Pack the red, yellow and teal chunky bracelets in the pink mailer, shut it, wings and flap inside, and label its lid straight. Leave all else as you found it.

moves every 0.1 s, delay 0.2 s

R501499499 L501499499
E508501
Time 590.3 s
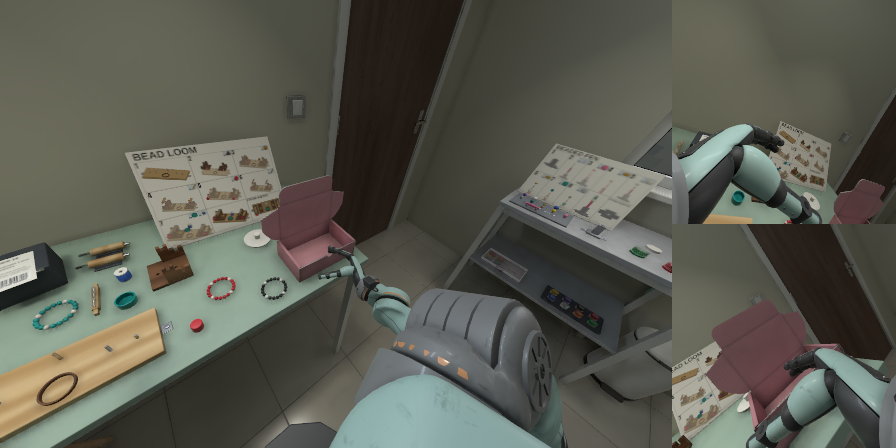C539 R507616352404517522522499598080t513490603i518589604m503590605e588610261 L412563278562523575575511435081t513510603i518411604m503411605e404596167 E446535

E529502
E559505
E591508
E619510
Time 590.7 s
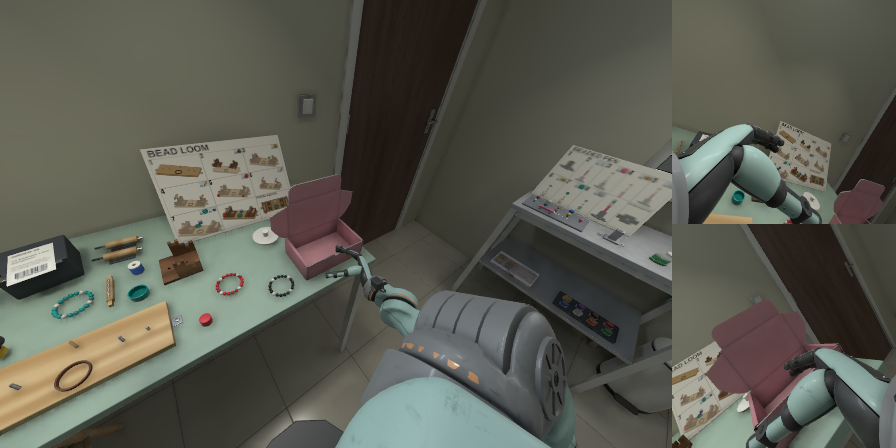C540 R520615351407517532532499595080t513490603i518589604m503590605e591610252 L418563287569523569568511428081t513510603i518411604m503411605e398595178 E452535

E639512
E649513
E648513
L500498499 E637512
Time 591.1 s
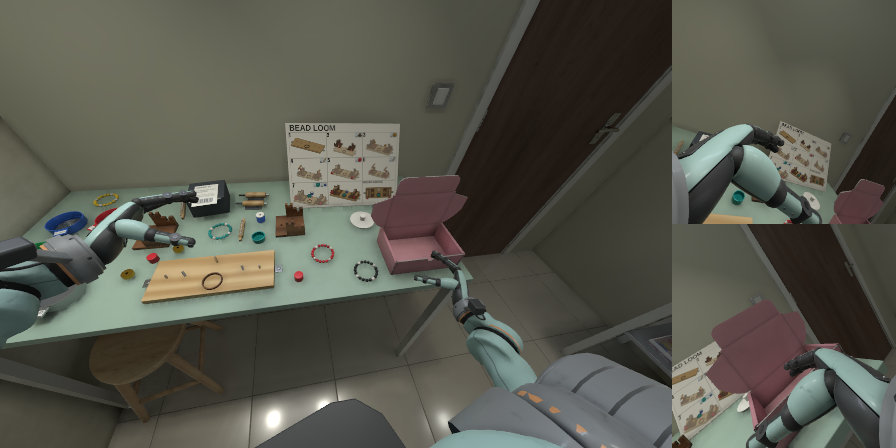C545 R582614323438517576577499563080t513490603i518589604m503590605e590608201 L462561323595523521519511402081t513510603i518411604m503411605e387593241 E484538

E617510
E588507
E553505
hold
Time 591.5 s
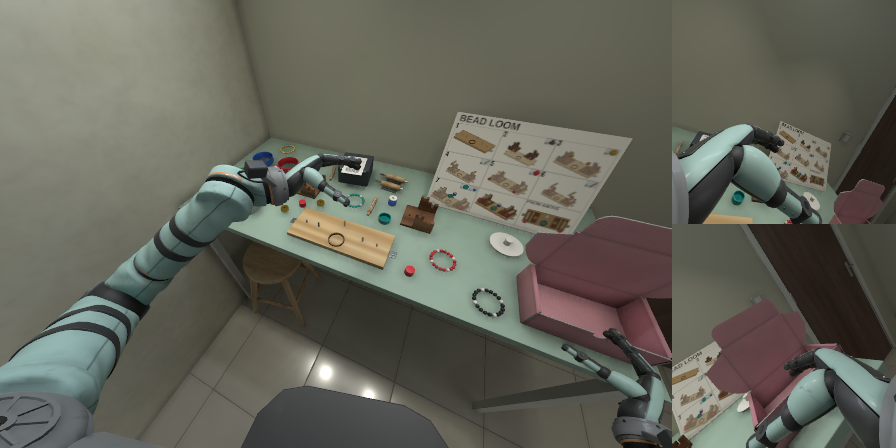C548 R619613268486517598599499515080t513490603i518589604m503590605e563607160 L516560331592523470466511406081t513510603i518411604m503411605e410593298 E515541

hold
hold
hold
hold
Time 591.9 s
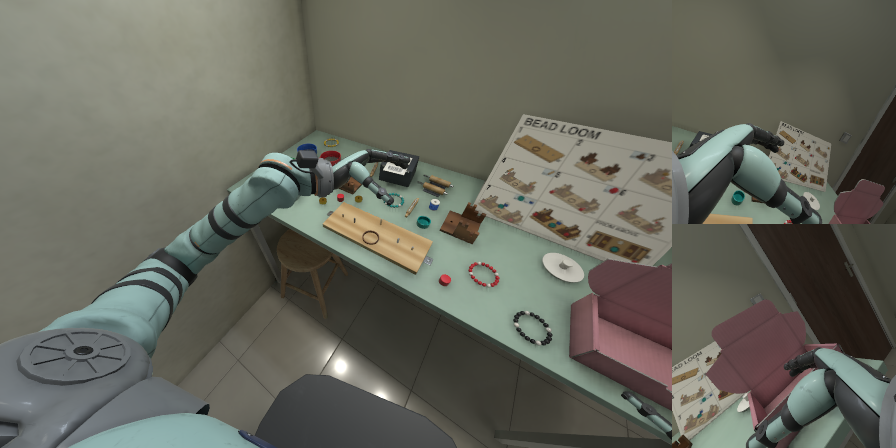C548 R622613258494517598600499506080t513490603i518589604m503590605e557607155 L525560330589523462458511410081t513510603i518411604m503411605e416592306 E520541

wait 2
Le492488504
Le484475509
Le482469510
Le485469508
Le491479505
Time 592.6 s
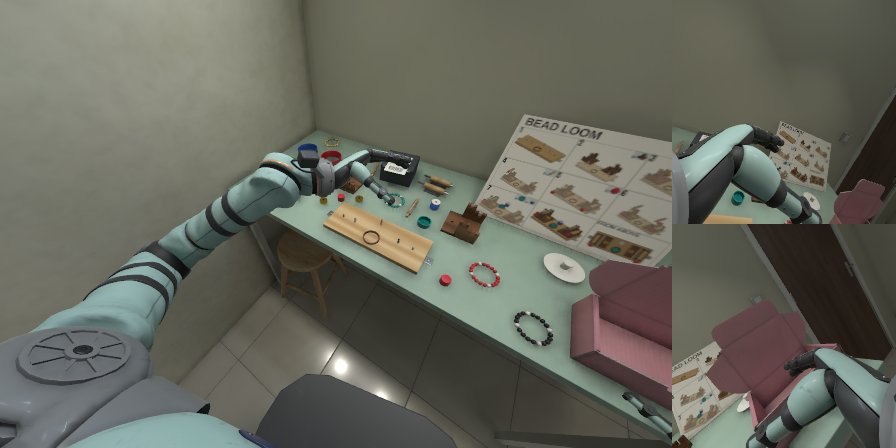C548 R622612258494517598600499506080t513490603i518589604m503590605e557607155 L525560329589523462459511410081t513510603i518411604m503411605e411584309 E520541

hold
hold
R500498500
hold
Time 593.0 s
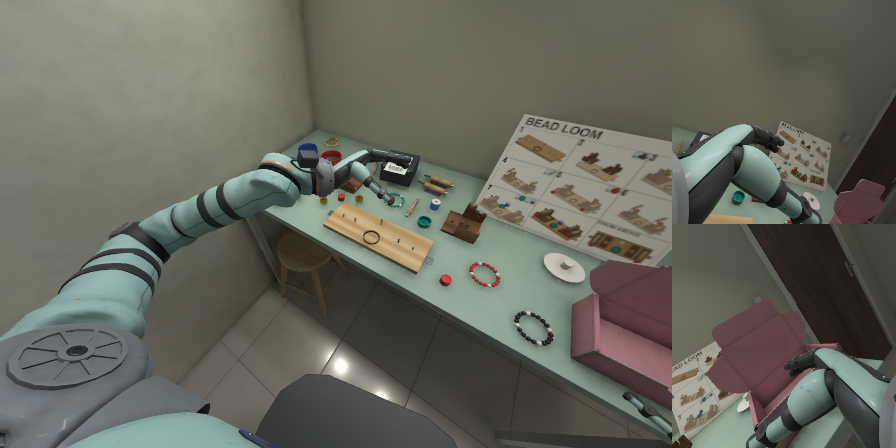C548 R622612258494517598600499506080t513490603i518589604m503590605e557607155 L525560330589523462458511410081t513510603i518411604m503411605e408578310 E520541

hold
B500503495
B500507486
B501512476
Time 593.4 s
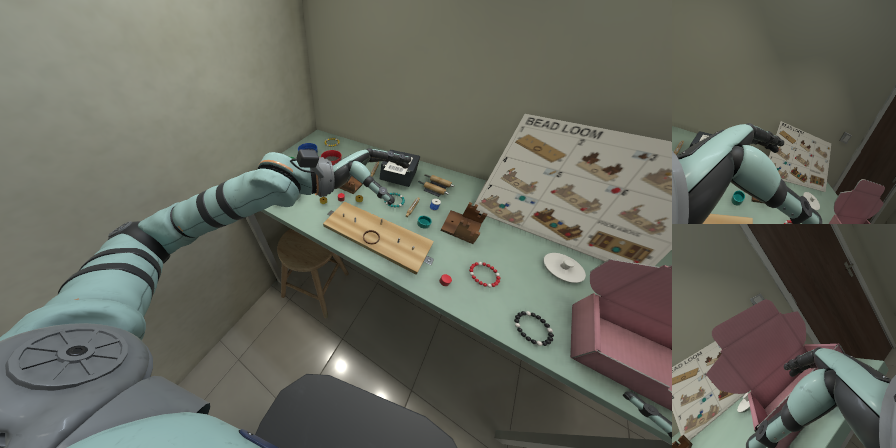C548 R622612258494517598600499506080t513490603i518589604m503590605e556607155 L525560330589523462458511410081t513510603i518411604m503411605e408578311 E520541

B501518467
B501523458
B502527449
B502531442
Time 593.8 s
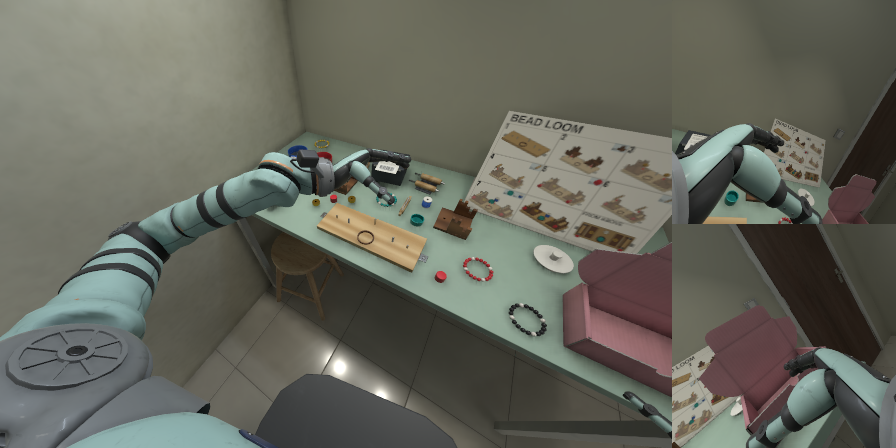C548 R622613258494517598600499506080t513490603i518589604m503590605e554607155 L524560330589523462458511410081t513510603i518411604m503411605e408578313 E520541

B503534436
B503537431
B503539426
B504541422
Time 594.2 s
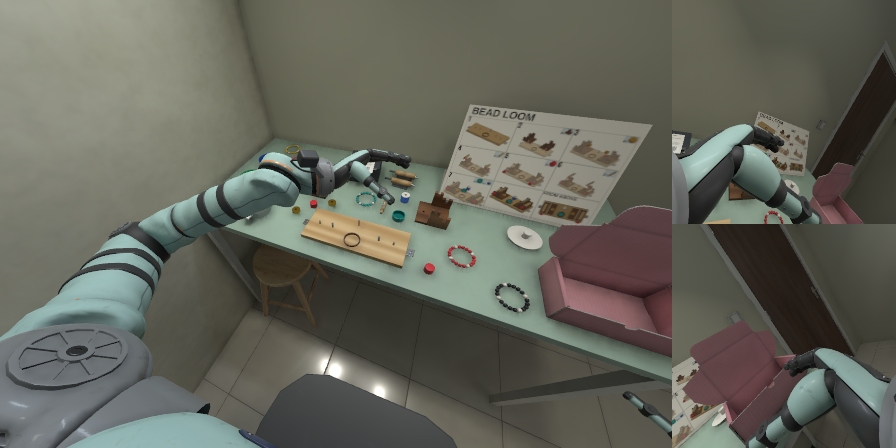C548 R622612258494517598600499506080t513490603i518589604m503590605e553607155 L525560330589523462458511410081t513510603i518411604m503411605e409578314 E520541

B504542421
B504542421
B504542422
B504541423
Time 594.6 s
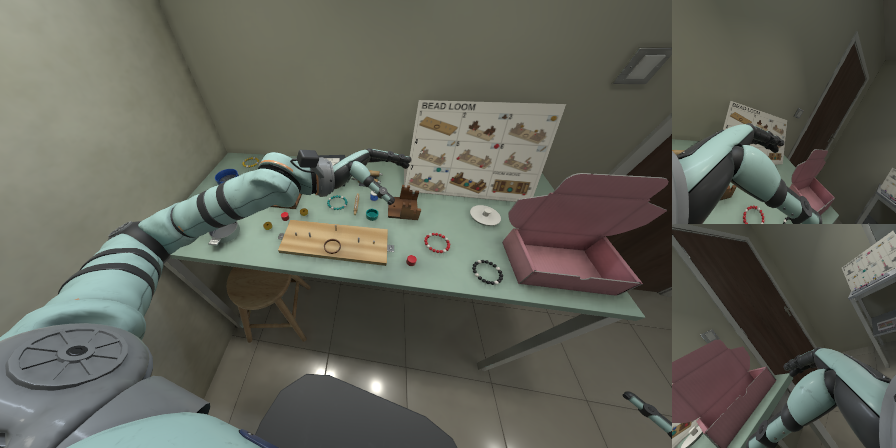C548 R622612258494517598600499506080t513490603i518589604m503590605e553607155 L525560330589523462458511410081t513510603i518411604m503411605e409578314 E520541

B504539426
B503536431
B503533437
B502530444
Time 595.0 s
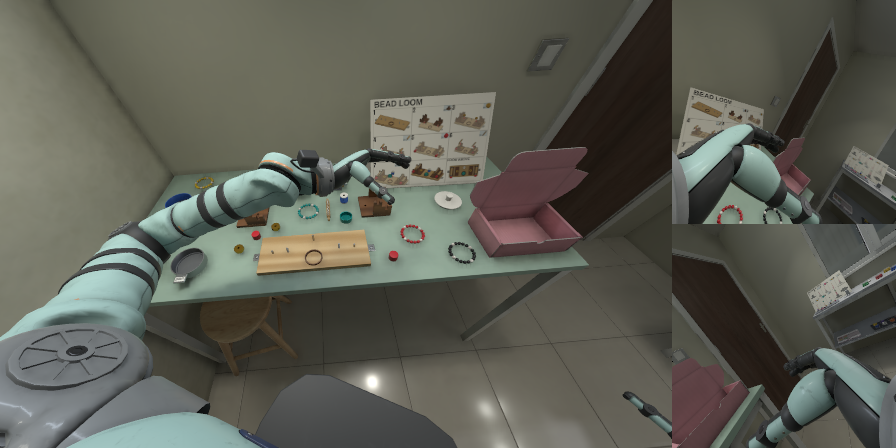C548 R622612258494517598600499506080t513490603i518589604m503590605e554607155 L525560330589523462458511410081t513510603i518411604m503411605e409578313 E520541

B502526451
B501522459
B501517469
B501512478
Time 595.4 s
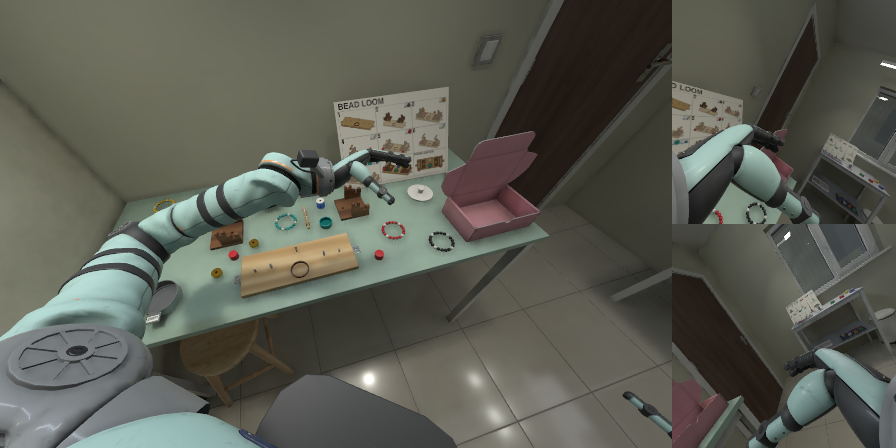C548 R622612258494517598600499506080t513490603i518589604m503590605e556607155 L525560330589523462458511410081t513510603i518411604m503411605e409578312 E520541

B500506488
hold
hold
hold
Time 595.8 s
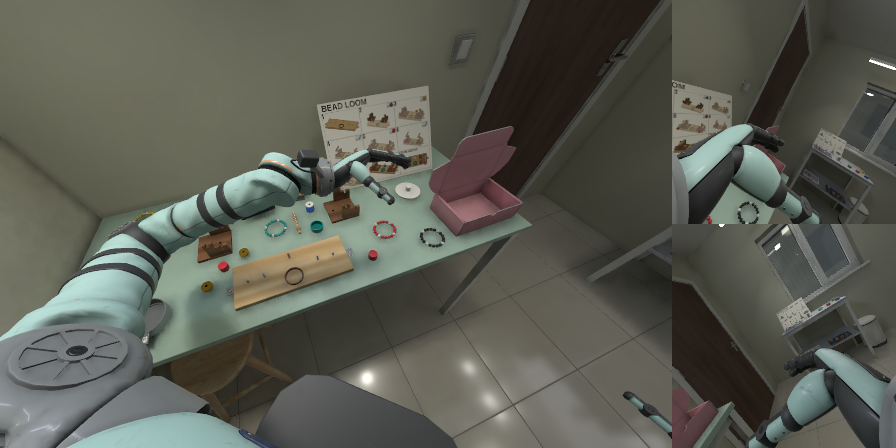C548 R622612258494517598600499506080t513490603i518589604m503590605e558607155 L525560329589523462458511410081t513510603i518411604m503411605e409578310 E520541

hold
hold
R499500500 L499501500
R500507499e498507502 L500507500e500509502
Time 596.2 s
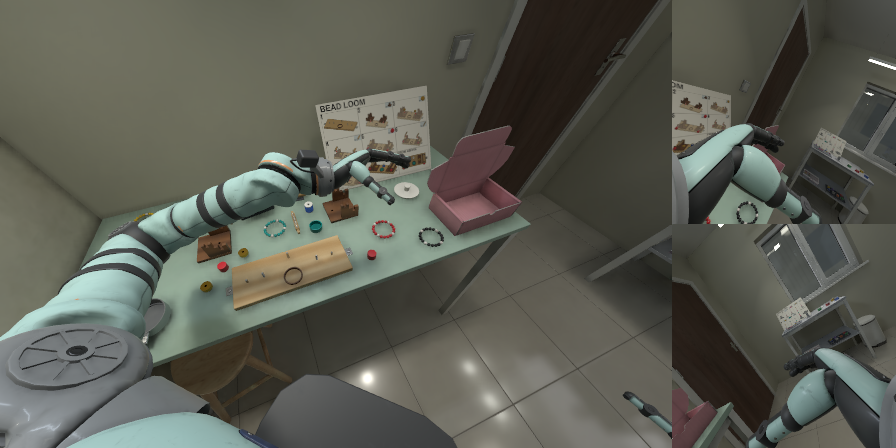C548 R622612258494517598600499506080t513490603i518589604m503590605e557607155 L525560330589523462458511410081t513510603i518411604m503411605e408578310 E520541

R500516499e497515503 L501516500e501520504
R500523500499500500500e498519503 L501523500499500500500e501527505
R500525500e498518502 L500525500e500529504
R500522499e499517501 L499523500e500528504
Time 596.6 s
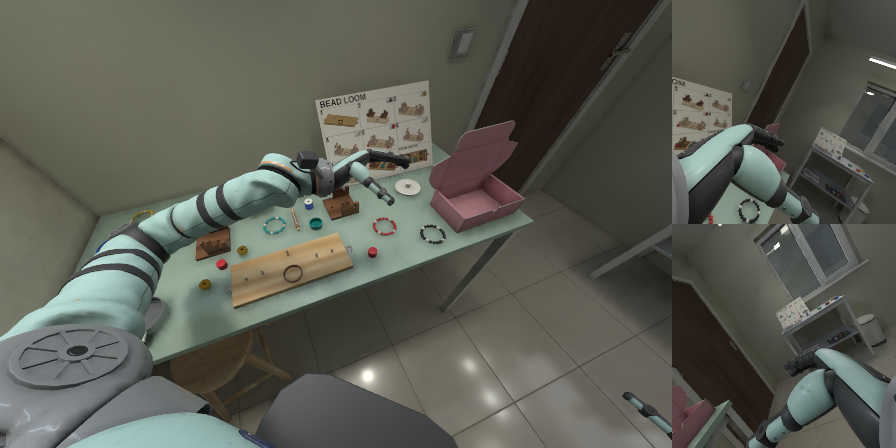C549 R621613256494517598600499506080t513490603i518589604m503590605e555607154 L524561328589523462459511410081t513510603i518411604m503411605e408581309 E520541

R499520499e499516501 L499520498e501526505
R499518499e499516501 L500518498e501524506
R500517498e499516501 L500516498e501524507
R500513498501500500500e499516501 L499511498501500500500e501522509
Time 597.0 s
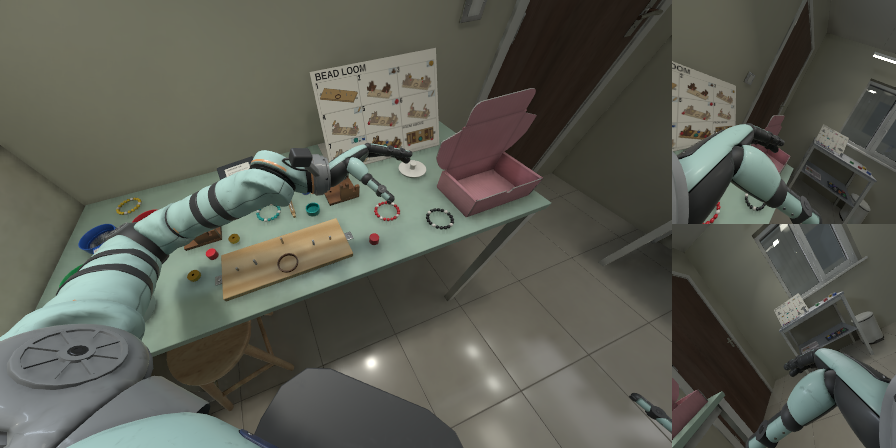C552 R619612251494518598600499506080t513490603i518589604m503590605e553603149 L522560322590523462459510409081t513510603i518411604m503411605e405581305 E520541

Re499512501 L499503497e501514508
hold
hold
hold
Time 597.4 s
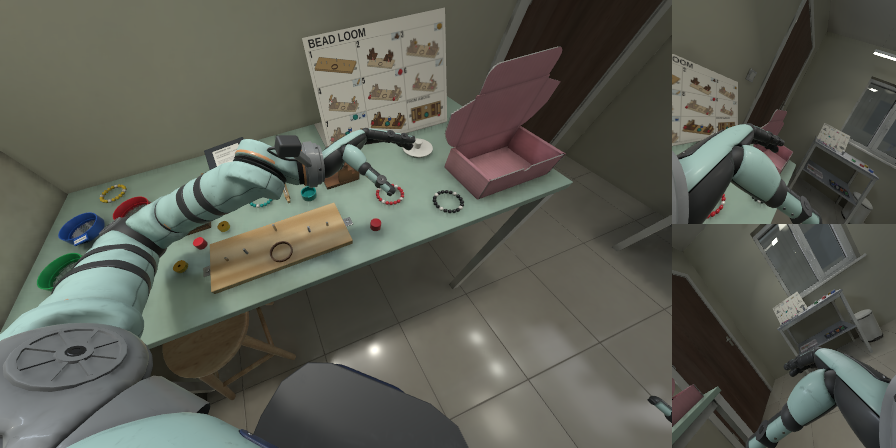C555 R617606245494517598600499507080t513490603i518589604m503590605e551597143 L519554316590523462459511409081t513510603i518411604m503411605e404577302 E520541

hold
L500500500
E511497
E536492
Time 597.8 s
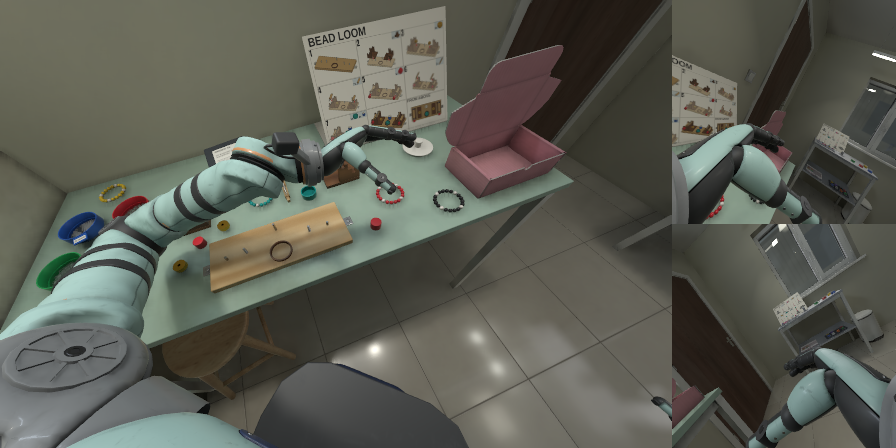C554 R617607246494517598600499507080t513490603i518589604m503590605e551598144 L519555316590523462459511409081t513510603i518411604m503411605e404578302 E520541

E570486
E601480
E621476
E627474
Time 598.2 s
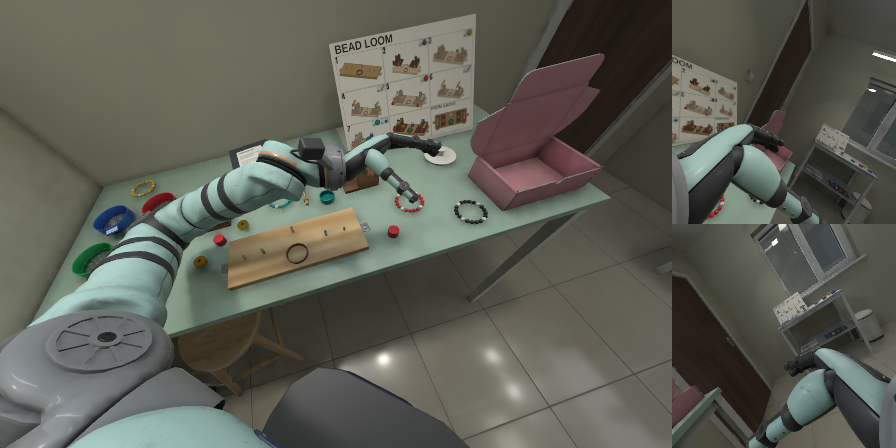C551 R618608224511517598599499489080t513490603i518589604m503590605e535599136 L534556311582523447444511418081t513510603i518411604m503411605e418579318 E531539

E616476
E590482
E555489
hold
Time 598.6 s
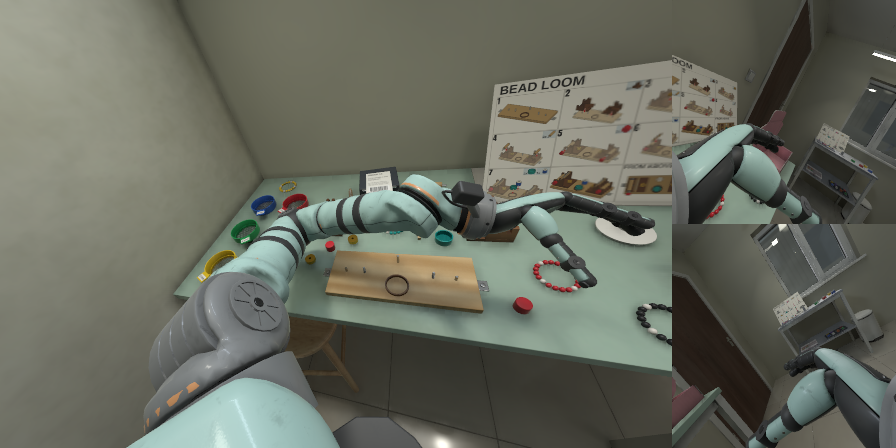C539 R599612165559517579580499440080t513490603i518589604m503590605e482603130 L571560282544523413410511458081t513510603i518411604m503411605e474583346 E561533

hold
hold
hold
hold
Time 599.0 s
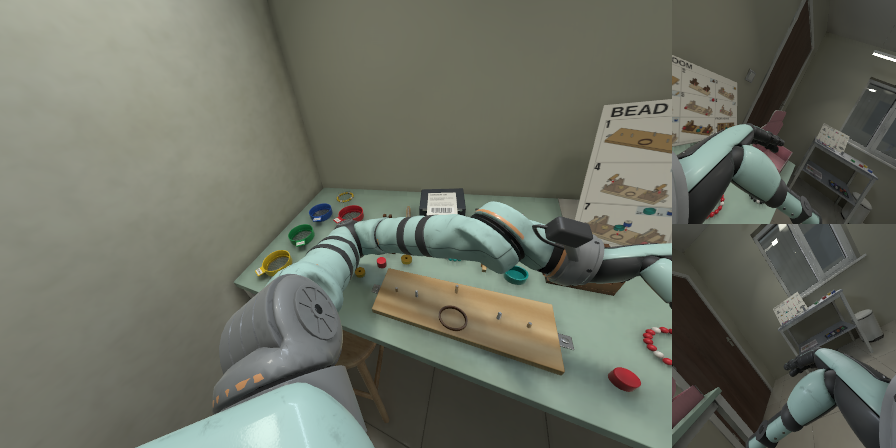C535 R589613152569517570571499430080t513490603i518589604m503590605e469604134 L577561272531523408405511471081t513510603i518411604m503411605e490584349 E569532

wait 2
Li499500500m500506500
Li498500500m500528495
Li496500500m501547477
Li496500500m502544463
Lm503525466
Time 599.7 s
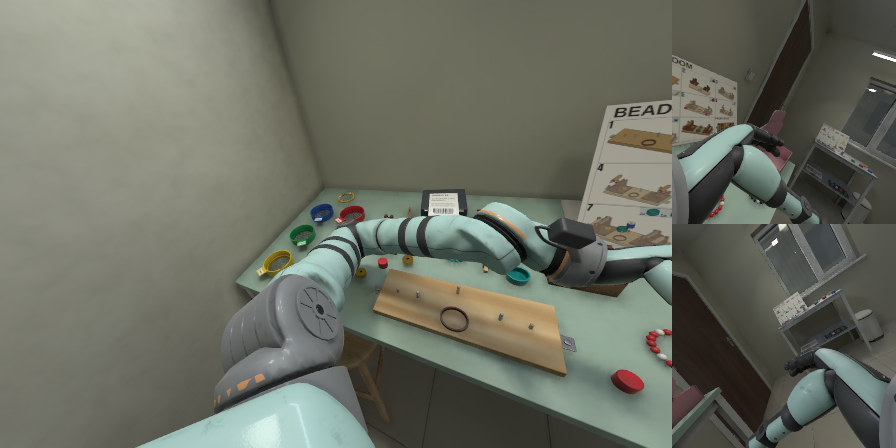C535 R589613152570517570571499430080t513490603i518589604m503590605e469604134 L577561271531523408405511471073t513510603i516411604m502439600e490584349 E569531

hold
Lm500502493
Lm500500495
L498499502
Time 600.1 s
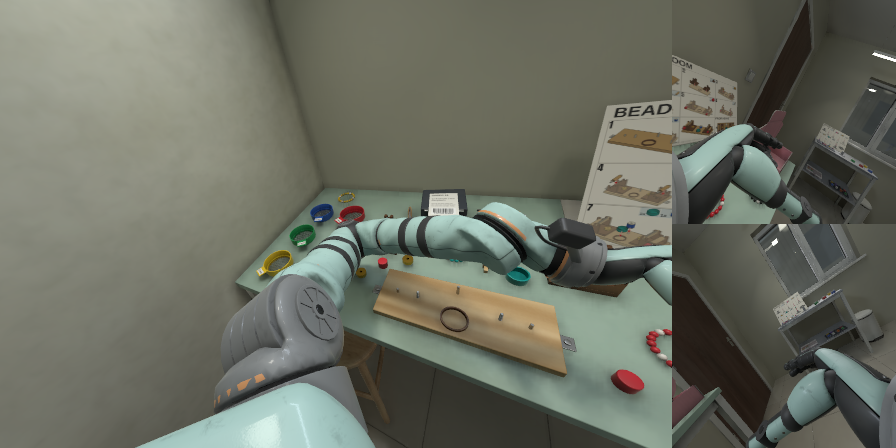C535 R589613152570517570571499430080t513490603i518589604m503590605e469604134 L577561271531523408405511471060t513511603i513412604m505463566e490584349 E569531

L494502514500497501500
L490505527500494502500
R499498500 L485508539500492503500
L483510546500490503500
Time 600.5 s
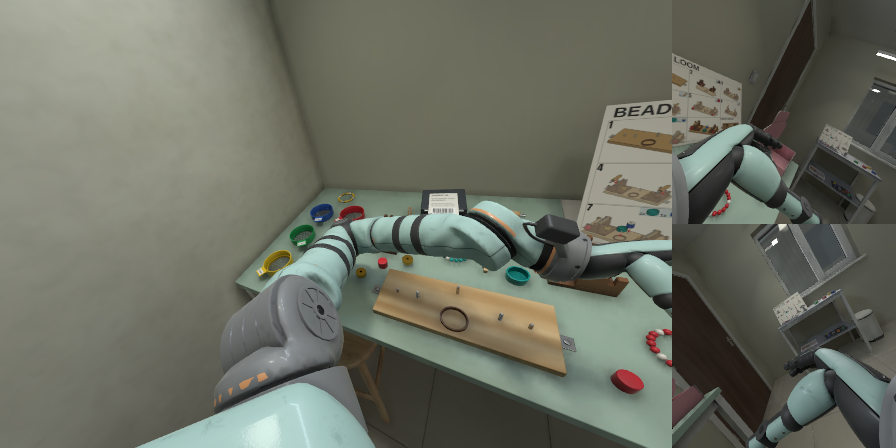C535 R589613152570517570571499430080t513490603i518589604m503590605e468604134 L575563278535524409406509466060t513511603i513412604m505463562e483582351 E569531

L482510548500489504500
L481510547500488504500
L481511547500487505500
L481511548500487505500
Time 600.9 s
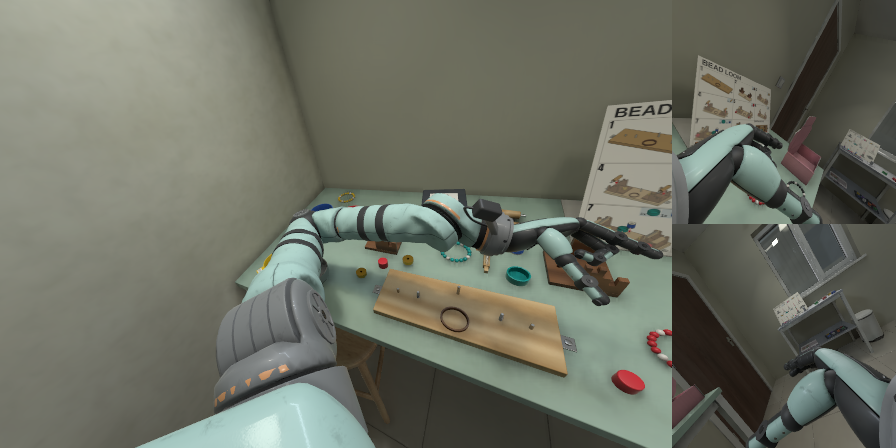C535 R589613151569517570571499430080t513490603i518589604m503590605e469604133 L568568299548526416413504451060t513511603i513412604m505463562e461572353 E569531

L480510548500486505500
L479511547500485505500
L478511547500485506500
L478511547500484506500
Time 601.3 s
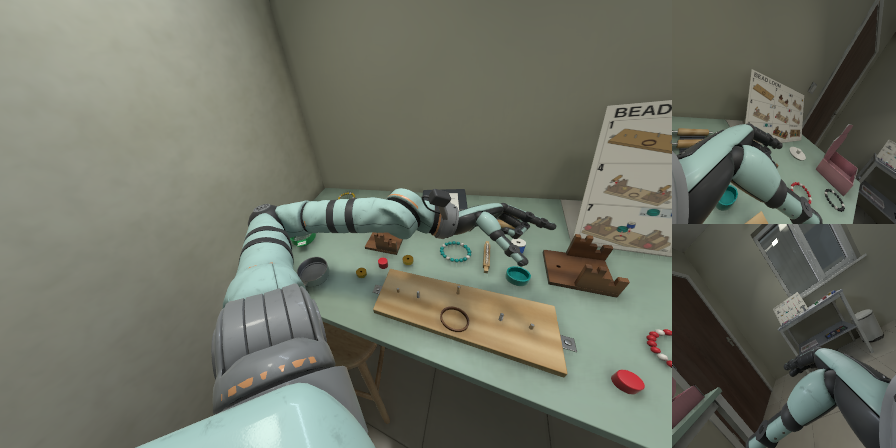C535 R589613152569517570571499430080t513490603i518589604m503590605e469605134 L560573320562530427424497435060t513511603i513412604m505463562e443564350 E569531

L477510547500484506500
L476510547500483506500
L476511546501483506500
L476511546501483506500
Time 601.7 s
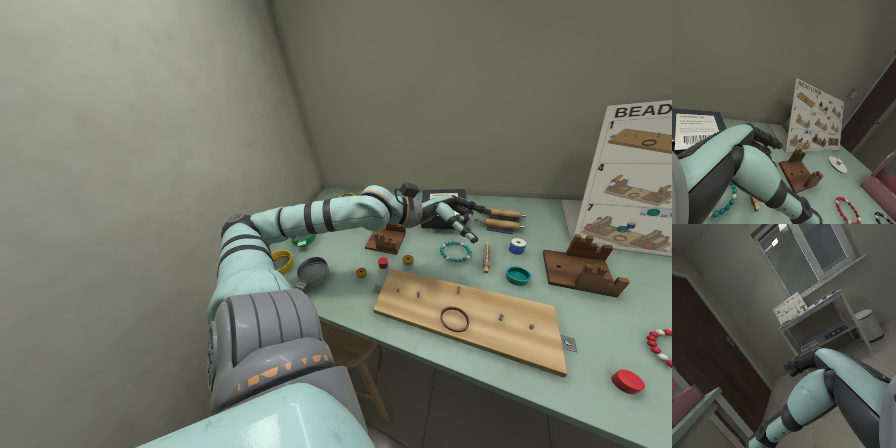C535 R589613152570517570571499430080t513490603i518589604m503590605e469605134 L550578341574536443442491419060t513511603i513412604m505463562e431565344 E569531

L475511545500482507500
L474511545500482507500
L474510545500482506500
L473510544500482506500
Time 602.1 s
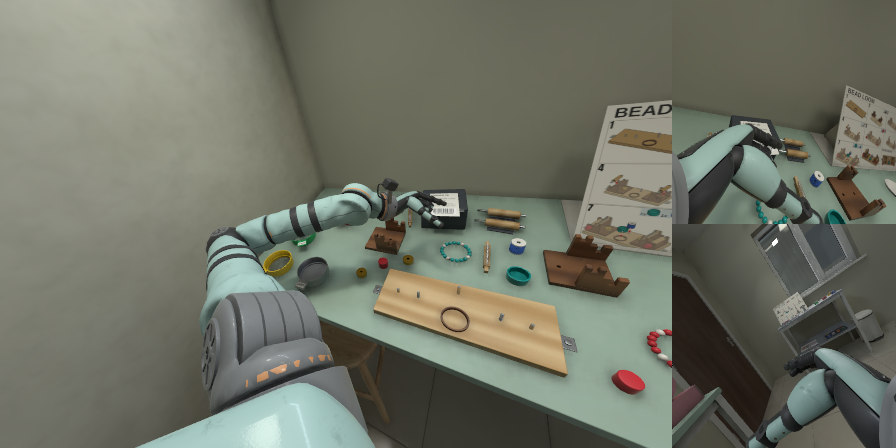C535 R589613152570517570571499430080t513490603i518589604m503590605e469605134 L540584362582544464466487407060t513511603i513412604m505463562e424568339 E569531

L473510544500482507500
L473511544500482507500
L472510544501482507500
L472510543501482507500
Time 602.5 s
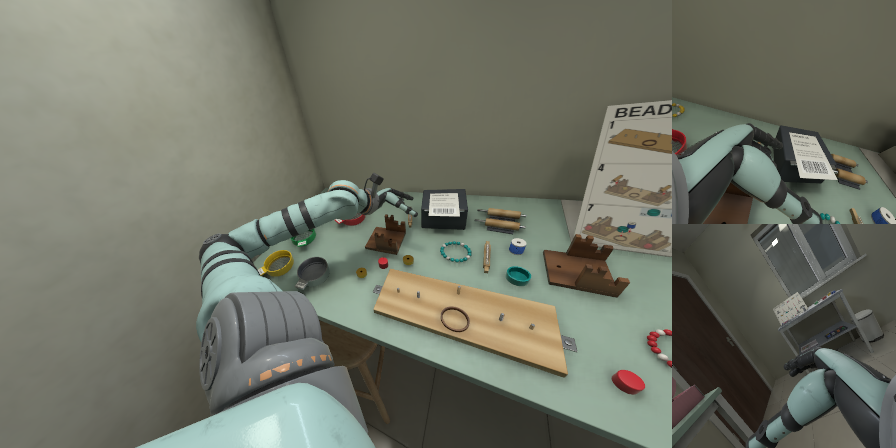C535 R589613152570517570571499430080t513490603i518589604m503590605e469605134 L529589382584552485492484402060t513511603i513412604m505463562e422569337 E569531

L472510543500482507500
L472510543500482506500
L472510543501482506500
L472510543500482507500
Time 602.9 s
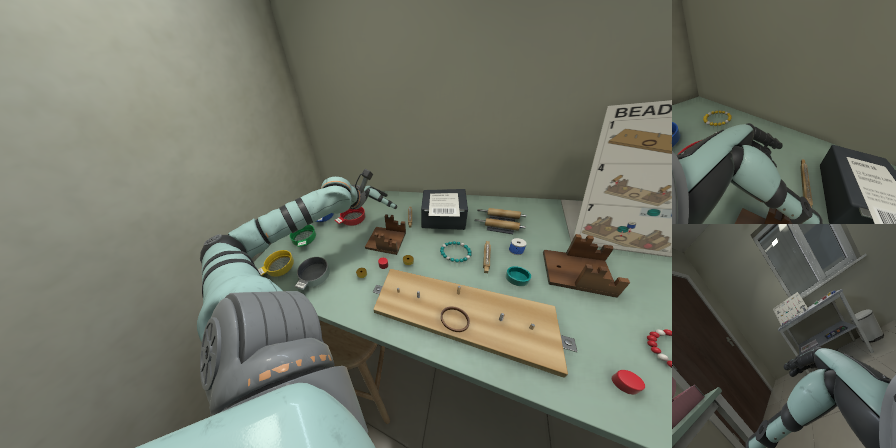C535 R589613152570517570571499430080t513490603i518589604m503590605e469605134 L517594402580559506519485403060t513511603i513412604m505463562e423570337 E569531

L472510543500483507500e511496509
L472510542501483506500e513496510
L472510542501483506500
L471510543500484506500
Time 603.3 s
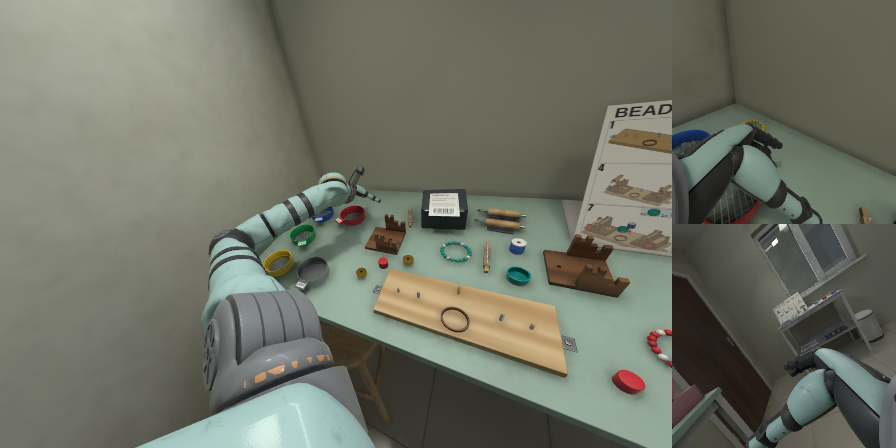C535 R589613152570517570571499430080t513490603i518589604m503590605e469605134 L505600422570566525543488411060t513511603i513412604m505463562e428569341 E569531

L471510543500484506500
L472511542501484506500
L475511539501486506500
L478510536500487505500
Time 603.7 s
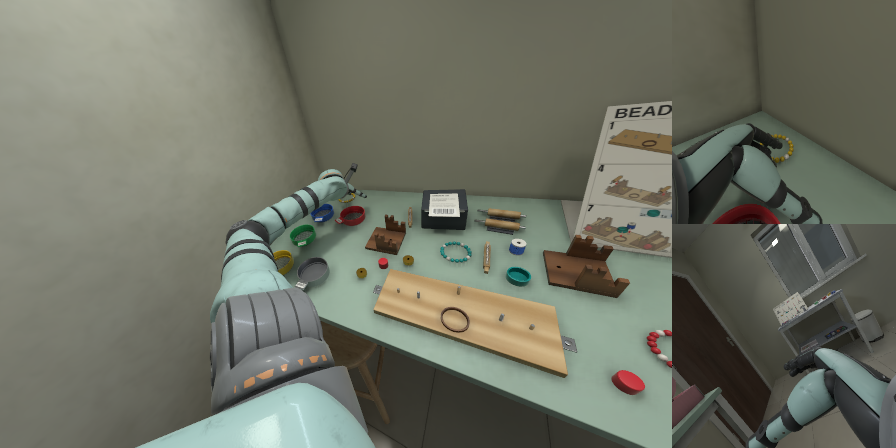C535 R589613152570517570571499430080t513490603i518589604m503590605e469605134 L492606441557572539563492423060t513511603i513412604m505463562e437569346 E569531

L482511528500488504500
L487512520501490504500
L493508510501494503500
hold
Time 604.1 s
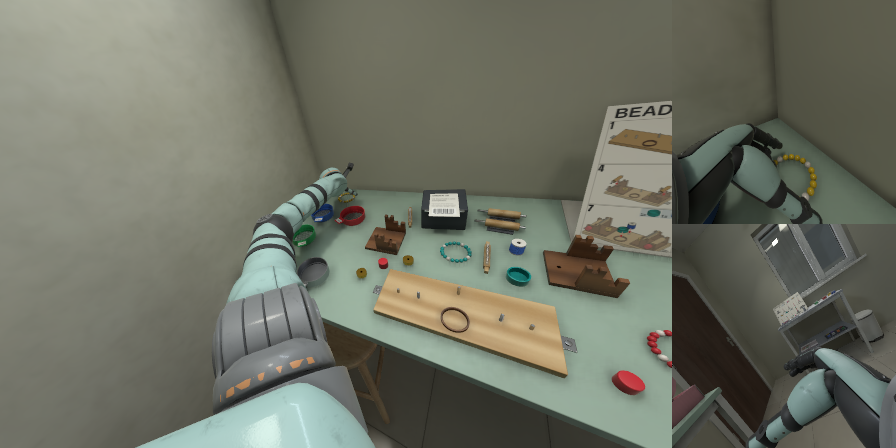C536 R589613151570517570571499430080t513490603i518589604m503590605e469605133 L484611455546575548575496434060t513511603i513412604m505463562e450572351 E569531

hold
hold
hold
hold
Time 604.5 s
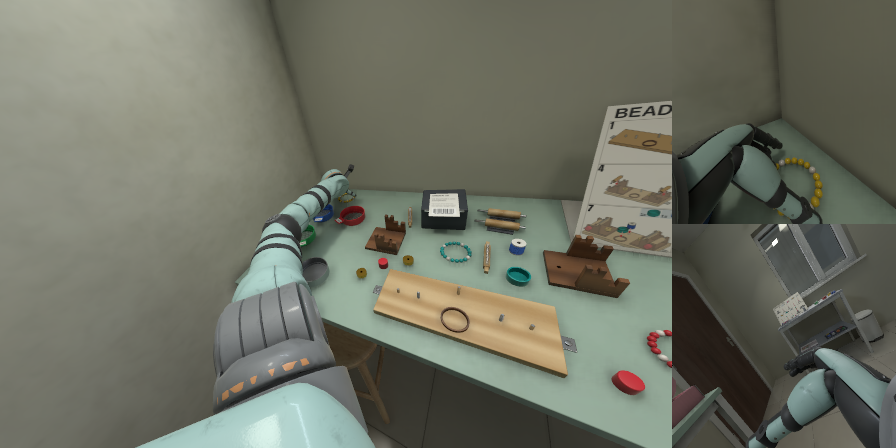C535 R589613151570517570571499430080t513490603i518589604m503590605e469605133 L483612455544576549576497436060t513511603i513412604m505463562e451573351 E569531

L500497498
hold
hold
hold
L499506499
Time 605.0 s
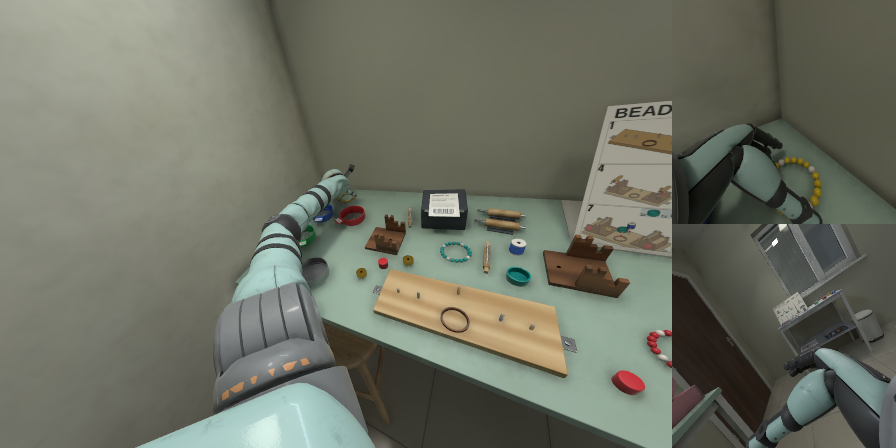C535 R589613151570517570571499430080t513490603i518589604m503590605e469605133 L483612455544576549576497436060t513511603i513412604m505463562e451572351 E569531

L500514500
L501513500
L500508500
L500503499
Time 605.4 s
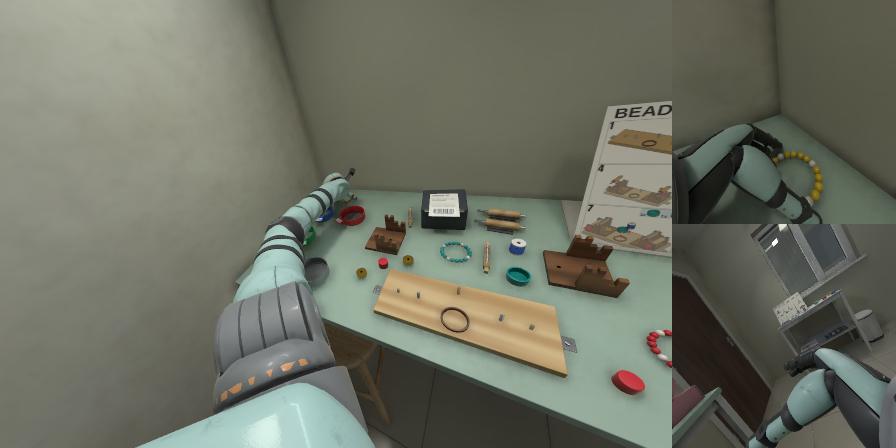C536 R589613151570517570571499430080t513490603i518589604m503590605e469605133 L484617456544576549577497436060t513511603i513412604m505463562e453575351 E569531

L499502499
hold
Li498499499
Lt500497501i498503501
L499500500t500492501i498509501
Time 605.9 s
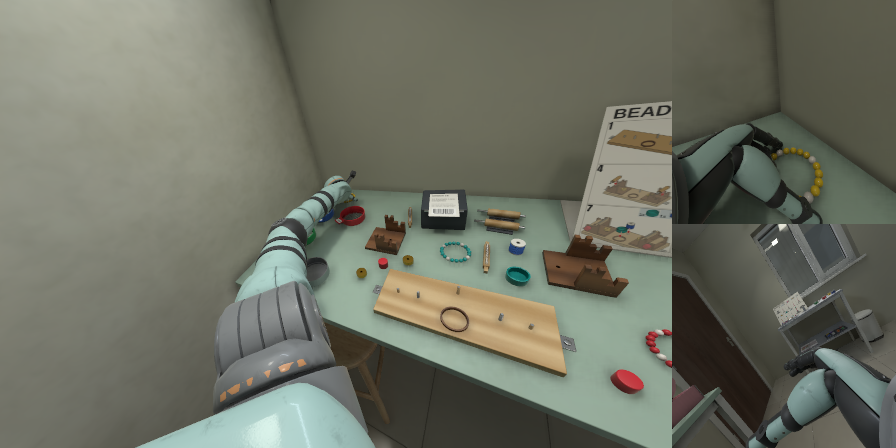C535 R589614152570517570571499430080t513490603i518589604m503590605e469605134 L484617456543575549577498436061t513511603i514412604m505463562e454576351 E569531

L499499499t500488501i499513501
Lt500488501i499511501
Lt499496501i498504501
Lt499495500i498508501m500500499
L500501500t499494500i499510501m500500497
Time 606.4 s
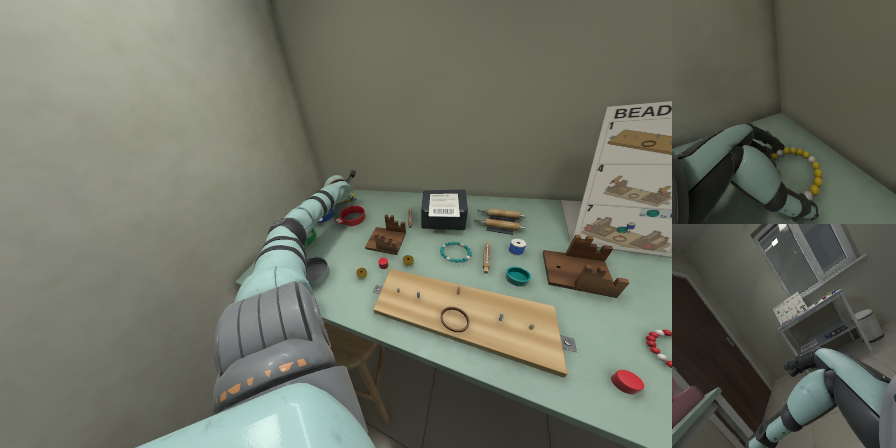C535 R589614152570517570571499430080t513490603i518589604m503590605e469605134 L484617456543575549577498436048t514501605i515418605m505463562e454576351 E569531

Lt499494500
Li499511501m500500497
L501500498t499494501m500500497
L503491495499504499500
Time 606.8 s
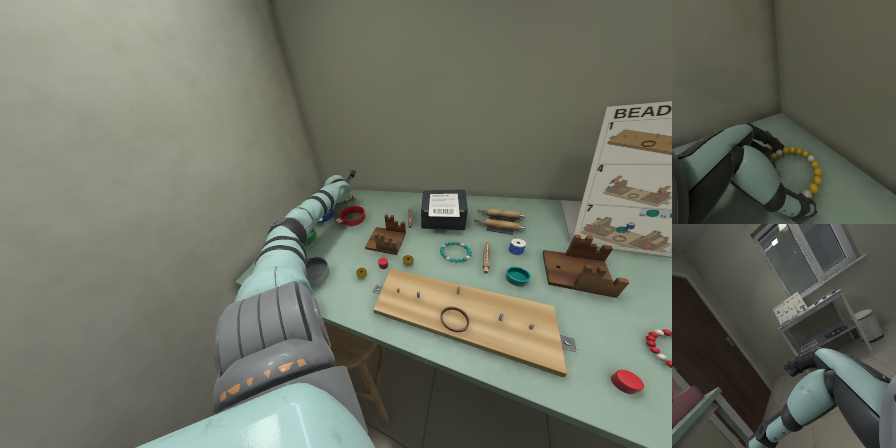C535 R589614152570517570571499430080t513490603i518589604m503590605e469605134 L484617456543575549577498436047t514500605i514418605m505463560e454575351 E569531

L507480491499508499500e482485499
L515472481500512499500t500492501m500500497
L523472469500515500500
L528475462500518500500
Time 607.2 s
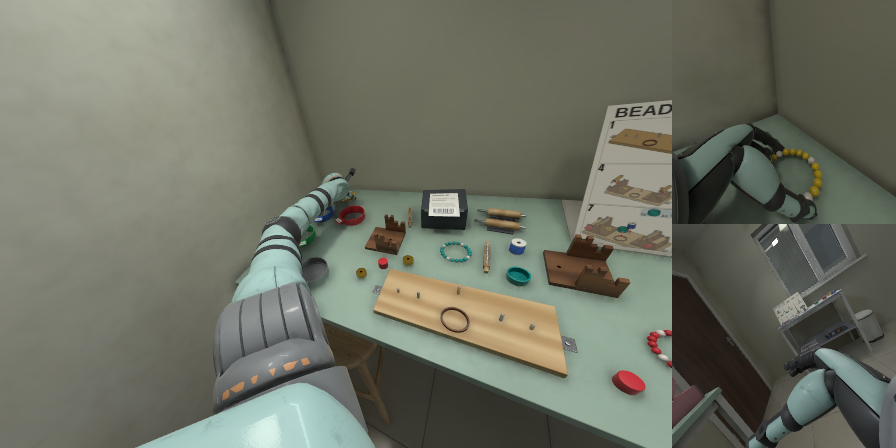C536 R589613151570517570571499430080t513490603i518589604m503590605e469604133 L486612453547576545571497430047t513501605i513421605m505463557e446570350 E569531

L530479459499519500500
L529482458499519499500
L528485458500520499500
L526487458500520500500
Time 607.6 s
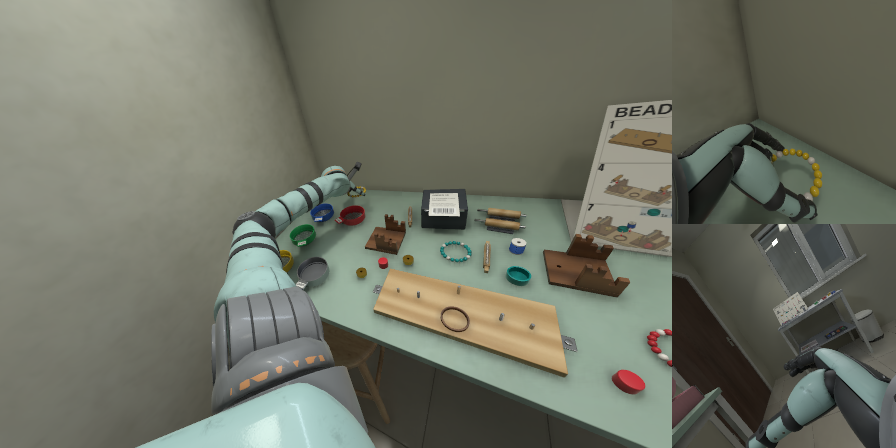C535 R589613151570517570571499430080t513490603i518589604m503590605e469605134 L499602437557576532551498414047t513501605i513421605m505463555e435564346 E569531

L525487458499520500500
L525488458499520499500e490493495
L524489459499520499500
L522490459500520500500
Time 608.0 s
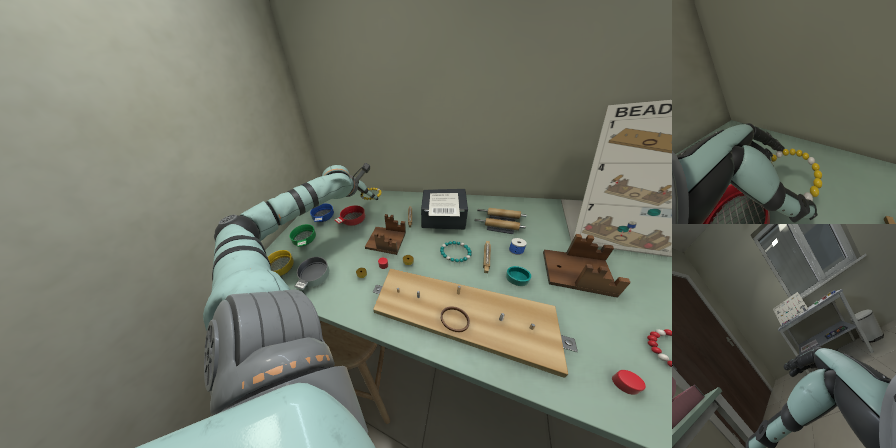C536 R589613151570517570571499430080t513490603i518589604m503590605e469605134 L511598418564576514524498403047t513501605i513421605m505463555e429562343 E569531

L522491458500520500500
L523491458499520499500
L523491458499520500500
L522491457500520500500
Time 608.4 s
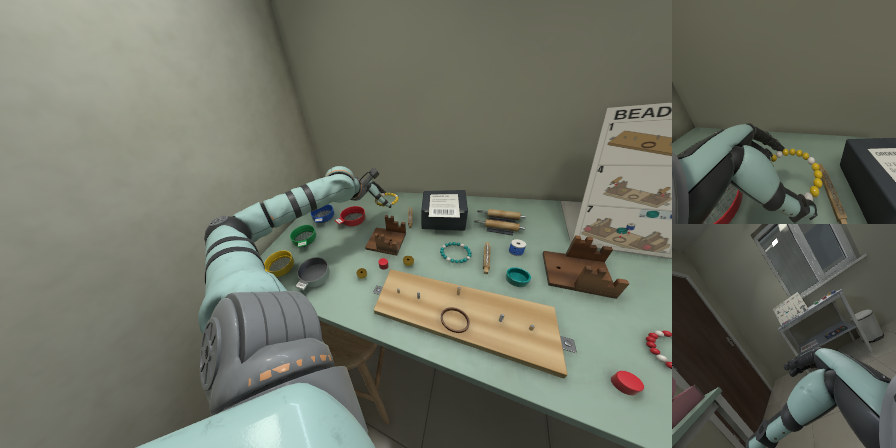C535 R589614152570517570571499430080t513490603i518589604m503590605e470605134 L521595400565576495495498400047t513501605i513421605m505463555e427561342 E569531

L522491456500520499500
L522491456499520499500
L523491454499520500500
L524492453500520500500
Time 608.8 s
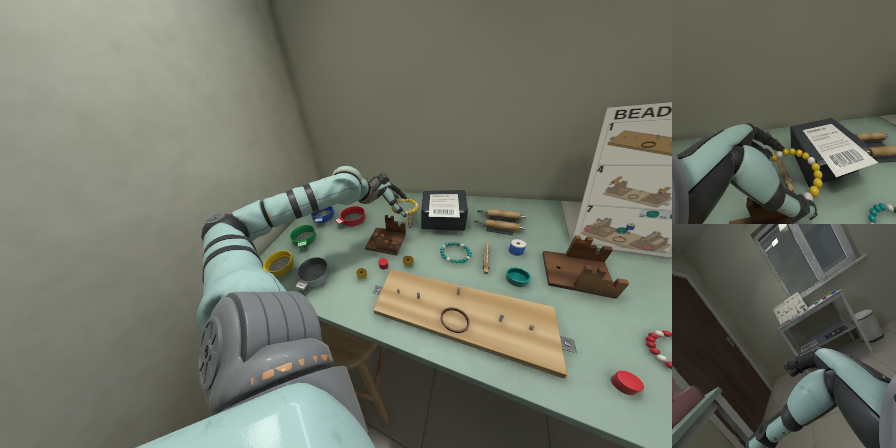C535 R589614152570517570571499430080t513490603i518589604m503590605e470605134 L531592382561575477467498406047t513501605i513421605m505463555e428559342 E569531

L524492452500519500500
L524491450499519500500
L524491450499519500500
L523491451500517499500
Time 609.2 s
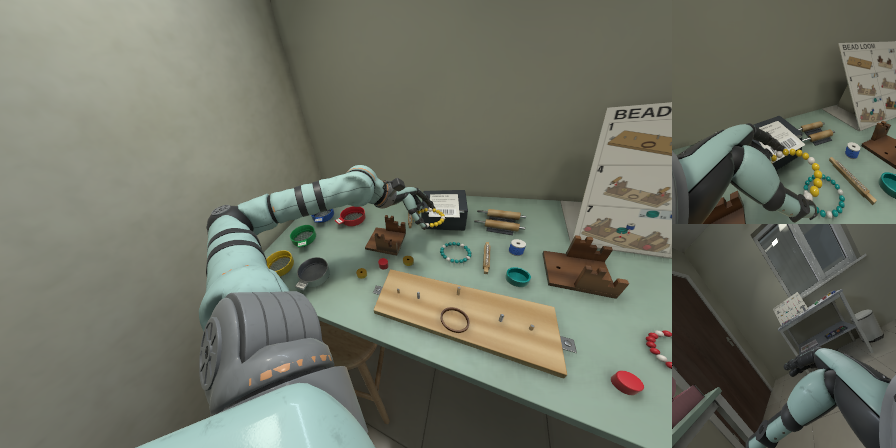C535 R589614152570517570571499430080t513490603i518589604m503590605e470605134 L541589361552576460442497419047t513501605i513421605m505463555e433555346 E569531

L522491454500515499500
L519491460500512500500
L515492467500509500500
L508495481t499492500i501508501
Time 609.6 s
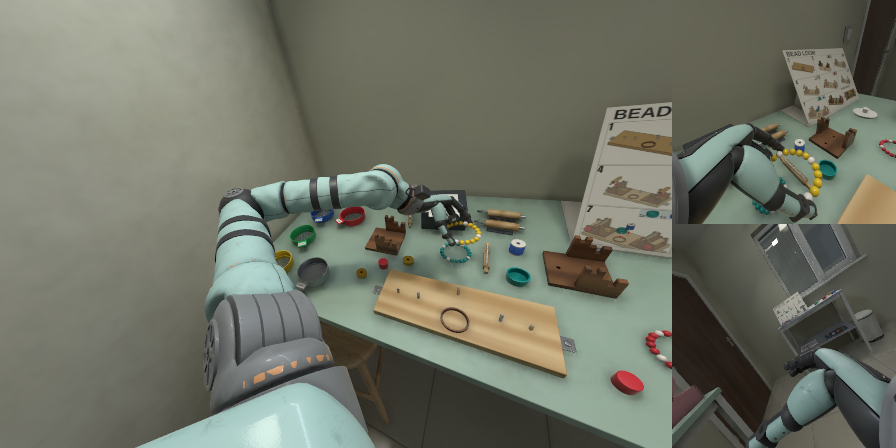C535 R589614152570517570571499429080t513490603i518589604m503590605e469605134 L551586341541576449424498435047t513501605i513421605m505463555e442547350 E569531

L501497493
hold
hold
hold
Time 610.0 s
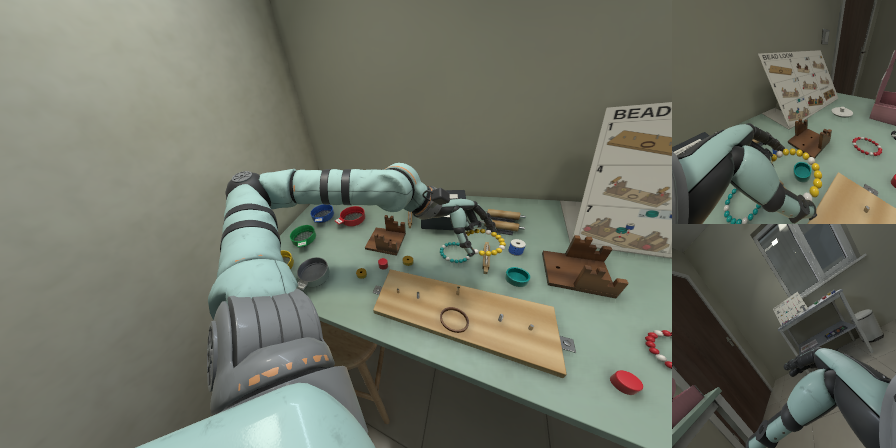C535 R589614152570517570571499430080t513490603i518589604m503590605e469605134 L554585334538576447420497439047t512501604i514421605m505463555e445544351 E569531

hold
R499496499 L500495499e500497500
R499489499501500499500e500496501 L499488499500501499500e500490499
R499481499e500491502 L498480498t502492501e499481499
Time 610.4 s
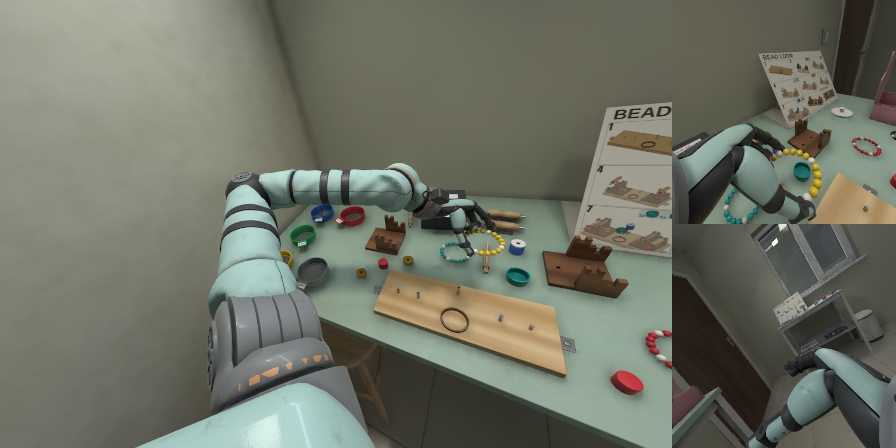C535 R589613152570517570571499430080t513490603i518589604m503590605e469605134 L554585334538576447420497439047t511501604i514421605m505463555e445544350 E569531

R499475499500500499500e500487503 L498473498e499474499
R499472499e500486504 L498470499e500468498
R499475499e500486504 L499474499e502463498
R500479499e500486503 L500479498e504460497
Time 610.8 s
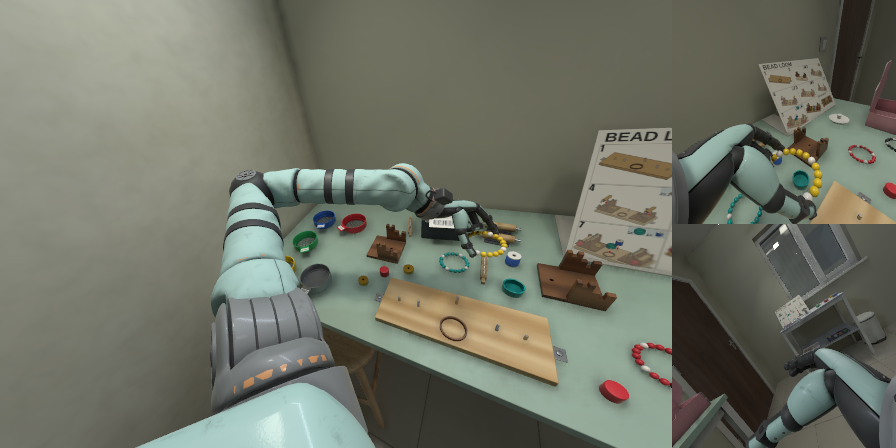C535 R594613154570515570571498429080t513490603i518589604m503590605e474609137 L560584336538575446420498441047t513501604i514421605m505463555e451544352 E569531

R501480499e501486502 L499480499e505451494
R500481499e500486502 L499479501e514427486
R499483499500500501500e500486502 L500482501e521424482
R500489499e500485501 L501488501e519448488
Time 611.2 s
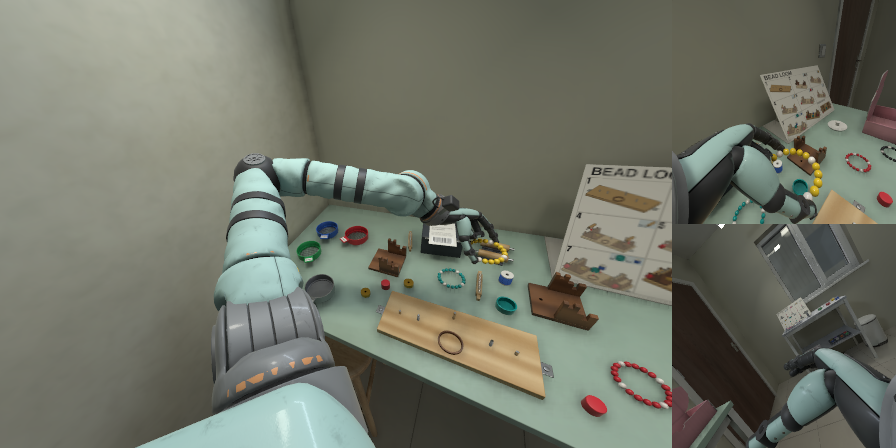C534 R600614156570516569570498429080t513490603i518589604m503590605e480614141 L566586338538575446419498441047t513501604i514421605m505463555e460530351 E569531

R500496499 L501497498500499501500e512479496
Le504495499
L500500501500500500500
hold
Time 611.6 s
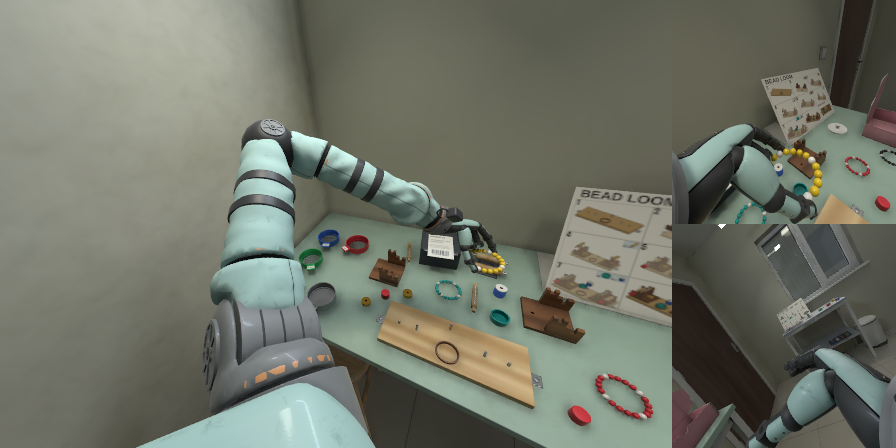C534 R603618157570516569570499429080t513490603i518589604m503590605e483616143 L569590339538575446420497440047t513501604i514421605m505463555e469523350 E569531

hold
hold
B502495503
B506488507
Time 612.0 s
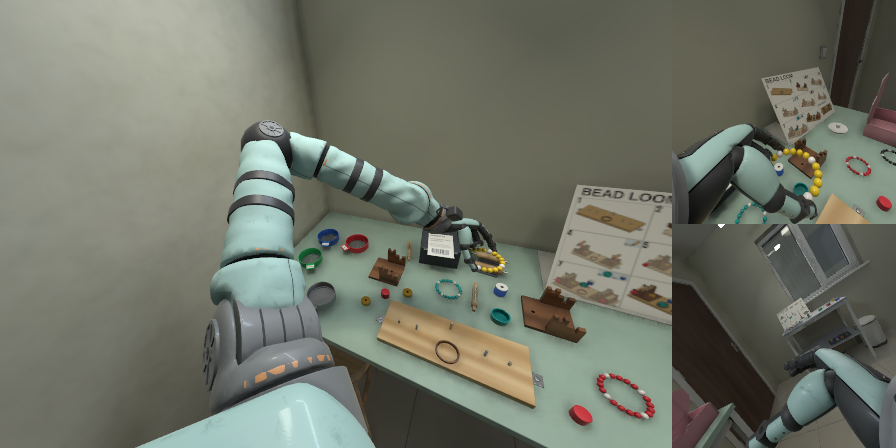C534 R603618157570516569570499429080t513490603i518589604m503590605e483616142 L569589339538575446420497440047t513501604i514421605m505463555e468523350 E569531

B509481511
B512475516
B516468520
B519462523
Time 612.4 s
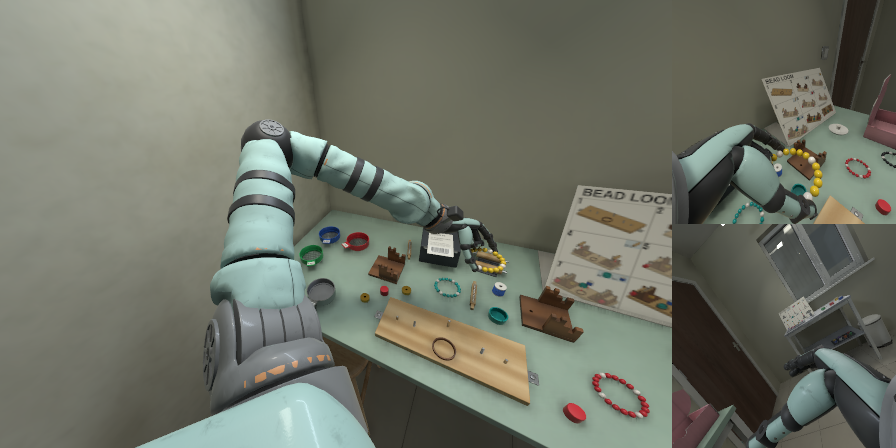C534 R603617156570516569570499429080t513490603i518589604m503590605e484615141 L570589339538575446420498440047t513501604i514421605m505463555e469523349 E569531

B521456527
B524451530
B526447533
B528443535
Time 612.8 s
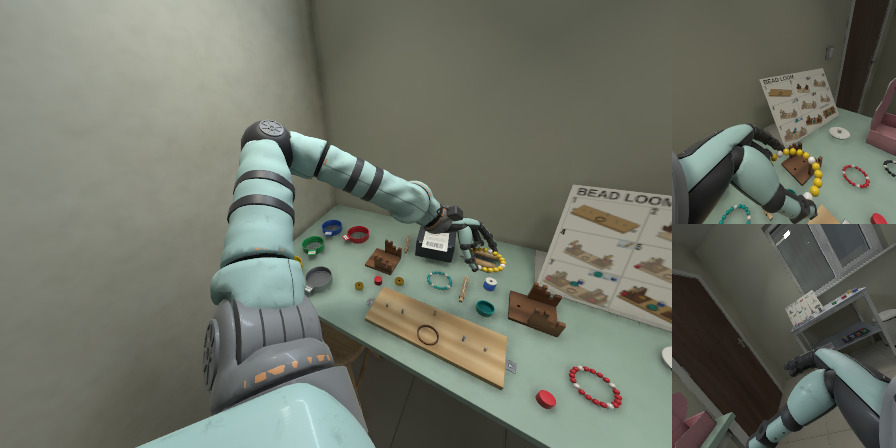C534 R603617156570516569570499429080t513490603i518589604m503590605e484616142 L569589339538575446420498440047t513501604i514421605m505463555e469523349 E569531

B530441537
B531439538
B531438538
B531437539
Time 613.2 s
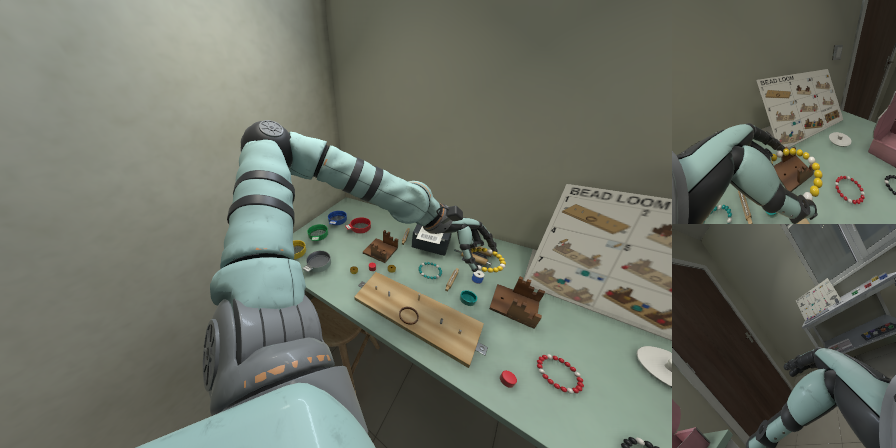C534 R603618157570516569570499429080t513490603i518589604m503590605e483616142 L569589339538575446420498440047t513501604i514421605m505463555e468523350 E569531

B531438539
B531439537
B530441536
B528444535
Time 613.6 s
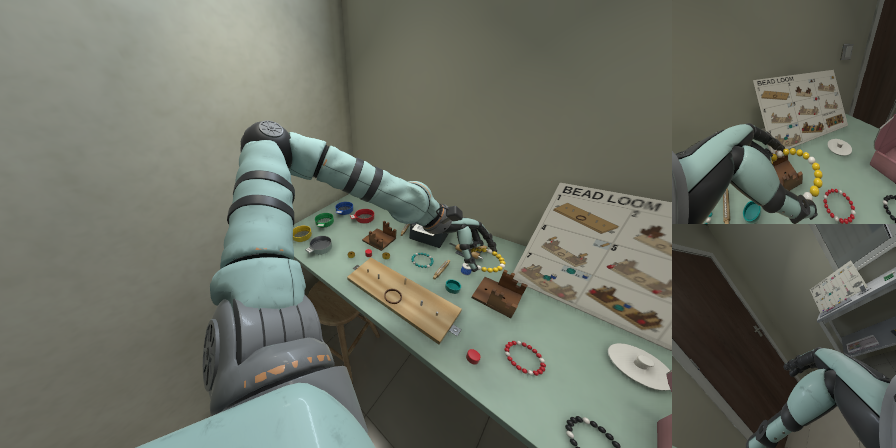C534 R603618157570516569570499429080t513490603i518589604m503590605e483616143 L569589340538575446420498440047t513501604i514421605m505463555e468523350 E569531

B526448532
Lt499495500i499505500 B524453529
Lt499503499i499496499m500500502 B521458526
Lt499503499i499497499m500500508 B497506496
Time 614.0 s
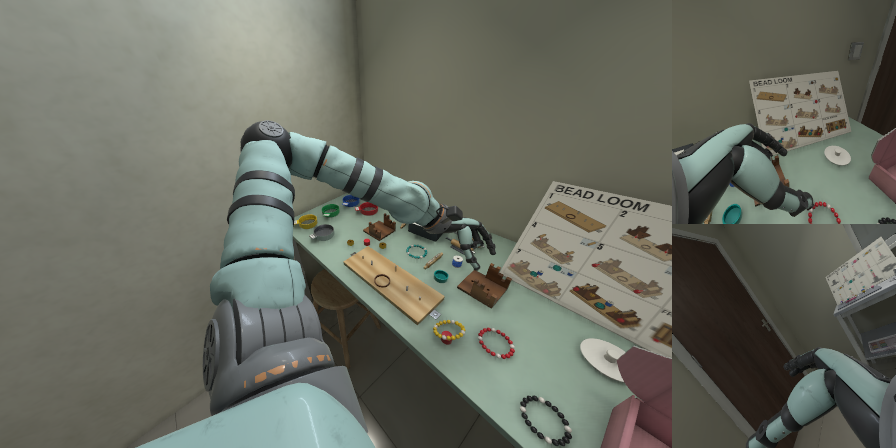C534 R603618157570516569570499429080t513490603i518589604m503590605e482616143 L569589340538575446420498440035t513493605i514429606m505463555e468523351 E569531

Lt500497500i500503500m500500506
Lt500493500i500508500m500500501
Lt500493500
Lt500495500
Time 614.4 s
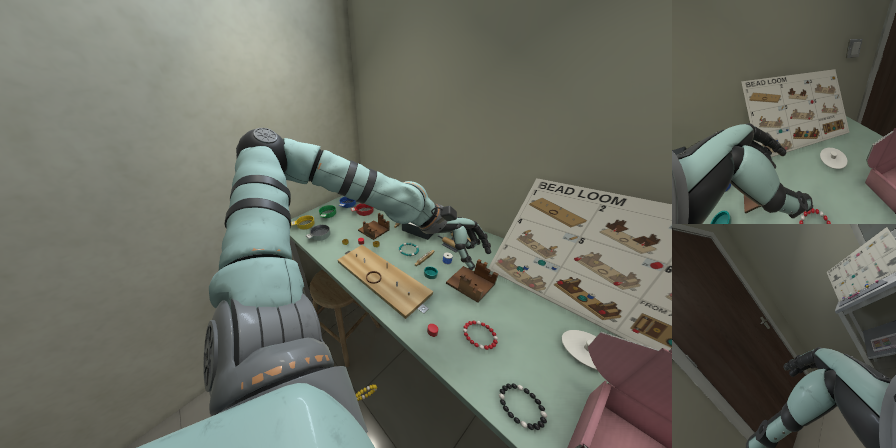C534 R601615158570516569571497429080t513490603i518589604m503590605e482615142 L568589340539574445420498440033t513492605i513431606m505463560e466527350 E569531

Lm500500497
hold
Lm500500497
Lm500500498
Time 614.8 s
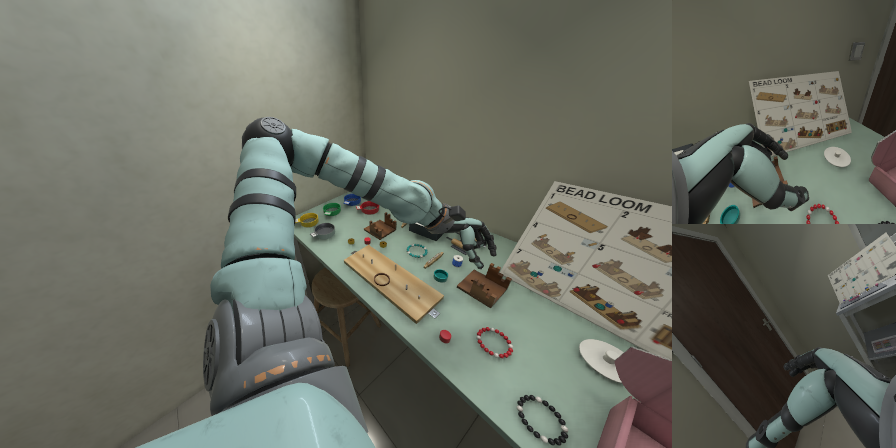C533 R602619157570516570570500429080t513490603i518589604m503590605e481616144 L569589339537576447420497441026t513487605i513434606m505463557e466523352 E569531

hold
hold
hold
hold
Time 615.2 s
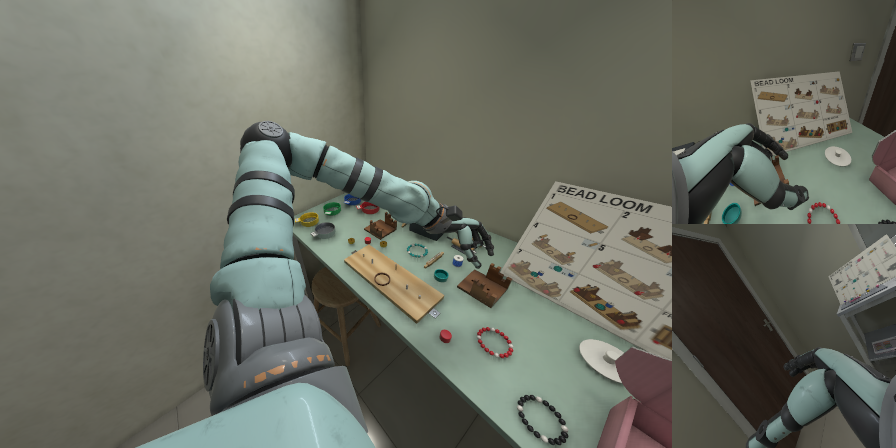C534 R603617156570516569570498429080t513490603i518589604m503590605e484616141 L569589339538575446420498440026t513487605i513434606m505463555e469523349 E569531

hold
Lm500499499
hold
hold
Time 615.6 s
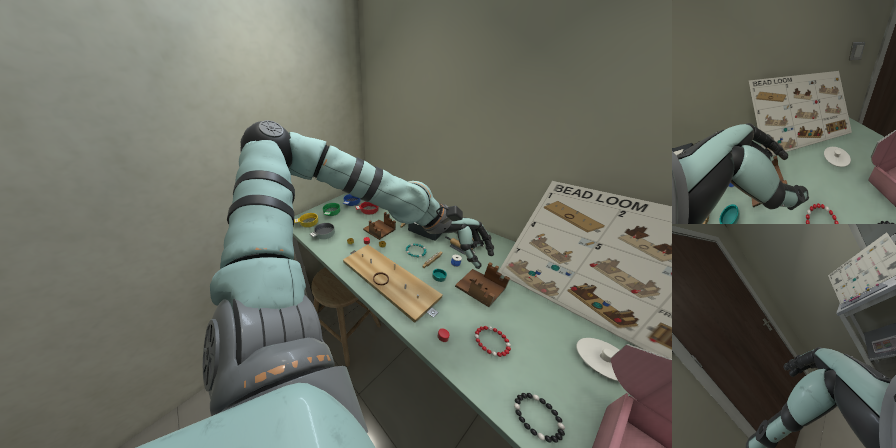C534 R603618157570516569570499429080t513490603i518589604m503590605e483616142 L569589339538575446420497440026t513487605i513434606m505463555e468523350 E569531

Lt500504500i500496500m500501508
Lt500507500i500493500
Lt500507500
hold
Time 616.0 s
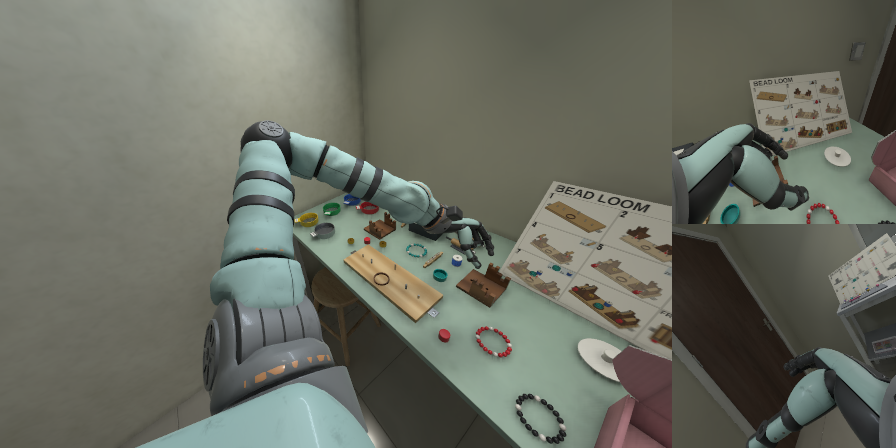C534 R603618157570516569570499429080t513490603i518589604m503590605e483616142 L569589339538575446420497440030t513490605i513431606m505464560e468523350 E569531

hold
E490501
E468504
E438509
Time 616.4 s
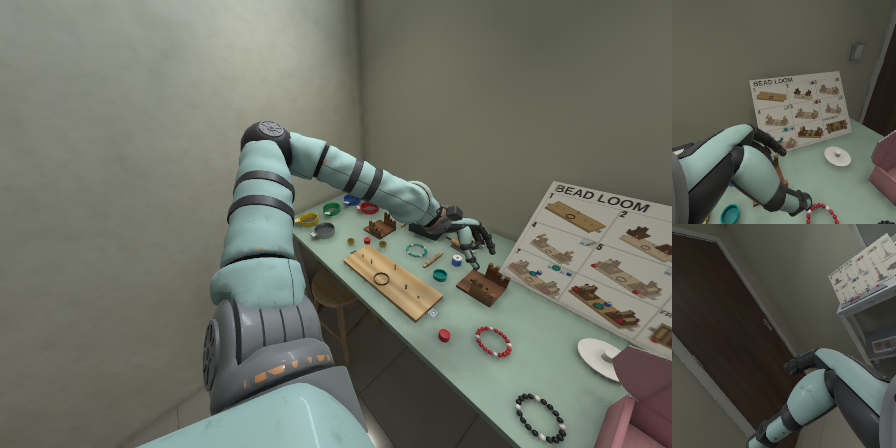C534 R603618158570516570571499430080t513490603i518589604m503590605e483616142 L568589340538575446420497440036t513494605i513427606m505463562e467523350 E568532

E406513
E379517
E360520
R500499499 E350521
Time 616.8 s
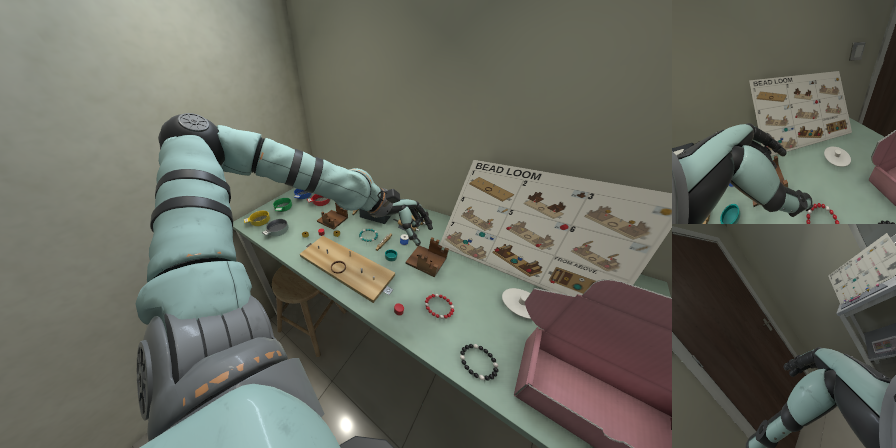C539 R622616198541516590591499458080t513490603i518589604m503590605e514614142 L526587357554575463446497416036t513494605i513427606m505463562e427521331 E548534

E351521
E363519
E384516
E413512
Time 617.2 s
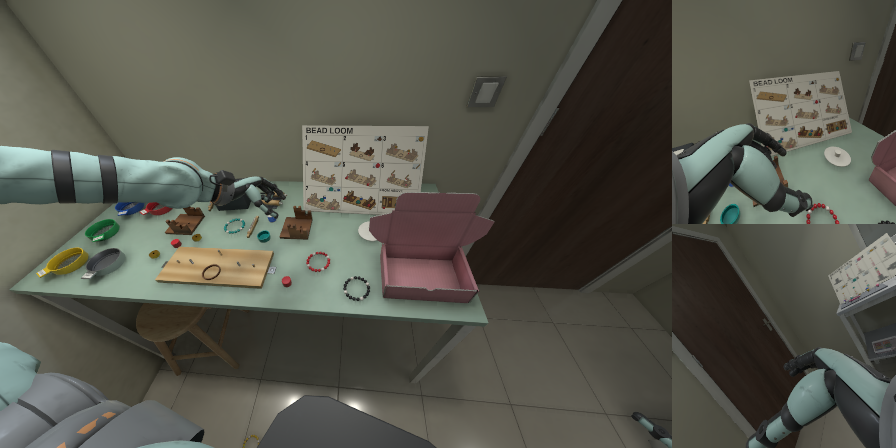C546 R616613277479516596598499521080t513490603i518589604m503590605e564611168 L444584347566575503507497400036t513494605i513427606m505463562e381519267 E511540

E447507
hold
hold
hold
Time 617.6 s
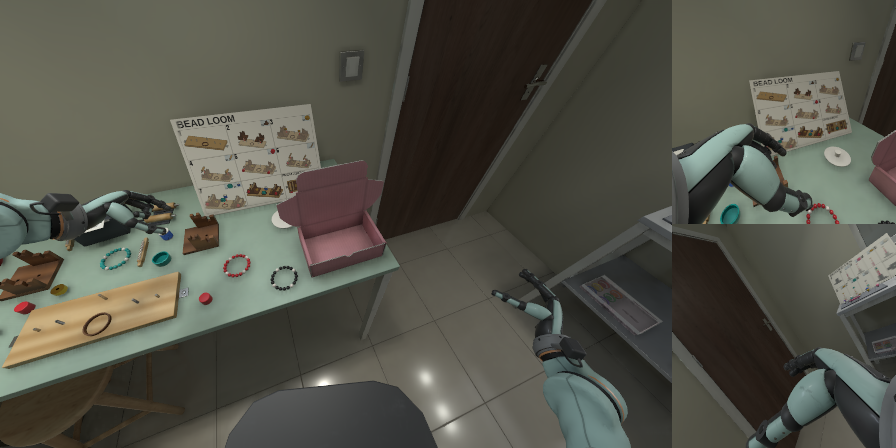C549 R597612309452516586587499549080t513490603i518589604m503590605e579610190 L412584325562575522536497407036t513494605i513427606m505463562e375518230 E494542

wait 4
Lt500502500i500497500m500500503
Lt500506500i502495500m499497517
Lt500509500i503488500m498479536
Lt501511500i504488500m498459539
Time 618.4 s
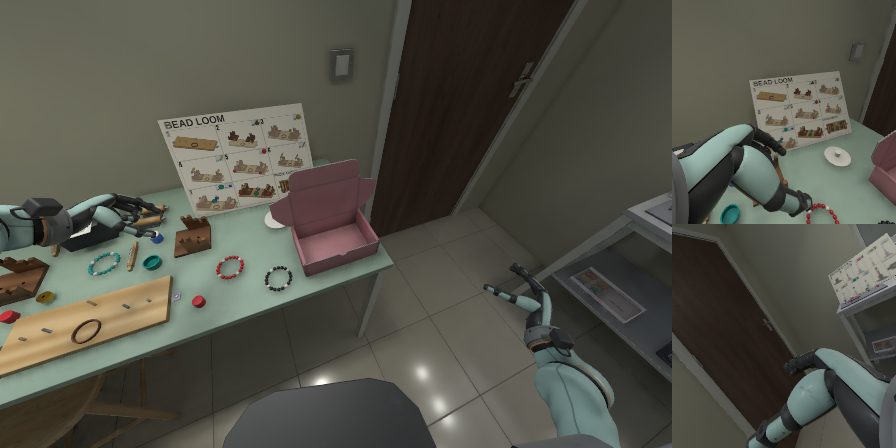C549 R596612310451516585587499550080t513490603i518589604m503590605e580610190 L411584324562575523537497407039t512496605i513425606m505464567e375518229 E493542

Lm499451525
Lt500507498i502495498m500464508
hold
hold
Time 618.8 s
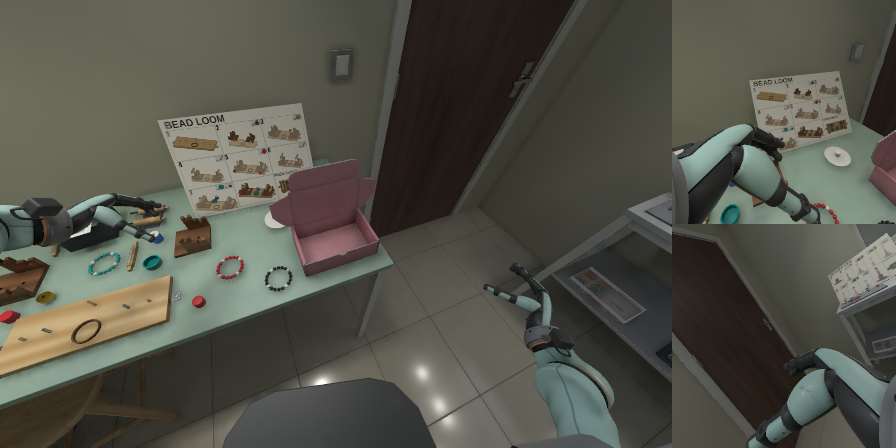C549 R596612310451516585587499550080t513490603i518589604m503590605e580610190 L411584324562575523537497407079t513507604i517414605m503417606e375518229 E493542

Lt500502500m500498500
hold
hold
hold
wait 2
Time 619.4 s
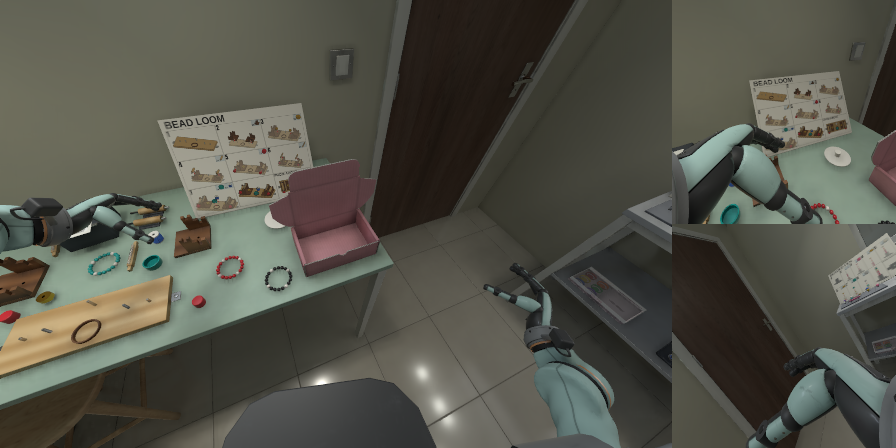C549 R596612310451516585587499550080t513490603i518589604m503590605e580610190 L411584324562575523537497407081t513511603i517414605m503410605e375518229 E493542

L500499498
L498504495501501501500
L495511489503502501500
L493520482504504501500
L494527475506505502500
L497533469508506502500
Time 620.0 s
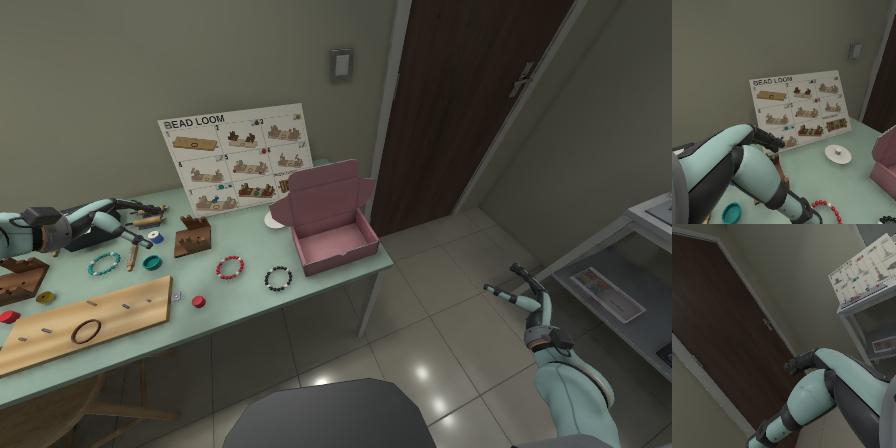C549 R596612310451516585587499550080t513490603i518589604m503590605e580610190 L409587321562575524535501406081t513511603i517414605m503410605e372523225 E493542

L504537464510507502500e488550462
L513538460513508502500e494558456
L523535460516508502500
L533528461518507502500
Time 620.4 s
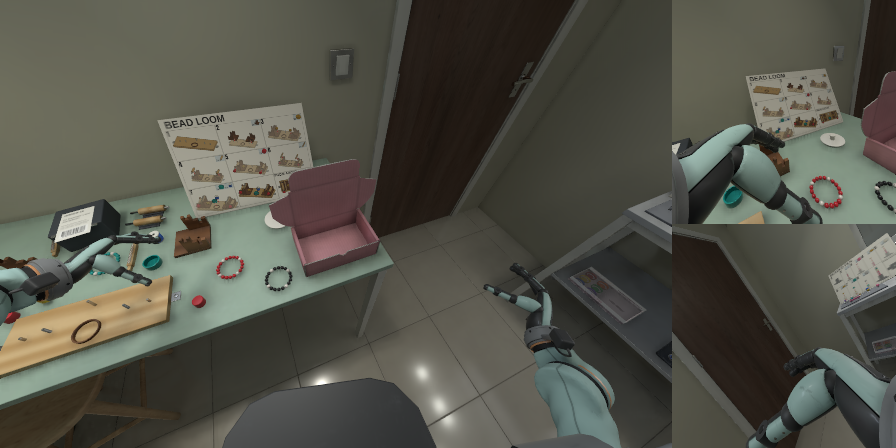C549 R596612310451516585587499550080t513490603i518589604m503590605e580610190 L409603307562574528525515404081t513511603i517414605m503411605e368545208 E493542

L540520465520505502500
L544511470521503502500
L545501476522501502500
L543492482522499502500
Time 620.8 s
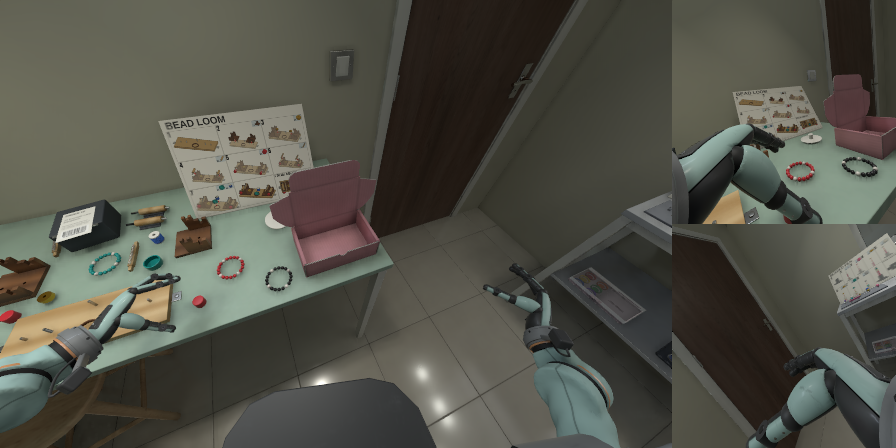C549 R596612311451516585587499550080t513490603i518589604m503590605e580610191 L424615292562566543516543411081t513511603i517414605m503411605e378573188 E493542

L538486487521498502500e538536474
L531483491519496503500e537530479
L523482494515495502500e531522485
L516485497511496502500e523515490
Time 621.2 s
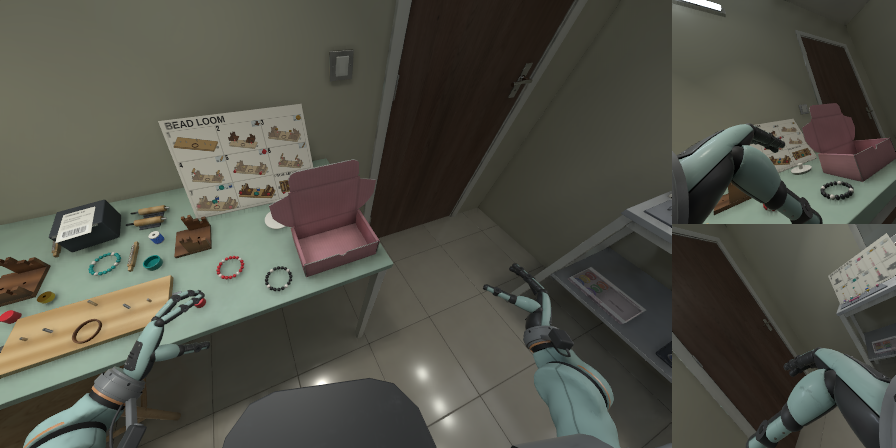C549 R596612311451516586587499550080t513490603i518589604m503590605e580610191 L441611285557551564516570430081t513511603i517414605m503411605e395590175 E493542

L510490499507498501500e515509495
L504494500504499500500
hold
hold
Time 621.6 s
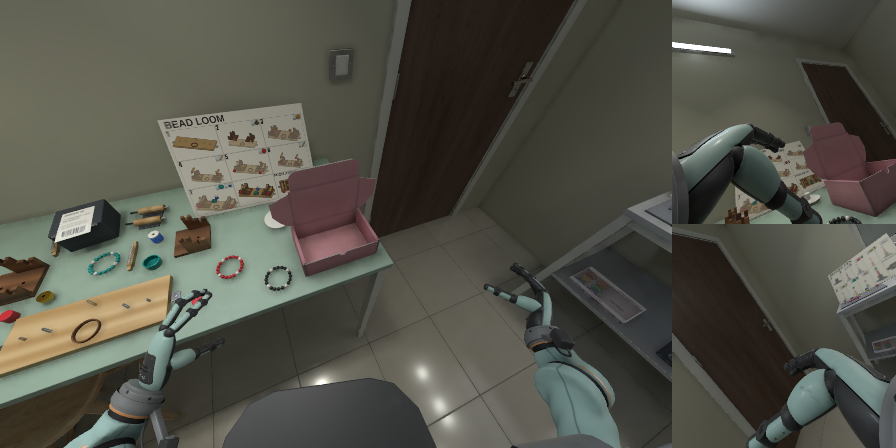C549 R596612310451516586587499550080t513490603i518589604m503590605e579610191 L447605284552542575518580443081t513511603i517414605m503411605e403595172 E493542

hold
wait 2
L500500500
hold
hold
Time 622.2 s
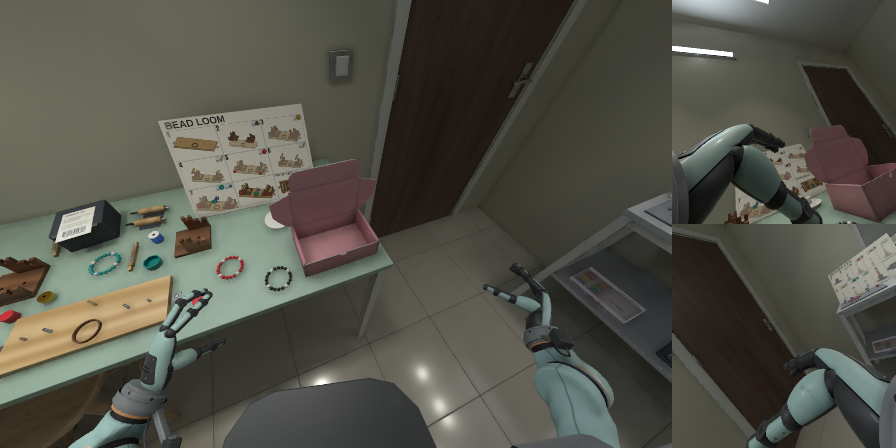C549 R596612310451516586587499550080t513490603i518589604m503590605e579610191 L447605285552541575518580443081t513511603i517414605m503411605e403595172 E493542

R498499501500499500500
R486499506499495497500t500506501i500494501m500494500
R472498511499491494500t500511501i500489501m500488500
R461498515499486491500t500511501i500488501m500488500
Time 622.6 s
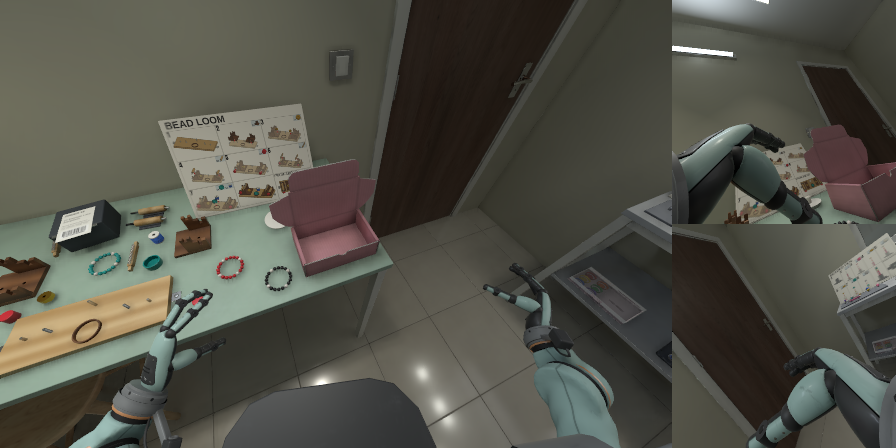C549 R595612311449517585586498551080t513490603i518589604m503590605e580610191 L447605284552541575518580443081t513511603i517414605m503411605e403595172 E493542

R455498517498481488500t500512500i500489500m500488500
R454498518497479486500t500511500i500489500m500488500
R455499518497478486500t500512500i500489500m500488500
R457499517497478486500t500512500i500489500m500488500
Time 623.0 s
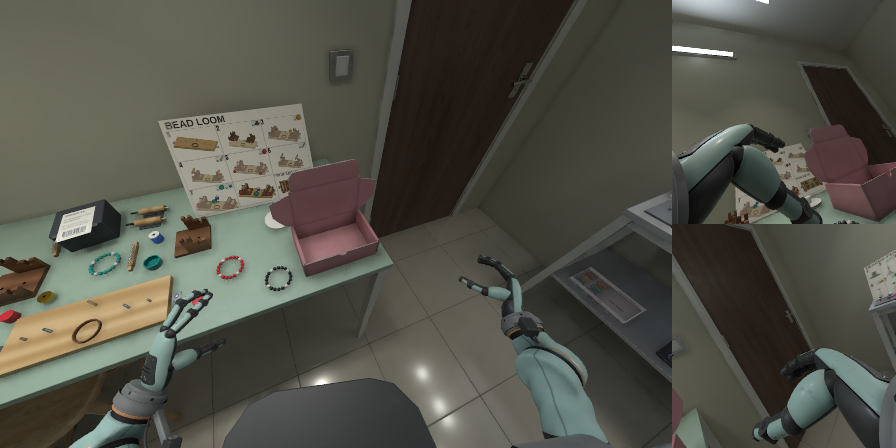C549 R577612317435528571571488570058t513504605i518574606m503575605e589612199 L447605284552541575518580443081t513511603i517414605m503411605e403595172 E493542

R459500516497478486500t500504500i500498500m500499500
R459500516497478486500t501512498i500493499m500497499
R459500516497478486500t500501500i500497500m500497500
R458500516497478486500i500498500m500499500
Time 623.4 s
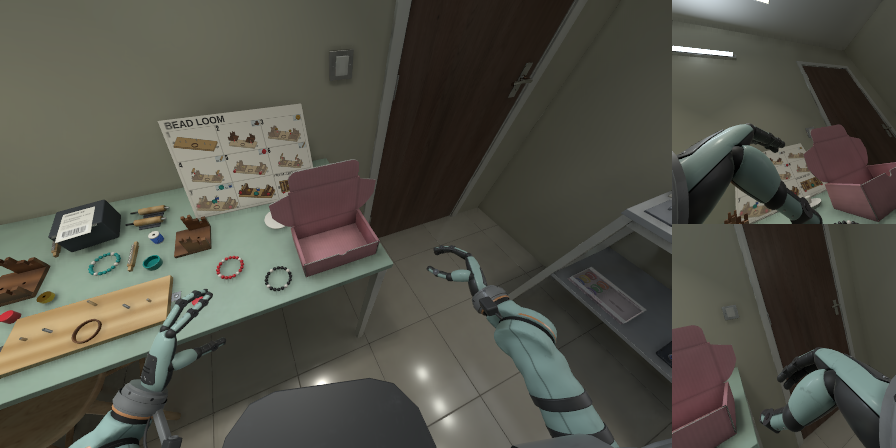C549 R557613324424545546541479589037t513514605i518564606m503565605e603611216 L447605284552541575518580443081t513511603i517414605m503411605e403595172 E493542

R458500516497478486500t500509499i500493499m500496500
R457500516497478486500t500501500i500499500m500498500 L499499500
R456501516497478486500t500507499i500495499m500497499
R455501515497479486500t500496500i500503500m500499500e495488567
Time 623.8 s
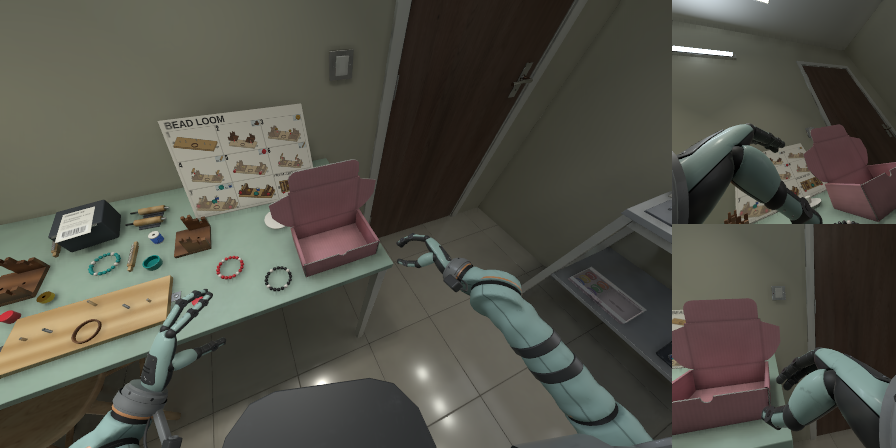C549 R539615330424562519506477597026t513521604i518558605m504562605e611607243 L447605284552541575518580443081t513511603i517414605m503411605e403595172 E493542

R457502514498481487500m500501500
R464504511498484489500t500496501m500501501
R473506507498487492500
R486503503499492495500
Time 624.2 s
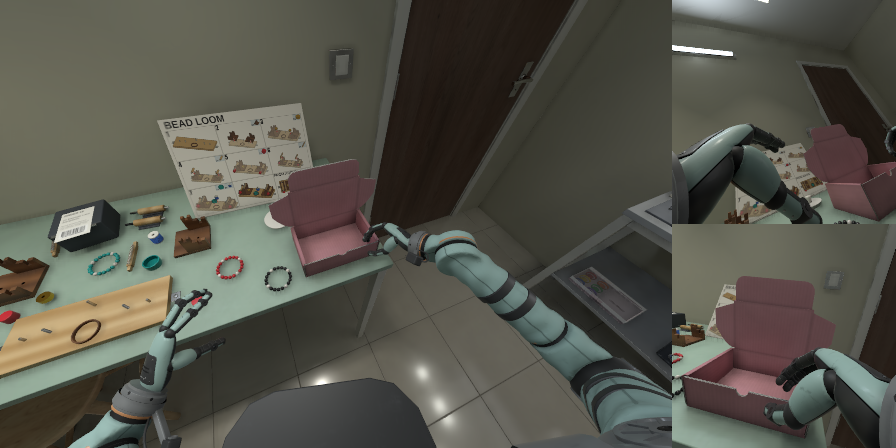C549 R520617335436577495473483595028t513519604i518560605m504560605e607603268 L447605284552541575518580443081t513511603i517414605m503411605e403594172 E493542

hold
R500498499
hold
hold
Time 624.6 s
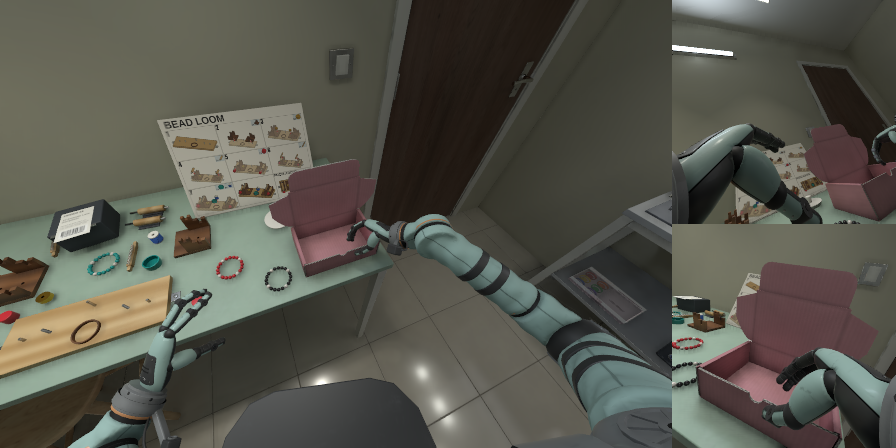C549 R515619336442581488463486592030t513518605i518560605m504561606e605601273 L447605284552541575518580443081t513511603i517414605m503411605e403594171 E493542

hold
hold
R500497499
hold
R501498499
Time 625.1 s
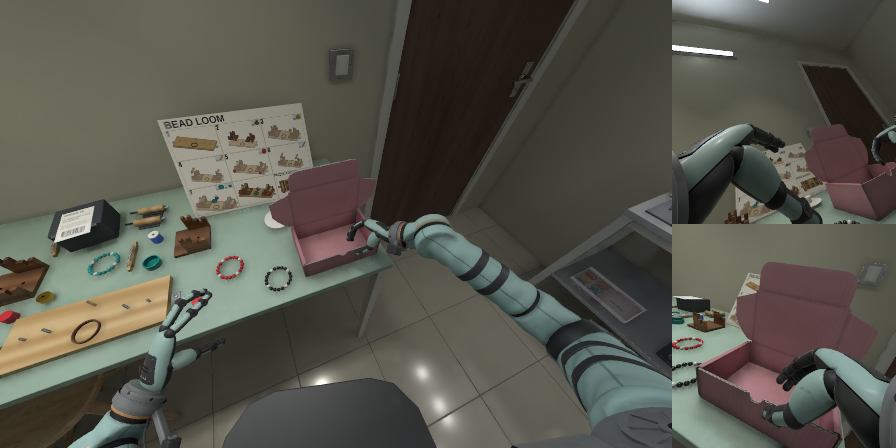C549 R515619336442580488463486592030t513518605i518560605m504561606e605601273 L447605284552541575518580443081t513511603i517414605m503411605e403594172 E493542

hold
hold
R500507500
R500515500
R500516499
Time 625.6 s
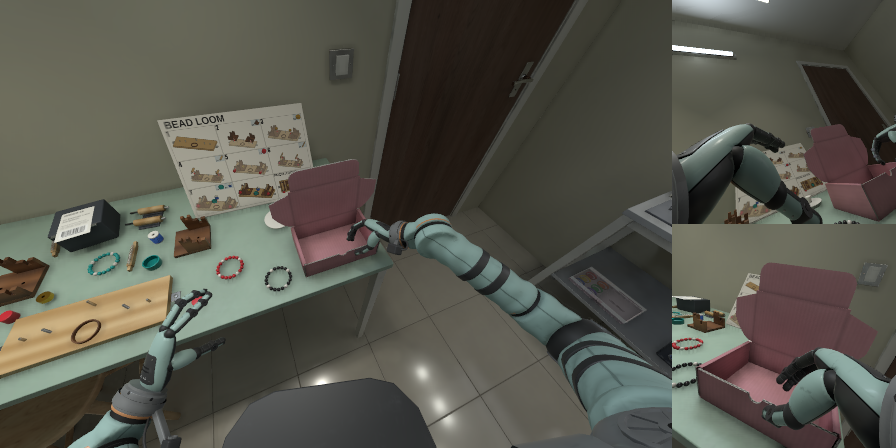C549 R515619336442580488463486592030t513518605i518560605m504561606e604601273 L447605284552541575518580443081t513511603i517414605m503411605e403594172 E493542

R501512499
R501506499
R500501498
hold
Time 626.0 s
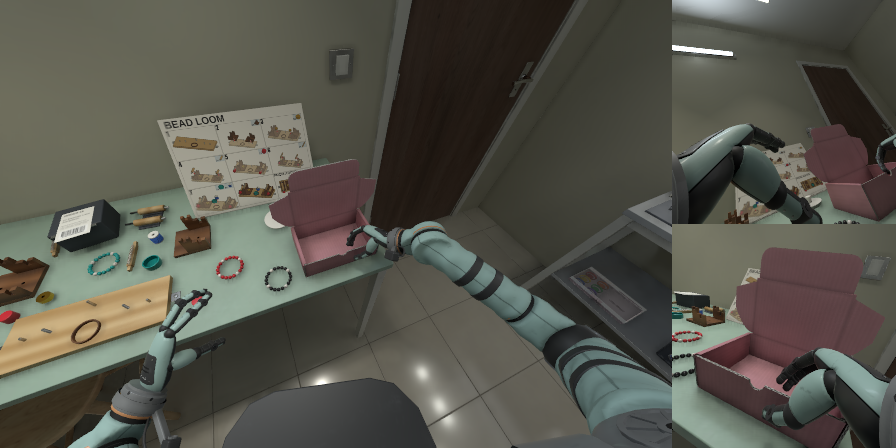C549 R515626337442580488463486592030t513518605i518560605m504561606e603603271 L447605284552541575518580443081t513511603i517414605m503411605e403594172 E493542

hold
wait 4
R500497499
hold
hold
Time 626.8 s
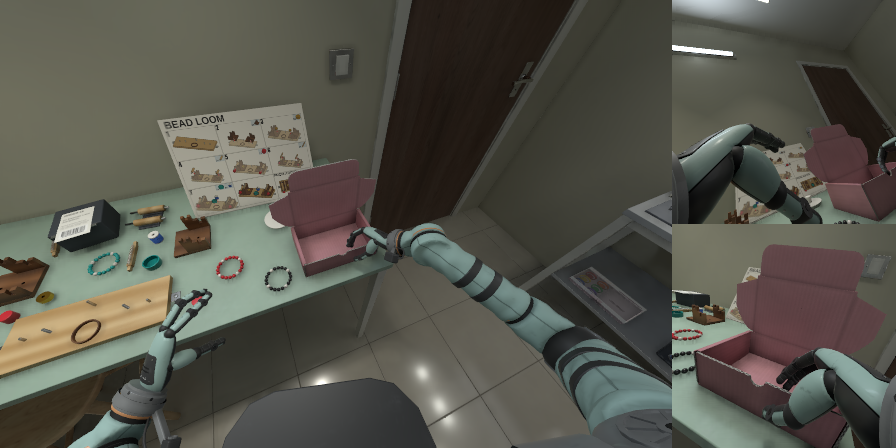C549 R515626336442580488463486592030t513518605i518560605m504561606e603604271 L447605284552541575518580443081t513511603i517414605m503411605e403594172 E493542

hold
Rt500507500i500496501m500494500
hold
Ri500495500m500494500
Rt500505500i500493500m500494500
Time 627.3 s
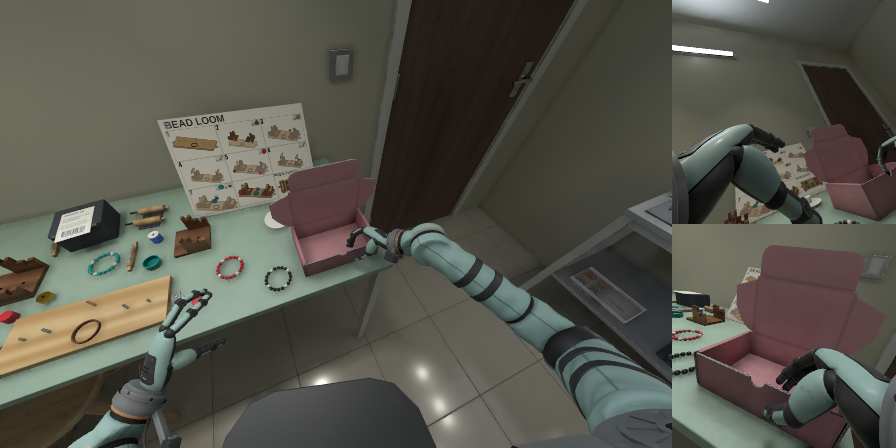C549 R515626336442580488463486592022t513523605i518558606m504557606e603603271 L447605284552541575518580443081t513511603i517414605m503411605e403594172 E493542

Rt500505500i500493500m500494500
Rt500505500i500494500m500494500
Rt500505500i500493500m500494500
Rt500505500i500493500m500494500
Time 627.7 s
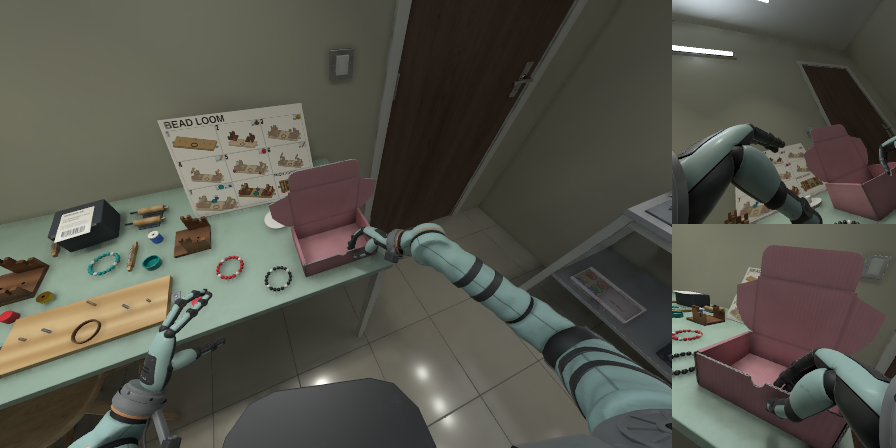C549 R515626336442580488463486592009t513528605i518551606m504550606e603603271 L447605284552541575518580443081t513511603i517414605m503411605e403594172 E493542

Rt500505499i500493499m500494499
Rt500506499m500495499
Rt500506498i500494498m500498499
Rt501516493i499489495m500496497
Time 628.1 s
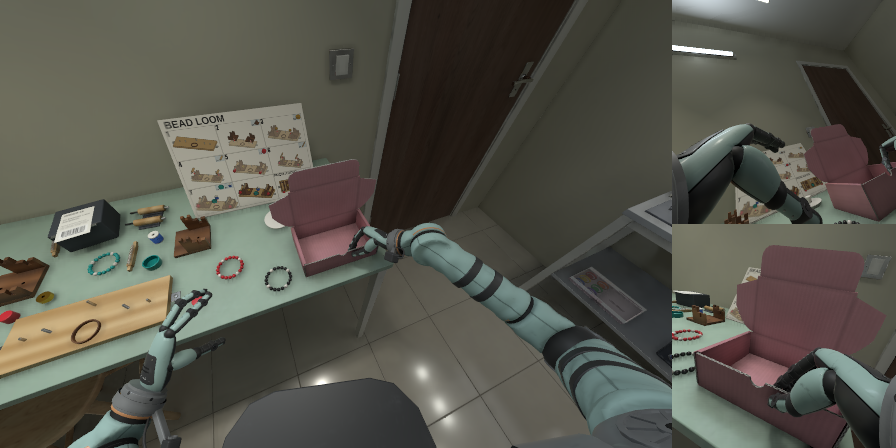C549 R515626336442580488463486592000t513532605i518545606m503544606e604603271 L447605284552541575518580443081t513511603i517414605m503411605e403594172 E493542

Rt503525488i498483492m501493496
Rt503526487i498482491m501492495
hold
R501499497i498482491
R503499492
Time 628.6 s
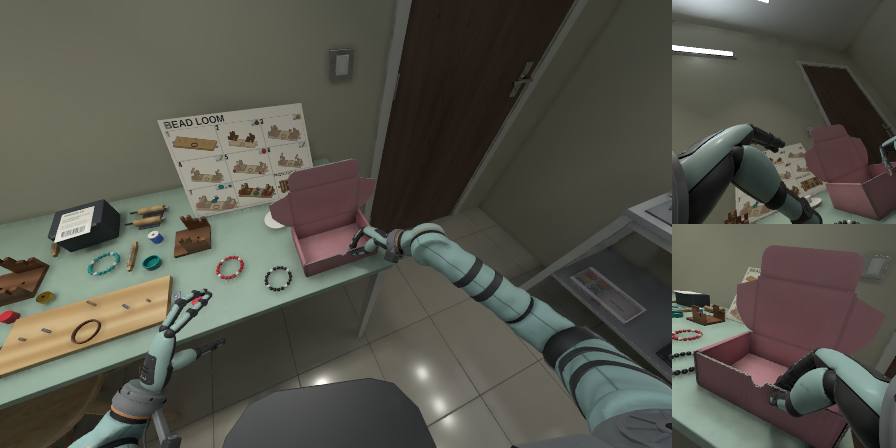C549 R515626336442580488463486592000t513534604i518544606m505544605e603603271 L447605284552541575518580443081t513511603i517414605m503411605e403594172 E493542

R506498486
R508498480
R509498477
R510498475
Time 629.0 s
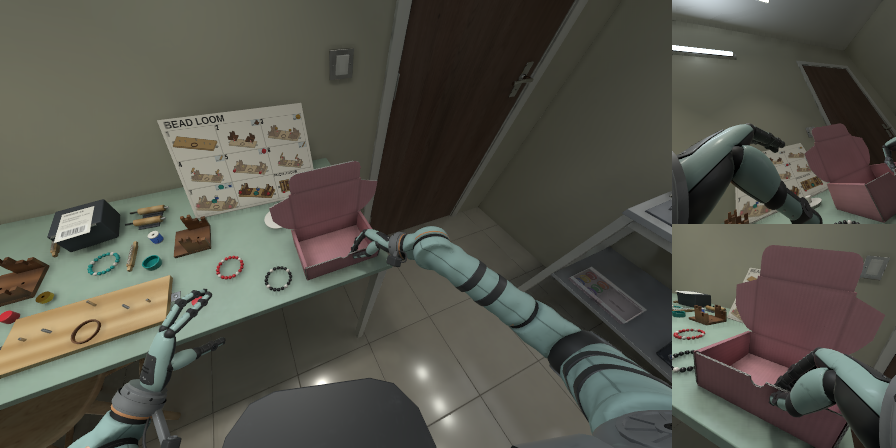C549 R517626332442580489463486592000t513534604i518544606m505544605e607604266 L447605284552541575518580443081t513511603i517414605m503411605e403594172 E493542

R509499476
R508499478
R507499482
R505499487
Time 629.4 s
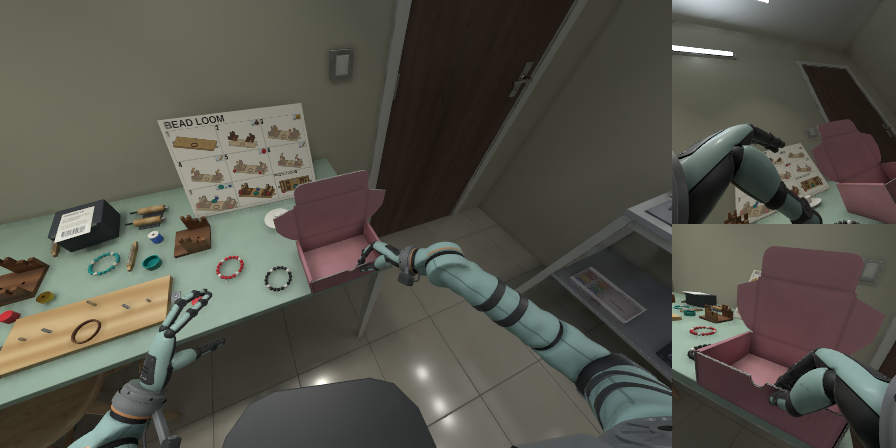C549 R521626322442580489463486592000t513534604i518544606m505544605e612603258 L447605284552541575518580443081t513511603i517414605m503411605e403594172 E493542

R503499492
hold
R500498499
hold
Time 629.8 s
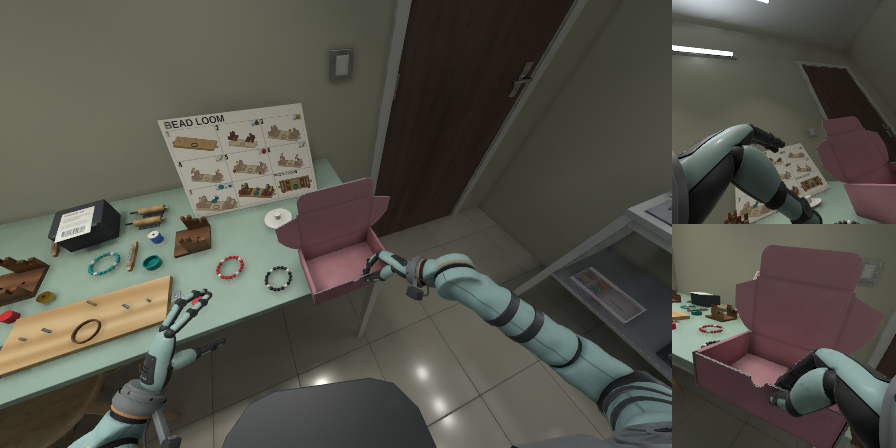C549 R523626317442580489463486592000t513534604i518544606m505544605e614602255 L447605284552541575518580443081t513511603i517414605m503411605e403595172 E493542

hold
Rt501513495i499490496m499496498 L497507511504501501500
Rt500501500i500499500m500499500 L497516523509502503500
Rt500499500i500501500m500501500 L506522526514502504500
Rt500499500i500501500m500502500 L518525522516502504500
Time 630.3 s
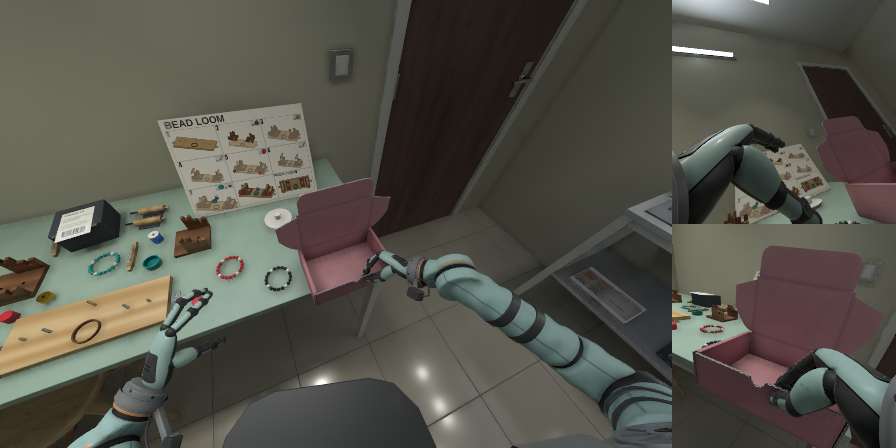C549 R522626317442580489463486592000t513534604i518544606m504544605e614602255 L446608288552539576516583447081t513511603i517414605m503411605e400598179 E493542

Rt500499499i500502499m501502499 L529523515517502504500
Rt500498500i500503500m501503500 L536521509517502505500
R500495499t500491500i500512500m500508500 L539520505517502505500
R500490499t500488500i500513500m499512501e499501500 L539520503516503505500
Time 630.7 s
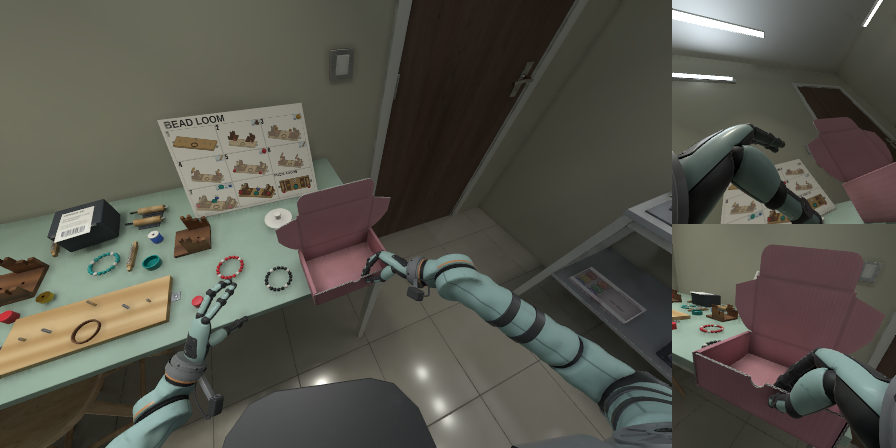C549 R523626317442580488463486592002t513531604i518546606m505546605e614602254 L455618297552522582509595469081t513511603i517414605m503411605e406612193 E493542

R500485499t500491500i500509499e501498502 L537521502514503505500
R502481499m499506500 L534519502513502504500
R511481502500500501500i500501500 L527516504509502502500
R521483505499500501500 L519513505505502502500
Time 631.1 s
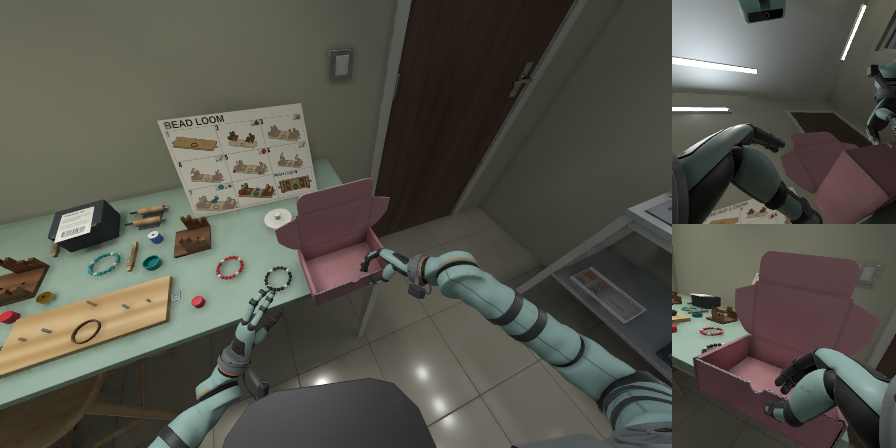C549 R523621317442580488463486592024t513521604i518558605m504557606e615601256 L472627299554505584502600493081t513511603i517414605m503411605e417621205 E493542

R532484507498500501500 L510507503
R540485509498500502500
R543484509498500502500e523465490
R544483509498500501500e518469489
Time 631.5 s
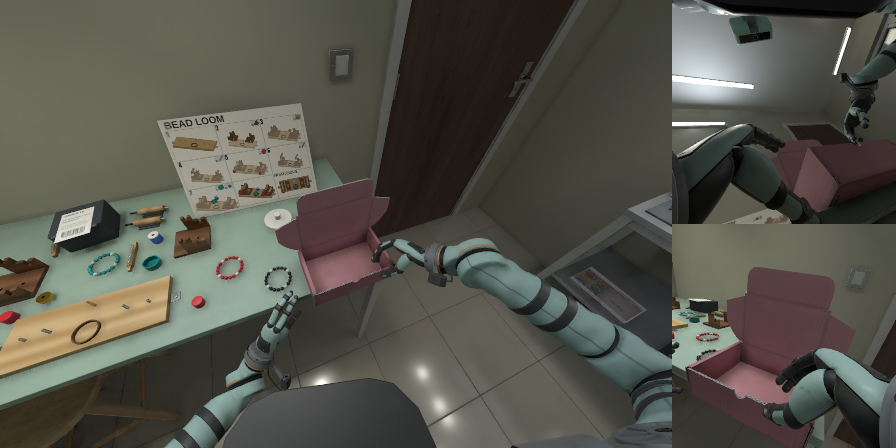C549 R534615320441579487463488592026t513520604i518559605m504558605e625587254 L479632300555500583500600500081t513511603i517414605m503411605e420623210 E493542

R543482509498500501500e514473489
R541482509498500501500
R536484508498499501500
R531487506 L499499499
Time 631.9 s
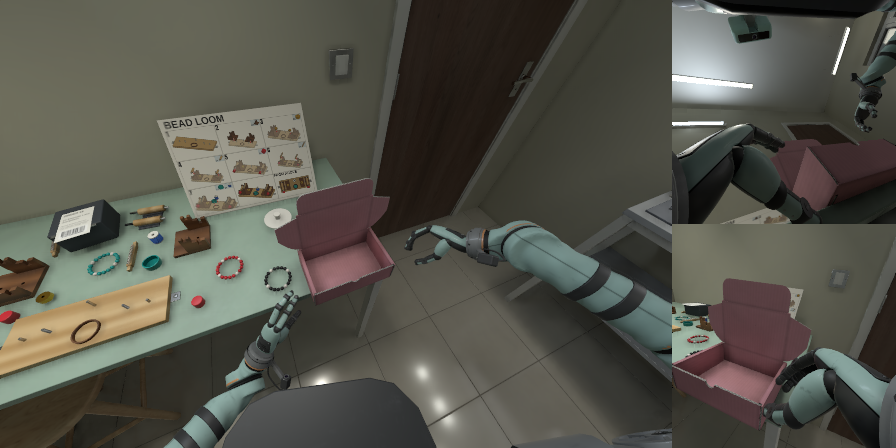C549 R553607325439578485464490593026t513520604i518559605m504559605e631575249 L479632300555501583500600500081t513511603i517414605m503411605e420623210 E493542

R525489505499500501500
R519491503
R510494501
hold
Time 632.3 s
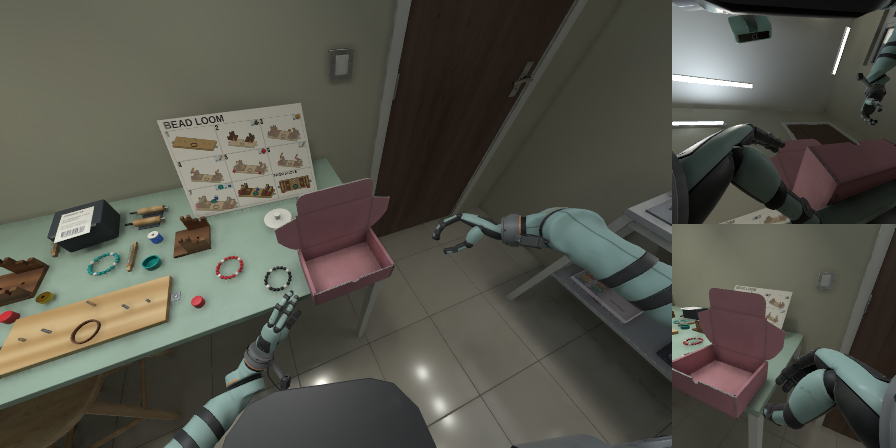C549 R566602328438576483463491593026t513520604i518559605m504559605e632572247 L479632300555501583500600500081t513511603i517414605m503411605e420623210 E493542

hold
R499499499
hold
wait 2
R499499499 L498499498
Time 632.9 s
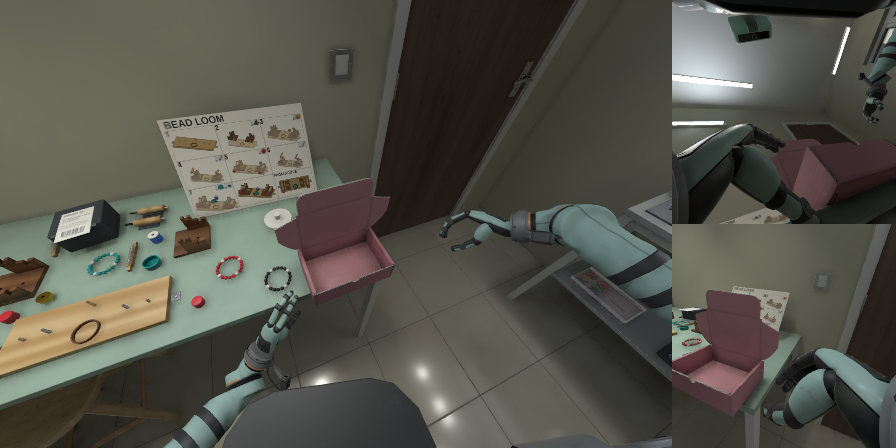C549 R568602328438576483463491593026t513520604i518559605m504559605e633572247 L479632300555501583500600500081t513511603i517414605m503411605e420623210 E493542

hold
hold
hold
L508498504
L516498509500499500500
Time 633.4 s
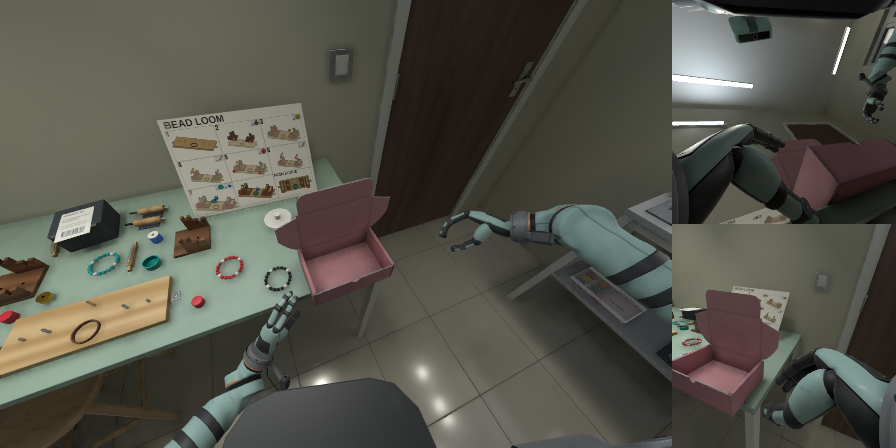C549 R568602328438576483463491593026t513520604i518559605m504559605e633572247 L478632300555501583500600500081t513511603i517414605m503411605e420623209 E493542

R499499499 L518498511
L517498510500499500500
L514499508
L510498505
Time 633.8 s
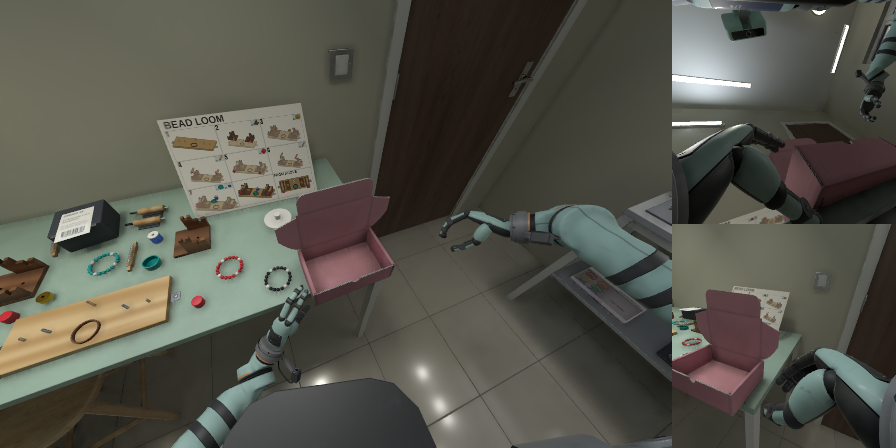C549 R568602328438576483463491593026t513520604i518559605m504559605e632572247 L486632305554500584500600500081t513511603i517414605m503411605e426625214 E493542

hold
L501499500
hold
hold
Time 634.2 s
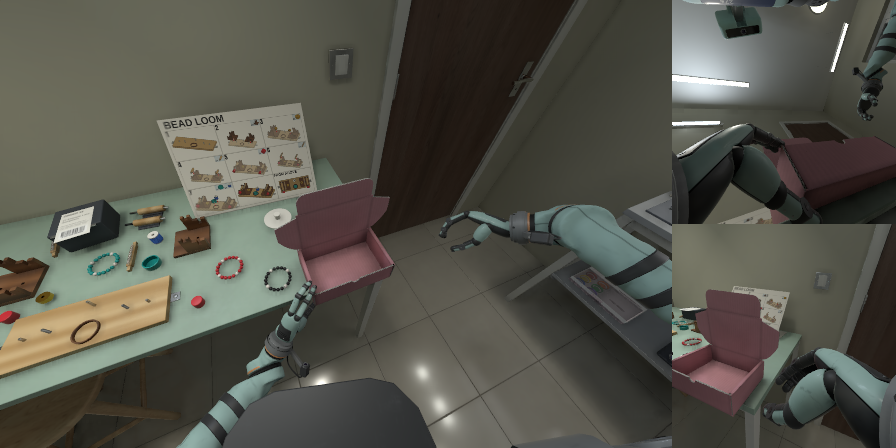C549 R568602328438576483463491593026t513520604i518559605m504559605e632572247 L489632306554501584500600500081t513511603i517414605m503411605e428625215 E493542

Lt500493501i500501500m500503500
L499499500t500487501i500507500m500508500
Lt500485501i500510500m500512500
Lt500489500m500512500
L500498499t500498500i500507499m500511500
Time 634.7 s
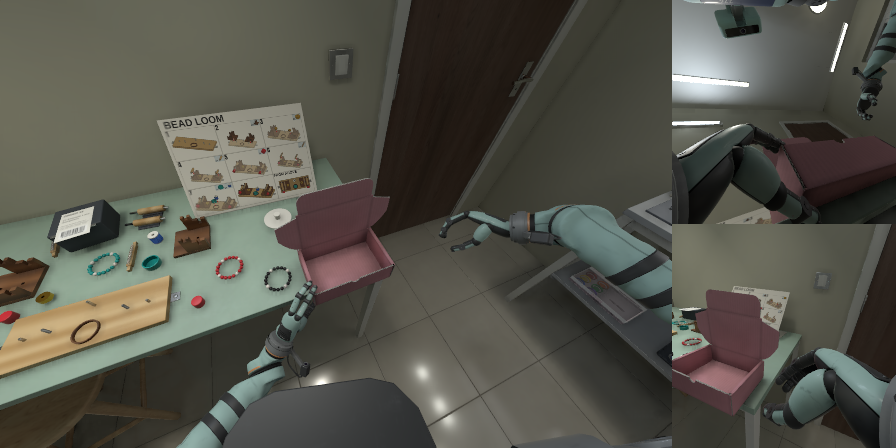C549 R568602328438576483463491593026t513520604i518559605m504559605e632572247 L489632307554501584500600500072t513502604i517419606m503416605e428625216 E493542

Lt500488500i500504501m500501500
Lt501473498i500512501m500503500
Lt502462494i500518500m500507499
Lt502466494i500521499m500510499
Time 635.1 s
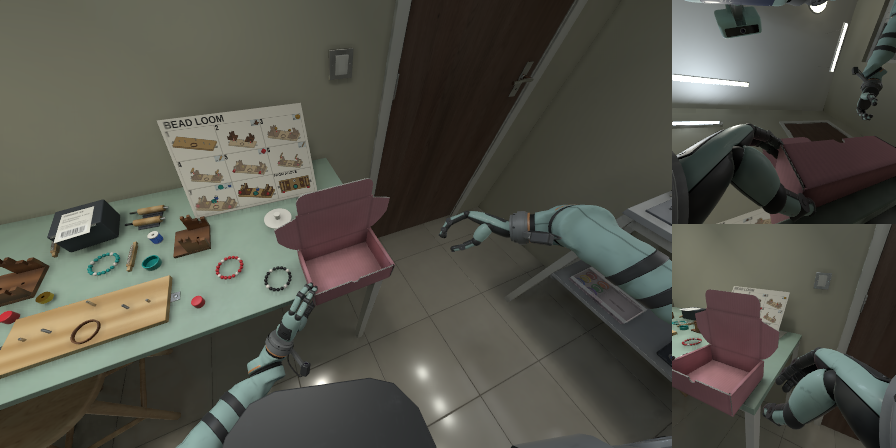C549 R568602328438576483463491593026t513520604i518559605m504559605e632572247 L489632307554501584500600499062t513498604i517424606m503423605e428625216 E493542

L499496499t503465493i499525498m500514499
L499493499
L499491499i499524498
L499489499i499523498
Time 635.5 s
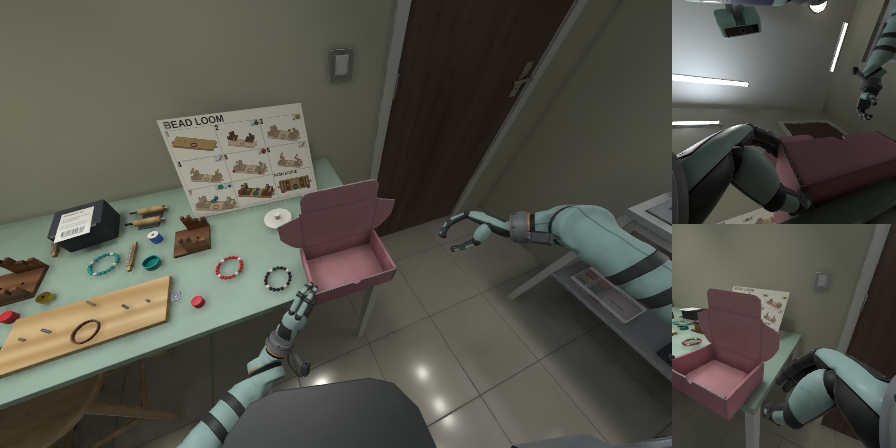C549 R568602328438576483463491593026t513520604i518559605m504559605e632572247 L489631307554501584499600499059t513495605i518424606m503422605e428625215 E493542

L499492499
hold
hold
hold
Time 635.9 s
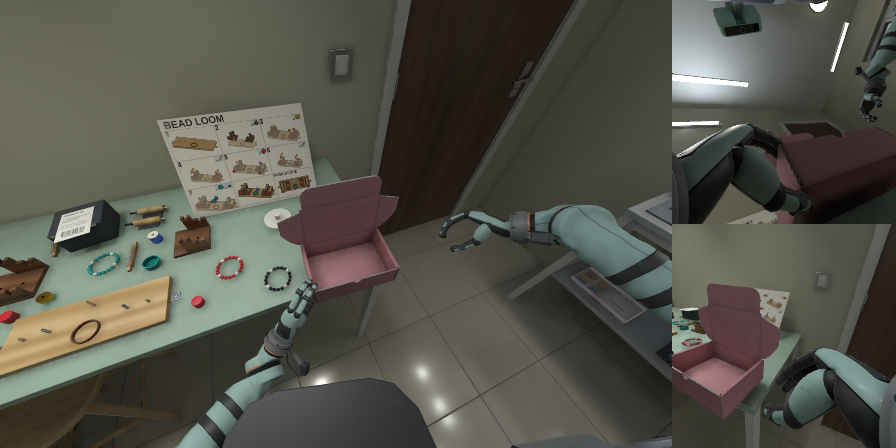C549 R568602328438576483463491593026t513520604i518559605m504559605e632572247 L489628307554501584499600499059t513495605i518424606m503423605e427625214 E493542

hold
hold
hold
hold
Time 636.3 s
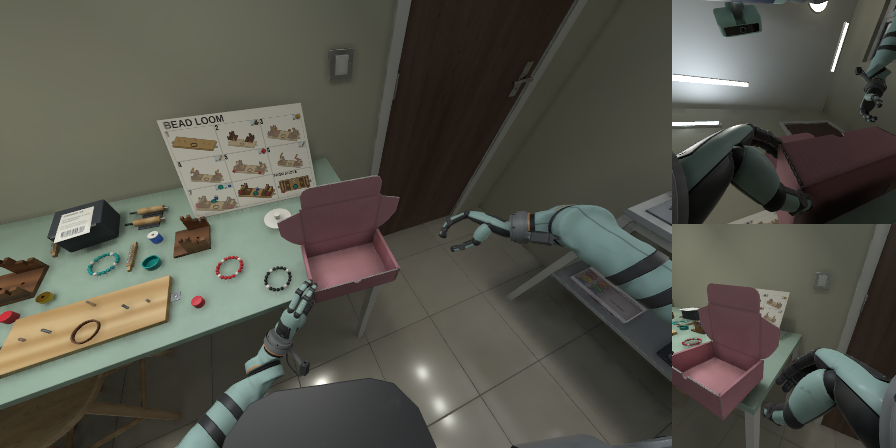C549 R568602328438576483463491593026t513520604i518559605m504559605e632572247 L489628307554501584499600499059t513495605i518424606m503423605e427625214 E493542

hold
hold
hold
hold
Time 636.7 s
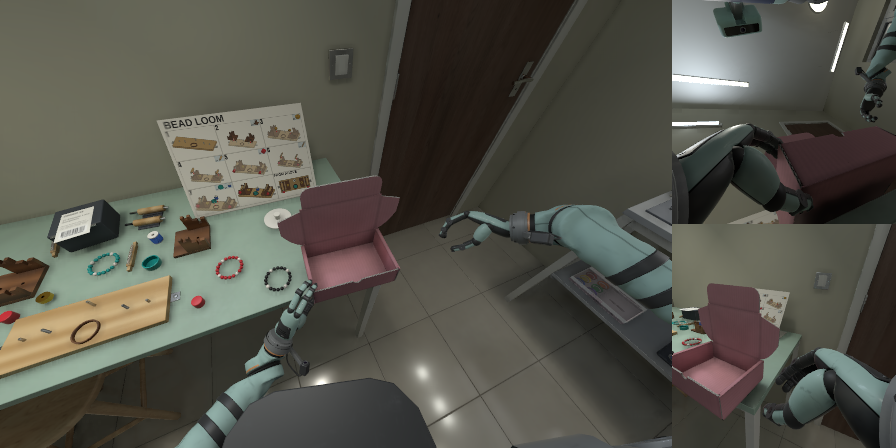C549 R568602328438576483463491593026t513520604i518559605m504559605e632572247 L489628307554501584499600499059t513495605i518424606m503423605e427625214 E493542

hold
R503507488497499499500t500497500i500502500m500503500 L499496499
R507517477495498497500t500493500i500507500m500507500 L499494499
R510523470493497496500 L500493499
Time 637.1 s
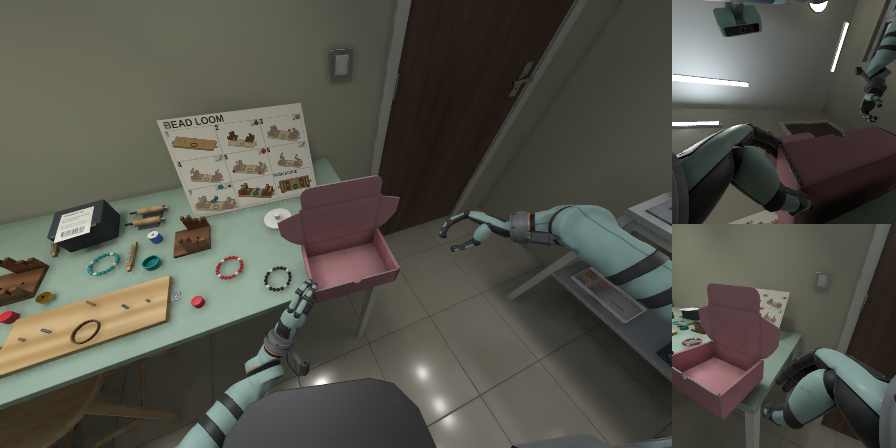C549 R568602327438576482463492593026t513520604i518559605m504559605e633572245 L489628307554501584499600499059t513495605i518424606m503423605e427625214 E493542

R512527466492497496500 L500492499
R512529464492497496500 L499492499
R512530463491497496500 L499492499
R513530463491497495500 L499493499
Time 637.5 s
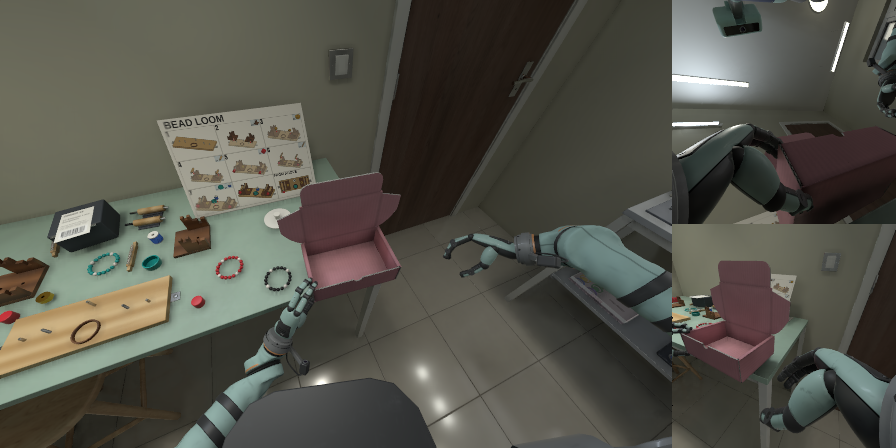C549 R573614314443577472460503591039t513514604i518565605m504565605e634572236 L489625307554501584499600499059t513495605i518424606m503423605e427625214 E493542

R513530463491497495500 L499494499
R513530463491496495500 L499496499501500499500
R513530463491496495500
R512531464491497496500 Lm502512498
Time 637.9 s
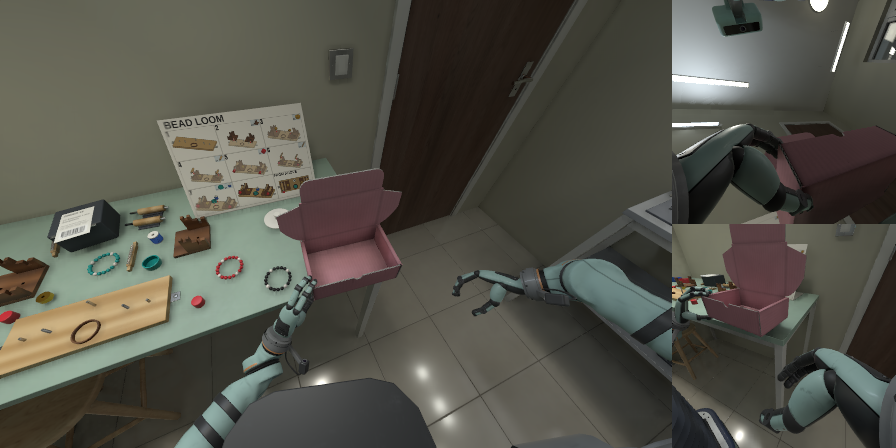C549 R579628297449576459456518588040t513513604i518566605m504565605e634571227 L489623307554501584500600499059t513495605i518424606m503423605e426625213 E493542

R512531464491497496500 L499498499
R513530463491497495500
R513529463491497495500
R512527466492497496500
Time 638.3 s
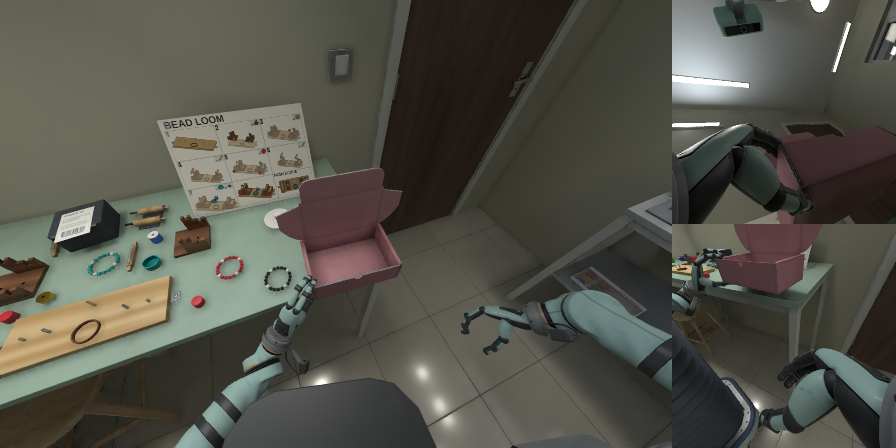C549 R586642281456572447454532583040t513513604i518566605m504565605e633571222 L489623307554500584500600500059t513495605i518425606m504423605e426625213 E493542

R510525470493497496500
R508521475494497496500
R507516480495498497500
R504508489
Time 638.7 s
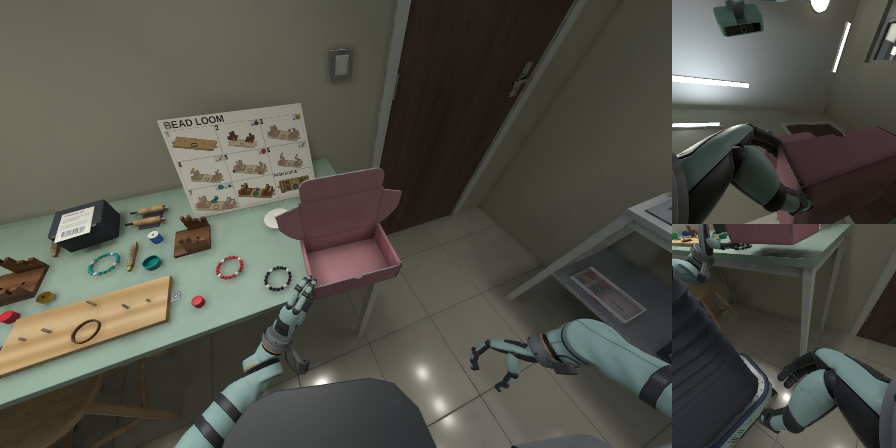C549 R591655266462568437453544576040t513513604i518566605m504565605e631573219 L489623307554500584500600500059t513495605i518425606m504423605e426625213 E493542

hold
hold
hold
hold
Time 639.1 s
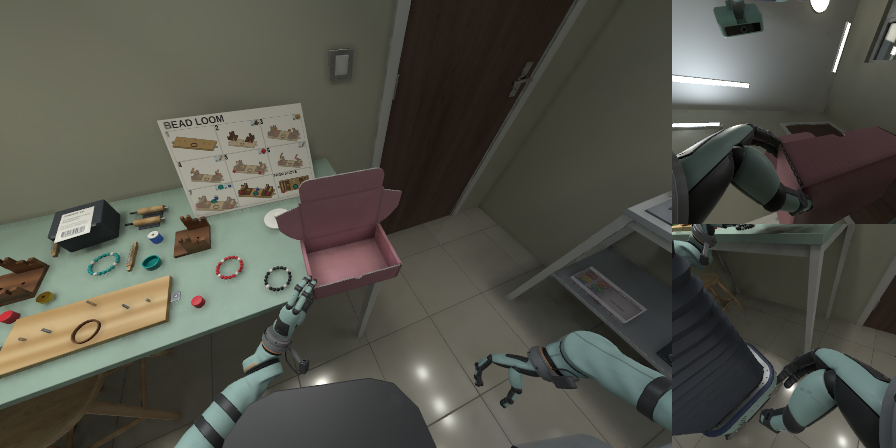C549 R593658263464566434453548574040t513513604i518566605m504565605e631574218 L489623307554500584500600500059t513495605i518425606m504423605e426625213 E493542

hold
hold
R499498500
hold
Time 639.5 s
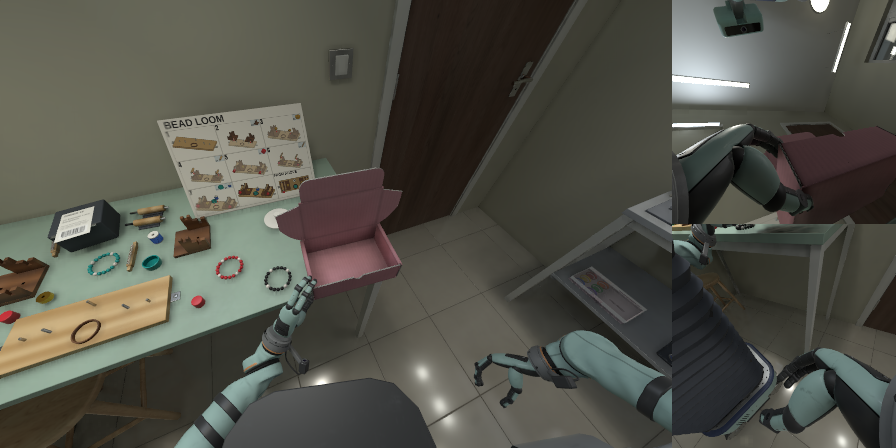C549 R593658263464566434453548574040t513513604i518566605m504565605e631574218 L489623307554500584500600500059t513495605i518425606m504423605e426625213 E493542

hold
Lt504464492i498522498m500512499
hold
B494497507
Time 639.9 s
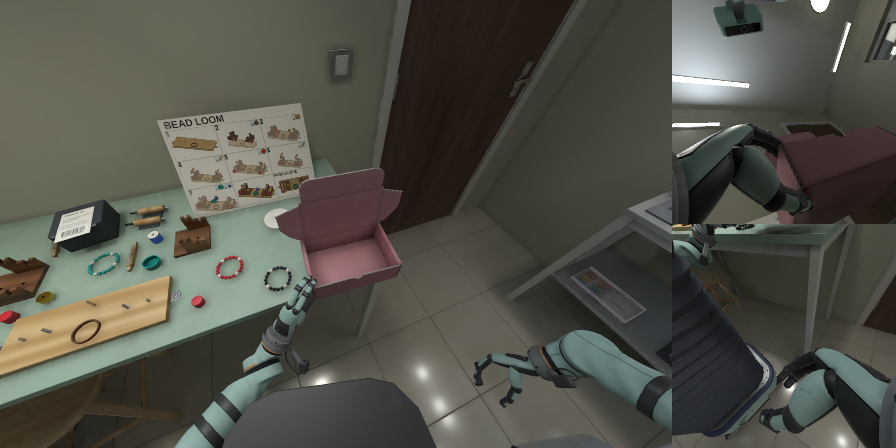C549 R593658263464566434453548574040t513513604i518566605m504565605e631574218 L489623307554500584500600500059t513495605i518424606m504423605e426625213 E493542

Lt502465493 B484493519
Lt501467494i499521499m501511499 B473489532
Lt501469494i500520499m501510499 B463484544
Li500519499 B454480555
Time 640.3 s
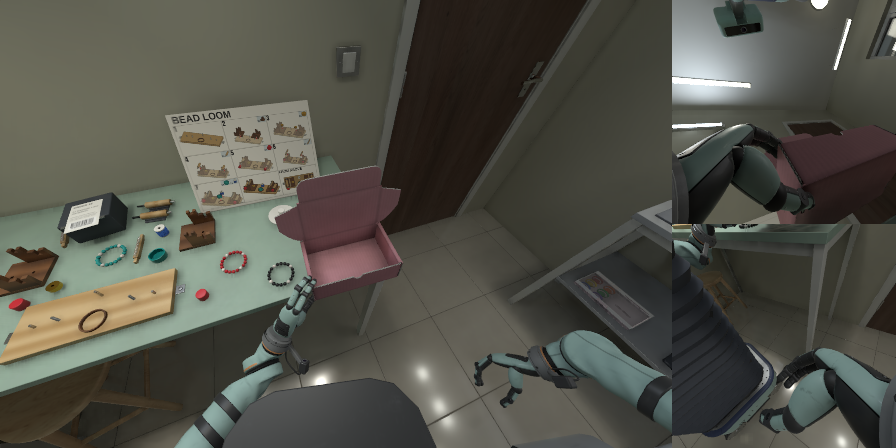C549 R593658261464566434453548574040t513513604i518566605m504565605e632574216 L489623306554500584500600499059t515495605i517424606m503423605e427625211 E493542

Lt500470495 B448477562
B444475567
Lt500473496i499516500m501509500 B443473569
Li499517500 B444474568
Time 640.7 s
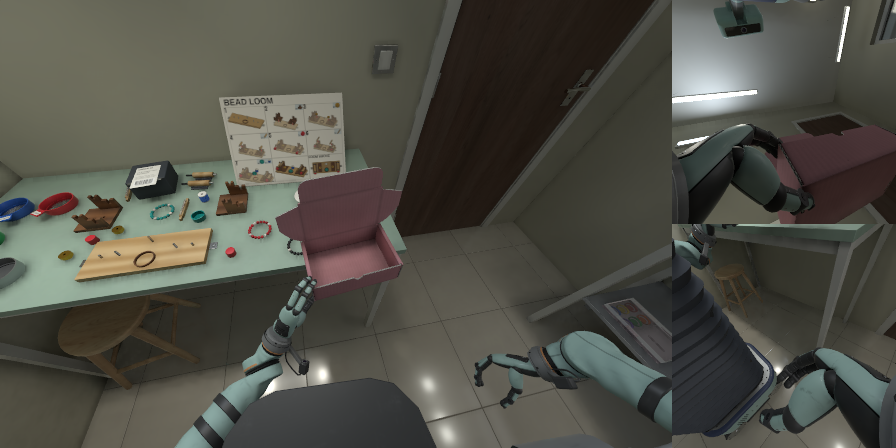C549 R593658263464567434453548574040t513513604i518566605m504565605e632574218 L489623307554500584500600500059t514495605i517424606m504423605e427625213 E493542

B447476565
Lt501470495i499520499m501510499 B452478558
Lt501468494i499522499m501511499 B459482549
Lt501467494m501512499 B468486538
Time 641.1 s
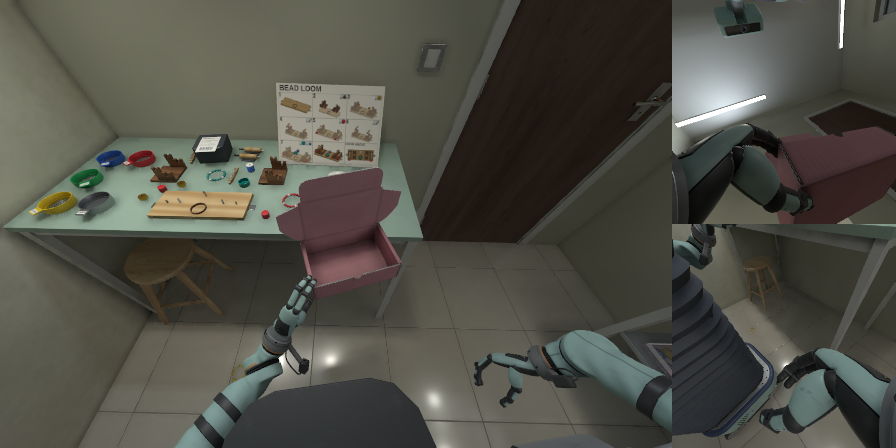C549 R593658263464567435453548574040t513513604i518566605m504565605e631574219 L489623307554500584500600500059t514495605i517424606m504422605e426625215 E493542

B479491525
Lt501471495i499519499m500510499 B490496512
Lt501474496i499517499m500509499
Lt501475496
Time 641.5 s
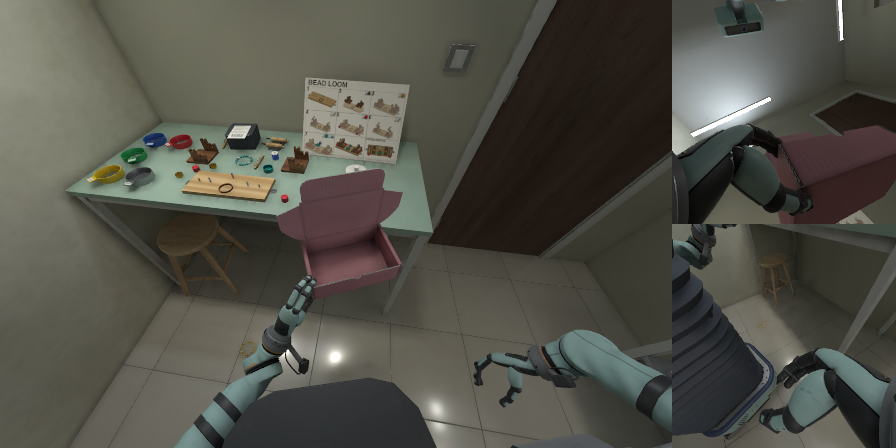C549 R592658264464567435453547574040t513513604i518566605m504565605e630574220 L488623308554500584500600500059t513495605i517424606m504422605e425625215 E493542

Lt501473496
Lt502470495i499518499m501509499
Lt502471496i499517500
hold
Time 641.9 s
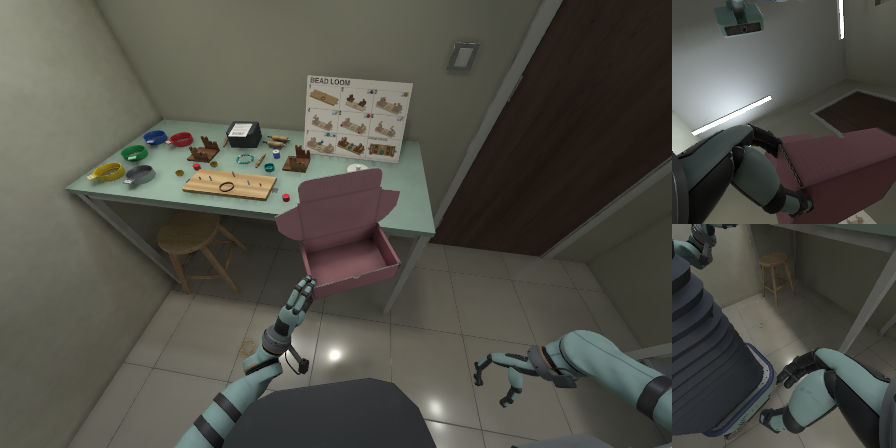C549 R593658263464566434453548574040t513513604i518566605m504565605e632574218 L489623307554500584500600500059t513496604i517425606m504423605e427625213 E493542

hold
Lt502470495i499518499
Lt502468495i499520499m500510499
L499499499t502467494
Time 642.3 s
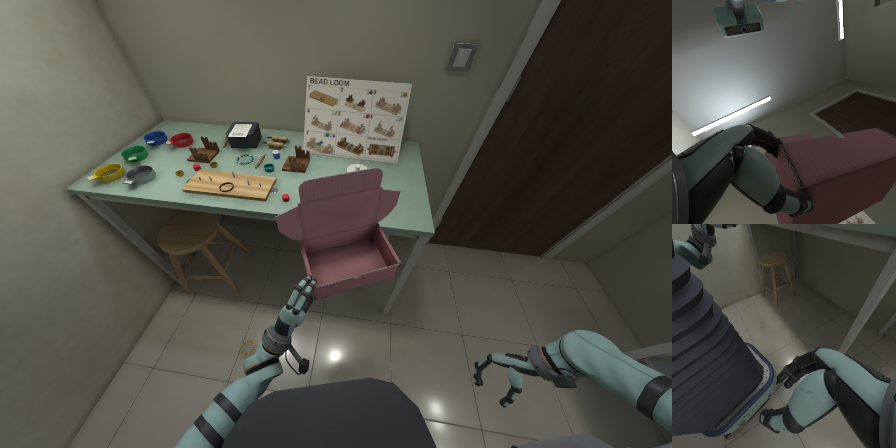C549 R593658263464566434453548574040t513513604i518566605m504565605e631574218 L489623307554500584500600500060t513496604i517424606m504423605e426625213 E493542

L490502496498499500500
L477506493496498500500m501510499
L466510490495497499500t502468495
L460513488494495498500
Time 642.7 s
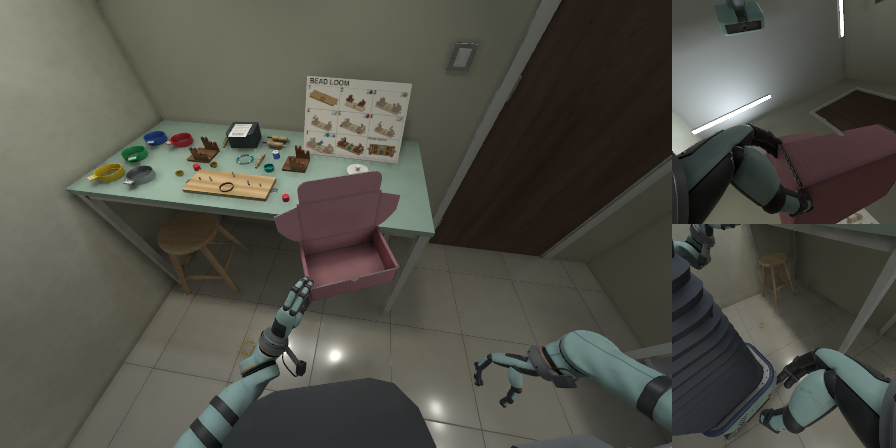C549 R593658263464566434453548574040t513513604i518566605m504565605e631574218 L484625306553503585500600496059t513496604i517425606m503423605e423624210 E493542

L457515488493494497500
L457516488492493496500t502469495i500519499
L457517487491492495500
L458517487490491495500
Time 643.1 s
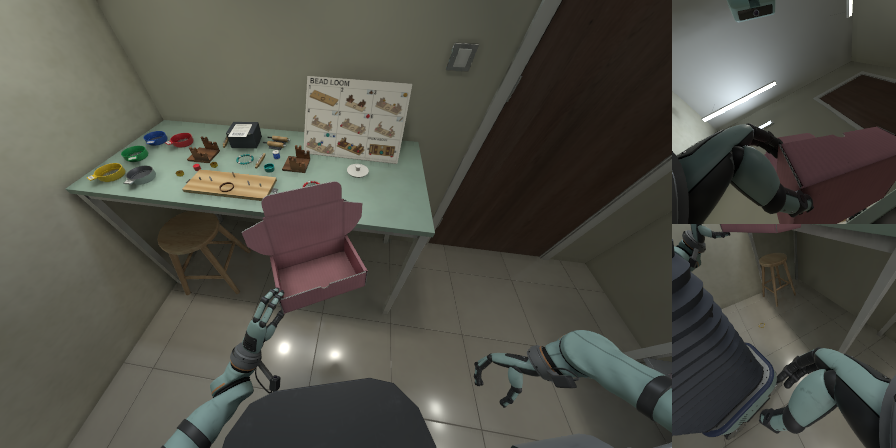C549 R593658263464566434453548574040t513513604i518566605m504565605e631574218 L466632301546511588504599485059t513496604i517425606m504423605e417620201 E493542

L459517488489491495500
L461517489489491494500
L465517490489490493500
L468516491489490493500
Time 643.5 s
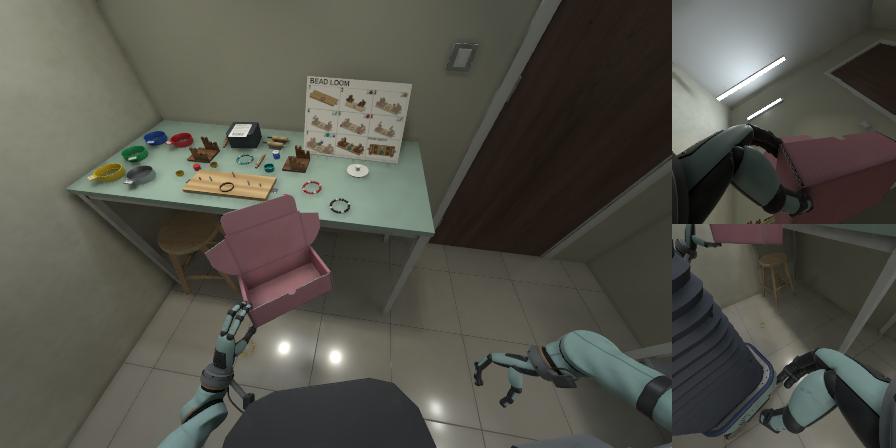C549 R593658263464566434453548574040t513513604i518566605m504565605e631574219 L448640295537523590514594470059t513496604i518425606m504423605e415615191 E493542

L470515492490490493500
L472515492490490492500
L475515492490490491500
L477514493490490492500
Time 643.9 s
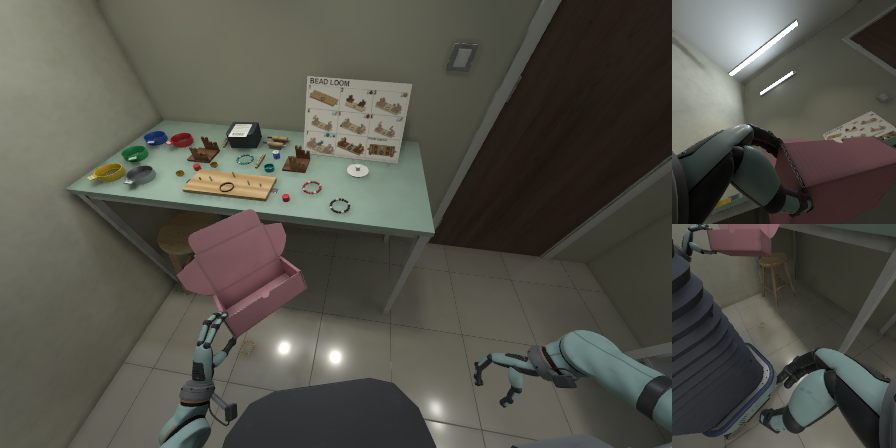C549 R593658263464566434453548574040t513513604i518566605m504565605e631574219 L434648292527534590530586459059t513496604i518425606m504423605e416613185 E493542

L478514494490490492500
L480514494491491491500t503469495m500509499
L481513494491491490500
L483512495491491490500
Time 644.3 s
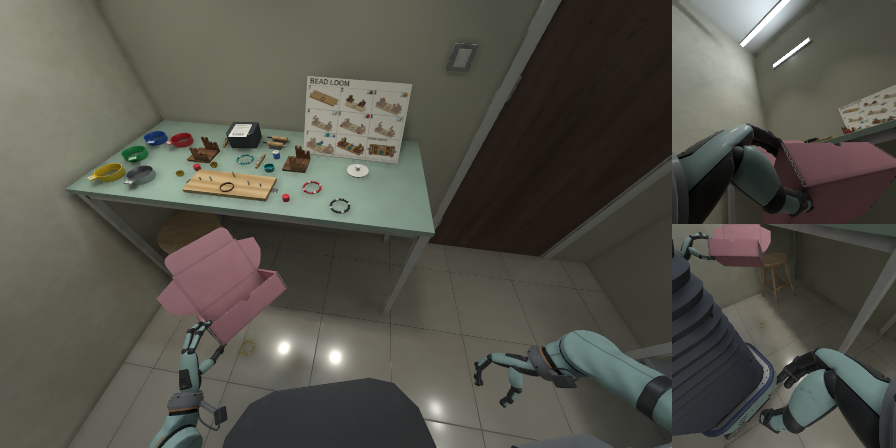C549 R593658263464566434453548574040t513513604i518566605m504565605e631574219 L425655289520544587547574452059t513496604i518425606m504423605e420612181 E493542

L489508497494494494500
hold
L499499500500499500500
hold
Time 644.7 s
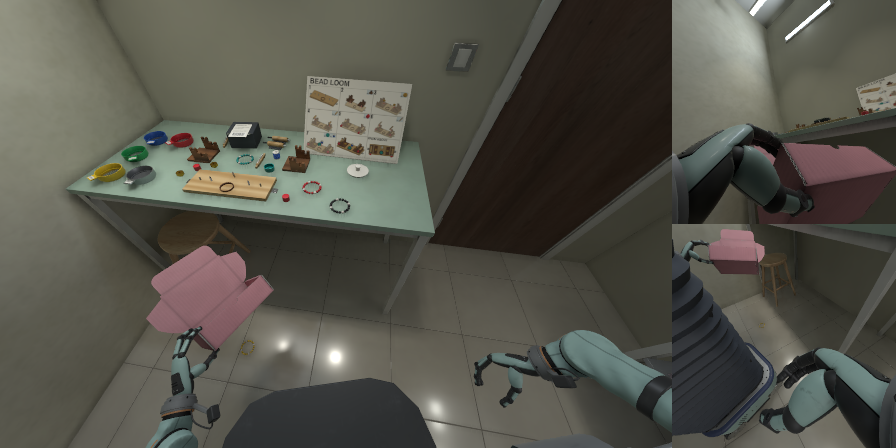C549 R593658263464566434453548574040t513513604i518566605m504565605e631574219 L420659287517551585558565450059t514496604i518425606m504423605e423612179 E493542

hold
hold
L494505498497496496500
L488512496494492491500t502470496i499518499
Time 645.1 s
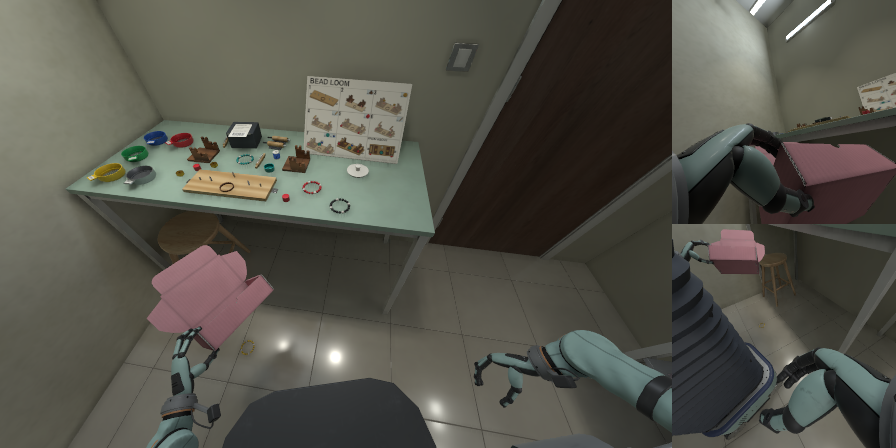C549 R593658263464566434453548574040t513513604i518566605m504565605e631574219 L420659287516550585558565450059t514496604i518425606m504423605e423612179 E493542

L486514496492491489500
L487513497492492489500
L488513497493492489500
L489513496493491489500t502468495i499519499
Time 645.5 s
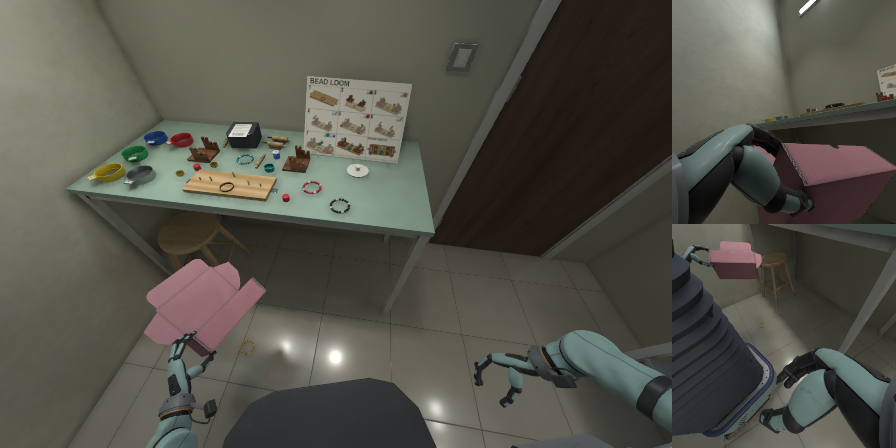C549 R593658263464566434453548574040t513513604i518566605m504565605e631574219 L414665286515557581572550452059t514496604i517425606m503423605e429613179 E493542

L491513497493491489500
L493513497494492489500t502466494i499520499m501510500
L496507498497495493500
L498501499
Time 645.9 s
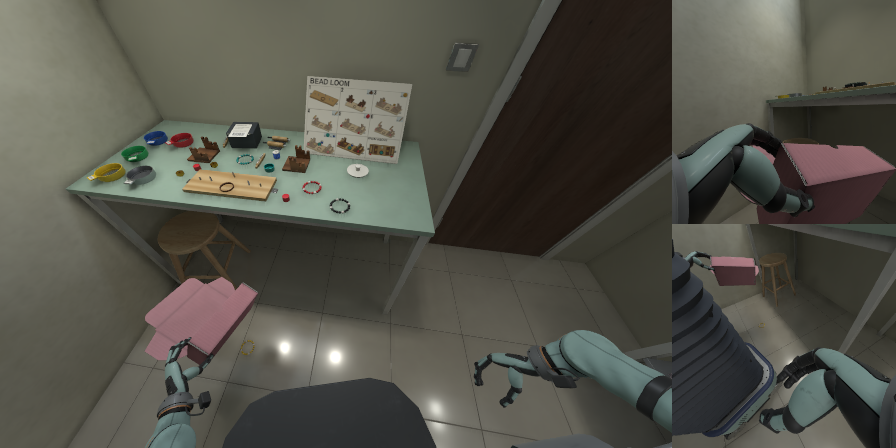C549 R593658263464566434453548574040t513513604i518566605m504565605e631574219 L410672285515562577585531458059t514496605i517425606m503423605e439616181 E493542

hold
L499499500
hold
Le490499498
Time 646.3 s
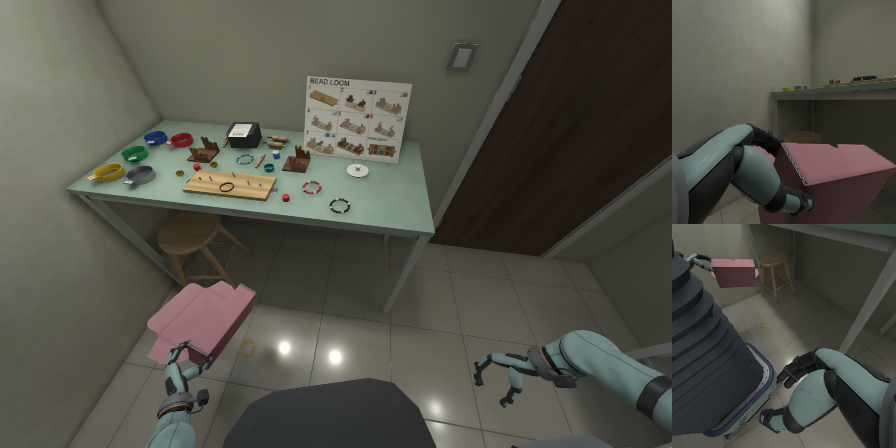C549 R593658263464566434453548574040t513513604i518566605m504565605e631574219 L410672284515563576586529459059t514496605i517424606m504423605e440616181 E493542

Le476496497
Le466494497
L499499500t501466493i500521498e459492500
Le453491504
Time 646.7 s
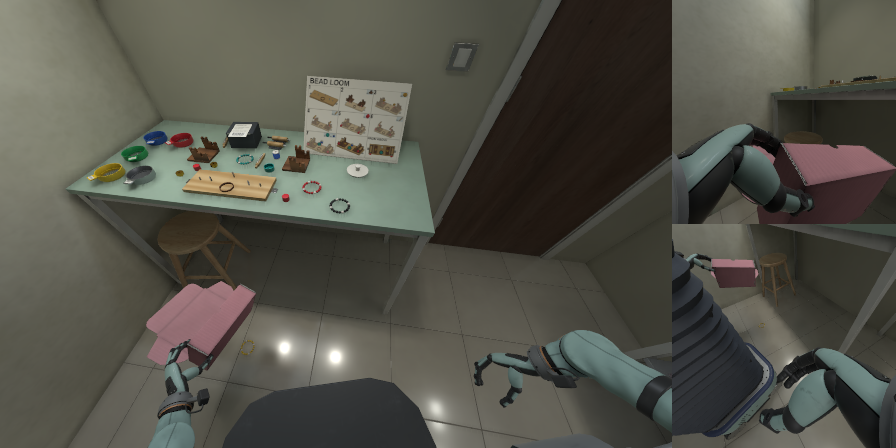C549 R593658263464566434453548574040t513513604i518566605m504565605e631574219 L410672284515562577586530459059t514496605i517424606m504423605e432615180 E493542

Le451489510
L499502499499499498500t501467494i500520499e461491512
L496507498498496493500t501471495i500518499m500509499e481497508
L495511498497494489500t500475497i500515500m500508500e496501504
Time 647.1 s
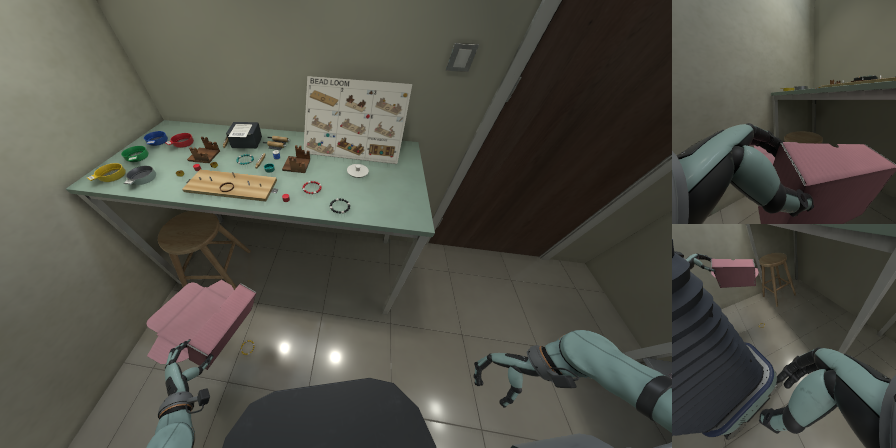C549 R593658263464566434453548574040t513513604i518566605m504565605e631574219 L410673284515563576587528460059t513495604i517424606m504423605e413611183 E493542

L495512498497493489500t500478498i499513500m500507500
L496512497497493489500t500480498i499511500m501506500
L496513497498493488500t501481499
L497513497498493488500t502473497i500517500m500509500
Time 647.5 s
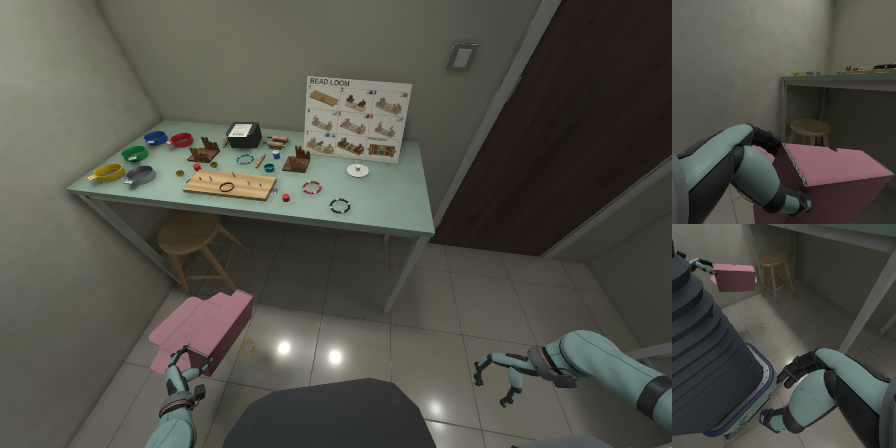C549 R593658263464566434453548574040t513513604i518566605m504565605e631574219 L408679283518563575594511468060t512496604i517424606m504423605e412611185 E493542

L498513497498493488500t503466494i500522499m500511499
L499513497499494488500t503464493i500523498m500512499
L500514497499494488500t503463492i499524498m500513499
L502514498499494488500
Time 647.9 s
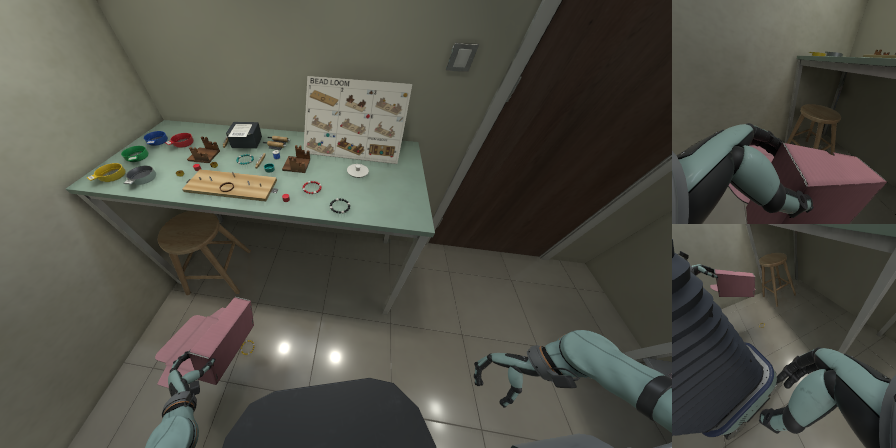C549 R593658263464566434453548574040t513513604i518566605m504565605e631574218 L407685282522561576597493478059t512495605i518424606m504423605e413612187 E493542

L503515498500494487500
L504516499500495487500
L505517499500497487500t503465493i500522498
L508518499500498486500t503468494i500520498m501511499
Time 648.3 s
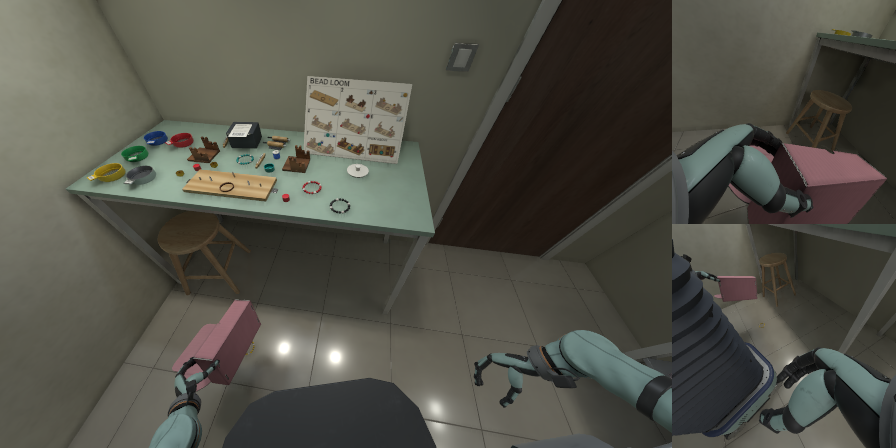C549 R593658263464566434453548574040t513513604i518566605m504565605e631574219 L409692281527557578596474486059t512495605i517425606m503423605e414614190 E493542

L511519500500498486500t503472495i500517499m501510499
L514521501500499487500t502475497i500515500m500508500
L518523502501500487500t502475497
L522524503501500487500t501479498i500512500m500507500
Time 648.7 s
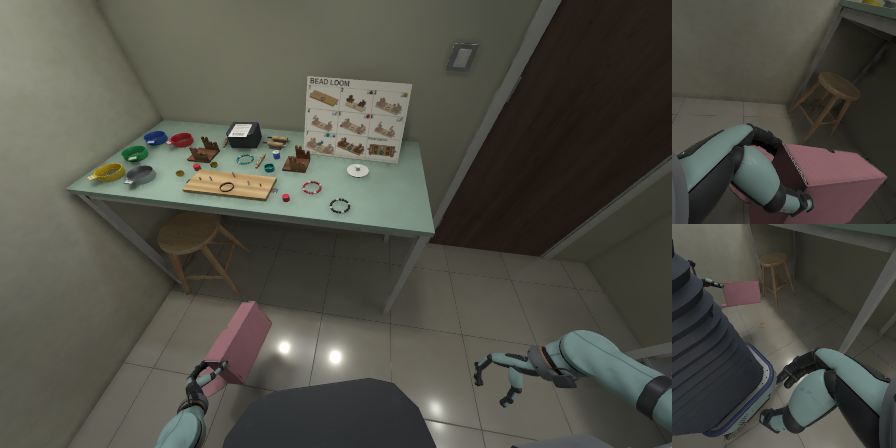C549 R593658263464566434453548574040t513513604i518566605m504565605e631574219 L414701282536550579588455488059t513496604i517425606m504423605e417617194 E493542

L527526504501500486500t501480498i500512500m500507500
L524523502500500489500t502473496i499517499m500509499
L512512500t502468494i499521498m500511499
L501502500500500498500t502466494i499522498m501512499
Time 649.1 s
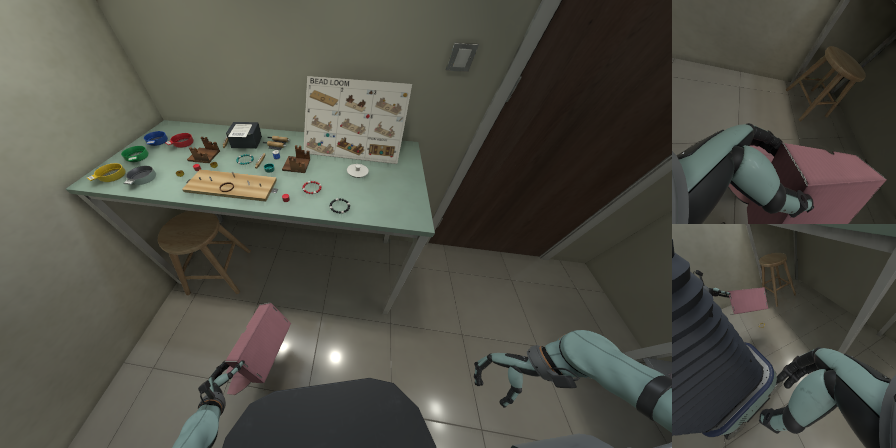C549 R593658263464566434453548574040t513513604i518566605m504565605e631574218 L425712283545541580578439487060t513496604i517424606m503423605e423622203 E493542

L499499499t502467494i500521498m501511499
Lt502469495i500519499
Lt502470495i500518499m500510499
R499500500 L500500500t502472496i500516500m500509500
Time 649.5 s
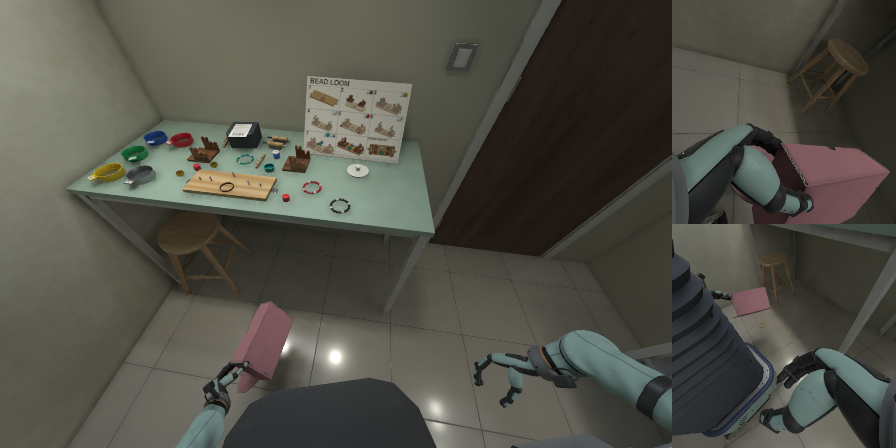C549 R593658263464566434453548574040t513513604i518566605m504565605e631574218 L426713283545540580577438487059t513496604i517425605m504423605e422622204 E493542

R499503500e501502502 L500503499t502473496i500515500m500508500e504505498
R500508499e502504505 L499508499e505511497
R500513499e502508505 L499514499499500500500t502472496i499517499m500509500e503516497
R499517500499500500500e501513506 L500519499i499518499e501519499
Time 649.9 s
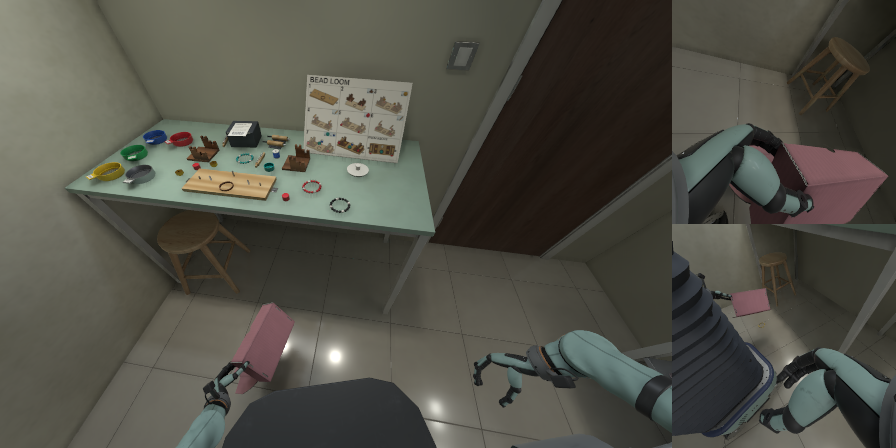C549 R593658262464566434453548574040t513513604i518566605m504565605e632573219 L426713282545540579577438487059t513495604i518424606m504423605e423622203 E493542

R499522500e500517506 L500523499e498521503
R500524499e500519506 L500524499e496522506
R500522499e500518505 L500523499e497521504
R499520499e500516504 L500520500e499521501
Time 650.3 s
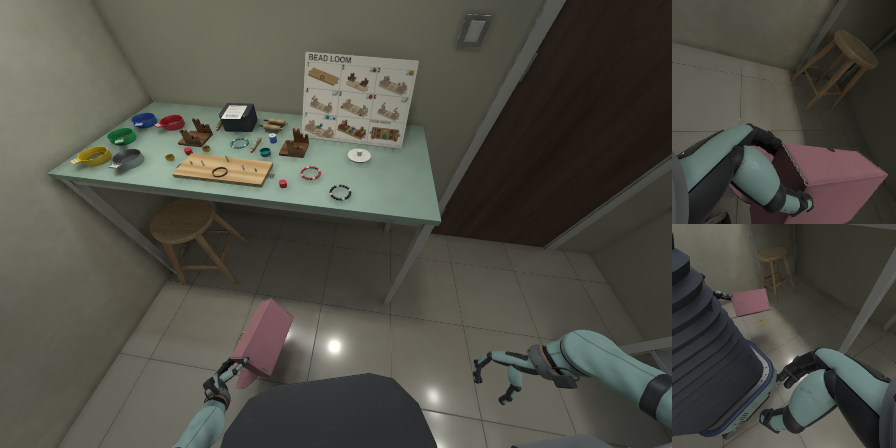C552 R594658256464566434453549574040t513513604i518566605m504565605e633570215 L427713276545541579578438488059t513495604i517425606m503423605e423620198 E493542

R499519499e500516504 L499519500e499521499
R500519499e500516504 L499519499e500521498
R500519500e500517505 L500520499e499521499
R500520499e499517505 L500520499e499521500
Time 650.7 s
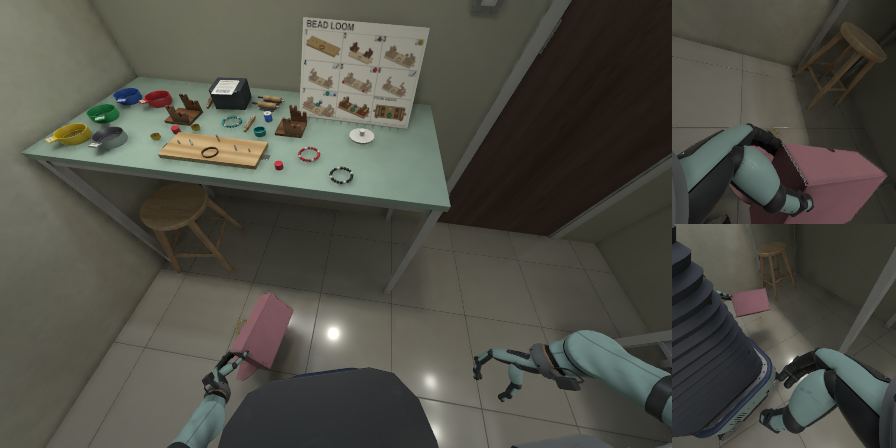C555 R594655249464566434453549574040t513513604i518566605m504565605e633565211 L427710269545541579578438488059t513495604i517425606m503423605e424618192 E493542

R499518499e499516504 L500518500e500520498
R499518500500500500500e499516504 L500518500e499520498
R500520499e499517505 L500520499e499521499
R500520499e499517504 L500520499e499521499
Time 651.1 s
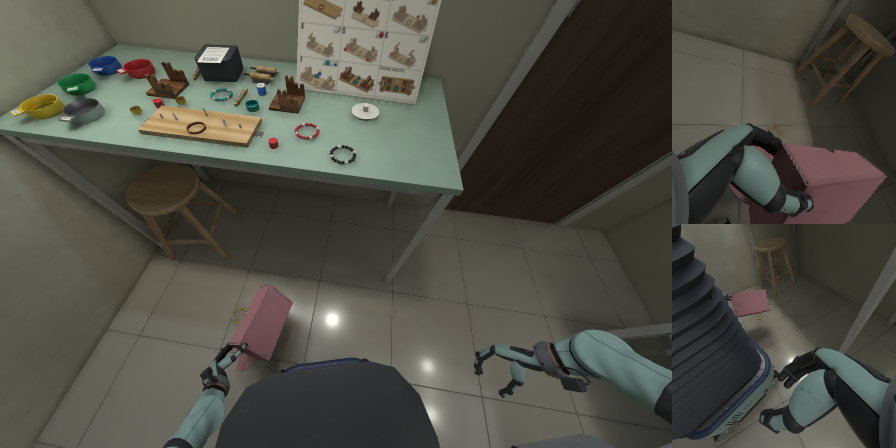C558 R595652242464566434453549574040t513513604i518566605m504565605e634560206 L428707262546541579577438488059t513495604i517425606m503423605e425615185 E493542

R499519499e498517504 L500519500e499521499
R499518499e498517504 L500518500e499521498
R500519499e498517504 L500519499e500521498
R500519499e498518504 L499519500e499521499
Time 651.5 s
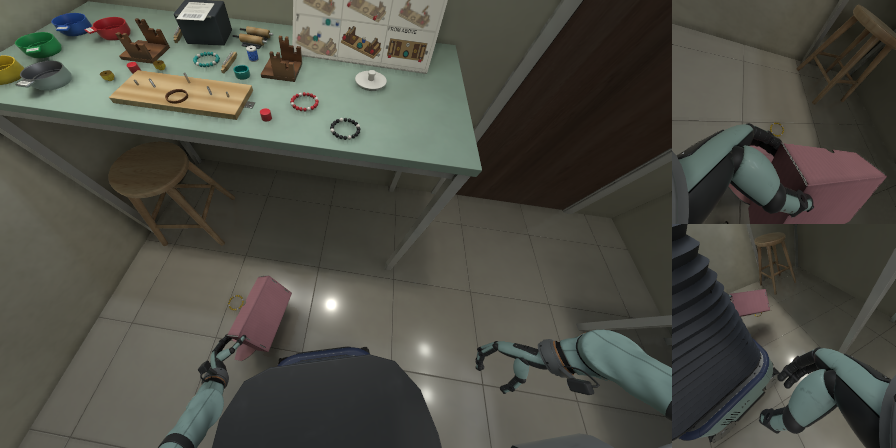C562 R596647234464566434453549574040t513513604i518566605m504565605e634553199 L429703255546542579577438488059t513495604i517425606m503423605e425610177 E493542

R499519500e497518503 L500518501e498521500
R499518499e497517503 L500517501e499520499
R499517499e497517503 L499516501e500520499
R500515500e496515502 L499514501e501519498
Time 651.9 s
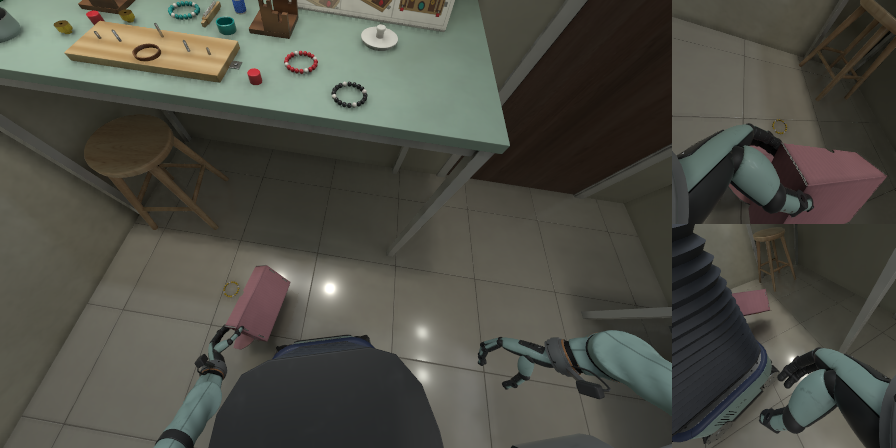C566 R597641225464566434454549574040t513513604i518566605m504565605e633546192 L430697247546542578577438487059t513495604i517425606m503423605e426605168 E493542

R500511501501500500500e496512501 L500510502e505517494
R499506500 L500505502e503511496
R499501499501500500500 L500500502502499500500e499504500
Lt501472496
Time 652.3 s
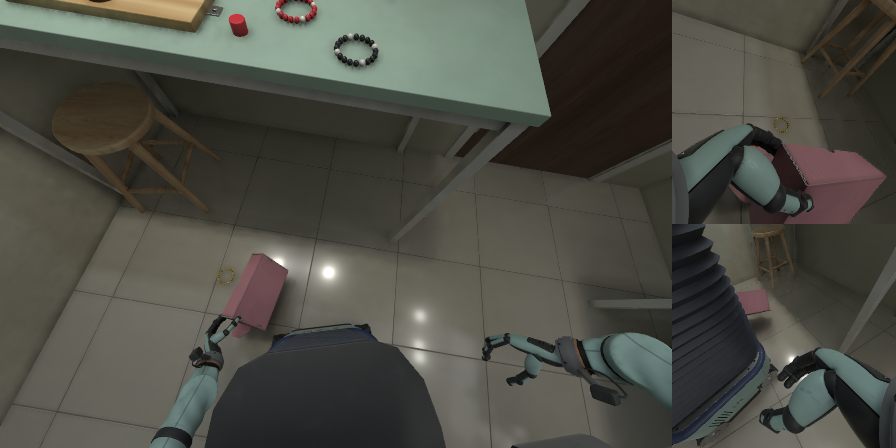C570 R598633218464566434454548574040t513513604i518566605m504565605e632537185 L431688240546542578577438487059t513495604i517425606m503423605e429598159 E493542

hold
hold
R500500500
R499503502 L500501499
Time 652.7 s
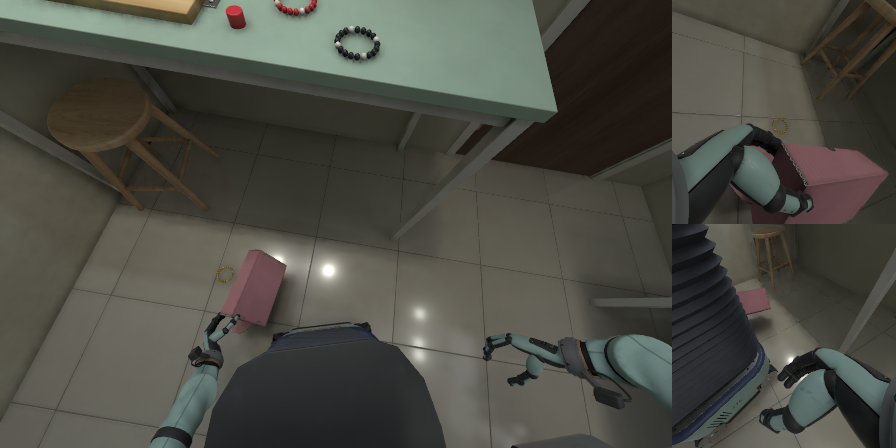C570 R597634218464567435454548575040t513513604i518566605m504565605e632538185 L431688241546540579578438487059t513495604i517425606m503423605e428599160 E493542

R496518511 L501504500502499500500
R493534519 L501508500504499500500
R492540523 L501510500504499500500
R492540524 L501510500504498501500
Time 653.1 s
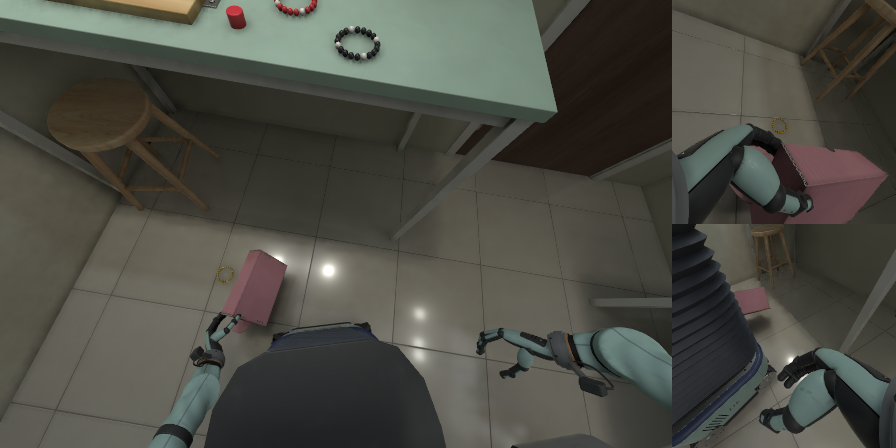C570 R596642223463566435454548575040t513513604i518566605m504565605e633547190 L431690242545538581578439486059t513495604i517425606m503423605e424600163 E493542

R492540523 L502509500504498501500
R492540523 L502509500504498500500
R491539524 L501510500504498501500
R491539523 L501510501504498501500
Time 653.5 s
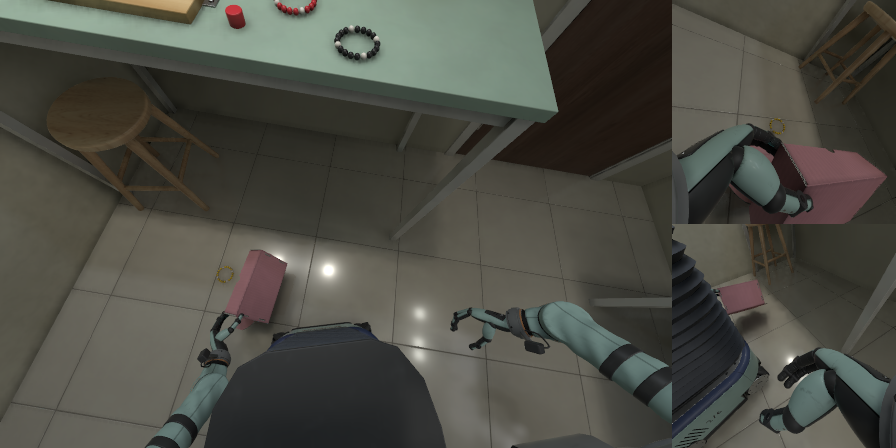C570 R592661234463566434453548574040t513513604i518566605m504565605e631567199 L432695242542533584579441484059t513495604i517425606m503423605e423603169 E493542

R492540523 L502510501504498500500
R492540523 L502510500504498500500
R492539523 L501509500504498501500
R492540523 L501509501503498501500
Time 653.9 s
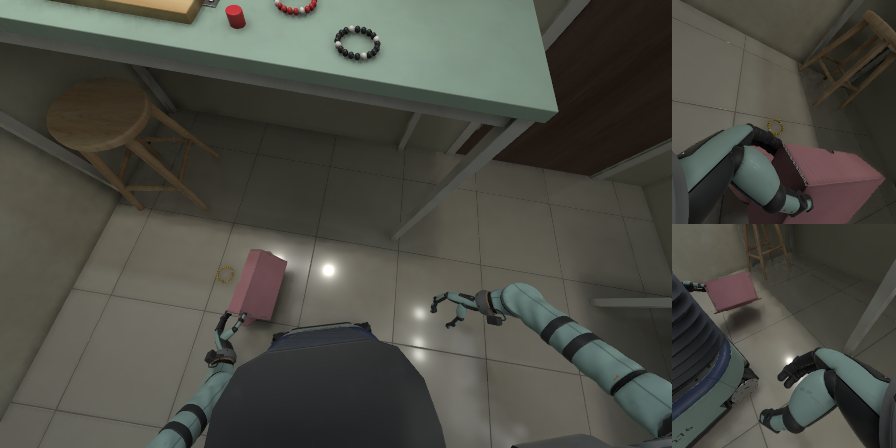C570 R589679244463566434453548574040t513513604i518566605m504565605e622585208 L432699242539528588580443483059t513495604i517425606m503423605e425607177 E493542

R492540524 L502510501503498501500
R493536521 L502508501504498501500
R495520512 L501504500
hold
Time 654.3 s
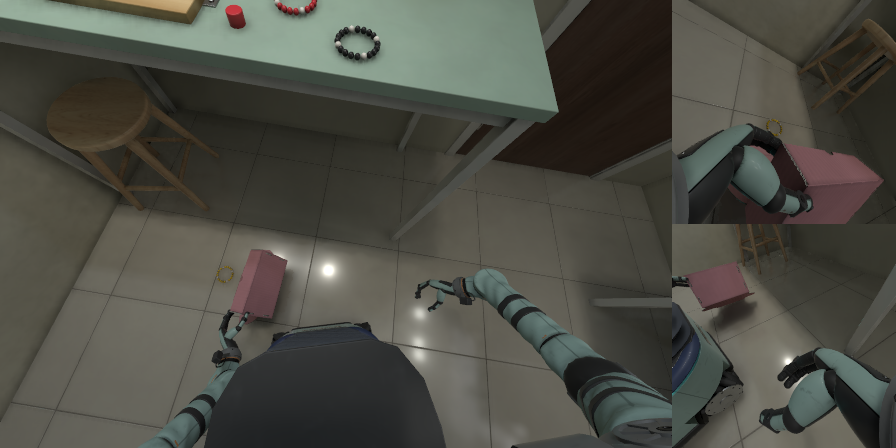C570 R585696254463566434453548574040t513513604i518566605m504565605e608600222 L433703243536524590582445482059t513495604i517425606m503423605e430612185 E493542

hold
hold
R500499499
hold
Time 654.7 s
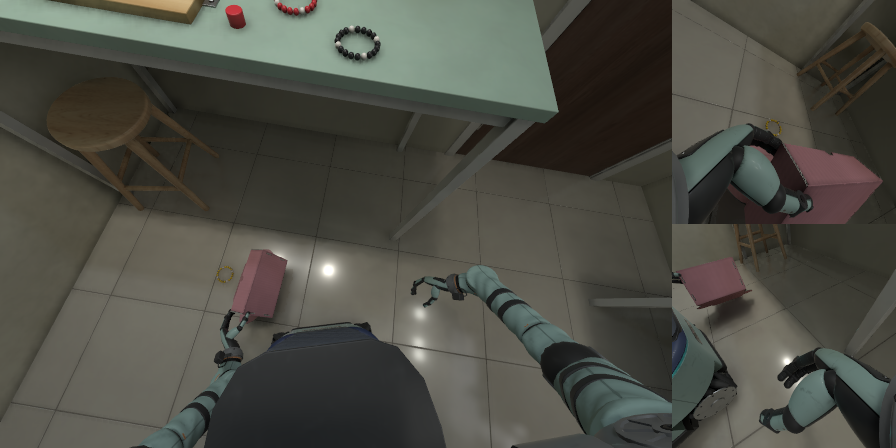C570 R585698255463566435454548575040t513513604i518566605m504565605e607601224 L433704243536524590582445482059t513495604i517425606m503423605e431612186 E493542

R500499499
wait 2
L497500500
L494501501
L492501501
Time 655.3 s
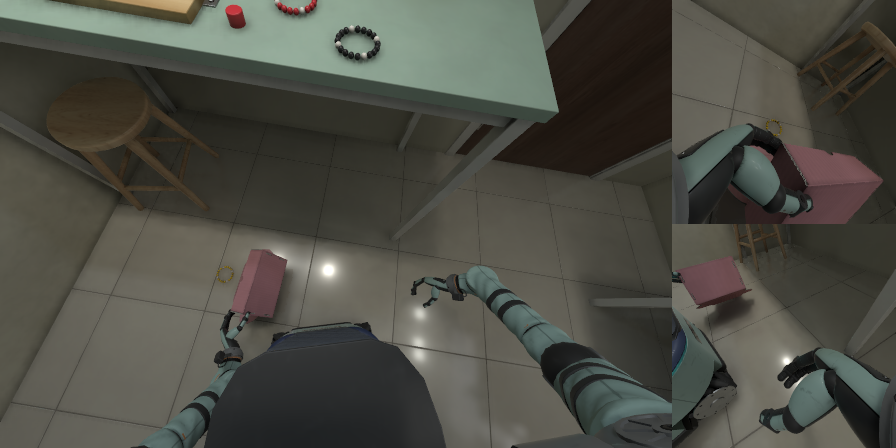C570 R585698255464567435454548575040t513513604i518566605m504565605e607601223 L433704243536524590582445482059t513495604i517425606m503423605e431612187 E493542

L491500501
L490500502
L490500502
L490499501
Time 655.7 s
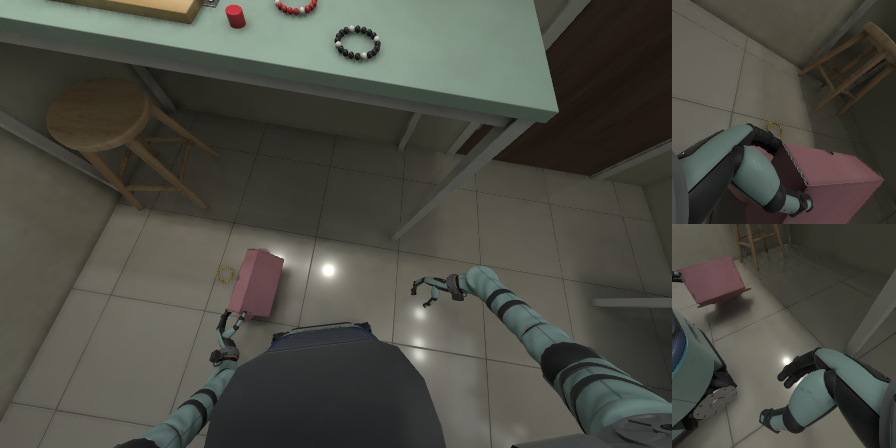C570 R585698255464567435454548575040t513513604i518566605m504565605e607601223 L429705244536524590582445482059t513495604i517425606m503423605e429612189 E493542

L491499501
L491499502
L491499502
L494498501
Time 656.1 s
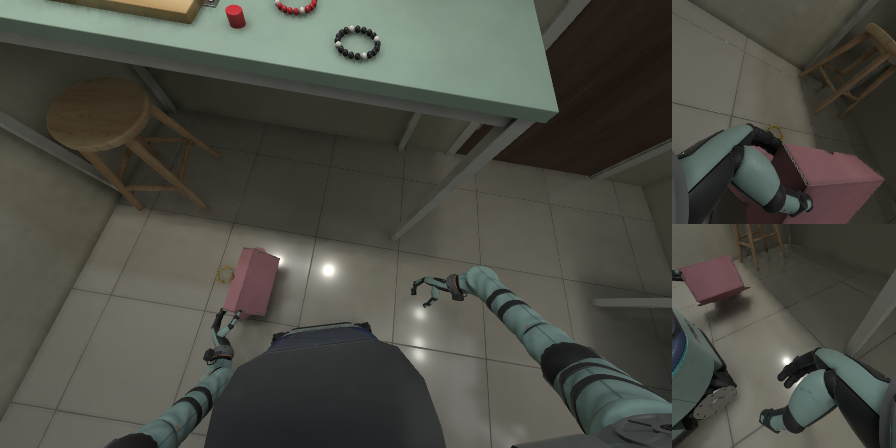C570 R585698255464567435454548575040t513513604i518566605m504565605e607601223 L425705244536524590582445482059t513495604i517425606m503423605e428612190 E493542

L497498500
hold
hold
L507500498
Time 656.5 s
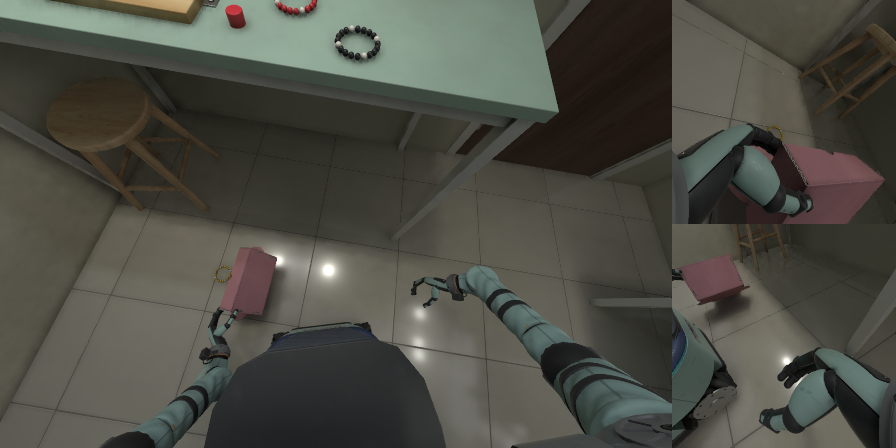C570 R585698255464567435454548575040t513513604i518566605m504565605e607601223 L423705245536524590582445482059t513495604i517425606m503423605e427612191 E493542

L514501497
L516501497
L515500498
L509499499
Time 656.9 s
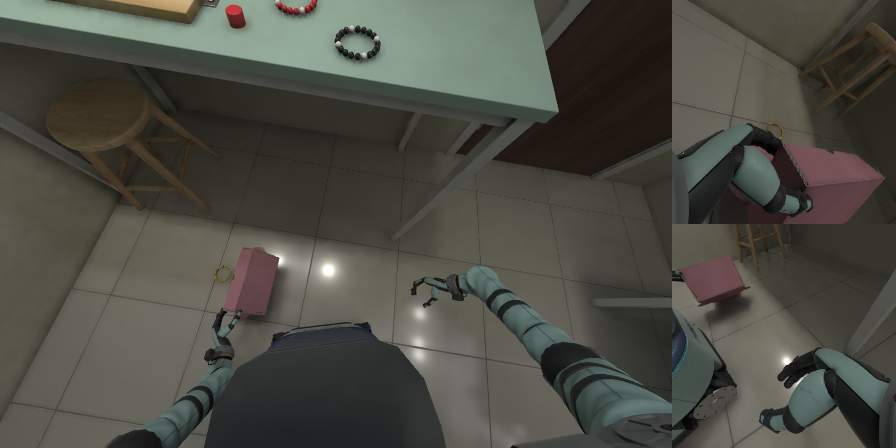C570 R585698255464567435454548575040t513513604i518566605m504565605e607601223 L428706244536524590582445482059t512495604i517425606m503423605e430613191 E493542

L503499499
hold
hold
hold
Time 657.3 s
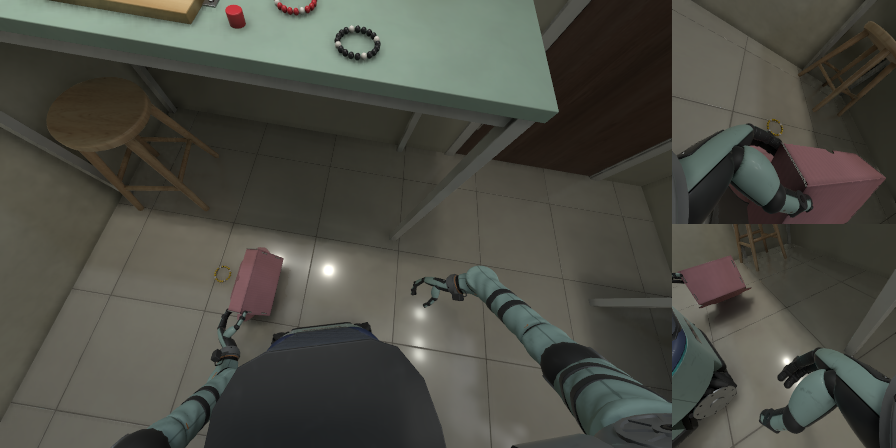C570 R585698255464567435454548575040t513513604i518566605m504565605e607601223 L430706243536524590582445482059t512495604i517425606m503423605e432613191 E493542

B501504500
B503510500
B505518500
B507526500
B509532500
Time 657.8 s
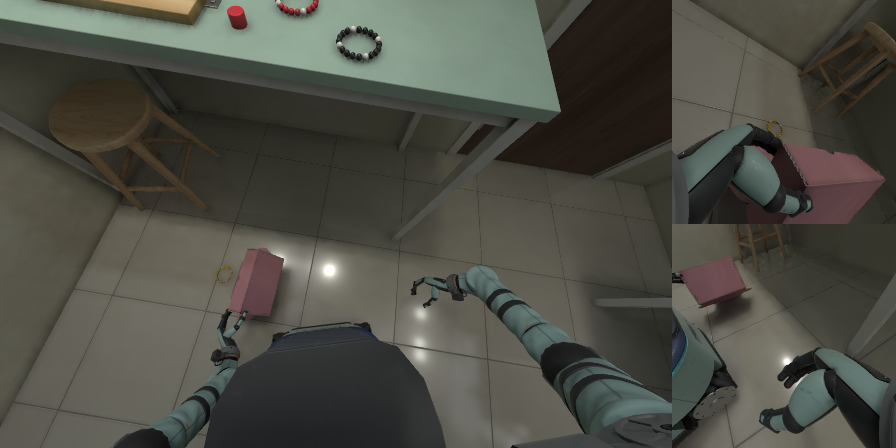C570 R584698255463566435454548575040t513513604i518566605m504565605e605601224 L429706243536524590582445482059t512495604i517425606m503423605e430613192 E493542

R500498499 B510539500
B512545500
B514550500
B515555500
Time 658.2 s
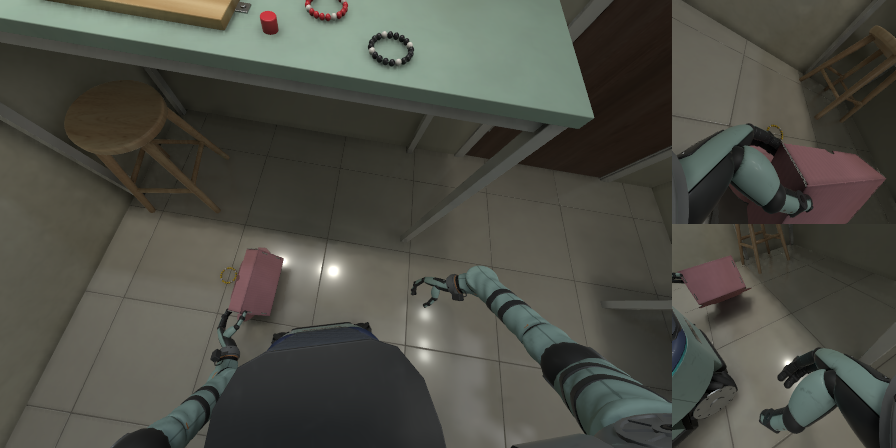C570 R584699255463566435454548575040t513513604i518566605m504565605e604601224 L429706243536524590582445482059t512495604i517425606m503423605e428613192 E493542

B516559500
B517563500
B517566500
B518567500
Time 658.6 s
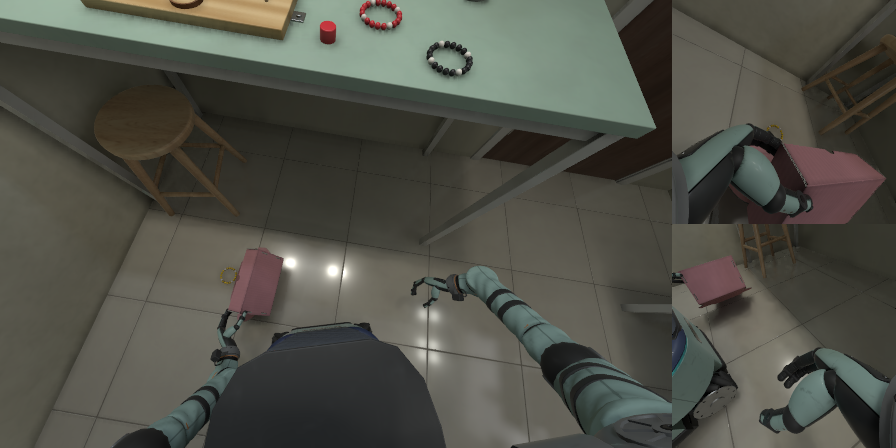C570 R585698255463567435454548575040t513513604i518566605m504565605e603601224 L430706243536524590582445482059t512495604i517425606m503423605e427613192 E493542

B519567500
B518568499
B518567499
B518565500
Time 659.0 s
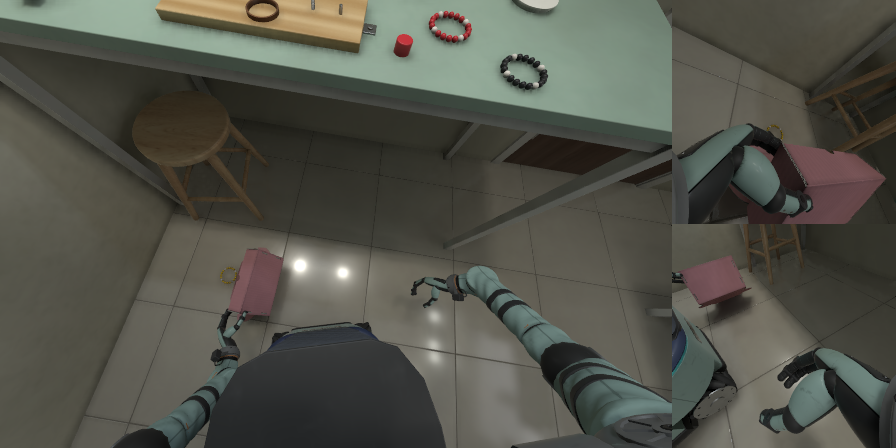C570 R585698255464566435454548575040t513513604i518566605m504565605e603601224 L430706243536524590582445482059t512495604i517425606m503423605e428613192 E493542

Lt503472496i500518499m500510499 B517563500
B516560500
B515556500
B514551500
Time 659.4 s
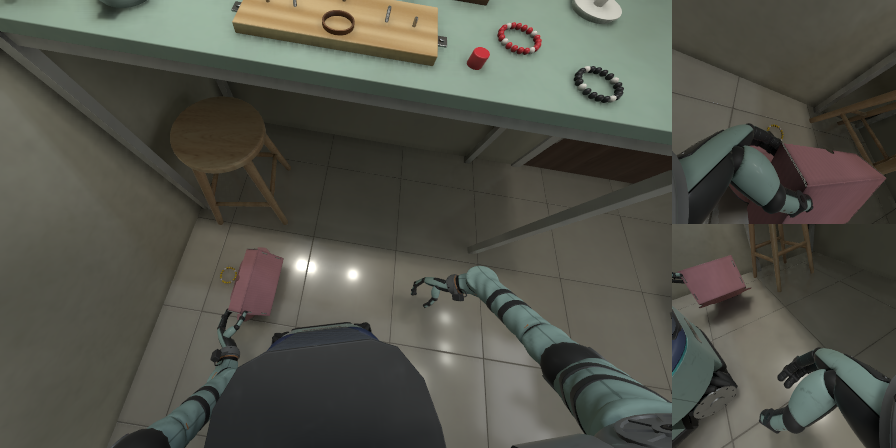C570 R585698254464567435454548575040t513513604i518566605m504565605e604601224 L430706243536524590582445482059t513496604i517425606m503423605e428613191 E493542

B512545500
B511539500
Lt502473496i500517499m500509499 B509533500
B507526500
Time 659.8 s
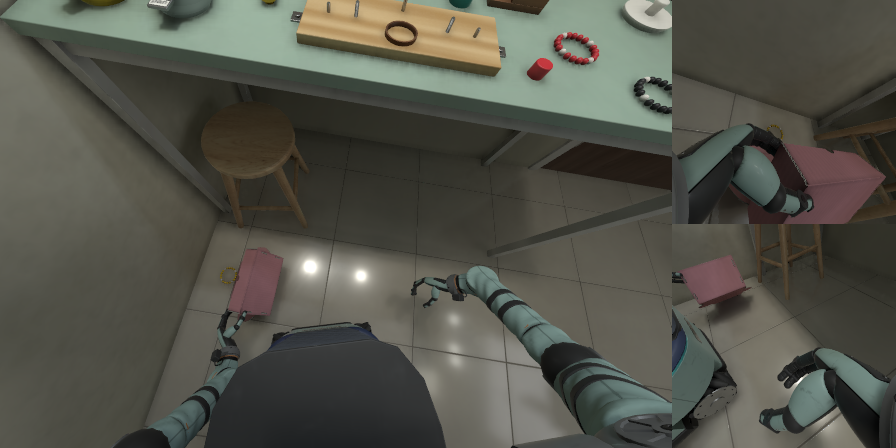C570 R585698254464567435454548575040t513513604i518566605m504565605e605601224 L430706243536524590582445482059t513496604i517425605m503423605e430613191 E493542

B505519500
Lt502474497i500515500m500508500 B503511500
hold
hold
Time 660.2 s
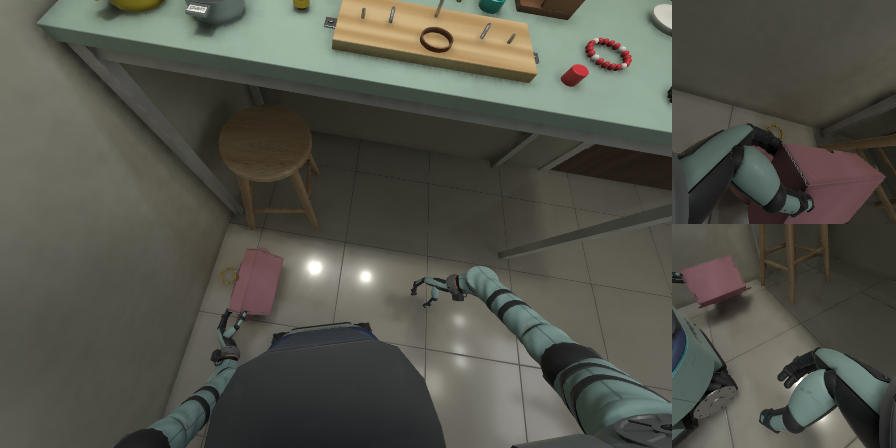C570 R585698254464567435454548575040t513513604i518566605m504565605e607601223 L430706243536524590582445482059t513496604i517425605m503423605e432613191 E493542

hold
Lt502472496i500518499m500509499
hold
hold
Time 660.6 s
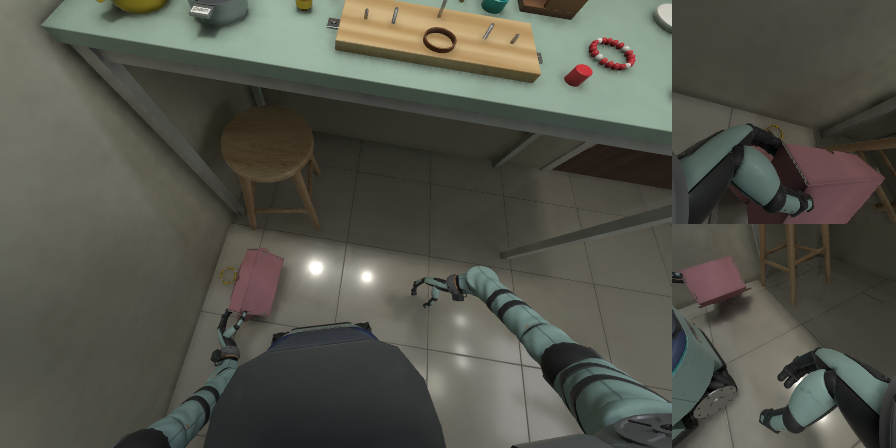C570 R585698255464567435454548575040t513513604i518566605m504565605e607601223 L430706243536524590582445482059t513496604i518425606m503423605e431613191 E493542

L497498500501499500500
L493498501
L492499501501499500500
L492499501502499499500t501473497i499516500
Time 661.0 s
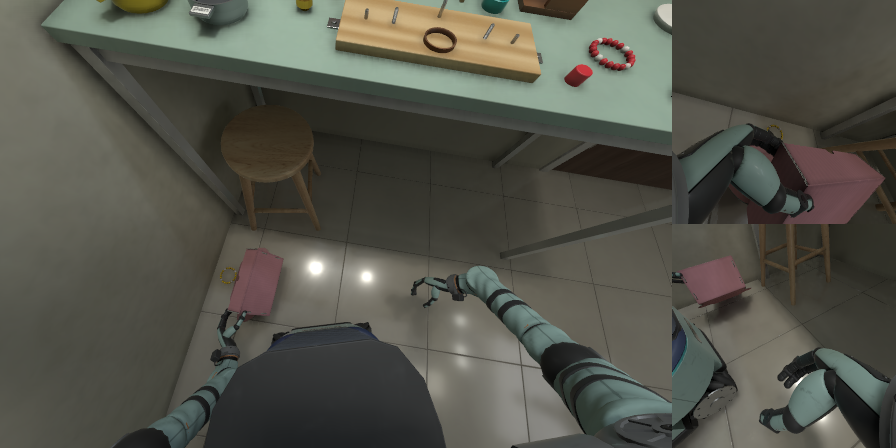C570 R585698255464567435454548575040t513513604i518566605m504565605e607601223 L429706244535523591582445482059t513496604i518425606m503423605e431613192 E493542

L494498502
L494498501
L493499500t502472496i500518499m501509500
L494499501t502468494i500521498m501510499
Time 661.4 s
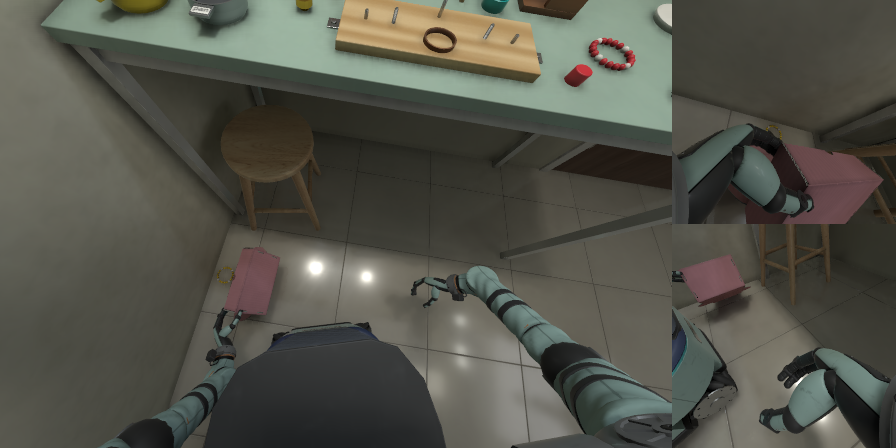C570 R585698255464567435454548575040t513513604i518566605m504565605e607601223 L426706244534521591582445482059t513496604i517425606m503423605e431614194 E493542

L495499501t502466493i500522498m501511499
L494498501
L494498501t502467494i499520499
L494499501t503469495i499519499m500510500
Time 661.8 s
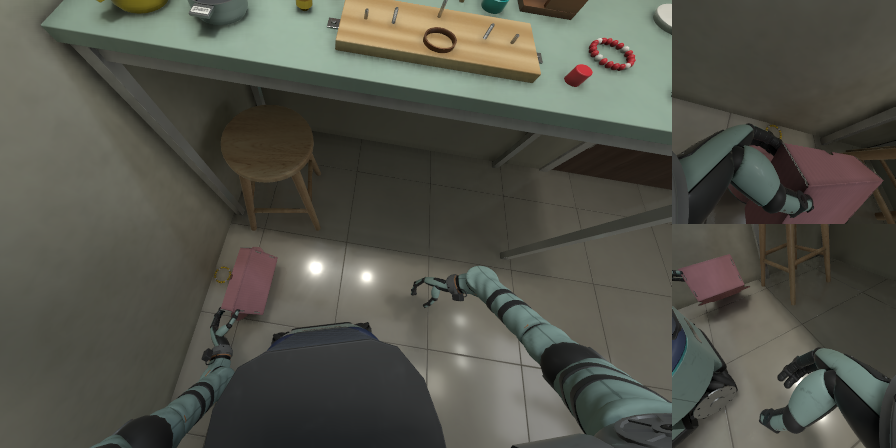C570 R585698255464567435454548575040t513513604i518566605m504565605e607601223 L423706244535521591582445482059t513496604i518425606m504423604e431614195 E493542

L494499501t502471496i499517499m500509500
L494498500t502475497i499514500m500508500
L496498500t502476497
Lt502475497i500515500
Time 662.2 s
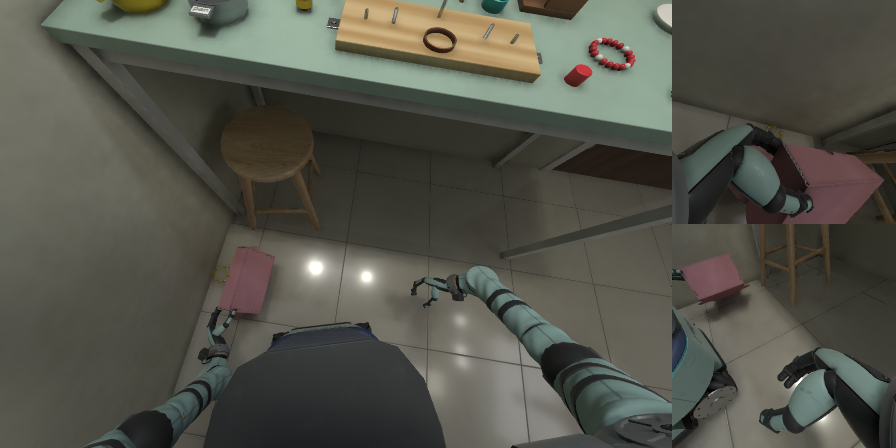C570 R585698254464567435454548575040t513513604i518566605m504565605e607601223 L421706245534521591582445482059t513496604i517425606m504423605e430614197 E493542

Lt502472496i500518499m500509500
Lt502471496i500519499m500510500
Lt503470495
Lm500510499 B502506500
B505518500
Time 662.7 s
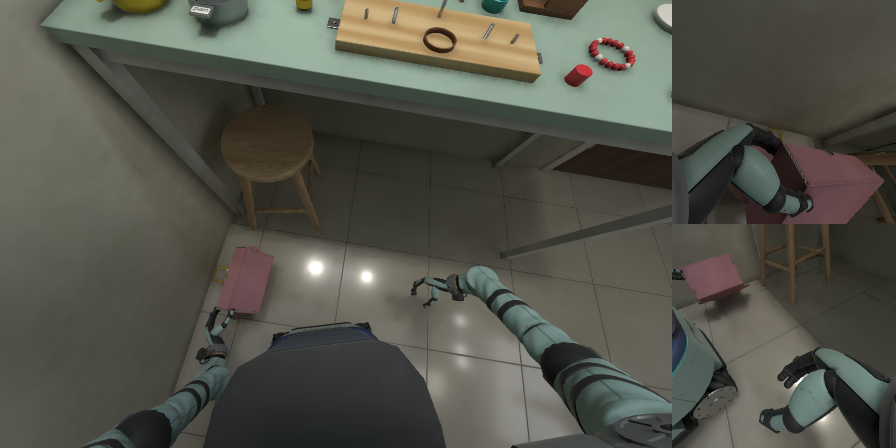C570 R585698255464567435454548575040t513513604i518566605m504565605e607601223 L420706245534521591582445482059t513496604i518425606m504423605e430614197 E493542

B507529500
Lt502471496 B507530500
B505521500
hold
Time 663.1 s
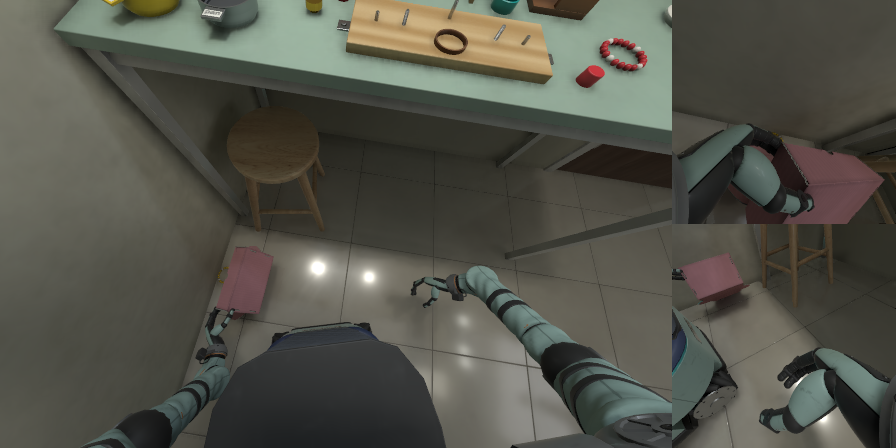C570 R585698255464567435454548575040t513513604i518566605m504565605e606601223 L420706245534522591582445482059t514496604i518425606m503423605e429614197 E493542

hold
Lt501472496i499517499m500509500
hold
hold
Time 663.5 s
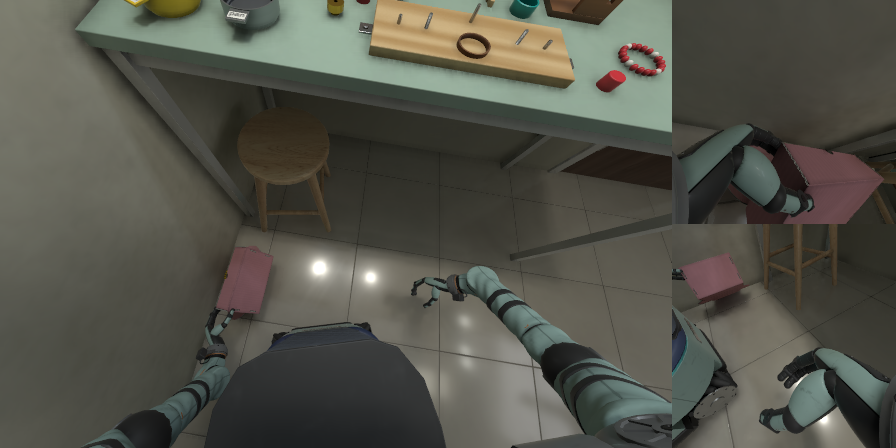C570 R585698255463566435454548575040t513513604i518566605m504565605e607601223 L419706245534522591582445482059t514496604i518425606m503423605e430614197 E493542

L501497500501500501500
L502494499501500502500
L503492499501500503500
L504491499502499503500
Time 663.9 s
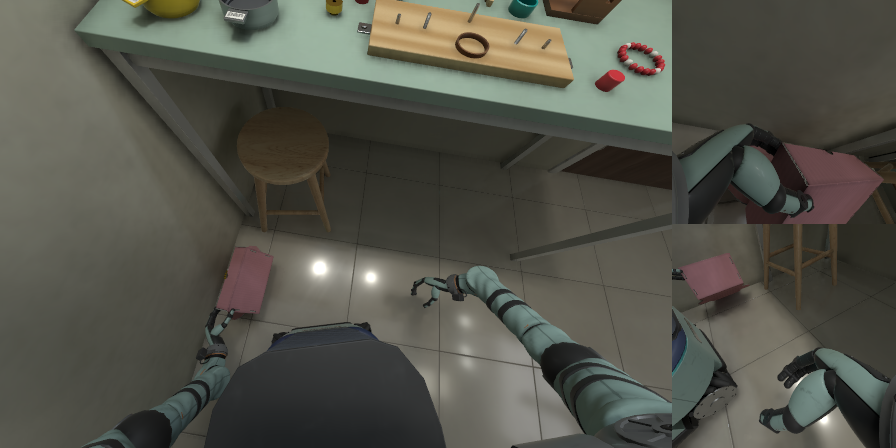C570 R585698254464567435454548575040t513513604i518566605m504565605e607601223 L420706245534521592582446482059t513496604i517425606m503423605e429613195 E493542

L507490498502499504500
L509489498502500505500
L509488498502500505500t502473496m500507499
L509488498502499505500t502475497i500515500m500505499
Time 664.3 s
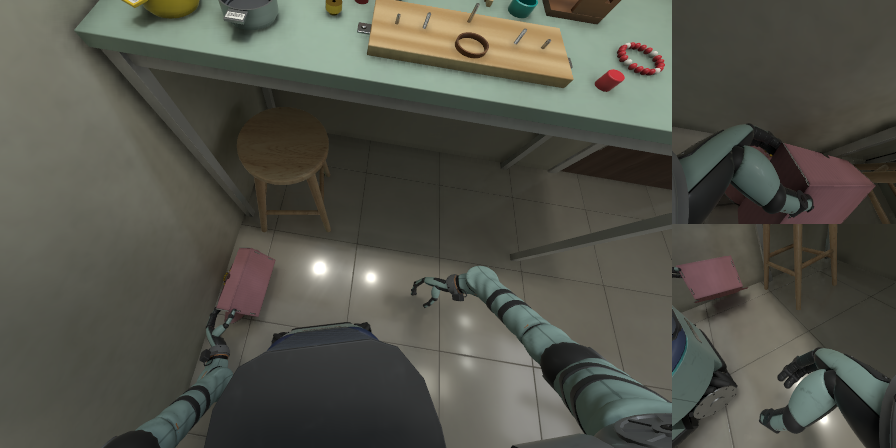C570 R585698255464567435454548575040t513513604i518566605m504565605e607601223 L423702245532522592585451482058t513496604i517425606m503425605e428612188 E493542

L510488498503499505500t503478498i500513500m500504500
L511488498503500505500t502480498i500512500m500502500
L510488498503500505500t502484499i500509500m501500500
L510489497503500505500t502488499i500508500m500498500
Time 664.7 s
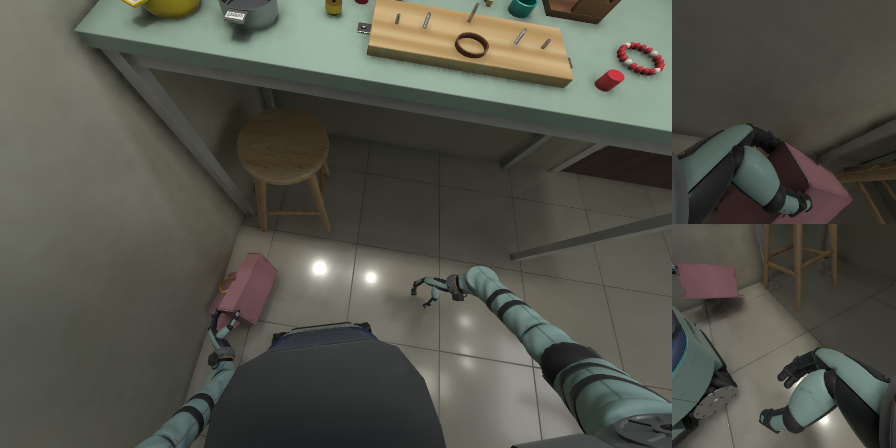C570 R585698255464567435454548575040t513513604i518566605m504565605e607601223 L427698244529522593589459481056t512495604i517424605m503427605e430611182 E493542

L510489498502500505500t502491500i500507500m500498500
L509489498502500505500i500508501m499500500
L508490498503499505500t502490500i500511501m500501500
L507491498502499505500t502485499i500513501m500503500
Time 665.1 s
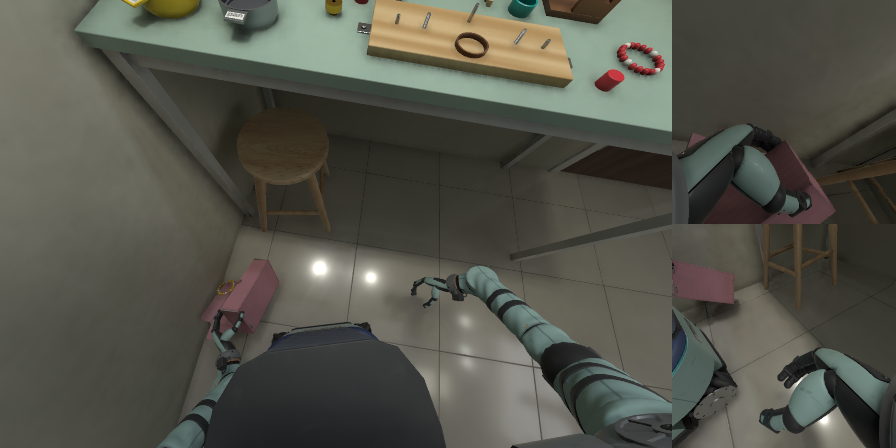C570 R585698255464567435454548575040t513513604i518566605m504565605e607601223 L431693243528522594592467481057t512494604i517422605m504426605e432609178 E493542

L507492499502500504500t502479498i499517500m500504500
L506493499502500504500t502477498i499518500m500504500
L505494499502500503500t502476497i499519499m500505499
L504495499502500502500t502479497i500516499m500503499
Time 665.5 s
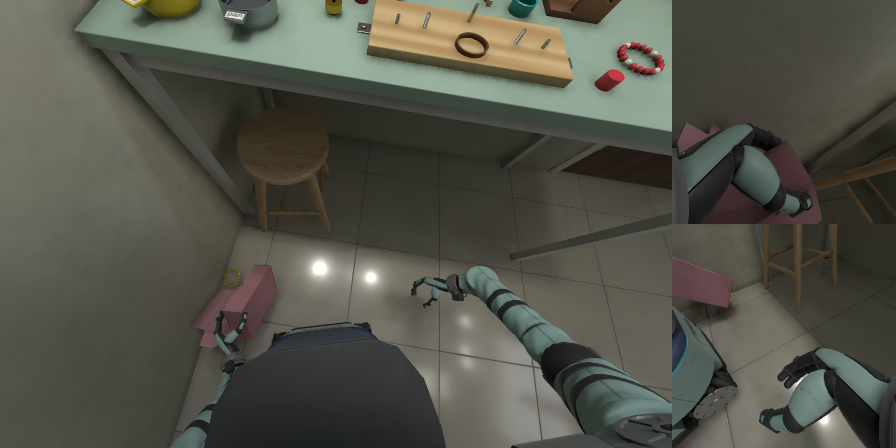C570 R585698255464567435454548575040t513513604i518566605m504565605e607601223 L434690243525521594595474480055t513493604i517423605m503429605e435609176 E493542

Lt502481498i500515500m500501500
Lt502484498i500512500m500498500
Lt502489499i500509501m500497501
Lt502492500i500507501m500497501
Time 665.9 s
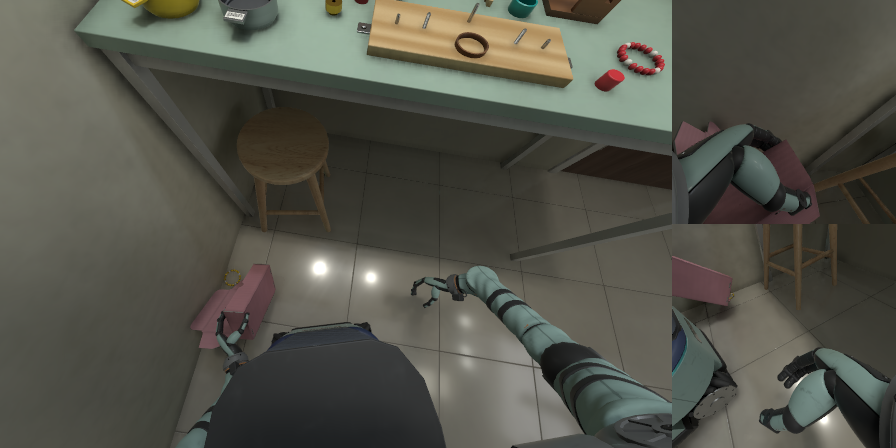C570 R585698255464567435454548575040t513513604i518566605m504565605e607601223 L436689242525520595595477480053t513493605i517424605m503431604e435609176 E493542

Lt501494500i500505501m500497501 B500499500
Lt501493500i500507501 B498491500
L500498500t501489499i500511500m500501499 B494477500
L501497500500500501500t502482498i500516500m500503499 B490463500
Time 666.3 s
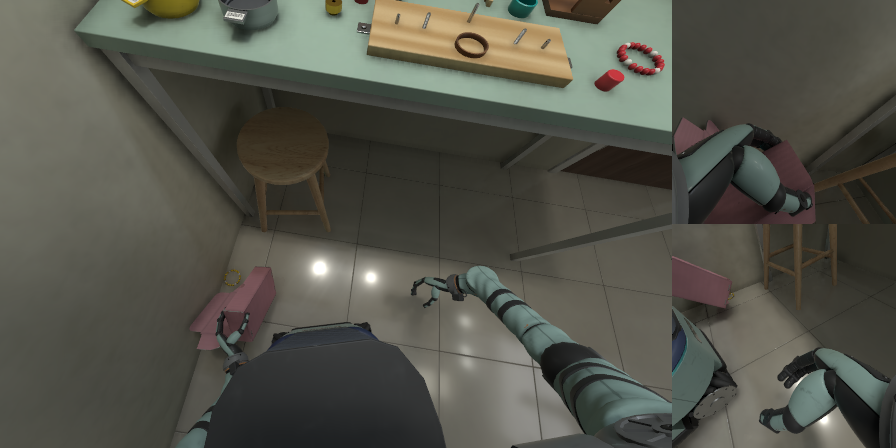C570 R585698255464567435454548575040t513513604i518566605m504565605e608601223 L436689242525520595595477480056t513494604i517422605m503428606e437609175 E493542

L502496499t502477497i500519499m500505499 B488455500
Lt502479498i500515500m500503500 B488455500
Lt502483498i499512500m500501500 B490463500
Lt502487499i499509500m500498500 B494477500
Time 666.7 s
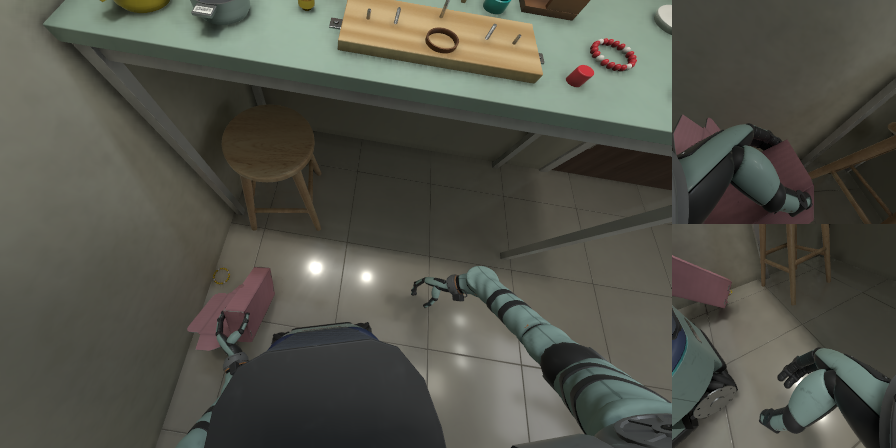C570 R585698255463567435454548575040t513513604i518566605m504565605e609601223 L435688243525520595595477480053t513493604i518425605m503431605e437609175 E493542

Lt502492500i499506501m500496501
Lt501494500i500505501m500496501
L499500500t501495500i500505501m500497500
Lt501494500i500508501
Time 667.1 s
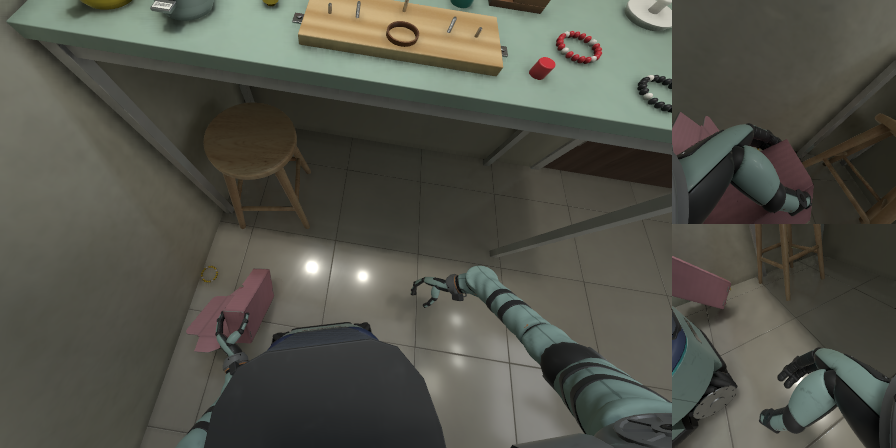C570 R584698255464566435454548575040t513513604i518566605m504565605e606601223 L435689243525520595595477480055t513493604i517423605m503429605e435609176 E493542

Lt501489499i500511500m500501499
Lt501482499i500515500m500504500
Lt502476497i500517500m500505500
Lt502479498i500514500
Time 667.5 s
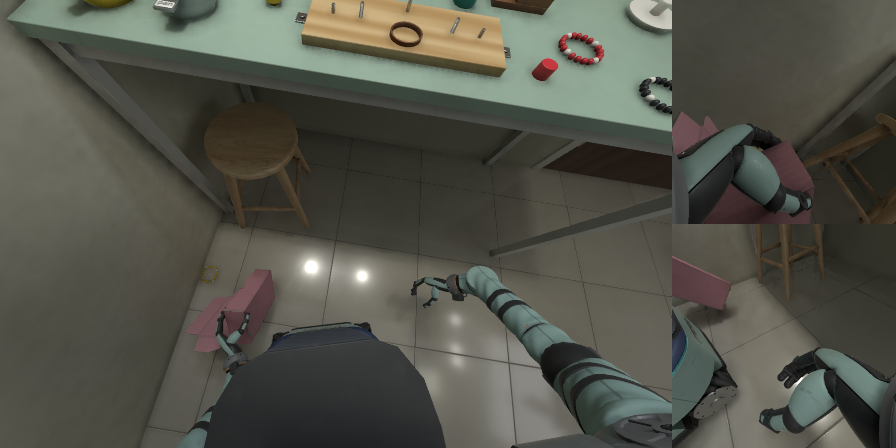C570 R585698255463566435454548575040t513513604i518566605m504565605e607601223 L436689243525520595595477480056t513494604i517424605m503428605e435609175 E493542

Lt502483498i500512500m500501500
Lt502487499i500510500m500498500
L499500499t502491499i499508500m500497500
L497503499500502502500t502494500i499506501m500497500
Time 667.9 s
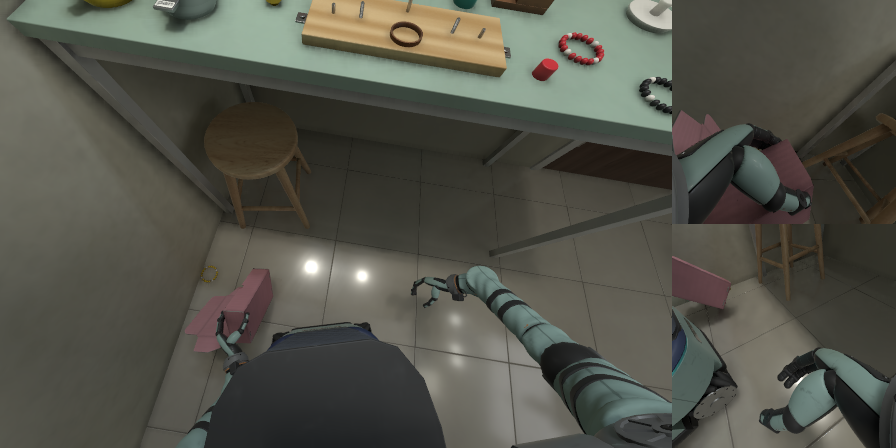C570 R585698255464567435454548575040t513513604i518566605m504565605e607601223 L436689243525520595595477480052t512492604i518424605m503432605e435609176 E493542

L496506499500503503500t501495500i500505501m500497500
L496507500500503503500
L496507499500503502500t501491500i500509500m500499500
L496507499500503502500t501486499i500512500m500502500
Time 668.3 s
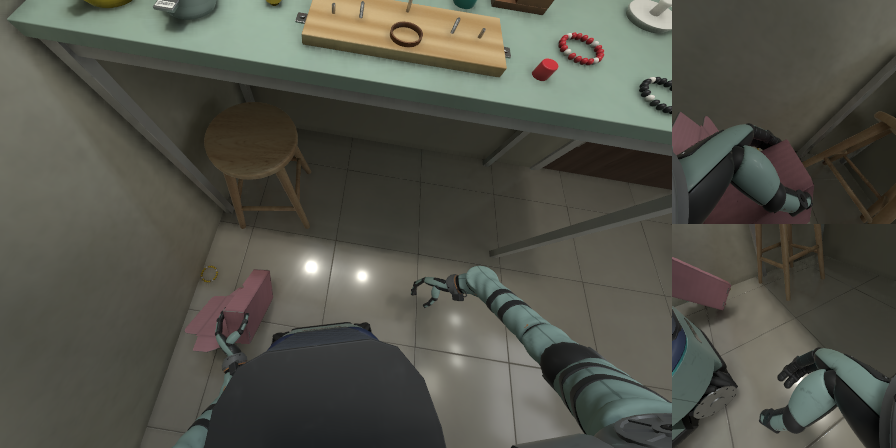C570 R585698255464567435454548575040t513513604i518566605m504565605e607601223 L435691242527521594595480477056t513494604i517423605m503428605e435611180 E493542

L496507499500503503500t502479498i499515500m500504500
L496508499500503503500t502480498
L496506499500502502500t502484499i500511500m500501500
L497502500500501501500t501489499i500508500m500499500
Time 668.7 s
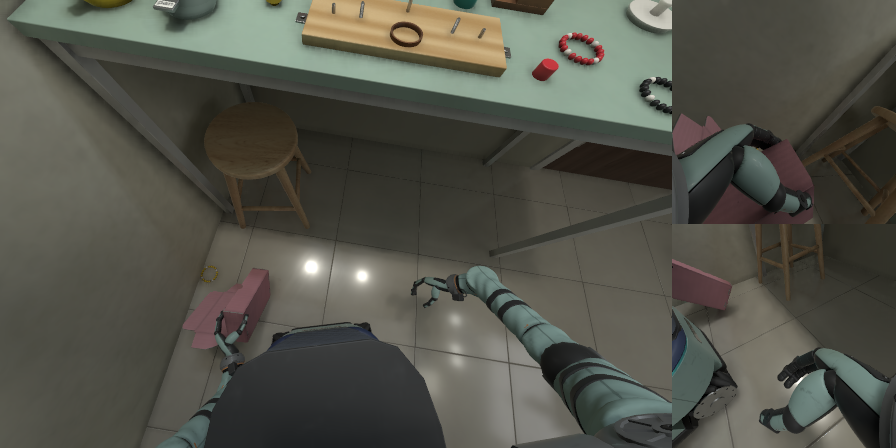C570 R585698255464567435454548575040t513513604i518566605m504565605e607601223 L433695242530522593595484473053t513493604i517425605m503430605e437613188 E493542

Lt501492499i500506500m500497500
L500499500t501494500i499505501
Lt501495500i500504501m500497500
Lt502488500i500511500m500489500
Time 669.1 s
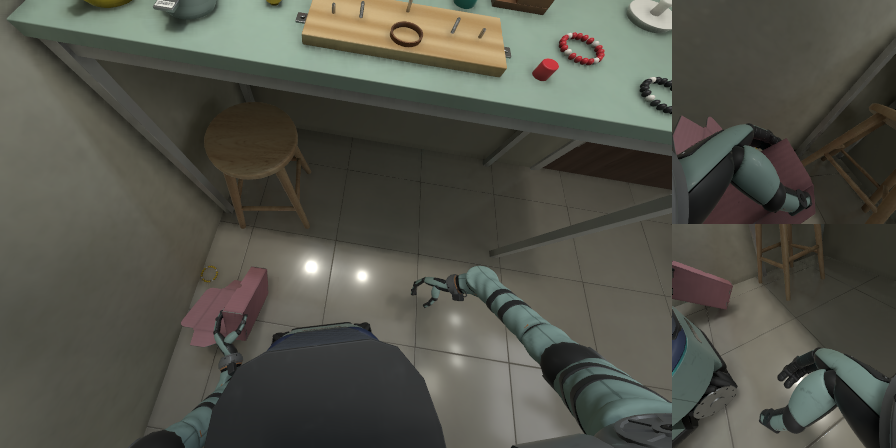C570 R585698255464567435454548575040t513513604i518566605m504565605e607601223 L432696242532522592595485471054t513493604i518424605m503429605e437614190 E493542

Lt503482500i500514500m500485500
Lm500486500
Lt502482500m500491500
hold
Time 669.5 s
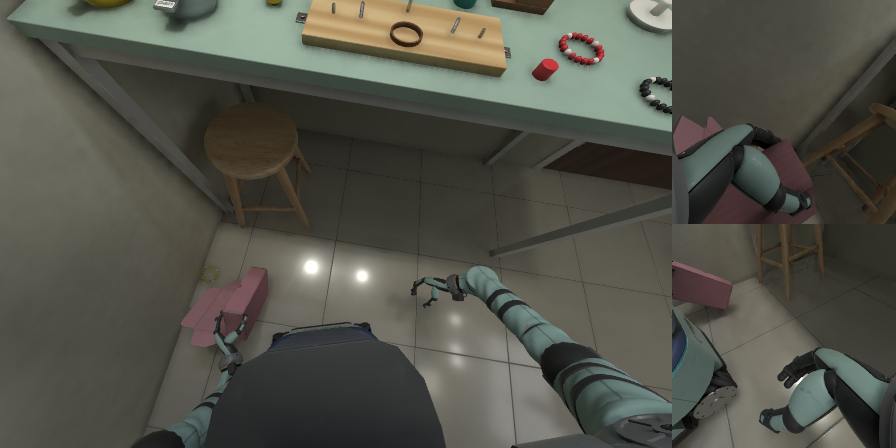C570 R585698255464567435454548575040t513513604i518566605m504565605e607601223 L432696242532522592595485471059t513493605i518425605m503417605e437614190 E493542

Lt501483499
hold
hold
hold
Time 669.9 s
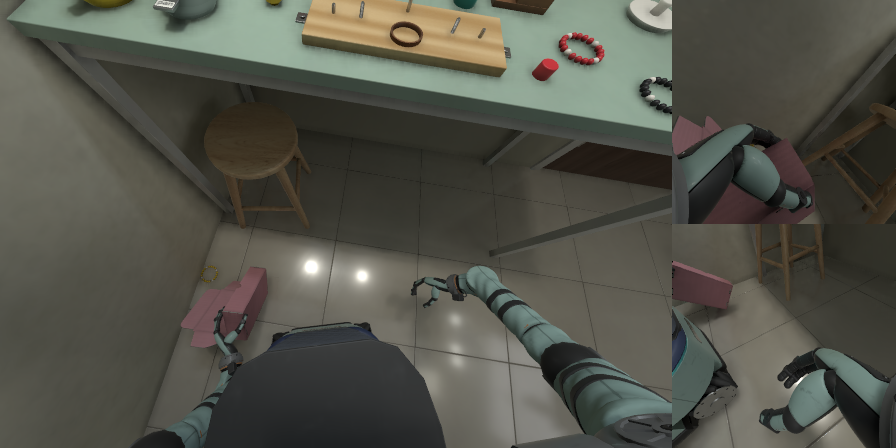C570 R585698255464567435454548575040t513513604i518566605m504565605e607601223 L432696242532522592595485471062t513493606i518425605m503411605e437614190 E493542

hold
L500499499497500501500
L500498499494500501500
L499497499493500501500
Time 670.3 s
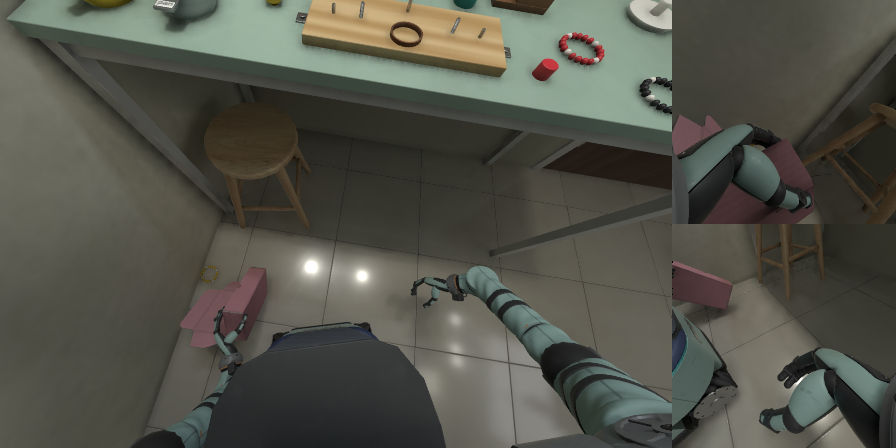C570 R585698254464566435454548575040t513513604i518566605m504565605e607601223 L432696242531524592595485471062t513493606i518425605m503411605e436613188 E493542

L499498500493500501500
L500498500492500501500
L500497500492501502500
L499497500492501502500
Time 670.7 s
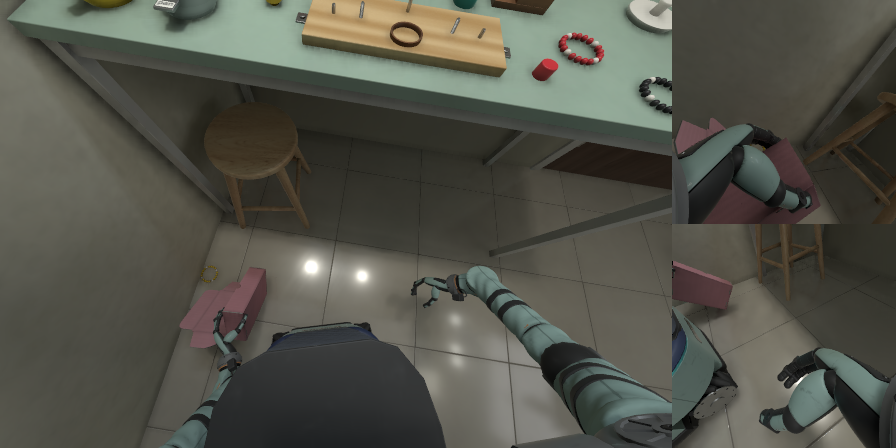C570 R585698255464566435454548575040t513513604i518566605m504565605e607601223 L432696242531535588595483474062t513492606i518425605m503411605e433610178 E493542

L499497499491500501500
L499499495491500501500
L499500492491501501500
L499501491491501502500
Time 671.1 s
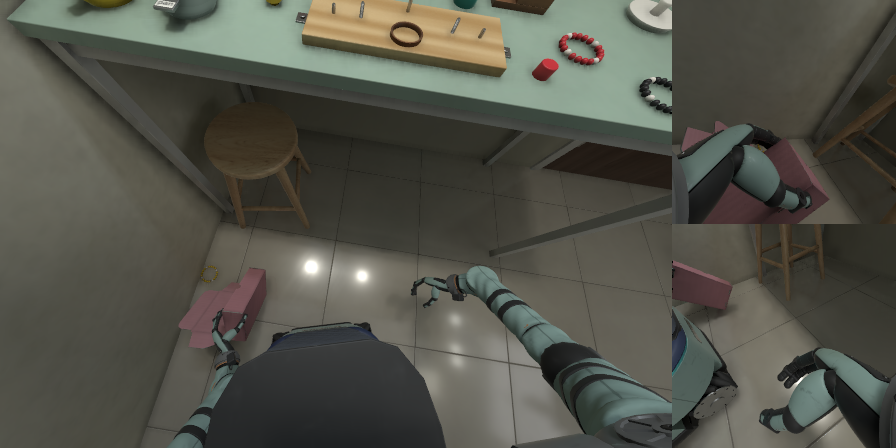C570 R585698255464567435454548575040t513513604i518566605m504565605e607601223 L432696241530548582595482475062t513492606i518425605m503411605e433607171 E493542

L498502490491500502500
L498503488490500501500
L498503487490500501500
L497503487490500502500
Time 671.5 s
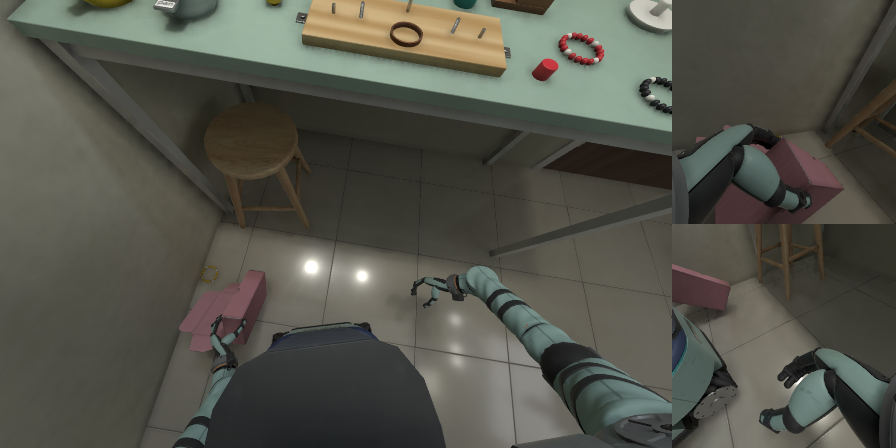C570 R585698255464567435454548575040t513513604i518566605m504565605e607601223 L431698236530560574595481477062t512492606i518425605m503411605e436604165 E493542

L498504486490500502500
L498506486490500502500
L497507485490500502500
L497507485489500502500
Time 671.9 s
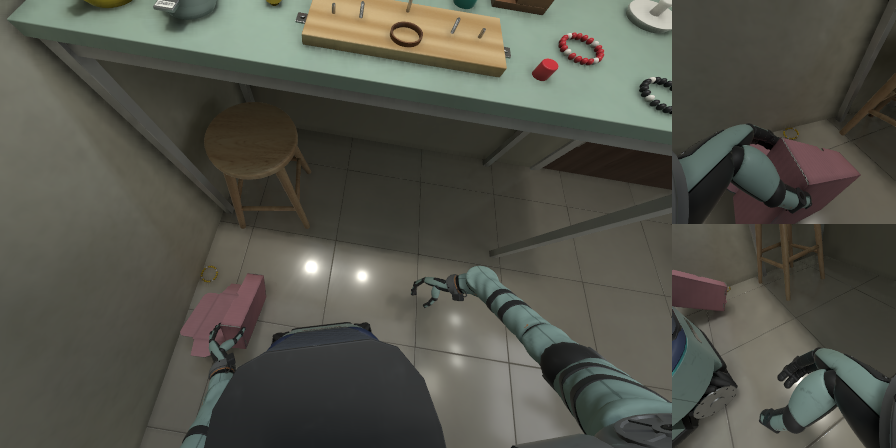C570 R585698255464567435454548575040t513513604i518566605m504565605e607601223 L430701230528571564596480480062t512492606i518425605m503411605e442602162 E493542

L498508485489500502500e521499501
L498509485490500502500e516500503
L498508486491500501500e516501504
L499505491494500501500
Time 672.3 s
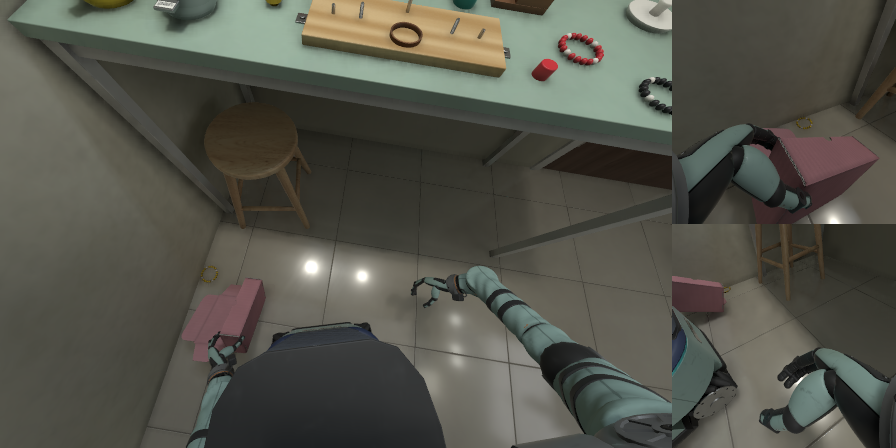C570 R585699255464567435454548575040t513513604i518566605m504565605e607601224 L429705223526581552596480483062t512492606i518425605m503411605e450602162 E493542

hold
hold
hold
hold
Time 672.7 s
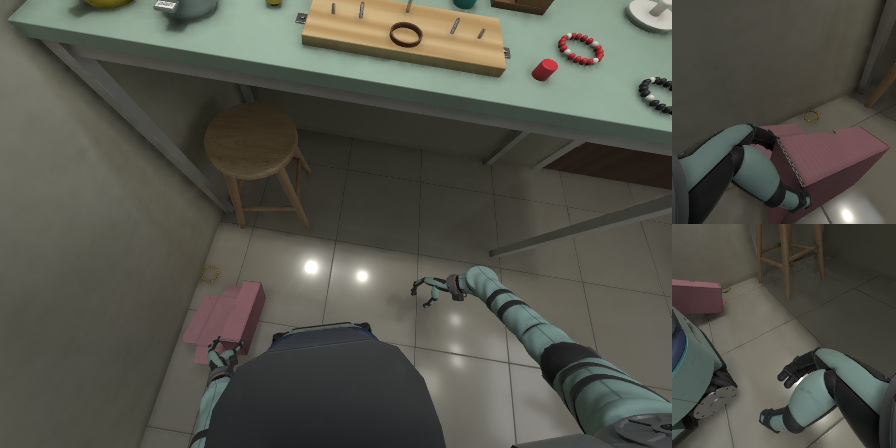C570 R585698255464567435454548575040t513513604i518566605m504565605e607601224 L429706221526584547597480484062t512492606i518425605m503411605e453602163 E493542

hold
L500500499
hold
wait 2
Le495501499
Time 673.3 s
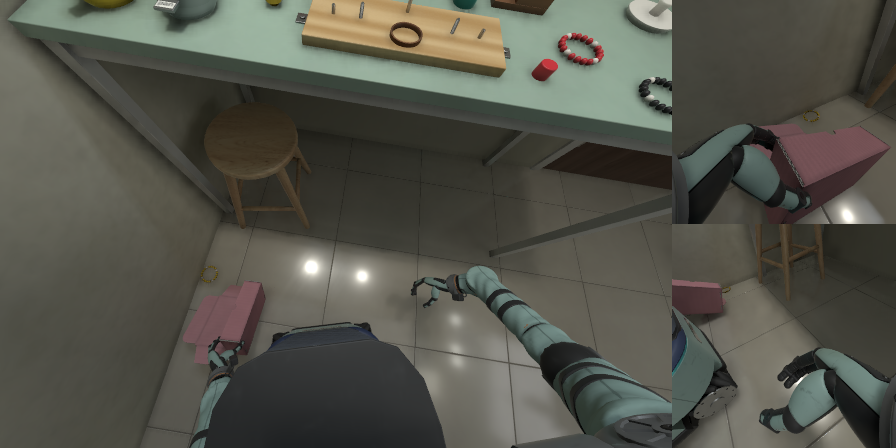C570 R585698255464567435454548575040t513513604i518566605m504565605e607601224 L429707221526584547597480484062t512492606i518425605m503411605e452602163 E493542

Le482500497
L500500500500500499500e471500497
Le464500499
Le462500502
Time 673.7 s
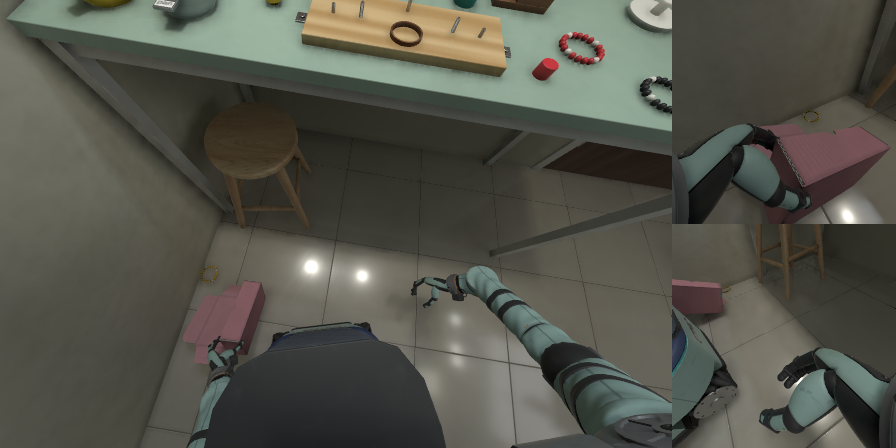C570 R585698255464567435454548575040t513513604i518566605m504565605e607601224 L429707221526584548597480484062t512492606i518425605m503411605e445602161 E493542

L500499500e461500507
Le461500512
Le463501516
L500501498499500500500e468502518
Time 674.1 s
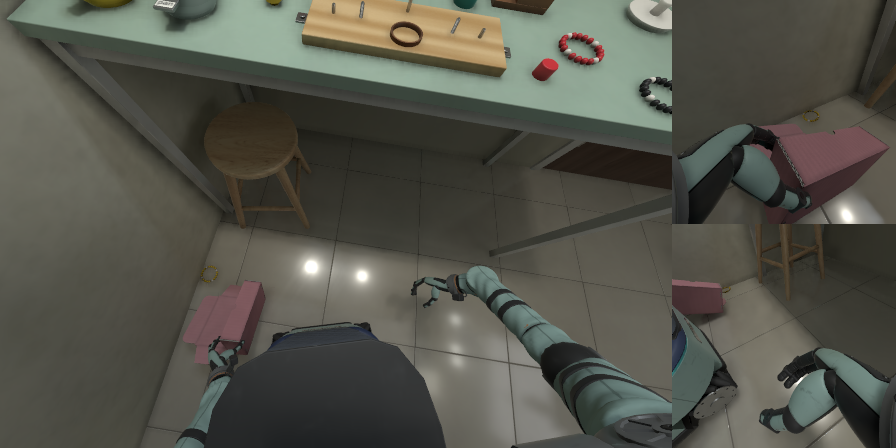C570 R585698255464567435454548575040t513513604i518566605m504565605e607601224 L429707221526584548597480484062t512492606i518425605m503411605e429602164 E493542

L499505493495500500500e482502513
L498509488492501501500
L498511486491501501500
L498512487490500501500
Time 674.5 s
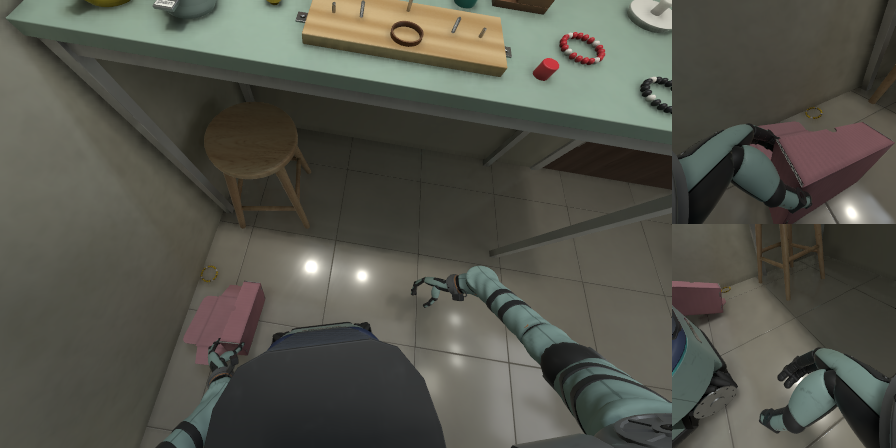C570 R585698255464567435454548575040t513513604i518566605m504565605e607601223 L429709218525587542597480485062t512492606i518425605m503411605e421602169 E493542

L498512488491500501500
L498513488491500501500
L498513488491500501500
L498512489492500501500
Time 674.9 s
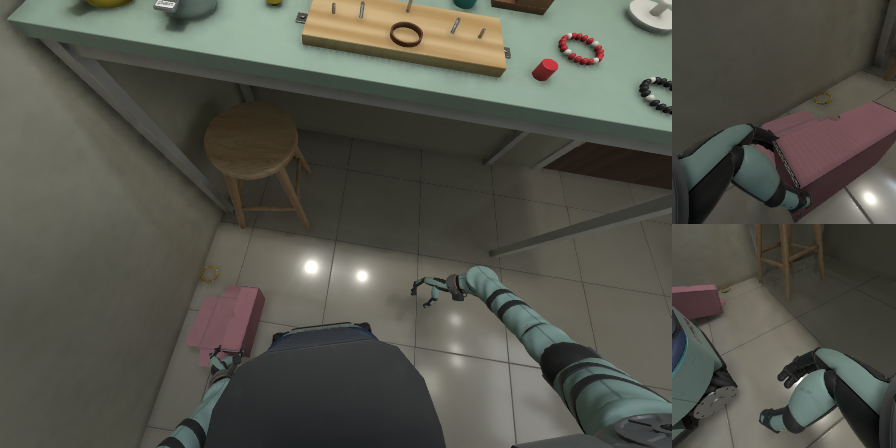C570 R585698255464567435454548575040t513513604i518566605m504565605e607601223 L428715212523593530597479488062t512492606i519425605m503411605e422604171 E493542

L499512489493501501500
L499513490493501501500
L498512491493500501500
L498512491493499501500
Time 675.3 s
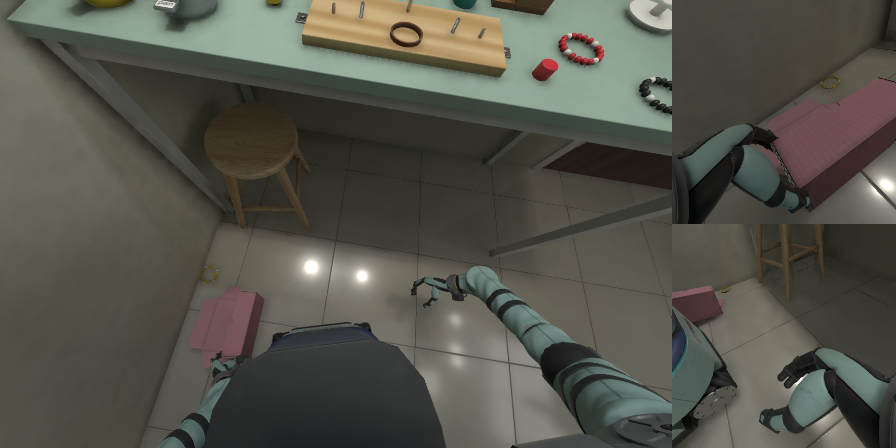C570 R585698255464567435454548575040t513513604i518566605m504565605e607601223 L427722207522596519597480489061t513492606i518426605m503411605e425607175 E493542

L499512493494500501500
L499511493495500501500
L499510494
L499509494
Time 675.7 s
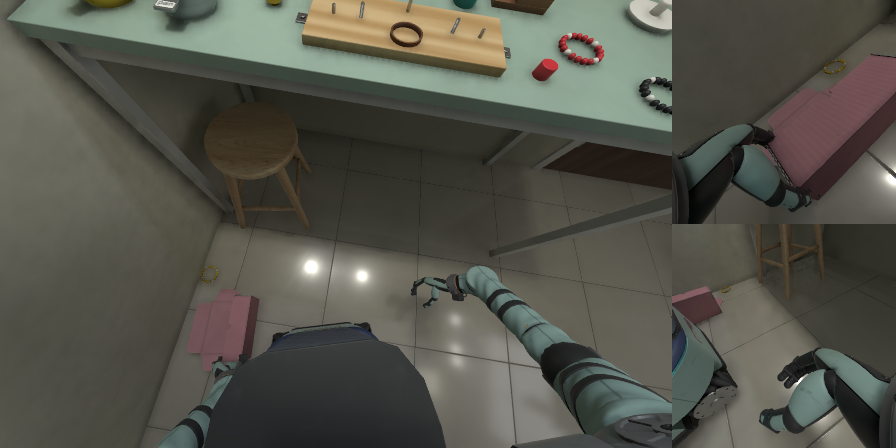C570 R585698255464567435454548575040t513513604i518566605m504565605e607601223 L426727203521597511598480491059t513491606i518428605m503411605e429610180 E493542

L499508495
L500507496
hold
hold
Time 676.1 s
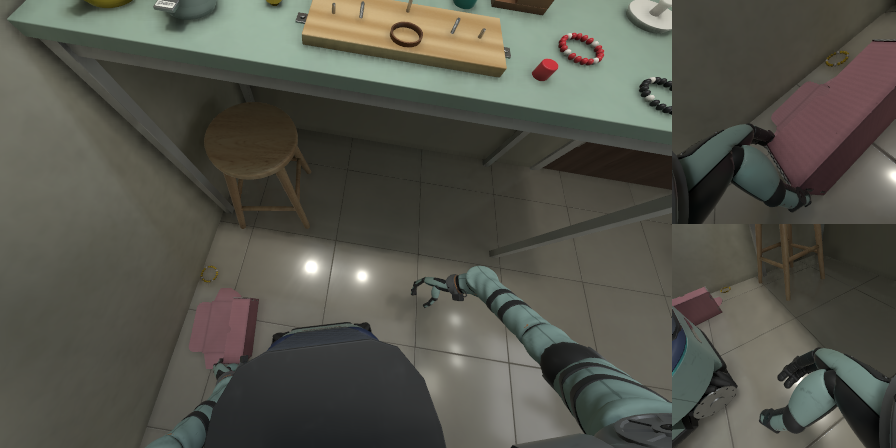C570 R585698255464567435454548575040t513513604i518566605m504565605e607601223 L426731201521597511598480491059t513491606i519428605m503411605e433612186 E493542

L499500499t502485499i499509500
Lt501493500i499504500
L500500500t499500500i499500500
Lt500501500i500499500
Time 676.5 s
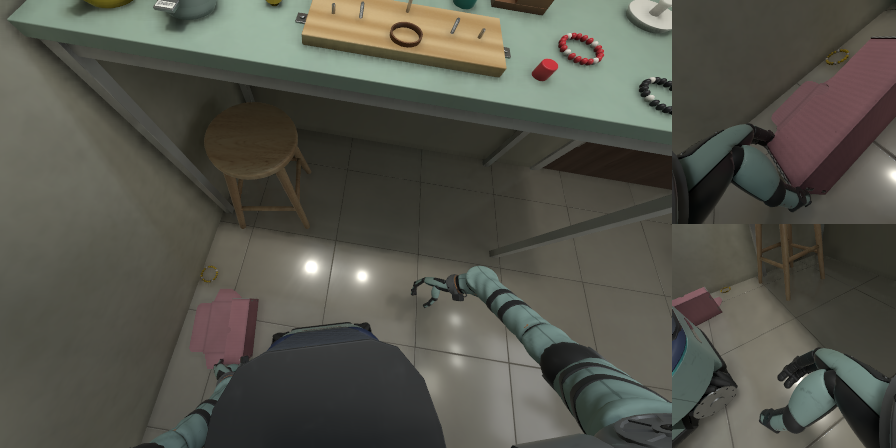C570 R585698255464567435454548575040t513513604i518566605m504565605e607601223 L426731201521597511598480491059t513491606i519428605m503411605e433613187 E493542

Lt500501500i500498500
Lt500501500i500498500
Lt500503500i500497500
Lt500513499i499486500
Lt501518497i499482498
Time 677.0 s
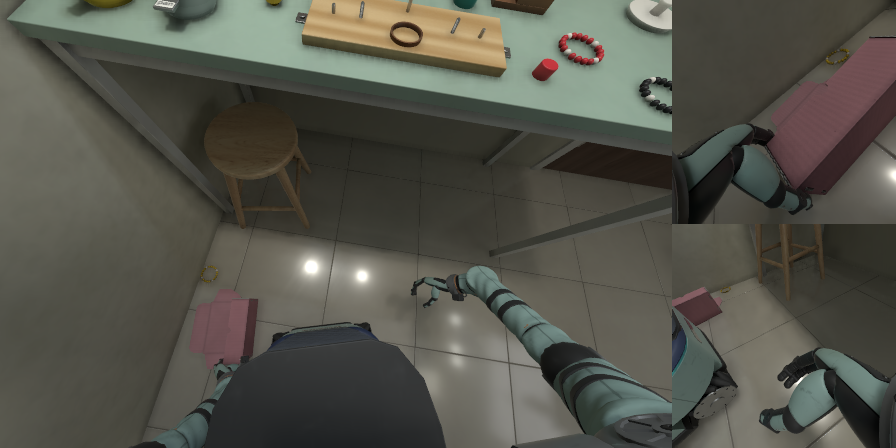C570 R585698255464567435454548575040t513513604i518566605m504565605e607601223 L426732201521597510598480491064t512494605i519425605m503411605e434613187 E493542

Lt501513497
Lt500506498i499497499
Li500502501
hold
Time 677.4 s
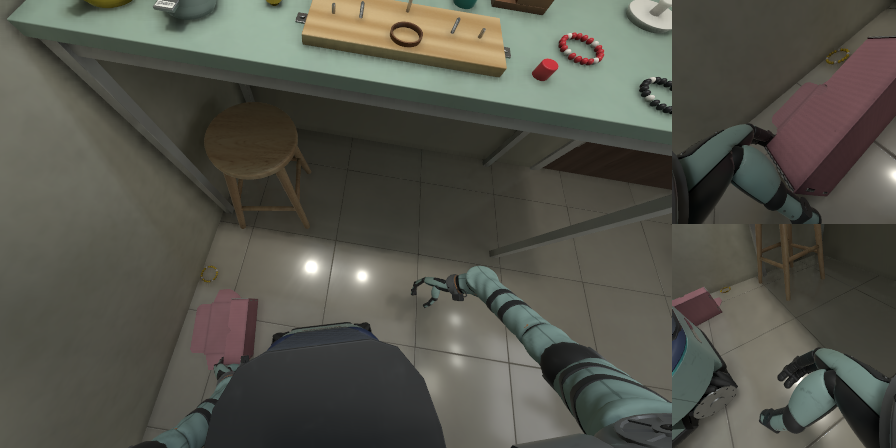C570 R585698255464567435454548575040t513513604i518566605m504565605e607601223 L426732201521597510598480491081t513510603i518408603m503411605e434613187 E493542

hold
hold
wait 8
L499498501499500501500
L498496503496499503500
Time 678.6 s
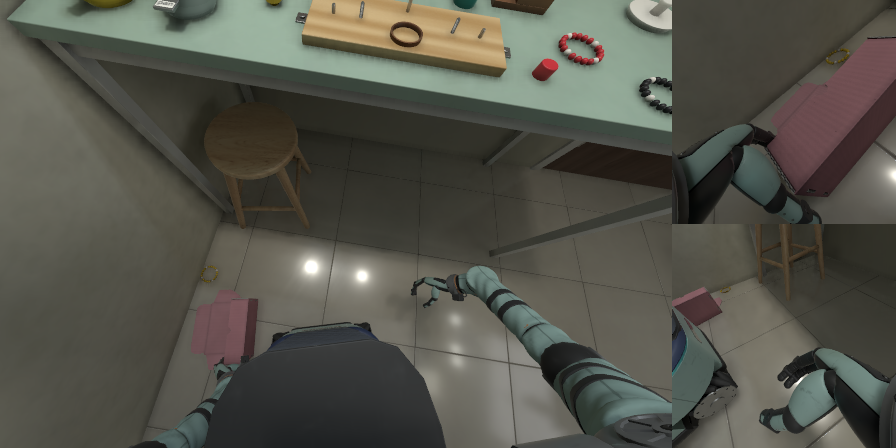C570 R585698255464567435454548575040t513513604i518566605m504565605e607601223 L426732201521597510598480491081t512510603i518411604m503411605e434613187 E493542

L498495504494497504500
L498495504494497504500
L498496507495497503500
L498496513496498502500
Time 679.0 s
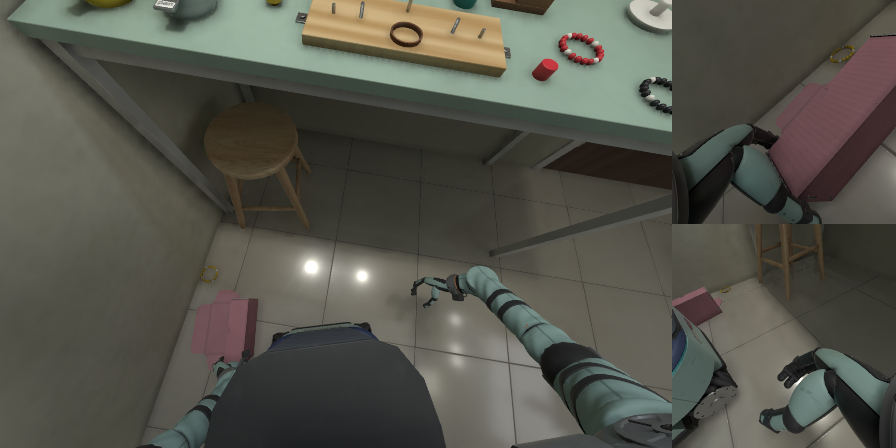C570 R585698255464567435454548575040t513513604i518566605m504565605e607601223 L425730202515599504599485496081t512510603i518411604m503411605e433612186 E493542

L500497519497499502500
L500498522
L500499523
L500499523
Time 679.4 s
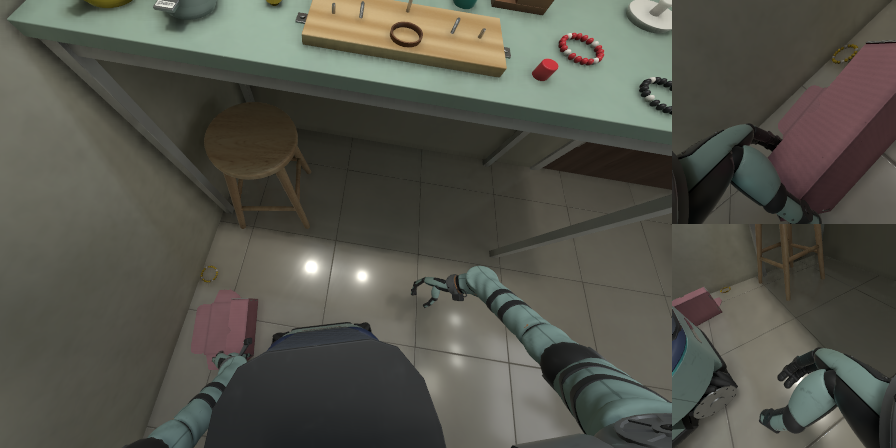C570 R585698255464567435454548575040t513513604i518566605m504565605e607601223 L424729210512599499599488499081t512510603i518411604m503411605e433613190 E493542

L500499524
L501499524
L501499524
L500499523
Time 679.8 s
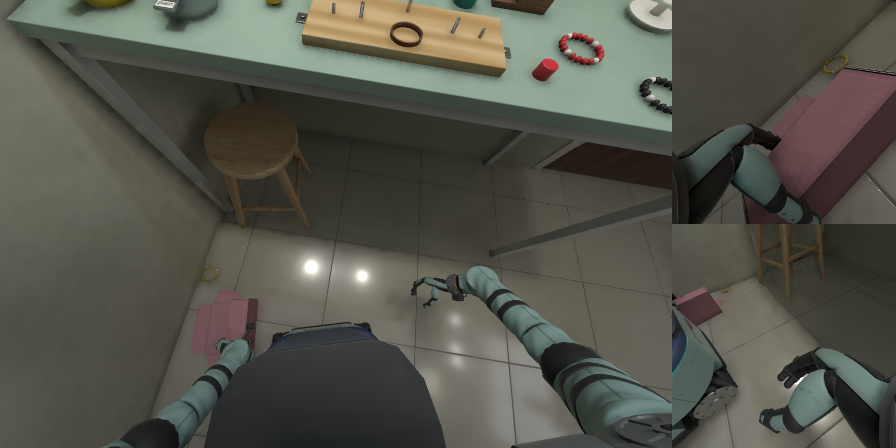C570 R585698255464567435454548575040t513513604i518566605m504565605e607601223 L425730220513599499599487499081t512510603i518411604m503411605e434614196 E493542

L500499517
hold
hold
L500498500
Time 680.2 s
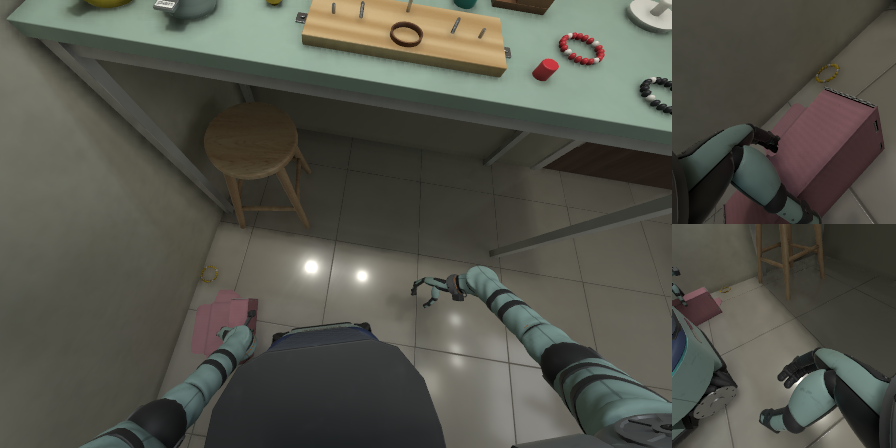C570 R585698254464567435454548575040t513513604i518566605m504565605e607601223 L425730227512599499599488499081t512510603i518411604m503411605e435615201 E493542

hold
hold
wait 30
L501499499500499500500t500489501i500505501m500505500
L502499499500498501500t500484501i500510501m500511500
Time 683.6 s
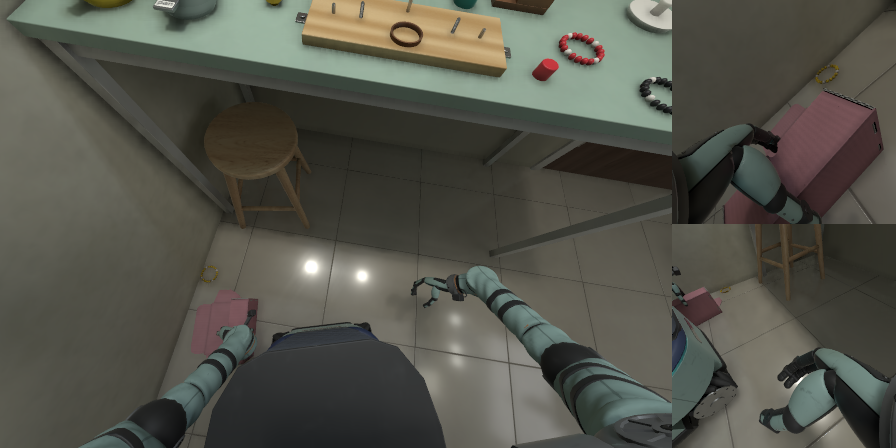C570 R585698255464567435454548575040t513513604i518566605m504565605e607601223 L425729227512599499599488498081t512510603i518411604m503411605e435615201 E493542

L502499499500497502500t500484501i500512501m500512500
L502499499t500486501i500512500m500512500
L500499499500498501500t500494500i500511500m500512500
Lt500499500i500499500m500504500
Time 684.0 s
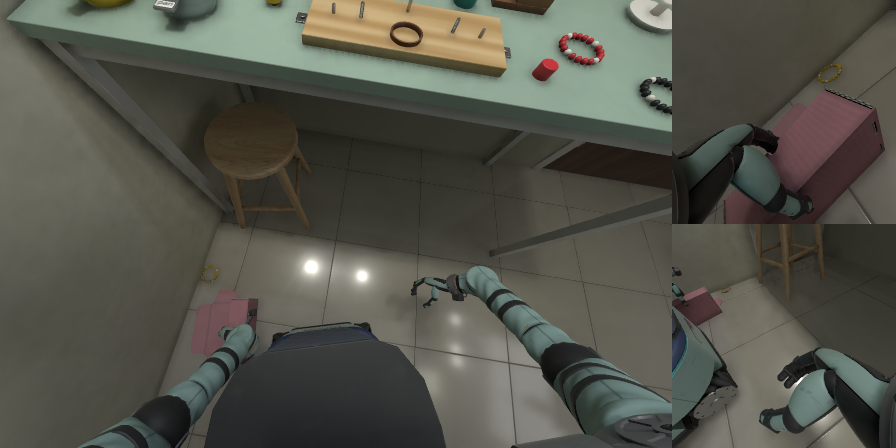C570 R585698254464567435454548575040t513513604i518566605m504565605e607601223 L425730227511599500599489502058t513494604i518423605m503423605e436615202 E493542

Lt501488499i500504500
Lt502475496i499512500m500503500
Lt503467492i499520498m500508499
Lt502471492m500512498
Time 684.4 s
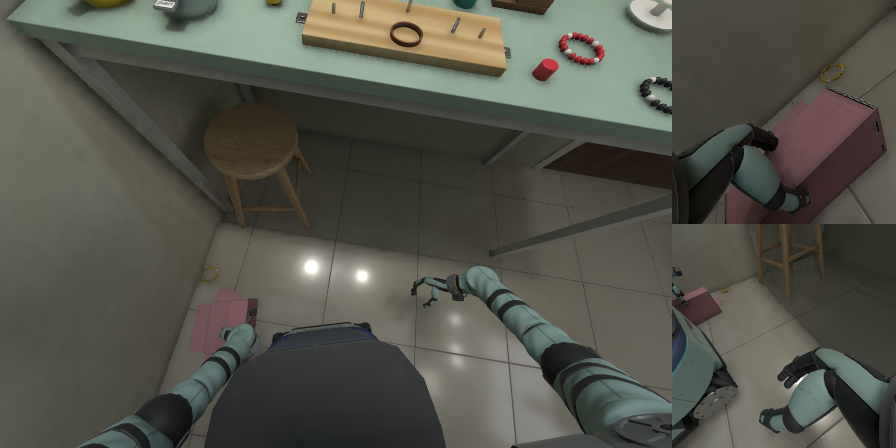C570 R585698255464567435454548575040t513513604i518566605m504565605e607601223 L425730227510599500599490503047t513487604i518430606m503426605e437615202 E493542

Lt502468491i500518497m500517497
L500498500t501476493i500513498m500511499
Lt499484496i501502500m500506500
Lt498490498i501494501m500501501
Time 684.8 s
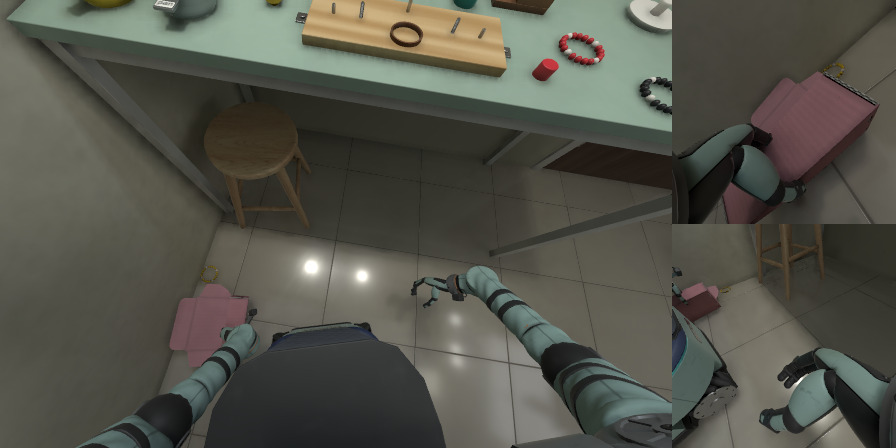C570 R585698254464567435454548575040t513513604i518566605m504565605e607601223 L425730227510599500599490503030t514481604i517442604m503435603e437615202 E493542

Lt498494499i501492501m500500501
Lt498496499m500500501
Lt498497500
Lt499497499
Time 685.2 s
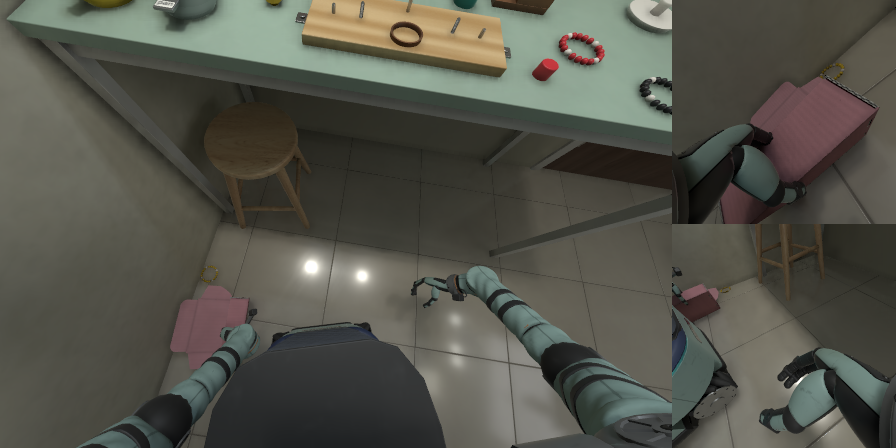C570 R585698254464567435454548575040t513513604i518566605m504565605e607601223 L425730227510599500599490503037t513483605i518435605m503433605e437615202 E493542

Lm500501500
Lt500497499
Lt500498500
Li500499500
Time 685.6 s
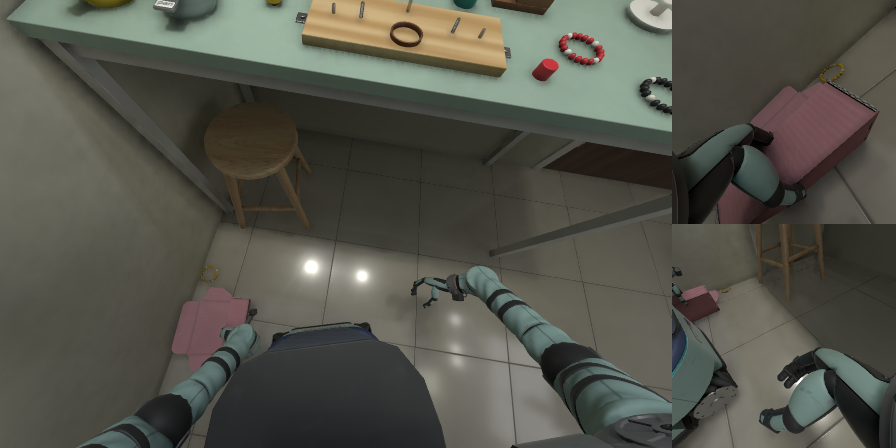C570 R585698255464567435454548575040t513513604i518566605m504565605e607601223 L425730227510599500599490503038t512484604i518434605m503432605e437615202 E493542

hold
Lt501498500
hold
L500498500
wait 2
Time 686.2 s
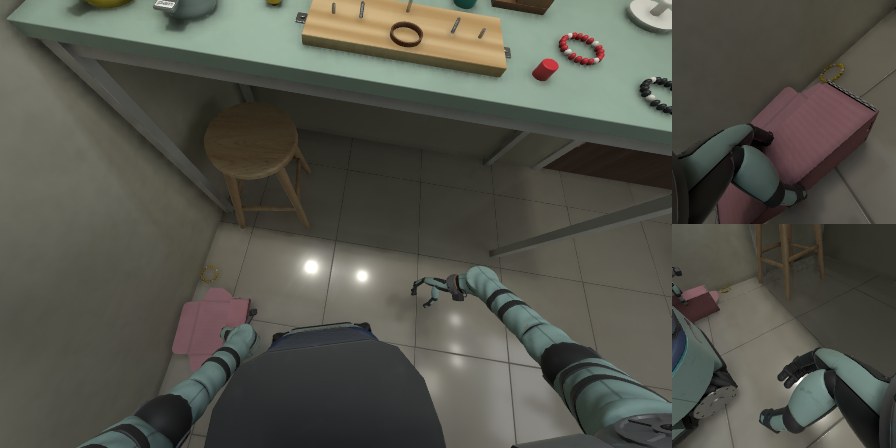C570 R585698255464567435454548575040t513513604i518566605m504565605e607601223 L425730227510599500599490503040t512485605i518433605m503432605e436615202 E493542

Lt500497499
Lt500490499i500505500m501504500
Lt501481496i499510499m501507499
Lt502472492i499516497m501510498
L500498500t501480495i500509499m500507499
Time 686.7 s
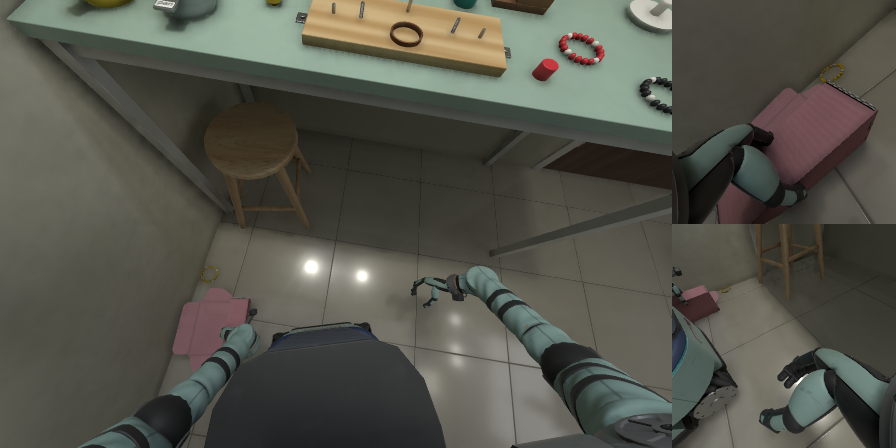C570 R585698255464567435454548575040t513513604i518566605m504565605e607601223 L425729227510599500599490503037t513484604i518435605m503433605e436615202 E493542

L500495500t500486497i500500501m500503500
L500491500500501499500t500490498i500494501m500500501
L501490501501501497500t499493499i500495501m500500501e486497486
L502491502501501494500t499495499m500500501
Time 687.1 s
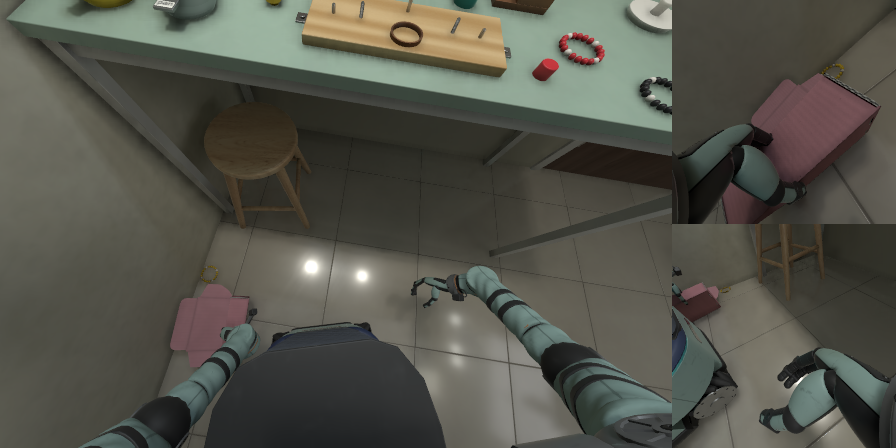C570 R585698254464566435454548575040t513513604i518566605m504565605e607601223 L425728227510599500599490503033t513483605i517439605m504435604e435615199 E493542

L501492503501501493500t499496499
L501493503501502493500
L502493503501502493500t500494499m500503500
L502493504501502492500t500490498i500504499m500505499
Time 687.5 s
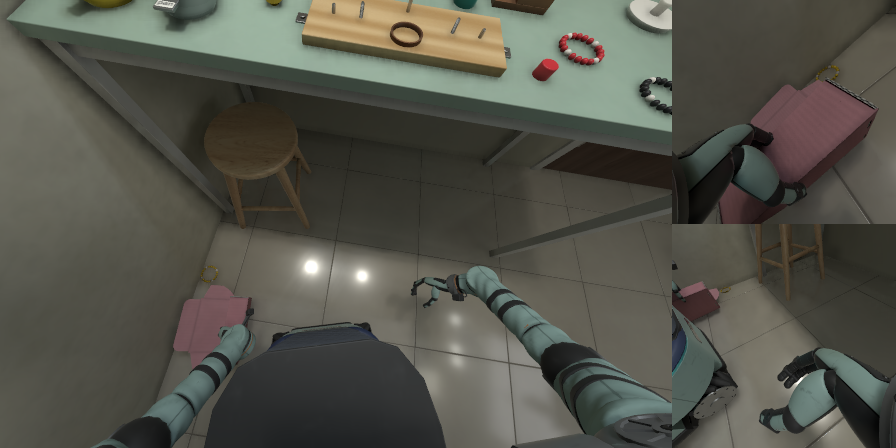C570 R585698255464567435454548575040t513513604i518566605m504565605e607601223 L426725228519598500598481501038t513484605i517435605m504432605e429613193 E493542

L502494504501502492500t500487497i500505499
L501494503501501493500m500505499
L502493503501501493500t500487498
L501493503500502493500t500488498m500503500
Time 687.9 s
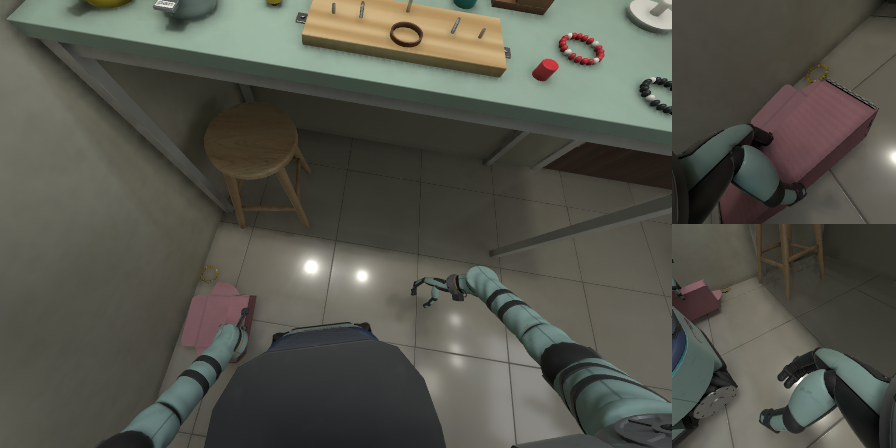C570 R585698255464567435454548575040t513513604i518566605m504565605e607601223 L428723230530595501595470498034t513483604i517438605m504434605e424611190 E493542

Lt500489498i501501500
Lt500491498i501500500m500502500
L500499500501500499500t499493499i500498501m500501501
Lt499494499
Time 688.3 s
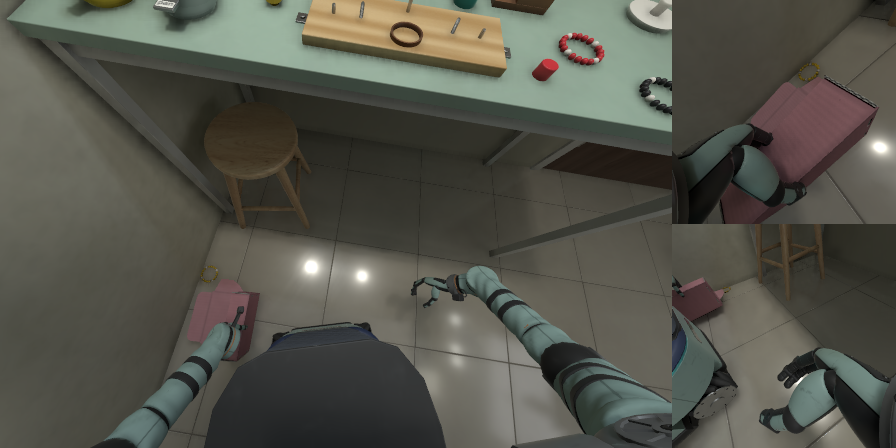C570 R585698255464567435454548575040t513513604i518566605m504565605e607601223 L429721231537593500593463496034t513483604i518438605m504434605e422610189 E493542

L500498500500500500500
Li500501500
Lt500493499i500502500m500504500
L500498501m500505499
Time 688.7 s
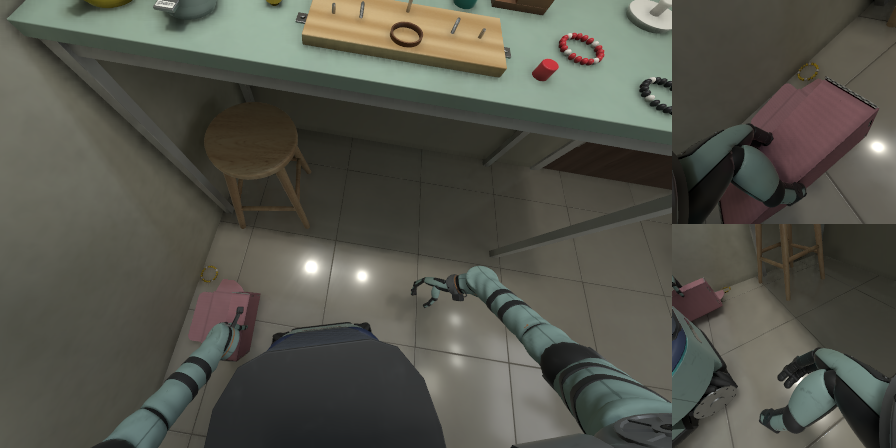C570 R585698255464567435454548575040t513513604i518566605m504565605e607601223 L429721231538593501593462496037t512483605i518435606m504432605e421610189 E493542

L499495511499500496500t500492498m500504499e499501504
L498491523499501492500t500492499m500502500e519505499
L497489527499501491500t500493499e546510498
L494489523498501492500t500492499e552510507
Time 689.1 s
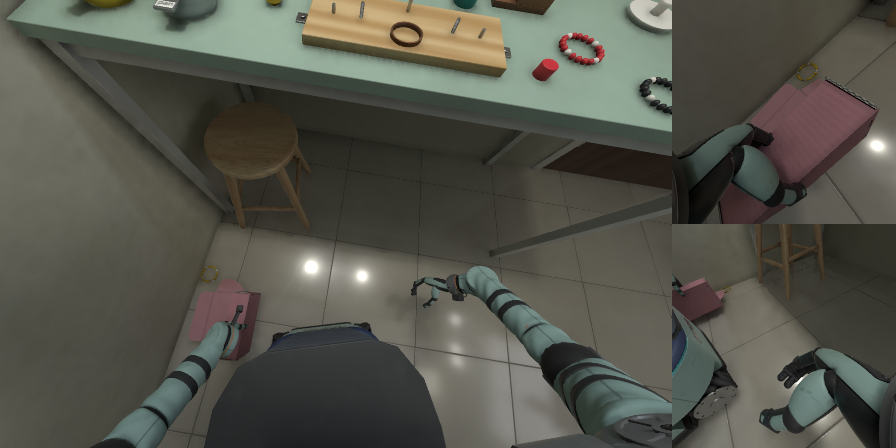C570 R585698254464567435454548575040t513513604i518566605m504565605e607601223 L428719235541591500591459496036t512484604i518436606m503434605e424611189 E493542

L495490520497501492500e541508519
L497490522498502492500e527506526
L497490524498502491500e515505528
L497490525498501491500t500493499i501500500e505503530
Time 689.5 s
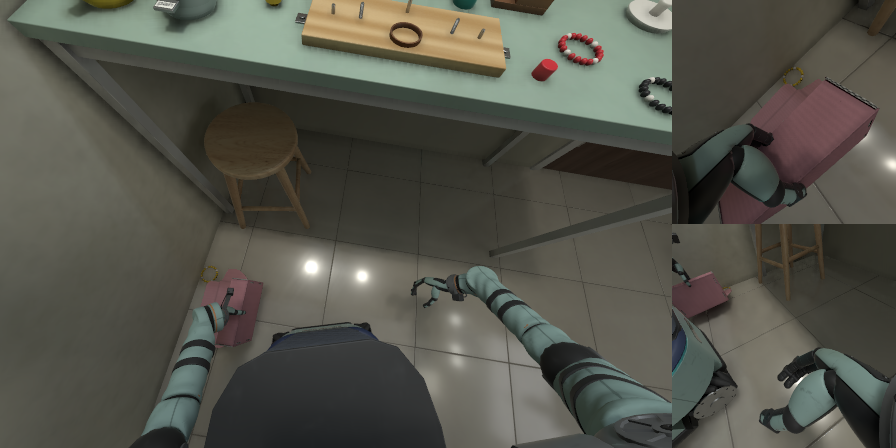C570 R585699255464567435454548575040t513513604i518566605m504565605e607601223 L427715245554584496584446496036t512484605i518436606m503433605e441615195 E493542

L497489525498501491500t500494499e499502530
L497488525498501491500e495500531
L497489525498501491500t500493499e491499531
L496489525498502492500t500492499i500502500m500504500e489497532
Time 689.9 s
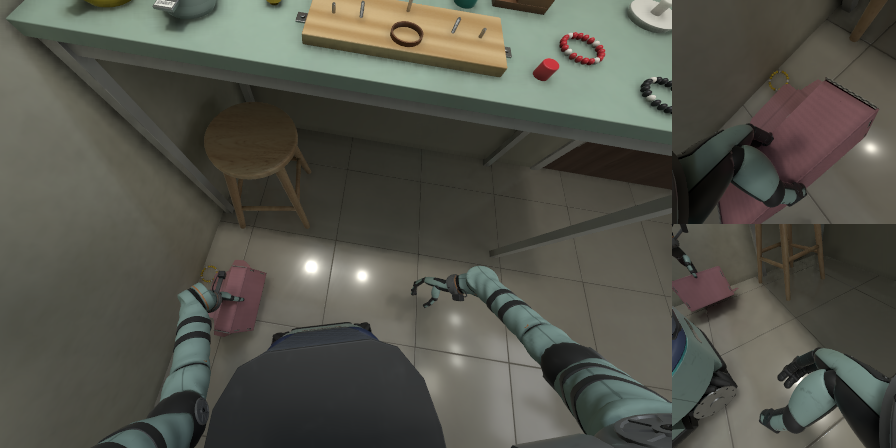C570 R585698254464567435454548575040t513513604i518566605m504565605e607601223 L426711256565575493575434496037t513484605i518436606m503433605e442615208 E493542

L496489525498502492500i500502499e487496534
L497490525498501491500m500503500e485494535
L496493522498501492500m500502500e484492534
L496496517499501494500t499493499i500499500e485491531
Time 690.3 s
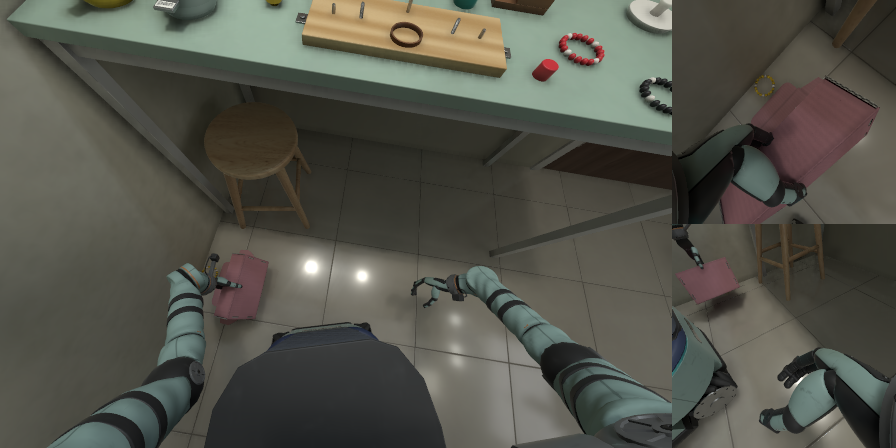C570 R585698254464567435454548575040t513513604i518566605m504565605e607601223 L425707267574566489566425496036t513484605i518437605m503434605e437614221 E493542

L497499509
L499502503500500499500
hold
Lt499495499i500499500m500502500
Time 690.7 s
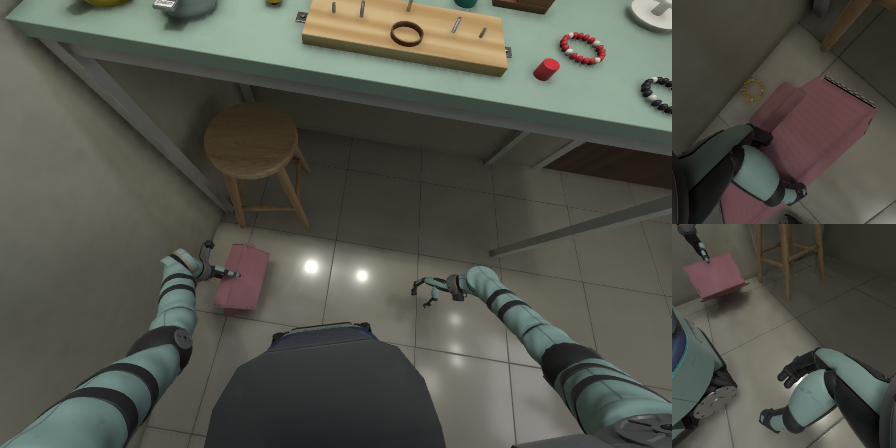C570 R585698254464567435454548575040t513513604i518566605m504565605e607601223 L424706273579560487560420497036t513483605i518436605m503433605e432611230 E493542

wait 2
Lt500495499i499500500
Lt500494499i499501500
L500498498
Lt500493499i500502500m500503499
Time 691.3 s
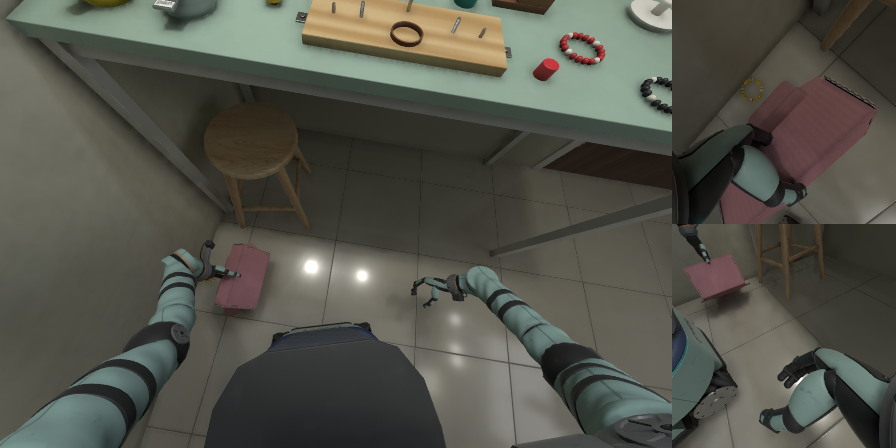C570 R585698254464567435454548575040t513513604i518566605m504565605e607601223 L424706273579560487560420497037t513484605i517436605m503433605e432611231 E493542

hold
Lm500503500
Lt500493499
Lt500492498i500501500
L500499501499500500500m500503500
L500499501499501500500t500492499
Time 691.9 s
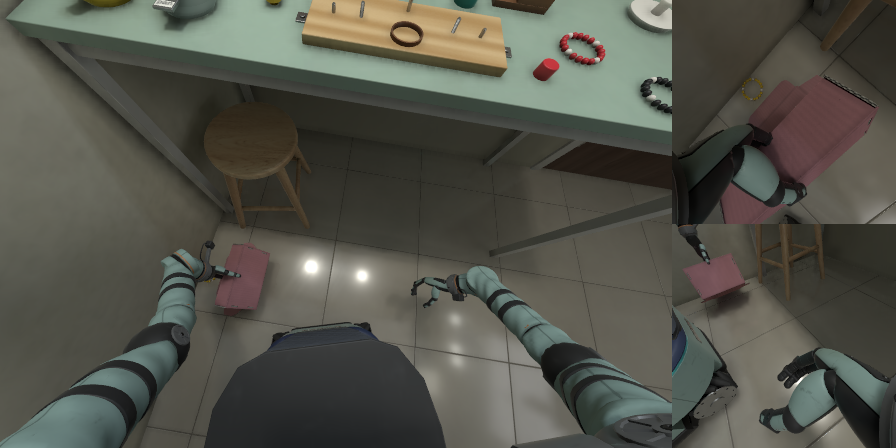C570 R585698254464567435454548575040t513513604i518566605m504565605e607601223 L424706273579560487560420497036t513483605i517437605m503433605e432611230 E493542

hold
hold
hold
Lt500494499i500499500m500502500 B501504500
B503513500
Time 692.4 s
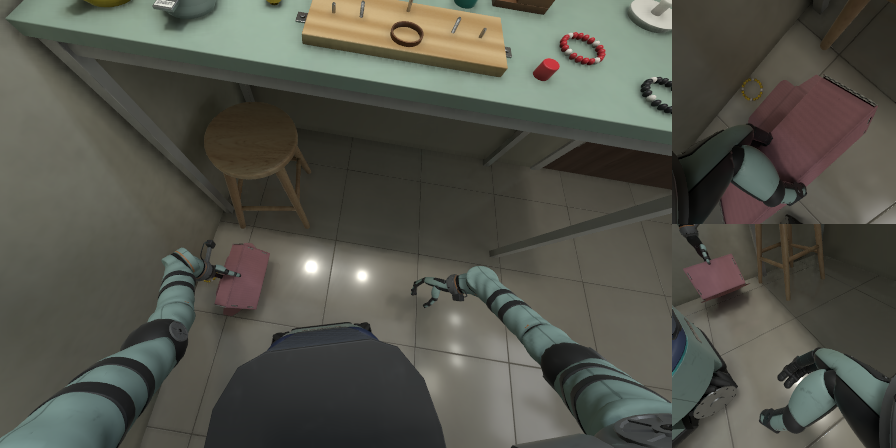C570 R585698254464567435454548575040t513513604i518566605m504565605e607601223 L424707273579560486560420497035t513483605i517437605m503433605e431610232 E493542

L500499500t499495499m500501500 B506521500
Lm500502500 B506520500
hold
hold
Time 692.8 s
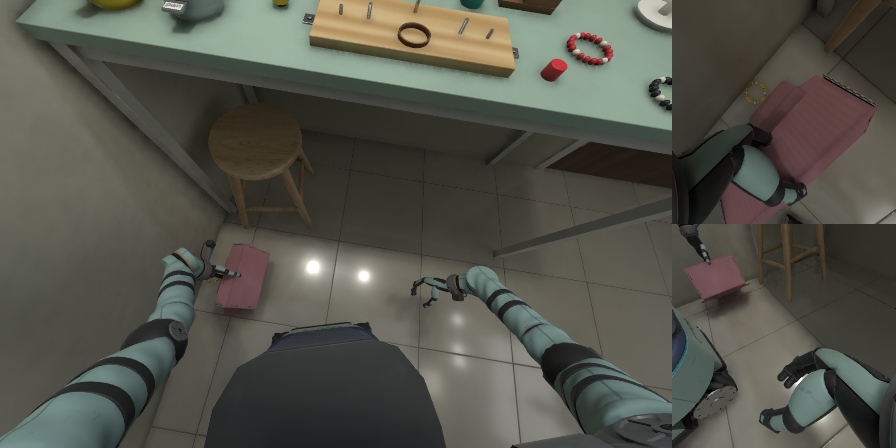C570 R585698254464567435454548575040t513513604i518566605m504565605e606601223 L424707273579559486560420497036t513483605i517436605m503433605e430610232 E493542

Lm500503500
hold
Lt499494499i500501500
hold
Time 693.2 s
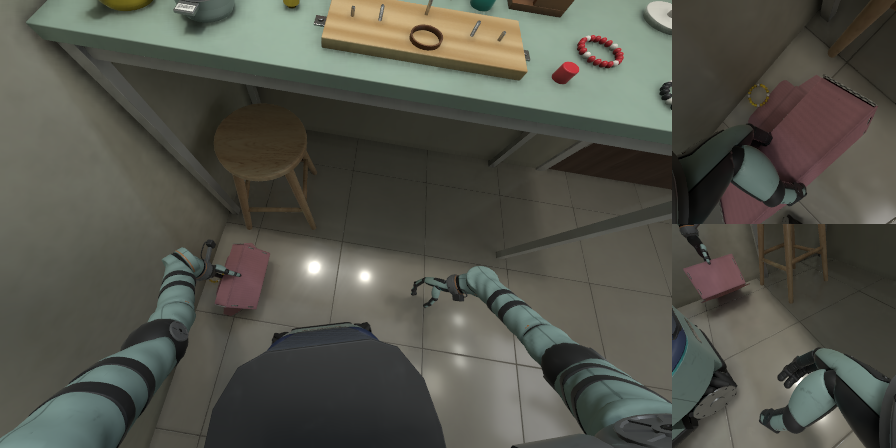C570 R585698254463566435454548575040t513513604i518566605m504565605e607601223 L423707273579560486560420497036t513483605i517436605m503433605e431610232 E493542

hold
hold
B501505500
B504517500
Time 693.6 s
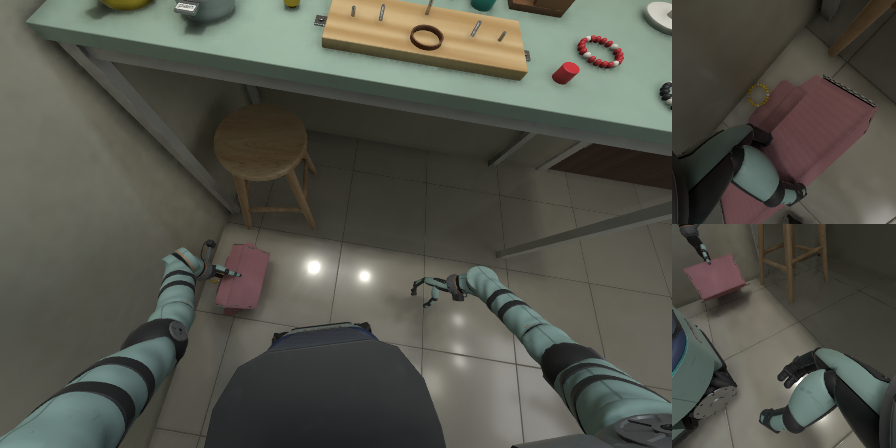C570 R585698254464567435454548575040t513513604i518566605m504565605e607601223 L424707273579560486560420497036t512484605i517437605m503433605e431610232 E493542

B508528500
Lt500493499 B508530500
Lt500492499i500501500m500503500 B505521500
Lt500495499i500499500m500502500
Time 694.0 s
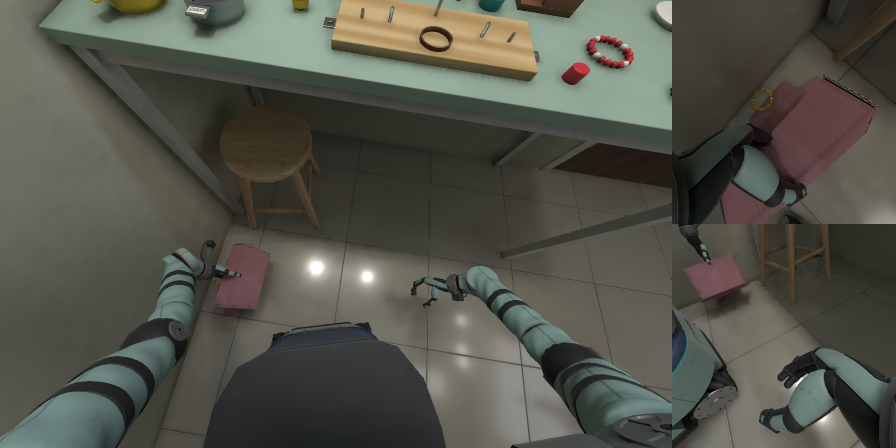C570 R585698254464567435454548575040t513513604i518566605m504565605e606601223 L424707273579559486560420497036t512484605i517437605m503433605e429610232 E493542

hold
hold
hold
Lt499493499i500501500m501503500
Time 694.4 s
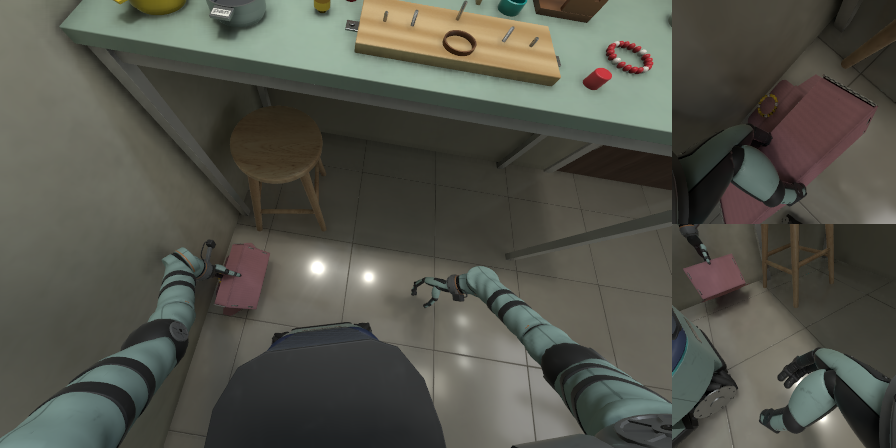C570 R585698254463566435454548575040t513513604i518566605m504565605e607601223 L423707273579560486560420497037t513484604i517436605m503433605e431610232 E493542

Li500502500
hold
Lm500503500
Lt499492499
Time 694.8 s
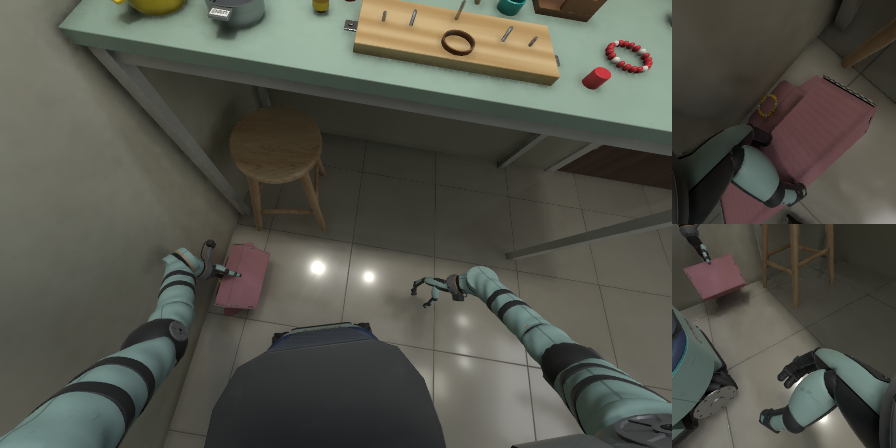C570 R585698254464567435454548575040t513513604i518566605m504565605e607601223 L424707273579560486560420497036t513483604i517437605m504433605e431610232 E493542

Lt500491498i500501500
L502498499500500501500
L505499498501500502500t500492499
L507501498501500504500t500493499m500502500
L509502498501500506500i501500500
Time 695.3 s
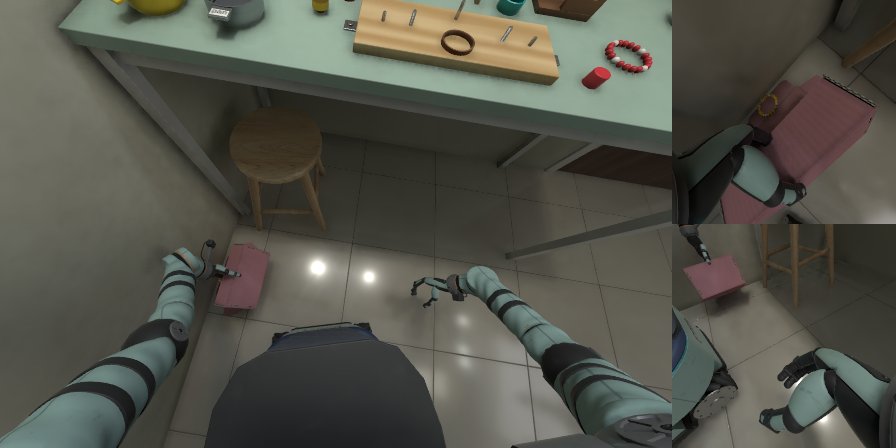C570 R585698254464567435454548575040t513513604i518566605m504565605e607601223 L424707273578560486561421497035t512483604i517437605m503433605e433611231 E493542

L512502497501500506500i500499500
L513502497501500507500t500494499
L514504497502500508500m500503500
L515505498502500509500t500493499i500501500
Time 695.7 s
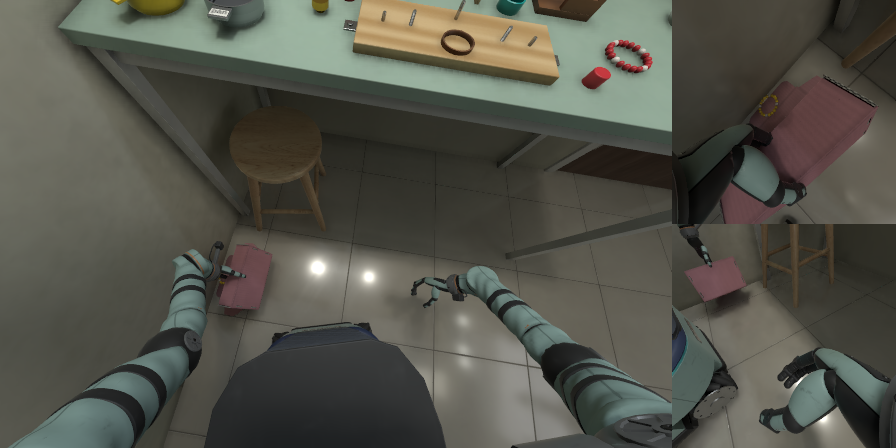C570 R585698254464567435454548575040t513513604i518566605m504565605e607601223 L428709272573567487567426496036t513483604i518436605m503433605e440613226 E493542

L515506497502500509500t500491498i500503500m500504499e513502492
L515507497502500509500t500489498i500504500m500505499e509501492
L516508497501500509500e508501494
L515508497501500510500i500502500m500503500e506500497
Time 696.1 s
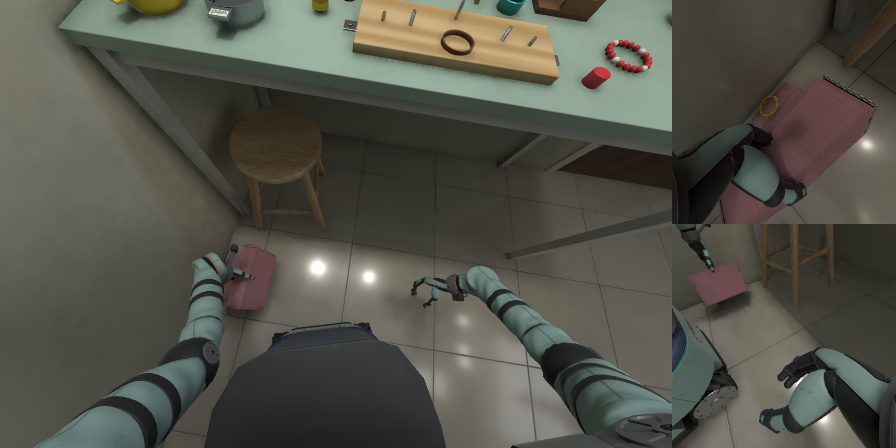C570 R585698254464567435454548575040t513513604i518566605m504565605e607601223 L435712271563577489577436494035t513483604i517437605m503434605e446614222 E493542

L514508497502500510500t499490498i500501500m500502500e505499499
L514508497502500509500t499492499i501500500m500501501e503499502
L513509497502500508500i500499500e502499506
L511509498502500508500t500493499e501498510
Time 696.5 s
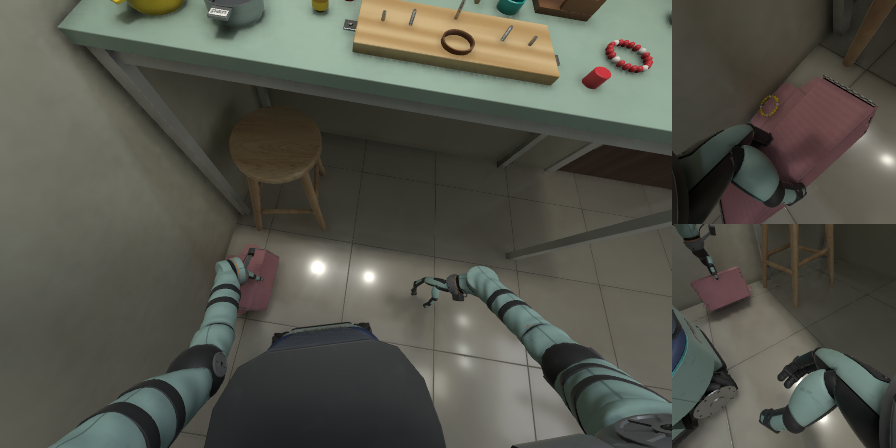C570 R585698254464567435454548575040t513513604i518566605m504565605e607601223 L441717270551585490585448493034t512483604i517438605m503434605e449614221 E493542

L510508498502499508500t500493499e500497514
L508507498501499507500t500494499e500495518
L507506498501500506500e500494523
L505505499501500505500e500491528
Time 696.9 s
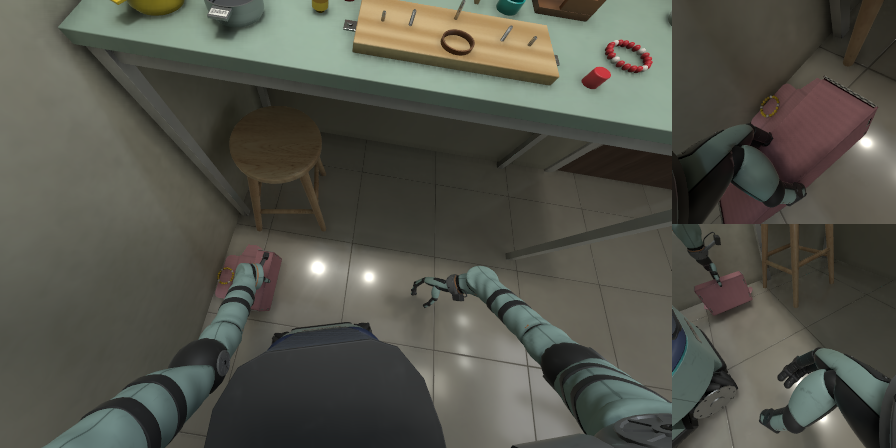C570 R585698254464567435454548575040t513513604i518566605m504565605e607601223 L445722270541591492591459493036t512483605i517437605m503433605e449613226 E493542

L503502499501500504500t500493499m500504500e501491525
Lt500492498i500502500m500504499e501495514
L500497499
Lm500503500
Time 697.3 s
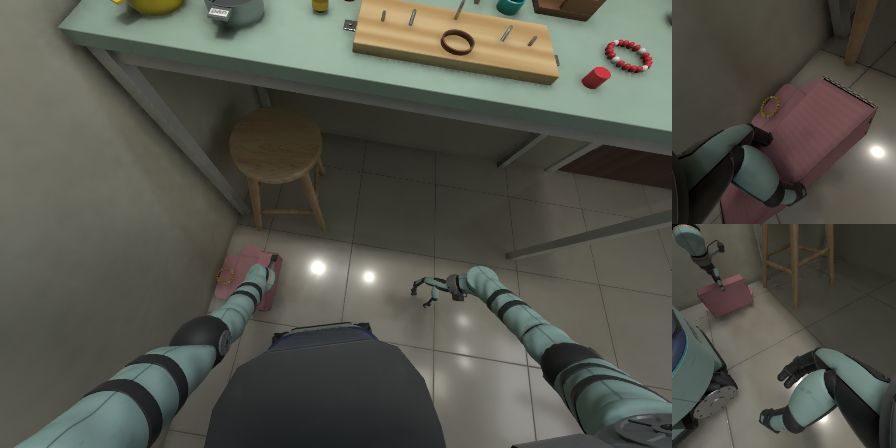C570 R585698254464566435454548575040t513513604i518566605m504565605e607601223 L447724269534594494593465492036t512484605i517437605m503433605e449610235 E493542

Lt500490499
Lt500488498i500502500m500503500
hold
Lt500490498m500503500
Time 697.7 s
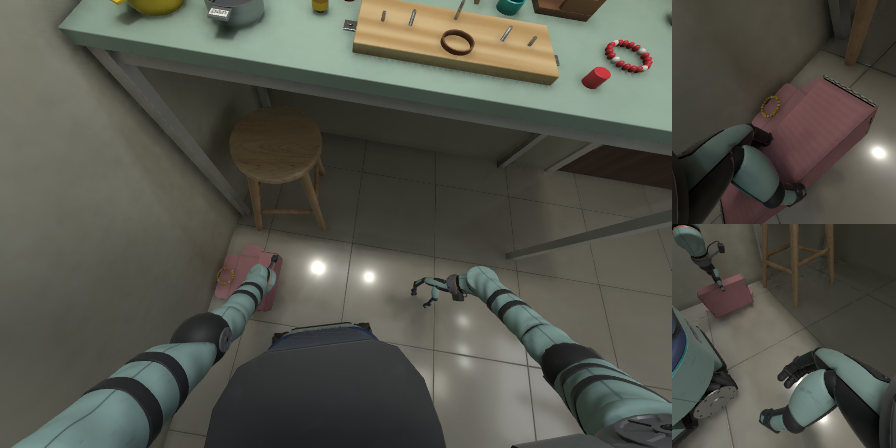C570 R585698254464567435454548575040t513513604i518566605m504565605e607601223 L447724269534594493593465492035t512483604i517437605m503433605e449610234 E493542

L502495499500500501500t500493499i501500500m500502500
L510489498500500503500i500499500m500501500e501509474
L516483496501500505500t500494499e500510466
L518480494501501505500e500507469
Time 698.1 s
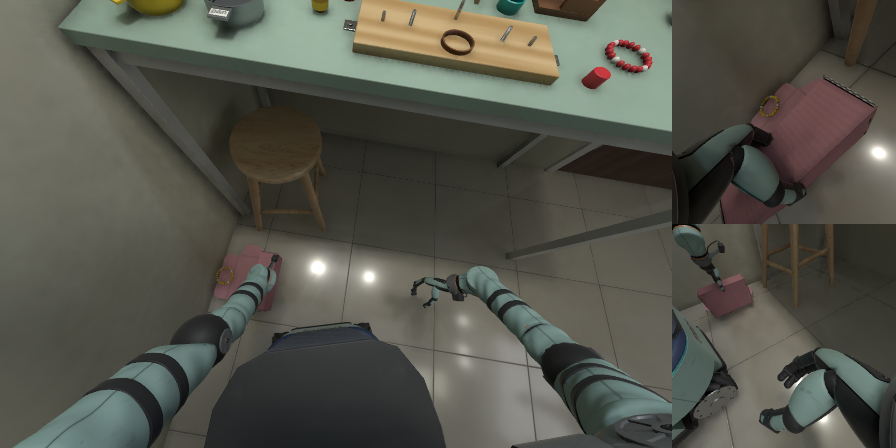C570 R585698254464566435454548575040t513513604i518566605m504565605e607601223 L448723269533594493594467492035t512483604i518437605m503434605e450612229 E493542

L512478496501501506500t500492499i500502500m500504500e499505476
L509477497501501507500t500490498i500504500e499503480
L507476497501500508500t500489498m501505500
L505475498502500508500t500490498i500502500m501503500
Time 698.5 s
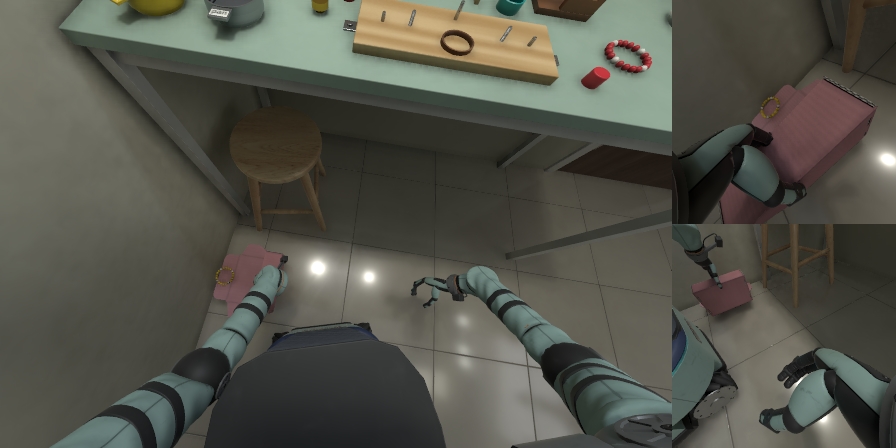C570 R585698254463566435454548575040t513513604i518566605m504565605e607601223 L454715268525597494596475491036t512483604i517437605m503433605e449615216 E493542

L504475499502500508500t500491499i501500500m500502500e497501489
L503475499501501508500t500493499i500499500m500501500e492501494
L501475498501501508500t500494499i500498500e489501497
L500474499501500508500m500501500e488500500
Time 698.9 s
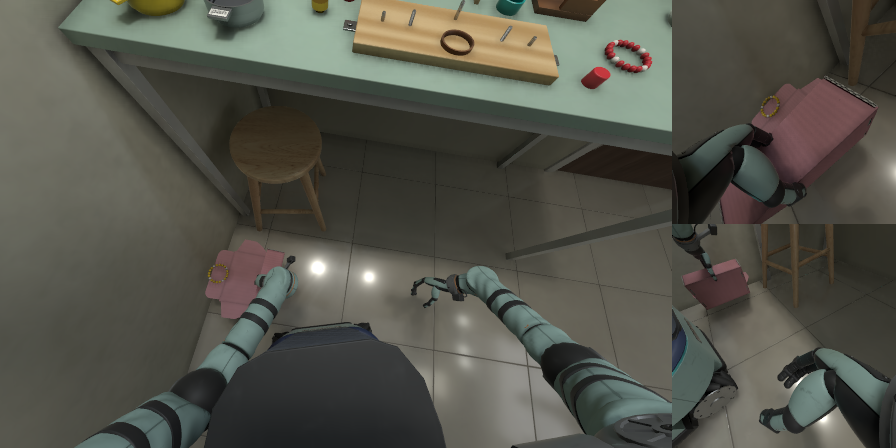C570 R585698254463566435454548575040t513513604i518566605m504565605e607601223 L457705267513599496599486490035t512484605i518438605m503434605e448615210 E493542

L500473499501500509500m500502500e488500503
L499473499501500509500t500491499i500503500m500504500e487500506
L498473499501500509500t500488498i500506500m500505500e486500509
L498472500502501510500t500487497i500506499e486499511
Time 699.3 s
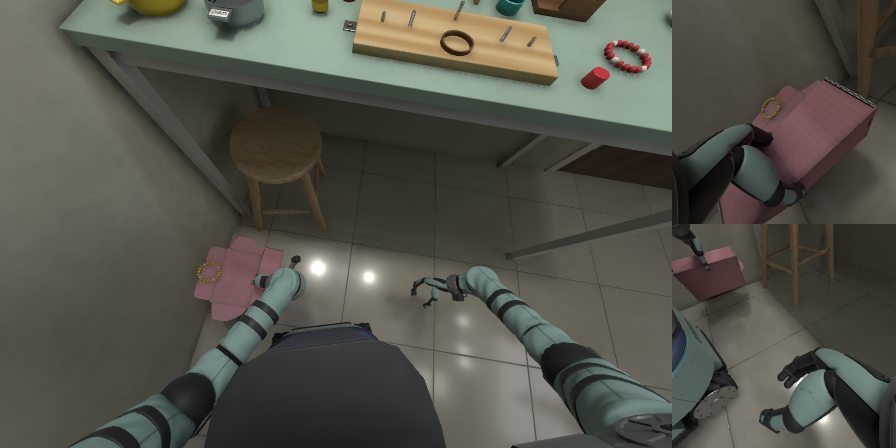C570 R585698254463566435454548575040t513513604i518566605m504565605e607601223 L457694267501600498599499489037t512484605i517436605m503433605e442615210 E493542

L497472500502503510500t500489498i500503500m500503500e489499509
L497473500501504510500t500491499i500499500m500501500e492499504
L497473500502505509500t500493499i500497500e494500501
L497472500502506509500t500495499i500497500m500501500
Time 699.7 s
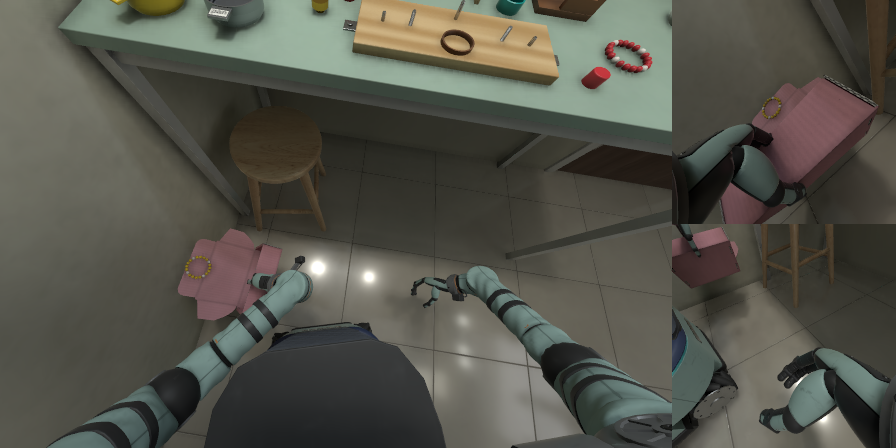C570 R585698254464566435454548575040t513513604i518566605m504565605e607601223 L456682266488599501598512486034t512483605i517439605m503434605e437615212 E493542

L495472500502507510500t500496499m500501500e501500490
L495472500503507510500t500495499e504500485
L495472500503508510500t500491499i500503500m500504500
L495472500503509510500t501486497i500507499m500505499
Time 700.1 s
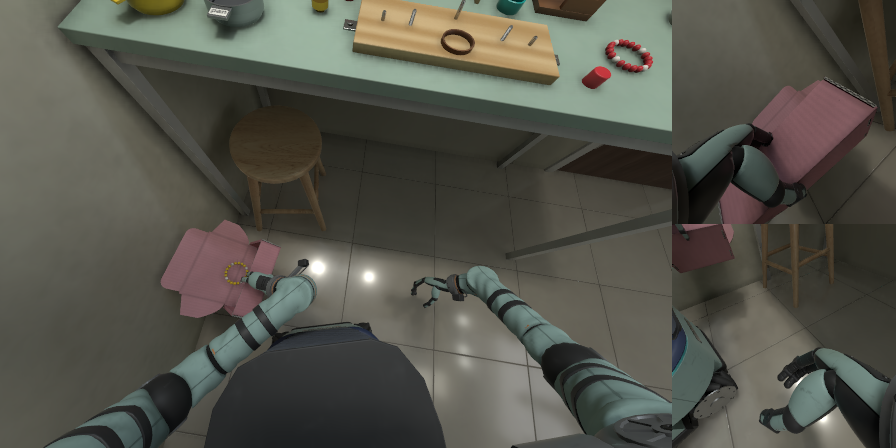C570 R585698254463566435454548575040t513513604i518566605m504565605e607601223 L455670266476597506594525477038t512484604i517435605m503433605e436615207 E493542

L495473499504509510500t501483496i500508499m500506499
L495473499505509509500t501485497i500505499m500504499
L495473499505509509500t500488498i500501500m500502500e492499492
L495474499505509509500t500490499i500498501e487499498
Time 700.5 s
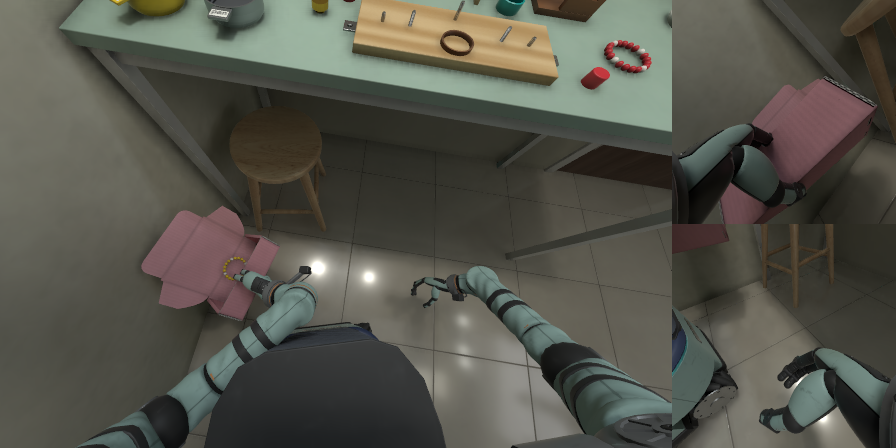C570 R585698254463566435454548575040t513513604i518566605m504565605e607601223 L453659266465593514586538467033t513483604i517440604m503435605e436615199 E493542

L495475499505509509500t500492499i500497501m500501501e485498499
L495475499505509508500t500494499m500500501e486497498
L495476499504508507500t500495499i501499500e486497499
L497485500503505505500t500496499i501499500
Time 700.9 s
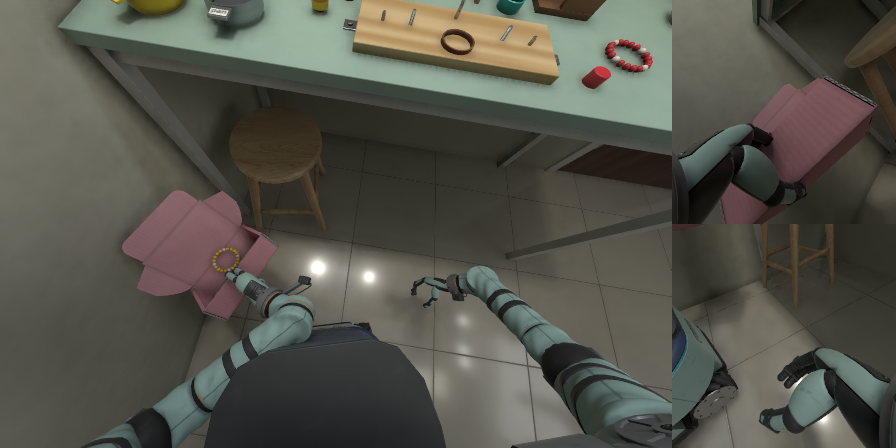C570 R585698254464566435454548575040t513513604i518566605m504565605e607601223 L451647266457587526576550458036t512483605i517436605m503434605e430614197 E493542

L498494500t500495499m500502499
Lt500491499i500503500m500504500
Lt501487498i499506499m500505499
Lt501483497i499508499
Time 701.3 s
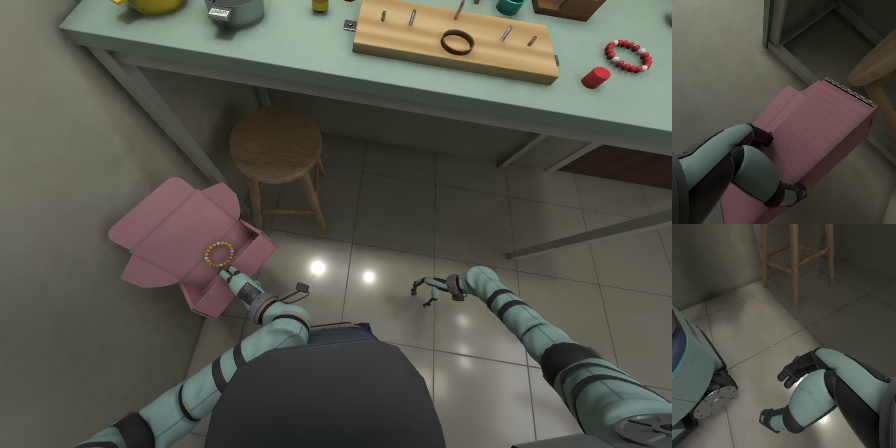C570 R585698254464566435454548575040t513513604i518566605m504565605e607601223 L450642266455584531571555455037t512484604i518435605m503433605e427613196 E493542

Lt501486497i500505499
L499499500t500489498i500501500m500502500
Lt500492498i500498500m500501500
L499499500t500494499i500497501m500500501
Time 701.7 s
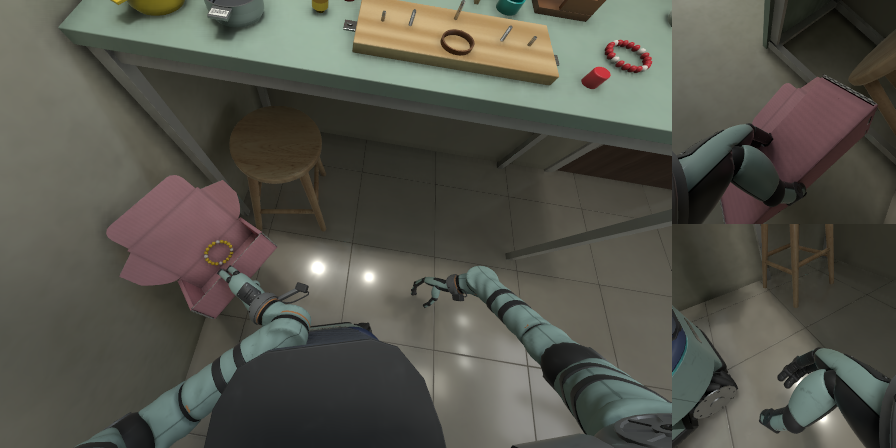C570 R585698254464567435454548575040t513513604i518566605m504565605e607601223 L450642266454583531570555455033t513483605i517440604m503435605e427613197 E493542

Lt500495499
Lt500493499m500502500
Lt500491499i500503500m500504500
R500497500 L500497500t500489498i500504499m500504499
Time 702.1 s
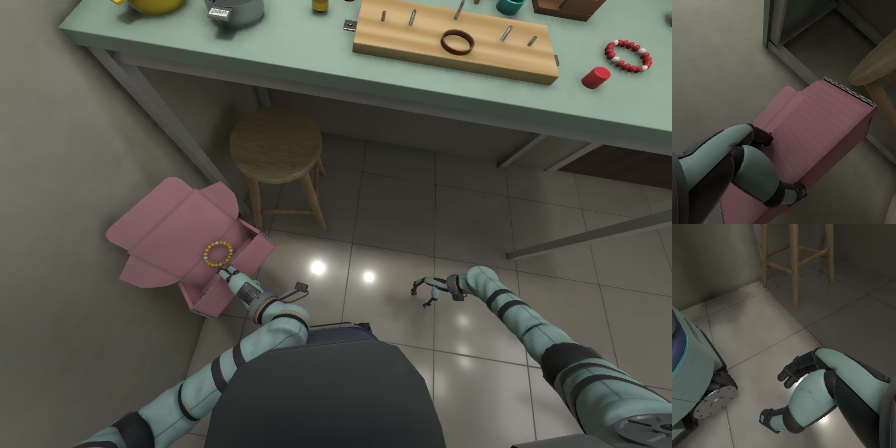C570 R585698254464567435454548575040t513513604i518566605m504565605e607601223 L450643266454583531570555455037t513484604i517436605m503433606e427613197 E493542

R500493501e496496501 L500493500501500500500e504495498
R499487502501500500500e492491501 L500487500t500491499i500502500m500502500e506487494
R499481502e489485502 L500481499501500500500i500499500m500501500e506480494
R499477501e488481503 L499478499t500492499e505476495
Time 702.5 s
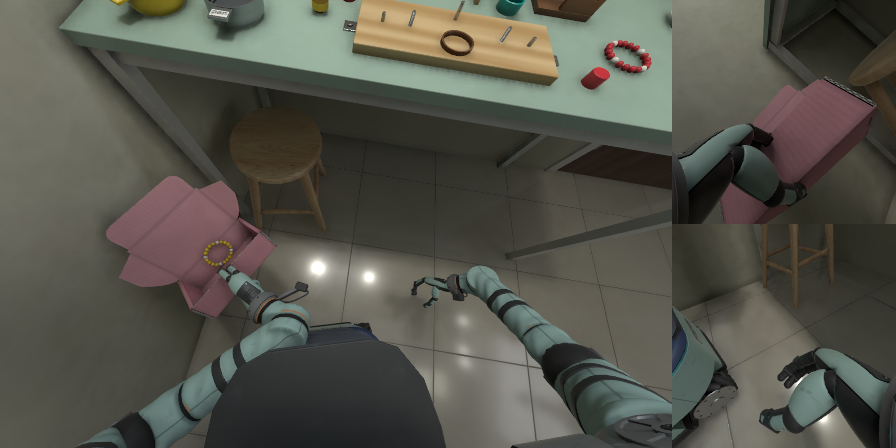C570 R585698256464567435454548575040t513513604i518566605m504565605e606601223 L450643267454583531571555456035t513484604i517438605m503435605e428613196 E493542

R500474501e490478502 L499474500t500493499m500501500e503474498
R500472500501500500500e493477500 L500472500501500500500t500494499e502474500
R500476500e490477503 L500476499e500474502
R500479500e487478509 L500479499t500493499m500502500e499474504
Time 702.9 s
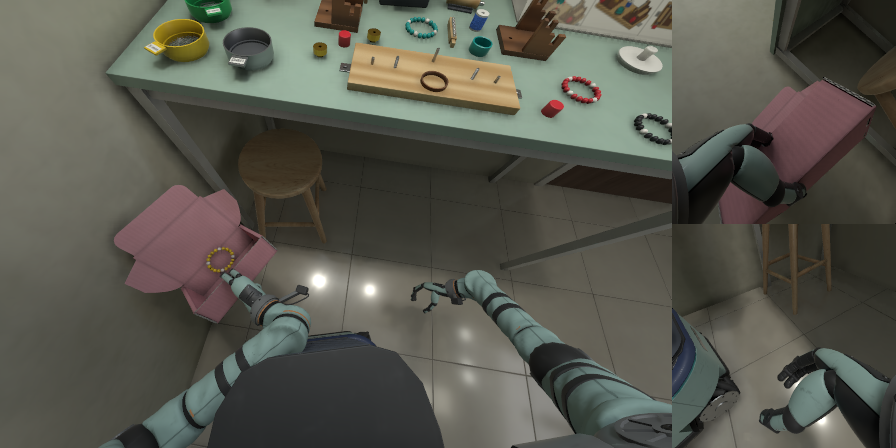C566 R584702265463567436453547575040t513513604i518566605m504565605e602605231 L449646275454583532571556457036t513484605i517436605m503434605e429615201 E493542

R499478500e487478509 L499479500t500491498i500502500m500503500e499474504
R498476502e488476509 L499480499t500490498i500503500e499474504
R498471506502500500500e494474505 L500479499e499474504
R498468510504500500500e496473503 L500480499e499474504
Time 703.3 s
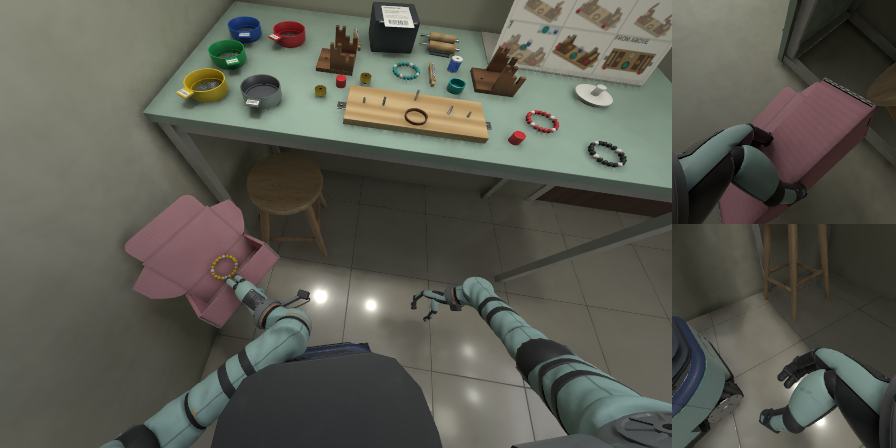C562 R583706273463568436453546575040t513513604i518566605m504565605e596609242 L448650282454583532571556457036t513483605i517437605m503434605e428618210 E493542

R498466512504499500500e498472502 L500479499e499473504
R498467511504500500500e498473503 L499479499e499474504
R499466511504500500500e499473501 L499479499e500474503
R498465511504500500500e500473500 L500478499t500492499i501500500m500502500e500474503
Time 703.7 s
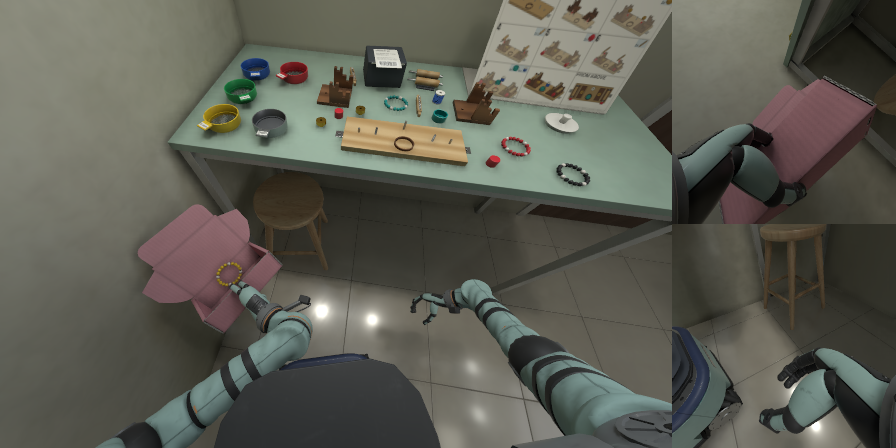C558 R581706286464571439452542577040t513513604i518566605m504565605e595610250 L447655290454583532571556457035t513483604i517438605m503434605e427619218 E493542

R498465510503500500500e500473500 L500478499e500474503
R498469508503500500500e496473504 L500481499m500501500e500475504
R498468508504500500500e497473503 L499480499499500500500m500502500e500474503
R499466509503500501500e498472502 L500479499t499492499i500501500e500473503
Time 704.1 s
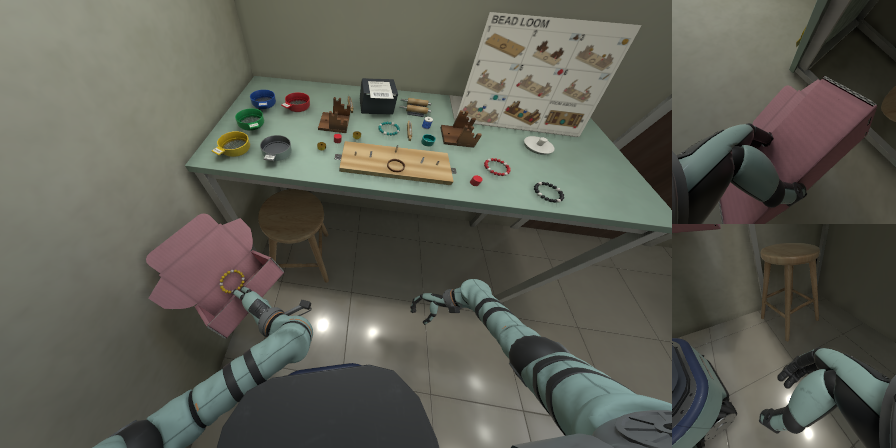C555 R580704297463574443452538580040t513513604i518566605m504565605e594610257 L446659296454583532571556457036t513484605i518437605m503434605e426621226 E493542

R499467508503500501500e498474503 L500480499e501475503
R498469507503500500500e498475501 L499480499e501476502
R498469507503500500500e498474501 L500480498e501475502
R499471506503500500500e495473506 L500482498e501475503
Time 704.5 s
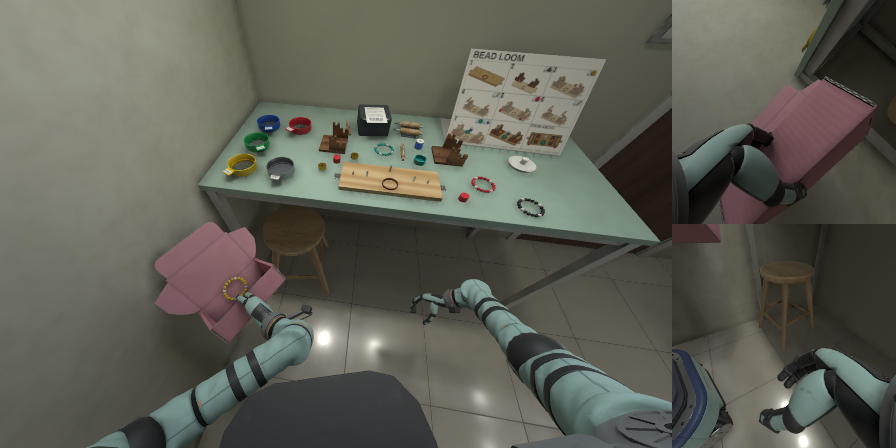C552 R578703308463576447452533581040t513513604i518566605m504565605e593610263 L445662302454583531571556457036t512484605i518437605m503434605e426621232 E493542

R499477504502500500500e487471517 L500486499e502475504
R498485503e489480514 L499491499499500500500e501484503
R499493501e497493505
R500498500e501501500 Lt501493499
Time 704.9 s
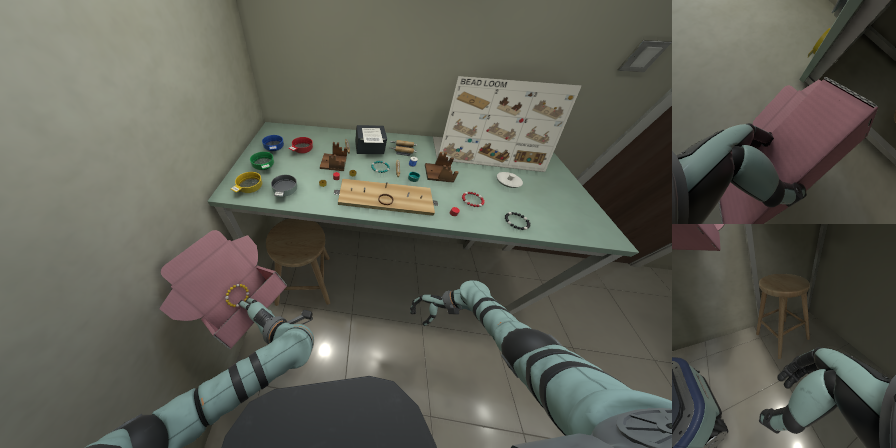C549 R577703316462578450452530582040t513513604i518566605m504565605e588610273 L445666308454583531571556457036t512484605i518437605m503434605e425622239 E493542

L500497500
hold
hold
R496485501502501501500 L509492499502500502500
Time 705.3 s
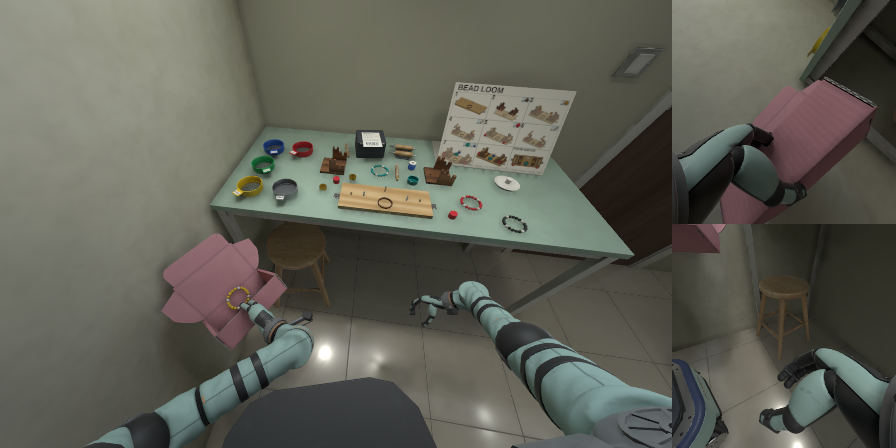C549 R577703316462578449452530582040t513513604i518566605m504565605e589611273 L445667307454583530571555456036t512484605i518437605m503434605e425623239 E493542

R490471503504502501500 L518487499503500504500
R486464502505502502500 L519484498504500505500
R485461501505502503500 L515483499505500506500
R484459502504503503500 L510482501505502507500
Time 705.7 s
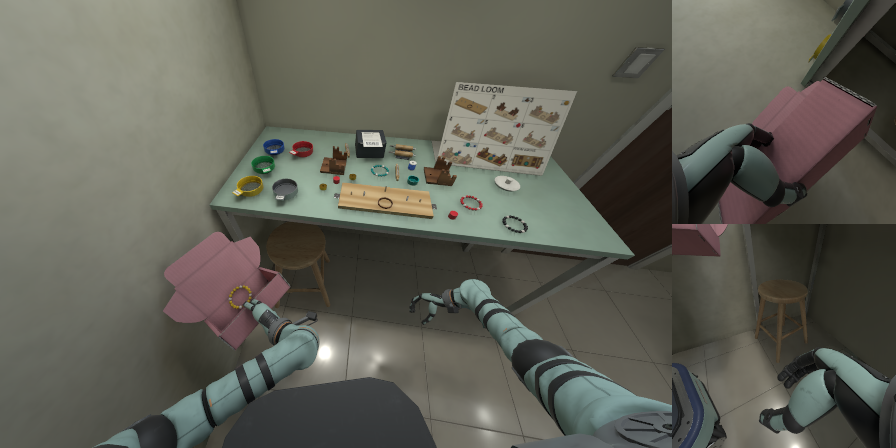C549 R575695318462579453453527584040t513513604i518566605m504565605e598612259 L450663307451581533569559458036t513484605i518437605m503434605e432624237 E493542

R483458503504503504500 L508481502506504508500
R483458503505503504500 L506479501507505508500
R484458504505503503500 L505478501507505508500
R484457503505503503500 L503477502507506509500e495499501
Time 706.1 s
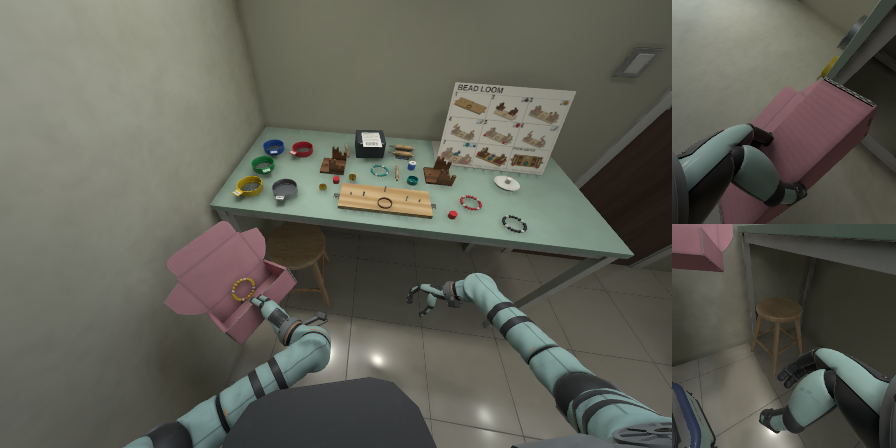C549 R568679319457581460456519587040t513513604i518566605m504565605e607609250 L454656309444572541560569461036t513484605i518437605m503434605e436625235 E493542

R484458503505503504500 L501477503508507509500
R483458504505502504500 L499476503508507508500
R483458503504502503500 L498475503508508508500
R484458503504503503500 L496475503509508508500
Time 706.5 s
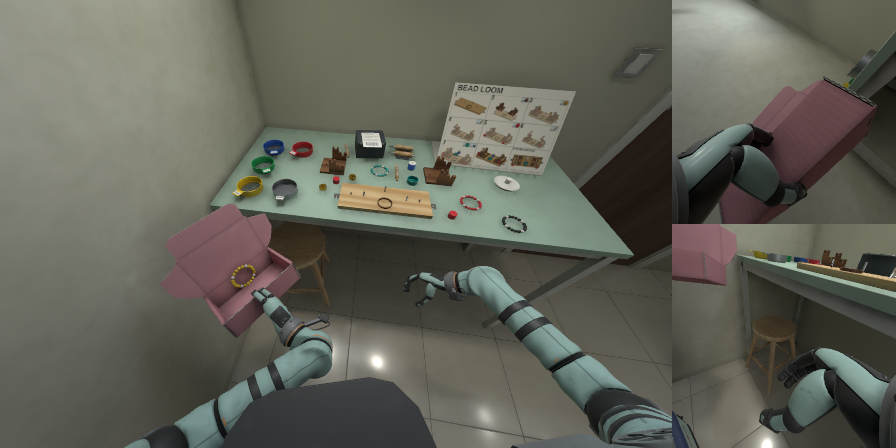C549 R561661321452582469459511591040t513513604i518566605m504565605e612605246 L455646310440560553547580463036t513484605i518437605m503434605e432625235 E493542

R484458503505503503500 L495475503509508508500
R484459503505502503500e505496500 L494476504509508508500e478494508
R484459503505502503500e503497502 L493476504509508507500e476492510
R484459504505503503500 L493476504509508507500
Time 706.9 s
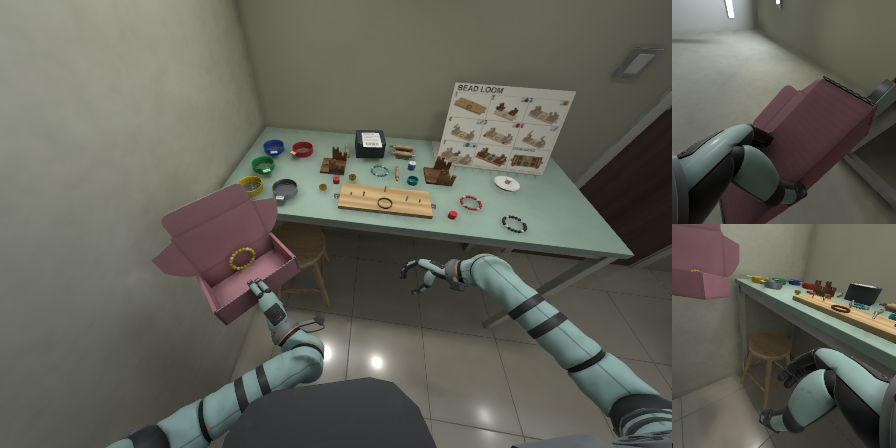C549 R554644323449582476462503593040t513513604i518566605m504565605e616602246 L454635313441545567533589469036t513484605i518437605m503434605e424623237 E493542

R484460503505503503500 L493476504509508506500
R484460502505503503500 L492477504509508505500
R484460502504502503500 L492478504509508505500
R486463503504502502500e500497511 L493479503508507505500
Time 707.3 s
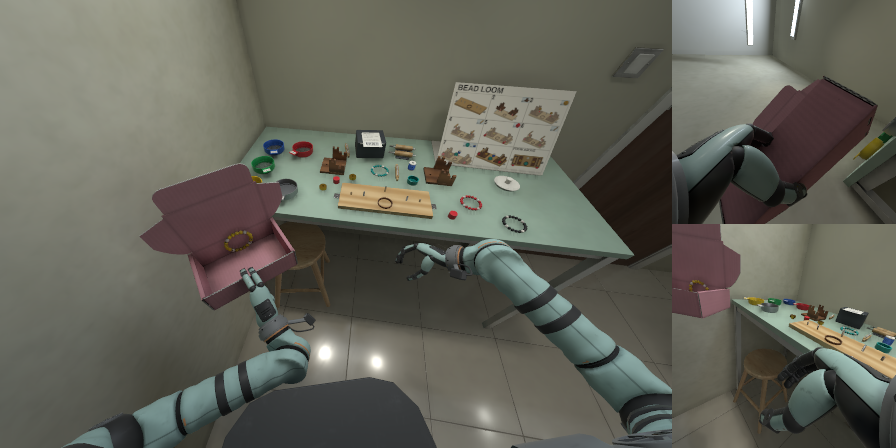C549 R547626325445582485466495594040t513513604i518566605m504565605e618599248 L451624315447531579521595477036t513484605i518437605m503434605e414619240 E493542

R487466503504502502500 L493480503507507504500
R488470502504502502500 L493481503506507502500
R490476501503501502500 L494483503504506502500e483487510
R494486500 L495484502502504501500e485487510
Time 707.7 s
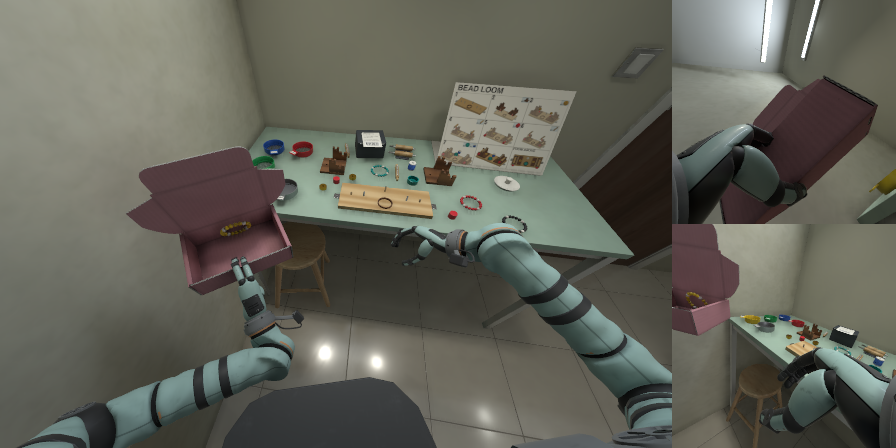C549 R541611327442581492470488595040t513513604i518566605m504565605e618597253 L449616317455518587513598486036t513484605i518437605m503434605e405613243 E493542

R498494499 L496486501501504500500e488489507
L497491501
hold
L500498499499500499500
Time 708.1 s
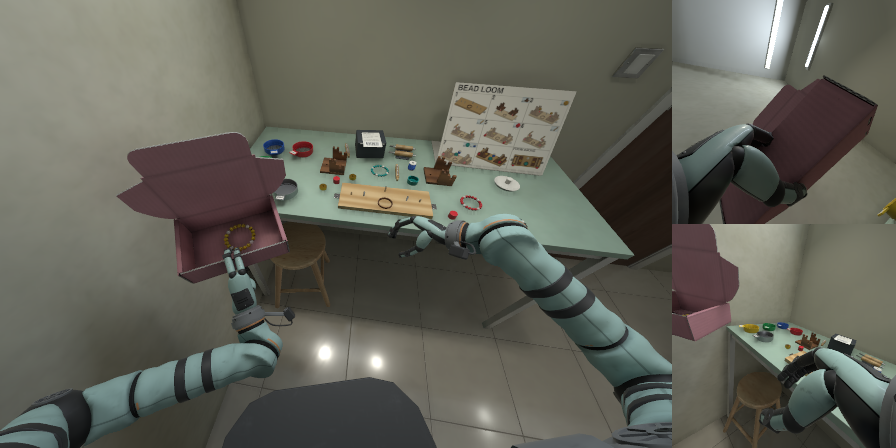C549 R539606327441580493471486595040t513513604i518566605m504565605e618597255 L447610318461516591511599487036t513484605i518437605m503434605e400609246 E493542

L500497499495500498500
L499497499492500497500
L499497499491500496500
L500497499492500497500
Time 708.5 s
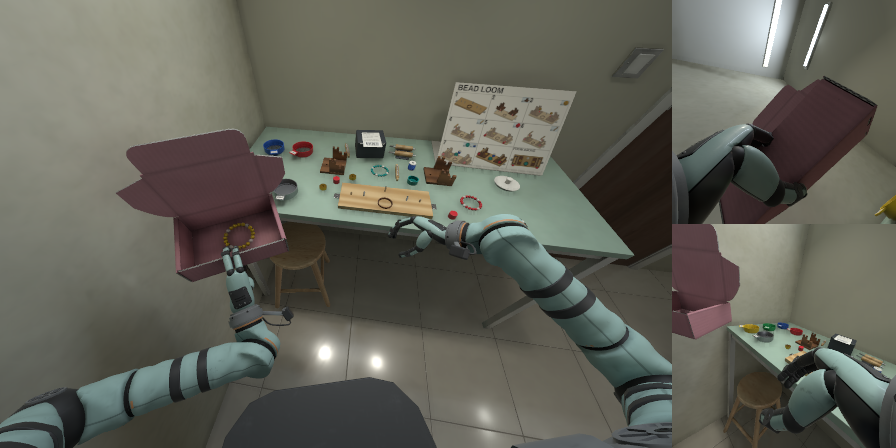C549 R539606327440580493471486595040t513513604i518566605m504565605e618597255 L447609319461522590513597482036t513484605i518437605m503434605e399608246 E493542

L500497499493500498500
L500498499
hold
hold
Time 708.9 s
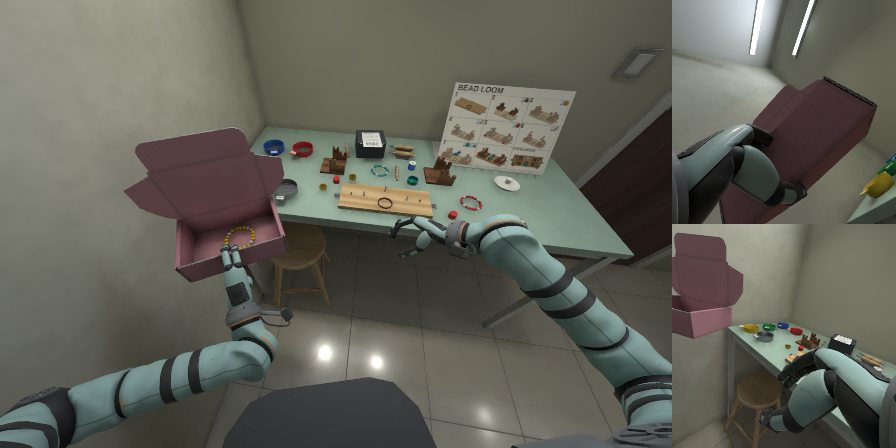C549 R539606327440580493471486595040t513513604i518566605m504565605e618597255 L447609319463534586517594471036t513484605i518437605m503434605e398607247 E493542

hold
hold
B500499499
B501495498
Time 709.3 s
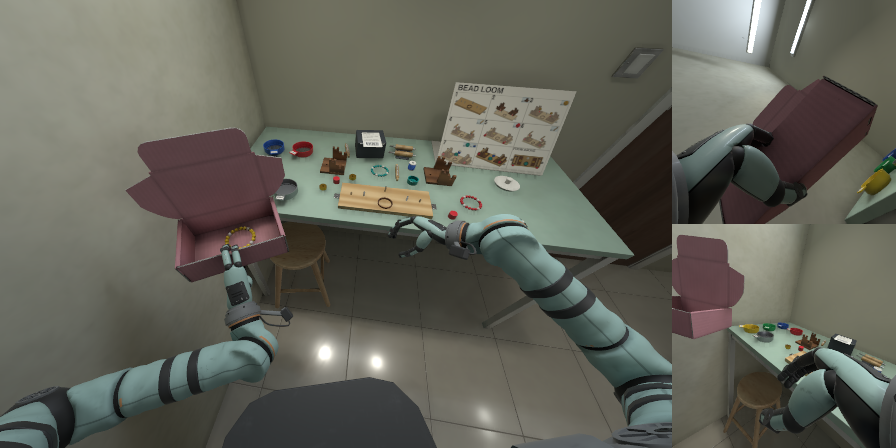C549 R539606327440580493471486595040t513513604i518566605m504565605e618597255 L447609318463534586517594471036t513484605i518437605m503434605e398607247 E493542

B502488496
L502498500500500500500 B503482493
B504476490
B505470488
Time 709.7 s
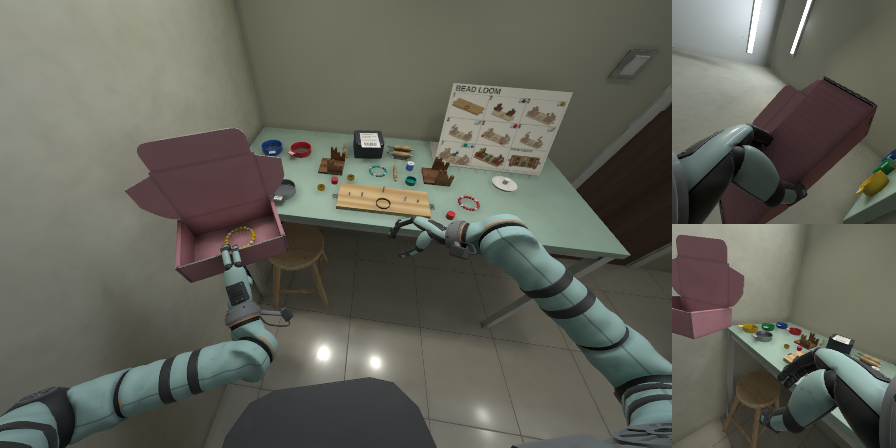C549 R540606328441580493470486595040t513513604i518566605m504565605e621597255 L447610319463534586518594471036t513484605i518437605m503434605e401607248 E493542

B506465485
B506460483
B507454481
R502499499 B508449479
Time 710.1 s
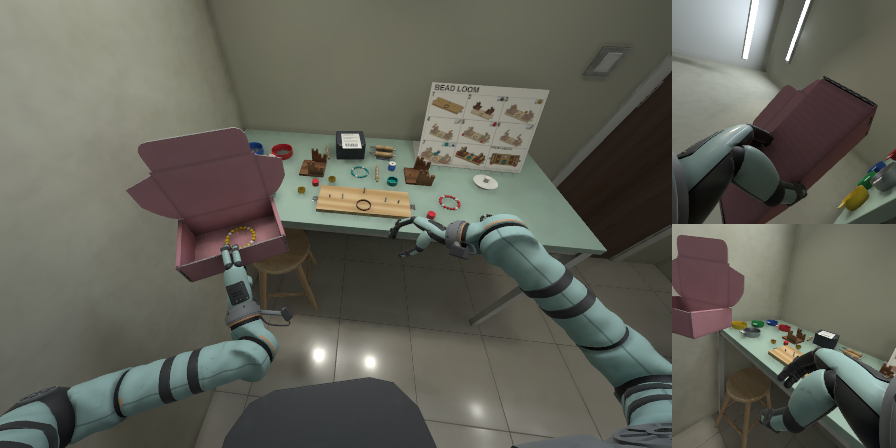C549 R539606327441580493471486595040t513513604i518566605m504565605e621597255 L447609319463534586518594471036t513484605i518437605m503434605e401607248 E493542

B509445478
B509442476
B509438475
B510435474
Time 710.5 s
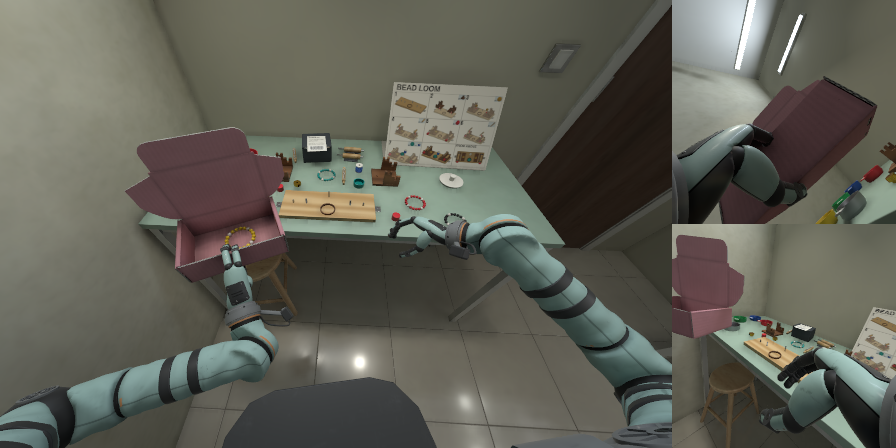C549 R539606328441580493471486595040t513513604i518566605m504565605e622597254 L447609319463534586518594471036t513484605i518437605m503434605e402607249 E493542

B510433472
B510431471
B510429471
B510429471
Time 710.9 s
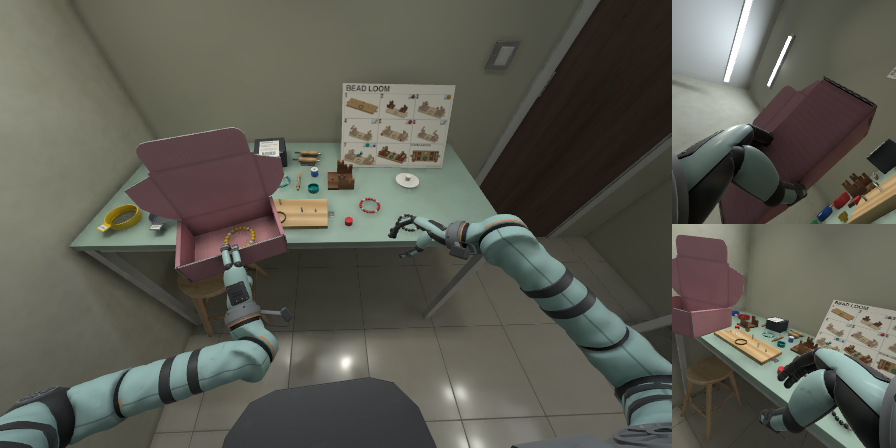C549 R539606327441580493471486595040t513513604i518566605m504565605e623597254 L447609318463534586518594471036t513484605i518437605m503434605e403607249 E493542

B511429471
B511428471
B510429471
B510430471
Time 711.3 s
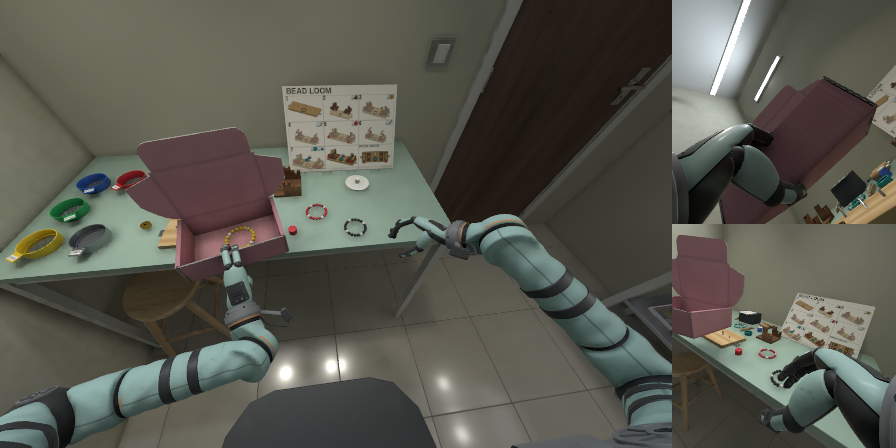C549 R539606327440580493471486595040t513513604i518566605m504565605e622597254 L447609318463534586518594471036t513484605i518437605m503434605e402607249 E493542

B510433472
B510435473
B509438474
B509441476
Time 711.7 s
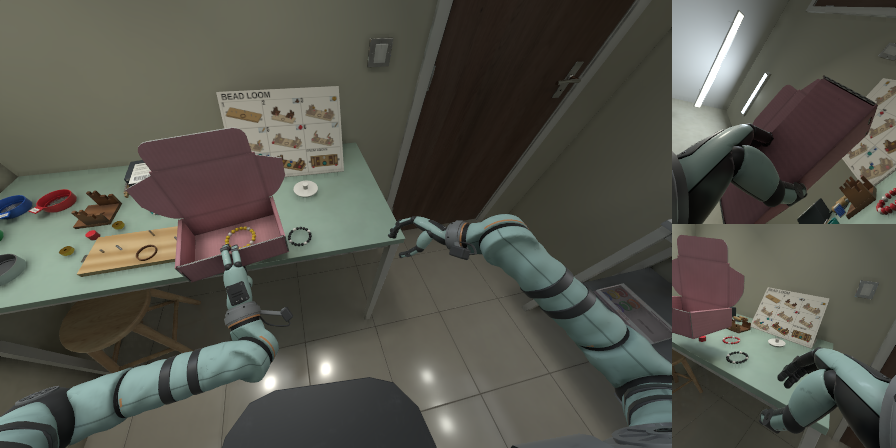C549 R539607327440580493471486595040t513513604i518566605m504565605e621597254 L447609318463534586517594471036t513484605i518437605m503434605e401607248 E493542

B509445478
B508449479
B507453481
B506458483
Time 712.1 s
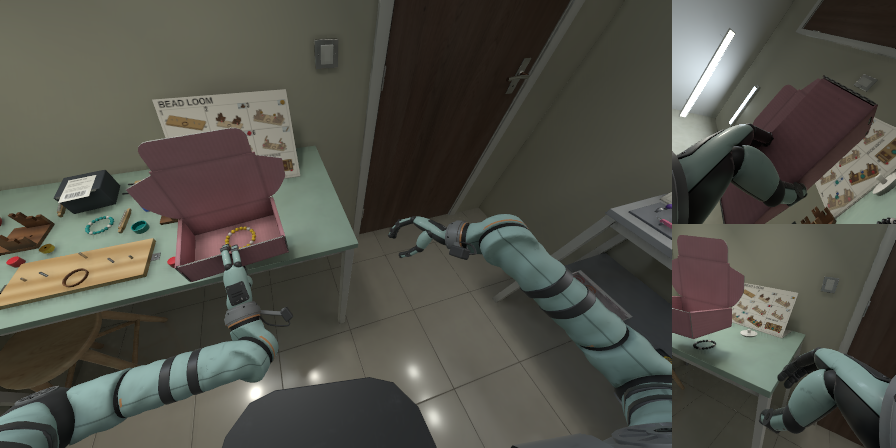C549 R539607327440580493471486595040t513513604i518566605m504565605e620597254 L447609318463534586517594471036t513484605i518437605m503434605e400607248 E493542

B506464485
B505470487
B504475490
B503481492
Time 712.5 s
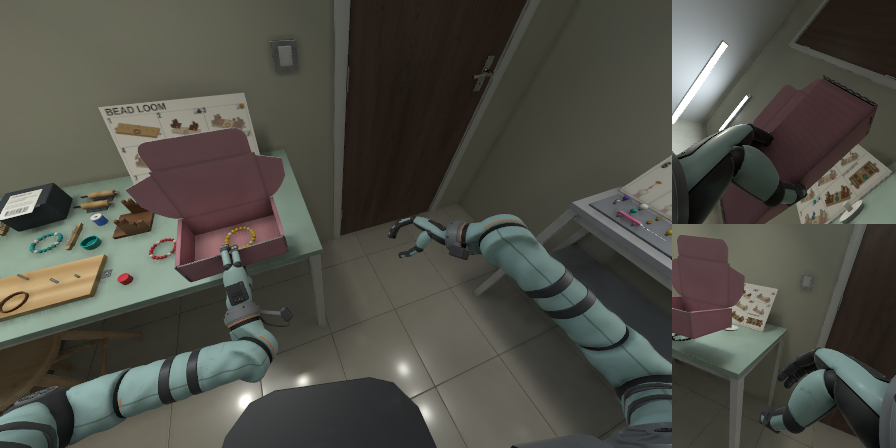C549 R539607327440580493471486595040t513513604i518566605m504565605e619597254 L446609318463534586517594471036t513484605i518437605m503434605e398607247 E493542

B502487495
B501493497
hold
hold
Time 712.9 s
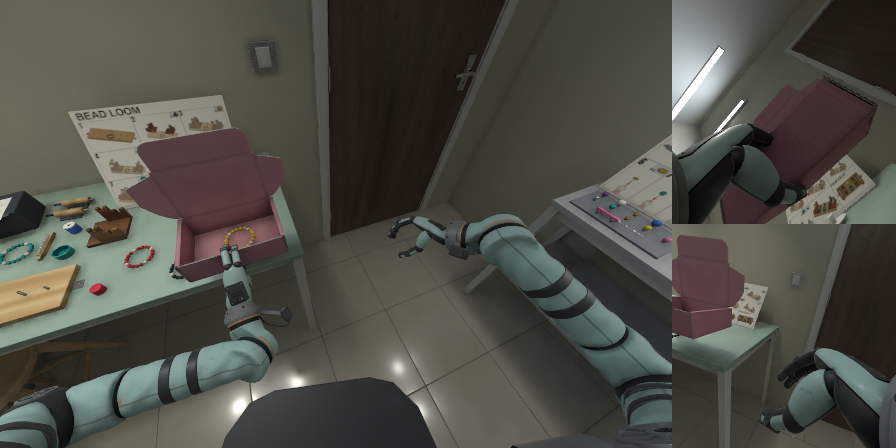C549 R539607327440580493471486595040t513513604i518566605m504565605e617597254 L446609318463534586517594471036t513484605i518437605m503434605e397607246 E493542

hold
hold
hold
R486498499 L501510504
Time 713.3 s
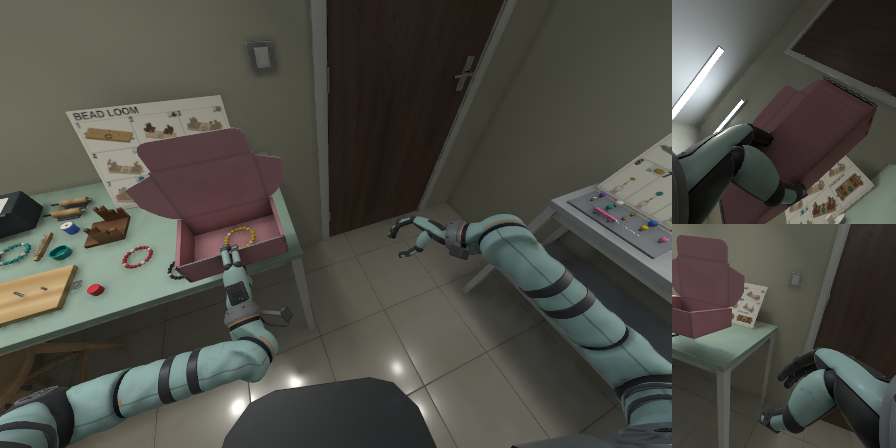C549 R539606327441580493470486595040t513513604i518566605m504565605e618597255 L447609319463534586518594471036t513484605i518437605m503434605e398607247 E493542

R469497498500499500500 L501521508500500501500
R459496499500498500500 L501525509
R455496499500498500500e472515527 L500524508
R453496498500498500500e467516526 L500523505499500500500
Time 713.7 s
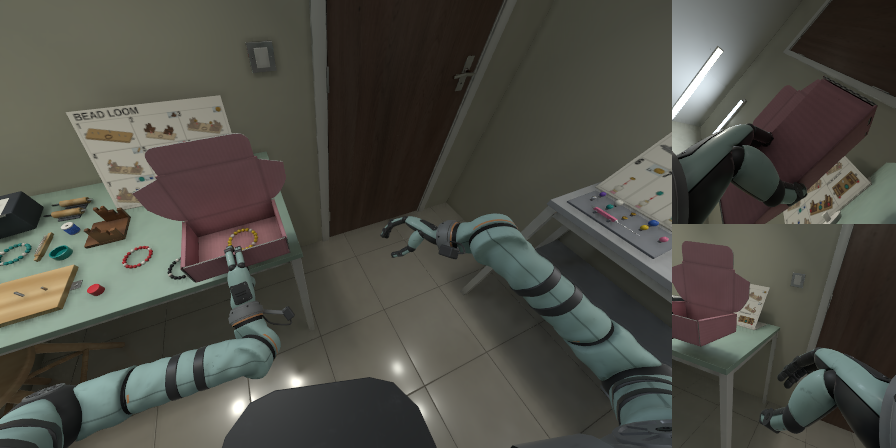C549 R530606327441580493470486594040t513513604i518566605m504565605e612600262 L447616321462533586517594471036t513484605i518437605m503434605e400609248 E493542

R453495497e465514526 L500523503
R454495497501498500500e464512524 L500521501
R454496498 L500519500
R454496499500498500500 L499514500
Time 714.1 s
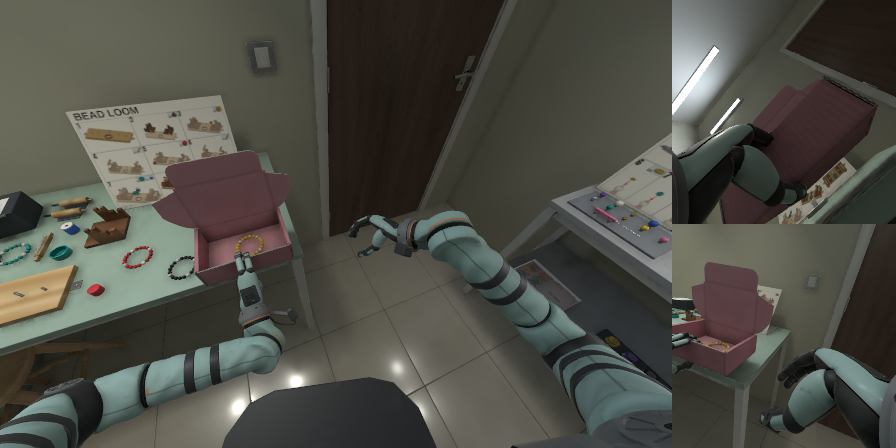C549 R510605327441580491467486593040t513513604i518566605m504565605e597606273 L448627324462534586517594470036t513484605i518437605m503434605e404610249 E493542

R455496498500498500500 L500508500
R459496498 L500505499
R464497498500499501500 L500505498
R470497498
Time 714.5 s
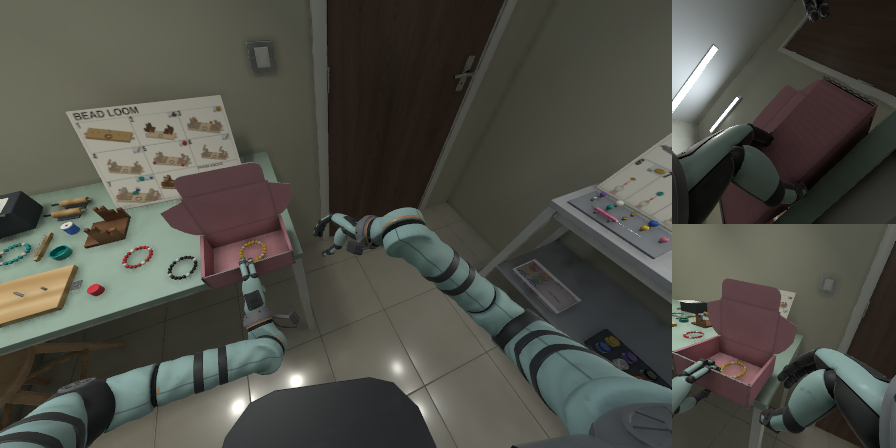C549 R490604326441580489464486592040t513513604i518566605m504565605e581608281 L448633324462534586517594470036t513484605i518437605m503434605e406611249 E493542

R477497498501499500500
R488498499
R497498499
hold
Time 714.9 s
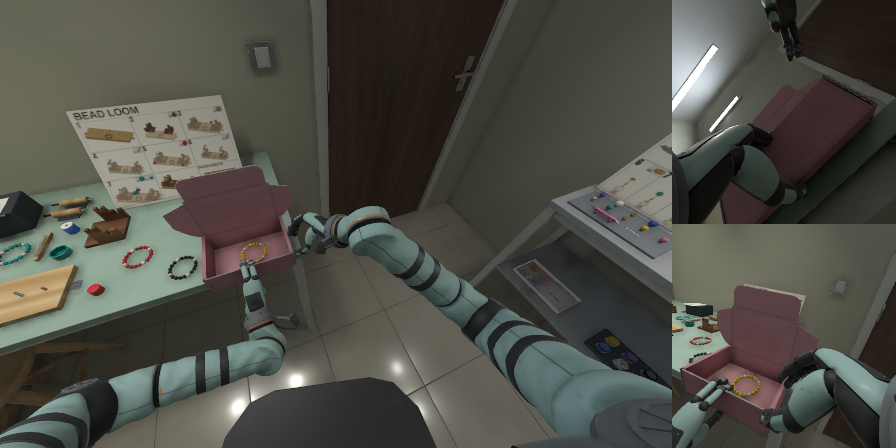C549 R478604326442580489463486592040t513513604i518566605m504565605e572608284 L448634324462534586517594470036t513484605i518437605m503434605e406612249 E493542

hold
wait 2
L501499499
hold
R501498499 L501498499
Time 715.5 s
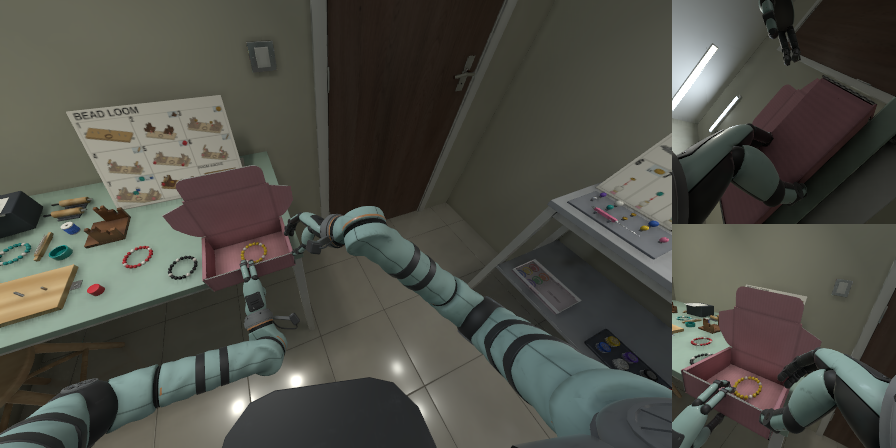C549 R478604326441580489463486592040t513513604i518566605m504565605e572608284 L448634324462534586517594470036t513484605i518437605m503434605e406612249 E493542

hold
R501499499
hold
Rt500505500i500495500m500495500 Lt500496499i499500500m500501500
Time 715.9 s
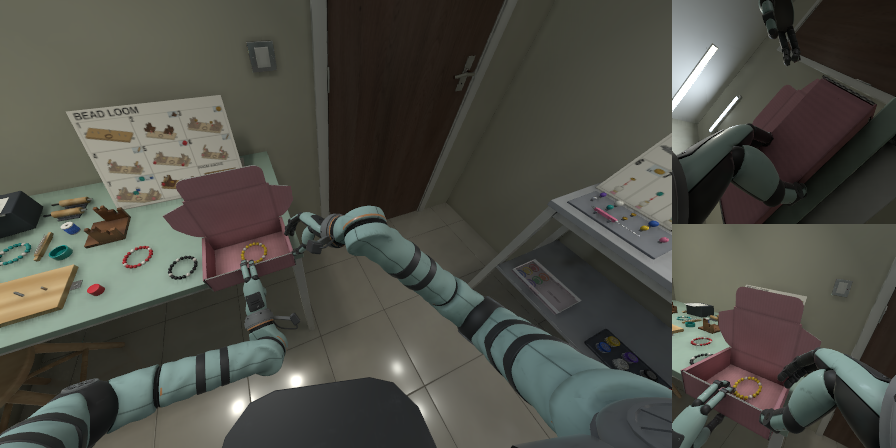C549 R478604326441580489463486592040t513513604i518566605m504565605e572608284 L448634324462534586517594470036t513484605i518437605m503434605e406612249 E493542

Lt500499500i500501500m500499500
Rt500505500i500495500m500495500 Lt500501500i500499500
Rt500502500i500498500m500499500 Lt500502500i501498500m500498500
Rt500510498i500493499m500497499 L501499499t500502500i500497500m500498500
Rt500501500i500499500m500499500 Lt500503500i500497500m500497500
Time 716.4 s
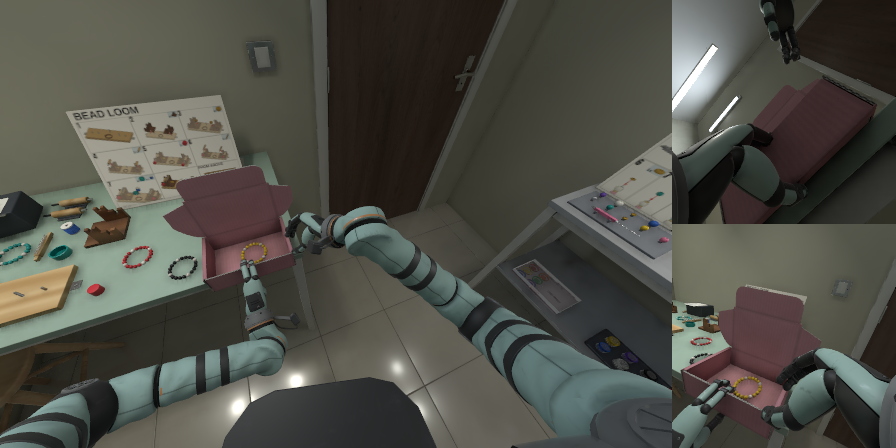C549 R478604326441580489463486592030t513518604i518560605m504560605e572609284 L448634324462534586517594470039t513485605i518436605m503432605e406612249 E493542

Rt500510498i500493498m500496499 Lt500509500i500490500m500491500
Rt499497501i500501501m500500501 Lt500514500i500483500m500484500
Lt500518500i500482500m500482500
Ri500503501 Lt500517498
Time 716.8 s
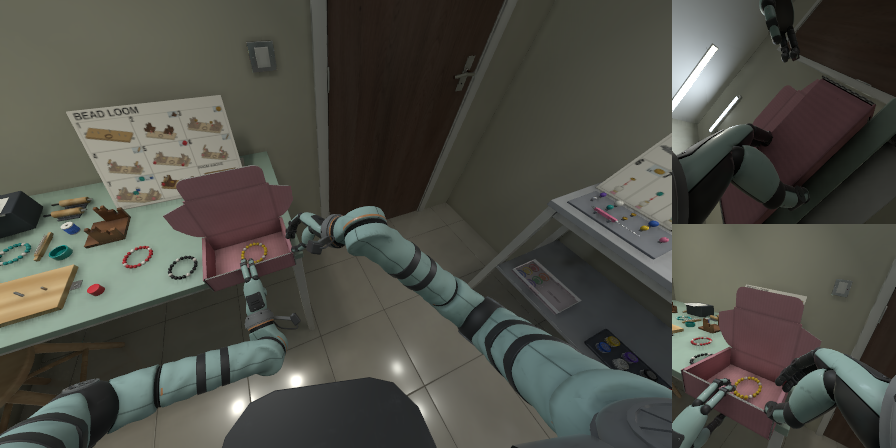C549 R478604326441580489463486592019t513525603i518555604m504558605e572608284 L448634324462534586517594470056t513493605i518425605m503423605e407612249 E493542

Li500494500
Li500496499
hold
hold
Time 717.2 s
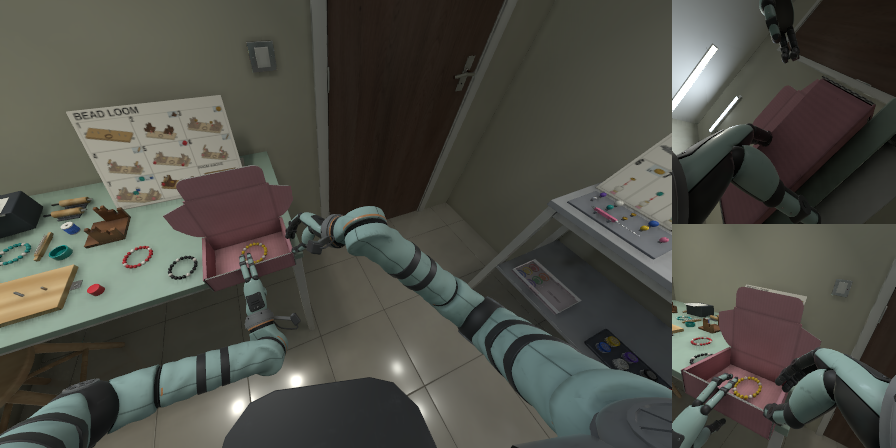C549 R478604326441580489463486592026t512520605i518558605m504559606e572608284 L448634324462534586517594470081t513509604i518412605m503411605e407612249 E493542

Lt500501500
hold
hold
hold
hold
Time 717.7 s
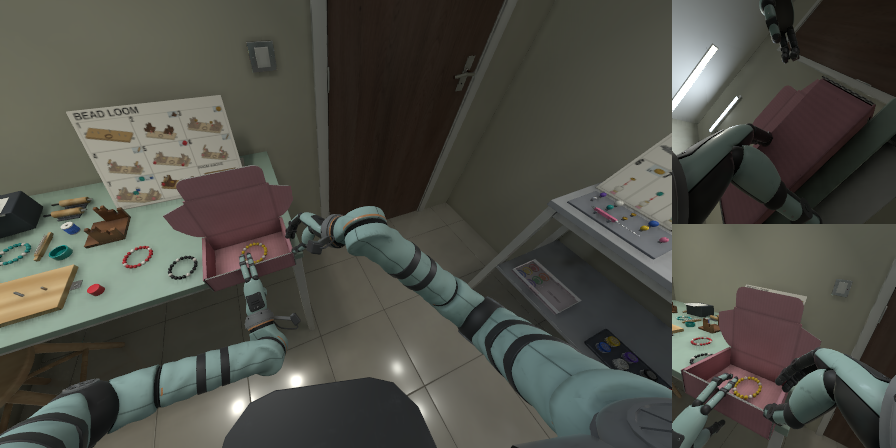C549 R478604326441580489463486592026t512520605i518558605m504559606e572608284 L448634324462534586517594470081t513511603i518412605m503411605e407612249 E493542

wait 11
L500498499
L500497499
L501495497e498498503
L503492494
L505490488
L508488482
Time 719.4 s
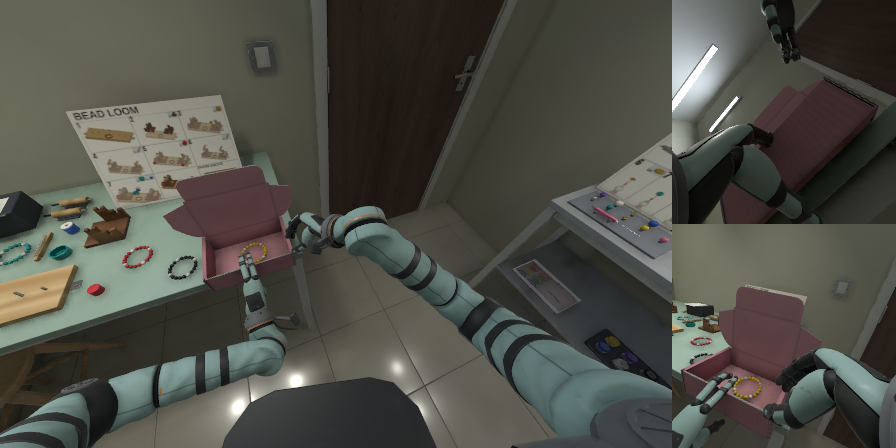C549 R478604326441580489463486592026t512520605i518558605m504559606e572608284 L448633323462534586517594470081t513511603i518412605m503411605e406611249 E493542

R495501499 L509486476
R486505498 L508484472
R478510497 L498484470
R472513496 L481485471e478491478
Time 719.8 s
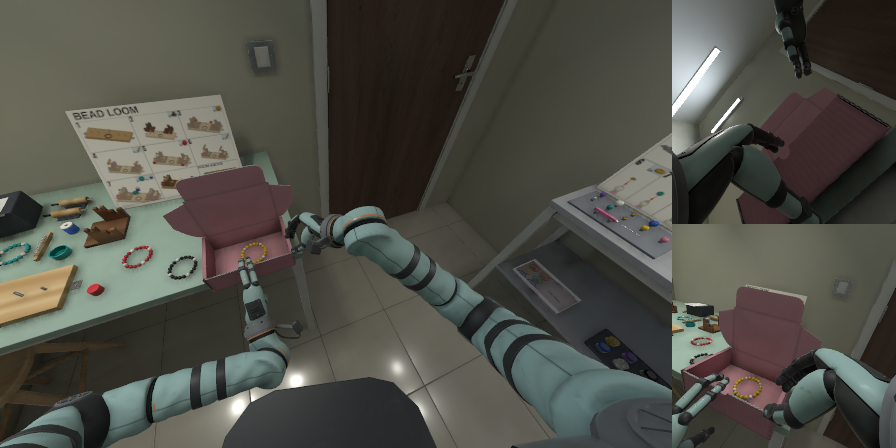C549 R476604326441580489463486592026t512520605i518558605m504559606e570609284 L452628315462535586517594469081t513511603i518412605m503411605e405614241 E493542

R470513496 L469485473e468483480
R471513497 L464486474e466478479
R476511497e486496505 L462487475
R482507497e494491511 L462486475
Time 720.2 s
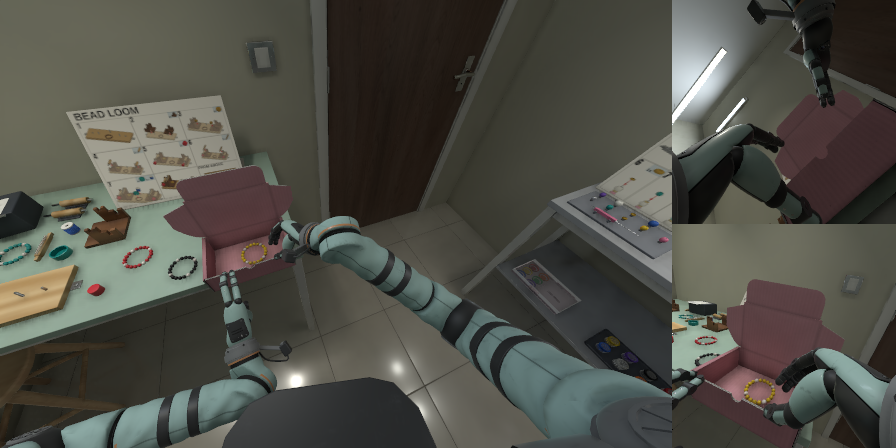C549 R464611325442580488463486592026t512520605i518558605m504559606e560611283 L443622302463535586517594469081t513511603i518412605m503411605e393608231 E493542

R489505498e497493510 L471488481
L487494491
hold
hold
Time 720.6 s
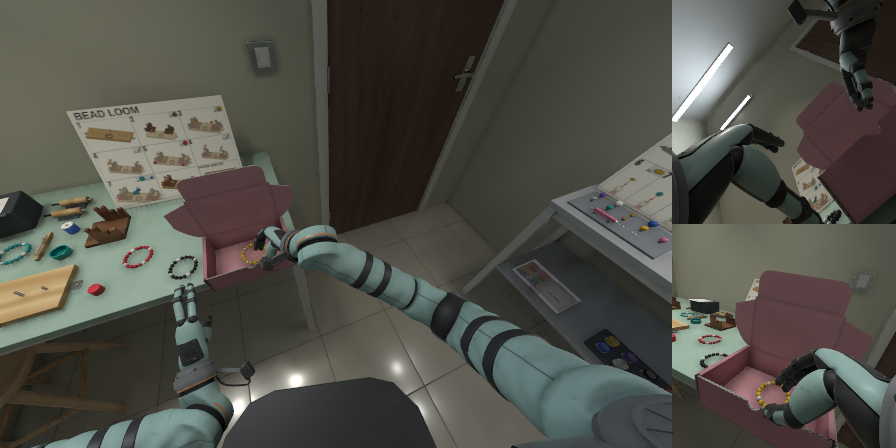C549 R457614324442580489463486592026t512520605i518558605m504559606e559608287 L429617294463535586517594469081t513511603i518412605m503411605e383598225 E493542

hold
R502506499 L500498499
R503514499
R502517499
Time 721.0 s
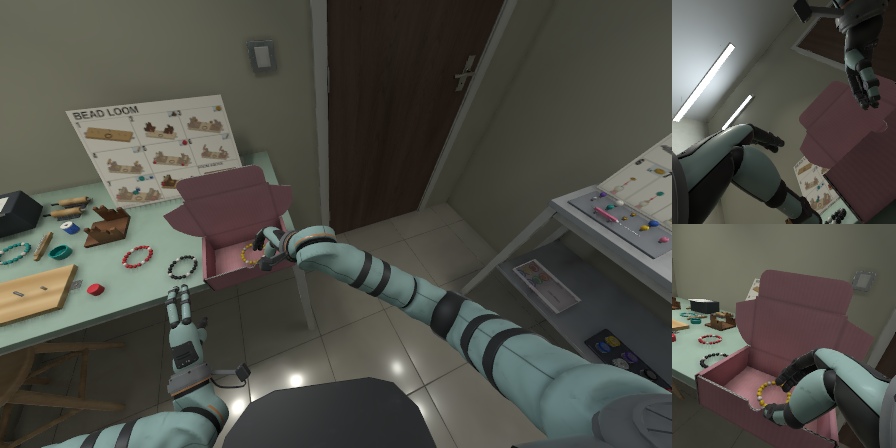C549 R457614324441580489463486592026t512520605i518558605m504559606e559608286 L429617294462534586517594470081t513511603i518412605m503411605e383598224 E493542

R502517499
R501514499 L501499499
R501509499
R501504499
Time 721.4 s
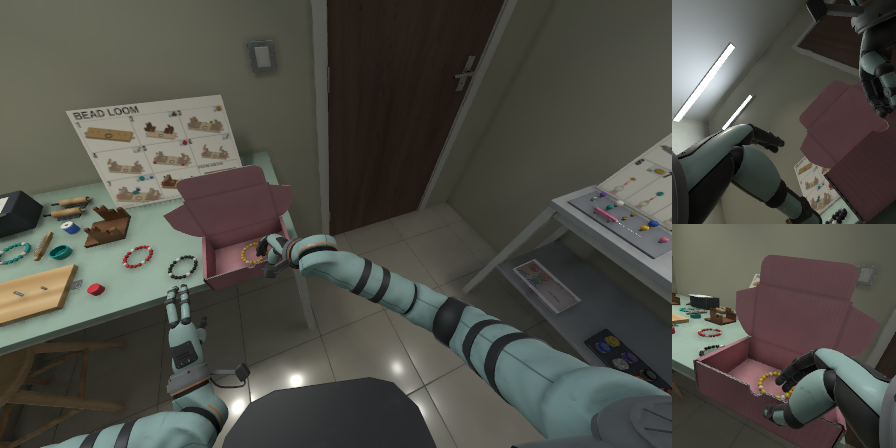C549 R457622324442580489463486592026t512520605i518558605m504559606e560610284 L429617294462534586517594470081t513511603i518412605m503411605e383598224 E493542

hold
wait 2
Rt500506500i500494500m500494500
hold
Rt500506500i500494500m500494500
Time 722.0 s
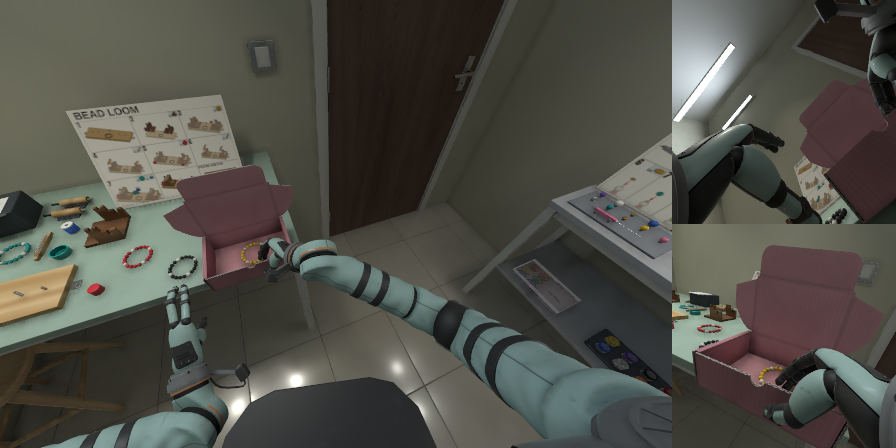C549 R457625324442580489463486592026t512520605i518558605m504559606e560611283 L429617294462534586517594470081t513511603i518412605m503411605e383598224 E493542

Rt500505500i500494500m500494500
Rt500505500i500494500m500494500
Rt500505500i500494500m500494500
Rt500505500i500493500m500494500
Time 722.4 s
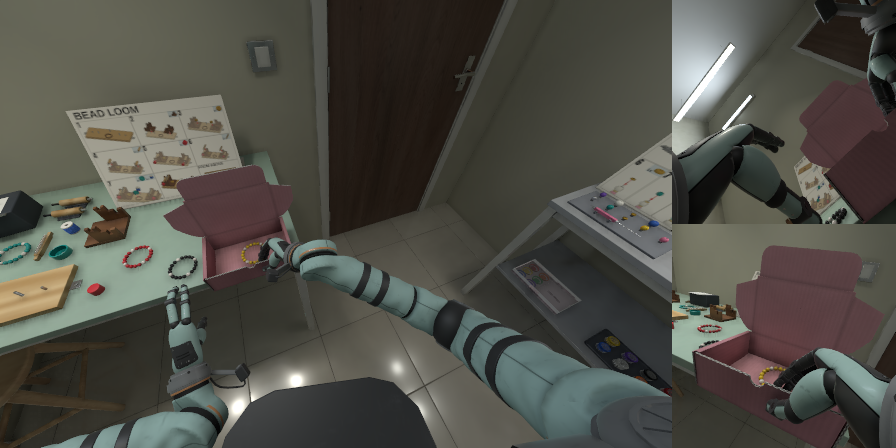C549 R457625324442580489463486592011t512527605i518550606m504551606e560611283 L429617294462534586517594470081t513511603i518412605m503411605e383598224 E493542

Rt500505500i500494500m500494500
Rt500505500
Rt500504498i499495498m500498498
Rt501512495i499491496m500497497
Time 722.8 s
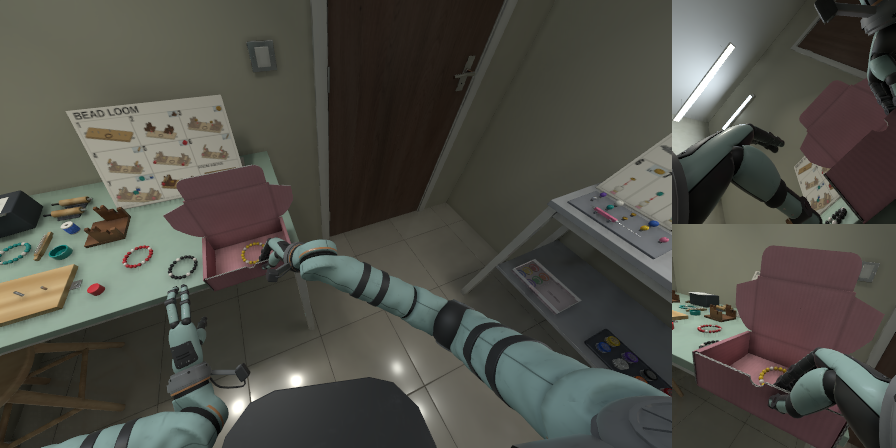C549 R457625324441580489463486592000t513531605i518545606m504544606e560611283 L429617294462534586517594470081t513511603i518412605m503411605e383598224 E493542

Rt502519491i498486494m500494496
Rt503521491i498486494
hold
Rt502519492
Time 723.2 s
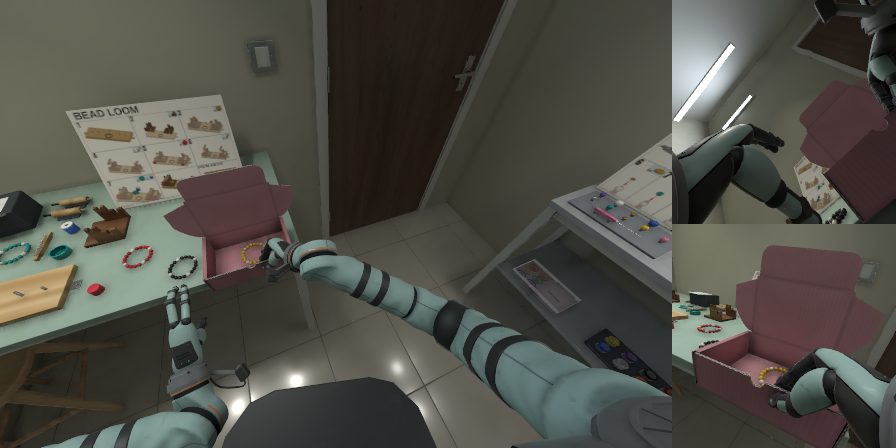C549 R457625324442580489463486592000t512533604i516544606m504543605e560611283 L429617294462534586517594470081t513511603i518412605m503411605e383598224 E493542

hold
Rm500492496
R500498502
R499498505
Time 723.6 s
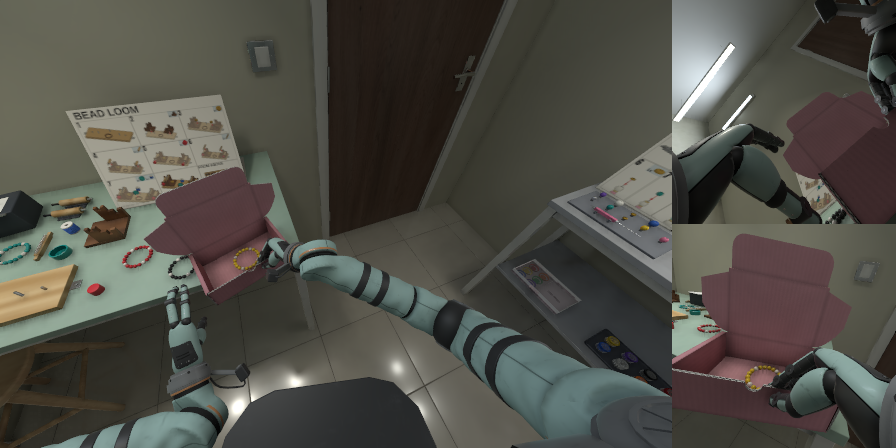C549 R457625324442580489463486592000t512533604i523541605m504545606e560611283 L429617294462534586517594470081t513511603i518412605m503411605e383598224 E493542

R496498510t504520491
R494498515
R493498518i494487494m502491495
R492498520
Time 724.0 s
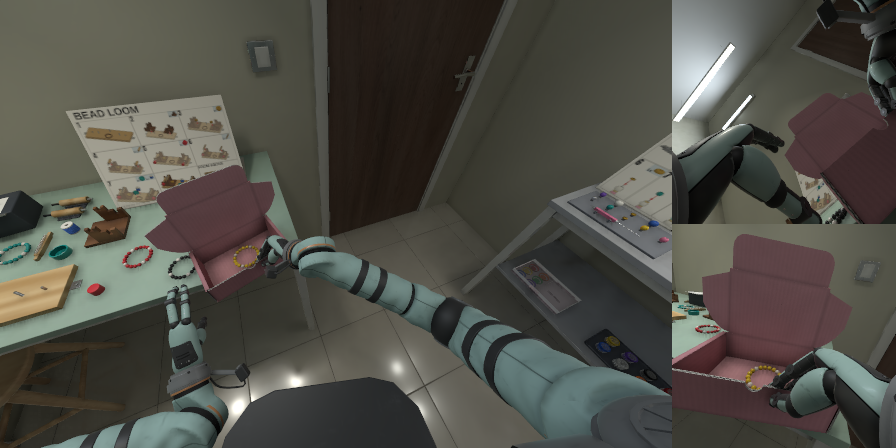C549 R456625328442580489463486592000t512533604i523541605m502545606e558609286 L429617294462534586517594470081t513511603i518412605m503411605e383598224 E493542

R492498520
R492498518i499487494m500492496
R495498515
R497498509
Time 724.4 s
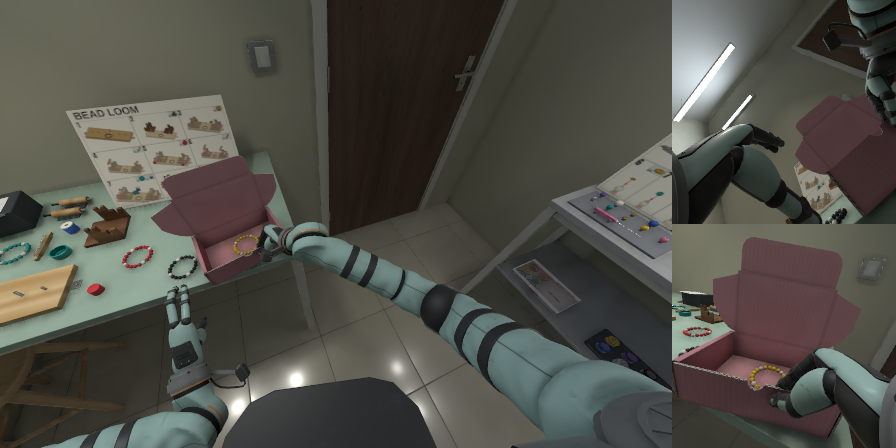C549 R452625337442580488463486592000t512533604i515543606m505544605e553604291 L429617293462534586517594470081t513511603i518412605m503411605e383598224 E493542

R499498504i495486493
R500498501
hold
hold
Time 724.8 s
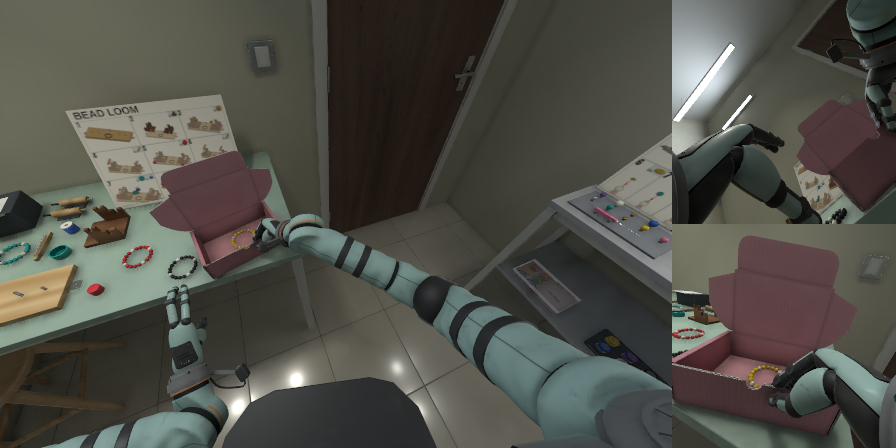C549 R450625340442580488463486592000t513533604i520542605m505544606e551602292 L429617293462534586517594470081t513511603i518412605m503411605e384598224 E493542

R501498498500503500500t505523489i498484492m499491495
R501498498500507500500t506530483i498480489m500489493
R501498499500509501500t506531483i498479489m500488493
R501498499500510501500e494506491
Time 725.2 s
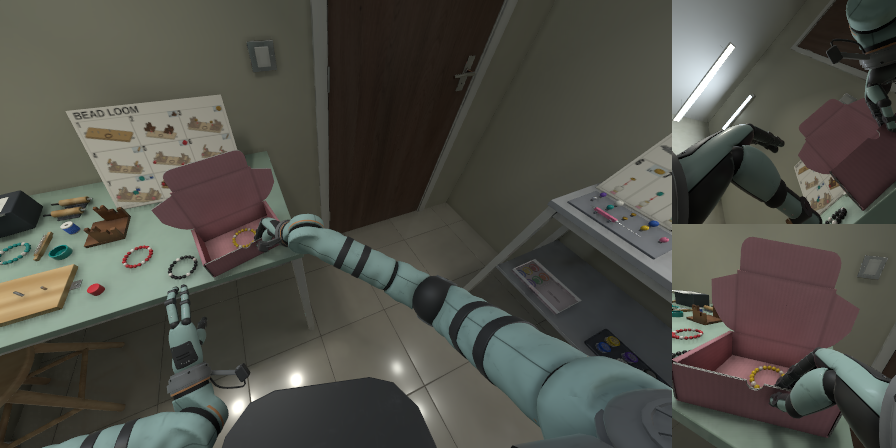C549 R450625340441580490466486593000t512533604i518542605m503544606e550604290 L429617293462534586517594470081t513511603i518412605m503411605e383598224 E493542

R501499498500510500500i498479488e496503495
R501499498500510500500e497501498
R501498498500507500500
R501498499501504500500
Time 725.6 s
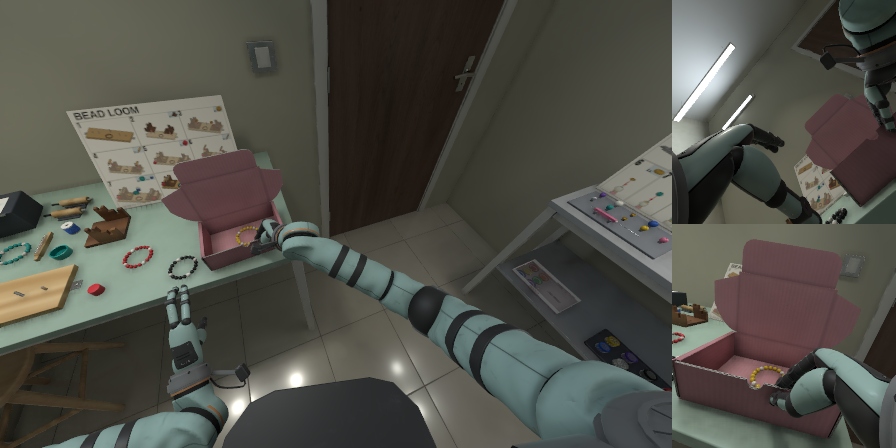C549 R450625341440580499480486597000t513534604i518543605m507544605e548606288 L429617294462534586517594470081t513511603i518412605m503411605e384598224 E493542

hold
R501498499
hold
hold
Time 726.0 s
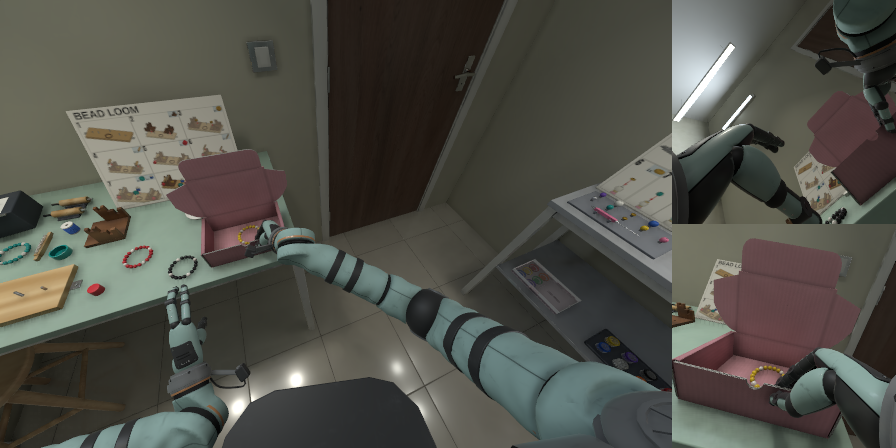C549 R450625340440580503485486598000t513534604i518543605m507544605e547606287 L429617294462534586517594470081t513511603i518412605m503411605e384598224 E493542

Rt504524488i498484492m497490495
Rt501508497i499494498m499497499
Rt500499500i500501500m501500500
Rt501499500m504501500
Rt501498500i500502499m502502499
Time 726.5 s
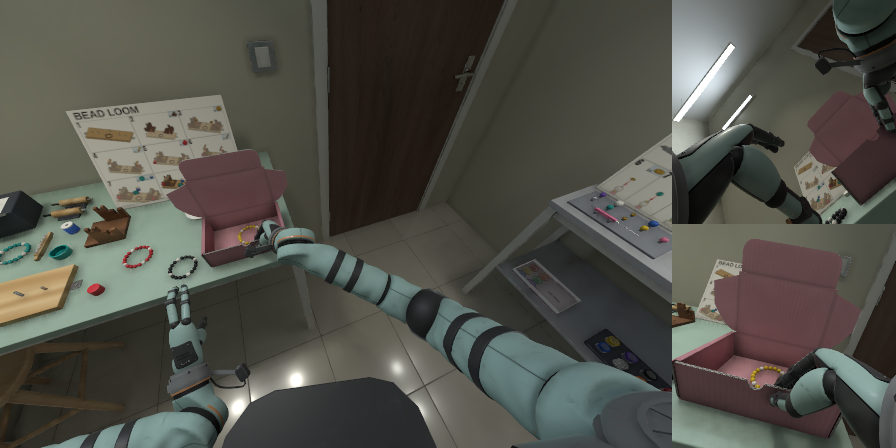C549 R450625340440580503485486598000t513533604i518544606m505545606e547606287 L429617294462534586517594470081t513511603i518412605m503411605e384598224 E493542

Ri500502499m501502499
Rt500495500i500508500m500506500
Rt500488500i500513500m500510500
Rt500486500i500515501m499511500
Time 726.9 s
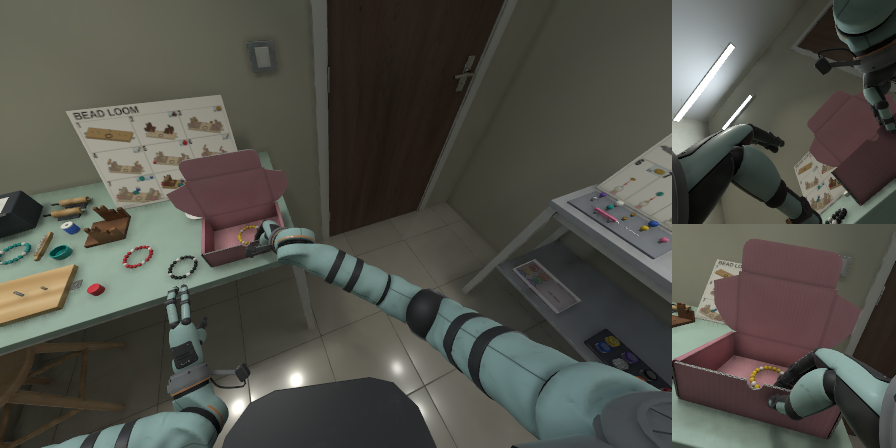C549 R450625340440580503485486598005t513530604i518547605m507548605e547606287 L429617294462534586517594470081t513511603i518412605m503411605e384598224 E493542

Rt500490500i500511500m497509500
Rm498506500
Rm498503500
hold
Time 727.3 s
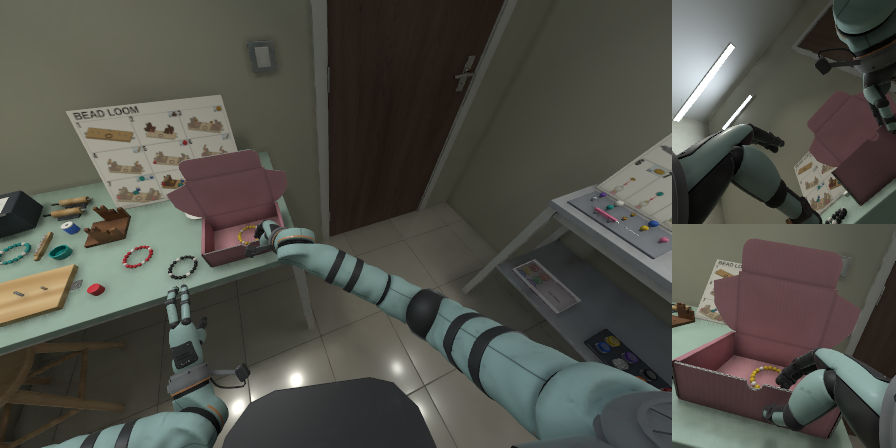C549 R450625340440580503485486598030t513517604i518561605m505560606e547606287 L429617294462534586517594470081t513511603i518412605m503411605e384598224 E493542

Rm499501500
hold
Rm499500500
hold
R501497499
R501495499
R501491499e501495506
R504487499e504494508
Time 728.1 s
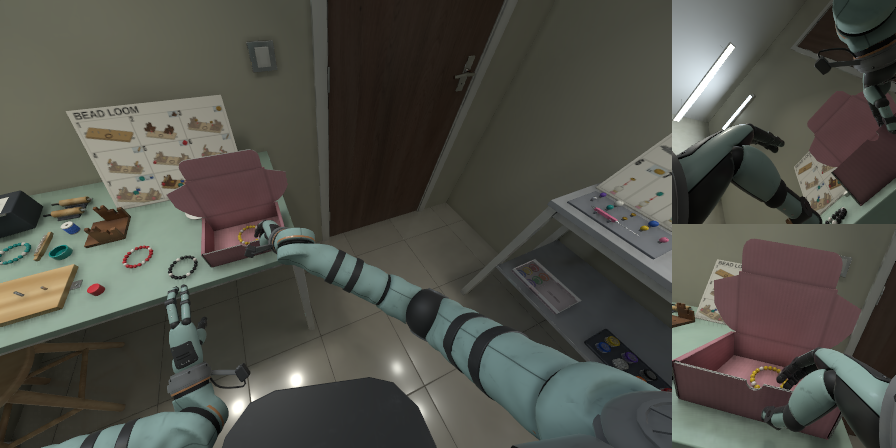C549 R450624340440580503485486598032t513517604i518562605m503562605e547606287 L429617294462534586517594470081t513511603i518412605m503411605e384598224 E493542

R516485495e514499504
R529485491499500500500e525505498
R542486489e535508494
R550486488499500501500e542508492
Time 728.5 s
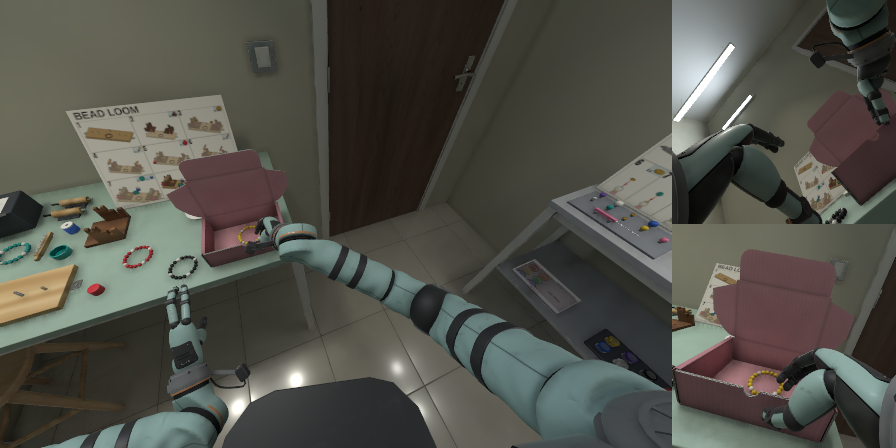C549 R455619339440580503485486598032t513517604i518562605m503562605e554606288 L429617294462534586517594470081t513511603i518412605m503411605e384598224 E493542

R553487488499501501500e545506491
R553487488
R553486489498500500500
R553485490
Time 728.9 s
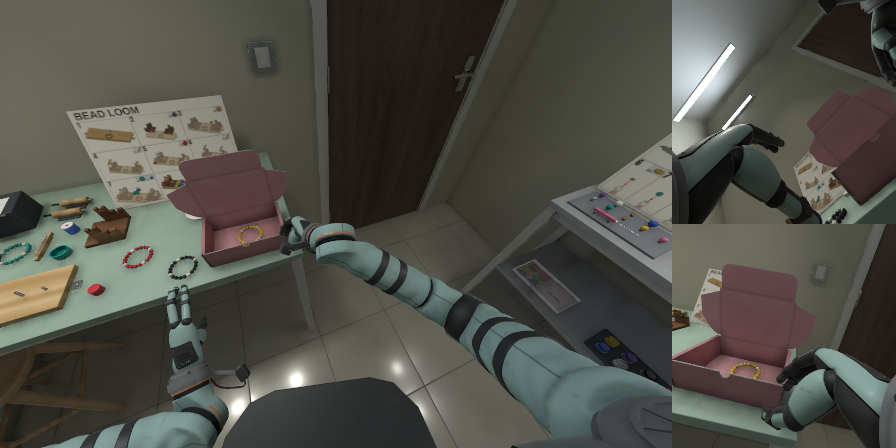C549 R476614334439579503487487598032t513517604i518562605m503562605e573609284 L429617294462534586517594470081t513511603i518412605m503411605e383598224 E493542

R554485490498500500500
R554486490e550484486
R553486491499500501500
R553486491
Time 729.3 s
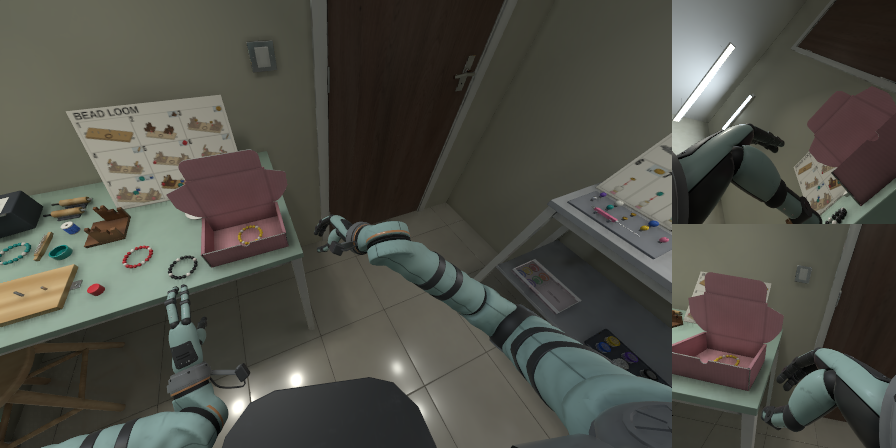C549 R499608330439579501487489599032t513517604i518562605m503562605e594605278 L428617294462534586517594470081t513511603i518412605m503411605e383598224 E493542

R554486490499500500500
R553487490498501500500
R548489490
R542490491
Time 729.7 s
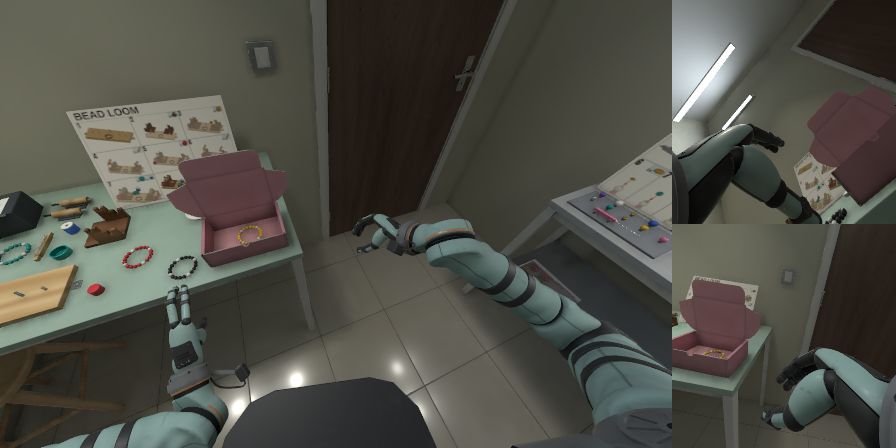C549 R522602327438579500488490599032t513517604i518562605m503562605e615594267 L428617294462534586517594470081t513511603i518412605m503411605e383598224 E493542

R534491493
R525493495
R513496497
R504498498
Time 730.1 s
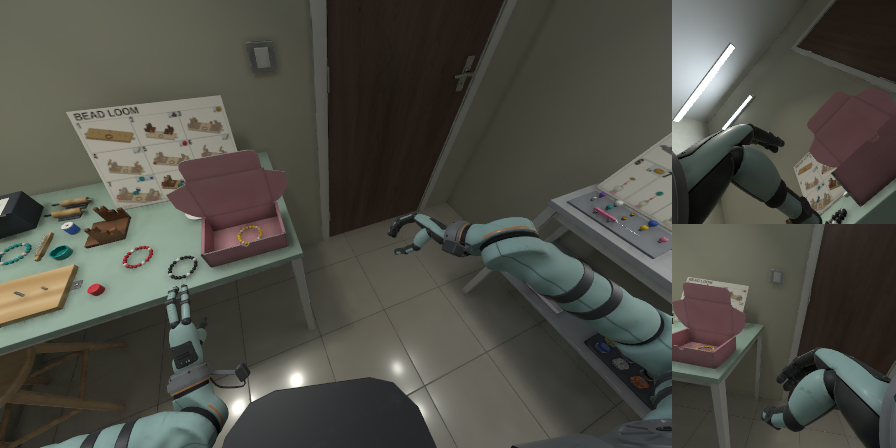C549 R539598324438579500488491599032t513517604i518562605m503562605e627582256 L428617294462534586517594470081t513511603i518412605m503411605e383598225 E493542

hold
hold
hold
hold
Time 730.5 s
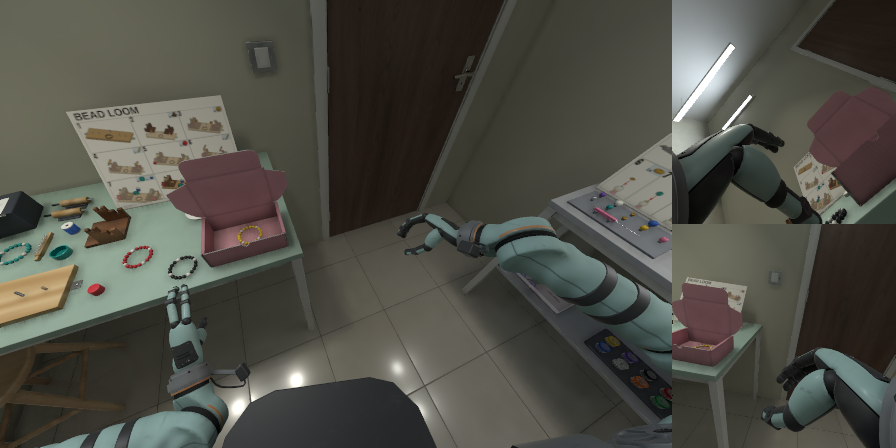C549 R541598323438579500488491599032t513517604i518562605m503562605e628581255 L428617294462534586517594470081t513511603i518412605m503411605e383598225 E493542

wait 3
R499498499 L500498499
L501495501502502500500
L503491504505504499500e500500499
R500499499 L506486508508506498500e501502496
L508480510510508498500e501501497
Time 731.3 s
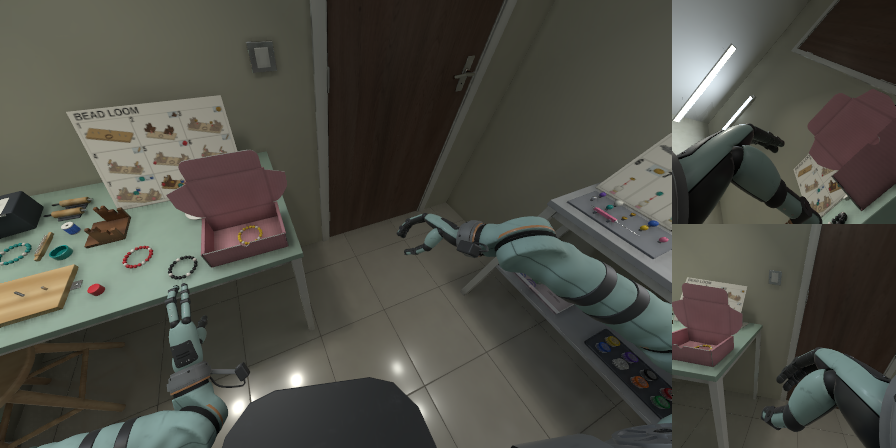C549 R541598323438579500488491599032t513517604i518562605m503562605e628581255 L429615295465531588516595473081t513511603i518412605m503411605e383598225 E493542

L511476512512512498500e500500497
L513473514514515498500e500500497
L515471515514518498500e500500496
L517471515512521498500e499499495
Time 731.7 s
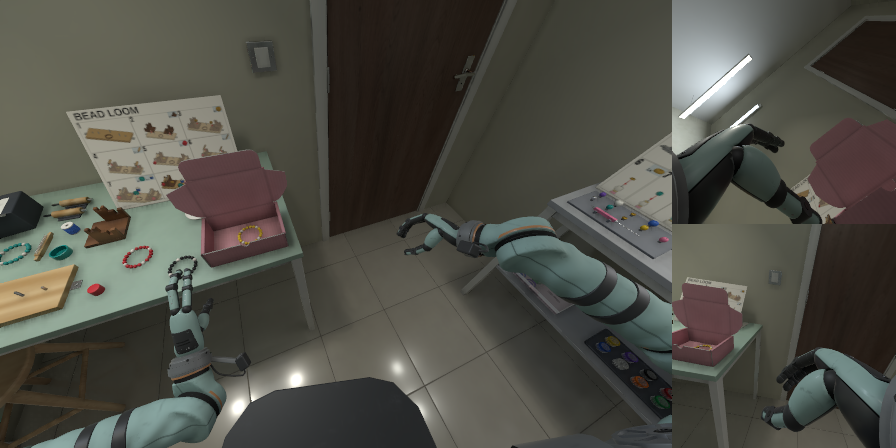C549 R541598323438579500488491599032t513517604i518562605m503562605e628581255 L434605301481516597516598487081t513511603i518412605m503411605e383599223 E493542

L518472515510524499500e499499494
L518475515507526500500e499498493
L516480515502528500500e499498493
L513486514496528501500e498497492
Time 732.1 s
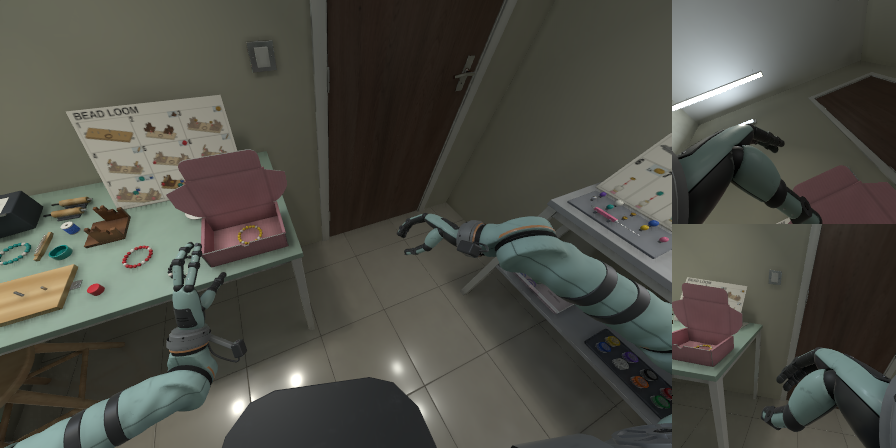C549 R541598323438579500488491599032t513517604i518562605m503562605e628581255 L443593308516502599515599496081t513511603i518412605m503411605e383599220 E493542

L508492514490526501500e498497491
L501498514484523501500e498497491
L493504514478519501500e498497490
L484508513473514500500e498496490
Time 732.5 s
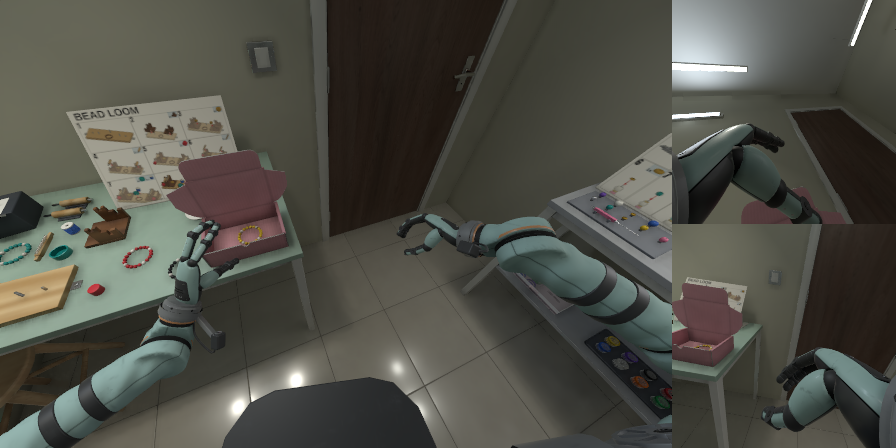C549 R541598323438579500488491599032t513517604i518562605m503562605e628581255 L448590315552515584510597477081t513511603i518412605m503410605e383598217 E493542

L474511512469508498500e498496489
L464513510466501497500e499497488
L456513507465494495500e500498488
L450511503466488494500e501499488
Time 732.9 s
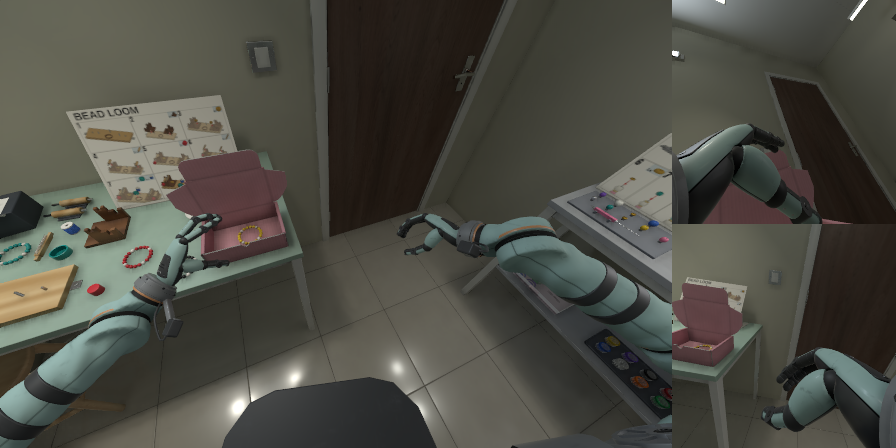C549 R541598323438579500488491599032t513517604i518562605m503562605e628581255 L438596320563547562507576436081t513511603i518412605m503410605e381595212 E493542

L444510499468481493500e502500488
L441507494471477492500e502500488
L441504491475474492500e502499490
L443501487479473493500e502499492
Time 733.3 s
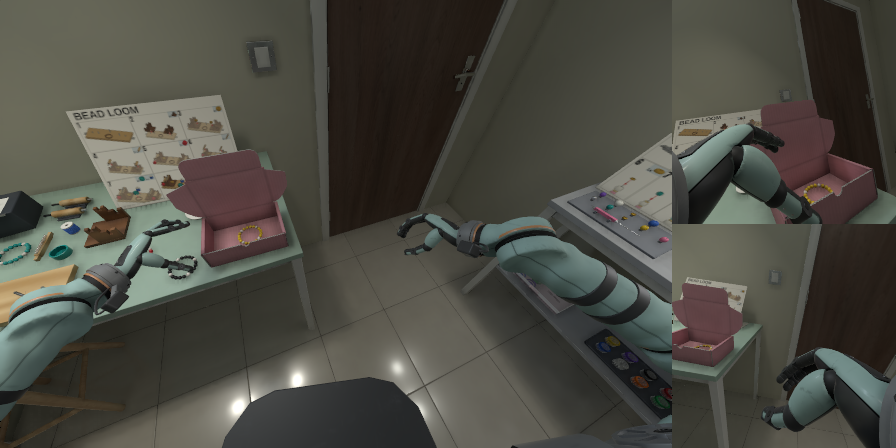C549 R541598323438579500488491599032t513517604i518562605m503562605e628581255 L414602319556567549533536413081t513511603i518412605m503410605e381593207 E493542

L447498484482473493500e501499493
L452497483486475494500e500499494
L458495483489477496500e500498495
L466495484492480497500e500498496
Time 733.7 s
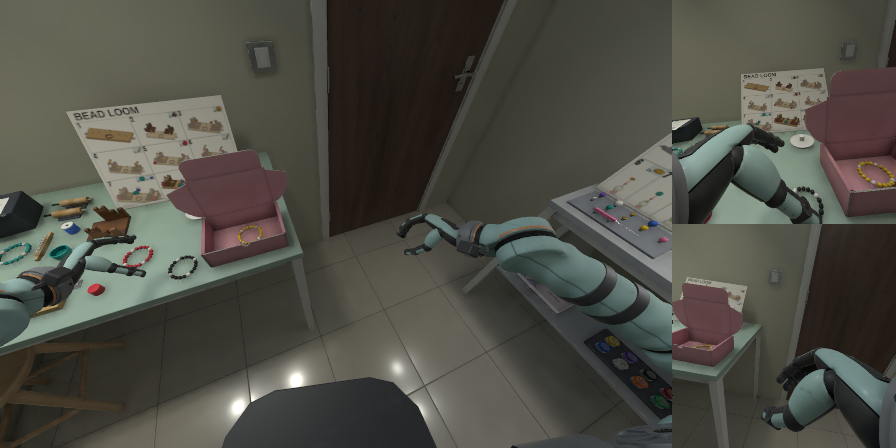C549 R541598323438579500488491599032t513517604i518562605m503562605e628581255 L390602313545574549568507427081t513511603i518412605m503410605e381592203 E493542

L474495486494484498500e500499497
L483496490496489498500
L491497494498494499500
hold
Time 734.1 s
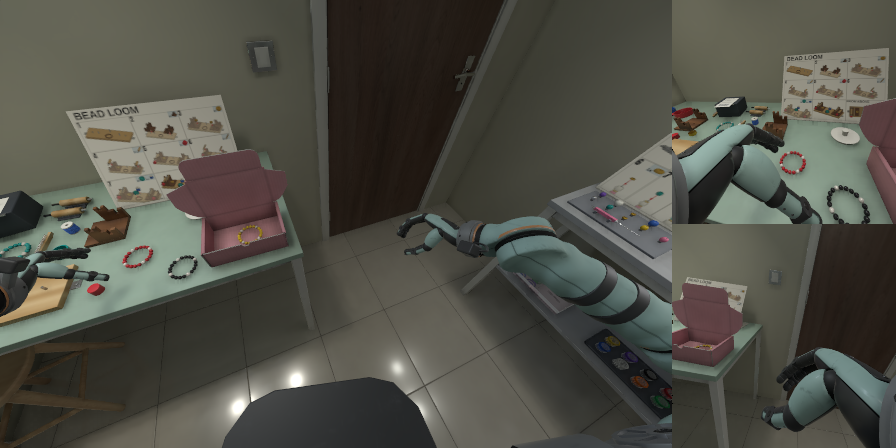C549 R541598323438579500488491599032t513517604i518562605m503562605e628581255 L377601308536577552584497445081t513511603i518412605m503410605e381591201 E493542

L500498499500499501500
hold
hold
hold
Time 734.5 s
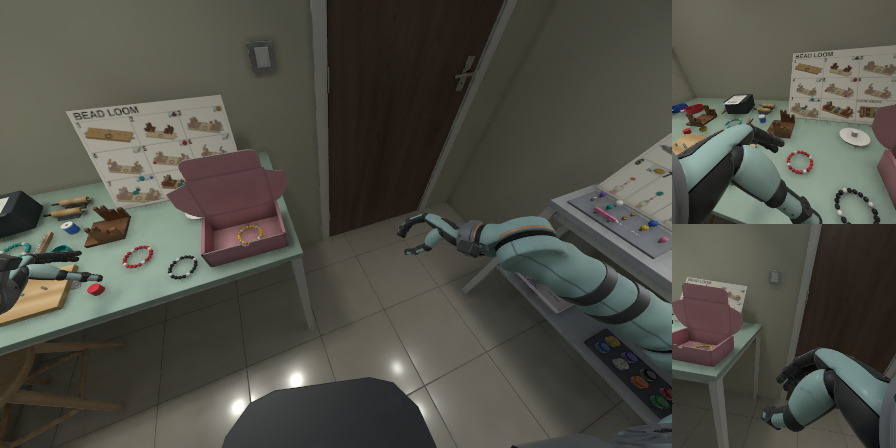C549 R541598323438579500488491599032t513517604i518562605m503562605e628581255 L376600307535578552585497447081t513511603i518412605m503410605e381591201 E493542

Li499499499m500506500
Li498499499m500528496
Li496498499m501547478
Li496497499m502544463
Lm502525466
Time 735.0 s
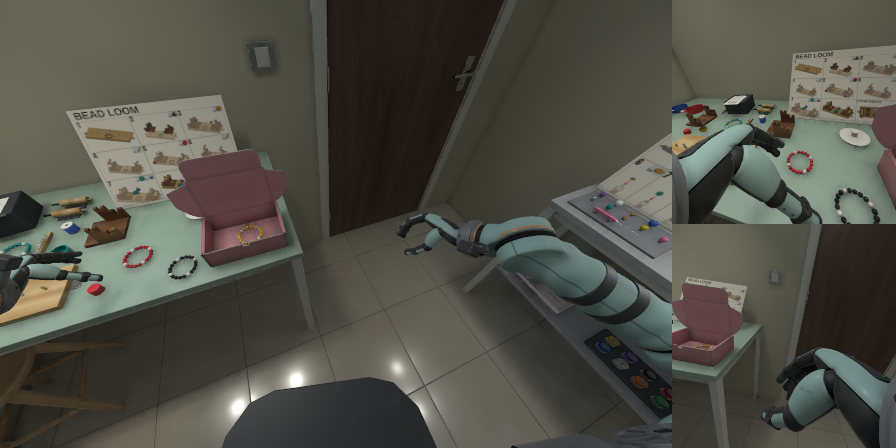C549 R541598323438579500488491599032t513517604i518562605m503562605e628581255 L377600307535578552585497447072t513510603i515414605m503438600e381591201 E493542

Lm501508480
Lm500502492
Lm500501495
L500500501
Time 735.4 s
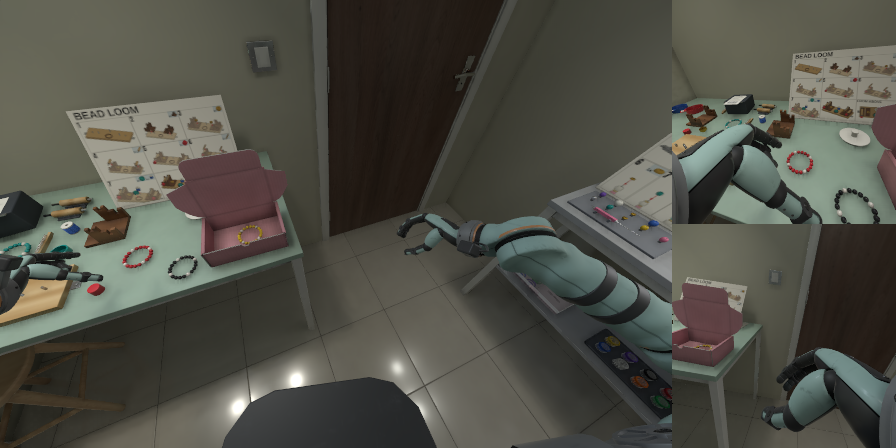C549 R541598323438579500488491599032t513517604i518562605m503562605e628581255 L377600307535578552585497447061t513511603i513411604m505463566e381591201 E493542

L496508508
L491517517
L487524525
L485529529
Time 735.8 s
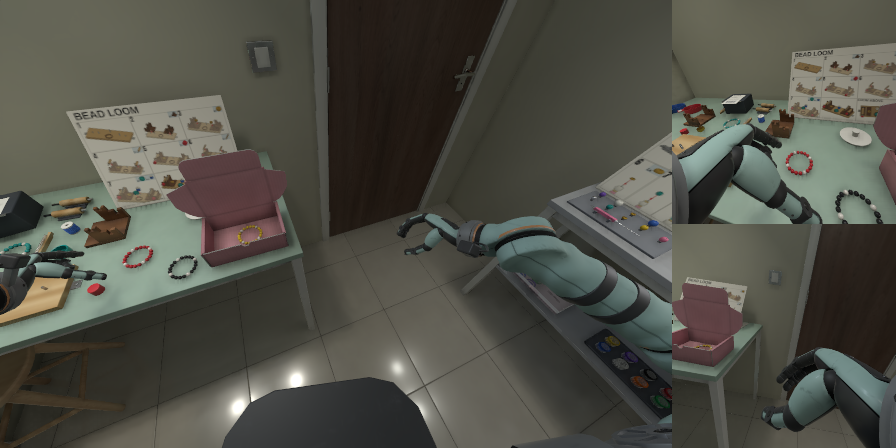C549 R541598323438579500488491599032t513517604i518562605m503562605e628581255 L375605311535578552585497447061t513511603i513411604m505464563e381593205 E493542

L484532531501500500500
L484532531
L484529528
L485525525
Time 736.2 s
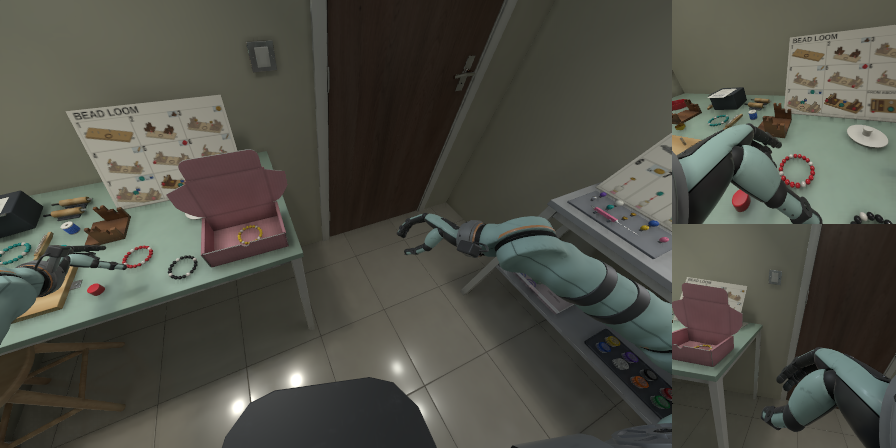C549 R541598323438579500488491599032t513517604i518562605m503562605e628581255 L368619325536577552584497446061t513511603i513411604m505464563e383598217 E493542

L488522520
L492518513
L496510506
hold
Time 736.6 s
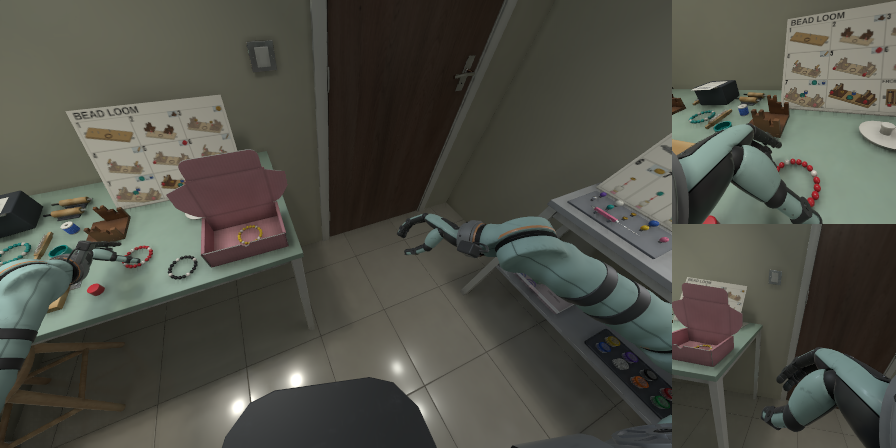C549 R541598323438579500488491599032t513517604i518562605m503562605e628581254 L362629334536578552584497446061t513511603i513411604m505464563e385601226 E493542

hold
hold
L501507500
L501515501
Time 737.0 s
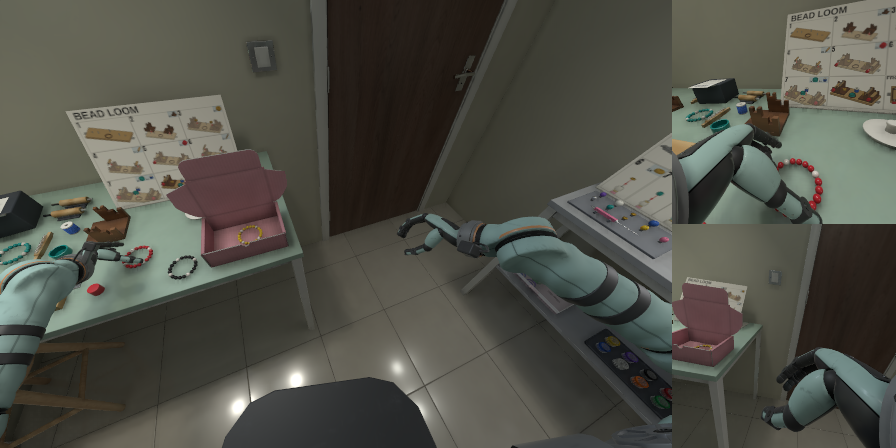C549 R541598323438579500488491599032t513517604i518562605m503562605e628581255 L362630334535577553585498447061t513511603i513411604m505464563e386601227 E493542

L500514501
L500509500
hold
L501500499
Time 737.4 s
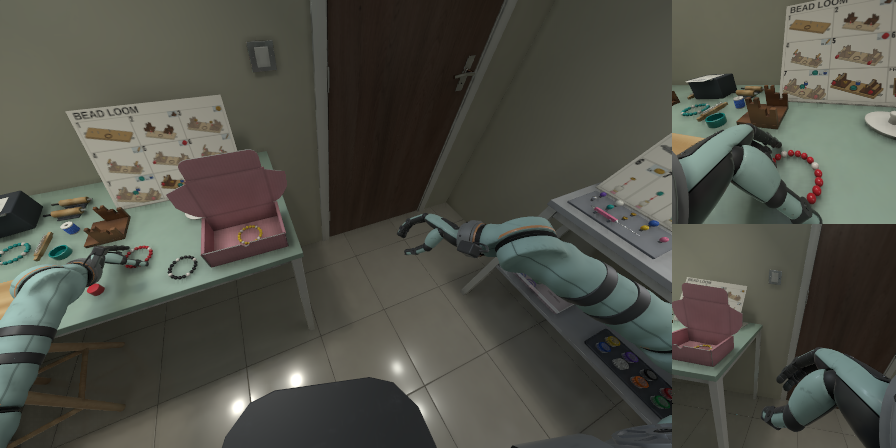C549 R541598323438579500488491599032t513517604i518562605m503562605e628581254 L362636335535577552585498447061t513511603i513411604m505464563e388603228 E493542

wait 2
Lt500497501i499504501
Lt500492501i499509502
Lt500489501i499514502
Lt500488501i500516502
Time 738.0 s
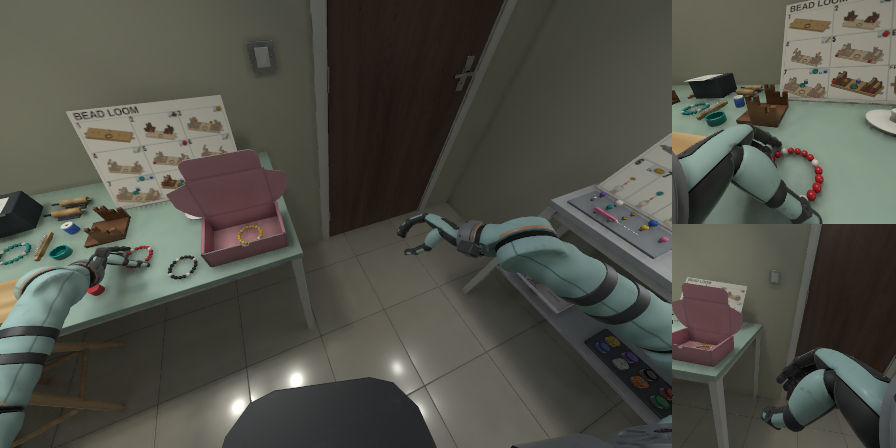C549 R541598323438579500488491599032t513517604i518562605m503562605e628581255 L362637335535578553585498447060t513509604i513410604m505464563e388603228 E493542

Lt499497501i499507502
Lt499494501i499509501m500500498
Lm501500497
hold
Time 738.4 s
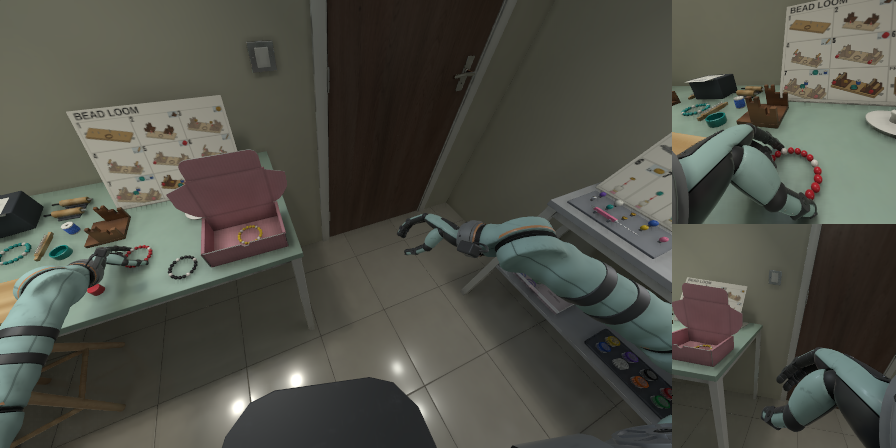C549 R541598323438579500488491599032t513517604i518562605m503562605e628581255 L362636335535577553585499447048t513502605i514418605m505464563e388603228 E493542

Lm500500497
Lm500500497
Li499509501
Lm500500497
hold
L502500499
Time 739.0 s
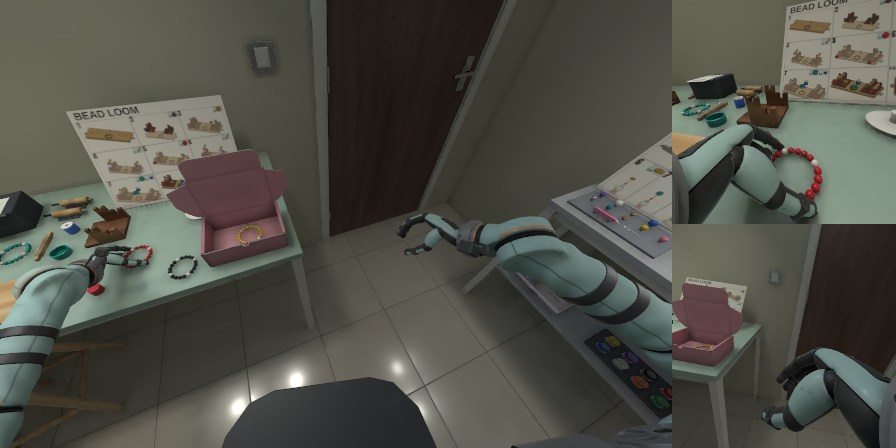C549 R541598323438579500488491599032t513517604i518562605m503562605e628581255 L362636335535577553585498447047t513501605i514419605m505464556e388603228 E493542

L507493499498500500500m500499498
L513484500498501500500
L522475501497501501500t501493500
L532471501496502502500
L539470501496502503500
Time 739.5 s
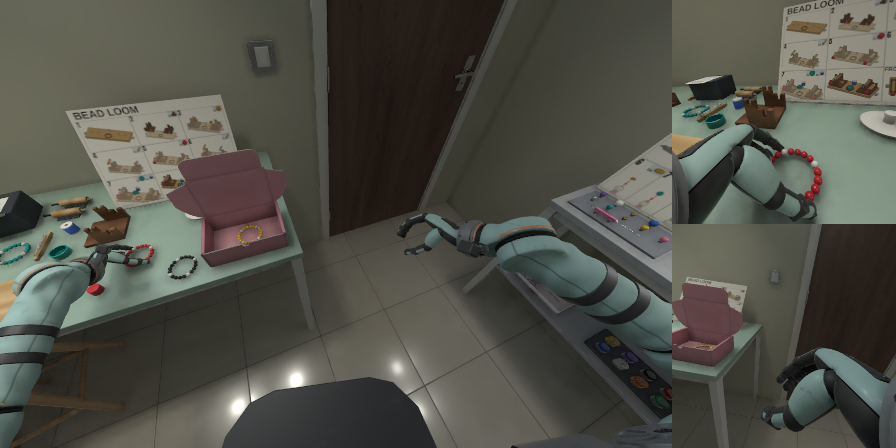C549 R541598323438579500488491599032t513517604i518562605m503562605e628581254 L366632335535579551584497446047t512501605i513420605m505463554e388603228 E493542

L542471502495502503500
L544474504495503504500
L546477506494503504500
L547479507494503504500
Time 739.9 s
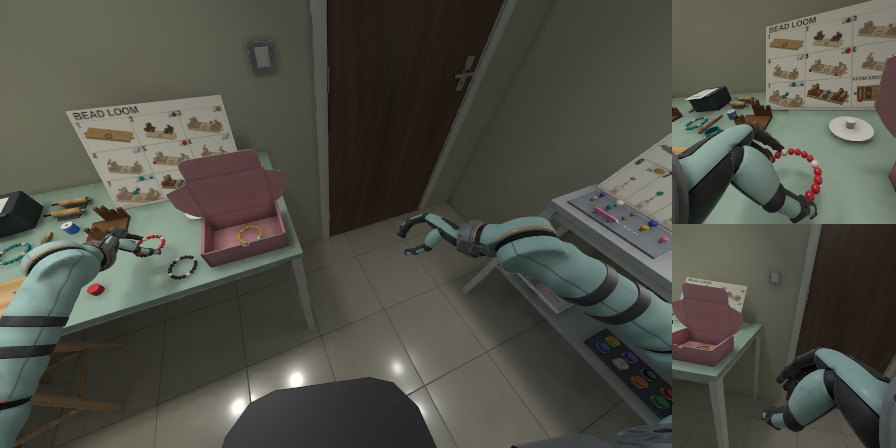C549 R541598323438579500488491599032t513517604i518562605m503562605e628581255 L383620336532584544583498445047t513501604i513420605m505463554e389603232 E493542

L548483509494503504500
L548487512494503504500
L548491514494502503500t499493501i501507501
L545495516495502503500
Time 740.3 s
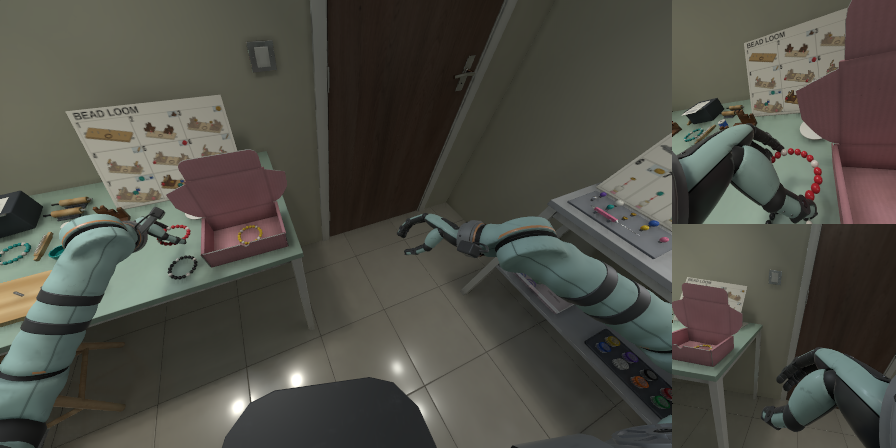C549 R541598323438579500488491599032t513517604i518562605m503562605e628581254 L403613340528589536581498442047t513501604i513420605m505463554e394604246 E493542

L541499517495502503500
L534503515496502502500
L525505511497502502500
L513504506
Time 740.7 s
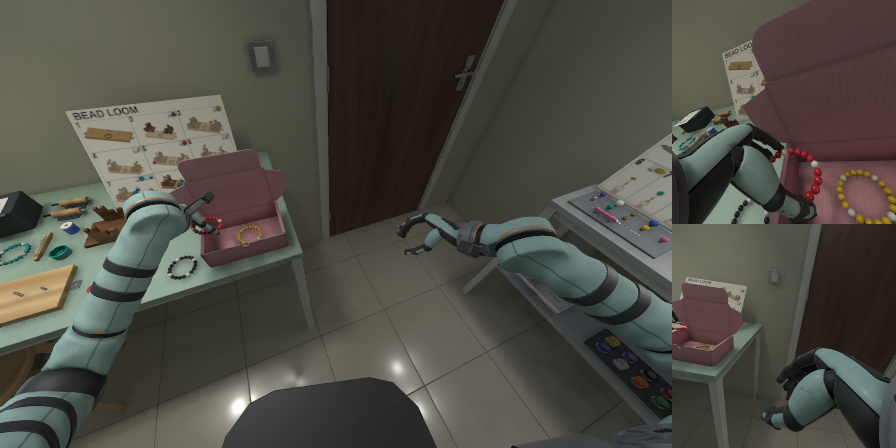C549 R541598323438579500488491599032t513517604i518562605m503562605e628581254 L422612347524593528580497440047t512501604i513420605m505463554e405605260 E493542

L504500501
hold
hold
hold
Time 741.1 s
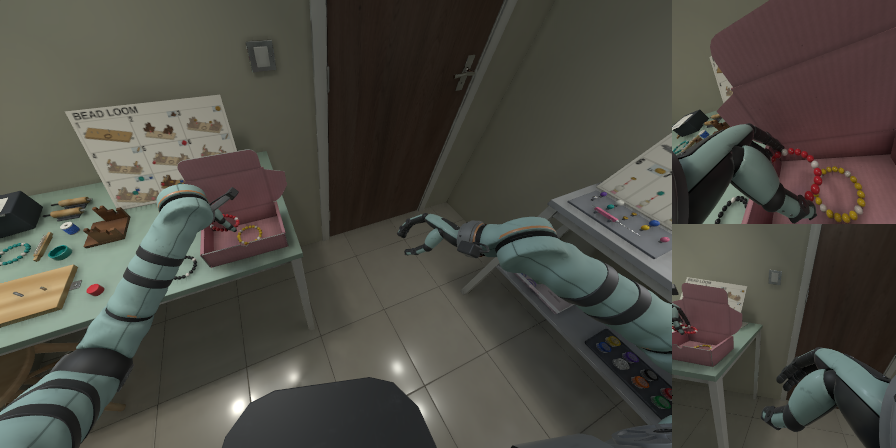C549 R541598323438579500488491599032t513517604i518562605m503562605e628581254 L427614349523594526579497439047t512501604i513420605m505463554e408605262 E493542

hold
L499499499
hold
L499499499t501493501
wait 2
L499508499
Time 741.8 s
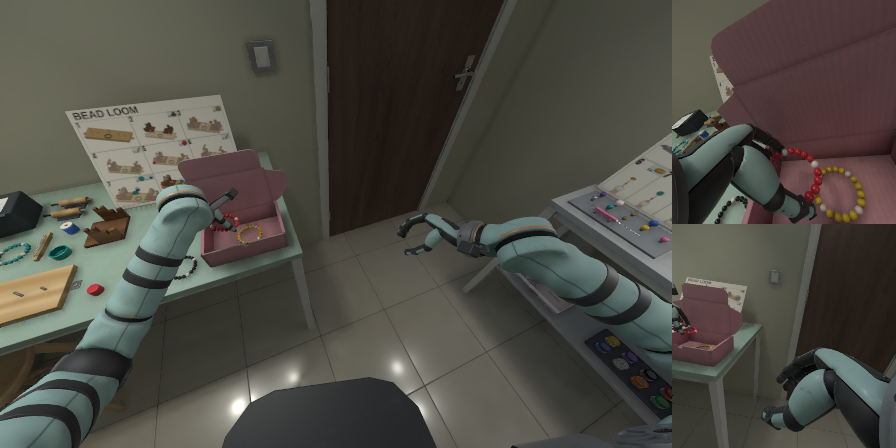C549 R541598323438579500488491599032t513517604i518562605m503562605e628581254 L427614349523594526579497439047t512501605i513420605m505463554e407605262 E493542

L499518499
L499523498
L500525498
L500523499e497502493
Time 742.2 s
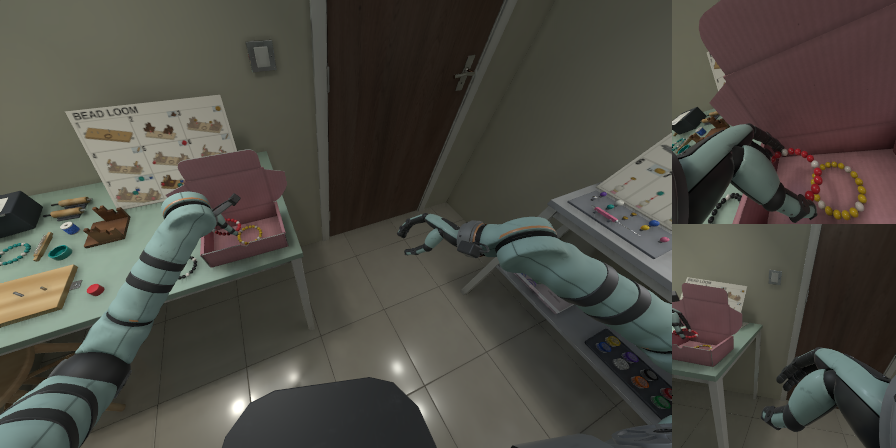C549 R541598323438579500488491599032t513517604i518562605m503562605e628581254 L427621349523594526579497439047t513501605i513420605m505463554e407607259 E493542

L500519499e497500495
L499514499
L499508499
L499503499
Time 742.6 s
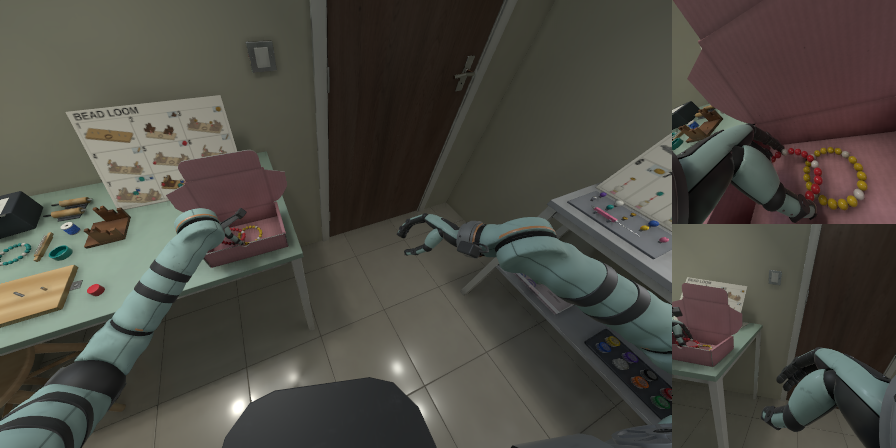C549 R541598323438579500488491599032t513517604i518562605m503562605e628581254 L427631349523594526579497439047t513501605i513420605m505463554e406608257 E493542

hold
hold
hold
L500497499t501496501i500503501
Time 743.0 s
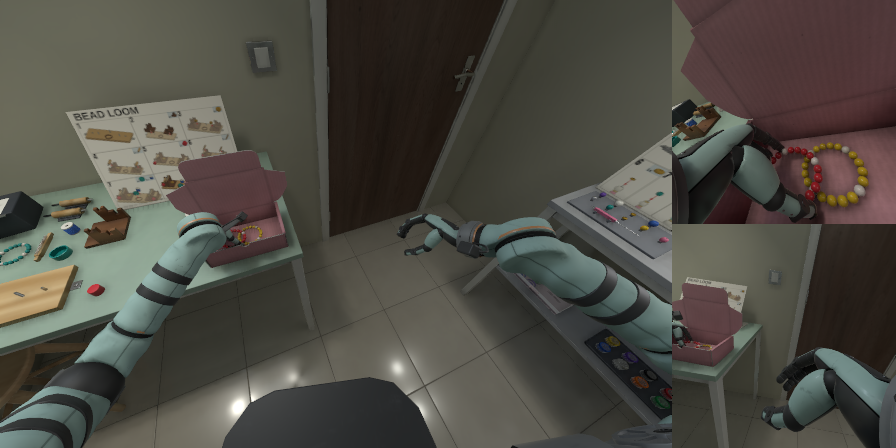C549 R541598323438579500488491599032t513517604i518562605m503562605e628581254 L427632349523594526579497439047t513501605i513420605m505463554e406608256 E493542

Lt499500500i500501500
Lt500501500i500499500
L500498499t500502500i500499500
Lt500502500i500498500
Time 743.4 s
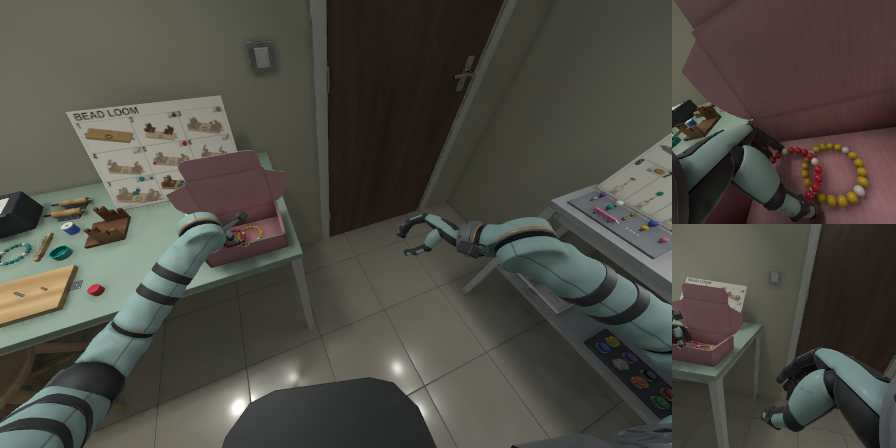C549 R541598323438579500488491599032t513517604i518562605m503562605e628581254 L427632349523594526579497439049t513502605i513419605m505463554e406608257 E493542

Lt500503500i500497500
Lt500507499i500493499m500501503
Lm500500505
Lm500500505
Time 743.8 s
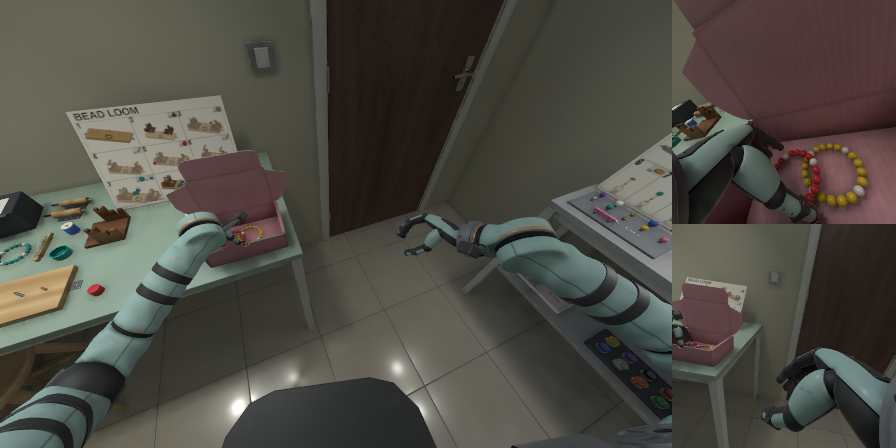C549 R541598323438579500488491599032t513517604i518562605m503562605e628581254 L427631349523594526579497439055t513506604i513414605m505463555e406608257 E493542

Lm500500505
L499489499
L499476500
L499468499501504499500m500500501
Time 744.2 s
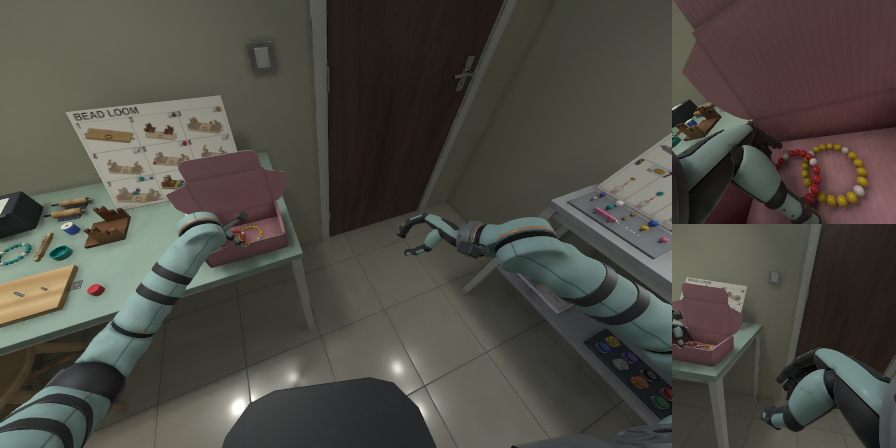C549 R541598323438579500488491599032t513517604i518562605m503562605e628581254 L427630349523594526579497439060t513510603i513412604m505463561e406608257 E493542

L500466497503509498500m500500501
L501471491505513496500e481492493
L502479484505516495500
L502485480505516495500
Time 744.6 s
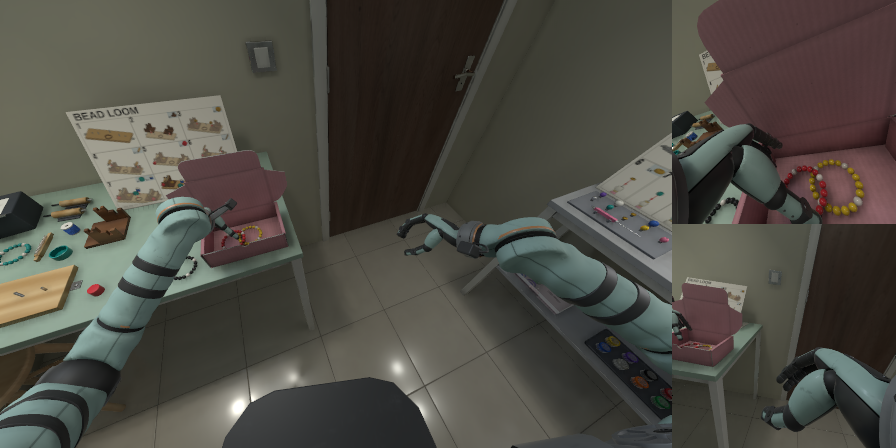C549 R541598323438579500488491599032t513517604i518562605m503562605e628581254 L427616348529592526571498429060t513510603i513412604m505464562e402605257 E493542

L503487478505516495500
L503487477505517495500
L503488478505517495500
L503488477505516495500
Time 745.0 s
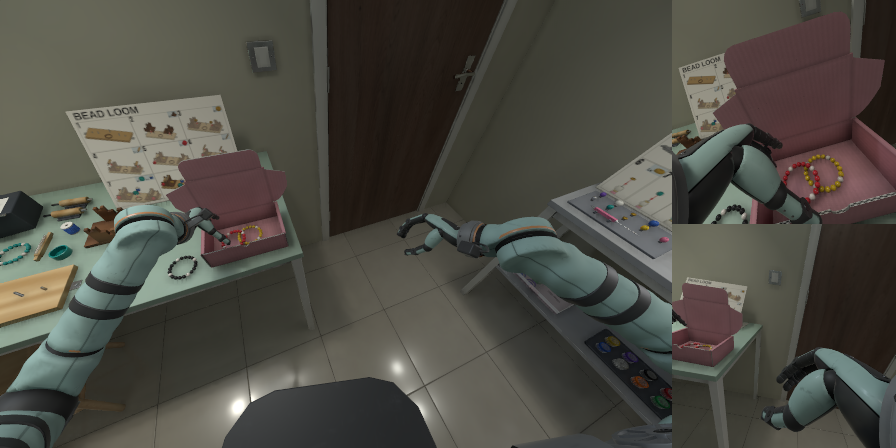C549 R541598323438579500488491599032t513517604i518562605m503562605e628581254 L429610339542587525551500414060t513510603i513412604m505463562e393603246 E493542

L502488477505516495500
L502487476505516495500
L502487474505516495500
L502488475505515495500
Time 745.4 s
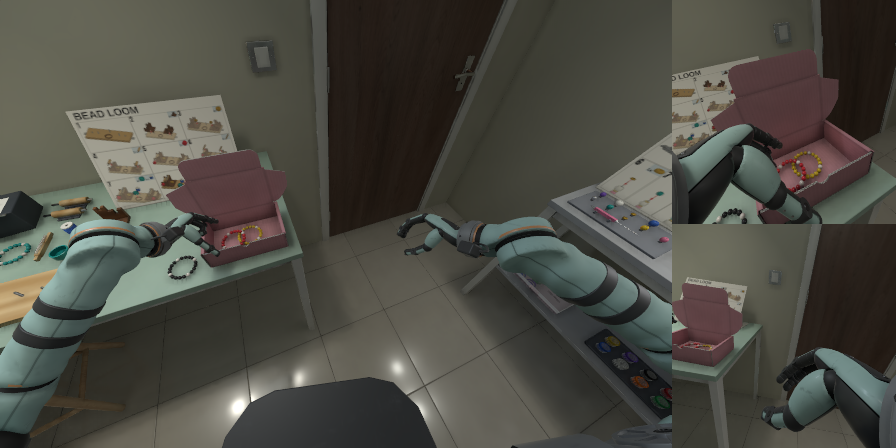C549 R541598323438579500488491599032t513517604i518562605m503562605e628581254 L431605329553583520529504404060t513510603i513412604m505463562e387601236 E493542

L501488478504512496500
L500491485502508497500
hold
L500499498
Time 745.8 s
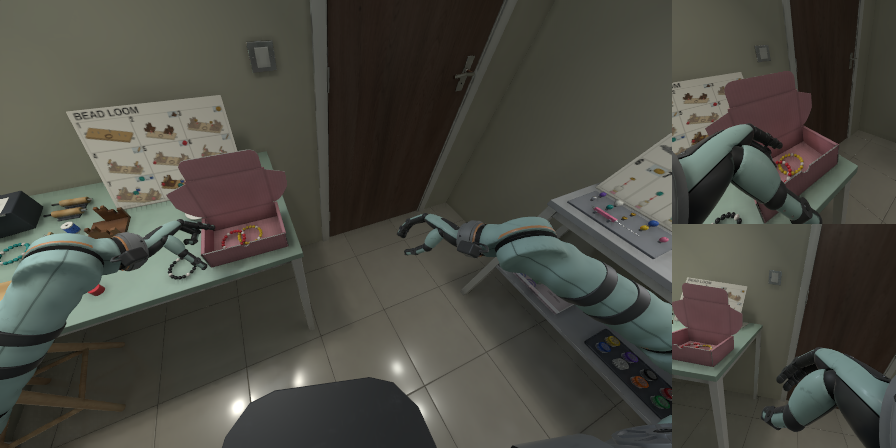C549 R541598323438579500488491599032t513517604i518562605m503562605e628581255 L432600320560579515512509401060t513510603i513412604m505463562e383598227 E493542

L500499499500500500500
hold
B502503501
B506511503
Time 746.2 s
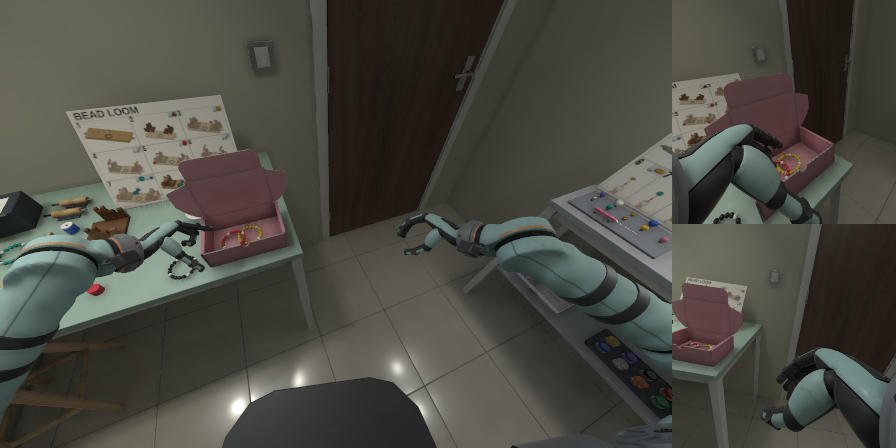C549 R541598323438579500488491599032t513517604i518562605m503562605e628581254 L432600320561578514512509401060t513510603i513412604m505463562e383598227 E493542

B513523506
B519534509
B524543512
B527550514
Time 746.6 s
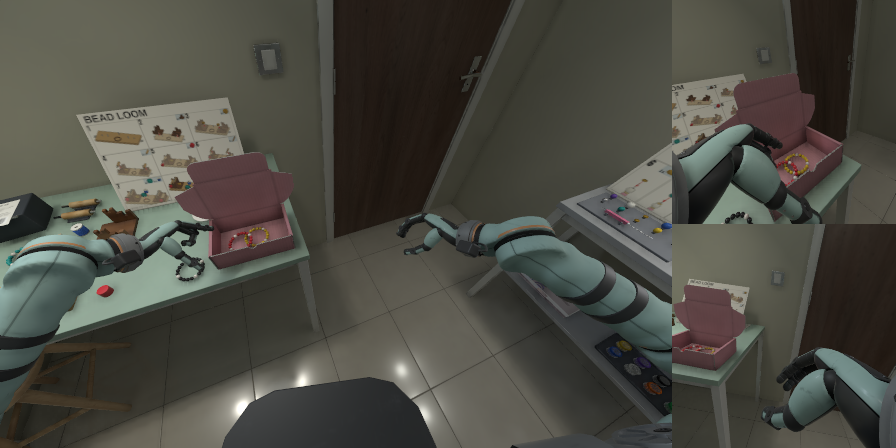C549 R539598323438578500488491599032t513517604i518562605m503562605e625582256 L430600320560579514512509401060t513510603i513412604m505463562e381598228 E493542

B529553515
B529552514
B527549513
B523542512
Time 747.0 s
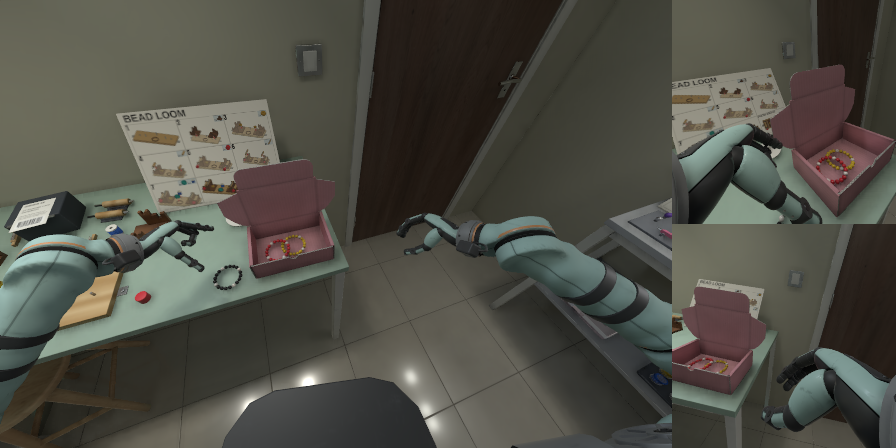C549 R541598323438579500488491599032t513517604i518562605m503562605e629581254 L432601320561578514512509401060t513510603i513412604m505463562e384598227 E493542

B518533509
R504499498500500501500 B512522506
B505510503
hold
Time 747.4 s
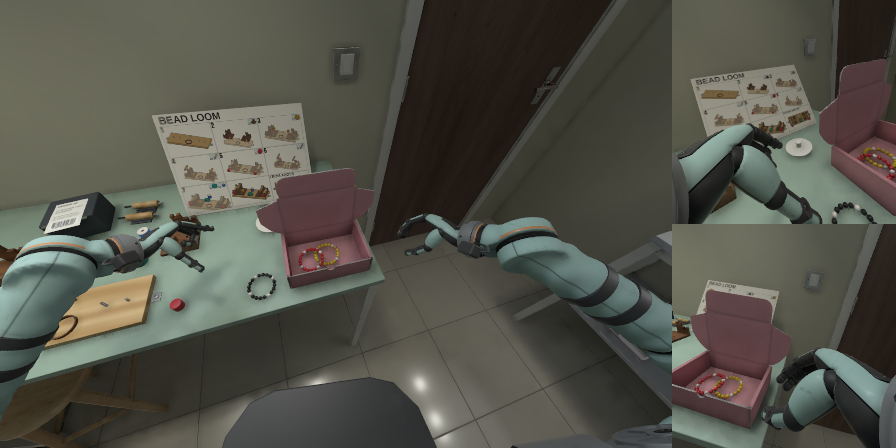C549 R542598322439579500488491599032t513517604i518562605m503562605e630581253 L433601319561578514512509401060t513510603i513412604m505463562e385598226 E493542

hold
hold
hold
R497498500
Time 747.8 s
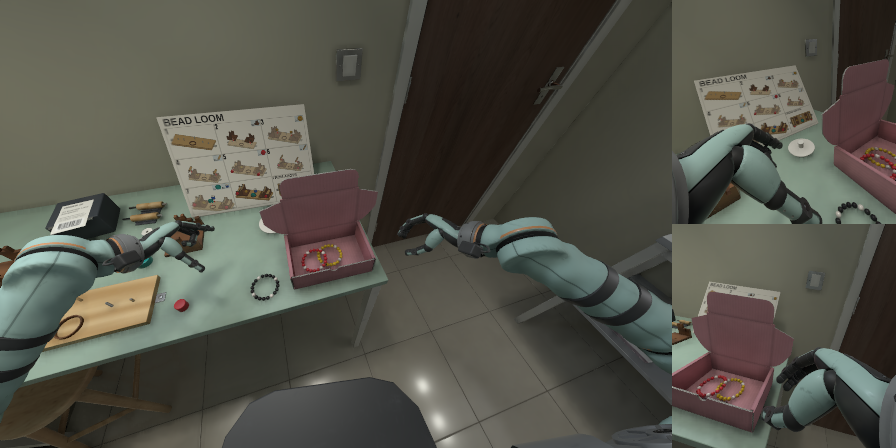C549 R540598323438578500488491599032t513517604i518562605m503562605e627581255 L431600320560578514512509401060t513510603i513412604m505463562e382598227 E493542

hold
hold
hold
R501499499 L501498499
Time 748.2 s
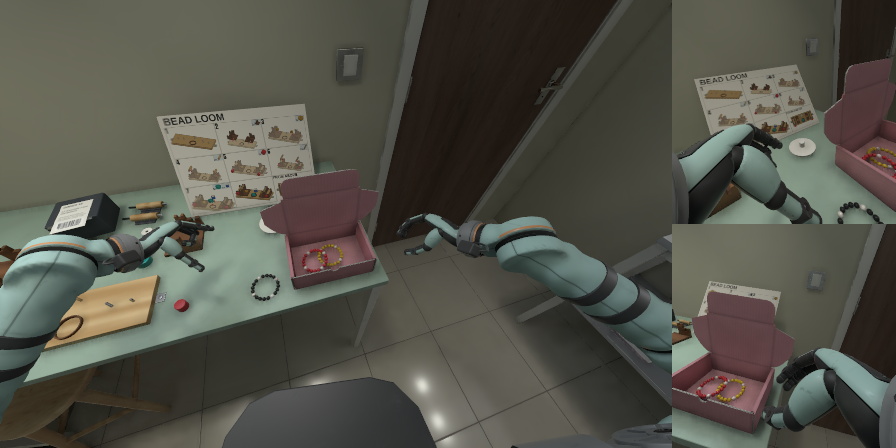C549 R541598323438578500488491599032t513517604i518562605m503562605e628581254 L432601320561578514512509401060t513510603i513412604m505463562e383598227 E493542

hold
E510498
E535493
E568486
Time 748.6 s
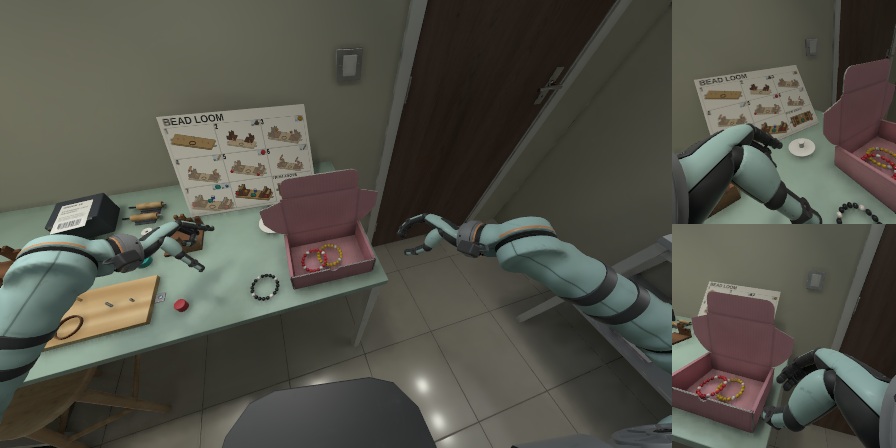C549 R541598323438578500489491599032t513517604i518562605m503562605e628581253 L432600320561578514511509401060t513510603i513412604m505463562e383598228 E494542

E598479
E616475
E618474
E602478
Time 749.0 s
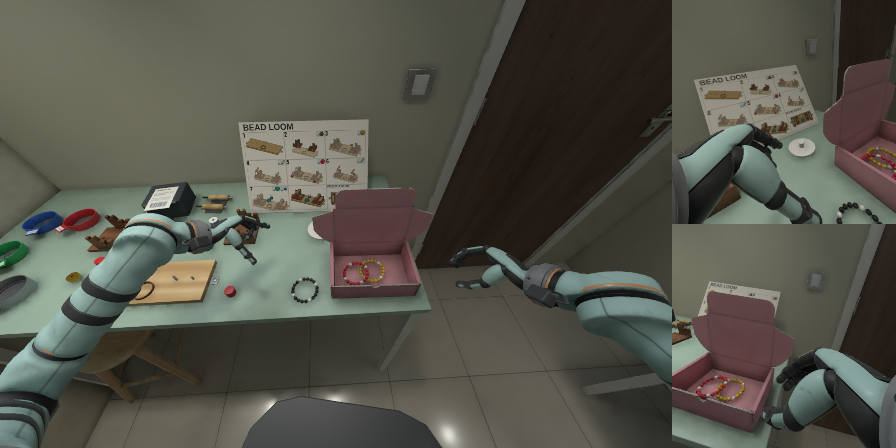C545 R571600302442578522525491597032t513517604i518562605m503562605e628583206 L469602338562578491475509403060t513510603i513412604m505463562e390600269 E514537

E570485
hold
hold
hold
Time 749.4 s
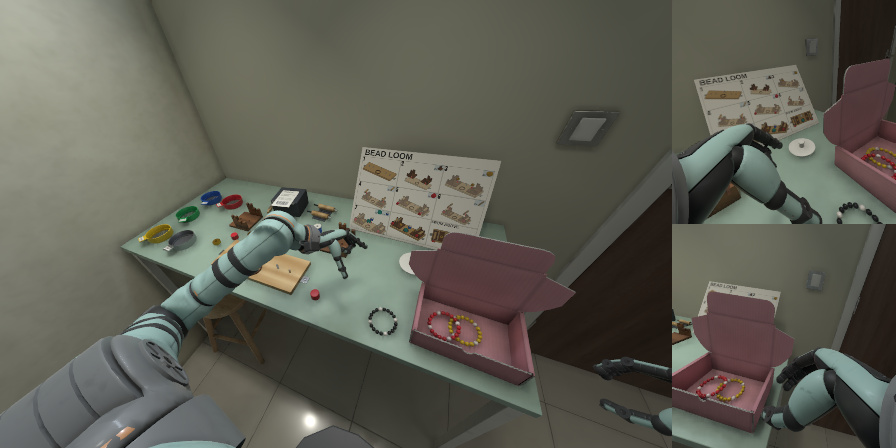C539 R592602271453578541557491582032t513517604i518562605m503562605e612585162 L509604342555578470443509418060t513510603i513412604m505463562e411602304 E535533

hold
hold
R499498499
hold
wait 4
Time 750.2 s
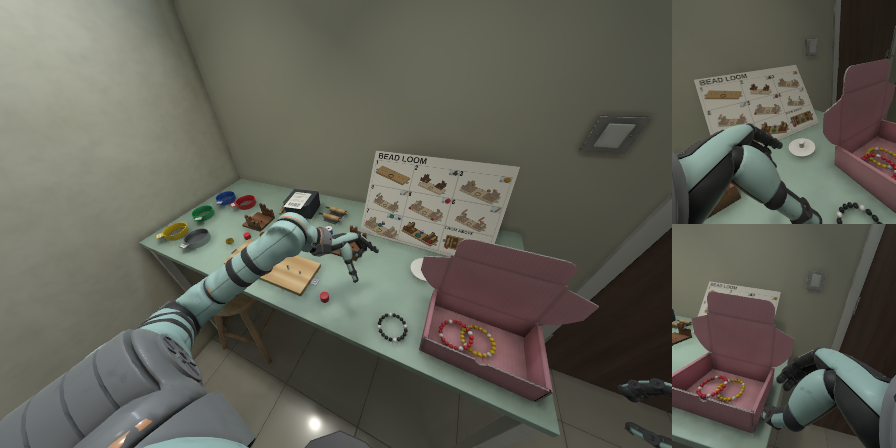C539 R593602270454578542558491581032t513517604i518562605m503562605e611585160 L511604341554578469442509419060t513510603i513412604m505463562e412602306 E536533

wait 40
L490502510500497500500
L480506522499495500500
L472509530499492500500
L468511534499490500500e492502490
L467512536499488500500e495504490
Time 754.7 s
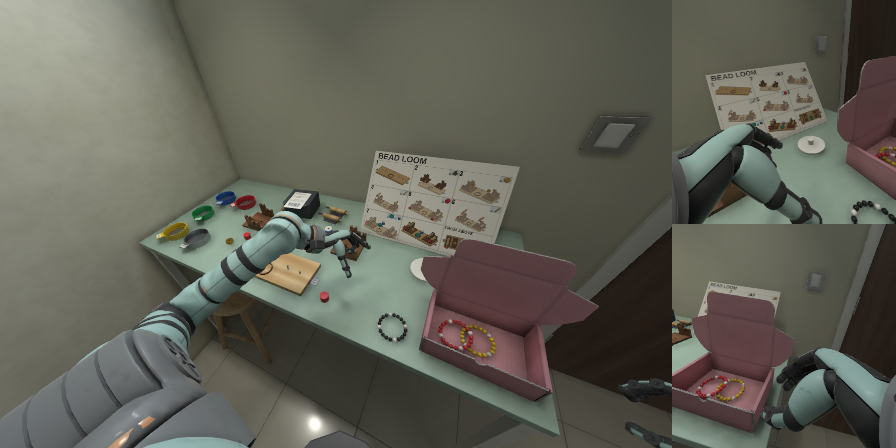C539 R593602270454578542558491581032t513517604i518562605m503562605e611585160 L503607350556578472448508415060t513510603i513412604m505463562e409601304 E536533

L467512537499487500500e496502493
L467513537498486500500e498502495
L468513537498485500500
L468513537499485500500
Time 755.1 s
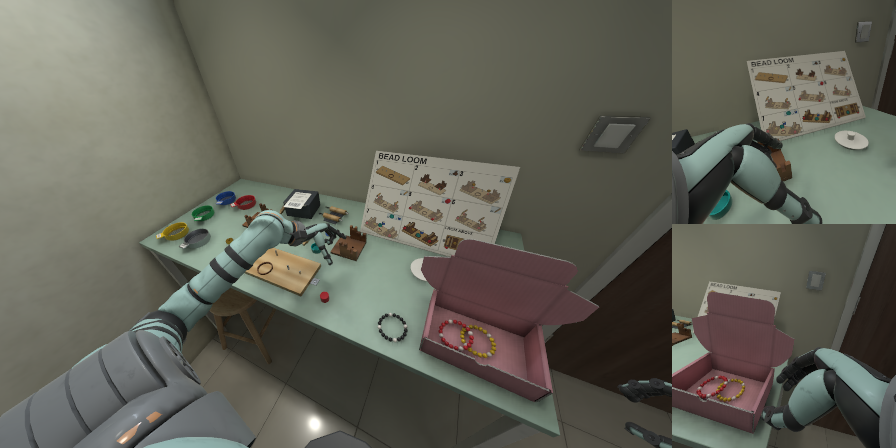C539 R593602270454578542558491581032t513517604i518562605m503562605e611585161 L489613367561577481464505407060t513510603i513412604m505463562e407602300 E536533

L467514537499485500500
L468514537498484500500
L469513538498484501500e509503506
L469513538499485501500
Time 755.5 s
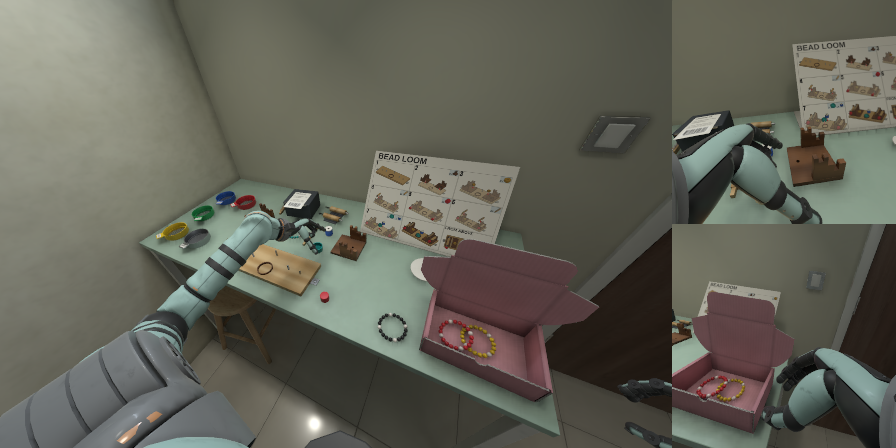C539 R593602270454578542558491581032t513517604i518562605m503562605e611585160 L475620384565576493486502401060t513510603i513412604m505463562e408602301 E536533

L468513537499485501500
L468513537499485501500
L469513537499486500500
L472512535499487500500
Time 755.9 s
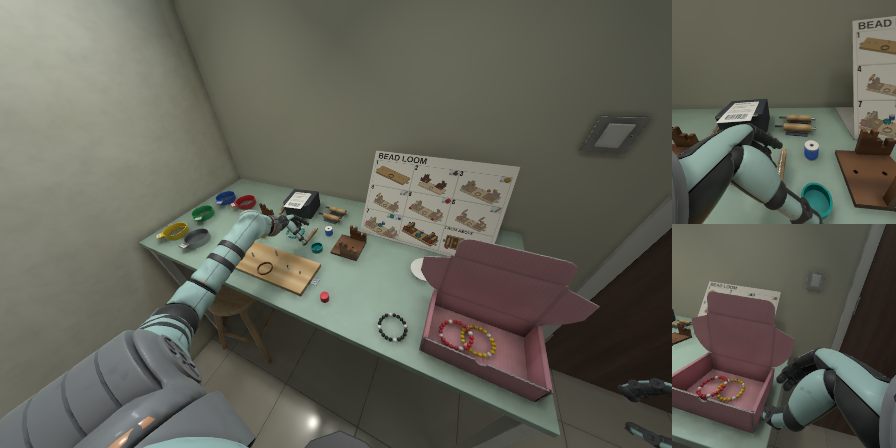C539 R593602270454578542558491581032t513517604i518562605m503562605e611585160 L461626401564576505508500400060t513510603i513412604m505463562e412602305 E536533

L475511531499488501500
L479512524499490501500
L485511517500492501500
L492506509
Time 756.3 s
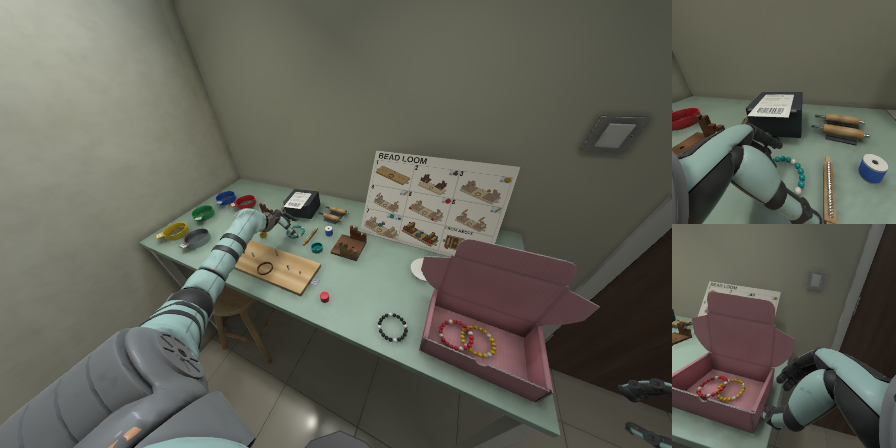C539 R593602270454578542558491581032t513517604i518562605m503562605e611585160 L450632415563576513524497403060t513510603i513412604m505463562e418599313 E536533

hold
L500498500500499500500
hold
L501498499
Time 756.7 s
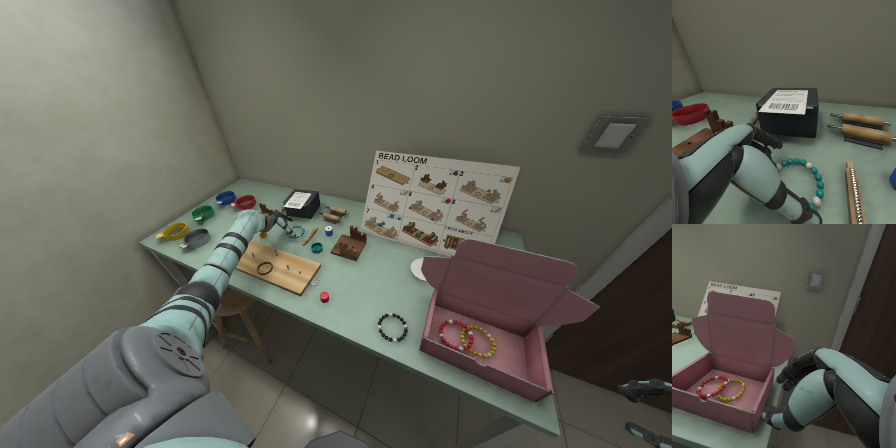C539 R593602270454578542558491581032t513517604i518562605m503562605e611585160 L448634417563576516528497404060t513510603i513412604m505463562e420599314 E536533

hold
hold
hold
L501507500
L502515500
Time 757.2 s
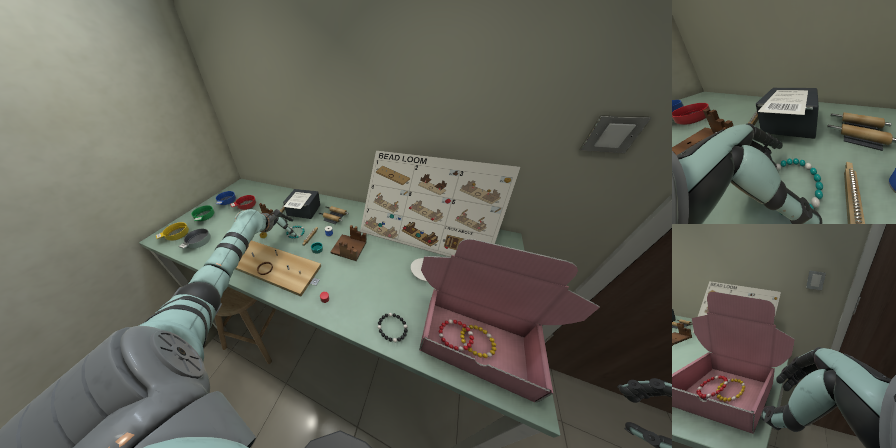C539 R593602270454578542558491581032t513517604i518562605m503562605e611585160 L448634417562576516528497404060t513510603i513412604m505463562e420599314 E536533

L502514499
L502509499
L501503499
L500500499
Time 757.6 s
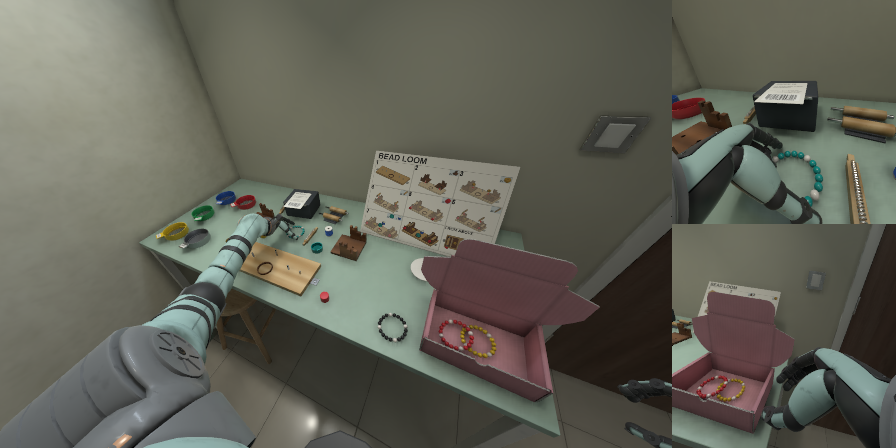C539 R593602270454578542558491581032t513517604i518562605m503562605e611585160 L449640417562577516528497404060t513510603i513412604m505463562e423600315 E536533

Li499499499
hold
Li498498499
hold
hold
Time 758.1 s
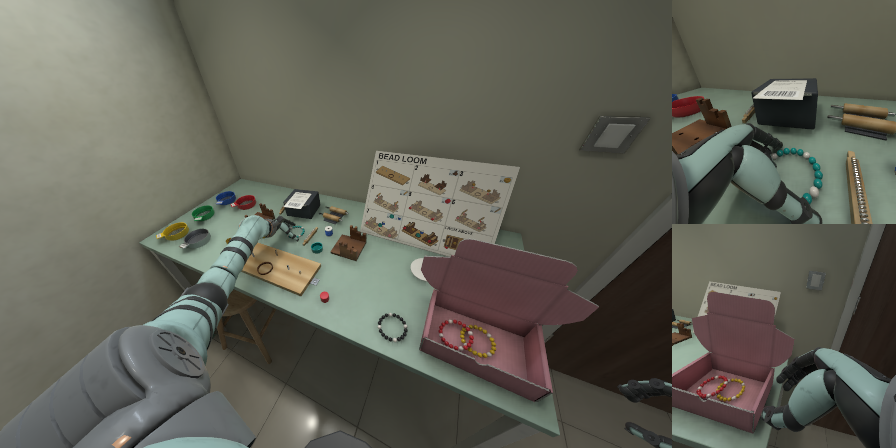C539 R593602270454578542558491581032t513517604i518562605m503562605e611585161 L449640418562576516528498404060t513510603i514412604m505463562e423600315 E536533

Lt500490501i499506501
Lt500485501i499512501
Lt500486501i499512501
Lt499495500i499512500
Li499502501
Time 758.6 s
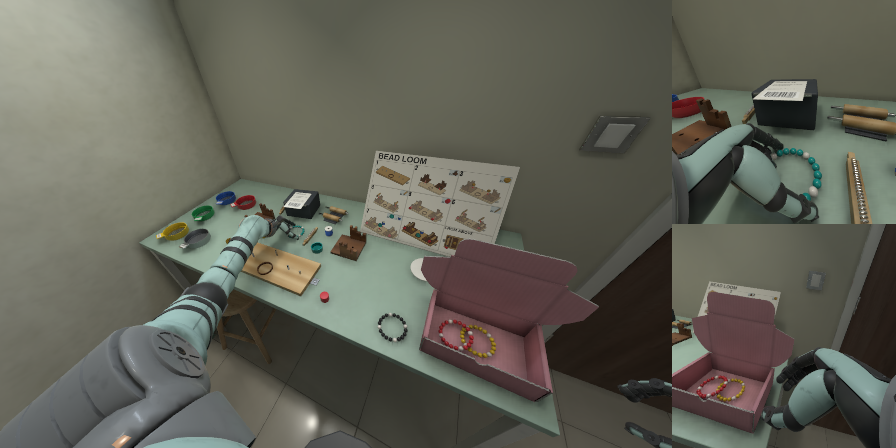C539 R593602270454578542558491581032t513517604i518562605m503562605e611585161 L449640418562576517528498404046t513499604i514417605m505463562e423600315 E536533

Lt499494500i499506502m500500498
Lt500491501i499507502m500500497
Li499508501
Lm500500497
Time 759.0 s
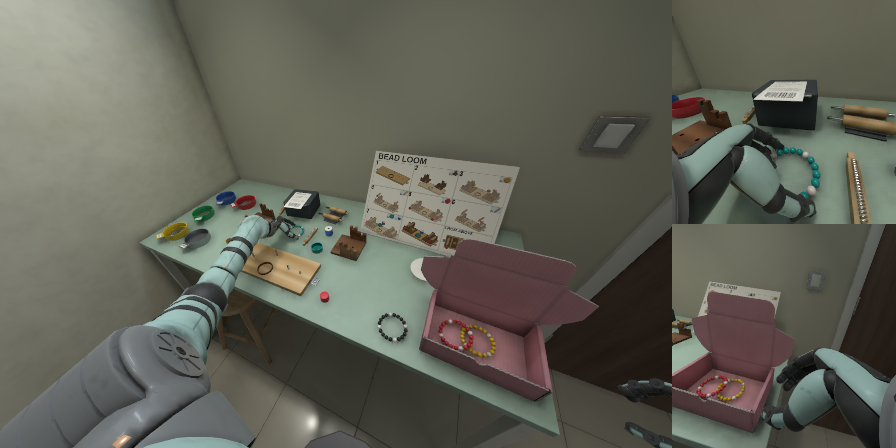C539 R593602270454578542558491581032t513517604i518562605m503562605e611585161 L449640418562576517528498404046t513499604i514417605m505463561e423600315 E536533

Lm500500497
hold
Lm500500497
hold
L500495499499501500500
L501484498500502501500
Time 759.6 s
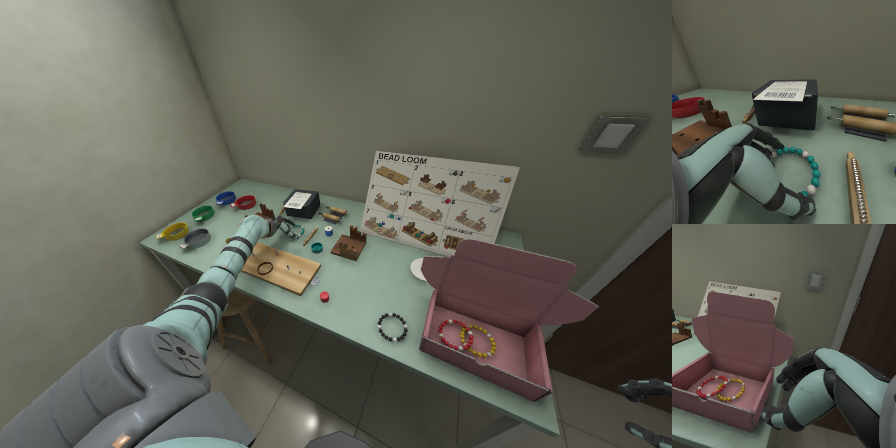C539 R593602270454578542558491581032t513517604i518562605m503562605e611585161 L449640418562576517528498404045t513498605i514417605m505463556e423600315 E536533

L504469494500504500500
L508460485500506500500
L514459476500508501500
L521465467500509501500
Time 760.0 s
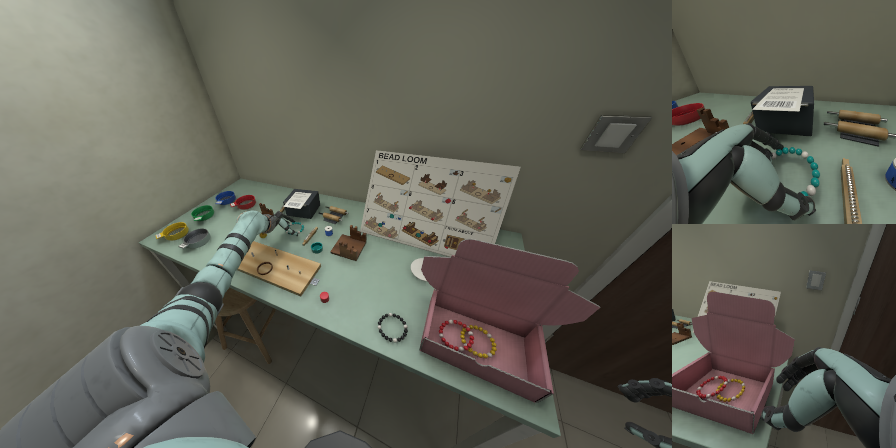C539 R593602270454578542558491581032t513517604i518562605m503562605e611585160 L450632416562577514524498403045t513498605i513417605m505463555e417598313 E536533

L527474461500510500500m500499499e484503483
L530482458500510500500e487506483
L532487457500510501500e489505485
L533491456500511501500
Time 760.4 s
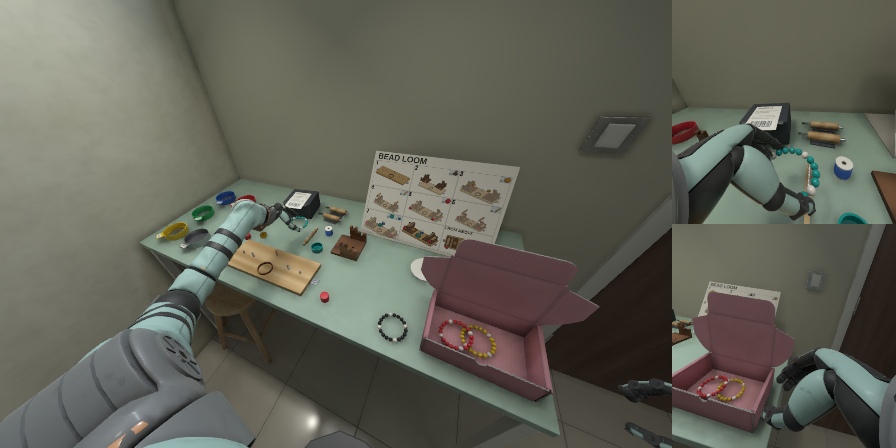C539 R593602270454578542558491581032t513517604i518562605m503562605e611585161 L460619401562578506511499401046t513498605i513417605m505463555e410599306 E536533

L533493456500511500500
L534494456499511500500
L535495457499512501500
L536497458500512501500e503506496
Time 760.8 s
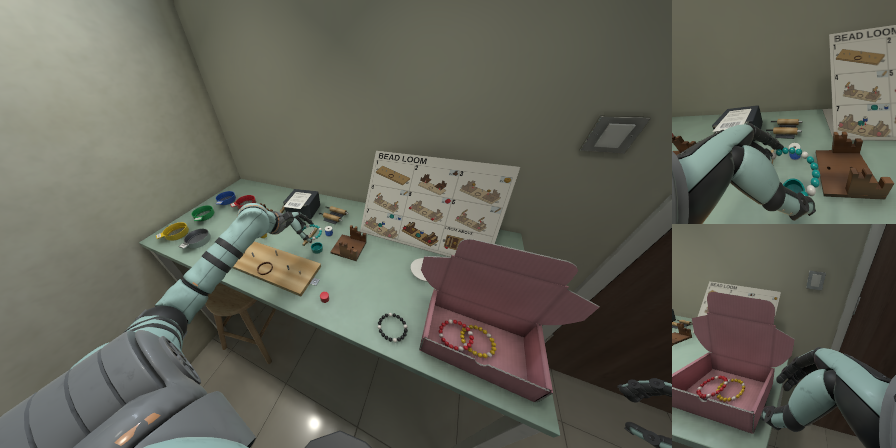C539 R593602270454578542558491581032t513517604i518562605m503562605e611585160 L474616383561579498497500400046t513498605i513417605m505462554e406601300 E536533

L536498459500511500500e506508497
L537497459500511500500e508507501
L538497460500512501500e510506504
L539498461500512501500e514506507
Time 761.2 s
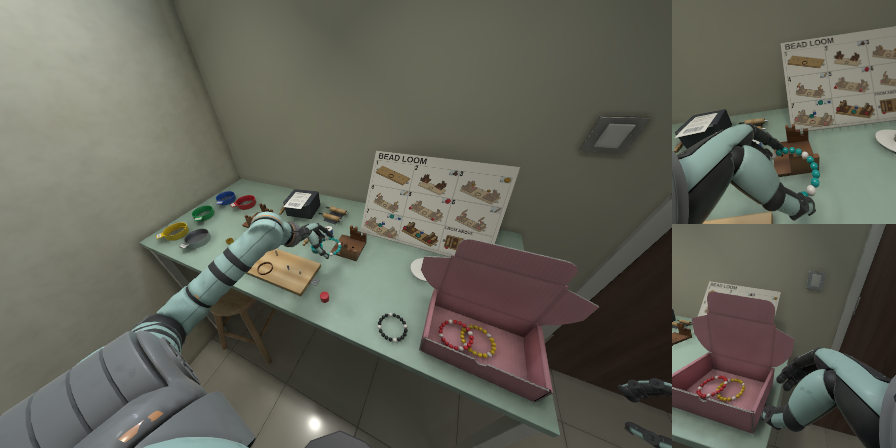C539 R593602270454578542558491581032t513517604i518562605m503562605e611585161 L490615365558580489481500402046t513498605i513417605m505462554e408604299 E536533

L539498461500511501500e517507508
L540499462499511501500e521508510
L541499463499511500500e525509511
L541498464500511500500e529509511
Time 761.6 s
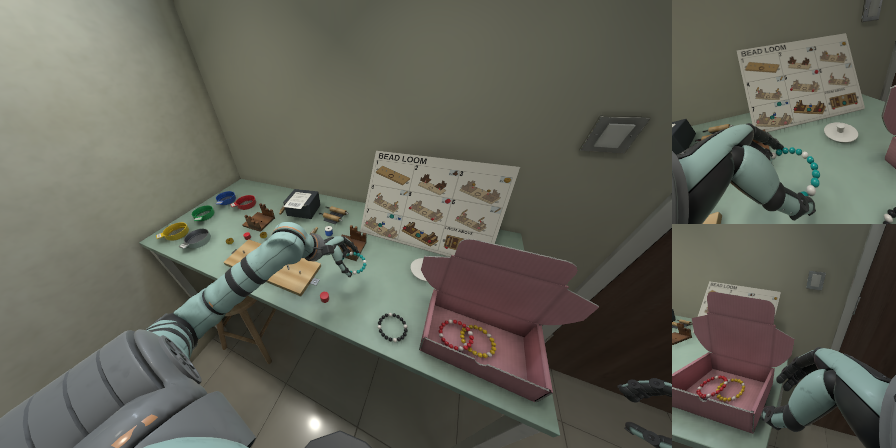C539 R593602270454578542558491581032t513517604i518562605m503562605e611585161 L507615348554582480465500406046t513498605i513417605m505462554e415607303 E536533

L542498465500511501500e533509511
L543499466500511501500e537508511
L543500467500511501500t499493500i501509502e539508510
L544499468501510501500e542507508
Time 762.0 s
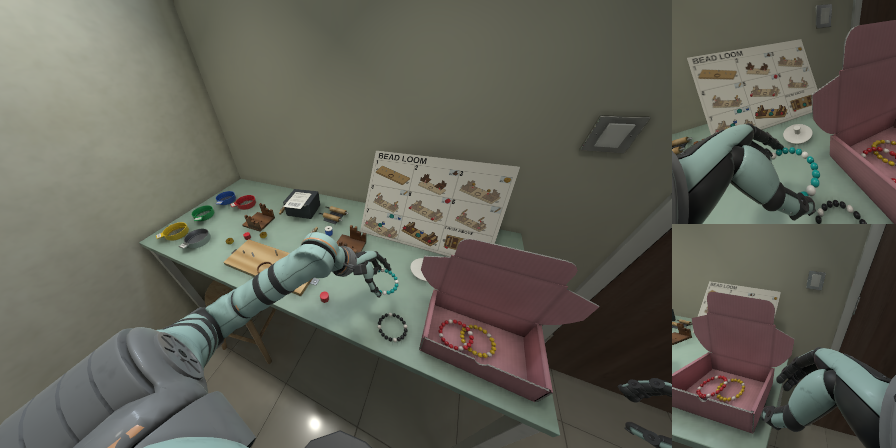C539 R593602270454578542558491581032t513517604i518562605m503562605e611585161 L526615332549583471450499413046t513498605i513417605m505462554e429611307 E536533

L545499470500510501500e545505506
L546500471500510501500
L546501473500509500500
L547500475500509500500
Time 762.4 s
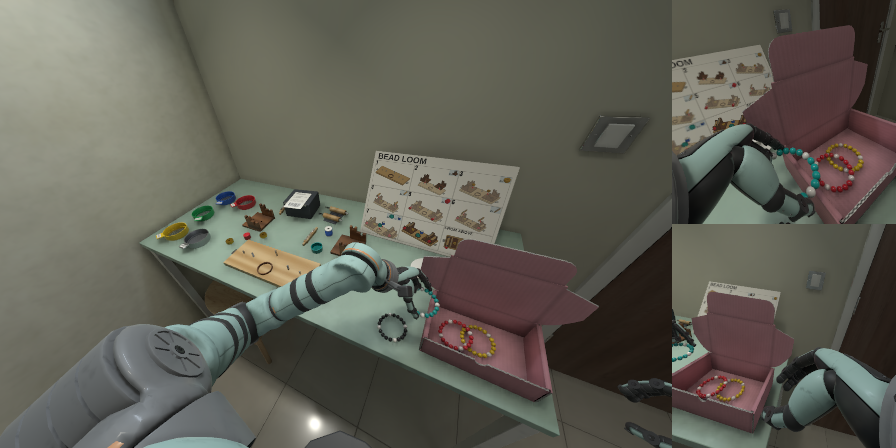C539 R593602270454578542558491581032t513517604i518562605m503562605e611585161 L545616318542584465437498422046t512499604i514418606m505462554e449613310 E536533

L547501477500509501500
L547502480500508500500t501492501i499507501
L543503485501507500500
L536504489501507500500
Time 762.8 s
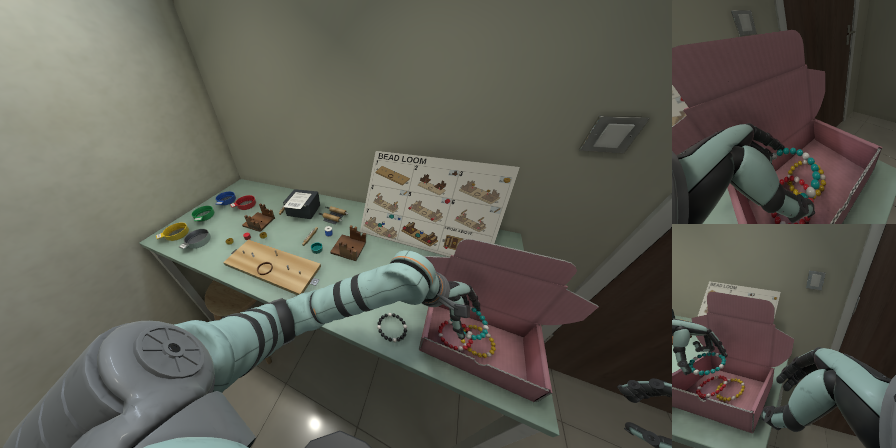C539 R593602270454578542558491581032t513517604i518562605m503562605e611585161 L566617308535584459427497431046t512499604i514418606m505462554e469611310 E536533

L524503494500505500500
L509500498
L500498500
hold
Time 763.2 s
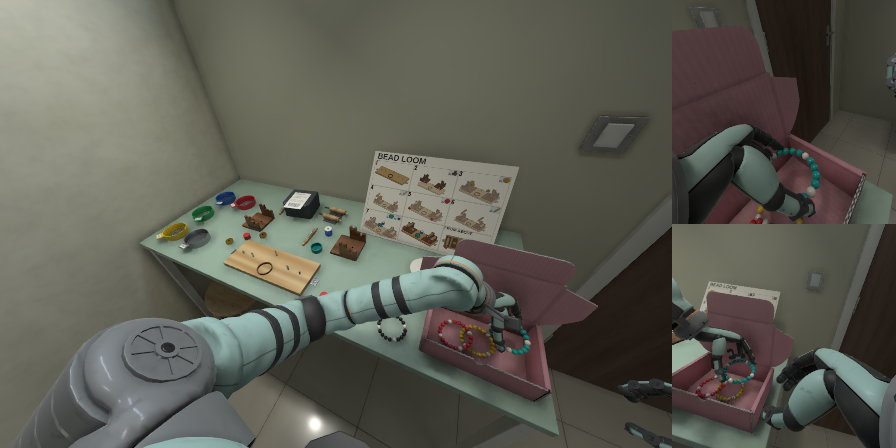C539 R593602270454578542558491581032t513517604i518562605m503562605e610585161 L580619304530585457422497438046t512499605i512418606m505462554e478608310 E536533

L499499500500500499500
hold
hold
L498508500
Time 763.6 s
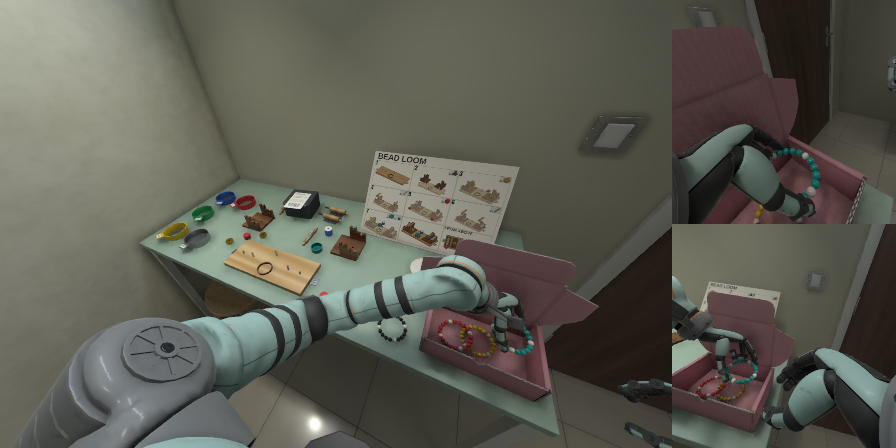C539 R593602270454578542558491581032t513517604i518562605m503562605e611585160 L580619304531585457422497438046t512499605i512418606m505462554e478608309 E536533

L498518500
L498523500
L498525500
L498523500
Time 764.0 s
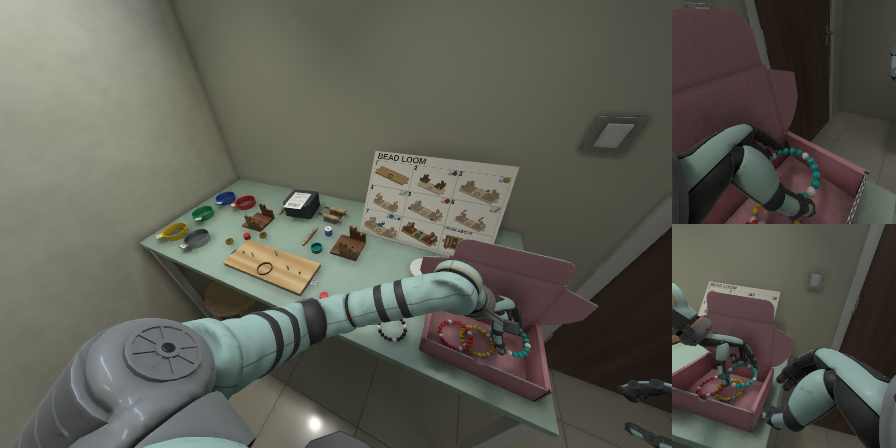C539 R593602270454578542558491581032t513517604i518562605m503562605e611585161 L580624304531585457422497438046t512499605i512418606m505462554e476611308 E536533

L499519500
L499513500
L498508500
L498504499
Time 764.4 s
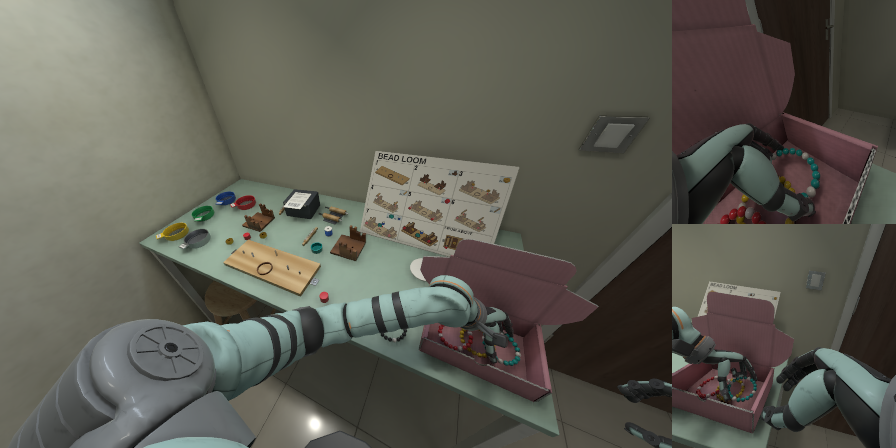C539 R593602270454578542558491581032t513517604i518562605m503562605e611585160 L580634304531585457422497438046t512499605i512418606m505462554e475613305 E536533

L499500499
hold
hold
hold
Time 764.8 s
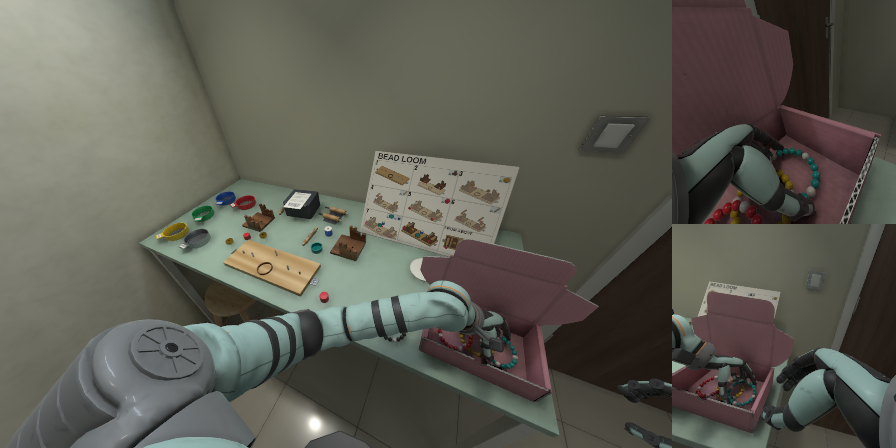C539 R593602270454578542558491581032t513517604i518562605m503562605e611585161 L580636304531585457422497438046t512499605i512418606m505462554e475613305 E536533

hold
L498498500
hold
hold
L499498500
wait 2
L499497500t500496500i500504500
Lt500501500i500501500
Li500499500
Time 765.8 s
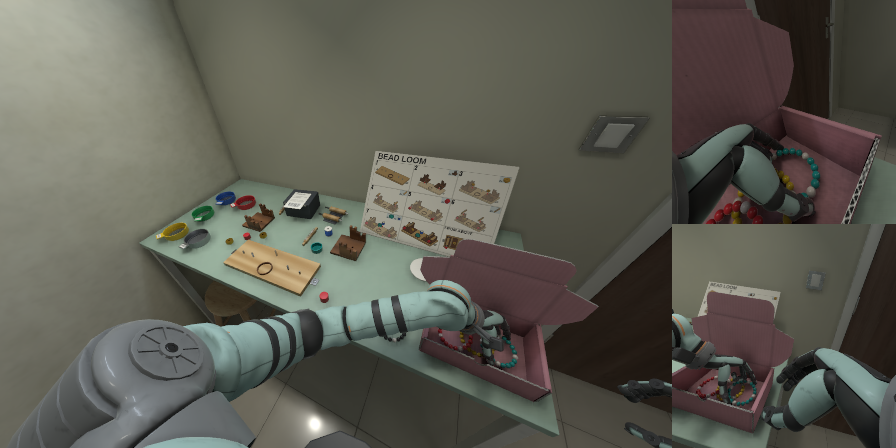C539 R593602270454578542558491581032t513517604i518562605m503562605e611585161 L580636304531585457422497438046t512499605i512418605m505462554e475613305 E536533

L498498499t500501500i500498500
Lt500502500i500498500
Lt500503500i500498499
Lt500508499i500496499m500501503
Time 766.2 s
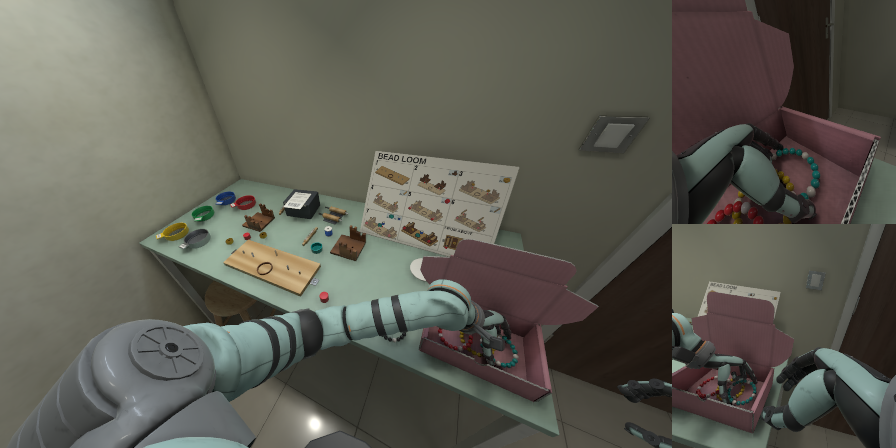C539 R593602270454578542558491581032t513517604i518562605m503562605e611585161 L580636304531585457422497438049t512501605i512416605m505462554e475613305 E536533

Lt500508499m500500505
Lt501506499m500500505
L499498500i501499500m500500505
hold
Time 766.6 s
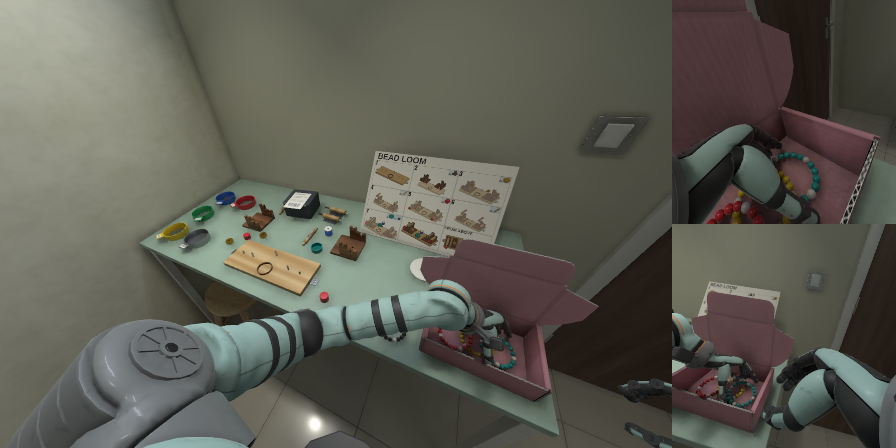C539 R593602270454578542558491581032t513517604i518562605m503562605e611585161 L580636304531585457422497438060t512510603i512412604m505463558e475613305 E536533

hold
Lm500500501 E499500
E486504
E459512
E425522
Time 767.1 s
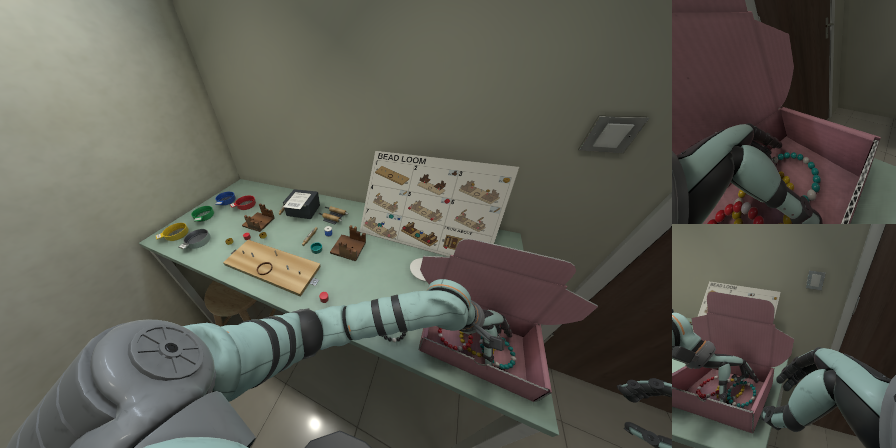C539 R592602271453578541557491582032t513517604i518562605m503562605e611585162 L579636305532585458423497437060t513510603i513411604m505463562e474613305 E535533

E397531
E383535
E388534
E412526
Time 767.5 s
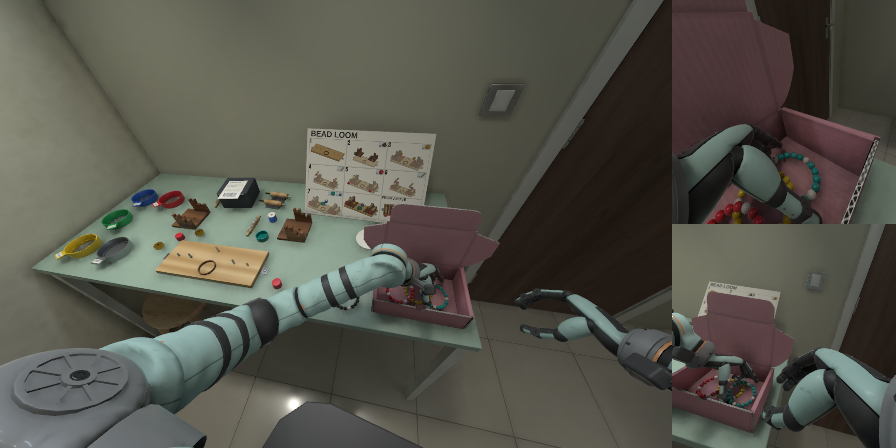C547 R570599303441578521523491597032t513517604i518562605m503562605e628582209 L545633329545585472452497413060t513510603i513411604m505463562e447610290 E513540

E447516
hold
hold
hold
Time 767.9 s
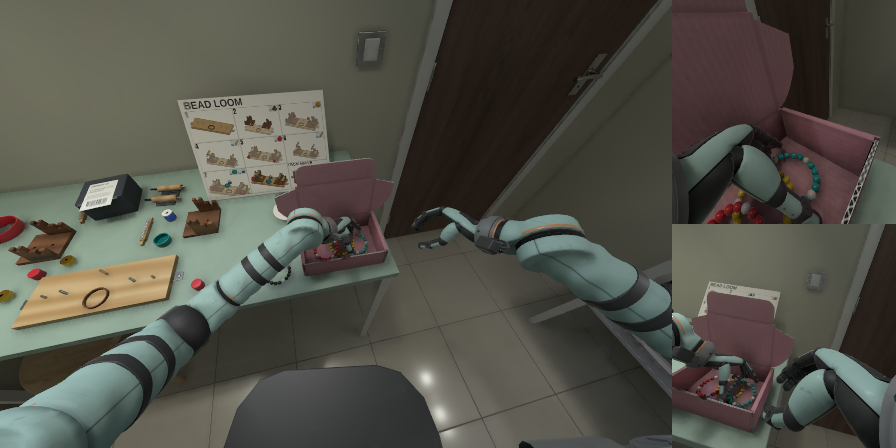C552 R545597321438578503493491599032t513517604i518562605m503562605e628580249 L513631339551585487480497402060t513510603i513411604m505463562e432609273 E496545

hold
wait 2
L499485498
L497471497
L494462495500499499500
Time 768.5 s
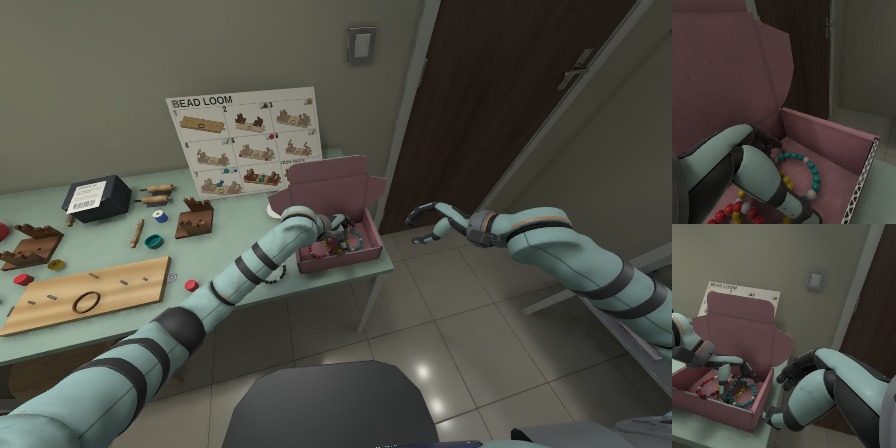C552 R544597322438578502492491599032t513517604i518562605m503562605e628580250 L512630339552585487481497402060t513510603i513411604m505463562e431608273 E496545

L491457492500498498500
L486457487500497497500
L480460483500496496500
L474466478500495495500
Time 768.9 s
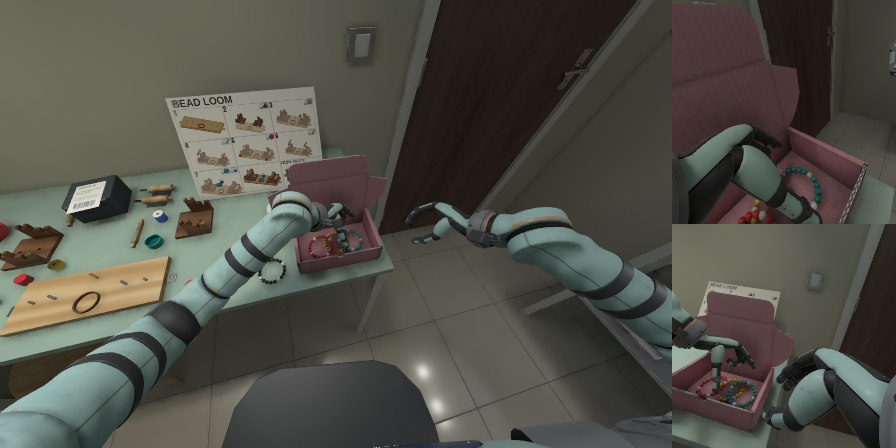C552 R544597322438578502492491599032t513517604i518562605m503562605e628580250 L509614337554584489483498402060t513510603i513411604m505463562e427606275 E496545

L468473475500494494500
L462483475500494494500
L458493477500493494500
L457504483500493493500
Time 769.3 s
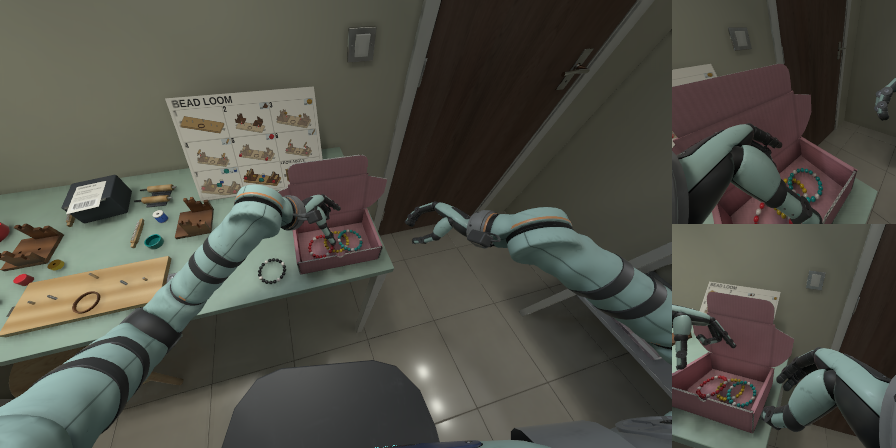C552 R544597322438578502492491599032t513517604i518562605m503562605e628580250 L497600327561579495491500400060t513510603i513411604m505463562e416607268 E496545

L459511490500493493500e477512457
L463510495500494494500e483508463
L470505498500495495500
L482502499
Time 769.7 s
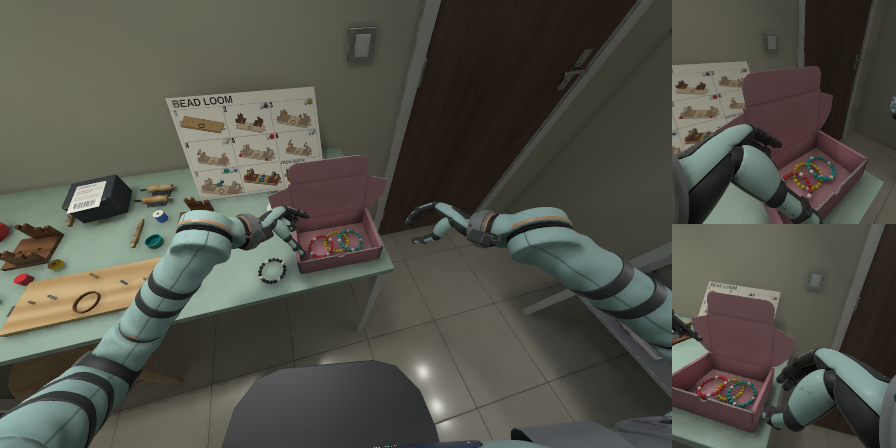C552 R544597322438578502492491599032t513517604i518562605m503562605e629580250 L480602322569573502502501400060t513510603i513411604m505463562e406611251 E496545

hold
hold
hold
hold
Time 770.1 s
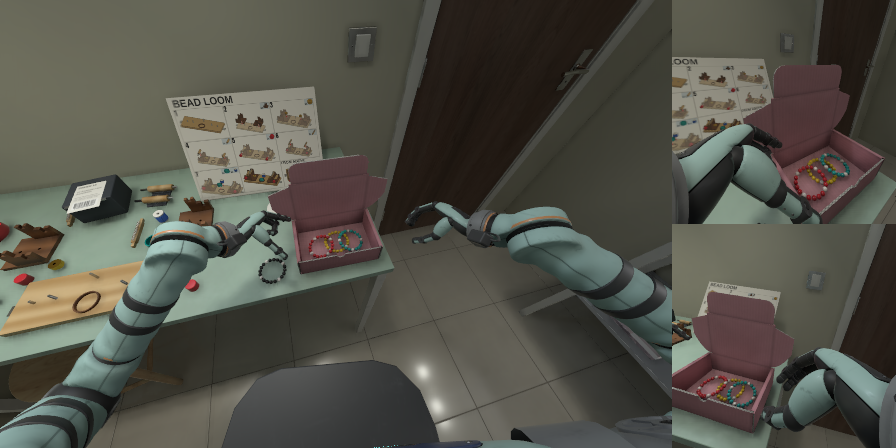C552 R544597322438578502492491599032t513517604i518562605m503562605e629580250 L474603322571570504505501400060t513510603i513411604m505463562e403611247 E496545

hold
Lm500500504
Li502500500m499499518
Li504500500m498482535
Lm498454538
Li503499500m499454525
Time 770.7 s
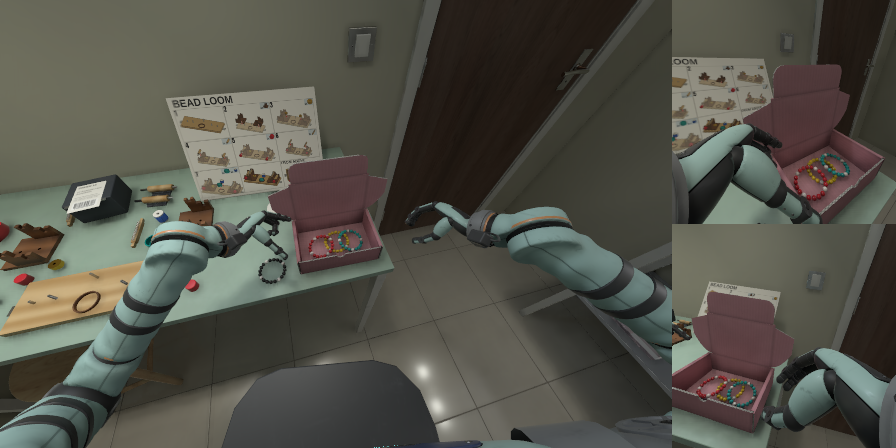C552 R544597322438578502492491599032t513517604i518562605m503562605e629580250 L474603322571571504505501400060t513510603i514412604m505464573e403611247 E496545

Lm500465509
Lm500483500
hold
R500499500 L498499499t500498500i500505501m500502499
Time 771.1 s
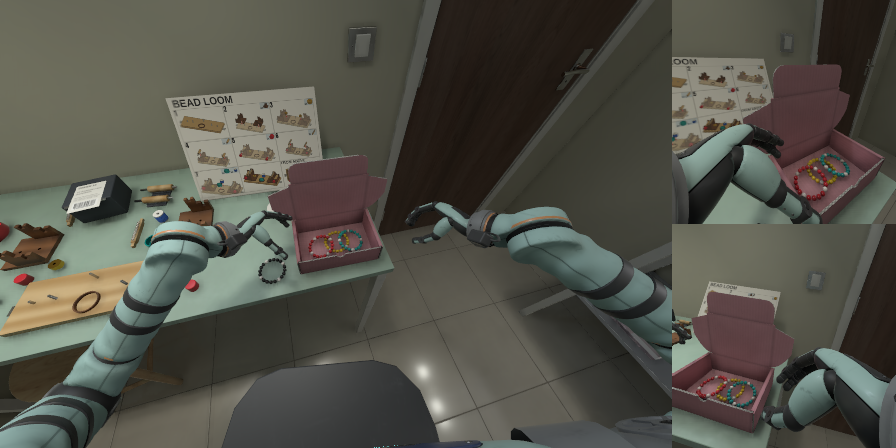C552 R544597322438578502492491599032t513517604i518562605m503562605e629580250 L474603322571571504505501400081t513510603i518410604m503416606e403611247 E496545

R500498508500499501500 L492498500500499499500t500492501i500511501m500510500
R501498516499499502500 L485496501t500487501i500513501m500512500
R501498520498498503500 L482496502500498498500t500486501i500512500m500512500
R502498522498498504500 L481497503501498498500t500487500i500511500m500512500
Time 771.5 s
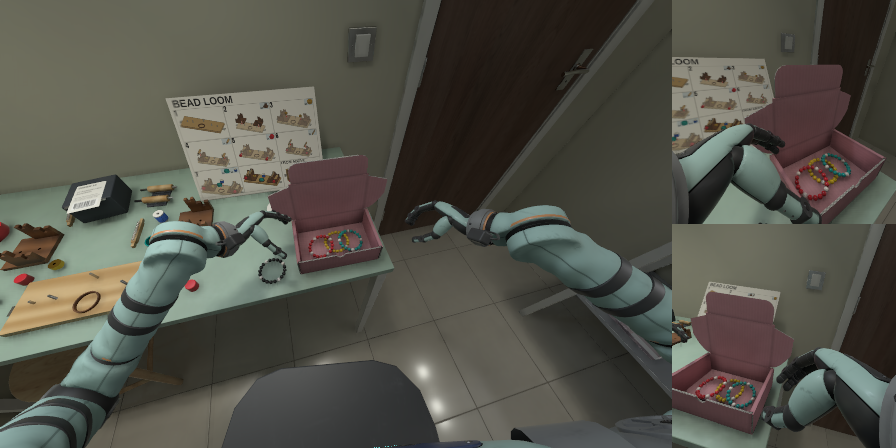C552 R544597325437578501491491599032t513517604i518562605m503562605e628580253 L471603322571570505506501400074t513505604i518419605m503418605e401611246 E496545

R503498525498498504500 L480496505501497498500t500488500i500511500m500512500
R503497528499497505500 L478494508500496497500t500488500i500511500m500511500
R502497529498497506500 L477493510500496496500t500494500i500503500m500501500
R501498529497497506500e487508522 L477494511500496496500t499500500i500501500m500502500e496497499
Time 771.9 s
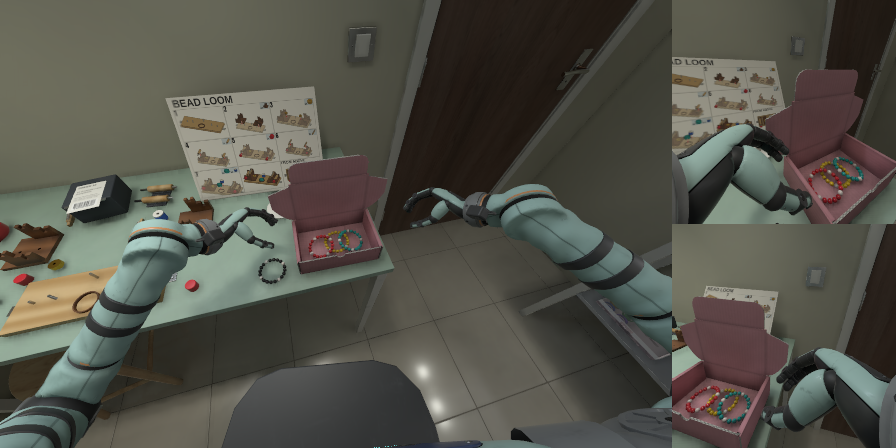C552 R545597335433574496488494599032t513517604i518562605m503562605e626580260 L463602324573568508510501401044t513490605i518433605m503433605e397609243 E496545

R500498529498497505500e485510522 L484493515501497497500t500498500i500502500m500503500
R500498528498497505500 L491492518501497497500t500494499i500506499m500504499
R499497527498498505500 L493492520500496497500t500498500i500502500m500502500
R497497525498498505500 L495492520500496497500t500496500i500503500m500502500
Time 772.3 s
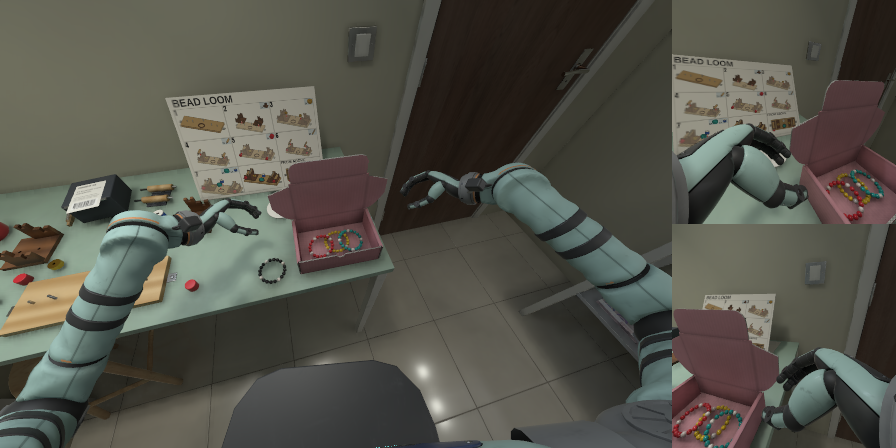C552 R545596348427567489483497599032t513517604i518562605m503562605e620583270 L455599331576564512515501401036t513486605i518437605m503437605e396607244 E496545

R495498520498498504500 L499493516501497497500t500501500i500499500m500500501
R493497516499499503500 L502494513501497498500
R491497513499499503500 L504494511t500501500
R491498511499499502500 L504495510500498499500m500500499
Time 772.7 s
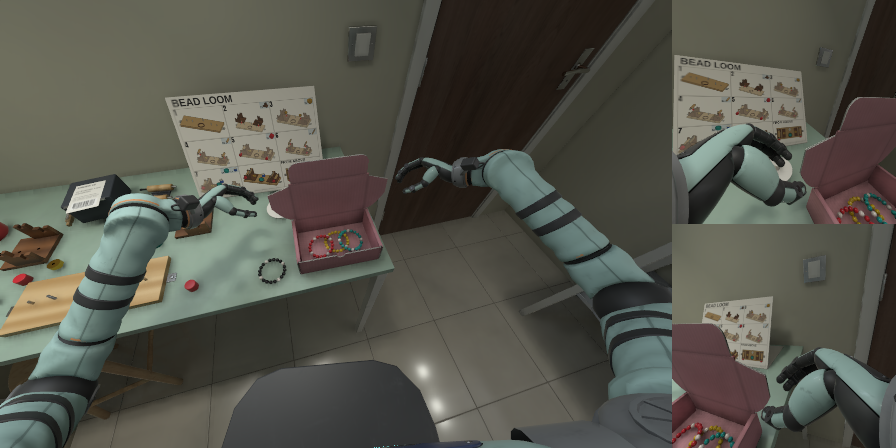C552 R544595358423561484479500598032t513517604i518562605m503562605e613584278 L454596339578560516520500402031t513482604i518440605m503439606e398606250 E496545

R494498506 L503496506
hold
R500498498 L500498499
hold
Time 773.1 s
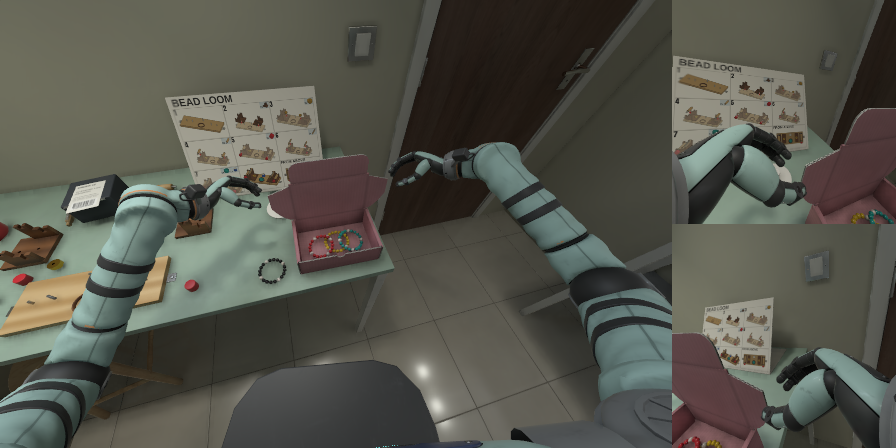C552 R541595362421559482478501598032t513517604i518562605m503562605e610584281 L455595343579559517522500402032t513483604i518439605m503438605e400606253 E496545

R498498498 L502498499
R486499496 L514498502
R474499493 L525499505e519506513
R474498493 L525499505
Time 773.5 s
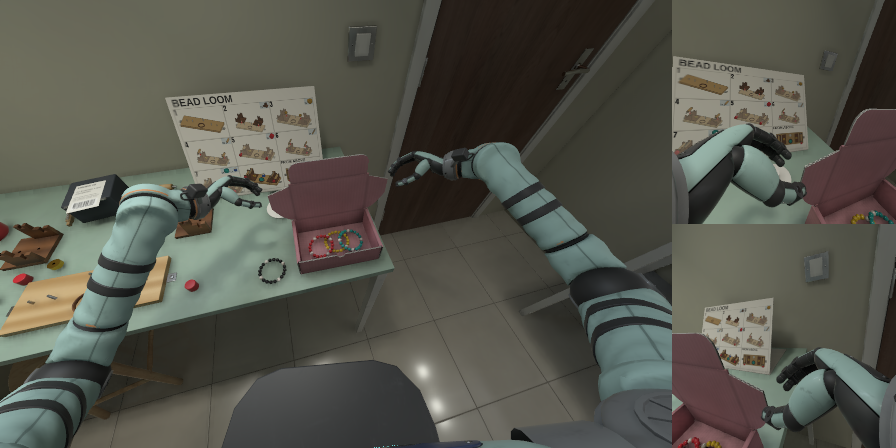C552 R540595362421559482478500598032t513517604i518562605m503562605e609585282 L456595343579559518522500402032t513483604i518439605m503438605e401606255 E496545

R481498495 L520498503
R490498497 L511498501
R496498497
hold
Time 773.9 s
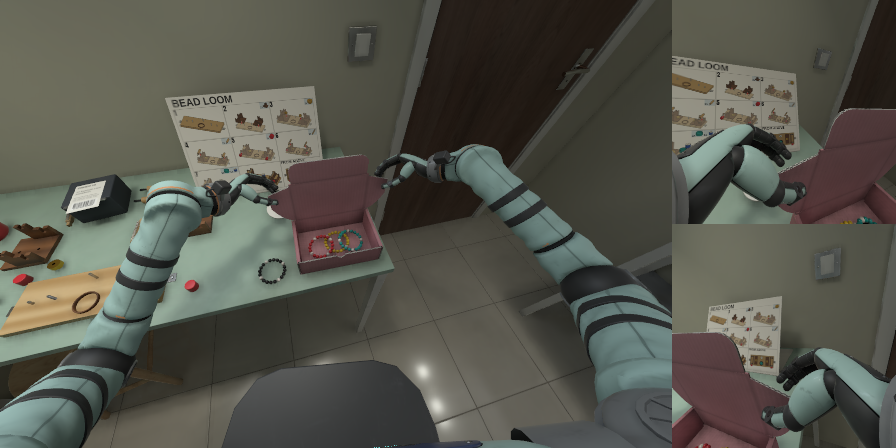C552 R530595360421559482478500598032t513517604i518562605m503562605e607585283 L466595345579559517522500402032t513483604i518439605m503438605e407608258 E496545

hold
Rt500503500i500498500m500497500 Lt500497500i500502500m500502500
Rt500505500i500496500m500494500 Lt500495500i500504500m500504500
Ri500496500 Lt500495500
Rt500504500i500496500m500494500 Lt500496500i500504500m500504500
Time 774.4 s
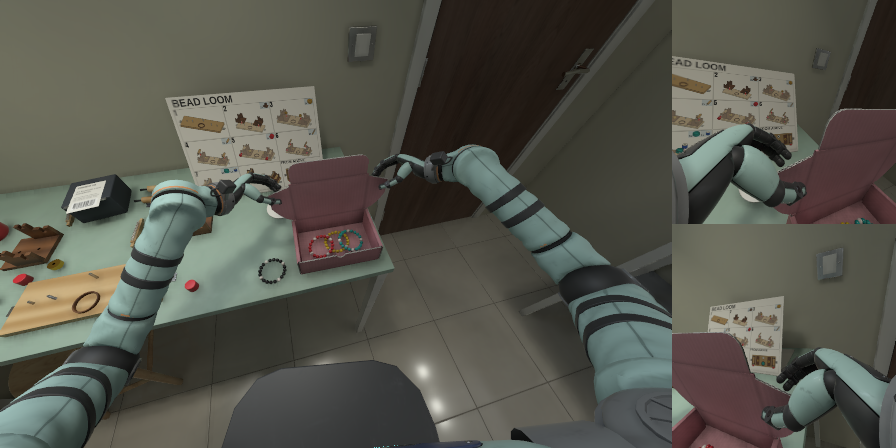C552 R530595360421559482478500598030t513518604i518561605m503560606e607585283 L466595346579559518522500402030t513482604i518439605m503439605e407608259 E496545

R500498499t500504500i500496500m500494500 Lt500496500i500504500m500504500
Ri500496500m500494500 Lt500496500i500504500m500504500
Rt500504500i500496500m500494500 Lt500496500i500504500m500504500
Rt500504500i500496500m500494499 Lt500496500i500504500m500504500
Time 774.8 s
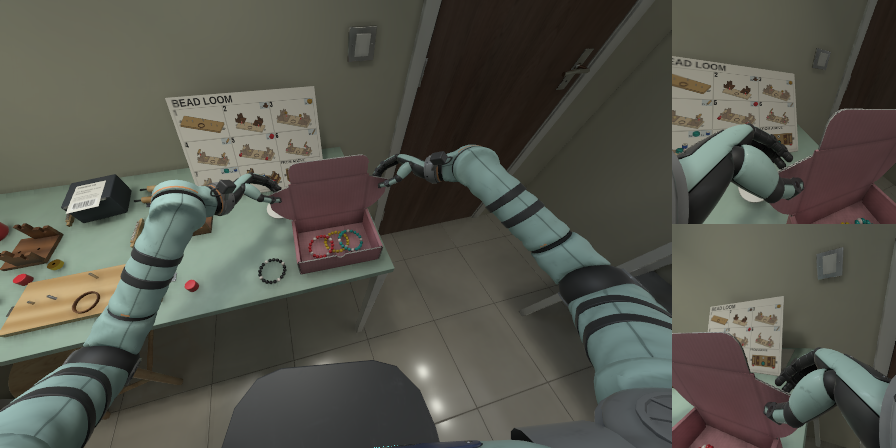C552 R530595360421559482478500598018t513523604i518556605m503553606e607585283 L466595346579559518522500402020t513477604i518445605m503444605e407608259 E496545

Rt499504500i500496500m500494499 Lt500496500i500504500m500504500
Rt499504500i500495500m500494500 Lt500496500i500504500m500504500
Rt500504500i500495500m500495500 Lt500496500i500504500m500504500
Rt500504500i500495500 Lt499496500i500504500m500504500
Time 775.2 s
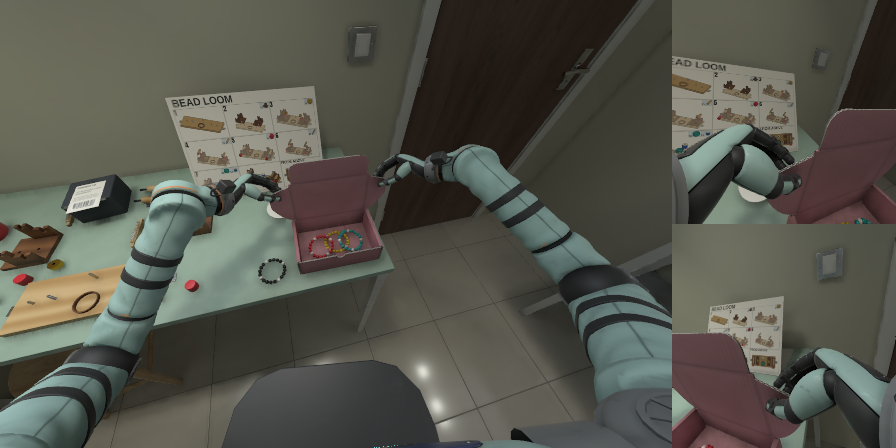C552 R530595360421559482478500598008t513527604i518551605m503546605e607585283 L466595346579559518522500402010t513472605i518449605m503449605e407608259 E496545

Rt500505500i500495500m500499500 Lt499495500i500505500m500504500
Rt500499500i500495500 Lt500495500i500505500m500504500
Rt500504499i500498499m500497499 Lt500495500i500505500m500505500
Rt501512496i499494497m501494497 Lt500496499i500503499m500501500
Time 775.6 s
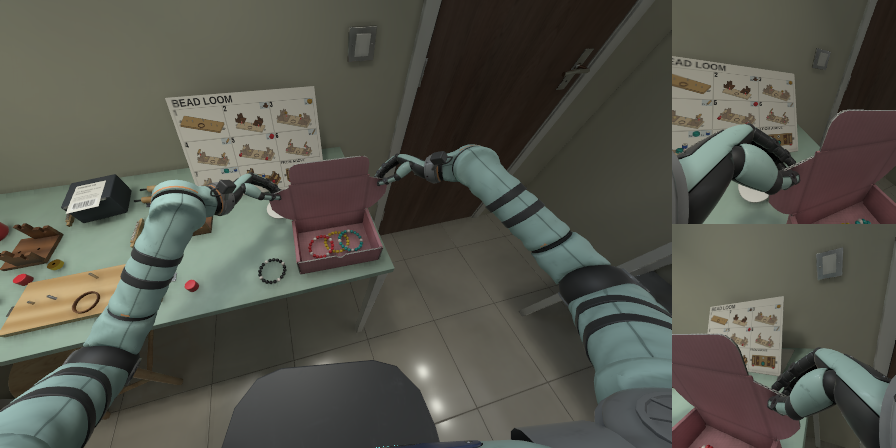C552 R530595360421559482478500598001t513530605i518545606m503543606e607585283 L466595346579559518522500402001t513468605i518454606m503454605e407608259 E496545

Rt502520492i499491495m501492496 Lt501488495i499507497m500502498
Rt502520491i499490495 Lt502480491i499511494m501505496
Ri499490495m501491495 Lt502479490i499513493
Rt502519492 Li498514494m500507497
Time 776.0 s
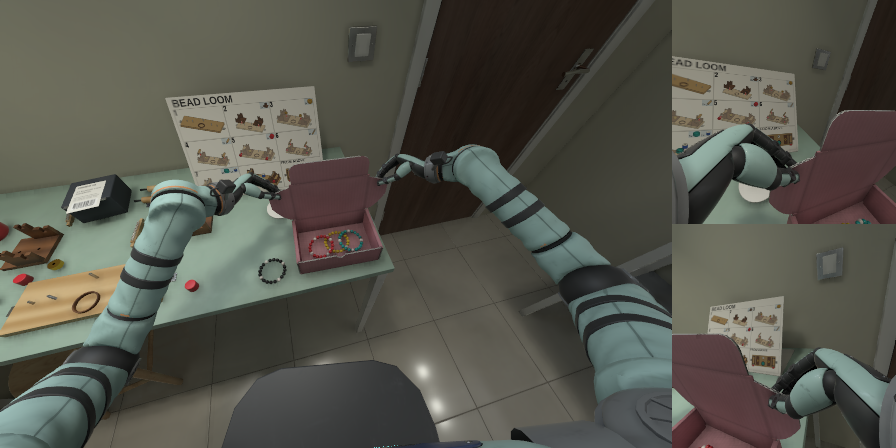C552 R530595360421559482478500598000t513532604i518543604m504543606e607585283 L466595346579559518522500402000t513466605i518455606m503454605e407608259 E496545

Lm500507497
hold
hold
R500499499500501501500 L499499498500499499500
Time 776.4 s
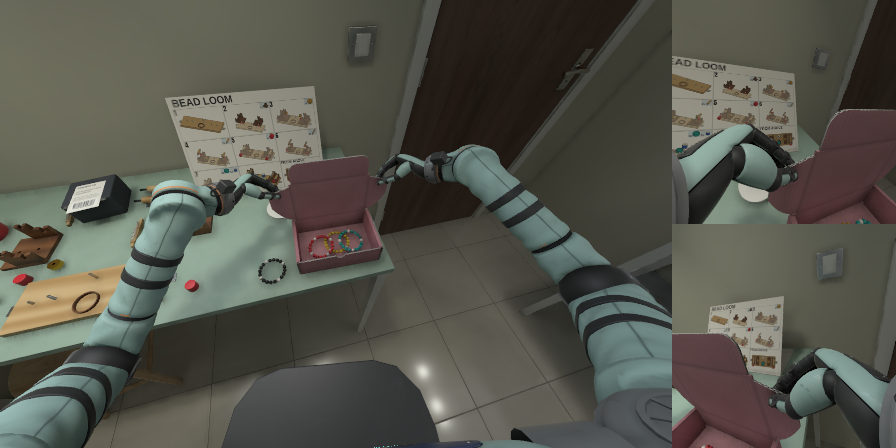C552 R530595360421559482478500598000t513532604i517542604m507542605e607585283 L467595346579559518522500402000t512465604i514455605m503455605e407608259 E496545

R500499497500506500500 L500499496500494500500
R501498494500512500500i500491496m497490495 L501499493500488500500
R501498491500516500500 L502499491500484500500
R499499489500518500500e504509487 L504499491500482500500
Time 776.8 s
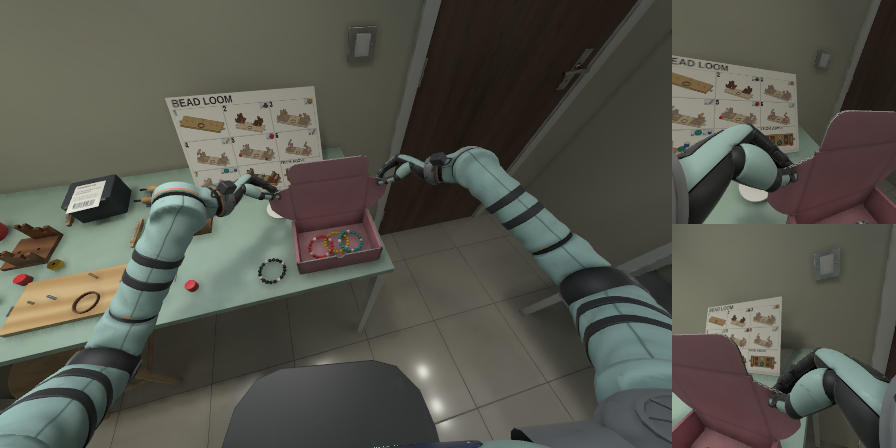C552 R530595359420559487485500599000t513532604i517542604m507542605e609586281 L467595345577559523528500404000t512466604i514456605m504455605e410610257 E496545

R498498489500518500500t502520492i499493497m497489494e498516488 L505499491500481500500
R497498490500519500500 L506500492500480500500
R495499491500519500500 L508500493500480500500
R493499491500519500500t505519492 L509500493500481500500e532508498
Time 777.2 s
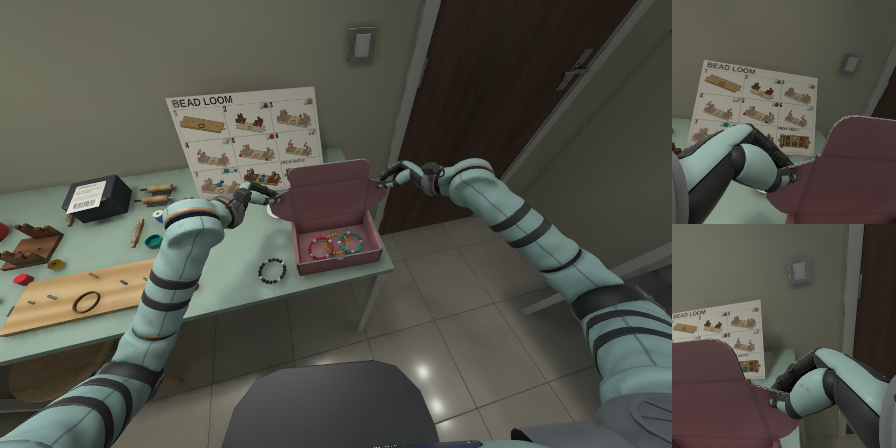C552 R530595356420559509512500599000t512533604i519542604m505543606e610591275 L467595342568559543553500415000t510465604i514456605m504454605e421617254 E496545

R492500491500519501500 L510500494500481500500e521502504
R490500491500519501500 L512500496500481500500t505483493i502515493m500510495e517499509
R488500491500519500500t507517493i498491496 L512500497500481499500e518497512
R488500492500519500500 L513500497500482499500e525498510
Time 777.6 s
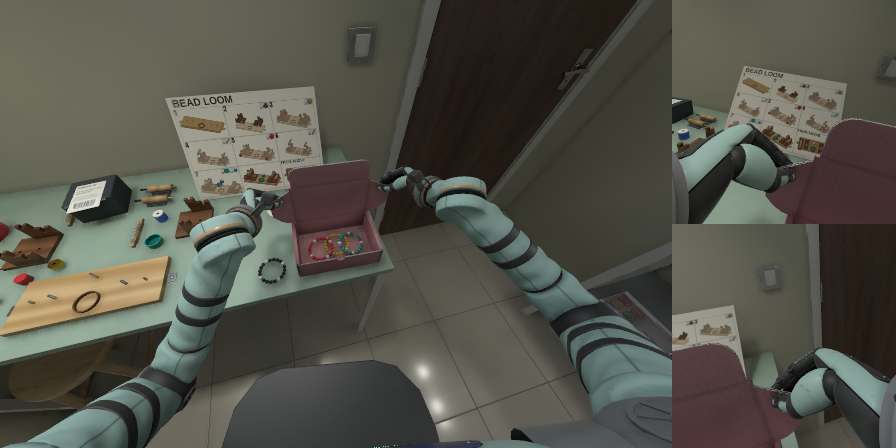C552 R529595354426559533540500592000t510534603i519543605m503545607e602601273 L469595340552559561576500435000t510464603i514455606m504453606e431619254 E496545

R488500493500517500500 L514499498500484500500i496513494m501508496e531499506
R487500494499514500500i499488494m501491495 L514499499500486500500e532499504
R486500494499511500500 L514499499500489500500e525497505
R486500494500508500500 L513499499500492500500i499517493e518497505
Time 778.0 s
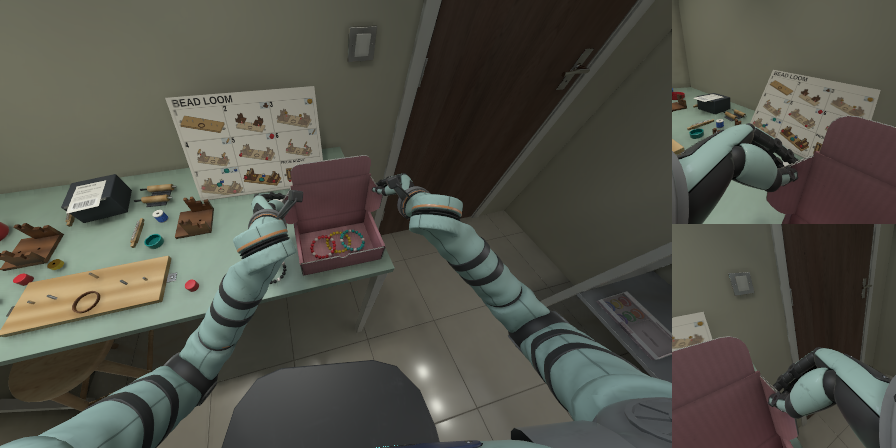C552 R527595352438558552564499577000t514532604i518545605m503542605e588610273 L473595340534559573591500457000t512464604i519454606m503454605e443619256 E496545

R487500493t502519492i498489496m503493497 L511501498500496500500e511498503
R489502491499500500500 L511502495
R492505486t499518492m502491495 L511504490t498482492i497518492m501506497
R494507482i498483493m500489495 L511507486t498481491
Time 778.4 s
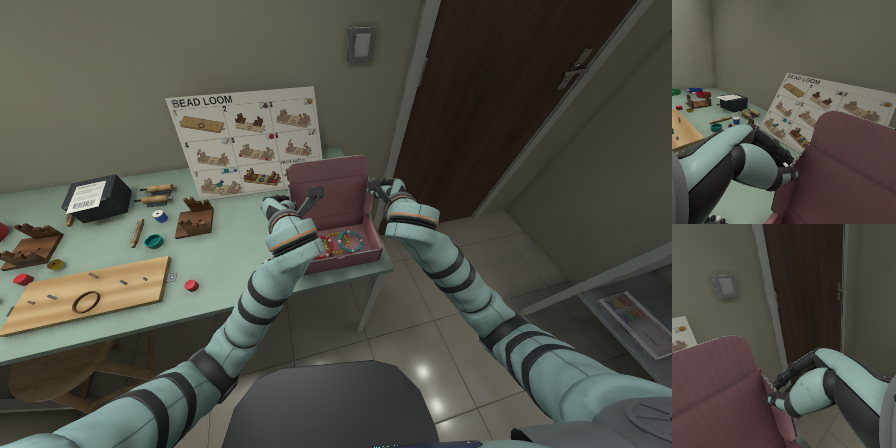C552 R524595350444558559572499569000t517533604i519548606m503543606e581613272 L476595339525559577595501469000t517465604i521451607m503455605e449618257 E496545

R496512479 L512511483
R497517479 L513515481
R498522480e514504480 L512519482e492506483
R498524482e516502481 L512522484e489506485
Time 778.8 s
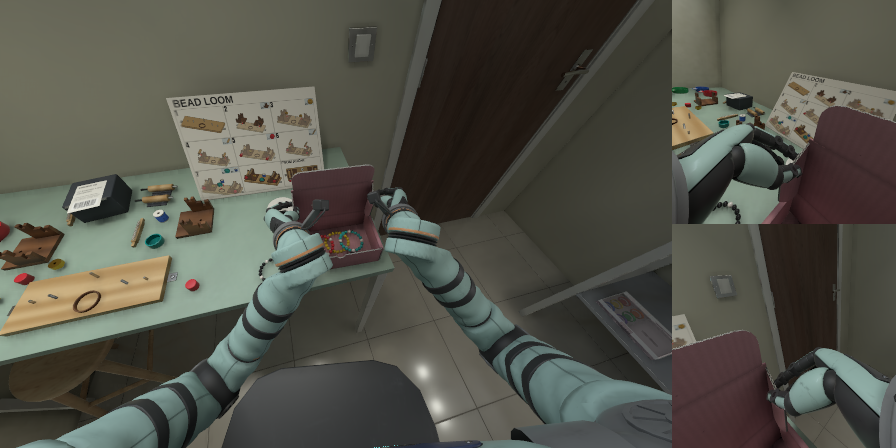C552 R525598343445558560573499568000t518535604i519552607m501543606e583616265 L478598332524558578595501470000t518465604i527449607m504455605e449621250 E496545

R498527484e515501481 L511524487e489505485
R497527486e514501482 L509525489e489504486
R497525489t497517492m502494496 L507524491e489503489
R496522492m502496497 L506522493
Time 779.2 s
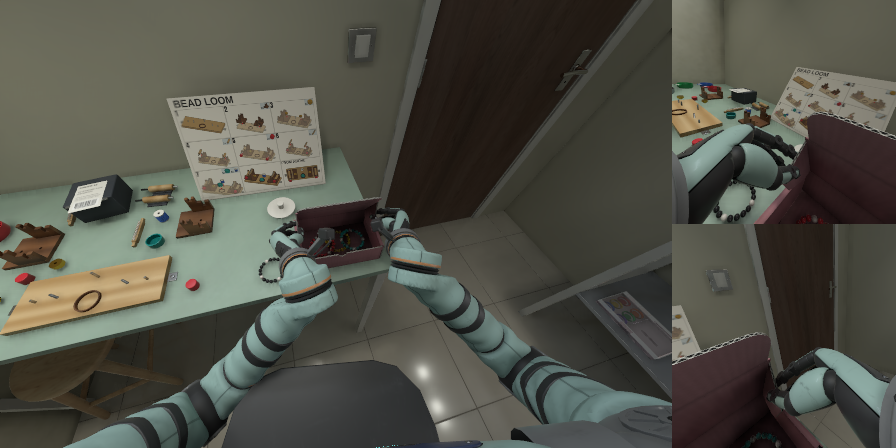C552 R526607335445558560573499568000t518535604i520553607m502540605e589617256 L480607325524558578595501470000t515465604i527449607m504454605e444623243 E496545

R496519495 L505518497
R496515497m501498499 L504514499t501480491i490518493
R496509498 L503508500
L503503500
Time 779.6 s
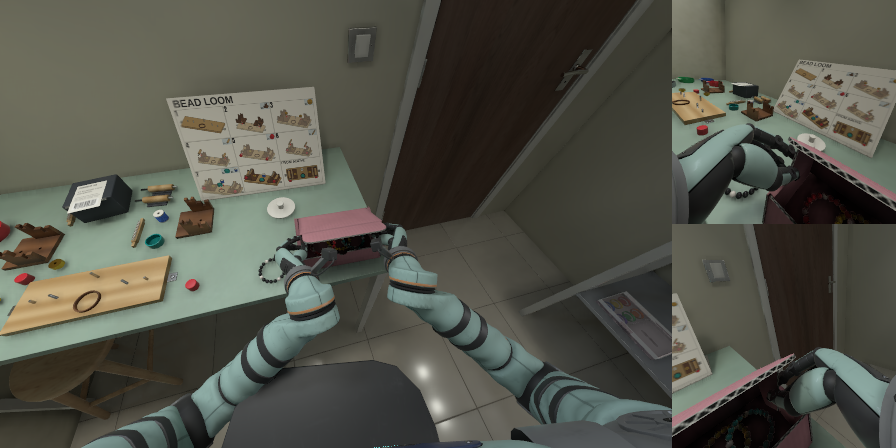C552 R527616332444558560573499569000t518535603i520553607m503539604e592617252 L481616322525558578595501469001t515466604i527450607m504455605e441624240 E496545

hold
hold
hold
R498499499t498511495i498486495m500499499 L500499499t501486494i497512496m500503498
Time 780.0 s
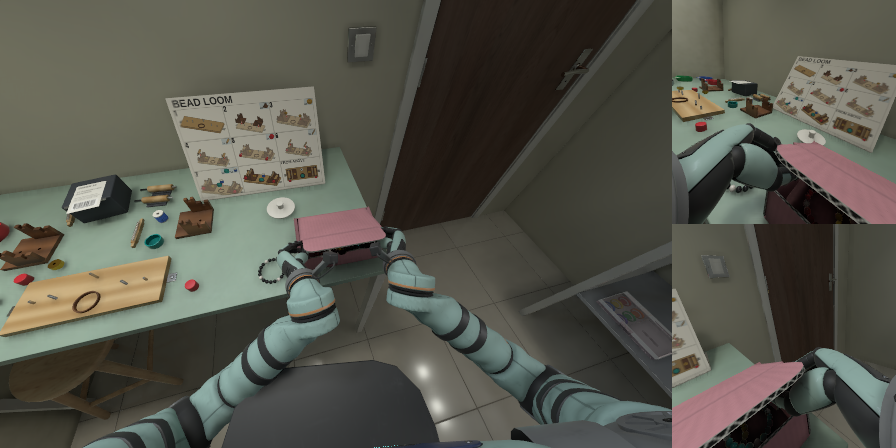C552 R526617332444558559572500569000t518535603i520552607m503539604e592617251 L482617322525559577595501468000t515465604i521450607m504455604e441624239 E496545

R499499500t499503499i499497499m500499500 L499499499t500497499i499503499m500501500
R499498500t500499500i500501500m500501500 L499498500t500501500i500499500m500499500
R500496500t500499500i500502500m500502500 L498496500t500501500i500498500m500498500
R501496500t500498500i500502500m500503500 L498495499t500502500i500498500m500497500
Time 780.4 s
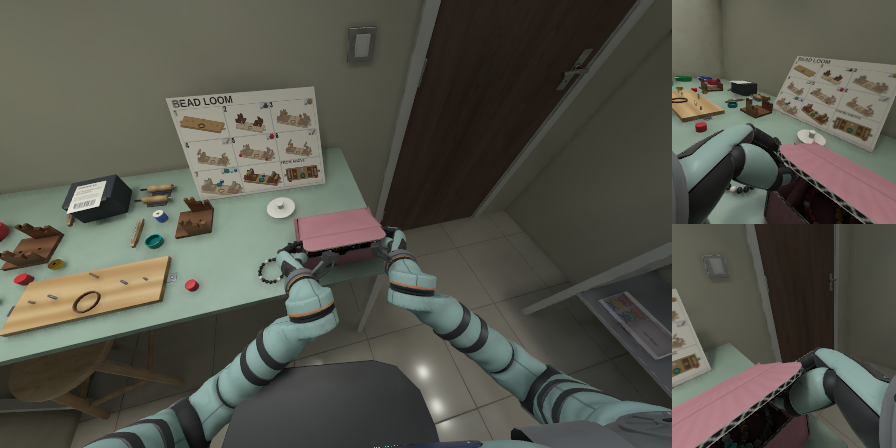C552 R527617332444558558572500570000t519534604i519553607m503539605e592617251 L481617322526559577595500468002t515467605i521449607m504455605e441624239 E496545

R500496500t499498500i500503500m500503500 L498496499t500502500i500498500m500497500
R500496498t498492500i500505499m500510500 L499496498t499507500i500495499m500493501
R501495496t496487500i499507498m500514499 L499495496t499511500i499491498m500489501
R504493493t496489501m500513501e505498499 L498493492t498510500i498492498
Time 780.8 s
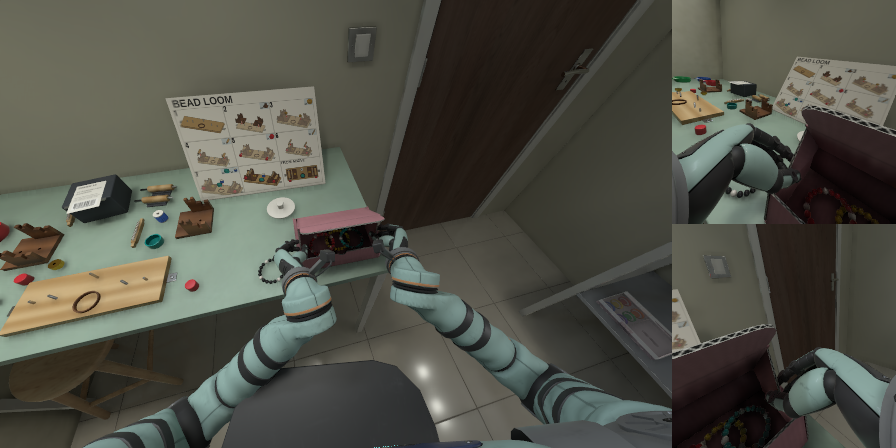C552 R527615332443559558571500570007t518531604i519557607m503544605e592617251 L481615321526559576594500467009t515470605i521446607m504451605e441624239 E496545

R507489490t496494501i498502498m500509501 L497490488i497497499
R509485488i499499500 L495486485i498501500m499498500e500501494
R510484488t498499500i500498500 L495483484e501500494
R506489493m501501500 L496489490e502500496
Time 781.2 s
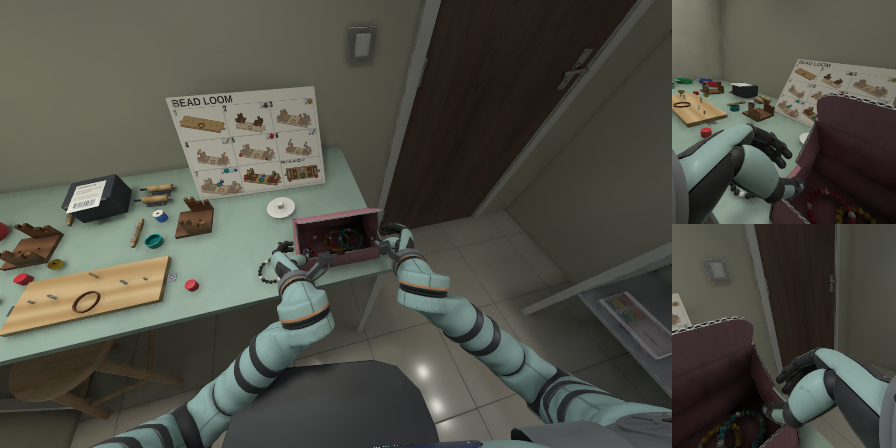C552 R530611328443559557571500570026t514521605i518561605m503558605e595616249 L479611317527559576594500467026t513479605i518440605m504441605e441625236 E496545

L498496497e501500499
Ri500499500 Le501500501
hold
hold
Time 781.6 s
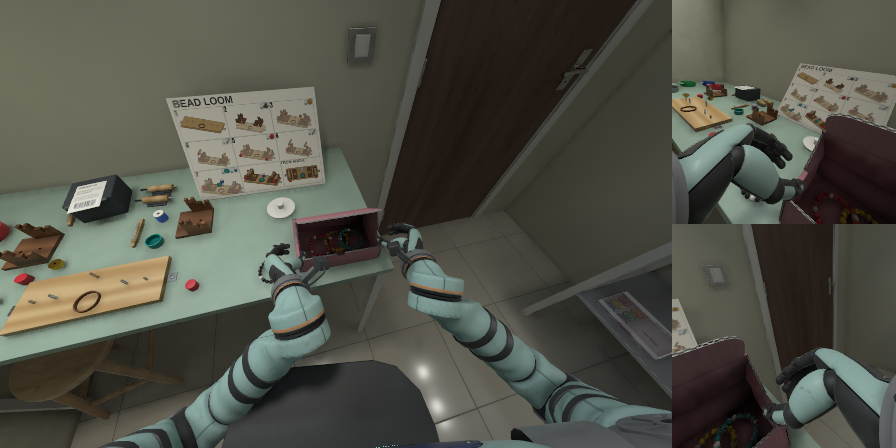C552 R532609327443559557571500570026t513520605i518559605m504558605e596616249 L479608315527559576594500467026t513479605i518441605m503441605e441625235 E496545

R500498498
L500498498
hold
L500499499
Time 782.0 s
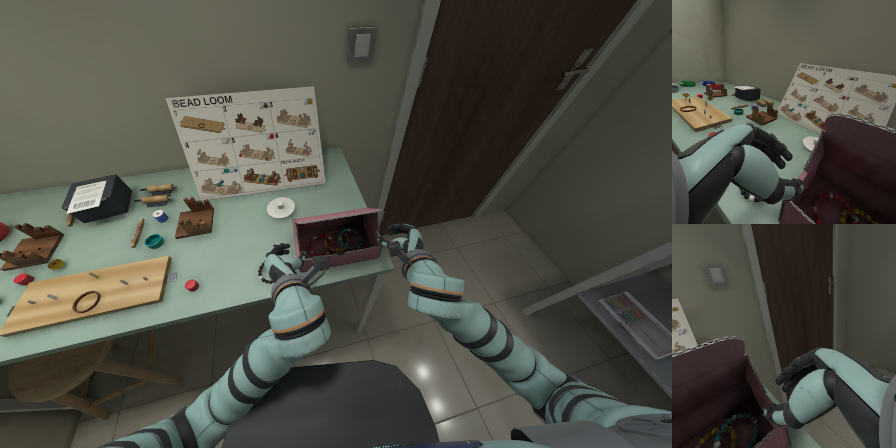C552 R532608327443559558571500570026t513520605i518559605m504559605e596616248 L479608314527559576594500467026t513479605i518441605m503441605e442625235 E496545

hold
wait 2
Le492498510
Le485496519
R499498499501500499500 L499498500500500499500t500502500i500499500m500498500e484495521
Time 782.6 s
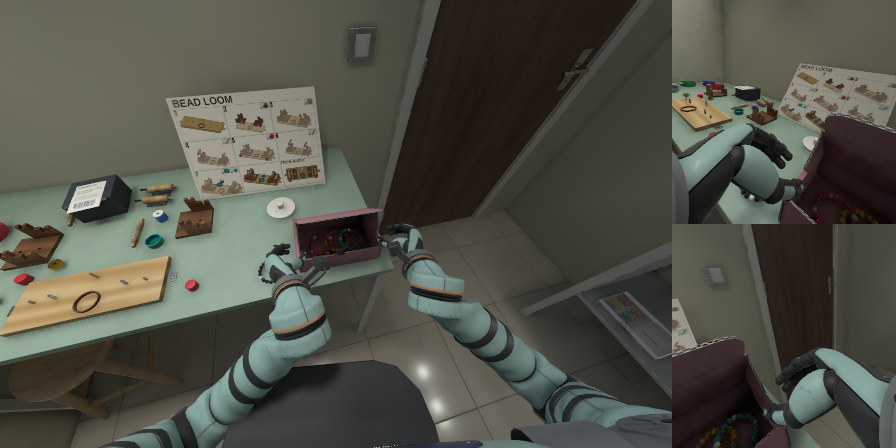C552 R532608327443559558571500570026t513520605i518559605m504559605e596616248 L479608314527559576594500467026t513479605i518441605m503441605e440625237 E496545

R501495499506497497500 L492492503497501496500t500508500i500493500m500493500
R504492499512494494500 L485484506493502493500t500513500i500488500m500488500
R505491498515492492500 L483482509491503491500t500517500i500484500m500484500
R505491497516492492500e529479501 L483483512491503491500t500518500i500482500m500482500
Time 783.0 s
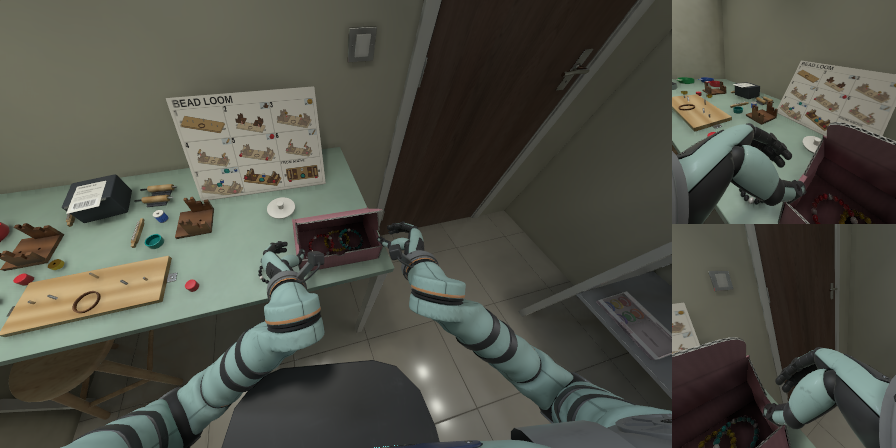C552 R533607327443556560568490573026t513520605i518559605m504559605e601613248 L476605316531561573594493466038t513486605i518435605m503435605e438623242 E496545

R505491498516492492500 L483485515491503490500t500518499i499483500m500482500
R505491499515492492500 L483487517491503490500t500514498m500486499e518495516
R505491499515493492500 L485489518491503490500i500493498e514492521
R505491499516493492500 L487491518491503490500i500497499e515491523
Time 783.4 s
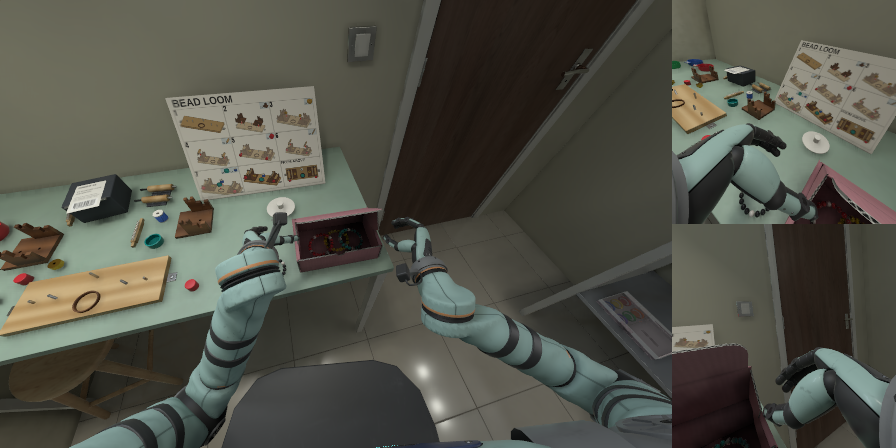C552 R535603326442548566556465575026t513520605i518559605m504559605e612604248 L469599322545565561589474463080t513507604i518414605m503414606e446622246 E496545

R505491498516492492500 L490493518491504490500m500499500e516490524
R505491498515492492500e514485495 L494495519491504491500e515488524
R504490499515492492500e509490491 L498497520491503490500e512487524
R504489499516492492500 L501499519491503490500e509487522
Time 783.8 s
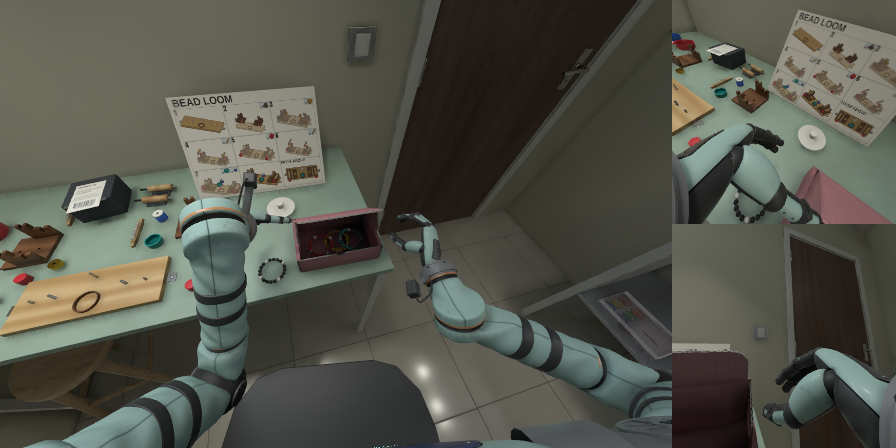C552 R537599326440540569542441570026t513520605i518559605m504559605e620596246 L465597331558565549581455463081t513510603i518411604m503411605e453618257 E496545

R504489498516493492500 L503501518491503490500e507487521
R504488499515493492500 L506502518491503490500e503487520
R503487499515492492500 L508503518491503490500e499488519
R502487499516492492500 L510504517491503490500e495489518
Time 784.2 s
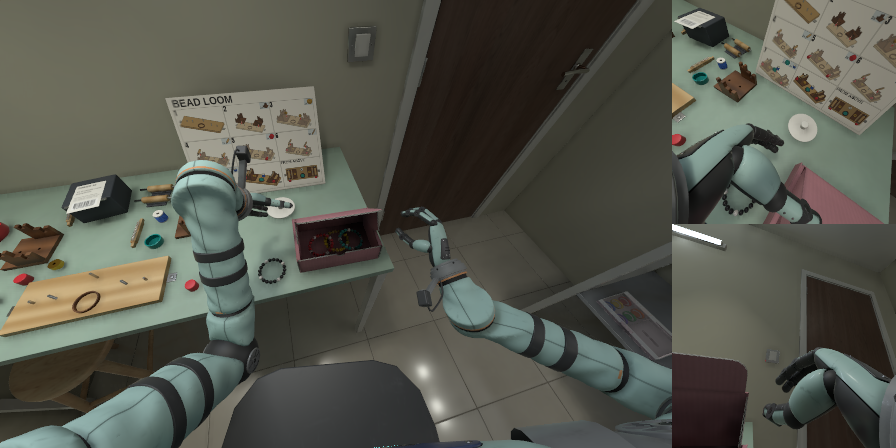C552 R539595326437531571526422557026t513520605i518559605m504559605e624590245 L468598339571561536571438467081t513510603i518411604m503411605e456612266 E496545

R500486499516492492500 L512505515491503490500e490491516
R497485498515492491500 L513506515491503490500e486491516
R486485496511492491500 L515506515491503490500e485490516
R473486494506492491500 L517507514491503490500e485490515
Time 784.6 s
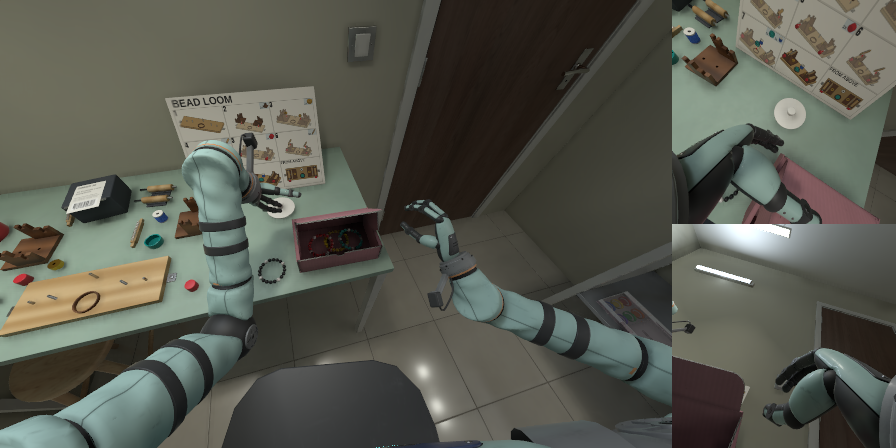C552 R540589326432524569508409540026t513520605i518559605m504559605e627584248 L474600346581554523558423474081t513510603i518411604m503411605e453607273 E496545

R464489492499494493500 L519508515491503490500e484489515
R459492491494497495500 L520508515491503490500e485487516
R457494491491498496500e482516525 L521508515491503491500e486485516
R457494490490498496500e480512532 L521508515492503491500e489484516
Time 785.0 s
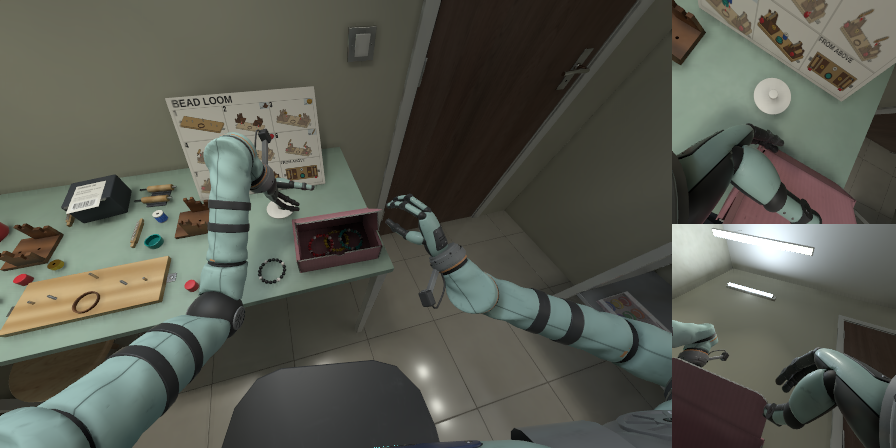C552 R526586323429530564496408539026t513520605i518559605m504559605e624587255 L483604353589543512545412484081t513510603i518411604m503411605e447602280 E496545

R457495490489498496500e476510536 L519507513494502492500e493484514
R458496491489497496500e472510536 L517506511495501494500e497486512
R472497492493498497500e481505524 L510504506497501496500e499490508
Re493501510
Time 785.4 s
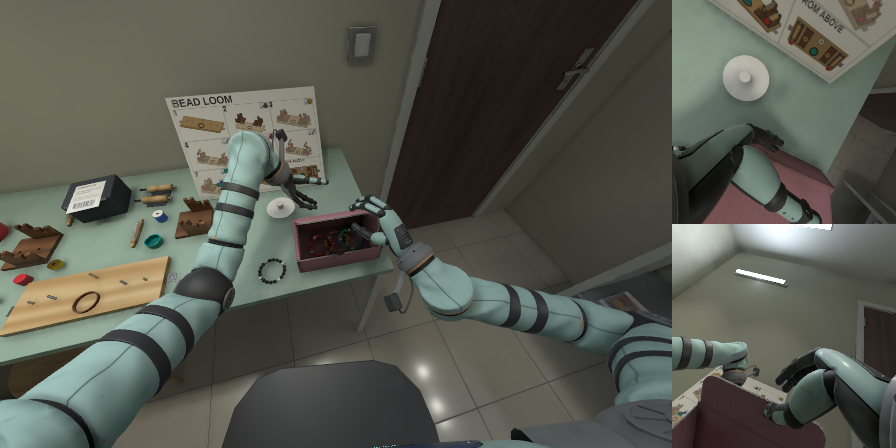C552 R507584319429543556490415552026t513520605i518559605m504559605e613592269 L492607359594533503533406493081t513510603i518411604m503411605e444595287 E496545

R498498497 L500498499
hold
hold
hold
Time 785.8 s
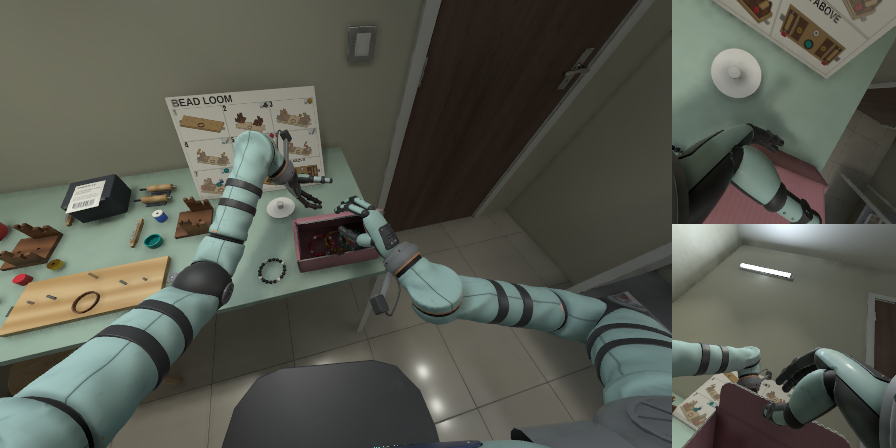C552 R505584318429545555489417554026t513520605i518559605m504559605e611592272 L493607360595532503532405493081t513510603i518411604m503411605e444594287 E496545

R499499500 L498499499
R498499500 L498499500
hold
hold
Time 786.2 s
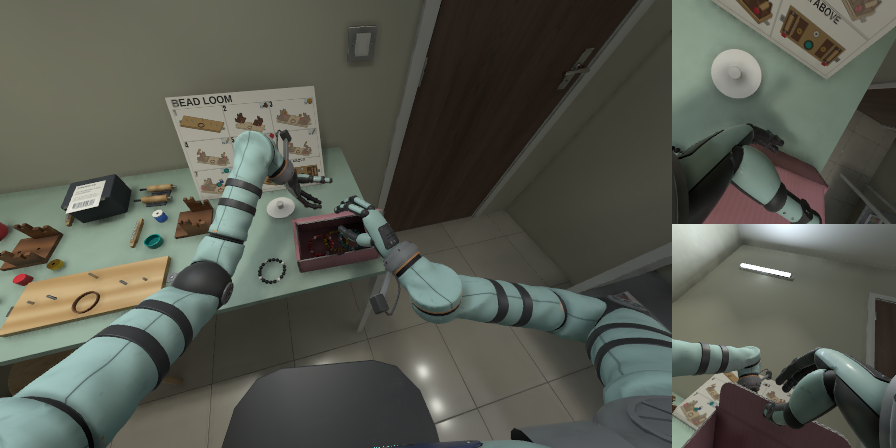C552 R505584318429545555489417554026t513520605i518559605m504559605e611592272 L493608360595532503532405493081t513510603i518411604m503411605e444594287 E496545

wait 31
Re497510491
Re491526477
Re485535468
Re481535466
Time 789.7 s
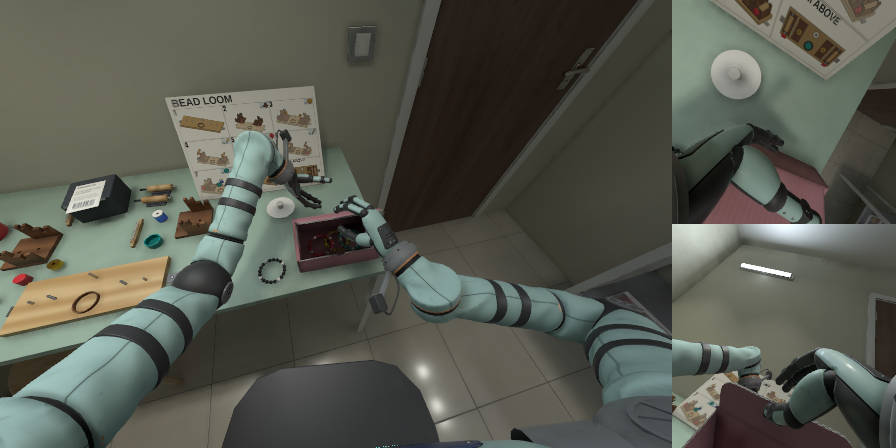C552 R504584318429545555488417554026t513520605i518559605m504559605e609598267 L493608360595532503532406493081t513510603i518411604m503411605e444594287 E496545

Re477532468
R499499499500500500500e475529469
Re473525471
Re473522474
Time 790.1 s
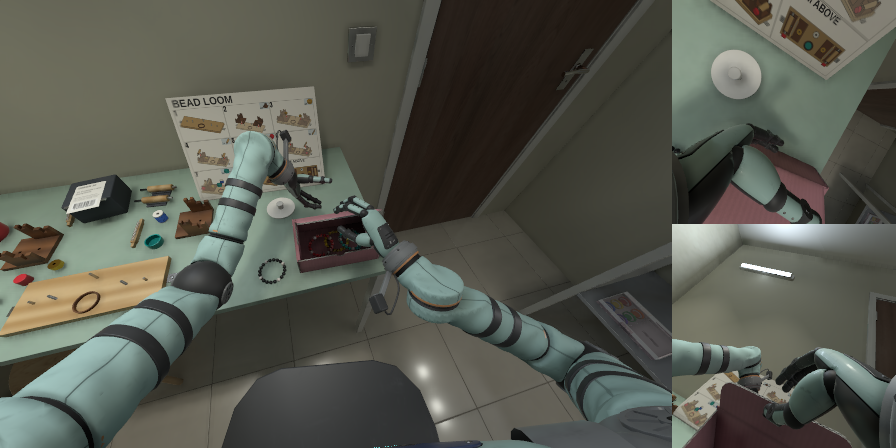C552 R504584318429545554488417554026t513520605i518559605m504559605e600612253 L493608360595532503532406493081t513510603i518411604m503411605e444594287 E496545

R500499499e480514483
Re491506493
hold
hold
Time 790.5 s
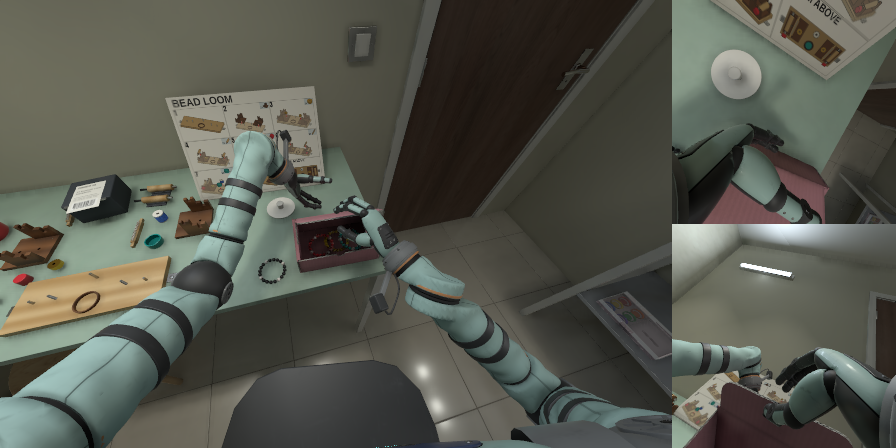C552 R505584319429545554488417554026t513520605i518559605m504559605e592618245 L493608360595532503532406493081t513510603i518411604m503411605e444594288 E496545

hold
hold
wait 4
R497503503496500499500 L503501495
R495507507491501498500 L506504492e497505496
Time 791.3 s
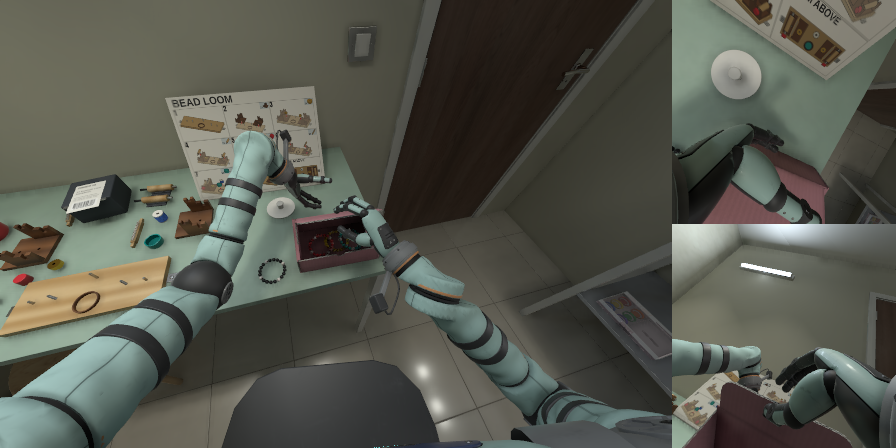C552 R505584319429545554488417554026t513520605i518559605m504559605e592618245 L493608360595532503532406493081t513510603i518411604m503411605e444594287 E496545

R495507508488500497500 L506505491e495505496
R495505507488500497500 L504504492e495504497
R496503505492500498500 L503501494e495501499
R497502503495500499500 L501501496e495500500
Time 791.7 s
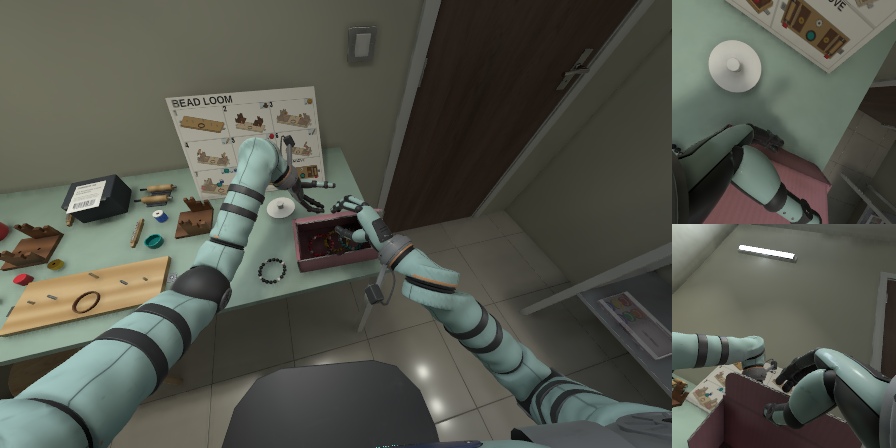C552 R503588322431556547486427567026t513520605i518559605m504559605e591617252 L496610357595532503532406493081t513510603i518411604m503411605e443597285 E496545

hold
hold
hold
hold
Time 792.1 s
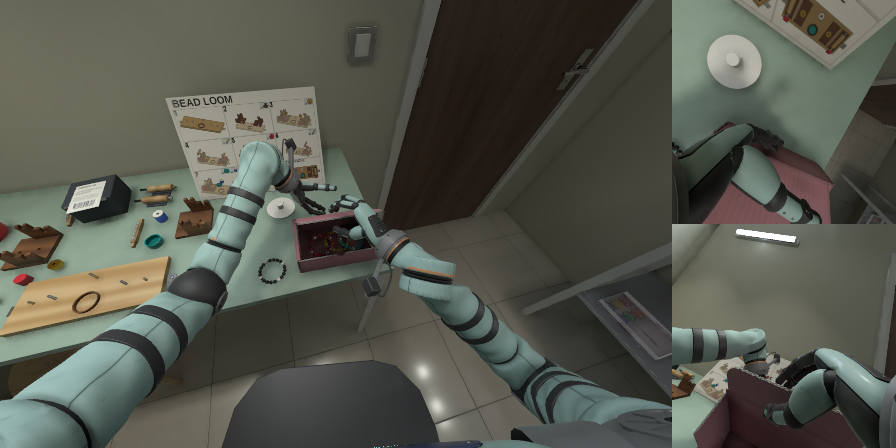C552 R502589323432559544485430570026t513520605i518559605m504559605e590617254 L496611357595532503532406493081t513510603i518411604m503411605e441597285 E496545

hold
R500498499 L500498498
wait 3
L500498499
Rt500502500i500499500m500498500
Rt500505500i500496500m500495500 L500499498
Rt500505500 L501500498e496498502
Rt500505500i500495500m500495500 Le493497502
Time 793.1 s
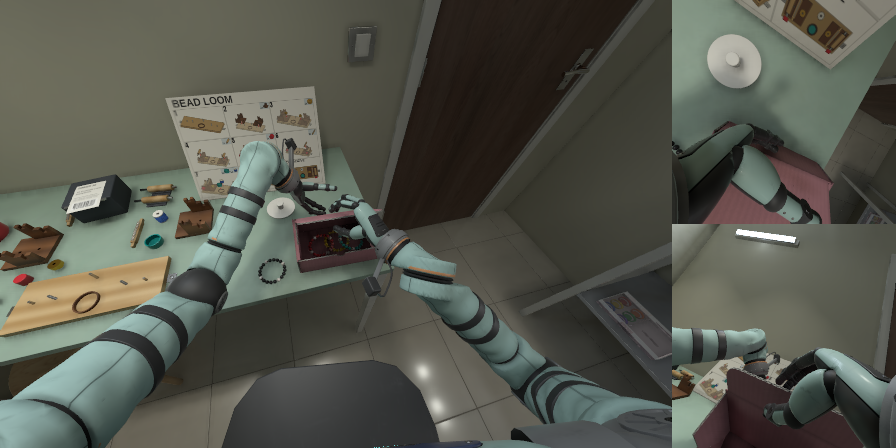C552 R502589323432559544485430570024t513521605i518558605m504558605e591617254 L496611357595532503532406493081t513510603i518411604m503411605e441597285 E496545

Rt500504500i500495500m500495500 L500499498
Rt500504500i500495500m500495500 Le494498502
Rt500504500i500495500m500495500
R499499499501500500500t500504500i500495500m500495500 L499498498e494497502
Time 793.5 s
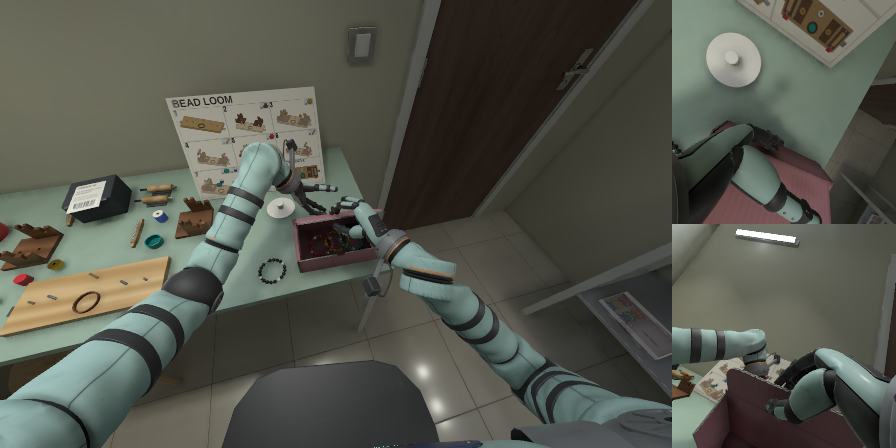C552 R502589323432559544485430570013t513526605i518552605m504551605e591617254 L497611356595532503532406493081t513510603i518411604m503411605e438596286 E496545

R500499499502500500500t500505500i500495500m500495500 L500498497e493497502
R500499498503500501500t500505500i500495500m500499500 Le493497502
R500499498504500501500t500505500i500494500 L499499498
R499499498507500501500t500505500i500499500 Le495497502
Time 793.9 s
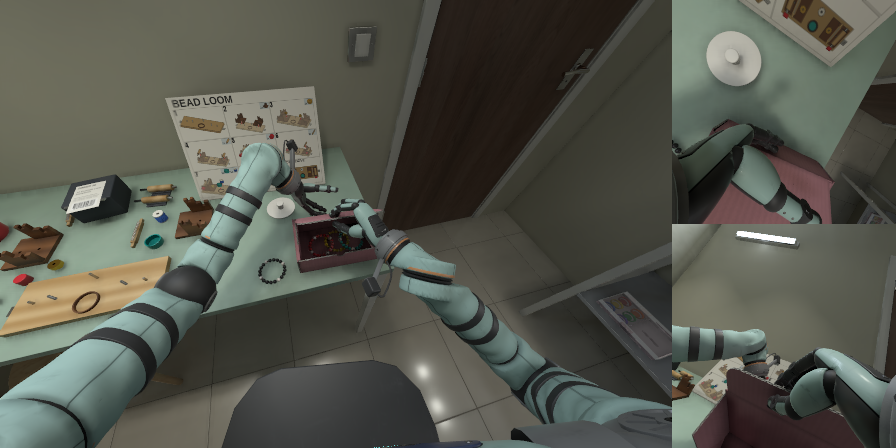C552 R502589323432558545485429569003t513531605i518547606m504546606e591617253 L497611356595532503532406493081t513510603i518411604m503411605e435595286 E496545

R499500498510500502500t501510496i499493497m500495498 L500498498
R500501498513500503500t502521490i498484492m500491496
R500503498516500504500t504531481i498478487m500488494
R500503497519500504500m500491495
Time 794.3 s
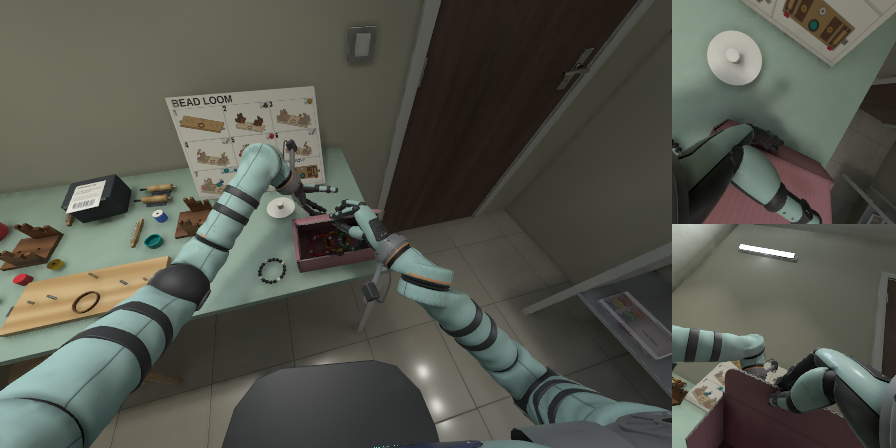C552 R502589323430550552487421559000t513533605i518545606m504545605e590619247 L497611355595532503532406493081t513510603i518411604m503411605e434595286 E496545

R500504497519500504500t504531482i498477487m501489495
R500506497519500504500t503529483
R500507496519500504500 L500499498
R500508496518500504500
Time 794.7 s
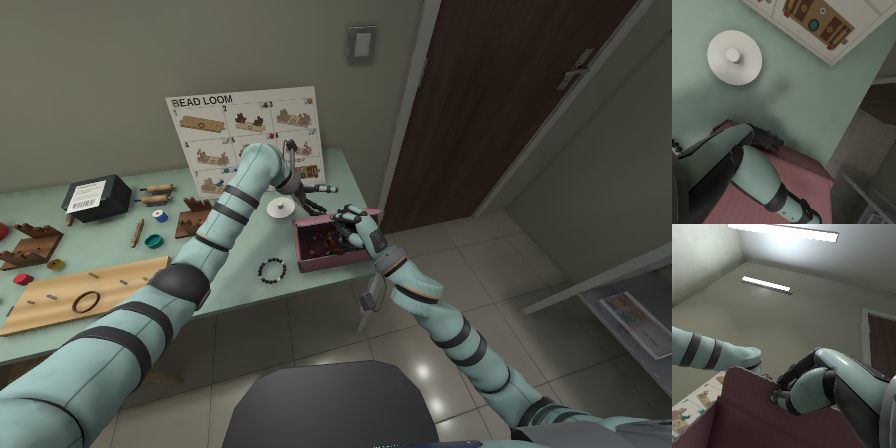C552 R502590322428530563493407536000t514536604i517546606m501543605e583622236 L497611355595532503532406493081t513510603i518411604m503411605e434595286 E496545

R500508496518500504500 L500499497
R500509497519500504500t502528484i498474486m503490494 L500498497
R500509498519501504500 L500499496
R500510499519501504500 L501499495
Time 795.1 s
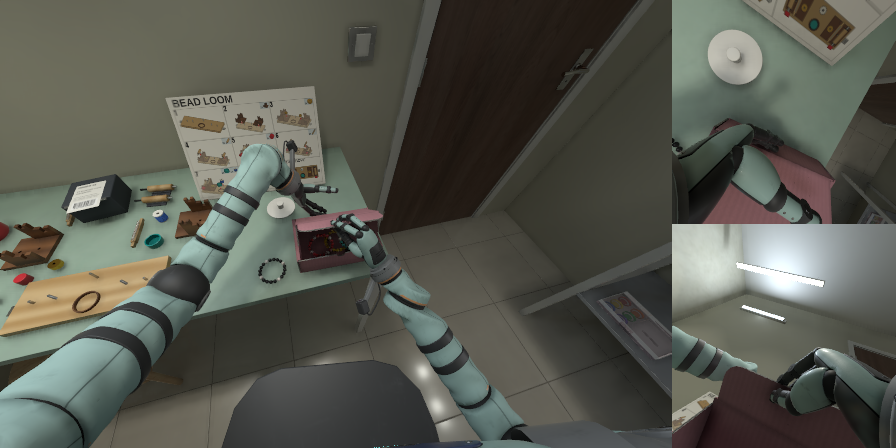C552 R503593320427507568498400508000t515536603i518546606m501543605e573625230 L497611355595532503532406493081t513510603i518411604m505410605e434595286 E496545

R500510499518500503500e494501516 L501499495
R500510500512500502500t500528484i498474486e502500516 L501499495m497501501
R499509501e504499511 L501500494m495501501
R499509501e504499507 L502500494m494501501
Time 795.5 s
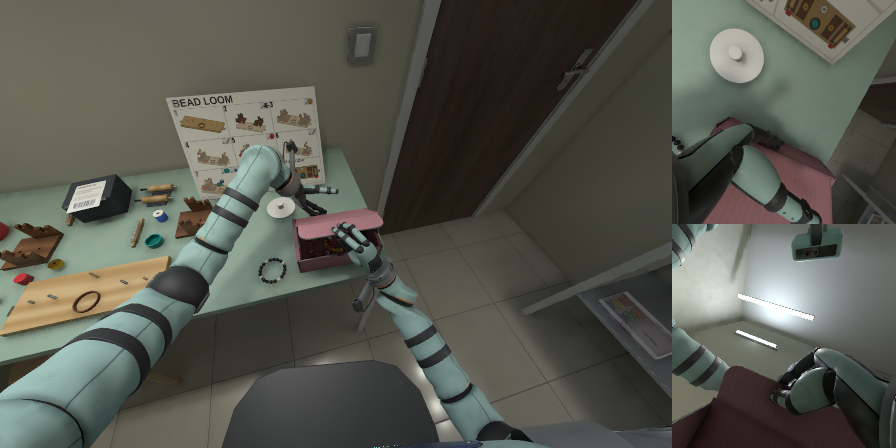C552 R503597319427485567504402482000t515537603i518547606m502543605e570625233 L497611354595532503532406492081t513510603i518411604m507409605e433596286 E496545

R499510502t500526485i498473485m503488493e503500506 L502500494m492501501
R499509503e503500507 Lm491502500
R499509504m503486492e503500508 Lm489503500
R499508505e502499510 L502500495500504500500m488503500
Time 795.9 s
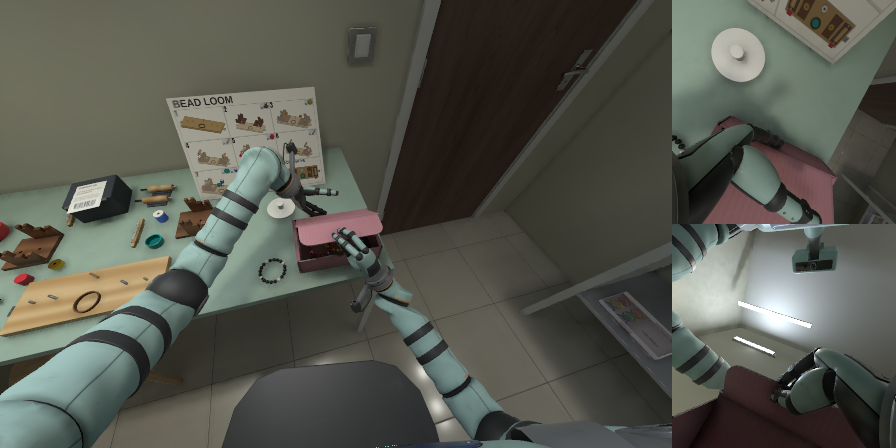C552 R503600319427483566505402480000t514537603i518546606m501545606e572625235 L497611353595532503533406491081t513510603i519411604m510409605e433597285 E496545

R499508506t501527485i498476487e502499510 L503501494502509501500
R499505505e501499508 L502501495501507500500m489504501
R499503503t502530483i498479488 L502500495499503500500m491503501
L502500496m490503501
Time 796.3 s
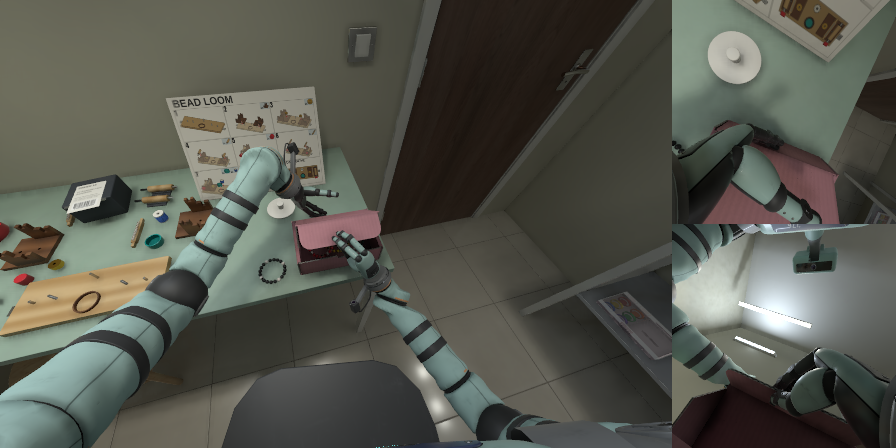C552 R503604320427482566505402479000t512534604i518543605m504547606e573625237 L497611352594534497533407485081t513510603i518411604m507410605e433597285 E496545

L502500496498500499500m490504501
Lm490504501
Lm489504501
R499501502499500499500 Lm489505501
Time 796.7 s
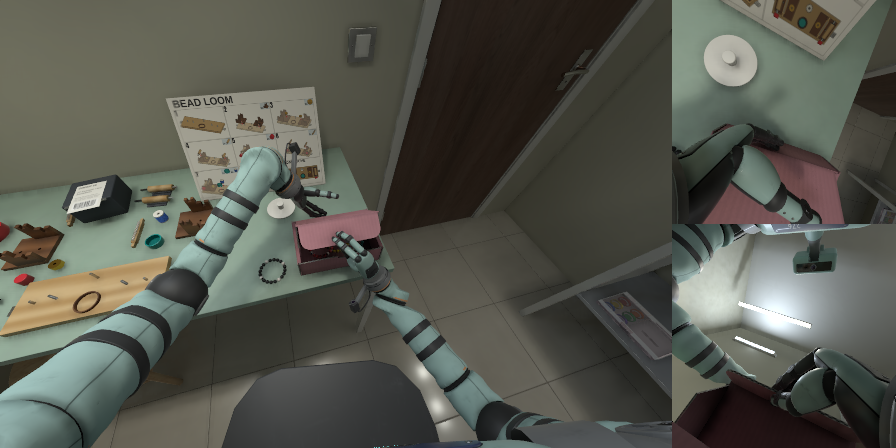C552 R503604320427482566505402479000t512534604i518543605m504547606e573625237 L497611352594534496533407483081t513510603i518411604m506409605e433597285 E496545

hold
Lm489505500
hold
Lm488506500
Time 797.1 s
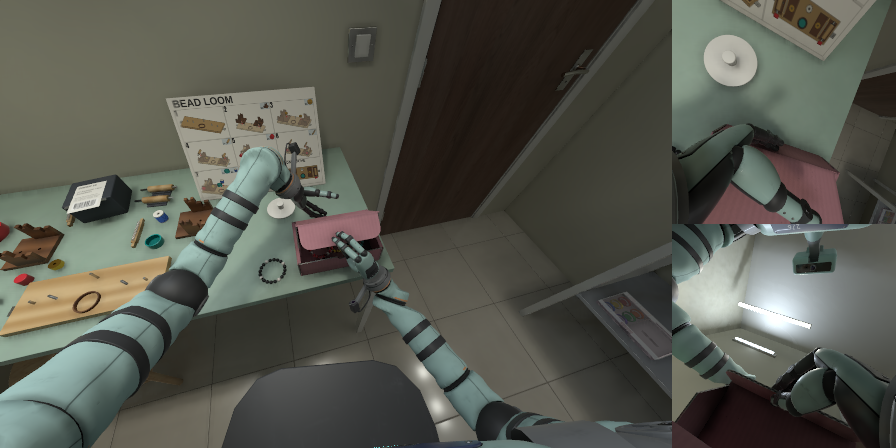C552 R503604320427482566505402479000t512534604i518543605m504547606e573625237 L497611352594534496533407483081t513510603i518411604m505409605e433597285 E496545

hold
hold
R499501503t504530484i498480489m500482491
hold
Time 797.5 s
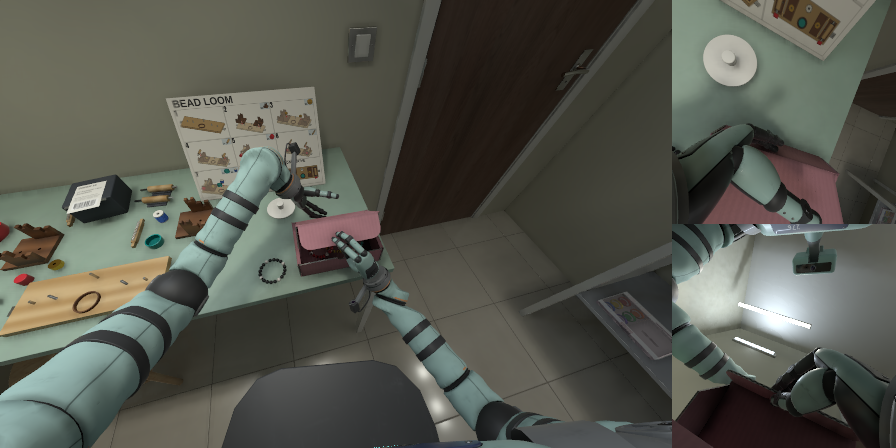C552 R503604320427481566505402479000t511534604i518543605m504548606e573625237 L497611352594534496533407483081t513510603i518411604m503410605e433597285 E496545

hold
Lm492505501
hold
hold
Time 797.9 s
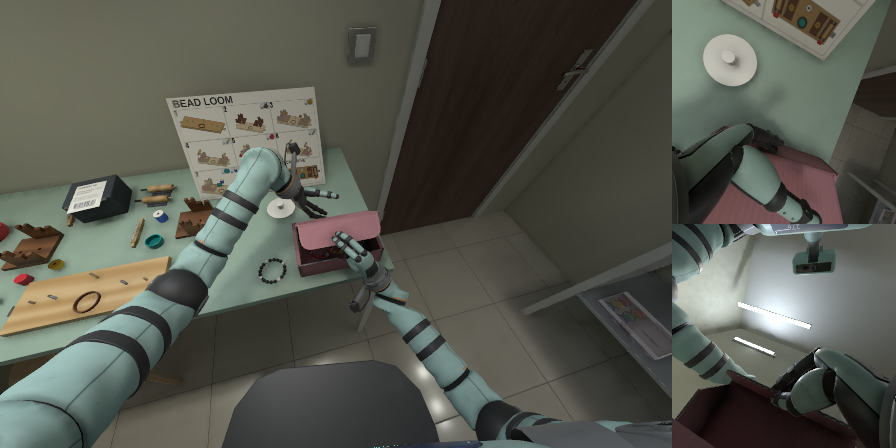C552 R503604320427481566505402479000t512534604i518543605m505548606e573625237 L497611352594534496533407483081t513510603i518411604m502411605e433597285 E496545

Lm493505500
hold
hold
Rt505530483m499482489
Lm494504501
hold
hold
Lm494504501
hold
Lm495504500
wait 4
Rt506530483i498481489m500481489
Lm495503501
hold
hold
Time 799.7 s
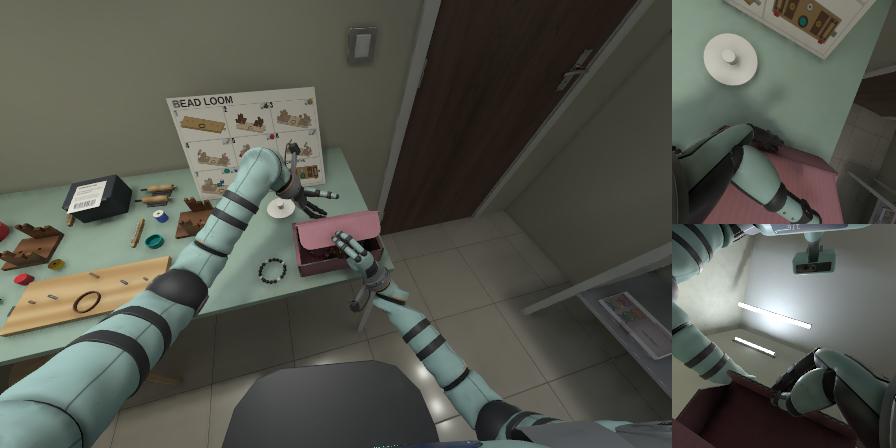C552 R503604320427481566505403478000t511534604i518543605m504548606e573625238 L497611352594534496532407483081t513510603i518411604m503410605e433597285 E496545

hold
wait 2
R497502500t507528486i498483492m501485492 L502501496502507500500
R494504498t503513495i499492497m501491496e500500500 L503501495505513501500
R495508500497501499500t499500500i500500499m499500500e503500502 L502501495507515502500
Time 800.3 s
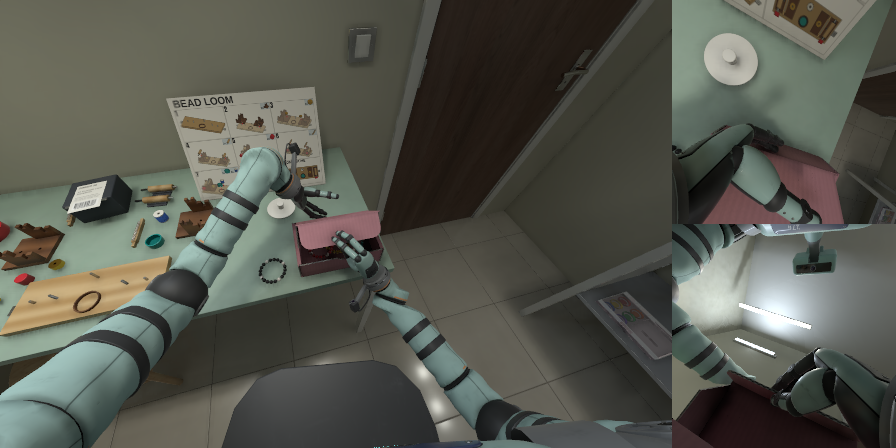C552 R502604320427482566505403478000t512534604i518543605m503548606e573625238 L497612351594534493532407480081t513510603i518411604m503411605e433597285 E496545

R497511503494500498500t499499500i500500499m499501500e504500502 L501501495507516501500
R497512504491500497500t500498500i500501500m499500500e503500498 L501502495508517502500m497501500
R498510503488500497500i500501500m500498499e503499494 L501502494508516503500m498500500
R499507501485500497500t501498499i500503499m500496497 L500502494508516503500
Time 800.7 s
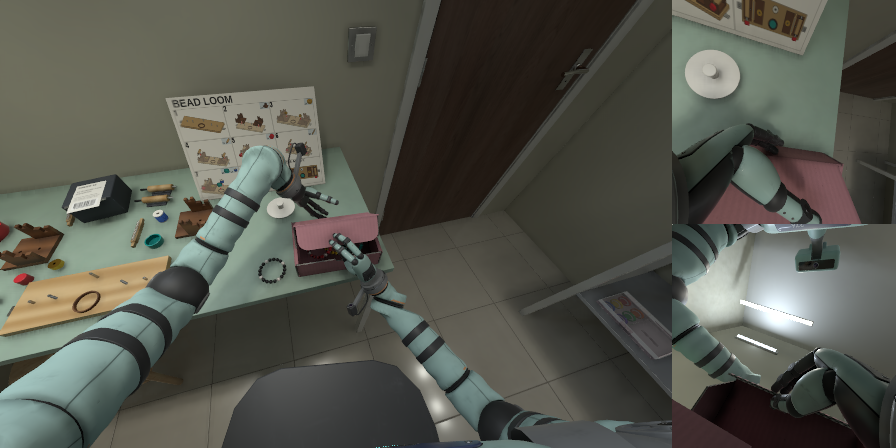C552 R501608319427487567503401485008t510531605i518546605m503557608e574624237 L498612349589539476528412461081t513510603i518411604m501413606e434596286 E496545

R499505500482500496500t502492499i500509500m500499497 L500502494508516503500m498499500
R499503499481500495500t502486499i500514500m500502496 L500501494509515504500m499499500
R500502498481500496500m500501496 L501501495509515506500m499499500
R501502497481500496500t501494500m500499496 L501501495509515507500
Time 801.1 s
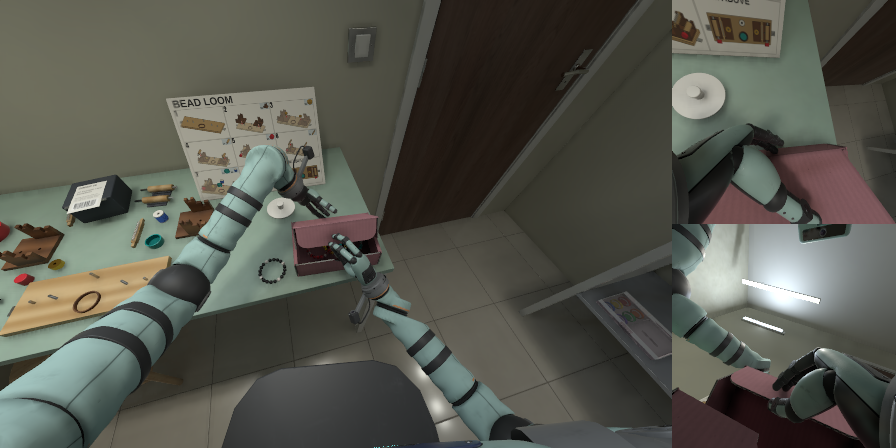C552 R501611319427507568498400508022t512524604i518554605m504563607e577624231 L498614347579548462522420444081t513510603i518411604m501411606e434595287 E496545

R501502497481500496500 L501501495508513506500m500499500
R501501497482500496500m499496499 L501501495507508505500
R501501496482500496500 L500501495507504503500m501500500
R500501496482500496500m499498501 L500501496507501502500t498500500
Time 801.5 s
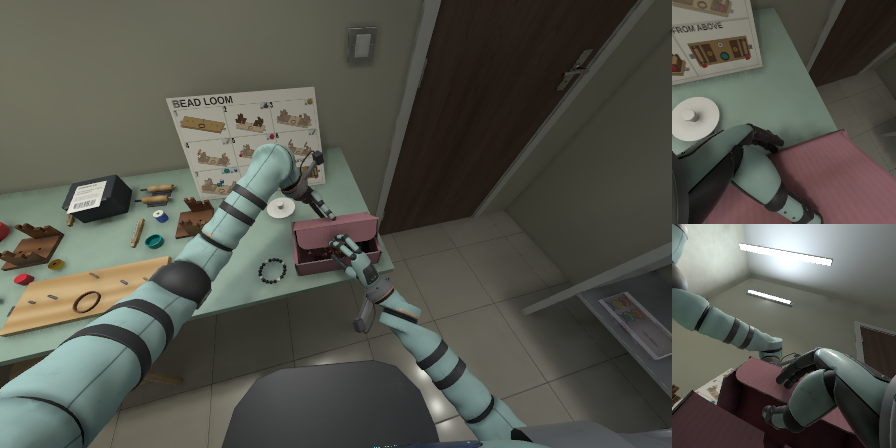C552 R501613318428530562492407536031t513518604i518560605m504562602e581623227 L498615345566560455517430431081t514510603i518411604m501410605e435594287 E496545

R500501497482500497500 L501501496506501502500m501501500
R500501497482501497500m499501502 L501501496505501502500t497500500m501501500
R500501498483500496500m499502503 L500501497505501502500
R500500499490500497500m499503503 L500500498t497499500m501502500
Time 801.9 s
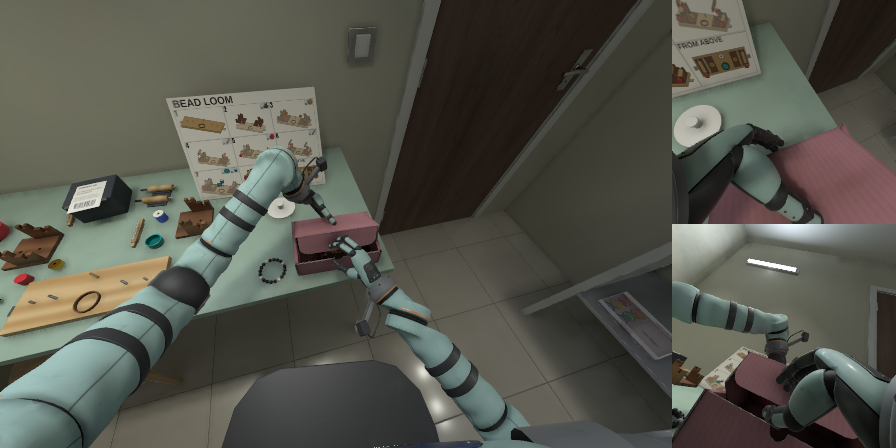C552 R502614316430550552488421560029t513518604i518560605m503558603e583622225 L498616344563567460518437424081t514511603i518411604m503409605e434596286 E496545

Rm499504503
R499500501499500500500m499505502 Lm500503501
Lt497499500m500504501
Rm500506501
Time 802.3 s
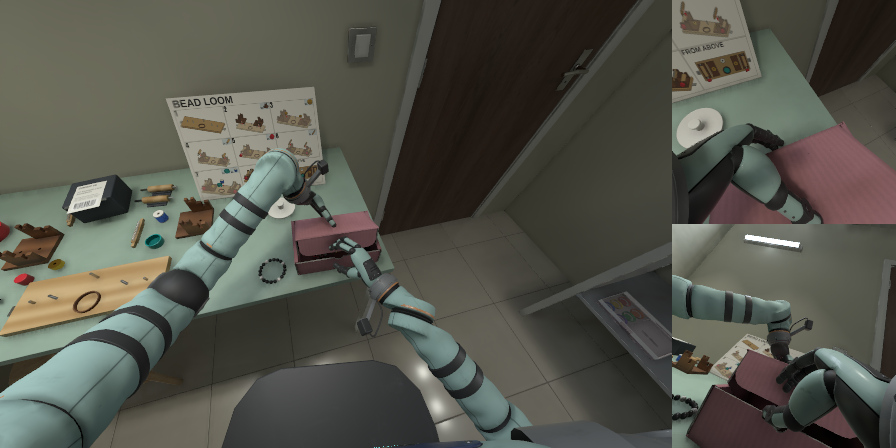C552 R502615315432556547486427567029t513518604i518560605m503559605e583622226 L498616344562568461518439423081t514511603i518411604m504408605e433597285 E496545

hold
Rm500507501 Lm499505501
Rm499507502 Lt497498499
Lt496497500m499505501
Rm499507502 Lm499506501
Lt495495500
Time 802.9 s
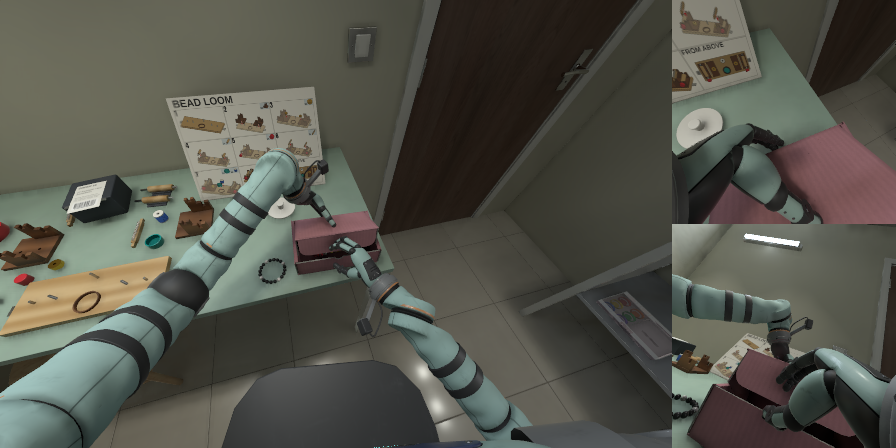C552 R502615315432556547486427567030t513518604i518560605m504560605e583622226 L498616344562568461518439423081t514511602i518411604m504409605e433597285 E496545

Rm499507501 Lt495494501
Lt496493501
R499502500497500499500 L500501497503500501500t497492502m500507502
R500507499493500498500m499508501 L501502495509501503500t497493502
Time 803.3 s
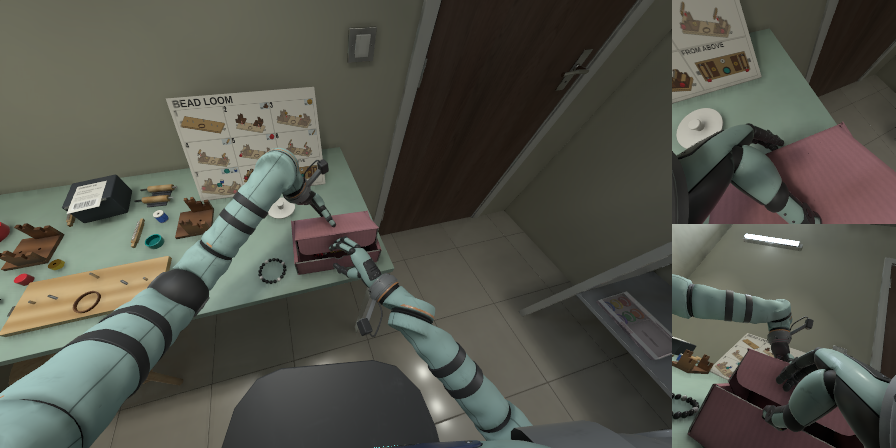C552 R502615315432556547486427567030t513518604i518560605m503561605e583622226 L498616344562568461518439423081t513511602i518411604m503409605e433597285 E496545

R500510498492500499500 L501503494511502504500t497494501m500508502
R499510499493500499500 L501504494511501504500
R499510500 L501504495510501504500t496496500
R499509500 L502504495509501503500t495497500m499509501
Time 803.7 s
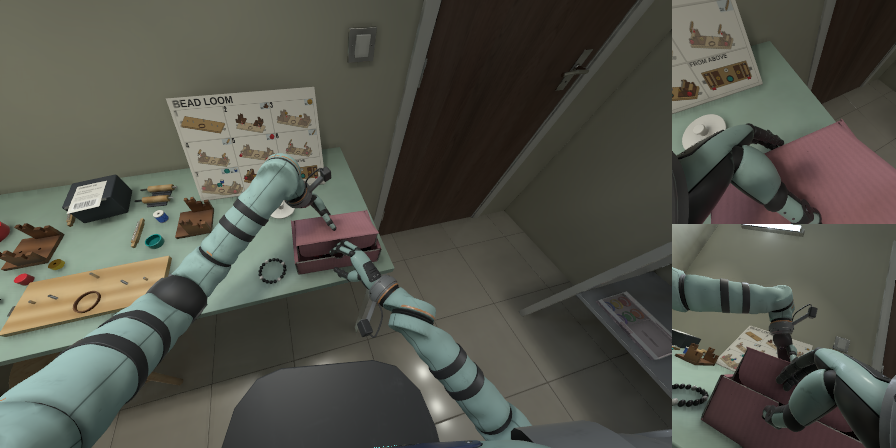C552 R502619314433562541485435574030t513518604i518560605m503561605e583622225 L498617343558576470520452415081t514508603i518411604m504408605e432599283 E496545

R500505498 L501504496508501502500m499510501
R501501496 L501504496508501502500
R501497492 L500504496510501502500
R501495488500499500500m500507501 L500505496513502503500m500509501
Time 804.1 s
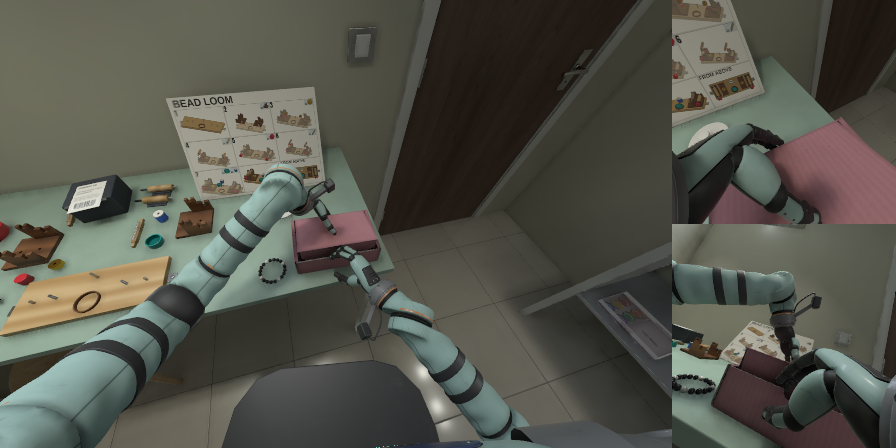C552 R503622313433562540485435575031t513518604i518560605m503562605e584622223 L498618342554581479520463409081t514508603i518411604m503410605e431602280 E496545

R502492485 L500505496515502503500
R503489483m500499500 L500505496515501503500
R503486484500500500500m500494499 L500505496512500503500m501502500
R502485486m500493499 L500503497509500502500m501500500
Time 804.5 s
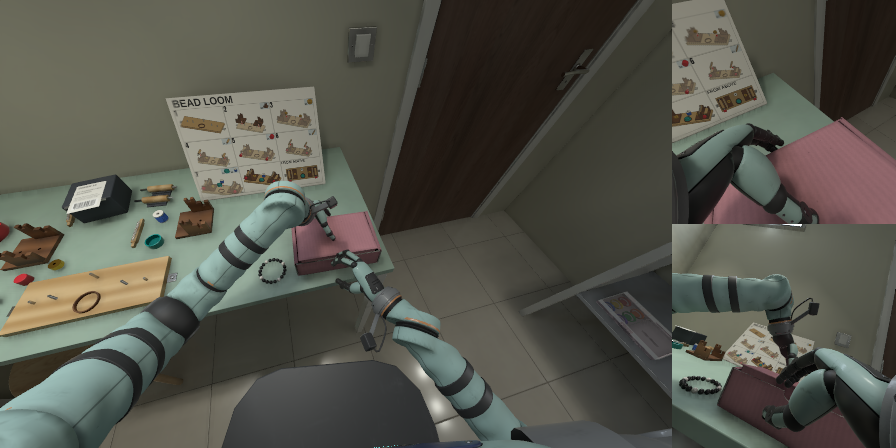C552 R504619306433563540484436575034t513518604i518560605m503568606e585620218 L498621342550587495519483403081t511507603i518411604m503416606e428606275 E496545

R501489491 L501502498506500501500t498498500m501499500
Lt498498500m500498500
R500498499 Lm500497500
Lt498499500m500496499
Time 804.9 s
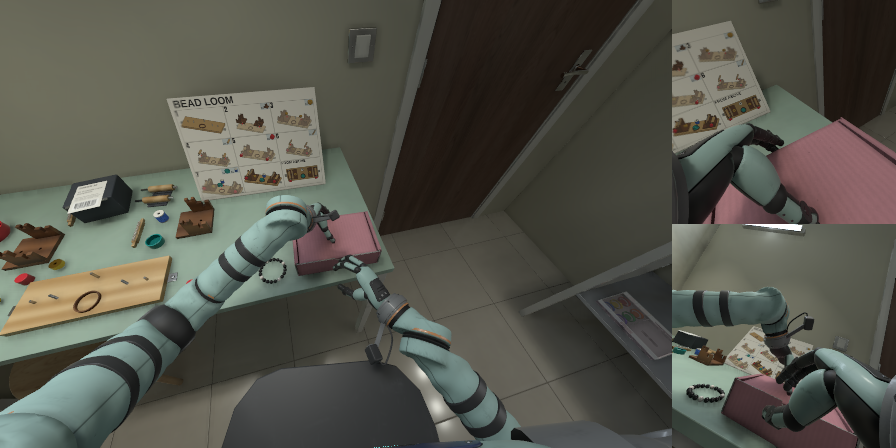C552 R505615303433563540484436575030t513518604i518560605m503561605e586619215 L498621342548588502519491402081t512507603i518411604m504415606e428607274 E496545

Lt499499500m500496499
L501503499
R501499500
hold
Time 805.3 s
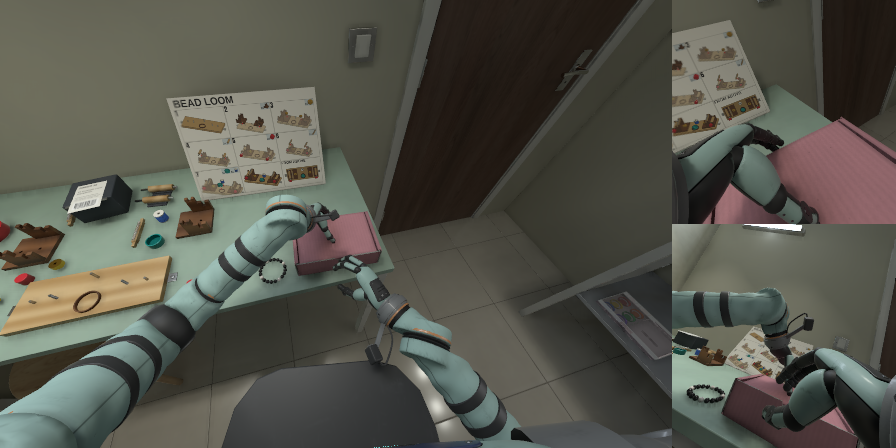C552 R505615303433563540484436575030t513518604i518560605m503561605e586619215 L498621342548588501519491402081t512507603i518411604m504411605e427607273 E496545

R501499500
Lt499499500
hold
Lt500499500
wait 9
Lt500499500
hold
hold
hold
hold
hold
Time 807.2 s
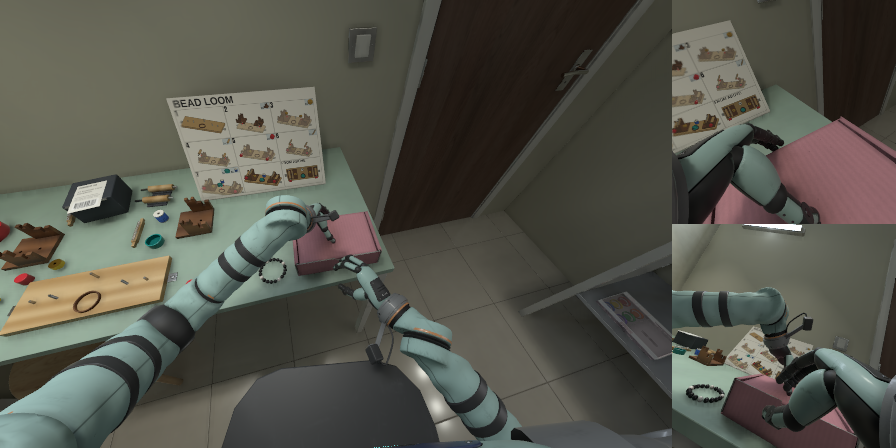C552 R505615303433563540484436575030t513518604i518560605m503561605e586619215 L498621342548588501519491402081t513508602i518411604m504410605e427607273 E496545

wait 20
R507498513495500499500 L490494501502498501500t500487503i500509501m500506500
R515497527490500498500 L476487504504497503500t500482502i500515501m500511500
R520494533486500498500 L463483505505497505500t499484502i500515501m500513501
R522492533483500498500 L455484504505497505500i500513500m500513500
R522489531482499497500 L451486503505497505500t500494500i500512500m500512500
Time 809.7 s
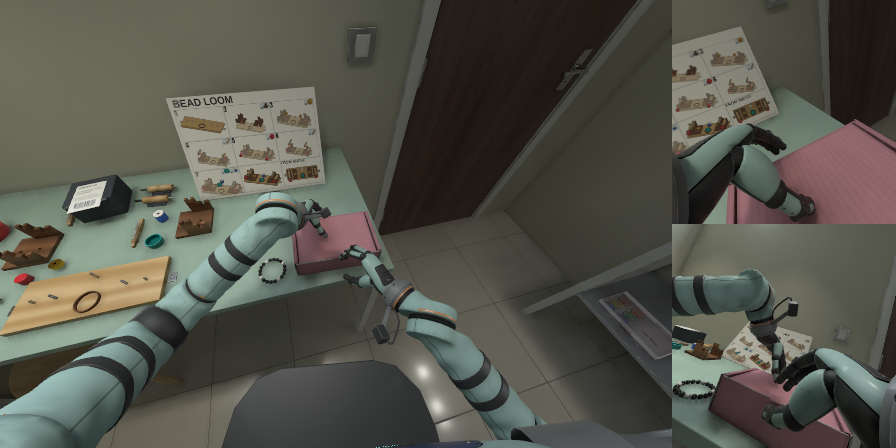C552 R510615312434569530483447583030t513518604i518560605m503561605e591619228 L488617343544589506522496403058t513493605i518424605m504420605e421606272 E496545

R522487529482499497500 L449488503505498506500t500495500i500512500m500512500
R522486529482500497500 L448490503505497506500t500495499i500505500m500512500
R522486529482500497500 L448491502505497506500t500499500i500504500m500505500
R522487529483500498500 L449493501505497506500t500497500m500504500
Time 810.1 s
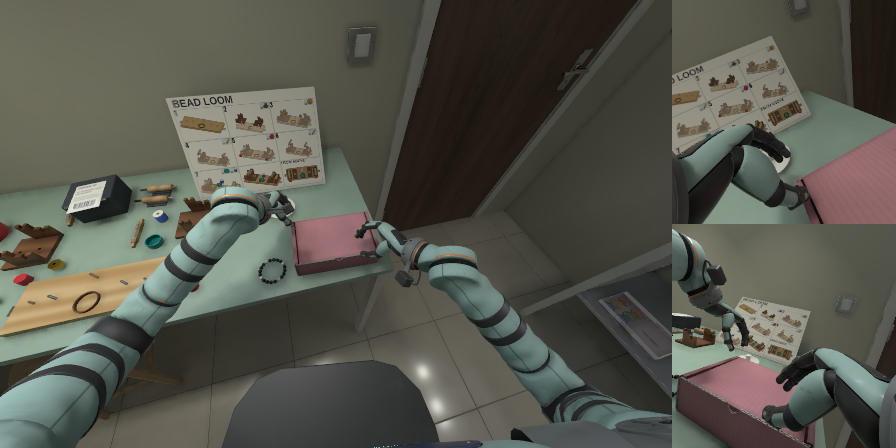C552 R520610325437577509480472594030t513518604i518560605m503561605e601612251 L466612345537592515526506404037t513486605i518437605m504435605e408604267 E496545

R522488530484500498500 L449494501505497506500t500501500i500501500m500501500e469488483
R518490526487500498500 L448494501505497507500t501492498i500506499m500504499
R513493520491500498500 L448495501505496507500t500498500i500501500m500501500
R507496511496500499500 L448496500506496506500t500493499i500504499m500502499
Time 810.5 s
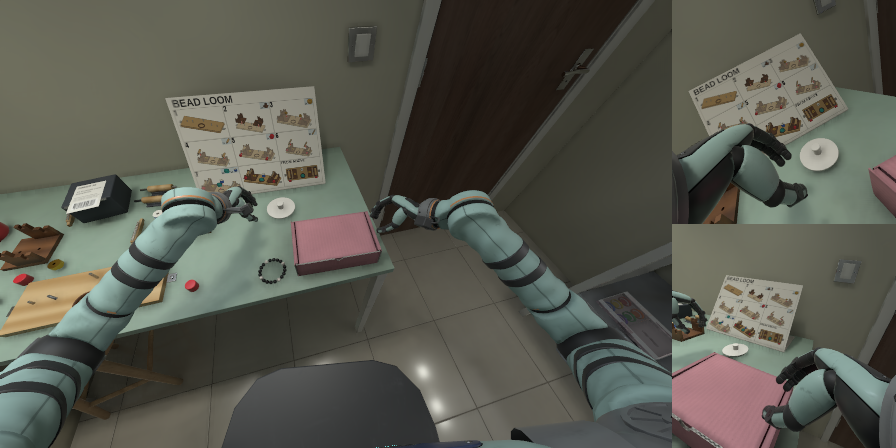C552 R529606338439579490479496598030t513518604i518560605m503561605e609598268 L442609346527593524529516406032t513484604i518440605m504439605e394598258 E496545

L448497500506497507500t499501500i500498500m500499500
L449498500506497507500t500501500
L449498500506496507500i500497501
L449499500506496507500
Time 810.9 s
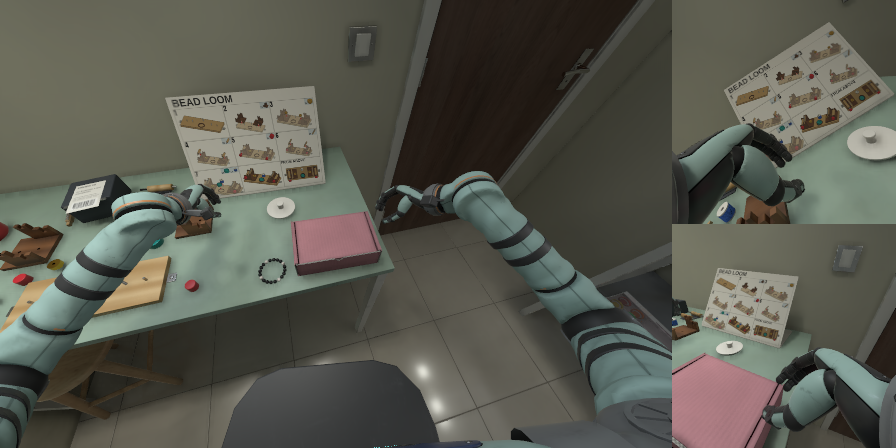C552 R531605341440579487479500598030t513518604i518560605m503561605e609596271 L419608347516593533531527409028t513481604i518441605m504440605e385594248 E496545

L449499500505497507500
L448499499505497507500
L448500499506496506500
L449500499506496506500e492490487
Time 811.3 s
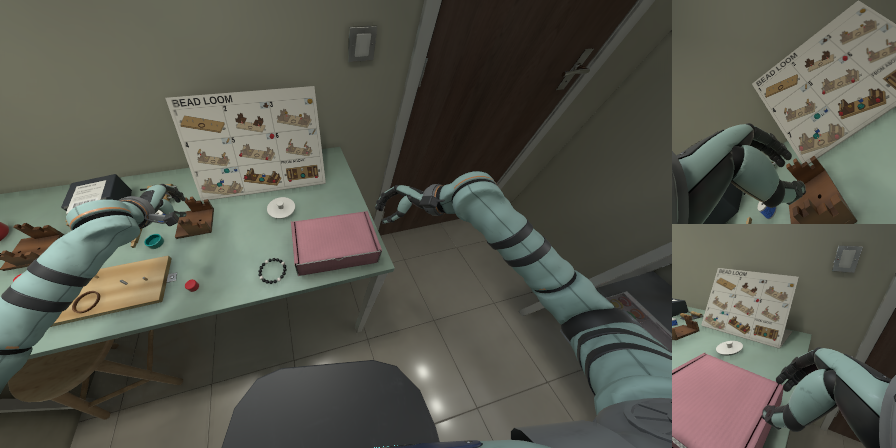C552 R531605341440579487479500598030t513518604i518560605m503561605e609596271 L396608347505591541532537413030t513482604i518439606m504439605e378589239 E496545

L449500499506496507500e493490489
L449500500506497507500
L449501500505497506500
L449501500505496506500
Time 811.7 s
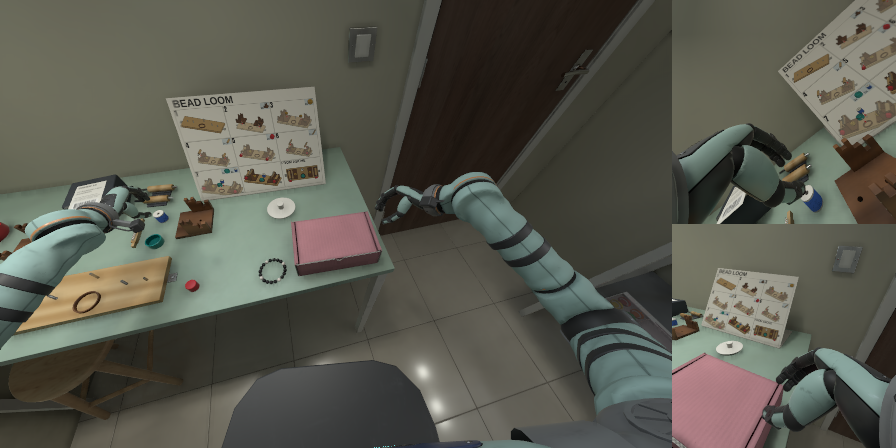C552 R531605341440579487479500598030t513518604i518560605m503561605e609596271 L373609348495587548533547418030t513482604i518439606m504439605e375584234 E496545

L449501500505496506500
L449501500505497506500
L450501500505497506500
L453502501505497506500
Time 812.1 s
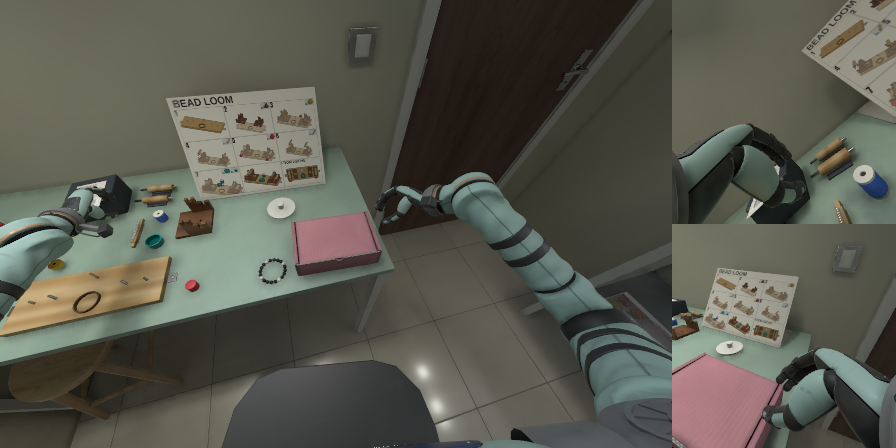C552 R531605341440579487479500598030t513518604i518560605m503561605e609596271 L349610348485583554532556423030t513482604i518439606m504439605e374581234 E496545

L458502502504497505500
L466504503503498504500
L475504504503498503500
L487501502
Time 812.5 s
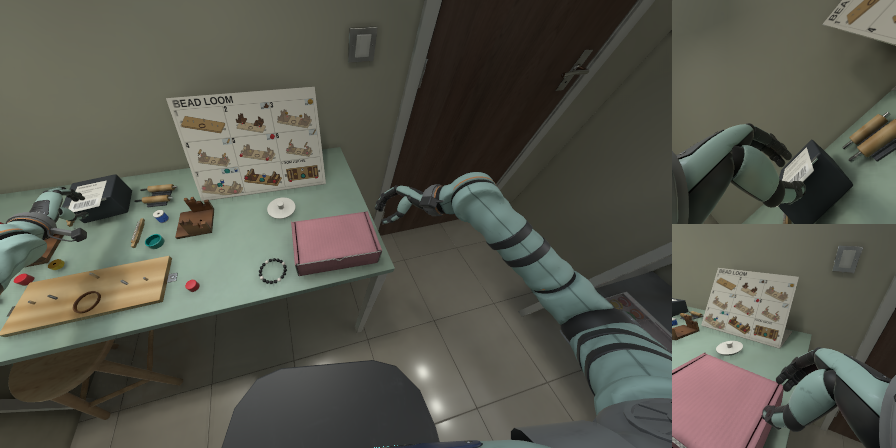C552 R531605341440579487479500598030t513518604i518560605m503561605e609596271 L330612349477578558530562428030t513482604i518439606m504439605e373577240 E496545

L497499500501499501500
hold
hold
hold
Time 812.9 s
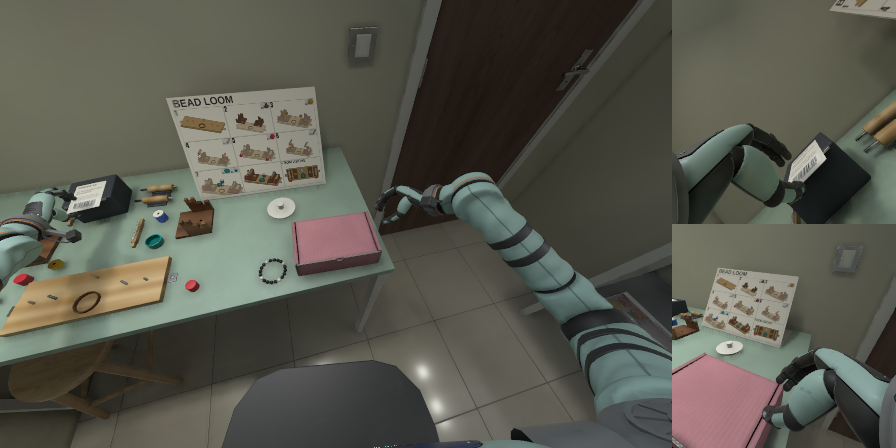C552 R531605341440579487479500598030t513518604i518560605m503561605e609596271 L326613350475577559530564430030t513482604i518439606m504439605e374578243 E496545

hold
L502498500
L503498500
hold
hold
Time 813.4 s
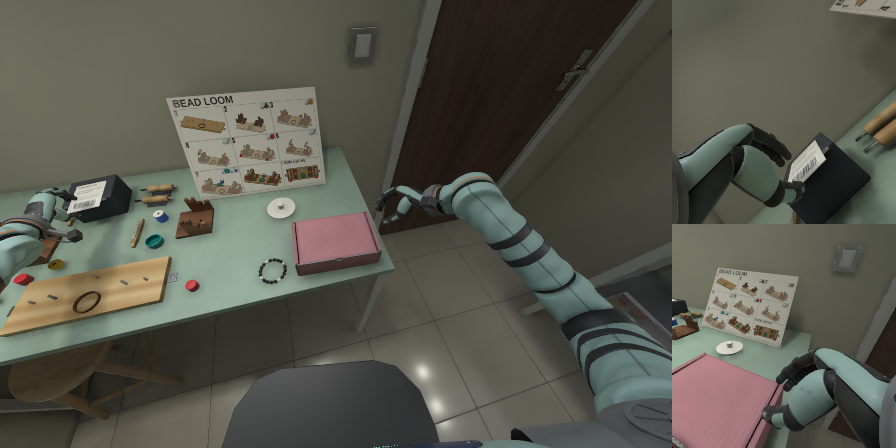C552 R531605341440579487479500598030t513518604i518560605m503561605e609596271 L327613351475576559530564430030t513482604i518439606m504439605e374578243 E496545

hold
L499505504
L497511509
L497511509
L498508507
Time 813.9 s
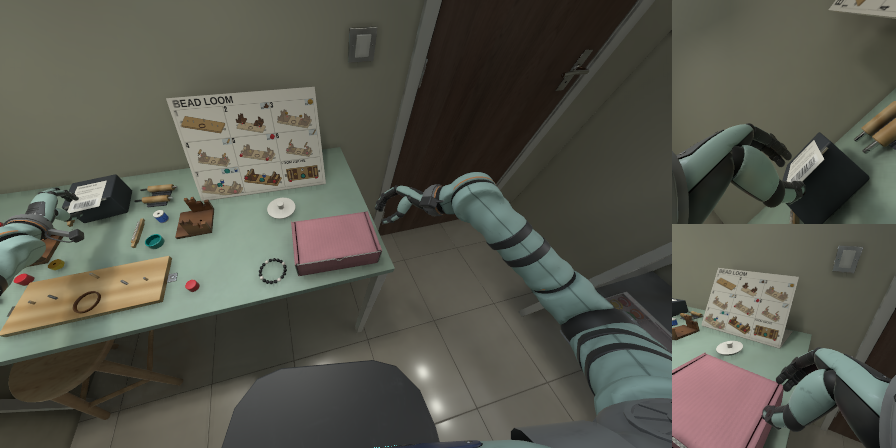C552 R531605341440579487479500598030t513518604i518560605m503561605e609596271 L326615352475577559530564430030t513482604i518439606m504439605e375578248 E496545

L499503504
hold
hold
hold
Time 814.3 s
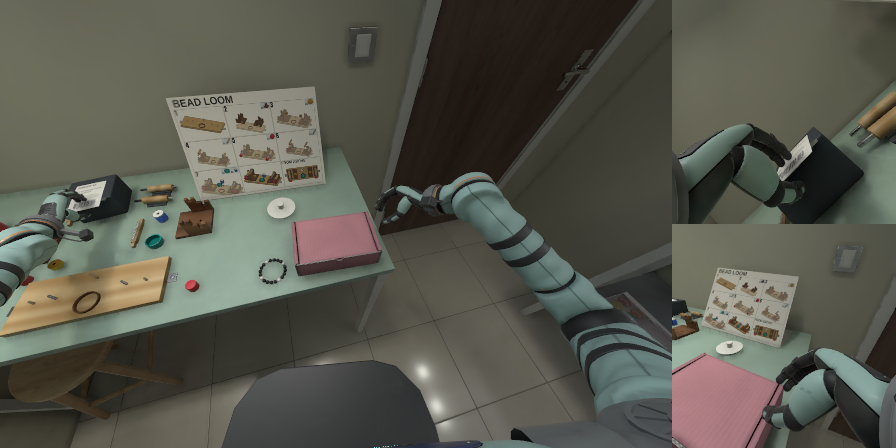C552 R531605341440579487479500598030t513518604i518560605m503561605e609596271 L325619355475576559530564430030t513482604i518439606m504439605e377578252 E496545

hold
hold
Lt500496501i500506500m500504501
L501496498
Lt500495500i500506500m500505500
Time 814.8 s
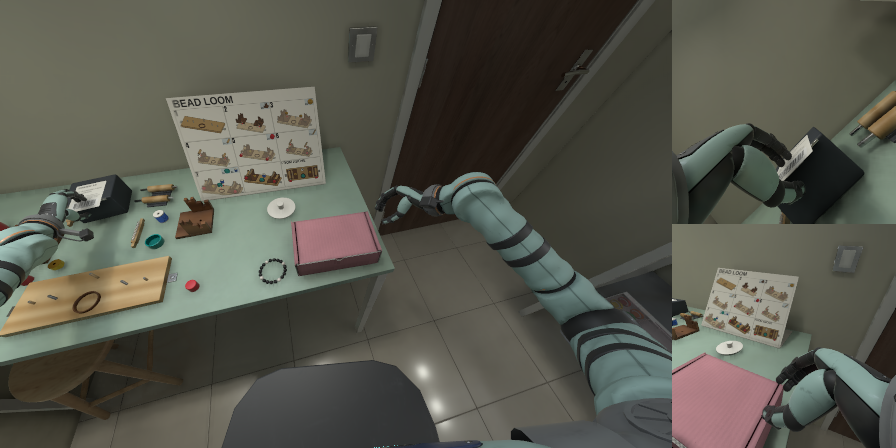C552 R531605341440579487479500598030t513518604i518560605m503561605e609596271 L325619355475577559530564430029t513481604i518440606m504440605e377578252 E496545

L502496499t500494500i500506500m500506500
Lt500495500i500506500m500506500
L501497499t500496500i500506500m500505500
L501496499t500495500i500507500m500506500
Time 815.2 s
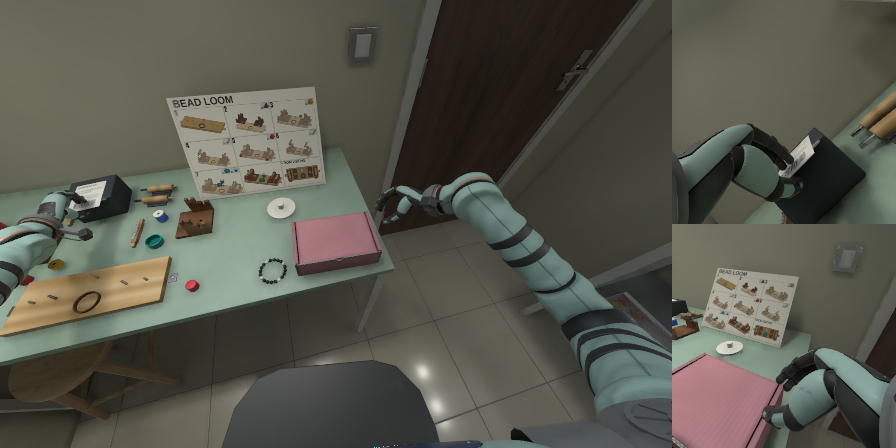C552 R531605341440579487479500598030t513518604i518560605m503561605e609596271 L325618355475577559530564430015t513475605i518448606m504447606e377578252 E496545

Lt500494500i500507500m500506500
L502496499i500505500m500506500
L501497499t500497499i500504499m500501499
L501498499t501492497i500507497m500502498
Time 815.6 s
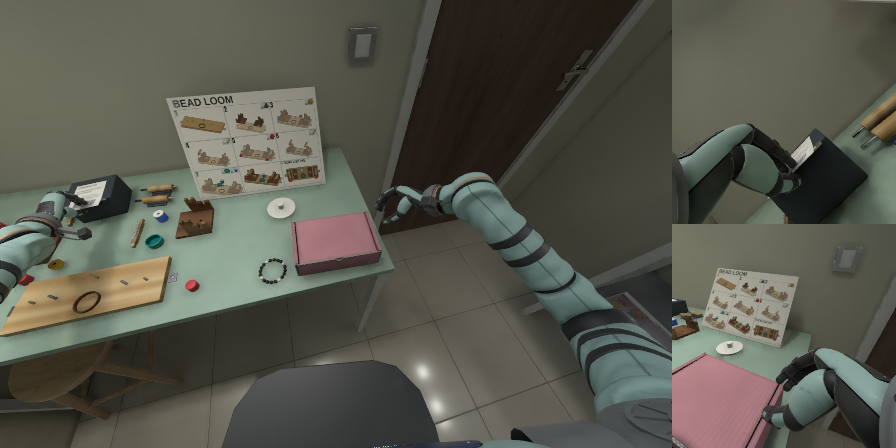C552 R531605341440579487479500598030t513518604i518560605m503561605e609596271 L325617355475576560530565430007t513472605i518453607m504452606e376577252 E496545

Lt501492497i499507497m500502498
Lt501492498i499508497m500503499
hold
Li500509497m500504499
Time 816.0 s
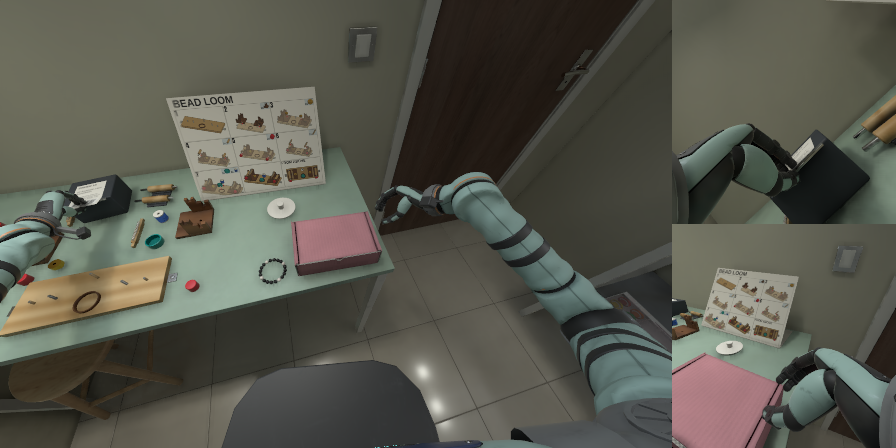C552 R531605341440579487479500598030t513518604i518560605m503561605e609596271 L325617355475576560530565430003t513469604i518454606m504453605e376577251 E496545

Lt501493498i499510497
Rt500501500i500498500m500497499 L501499499t501492497i499510496m500504498
Rt500504500i500496500m500494499 L501495498t501490497i499511496m500504498
Rm500495500 L502490497m500505498
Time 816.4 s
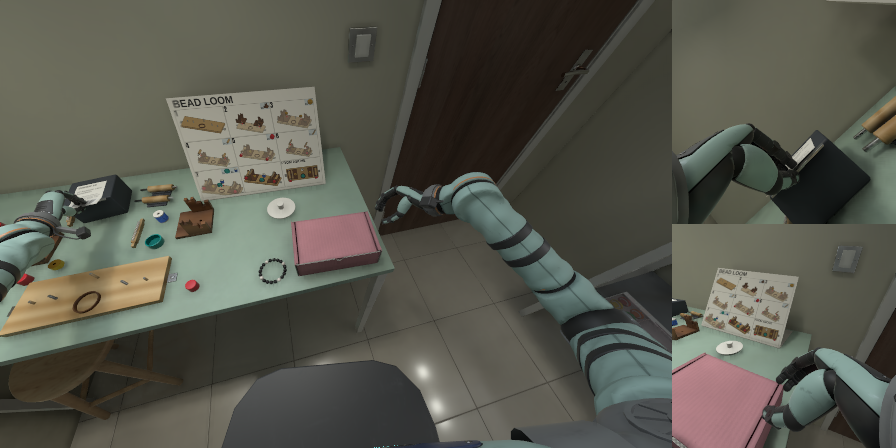C552 R531605341440579487479500598030t513518604i518560605m503560605e609596271 L325616355475576560530565430001t513468604i517455606m504453605e376577251 E496545

Ri500496500m500496500 L503482496t501490496i499512495
Rt500503500i500496500m500496500 L503473494i498512495
Rt500503500i500496500m500495500 L504468492
Rt500503500i500496500 L505465490
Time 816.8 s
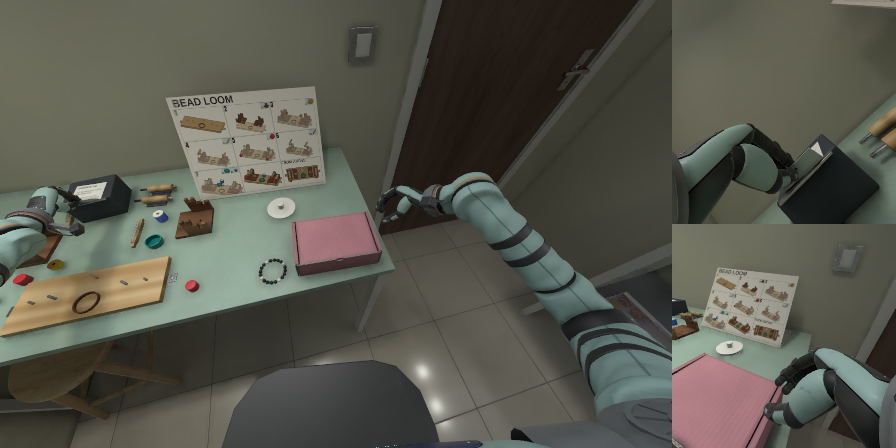C552 R531605340440579487479500598020t513522604i518555605m503555605e610596271 L326610354475576559530564430000t512466603i517458605m504456605e374574247 E496545

Rt500504500i500496500m500496500 L506465488
Ri500496500m500495500 L507466487t503490497
Rt500504500i500496500 L507470486
Rt500504500i500495500m500495500 L509476485500501500500
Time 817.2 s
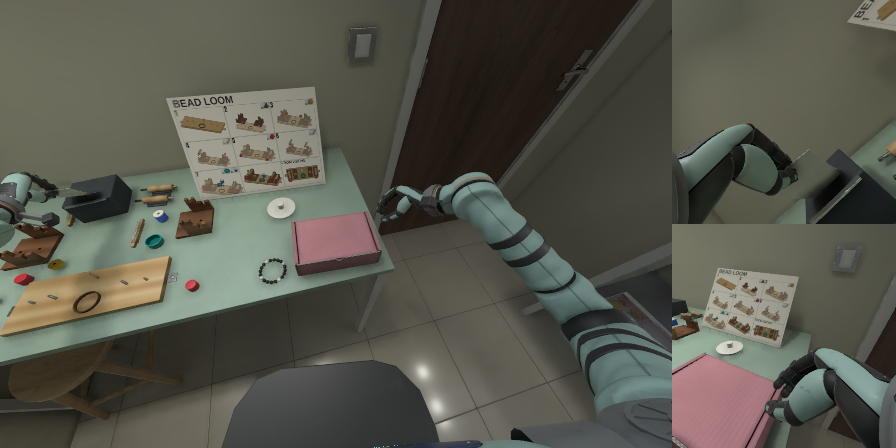C552 R531605341440579487479500598012t513526604i518550605m503549605e609596271 L327595349475577559530564430000t512466603i516458605m504456604e370568238 E496545

Ri500495500m500495500 L521485488500505500500
Rt499504500i500495500m500495500 L534492492500510500500
Rt499504500i500495500 L544497494500513500500
Rt500504500 L551499495500514500500
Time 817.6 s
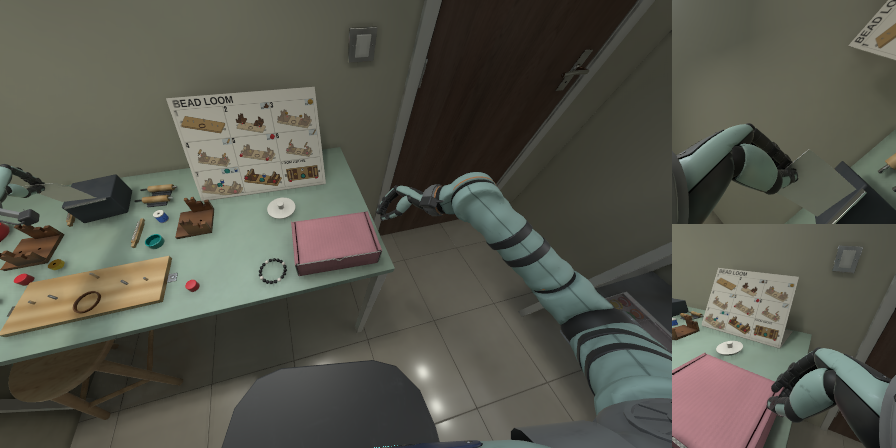C552 R531605341440579487479500598002t513529604i518545605m503543605e609596271 L336589345479577561525564427000t512466604i516458605m504456604e368563230 E496545

Rt500504500 L553500495500514500500
Rt500504500 L554500495500515499500
L554500496500516499500
Rt501508497i499494498m501497499 L554500496500516500500
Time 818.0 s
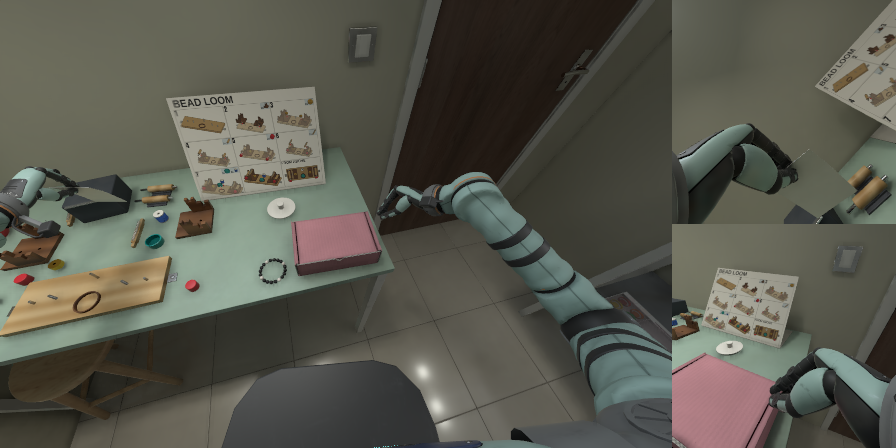C552 R531605341440579487479500598000t513533605i518542606m503542605e609596271 L359589343492577564509564424000t512466604i516458605m504456604e367562225 E496545

Rt502518492i498487494m501494497 L553500496500516500500
Rt501511495i499491496m501496498 L553500496500517499500
Rt501502499i499497499m500500499 L553500496500517499500
Rt501500500i500499500m499500500 L553499496500517500500
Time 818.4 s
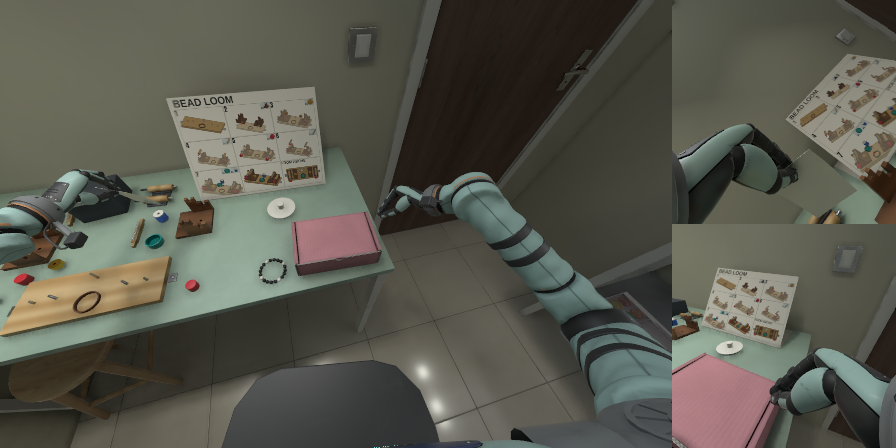C552 R531605341440579487479500598000t512537603i518541605m504540605e609596271 L382590342507577564491564424000t512466604i516458605m504456604e367560225 E496545

L553499496500518500500
L553500496500518499500
Rm501499500 L553499496500518499500
L553499496500518500500
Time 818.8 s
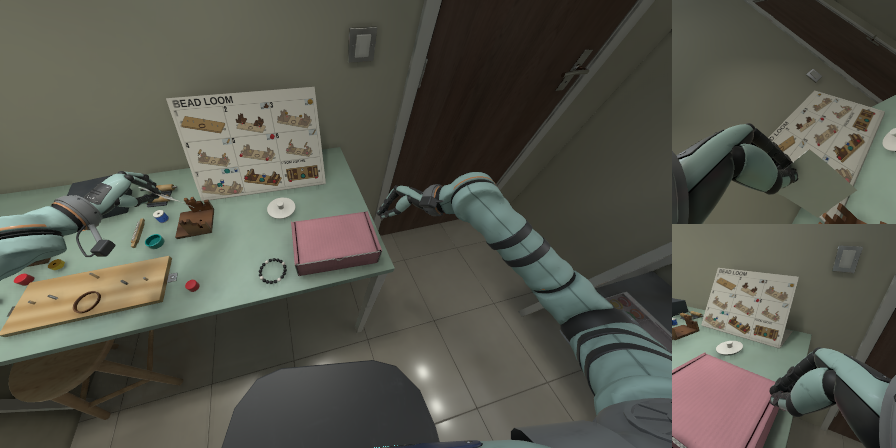C552 R531605341440579487479500598000t512535604i518542605m503541605e609596271 L406590341523577560473564428000t512466604i516458605m504456604e367556230 E496545

L553499496500517500500
Ri499498499 L553499496500517500500
L553499497500518500500
L553499497500518500500
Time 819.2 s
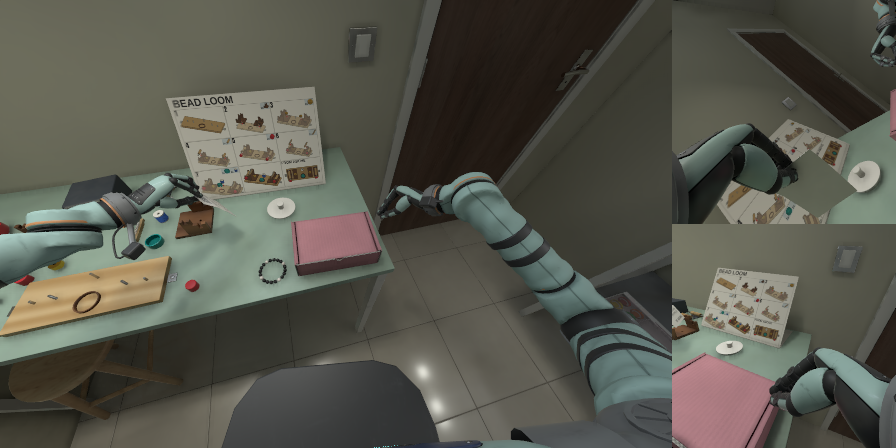C552 R531605341440579487479500598000t512534604i518541605m504541605e609596271 L429591339537577552455564438000t512466604i516458605m504456604e368553241 E496545

L553499497500517500500
L553499497500517500500
L554499496500517500500
L553499496500516500500
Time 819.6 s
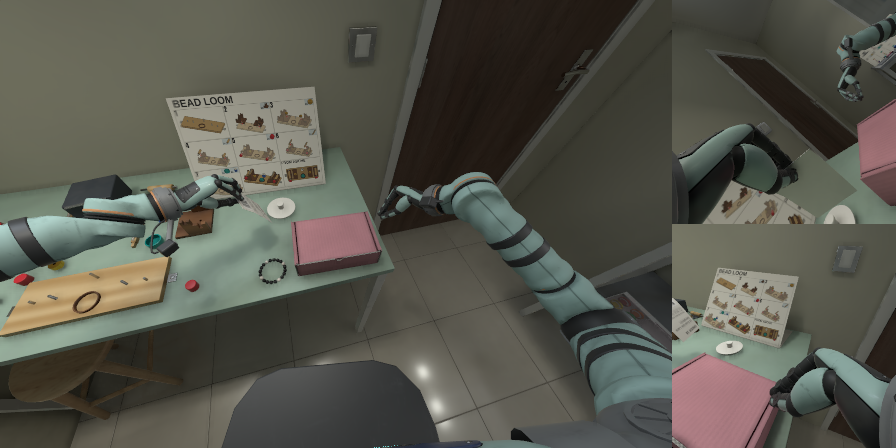C552 R531605341440579487479500598000t512533604i518540605m504540605e609596271 L453591338549577541441564451000t512466604i516458605m504456604e372551256 E496545

L553499497500515500500
Ri501500500 L553499497500515500500
L553500497500515500500
Rt500502498 L552501497500514500500
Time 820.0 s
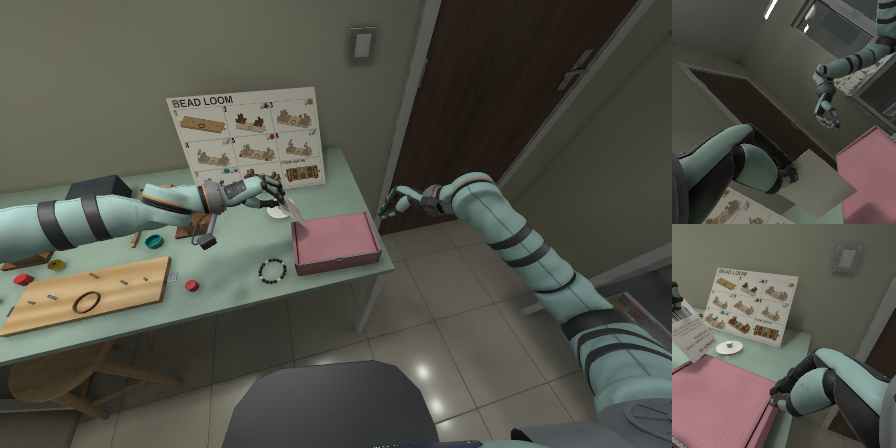C552 R531605341440579487479500598000t512534604i518540605m504540605e609596271 L476592337558576529431564466000t512466604i516458605m504456604e382550273 E496545

Rt500502499i500501500 L548501497500512500500
Rt500502499 L542502497500510500500
L533504497500509500500
L524504497500508500500
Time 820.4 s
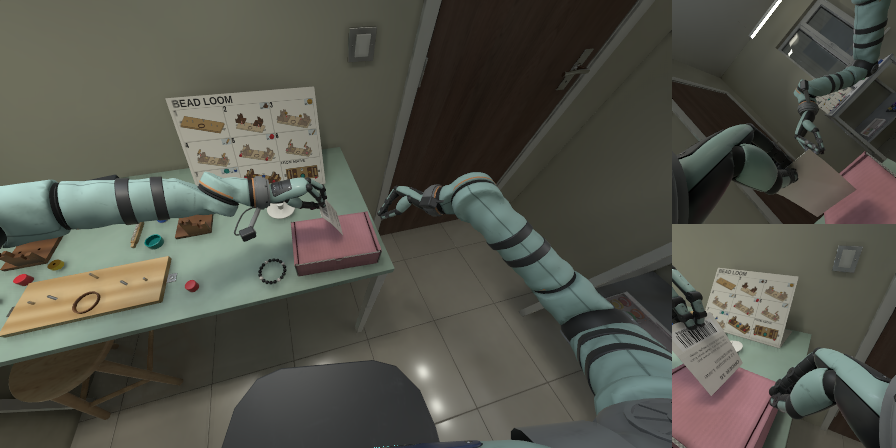C552 R531605340440579487479500598000t512533604i518540605m504540605e609596270 L498593336562577517426564480000t512466604i516458605m504456604e396550288 E496545

L513502498
L504500499500501500500
hold
hold
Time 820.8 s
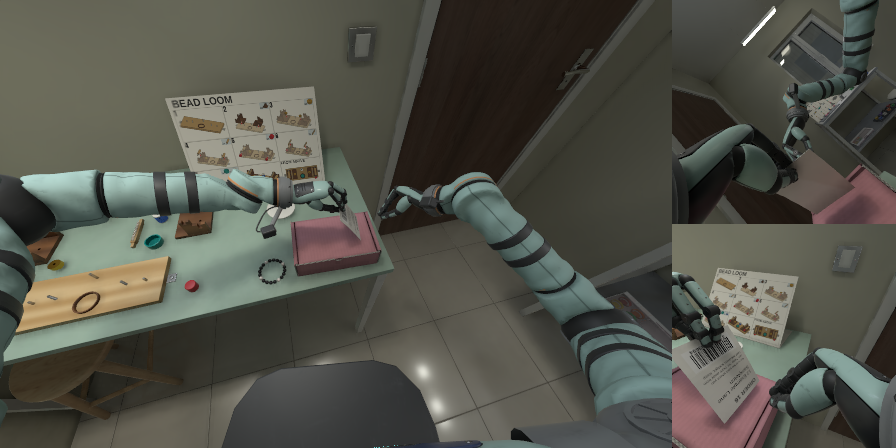C552 R531605340440579487479500598000t512533604i518540605m504540605e609596270 L505595335563577512425564485000t512466604i516458605m504456604e402550292 E496545

hold
hold
L498499498
hold
R499498498 L498498499
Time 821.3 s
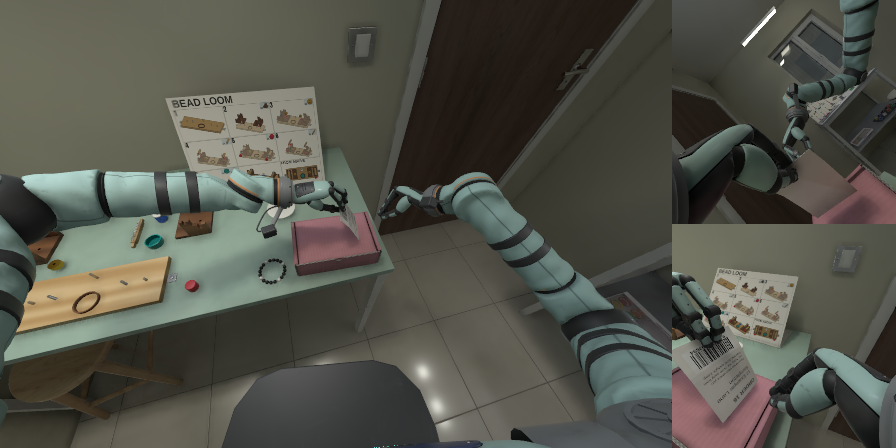C552 R531605340440579487479500598000t512533604i518540605m504540605e609596270 L504595335563577512425564485000t512466604i516458605m504456604e402550292 E496545

hold
hold
hold
R496499497500501500500 L499500498498495500500
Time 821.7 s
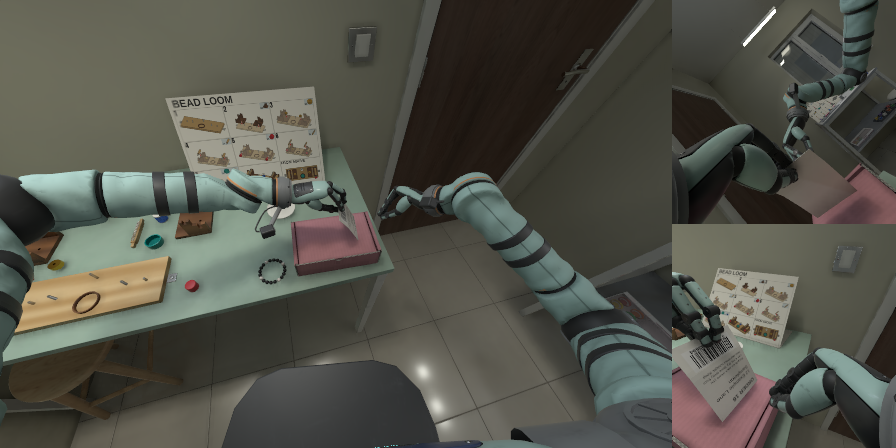C552 R531605340440579487479500598000t512533604i518540605m504540605e609596270 L504595335563577512425564485000t512466604i516458605m504456604e402550292 E496545

R493499495 L499501497495491499500
R493500495500501500500 L498504498496494499500
R494501496 L498506499
R492503497 L498507499
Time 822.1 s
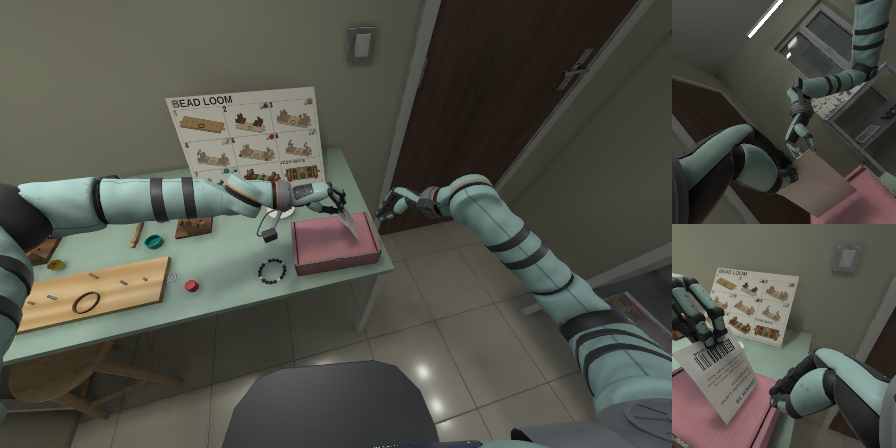C552 R529606339440579488481500598000t512533604i518540605m504540605e608597270 L504596335563577513427564476000t512466604i516458605m504456604e400553290 E496545

R488505497 L497509498
R485507496 L493510498
R482508496 L489510497t502489496
R482508496 L487512496
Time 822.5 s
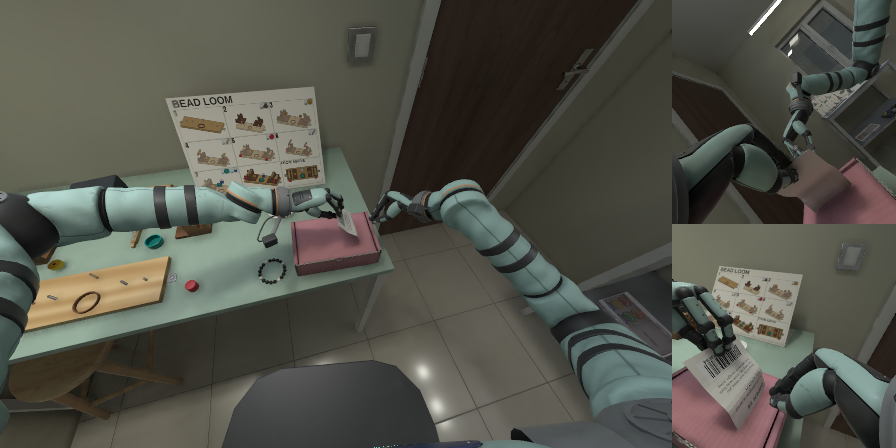C552 R524609338439579488481500598000t512533604i518540605m504540605e605600271 L502601335563577514427564476000t512467604i516458605m504456604e399556289 E496545

R482509495 L486513496
R483510495 L486515496
R486510496 L487516496
R489509497 L489515497
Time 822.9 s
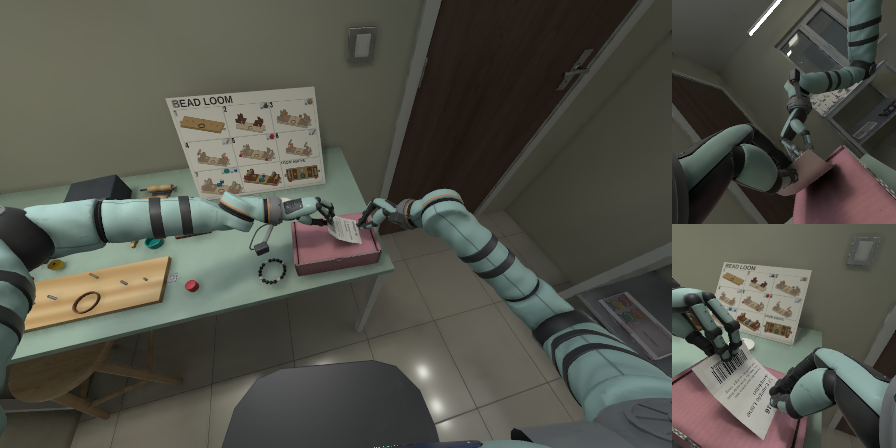C552 R516613337440579488481500598000t512533604i518540605m504540605e600604271 L496607333563577514427564476000t512466604i516458605m504456604e396560286 E496545

R491507498 L492515498
R495506498 L494514498
R498505498 L495513498
R500503499 L497507498
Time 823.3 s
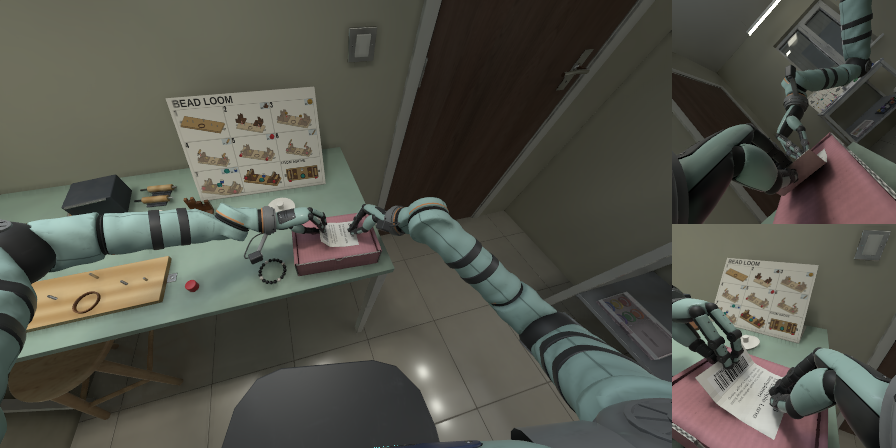C552 R513617336440579488481500598000t512533604i518540605m504540605e597606271 L492614333563577513427564476000t512466604i516458605m504456604e395564284 E496545

R500502499
hold
hold
Lt501495498i501505498m500502499
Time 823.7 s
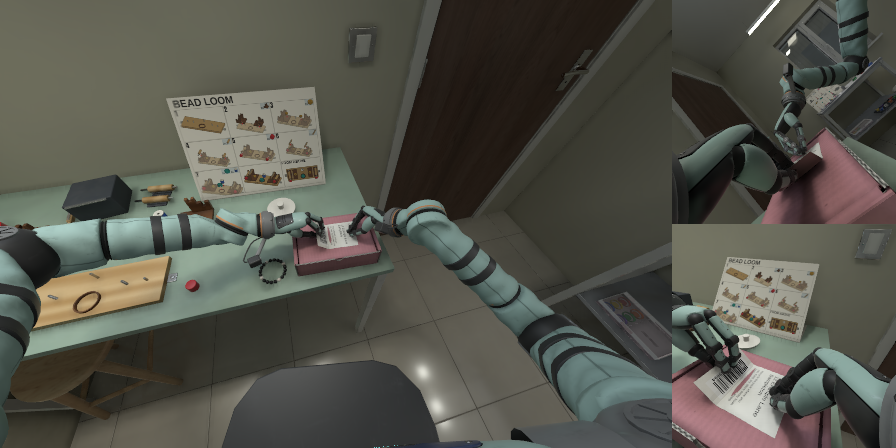C552 R512618336439579488481500598000t512533604i518540605m504539604e596607271 L491616333563577514427564476000t512466604i516458605m504456604e395565284 E496545

Lt499500500i500501500m500501500
Lt500501500i500499500m500499500
Lt500501500i500498500m500498500
Lt501502500i499497500m500497500
Lt501502500i499493501m500496500
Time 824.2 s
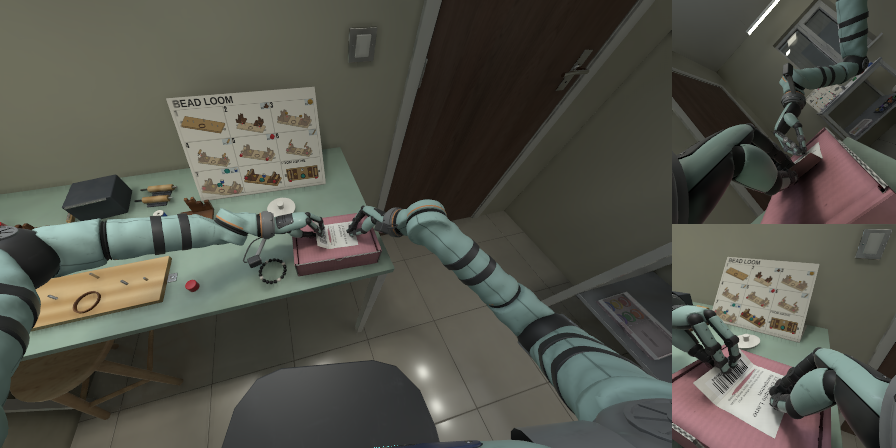C552 R512618336439579488481500598000t512533604i518540605m504539604e596607271 L491616333563577514427564476000t511468604i516458605m503456605e395565284 E496545

Lt501508500i499485500m500492501
Lt502510500i501489499m500493501
Lt503510500i502490499
Rt500503499 Lt503507500i502496500m500497500
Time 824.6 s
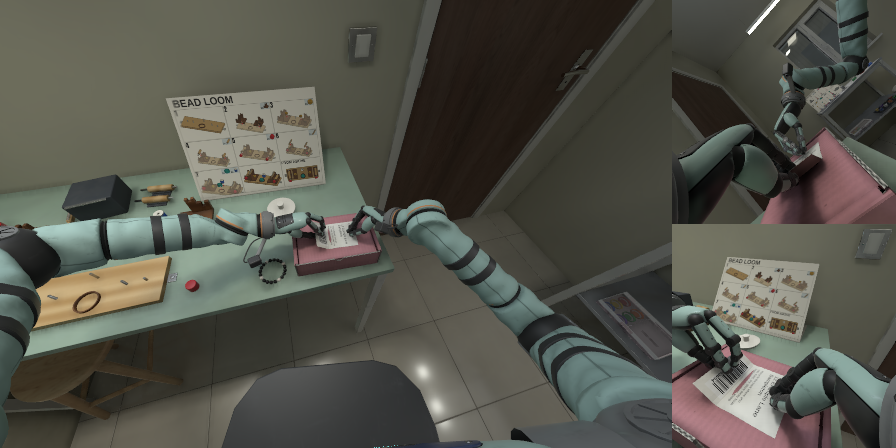C552 R512618336439579488481500598000t512533604i518541605m504539604e596607271 L491616333563577514427564476010t511473604i515451606m503450605e395565284 E496545

L500498499t503505500
Ri500499500
L499498499
hold
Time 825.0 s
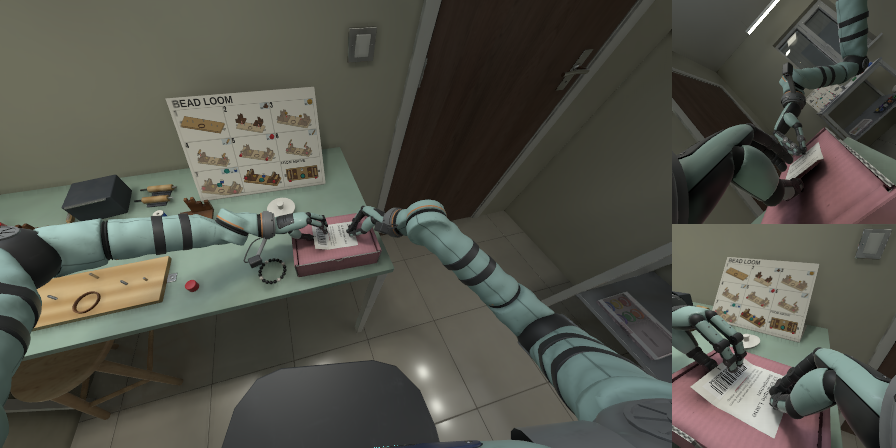C552 R512618336439579488481500598000t512533604i518541605m504539604e596607271 L492616333563577514427564476021t513479604i517445606m503446605e395565284 E496545

Lt501502501
R500502499 L498498499t500500501
L497498499502502500500
L495497499504506501500t499499501
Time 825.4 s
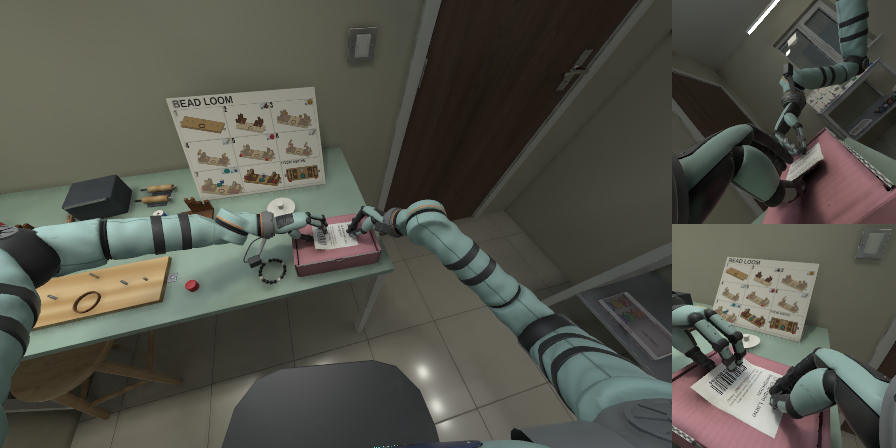C552 R512618336439579488481500598000t512533604i519541605m504539604e596607271 L491616333563577514427564476023t514481604i517445606m503445605e395565284 E496545

Ri499498499m499502501 L492497499504507501500t499497500
L487498498t499496500
L485499496
L485501496500501500500
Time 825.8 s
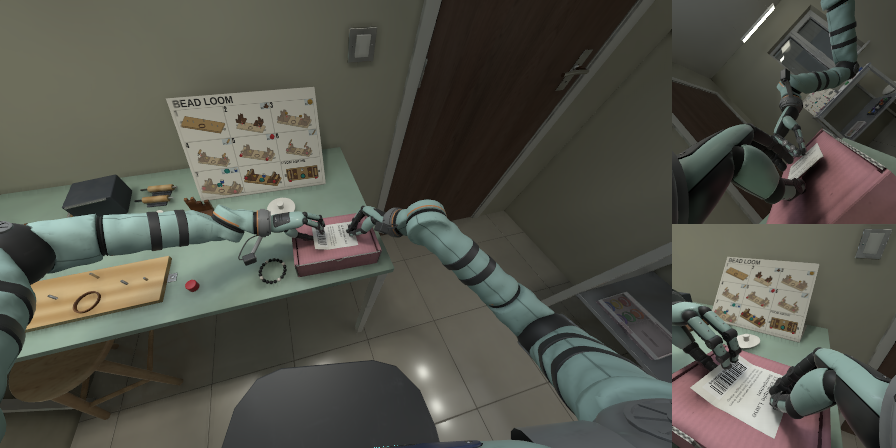C552 R512618336439579488481500598000t512533604i518541605m504539603e596607271 L488616332563577513425564485021t514479605i517445606m503445605e394562284 E496545

L488502497
L493503498
R501501499 L497504499
L499504499
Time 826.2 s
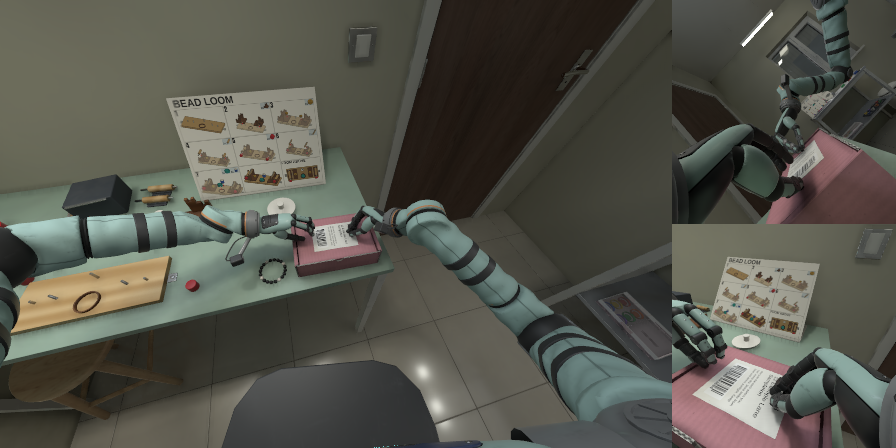C552 R512618336439579488481500598000t512533604i518541605m503539603e596607271 L482617331563576512425564485018t513476605i517445606m503445605e391562282 E496545

R498500498 L500504499t499503500
R493500497
R487500497 Lt499506501
R483500496 Lt499508502
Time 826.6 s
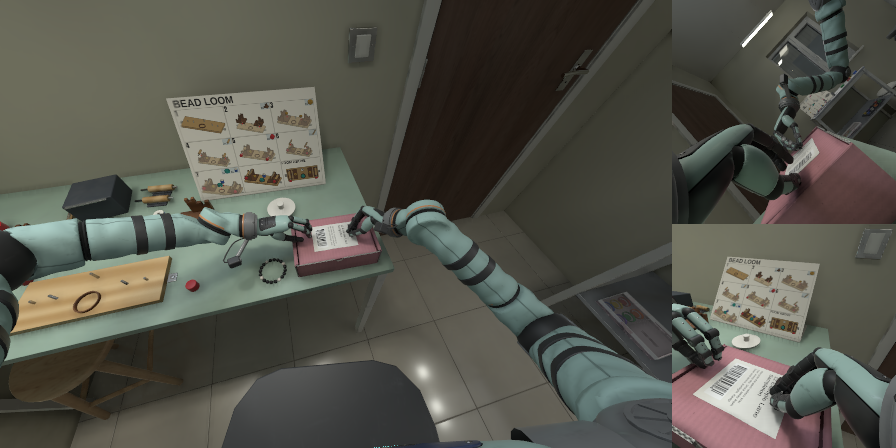C552 R511618336440579488481500598000t512533604i518541605m503539603e595607271 L481618331563576512425564485013t513471603i517445606m503445605e391562282 E496545

R480500495
R480500496 Lt499509502
R479500496 Lt499510502
R479500495 Lt499511502
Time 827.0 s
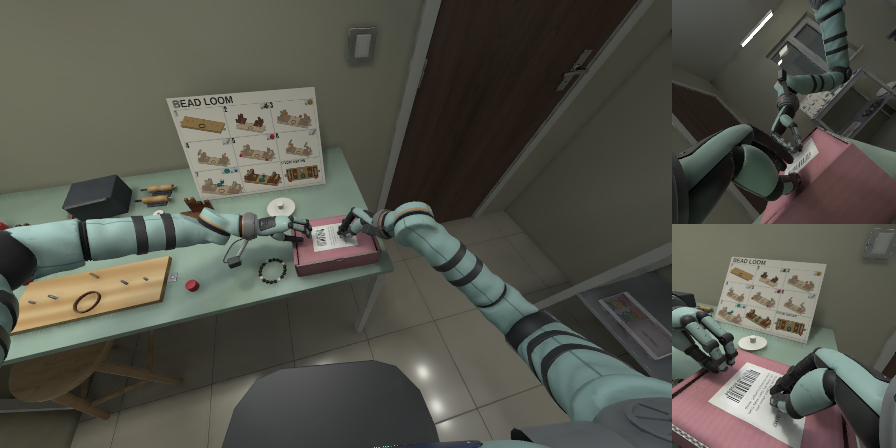C552 R504618334440579488481500598000t512533604i518541605m503539603e589609273 L481618331563576512425564485014t513472603i517445606m503445605e391562282 E496545

R480501495 Lt499512502
R481501496 Lt498513503
R483500496m500502502
R486501497 L501502500t498514503
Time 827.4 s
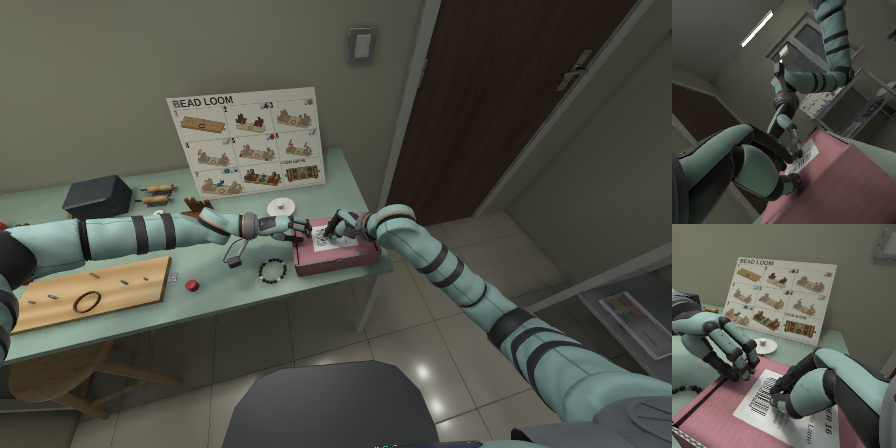C552 R495618333440579488481500598000t512533604i518541605m503538603e582611275 L481618331563576512425564485014t513472603i517445606m503445605e391562282 E496545

R491501498
Lt499515502
R499499499 L501501500t499516501
R500496499 L501497500
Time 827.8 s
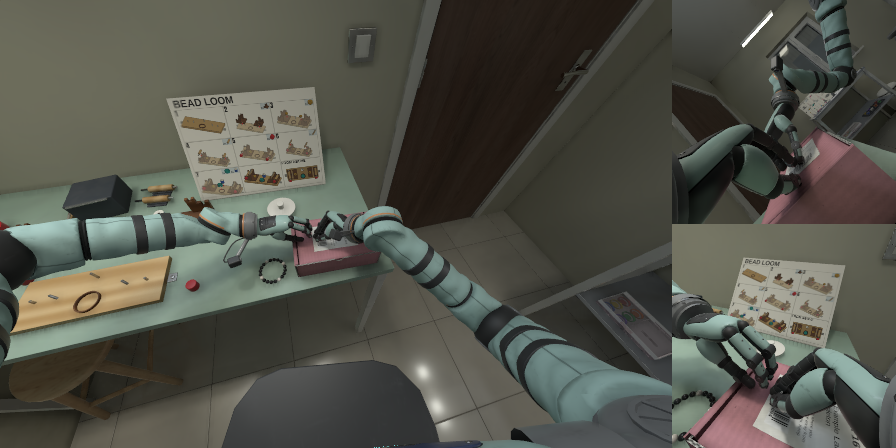C552 R490618332440579488481500598000t512533604i518541605m504538603e579611276 L482617331563576512425565485015t513473604i517445606m503445605e391562282 E496545

R501489500 L499491499t498516501
R504481501 L495483498
R504481500 L495483498
R503490498 L498490498t501494500
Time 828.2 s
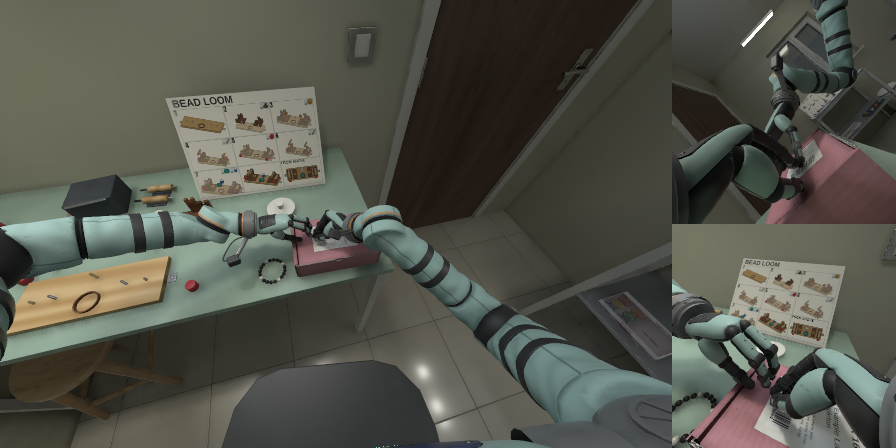C552 R491615332440579488481500598000t512534604i518541605m503540605e579610277 L481615331563577512425564485027t512484605i517445606m503445605e389559281 E496545

Lt501489499
Lt501489499
Lt501493499
hold
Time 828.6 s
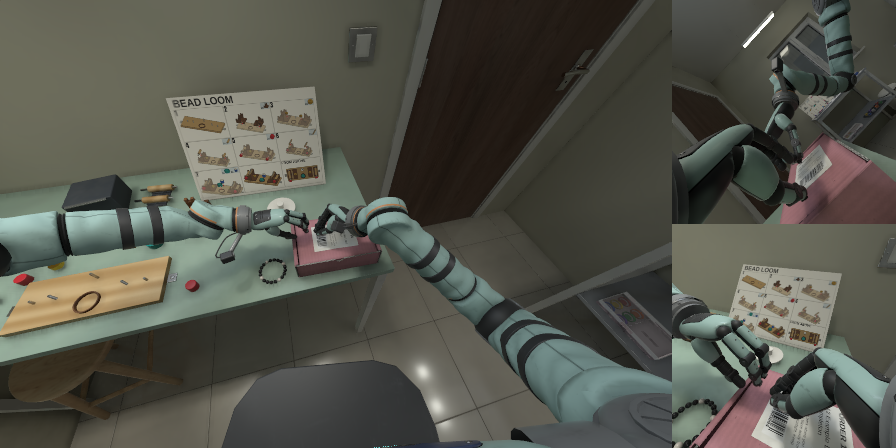C552 R492612332439579488481500598000t512534604i518541605m503540605e580609278 L480611330563577512425564485023t512481605i517445606m503445605e389558280 E496545

hold
L502499499
R501499500
hold
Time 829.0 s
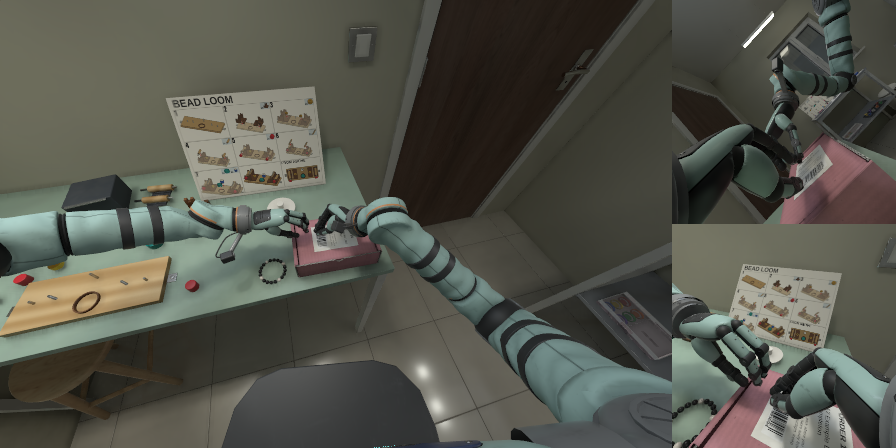C552 R492612332440579488481500598000t512534604i518541605m503540605e580609278 L480611331563577512425564485019t513477605i517445606m503445605e389558280 E496545

R501498499
hold
R503498499 L499497497t500503500i500497500m500497500
R515494499t500492502i501510503m500512503 L493492487t500508500i500491500m500491500
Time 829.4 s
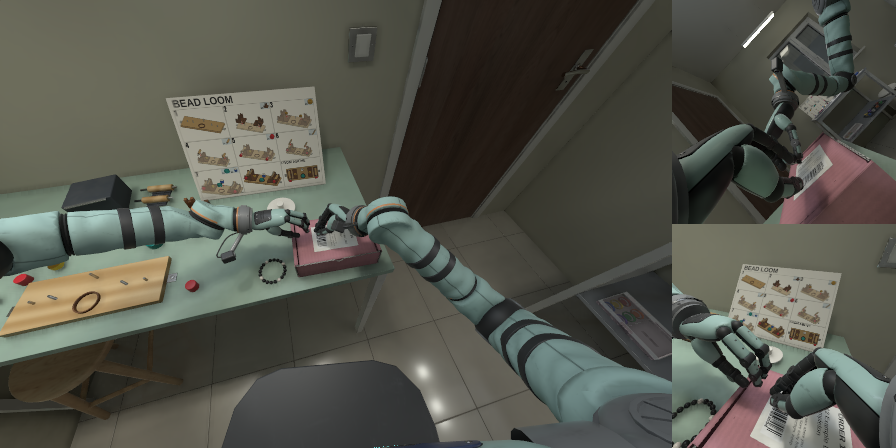C552 R492612332440579488481500598000t512534604i518541605m503540605e580609278 L481612331563577512425564485019t513476605i517445606m503445605e389558280 E496545

R528489498t500471503i501530503m499528504 L486487475t500513500i500486500m500486500
R539488496t500459500i502540501m500544501 L481485465t500517500i500483500m500484500
R546489496t501463498i499537497m500534499e535492487 L479484460500500500500t500518500i500482500m500482500
R549490496t501479496e536490484 L481485461t500519500i500482500m500482500
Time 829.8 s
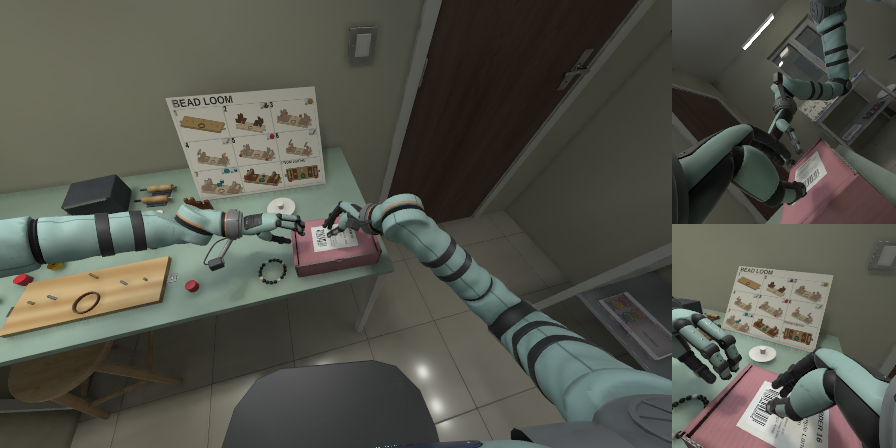C552 R503608331439579489481500598042t511511607i519565609m503566609e590607275 L475607321563577513425564485043t513488605i517432606m503432605e382553272 E496545

R549491497m501511498e537487482 L484487466t500517498i500487499m500483500
R548491497m500506498e536484481 L488490473t500511498i500491498
R547491496i500503499e533483480 L492493479
R543491497m500501499e528485481 L496495488
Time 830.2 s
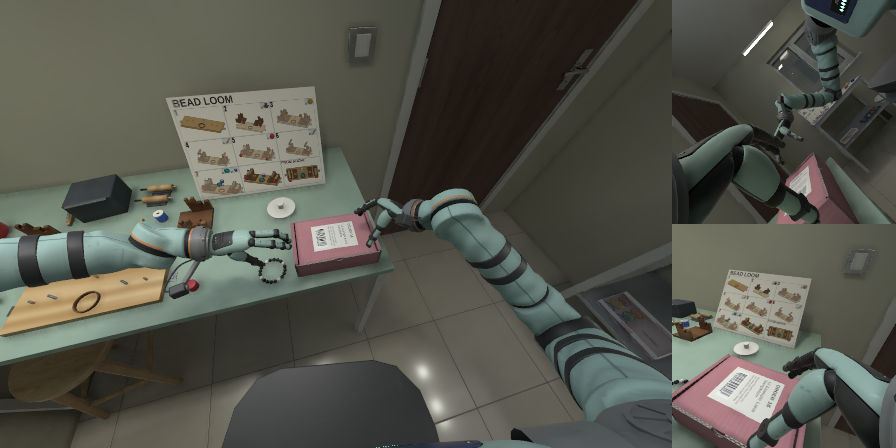C552 R524604330439579489481500598080t512491604i518586605m503588606e606602267 L467602307563577513425564485081t513509604i517414605m503412606e374547260 E496545

R537492497e522486483
R529494498e517488486 L500499499
R522494498e512491490
R512496498
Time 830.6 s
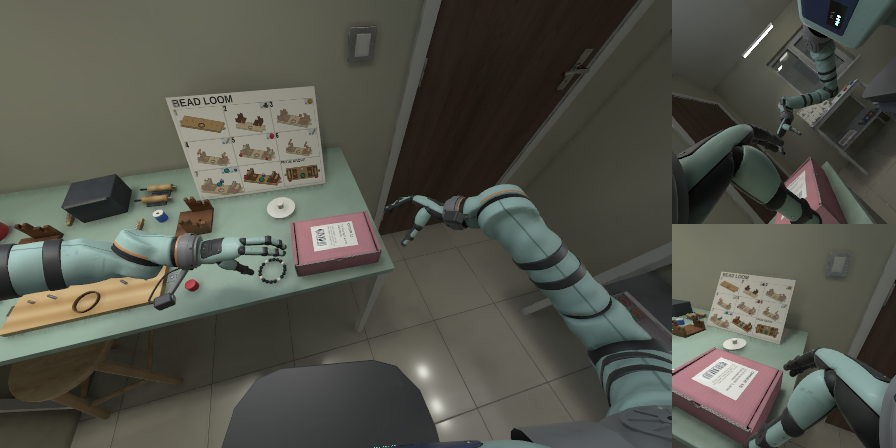C552 R540601329439579488481500598080t512490603i518588605m503589605e616595259 L466601304563577513425564485081t513511603i517411604m503410605e372546257 E496545

hold
hold
hold
hold
hold
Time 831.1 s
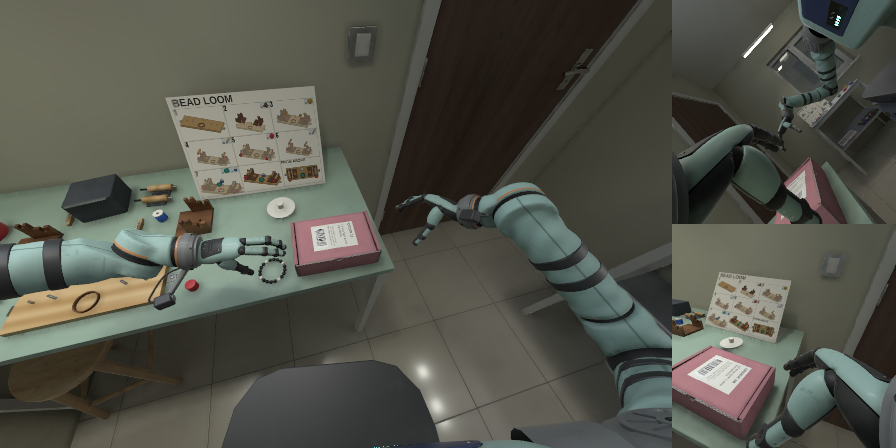C552 R543601329440579488481500598080t512490603i518588605m503589605e618594258 L466601304563577512425564485081t513511603i517411604m503410605e373546257 E496545

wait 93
R488502496
R473507491499500500500
R463509488498500499500
R458511486498499499500e476518513
R455512484498499500500
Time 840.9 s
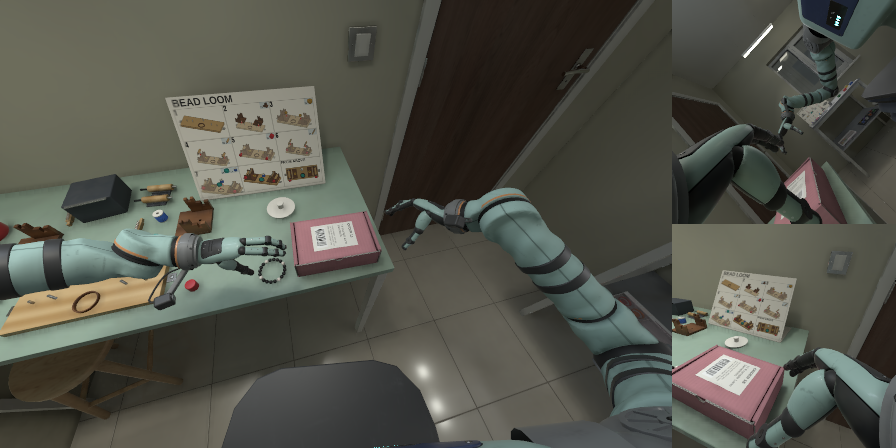C552 R533604326440579487481502598080t512490603i518588604m503589605e614597261 L466601304563577512425564485081t513511603i517411604m503410605e372546257 E496545

R455511483498500500500
R459510484498500500500
R464508486498499500500
R471508488
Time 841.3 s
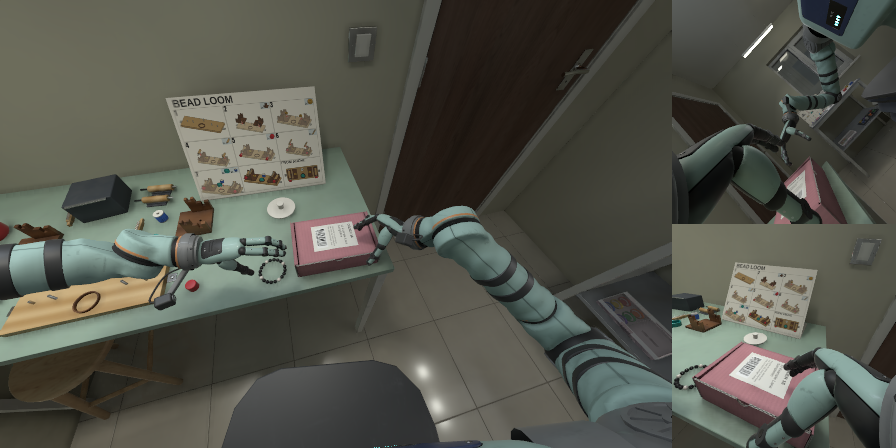C552 R514610319440579484480505598080t512490603i518588604m503589605e601606266 L466601304563577512425564485081t513511603i517411604m503410605e373546257 E496545

R478509491499500500500
R489510494
R497511497
R501509499
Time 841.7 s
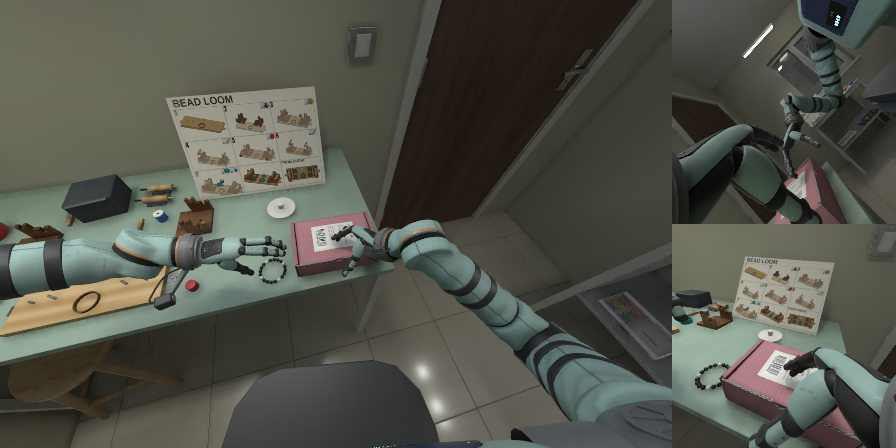C552 R504614316441579482480507598080t512490603i518588604m503589605e594610267 L466601304563577512425564485081t513511603i517411604m503410605e373546257 E496545

R501506499
R501504500
R500504500
R500503499
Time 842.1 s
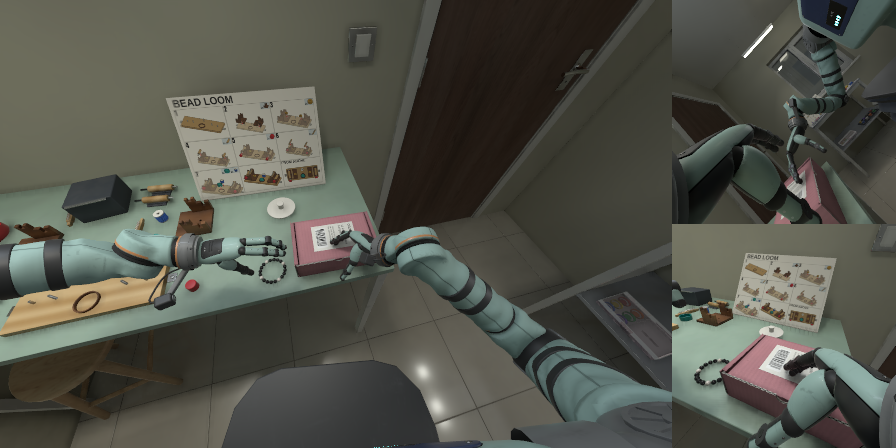C552 R504617316441579483480506598080t512490603i518588604m505589605e593611265 L466601304563577513425564485081t513511603i517411604m503410605e373546258 E496545

Rm497501501
Rm497501501
hold
Rm496501501
hold
Rm495501501
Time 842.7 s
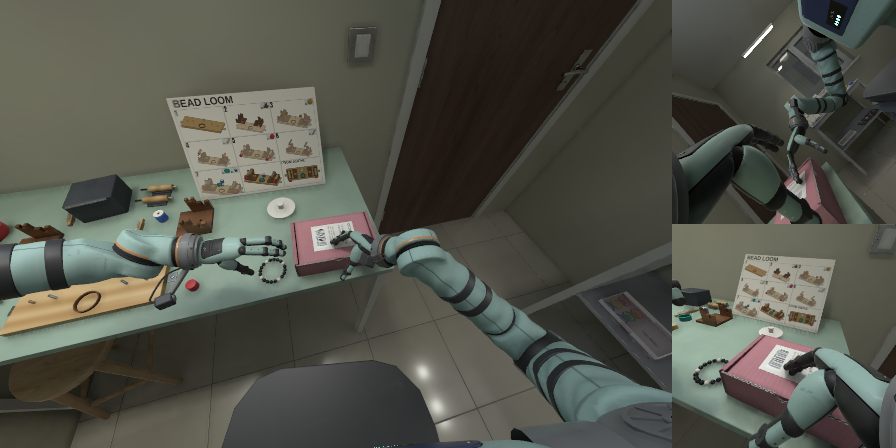C552 R504617316440579484480505598080t512490603i518588604m505589605e594612265 L466601304563577513425564485081t513511603i517411604m503410605e373546258 E496545

R500500500
R500496500m495501501e497500504
R500492500
R502489499m497501500
R513486502m501500499 L501498498
R525485506501500500500m503499499
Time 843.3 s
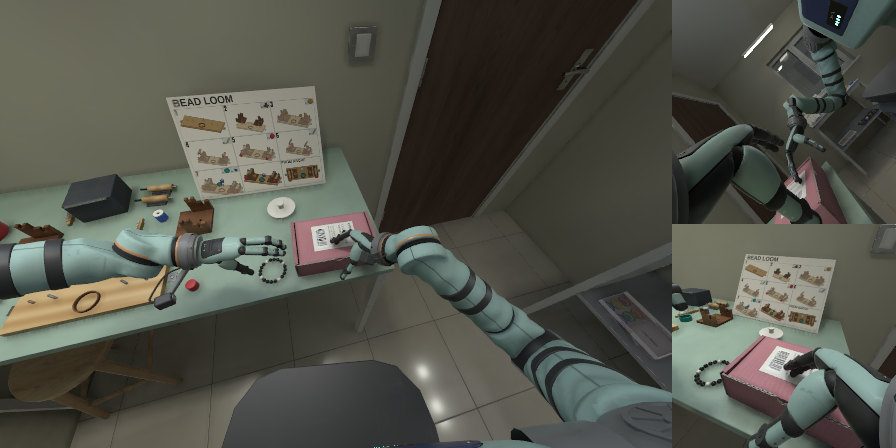C552 R504615316441579483480506598080t512490603i518588604m500590606e593611266 L466601304563577512425564485081t513511603i517411604m503410605e373546257 E496545

R536486510502500500500
R544486513502500501500
R547485515502500501500e531481488
R546484516503501500500
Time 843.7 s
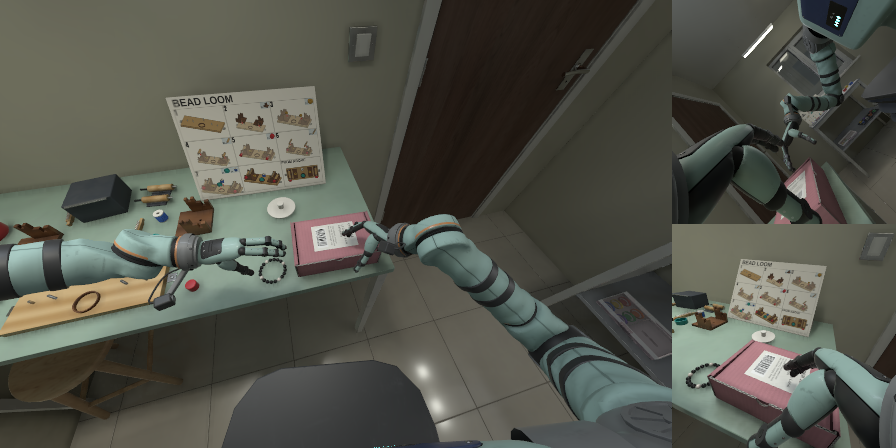C552 R516609319441579484480505598080t512490603i518588604m503589605e605604264 L466601304563577513425564485081t513511603i517411604m503410605e373546257 E496545

R542485514502501500500
R536487512502500500500
R530490510
R523492507501501500500
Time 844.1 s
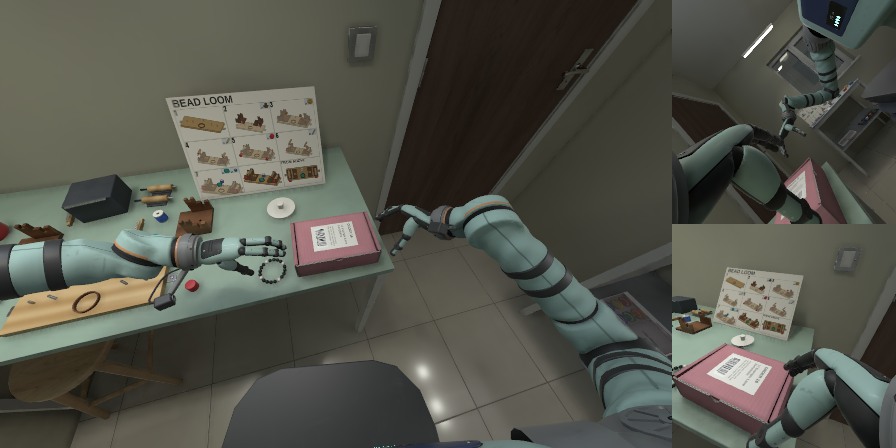C552 R535603326440579487480501598080t512490603i518588604m503589605e616595260 L466601304563577512425564485081t513511603i517411604m503410605e373546257 E496545

R513495504
R504497500
hold
hold
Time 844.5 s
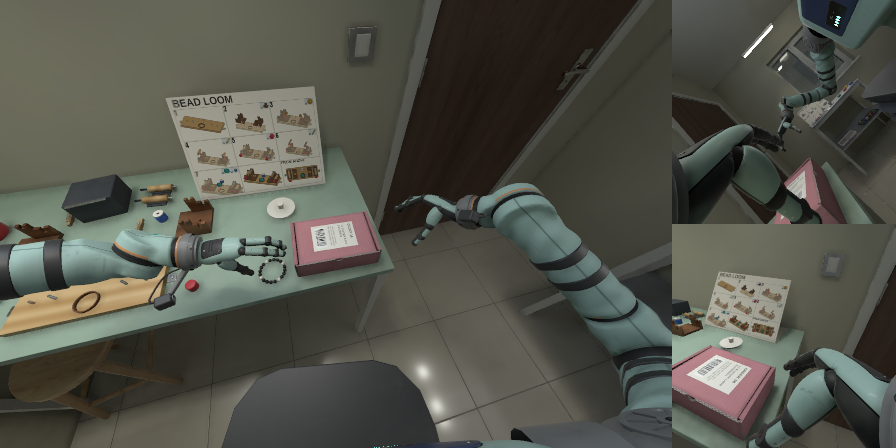C552 R543601329440579488481500598080t512490603i518588604m503589605e619592258 L466601304563577512425564485081t513511603i517411604m503410605e372546257 E496545

hold
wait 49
R486502500499499500500e490508509
R471506500498499500500
R461508501498500500500
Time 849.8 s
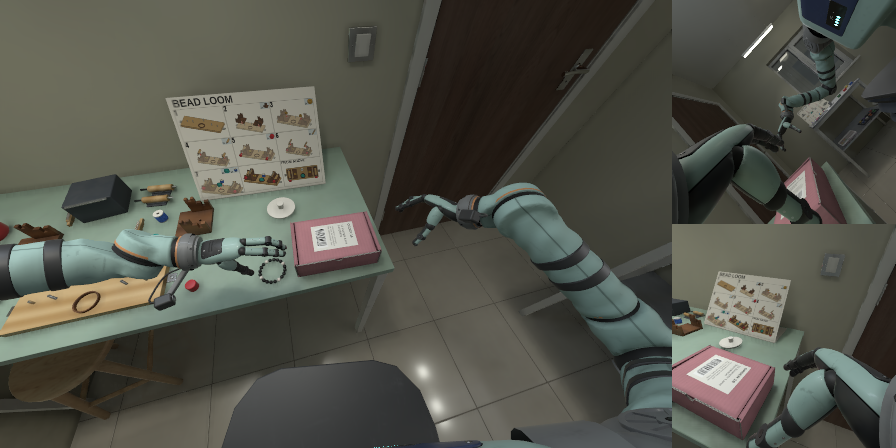C552 R543601329440579488481500598080t512490603i518588604m503589605e617594260 L466601304563577512425564485081t513511603i517411604m503410605e372546257 E496545

R455509501497500499500
R452509501496500499500e467514529
R452509501496500499500e464514527
R455508500496500499500e465511523
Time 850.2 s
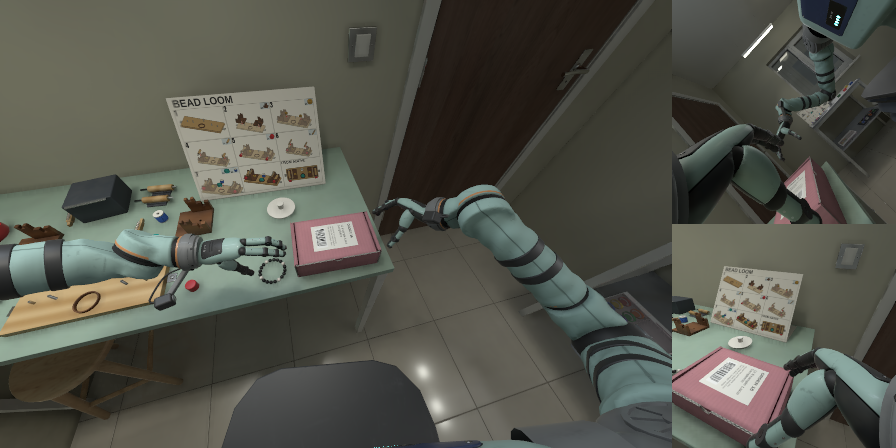C552 R525606330441579484480505598080t512490603i518588604m503589605e606599271 L466601304563577512425564485081t513511603i517411604m503410605e373546257 E496545

R460507499497500500500
R468507497498499500500
R477508497
R488510498499500500500
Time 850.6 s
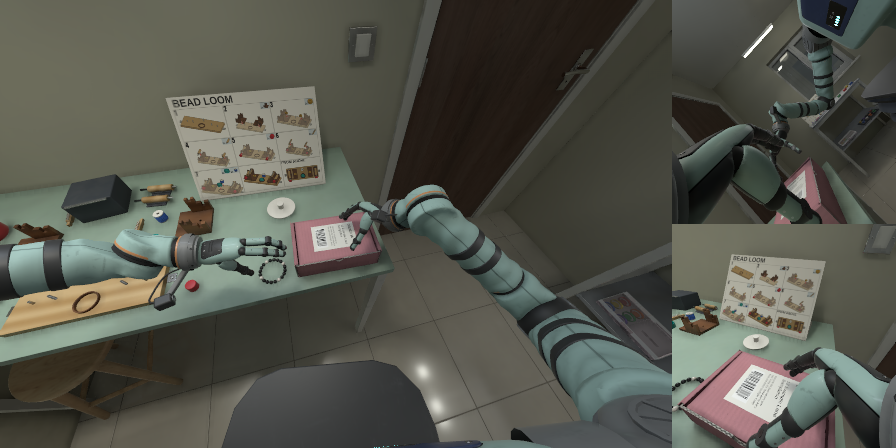C552 R506610330442578479480511597080t512490603i518588604m503589605e592603279 L466601304563577512425564485081t513511603i517411604m503410605e373546257 E496545

R497511499
R501509499
R501506499
R501504499
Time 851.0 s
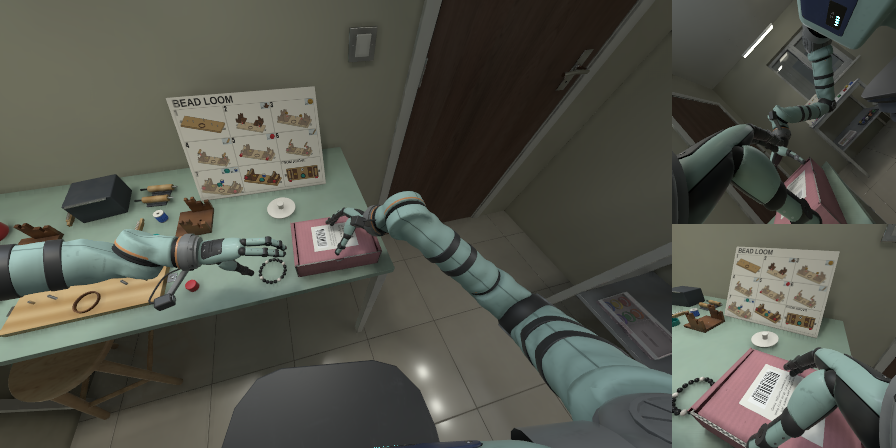C552 R501615329442578478479513597080t512490603i518588604m503589605e590605278 L466601304563577512425564485081t513511603i517411604m503410605e373546257 E496545

R501503499
hold
R500502500m498500501
hold
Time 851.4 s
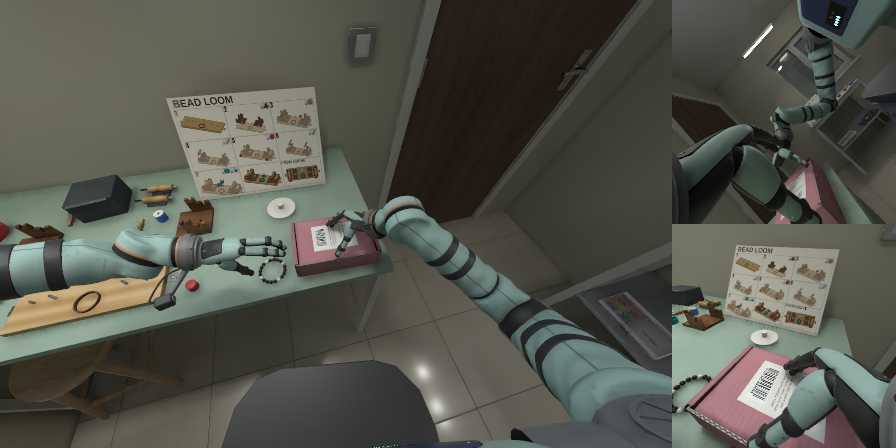C552 R501616330442578479480511597080t512490603i518588604m505589605e589606277 L466601304563577513425564485081t513511603i517411604m503410605e373546258 E496545

Rm497501501
hold
Rm496502501
hold
R500500499
R500497499m496502500
R500493499m496502500
R502489499
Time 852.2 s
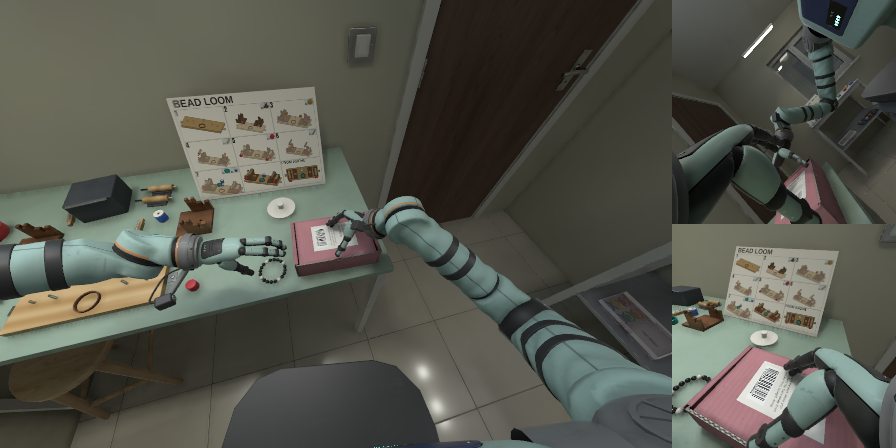C552 R501616330442578479480511597080t512490603i518588604m504589606e589606278 L466601304563577512425564485081t513511603i517411604m503410605e373546258 E496545

R512487499500500500500m501500500
R525486498502500501500
R538487498503500501500m502499499
R547487499504501501500e534491480
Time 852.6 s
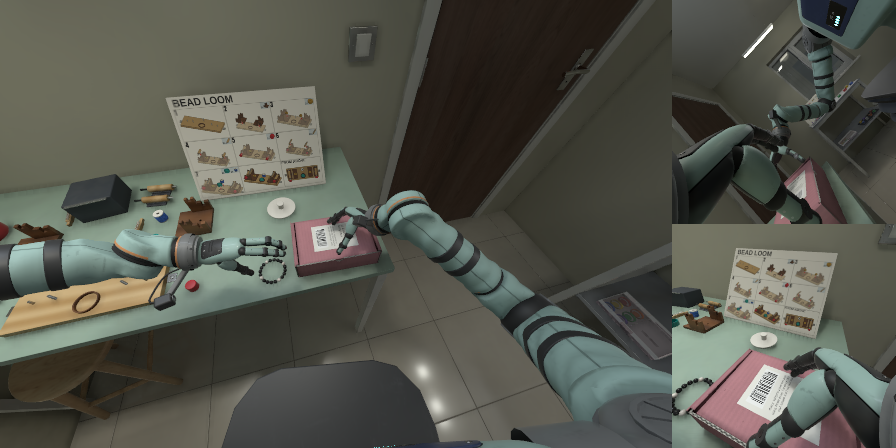C552 R505612329442578479480511597080t512490603i518588604m501591606e595603277 L466601304563577512425564485081t513511603i517411604m503410605e373546257 E496545

R550486499504501501500e534490476
R549486498504500501500m501500500
R545486498504500501500
R541488499503500500500
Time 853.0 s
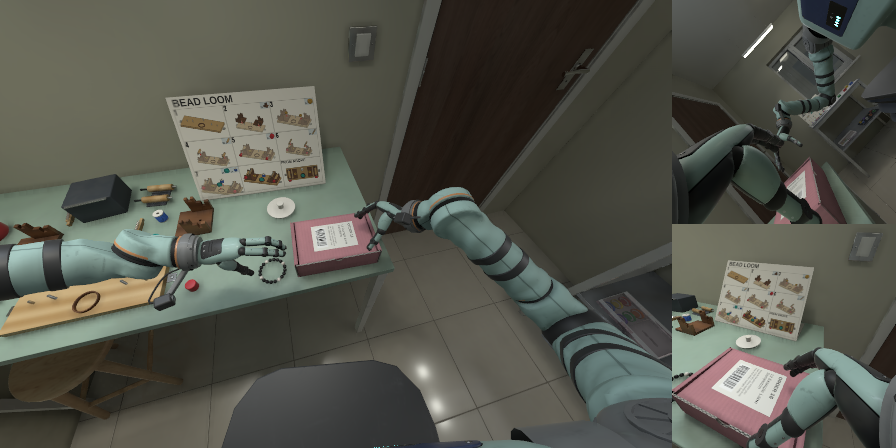C552 R524606329440579484481505598080t512490603i518588604m503590605e610598267 L466601304563577512425564485081t513511603i517411604m503410605e373546257 E496545

R533490499502500500500
R525492499502500500500e511493486
R515495499
hold
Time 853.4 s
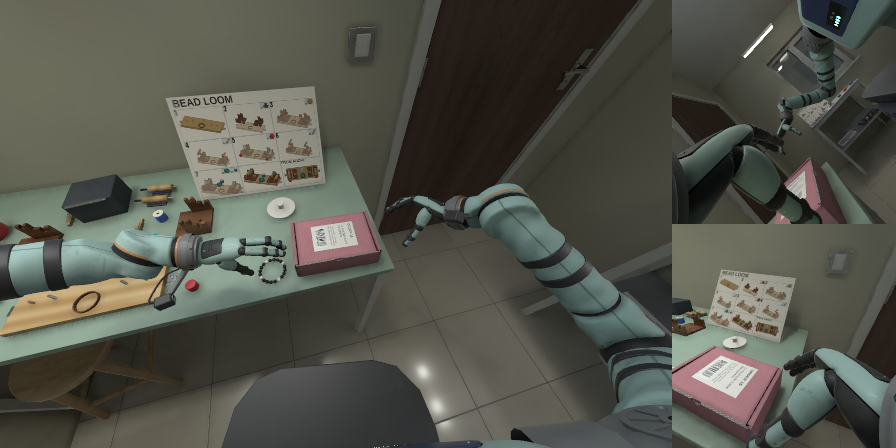C552 R541601329440579488481500598080t512490603i518588604m504590605e619593259 L466601304563577512425564485081t513511603i517411604m503410605e372546257 E496545

hold
hold
hold
hold
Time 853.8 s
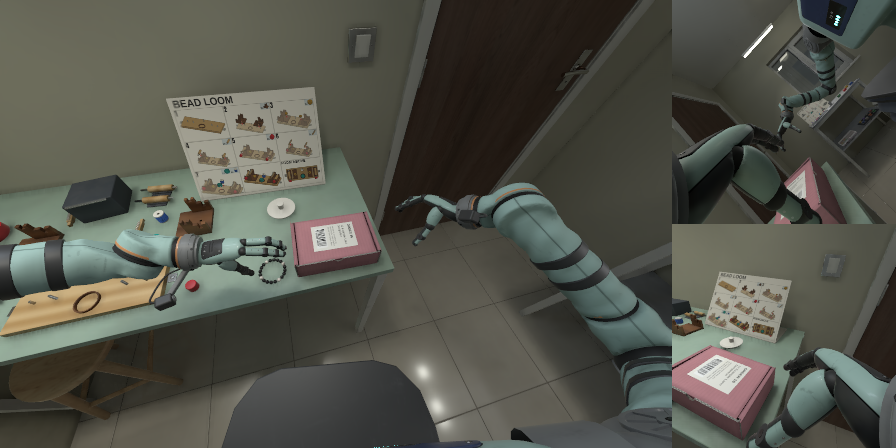C552 R543601329440579488481500598080t512490603i518588604m504590605e619592258 L466601304563577512425564485081t513511603i517411604m503410605e373546257 E496545

hold
hold
hold
hold
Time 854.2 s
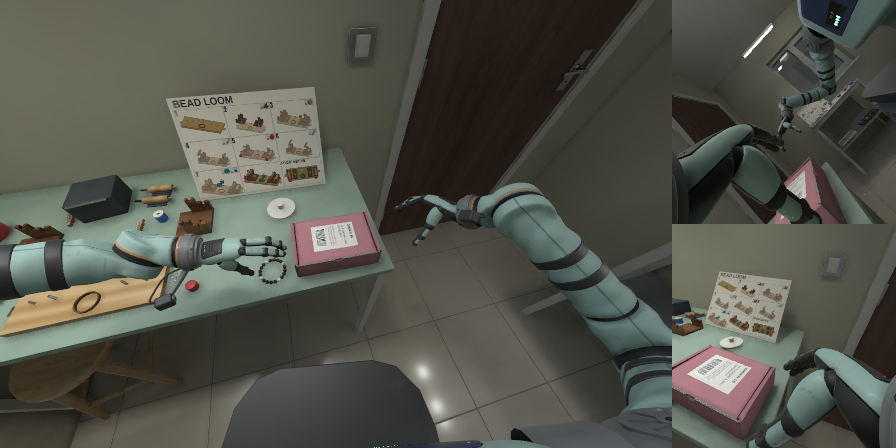C552 R543601329440579488481500598080t512490603i518588604m504590605e619592258 L466601304563577512425564485081t513511603i517411604m503410605e373546257 E496545

hold
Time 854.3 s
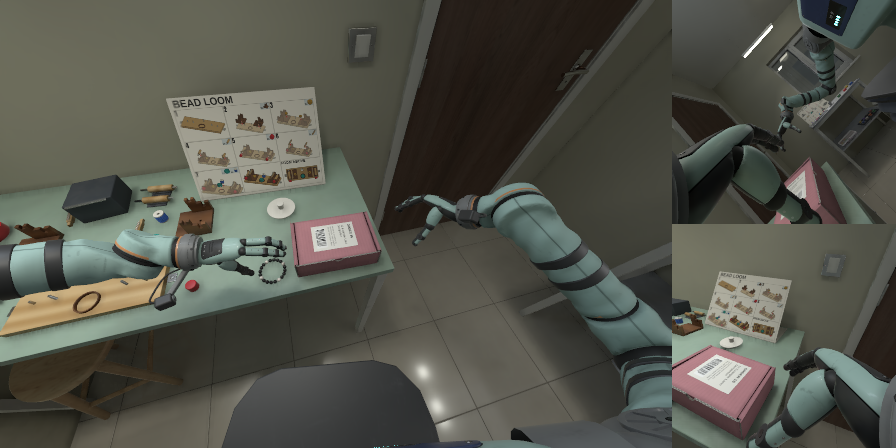C552 R543601329440579488481500598080t512490603i518588604m504590605e619592258 L466601304563577512425564485081t513511603i517411604m503410605e373546257 E496545

hold
hold
hold
hold
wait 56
done
